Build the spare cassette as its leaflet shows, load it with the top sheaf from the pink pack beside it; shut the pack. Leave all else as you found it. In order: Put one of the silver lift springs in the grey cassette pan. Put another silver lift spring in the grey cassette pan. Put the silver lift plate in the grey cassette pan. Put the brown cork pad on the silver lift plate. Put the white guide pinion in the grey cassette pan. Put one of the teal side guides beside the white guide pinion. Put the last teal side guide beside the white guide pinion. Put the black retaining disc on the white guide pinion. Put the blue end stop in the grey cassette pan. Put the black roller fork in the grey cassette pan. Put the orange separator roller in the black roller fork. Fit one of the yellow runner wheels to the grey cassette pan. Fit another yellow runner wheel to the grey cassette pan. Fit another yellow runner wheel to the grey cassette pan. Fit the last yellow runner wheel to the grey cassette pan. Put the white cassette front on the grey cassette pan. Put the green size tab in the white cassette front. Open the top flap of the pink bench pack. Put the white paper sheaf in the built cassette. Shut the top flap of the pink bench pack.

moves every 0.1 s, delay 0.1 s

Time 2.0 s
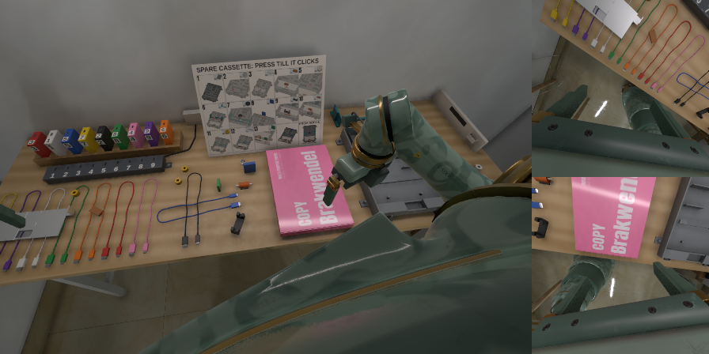C557 R551616316500600500588501548110e606591280 L371607286500600500588500548110e377562216 E471556

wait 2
R500500503501499500500
R501501507503498499500
R501501512506497498500
R501501517508496497500
R501500522510494496500e499498507
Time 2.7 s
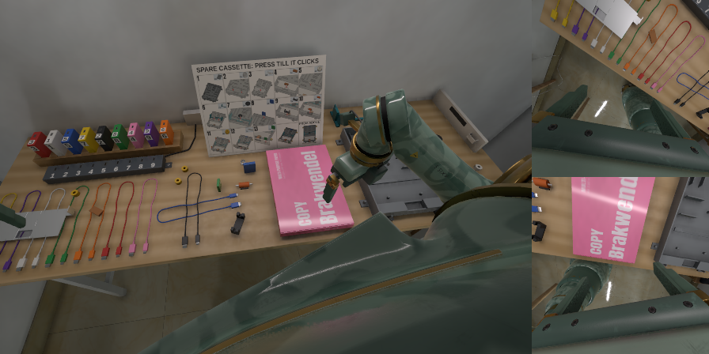C557 R551616320502600505586496551110e605591280 L371607287500600500588500548110e377562216 E471556

R501499527512492495500e500497509
R500498532515491494500e499498509
R498495536518490494500e497499509
R496492540520488493500e497499509
R494488544522486492500e495498510
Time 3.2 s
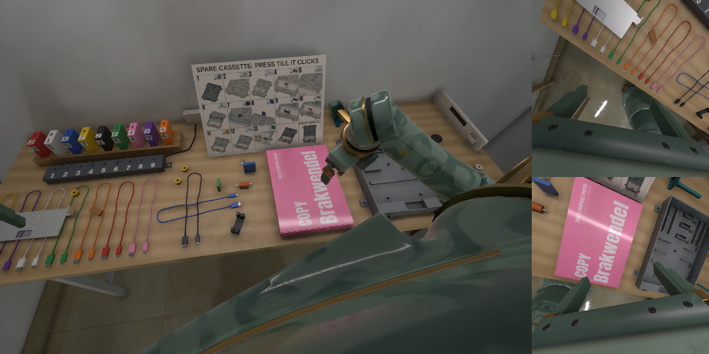C557 R551616334508596528577476559110e605590285 L371607287500600500588500548110e377562216 E471556

R490483547524484491500e494498511
R486477548525483490500e495497513
R482472548527481489500e496496514
R476466547529479488500e496495514
R469462543530478487500e496495514
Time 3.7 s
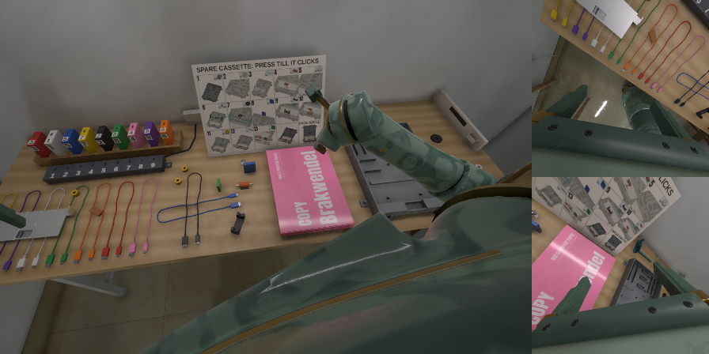C557 R544605361508570571548434558110e602588292 L371607287500600500588500548110e377562216 E471556

R463458537531476486500e496494514
R456456529532474485500e497493514
R450455520533472484500e497492514
R444456509533471483500e498491514
R440461498533469482500e498490515
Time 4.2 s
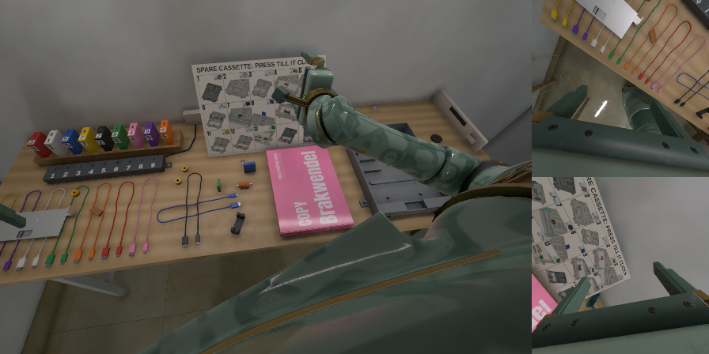C557 R525585377485526595509404528110e600585300 L371607287500600500588500548110e377562216 E471556

R438468487532468480500e499488515
R438478476532467478500e499487514
R440488466531466477500e499487513
R444501457530465476500e500487513
R451514452530465474500e500485513
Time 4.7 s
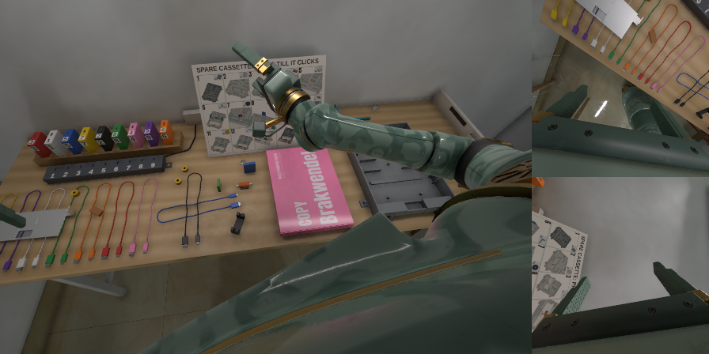C557 R490571367431488572472413459110e598580308 L371607287500600500588500548110e377562216 E471556

R459526449530466472500e499484514
R469534450531466471500
R478540453533466470500
R486542458535467470500
R493543465535467472500e489483518
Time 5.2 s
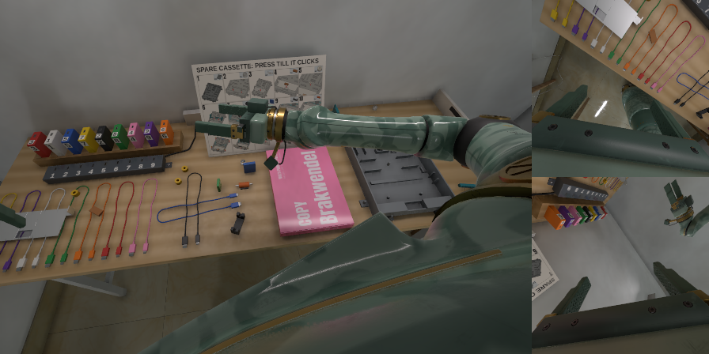C557 R473584344402504521479460411110e597573315 L371607287500600500588500548110e377562216 E471556

R501543473535467473500e487485517
R509543481535467475500e486485517
R518542490533468475500e487483517
R525539499530469476500e487483515
R530535507528471476500e488483514
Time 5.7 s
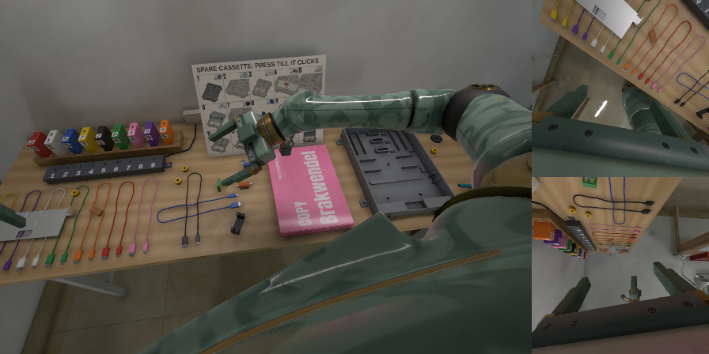C557 R475607332415550482531521407110e590565324 L371607287500600500588500548110e377563216 E471556

R534530513526472477500e489483512
R537525519523474477500e490484511
R538518523520476478500e490484510
R538513525518478479500e491485509
R537507526516480480500e493485507
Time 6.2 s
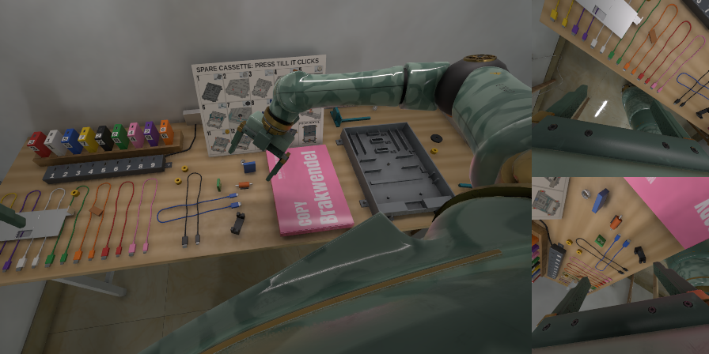C557 R493622339454587480580531449110e585556330 L371607286500600500588500548110e377562216 E471556

R534504526514483481500e493487506
R530500524512485483500e494488505
R526498522510488486500e495490504
R522496519508490488500e497491503
R518496515506492490500
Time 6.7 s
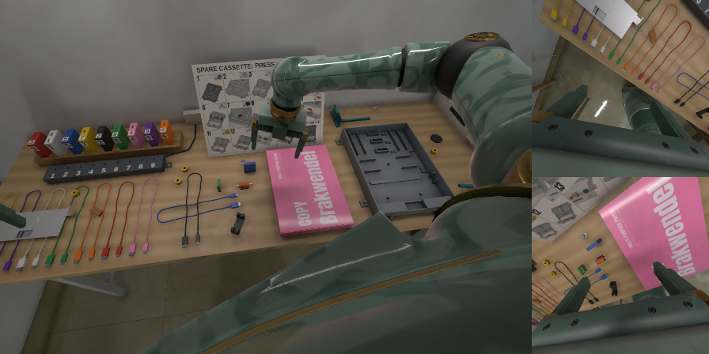C557 R511624353490599495598509485110e582550332 L371607287500600500588500548110e377563216 E471556

R513497511504494493500
R508498507502497495500
R504498502
R501499500
hold
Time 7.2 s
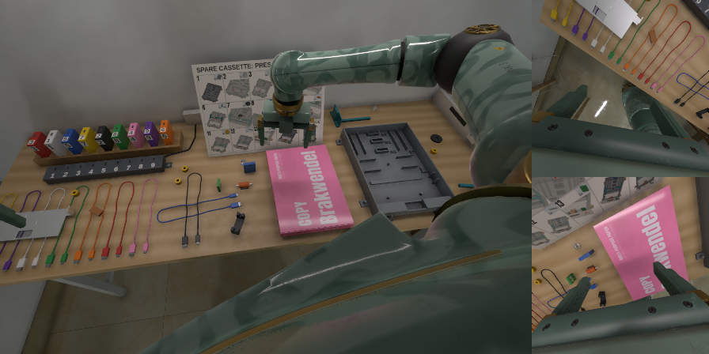C557 R516623358500600500600500492110e581548333 L371607287500600500588500548110e377563216 E471556

hold
L501500499500501500460
L502507495500508500460
L503516491500518500460
L504530484500532500480
L506542478500544500500
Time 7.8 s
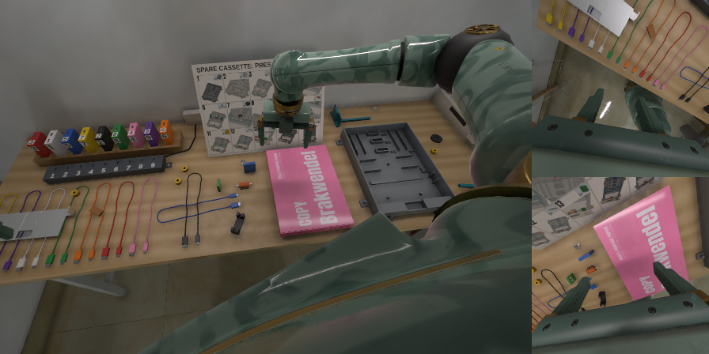C557 R516623358500600500600500492110e581548333 L371610285500600500593500537055e378564214 E471556

L508547474500551500500
L508546475501550500500
L506535481501539500500
L504523488500526500500
L502511494500513501500
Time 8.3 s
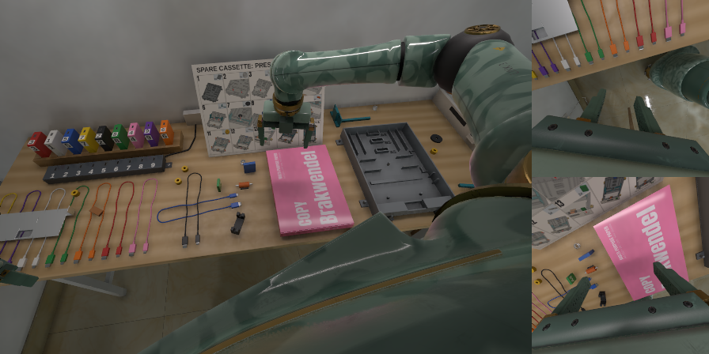C557 R516623358500600500600500492110e581548333 L375632273500600500591500459050e382574202 E471556

L501504498500505500500
L500499499500501500500
L500499500
hold
hold
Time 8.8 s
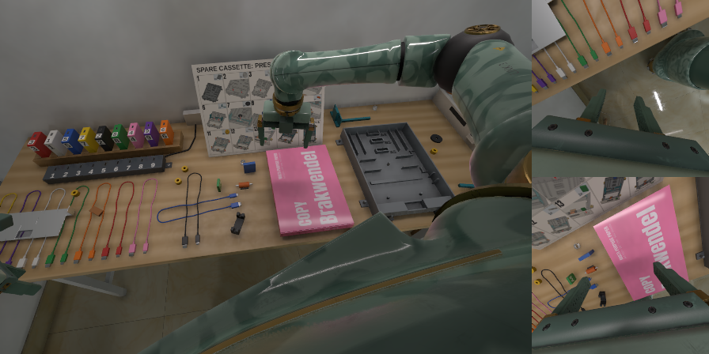C557 R516623358500600500600500492110e581548333 L375635272500600500585500448050e382575200 E471556

B501501496
B505503484
B511505467
R500500501 B517508451
B521510439
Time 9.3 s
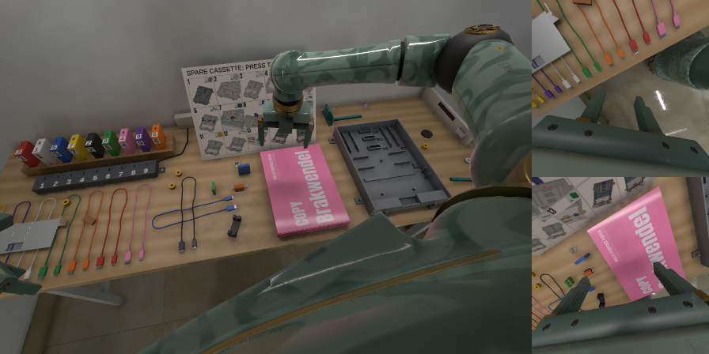C556 R516623358500600500600500492110e580548335 L375635272500600500585500448050e384575198 E471556

B523511433
B524511431
B523510434
B520509442
B515507455
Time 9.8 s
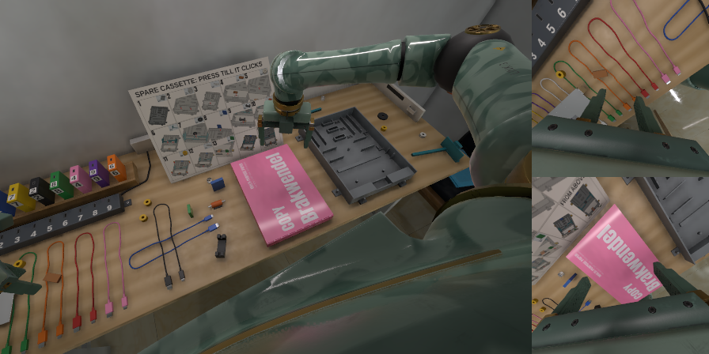C557 R516623358500600500600500492110e580548334 L375635272500600500585500448050e384575197 E471556

B510505471
hold
hold
hold
hold
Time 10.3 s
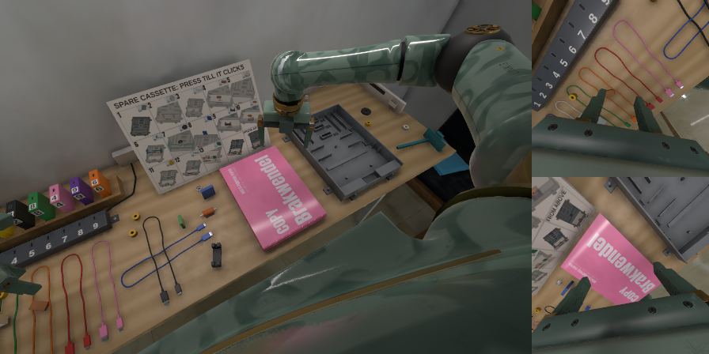C557 R516623358500600500600500492110e581548333 L375635272500600500585500448050e382575201 E471556

hold
hold
E510498
E535492
E567485
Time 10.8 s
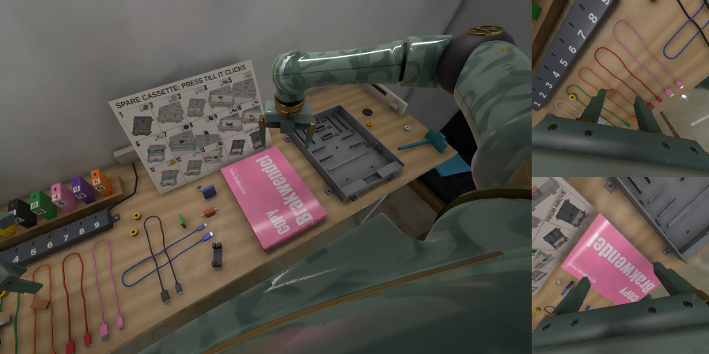C556 R519623357500600500600500490110e583548332 L376635274500600500584500446050e382575202 E472556

E592480
E599479
E583482
hold
hold
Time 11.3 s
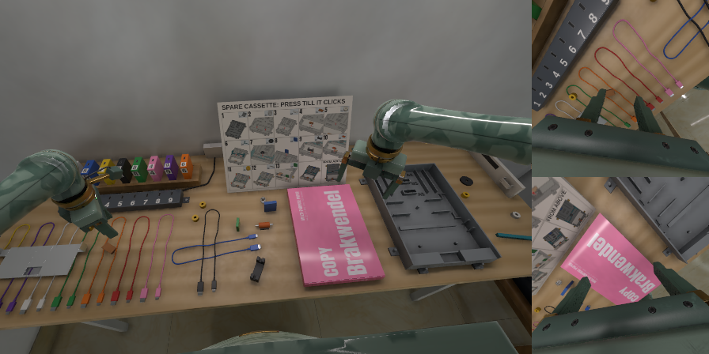C551 R571625337500600500586500449110e618550287 L406637322500600500554500416050e381577255 E497551

hold
hold
hold
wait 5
R500499500e502503500 L500499500e498503501
Re502504500 Le497504501
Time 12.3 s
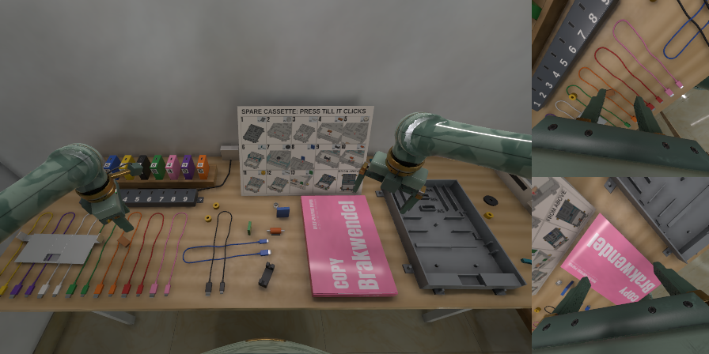C550 R576625334500600500583500445110e621550281 L411637327500600500549500413050e383577261 E500550

R500499499e503505500 L500499499e496505501
Re503505500 Le496505501
Re503507500 Le496506502
Re503507500 Le496506502
R500499500e503508501 L500499500e495507502
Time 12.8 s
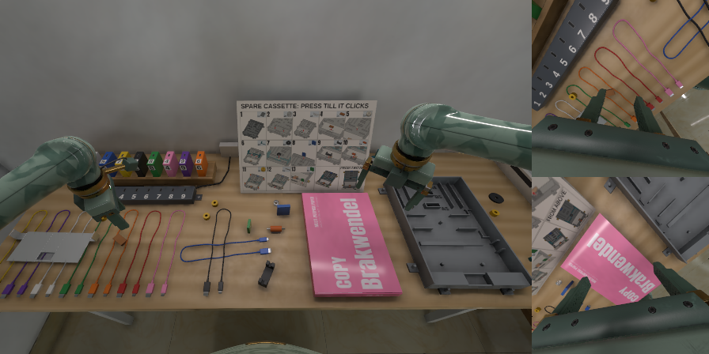C550 R576619332500600500583500445110e623547279 L411631325500600500549500413050e381574260 E500550

R500499500e503509501 Le495509503
Re504510501 Le494509503
Re504510501 Le494509503
Re504511501 Le494510504
Re504512501 Le494510504
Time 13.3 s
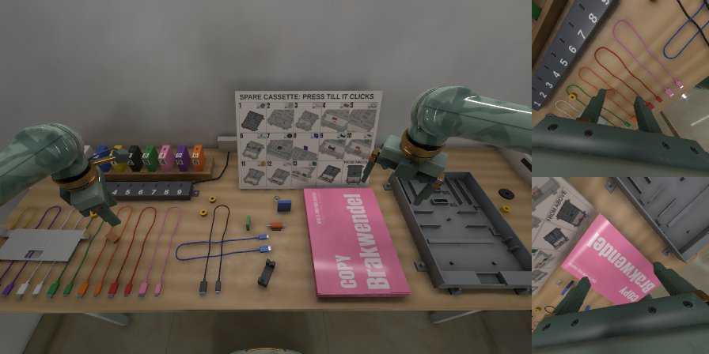C550 R576610330500600500583500445110e624543277 L411623323500600500549500413050e378570259 E500550

R500499500e504513501 Le494510504
Re503512502 Le494509504
Re503512502 Le494510504
R500499499e503512502 L499499499e495510504
Re503512502 Le495509504
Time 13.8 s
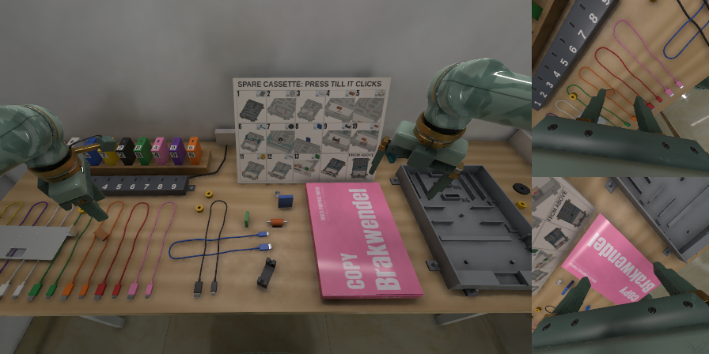C550 R576599327500600500583500445110e626538275 L411611320500600500549500413050e375564258 E500550

Re503512502 Le495509505
Re503513503 Le495510505
Re502513503 L500500500e495510505
Re502513503 Le496510505
Re502512503 Le496510505
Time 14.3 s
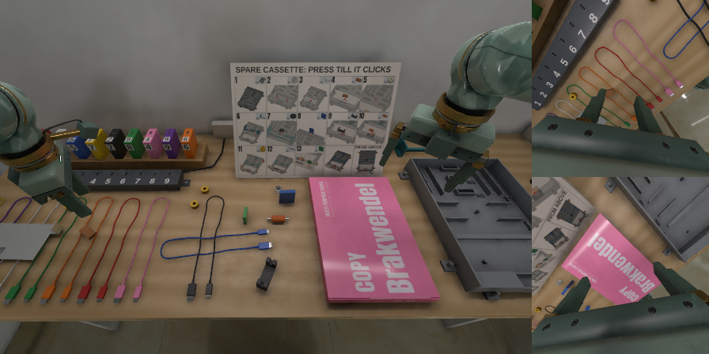C550 R576586322500600500583500445110e628532271 L411598315500600500550500413050e372556255 E500550

Re502512503 Le496510505
R499500500e502512504 Le497510505
Re501511503 Le497510505
Re501511503 Le497510505
Re502512503 L500501499e497510505
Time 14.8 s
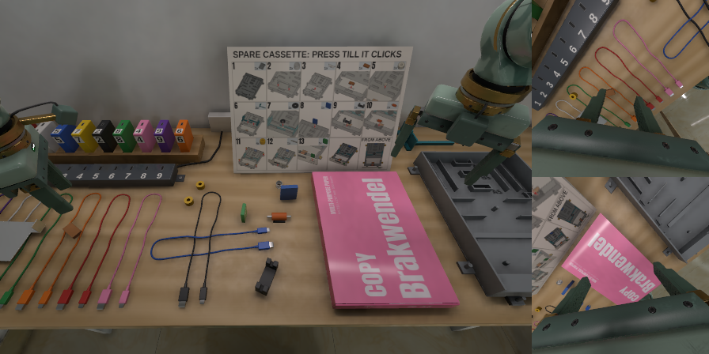C550 R576575317500600500583500445110e629527268 L411587310500600500549500413050e370550253 E500550

R500500499e502512503 Le497510505
Re501511503 Le498510506
Re501509503 L499500500e498509505
R500500500e501507502 Le499507504
R500501500e500506502 Le499505503
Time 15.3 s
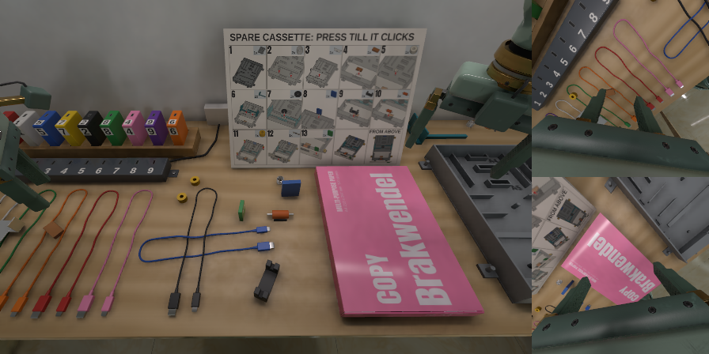C550 R576565312500600500583500445110e629523265 L411577305500600500550500413050e369545251 E500550

Re500505502 Le499504503
hold
L500501500
R500500499
hold
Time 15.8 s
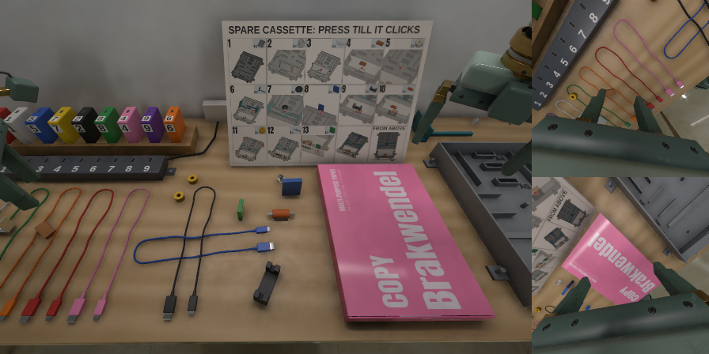C550 R576562311500600500583500445110e629521264 L411574304501600500550500413050e369543251 E500550

hold
hold
hold
R493503502500499501460
R483506506500497501460
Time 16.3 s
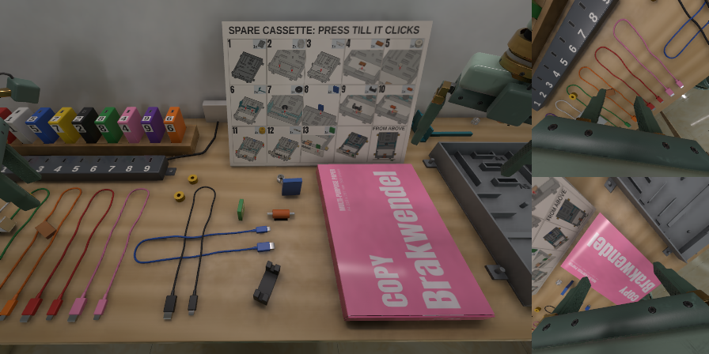C550 R576562311500600500583500445110e629522264 L411574304501600500550500413050e369544251 E500550

R469511511500494500460
R457516515501491500464
R449519518501490500500e467508540
R446520519500490500500e462511541
R445520519500489500500e459512538
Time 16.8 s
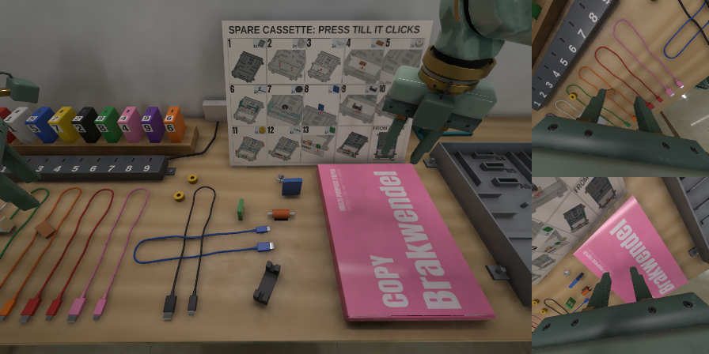C550 R556569318500600499590500456034e619522278 L411574304500600500550500413050e369543251 E500550

R447519518501489501500
R454517515501491501500
R461515513501493501500
R466514512501494501500
R468514511501494500500
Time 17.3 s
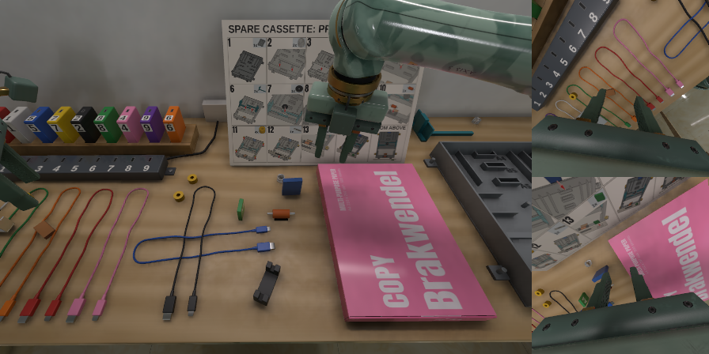C550 R534577326500600499596500471034e598528294 L411574304500600500550500413050e369543251 E500550

R470515511501494500500
R470516511501494500500
R472518510501494501500e472519509
R475520509501495501500
R484521506500497500500
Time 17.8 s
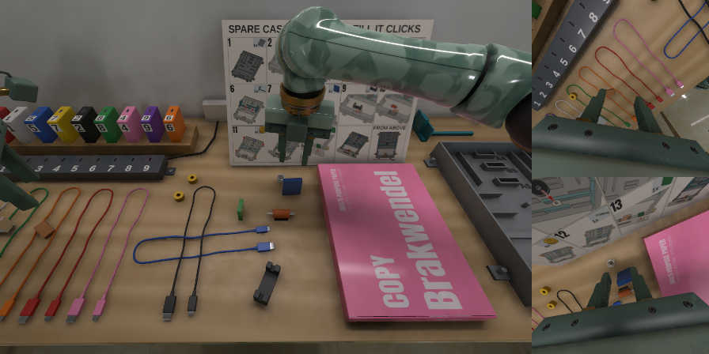C550 R517586332500600500598500481034e583534300 L411574304500600500550500413050e369543251 E500550

R492519503
R498512500
R500504500501499501500
hold
hold
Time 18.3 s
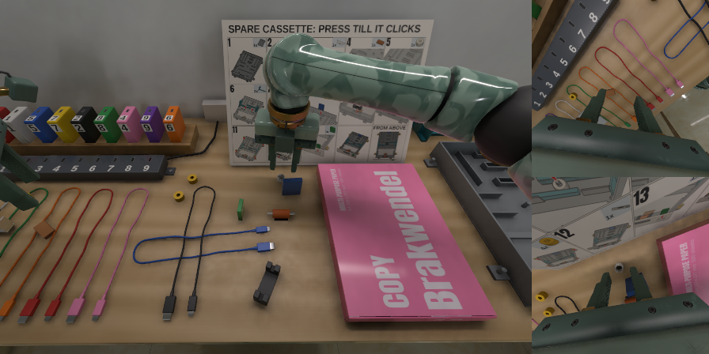C550 R513594333499600500599501485034e578540301 L411574304501600500550499413050e369543251 E500550

R500503499
R499508499
R498514499500501499500
R498518500
R499516499
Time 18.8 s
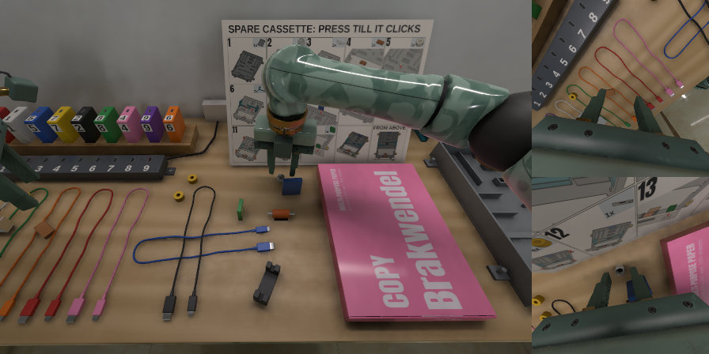C550 R512598333500600500599500484034e577542301 L411574304501600500550499413050e369543251 E500550

R500512499
hold
hold
R500499500
R500500500500500500466
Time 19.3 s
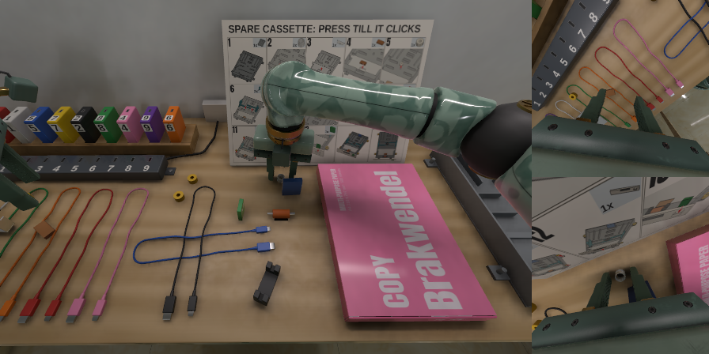C550 R512602333500600500599500484034e577546301 L411574304501600500550499413050e369543251 E500550

hold
hold
hold
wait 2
R500490500
R501480499
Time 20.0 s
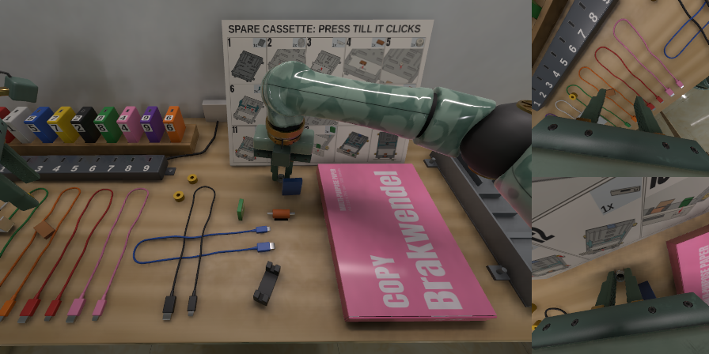C550 R512602333500600500599500484016e577546301 L411574304501600500550499413050e369543251 E500550

R506468497
R512462494500502500500
R523466489500504500500
R533476484500505500500
R542488481499507500500e543493486
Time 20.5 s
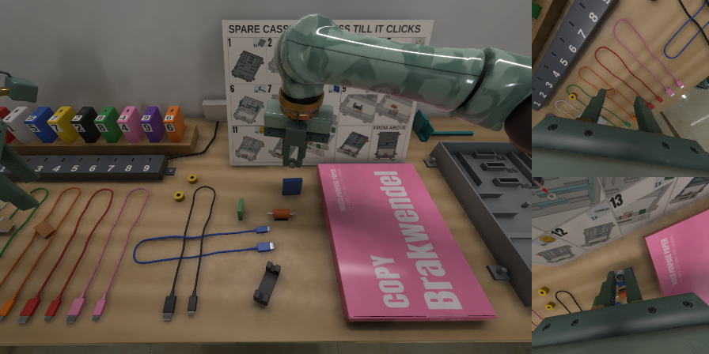C550 R519586330500600501598500480016e583535300 L411574304501600500550499413050e369543251 E500550

R548496479499508500500e547499481
R554500476499509500500e552500474
R559500473499510500500e555499467
R562500471499510500500
R562501471499510499500
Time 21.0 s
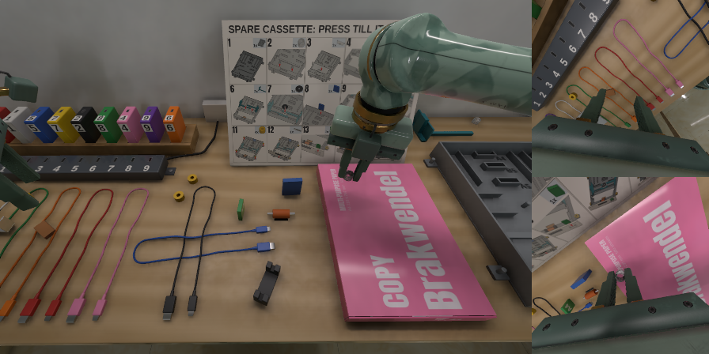C550 R543584320499600501595501467016e609533288 L411574304501600500550499413050e369543251 E500550

R561501472499510499500
R562501472499510499500
R563500471499510499500
R562500471499510500500
R561501472499510500500
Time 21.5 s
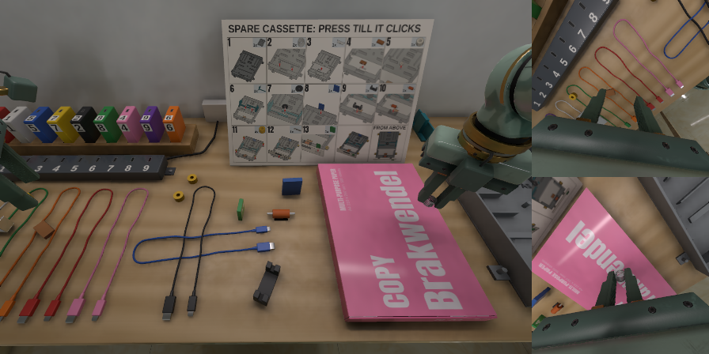C550 R578584303499600501586501450016e632533261 L411573304501600500550499413050e369543250 E500550

R559501473499510499500
R552501476499508499500
R544501479500507499500
R538502482500506499500
R536503483499506499500
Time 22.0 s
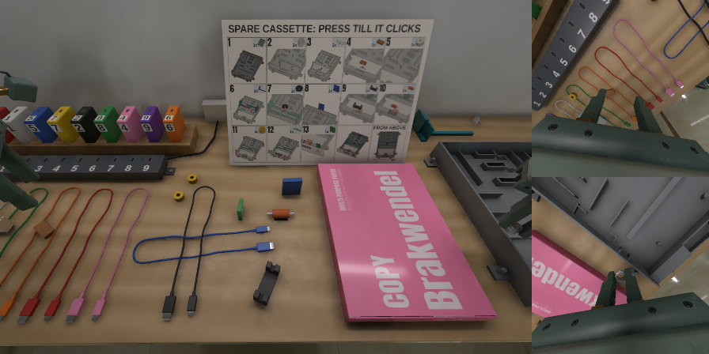C550 R602584292499600501579501438016e641535231 L411573304501600500550499413050e369543251 E500550

R534505484499506500500
R533508485500505500500
R531514486500505500500
R526520488500504499500
R516522492500503499500
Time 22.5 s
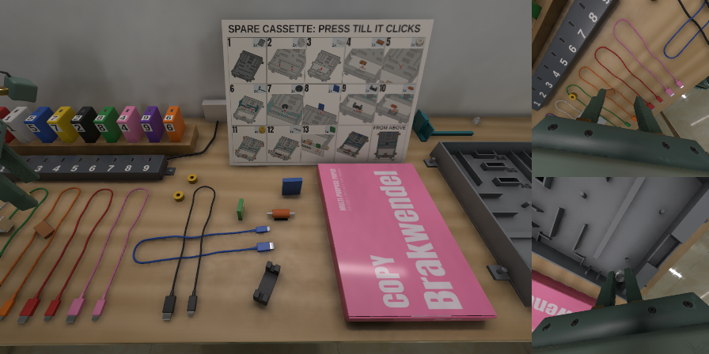C550 R621590283499600500571501430016e641536215 L411573304501600500550499413050e369543251 E500550

R506520497
R501512499
hold
hold
R500500500
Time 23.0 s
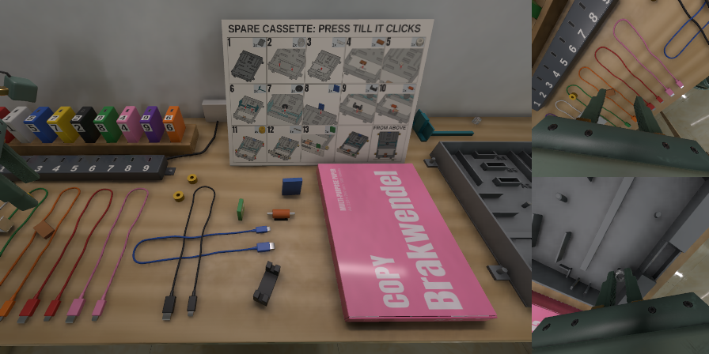C550 R624597282500600500570500429016e640536211 L411573304501600500550499413050e369543250 E500550

R500500500
hold
R499501500
R499504501499500501500
R499505501
hold
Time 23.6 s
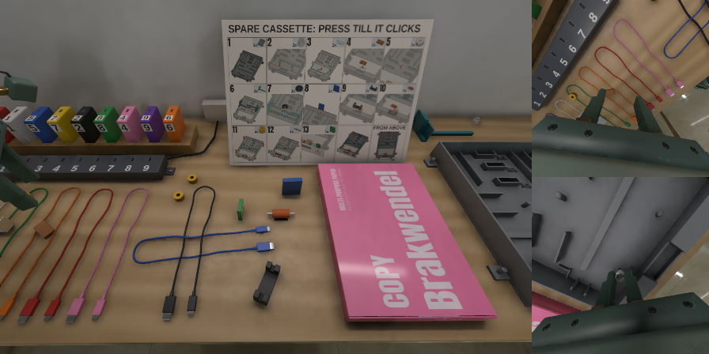C550 R624597282500600500570500429016e641536212 L411573304501600500550500413050e369543251 E500550

R500502500500501500500
R500504500
R500505500
R500505499
R500505499e500503500
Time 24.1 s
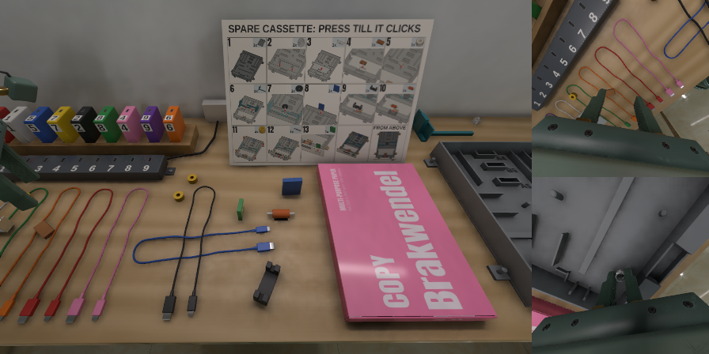C550 R624600283499600499570500428016e641536213 L411573304501600500550499413050e369543251 E500550

R500506499e500504501
R500504500
hold
hold
R500503500500500500511
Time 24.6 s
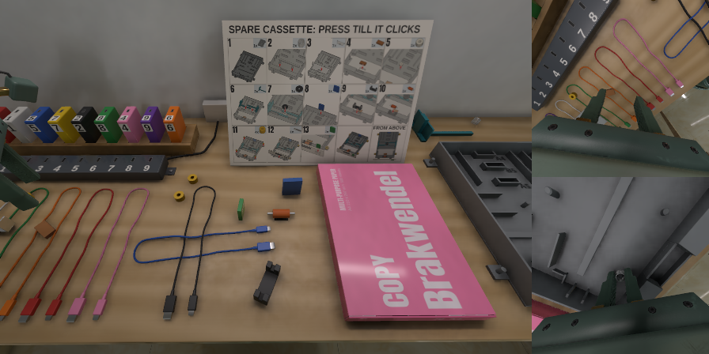C550 R624601283499600499570500428016e641537213 L411574304501600500550500413050e369543251 E500550

R500502500
R500501500
R500498499
hold
hold
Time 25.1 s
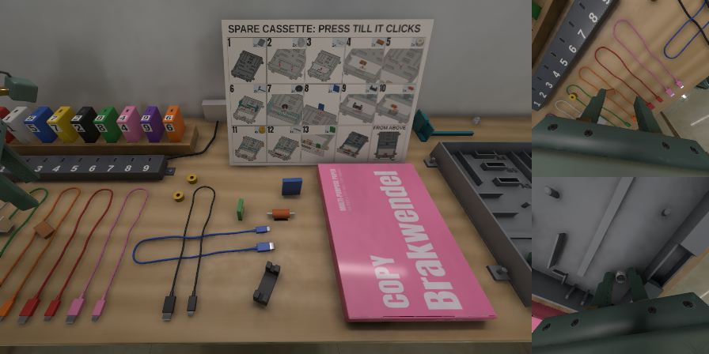C550 R623602283499600499570500428027e641537213 L411574304501600500550499413050e369543251 E500550

hold
hold
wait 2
R500491500
R499482502501499500500
R498474509503493499500
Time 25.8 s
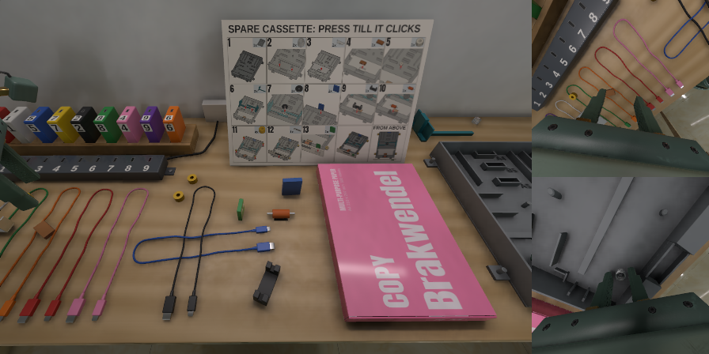C550 R623599283499600499570500428027e641537213 L411574304501600500550499413050e369543251 E500550

R496471519506486498507
R493475529510480496500
R491482536512475496500
R491487540513472495500
R490490542514470495500
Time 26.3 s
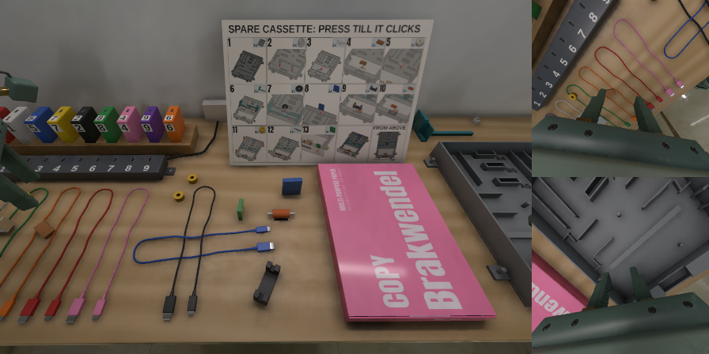C550 R620587296502599515589505455034e641536218 L411574304501600500550499413050e369543251 E500550

R489493543515470495500
R489494542515470495500
R491496535513475495500
R494497525510482497500
R496499513505491498500
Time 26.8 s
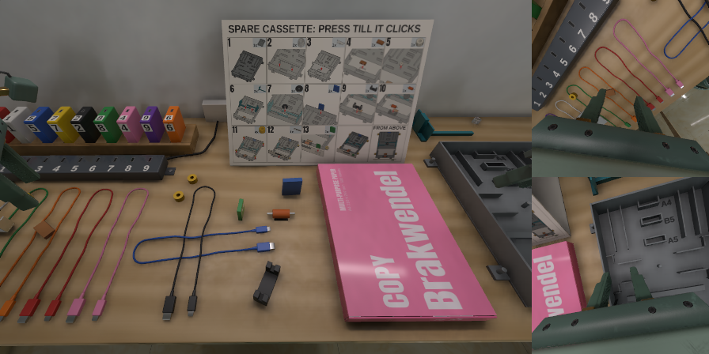C550 R615584317497593538600501505034e642536227 L411574304501600500550499413050e369543250 E500550

R499499504502497499500
hold
hold
hold
R500500499
R500500498
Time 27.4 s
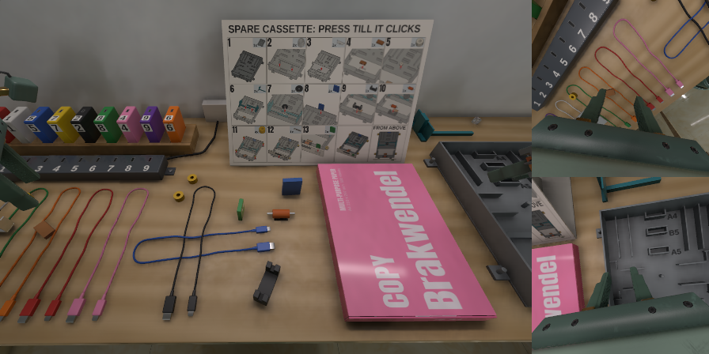C550 R615584319496591540600500510034e641536228 L411574304501600500550499413050e369543251 E500550

hold
hold
hold
B500497500
B502487500
B504473501
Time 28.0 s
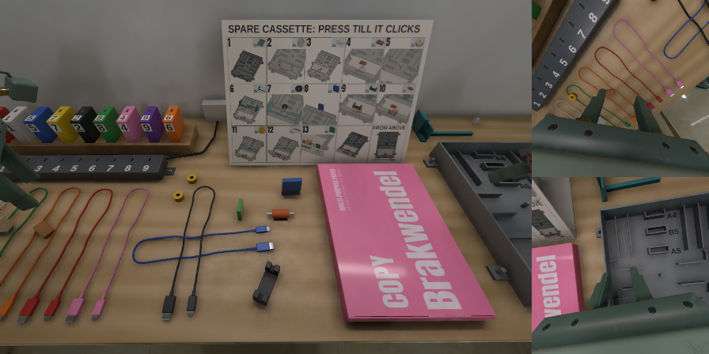C550 R615584318496591540600500510034e642536228 L411574304501600500550499413050e369543251 E500550

B506460501
B507450501
B509443501
B509440502
B509441502
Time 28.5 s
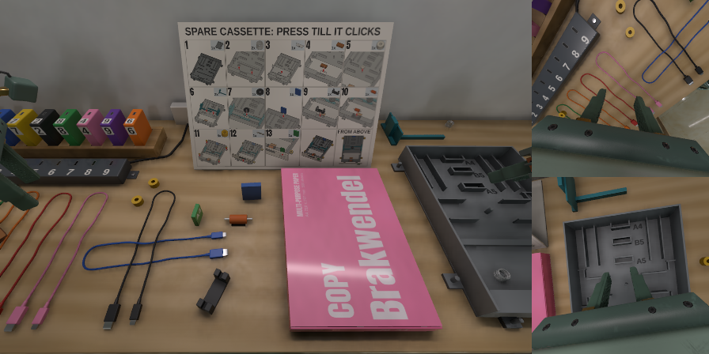C550 R615584318496591540600500510034e638536227 L411574304501600500550499413050e366543250 E500550

B508445502
R499499499 B507453501
B505464501
B503477500
hold
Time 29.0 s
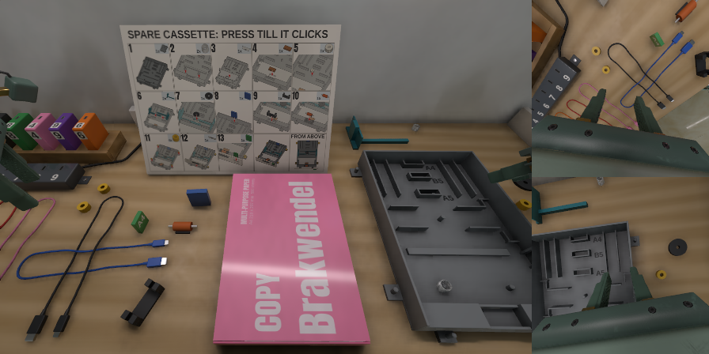C550 R615584318496591540600500510034e640536228 L411573304500600500550500413050e367543250 E500550

hold
hold
hold
hold
hold
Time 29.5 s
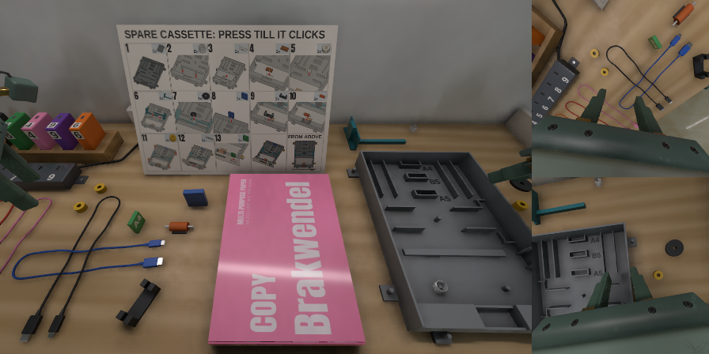C550 R615584318496591540600500510034e641536228 L411574304501600500550499413050e368543251 E500550

hold
R498499509
R497500521
R495500539
R493500553
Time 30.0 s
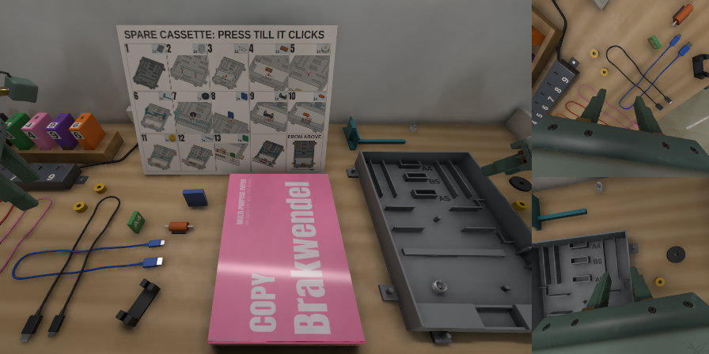C550 R614584324496591540600500510034e641536232 L411574304500600500550500413050e369543251 E500550

R492499560
R492499559
R493499549
R495499539e483497533
R496499533
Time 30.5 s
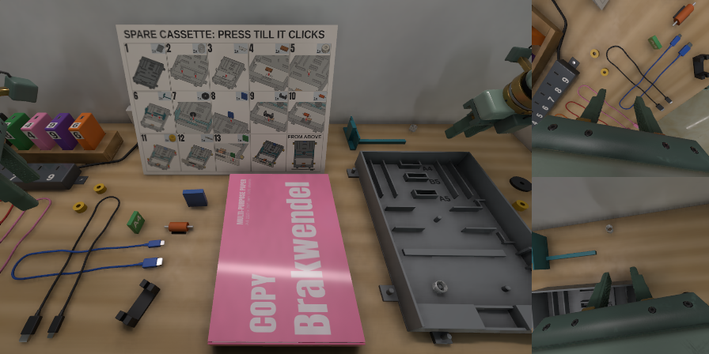C550 R611585352496592540599500510034e633536259 L411574304500600500550500413050e369543250 E500550

R496500532
R496503532
R496504532
R496507531
R496510528
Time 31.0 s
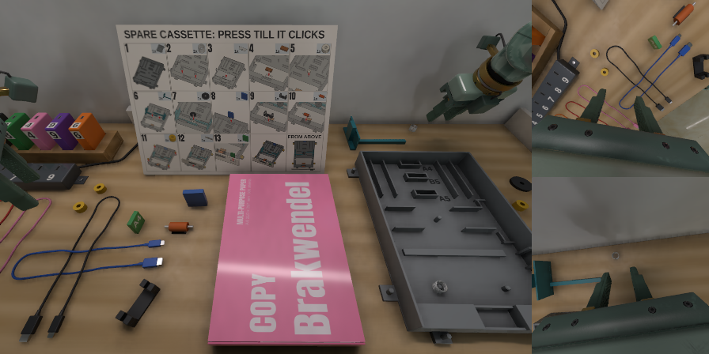C550 R609586370496592540600500510034e623536275 L411574304500600500550500413050e369543251 E500550

R498515519
R499517509
R500511503
hold
hold
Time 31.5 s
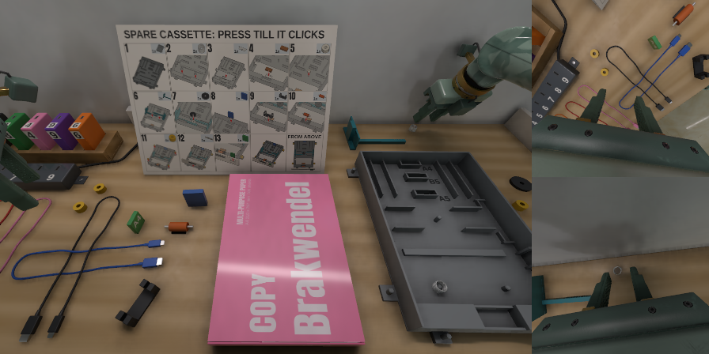C550 R608593377496591540600500510034e616540282 L411574304500600500550500413050e369543251 E500550

hold
hold
hold
R500498500
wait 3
R498503501
R496508503
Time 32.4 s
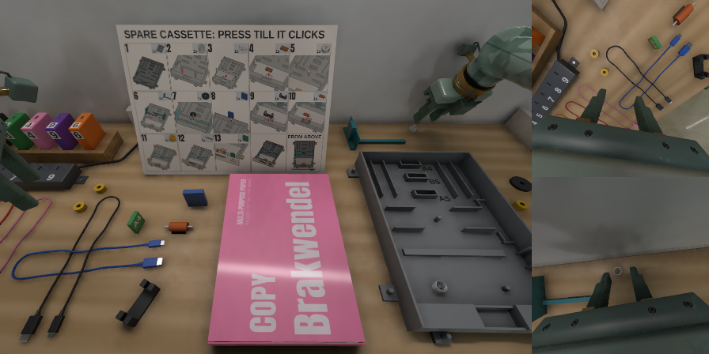C550 R608593377496591541600500510034e616540282 L411574304501600500550499413050e369543251 E500550

R495515504
R496518503
R497517501
R499512500
R500507499
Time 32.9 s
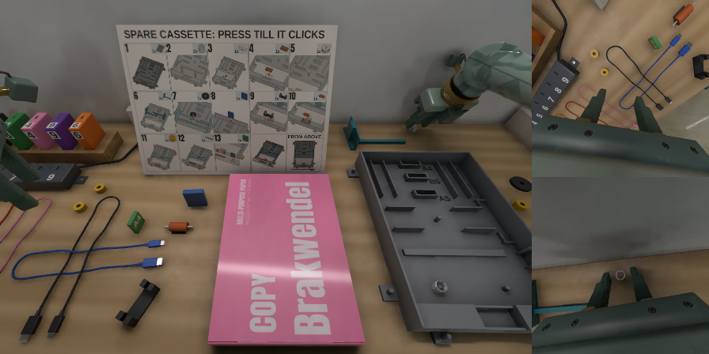C550 R606600379496591540600500510034e613543284 L411574304501600500550499413050e369543250 E500550

hold
hold
R500499500500500500466
hold
hold
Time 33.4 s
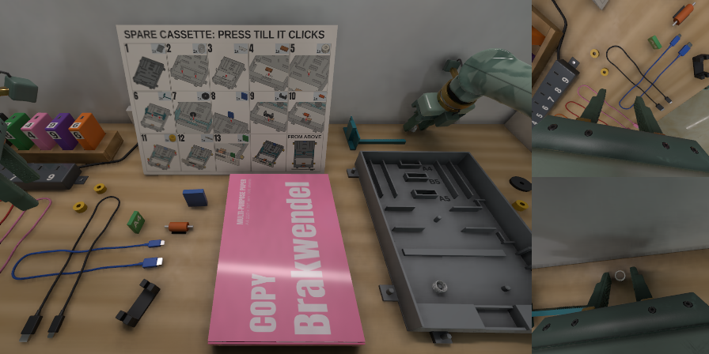C550 R606602379496591541600500510025e613544284 L411574304501600500550499413050e369543251 E500550

R500500499
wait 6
R500492499
R501482498
R501470492e510483493
R502464484500501501500
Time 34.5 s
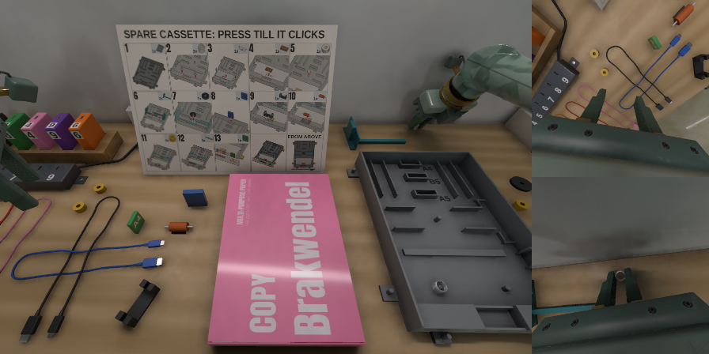C550 R606600378496591541600500510016e614543284 L411574304501600500550499413050e369543250 E500550

R505468473500502501500
R507477464500502500500
R508486458500502500500
R508491456499502501500
R508496454499503501500
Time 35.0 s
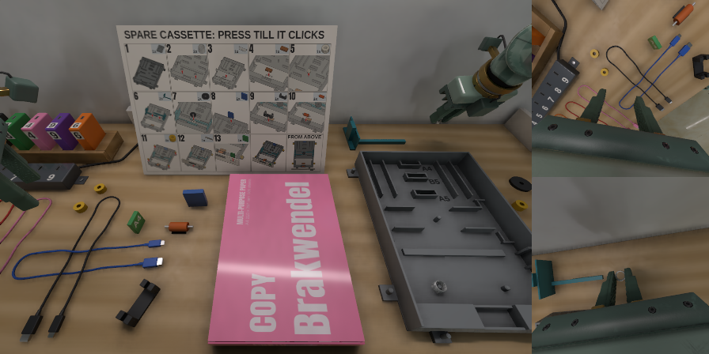C550 R608585364498591541600500507016e627536270 L411574304501600500550499413050e369543251 E500550

R508498451499503500500
R509500444499503500500
R510500439499503500500
R511500439499503500500
R510500443499503501500
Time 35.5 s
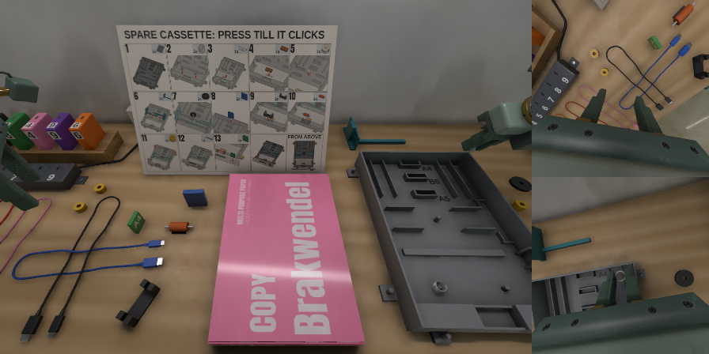C550 R613584337500591541600500501016e638536246 L411574304501600500550499413050e369543251 E500550

R507501456499502501500
R504501471500502500500
R502500486
hold
hold
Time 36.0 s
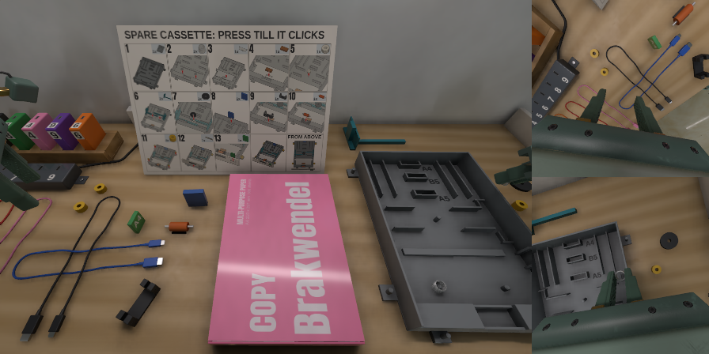C550 R616584317501591541600500497016e641536227 L411574304501600500550499413050e369543251 E500550

hold
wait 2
B496506500
B490515500
B483525500
B478533501
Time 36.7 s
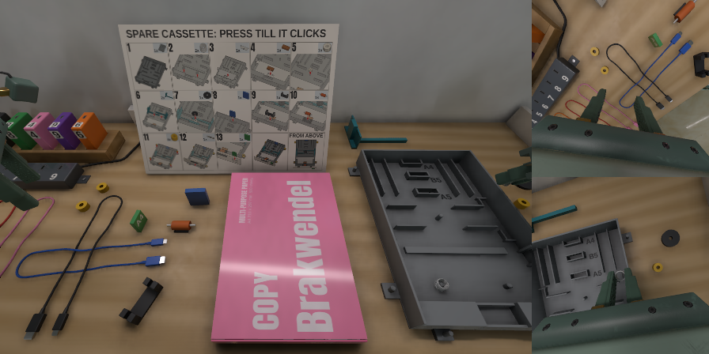C550 R615585317501591541600501497016e639536226 L411574304500600499550499413050e367543249 E500550

B476537501
B476537501
B478534501
B482527500
B488518500
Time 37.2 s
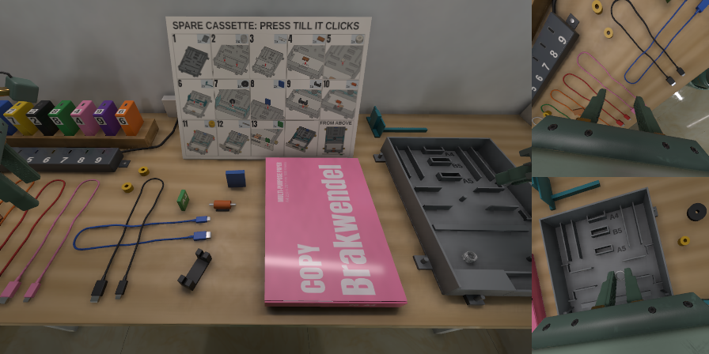C550 R616584317501591541600500497016e642536227 L411574304501600500550499413050e369543251 E500550

hold
hold
hold
hold
hold
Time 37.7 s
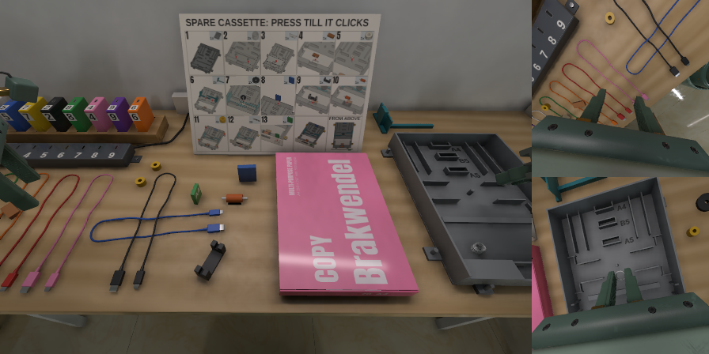C550 R616585317501591541600500497016e641536227 L411574304500600500550499413050e368543250 E500550

hold
hold
R503501492
R506502484
R510503476
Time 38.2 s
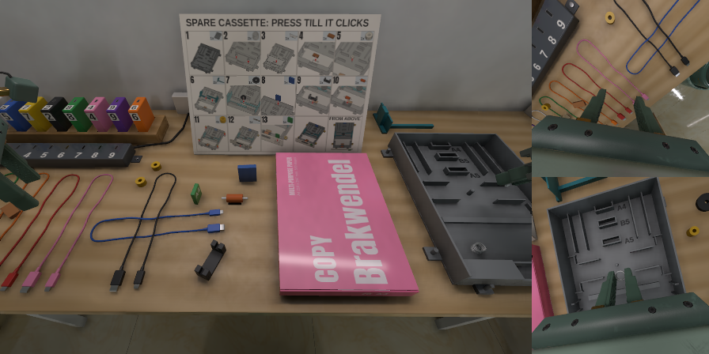C550 R616585316501591541600500497016e642536226 L411574304501600500550499413050e369543250 E500550

R512504472
R512505471
R511506472
R511507473
R511508474e493502472
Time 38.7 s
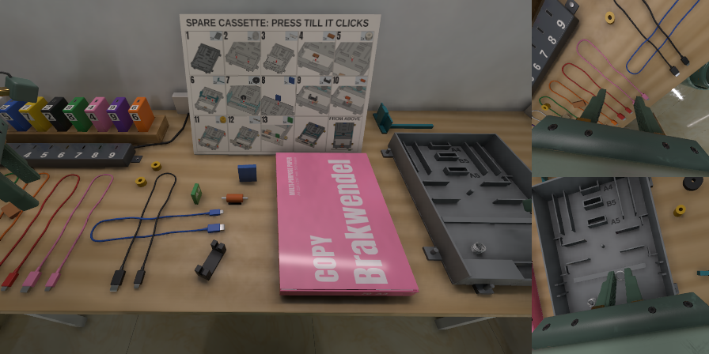C550 R622587303501591541600500497016e640535210 L411574304501600500550499413050e369543251 E500550

R510511475e493503472
R509514477e492503478
R507515484e494501487
R503516492e497503495
R501510498
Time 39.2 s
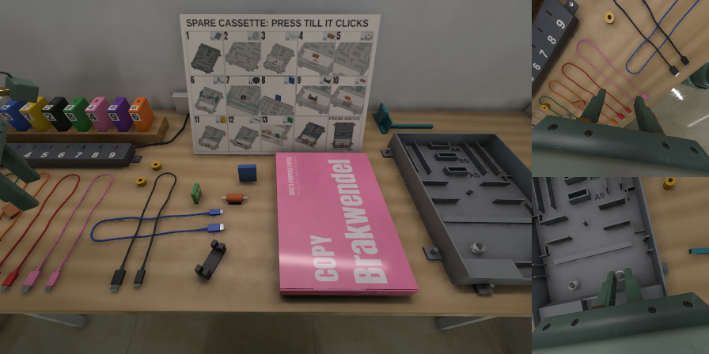C550 R626593291501591541600500497016e636536197 L411573304501600500550499413050e369543251 E500550

hold
hold
hold
hold
hold
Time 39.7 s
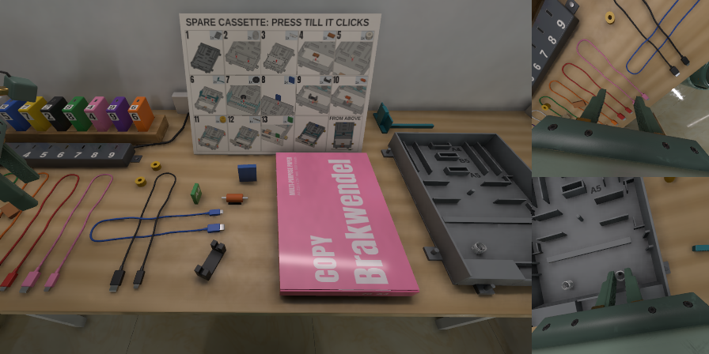C550 R627596290501591541600500497016e636536196 L411573304501600500550500413050e369543251 E500550

R499499501
hold
hold
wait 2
R499501500499500500500
R499504500
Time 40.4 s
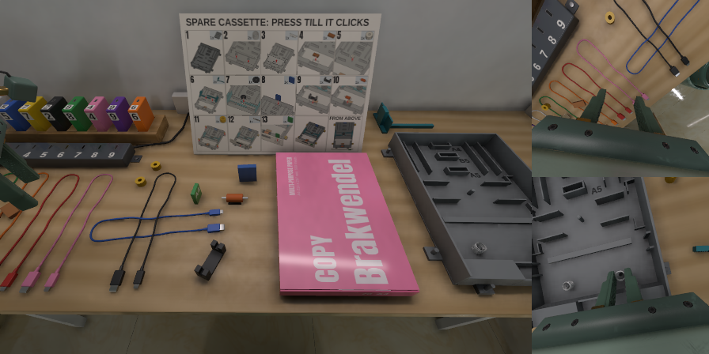C550 R627596290501591541600500497016e636536197 L411573304501600500550499413050e369543251 E500550

R499505500
hold
R500502499
R500504499
R500506500
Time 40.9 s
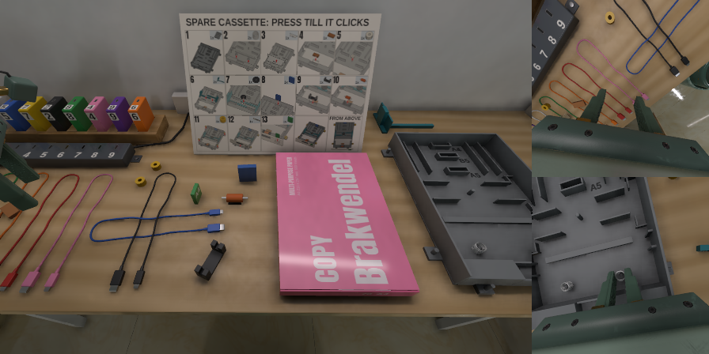C550 R626597290501592540600500497016e637536197 L411573304501600500550499413050e369543251 E500550

R500506500
R500505500
R500505499
R500504499
hold
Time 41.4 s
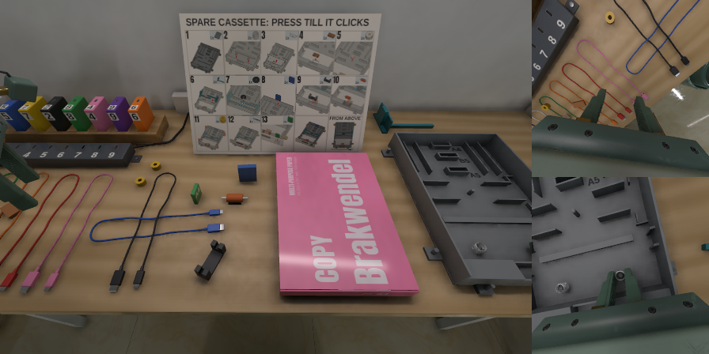C550 R626600290501592540600500497016e637536198 L411573304501600500550499413050e369543251 E500550

hold
R500500500499500500511
R500499500500500500500
hold
hold
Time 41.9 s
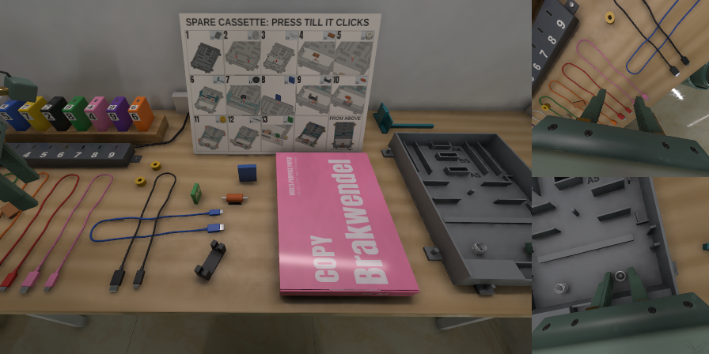C550 R626601290501592540600500497027e637536198 L411573304501600500550499413050e369543251 E500550

hold
hold
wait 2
R500492500 L491500503500495500521
R499483500499500500500 L481501508500489500500
R491473502497500500500 L465503515500480500500
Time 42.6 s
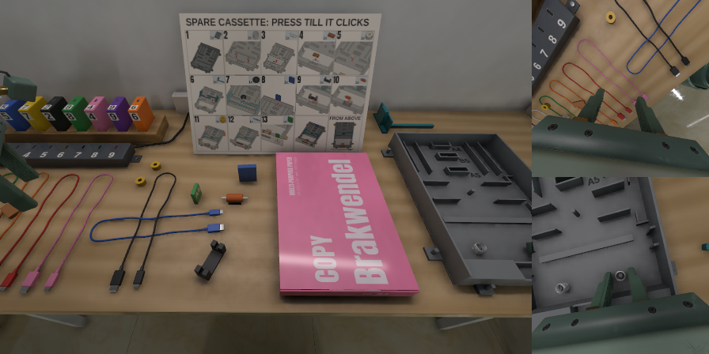C550 R626599290501591540600500497027e637536198 L410573304501600500552499414070e368543250 E500550

R483467506494500500500e506497519 L452505520500472500500
R474467510490500500500e510498533 L443505524500467500500
R469470513488500500500 L439505525500465500500
R465476514486500500500 L438506525500463501500
R463478514485500501500 L438506524501461501500
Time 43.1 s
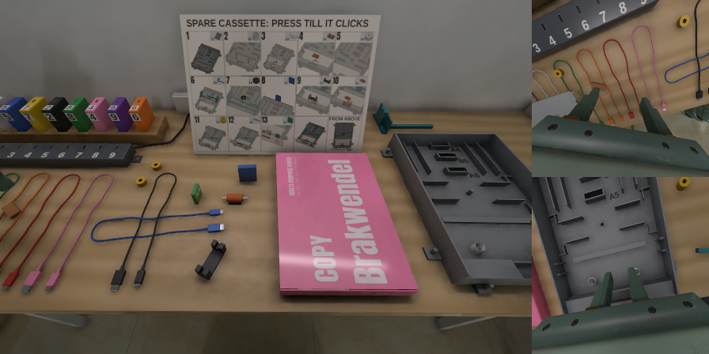C550 R618586294501595531600500497027e640534211 L388576314501600499583499444071e368543249 E500550

R461480514485500501500 L437506521501458501500
R463482513486500500500 L436507517501454501500
R471487511489500500500 L437508509500448501500
R481491507492500500500 L441508501500445501500
R491495502 L453507491500449502500
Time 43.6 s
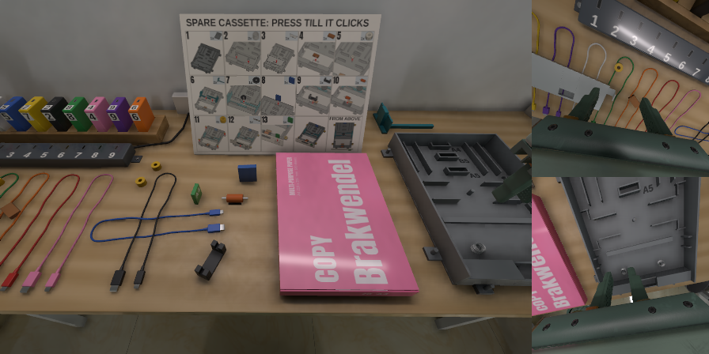C550 R598575301501600504600499497027e640535241 L352580325502600500596498527071e372544258 E500550

L466506486500456502500
L478504485501466502500
L485503487501475501500
L489503489500480500500
L490503490500481500500
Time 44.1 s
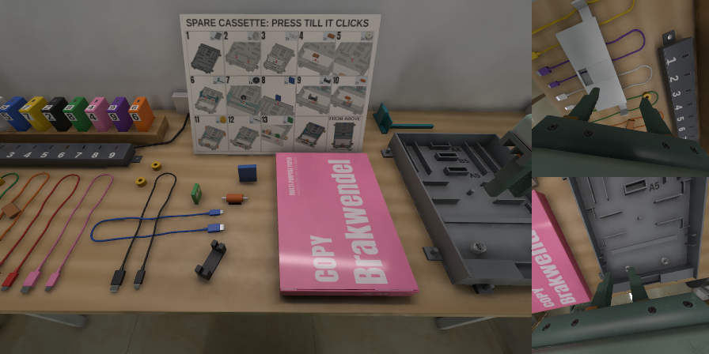C550 R596574302501600500600499497027e639535246 L335583319500600500554500584071e372542258 E500550

L490503490500481501500
L490503489500481500500
L490504489500482500500
L490506489500482500500
L492508491500485500500
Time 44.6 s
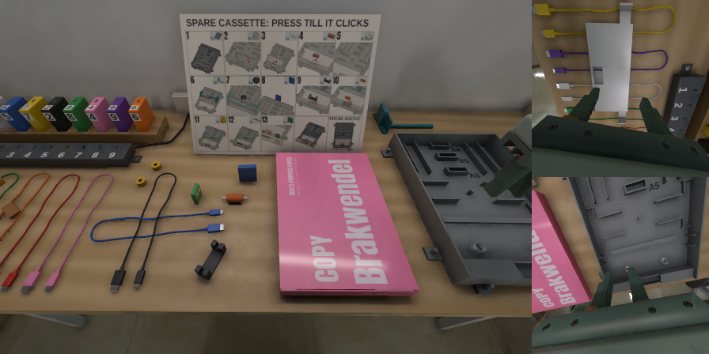C550 R596574302501600500600499497027e639535246 L330585314500600500525500597071e370542255 E500550

L494509493500489500500
L497506496500494500500
L499502498
hold
hold
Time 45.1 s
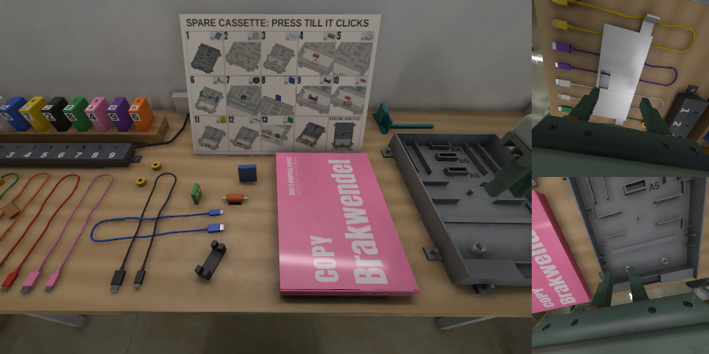C550 R596574302501600500600499497027e639535246 L327589311500600500505500600071e369543253 E500550

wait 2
L497507502
L494515504500499500500
L495522504
L497524502
L499523500
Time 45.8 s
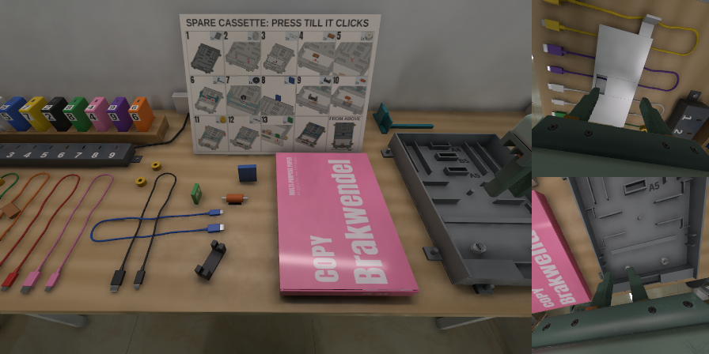C550 R596574302501600500600499497027e639535246 L325593312500600500504500600071e371544256 E500550

L500519500
L499511499
hold
hold
L501499500500500500460
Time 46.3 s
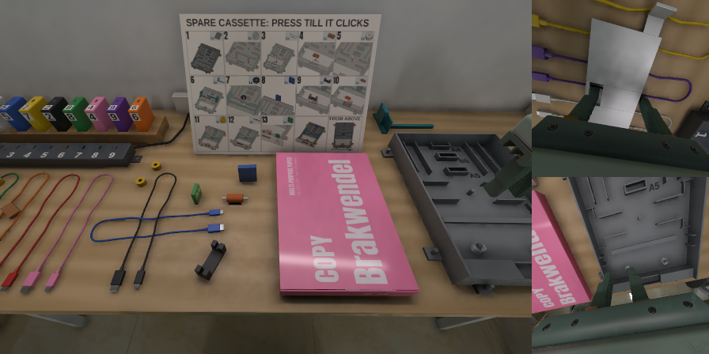C550 R596574302501600500600499497027e639535246 L325603312500600500504500600071e372547257 E500550

L501500500500500500460
L500500500500500500460
L500500499500500500490
L500500499500500500490
L500500499500500500490
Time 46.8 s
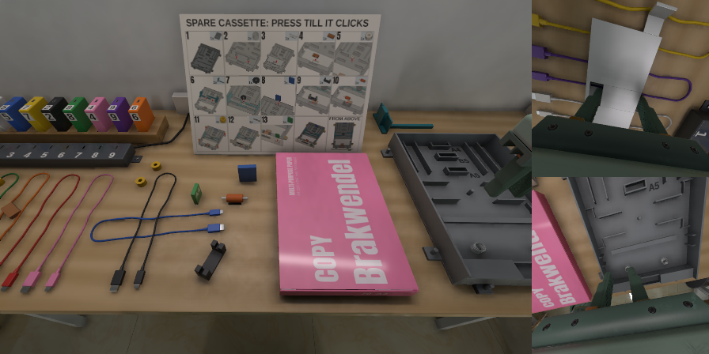C550 R596574302501600500600499497027e639535246 L325603312500600500504500600061e372547257 E500550

hold
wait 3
L500491500
L500480500500501500500
L505467501500508500500
L511461502500517500500
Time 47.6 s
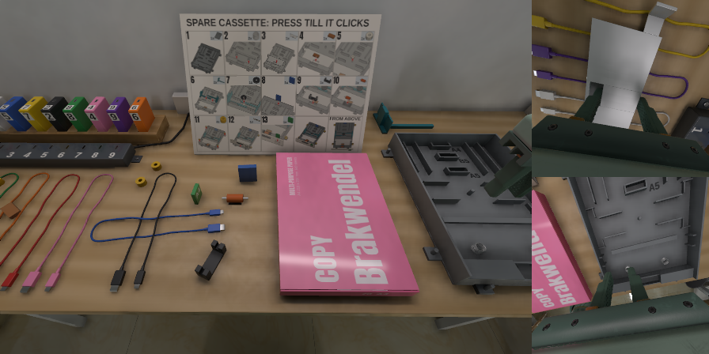C550 R596574302501600500600499497027e639535245 L325599312500600500505500600061e371546257 E500550

L517468503500528500500
L521479504500536500500
L524488505500540500500
L525493505500541500500
L526497505500544499500
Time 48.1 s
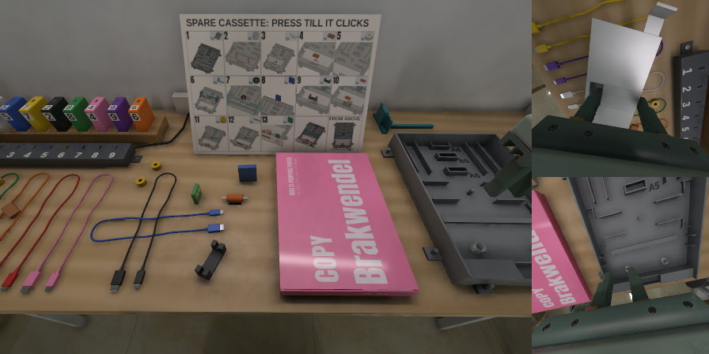C550 R596574302501600500600499497027e639535246 L334585314499600500554500584061e369543252 E500550

L528499506500547499500
L531499506500551500500
L534499506499555500500
L536499505499557500500
L537500504500558499500
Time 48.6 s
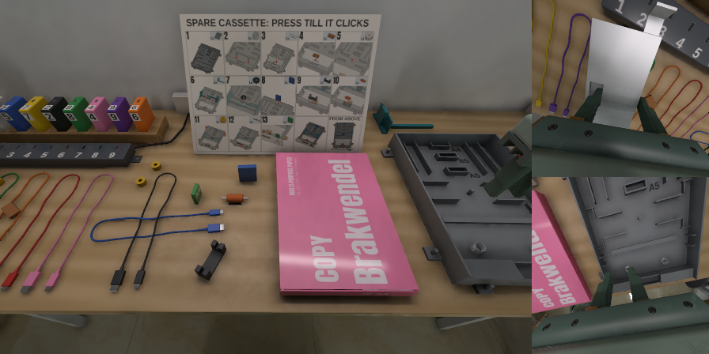C550 R596574302501600500600499497027e639535246 L349584317499600500599501511061e368544249 E500550

L537500502500558499500
L538499501500558500500
L539499500500557500500
L539500499500557500500
L540499498500557500500
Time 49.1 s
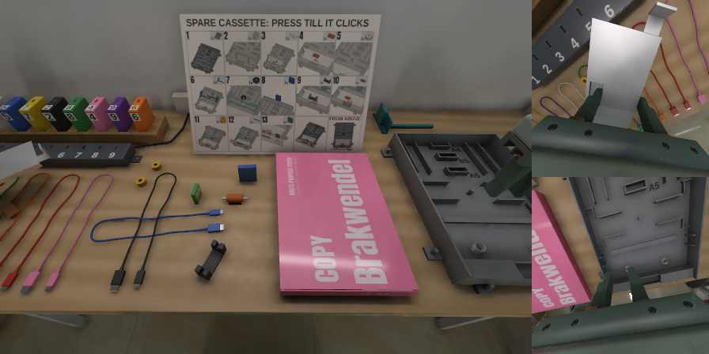C550 R596574302501600500600499497027e639535246 L367585319499600500566501425061e368546248 E500550

L541499496499557500500
L542499495499557500500
L543500494500558500500
L543499493500558499500
L544499492499557499500
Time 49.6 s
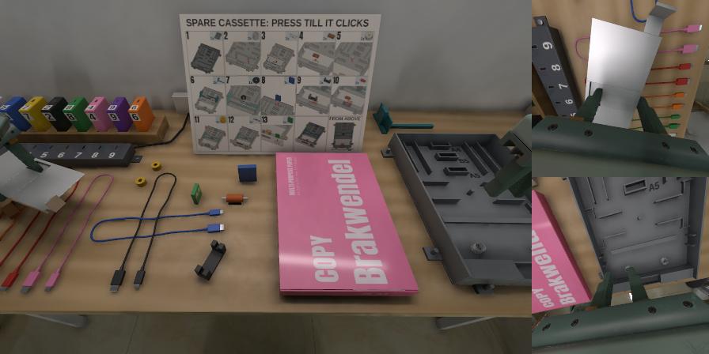C550 R596574302501600500600499497027e639535246 L391585316499600500457500410061e370550251 E500550

L545499491500557500500e505503512
L546500489500558500500e505499513
L547499488500557500500e506499515
L547499487500557500500e508499518
L548500486499557500500e510498521
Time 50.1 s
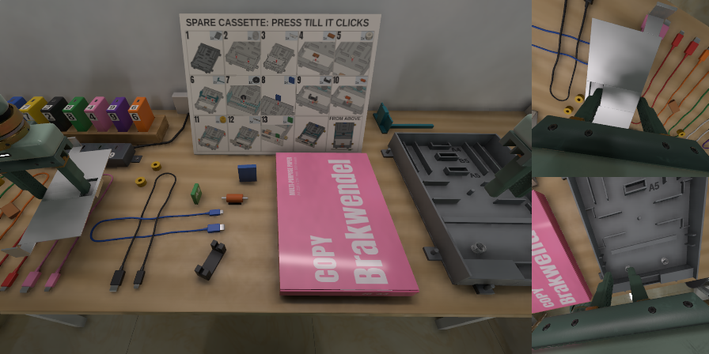C550 R596573302501600500600499497027e639535246 L415585311499600500400499493061e373552258 E500550

L549500485499557500500e513497524
L550499485500557499500e516498527
L550499484500557499500e519498529
L548500484499555500500e521497530
L544499485499551500500e524498529
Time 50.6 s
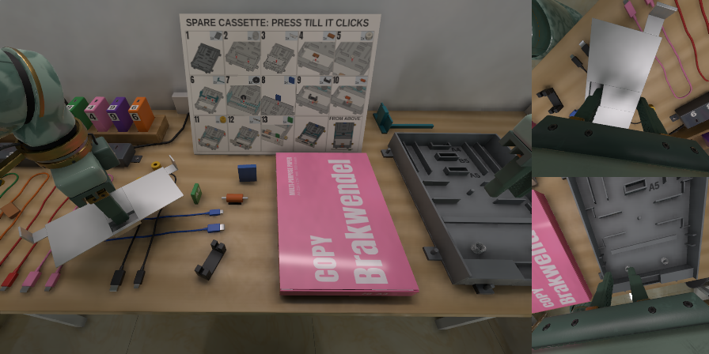C550 R596574302501600500600499497027e639535246 L441585303500600500445499583061e380552271 E500550

L533499489500539500500e521502523
L522499493500525499500
R499499500 L511499497500512499500
hold
hold
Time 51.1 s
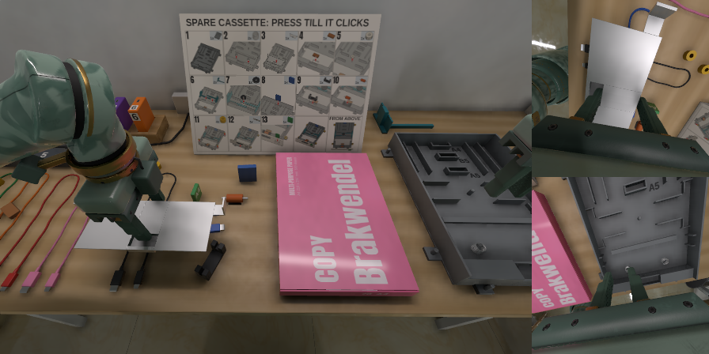C550 R596574302501600500600499497027e639535246 L456585298500600500503500600061e390552281 E500550

hold
B501498500
B502490500
B504480500
L502499499 B506469500
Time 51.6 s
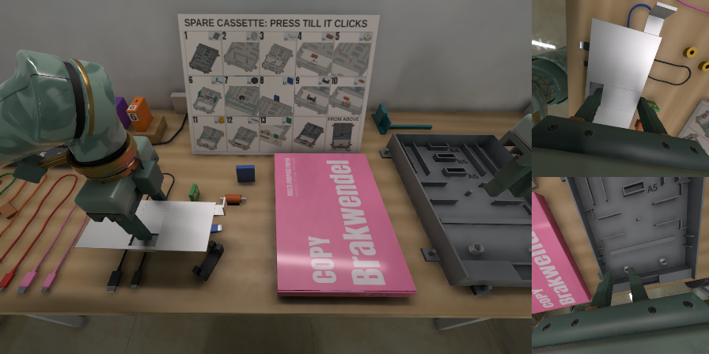C550 R596573302501600500600499497027e638535246 L456585299501600500503500600061e390552281 E500550

B508459500
B510451501
B512444501
B513439501
B513435500
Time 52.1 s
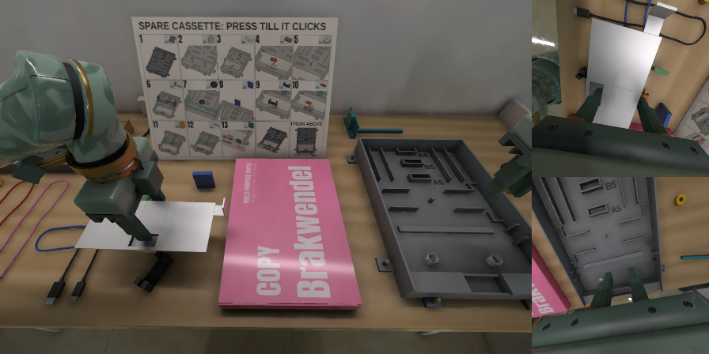C550 R596573302501600500600499497027e636535245 L456585298500600500503500600061e387552280 E500550

B513433500
B514432501
B514434501
B513437500
B511442500
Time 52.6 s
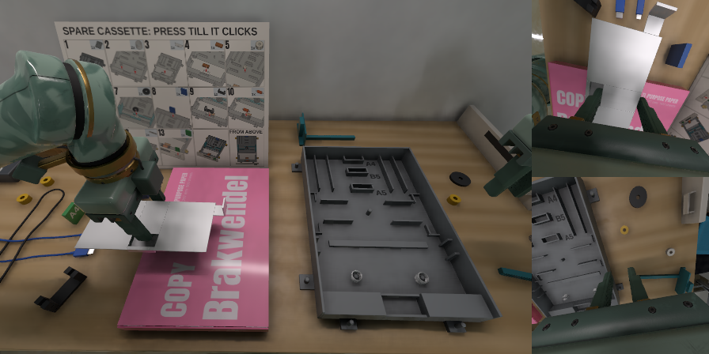C550 R596574302500600500600500497027e635535245 L456585298500600500503500600061e386552280 E500550

B510449501
B509457501
B507466500
B505476500
B503488500
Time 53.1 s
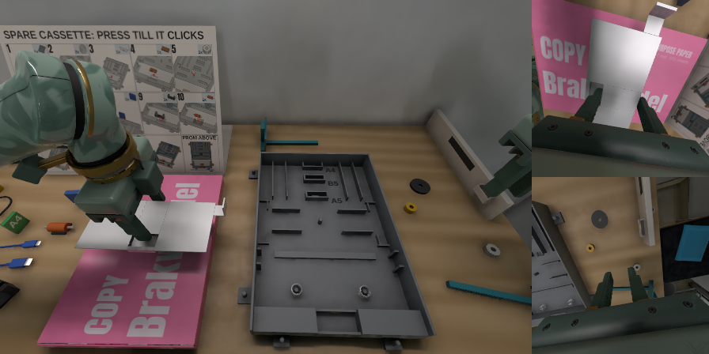C550 R596574302500600500600500497027e637535245 L456585298500600500503500600061e388552280 E500550

hold
hold
hold
hold
hold
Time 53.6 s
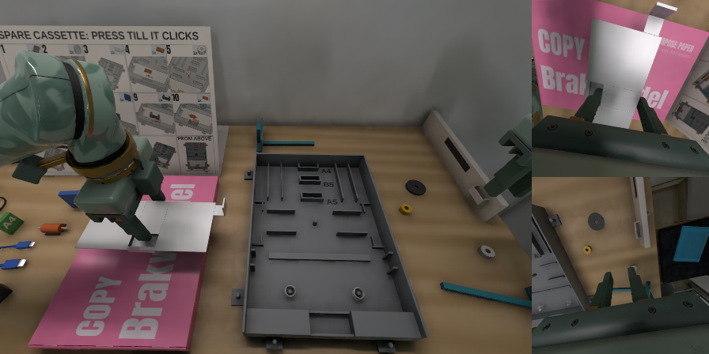C550 R596574302501600500600499497027e639535246 L456585298500600500503500600061e390552281 E500550

hold
L508499497
L520499495e513494514
L536499491e526489524
L549499488
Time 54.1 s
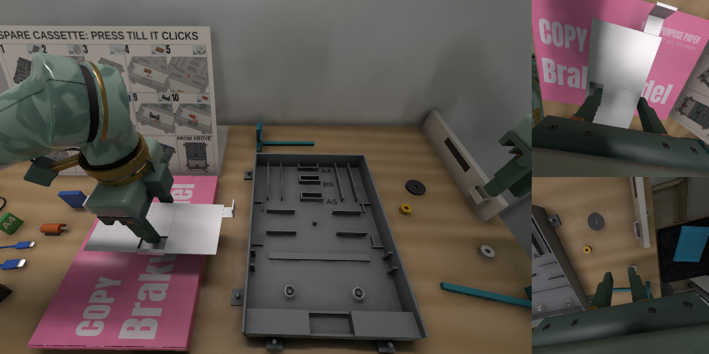C550 R596573302501600500600499497027e639535246 L462585297500600500503500600061e392551284 E500550

L557498485
L561499484
L561499484
L557499485
L546498488
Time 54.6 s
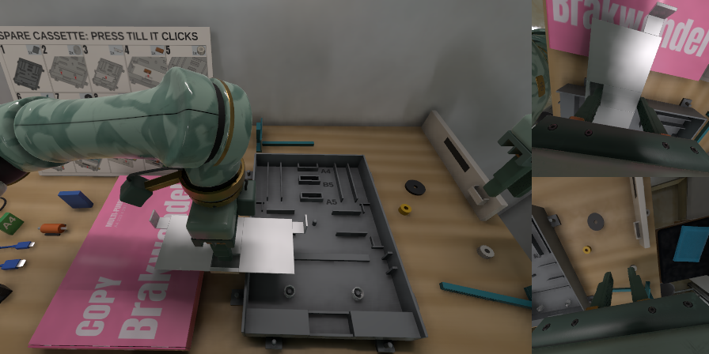C550 R596574302501600500600499497027e638535246 L492585289499600500503500600061e419546299 E500550

L535499491e537502506
L528499492
L526499493
L526500493
L526501493
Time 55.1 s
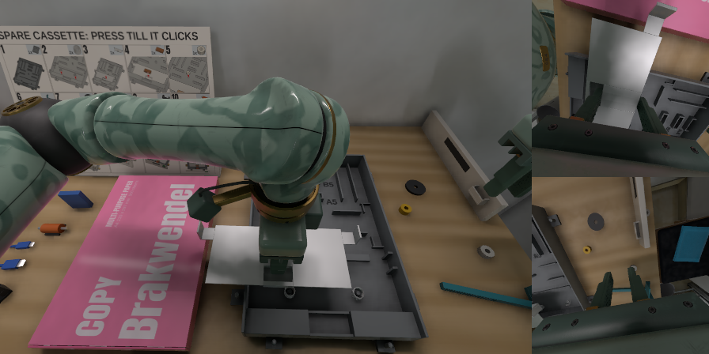C550 R596574302501600500600499497027e639535246 L509585285500600500503500600061e440545303 E500550

L525501493
L524502494500501499500
L524504494
L523506494
L517509495
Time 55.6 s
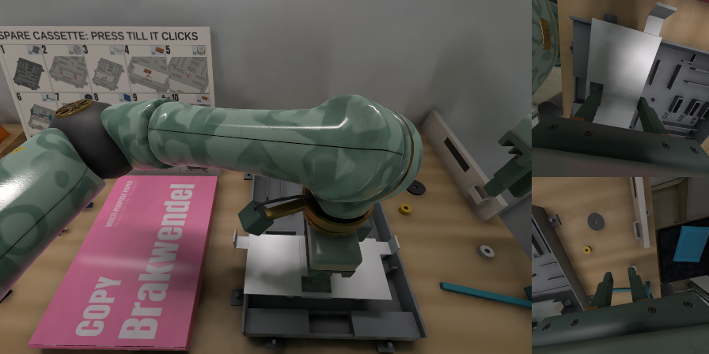C550 R596574302501600500600499497027e639535246 L522587282500600500504500600061e453545302 E500550

L510512497
L504509498
hold
hold
hold
hold
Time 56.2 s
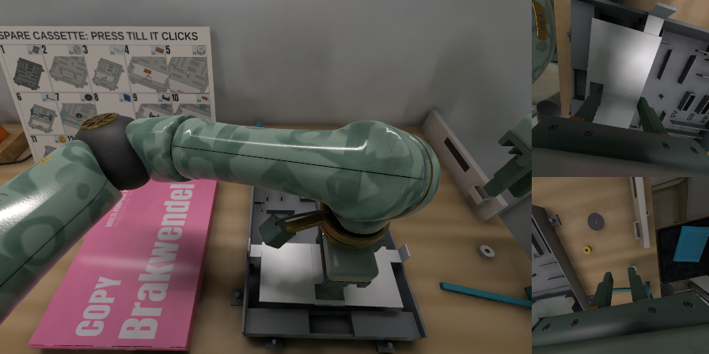C550 R596574302501600500600499497027e639535246 L526591281500600500504500600061e458549301 E500550

hold
L500500500500499500500
L500503500499498500500e500507499
L501504500
L501503500
L500502500
L499503499
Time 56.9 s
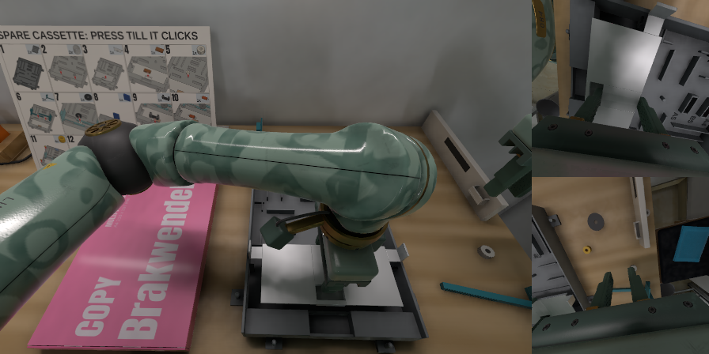C550 R596574302501600500600499497027e639535246 L526592281500600499502501600061e458551300 E500550

L499504499
L500505499
L500505499
L500505500
L500505500
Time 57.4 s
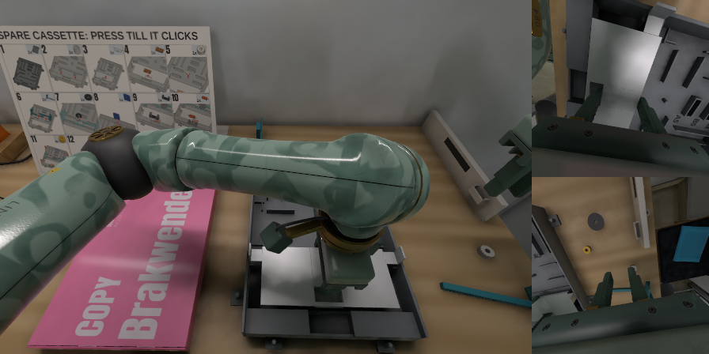C550 R596574302501600500600499497027e638535246 L526595281500600499502501600061e458553300 E500550

L500505500
L500505499
L500505499
L500506499
L500505500
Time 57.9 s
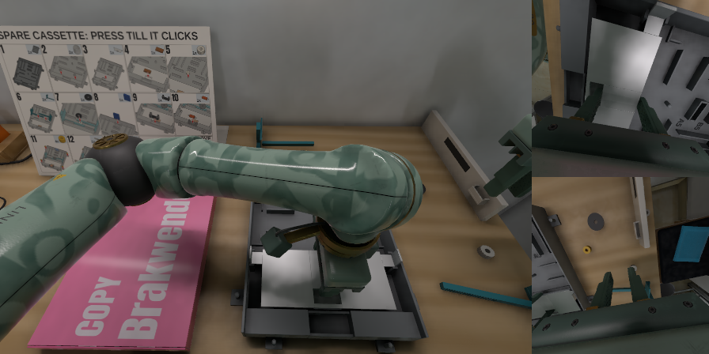C550 R596574302501600500600499497027e639535246 L526598281500600499502501600061e458556299 E500550

L499505500
L499505499
L500503499
hold
hold
L500501500500500500510
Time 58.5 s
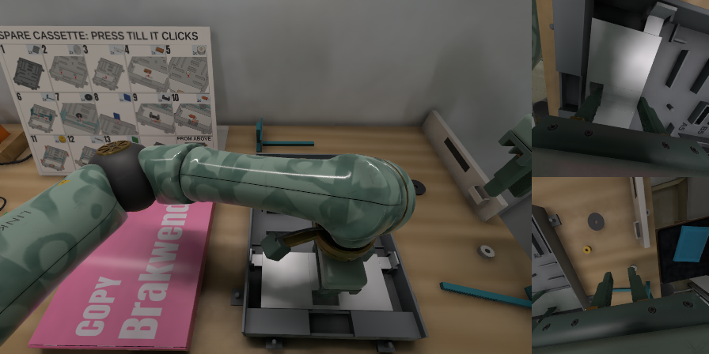C550 R596574302501600500600499497027e639535246 L526600281500600499502501600061e457558299 E500550

L500500500500500500508
L500499499
hold
hold
hold
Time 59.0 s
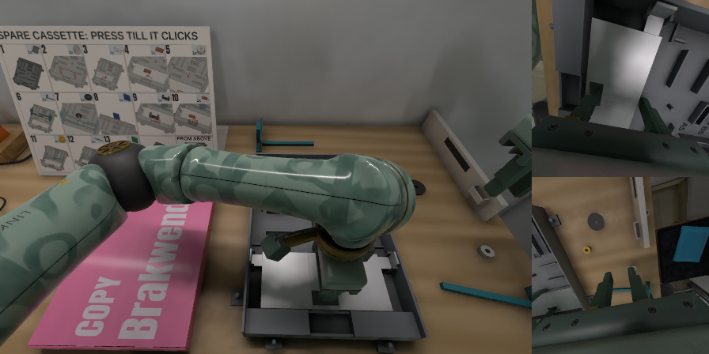C550 R596574302501600500600499497027e639535246 L526600281500600499502501600069e457558299 E500550

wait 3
L499491500
L497481500500498500500
L490474501500492500500
L481473502500484500487
L471478503500476500500
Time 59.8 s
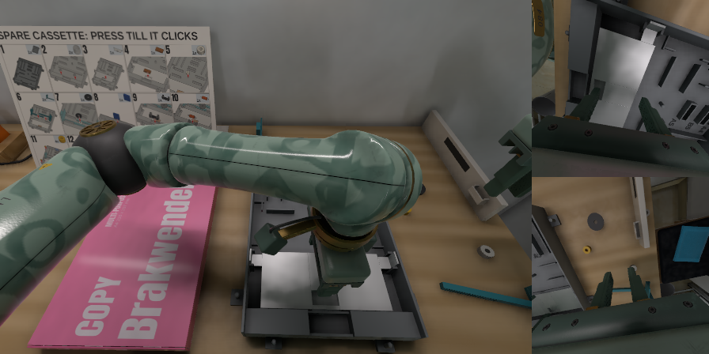C550 R596574302500600500600500497027e638535246 L523592281501600499494501600069e456552301 E500550

L465485503500470500500e465477506
L461490504500467500500e461481503
L460494504500466501500e459482500
L459497505500466501500
L457498505500464500500
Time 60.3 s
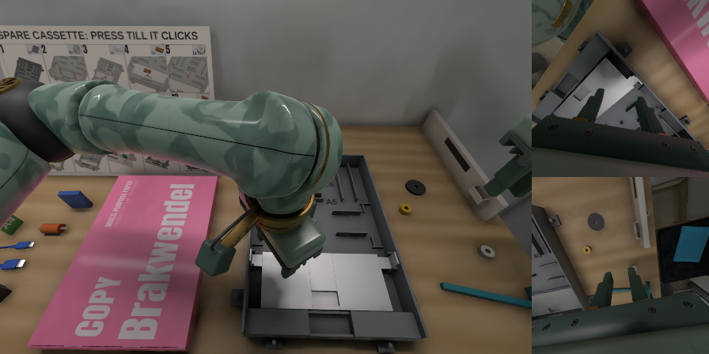C550 R596573302500600500600500497027e639535246 L507586283501600500447501585056e438539303 E500550

L450499506499458500500
L442500507499451501500
L437500507500447501500
L435499506500445500500e432489463
L435499506500445500500
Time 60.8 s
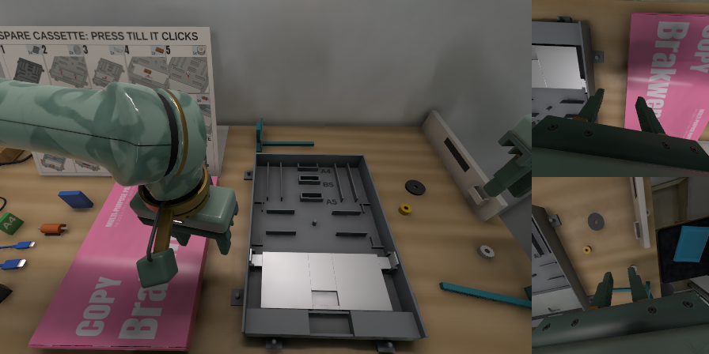C550 R596574302500600500600500497027e639535246 L477586287501600501401501512056e408531295 E500550

L435500507499445501500
L435500508499444501500
L435499507500444501500
L434499507500445501500
L434500507500445501500
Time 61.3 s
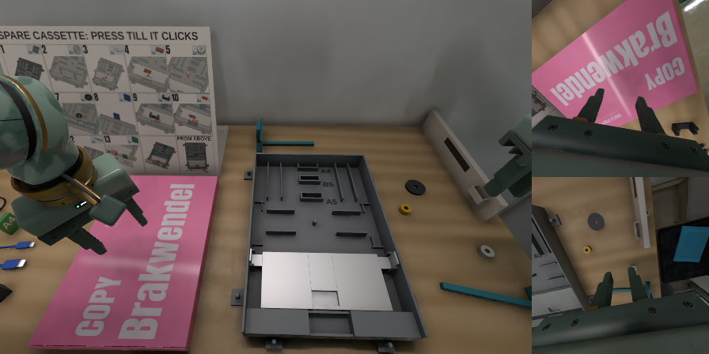C550 R596574302500600500600500497027e639535246 L443585291501600501437501423056e377529268 E500550

L435500507500445501500
L435500507500445501500
L434500507500445501500
L434500507500445501500
L437499507500447501500
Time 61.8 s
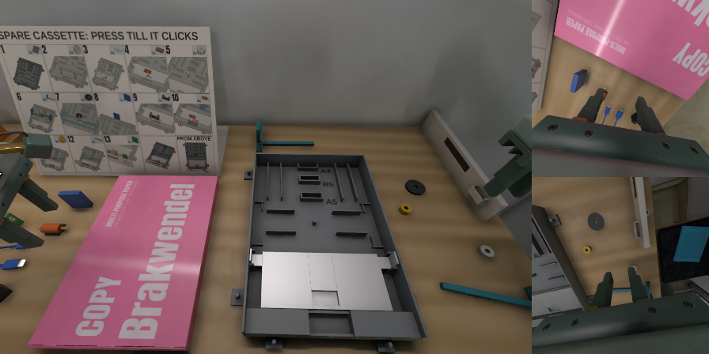C550 R596574302500600500600500497027e639535246 L409585296501600501530500405056e366534240 E500550

L443500506499451501500
L456500504500463500500
L471500502500476501500
L485500501500488501500
hold
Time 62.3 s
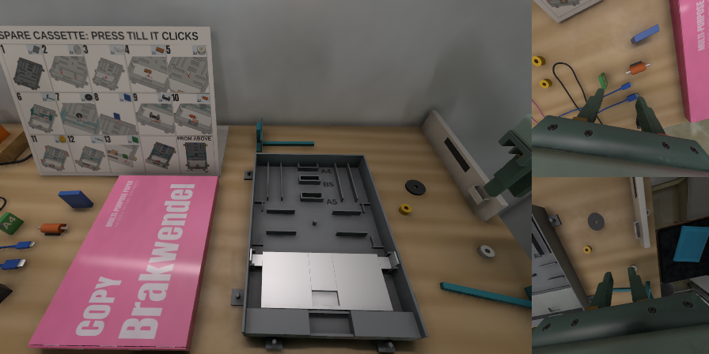C550 R596574302501600500600499497027e639535246 L387585298500600500583500444056e364536230 E500550

hold
hold
B499503500
B498511500
B495522499
B492532499
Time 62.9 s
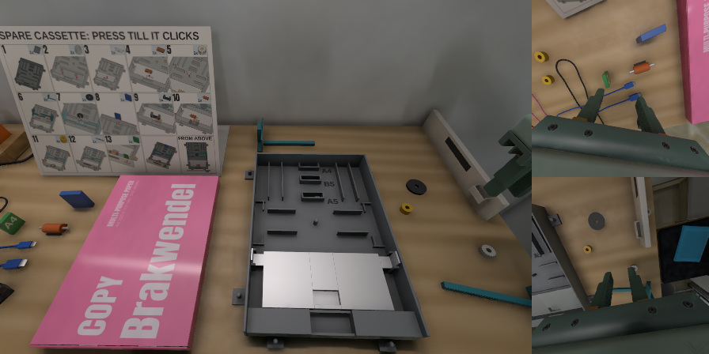C550 R596574302500600500600500497027e638535246 L386585298500600500584500445056e363536230 E500550

B490540499
B490545498
B489547498
L499500500 B489545499
B490541499
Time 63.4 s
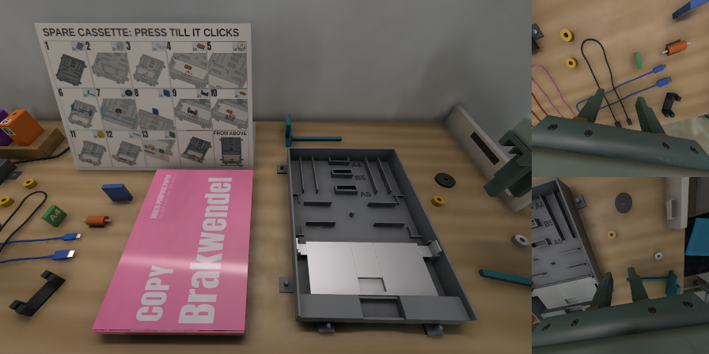C550 R596574302501600500600499497027e639535246 L386585298500600500584500445056e364536230 E500550

B493533499
B495522499
B498510500
hold
hold
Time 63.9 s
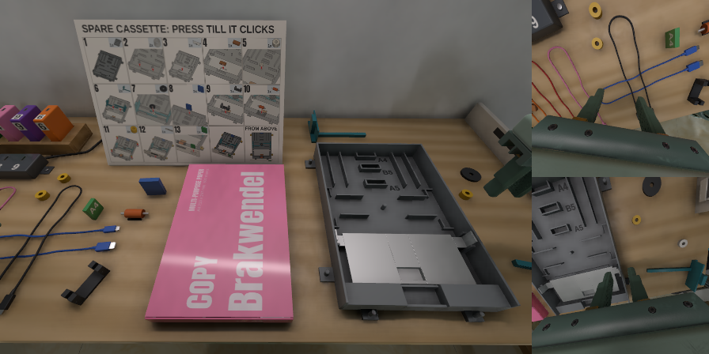C550 R596573302501600500600499497027e639535246 L387585298500600500584500445056e365536230 E500550

hold
hold
hold
hold
L496495500
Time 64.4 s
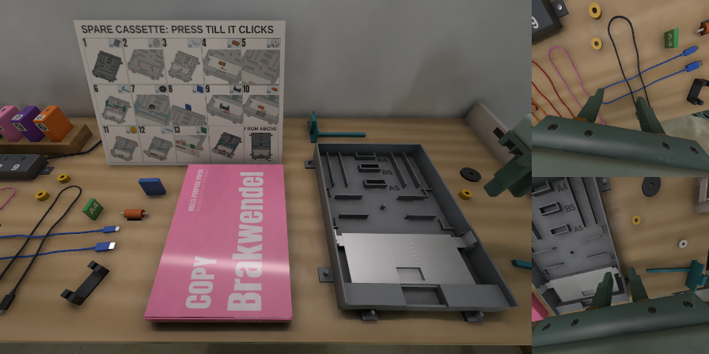C550 R596573302501600500600499497027e639535246 L386585298500600500584500445056e364536230 E500550

L491491500
L485491500
L481494501
L478496501
L478498501
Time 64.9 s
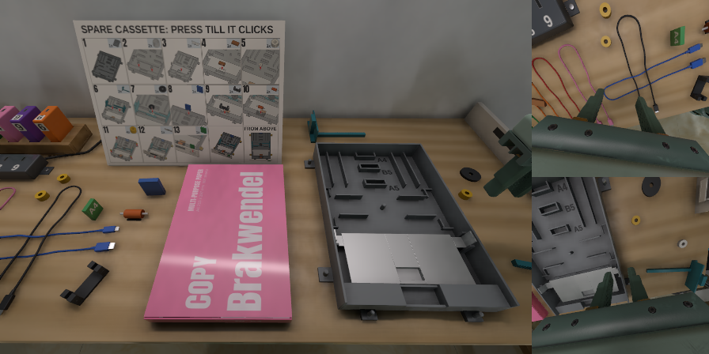C550 R596574302501600500600499497027e639535246 L382582299500600500584500445056e364536229 E500550

L479498501
L479498501
L478499501
L478499501
L478499501
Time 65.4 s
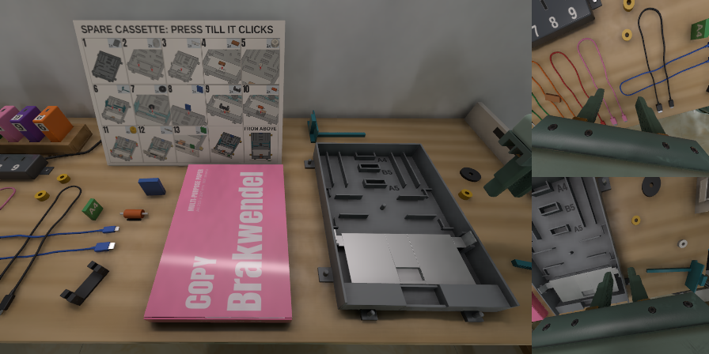C550 R596574302501600500600499497027e639535246 L370581299500600500584500445056e364536228 E500550

L478499501
L476500501
L473500502
L465500502
L458500502
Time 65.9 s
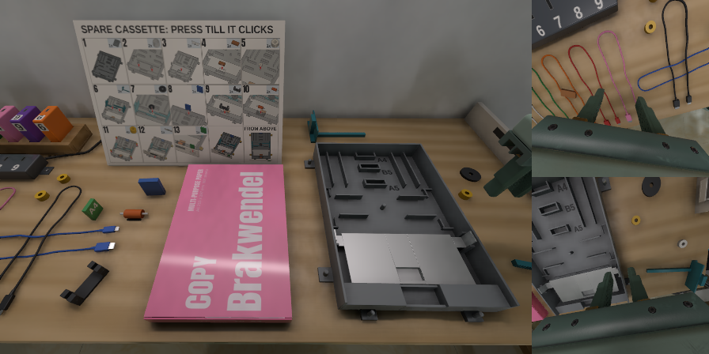C550 R596574302501600500600499497027e639535246 L358581300500600500584500445056e364536229 E500550

L456501503
L458503503
L459506503
L460510502
L465518502
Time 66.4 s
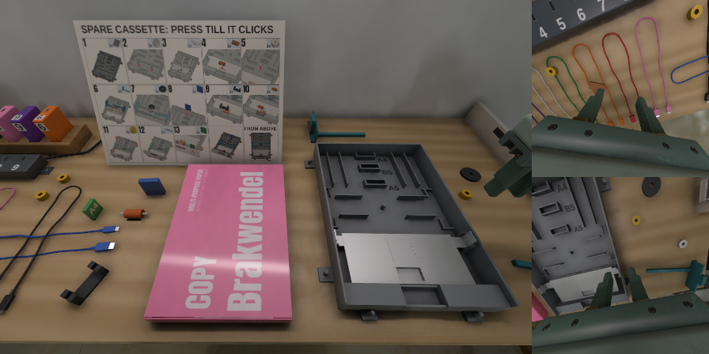C550 R596574302501600500600499497027e639535246 L334582302501600500584499445056e365535237 E500550

L472525502
L484527502
L494523501500500500500e502502507
L499514500e501499503
hold
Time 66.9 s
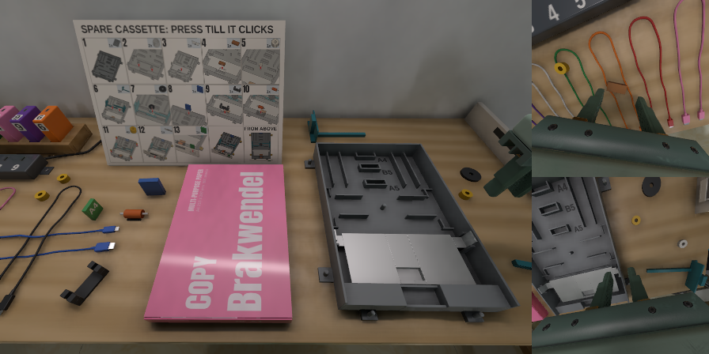C550 R596573302501600500600499497027e639535246 L323594303500600500584499445056e367536246 E500550

hold
hold
L504499503500507500500
L509499506500517500500
L516500511500531501500
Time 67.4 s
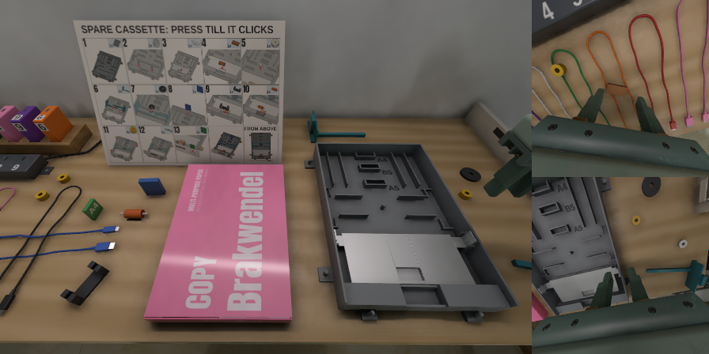C550 R596574302501600500600499497027e639535246 L323595303500600500582500442056e367536246 E500550

L521500514500542501500
L524499516500548500500
L524499516500547499500
L519500512500537500500
L512500508500525500500
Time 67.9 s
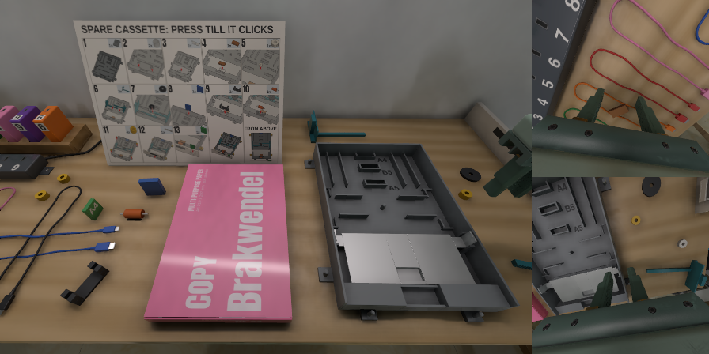C550 R596574302501600500600499497027e639535246 L334595311500600500523500403056e367536247 E500550

L506499504500512500500
L502499501
hold
L500500499501500500500
hold
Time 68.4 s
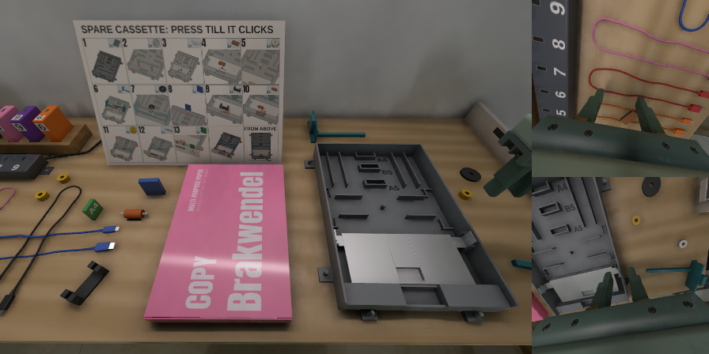C550 R596574302501600500600499497027e639535246 L337595313499600500500500400056e367536248 E500550

hold
L500501498500498499500
L500502495500496499500
L500504492500493500500
L501506489500491500500
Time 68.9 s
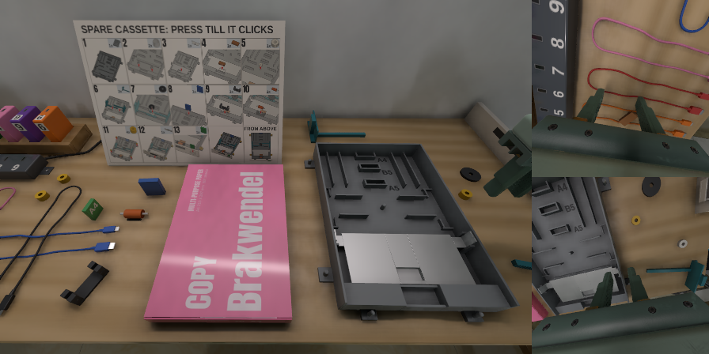C550 R596574302501600500600499497027e639535246 L337596312500600500502500400056e367537246 E500550

L502508489500490500500
L502510490500491500500
L501511493500494500500
L500511496
L500507498
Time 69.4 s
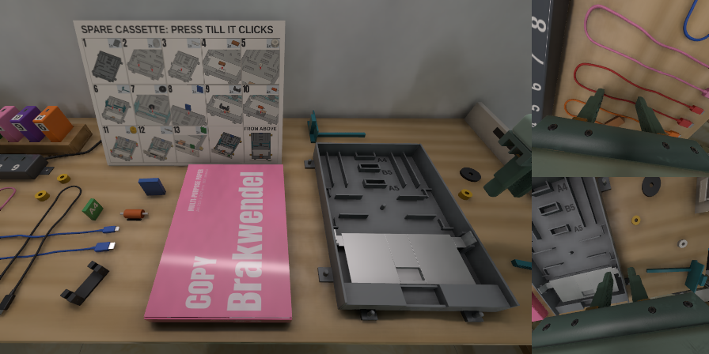C550 R596574302501600500600499497027e639535246 L338600308500600500517500401056e366537241 E500550

hold
hold
L500500500500500500460
L500500500500499500460
L500500500500500500460
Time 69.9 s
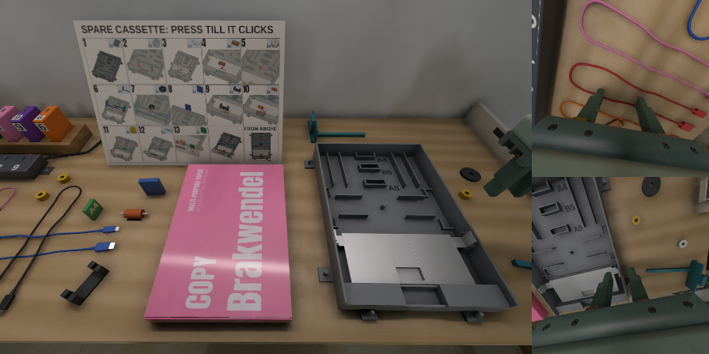C550 R596574302501600500600499497027e639535246 L338603307500600500517500402056e366538241 E500550

L500499500500500500480
hold
hold
L500500499
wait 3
L500499500500500500540
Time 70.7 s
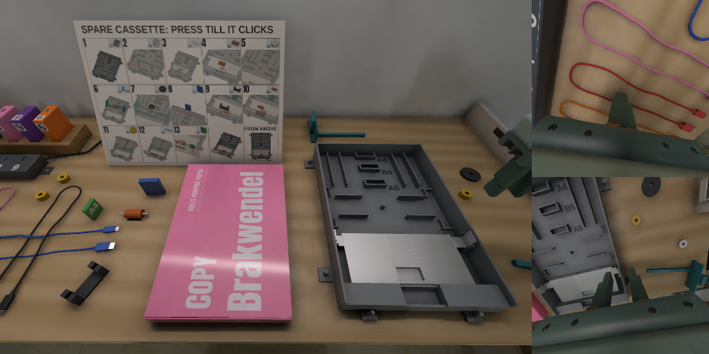C550 R596574302501600500600499497027e639535246 L338603307500600500518500402000e366538241 E500550

L500499500500500500540
L500499500500500500540
L500500499500500500522
hold
hold
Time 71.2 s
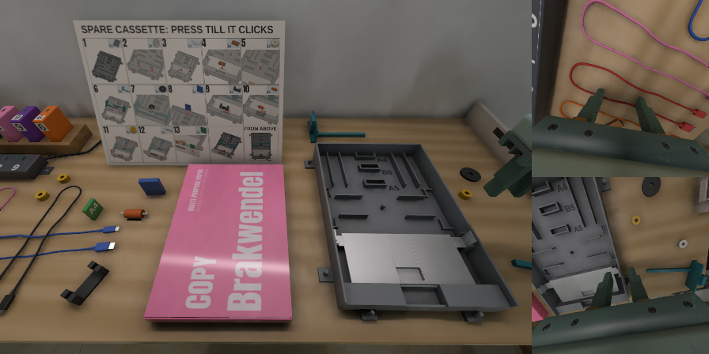C550 R596574302501600500600499497027e639535246 L337603307500600500518500402056e366538241 E500550

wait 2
L500492500
L500485500
L500481500
L500483500
L500489499
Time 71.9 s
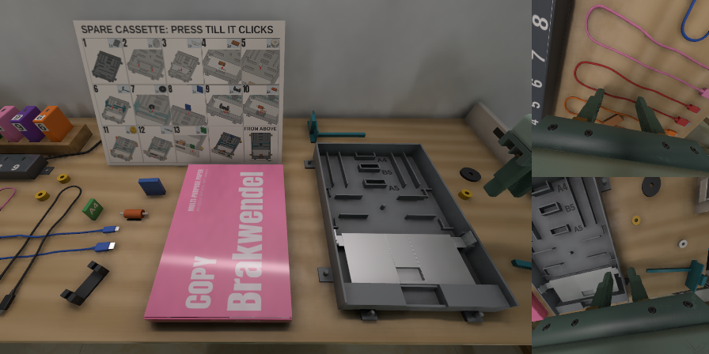C550 R596574302501600500600499497027e639535246 L337598307500600500518500402056e366537241 E500550

hold
hold
hold
L501508499
L501515498
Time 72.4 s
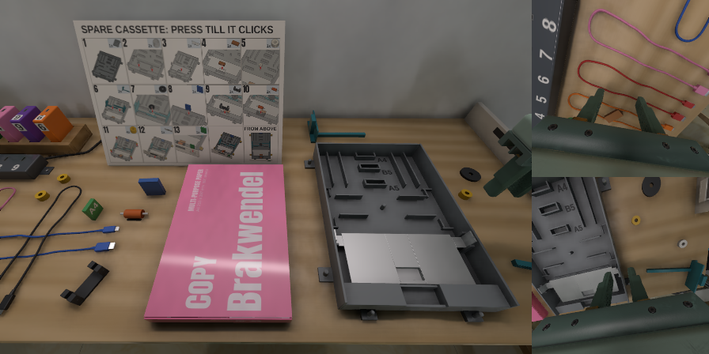C550 R596574302501600500600499497027e639535246 L337596307500600500518500402056e366537240 E500550

L501519498
L500517499
L500511499
hold
hold
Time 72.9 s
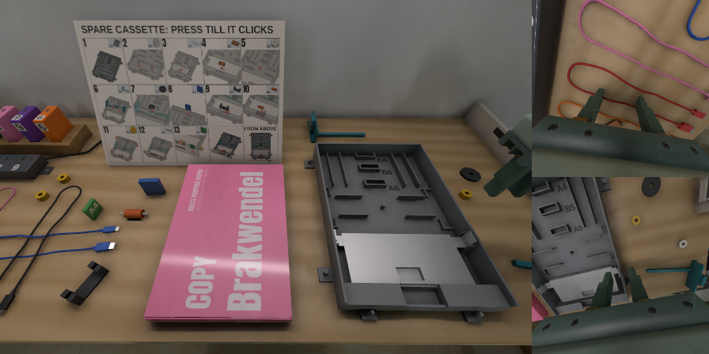C550 R596574302501600500600499497027e639535246 L338603306500600500518500402056e366538241 E500550

L500501499500500499460
L500501499500500499460
L500502499499500500462
hold
hold
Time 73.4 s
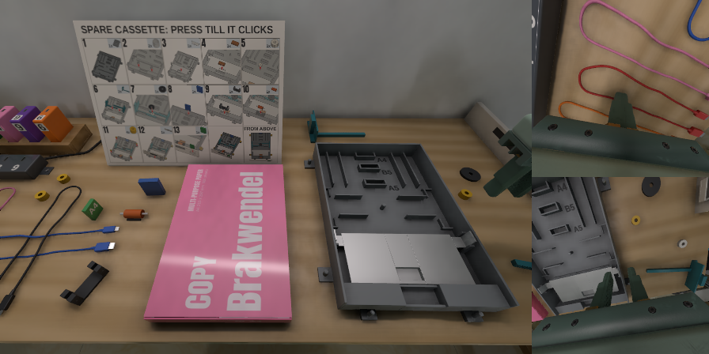C550 R596574302501600500600499497027e639535246 L338603307500600501518501402000e365538240 E500550

hold
hold
hold
L500500500500500500500
hold
hold
L500500499
L500500500
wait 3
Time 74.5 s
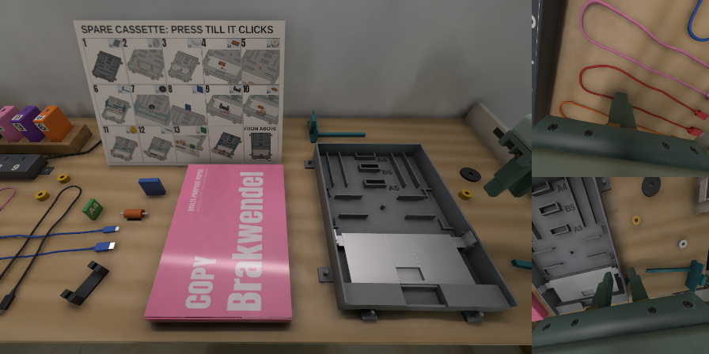C550 R596574302501600500600499497027e639535246 L338603307500600500518500402000e366538241 E500550

L500500500500500500540
L500500500500500500540
L500500499500500500540
hold
hold
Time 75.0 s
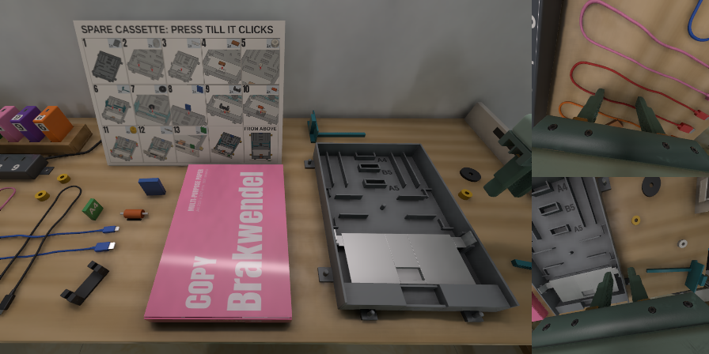C550 R596574302501600500600499497027e639535246 L338603307500600500518500402055e366538241 E500550

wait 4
L500500499500500499500
hold
hold
L500499499
L500493498
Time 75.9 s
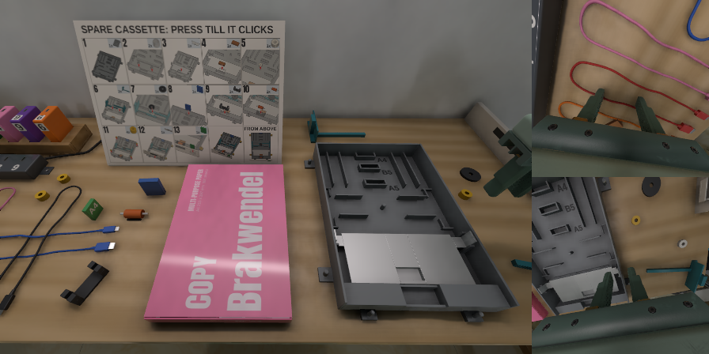C550 R596574302501600500600499497027e639535246 L338603307501600501518500402055e366538241 E500550

L500487497
L500483498499500500500
L500482499
L500488500
L500496499
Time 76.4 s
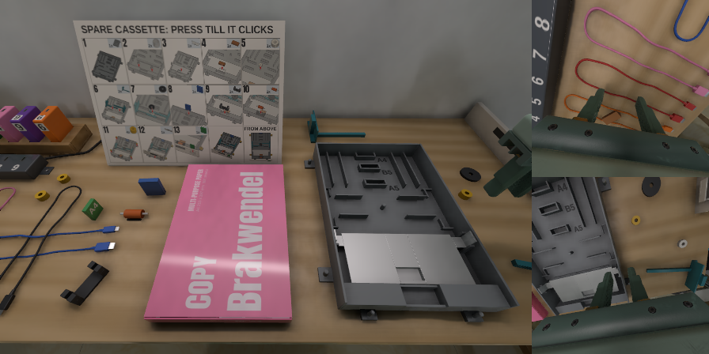C550 R596574302501600500600499497027e639535246 L338596306500600499518499402055e365537240 E500550

hold
hold
L500508500501502501500
L500516500
L500520499500502500500
L500518499
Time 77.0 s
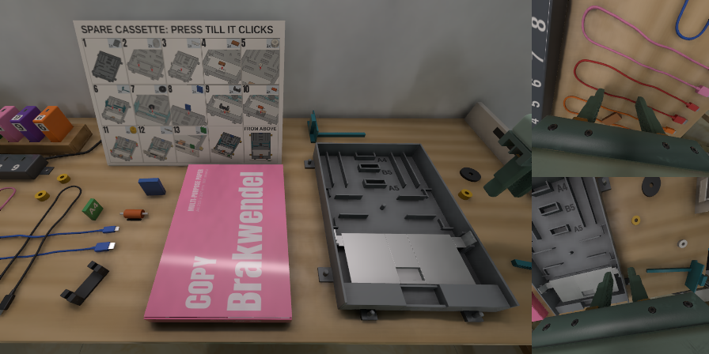C550 R596574302501600500600499497027e639535246 L338599306500600500516500401055e365537239 E500550

L500511499
L500504500
L499505500500500500460
L500504500499500500460
L500504498499500499460
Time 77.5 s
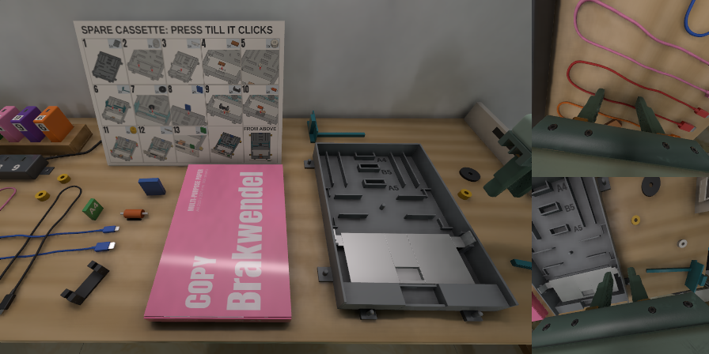C550 R596574302500600500600500497027e638535246 L337603306499600501515501401044e365538240 E500550

L500504496498500499492
L499505496
L499505498499500500495
hold
hold
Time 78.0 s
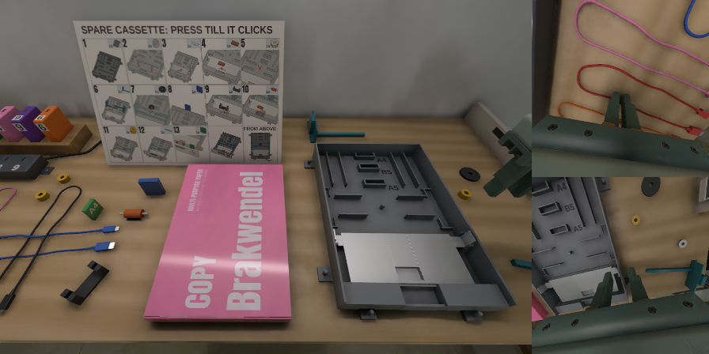C550 R596574302500600500600500497027e638535246 L337603306500600501515501401000e365538240 E500550

hold
hold
L498498498499498499500
L496491497499495499540
L491487498499488500540
L487486498500481500540
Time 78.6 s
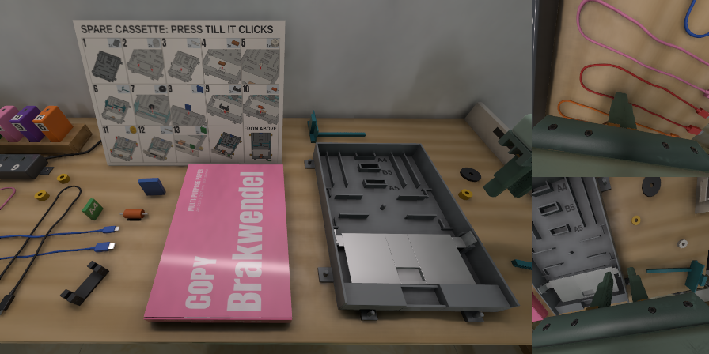C550 R596574302501600500600499497027e639535246 L337602306500600500518500402000e366538240 E500550

L486489499500478500528
L485493498500477500500
L485495498500477500500
L484496498500476500500
L484497498500476501500
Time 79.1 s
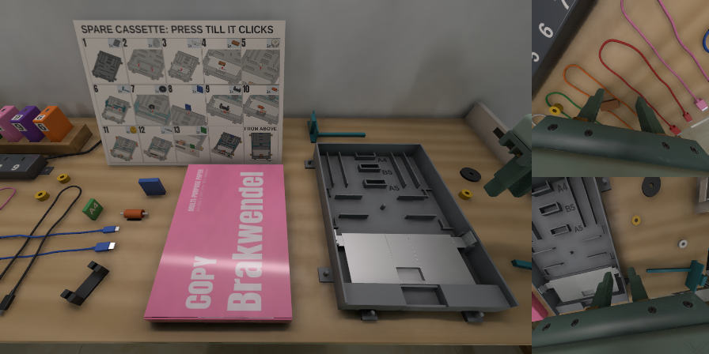C550 R596574302501600500600499497027e639535246 L330597305500600500554500416056e366537243 E500550

L484497498500476501500
L486497498500479500500
L489498499500483500500
L493499499500490500500
hold
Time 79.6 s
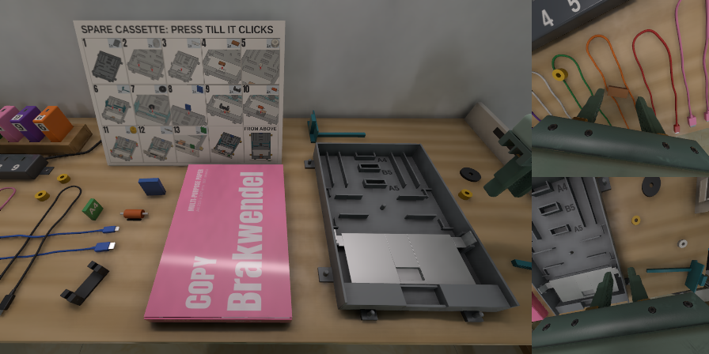C550 R596574302501600500600499497027e639535246 L322596304500600500582500443056e368537248 E500550

hold
hold
L500507500
L500514500
L500518500
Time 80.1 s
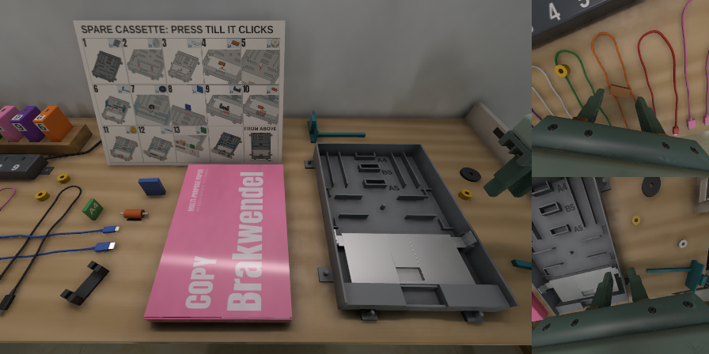C550 R596574302501600500600499497027e639535246 L321596304500600500584500446056e368538249 E500550

L500516500
L501509500500499501500
hold
L500500499500500500500
L500500500500501500460
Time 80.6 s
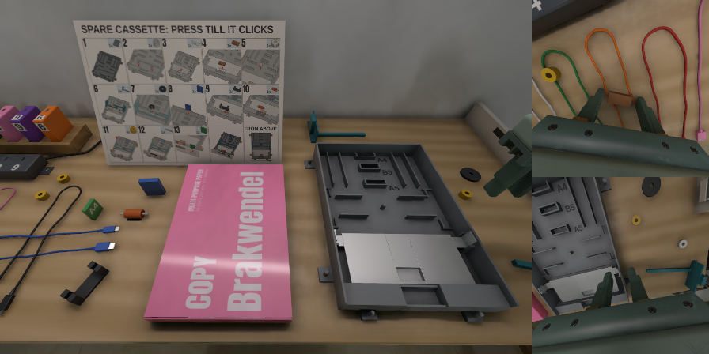C550 R596574302501600500600499497027e639535246 L321603304499600500585501447056e368540249 E500550

L500500500500500500460
L500499500500500500460
L500499500500500500490
L500500500500500500490
L500500499500500500490
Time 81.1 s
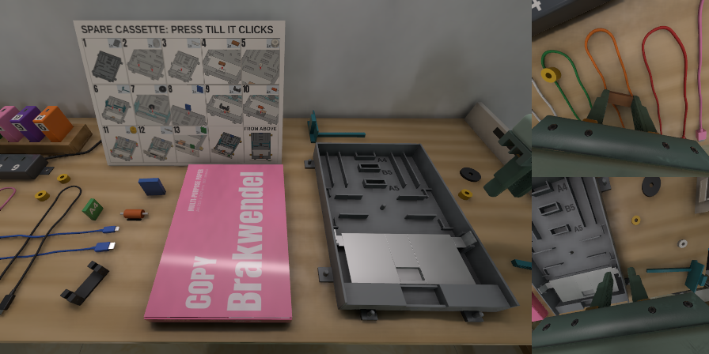C550 R596574302501600500600499497027e639535246 L321603304499600500584500446038e368540250 E500550

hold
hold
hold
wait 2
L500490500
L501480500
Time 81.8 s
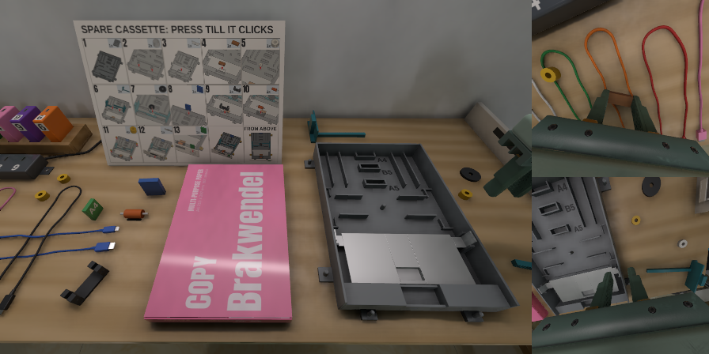C550 R596574302501600500600499497027e639535246 L321603304499600500584500446038e368540250 E500550

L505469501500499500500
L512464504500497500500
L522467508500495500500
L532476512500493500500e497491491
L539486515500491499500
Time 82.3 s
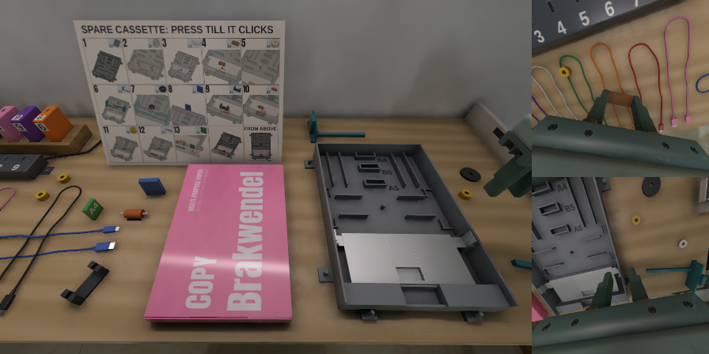C550 R596574302501600500600499497027e639535246 L326589306499600500586501450039e367536246 E500550

L544493515500490499500
L551498514500489499500
L558500512500488499500
L563501508500488499500
L566501503500489499500
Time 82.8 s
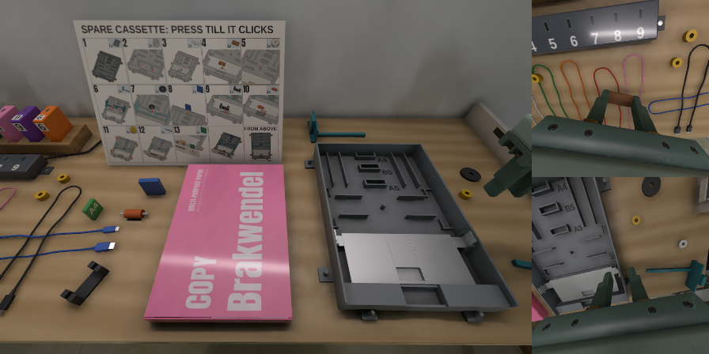C550 R596574302501600500600499497027e639535246 L351585314499600500594501466038e366534243 E500550

L566501499500489499500
L566501496500489499500
L566501494499490498500
L566500492499491498500
L563500491500491499500e503493514
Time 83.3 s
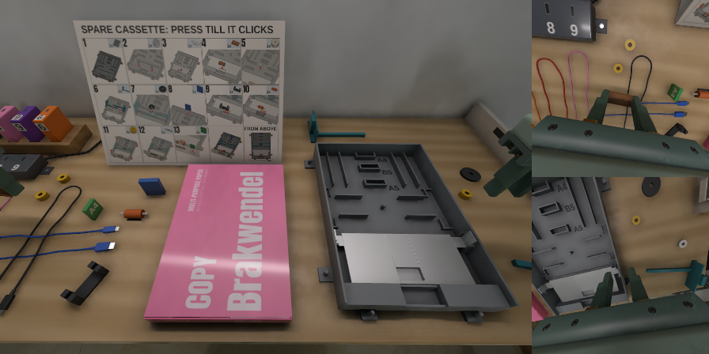C550 R596574302501600500600499497027e639535246 L388585313499600500599501487038e366535244 E500550

L557500491500492499500e505493516
L543500493500494499500
L529502495499496498500
L515501497
L505500498500499499500
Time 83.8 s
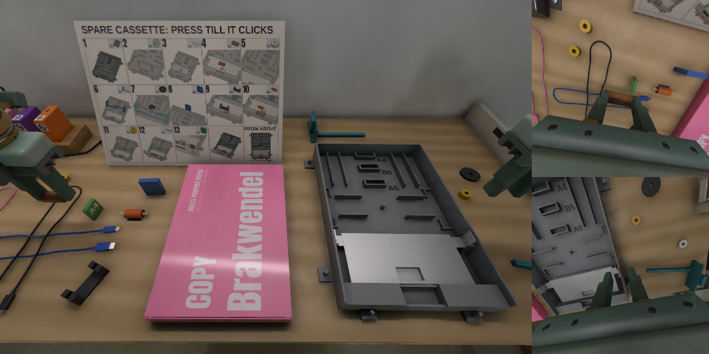C550 R596574302501600500600499497027e639535246 L411585310500600500600500498038e368532251 E500550

hold
hold
L500500500
hold
L501500500
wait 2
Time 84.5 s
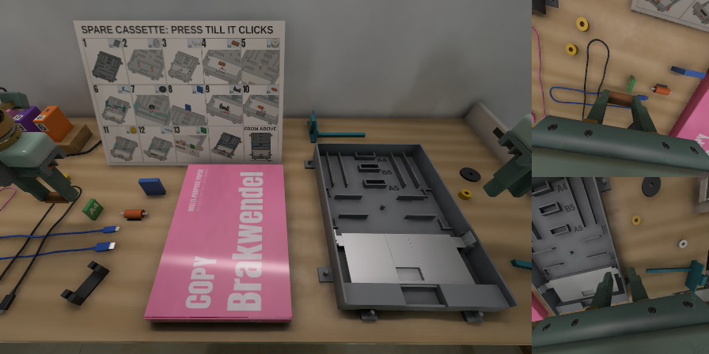C550 R596574302501600500600499497027e639535246 L411585310500600500600500499038e368532251 E500550

L500500500
hold
L500499500
B499498500
B496493500
B492486500
B489479501
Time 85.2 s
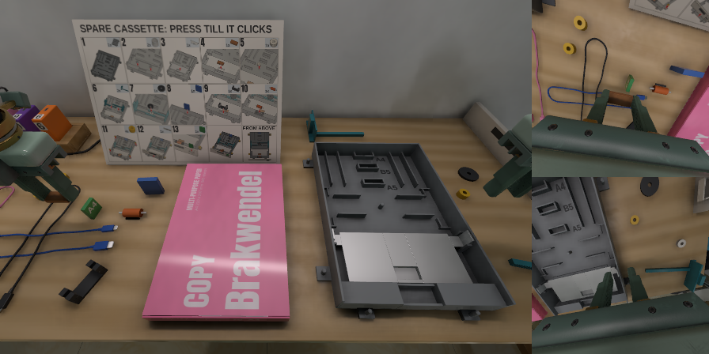C550 R596574302501600500600499497027e638535246 L411585310501600500600499499038e368532251 E500550

L501499499500500501500 B485472501
B481465501
L501499499 B479460501
B477456501
B475454501
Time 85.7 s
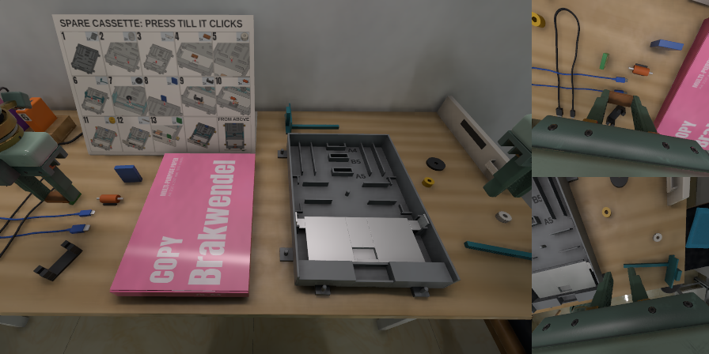C550 R596574302501600500600499497027e639535246 L411585310500600500600500499038e369532252 E500550

B474453501
B474452501
B475453500
B476455500
B478459501
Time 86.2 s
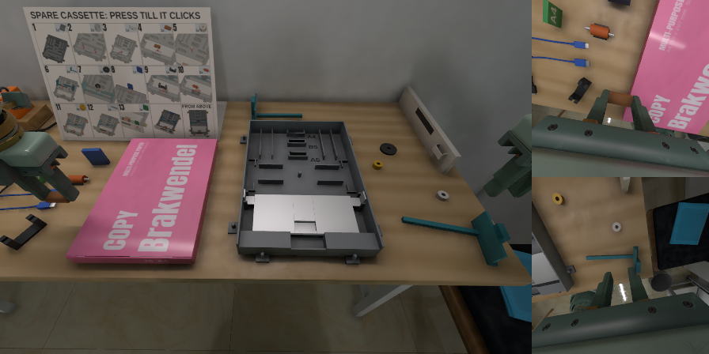C550 R596574302500600500600500497027e636535247 L411585310500600500600500499038e366532253 E500550

B480464501
B484469501
B487475500
B491483500
B495491500
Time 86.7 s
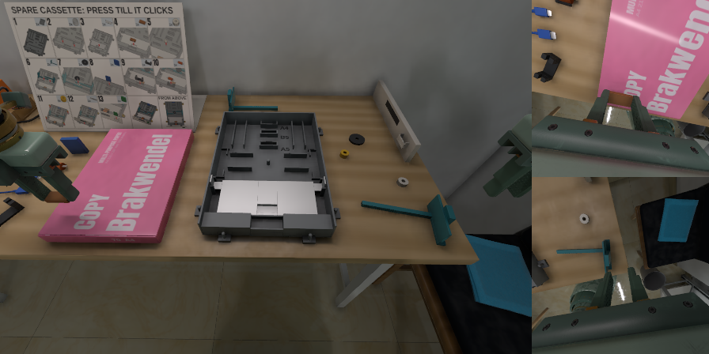C550 R596574302500600500600500497027e637535246 L411585310500600500600500499038e367532252 E500550

hold
hold
hold
hold
L510499500
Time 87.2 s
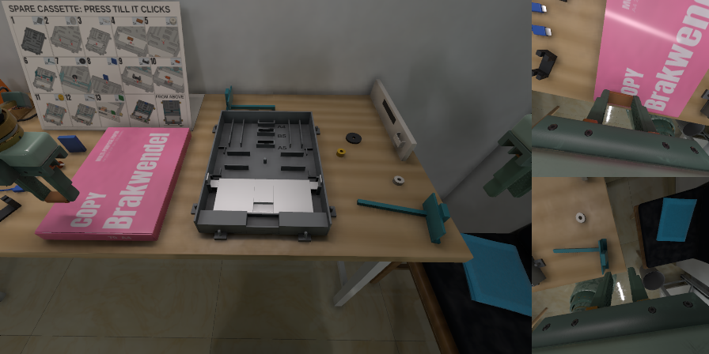C550 R596574302501600500600499497027e639535246 L411585310500600500600500499038e369532251 E500550

L522500500
L540500501
L555499502
L564499502
L567499502
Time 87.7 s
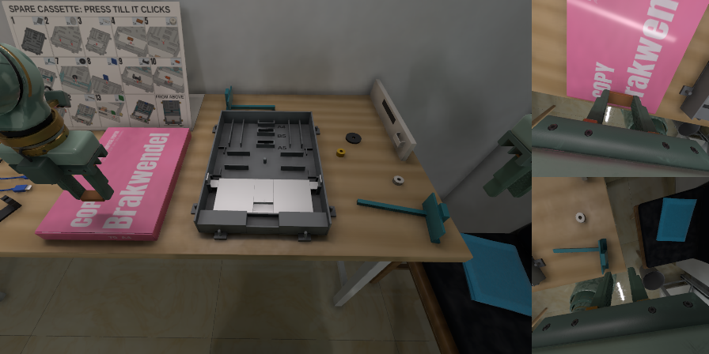C550 R596574302501600500600499497027e639535246 L430585311499600500600501499038e373531262 E500550

L568499502
L568499502
L568500502
L565500502
L555499502
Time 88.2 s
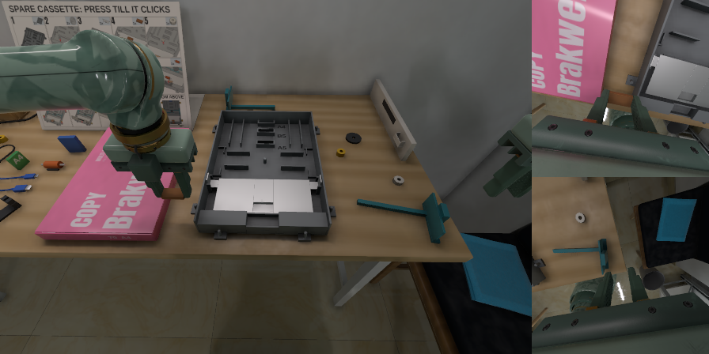C550 R596574302501600500600499497027e639535246 L462585311499600500600501499038e395525287 E500550

L545499502
L538500501
L536501501
L535503501501501499500
L535505501
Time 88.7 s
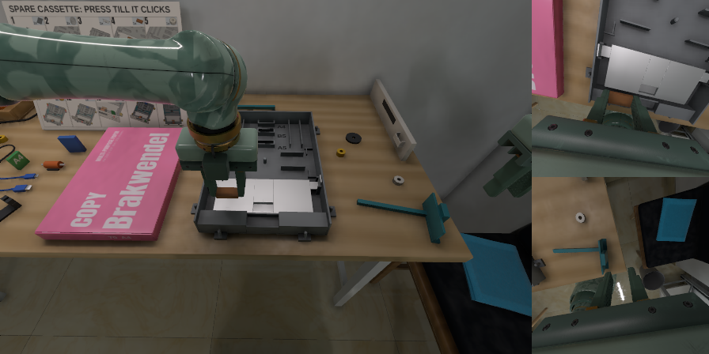C550 R596574302501600500600499497027e639535246 L488586312499600500600501499038e416523298 E500550

L533509501
L529514502
L519518501
L509519500
L502513499
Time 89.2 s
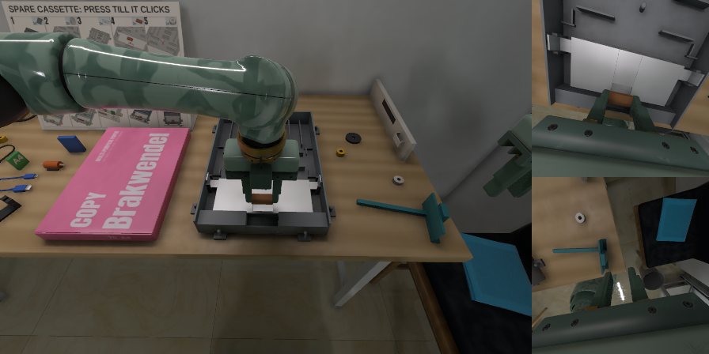C550 R596574302501600500600499497027e638535246 L502593313500600500600500498038e431526302 E500550

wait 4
L499499500
hold
hold
hold
L500500500
L500502501499500500500
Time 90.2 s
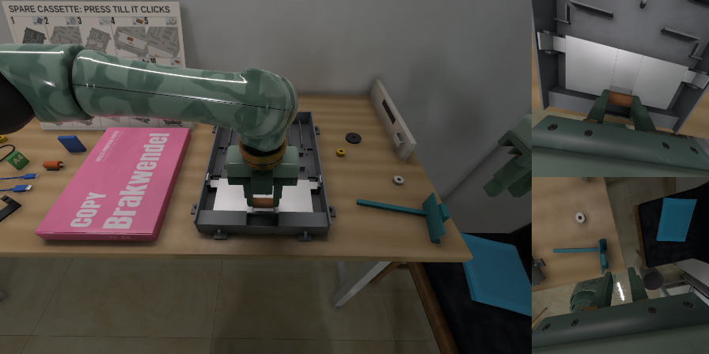C550 R596574302501600500600499497027e639535246 L502595313500600500600500498038e431528302 E500550

L500505501
L499505501499500500500
L500503500
L500502499
L500503499
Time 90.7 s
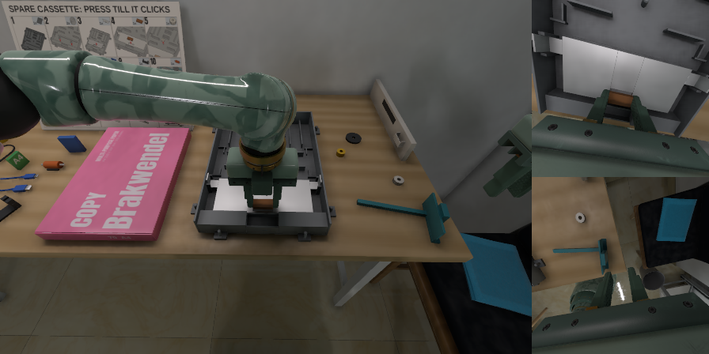C550 R596574302501600500600499497027e639535246 L502597313500600499600500498038e432530303 E500550

L500505500
L500506500
L500504499
hold
hold
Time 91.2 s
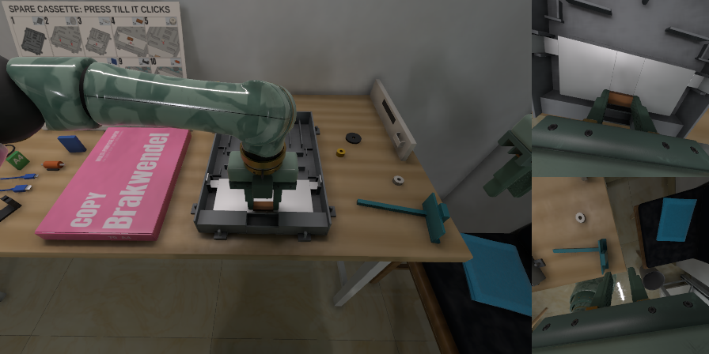C550 R596574302501600500600499497027e639535246 L502599313500600499600500498038e432531303 E500550

L500500499500500500510
L500499499500500500509
hold
hold
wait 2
R496503507500501500509 L499490500
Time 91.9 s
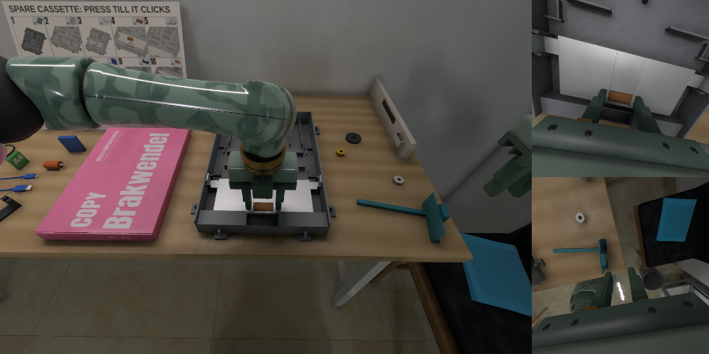C550 R596574302501600500600499497027e639535246 L502599313500600499600500498047e432531303 E500550

R491507516500502500500 L497481499e496491499
R485511525500503500500 L488474498
R482514531500504500500 L477473497
R481515532500505500500 L468476497
R482515530501505500500 L463482496
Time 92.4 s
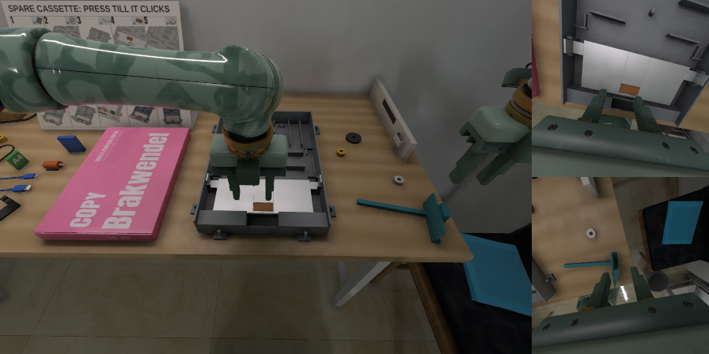C550 R591578312501600500600499493036e635537256 L497589313500600499600500498047e426525301 E500550

R482515529501504501500 L460487495
R483516528500504501500 L459490495
R484519527500504500500 L457492494
R486521525501504500500 L454492494
R490522517 L446492494
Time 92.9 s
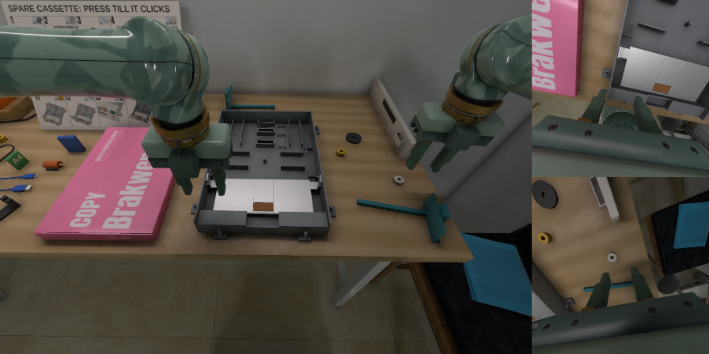C550 R581588328500600499599500484036e626542271 L474582310501600500600499498047e407521293 E500550

R495519509501501500500 L439492493500500501500e450507463
R498512503 L434491492
L434491491
L434491492
L434492492
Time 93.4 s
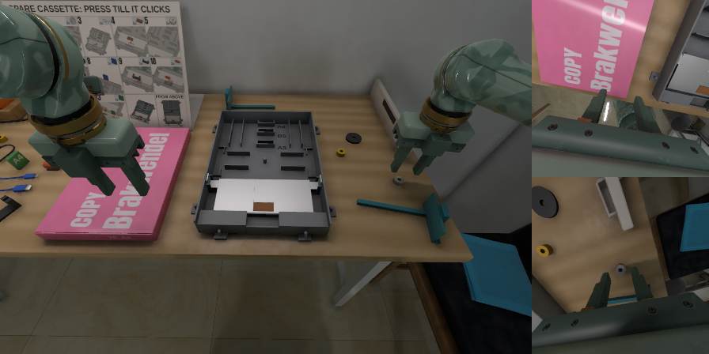C550 R579595333500600500598500483036e622546275 L442578307501600500600499498047e382524273 E500550

L437492493
L442492493
L456494494
L470496496
L485498499
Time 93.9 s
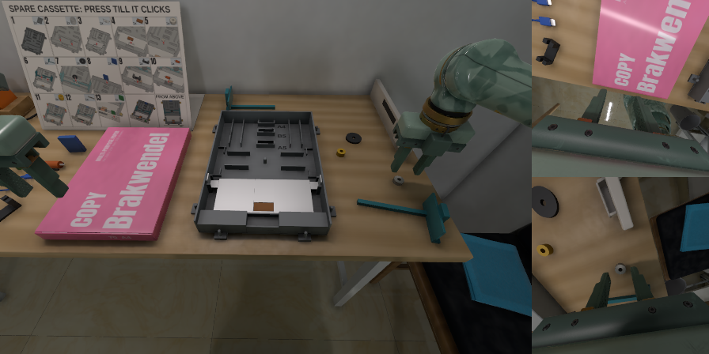C550 R579595332500600500599500483036e623546275 L414574304501600500600499498047e368529250 E500550

L495499500
hold
hold
R499507498
R499515497
R499519498
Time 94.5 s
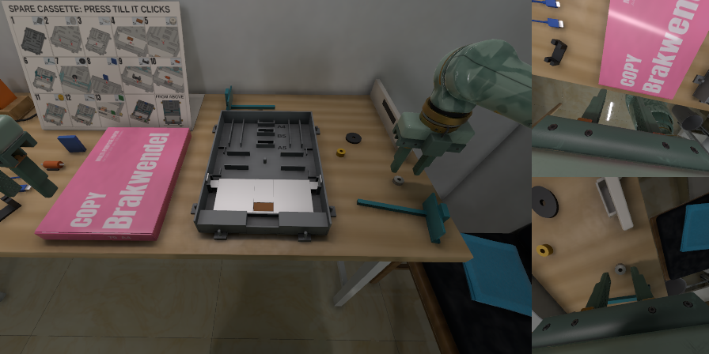C550 R579596332500600500599500483036e623547275 L412574304500600500600500498047e368530248 E500550

R500517499
R500511499
hold
hold
R500499500500500500464
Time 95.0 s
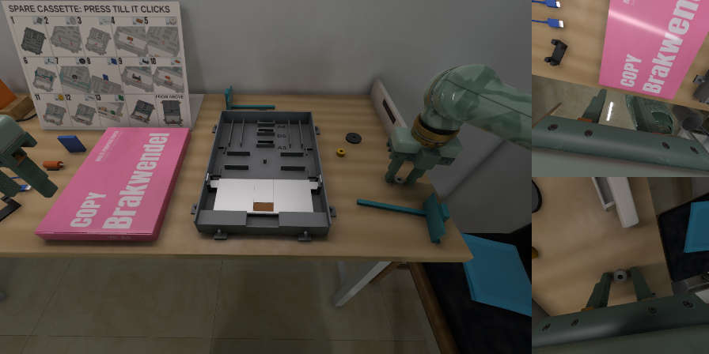C550 R579603332500600500599500483036e622550274 L412574304500600500600500498047e368530248 E500550

hold
hold
hold
hold
R500500499
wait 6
R500491499
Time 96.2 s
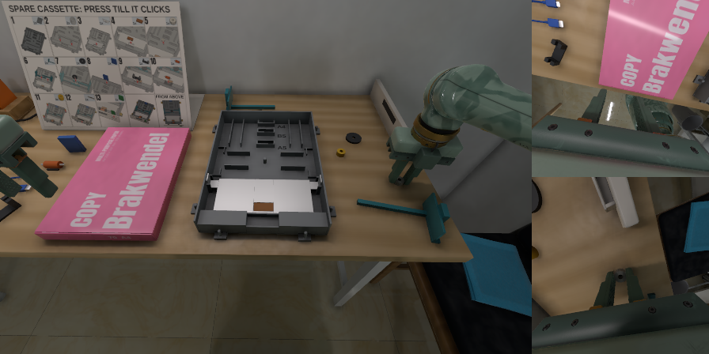C550 R579603332500600500599500483020e622550274 L412574304500600500600500498047e368530248 E500550

R499480499
R492469501
R482465503500499500500
R470469506500498500500
R462478507500498500500
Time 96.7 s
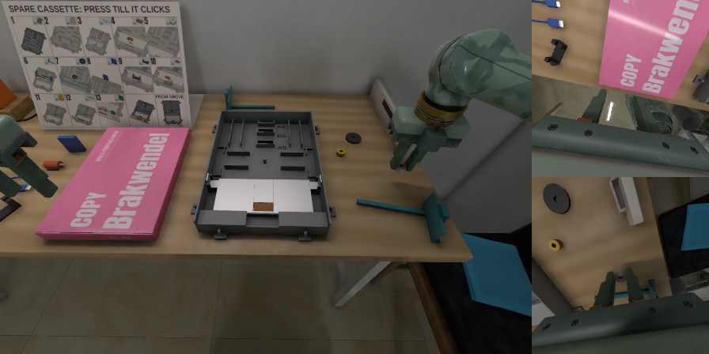C550 R574590333500600500599500484020e621544277 L412574304500600500600500498047e368530248 E500550

R457487508500498500500
R455492509500497500500
R452496509500497500500
R448498510501497501500e462501524
R443499511501496501500e456503524
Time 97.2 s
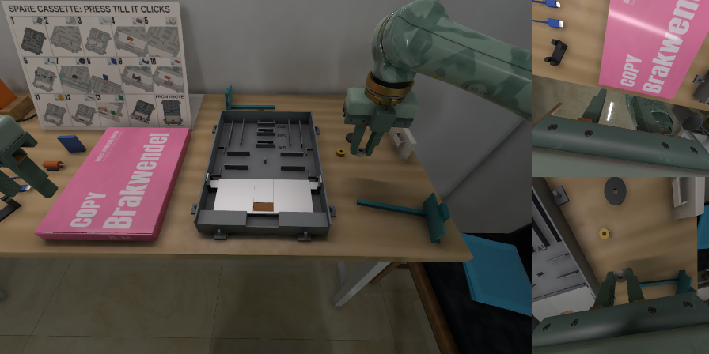C550 R553585337501600499599499488020e607539290 L412574304500600500600500498047e368530248 E500550

R441499511500496500500e451501522
R447500510500497500500
R456500508501498501500
R462501507501498501500
R465502507501498501500
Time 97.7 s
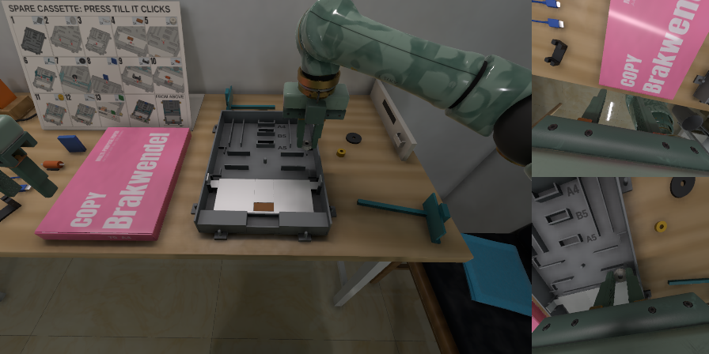C550 R523585343500600499600500494020e583539300 L412574304500600500600500498047e368530248 E500550

R465504507501498500500
R466507506501498500500
R468512506500498500500
R472517505500498501500
R483520503
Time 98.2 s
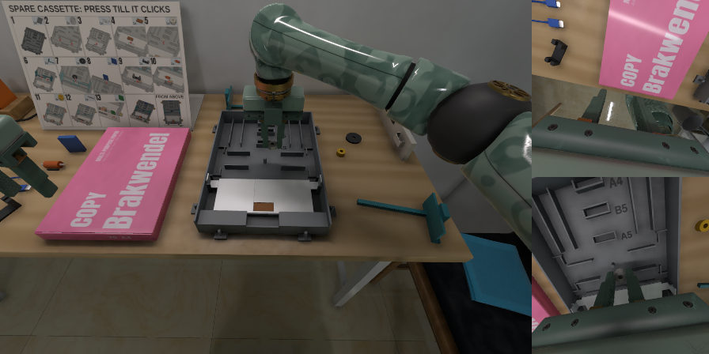C550 R506589347500600499600500498020e564541303 L412574304500600500600500498047e368530248 E500550

R493520501
R499512500501500500500
hold
hold
R501500500
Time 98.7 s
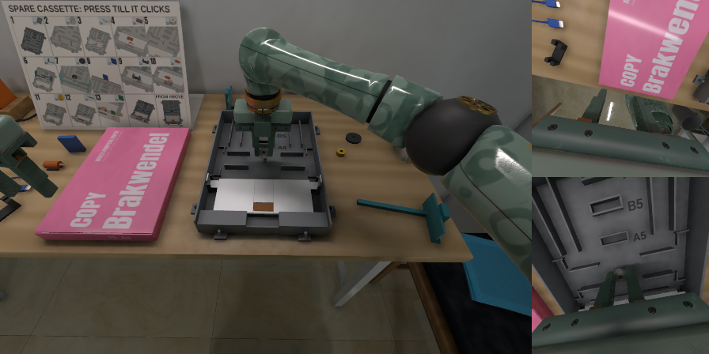C550 R502596347500600500600500498020e559545302 L412574304500600500600500498047e368530248 E500550

hold
R501501498
R502502497499501500500
R502503497
R502503499
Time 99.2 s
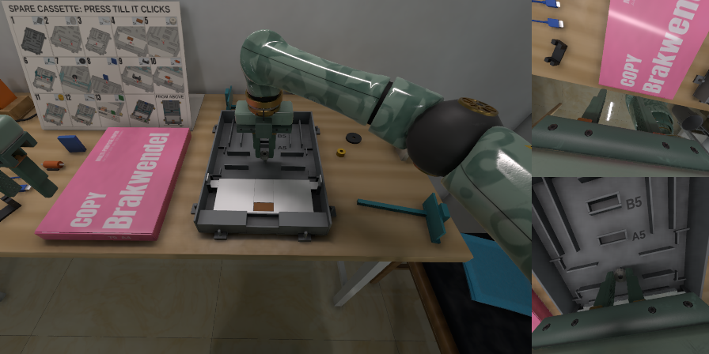C550 R503597347500600499600500497020e559545302 L412574304500600500600500498047e368530248 E500550

R501503499
R500504499
R500505499
R500506500
R501507499
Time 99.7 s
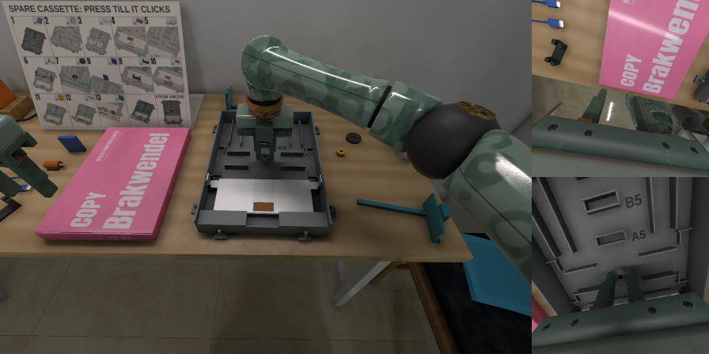C550 R503599347500600499600500497020e560546302 L412574304500600500600500498047e368530248 E500550

R500505499
R500505499
R500505499
R501504500
hold
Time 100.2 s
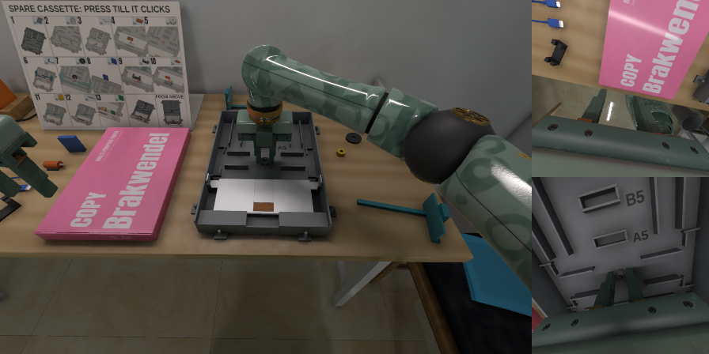C550 R503602347500600499600500497020e560548302 L412574304500600500600500498047e368530248 E500550

hold
hold
R500501499500500500510
R500500499
hold
hold
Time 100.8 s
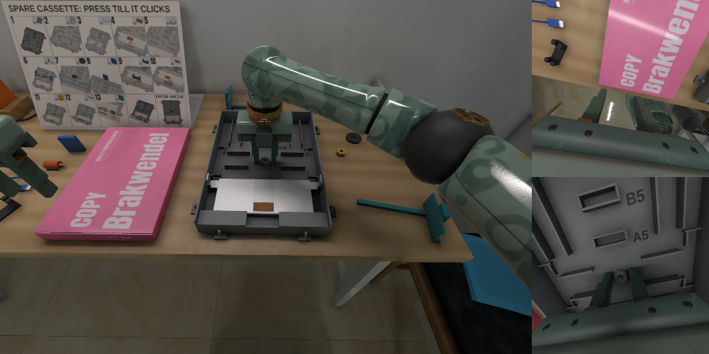C550 R503602346500600499600500497030e560549302 L412574304500600500600500498047e368530248 E500550

hold
hold
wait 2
R501490500
R502480499500499500500
R509471495500496500500
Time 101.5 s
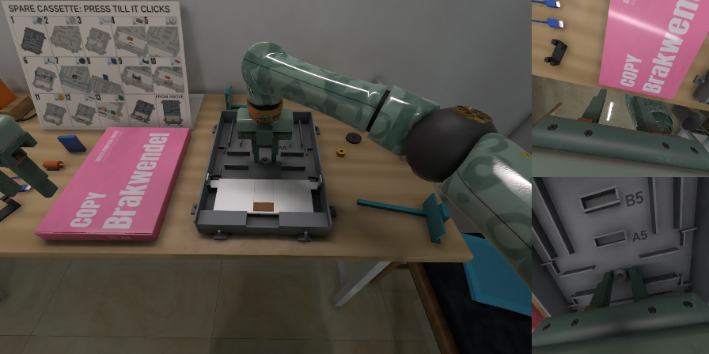C550 R503600346500600499600500497030e560548302 L412574304500600500600500498047e368530248 E500550

R518468491500492500516
R528473487500487500500
R535481483500484500500e541497497
R539489481500482500500
R540493480499481500500
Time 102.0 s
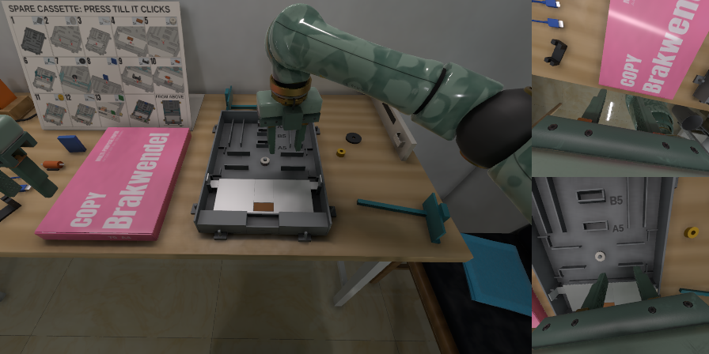C550 R516587340500600500598500518046e574542302 L412574304500600500600500498047e368530248 E500550

R543496479499480499500
R546498478499479499500
R552500475499476500500e550510478
R558500472499473500500e553512471
R562500470500472499500e553510465
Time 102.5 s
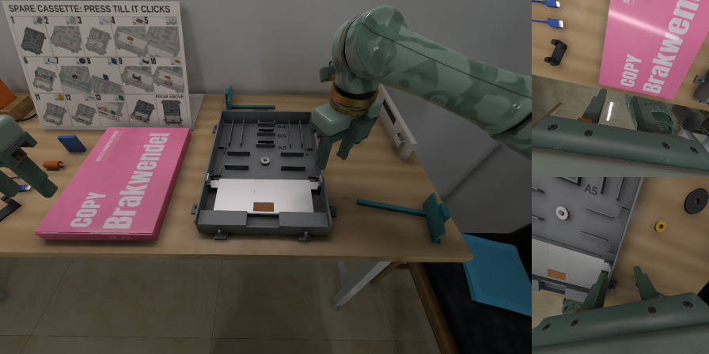C550 R540585329499600500584501554046e598544294 L412574304500600500600500498047e368530248 E500550

R562499469500471499500e551507460
R562500469499471499500e547507456
R562500470499472499500
R559500471499473499500
R554499473499474499500
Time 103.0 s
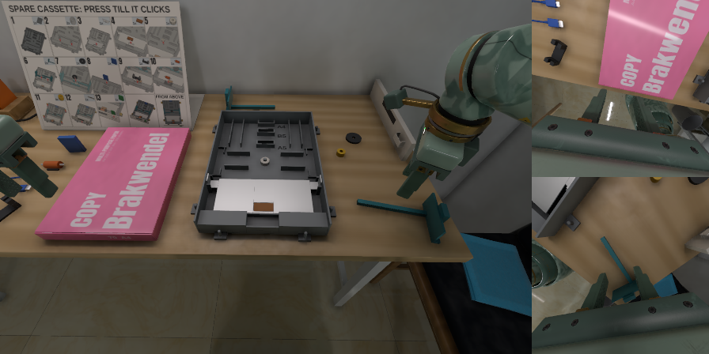C550 R568585315499600501551500586046e624549272 L412574304500600500600500498047e368530248 E500550

R542499479499480499500
R528500486500487499500
R514500493500494499500
hold
R501500500
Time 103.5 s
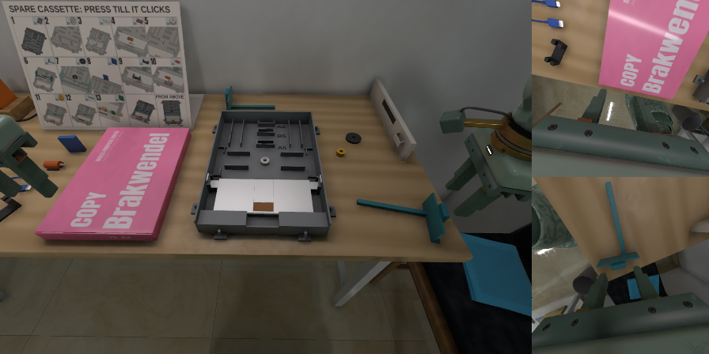C550 R587585306500600501523499597046e635547254 L412574304500600500600500498047e368530248 E500550

hold
R500501499
R498508498
R496515498
R496518499
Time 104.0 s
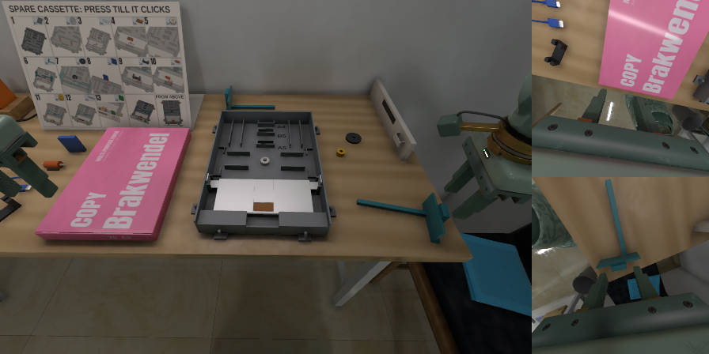C550 R587587305500600500523500597046e635548254 L412574304500600500600500498047e368530248 E500550

R498517500
R500511500
R500504499
hold
R500499499499500500460
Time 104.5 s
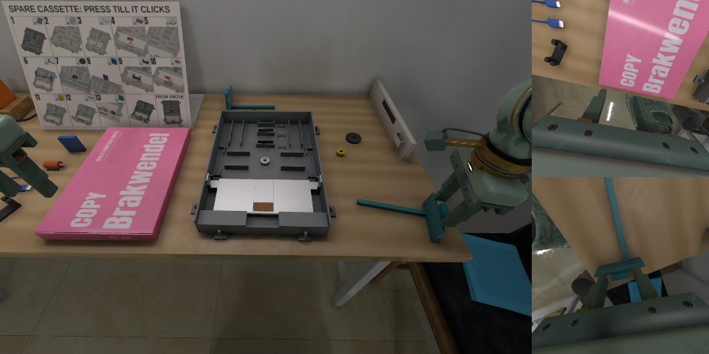C550 R586593305500600500523500597046e635551253 L412574304500600500600500498047e368530248 E500550

R500500500499500500460
R500500500500500500460
hold
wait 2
R500491500
R499480500
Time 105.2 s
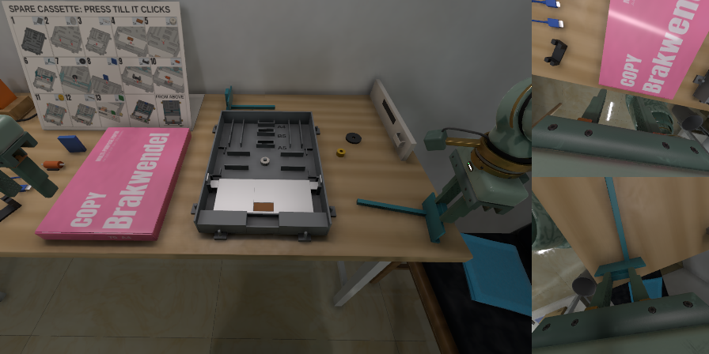C550 R586593305500600500523500597029e634551254 L412574304500600500600500498047e368530248 E500550

R496466503
R490457507500499501500
R479460514500498501500
R468468521500497500500e480479539
R462479527500496500500e474480542
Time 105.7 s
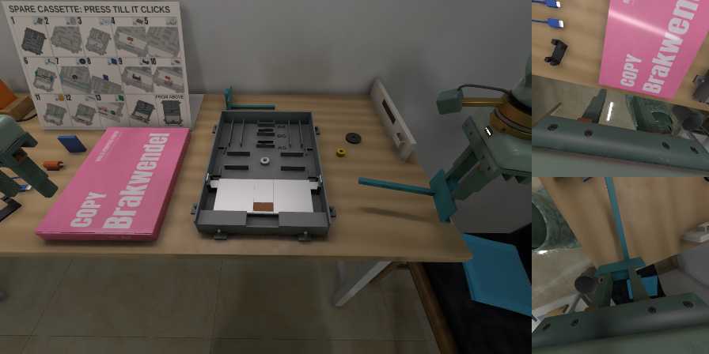C550 R581577309500600500522500598029e632544262 L412574304500600500600500498047e368530248 E500550

R459487529500496500500
R455494531500495501500
R452498533501495501500e460493539
R449500536501495500500
R447500537501494500500
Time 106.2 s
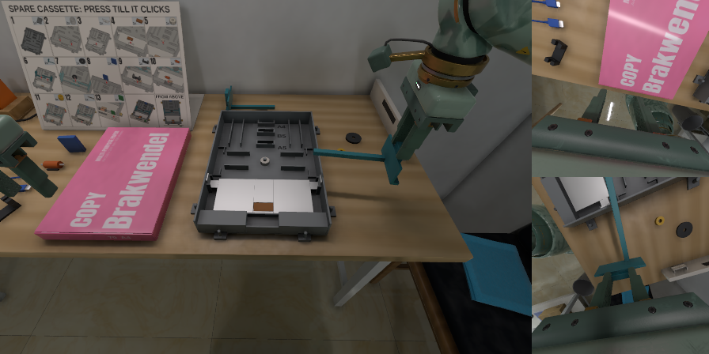C550 R559570324500600499514501599029e615536283 L412574304500600500600500498047e368530248 E500550

R449500535501494501500
R453502533501495501500
R462507527501496501500
R471514520501497501500
R483525512e480525505
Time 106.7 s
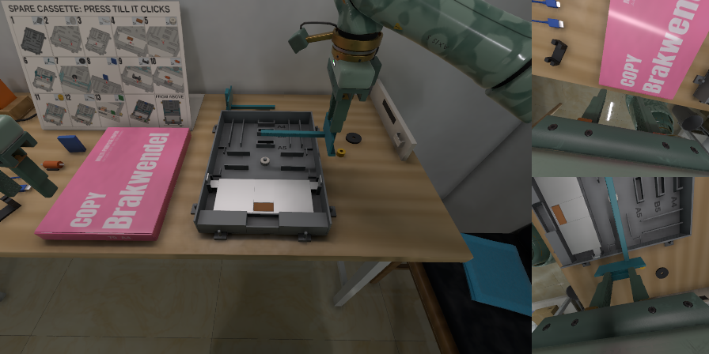C550 R535571342501600499505501600029e589536299 L412574304500600500600500498047e368530248 E500550

R492533506
R497533501
R499525500
R500514499
hold
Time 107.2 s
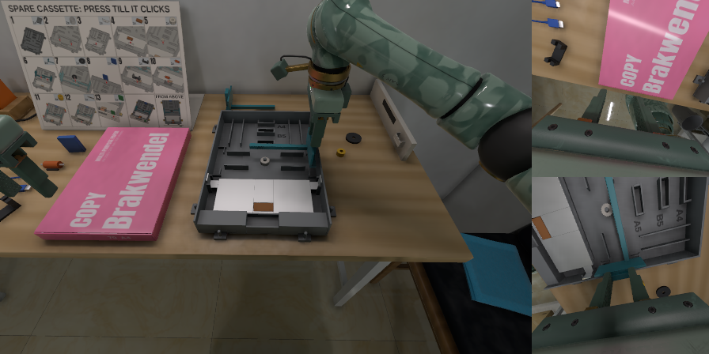C550 R530585346500600500504500600029e583547299 L412574304500600500600500498047e368530248 E500550

hold
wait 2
R501500499
R503501499
R504502499
R504502499501500500500
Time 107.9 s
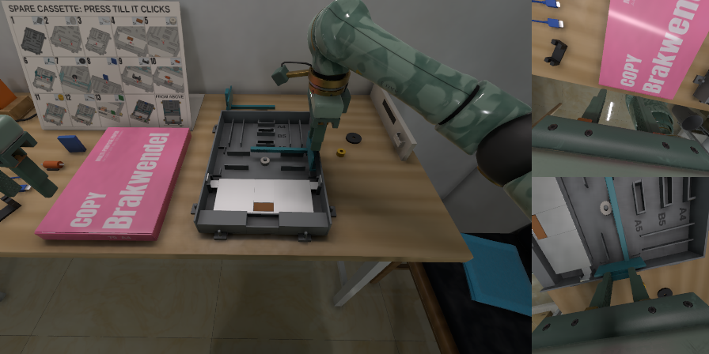C550 R530586346500600500503500600029e583548299 L412574304500600500600500498047e368530248 E500550

R503502499
hold
R501503500
R500505500
R500506499
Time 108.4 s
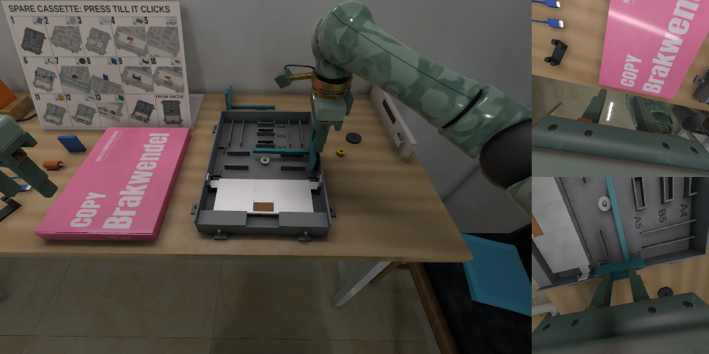C550 R532588345500600500503500600029e585550299 L412574304500600500600500498047e368530248 E500550

R500505499
R501505499
R500505500
R500505500
R500505499
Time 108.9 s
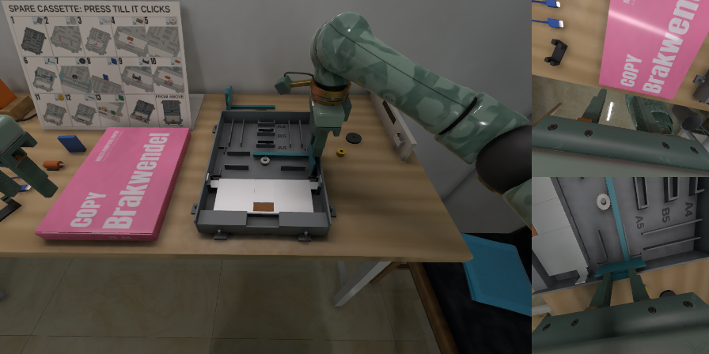C550 R532591345499600500503500600029e585552298 L412574304500600500600500498047e368530248 E500550

R501504499
hold
hold
R500501499500500500510
R500500500500500500509
R500499500
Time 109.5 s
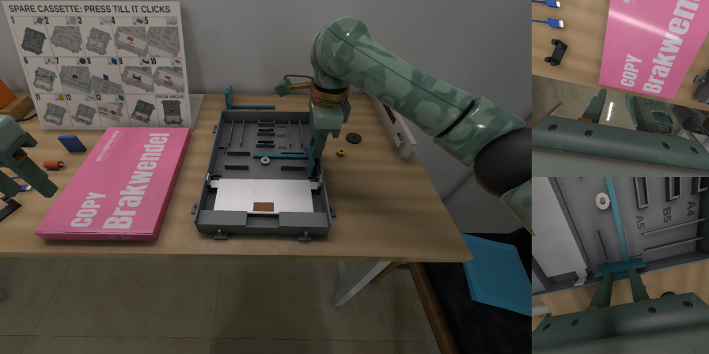C550 R532592345499600500503500600038e585552298 L412574304500600500600500498047e368530248 E500550

hold
hold
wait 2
R503492498
R507485495
R513484490
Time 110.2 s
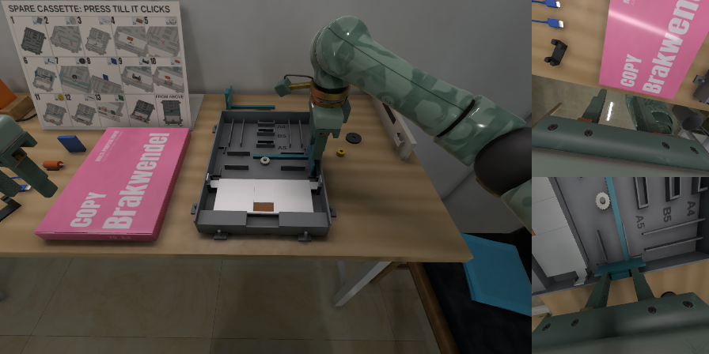C550 R532591345499600500503500600038e585552298 L412574304500600500600500498047e368530248 E500550

R519487486
R523489485
R524491484
R524493484
R524494484e524499488
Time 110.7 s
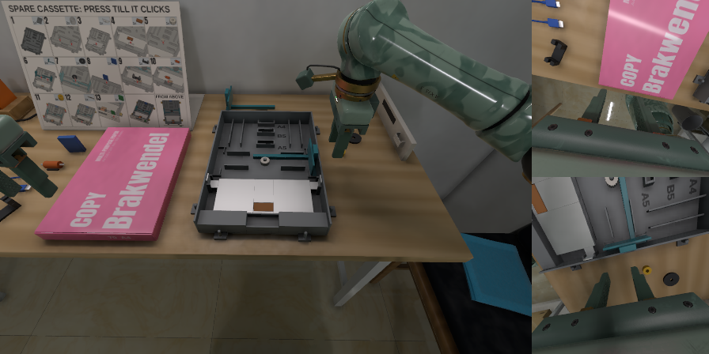C550 R541585339499600501503499600038e597547294 L412574304500600500600500498047e368530248 E500550

R524494484
R525494483
R528493481
R532493478
R541492473
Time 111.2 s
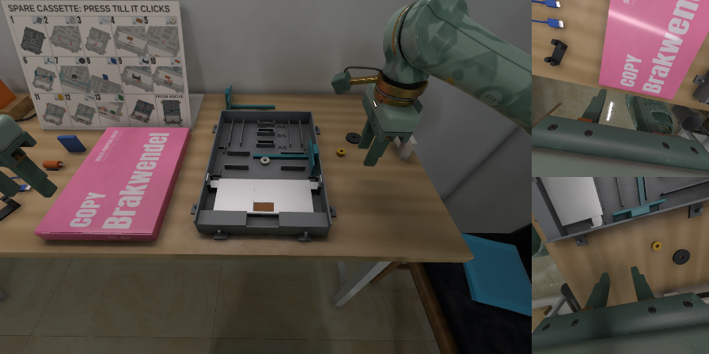C550 R555581330499600500503500600038e610545286 L412574304500600500600500498047e368530248 E500550

R550491467
R555490463
R555489463
R553489464
R549491467499500499500
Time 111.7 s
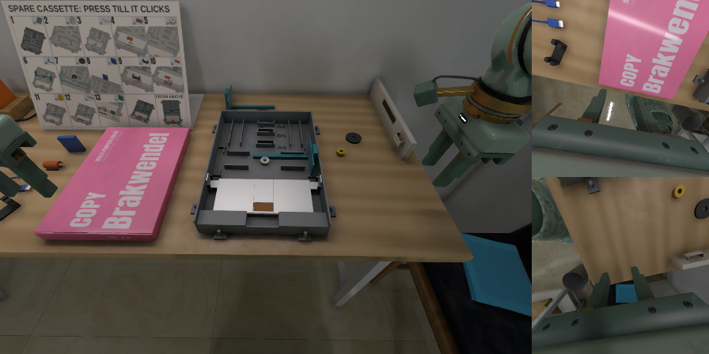C550 R580577313499600501503499600038e630541264 L412574304500600500600500498047e368530248 E500550

R538493474
R525495483
R512498492
hold
hold
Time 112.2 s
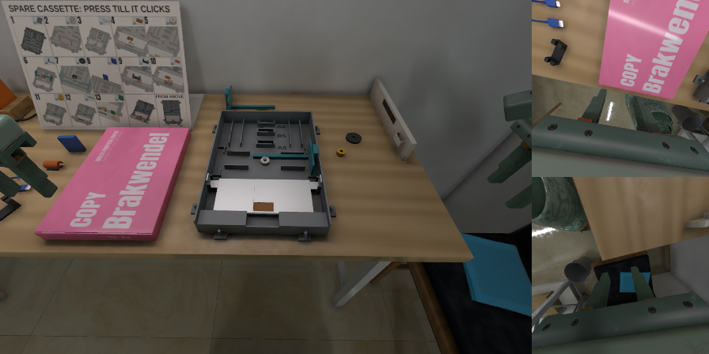C550 R597574302500600500503500600038e639538245 L412574304500600500600500498047e368530248 E500550

R500499500
hold
B502498500
B506493500
B511488500
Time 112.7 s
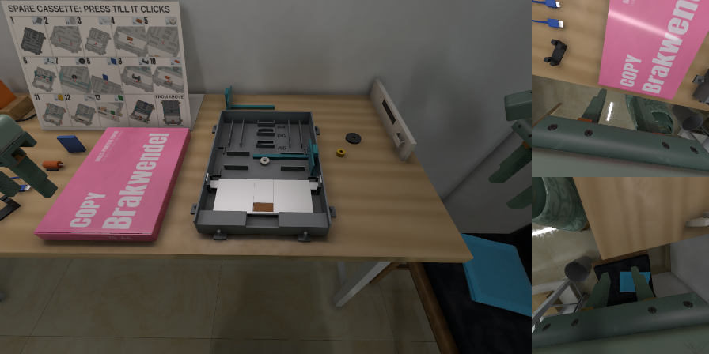C550 R597573302500600500503500600038e639538246 L412574304500600500600500498047e368530248 E500550

B515484500
B518480500
B521476500
B524473500
B525471500
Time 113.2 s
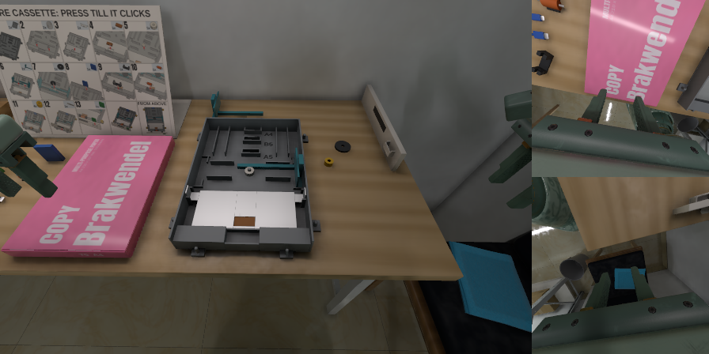C550 R597573302500600500503500600038e637538245 L412574304500600500600500498047e366530247 E500550

B526470501
B527471501
B527471500
B525472500
B523474500
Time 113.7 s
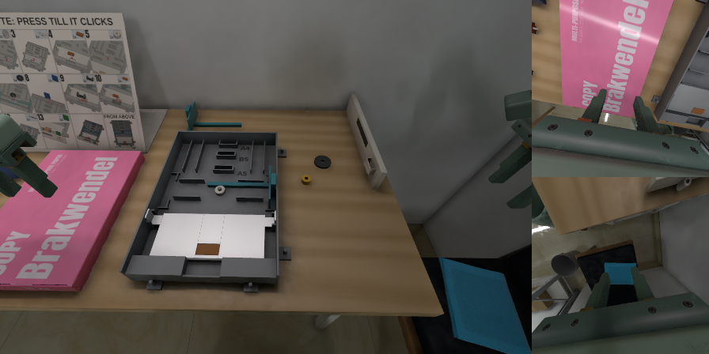C550 R597573302500600500503500600038e637537244 L412574304500600500600500498047e366530246 E500550

B520477500
B517481500
B513485500
B509490500
B505495500
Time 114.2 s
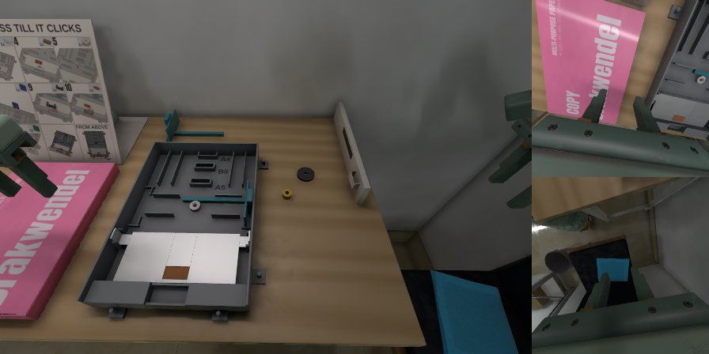C550 R597574302500600500503500600038e638537245 L412574304500600500600500498047e367530247 E500550

hold
hold
hold
hold
hold
hold
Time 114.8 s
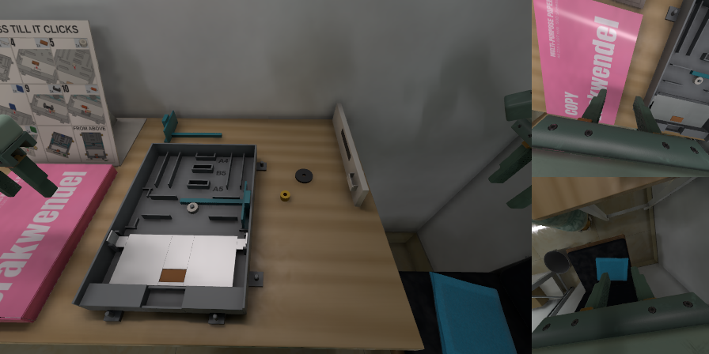C550 R597574302500600500503500600038e639538246 L412574304500600500600500498047e368530248 E500550

L500491499
L500479500
L501464502
L502453505500500500480
L506448515501500500500
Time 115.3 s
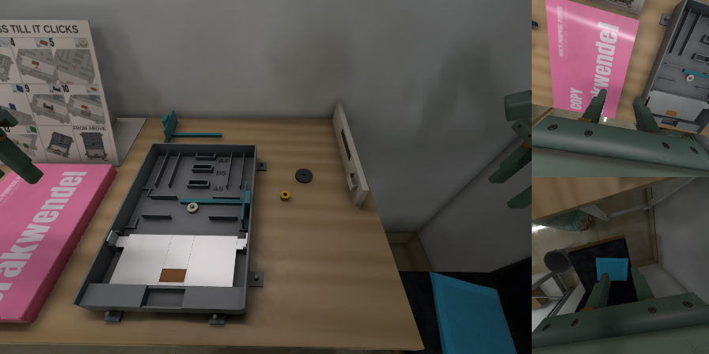C550 R597573302500600500503500600038e639538246 L412565304500600500600500498047e368527249 E500550

L510451526502500500500
L515462539503500500500
L518474548503500500500
L520486555504500500500
L521494558505500500500
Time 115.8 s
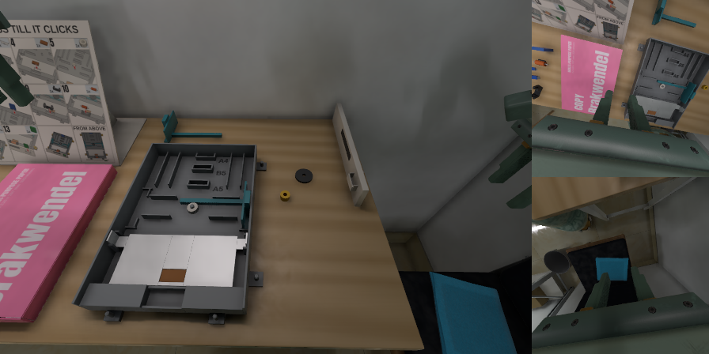C550 R597574302500600500503500600038e639538246 L418543323501600504600499498027e378514264 E500550

L522498560505500500500
L523500562505500500500
L524501563506500500500
L523501562506500501500
L520500557505500501500
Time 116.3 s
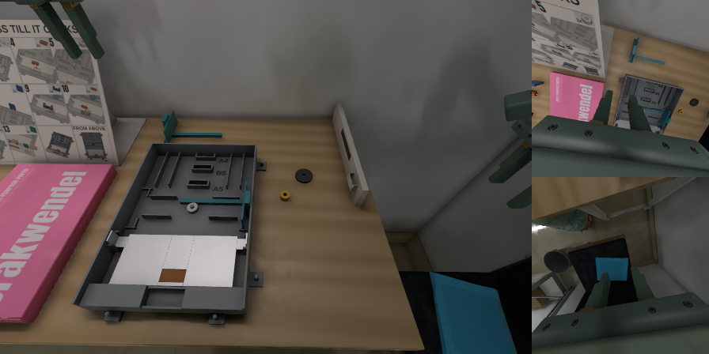C550 R597574302500600500503500600038e639537246 L430542354501599511600499498027e398512285 E500550

L518502550505500500500
L515510539
L511518529503499500500
L505528518
L502537509502500501500
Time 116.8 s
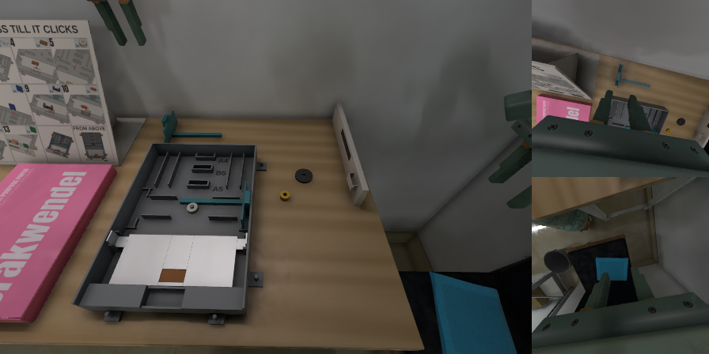C550 R597574302500600500503500600038e639537246 L438545374501599515600499498027e425514298 E500550

L499549504
L499558501
L500560500
L500556500
L500542499
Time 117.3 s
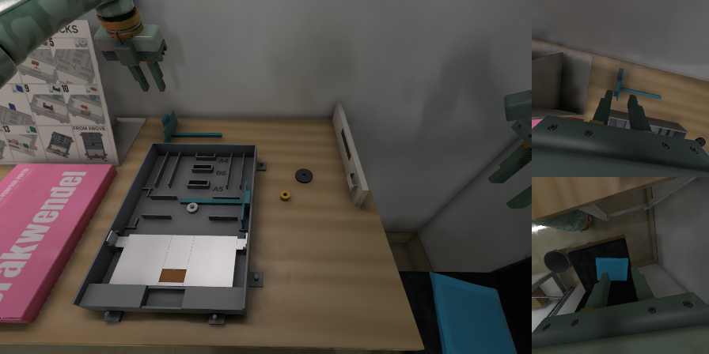C550 R597574302500600500503500600038e639537245 L438574377500599517600500498027e418529299 E500550

L500527499
L500512499
hold
hold
hold
L499506501
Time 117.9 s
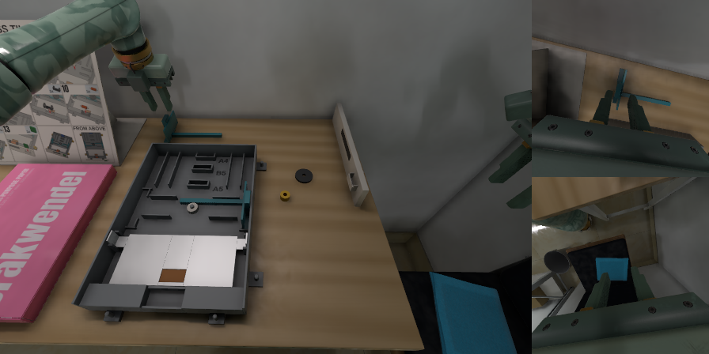C550 R597574302500600500503500600038e639537246 L438584377500599517600500498027e416536299 E500550

L499513502501499500500
L499520502
L499521501
L500519500
L500515499500500499500
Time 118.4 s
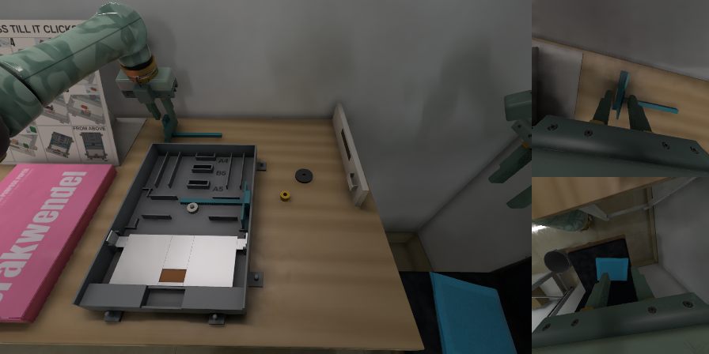C550 R597574302500600500503500600038e639537246 L438593378500598518600500499027e416540299 E500550

L500509499
hold
hold
L500499499500500500472
hold
hold
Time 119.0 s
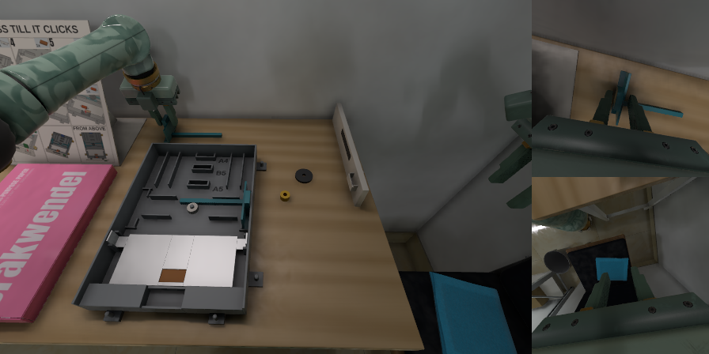C550 R597574302500600500503500600038e639537246 L438596378501598518600500499027e416542299 E500550

hold
hold
hold
L500490500
L501479500
L507468498e501481501
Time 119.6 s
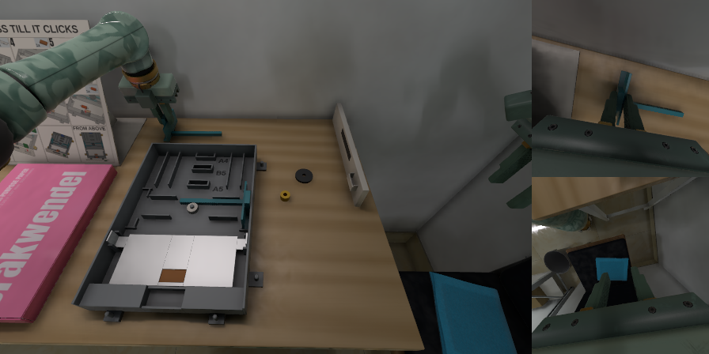C550 R597574302500600500503500600038e639537245 L438594378501598518600500499013e416541299 E500550

L516464496
L528468494
L537479493
L542490492
L542496492
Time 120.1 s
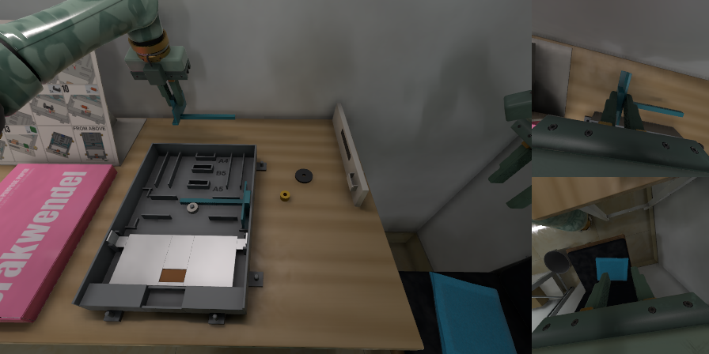C550 R597574302500600500503500600038e639538246 L449580376500598518600500499013e420533300 E500550

L541502492500501500500
L538507493
L533516494
L526522495
L515525497
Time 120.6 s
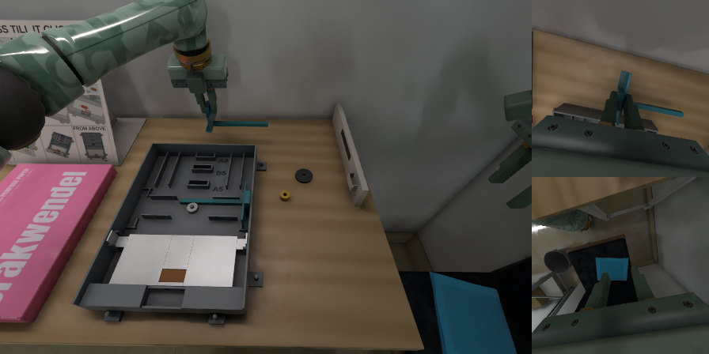C550 R597574302500600500503500600038e639538246 L469583372500598517600500499013e429534302 E500550

L506522498
L500513499
hold
hold
L500499500
hold
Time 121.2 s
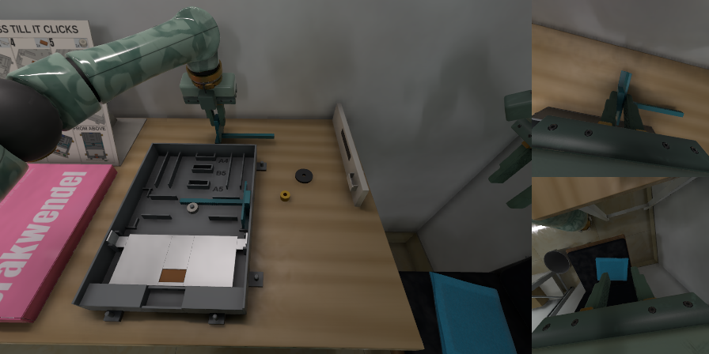C550 R597574302500600500503500600038e639538246 L473592371501598517600500499013e431539303 E500550

hold
L500500499
L500502499
L499504499
L499505499
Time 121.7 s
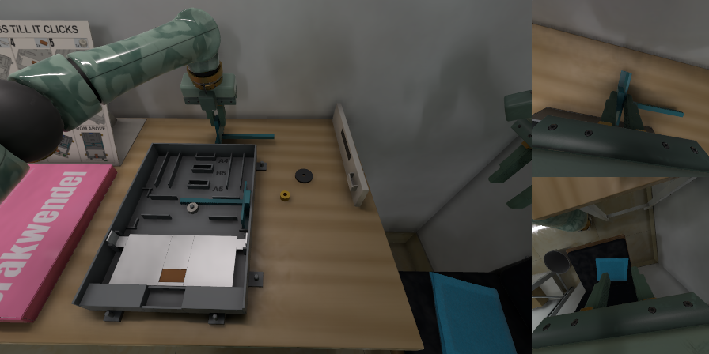C550 R597574302500600500503500600038e639538246 L473592371500598517600500499013e431539303 E500550

L500505499
L500505500
L500505500
L500505499
L500505499
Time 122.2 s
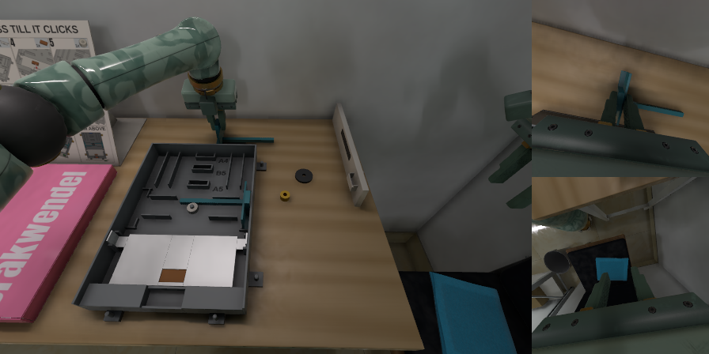C550 R597574302500600500503500600038e639537246 L473596371501598517600500499013e431541303 E500550

L500504499
L500503500500500501500
L500499500500500500500
hold
hold
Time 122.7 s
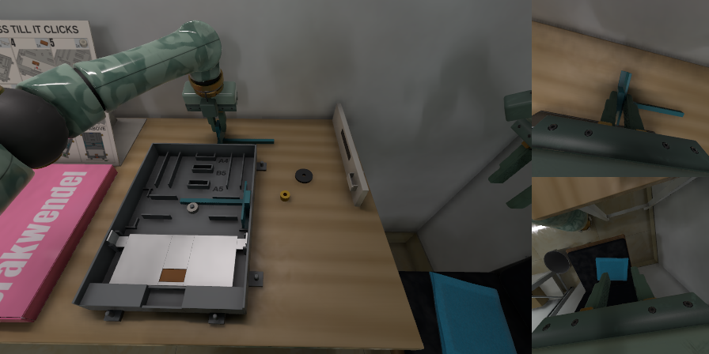C550 R597574302500600500503500600038e639537246 L473596371501598518600500499013e431541303 E500550

hold
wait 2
L500500499500500500515
L500500499500500501500
hold
hold
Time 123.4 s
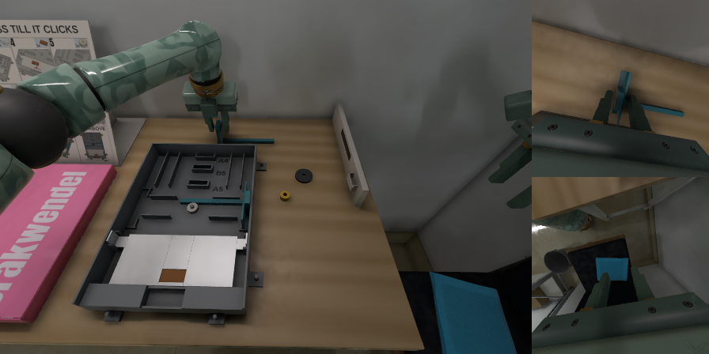C550 R597574302500600500503500600038e639538246 L473597371501598517600500499028e431541303 E500550

hold
hold
L500490499
L500479499500502500518
L500469500499510501500
L500466500498520502500
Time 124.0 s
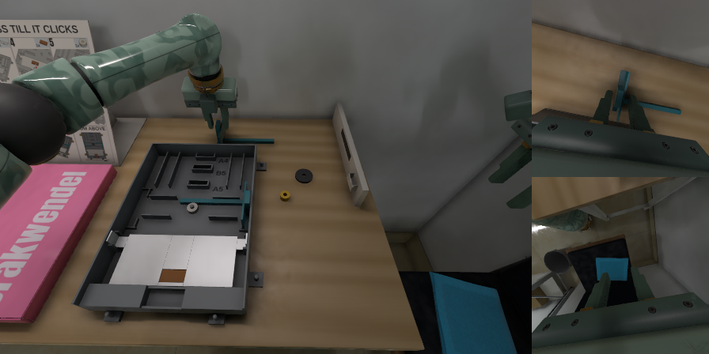C550 R597574302500600500503500600038e639537245 L473593371500598517600500498036e431539303 E500550

L500472500498529503500
L500482499497535503500
L500490499496538503500
L500495500496537503500
L500498500497531503500
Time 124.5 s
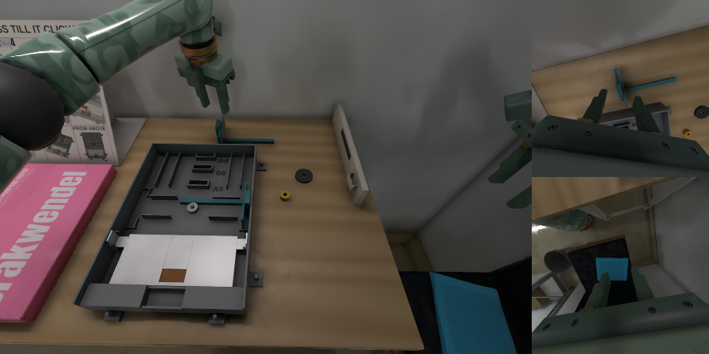C550 R597574302500600500503500600038e639538246 L473581371503599513589503454046e435535303 E500550

L500500499498526503500
L500500499499523502500
L499500500499521502500
L499500500498520502500
L499501499498520502500
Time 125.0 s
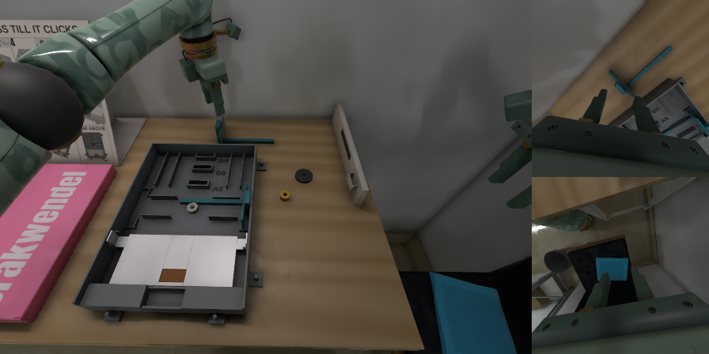C550 R597574302500600500503500600038e639538246 L473580371504600506553503416046e440535303 E500550

L499501499499520502500
L500501500499520502500
L499502500498519502500
L500504500498519502500
L500508500499516502500
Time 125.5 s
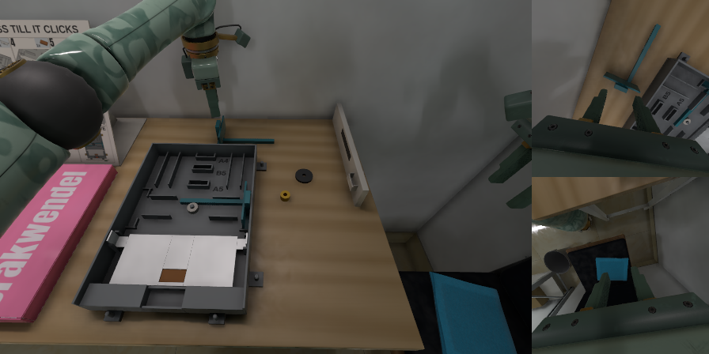C550 R597574302500600500503500600038e639538246 L473581371502600502519502402046e446535303 E500550

L500510499499511501500
L499507499500505500500
hold
hold
hold
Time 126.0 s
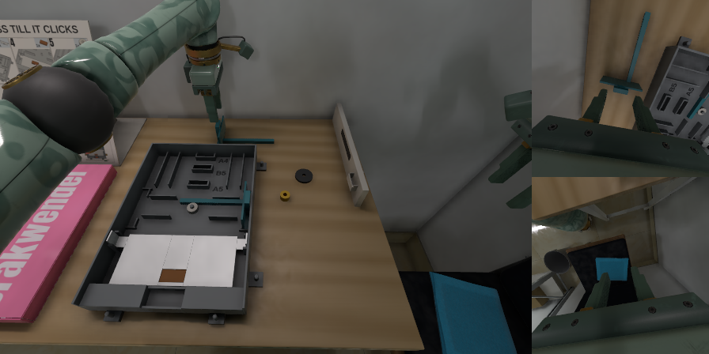C550 R597574302500600500503500600038e639537246 L473585371500600500499500400046e448536303 E500550

L500507499
L501516499
L500520499
L501518499
L500510500
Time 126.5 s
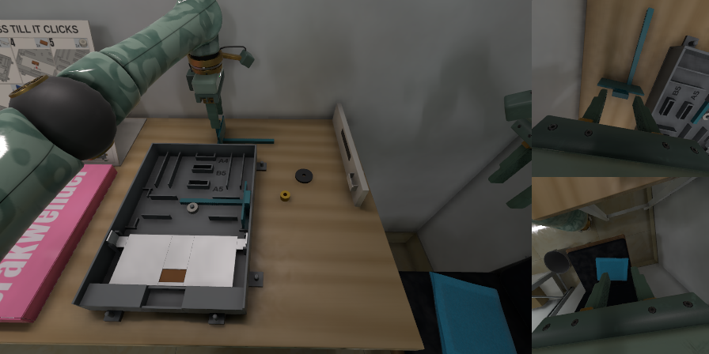C550 R597574302500600500503500600038e639537245 L473591371500600500499500400046e447539303 E500550

hold
hold
L500499499500500500460
L500500499500500500460
L500500499500500500469
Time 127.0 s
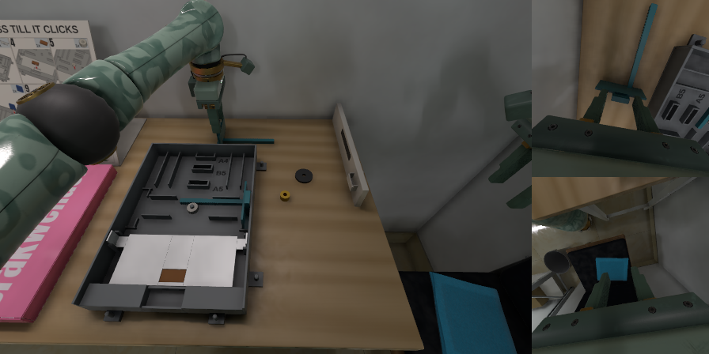C550 R597574302500600500503500600038e639538246 L473593371500600500499500400031e448541303 E500550

hold
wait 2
L500491500
L500481500
L500470499
L499464497
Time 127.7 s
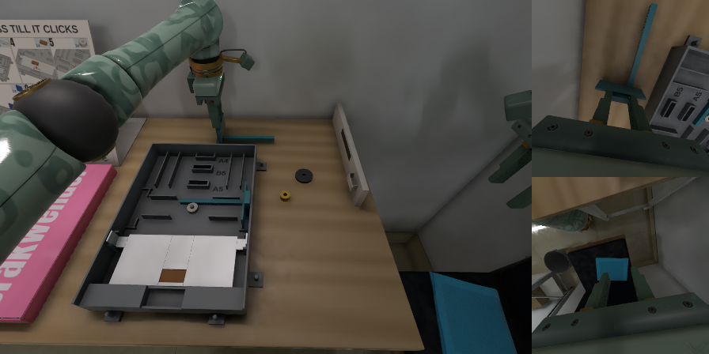C550 R597574302500600500503500600038e639537245 L473590371500600500499500400028e448539303 E500550

L494466491e481484501
L489473483
L483484474
L479493467499500500500
L474499457
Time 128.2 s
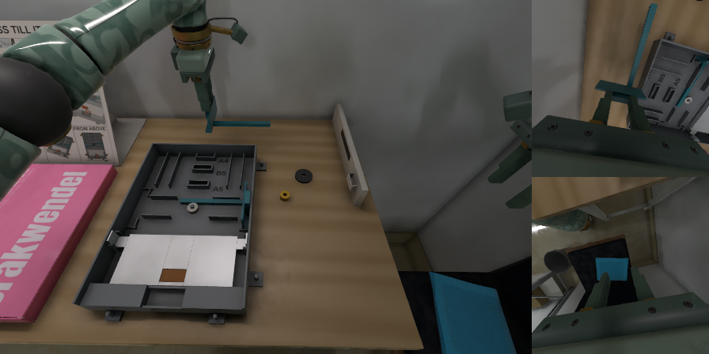C550 R597574302500600500503500600038e639538246 L469575365500600501499501400028e434534303 E500550

L470500449499501500500
L468501446
L470501449
L475501457
L479501465
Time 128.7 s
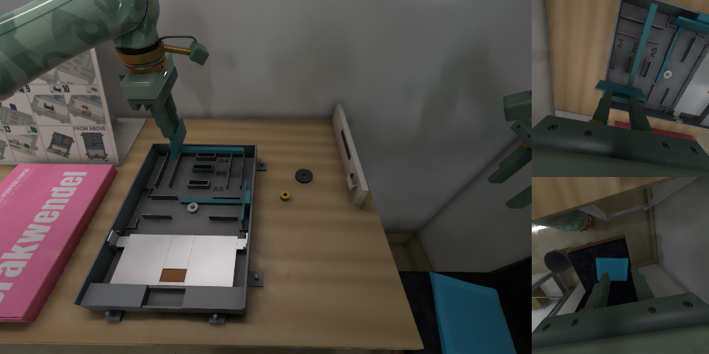C550 R597574302500600500503500600038e639538246 L454575341500600502498502400028e403536293 E500550

L481502469498501500500
L482503469
L482505469
L482508470
L484513473
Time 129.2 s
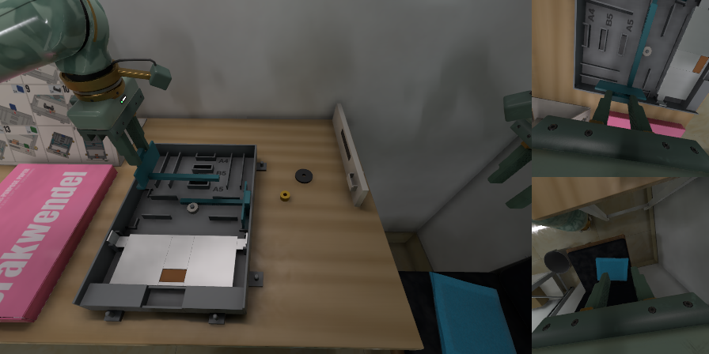C550 R597574302500600500503500600038e639538246 L445576326500600500497500400028e388536282 E500550

L486518477
L492520485
L496519493
L499512498
hold
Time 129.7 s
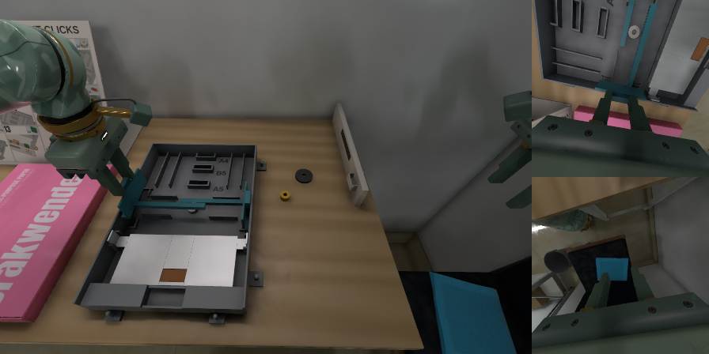C550 R597574302500600500503500600038e639538246 L438585315500600500497500400028e381540273 E500550

hold
hold
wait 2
L498501500
L497502499501499500500
L496503499
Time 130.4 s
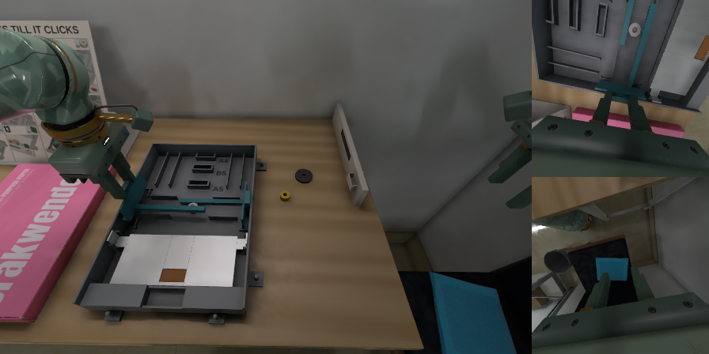C550 R597574302500600500503500600038e639538246 L438586315500600500497500400028e380541273 E500550

L498502499
L499502500
L500504500
L500505499
L500505499
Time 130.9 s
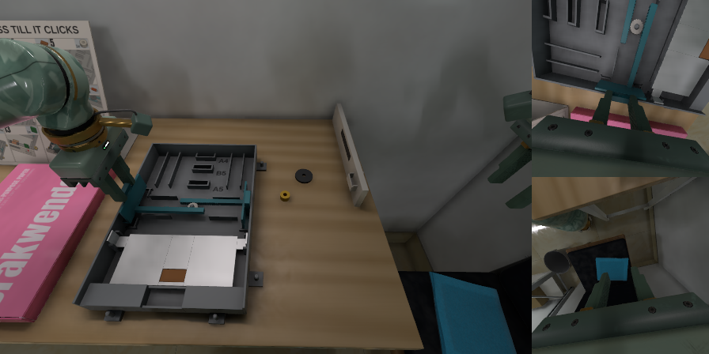C550 R597574302500600500503500600038e639538246 L437588315500600500498500400028e380542272 E500550

L500505499
L500505500
L500505500
L500505500
L500505499
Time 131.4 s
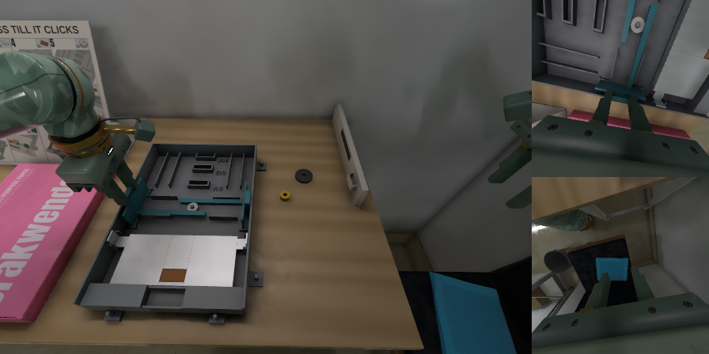C550 R597574302500600500503500600038e639538246 L437591315500600500498500400028e380544272 E500550

L500503499
hold
hold
L500500500500500500510
L500499500500500500509
hold
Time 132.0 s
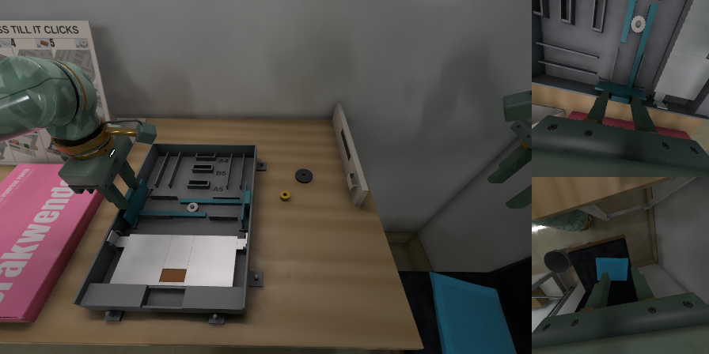C550 R597574302500600500503500600038e639538246 L437592315500600500498500400039e380544272 E500550

hold
hold
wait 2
L502493500500499500500
L506487501500497500518
L514487503500493500500
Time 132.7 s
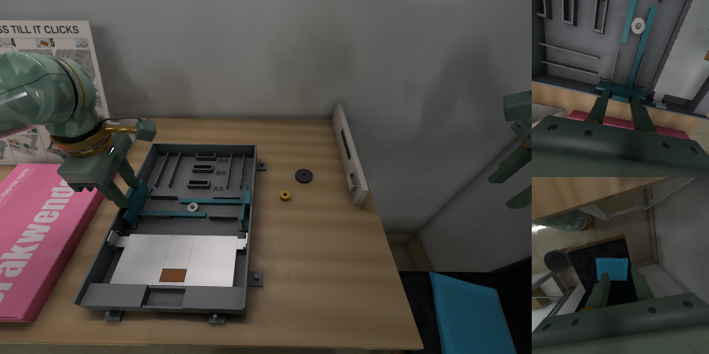C550 R597574302500600500503500600038e639538246 L437591315500600500499500400037e380544272 E500550

L521491504500489500500
L524494506500487500500
L524496506500486500500
L524497506501486500500
L525498505501487500500e517498517
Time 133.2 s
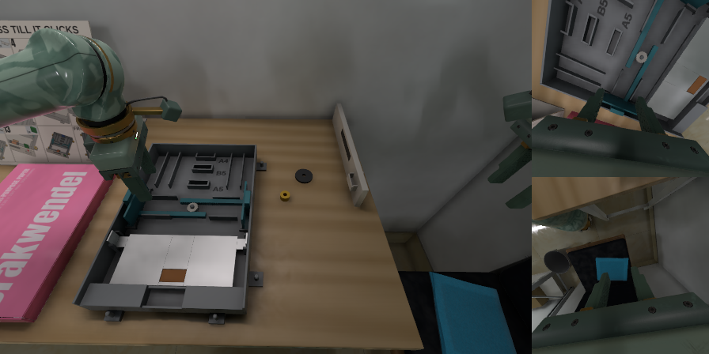C550 R597574302500600500503500600038e639538246 L449587318499600500521500402055e387540280 E500550

L525498505500487500500e519499517
L525499506500486499500
L525499506500486499500
L526499506500486500500
L534499508500482500500
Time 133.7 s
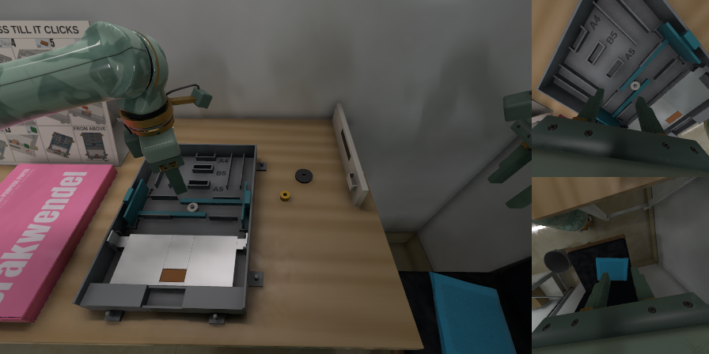C550 R597574302500600500503500600038e639538246 L462586321500600500544500410055e397538289 E500550

L544499510501476500500
L553500512501471499500
L559499514501468499500
L558499514501469499500
L554499513501471499500
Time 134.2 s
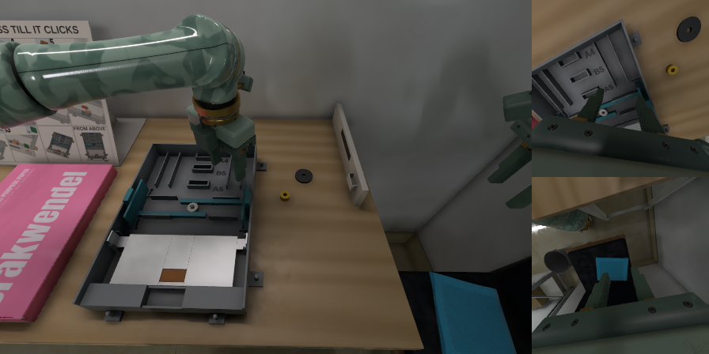C550 R597574302500600500503500600038e639538246 L488586327499600500581501441055e418532300 E500550

L545500511501475499500e546497508
L537501509501480499500
L533501508500482499500
L532501508500482499500
L532503507501483499500
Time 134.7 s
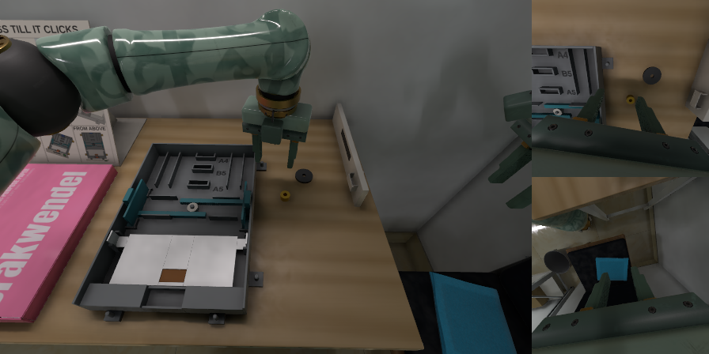C550 R597574302500600500503500600038e639538246 L510587332499600499598501479055e442529303 E500550

L531506508501483500500
L530511507501484500500
L526515506501486499500
L516518504501491499500
L507518502
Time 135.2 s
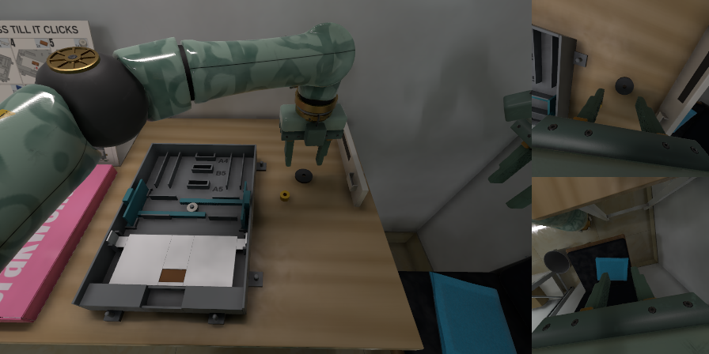C550 R597574302500600500503500600038e638538246 L524592336499600500600501507055e461531301 E500550

L501512501
hold
hold
hold
L500507500
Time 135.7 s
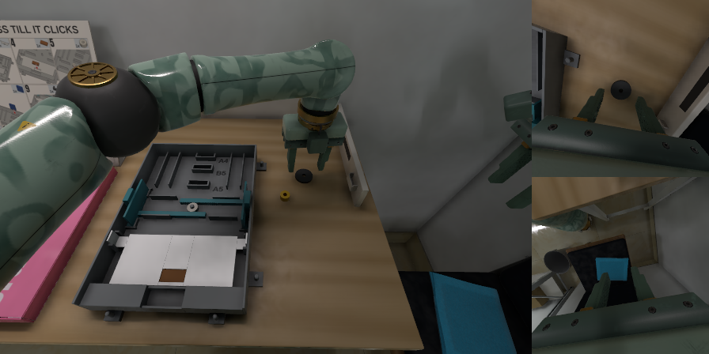C550 R597574302500600500503500600038e639538246 L525596336500600500600500509055e463535301 E500550

L501514501
L501518501
L500516500
L500510499
hold
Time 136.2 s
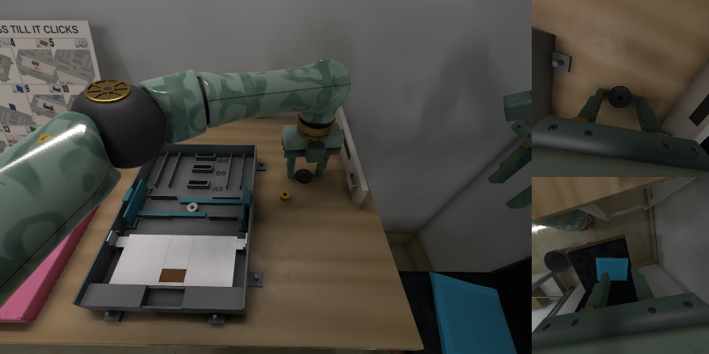C550 R597574302500600500503500600038e639538246 L526604337500600500600500509055e464539300 E500550

hold
L500499500500500500460
L500499500500500500460
L500500500500500500460
L500500499500500500490
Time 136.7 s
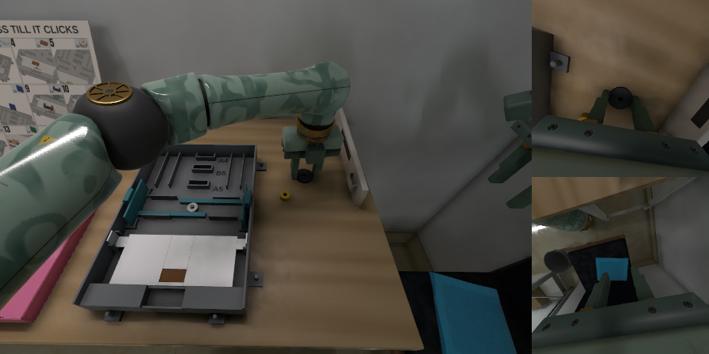C550 R597574302500600500503500600038e639538246 L526604337500600500600500509038e464539300 E500550

L499500499500500500490
L499500499500500500490
hold
L500500500
hold
hold
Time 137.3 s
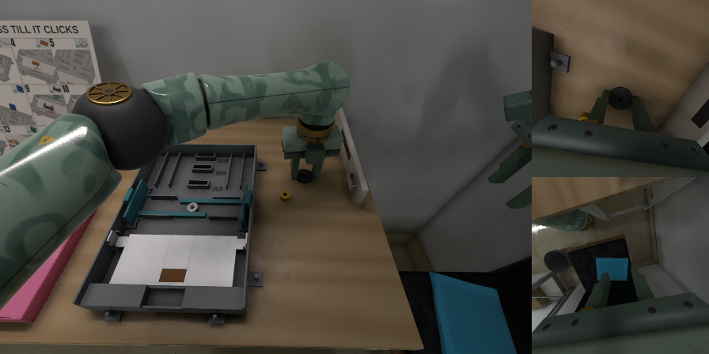C550 R597574302500600500503500600038e639538246 L526604337500600500600500509037e464539300 E500550

hold
L500490499
L498480499
L492469497
L483464493500501500500
L472469488
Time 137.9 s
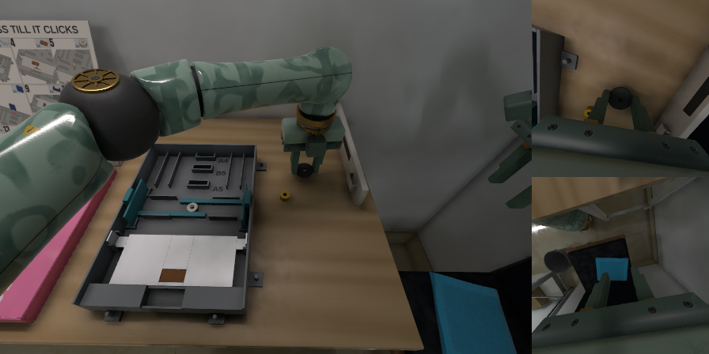C550 R597574302500600500503500600038e638538246 L525599337500600500600500508037e462535301 E500550

L463478485499502500500
L457486483499502500500
L455492482499502500500
L454496481499502501500
L453499481499503501500
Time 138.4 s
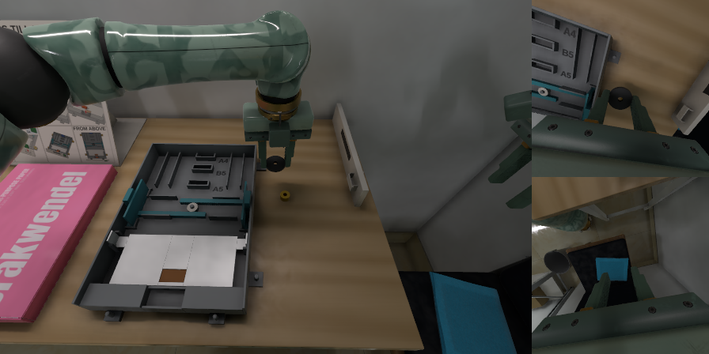C550 R597574302500600500503500600038e639538246 L506586329501600501600499505037e438526303 E500550

L456500482
L460501484499502500500
L464501486
L466502486499502501500
L467504486
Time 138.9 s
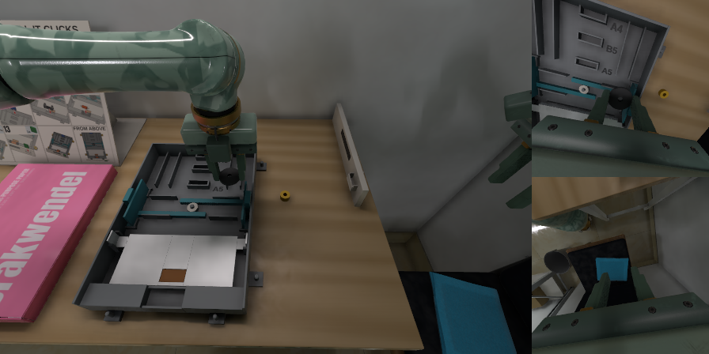C550 R597574302500600500503500600038e639538246 L484586321501600501600499501037e415525298 E500550

L467507487499502501500
L469512488
L473516489500501500500
L482519493
L492519497
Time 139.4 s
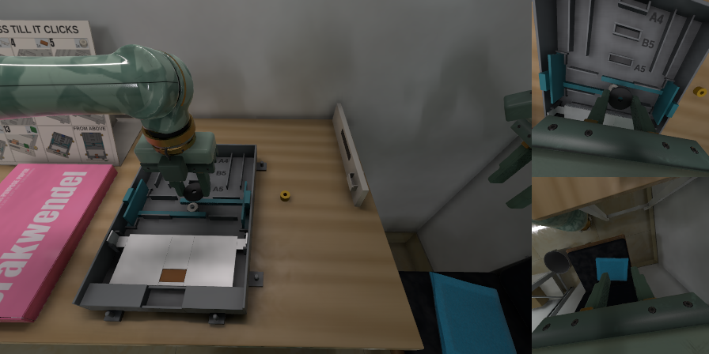C550 R597574302500600500503500600038e639538246 L469590315500600500600500499037e400528291 E500550

L498512499
hold
hold
hold
L500500500
L500502500
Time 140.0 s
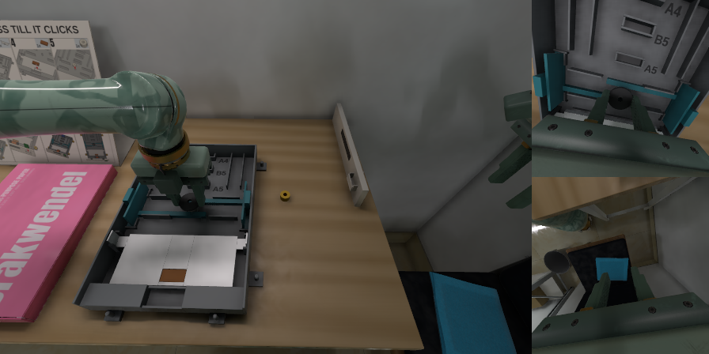C550 R597574302500600500503500600038e639538246 L466596314500600500600500498037e398532290 E500550

L500504499499501500500
L500505499
hold
L500503500
L500504499
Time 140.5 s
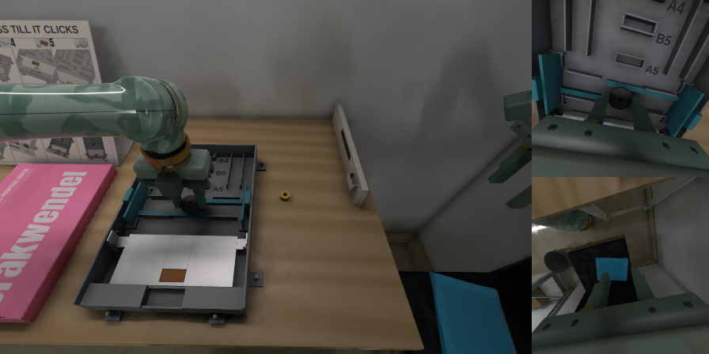C550 R597574302500600500503500600038e639538246 L466598314500600499600500498037e399533290 E500550

L500505499
L500505500
L500504499
L500502499
hold
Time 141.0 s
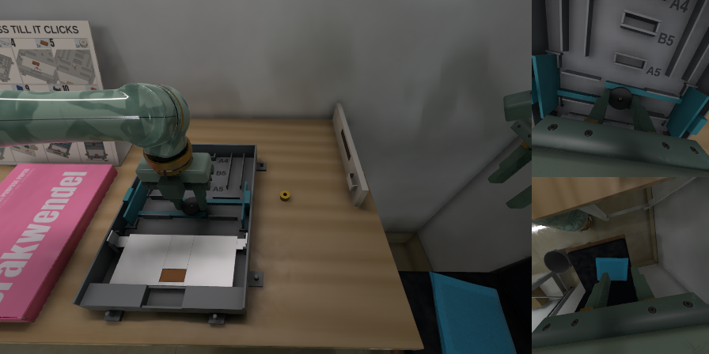C550 R597574302500600500503500600038e639538246 L466600314500600499600500498037e399534290 E500550

hold
L500504499
L500507500
L500511500
L500513500
L500513499
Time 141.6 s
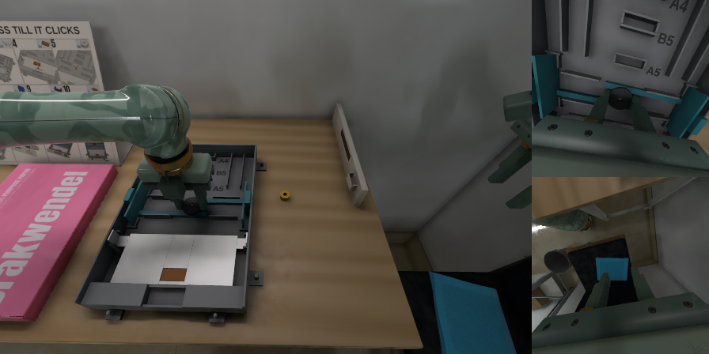C550 R597574302500600500503500600038e639538246 L466600315500600500600500497037e399535291 E500550

hold
L499506499
L499501499
L500498499
L500496499
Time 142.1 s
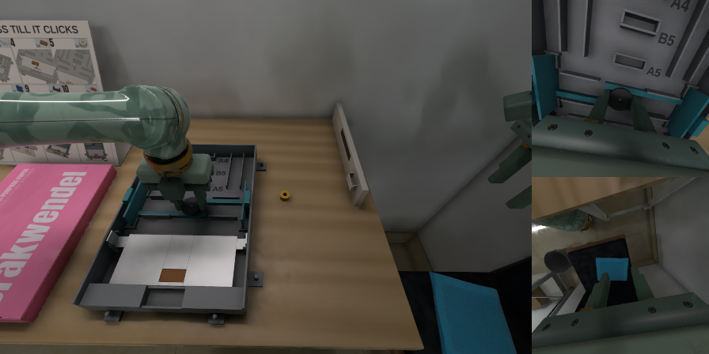C550 R597574302500600500503500600038e639538246 L466601314500600499600500498037e399535290 E500550

L500495499
hold
L500499500
hold
L500500500500500500511
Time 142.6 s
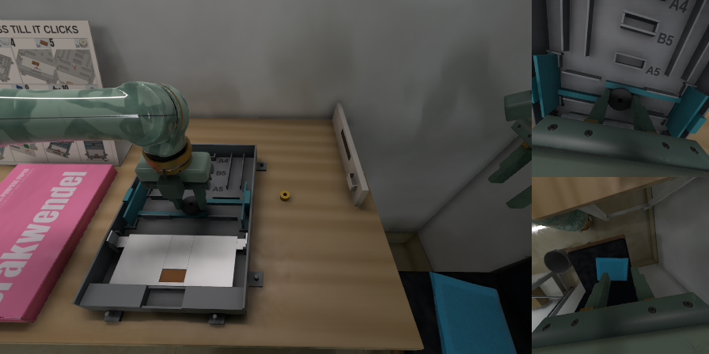C550 R597574302500600500503500600038e639538246 L466600314500600499600500498037e399534290 E500550

hold
L500499499
L500495499
L500491500501500500464
L500492500
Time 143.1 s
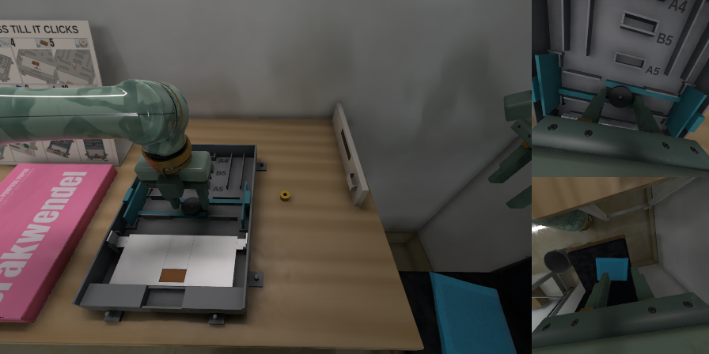C550 R597574302500600500503500600038e639538246 L466598314500600499600500498048e399533290 E500550

hold
L500501500
L500505500
L500507499
L499508499
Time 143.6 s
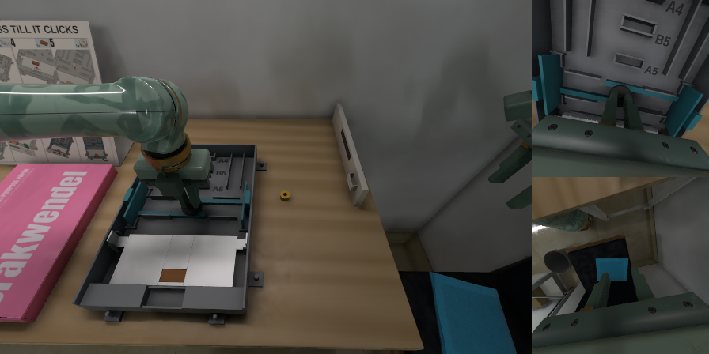C550 R597574302500600500503500600038e639538246 L466598314500600500600500498012e399533290 E500550

L500509500
L499512500
hold
hold
L500506499
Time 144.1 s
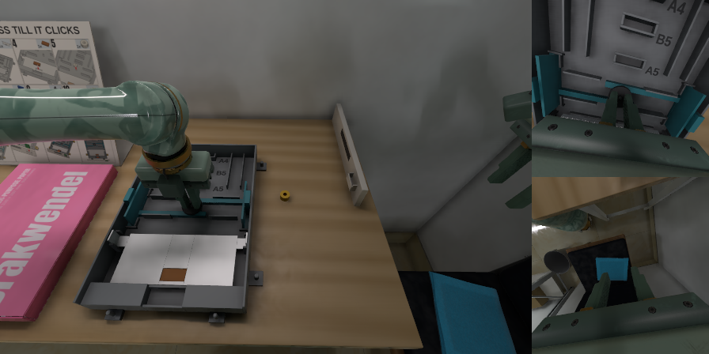C550 R597574302500600500503500600038e639538246 L466599315500600500600500498012e398534291 E500550

L500501499
L500496499
L500492499500500500536
hold
hold
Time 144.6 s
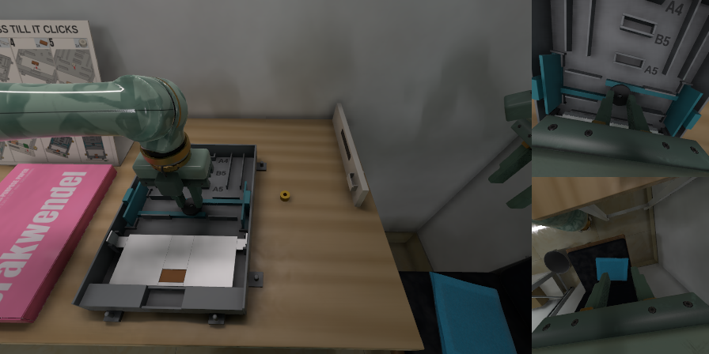C550 R597574302500600500503500600038e639538246 L466597314500600500600500498039e398532290 E500550

hold
hold
L500505500
L500510500500500500460
L500509500500500500460
L500503499500500500460
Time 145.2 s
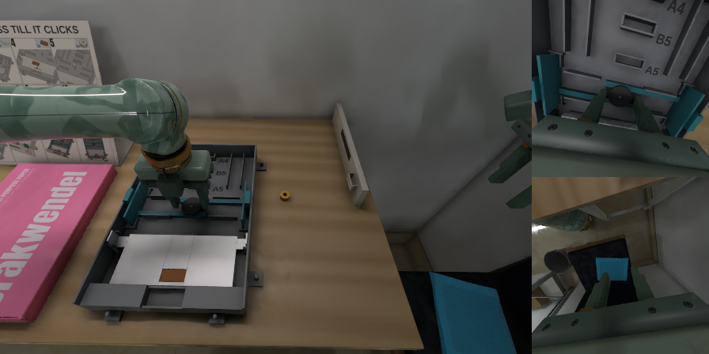C550 R597574302500600500503500600038e639538246 L466599314500600500600500498042e399534290 E500550

L500502499500500500490
L500502499500500500490
L500501499500500500490
L500500499
L500499499
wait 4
L500496499
L500493499
L500490500
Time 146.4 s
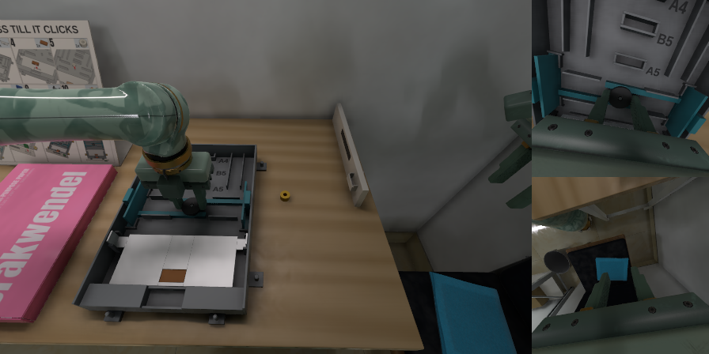C550 R597574302500600500503500600038e639537245 L466599314500600500600500498037e399533290 E500550

L500490499
L500493499
L500495499499499500500
hold
L500497500499500500500
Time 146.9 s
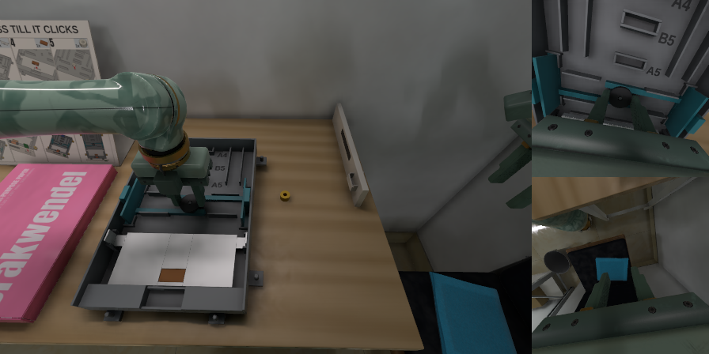C550 R597574302500600500503500600038e639537245 L466596314500600500600500498037e398531290 E500550

Le499504500
L500498499499500500500
hold
hold
L500498499500500500500
L500500499503500500500
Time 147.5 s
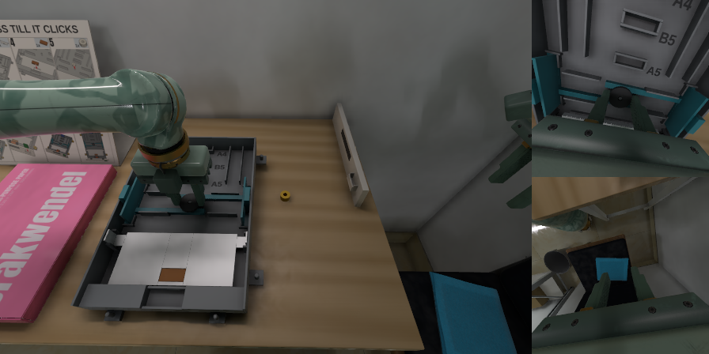C550 R597574302500600500503500600038e639537245 L466596314500600499600500498037e398533290 E500550

L500502500506500500500
L500501500505500500500
L500499499503500500500
hold
L499501499501500500473
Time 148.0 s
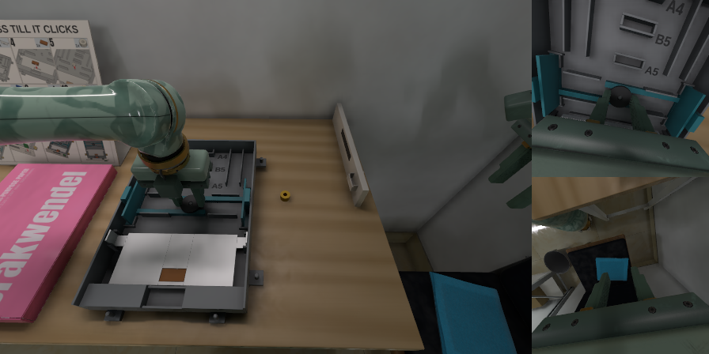C550 R597574302500600500503500600038e639537245 L466597314500600505600500498034e397533289 E500550

hold
hold
hold
hold
hold
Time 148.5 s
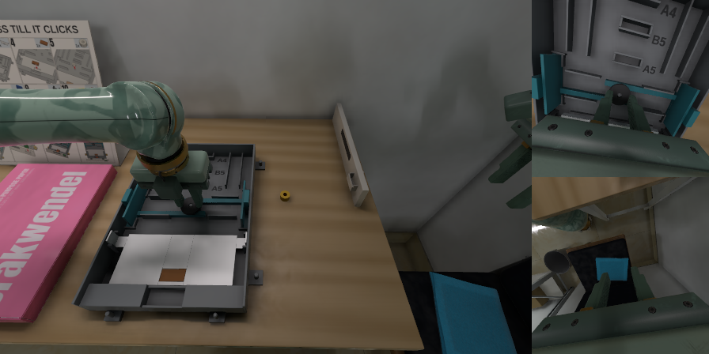C550 R597574302500600500503500600038e639538246 L466597314500600506600500498027e397533289 E500550

hold
L499490499
L496481500500500500540
L486477501500500500540
L476480501500500500540
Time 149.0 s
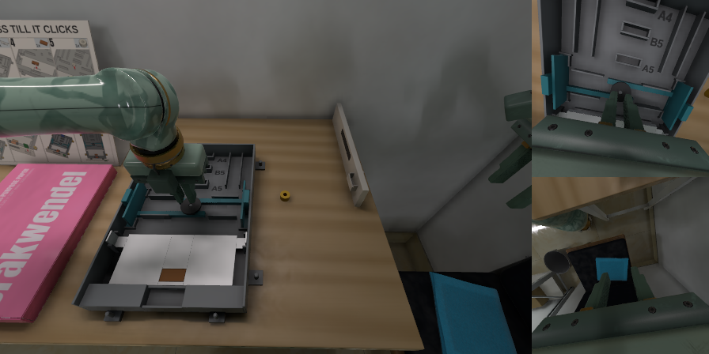C550 R597574302500600500503500600038e639538246 L464592314500600506600500498028e396531289 E500550

L468485501499499500516
L464490502
L463494502
L462496502
L462498503499499500500
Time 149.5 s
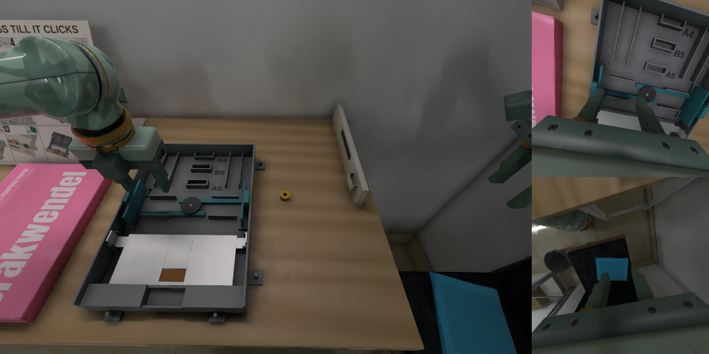C550 R597574302500600500503500600038e639538246 L447586315501600506600499499056e385529278 E500550

L459499503
L450499504499499501500
L440499504499499501500
L434500504
L433500504499499500500
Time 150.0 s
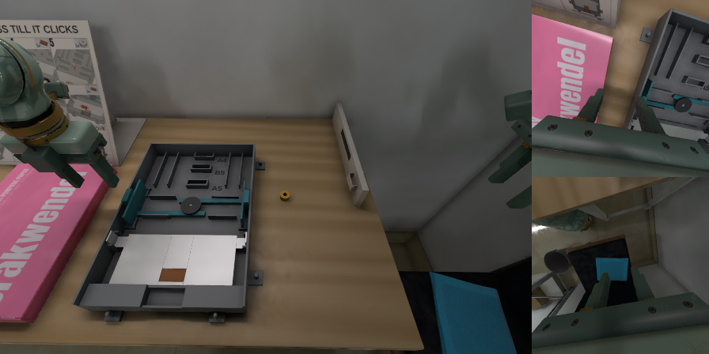C550 R597574302500600500503500600038e639538246 L424586317501600504600499500056e374531263 E500550

L432499504499499501500
L432499505499499501500
L432500505499499501500
L432500505499499501500
L432499505499499501500
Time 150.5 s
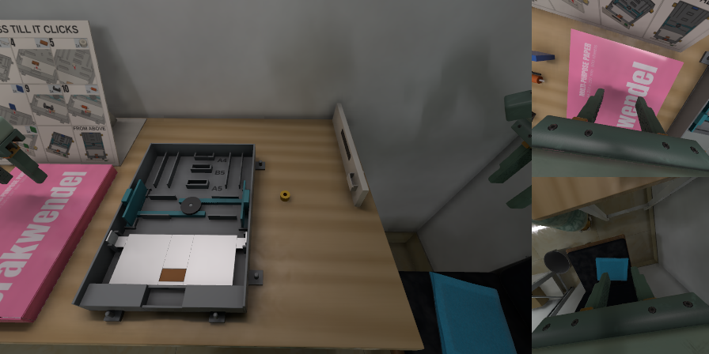C550 R597574302500600500503500600038e639538246 L385586320501600502600499502056e368534250 E500550

L433499505499498501500
L435500505
L440499505500499501500
L454499504
L470500503500500501500
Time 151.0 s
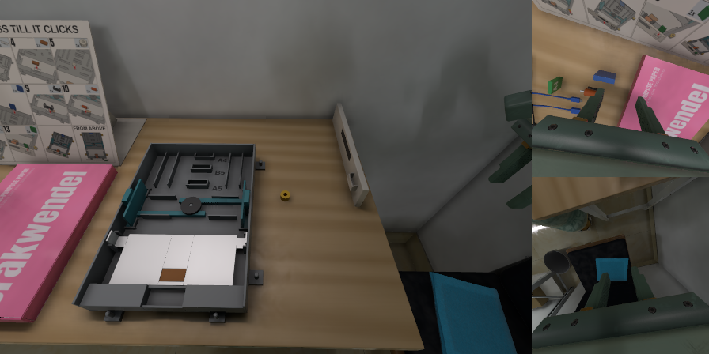C550 R597574302500600500503500600038e639538246 L351585322501600500600499504056e369535252 E500550

L486500503
L496499502
hold
hold
hold
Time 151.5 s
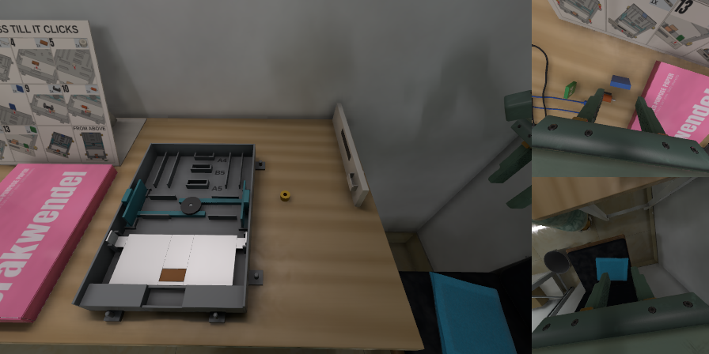C550 R597574302500600500503500600038e639538246 L345585323500600500600500504056e370535255 E500550

hold
hold
L501500500
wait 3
L499504501500499500500e501496502
L498510502e501499505
L498516502
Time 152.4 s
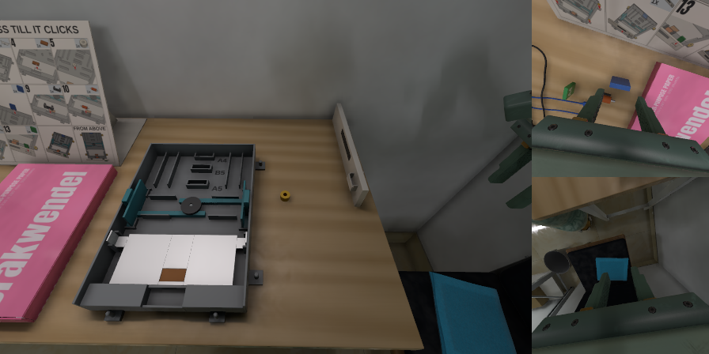C550 R597574302500600500503500600038e639538246 L345587324500600500600500505056e370535256 E500550

L499520501
L500517500500500500500
L500512500
L500507500
hold
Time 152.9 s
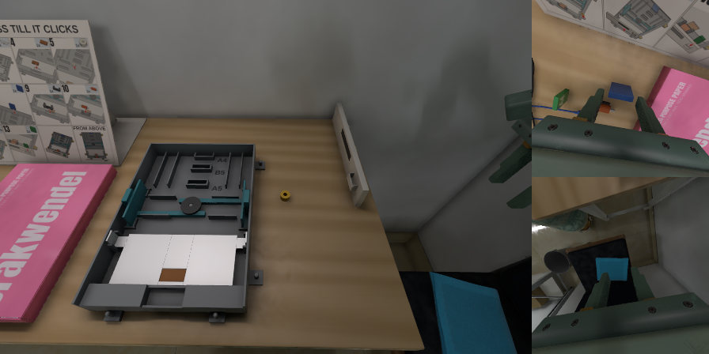C550 R597573302500600500503500600038e639537246 L345595324500600500600500505056e371537257 E500550

hold
L500499499500500500460
L500499500500500500460
L500499500500500500460
hold
hold
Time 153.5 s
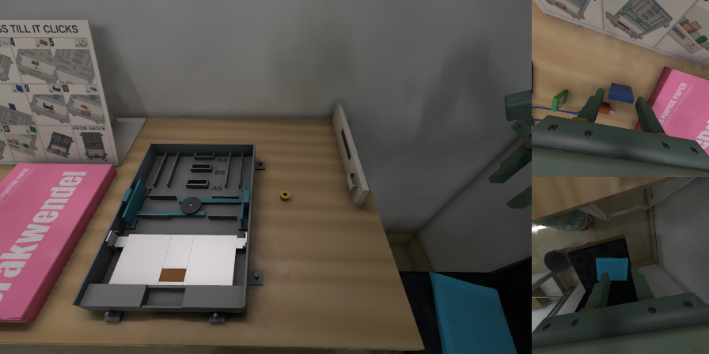C550 R597573302500600500503500600038e639537246 L345595324500600500600500505056e371537257 E500550

L500500499500500500460
L500500499500500500490
L500500499500500500490
L500500500500500500490
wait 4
L500490499
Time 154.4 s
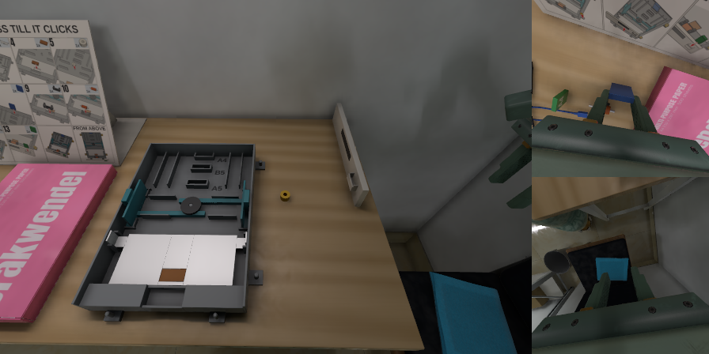C550 R597573302500600500503500600038e639537246 L345595324500600500600500505038e371537257 E500550

L501480500
L508469501
L518464503
L530469505
L538478507
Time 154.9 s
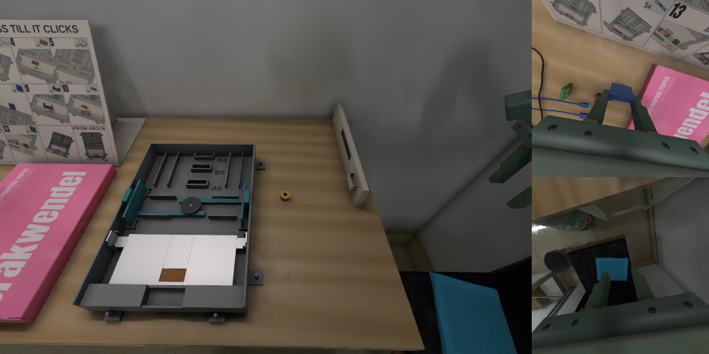C550 R597573302500600500503500600038e639537246 L347586325500600500600500505038e371534256 E500550

L543486508
L546492508
L549496509500501500500
L553499510
L559500511500501499500e508493516
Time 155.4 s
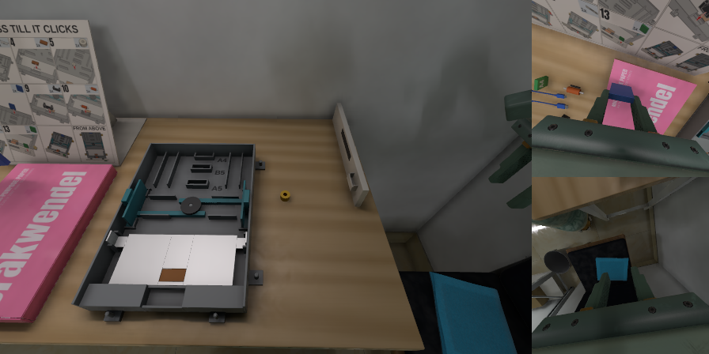C550 R597573302500600500503500600038e639537246 L371577329499600500600501504038e371532258 E500550

L564500512500501499500
L566499512
L567500512500501499500
L566499513
L566499513500501499500
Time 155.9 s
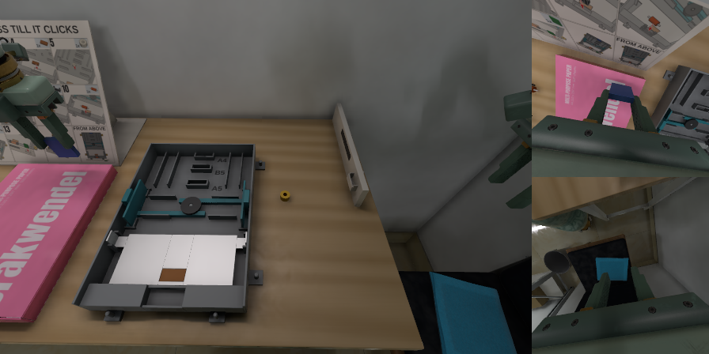C550 R597574302500600500503500600038e639538246 L404578336500600500600500503038e378529269 E500550

L565499512500501500500
L564499512500501500500
L555499510
L545500508501501499500
L539501507501501499500
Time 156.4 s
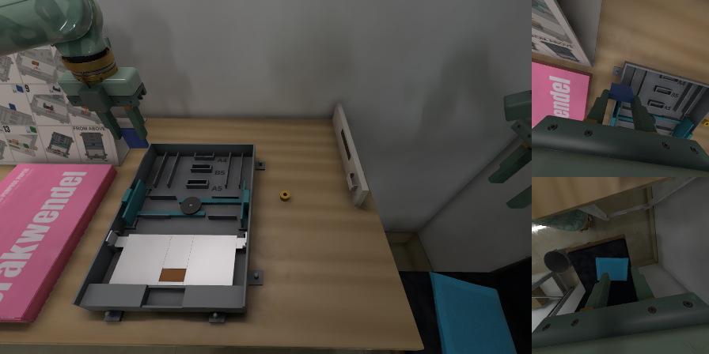C550 R597574302500600500503500600038e638538246 L437577342499600499600501501038e393525285 E500550

L537502507
L536504507
L535507507500501500500
L532512506
L528518505
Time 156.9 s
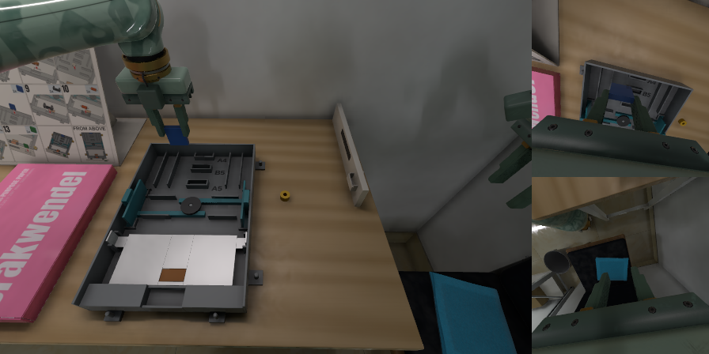C550 R597574302500600500503500600038e639538246 L457579346500600499600500500038e407525294 E500550

L518521503
L507520501
L501512499
hold
hold
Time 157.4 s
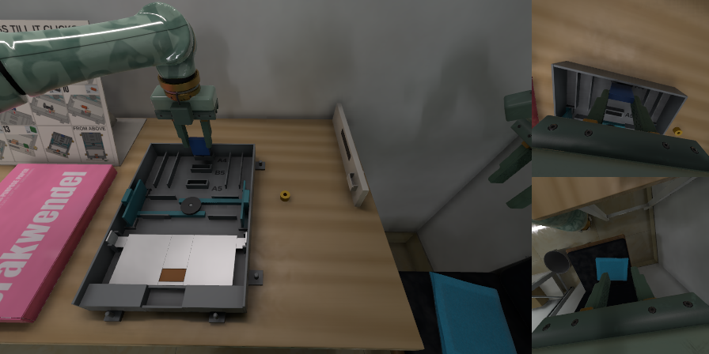C550 R597574302500600500503500600038e639538246 L465589347500600499600500500038e413530298 E500550

L500499500
hold
L500500502
L500501504
L501502505
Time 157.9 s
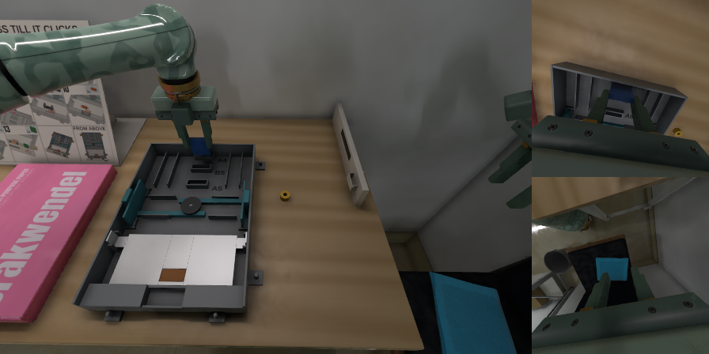C550 R597574302500600500503500600038e639538246 L465589348500600499600500500038e414530298 E500550

L501502504500500499500
L500501502
L499501501
L500503500
L500504500
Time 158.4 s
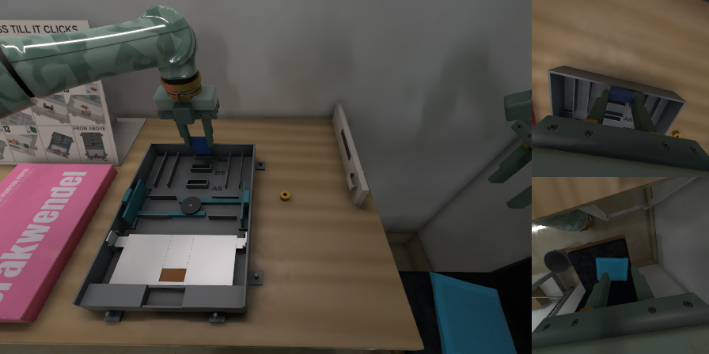C550 R597574302500600500503500600038e639538246 L466590350501600499600499500038e415531298 E500550

L500505499
L500505499
L500506500
L500505500
L500505499
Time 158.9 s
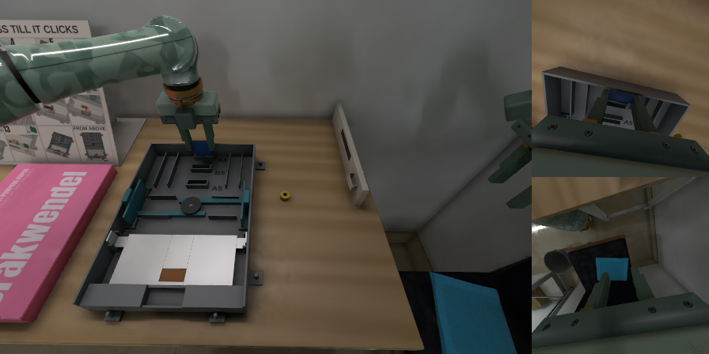C550 R597574302500600500503500600038e639538246 L466593350501600499600499500038e415533299 E500550

L500505499
hold
L500501500
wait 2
L500500500500500500510
L500500500500500500509
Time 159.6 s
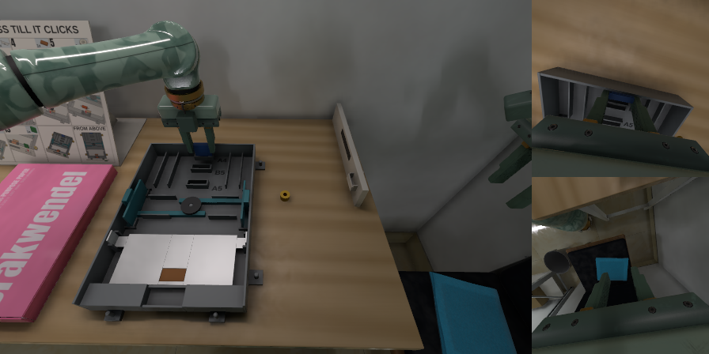C550 R597574302500600500503500600038e639538246 L466595350501600499600499500038e415534299 E500550

L500499500
hold
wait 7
L500499499
hold
hold
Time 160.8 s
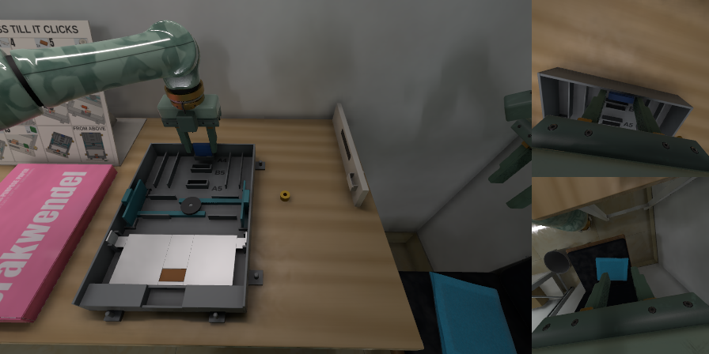C550 R597574302500600500503500600038e639538246 L466595350501600499600499500047e415534299 E500550

hold
L499492499500499500500
L497483497500498500528
L491479491500492500500
L485480485500486500500
L480484481500482500500
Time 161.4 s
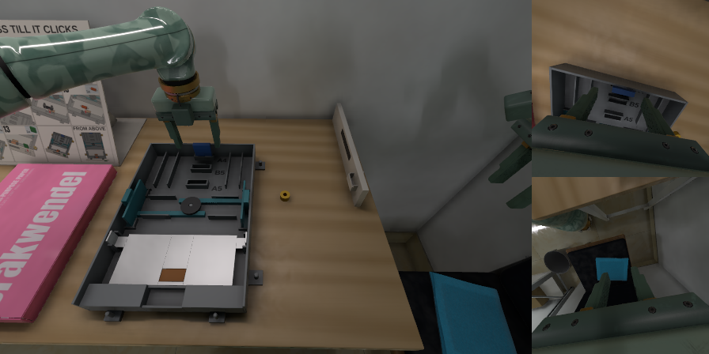C550 R597574302500600500503500600038e638538246 L464589348501600499600499505075e413530297 E500550

L477488479500479500500
L474492476500476500500
L471493473500473500500
L464492466500466500500
L458491461499461500500
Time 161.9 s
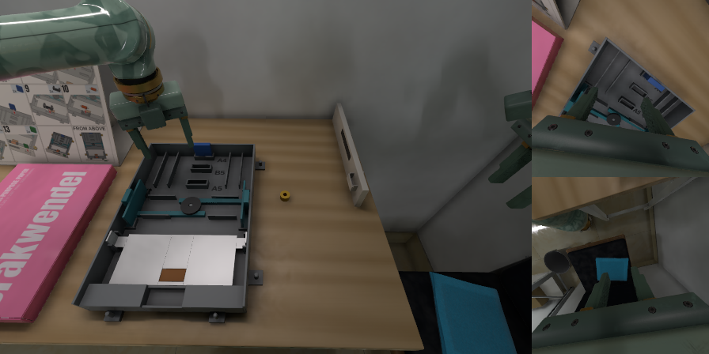C550 R597574302500600500503500600038e639538245 L453584338501600500592499539075e398524288 E500550

L457491459499460500500
L460492462499462500500
L469494471499471501500
L480496481499481501500
L490498491500490501500
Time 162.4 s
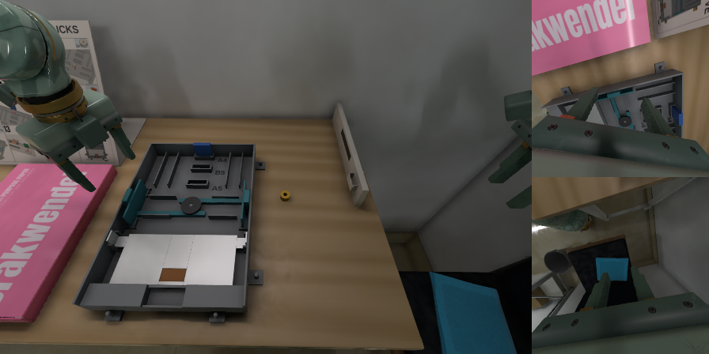C550 R597574302500600500503500600038e639538246 L432579318501600501545499589075e379520269 E500550

L496499497500497500500
hold
hold
hold
B499505500
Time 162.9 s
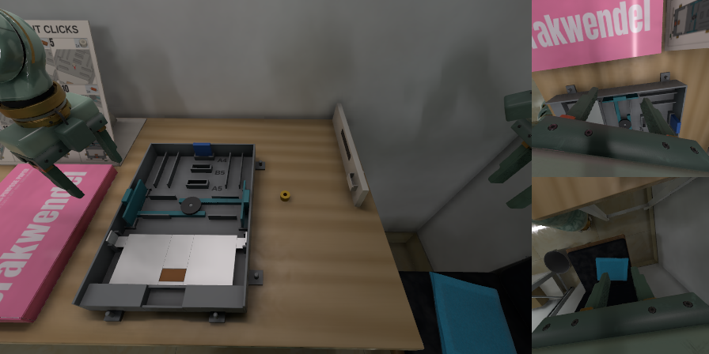C550 R597574302500600500503500600038e639538246 L429579316500600500537499593075e377520266 E500550

B498514500
L499500499 B496525499
B494535499
B492543499
B492549500
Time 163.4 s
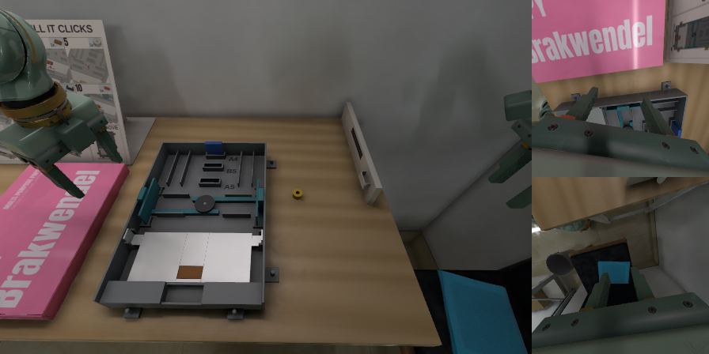C550 R597574302500600500503500600038e638537245 L429579316500600500538500593075e377520266 E500550

B491553499
B490556499
B490557499
B491555499
B492551499
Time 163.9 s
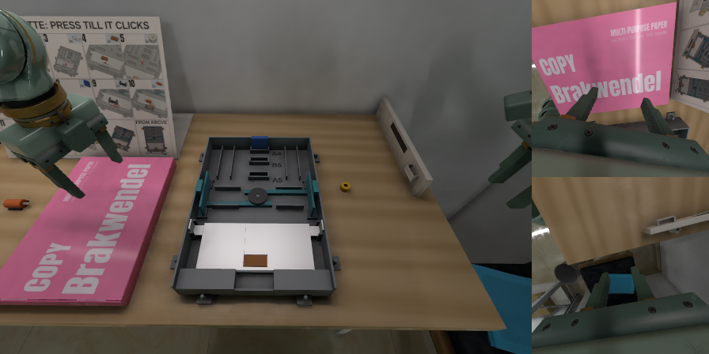C550 R597574302500600500503500600038e639538246 L429579316500600500538500593075e377520266 E500550

B492546499
B493539500
B495530500
B497520500
B498509500
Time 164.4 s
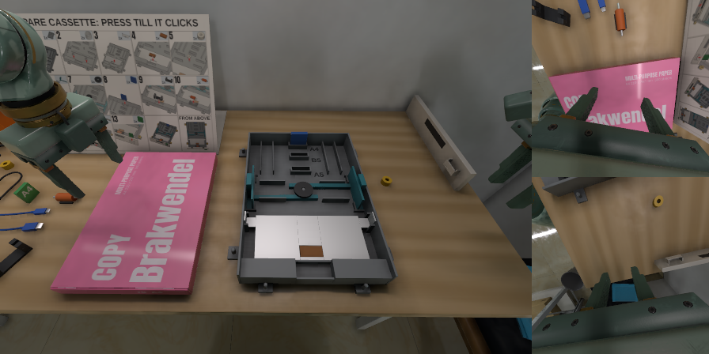C550 R597573302500600500503500600038e638538246 L429579316501600500538499593075e377520266 E500550

hold
hold
hold
hold
hold
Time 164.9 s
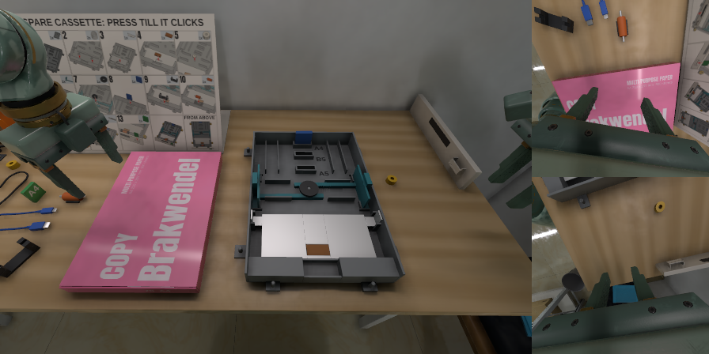C550 R597574302500600500503500600038e639538246 L429579316500600500538500593075e377520266 E500550

hold
L493501494
L484503487
L472505477
L465506471
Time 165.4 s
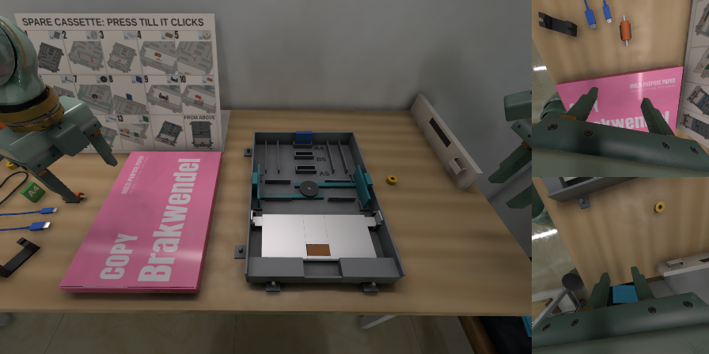C550 R597574302500600500503500600038e638537245 L427579314500600500538500593075e375521262 E500550

L466506473
L472505478
L477505481
L479505483
L479505483
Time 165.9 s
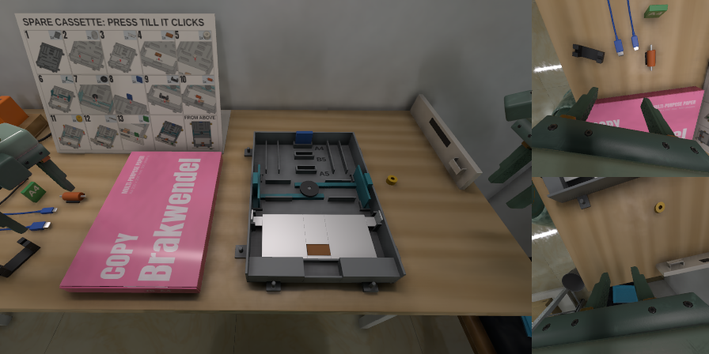C550 R597574302500600500503500600038e639538246 L412582302501600501538499593075e366530243 E500550

L479504484
L480505484
L481506484
L481507484
L481509485
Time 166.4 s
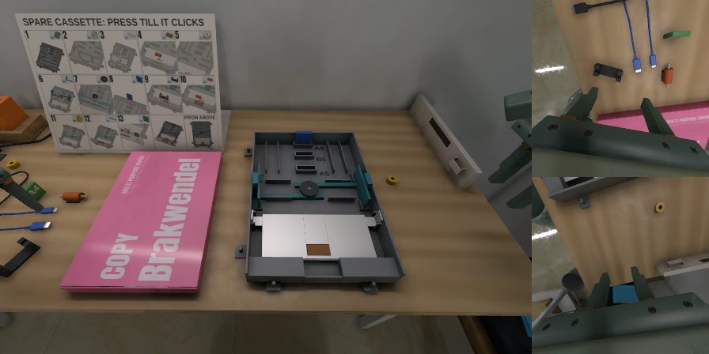C550 R597574302500600500503500600038e639538246 L400586293501600501538499593075e364537230 E500550

L486512488
L491513492
L496508496
hold
hold
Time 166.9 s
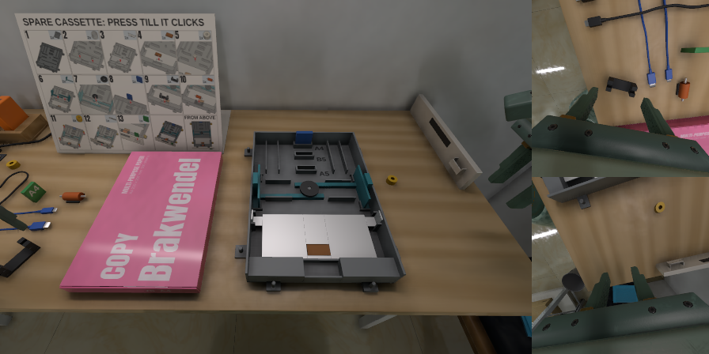C550 R597574302500600500503500600038e639538246 L393591288501600500538499593075e364541221 E500550

L498507502500501501500
L497515503499502501500
L498519502499502500500
L499517501e501505500
L500510500501501500500
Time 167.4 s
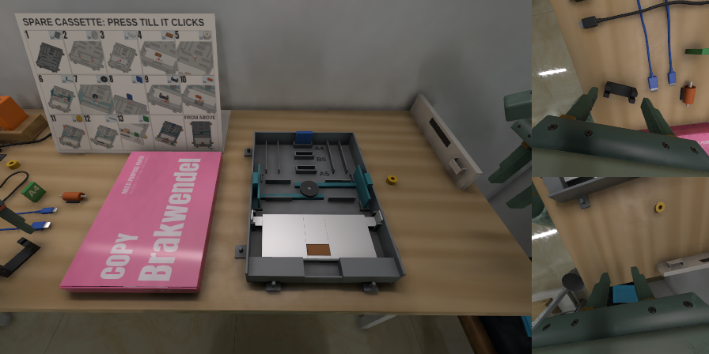C550 R597574302500600500503500600038e639538246 L393596288500600499540501592075e364541223 E500550

L500503500
hold
L500499499500500500460
L500499500500500500460
L500500500500500500460
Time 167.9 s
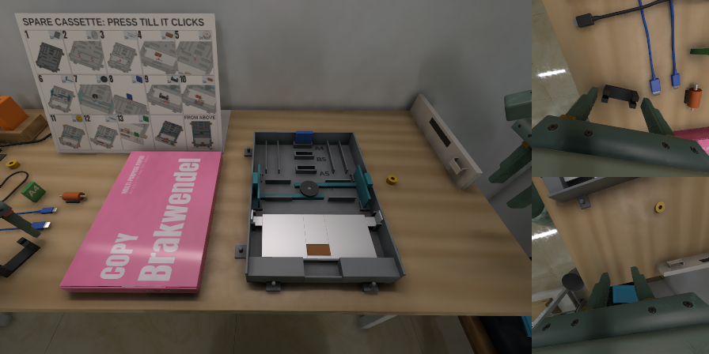C550 R597573302500600500503500600038e639537246 L392599288500600500540500591070e364542222 E500550

L500500500500500500490
L500500499500500500490
L500500499500500500490
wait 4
L500491500
L501481500
L508471499500502500500
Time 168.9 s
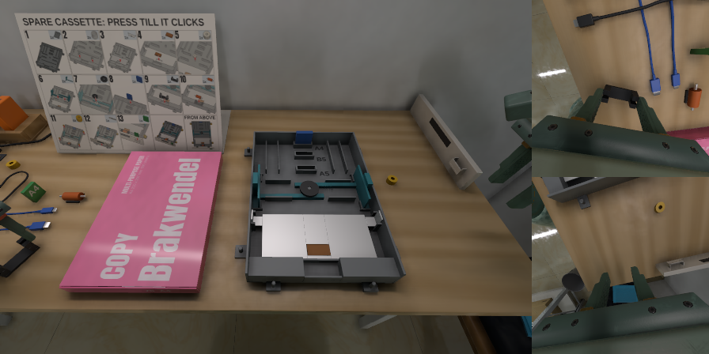C550 R597574302500600500503500600038e639538246 L392599288500600500540500592059e364542222 E500550

L516466499500504500500
L527469499500507500500
L537477498499509500500
L543486498499510500500
L545492498500511499500
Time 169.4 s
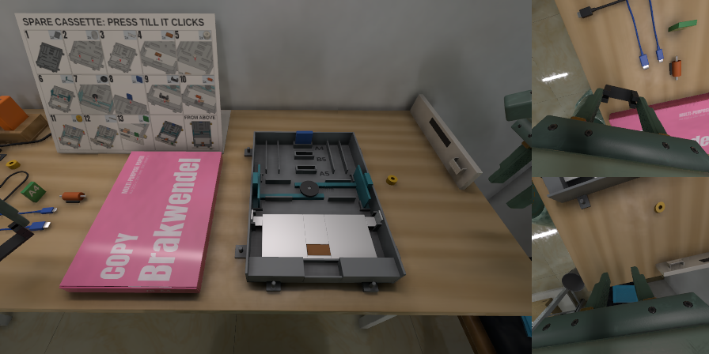C550 R597573302500600500503500600038e639538246 L401584288499600500547500588059e364537228 E500550

L547496497500512499500
L550498497500512499500e509478540
Re500498500 L556500497500514499500e515471549
L563500497500515499500
L566500497500516499500
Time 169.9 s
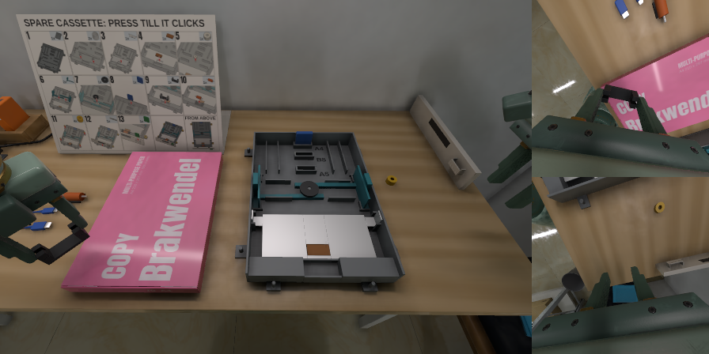C550 R597574302500600500503500600038e639537246 L429581287499600500566501575059e368527249 E500550

L566500497500516499500
L566500497500517499500
L566500497500517498500
L567500497500516498500
L567500497500516499500
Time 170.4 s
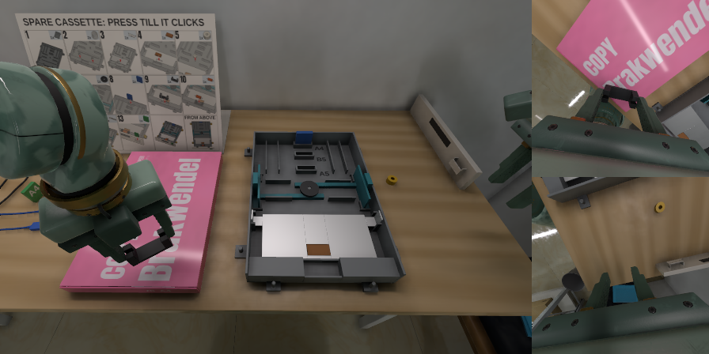C550 R597574302500600500503500600038e639537246 L459581285498600500584501554059e393513281 E500550

L567500497500516499500e568499536
L565500497500516498500e566503527
L556500497500514498500e555503518
L546500498500511499500e547503511
L537500498500509499500
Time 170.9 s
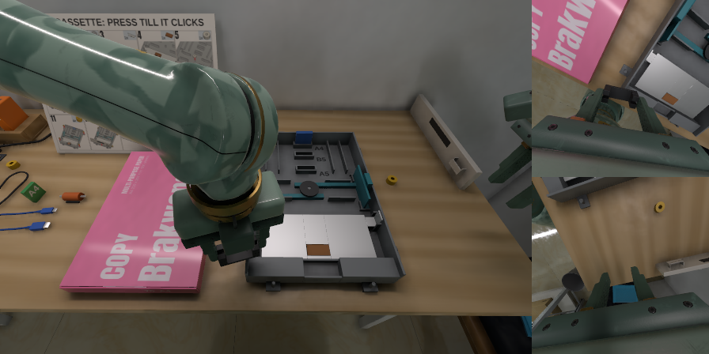C550 R597574302500600500503500600038e639537245 L493581283499600500596501528059e427510297 E500550

L532501499500508499500
L530501500500507499500
L529501499500507499500
L528502499501507499500
L528504499501507499500
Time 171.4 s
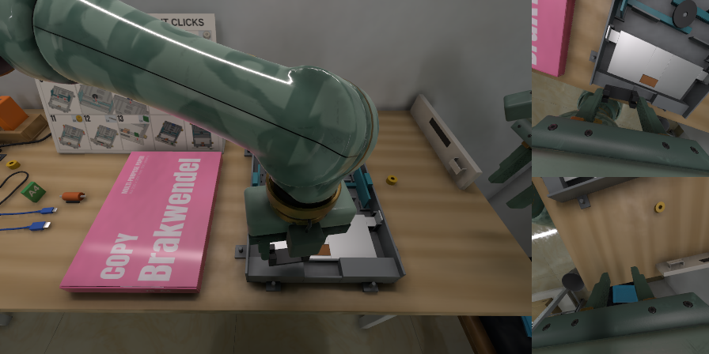C550 R597574302500600500503500600038e639537245 L513581283499600499599501512059e445512300 E500550

L528506499500507499500e526513501
L526508498500506500500
L518512498500504500500
L509515499
L503510500500501499500
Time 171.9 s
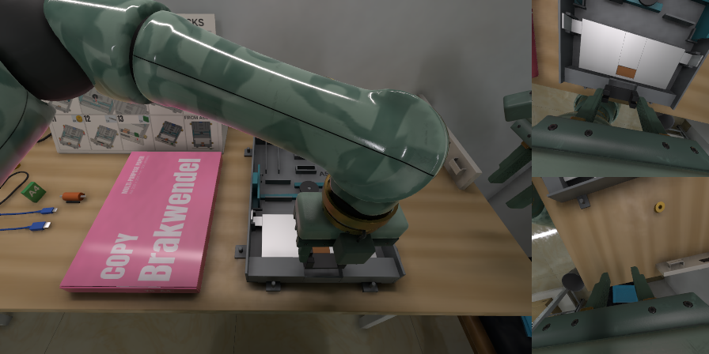C550 R597574302500600500503500600038e638537246 L526585282499600500600501501059e458517300 E500550

hold
hold
hold
L499501499
L498503499
L497503500499501500500
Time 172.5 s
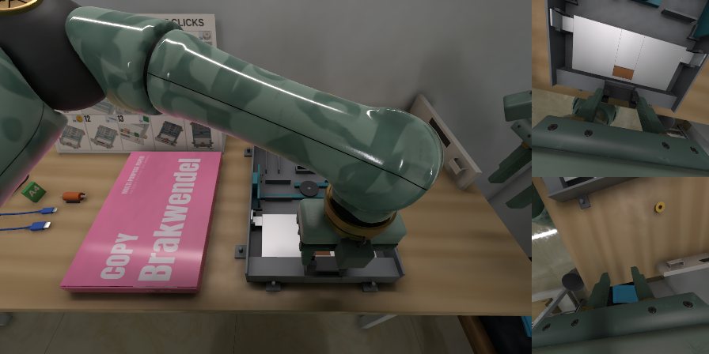C550 R597574302500600500503500600038e639537245 L527588282500600500600500500059e459519300 E500550

L498502500
L500502500
L500504499
L500505499
L500505499
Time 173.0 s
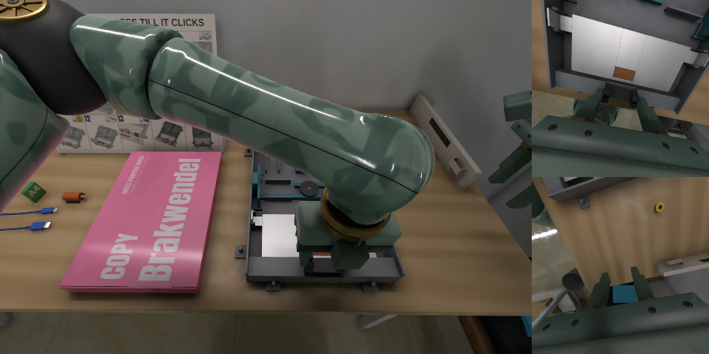C550 R597574302500600500503500600038e639537246 L526590282500600499600500499059e458521300 E500550

L500505499
L500505500
L500506500
L500506500
L500505499
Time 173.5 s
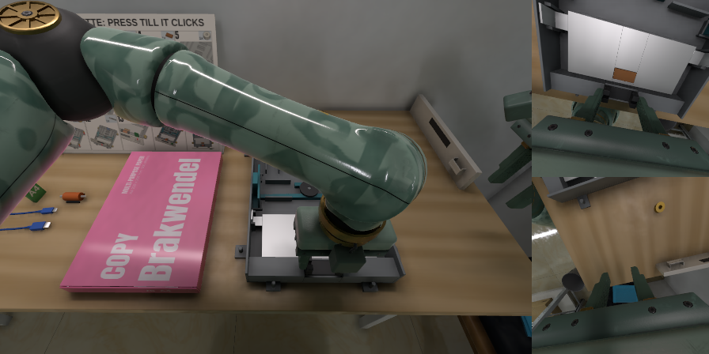C550 R597574302500600500503500600038e639537245 L527593282500600499600500499059e458523301 E500550

L499504499
hold
hold
hold
L500505500500500500500
L500508500
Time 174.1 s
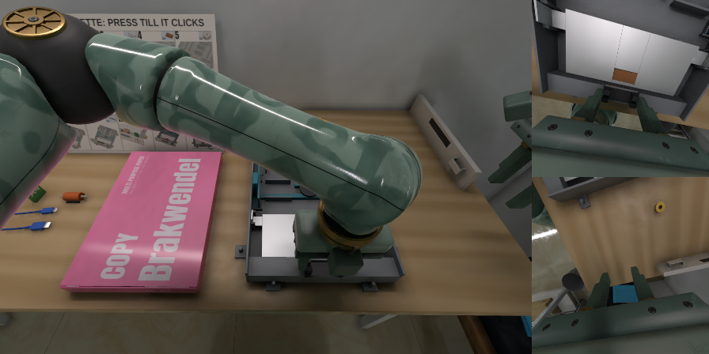C550 R597574302500600500503500600038e639537246 L527595282500600499600500499059e458524301 E500550

L500510500
L500512500
L500513500
L500512500
L500507500
L500502500
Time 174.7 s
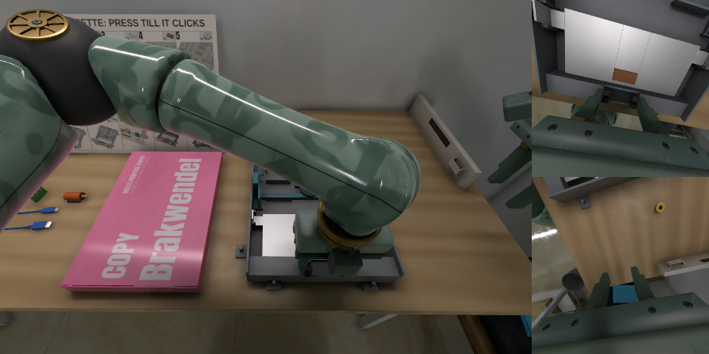C550 R597574302500600500503500600038e639537246 L527595282500600499600500499059e459524301 E500550

L500499500
L500496500
hold
hold
hold
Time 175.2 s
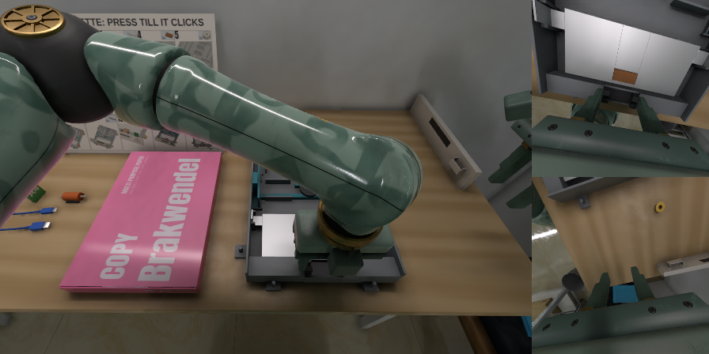C550 R597574302500600500503500600038e639537245 L526594282500600499600500499059e458523301 E500550

L500499500500500500510
L500500500500500500509e499504501
hold
hold
hold
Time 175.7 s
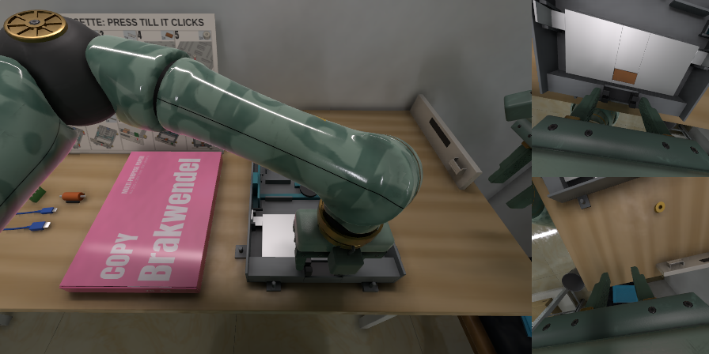C550 R597574302500600500503500600038e639537245 L527594282500600499600500499068e458524301 E500550

hold
hold
hold
L498491500500501500500
L495484501500502500466
L486482504500505500500
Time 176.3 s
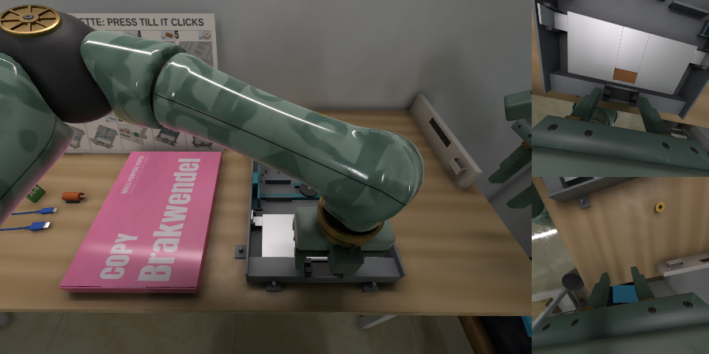C550 R597574302500600500503500600038e639537245 L526592282500600499600500498068e458523301 E500550

L477486506500509500500
L471490509500511500500
L469494509500512500500
L469496509500512500500e466507502
L469497509500512501500
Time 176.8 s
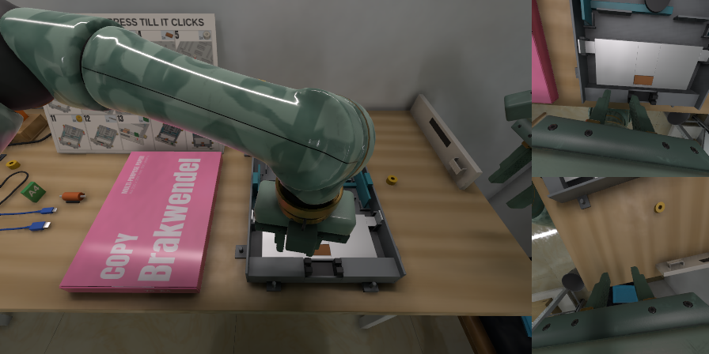C550 R597574302500600500503500600038e639537245 L513586286501600499598499481034e445520302 E500550

L469499509500512501500
L468499510500512501500
L461499512500515500500
L453499514500518500500
L444500516500522501500e443517483
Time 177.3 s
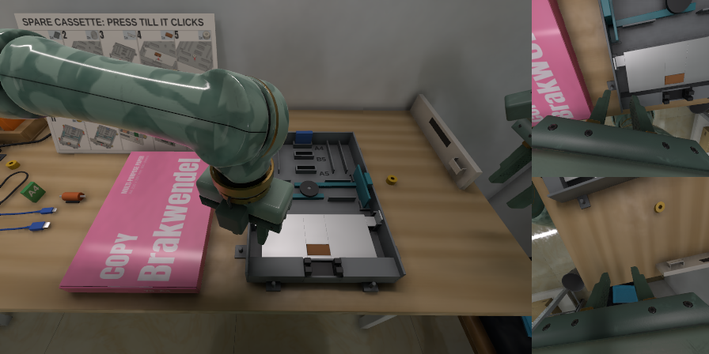C550 R597574302500600500503500600038e638537245 L494586292501600499590499457034e425524301 E500550

L438500518500524501500e440519476
L435500519500525501500e440518469
L435500520500525501500e444516464
L435500520500525501500e451515461
L435500520500525501500
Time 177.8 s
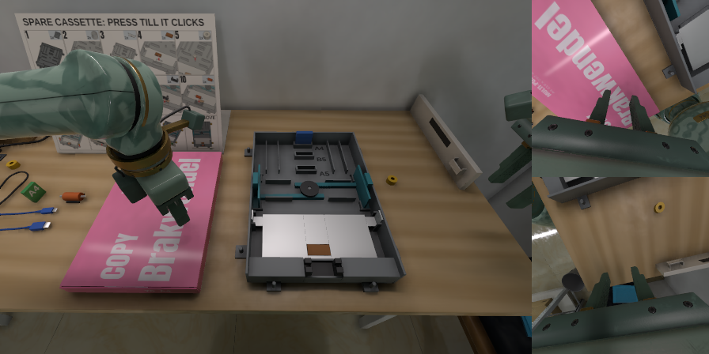C550 R597574302500600500503500600038e639537245 L465586301501600499567499426034e394533287 E500550

L435500520501526501500
L436500519501525501500
L443499517500522501500
L451499515500519501500
L461500513500515500500
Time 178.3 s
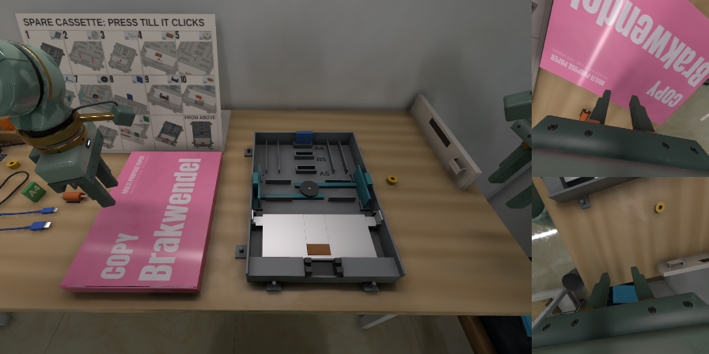C550 R597574302500600500503500600038e639537246 L433586311500600500528499404034e376539267 E500550

L468501510500512500500
L472501509501511501500
L473501509501511501500
L472502508500511500500
L472503508500510500500
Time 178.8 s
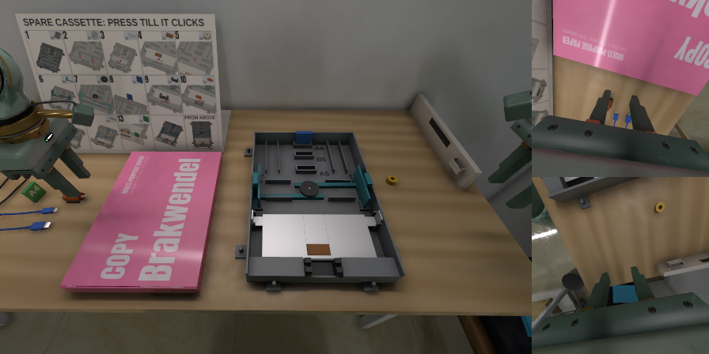C550 R597574302500600500503500600038e639537246 L413587318500600500502500400034e372541260 E500550

L473505508500510500500
L475508507501510500500
L482512505501507501500
L490514503500504501500
L496510501
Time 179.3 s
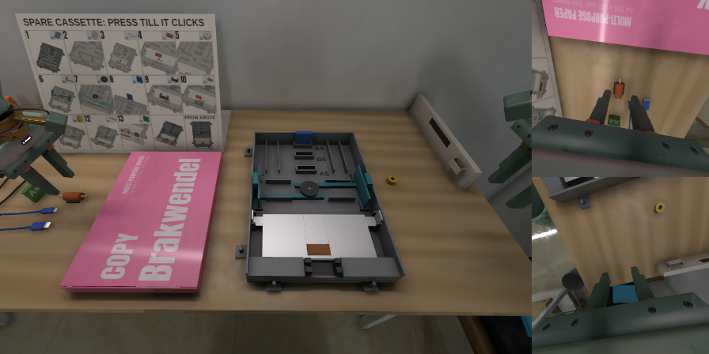C550 R597574302500600500503500600038e639537246 L401591321500600500486500401034e371542256 E500550

hold
hold
L501499500
hold
L500502500500498500500
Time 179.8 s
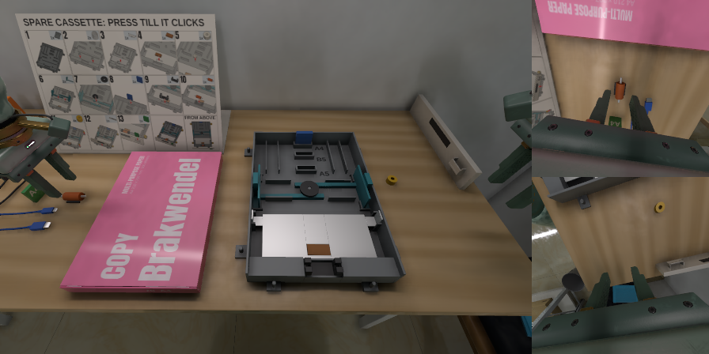C550 R597574302500600500503500600038e639537246 L401593322500600500485500401034e371543256 E500550

L499506499501495500500
L499512499501492500500
L499516500500491500500
L499517500
L500515500500498500500
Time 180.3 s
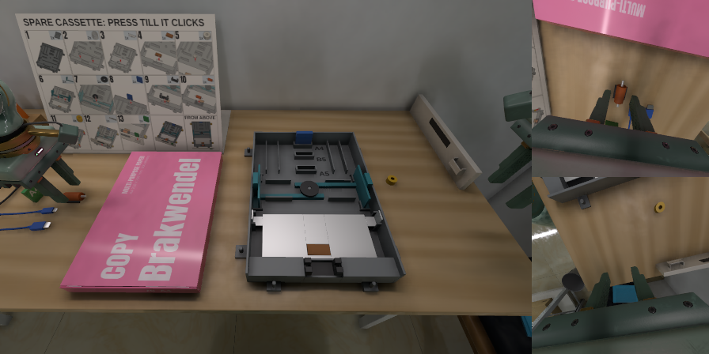C550 R597574302500600500503500600038e639537246 L400599322500600500496500400034e371544256 E500550

L500509499
L500503499
hold
L500500500500500500466
hold
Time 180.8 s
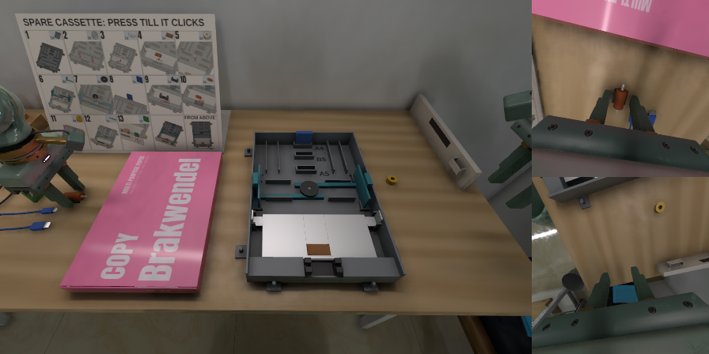C550 R597574302500600500503500600038e639537245 L400602322500600500497500400034e371546256 E500550

hold
hold
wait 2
L500490499
L501480499
L507470497
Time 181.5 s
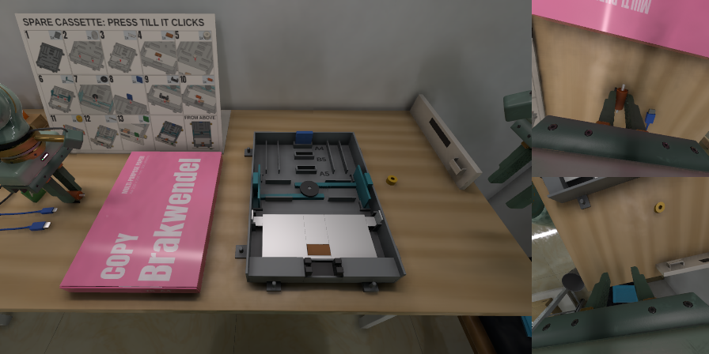C550 R597574302500600500503500600038e639537245 L400600322500600500497500400016e371545256 E500550

L516465494
L527469491
L536478489
L541487487
L543493486
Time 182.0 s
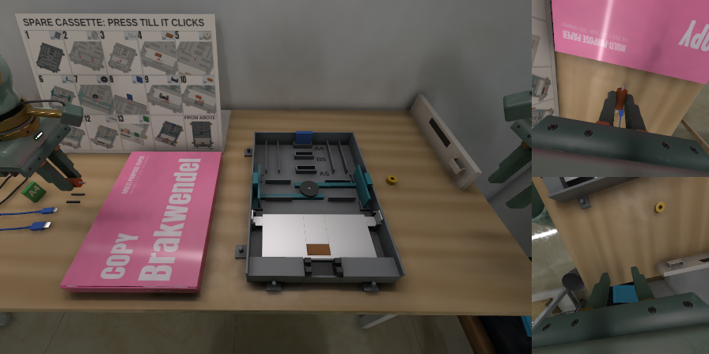C550 R597574302500600500503500600038e639537246 L413586318500600500497500400016e372541259 E500550

L546496485
L549498485
L554499483500499499500
L560500481
L563500480
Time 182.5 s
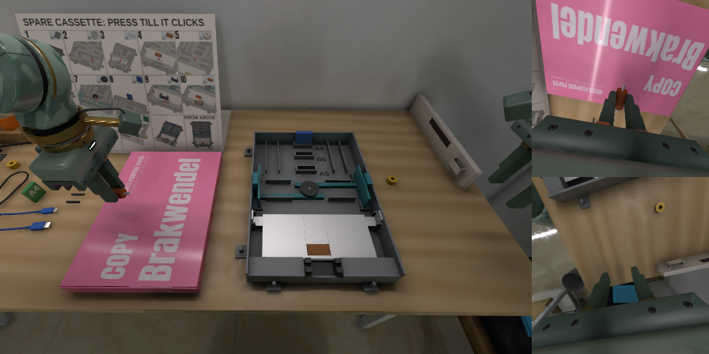C550 R597574302500600500503500600038e639537246 L439584309500600500498500400016e378540269 E500550

L563500480
L563499480
L563499480
L564499480
L564500481500499499500e559493532
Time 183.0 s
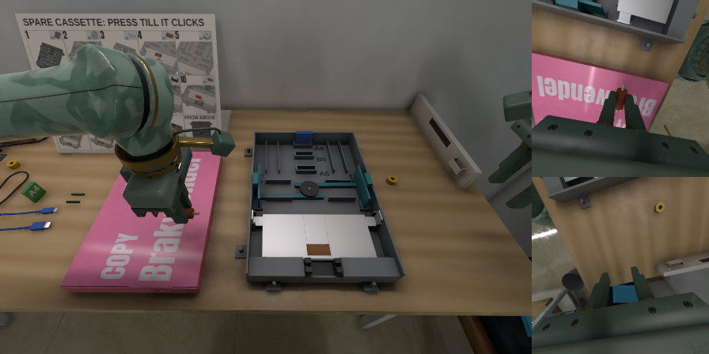C550 R597574302500600500503500600038e639537246 L472584299499600500498500400016e398536290 E500550

L562500481e561495527
L559500482e560496520
L548499485e549496513
L537499488e539497507
L530500491e531499504
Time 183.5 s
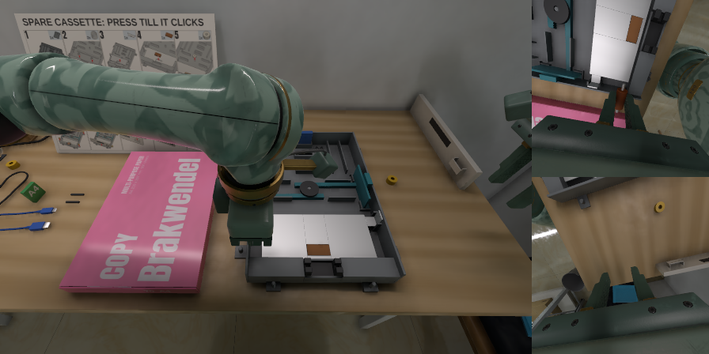C550 R597574302500600500503500600038e638537245 L501584290499600500499500400016e428532302 E500550

L527500492e528499502
L525500492e527500501
L525501492e526501501
L525502492e526501500
L525502492e525501499
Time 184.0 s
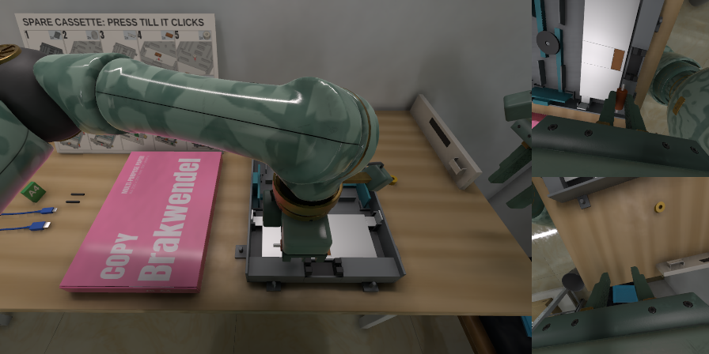C550 R597574302500600500503500600038e639537245 L515585285500600500499500400016e444531303 E500550

L525503492e525502498
L523506492500499500500e524505497
L517511494
L510513497
L504509499
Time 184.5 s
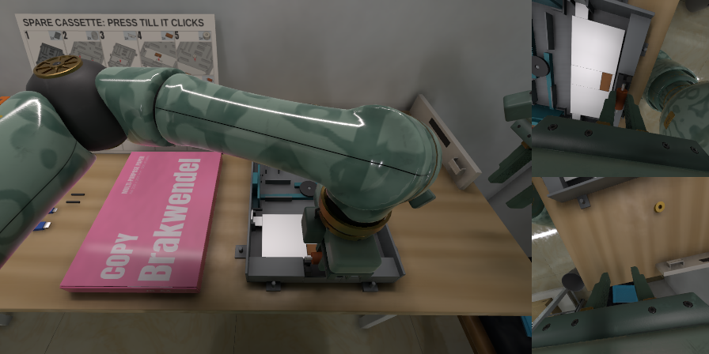C550 R597574302500600500503500600038e638537246 L525588282499600500500500400016e456534302 E500550

hold
hold
hold
L500500499
L500503499
L501505498
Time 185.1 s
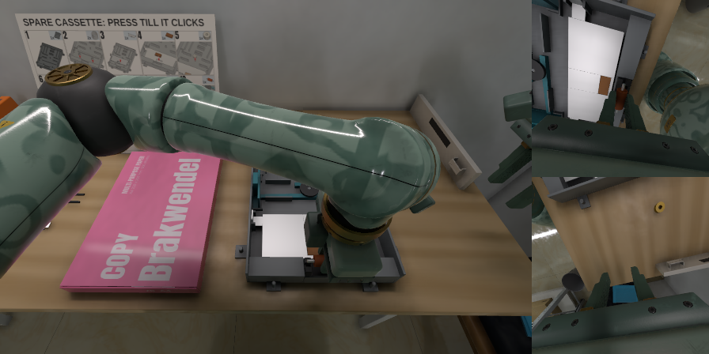C550 R597574302500600500503500600038e639537245 L527591282500600500500500400016e458535302 E500550

L501504498
L500502499
L499503500
L499504500
L500505499
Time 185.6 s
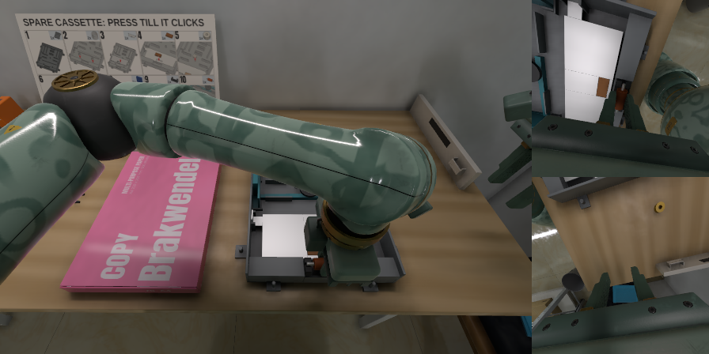C550 R597574302500600500503500600038e639537246 L527593282500600500500500400016e458537302 E500550

L500505499
L500505500
L500499500
hold
L500498499
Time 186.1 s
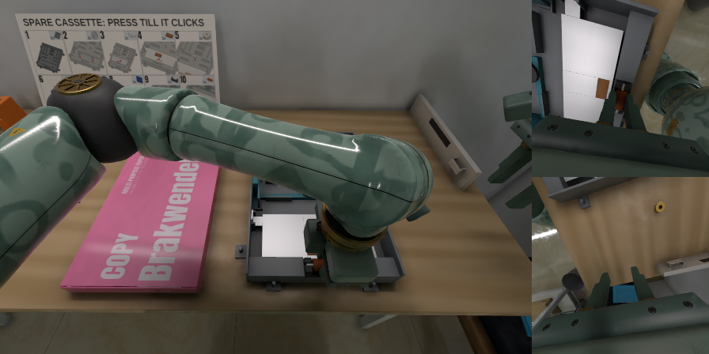C550 R597574302500600500503500600038e639537245 L527594282500600500500500400016e458538302 E500550

hold
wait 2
L500500500
L500503500
L500505499
L500506499
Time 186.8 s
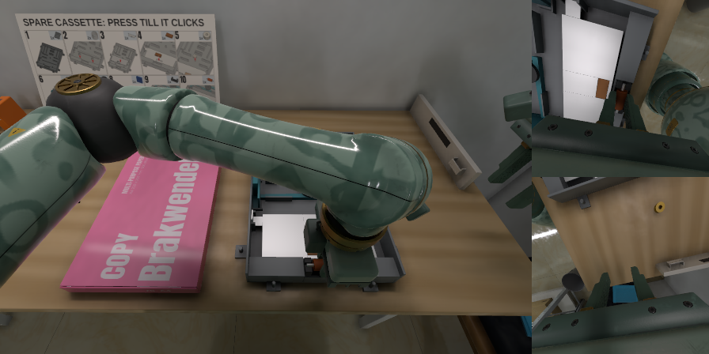C550 R597574302500600500503500600038e639537246 L527594282500600500500500400016e458538302 E500550

L500505499
L499503499
hold
hold
L500501499500500501510
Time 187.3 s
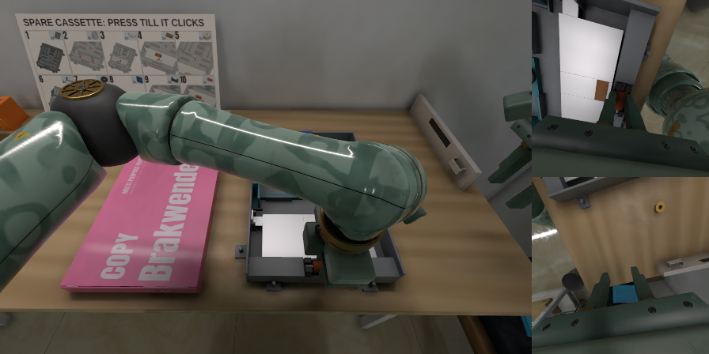C550 R597574302500600500503500600038e639537246 L527596282500600500500500400016e458539302 E500550

L500500500500500501509
hold
hold
hold
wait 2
L498490500
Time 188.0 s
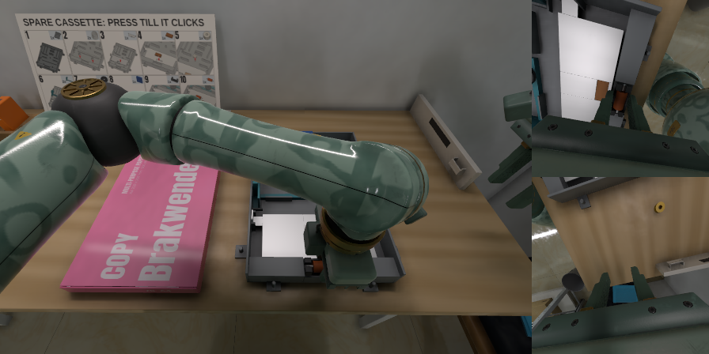C550 R597574302500600500503500600038e639537245 L527596282499600500500500400025e458539302 E500550

L496482500500499500511
L487480503500497500500
L478483505500495500500
L471488508500494500500e470491503
L468492508500493500500e467495502
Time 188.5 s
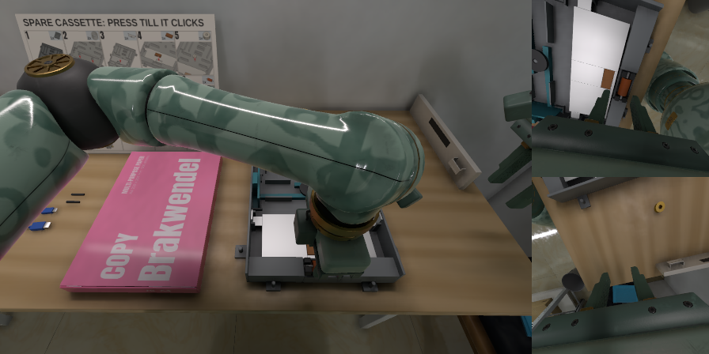C550 R597574302500600500503500600038e639537246 L522589283500600500504500400036e453533303 E500550

L468495508500493500500e466496501
L468496508500493500500e467495499
L467498509500493500500e467497497
L466499509500492500500e463500496
L459499511500491501500e457500493
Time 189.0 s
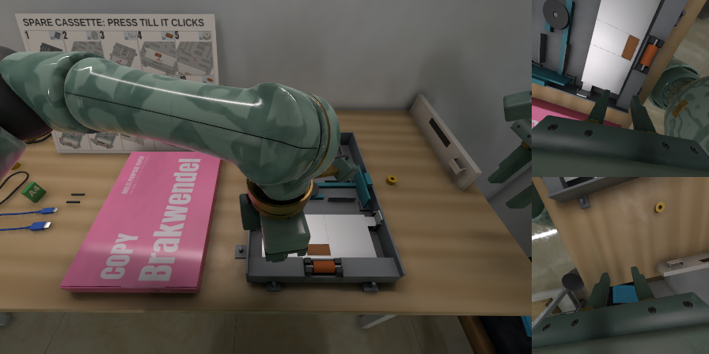C550 R597574302500600500503500600038e639537245 L505586288500600500516500401036e435531303 E500550

L452499513500489501500
L444499515500487500500
L439500516500486500500
L436500517500486501500
L436500518500486501500e445507463
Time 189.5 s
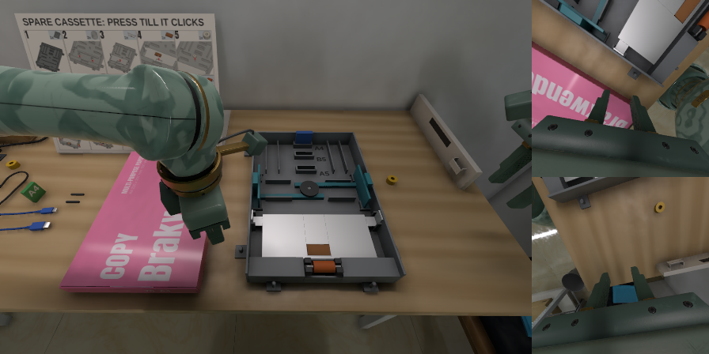C550 R597574302500600500503500600038e639537245 L482586294501600500534500406036e406531295 E500550

L437499518500486501500e450508460
L436500517500486501500e455506457
L436500517500486501500e462503457
L436500518500486501500
L436500518500486500500
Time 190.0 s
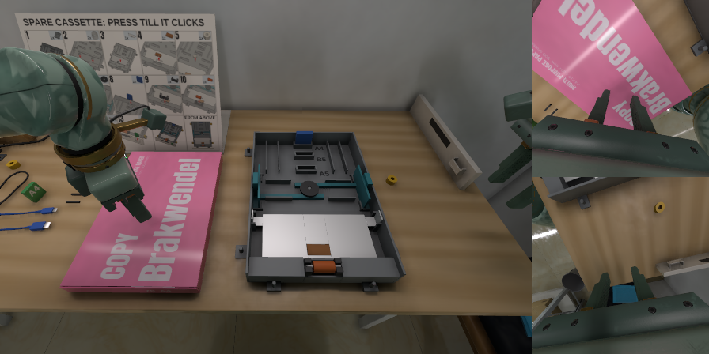C550 R597574302500600500503500600038e639537245 L446586305500600501559500419036e381534273 E500550

L436500518500486500500
L437499517500486501500
L437499518500486501500
L436500518500485501500
L435500518500485500500
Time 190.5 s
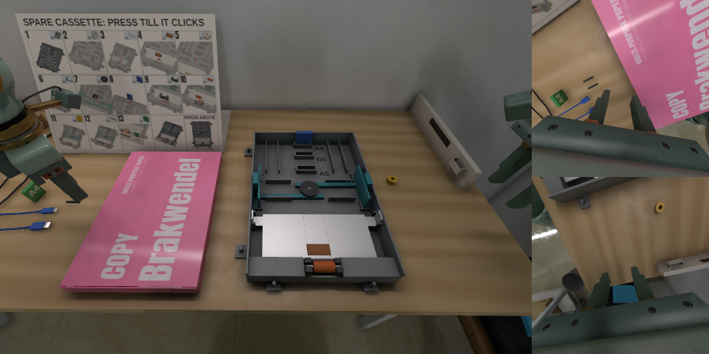C550 R597574302500600500503500600038e639537245 L416586313500600500576500435036e370535256 E500550

L436500518500486500500
L437499518500486501500
L442500517500487501500
L449500515501489501500
L458500512501491501500
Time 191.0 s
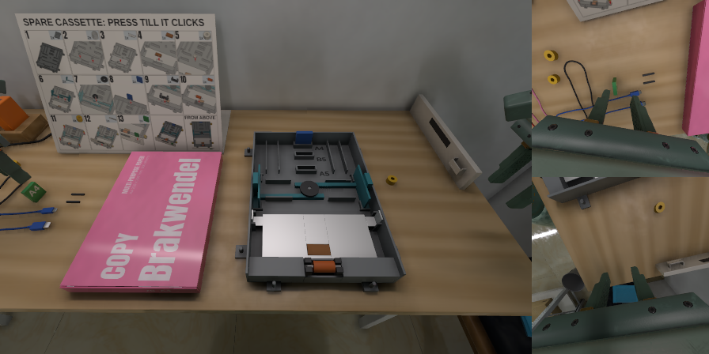C550 R597574302500600500503500600038e639537245 L380586323501600499591499459036e369536252 E500550

L465500510500492501500
L469501510500493501500
L470502510501493501500
L470503509501493501500
L471504509500494500500
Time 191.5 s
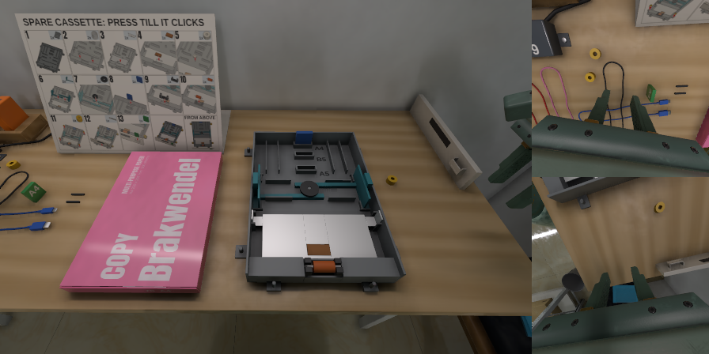C550 R597574302500600500503500600038e639537245 L361586329500600500596500473036e371537257 E500550

L472508509500494500500e510499519
L475512508500494501500
L483515506501496501500
L492517503
L497511502500499501500
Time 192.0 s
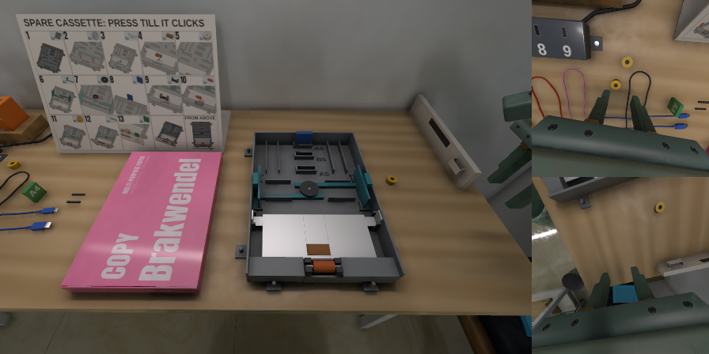C550 R597574302500600500503500600038e639537246 L348592333501600500599499483036e375538266 E500550

L499504501
hold
hold
hold
hold
L498507501
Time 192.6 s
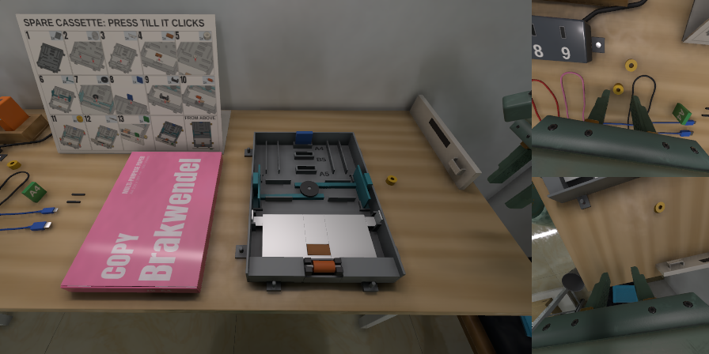C550 R597574302500600500503500600038e639537246 L347595333500600500599500484036e376539267 E500550

L497515502
L497520502500501500500
L499518500
L500510500
hold
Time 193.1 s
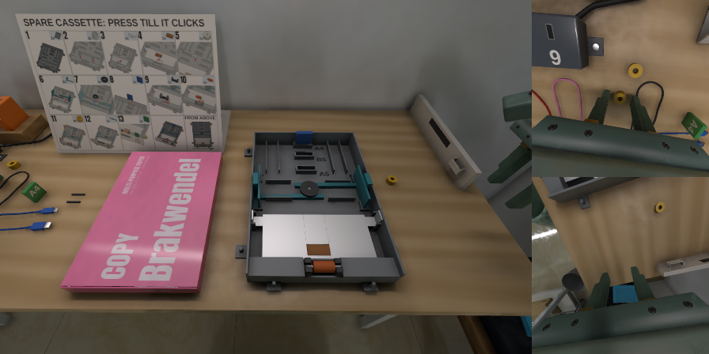C550 R597574302500600500503500600038e639537246 L346603334500600500599500483036e378542269 E500550

L500500500
L500500499500500500464
hold
hold
hold
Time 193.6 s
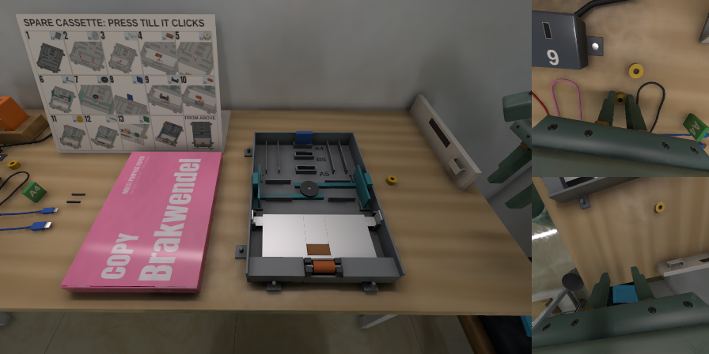C550 R597574302500600500503500600038e639537246 L346603334500600500599500483018e378542269 E500550

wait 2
L500490500
L501479499
L509469497500502500500
L518465494500505500500
L528469490500508500500
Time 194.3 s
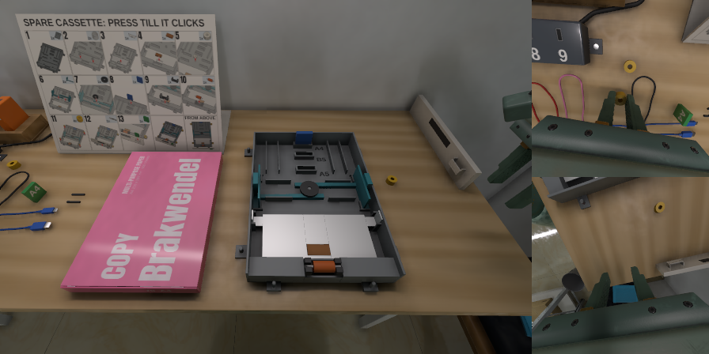C550 R597574302500600500503500600038e639537246 L348594333500600500598500481018e376540267 E500550

L537478488500510499500
L543487487500512499500
L545492486499513499500
L548496485499514500500
L552499484499514499500
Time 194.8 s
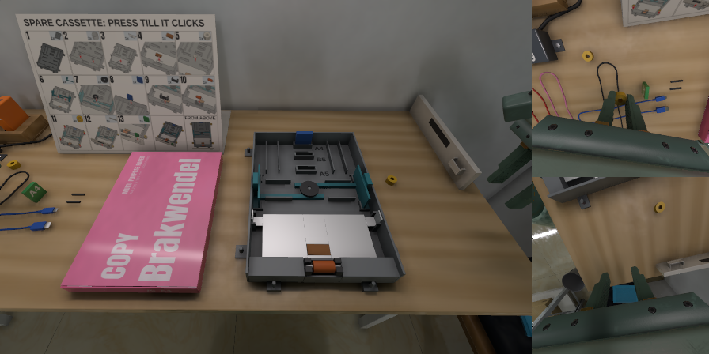C550 R597574302500600500503500600038e639537246 L366585328499600501593501464018e370536256 E500550

L558501482499516499500
L563501481499517499500e498496495
L566500480500518499500
L566499480500519499500
L566500480499519499500
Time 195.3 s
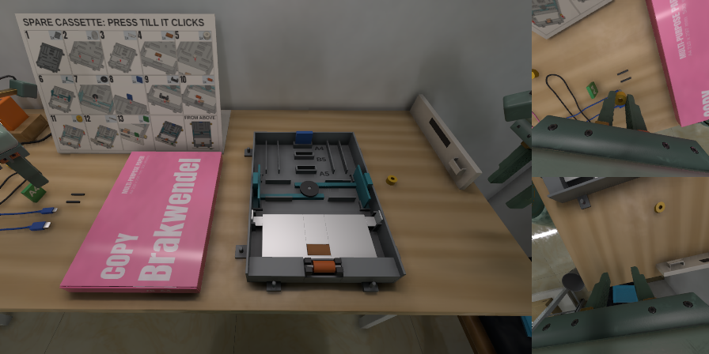C550 R597574302500600500503500600038e639537246 L396585319499600501579501439018e369535252 E500550

L566501480499518499500
L567500480499518500500
L566500480499519500500
L566500480500519499500
L566500480500518499500
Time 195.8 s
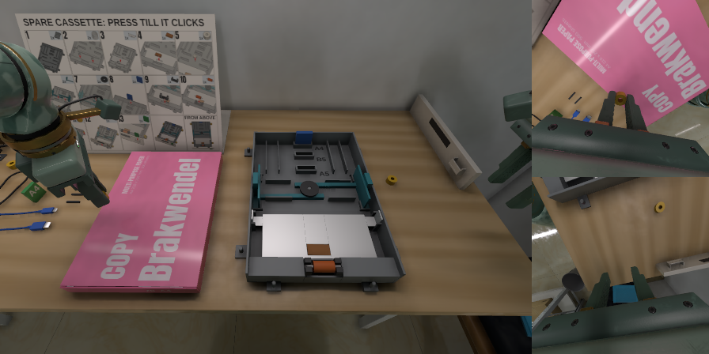C550 R597574302500600500503500600038e639537246 L434585308499600500552501414018e374535264 E500550

L566500480499518499500
L564500481499518499500
L555500483500515499500
L545500485500512499500
L539501488500511499500
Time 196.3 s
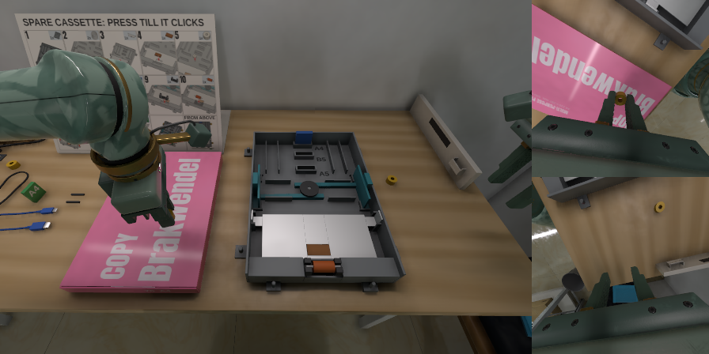C550 R597574302500600500503500600038e639537245 L462585299499600501527501404018e392533285 E500550

L537503489500510500500
L536505489500510500500
L534506489500510499500
L532511490499509499500
L528517492500508499500
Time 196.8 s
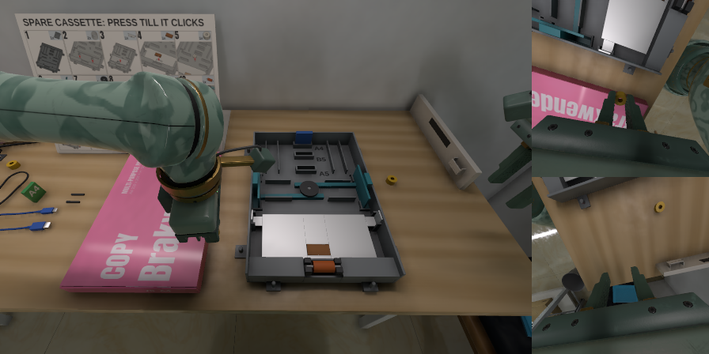C550 R597574302500600500503500600038e639537246 L484587292500600501506501400018e410532297 E500550

L518520494500505500500
L508519497
L501512499
hold
L500500499
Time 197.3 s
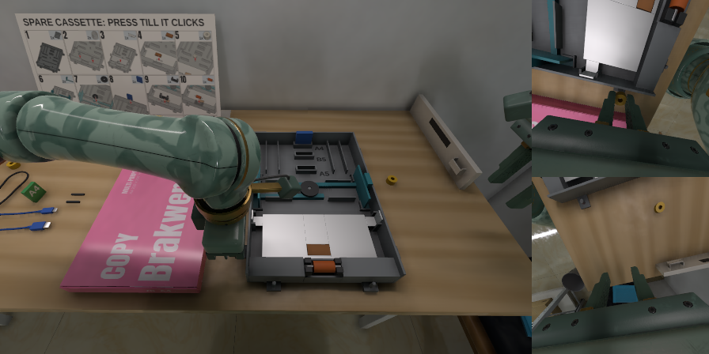C550 R597574302500600500503500600038e639537245 L490596291500600500501500400018e419539300 E500550

hold
hold
hold
L501500501
L503501501
L505502501
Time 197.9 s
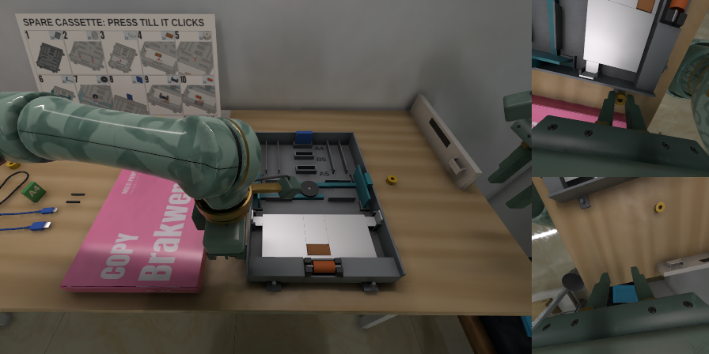C550 R597574302500600500503500600038e639537246 L491596291500600500501500400018e419539300 E500550

L505502501
L503502501
L501502500500501500500
L500503499e499507500
L499504499
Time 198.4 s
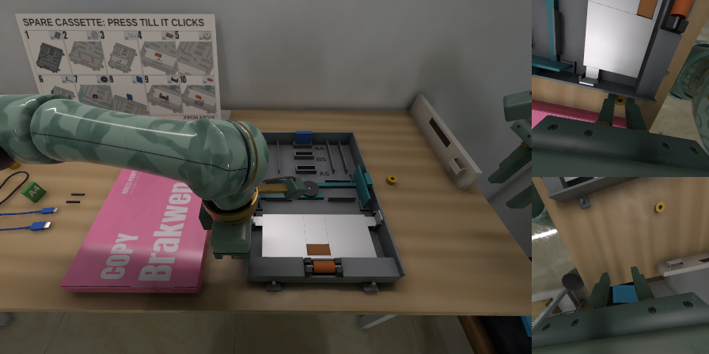C550 R597574302500600500503500600038e639537245 L492597291500600500500500400018e421540300 E500550

L499505500
L500505500
L500507500
L500507500
L500505500
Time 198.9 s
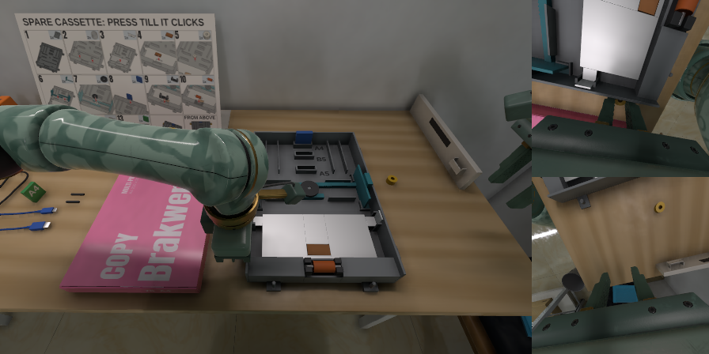C550 R597574302500600500503500600038e639537245 L492600291500600500500500400018e421543300 E500550

L500504500
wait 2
L500504500
L500507500
L500510500
L500512500
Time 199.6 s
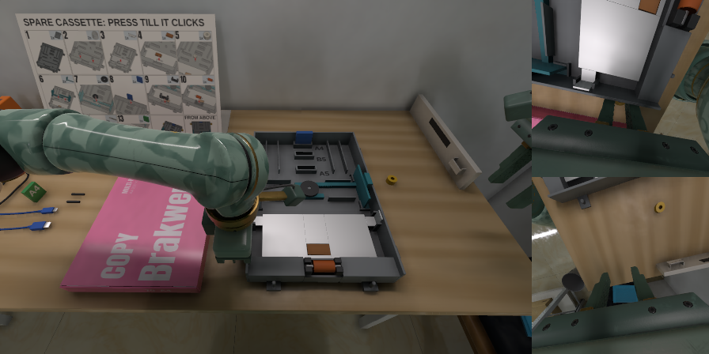C550 R597574302500600500503500600038e639537246 L492601291500600500500500400018e421545300 E500550

L500512500
L500511500
L500505500
L500500500
L500497500
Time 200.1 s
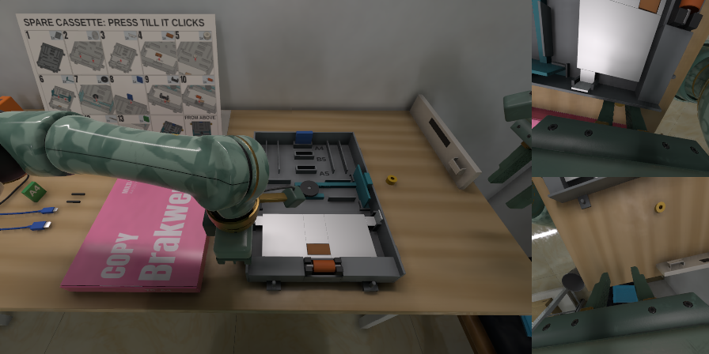C550 R597574302500600500503500600038e639537246 L492602292500600500500500400018e421545300 E500550

L500494500
hold
hold
hold
L500499500500500499511
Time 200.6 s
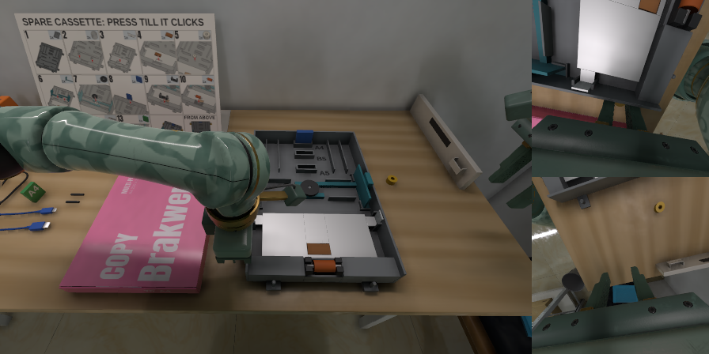C550 R597573302500600500503500600038e639537245 L492601291499600500500500400018e421544300 E500550

hold
L500499500500500500500
hold
hold
L500500499
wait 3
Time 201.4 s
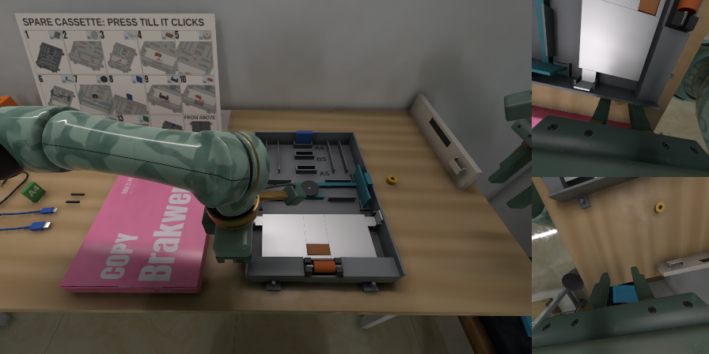C550 R597574302500600500503500600038e639537245 L492601291499600500500500400029e421544300 E500550

L500491499
L498481500
L490474503500498500500
L481472506500495500507e480480494
L472476510500492500500e471485489
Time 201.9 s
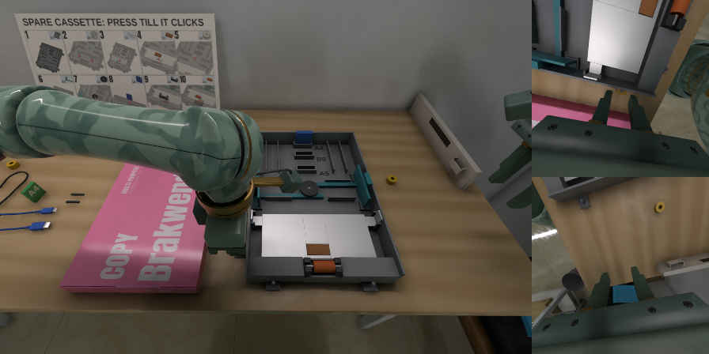C550 R597574302500600500503500600038e638537245 L490593292500600500502500400029e419538300 E500550

L466484512500490500500
L463491513500489500500
L462495514500489500500
L461497515500489501500
L459498515500488501500
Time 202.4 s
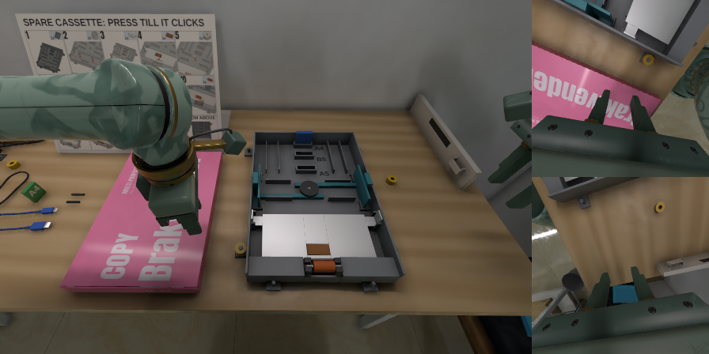C550 R597574302500600500503500600038e639537245 L471586299500600500520500402036e402533292 E500550

L452499517500486500500
L444500520500484500500
L440500522500483500500
L439500522500483501500
L439500523500483501500
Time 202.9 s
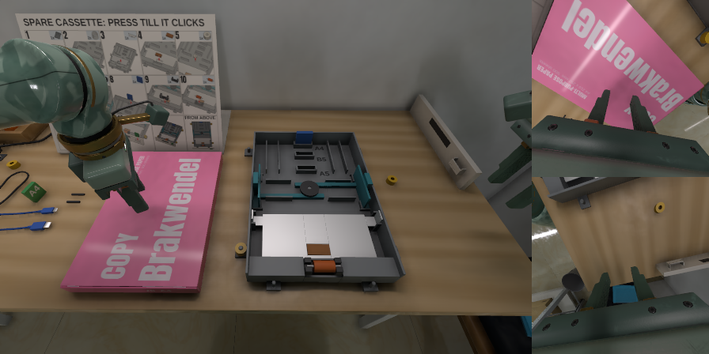C550 R597574302500600500503500600038e639537245 L444586310501600500546500411036e383534276 E500550

L439499523500482501500
L439499523501482500500
L439499523501482500500
L439500523500483501500
L439500523500483501500
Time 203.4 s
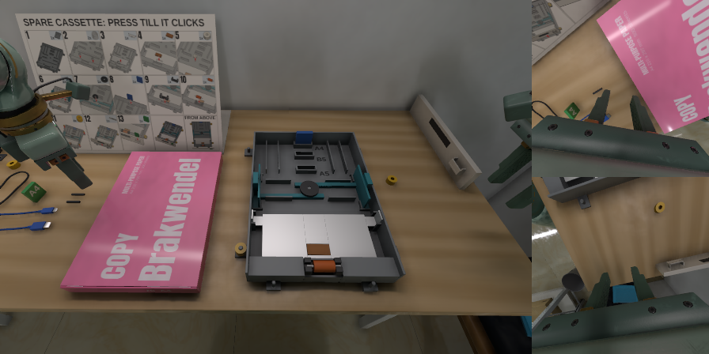C550 R597574302500600500503500600038e639537246 L412586322501600500572499431036e373535262 E500550

L440500523500482501500
L440499523501482501500
L445499522501484501500
L452499519501486501500
L462500516501489501500
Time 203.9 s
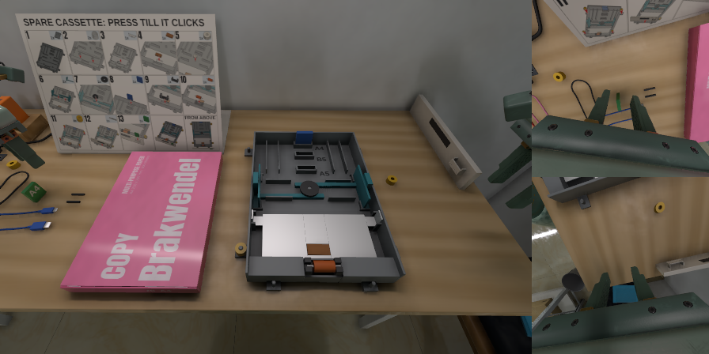C550 R597574302500600500503500600038e639537245 L381586334501600500590499456036e373536261 E500550

L468501513501491501500
L472501512500492501500
L472501512500492500500
L473502513500492500500
L473505513501492501500
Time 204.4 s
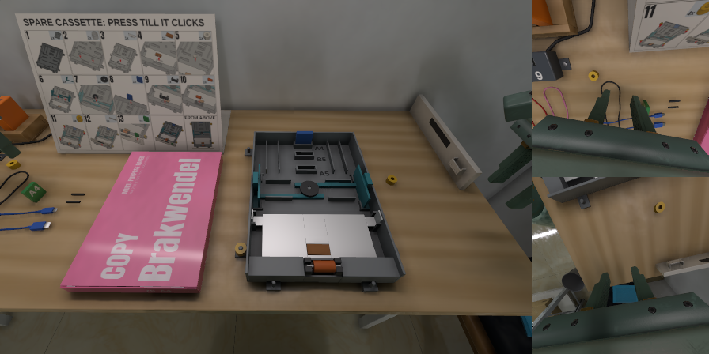C550 R597574302500600500503500600038e639537245 L365587339501600500595499470036e377536268 E500550

L474508512501492501500
L477511511501493501500
L485515508500495501500
L493517505
L499511503
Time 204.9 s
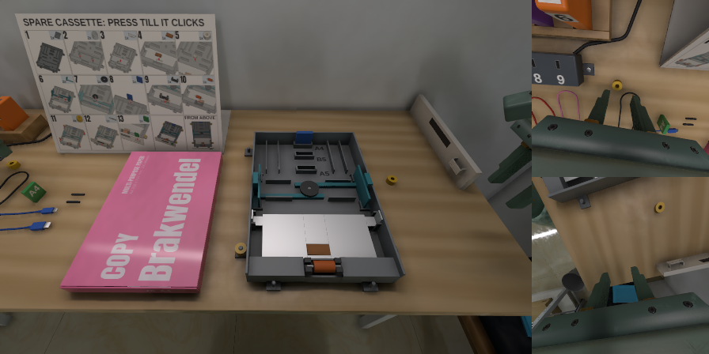C550 R597574302500600500503500600038e639537245 L352593344501600500599499483036e387537281 E500550

hold
hold
L500499500
L500498500
L501491499
L504483497
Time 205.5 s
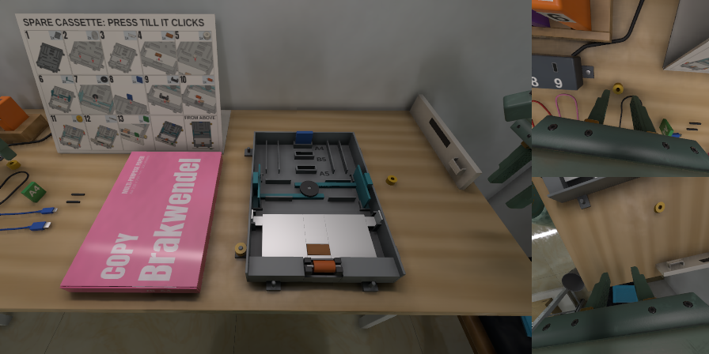C550 R597574302500600500503500600038e639537245 L352595345500600500599500483036e390538283 E500550

L512480491
L520481485
L525484481
L527488480
L528491479e483494472
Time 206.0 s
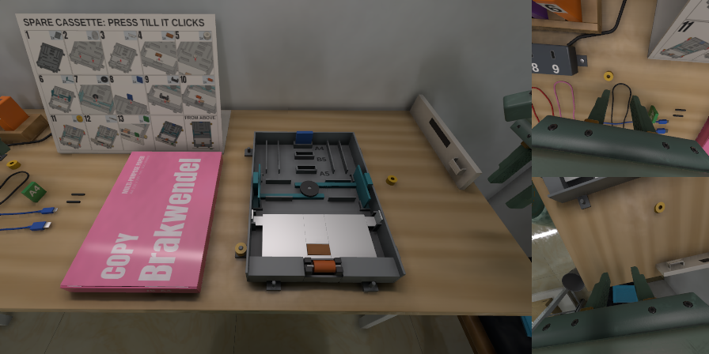C550 R597574302500600500503500600038e639537246 L358586341500600500599501483036e378536270 E500550

L528492479
L529492479
L530493478
L537492474
L545491468
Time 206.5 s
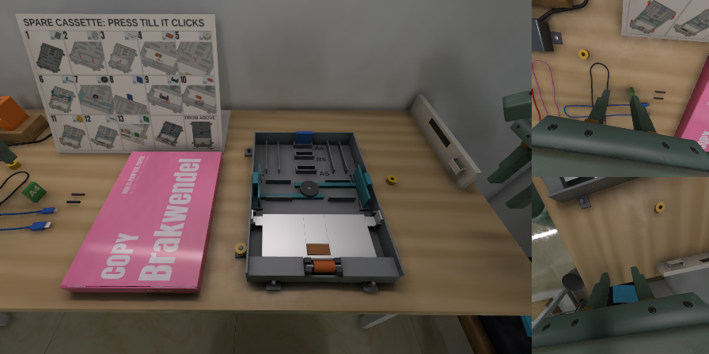C550 R597574302500600500503500600038e639537246 L374582329500600501599500483036e371534257 E500550

L550490464
L553489463
L552489464
L548490466
L537492473499500500500
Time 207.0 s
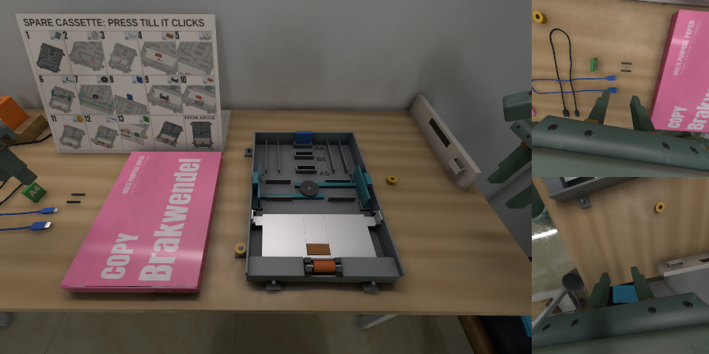C550 R597574302500600500503500600038e639537246 L399576312500600501599500483036e367533248 E500550

L524495482
L512498492
L504499497
L501499499500500499500
hold
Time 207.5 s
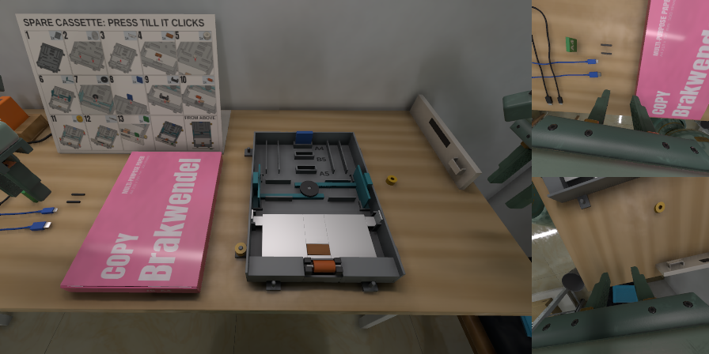C550 R597574302500600500503500600038e639537246 L411574303499600500599501483036e367532247 E500550

hold
hold
L500500500 B501504500
B502512500
B503521500
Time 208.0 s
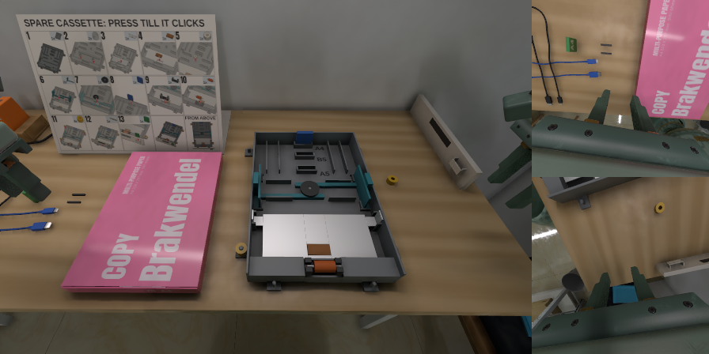C550 R597574302500600500503500600038e639537246 L411574303500600500599500483036e367532247 E500550

B504529500
B506537501
B507544501
B508551501
B509556500
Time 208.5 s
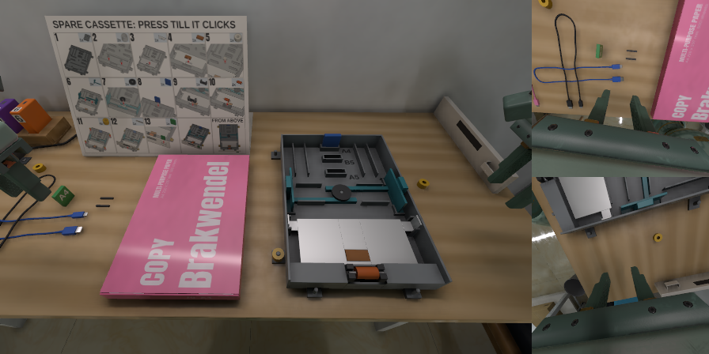C550 R597574302500600500503500600038e641537245 L411574303500600500599500483036e370532247 E500550

B510561500
B511566501
B511569501
B511571501
B511572501
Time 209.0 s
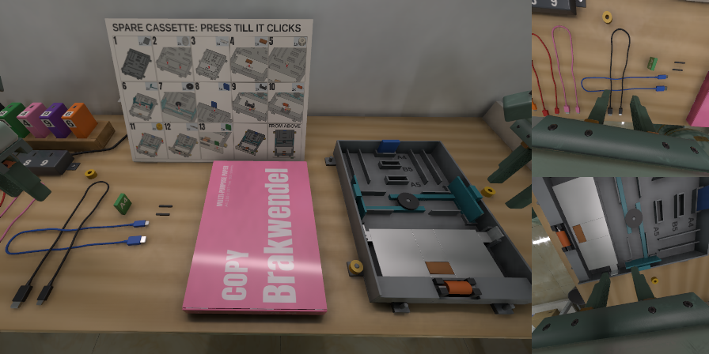C550 R597574302500600500503500600038e639537246 L411574303500600500599500483036e367532247 E500550

B511571501
B511570500
B511568500
B511565501
B510561501
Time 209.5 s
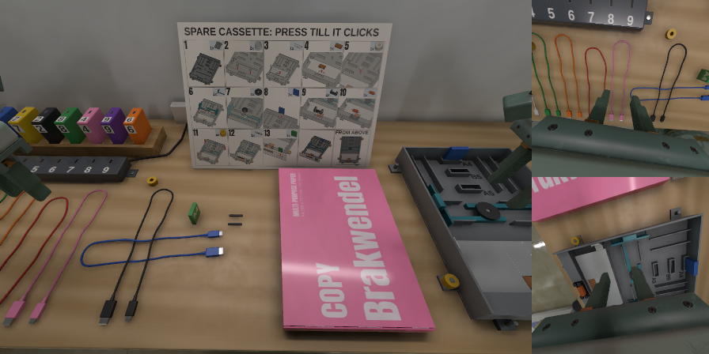C550 R597574302500600500503500600038e639537246 L411574303500600500599500483036e367532247 E500550

B509556501
B508549500
B507542501
B505535500
B504527500
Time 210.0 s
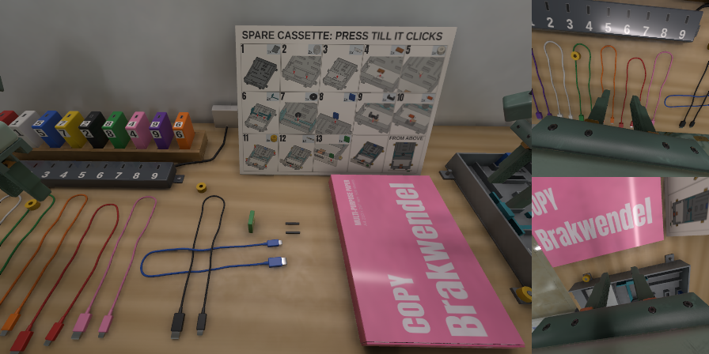C550 R597574302500600500503500600038e641537245 L411574303500600500599500483036e369532247 E500550

B503519500
B502510501
hold
hold
hold
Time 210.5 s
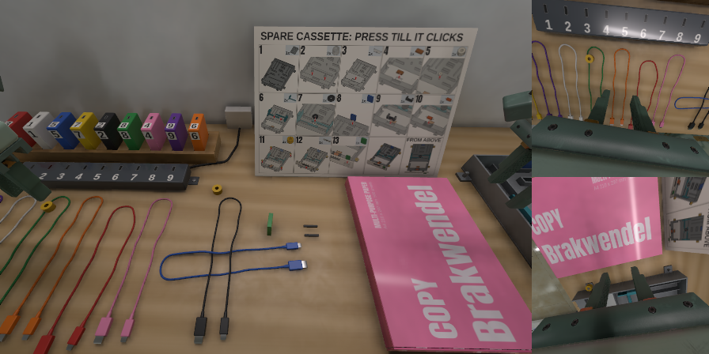C550 R597574302500600500503500600038e639537245 L411574303500600500599500483036e367532247 E500550

hold
hold
R491500501500504500500
R480502503500509500500
R464503507500516500500
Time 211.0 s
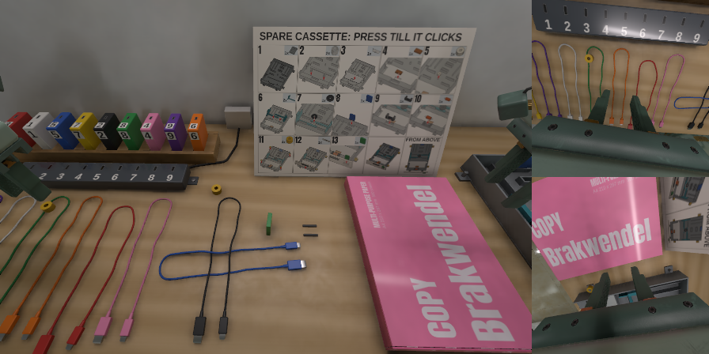C550 R594574302500600500507500600038e638537247 L411574303500600500599500483036e367532247 E500550

R450504510500523500500
R441505511500527500500
R437506511501529501500
R436506512501530501500
R436506512500530501500
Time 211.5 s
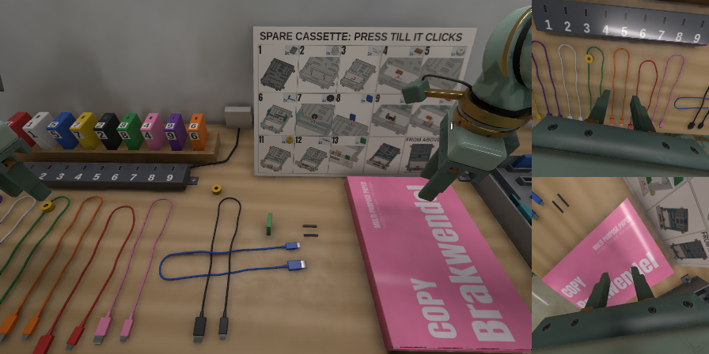C550 R570577307501600500545500589038e628537268 L411574303500600500599500483036e367532247 E500550

R436505512500530501500
R436505512501530501500
R435506512501530501500e447493537
R435506512501530501500e445495532
R436506512500530501500e443494527
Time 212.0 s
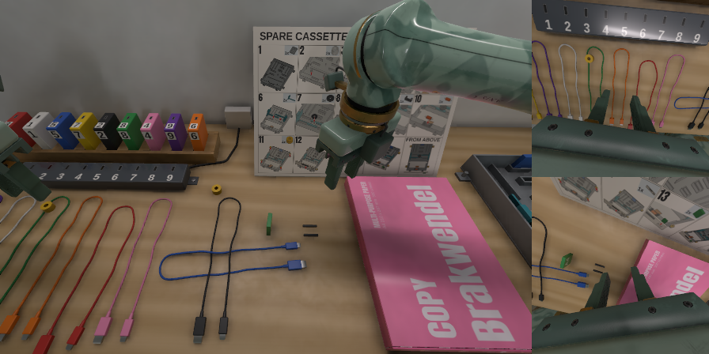C550 R533580314501600500588499548038e604532291 L411574303500600500599500483036e367532247 E500550

R437505512501530501500e442492521
R439505511501528501500
R444504510501526502500
R454504509501522502500
R463504508501517501500
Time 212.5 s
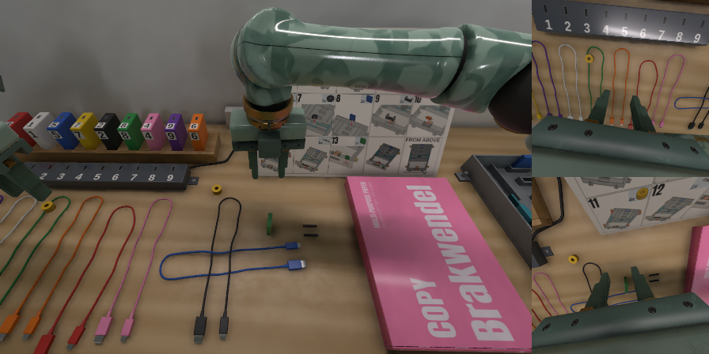C550 R502584320501600500600499500038e574528302 L411574303500600500599500483036e367532247 E500550

R468504507501515501500
R468504506501515501500
R469505506500515501500
R469507506500514501500
R471511506501514501500
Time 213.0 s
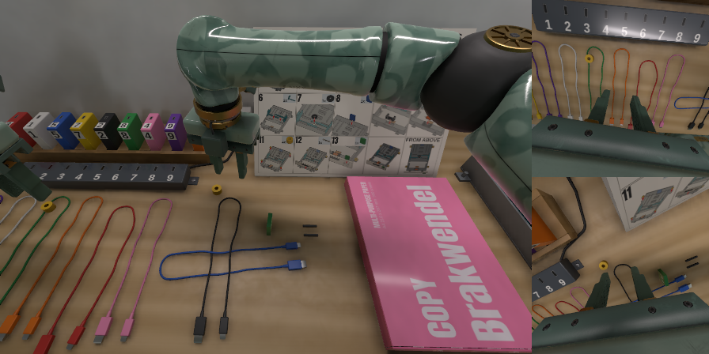C550 R485586324501600499596499472038e555528302 L411574303500600500599500483036e367532247 E500550

R474514506501512501500
R482517504500508501500
R492518502500504501500
R498511501
R500504500
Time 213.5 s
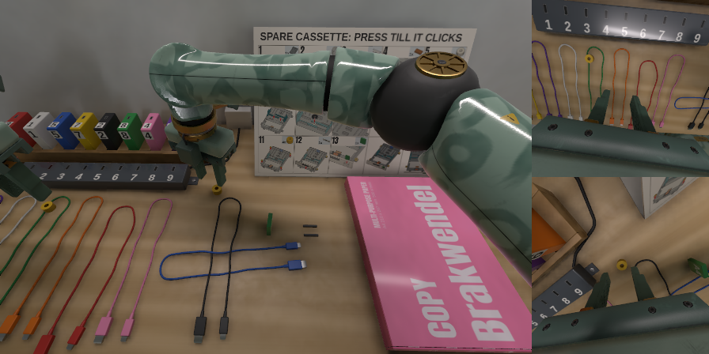C550 R475594326500600500591500457038e543532300 L411574303500600500599500483036e367532247 E500550

hold
hold
R503507500
R504516500
R504520500
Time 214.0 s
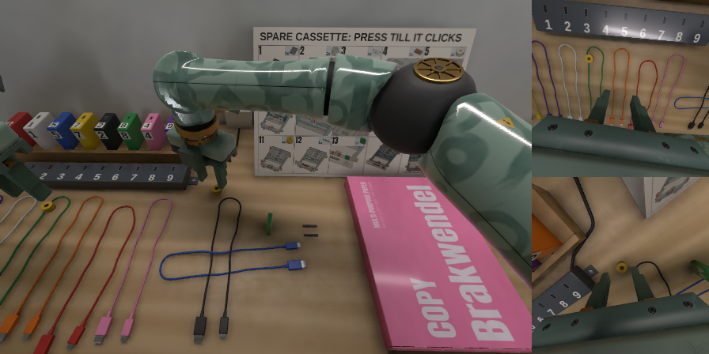C550 R476597326500600500591500458038e543533300 L411574303500600500599500483036e367532247 E500550

R502518500
R501510500
hold
hold
R500500500501500500462
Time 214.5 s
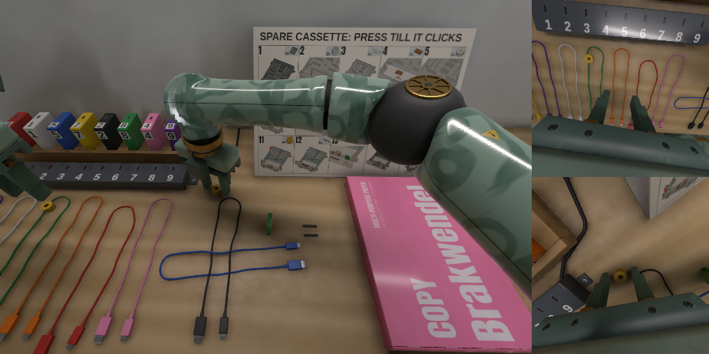C550 R476603326500600500591500458038e544538300 L411574303500600500599500483036e367532247 E500550

hold
hold
hold
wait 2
R500491499
R501480499
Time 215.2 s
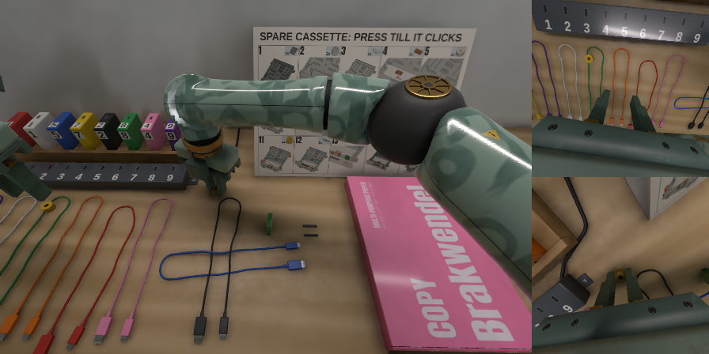C550 R476603326500600501591500458018e544538300 L411574303500600500599500483036e367532247 E500550

R505466498500501500500
R511458496499502500500
R524460493499504500500
R535468490500506500500
R544478488500507500500e547481502
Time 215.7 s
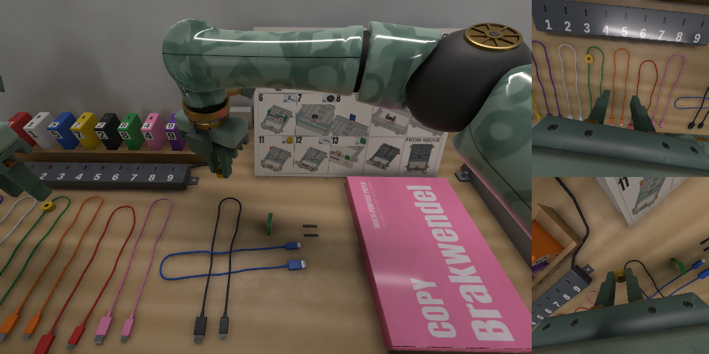C550 R483585324499600501589501454018e550527301 L411574303500600500599500483036e367532247 E500550

R548486487499507499500e549489500
R552493486499508499500e551492497
R554497485499508499500
R559499484499509500500
R563500483499510500500
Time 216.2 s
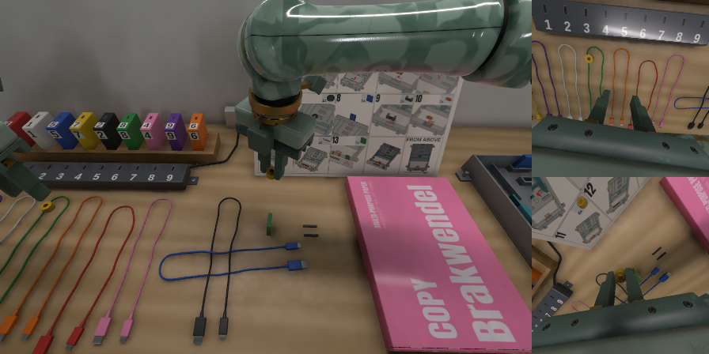C550 R509579317500600501582501442018e577519300 L411574303500600500599500483036e367532247 E500550

R565501483499510499500
R565501482499510499500
R565500482499510499500
R565500482499510499500e557507460
R565500482499510499500
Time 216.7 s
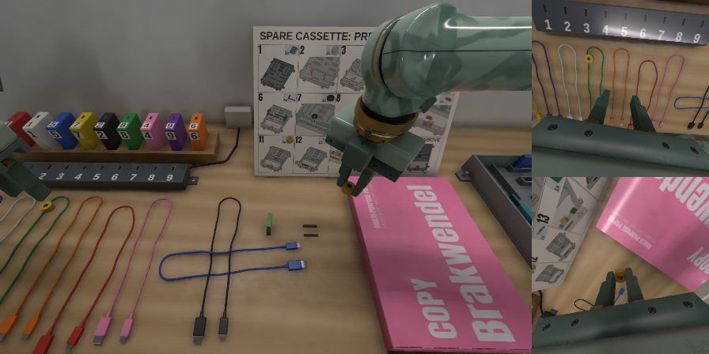C550 R543579308499600501570501429018e608518286 L411574303500600500599500483036e367532247 E500550

R565501482499510499500
R565501482499510499500
R565500482500510499500
R566500482500511499500
R566500482499510499500
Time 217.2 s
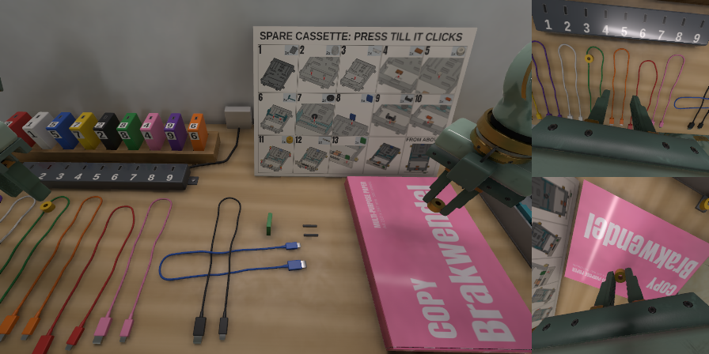C550 R576579299499600501556501417018e633525258 L411574303500600500599500483036e367532247 E500550

R565501482499510499500
R565501482499510499500
R565500482499510499500
R566500482499510499500
R566501482499510499500
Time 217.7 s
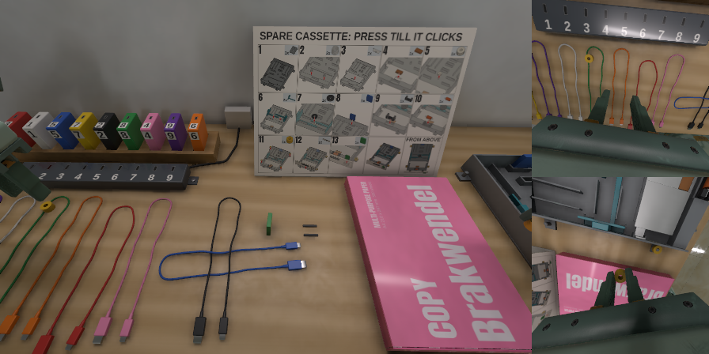C550 R609579290499600500540501408018e641536228 L411574303500600500599500483036e367532247 E500550

R565501482500511499500e496516466
R565501481500511499500e496515473
R565500481500510499500e496512479
R565500481499510499500e497508486
R565500482499510499500e498505492
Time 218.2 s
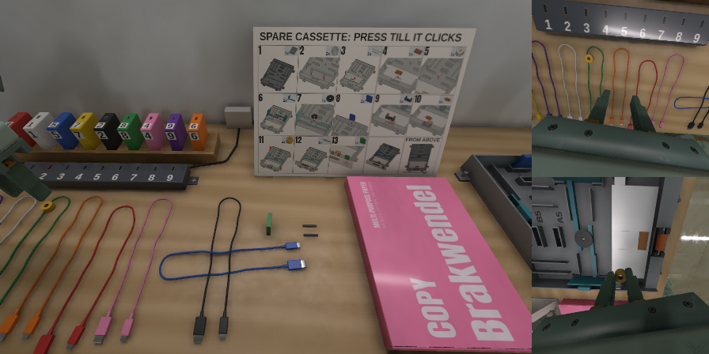C550 R639580282499600501524501403018e640544211 L411574303500600500599500483036e367532247 E500550

R565501482499510499500e499504498
R564501481500510499500
R560501482500509499500
R554501484499508499500
R543507488499507498500e502498512
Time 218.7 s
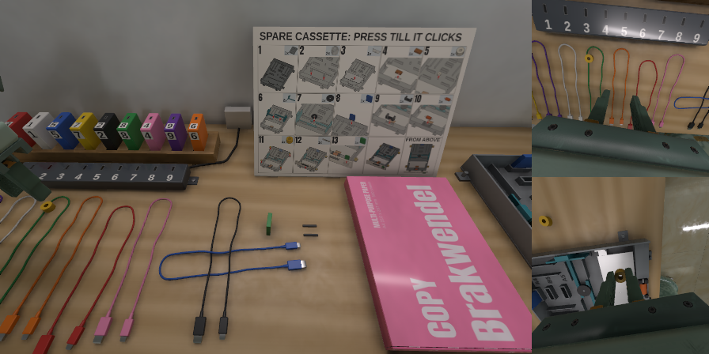C550 R675580272499600501506501400018e640545211 L411574303500600500599500483036e367532247 E500550

R533514491499505498500e501502510
R521524494500503499500e499506503
R511531496500502499500e499507499
R504531498e499507497
R502524499e499504497
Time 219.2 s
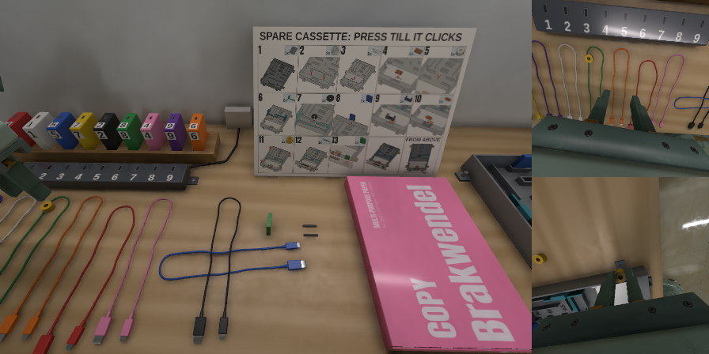C550 R687589269500600500499500400018e640546214 L411574303500600500599500483036e367532247 E500550

R501513499e499504498
R500504499
hold
hold
hold
R498501500
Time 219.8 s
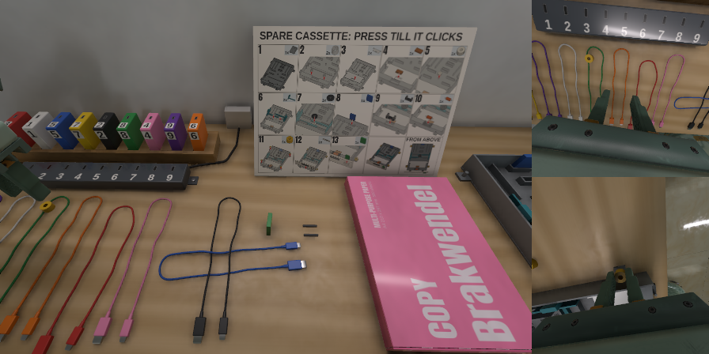C550 R687595268500600500499500400018e640547214 L411574303500600500599500483036e367532247 E500550

R495502500500501501500
R495502500
R497501500
R499501500
R499503499
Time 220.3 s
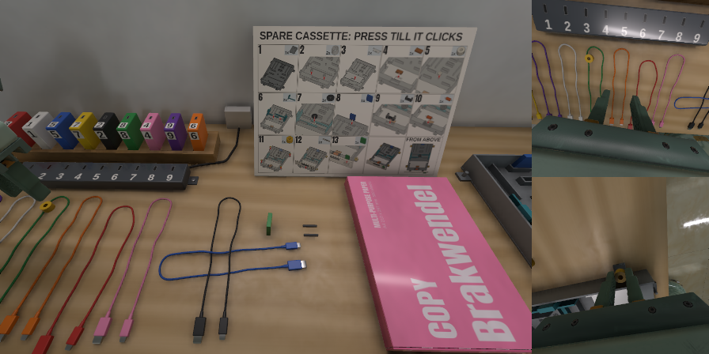C550 R686596268499600500498500400018e640548213 L411574303500600500599500483036e367532247 E500550

R500505499
R500506500
R500506500500501500500
R500508500
R501501500500500500500
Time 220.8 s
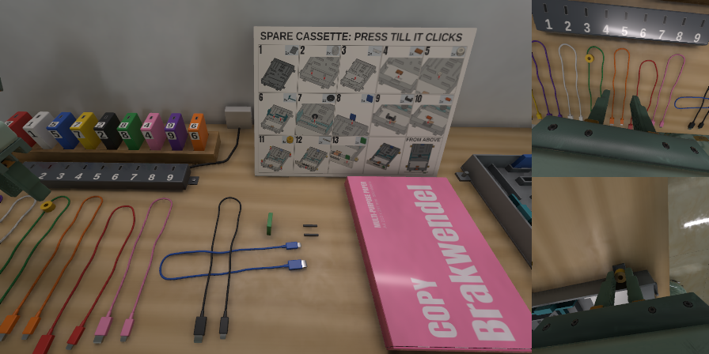C550 R686597269500600500498500400018e640548213 L411574303500600500599500483036e368532247 E500550

hold
hold
hold
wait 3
R499499499
R499498499500501501500
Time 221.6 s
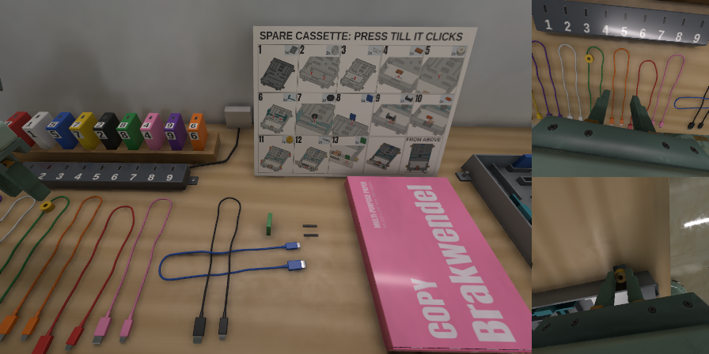C550 R686598269500600500498500400018e640548212 L411574303500600500599500483036e367532247 E500550

R500498499
hold
R500501500
R500503500
R500505500
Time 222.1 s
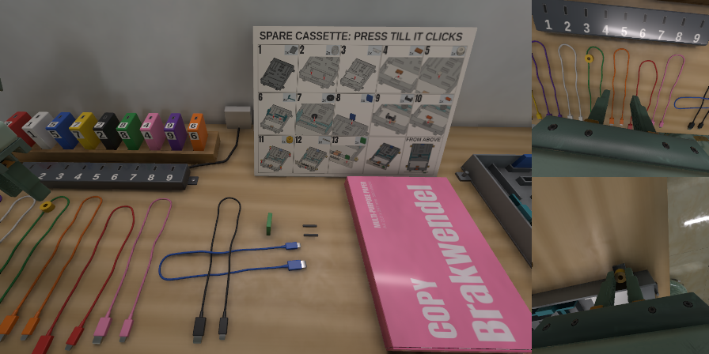C550 R685597268499600500497500400018e640547213 L411574303500600500599500483036e367532247 E500550

R500507500
R500507499
R500505499
R500505499
R500504499
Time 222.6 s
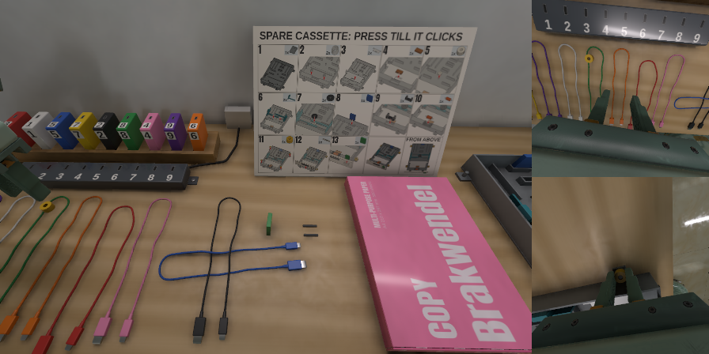C550 R685600269499600500497500400018e640548213 L411574303500600500599500483036e367532247 E500550

hold
R500503499500500500500
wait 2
R500505499
R500507499
R500510499
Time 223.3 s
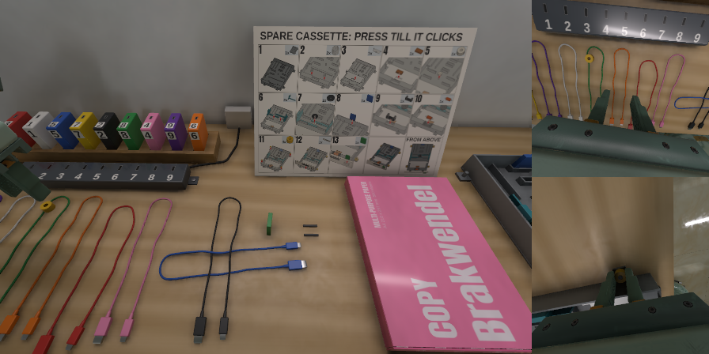C550 R686601269500600501497501400018e640548213 L411574303500600500599500483036e368532247 E500550

R500512499
R500513498
hold
R500508498
R500502498
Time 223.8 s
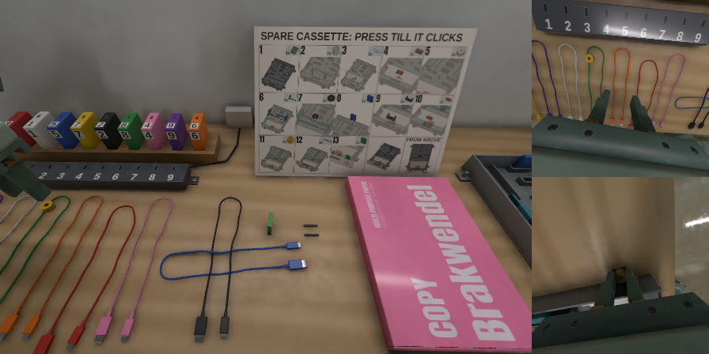C550 R686601269500600501497501400019e640548213 L411574303500600500599500483036e368532247 E500550

R500499498
R500496499
R500495499
hold
hold
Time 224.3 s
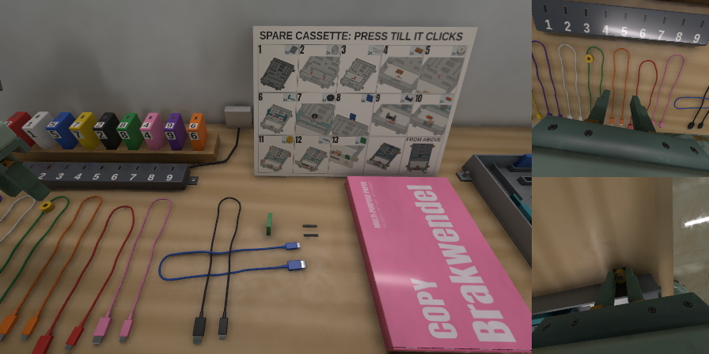C550 R685600268500600500497500400018e640547212 L411574303500600500599500483036e367532247 E500550

hold
R500499499500500500500
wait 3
R500499499500500500511
hold
R499499499
hold
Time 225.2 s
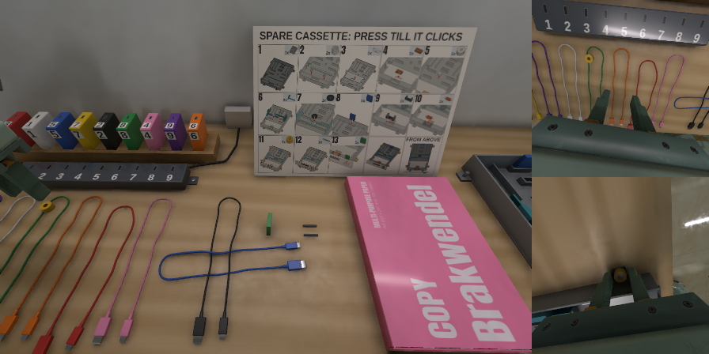C550 R686600268500600500497500400029e640547212 L411574303500600500599500483036e367532247 E500550

hold
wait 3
R500491500 L495505503500502500500
R500481500 L489512507500505500500
R500469500 L479522513500508500500
R498463500 L471530519500511500500
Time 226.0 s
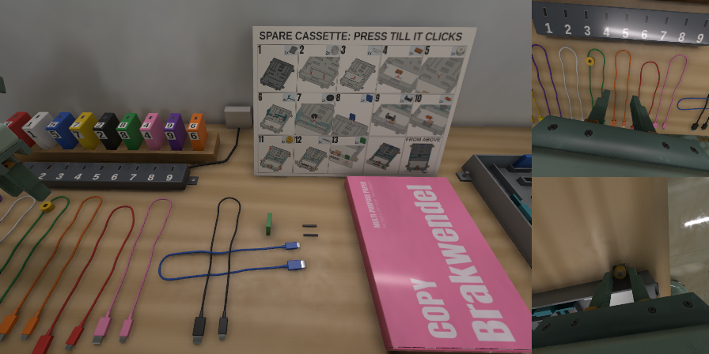C550 R685597268500600500497500400029e640547212 L409576305500600500598500480036e367533247 E500550

R492464503500499500500 L467535521500513500500
R484470506500497500500e500498501 L468534520500513500500
R474480509500496501500 L475526516501510500500
R466489513500495501500 L483517511501507500500
R455494517500493500500 L491508505
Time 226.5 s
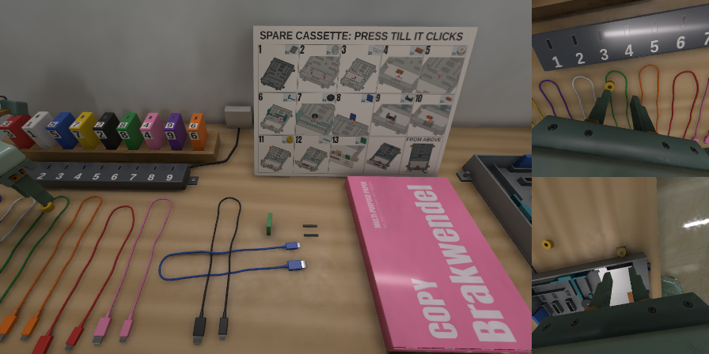C550 R679580271500600501500501400029e640544212 L394592314501600499592499460036e367537247 E500550

R447495520500491500500e500498499
R442495522500490501500e501498504
R440495523500489501500e502495509
R439495523500489501500e503492514
R440495523500490501500e503491519
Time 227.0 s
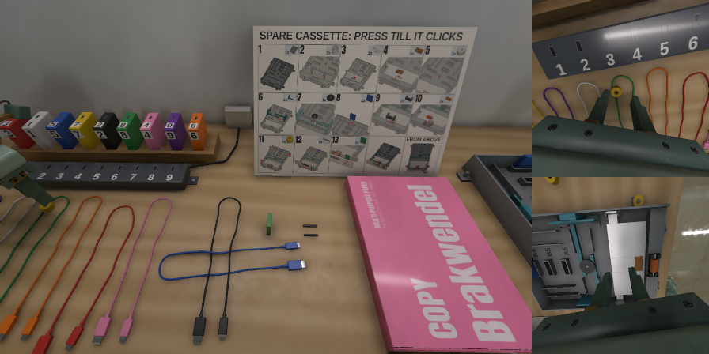C550 R652578281500600501516501401029e640542212 L391594316500600500591500458036e367538248 E500550

R440495523500490501500e503490525
R439495523500490501500
R439495523500490501500
R439495523500490501500
R442495522500490501500
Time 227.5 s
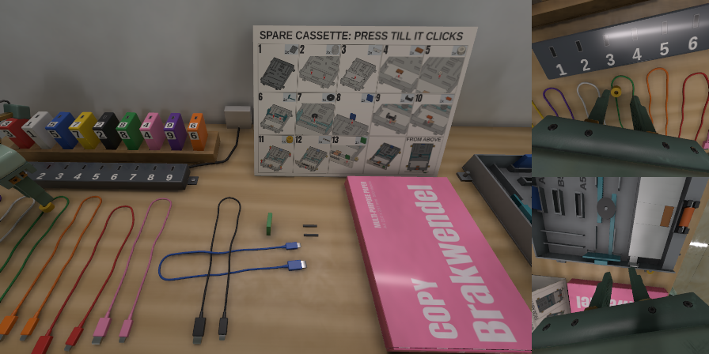C550 R621575293500600500534500406029e642536225 L391594316500600500591500458036e367538248 E500550

R447496520500491501500
R460497515500493501500e494487532
R474498509500496501500e496489520
R487498504501498501500
hold
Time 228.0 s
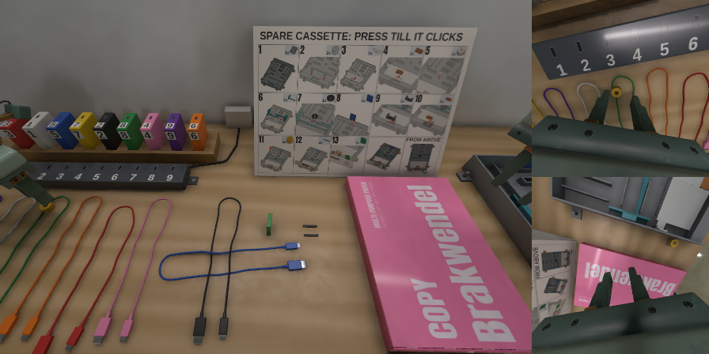C550 R598573302500600500546500411029e639530244 L392595316500600500591500458036e367538248 E500550

hold
hold
L497507499
L494515499
L495519499
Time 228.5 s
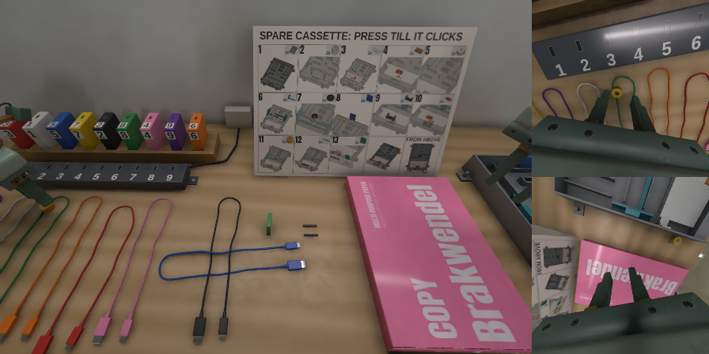C550 R597573302500600500547501412029e639529244 L391597316500600500591500458036e367538247 E500550

L497518500
L499511500500501501500
hold
L500500499500500500500
L500500499500500500464
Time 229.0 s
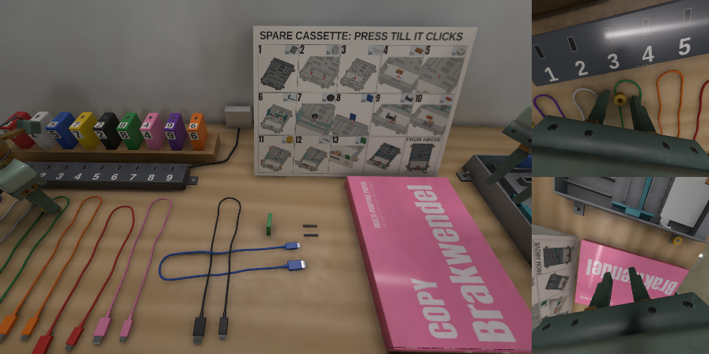C550 R597573302500600500547501412029e639529244 L390603316500600500590500457036e367540248 E500550

L500500499500500500500
hold
hold
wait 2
L500491500
L502482500500502500500
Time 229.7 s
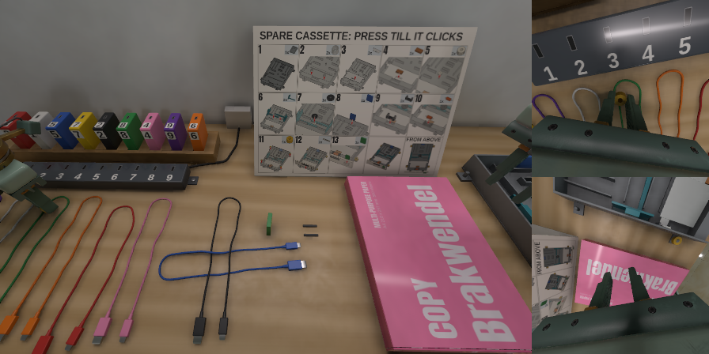C550 R597573302500600500547501412029e639529244 L390603316500600500590500457019e367540247 E500550

L510475500500512500500
L518472501500524500500
L524476501500531500500
L527482502500534500500
L528488501499535500500
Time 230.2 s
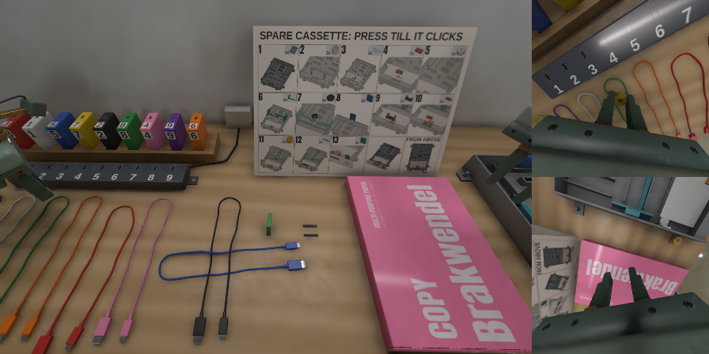C550 R597573302500600500547501412029e639529244 L398590316500600500570500428019e368538249 E500550

L527490501499535500500e506496516
L528492501500536500500
L528492502500536500500
L523494501500529500500
L517496501500521499500
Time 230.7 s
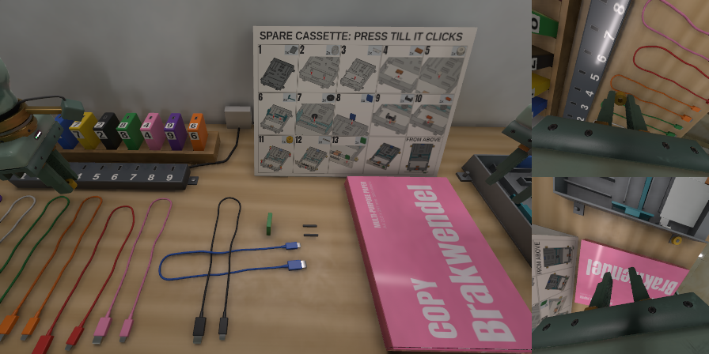C550 R597573303500600500547501412029e639529244 L411586317499600500518500402019e371537257 E500550

L509498500500511499500
hold
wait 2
B500499500
B500495500
B500489500
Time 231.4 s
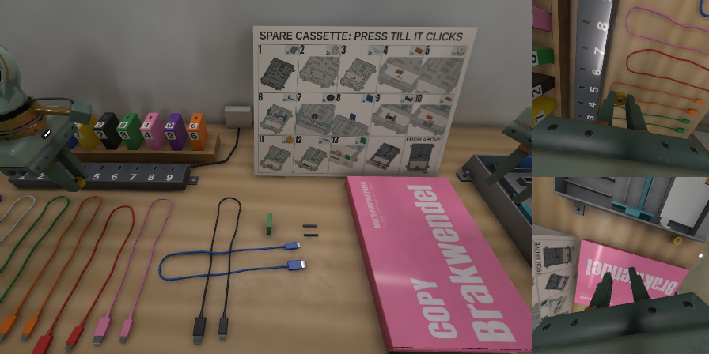C550 R597573302500600500547501412029e639529244 L416585317500600500498500400019e372537260 E500550

R501500500 B500483500
B500478500
B500473500
B500468500
B499462500
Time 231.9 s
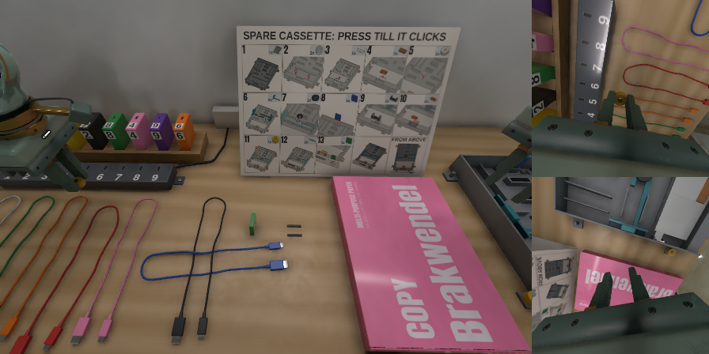C550 R597573303500600500547501412029e639529244 L416585317500600500498500400019e372537260 E500550

B499457500
B500453500
B500449500
B499446500
B499442500
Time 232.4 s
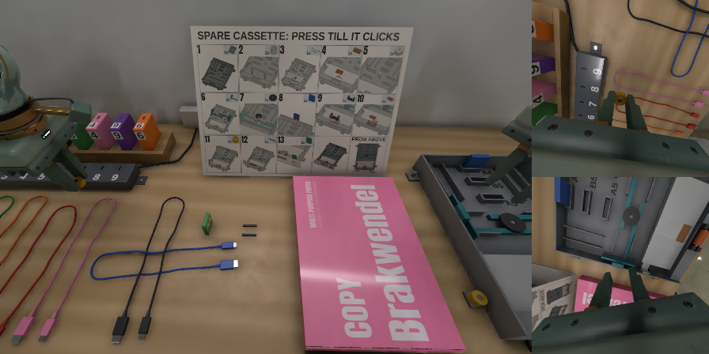C550 R597573303500600500547501412029e639529244 L416585317500600500498500400019e372537260 E500550

B500439500
B500437500
B499435500
B499433500
B500432500
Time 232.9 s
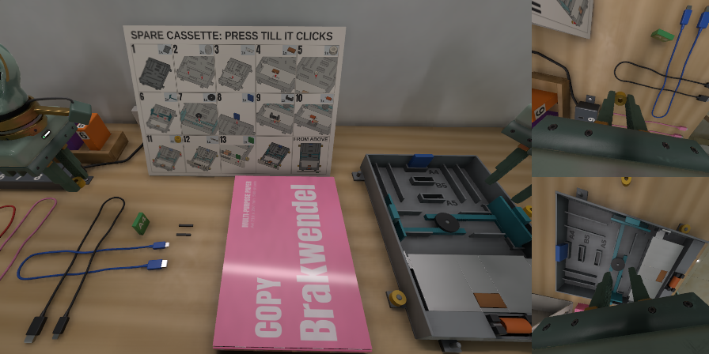C550 R597573303500600500547501412029e642529244 L415585317500600500498500400019e376537260 E500550

B500432500
B499432500
B499433500
B499434500
B500435500
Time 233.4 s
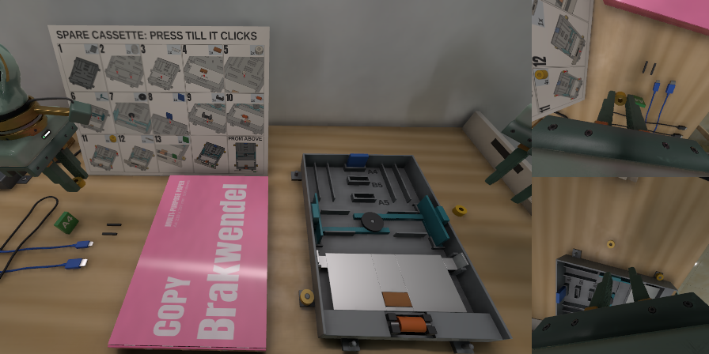C550 R597573303500600500547501412029e639529244 L415585317500600500498500400019e372537260 E500550

B500436500
B499439500
B499442500
B499445500
B500449500
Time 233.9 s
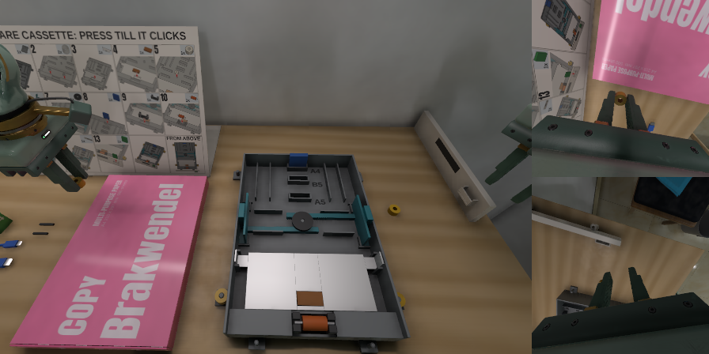C550 R597573303499600500547501412029e638529244 L415585317500600500498500400019e372537260 E500550

B500453500
B500457500
B499462500
B500467500
B500472500
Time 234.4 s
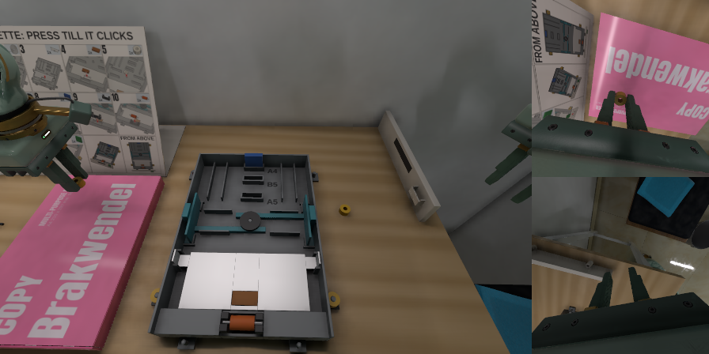C550 R597573303499600500547501412029e638529244 L415585317500600500498500400019e372537260 E500550

B500477500
B500483500
B500489500
B500495500
hold
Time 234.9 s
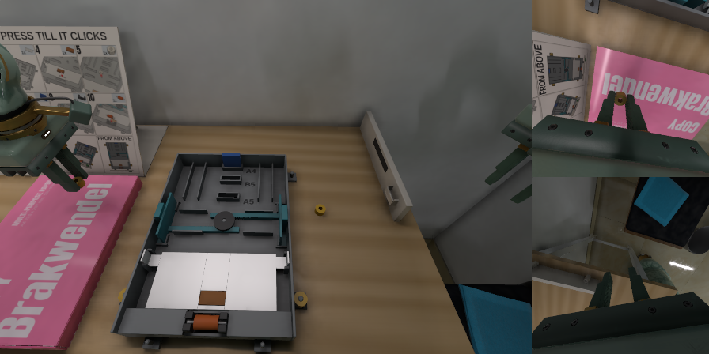C550 R597573303499600500547501412029e638529244 L415585317500600500498500400019e372537260 E500550

hold
L500492500
L502483501
L509479505
L516480510
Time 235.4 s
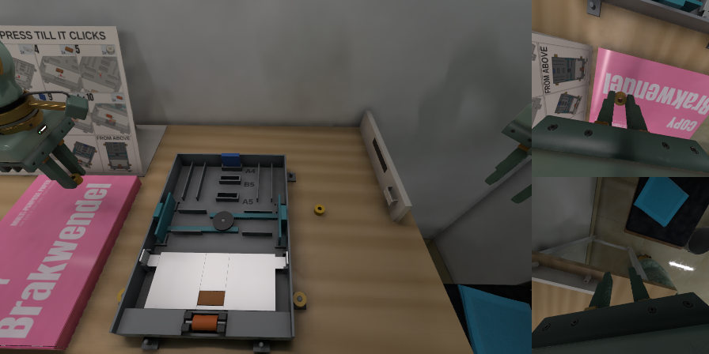C550 R597573303500600500547501412029e639529244 L416582317500600500498500400019e372536260 E500550

L522485515
L525490517
L526495517
L527497518
L530498521501501500500
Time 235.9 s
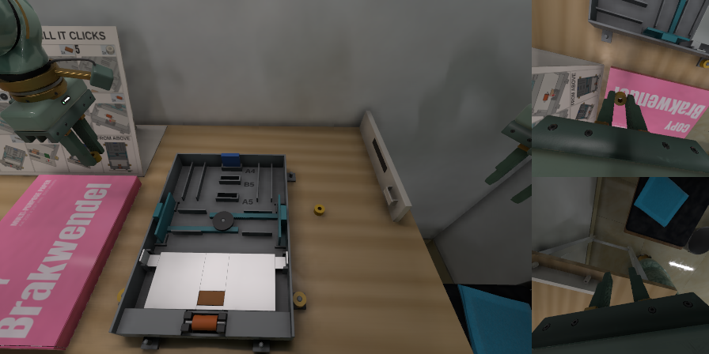C550 R597573303500600500547501412029e639529244 L427575325500600499498499400019e380532272 E500550

L534499523
L533502522
L528507519
L520516514
L513525509
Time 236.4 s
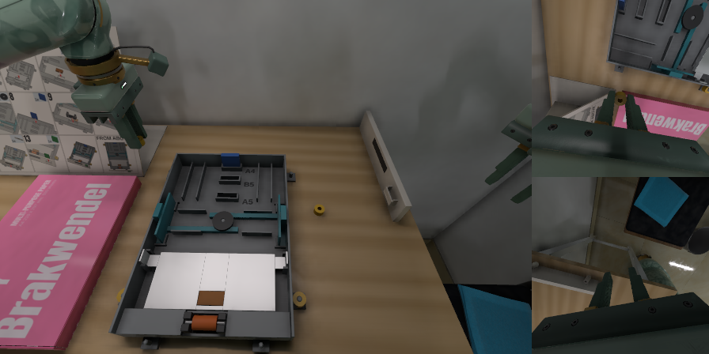C550 R597573303500600500547501412029e639529244 L443576336500600499498499400019e393532286 E500550

L507534504
L502538501
L500533499
L499523499
L500511499
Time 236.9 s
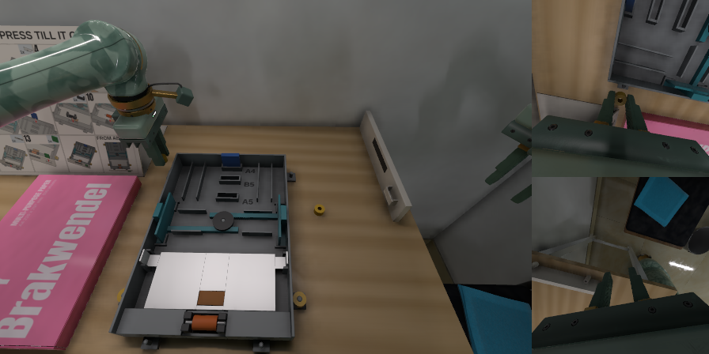C550 R597573303500600500547501412029e639529244 L447593339500600500498500400019e396542288 E500550

hold
hold
hold
L501500499
L502501498
L504501497
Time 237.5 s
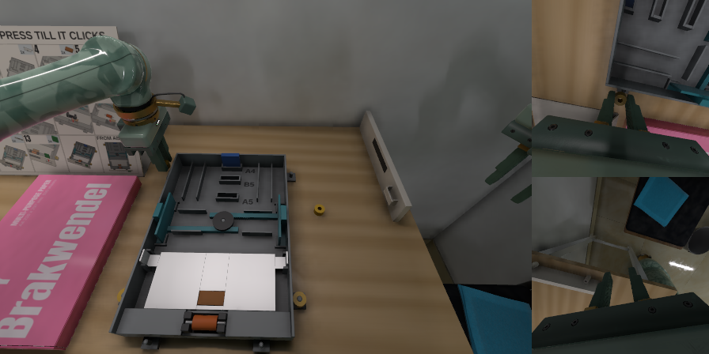C550 R597573303500600500547501412029e639529244 L447596339500600500498500400019e396544288 E500550

L505501497500499500500
L505501497
L503501498
L501502499
L500503499
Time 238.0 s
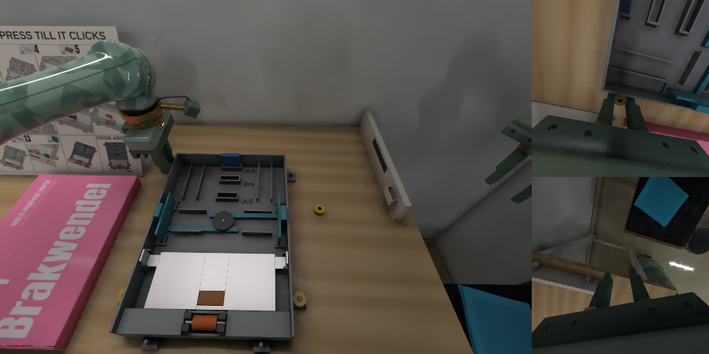C550 R597573303500600500547501412029e639529244 L449597337500600500498500400019e396544288 E500550

L500504499
L500505499
L500505500
L499506500
L500505500
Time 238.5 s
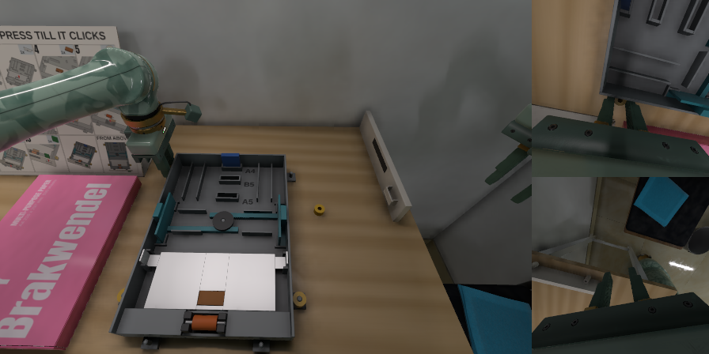C550 R597573303500600500547501412029e639529244 L449599337500600500498500400019e396545288 E500550

L500505499
L500504499
hold
hold
L500504500
L499507500
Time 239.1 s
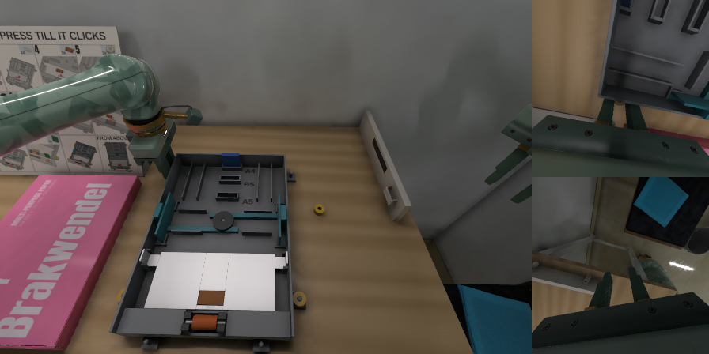C550 R597573303500600500547501412029e639529244 L449601337500600500498500400019e396547288 E500550

L499510500
L499513500
L499513500
L499512500
L499507499
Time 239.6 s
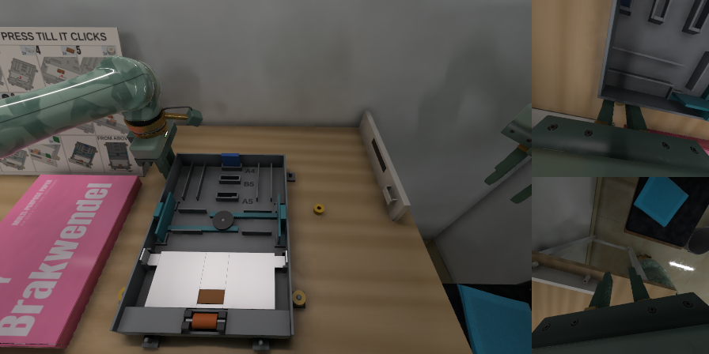C550 R597573303499600501547501412029e638529245 L449602338500600501498501400019e396547289 E500550

L499502499
L499498500
L499496500
L499495500
hold
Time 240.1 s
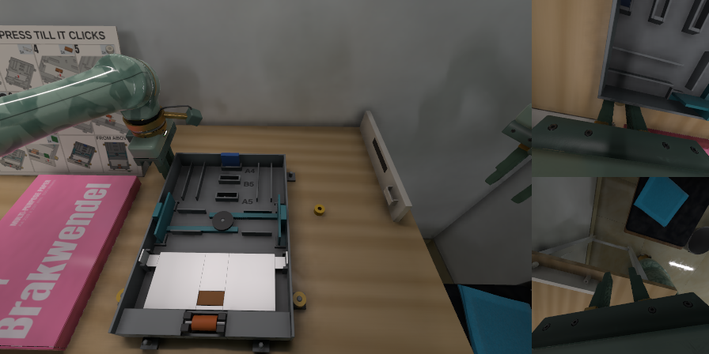C550 R597573303500600500547501412029e639529244 L449601337500600500498500400019e396547288 E500550

hold
hold
L500499499500500500510
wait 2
L500499500
hold
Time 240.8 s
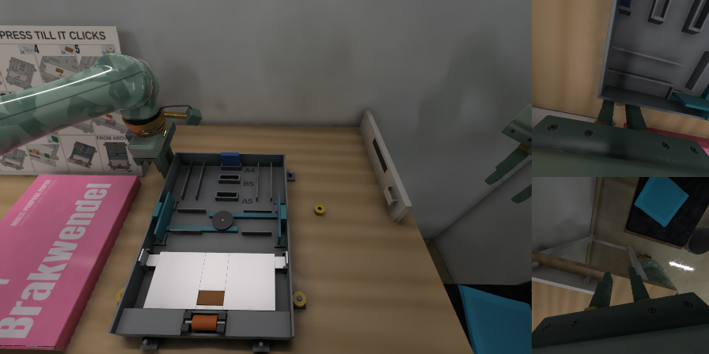C550 R597573303500600500547501412029e639529244 L449601337500600501498501400019e396546288 E500550

hold
hold
hold
L500500499
hold
hold
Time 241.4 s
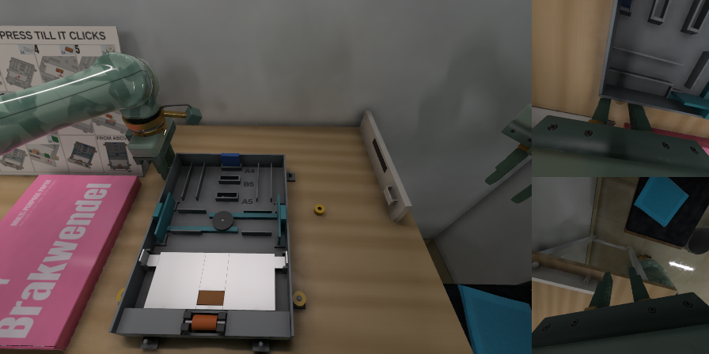C550 R597573303500600500547501412029e639529244 L449601337500600500498500400029e396546288 E500550

L500491499
L500480499
L500468499
L502461499500500500507
L509463497
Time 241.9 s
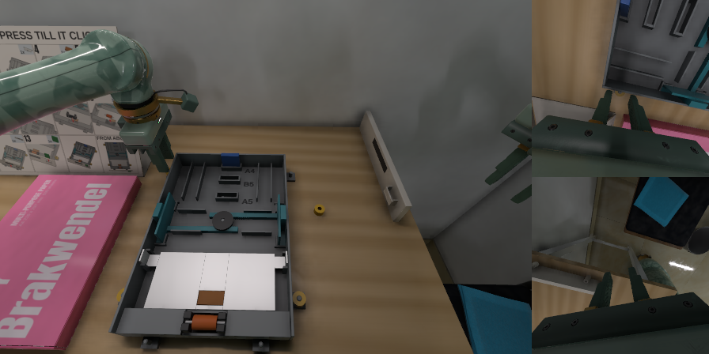C550 R597573303500600500547501412029e639529244 L449591337500600500498500400029e396542288 E500550

L517472494
L527484491499499500500
L536493488
L548498485500498500500
L557499482500498500500
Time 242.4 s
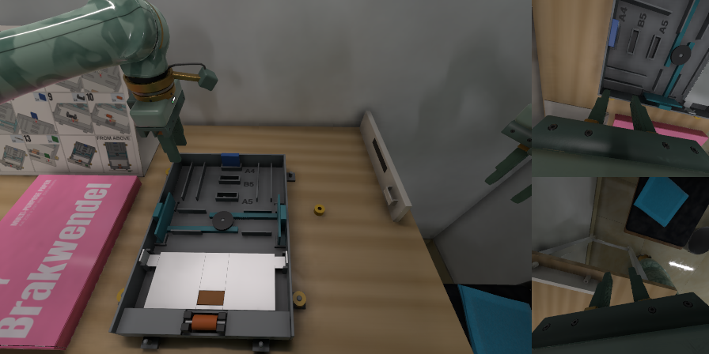C550 R597573303500600500547501412029e639529244 L462581333500600500500500400036e402533292 E500550

L562499481500498500500
L563499481500498500500
L562499481500498499500
L560500480500498499500e549498512
L553500483500498499500
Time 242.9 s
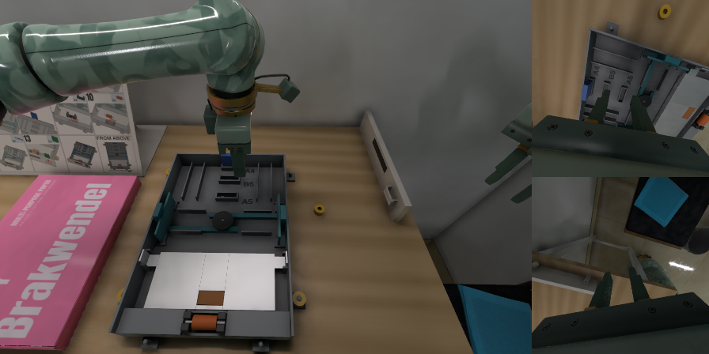C550 R597573303500600500547501412029e639529244 L494581323500600500504500400036e424529301 E500550

L546500485500498499500
L540501488
L537503488500499499500
L537506488
L536509489501499500500
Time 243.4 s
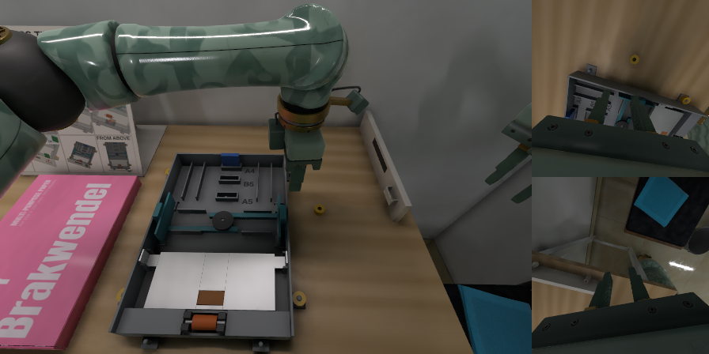C550 R597573303500600500547501412029e639529244 L518582316500600499507499400036e445528303 E500550

L531516490501498500500
L525523492
L514524495
L505521498500500499500
L500512499
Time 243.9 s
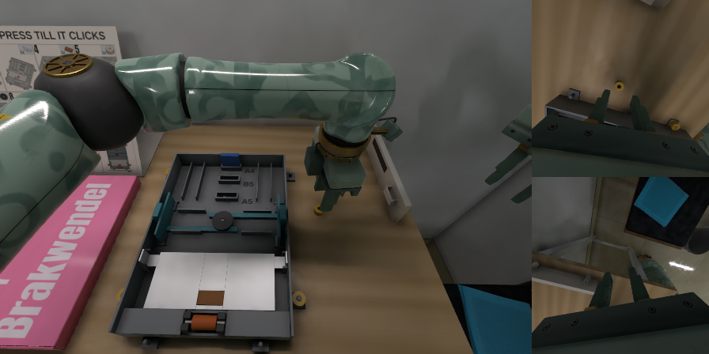C550 R597573303500600500547501412029e639529244 L530591312500600500508500400036e459533302 E500550

L500504500
hold
hold
L501507500
L502515502
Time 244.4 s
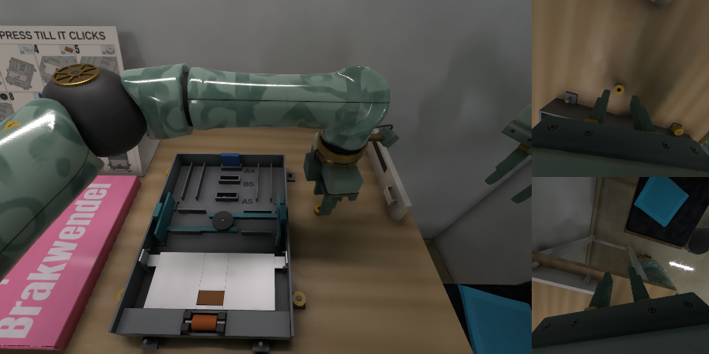C550 R597573303500600500547501412029e639529244 L530594312500600500508500400036e459535302 E500550

L501520502
L500518501
L500511499
hold
hold
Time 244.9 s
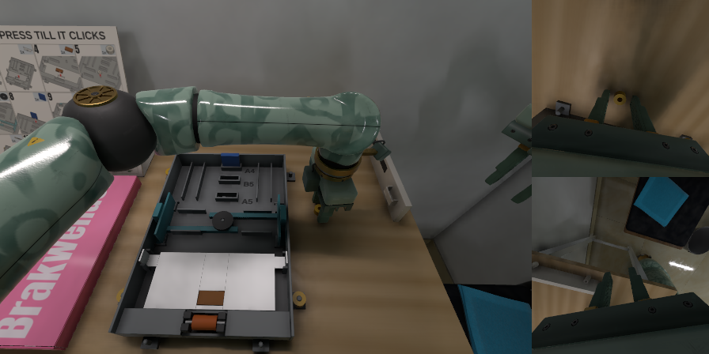C550 R597573303500600500547501412029e639529244 L531603313500600500508500400036e460541301 E500550

L500499500500500500464
hold
hold
hold
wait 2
L500492500
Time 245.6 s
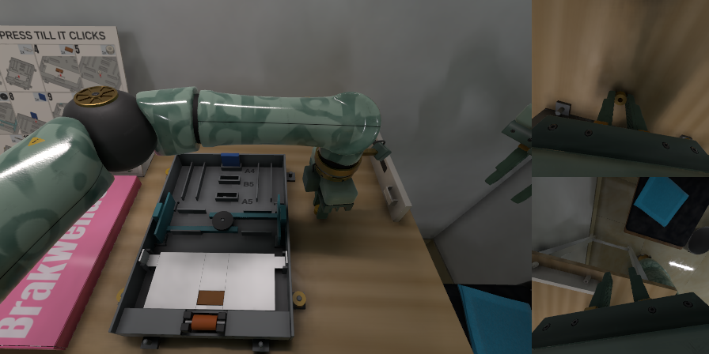C550 R597573303500600500547501412029e639529244 L531602313500600500508500400019e460541301 E500550

L499484501
L496477506500501500500
L493475512500502500500
L490480520500502500500
L488487526500503500500
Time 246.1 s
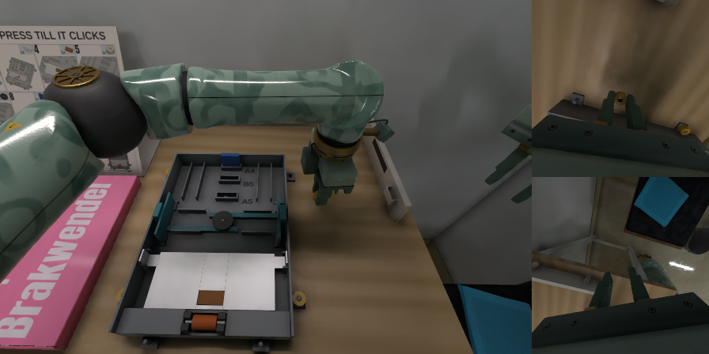C550 R597573303500600500547501412029e639529244 L529593316500600500506500400019e459536302 E500550

L487494527500503500500
L488498524500503500500
L490500521
L491501519501502500500
L491503518501503500500
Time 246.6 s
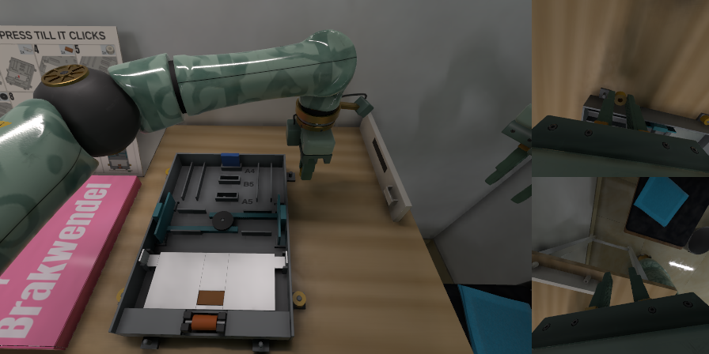C550 R597573303500600500547501412029e639529244 L523591329500600499502499400019e456536302 E500550

L491505517
L494508513500501500500
L497511507
L498508503
L499502500
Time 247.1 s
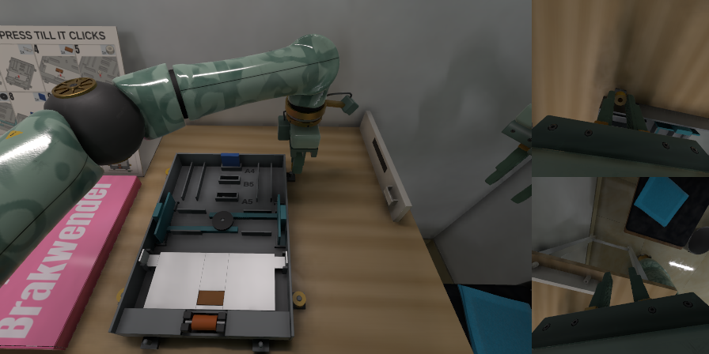C550 R597573303500600500547501412029e639529244 L520595336500600500499500400019e456539302 E500550

hold
hold
hold
L498500499
L496501498500501500500
L494502498
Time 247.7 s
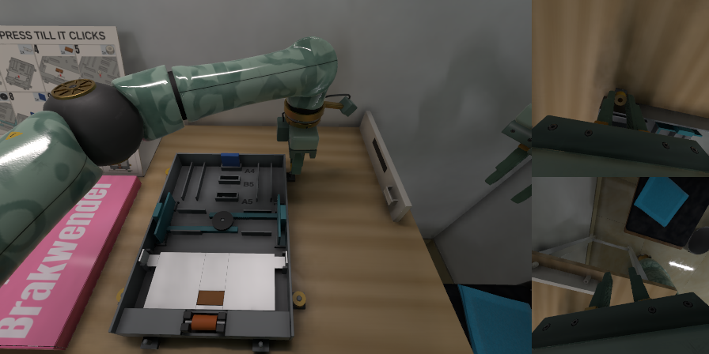C550 R597573303500600500547501412029e639529244 L519596336500600500499500400019e456540302 E500550

L494502499
L497501499
L499501499
L500503499
L500505500
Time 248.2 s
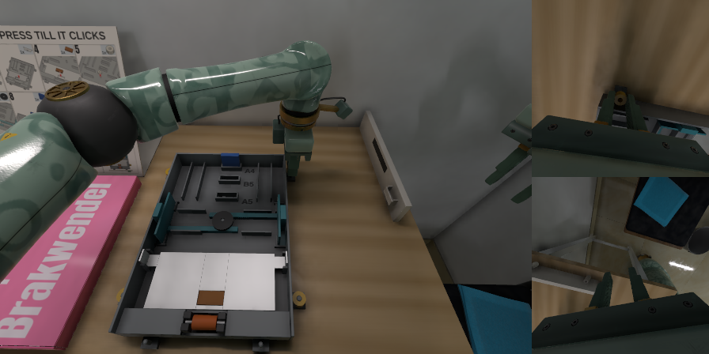C550 R597573303500600500547501412029e639529244 L518597336500600500498500400019e454540303 E500550

L500505500
L500505500
L500505499
L500505499
L500505499
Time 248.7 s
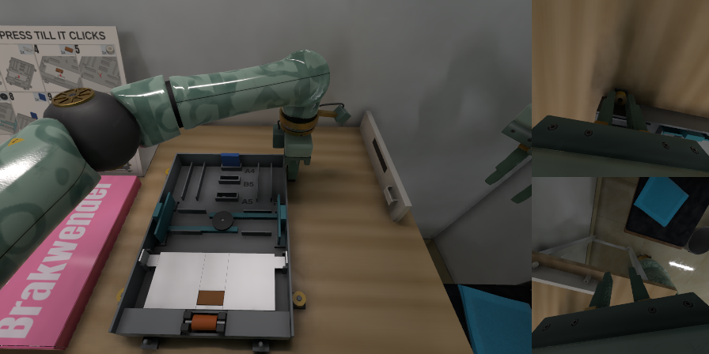C550 R597573303500600500547501412029e639529244 L518600336500600500498500400019e454542302 E500550

L500504500
L500502500
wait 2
L500504500
L500507500
L500510500
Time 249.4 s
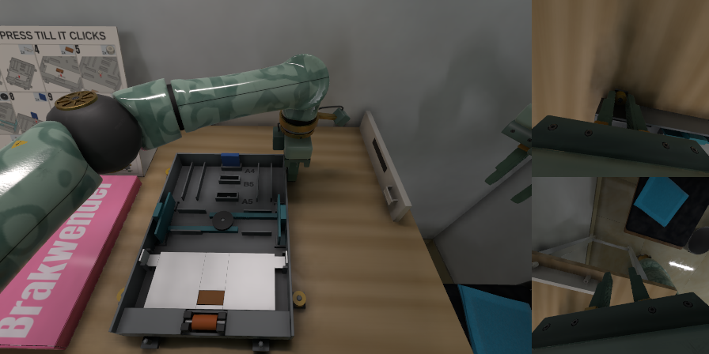C550 R597573303500600501547501412029e639529244 L518601336500600500498500400019e454543303 E500550

L500513500
L500513500
L500512500
L500507500
L500501500
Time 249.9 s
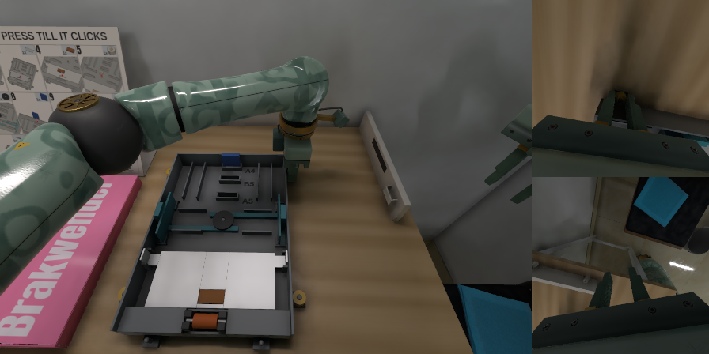C550 R597573303500600501547501412029e639529245 L518602336500600500498500400020e454544303 E500550

L500498499
L500496499
L500495499
hold
hold
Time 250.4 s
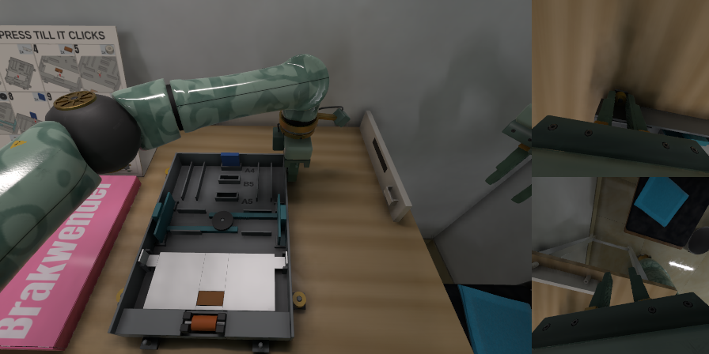C550 R597573303500600500547501412029e639529244 L518601336500600500498500400019e454543302 E500550

hold
L500499500500500500510
L500499499
hold
hold
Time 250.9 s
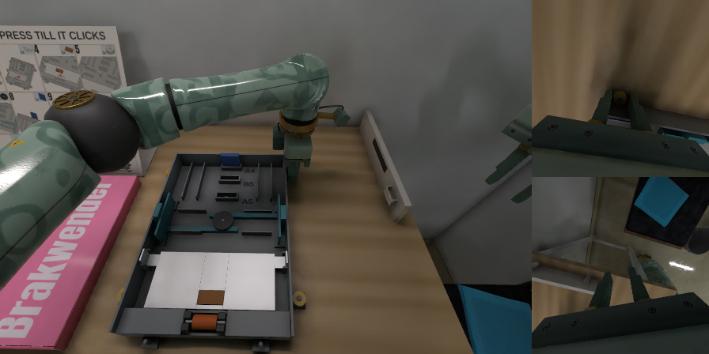C550 R597573303500600500547501412029e639529244 L518600336501600500498500400029e454543302 E500550

hold
hold
hold
hold
hold
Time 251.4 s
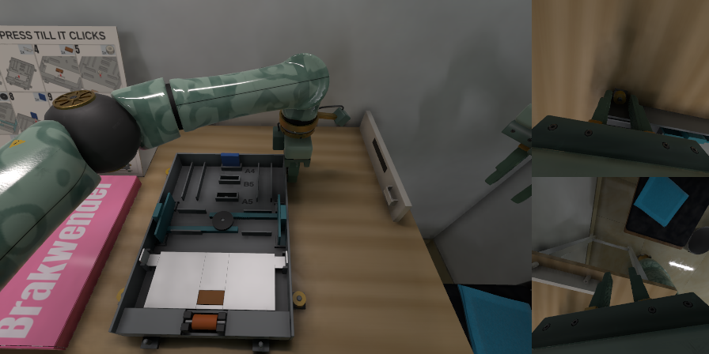C550 R597573303500600500547501412029e639529244 L518600336500600500498500400029e454543302 E500550

R494501507500494500507 L500491499
R487504517500487500500 L500481499
R477507531500477500500 L499469500
R469509542500468500500 L497462499
R463511549500462499500 L490464497
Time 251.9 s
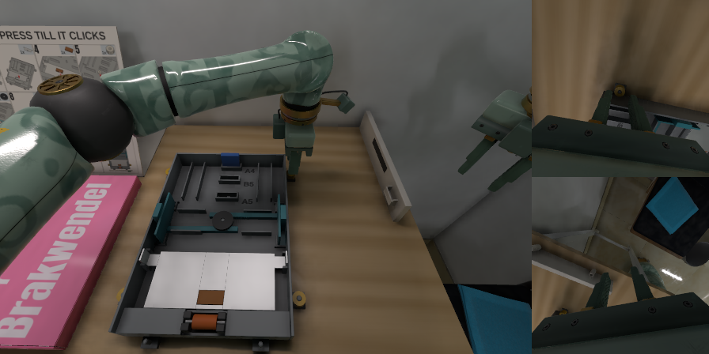C550 R590575312499600500567500426036e636528252 L518591336501600500498500400029e453539303 E500550

R461512551501460499500 L482471494
R461511551501461500500 L472481491
R464510547501463500500 L463490488
R472508536501471500500 L451495485
R481505523501481500500 L442496483
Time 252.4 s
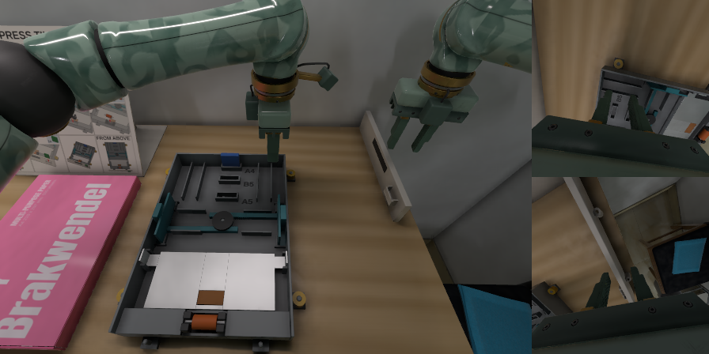C550 R573581336500600499598500479036e618530280 L507580332501600501498501400029e440530303 E500550

R491502511501491500500 L438495481
L437496480
L437496480e443502477
L438496480
L437496480499500501500
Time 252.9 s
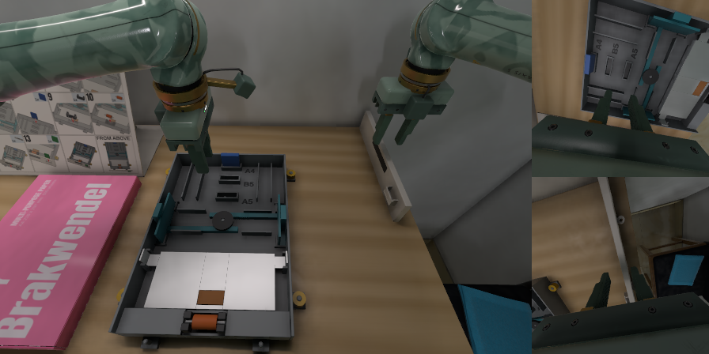C550 R568583342500600500600500497036e612532285 L475578323501600501498501400029e408529295 E500550

L437496480
L437496480
L437496481
L437496481
L438496481
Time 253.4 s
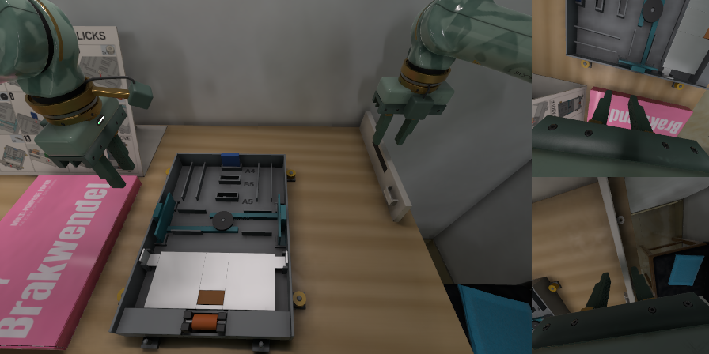C550 R568583342500600500600500496036e613532285 L440575312501600501498501400029e382530275 E500550

L440496481
L445497482
L458498486
L472499491
L486499496
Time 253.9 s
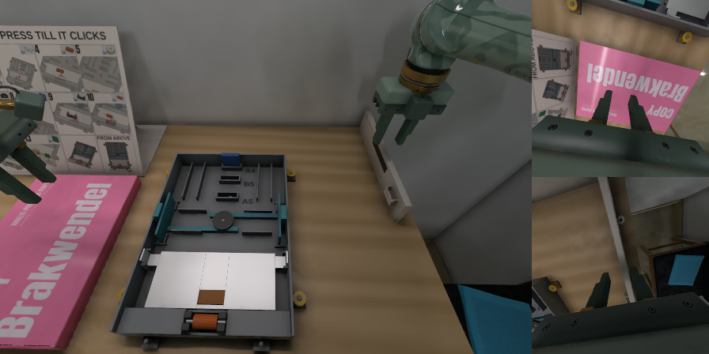C550 R568583342500600500600500496036e613532285 L414574305501600500498501400029e368533250 E500550

hold
hold
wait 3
L501500500
hold
hold
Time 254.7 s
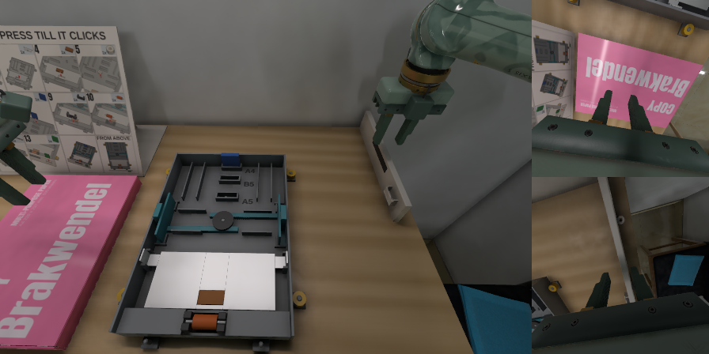C550 R568583342500600500600500496036e613532285 L411574304500600500498500400029e367533248 E500550

hold
R503505502
R505511503
R505518503
R503521502
R502519500
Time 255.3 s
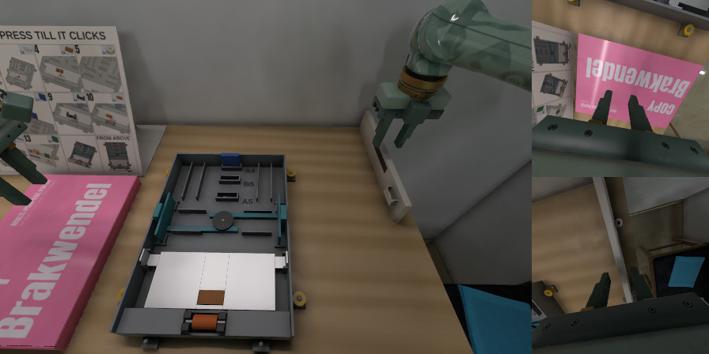C550 R569586343500600500600500496036e613534285 L411574304500600500498500400029e367533248 E500550

R501515499
R500508499
hold
hold
R500499500501500500464
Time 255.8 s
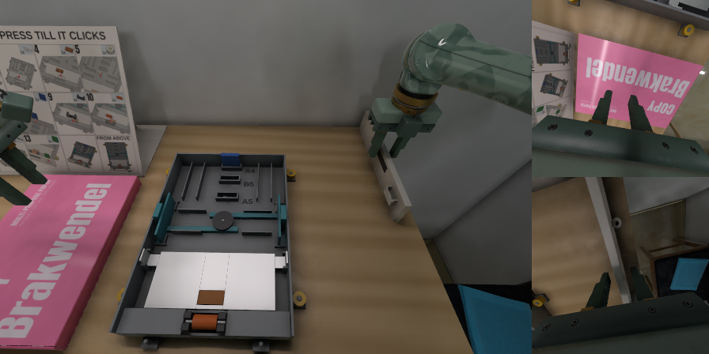C550 R570594343500600500600500496036e613538285 L411574304500600500498500400029e367533248 E500550

hold
R500500500500500500500
hold
R500500499
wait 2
R500491499
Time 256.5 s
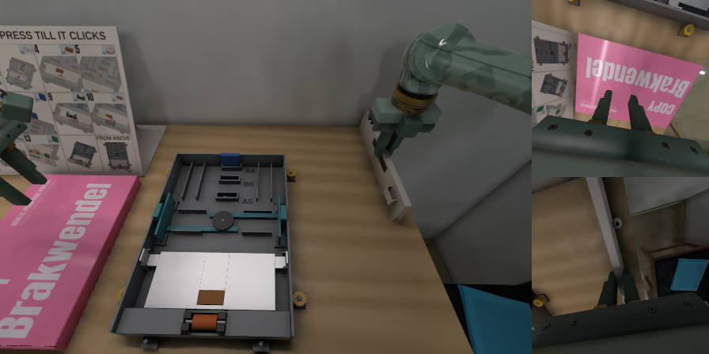C550 R570594343500600500600500496011e613538285 L411574304500600500498500400029e367533248 E500550

R500480498500499500500
R495468495500493500500
R488462489500484500500
R479466482500473500500
R473474475499465500500
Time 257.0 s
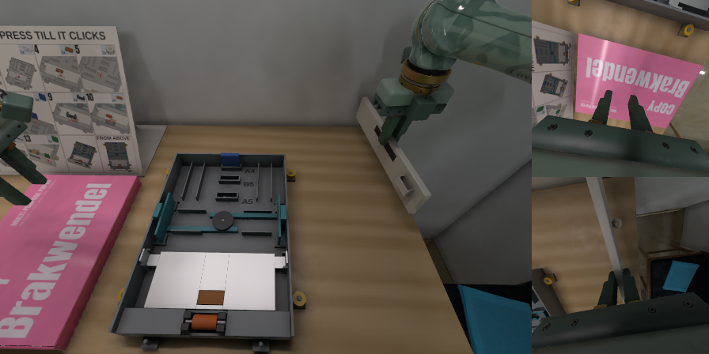C550 R566580340500600501599500512011e613532285 L411574304500600500498500400029e367533248 E500550

R470483472499460500500
R469489471500458500500
R467494470500456500500
R465495468499453500500
R464496466499451500500
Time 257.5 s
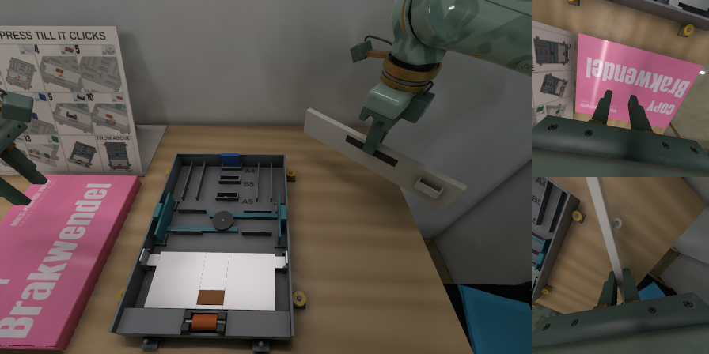C550 R550574326500600500563500577011e611530286 L411574304500600500498500400029e367533248 E500550

R464496466499452500500e483508512
R472497474500463500500
R482498483500476500500
R492499492500488500500
R497499497
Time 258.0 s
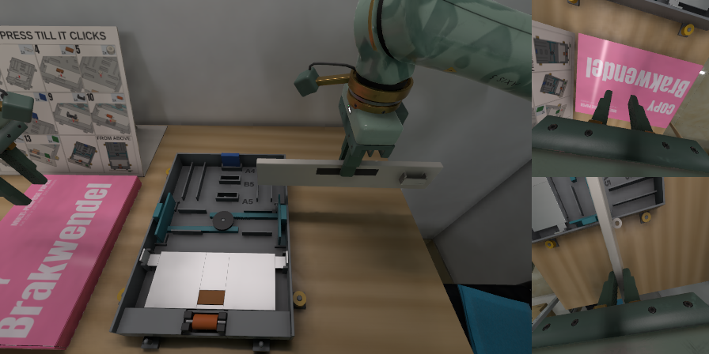C550 R537572313500600500504500600011e604533291 L411574304500600500498500400029e368533248 E500550

hold
R500499499
hold
B494503500
B484510499
R499498498500500500500 B473517499
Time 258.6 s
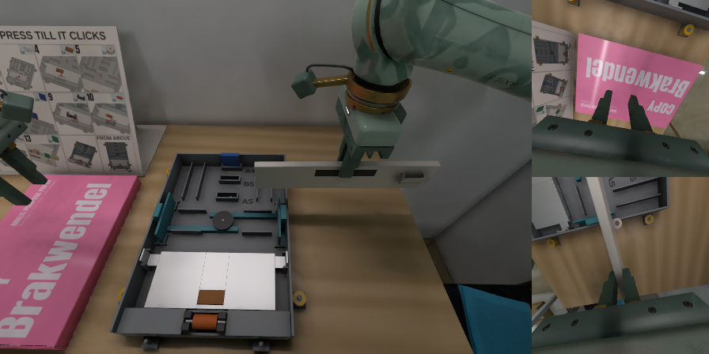C550 R536573312500600500501500600011e603533291 L411574304500600500498500400029e367533247 E500550

B465523498
B460526498
B459527498
B460526498
B465523498
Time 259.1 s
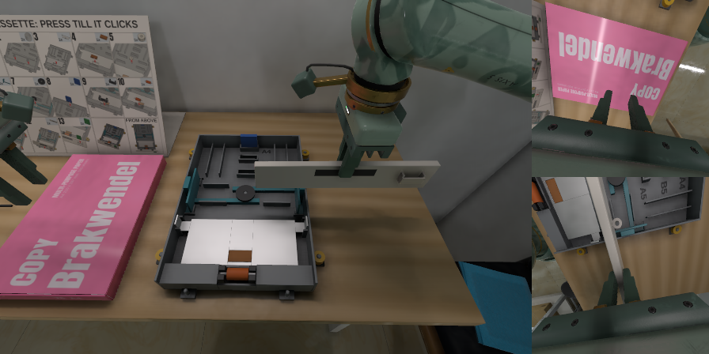C550 R536572313500600499501501600011e603533292 L411574304500600500498500400029e368533248 E500550

B473518499
B484510500
hold
hold
hold
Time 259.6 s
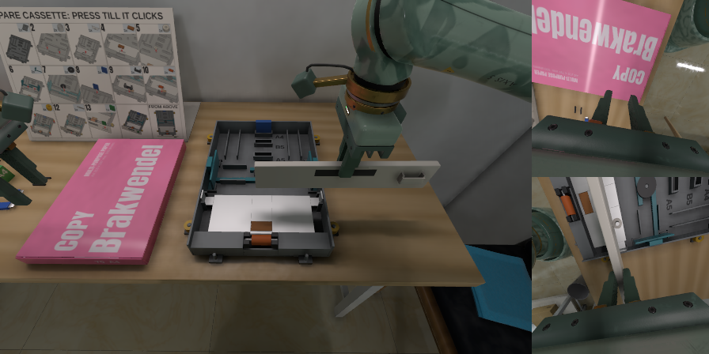C550 R536572313500600500501500600011e604533292 L411574304500600500498500400029e368533248 E500550

hold
hold
hold
hold
R493500493
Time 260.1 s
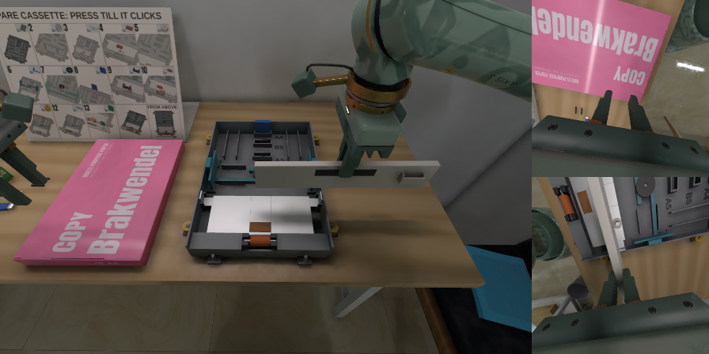C550 R536572313500600499501501600011e603533292 L411574304500600500498500400029e367533248 E500550

R485500485
R473501475
R465503468
R464503467
R468503470
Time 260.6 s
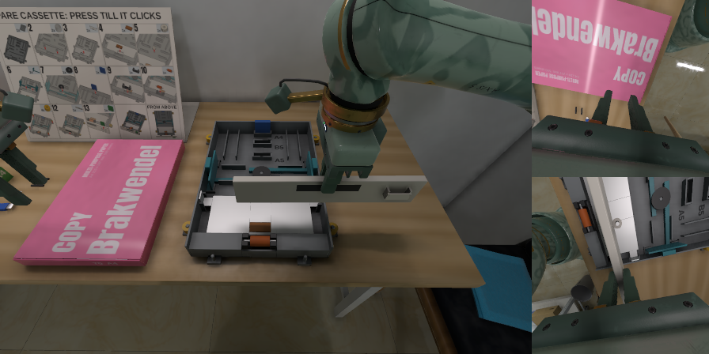C550 R528573305500600500501500600011e596531295 L411574304500600500498500400029e367533248 E500550

R471503473e472500510
R472505474
R472507475
R473509476
R476514477
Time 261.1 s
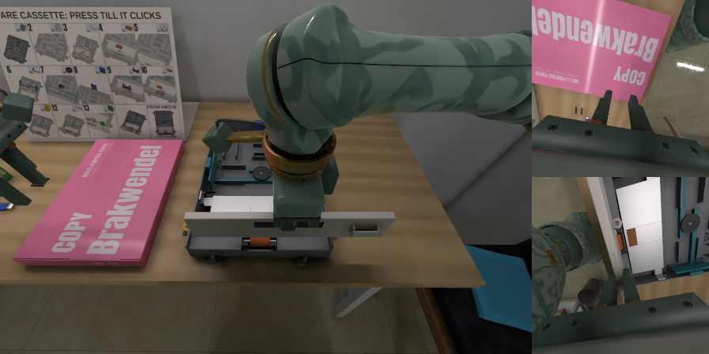C550 R510576289500600500501500600011e581529300 L411574304500600500498500400029e368533248 E500550

R480519480
R488522488
R495519495
R500512499
hold
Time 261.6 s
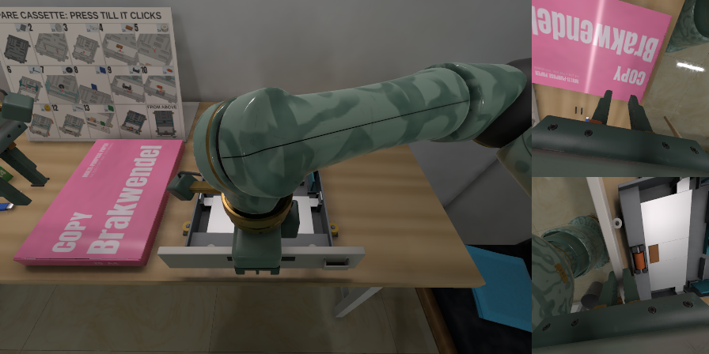C550 R501586281500600499501501600011e571535302 L411574304500600500498500400029e368533248 E500550

hold
R500499499
hold
R499500501e499505500
R498502503500501500500
R497503503
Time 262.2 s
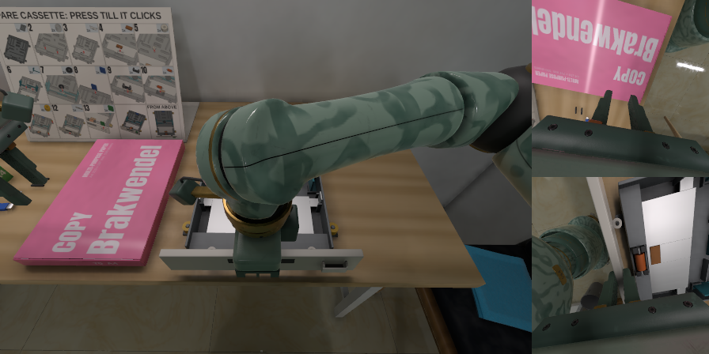C550 R501587281500600499501501600011e571536302 L411574304500600500498500400029e368533248 E500550

R498502502
R499501501
R500503500
R500504500
R501505500
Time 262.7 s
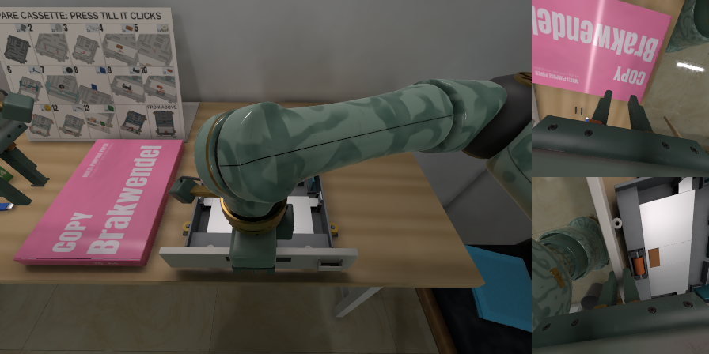C550 R500589283500600499502501600011e570538302 L411574304500600500498500400029e368533248 E500550

R501505499501501499500
R501506499
R500506500
R500505500
R500505500
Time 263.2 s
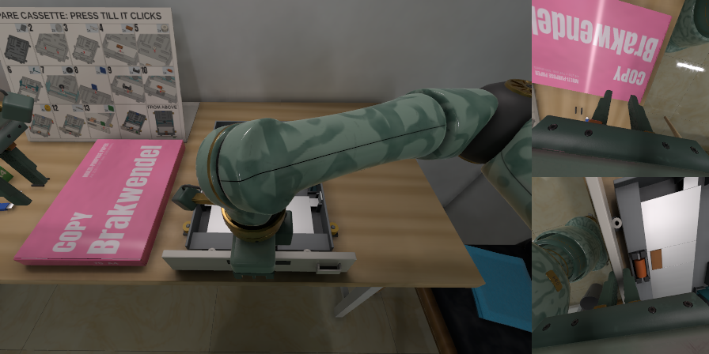C550 R500592283501600500502500600012e570540302 L411574304500600500498500400029e368533248 E500550

R501505500
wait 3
R500505500
R500507499
R500510500
R500513500
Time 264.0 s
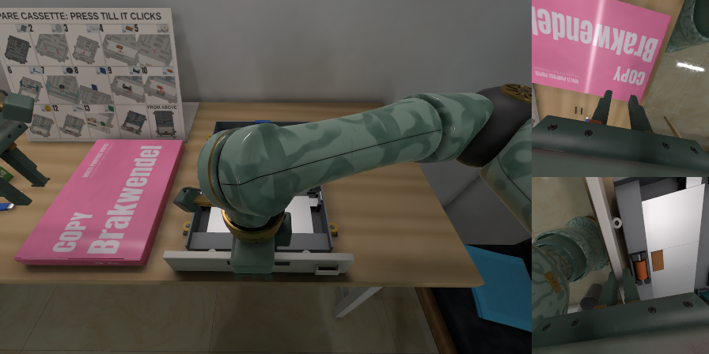C550 R500593283501600500502500600011e569541303 L411574304500600500498500400029e367533248 E500550

hold
hold
R500508500
R500503499
R500499499
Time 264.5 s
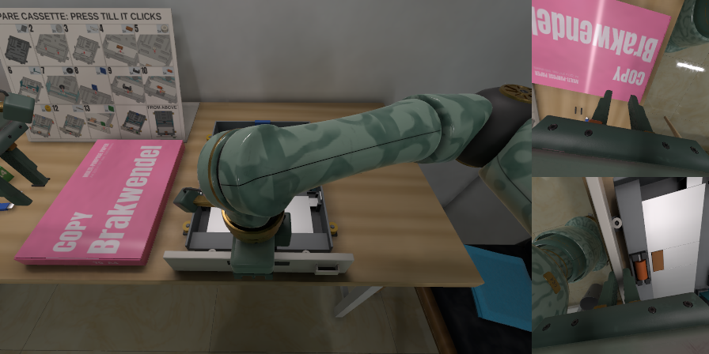C550 R500593283501600500502500600011e569542303 L411574304500600500498500400029e367533248 E500550

R500497499
R500496499
hold
hold
hold
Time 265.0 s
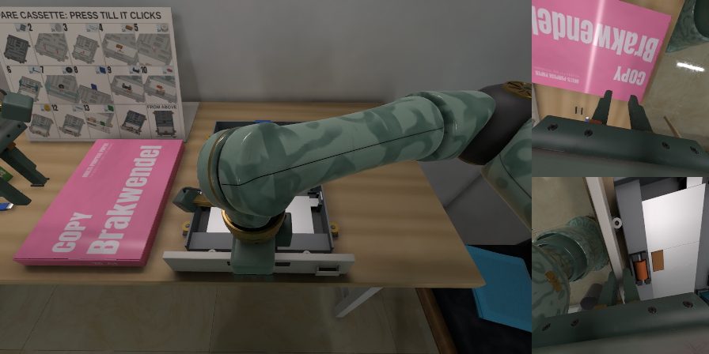C550 R500593282501600499502501600011e570541302 L411574304500600500498500400029e368533248 E500550

R500499500500500500512
hold
R500500499
hold
hold
hold
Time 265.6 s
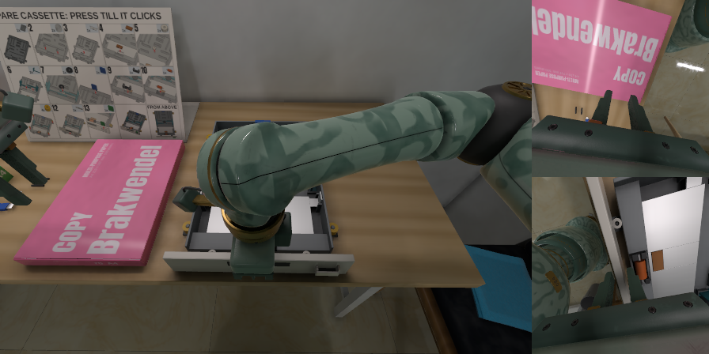C550 R500593283501600499502501600023e570541302 L411574304500600500498500400029e368533248 E500550

hold
hold
R501491500 L495501502500492500516
R504483500e504490500 L489502506500482500500
R512481502 L479504511500467500500
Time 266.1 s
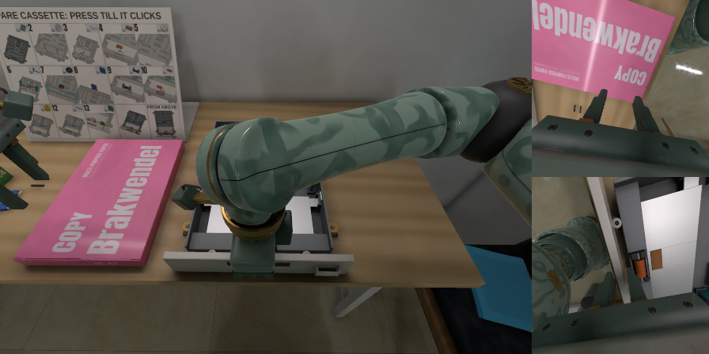C550 R500591283501600500502500600023e570540302 L410574305500600500506500400045e367533248 E500550

R520484504 L472505515500454500500
R528488506 L467507517500446500500
R535492507 L465507519501443500500
R546493509e549500487 L464507519501442500500
R555493512e559503480 L465507519500442500500
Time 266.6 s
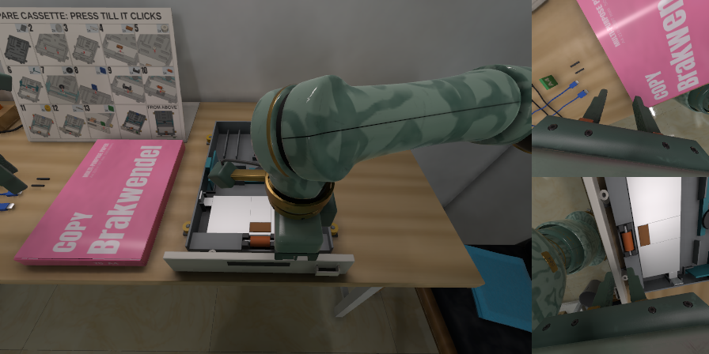C550 R514584286500600500502500600023e583535300 L394578314501600500581499442045e367534247 E500550

R562493513e565502471 L465507519500442501500
R564492513e563501464 L464507519501442501500
R564491513e560500458 L465506519501443501500
R564492513e553502454 L467506518501447500500
R564492514 L474505514501458500500
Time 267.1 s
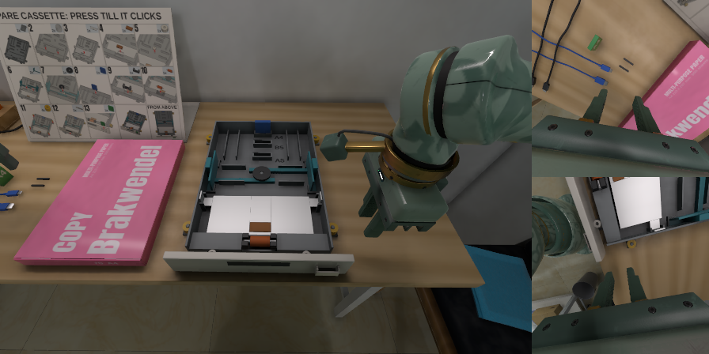C550 R546580292500600500502500600023e614536284 L375582324500600500591500542045e369533251 E500550

R564492513 L481504510500469501500
R564492513 L487502507500477501500
R564492513 L489502506501481500500
R562492513 L489502506501483500500
R556493511 L489502506500484500500
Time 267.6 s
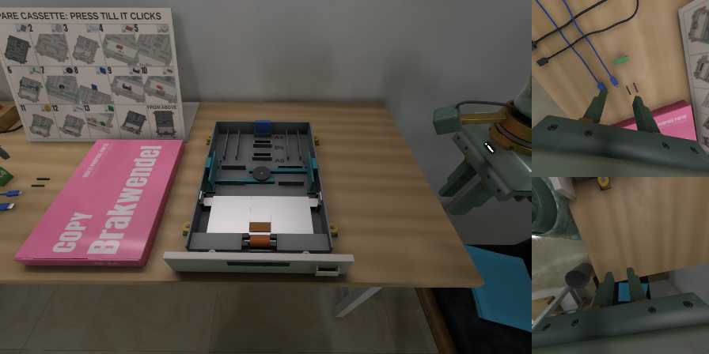C550 R579576299499600499502501600023e634536258 L366584328501600500559500581045e370533256 E500550

R543495509 L490502505500484501500
R529497506 L490503505500484501500
R514498503 L490503505500484500500
R504499501 L490503506501484500500
L489503505501483500500
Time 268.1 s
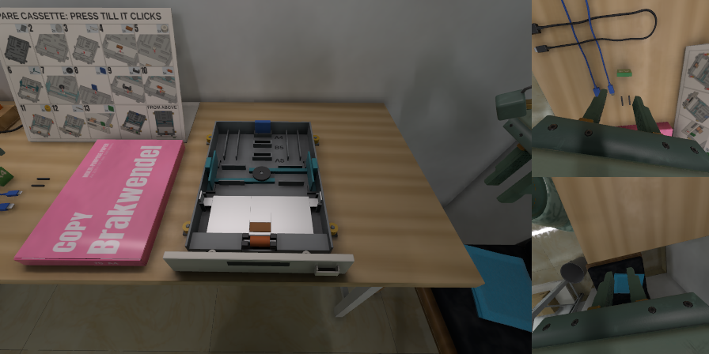C550 R595574303500600499502501600023e638536247 L360586332500600500533500594045e372533260 E500550

L490503505500484500500
L492505504500486500500
L493507504500489500500
L496505502500493500500
hold
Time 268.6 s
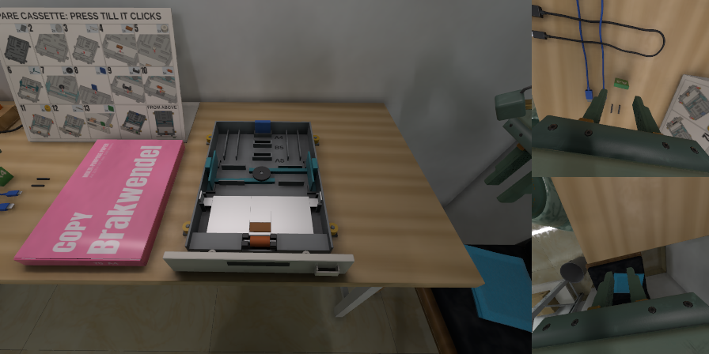C550 R595574303500600500502500600023e638536247 L356589334501600500508500600045e374534264 E500550

hold
hold
hold
L497508500500502501500
L495515500501504501500
L496519500
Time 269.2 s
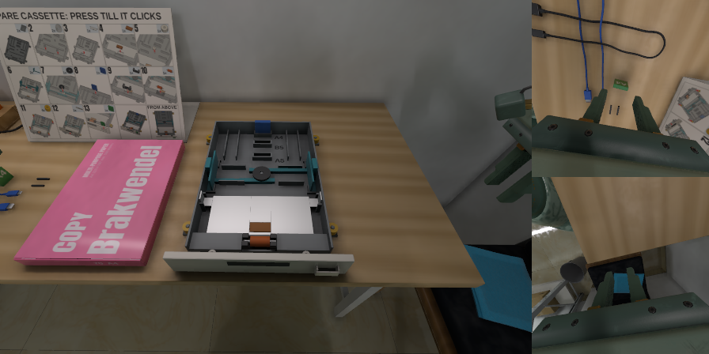C550 R595574303500600500502500600023e638536247 L355590334500600500508500600045e375535265 E500550

L498517499500502500500
L500511499
hold
hold
L500499500500500500460
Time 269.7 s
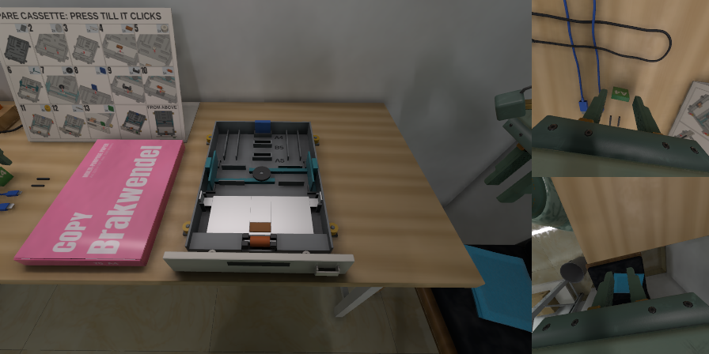C550 R595574303500600499502501600023e638536247 L354597334499600500512500599045e375537265 E500550

L500500500500500500460
L500500500500500500460
hold
hold
hold
L500491499
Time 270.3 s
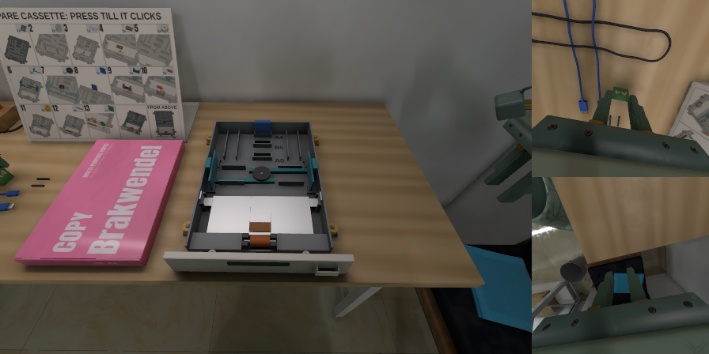C550 R595574303500600500502500600023e638536247 L354597334499600500512500599028e375537265 E500550

L501480499e499490497
L505466498500501500500e498486496
L510458495500502500500e497484492
L522460491500505500500
L533467488500508500500
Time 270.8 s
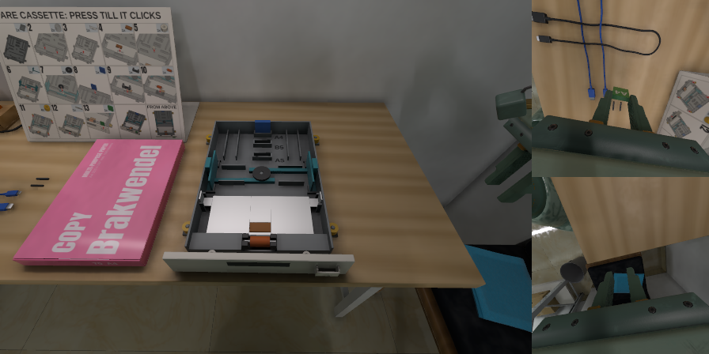C550 R595574303500600499502501600023e638536247 L358582333499600501514499599028e374532263 E500550

L542478485499511500500
L547486485499512499500
L550494483499512499500
L553498482500513499500
L558500481499514499500
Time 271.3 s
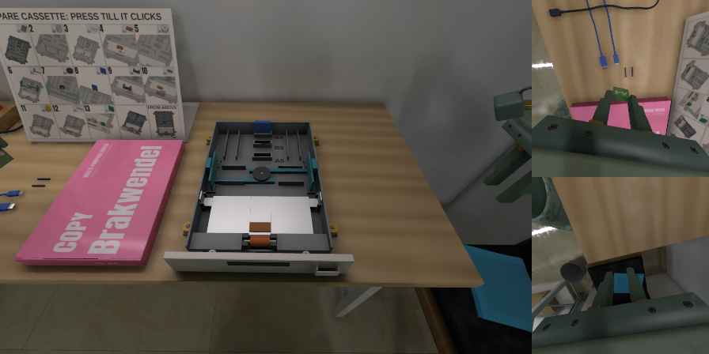C550 R595574303500600499502501600023e638536247 L381574326499600501533500594028e370530255 E500550

L561500480499515499500
L563500479499515500500
L563500479500515499500
L564501479499516499500
L564501479499516499500e511491522
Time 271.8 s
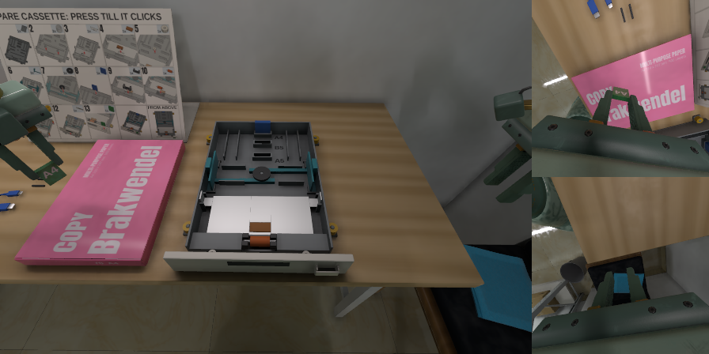C550 R595574303500600499502501600023e638536247 L412574315499600501557500582028e371529256 E500550

L564501479499515499500e515487526
L564500479499515499500e518489530
L564500479500515499500e525488535
L564501479500516499500e530489538
L564500479500516499500
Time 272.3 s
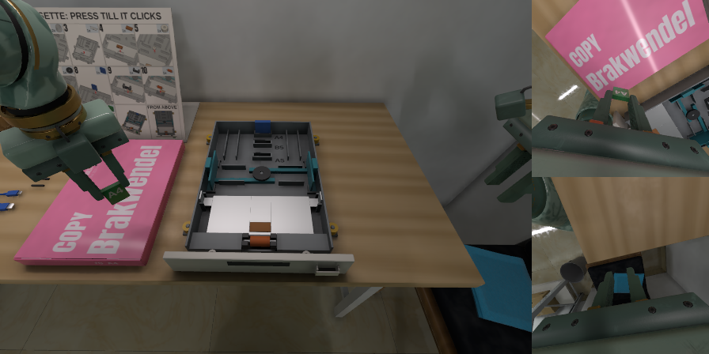C550 R595574303500600500502500600023e638536247 L445574304499600501577500563028e380523270 E500550

L564500479499515499500
L564500479499515499500
L564501479499516499500
L564501479500516499500e560494533
L564500479500515499500e564496528
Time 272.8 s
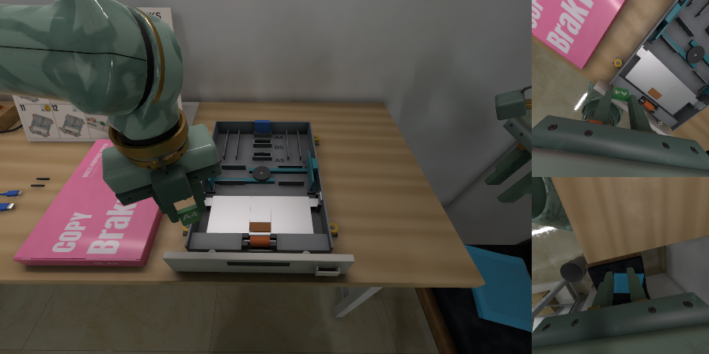C550 R595574303500600499502500600023e638536247 L478574293499600500592501539028e403515290 E500550

L561500479499514499500e563499522
L556501481499513499500
L546501484499511498500
L538500487500510498500
L534501488500509499500
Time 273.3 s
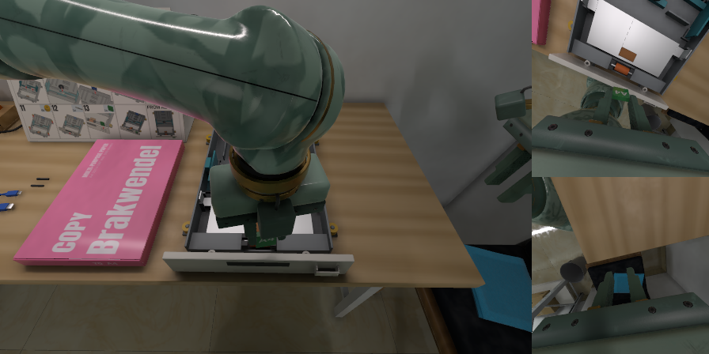C550 R595574303500600499502501600023e638536247 L505574284499600500598501517028e434514300 E500550

L533503489500508500500e536505502
L532504489500507499500e534509501
L531506489500507499500
L529509490500507499500
L526514491500507500500
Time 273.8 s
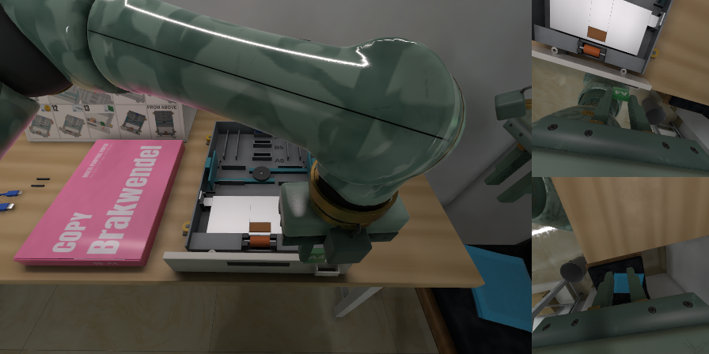C550 R595574303500600500502500600023e638536247 L522576279499600500600501503028e452516300 E500550

L517517494
L508517497500502499500
L501511499
hold
hold
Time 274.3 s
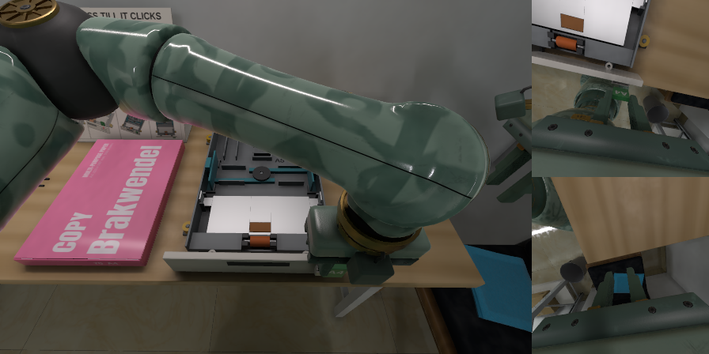C550 R595574303500600499502500600023e638536247 L528584277500600500600500498028e461522300 E500550

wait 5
L499500501
L498500503
L498500505499500500500
L499500505499499500500
L499501505499499500500e497506502
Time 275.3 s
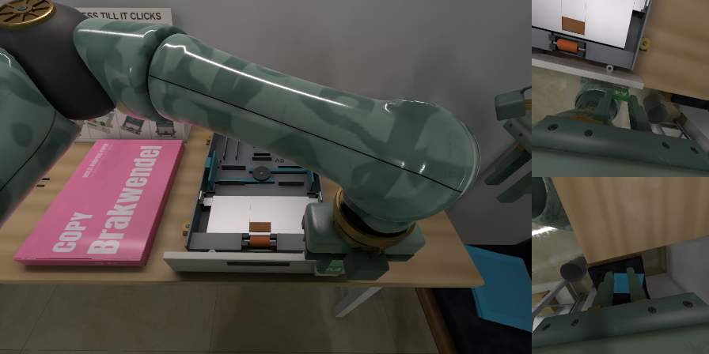C550 R595574303500600500502500600023e638536247 L528584278500600500600500498028e460522300 E500550

L499501503
L499501502
L500501500
L500504499
L500505499
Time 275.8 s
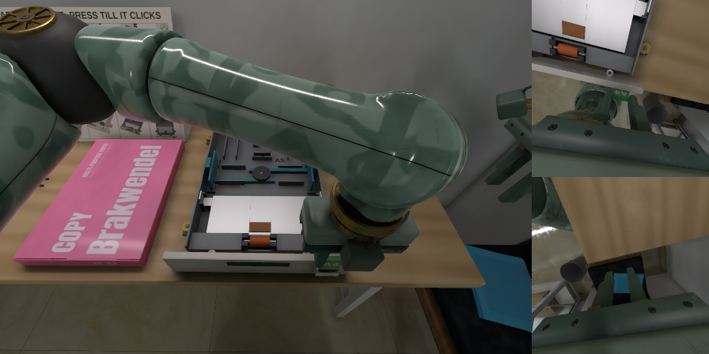C550 R595574302500600500502500600023e638536247 L527584280500600499600500499028e459524301 E500550

L500505499
L499507499
L499508500
L499508499
L499507499
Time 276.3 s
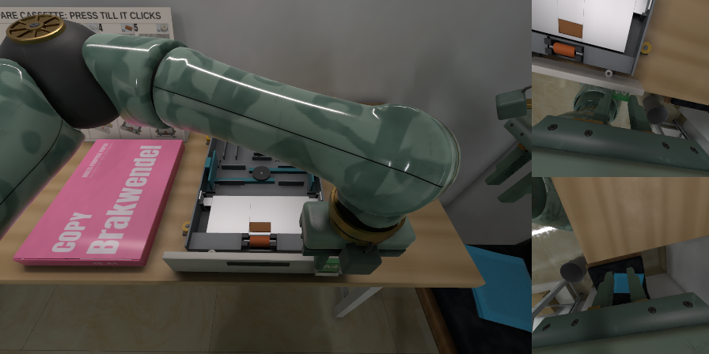C550 R595574303500600500502500600023e638536247 L528586280500600499600500499028e459525301 E500550

L499504499
R500499499
hold
hold
L499502499500500500510
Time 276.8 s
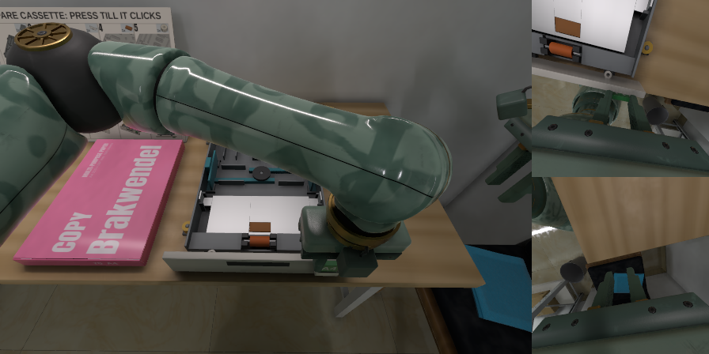C550 R595574302500600500502500600023e638536247 L528588280500600499600500499028e459527301 E500550

L499501499500500500509
hold
hold
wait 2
L497492500
L494485501
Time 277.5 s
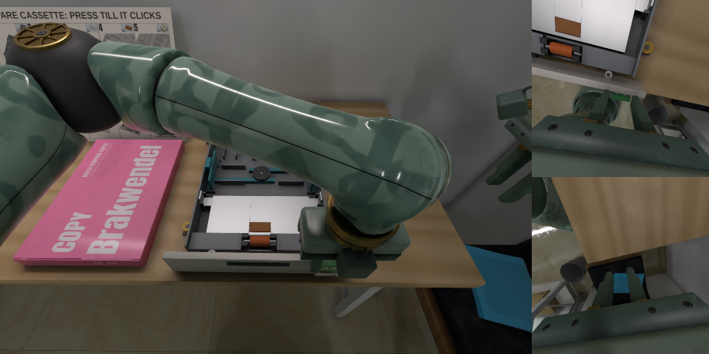C550 R595574302500600500502500600023e638536247 L527589279500600499600500499037e459527301 E500550

L486483502
L478486504e477492502
L472490505e473495502
L471492505e470498502
L471494505
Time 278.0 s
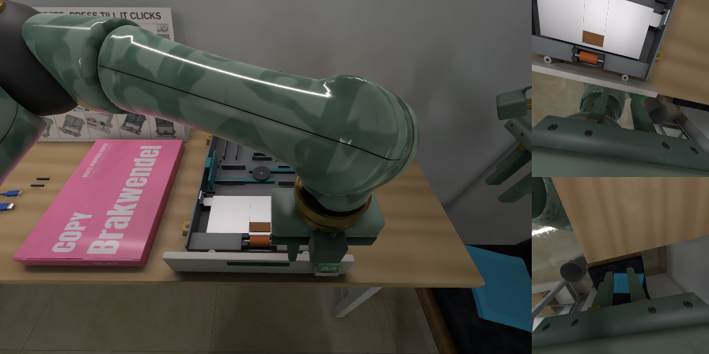C550 R595574302500600500502500600023e638536247 L517582282501600499600499499037e450522302 E500550

L471496506
L470497506
L469497506
L466497506
L461497507e460503492
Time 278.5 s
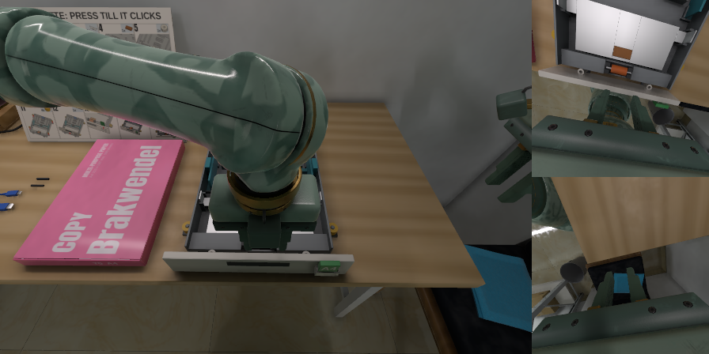C550 R595574303500600500502500600023e638536247 L501580285501600499600499499037e433521302 E500550

L451496509500500501500e449506487
L442496511
L436496512
L435495512
L436495512e442510458
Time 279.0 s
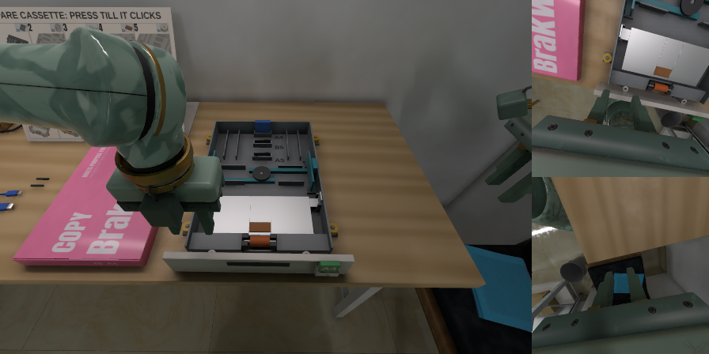C550 R595574302500600500502500600023e638536247 L477578290501600499600499499037e404523292 E500550

L436495512e448512454
L435496513
L436496513
L436495513
L436495512
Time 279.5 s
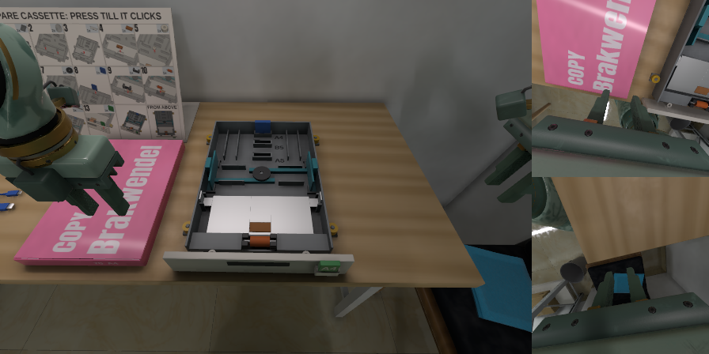C550 R595574303500600500502500600023e638536247 L443576297501600500600499499037e377529268 E500550

L438496512
L443496511
L456497509
L471498506
L486499503
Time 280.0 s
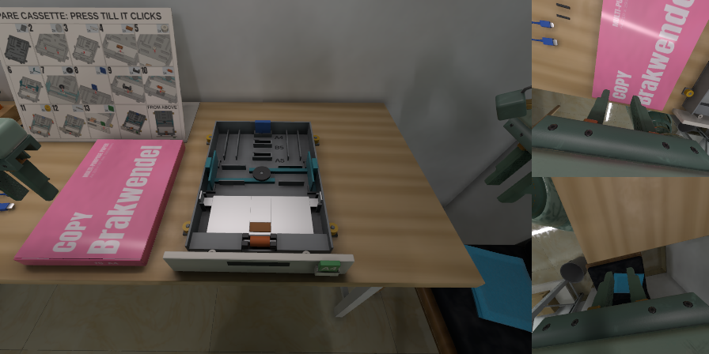C550 R595574303500600500502500600023e638536247 L412574303501600499600499499037e368533248 E500550

L495499501
hold
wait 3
L501499500
hold
hold
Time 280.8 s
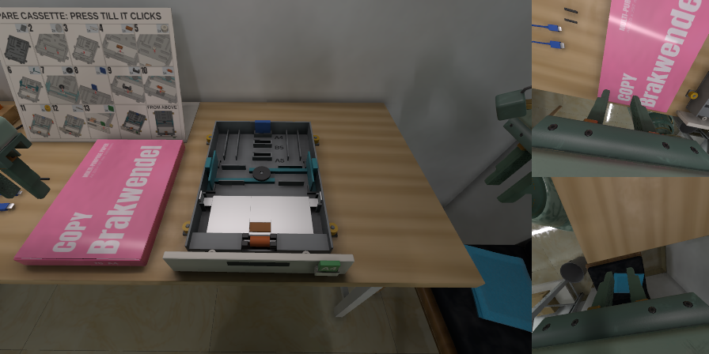C550 R595574303500600500502500600023e638536247 L410574303500600500600500499037e367533247 E500550

hold
R500498499 L500498499
R500492499501500500500e500496498 L501493499501500500500e500496499
R500485499e499489498 L501486499e501490498
R500479498e498482498 L500479498e502483498
R500475499e498478498 L500474498e502478498
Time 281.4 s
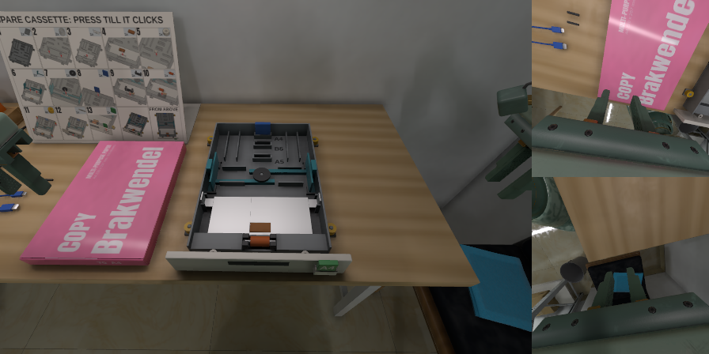C550 R595573304500600500502500600023e638537248 L410573305500600501600500499037e367534248 E500550

R500471499e497476499 L500471499e502476499
R500472500e498476498 L500473500e502477499
R500476500e498477498 L500476500e502478498
R500477500e498478498 L500477499e502477498
R500478499e498478497 L500477500e502477498
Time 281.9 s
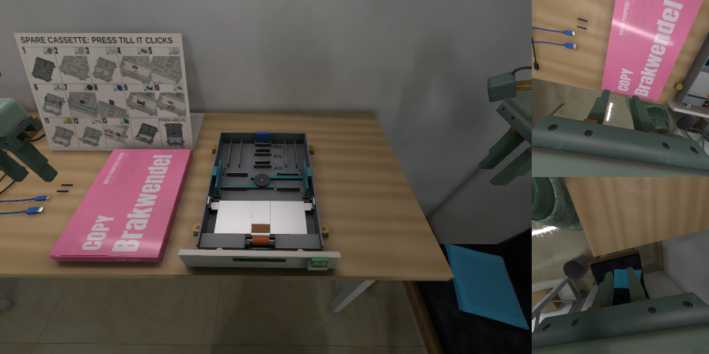C550 R595572310500600500502500600023e637537253 L410572310500600500600500499037e369534253 E500550

R500477499e498477498 L500477500e502477498
R500478500e498478498 L500478500e502479498
R500478500e498478498 L500479500e502479498
R500478500e498477498 L500478500e502477498
R500478500e498477498 L500478500e502477499
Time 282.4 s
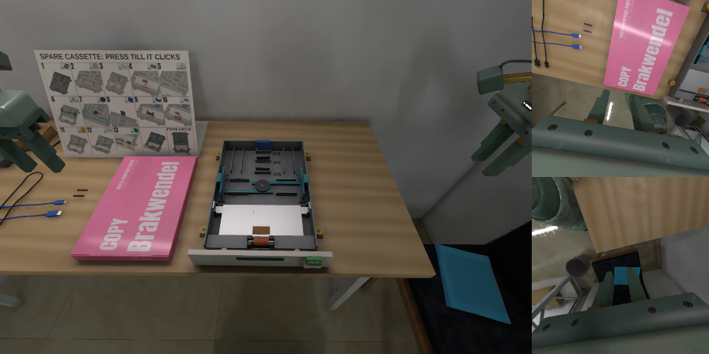C550 R595572315500600500502500600023e636537257 L410573316500600500600500499037e370534258 E500550

R500480500e498478498 L500479500e502478499
R500485500e498480498 L500485500e502480498
R500492500e499487499 L500492500e502488499
Le500495499
hold
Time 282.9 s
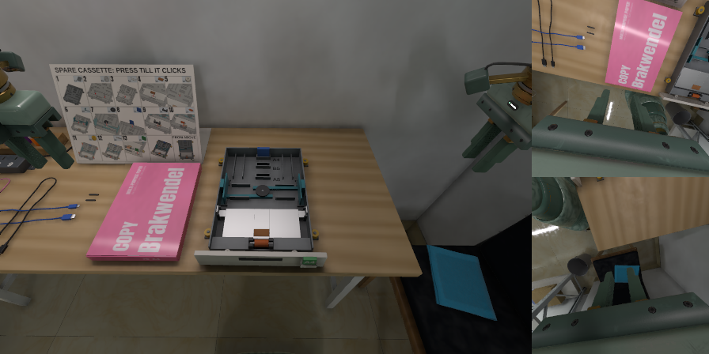C550 R595575319500600500502500600023e635537261 L410575320500600500600500499037e371535261 E500550

hold
R500498500 L500498499500500500500
hold
L500499500 B499501500
B498505500
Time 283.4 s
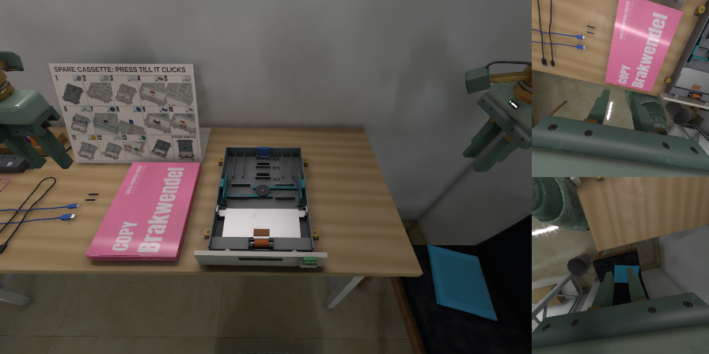C550 R595574319500600500502500600023e635537261 L410575320500600500600500499037e371534261 E500550

B495510500
B492516500
R498498498500500500500 B488522500
B486528500
R499499499 B483532500
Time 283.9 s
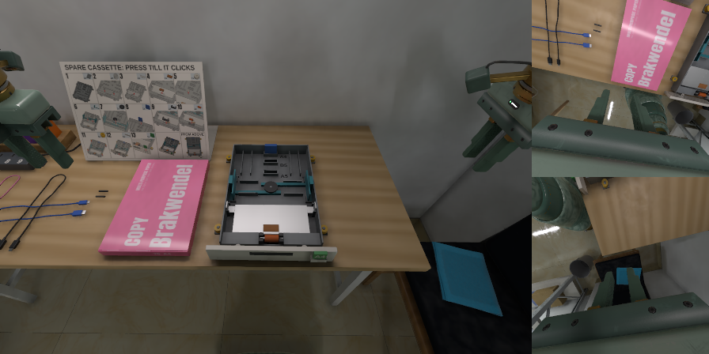C550 R595575319500600500502500600023e634537260 L410575320500600500600500499037e371534261 E500550

B481536500
B480539500
B479542500
B477544500
B476546500
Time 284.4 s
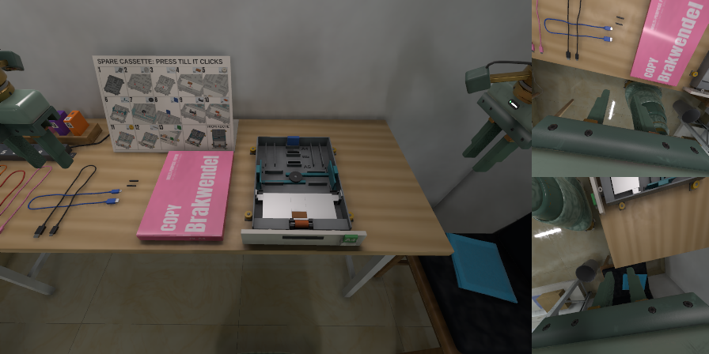C550 R595575319500600500502500600023e637537262 L410575320500600500600500499037e373534262 E500550

B476547500
B476546500
B477545500
B478543500
B479540500
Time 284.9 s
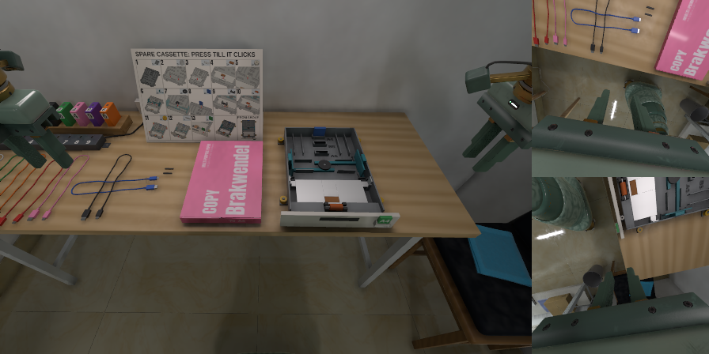C550 R595574319500600500502500600023e635537261 L410575320500600500600500499037e371534261 E500550

B481537500
B483533500
B485529500
B488523500
B491518500
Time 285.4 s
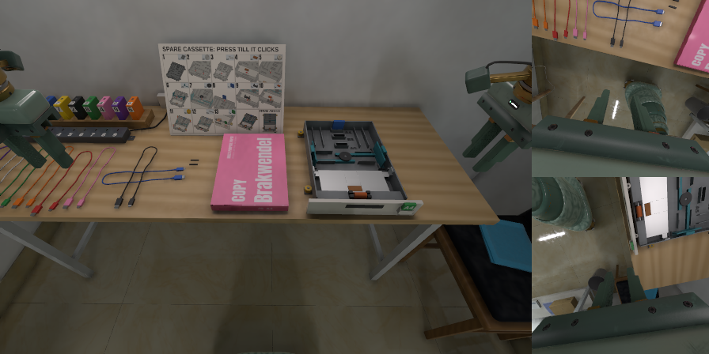C550 R595574319500600500502500600023e636537261 L410575320500600500600500499037e372534262 E500550

B494512500
B497507500
hold
hold
hold
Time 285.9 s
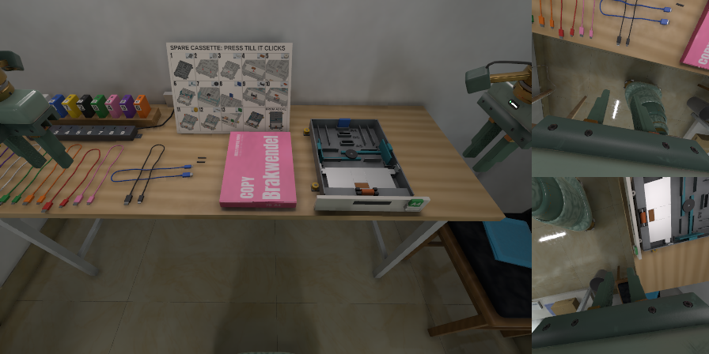C550 R595574319500600500502500600023e635537261 L410575320500600500600500499037e371534261 E500550

hold
hold
R491504501501500500532
R481509503502500500500
R465516506504500500500
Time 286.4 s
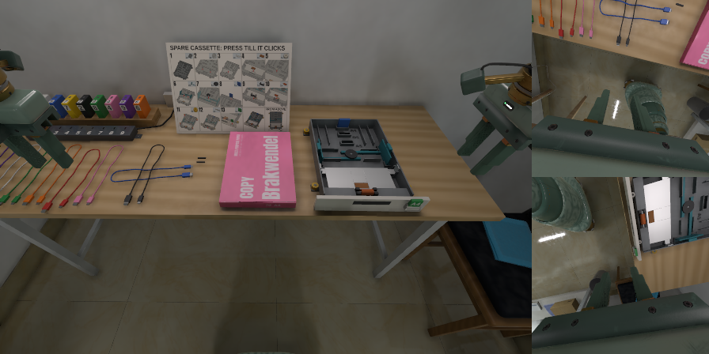C550 R593576319500600501502499600051e634538261 L410575320500600500600500499037e371534261 E500550

R452522508505500500500
R444527509506499500500
R441528509506499500500
R439528509506500500500
R439528510507500501500
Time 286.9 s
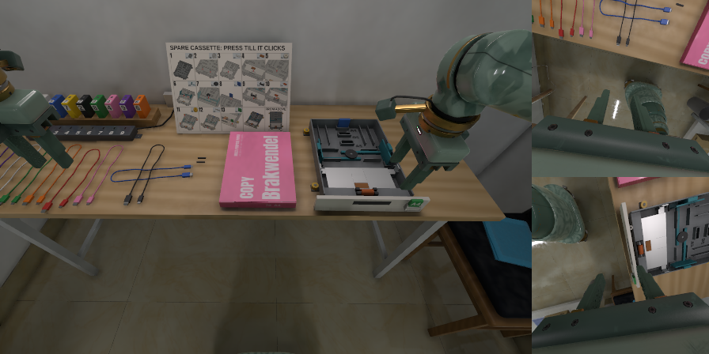C550 R566588324501599510501490599055e626544275 L410575320500600500600500499037e371534261 E500550

R439528510507500501500
R439528509507500500500
R439529509507499500500e453526527
R440528509507499500500e452528522
R447525508506500501500e455523517
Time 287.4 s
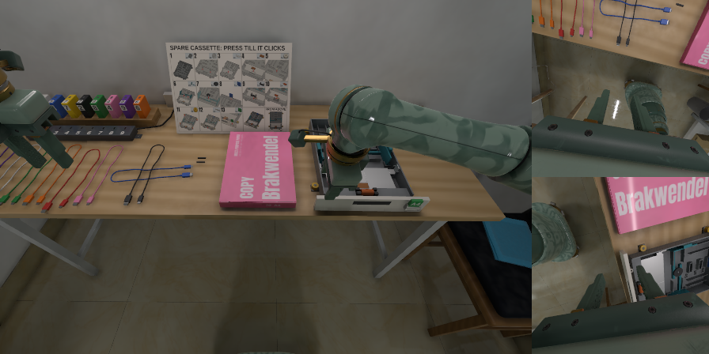C550 R535604329501598521501479598055e605555292 L410575320500600500600500499037e371534261 E500550

R455521507505500501500
R462518506505500500500
R466517506504500500500
R467517506504499500500
R468519505504499500500
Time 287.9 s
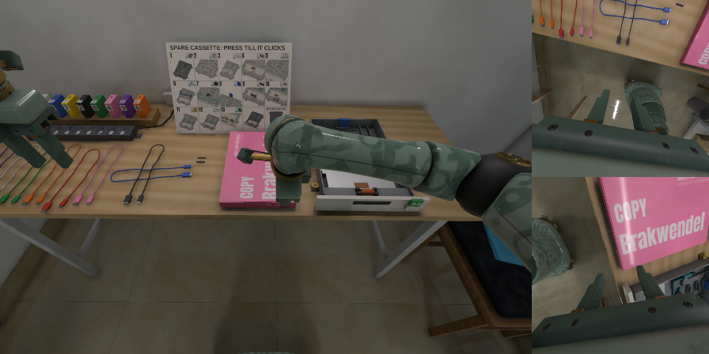C550 R514613332501596528501472596055e584564299 L410574320500600500600500499037e371534261 E500550

R470520505504500500500
R473521504503500500500
R481521504503500500500
R490520502
R497512501
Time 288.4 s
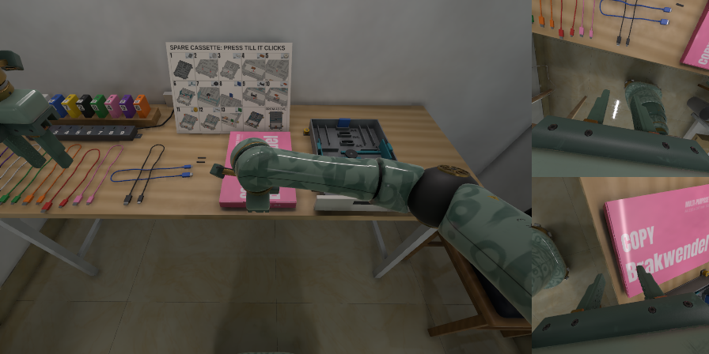C550 R499625335501594534500466594055e569571298 L410574320500600500600500499037e371534261 E500550

R500504500
hold
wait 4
R501499500
hold
hold
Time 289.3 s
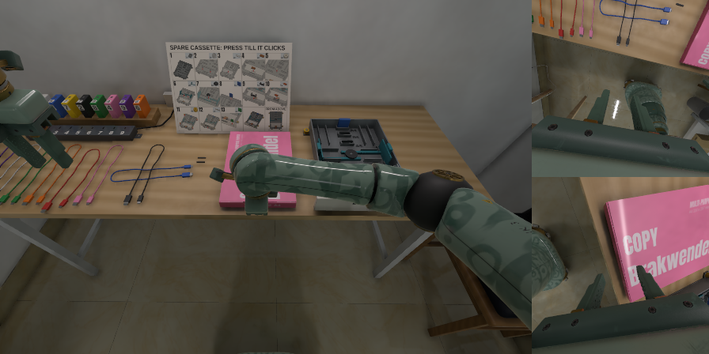C550 R499627335500594534500466594055e568572298 L410574320500600500600500499037e371534261 E500550

hold
R498506503498500500500
R497513507496500500500
R496518510496501500500
R497517512496501501500
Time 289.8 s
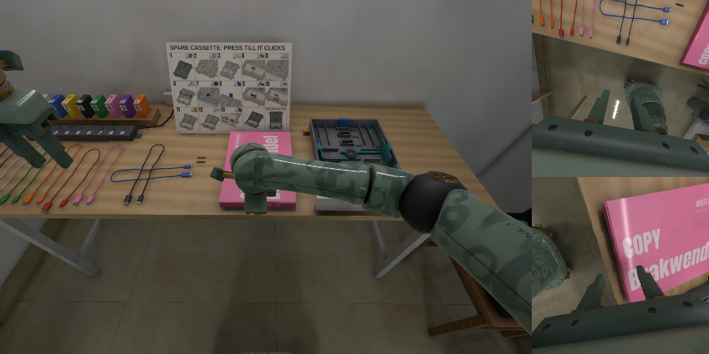C550 R498630337501595531500469595055e567573297 L410574320500600500600500499037e371534261 E500550

R498511512
R499503511499500500500
R500497507
R500494504
R500491502
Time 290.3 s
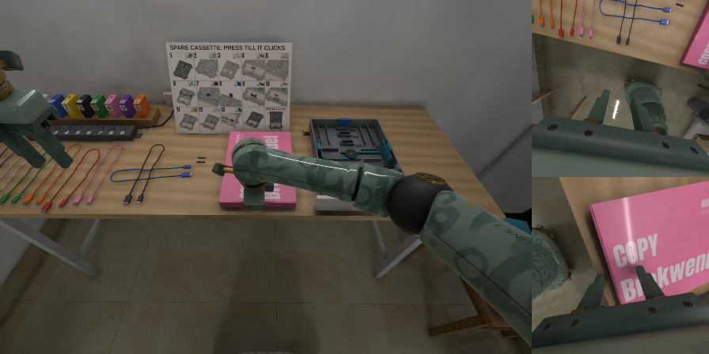C550 R497634343501596528501472596055e562573297 L410574320500600500600500499037e371534261 E500550

R500488502
R501487503
R501487504
R500488504
R500488505
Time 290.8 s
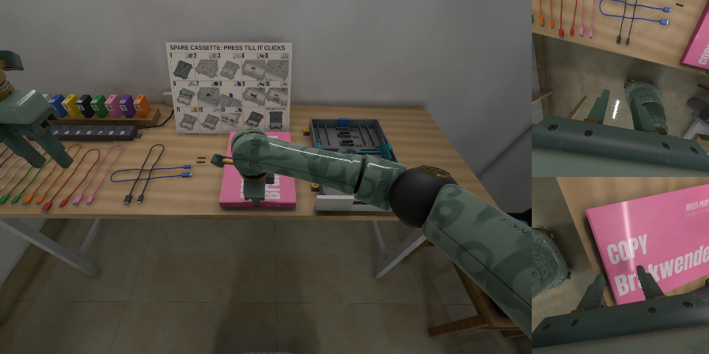C550 R497628344501596528501472596055e563571299 L410574320500600500600500499037e371534261 E500550

R500487506
R500487507
R500487509
R500486511501500500500
R500485515502500500500
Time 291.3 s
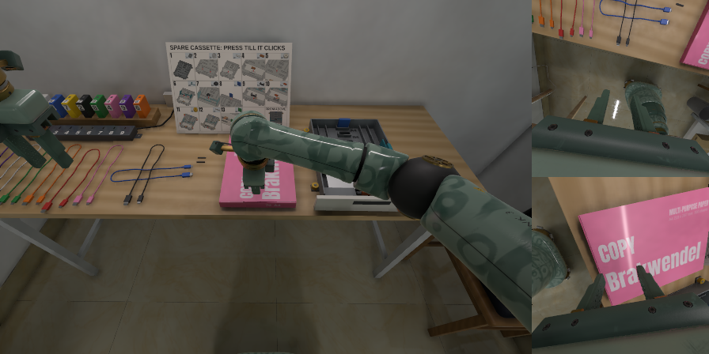C550 R497622349501596528501472596055e562567300 L410574320500600500600500499037e371534261 E500550

R500485518503500500500
R501486521504500500500
R501487523504500500500
R500490524504500500500
R500493524504500500500
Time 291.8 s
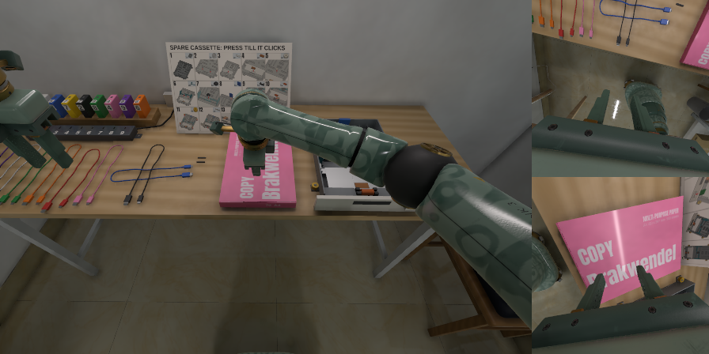C550 R497614359501594533501467594055e558563302 L410574320500600500600500499037e371534261 E500550

R501497522503500500500
R501499519503500501500
R501500511
R500499504
hold
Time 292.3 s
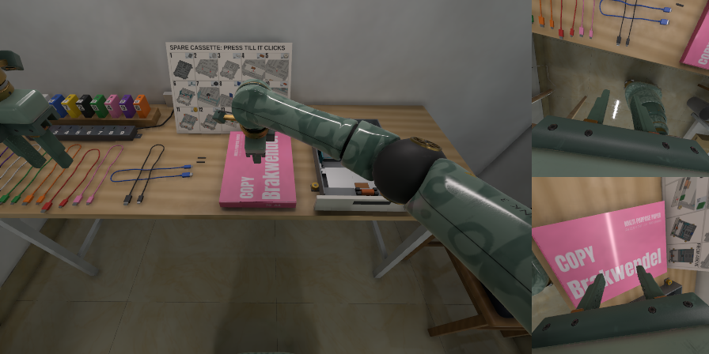C550 R497614368500593537502463593055e554560302 L410574320500600500600500499037e371534261 E500550

hold
R500500499
hold
R500500499
R499500499
hold
R500500499
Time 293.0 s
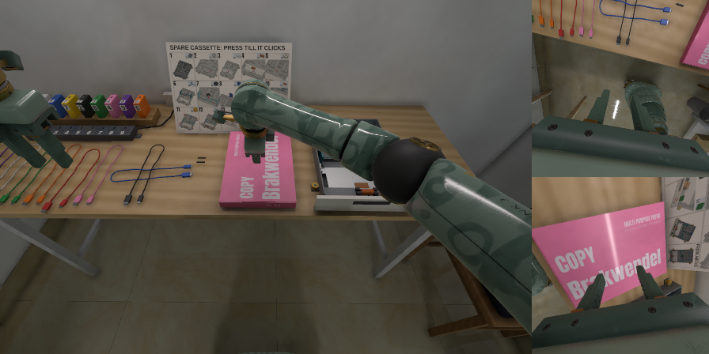C550 R497614368500593537502463593055e553560302 L410574320500600500600500499037e371534261 E500550

hold
hold
R500502491
R500504482
R500507474499500499500
R501508470
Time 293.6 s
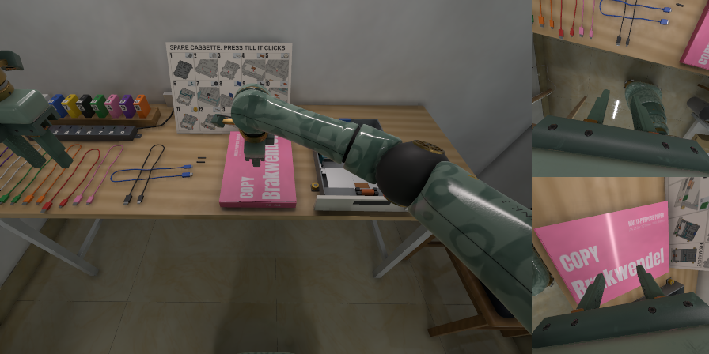C550 R497615365500593538502462593055e556562302 L410575320500600500600500499037e371534261 E500550

R500508471499500500500
R500508474
R500507476499500500500
R500507476
R500508476
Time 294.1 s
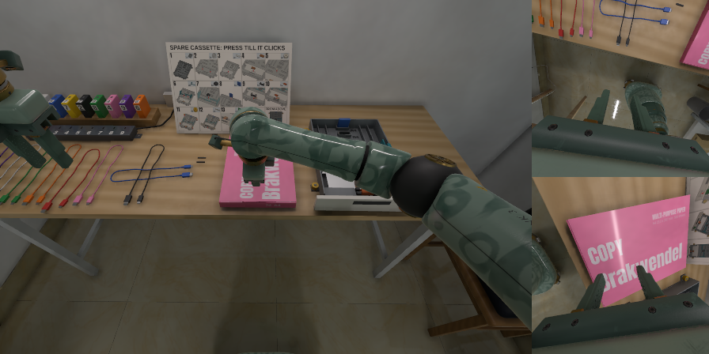C550 R497618352500593537501463593055e563567300 L410574320500600500600500499037e371534261 E500550

R500509476499500500500
R500509476498500500500
R501510478
R500512483
R500513488
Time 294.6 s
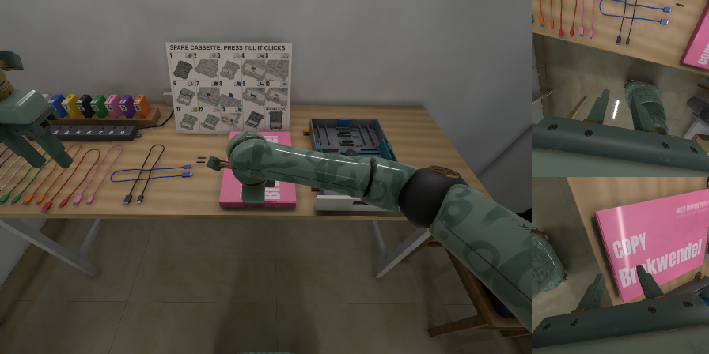C550 R497624338500594535501465594055e566571298 L410574320500600500600500499037e371534261 E500550

R500508494
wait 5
R500499500
hold
hold
hold
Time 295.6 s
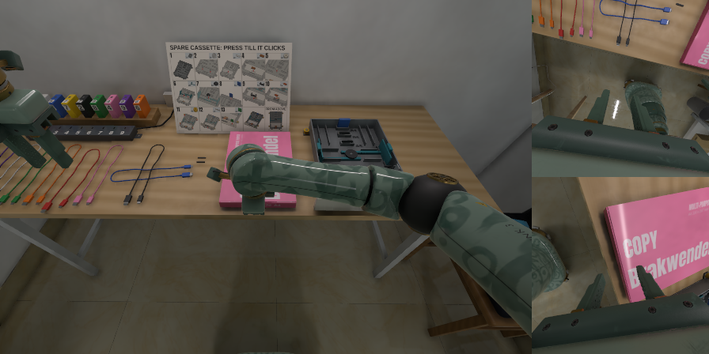C550 R497627335500594534501466594055e567573297 L410574320500600500600500499037e371534261 E500550

R500506503498500500500
R500514507496500500500
R500519510495500500500
R501518511496500500500
R501511512497500500500
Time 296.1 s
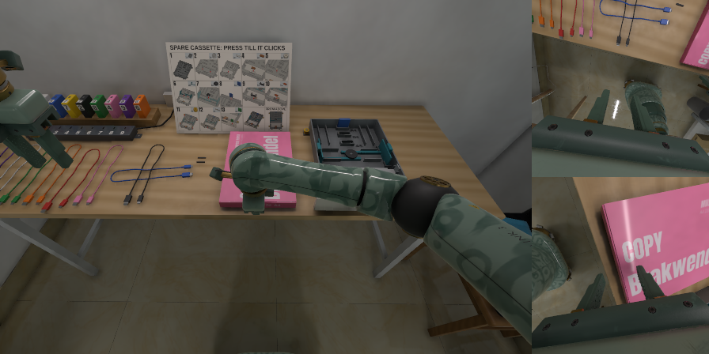C550 R497633339501596529501471596055e564575296 L410574320500600500600500499037e371534261 E500550

R500503511
R500497507
R500494503
R500491502
R500488502
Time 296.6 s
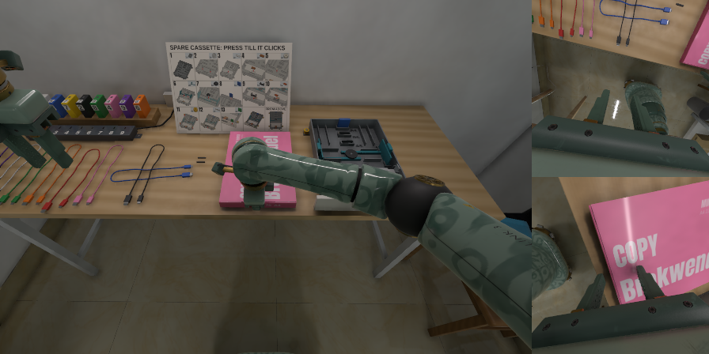C550 R497634343501596527501473596055e562574297 L410574320500600500600500499037e371534261 E500550

R500487503
R501487503
R500487504
R500487505
R500488505
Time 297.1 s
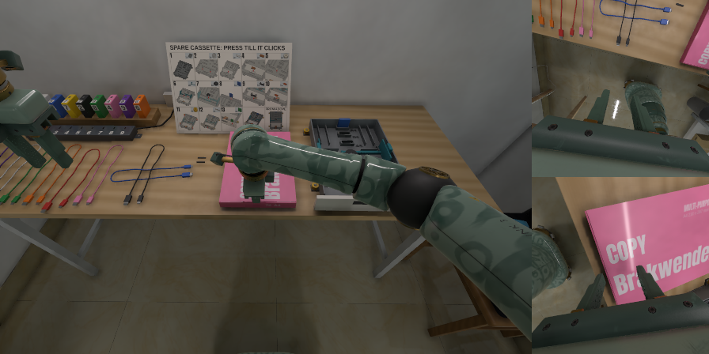C550 R497628344501596527501473596055e562571298 L410574320500600500600500499037e371534261 E500550

R500488506
R500486509501500500500
R500485512
R500485515502500500500
R500484518503500500500
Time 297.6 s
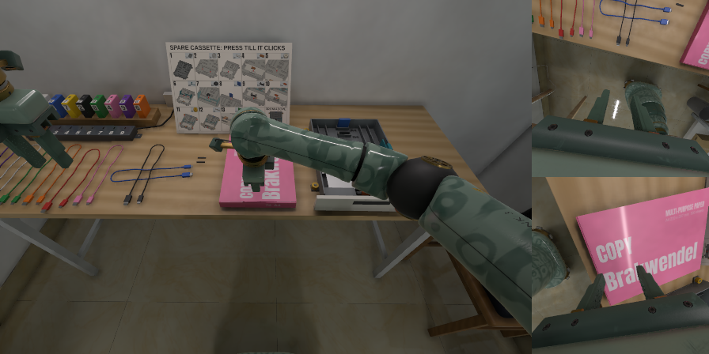C550 R497620350501596528501472596055e561567300 L410574320500600500600500499037e371534261 E500550

R501486520504500500500
R501487522504500500500
R501490524504500500500
R500492525504500500500
R500496523503500500500
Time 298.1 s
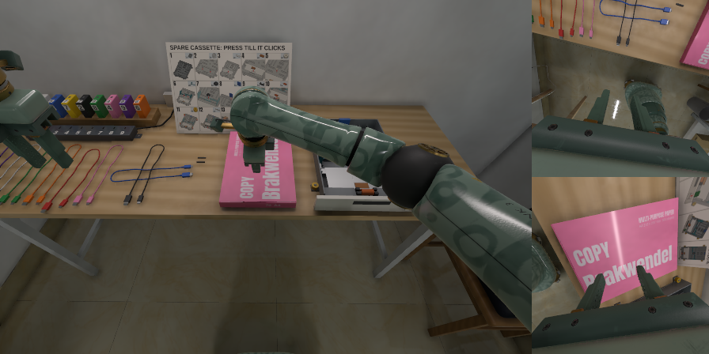C550 R497614361501594534501466594055e557563302 L410574320500600500600500499037e371534261 E500550

R500498519503500500500
R501500510
hold
hold
hold
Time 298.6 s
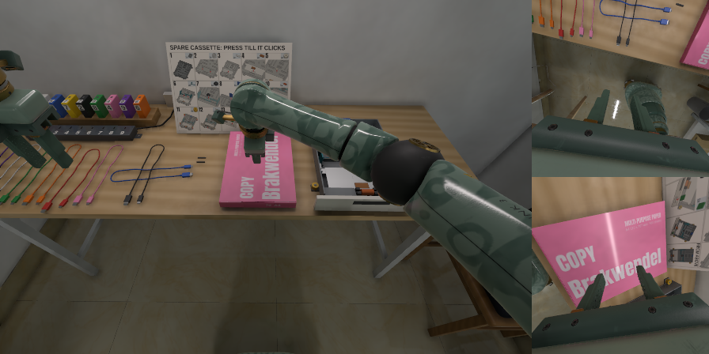C550 R497613368501593537501463593055e553561302 L410574320500600500600500499037e371534261 E500550

R500500500
R500500499
R500502492
R500506484
R500512472e518510498
R501516462
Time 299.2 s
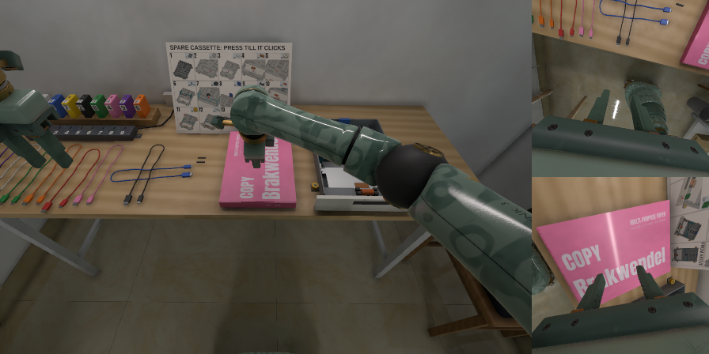C550 R497615365501593537501463593055e555562302 L410574320500600500600500499037e371534261 E500550

R500517457499500500500
R500518457498500500500
R500516460498500500500
R500515466498500500500
R500516477497500500500
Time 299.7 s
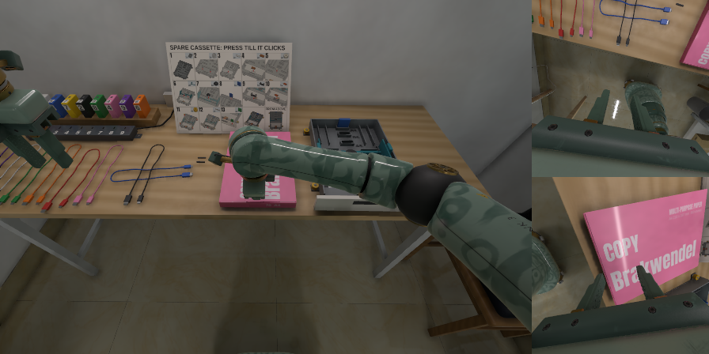C550 R497624342500593536501464593055e565570299 L410574320500600500600500499037e371534261 E500550

R500518490496500500500
R500518503495500500500
R500516512495500500500
R500512515496500500500
R500508515
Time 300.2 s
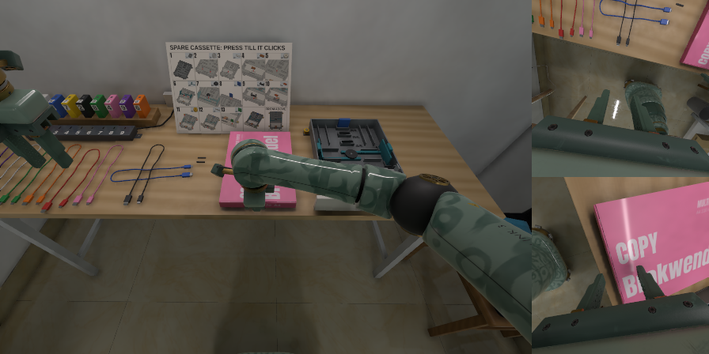C550 R497633342501596529502471596055e564574297 L410574320500600500600500499037e371534261 E500550

R501503512499500500500
R501499508
R500495504
R500491503
R500489503
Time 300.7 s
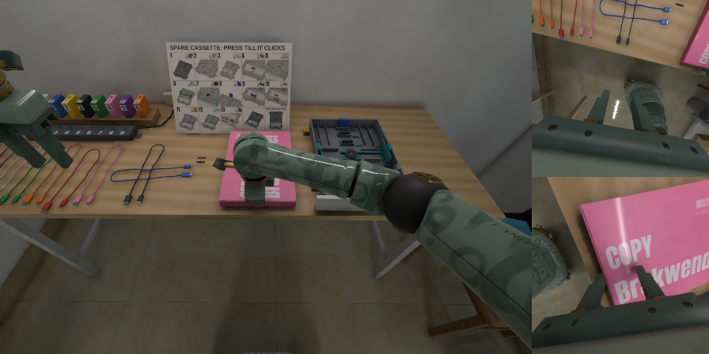C550 R497634346501596527501473596056e560573297 L410574320500600500600500499037e371534261 E500550

R500487504
R501487505
R501487505
R501488506
R501488507
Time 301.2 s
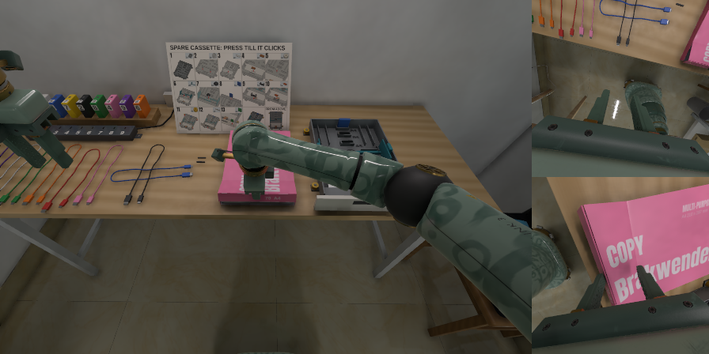C550 R497627348500596527501473596056e561570299 L410574320500600500600500499037e371534261 E500550

R501488508
R501488509
R501487511502500500500
R501486514
R501486517503500500500
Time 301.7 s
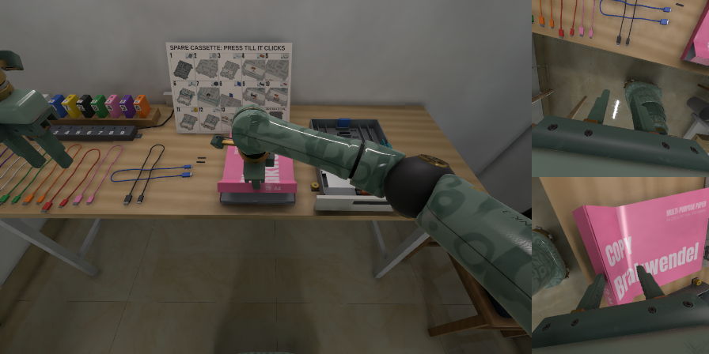C550 R497621352500596528501472596056e560567300 L410574320500600500600500499037e371534261 E500550

R501487520504500500500
R501488523505500500500
R501490524504500500500
R501493526504501500500
R501496526505501499500
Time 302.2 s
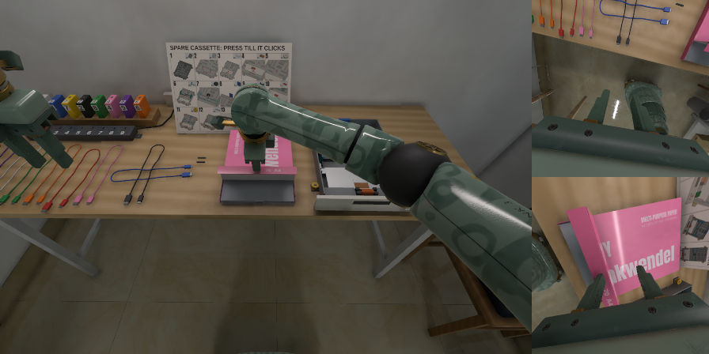C550 R497614363500595532501468595055e556562302 L410574320500600500600500499037e371534261 E500550

R501500523504500499500
R501502519504500500500
R501503511
hold
hold
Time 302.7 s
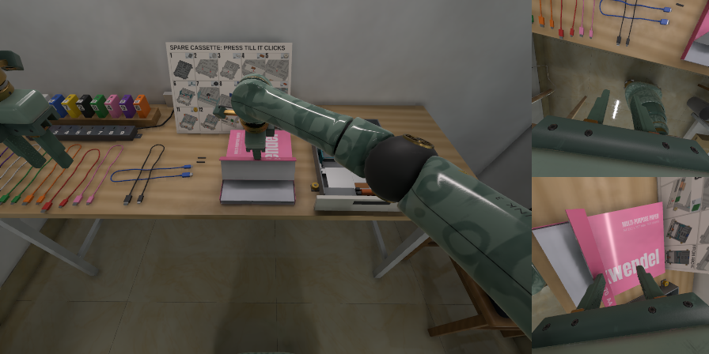C550 R497613372500593537501463593055e550559302 L410574320500600500600500499037e371534261 E500550

R501502500
hold
hold
R500494496
R500487493500500500463
R500483488502500500500
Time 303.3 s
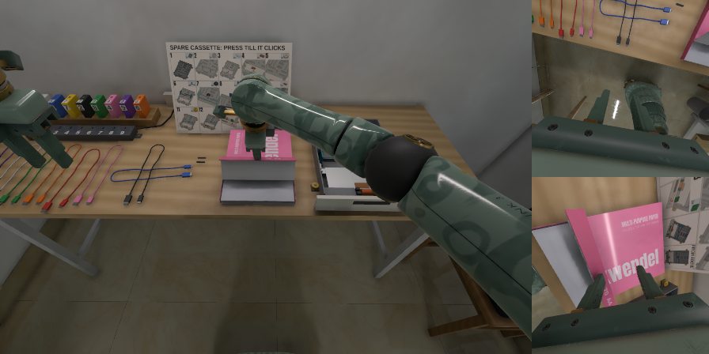C550 R497613372500593537501463593055e551559302 L410574320500600500600500499037e371534261 E500550

R500486482504500500500
R500494473508500499500e526506500
R500503467512500499500
R500513464514500499500
R500521467515500500500
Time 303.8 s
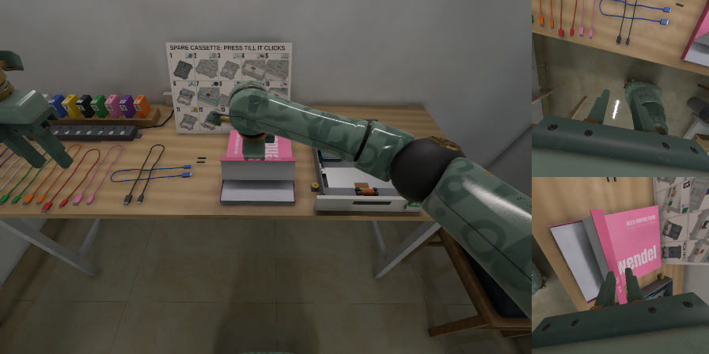C550 R497608361501588548501452588018e562561302 L410575320500600500600500499037e371534261 E500550

R500532477516500500500
R500539489515500500500
R499540499511500500500
R500537505507500500500
R500530507
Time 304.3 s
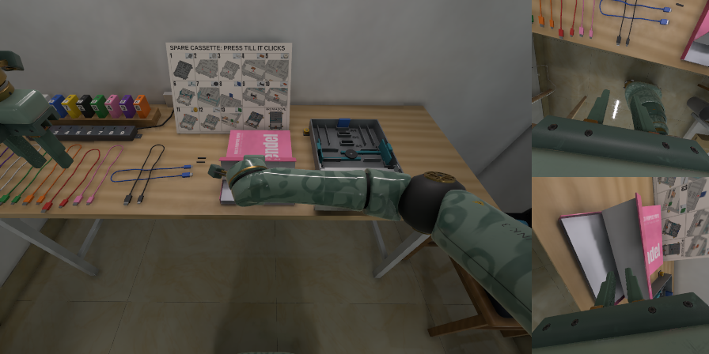C550 R497624351501573568501432573018e566574297 L410575320500600500600500499037e371534261 E500550

R501521507
R501511504e497499500
hold
hold
hold
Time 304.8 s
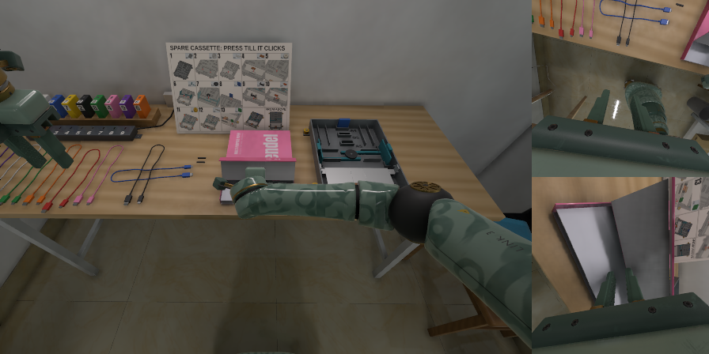C550 R497634354501571570501430571018e564577295 L410575320500600500600500499037e371534261 E500550

hold
R500500500
R500501500
R500502500
R500503500
hold
R500503500500500500500
hold
hold
hold
R500502500
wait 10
R500502498
R500502494
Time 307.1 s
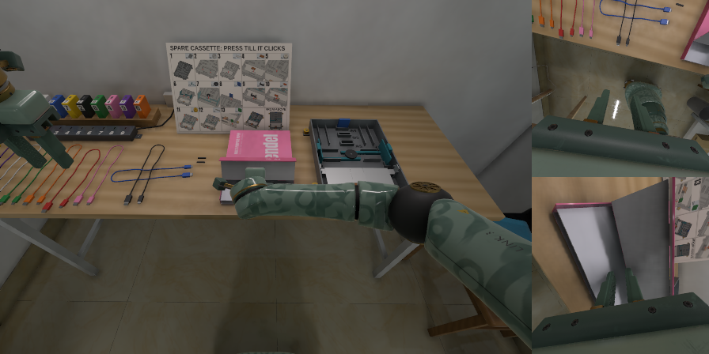C550 R497634354501571571501429571018e564577296 L410575320500600500600500499037e371534261 E500550

R500502491
R500502488
R501502488
R501502488
R501502488
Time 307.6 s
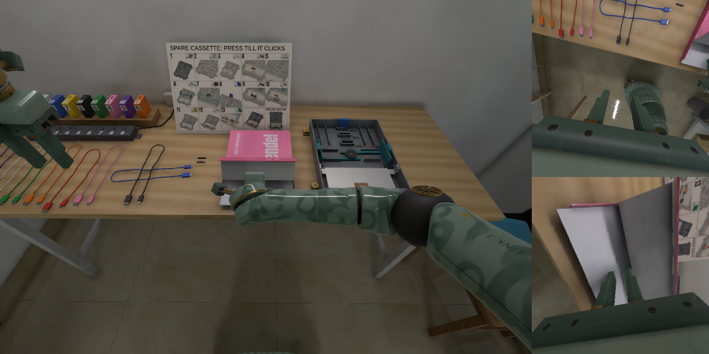C550 R497634350501570571501429570018e565578294 L410575320500600500600500499037e371534261 E500550

R500502489
R500502491
hold
hold
hold
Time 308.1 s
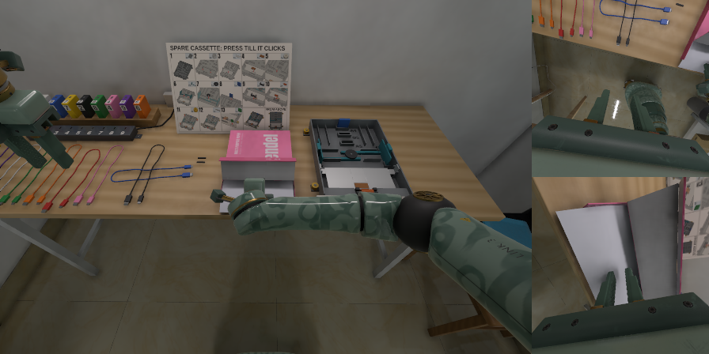C550 R497635346501571571501429571018e566580293 L410575320500600500600500499037e371534261 E500550

hold
R501496500
R501491498501500500500
R500491492504500500500
R500494485508500500500
R500497476512500499500
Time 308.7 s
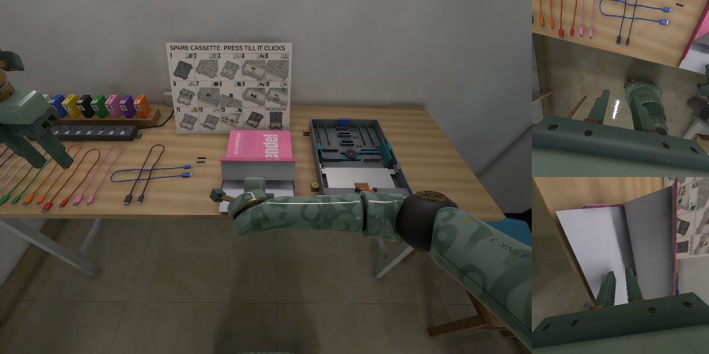C550 R497632344501569572501428569018e567580293 L410575320500600500600500499037e371534261 E500550

R501499470514500499500
R501504473514500500500e499518486
R500510479512500500500
R500514486509500500500
R500514492506500500500
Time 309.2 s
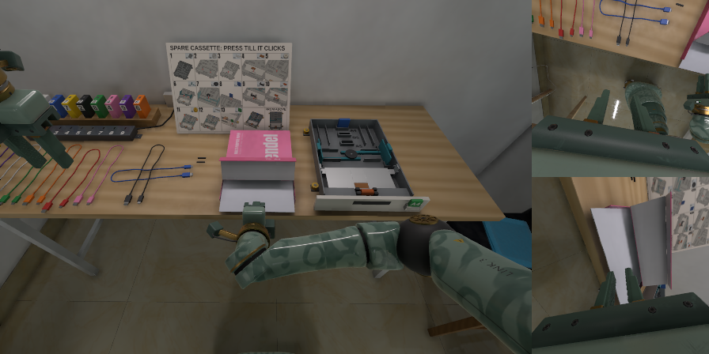C550 R497633332501552586501414552018e567589287 L410575320500600500600500499037e371534261 E500550

R500509496
hold
hold
hold
R500499505
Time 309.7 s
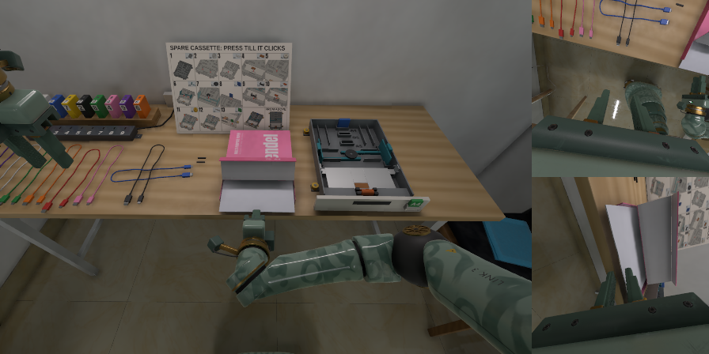C550 R497637330501547588501412547018e566591284 L410575320500600500600500499037e371534261 E500550

R500499510
R500500514
R501500516
R501499515
R500499512500500500482e497493507
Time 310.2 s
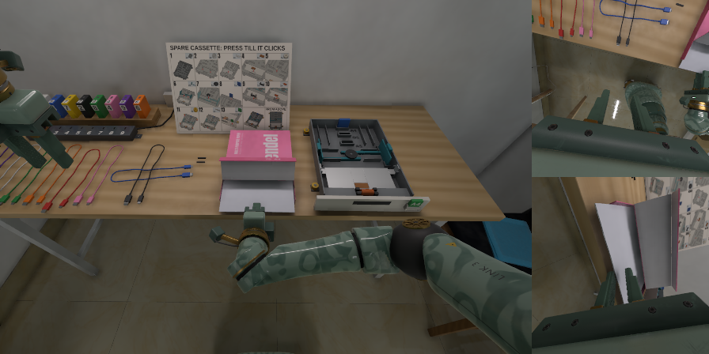C550 R497637336501547588501412547018e565589286 L410575320500600500600500499037e371534261 E500550

R500499507
R500499502
hold
hold
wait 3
Re497494505
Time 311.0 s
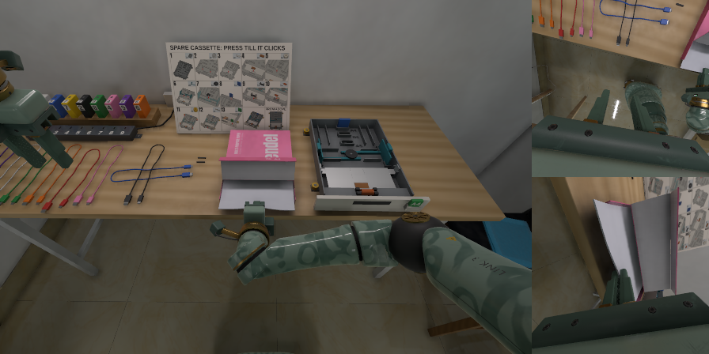C550 R497637338501547588500412547002e565587288 L410575320500600500600500499037e371534261 E500550

Re493483514
R499499500e488474519
Re484470519
Re481469518
Re480469516
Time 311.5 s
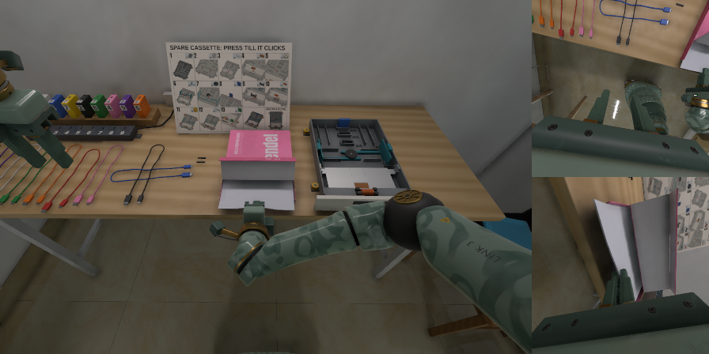C550 R497637338501547588500412547002e561578295 L410575320500600500600500499037e371534261 E500550

R500496495498500500500e487476511
R500491489496500500500e498485506
R499482482494500500500e507490505
R499473479493500500500e511490506
R500466478494500500500e511488506
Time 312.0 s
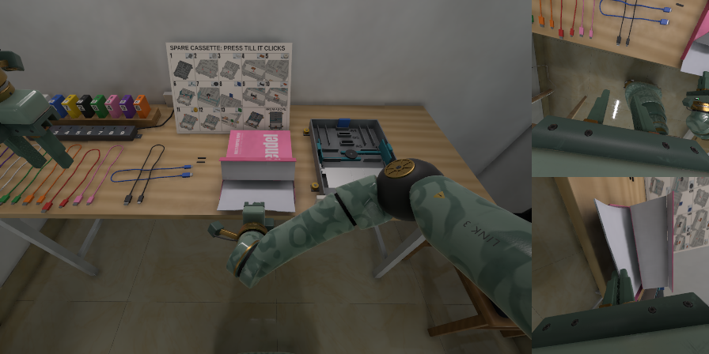C550 R497633334501551586500414551002e557567300 L410575320500600500600500499037e371534261 E500550

R499461480495500500500e509487505
R499456483496501500500e508485505
R499453487496501500500e507482506
R500450493496500500500e505472508
R500448498497500500500e503464509
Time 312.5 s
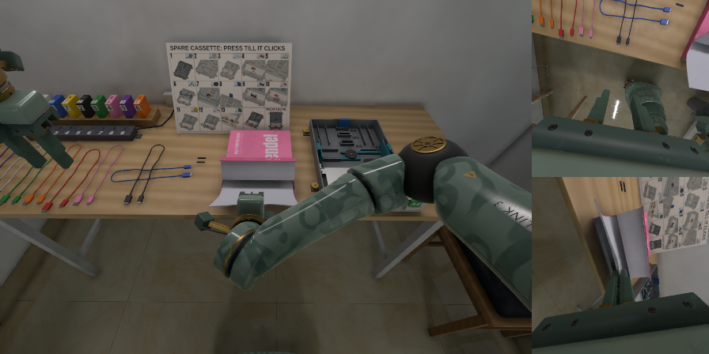C550 R497613325501560580501420560002e562559303 L410575320500600500600500499037e371534261 E500550

R499446501497500500500e503462508
R499446504497500500500e504463505
R500446507e505464503
R500447509499501501500
R500448512
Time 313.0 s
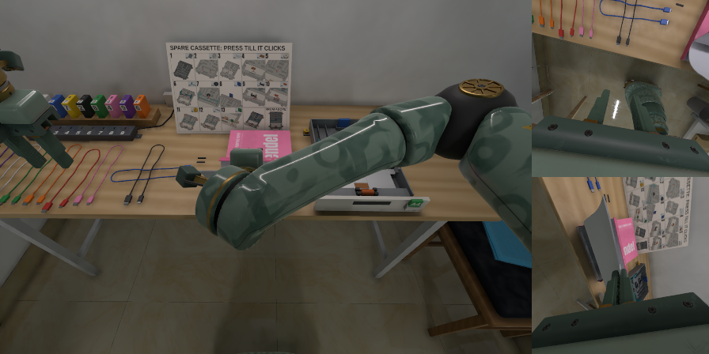C550 R497585326501564577500423564002e564540306 L410575320500600500600500499037e371534261 E500550

R500448514
R501449514500500500500
R501452513e504478497
R500461510
R500474507
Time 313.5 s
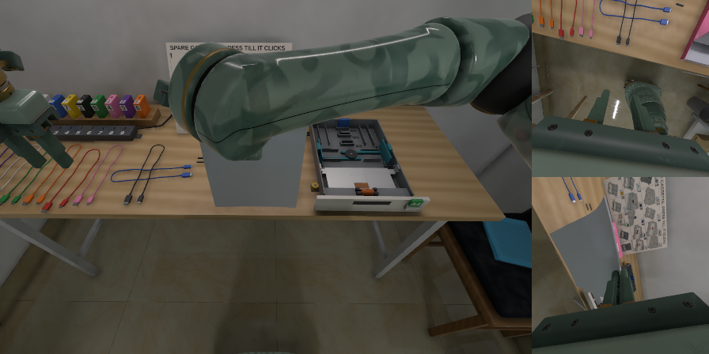C550 R497559332501565576501424565002e567524306 L410575320500600500600500499037e371534261 E500550

R500486504
hold
hold
hold
R500499499
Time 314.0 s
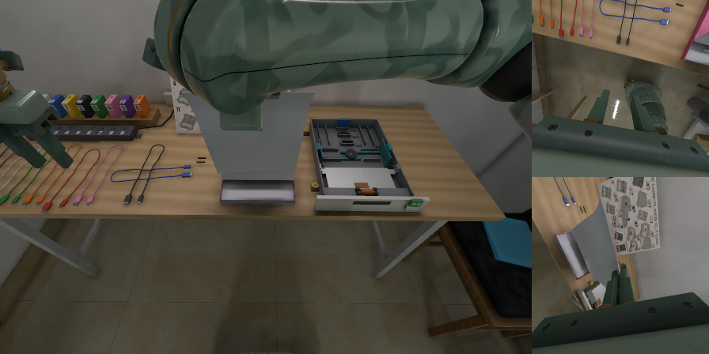C550 R497552335501564577501423564002e567521305 L410575320500600500600500499037e371534261 E500550

hold
hold
hold
hold
R505498500
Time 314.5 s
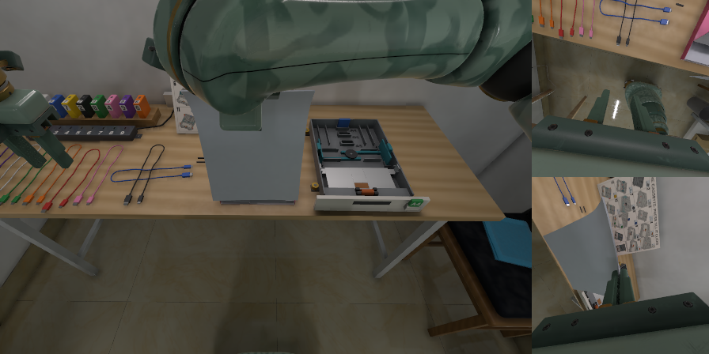C550 R497551334501564577501423564002e567521305 L410575320500600500600500499037e371534261 E500550

R512496500
R521494501
R530491502
R540488503e539503494
R547486503
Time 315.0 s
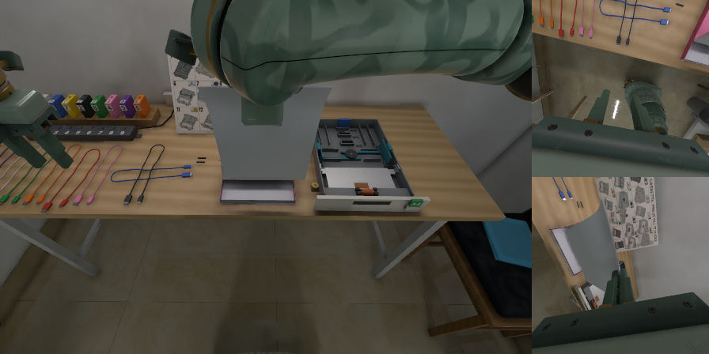C550 R503550335501564577501423564002e576520304 L410575320500600500600500499037e371534261 E500550

R551486504
R551485504
R544487503
R535489502e530508486
R524493502500500499500
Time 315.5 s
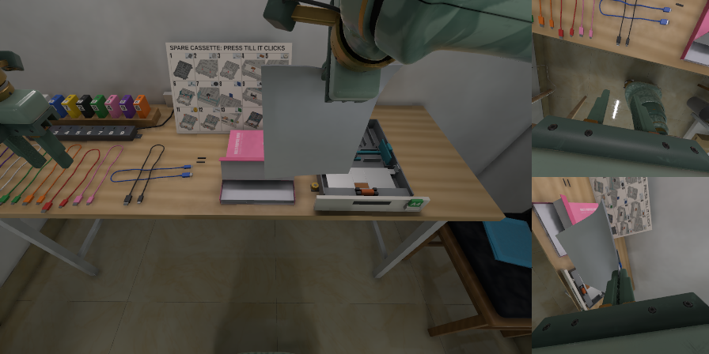C550 R529542337501564577501423564002e599523296 L410575320500600500600500499037e371534261 E500550

R515495501
R507497500
hold
hold
hold
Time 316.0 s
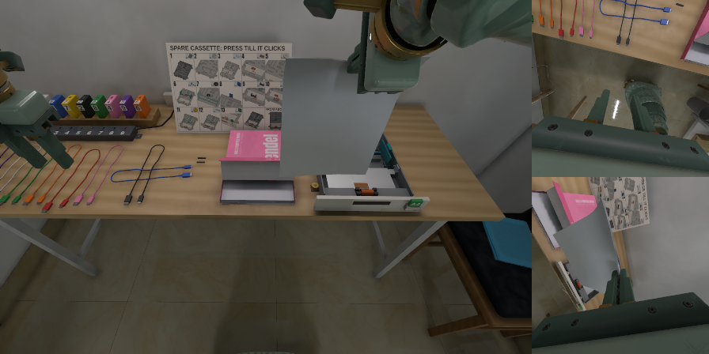C550 R537540338501564577500423564002e606525293 L410575320500600500600500499037e371534261 E500550

hold
B501500500
B505501500
B512502500
B518503500
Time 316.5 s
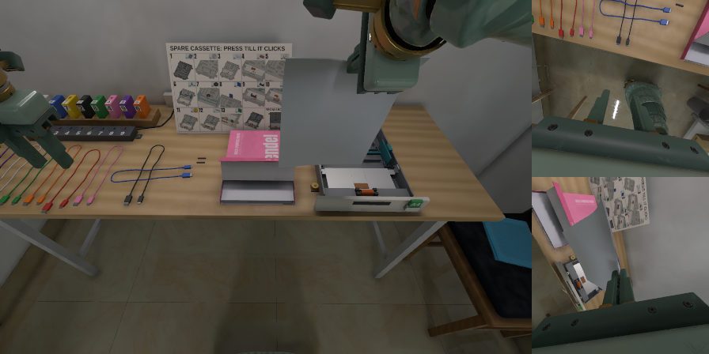C550 R537540338501564577500423564002e605525294 L410575320500600500600500499037e371534261 E500550

B521503500
B521503500
R501499499 B519503499
B514503499
hold
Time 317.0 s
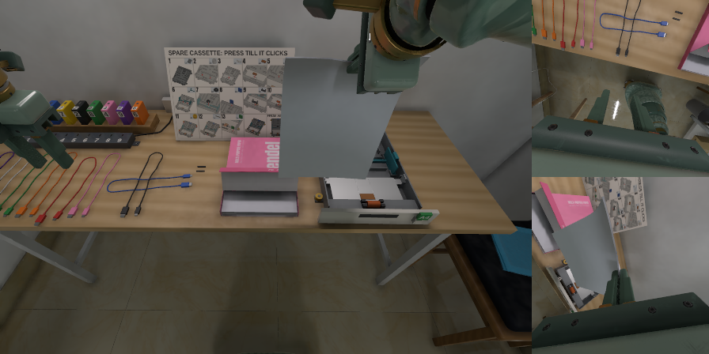C550 R537540338501564577500423564002e606525294 L410575320500600500600500499037e371534262 E500550

hold
hold
hold
hold
hold
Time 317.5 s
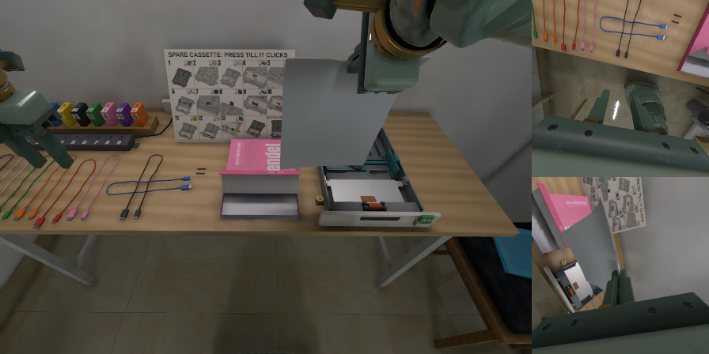C550 R537540338501564577500423564002e606525294 L410575320500600500600500499037e371534261 E500550

hold
hold
hold
hold
hold
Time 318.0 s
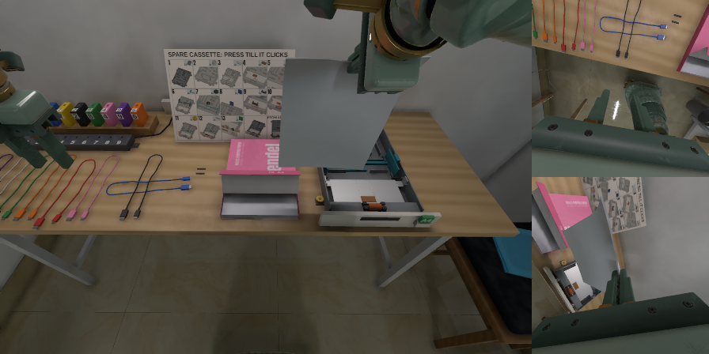C550 R537540338501564577500423564002e606525293 L410575320500600500600500499037e371534261 E500550

hold
hold
hold
R501500500
R504500505
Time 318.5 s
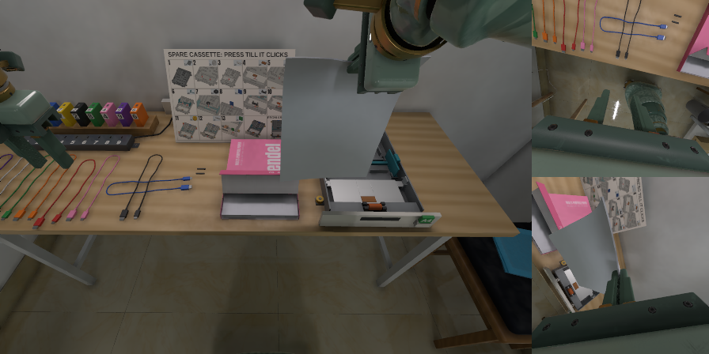C550 R537540338501564577500423564002e606525293 L410575320500600500600500499037e371534261 E500550

R509501512
R517502522
R525504532
R533505543
R537506549
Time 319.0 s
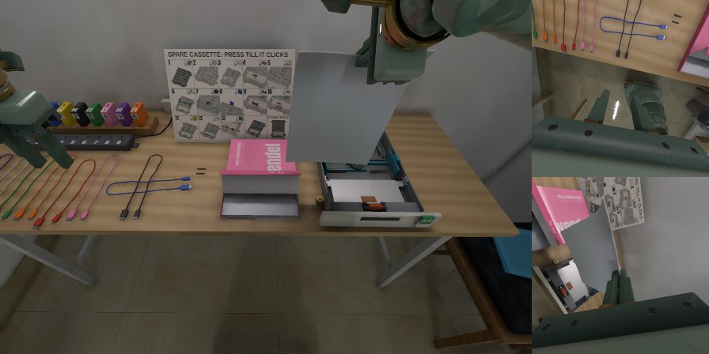C550 R543541347501565576500424565002e609532292 L410575320500600500600500499037e371534261 E500550

R537506548
R533505544
R527504535
R521503527
R517502522
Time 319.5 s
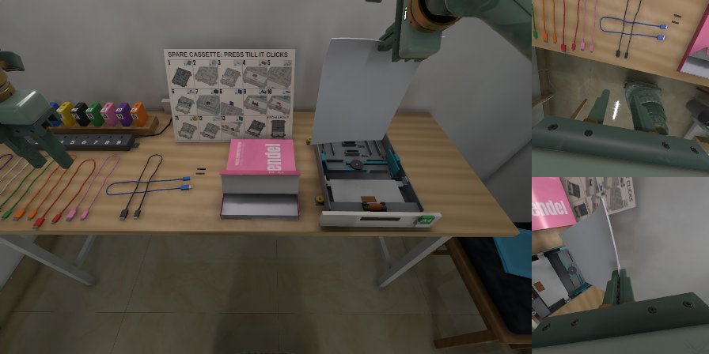C550 R560544369501565576500424565002e612542289 L410575320500600500600500499037e371534261 E500550

R515502521500500500500
R515503521
R515503520
R515503520
R515504519
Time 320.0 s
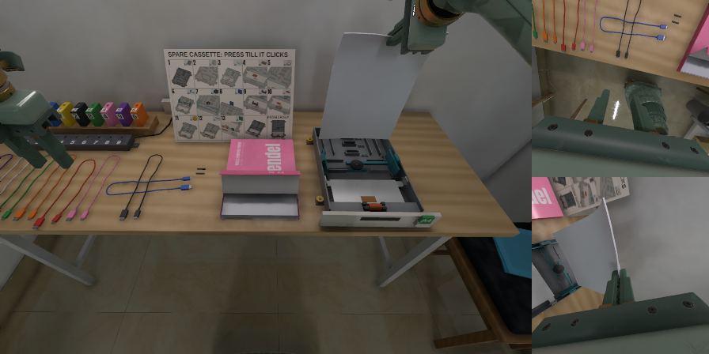C550 R570547382501565576500424565002e611543290 L410575320500600500600500499037e371534261 E500550

R515506519
R514507518
R510510513
R506511507
R503507503
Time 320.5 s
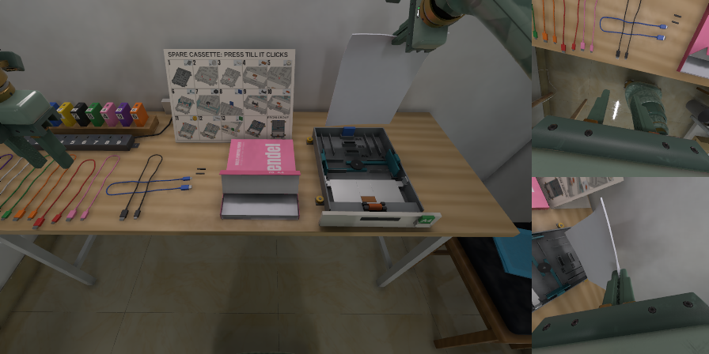C550 R577551392501564576500424564002e608544292 L410575320500600500600500499037e371534261 E500550

hold
R499499499
hold
hold
hold
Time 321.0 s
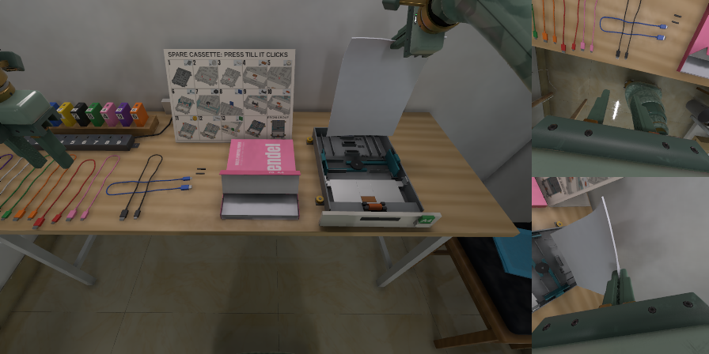C550 R577553393501564577500423564002e608545292 L410575320500600500600500499037e371534261 E500550

hold
R500500508
R500502518
R500504531
R500506539
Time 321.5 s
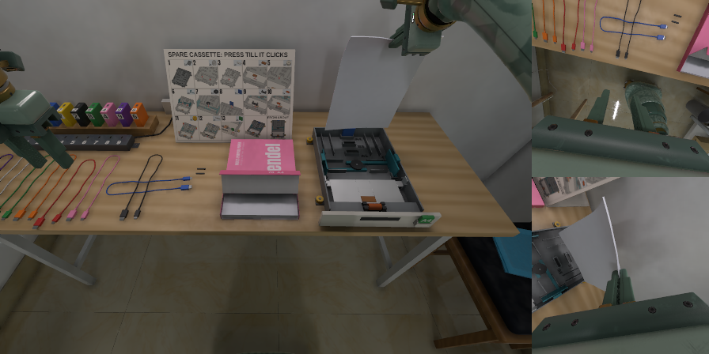C550 R577553395501564577500423564002e605545294 L410575320500600500600500499037e371534261 E500550

R500508537
R500511528
R501518514
R501525500
R501529484
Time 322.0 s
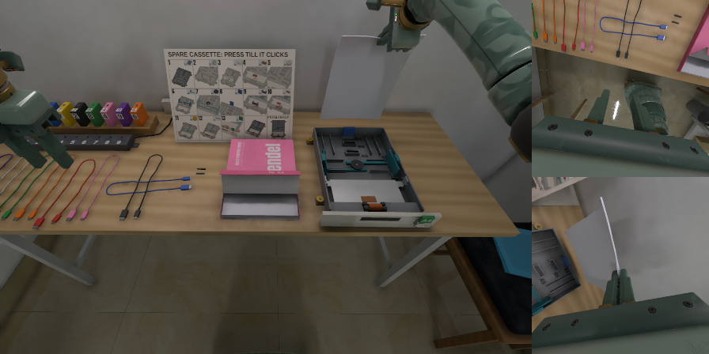C550 R577558412501564576500424564002e591542301 L410575320500600500600500499037e371534261 E500550

R501527471
R501523462
R500518457
R500517456
R500519457
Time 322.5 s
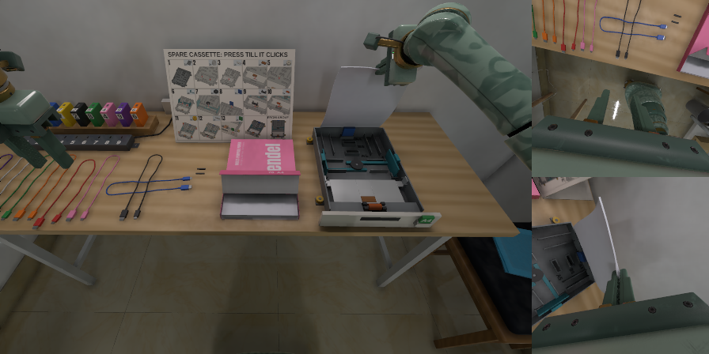C550 R577572398501564577500423564002e606555291 L410575320500600500600500499037e371534261 E500550

R500523460
R500527461
R500528463
R500528465
R500523472
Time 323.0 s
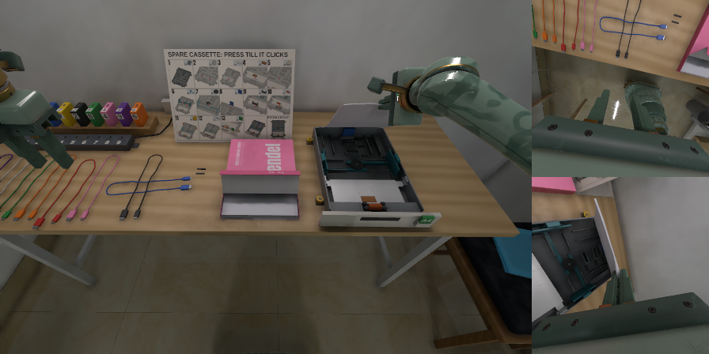C550 R577585377501564577501423564002e619562277 L410575320500600500600500499037e371534261 E500550

R500516480
R500508489
hold
hold
hold
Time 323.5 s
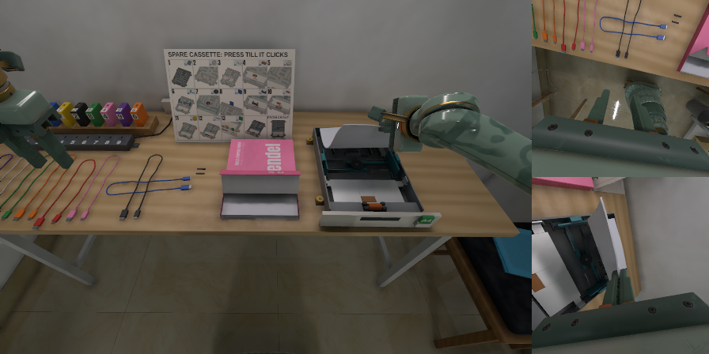C550 R577592367501564577501423564002e623564270 L410575320500600500600500499037e371534261 E500550

hold
hold
hold
hold
hold
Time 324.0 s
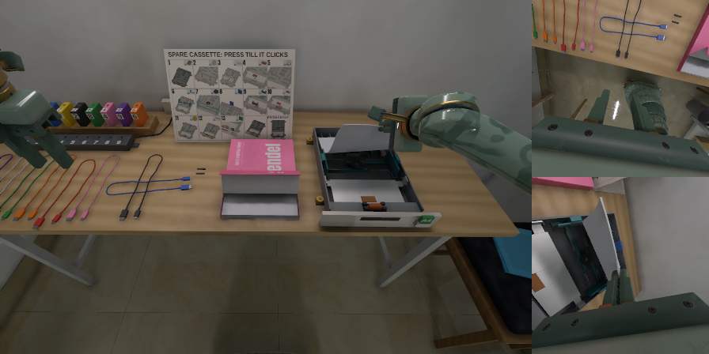C550 R577592368501564577501423564002e623564270 L410575320500600500600500499037e371534261 E500550

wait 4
R500501499
R500506495
R500513491
R499521486
R499527482
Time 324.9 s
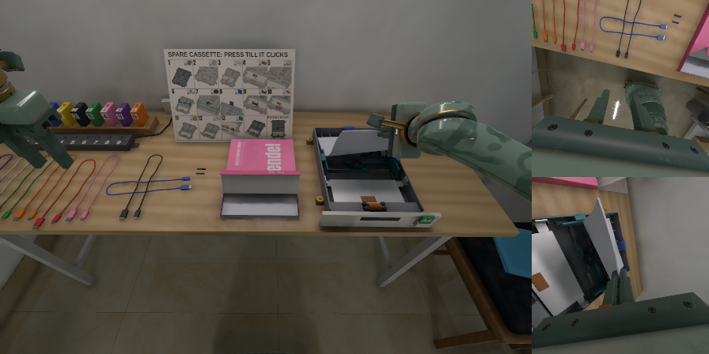C550 R577595366501564577501423564002e624565269 L410575320500600500600500499037e371534261 E500550

R499530479501501500500e506507485
R499530479
R499530479
R499530480
R499531481
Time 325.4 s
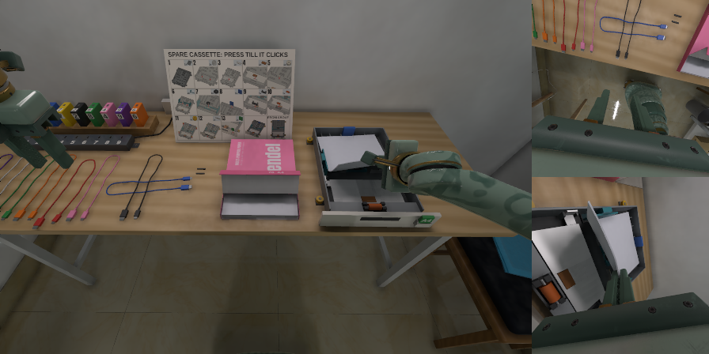C550 R576612355501564577501423564002e626569262 L410575320500600500600500499037e371534261 E500550

R499530482
R499525484
R499518489
R499510494
hold
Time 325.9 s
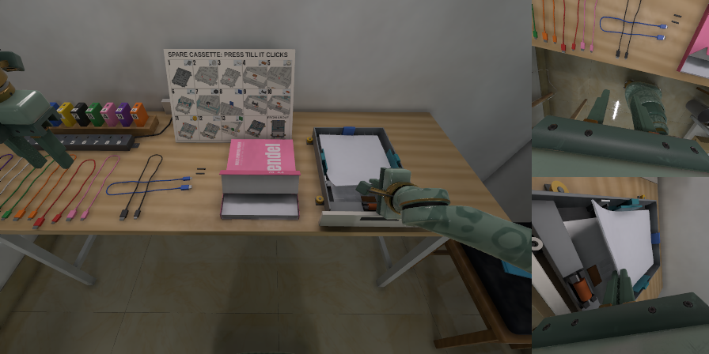C550 R576625347501564577501423564002e626574256 L410575320500600500600500499037e371534261 E500550

hold
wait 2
R500504499
R501509497499500500500
R501513496498500500500
R501514496497500500500
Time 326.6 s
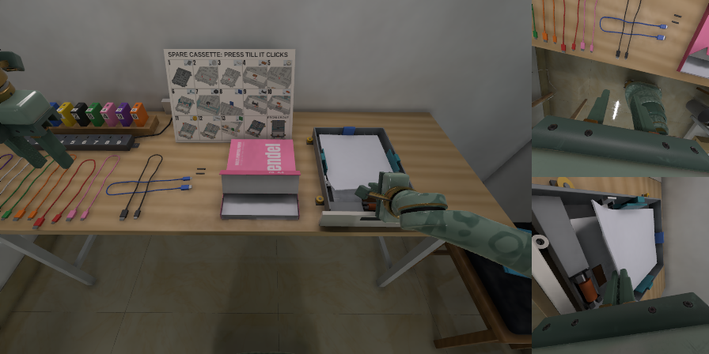C550 R576628346501564577502423564002e626575255 L410575320500600500600500499037e371534261 E500550

R501513496
R500511496498500501500
R500507498
hold
hold
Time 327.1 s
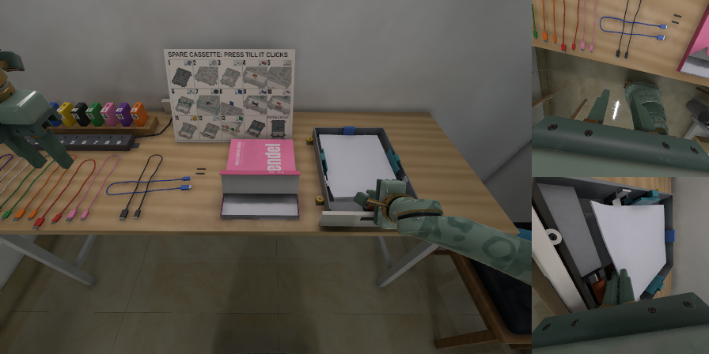C550 R576633345501567574502426567002e625576255 L410575320500600500600500499037e371534261 E500550

hold
R501499500500500500510
R500499500500500500508
R500500500
hold
R500498497
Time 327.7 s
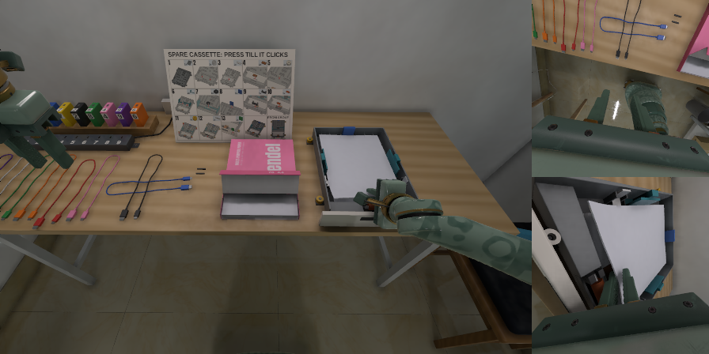C550 R576633345501567574502426567010e625576255 L410575320500600500600500499037e371534261 E500550

R500494493
R500490490
R500488488
R500484488499500500500
R499478490497500500500
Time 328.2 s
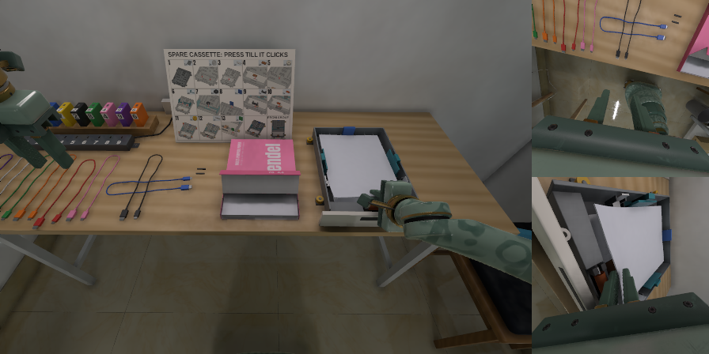C550 R576630341501567574502426567010e627574253 L410575320500600500600500499037e371534261 E500550

R499472494494500500500
R499467497492500499500
R499469499492500499500
R498477499493500500500
R499486500496500500500
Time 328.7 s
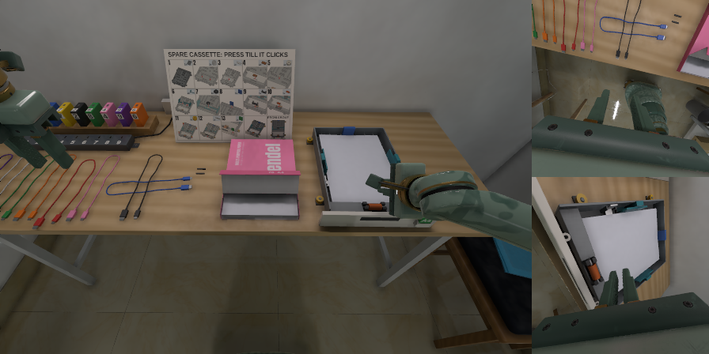C550 R576614338501575566502434575010e630567255 L410575320500600500600500499037e371534261 E500550

hold
R500498500
hold
hold
R505500495495500500500 L507502501501504501462
R512501489488500500500 L517506503502508502500
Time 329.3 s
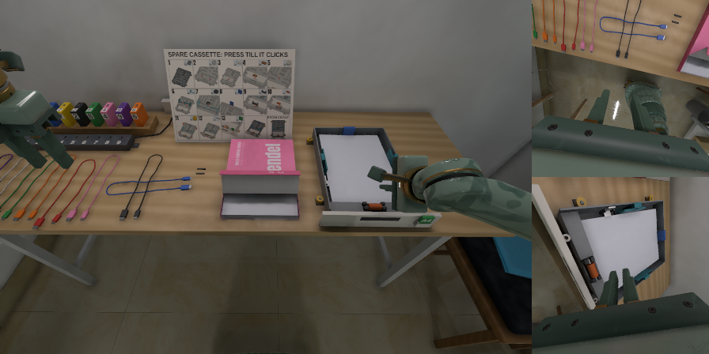C550 R576612338501577564501436577010e630566256 L410575320500600500600500498037e371534261 E500550

R524501480478501500500 L531512505503515503500
R532501472470501501500 L542516507505522505500
R535500467465500501500 L550519509506526506500
R534499466466500501500 L555520510506528506500
R526498474473500501500 L557521511506528506500
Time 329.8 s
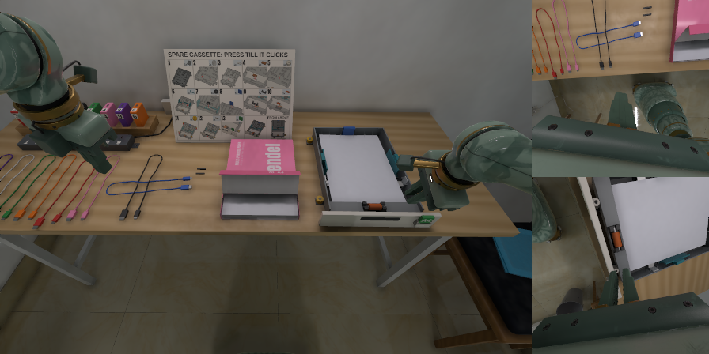C550 R590612325501597522502478597010e634557256 L430583323493599509593510464000e377538272 E500550

R517498483482500501500 L557521511507528506500
R508499491491500500500 L557521510507529506500
L557521510507529506500
R500499499499500500500 L557521510506529506500e541527527
R500499500 L557521511506529506500
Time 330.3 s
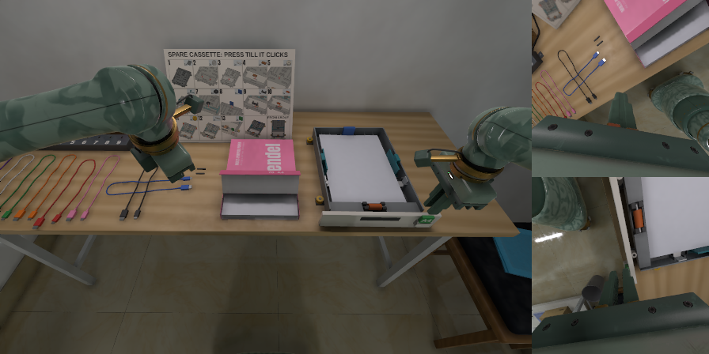C550 R596612319500600500502500600010e634554257 L457593328491597524565524428000e395546291 E500550

L557521511507528506500
L557520510507528505500
L555519509507527505500
L550517509506525505500
L537513507505519504500
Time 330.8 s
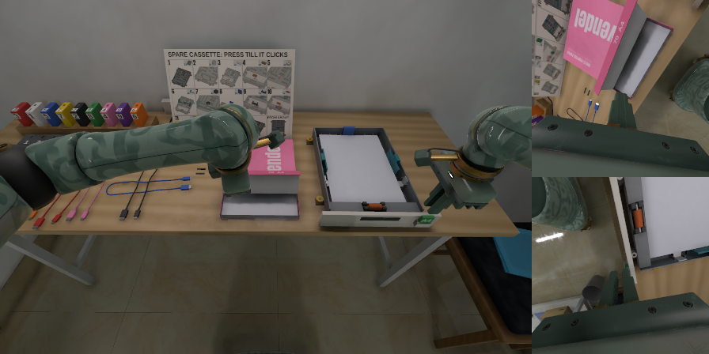C550 R596612319500600500502500600010e634554257 L490605334497592539514539409000e419560300 E500550

L523509505503512502500
L510504502502506501500
L503501500
L500500500
hold
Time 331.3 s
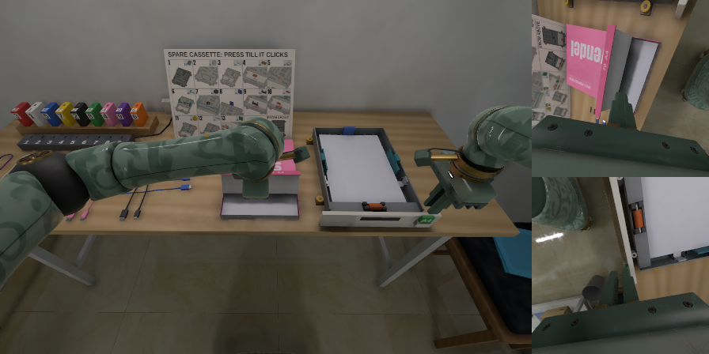C550 R596612319500600500502500600010e634554257 L499608336501591543498543410000e428564301 E500550

L499500501
L500500507499500500500
L500501516
L501501529498499500500
L501503539497499500500
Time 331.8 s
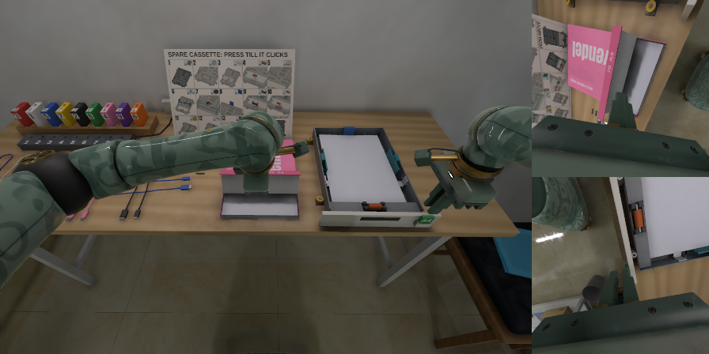C550 R596612319500600500502500600010e634554257 L499609339501591542498542409000e428564301 E500550

L501504542
L500507540498500499500
L500515532
L500523523
L500526514500500500500
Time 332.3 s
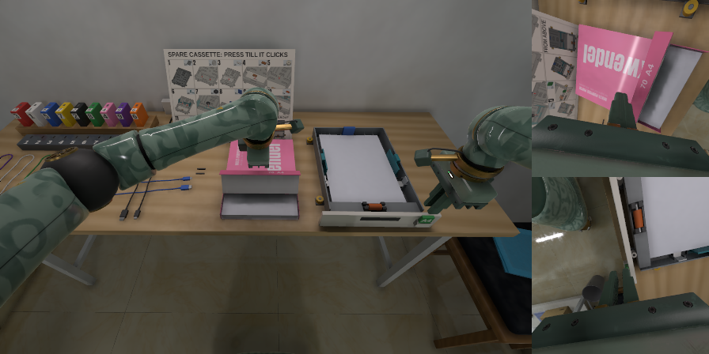C550 R596612319500600500502500600010e634554257 L499613359501593537499537407000e437564302 E500550

L501522506
L500515494
L500507485
L499502480
L499500477
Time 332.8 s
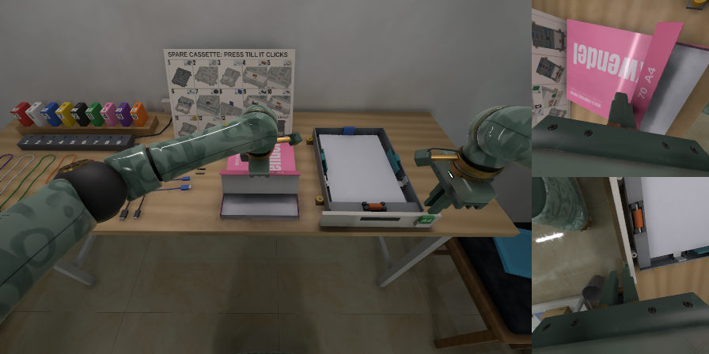C550 R596612319500600500502500600010e634554257 L500623359501593537499537407000e439568300 E500550

L500500476
L500499477
L500498476500500500500
L499495475501500500500
L500487473504500500500
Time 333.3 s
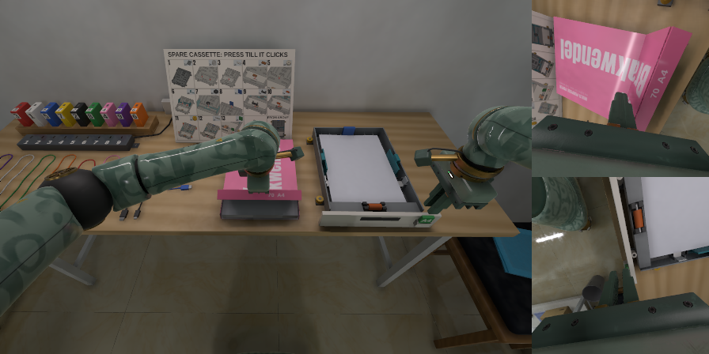C550 R596612319500600500502500600010e634554257 L499622348501593538499538407000e433571299 E500550

L500479472507500500500
L500479477507500500500
L500484483505500501500
L500491491
hold
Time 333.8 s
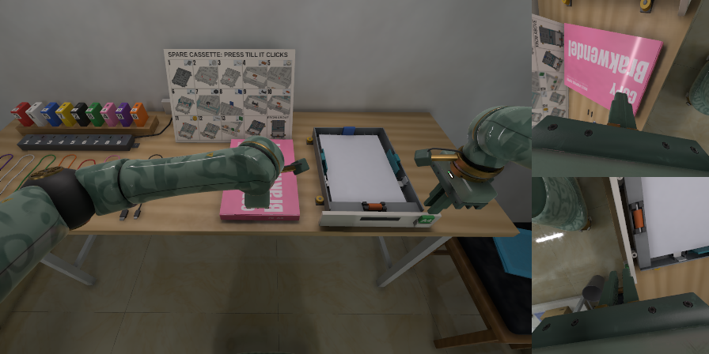C550 R596612319500600500502500600010e634554257 L499614335501588547499547412000e428570298 E500550

hold
hold
L491500499499500500500
L480500497497500500500
L463500493494500500500
L449499491492500500500
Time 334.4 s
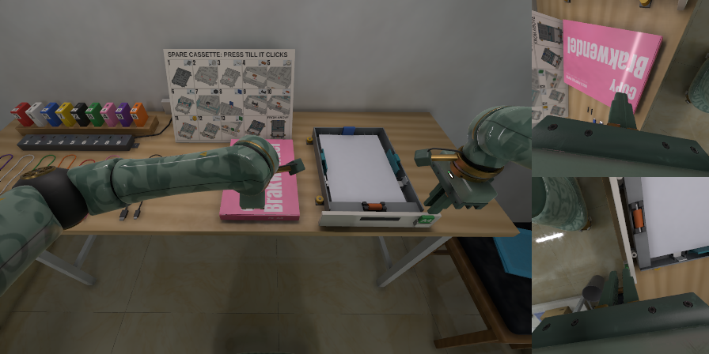C550 R596612319500600500502500600010e634554257 L495613334500589545499545411000e424569298 E500550

L439500489491499500500
L435500488490499500500
L434500488489500500500
L435500488489500500500
L434500488489500500500
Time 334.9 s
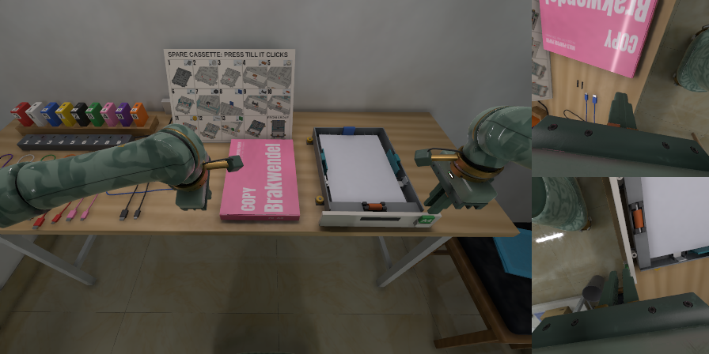C550 R596612319500600500502500600010e634554257 L465613329500595530500530405000e398564287 E500550

L434499488489500500500
L434499488489500501500
L435499488489500501500
L438499488490500500500
L443498489491500500500
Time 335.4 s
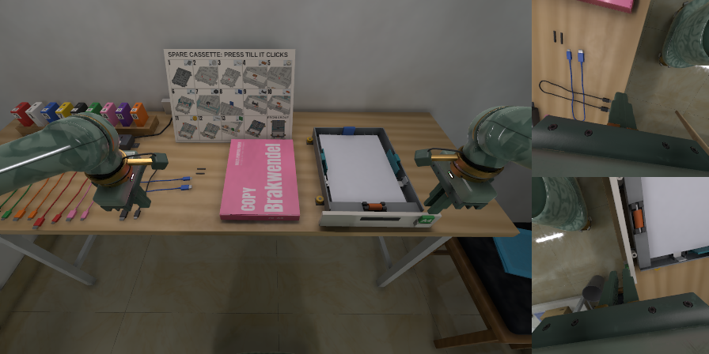C550 R596612319500600500502500600010e634554257 L431613323500599511499511401000e377556268 E500550

L457499492493500500500
L472499495495500500500
L487500497497500501500
hold
hold
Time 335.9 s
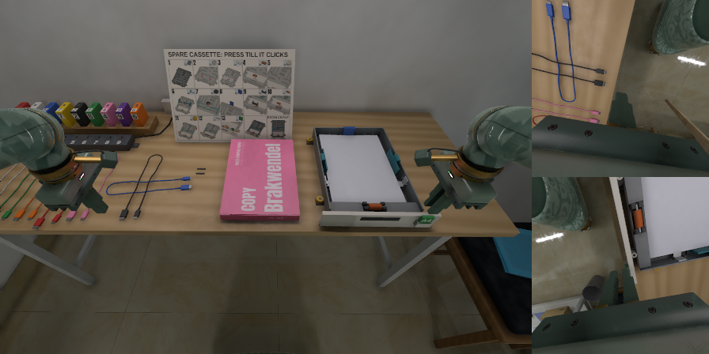C550 R596612319500600500502500600010e634554257 L411612320501600500499500400000e371551259 E500550

hold
R500500499500500500540 L500499500500500500540
R500500499500500500540 L500499500500500500540
R500500500500500500532 L500500500500500500540
L500500500500500500520
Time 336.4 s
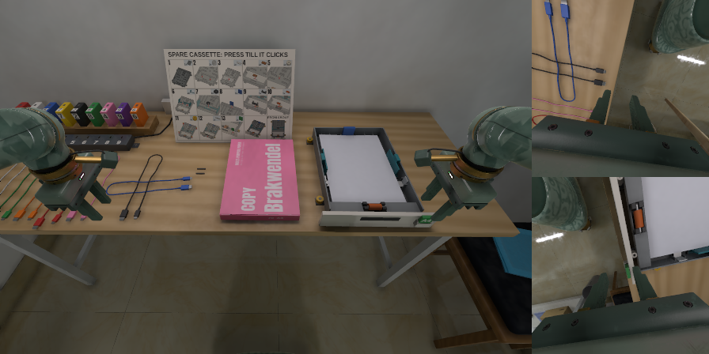C550 R596612319500600500502500600043e634554257 L411612320500600500499500400034e372551259 E500550

hold
hold
hold
hold
hold
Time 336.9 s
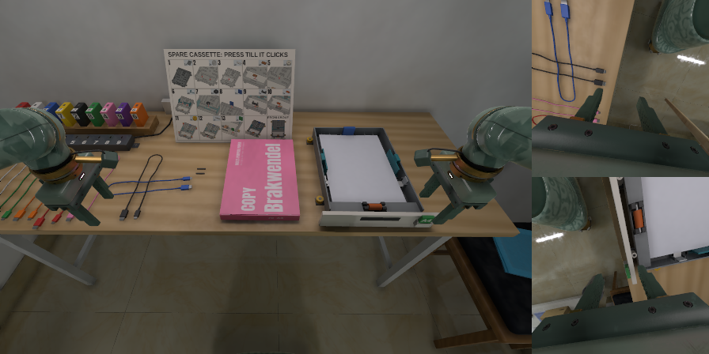C550 R596612319500600500502500600059e634554257 L411612320500600500499500400060e372551259 E500550

hold
hold
hold
hold
hold
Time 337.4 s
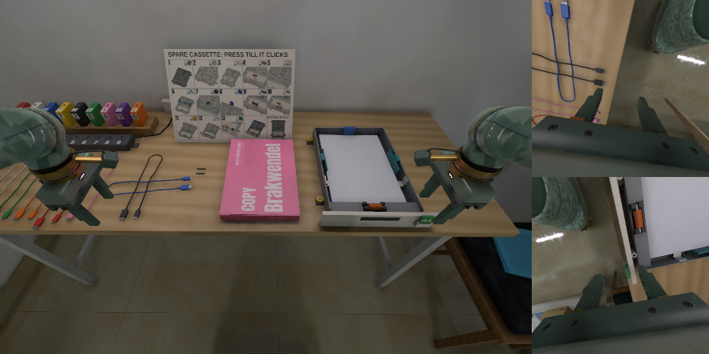C550 R596612319500600500502500600059e634554257 L411612320500600500499500400060e372551259 E500550

done
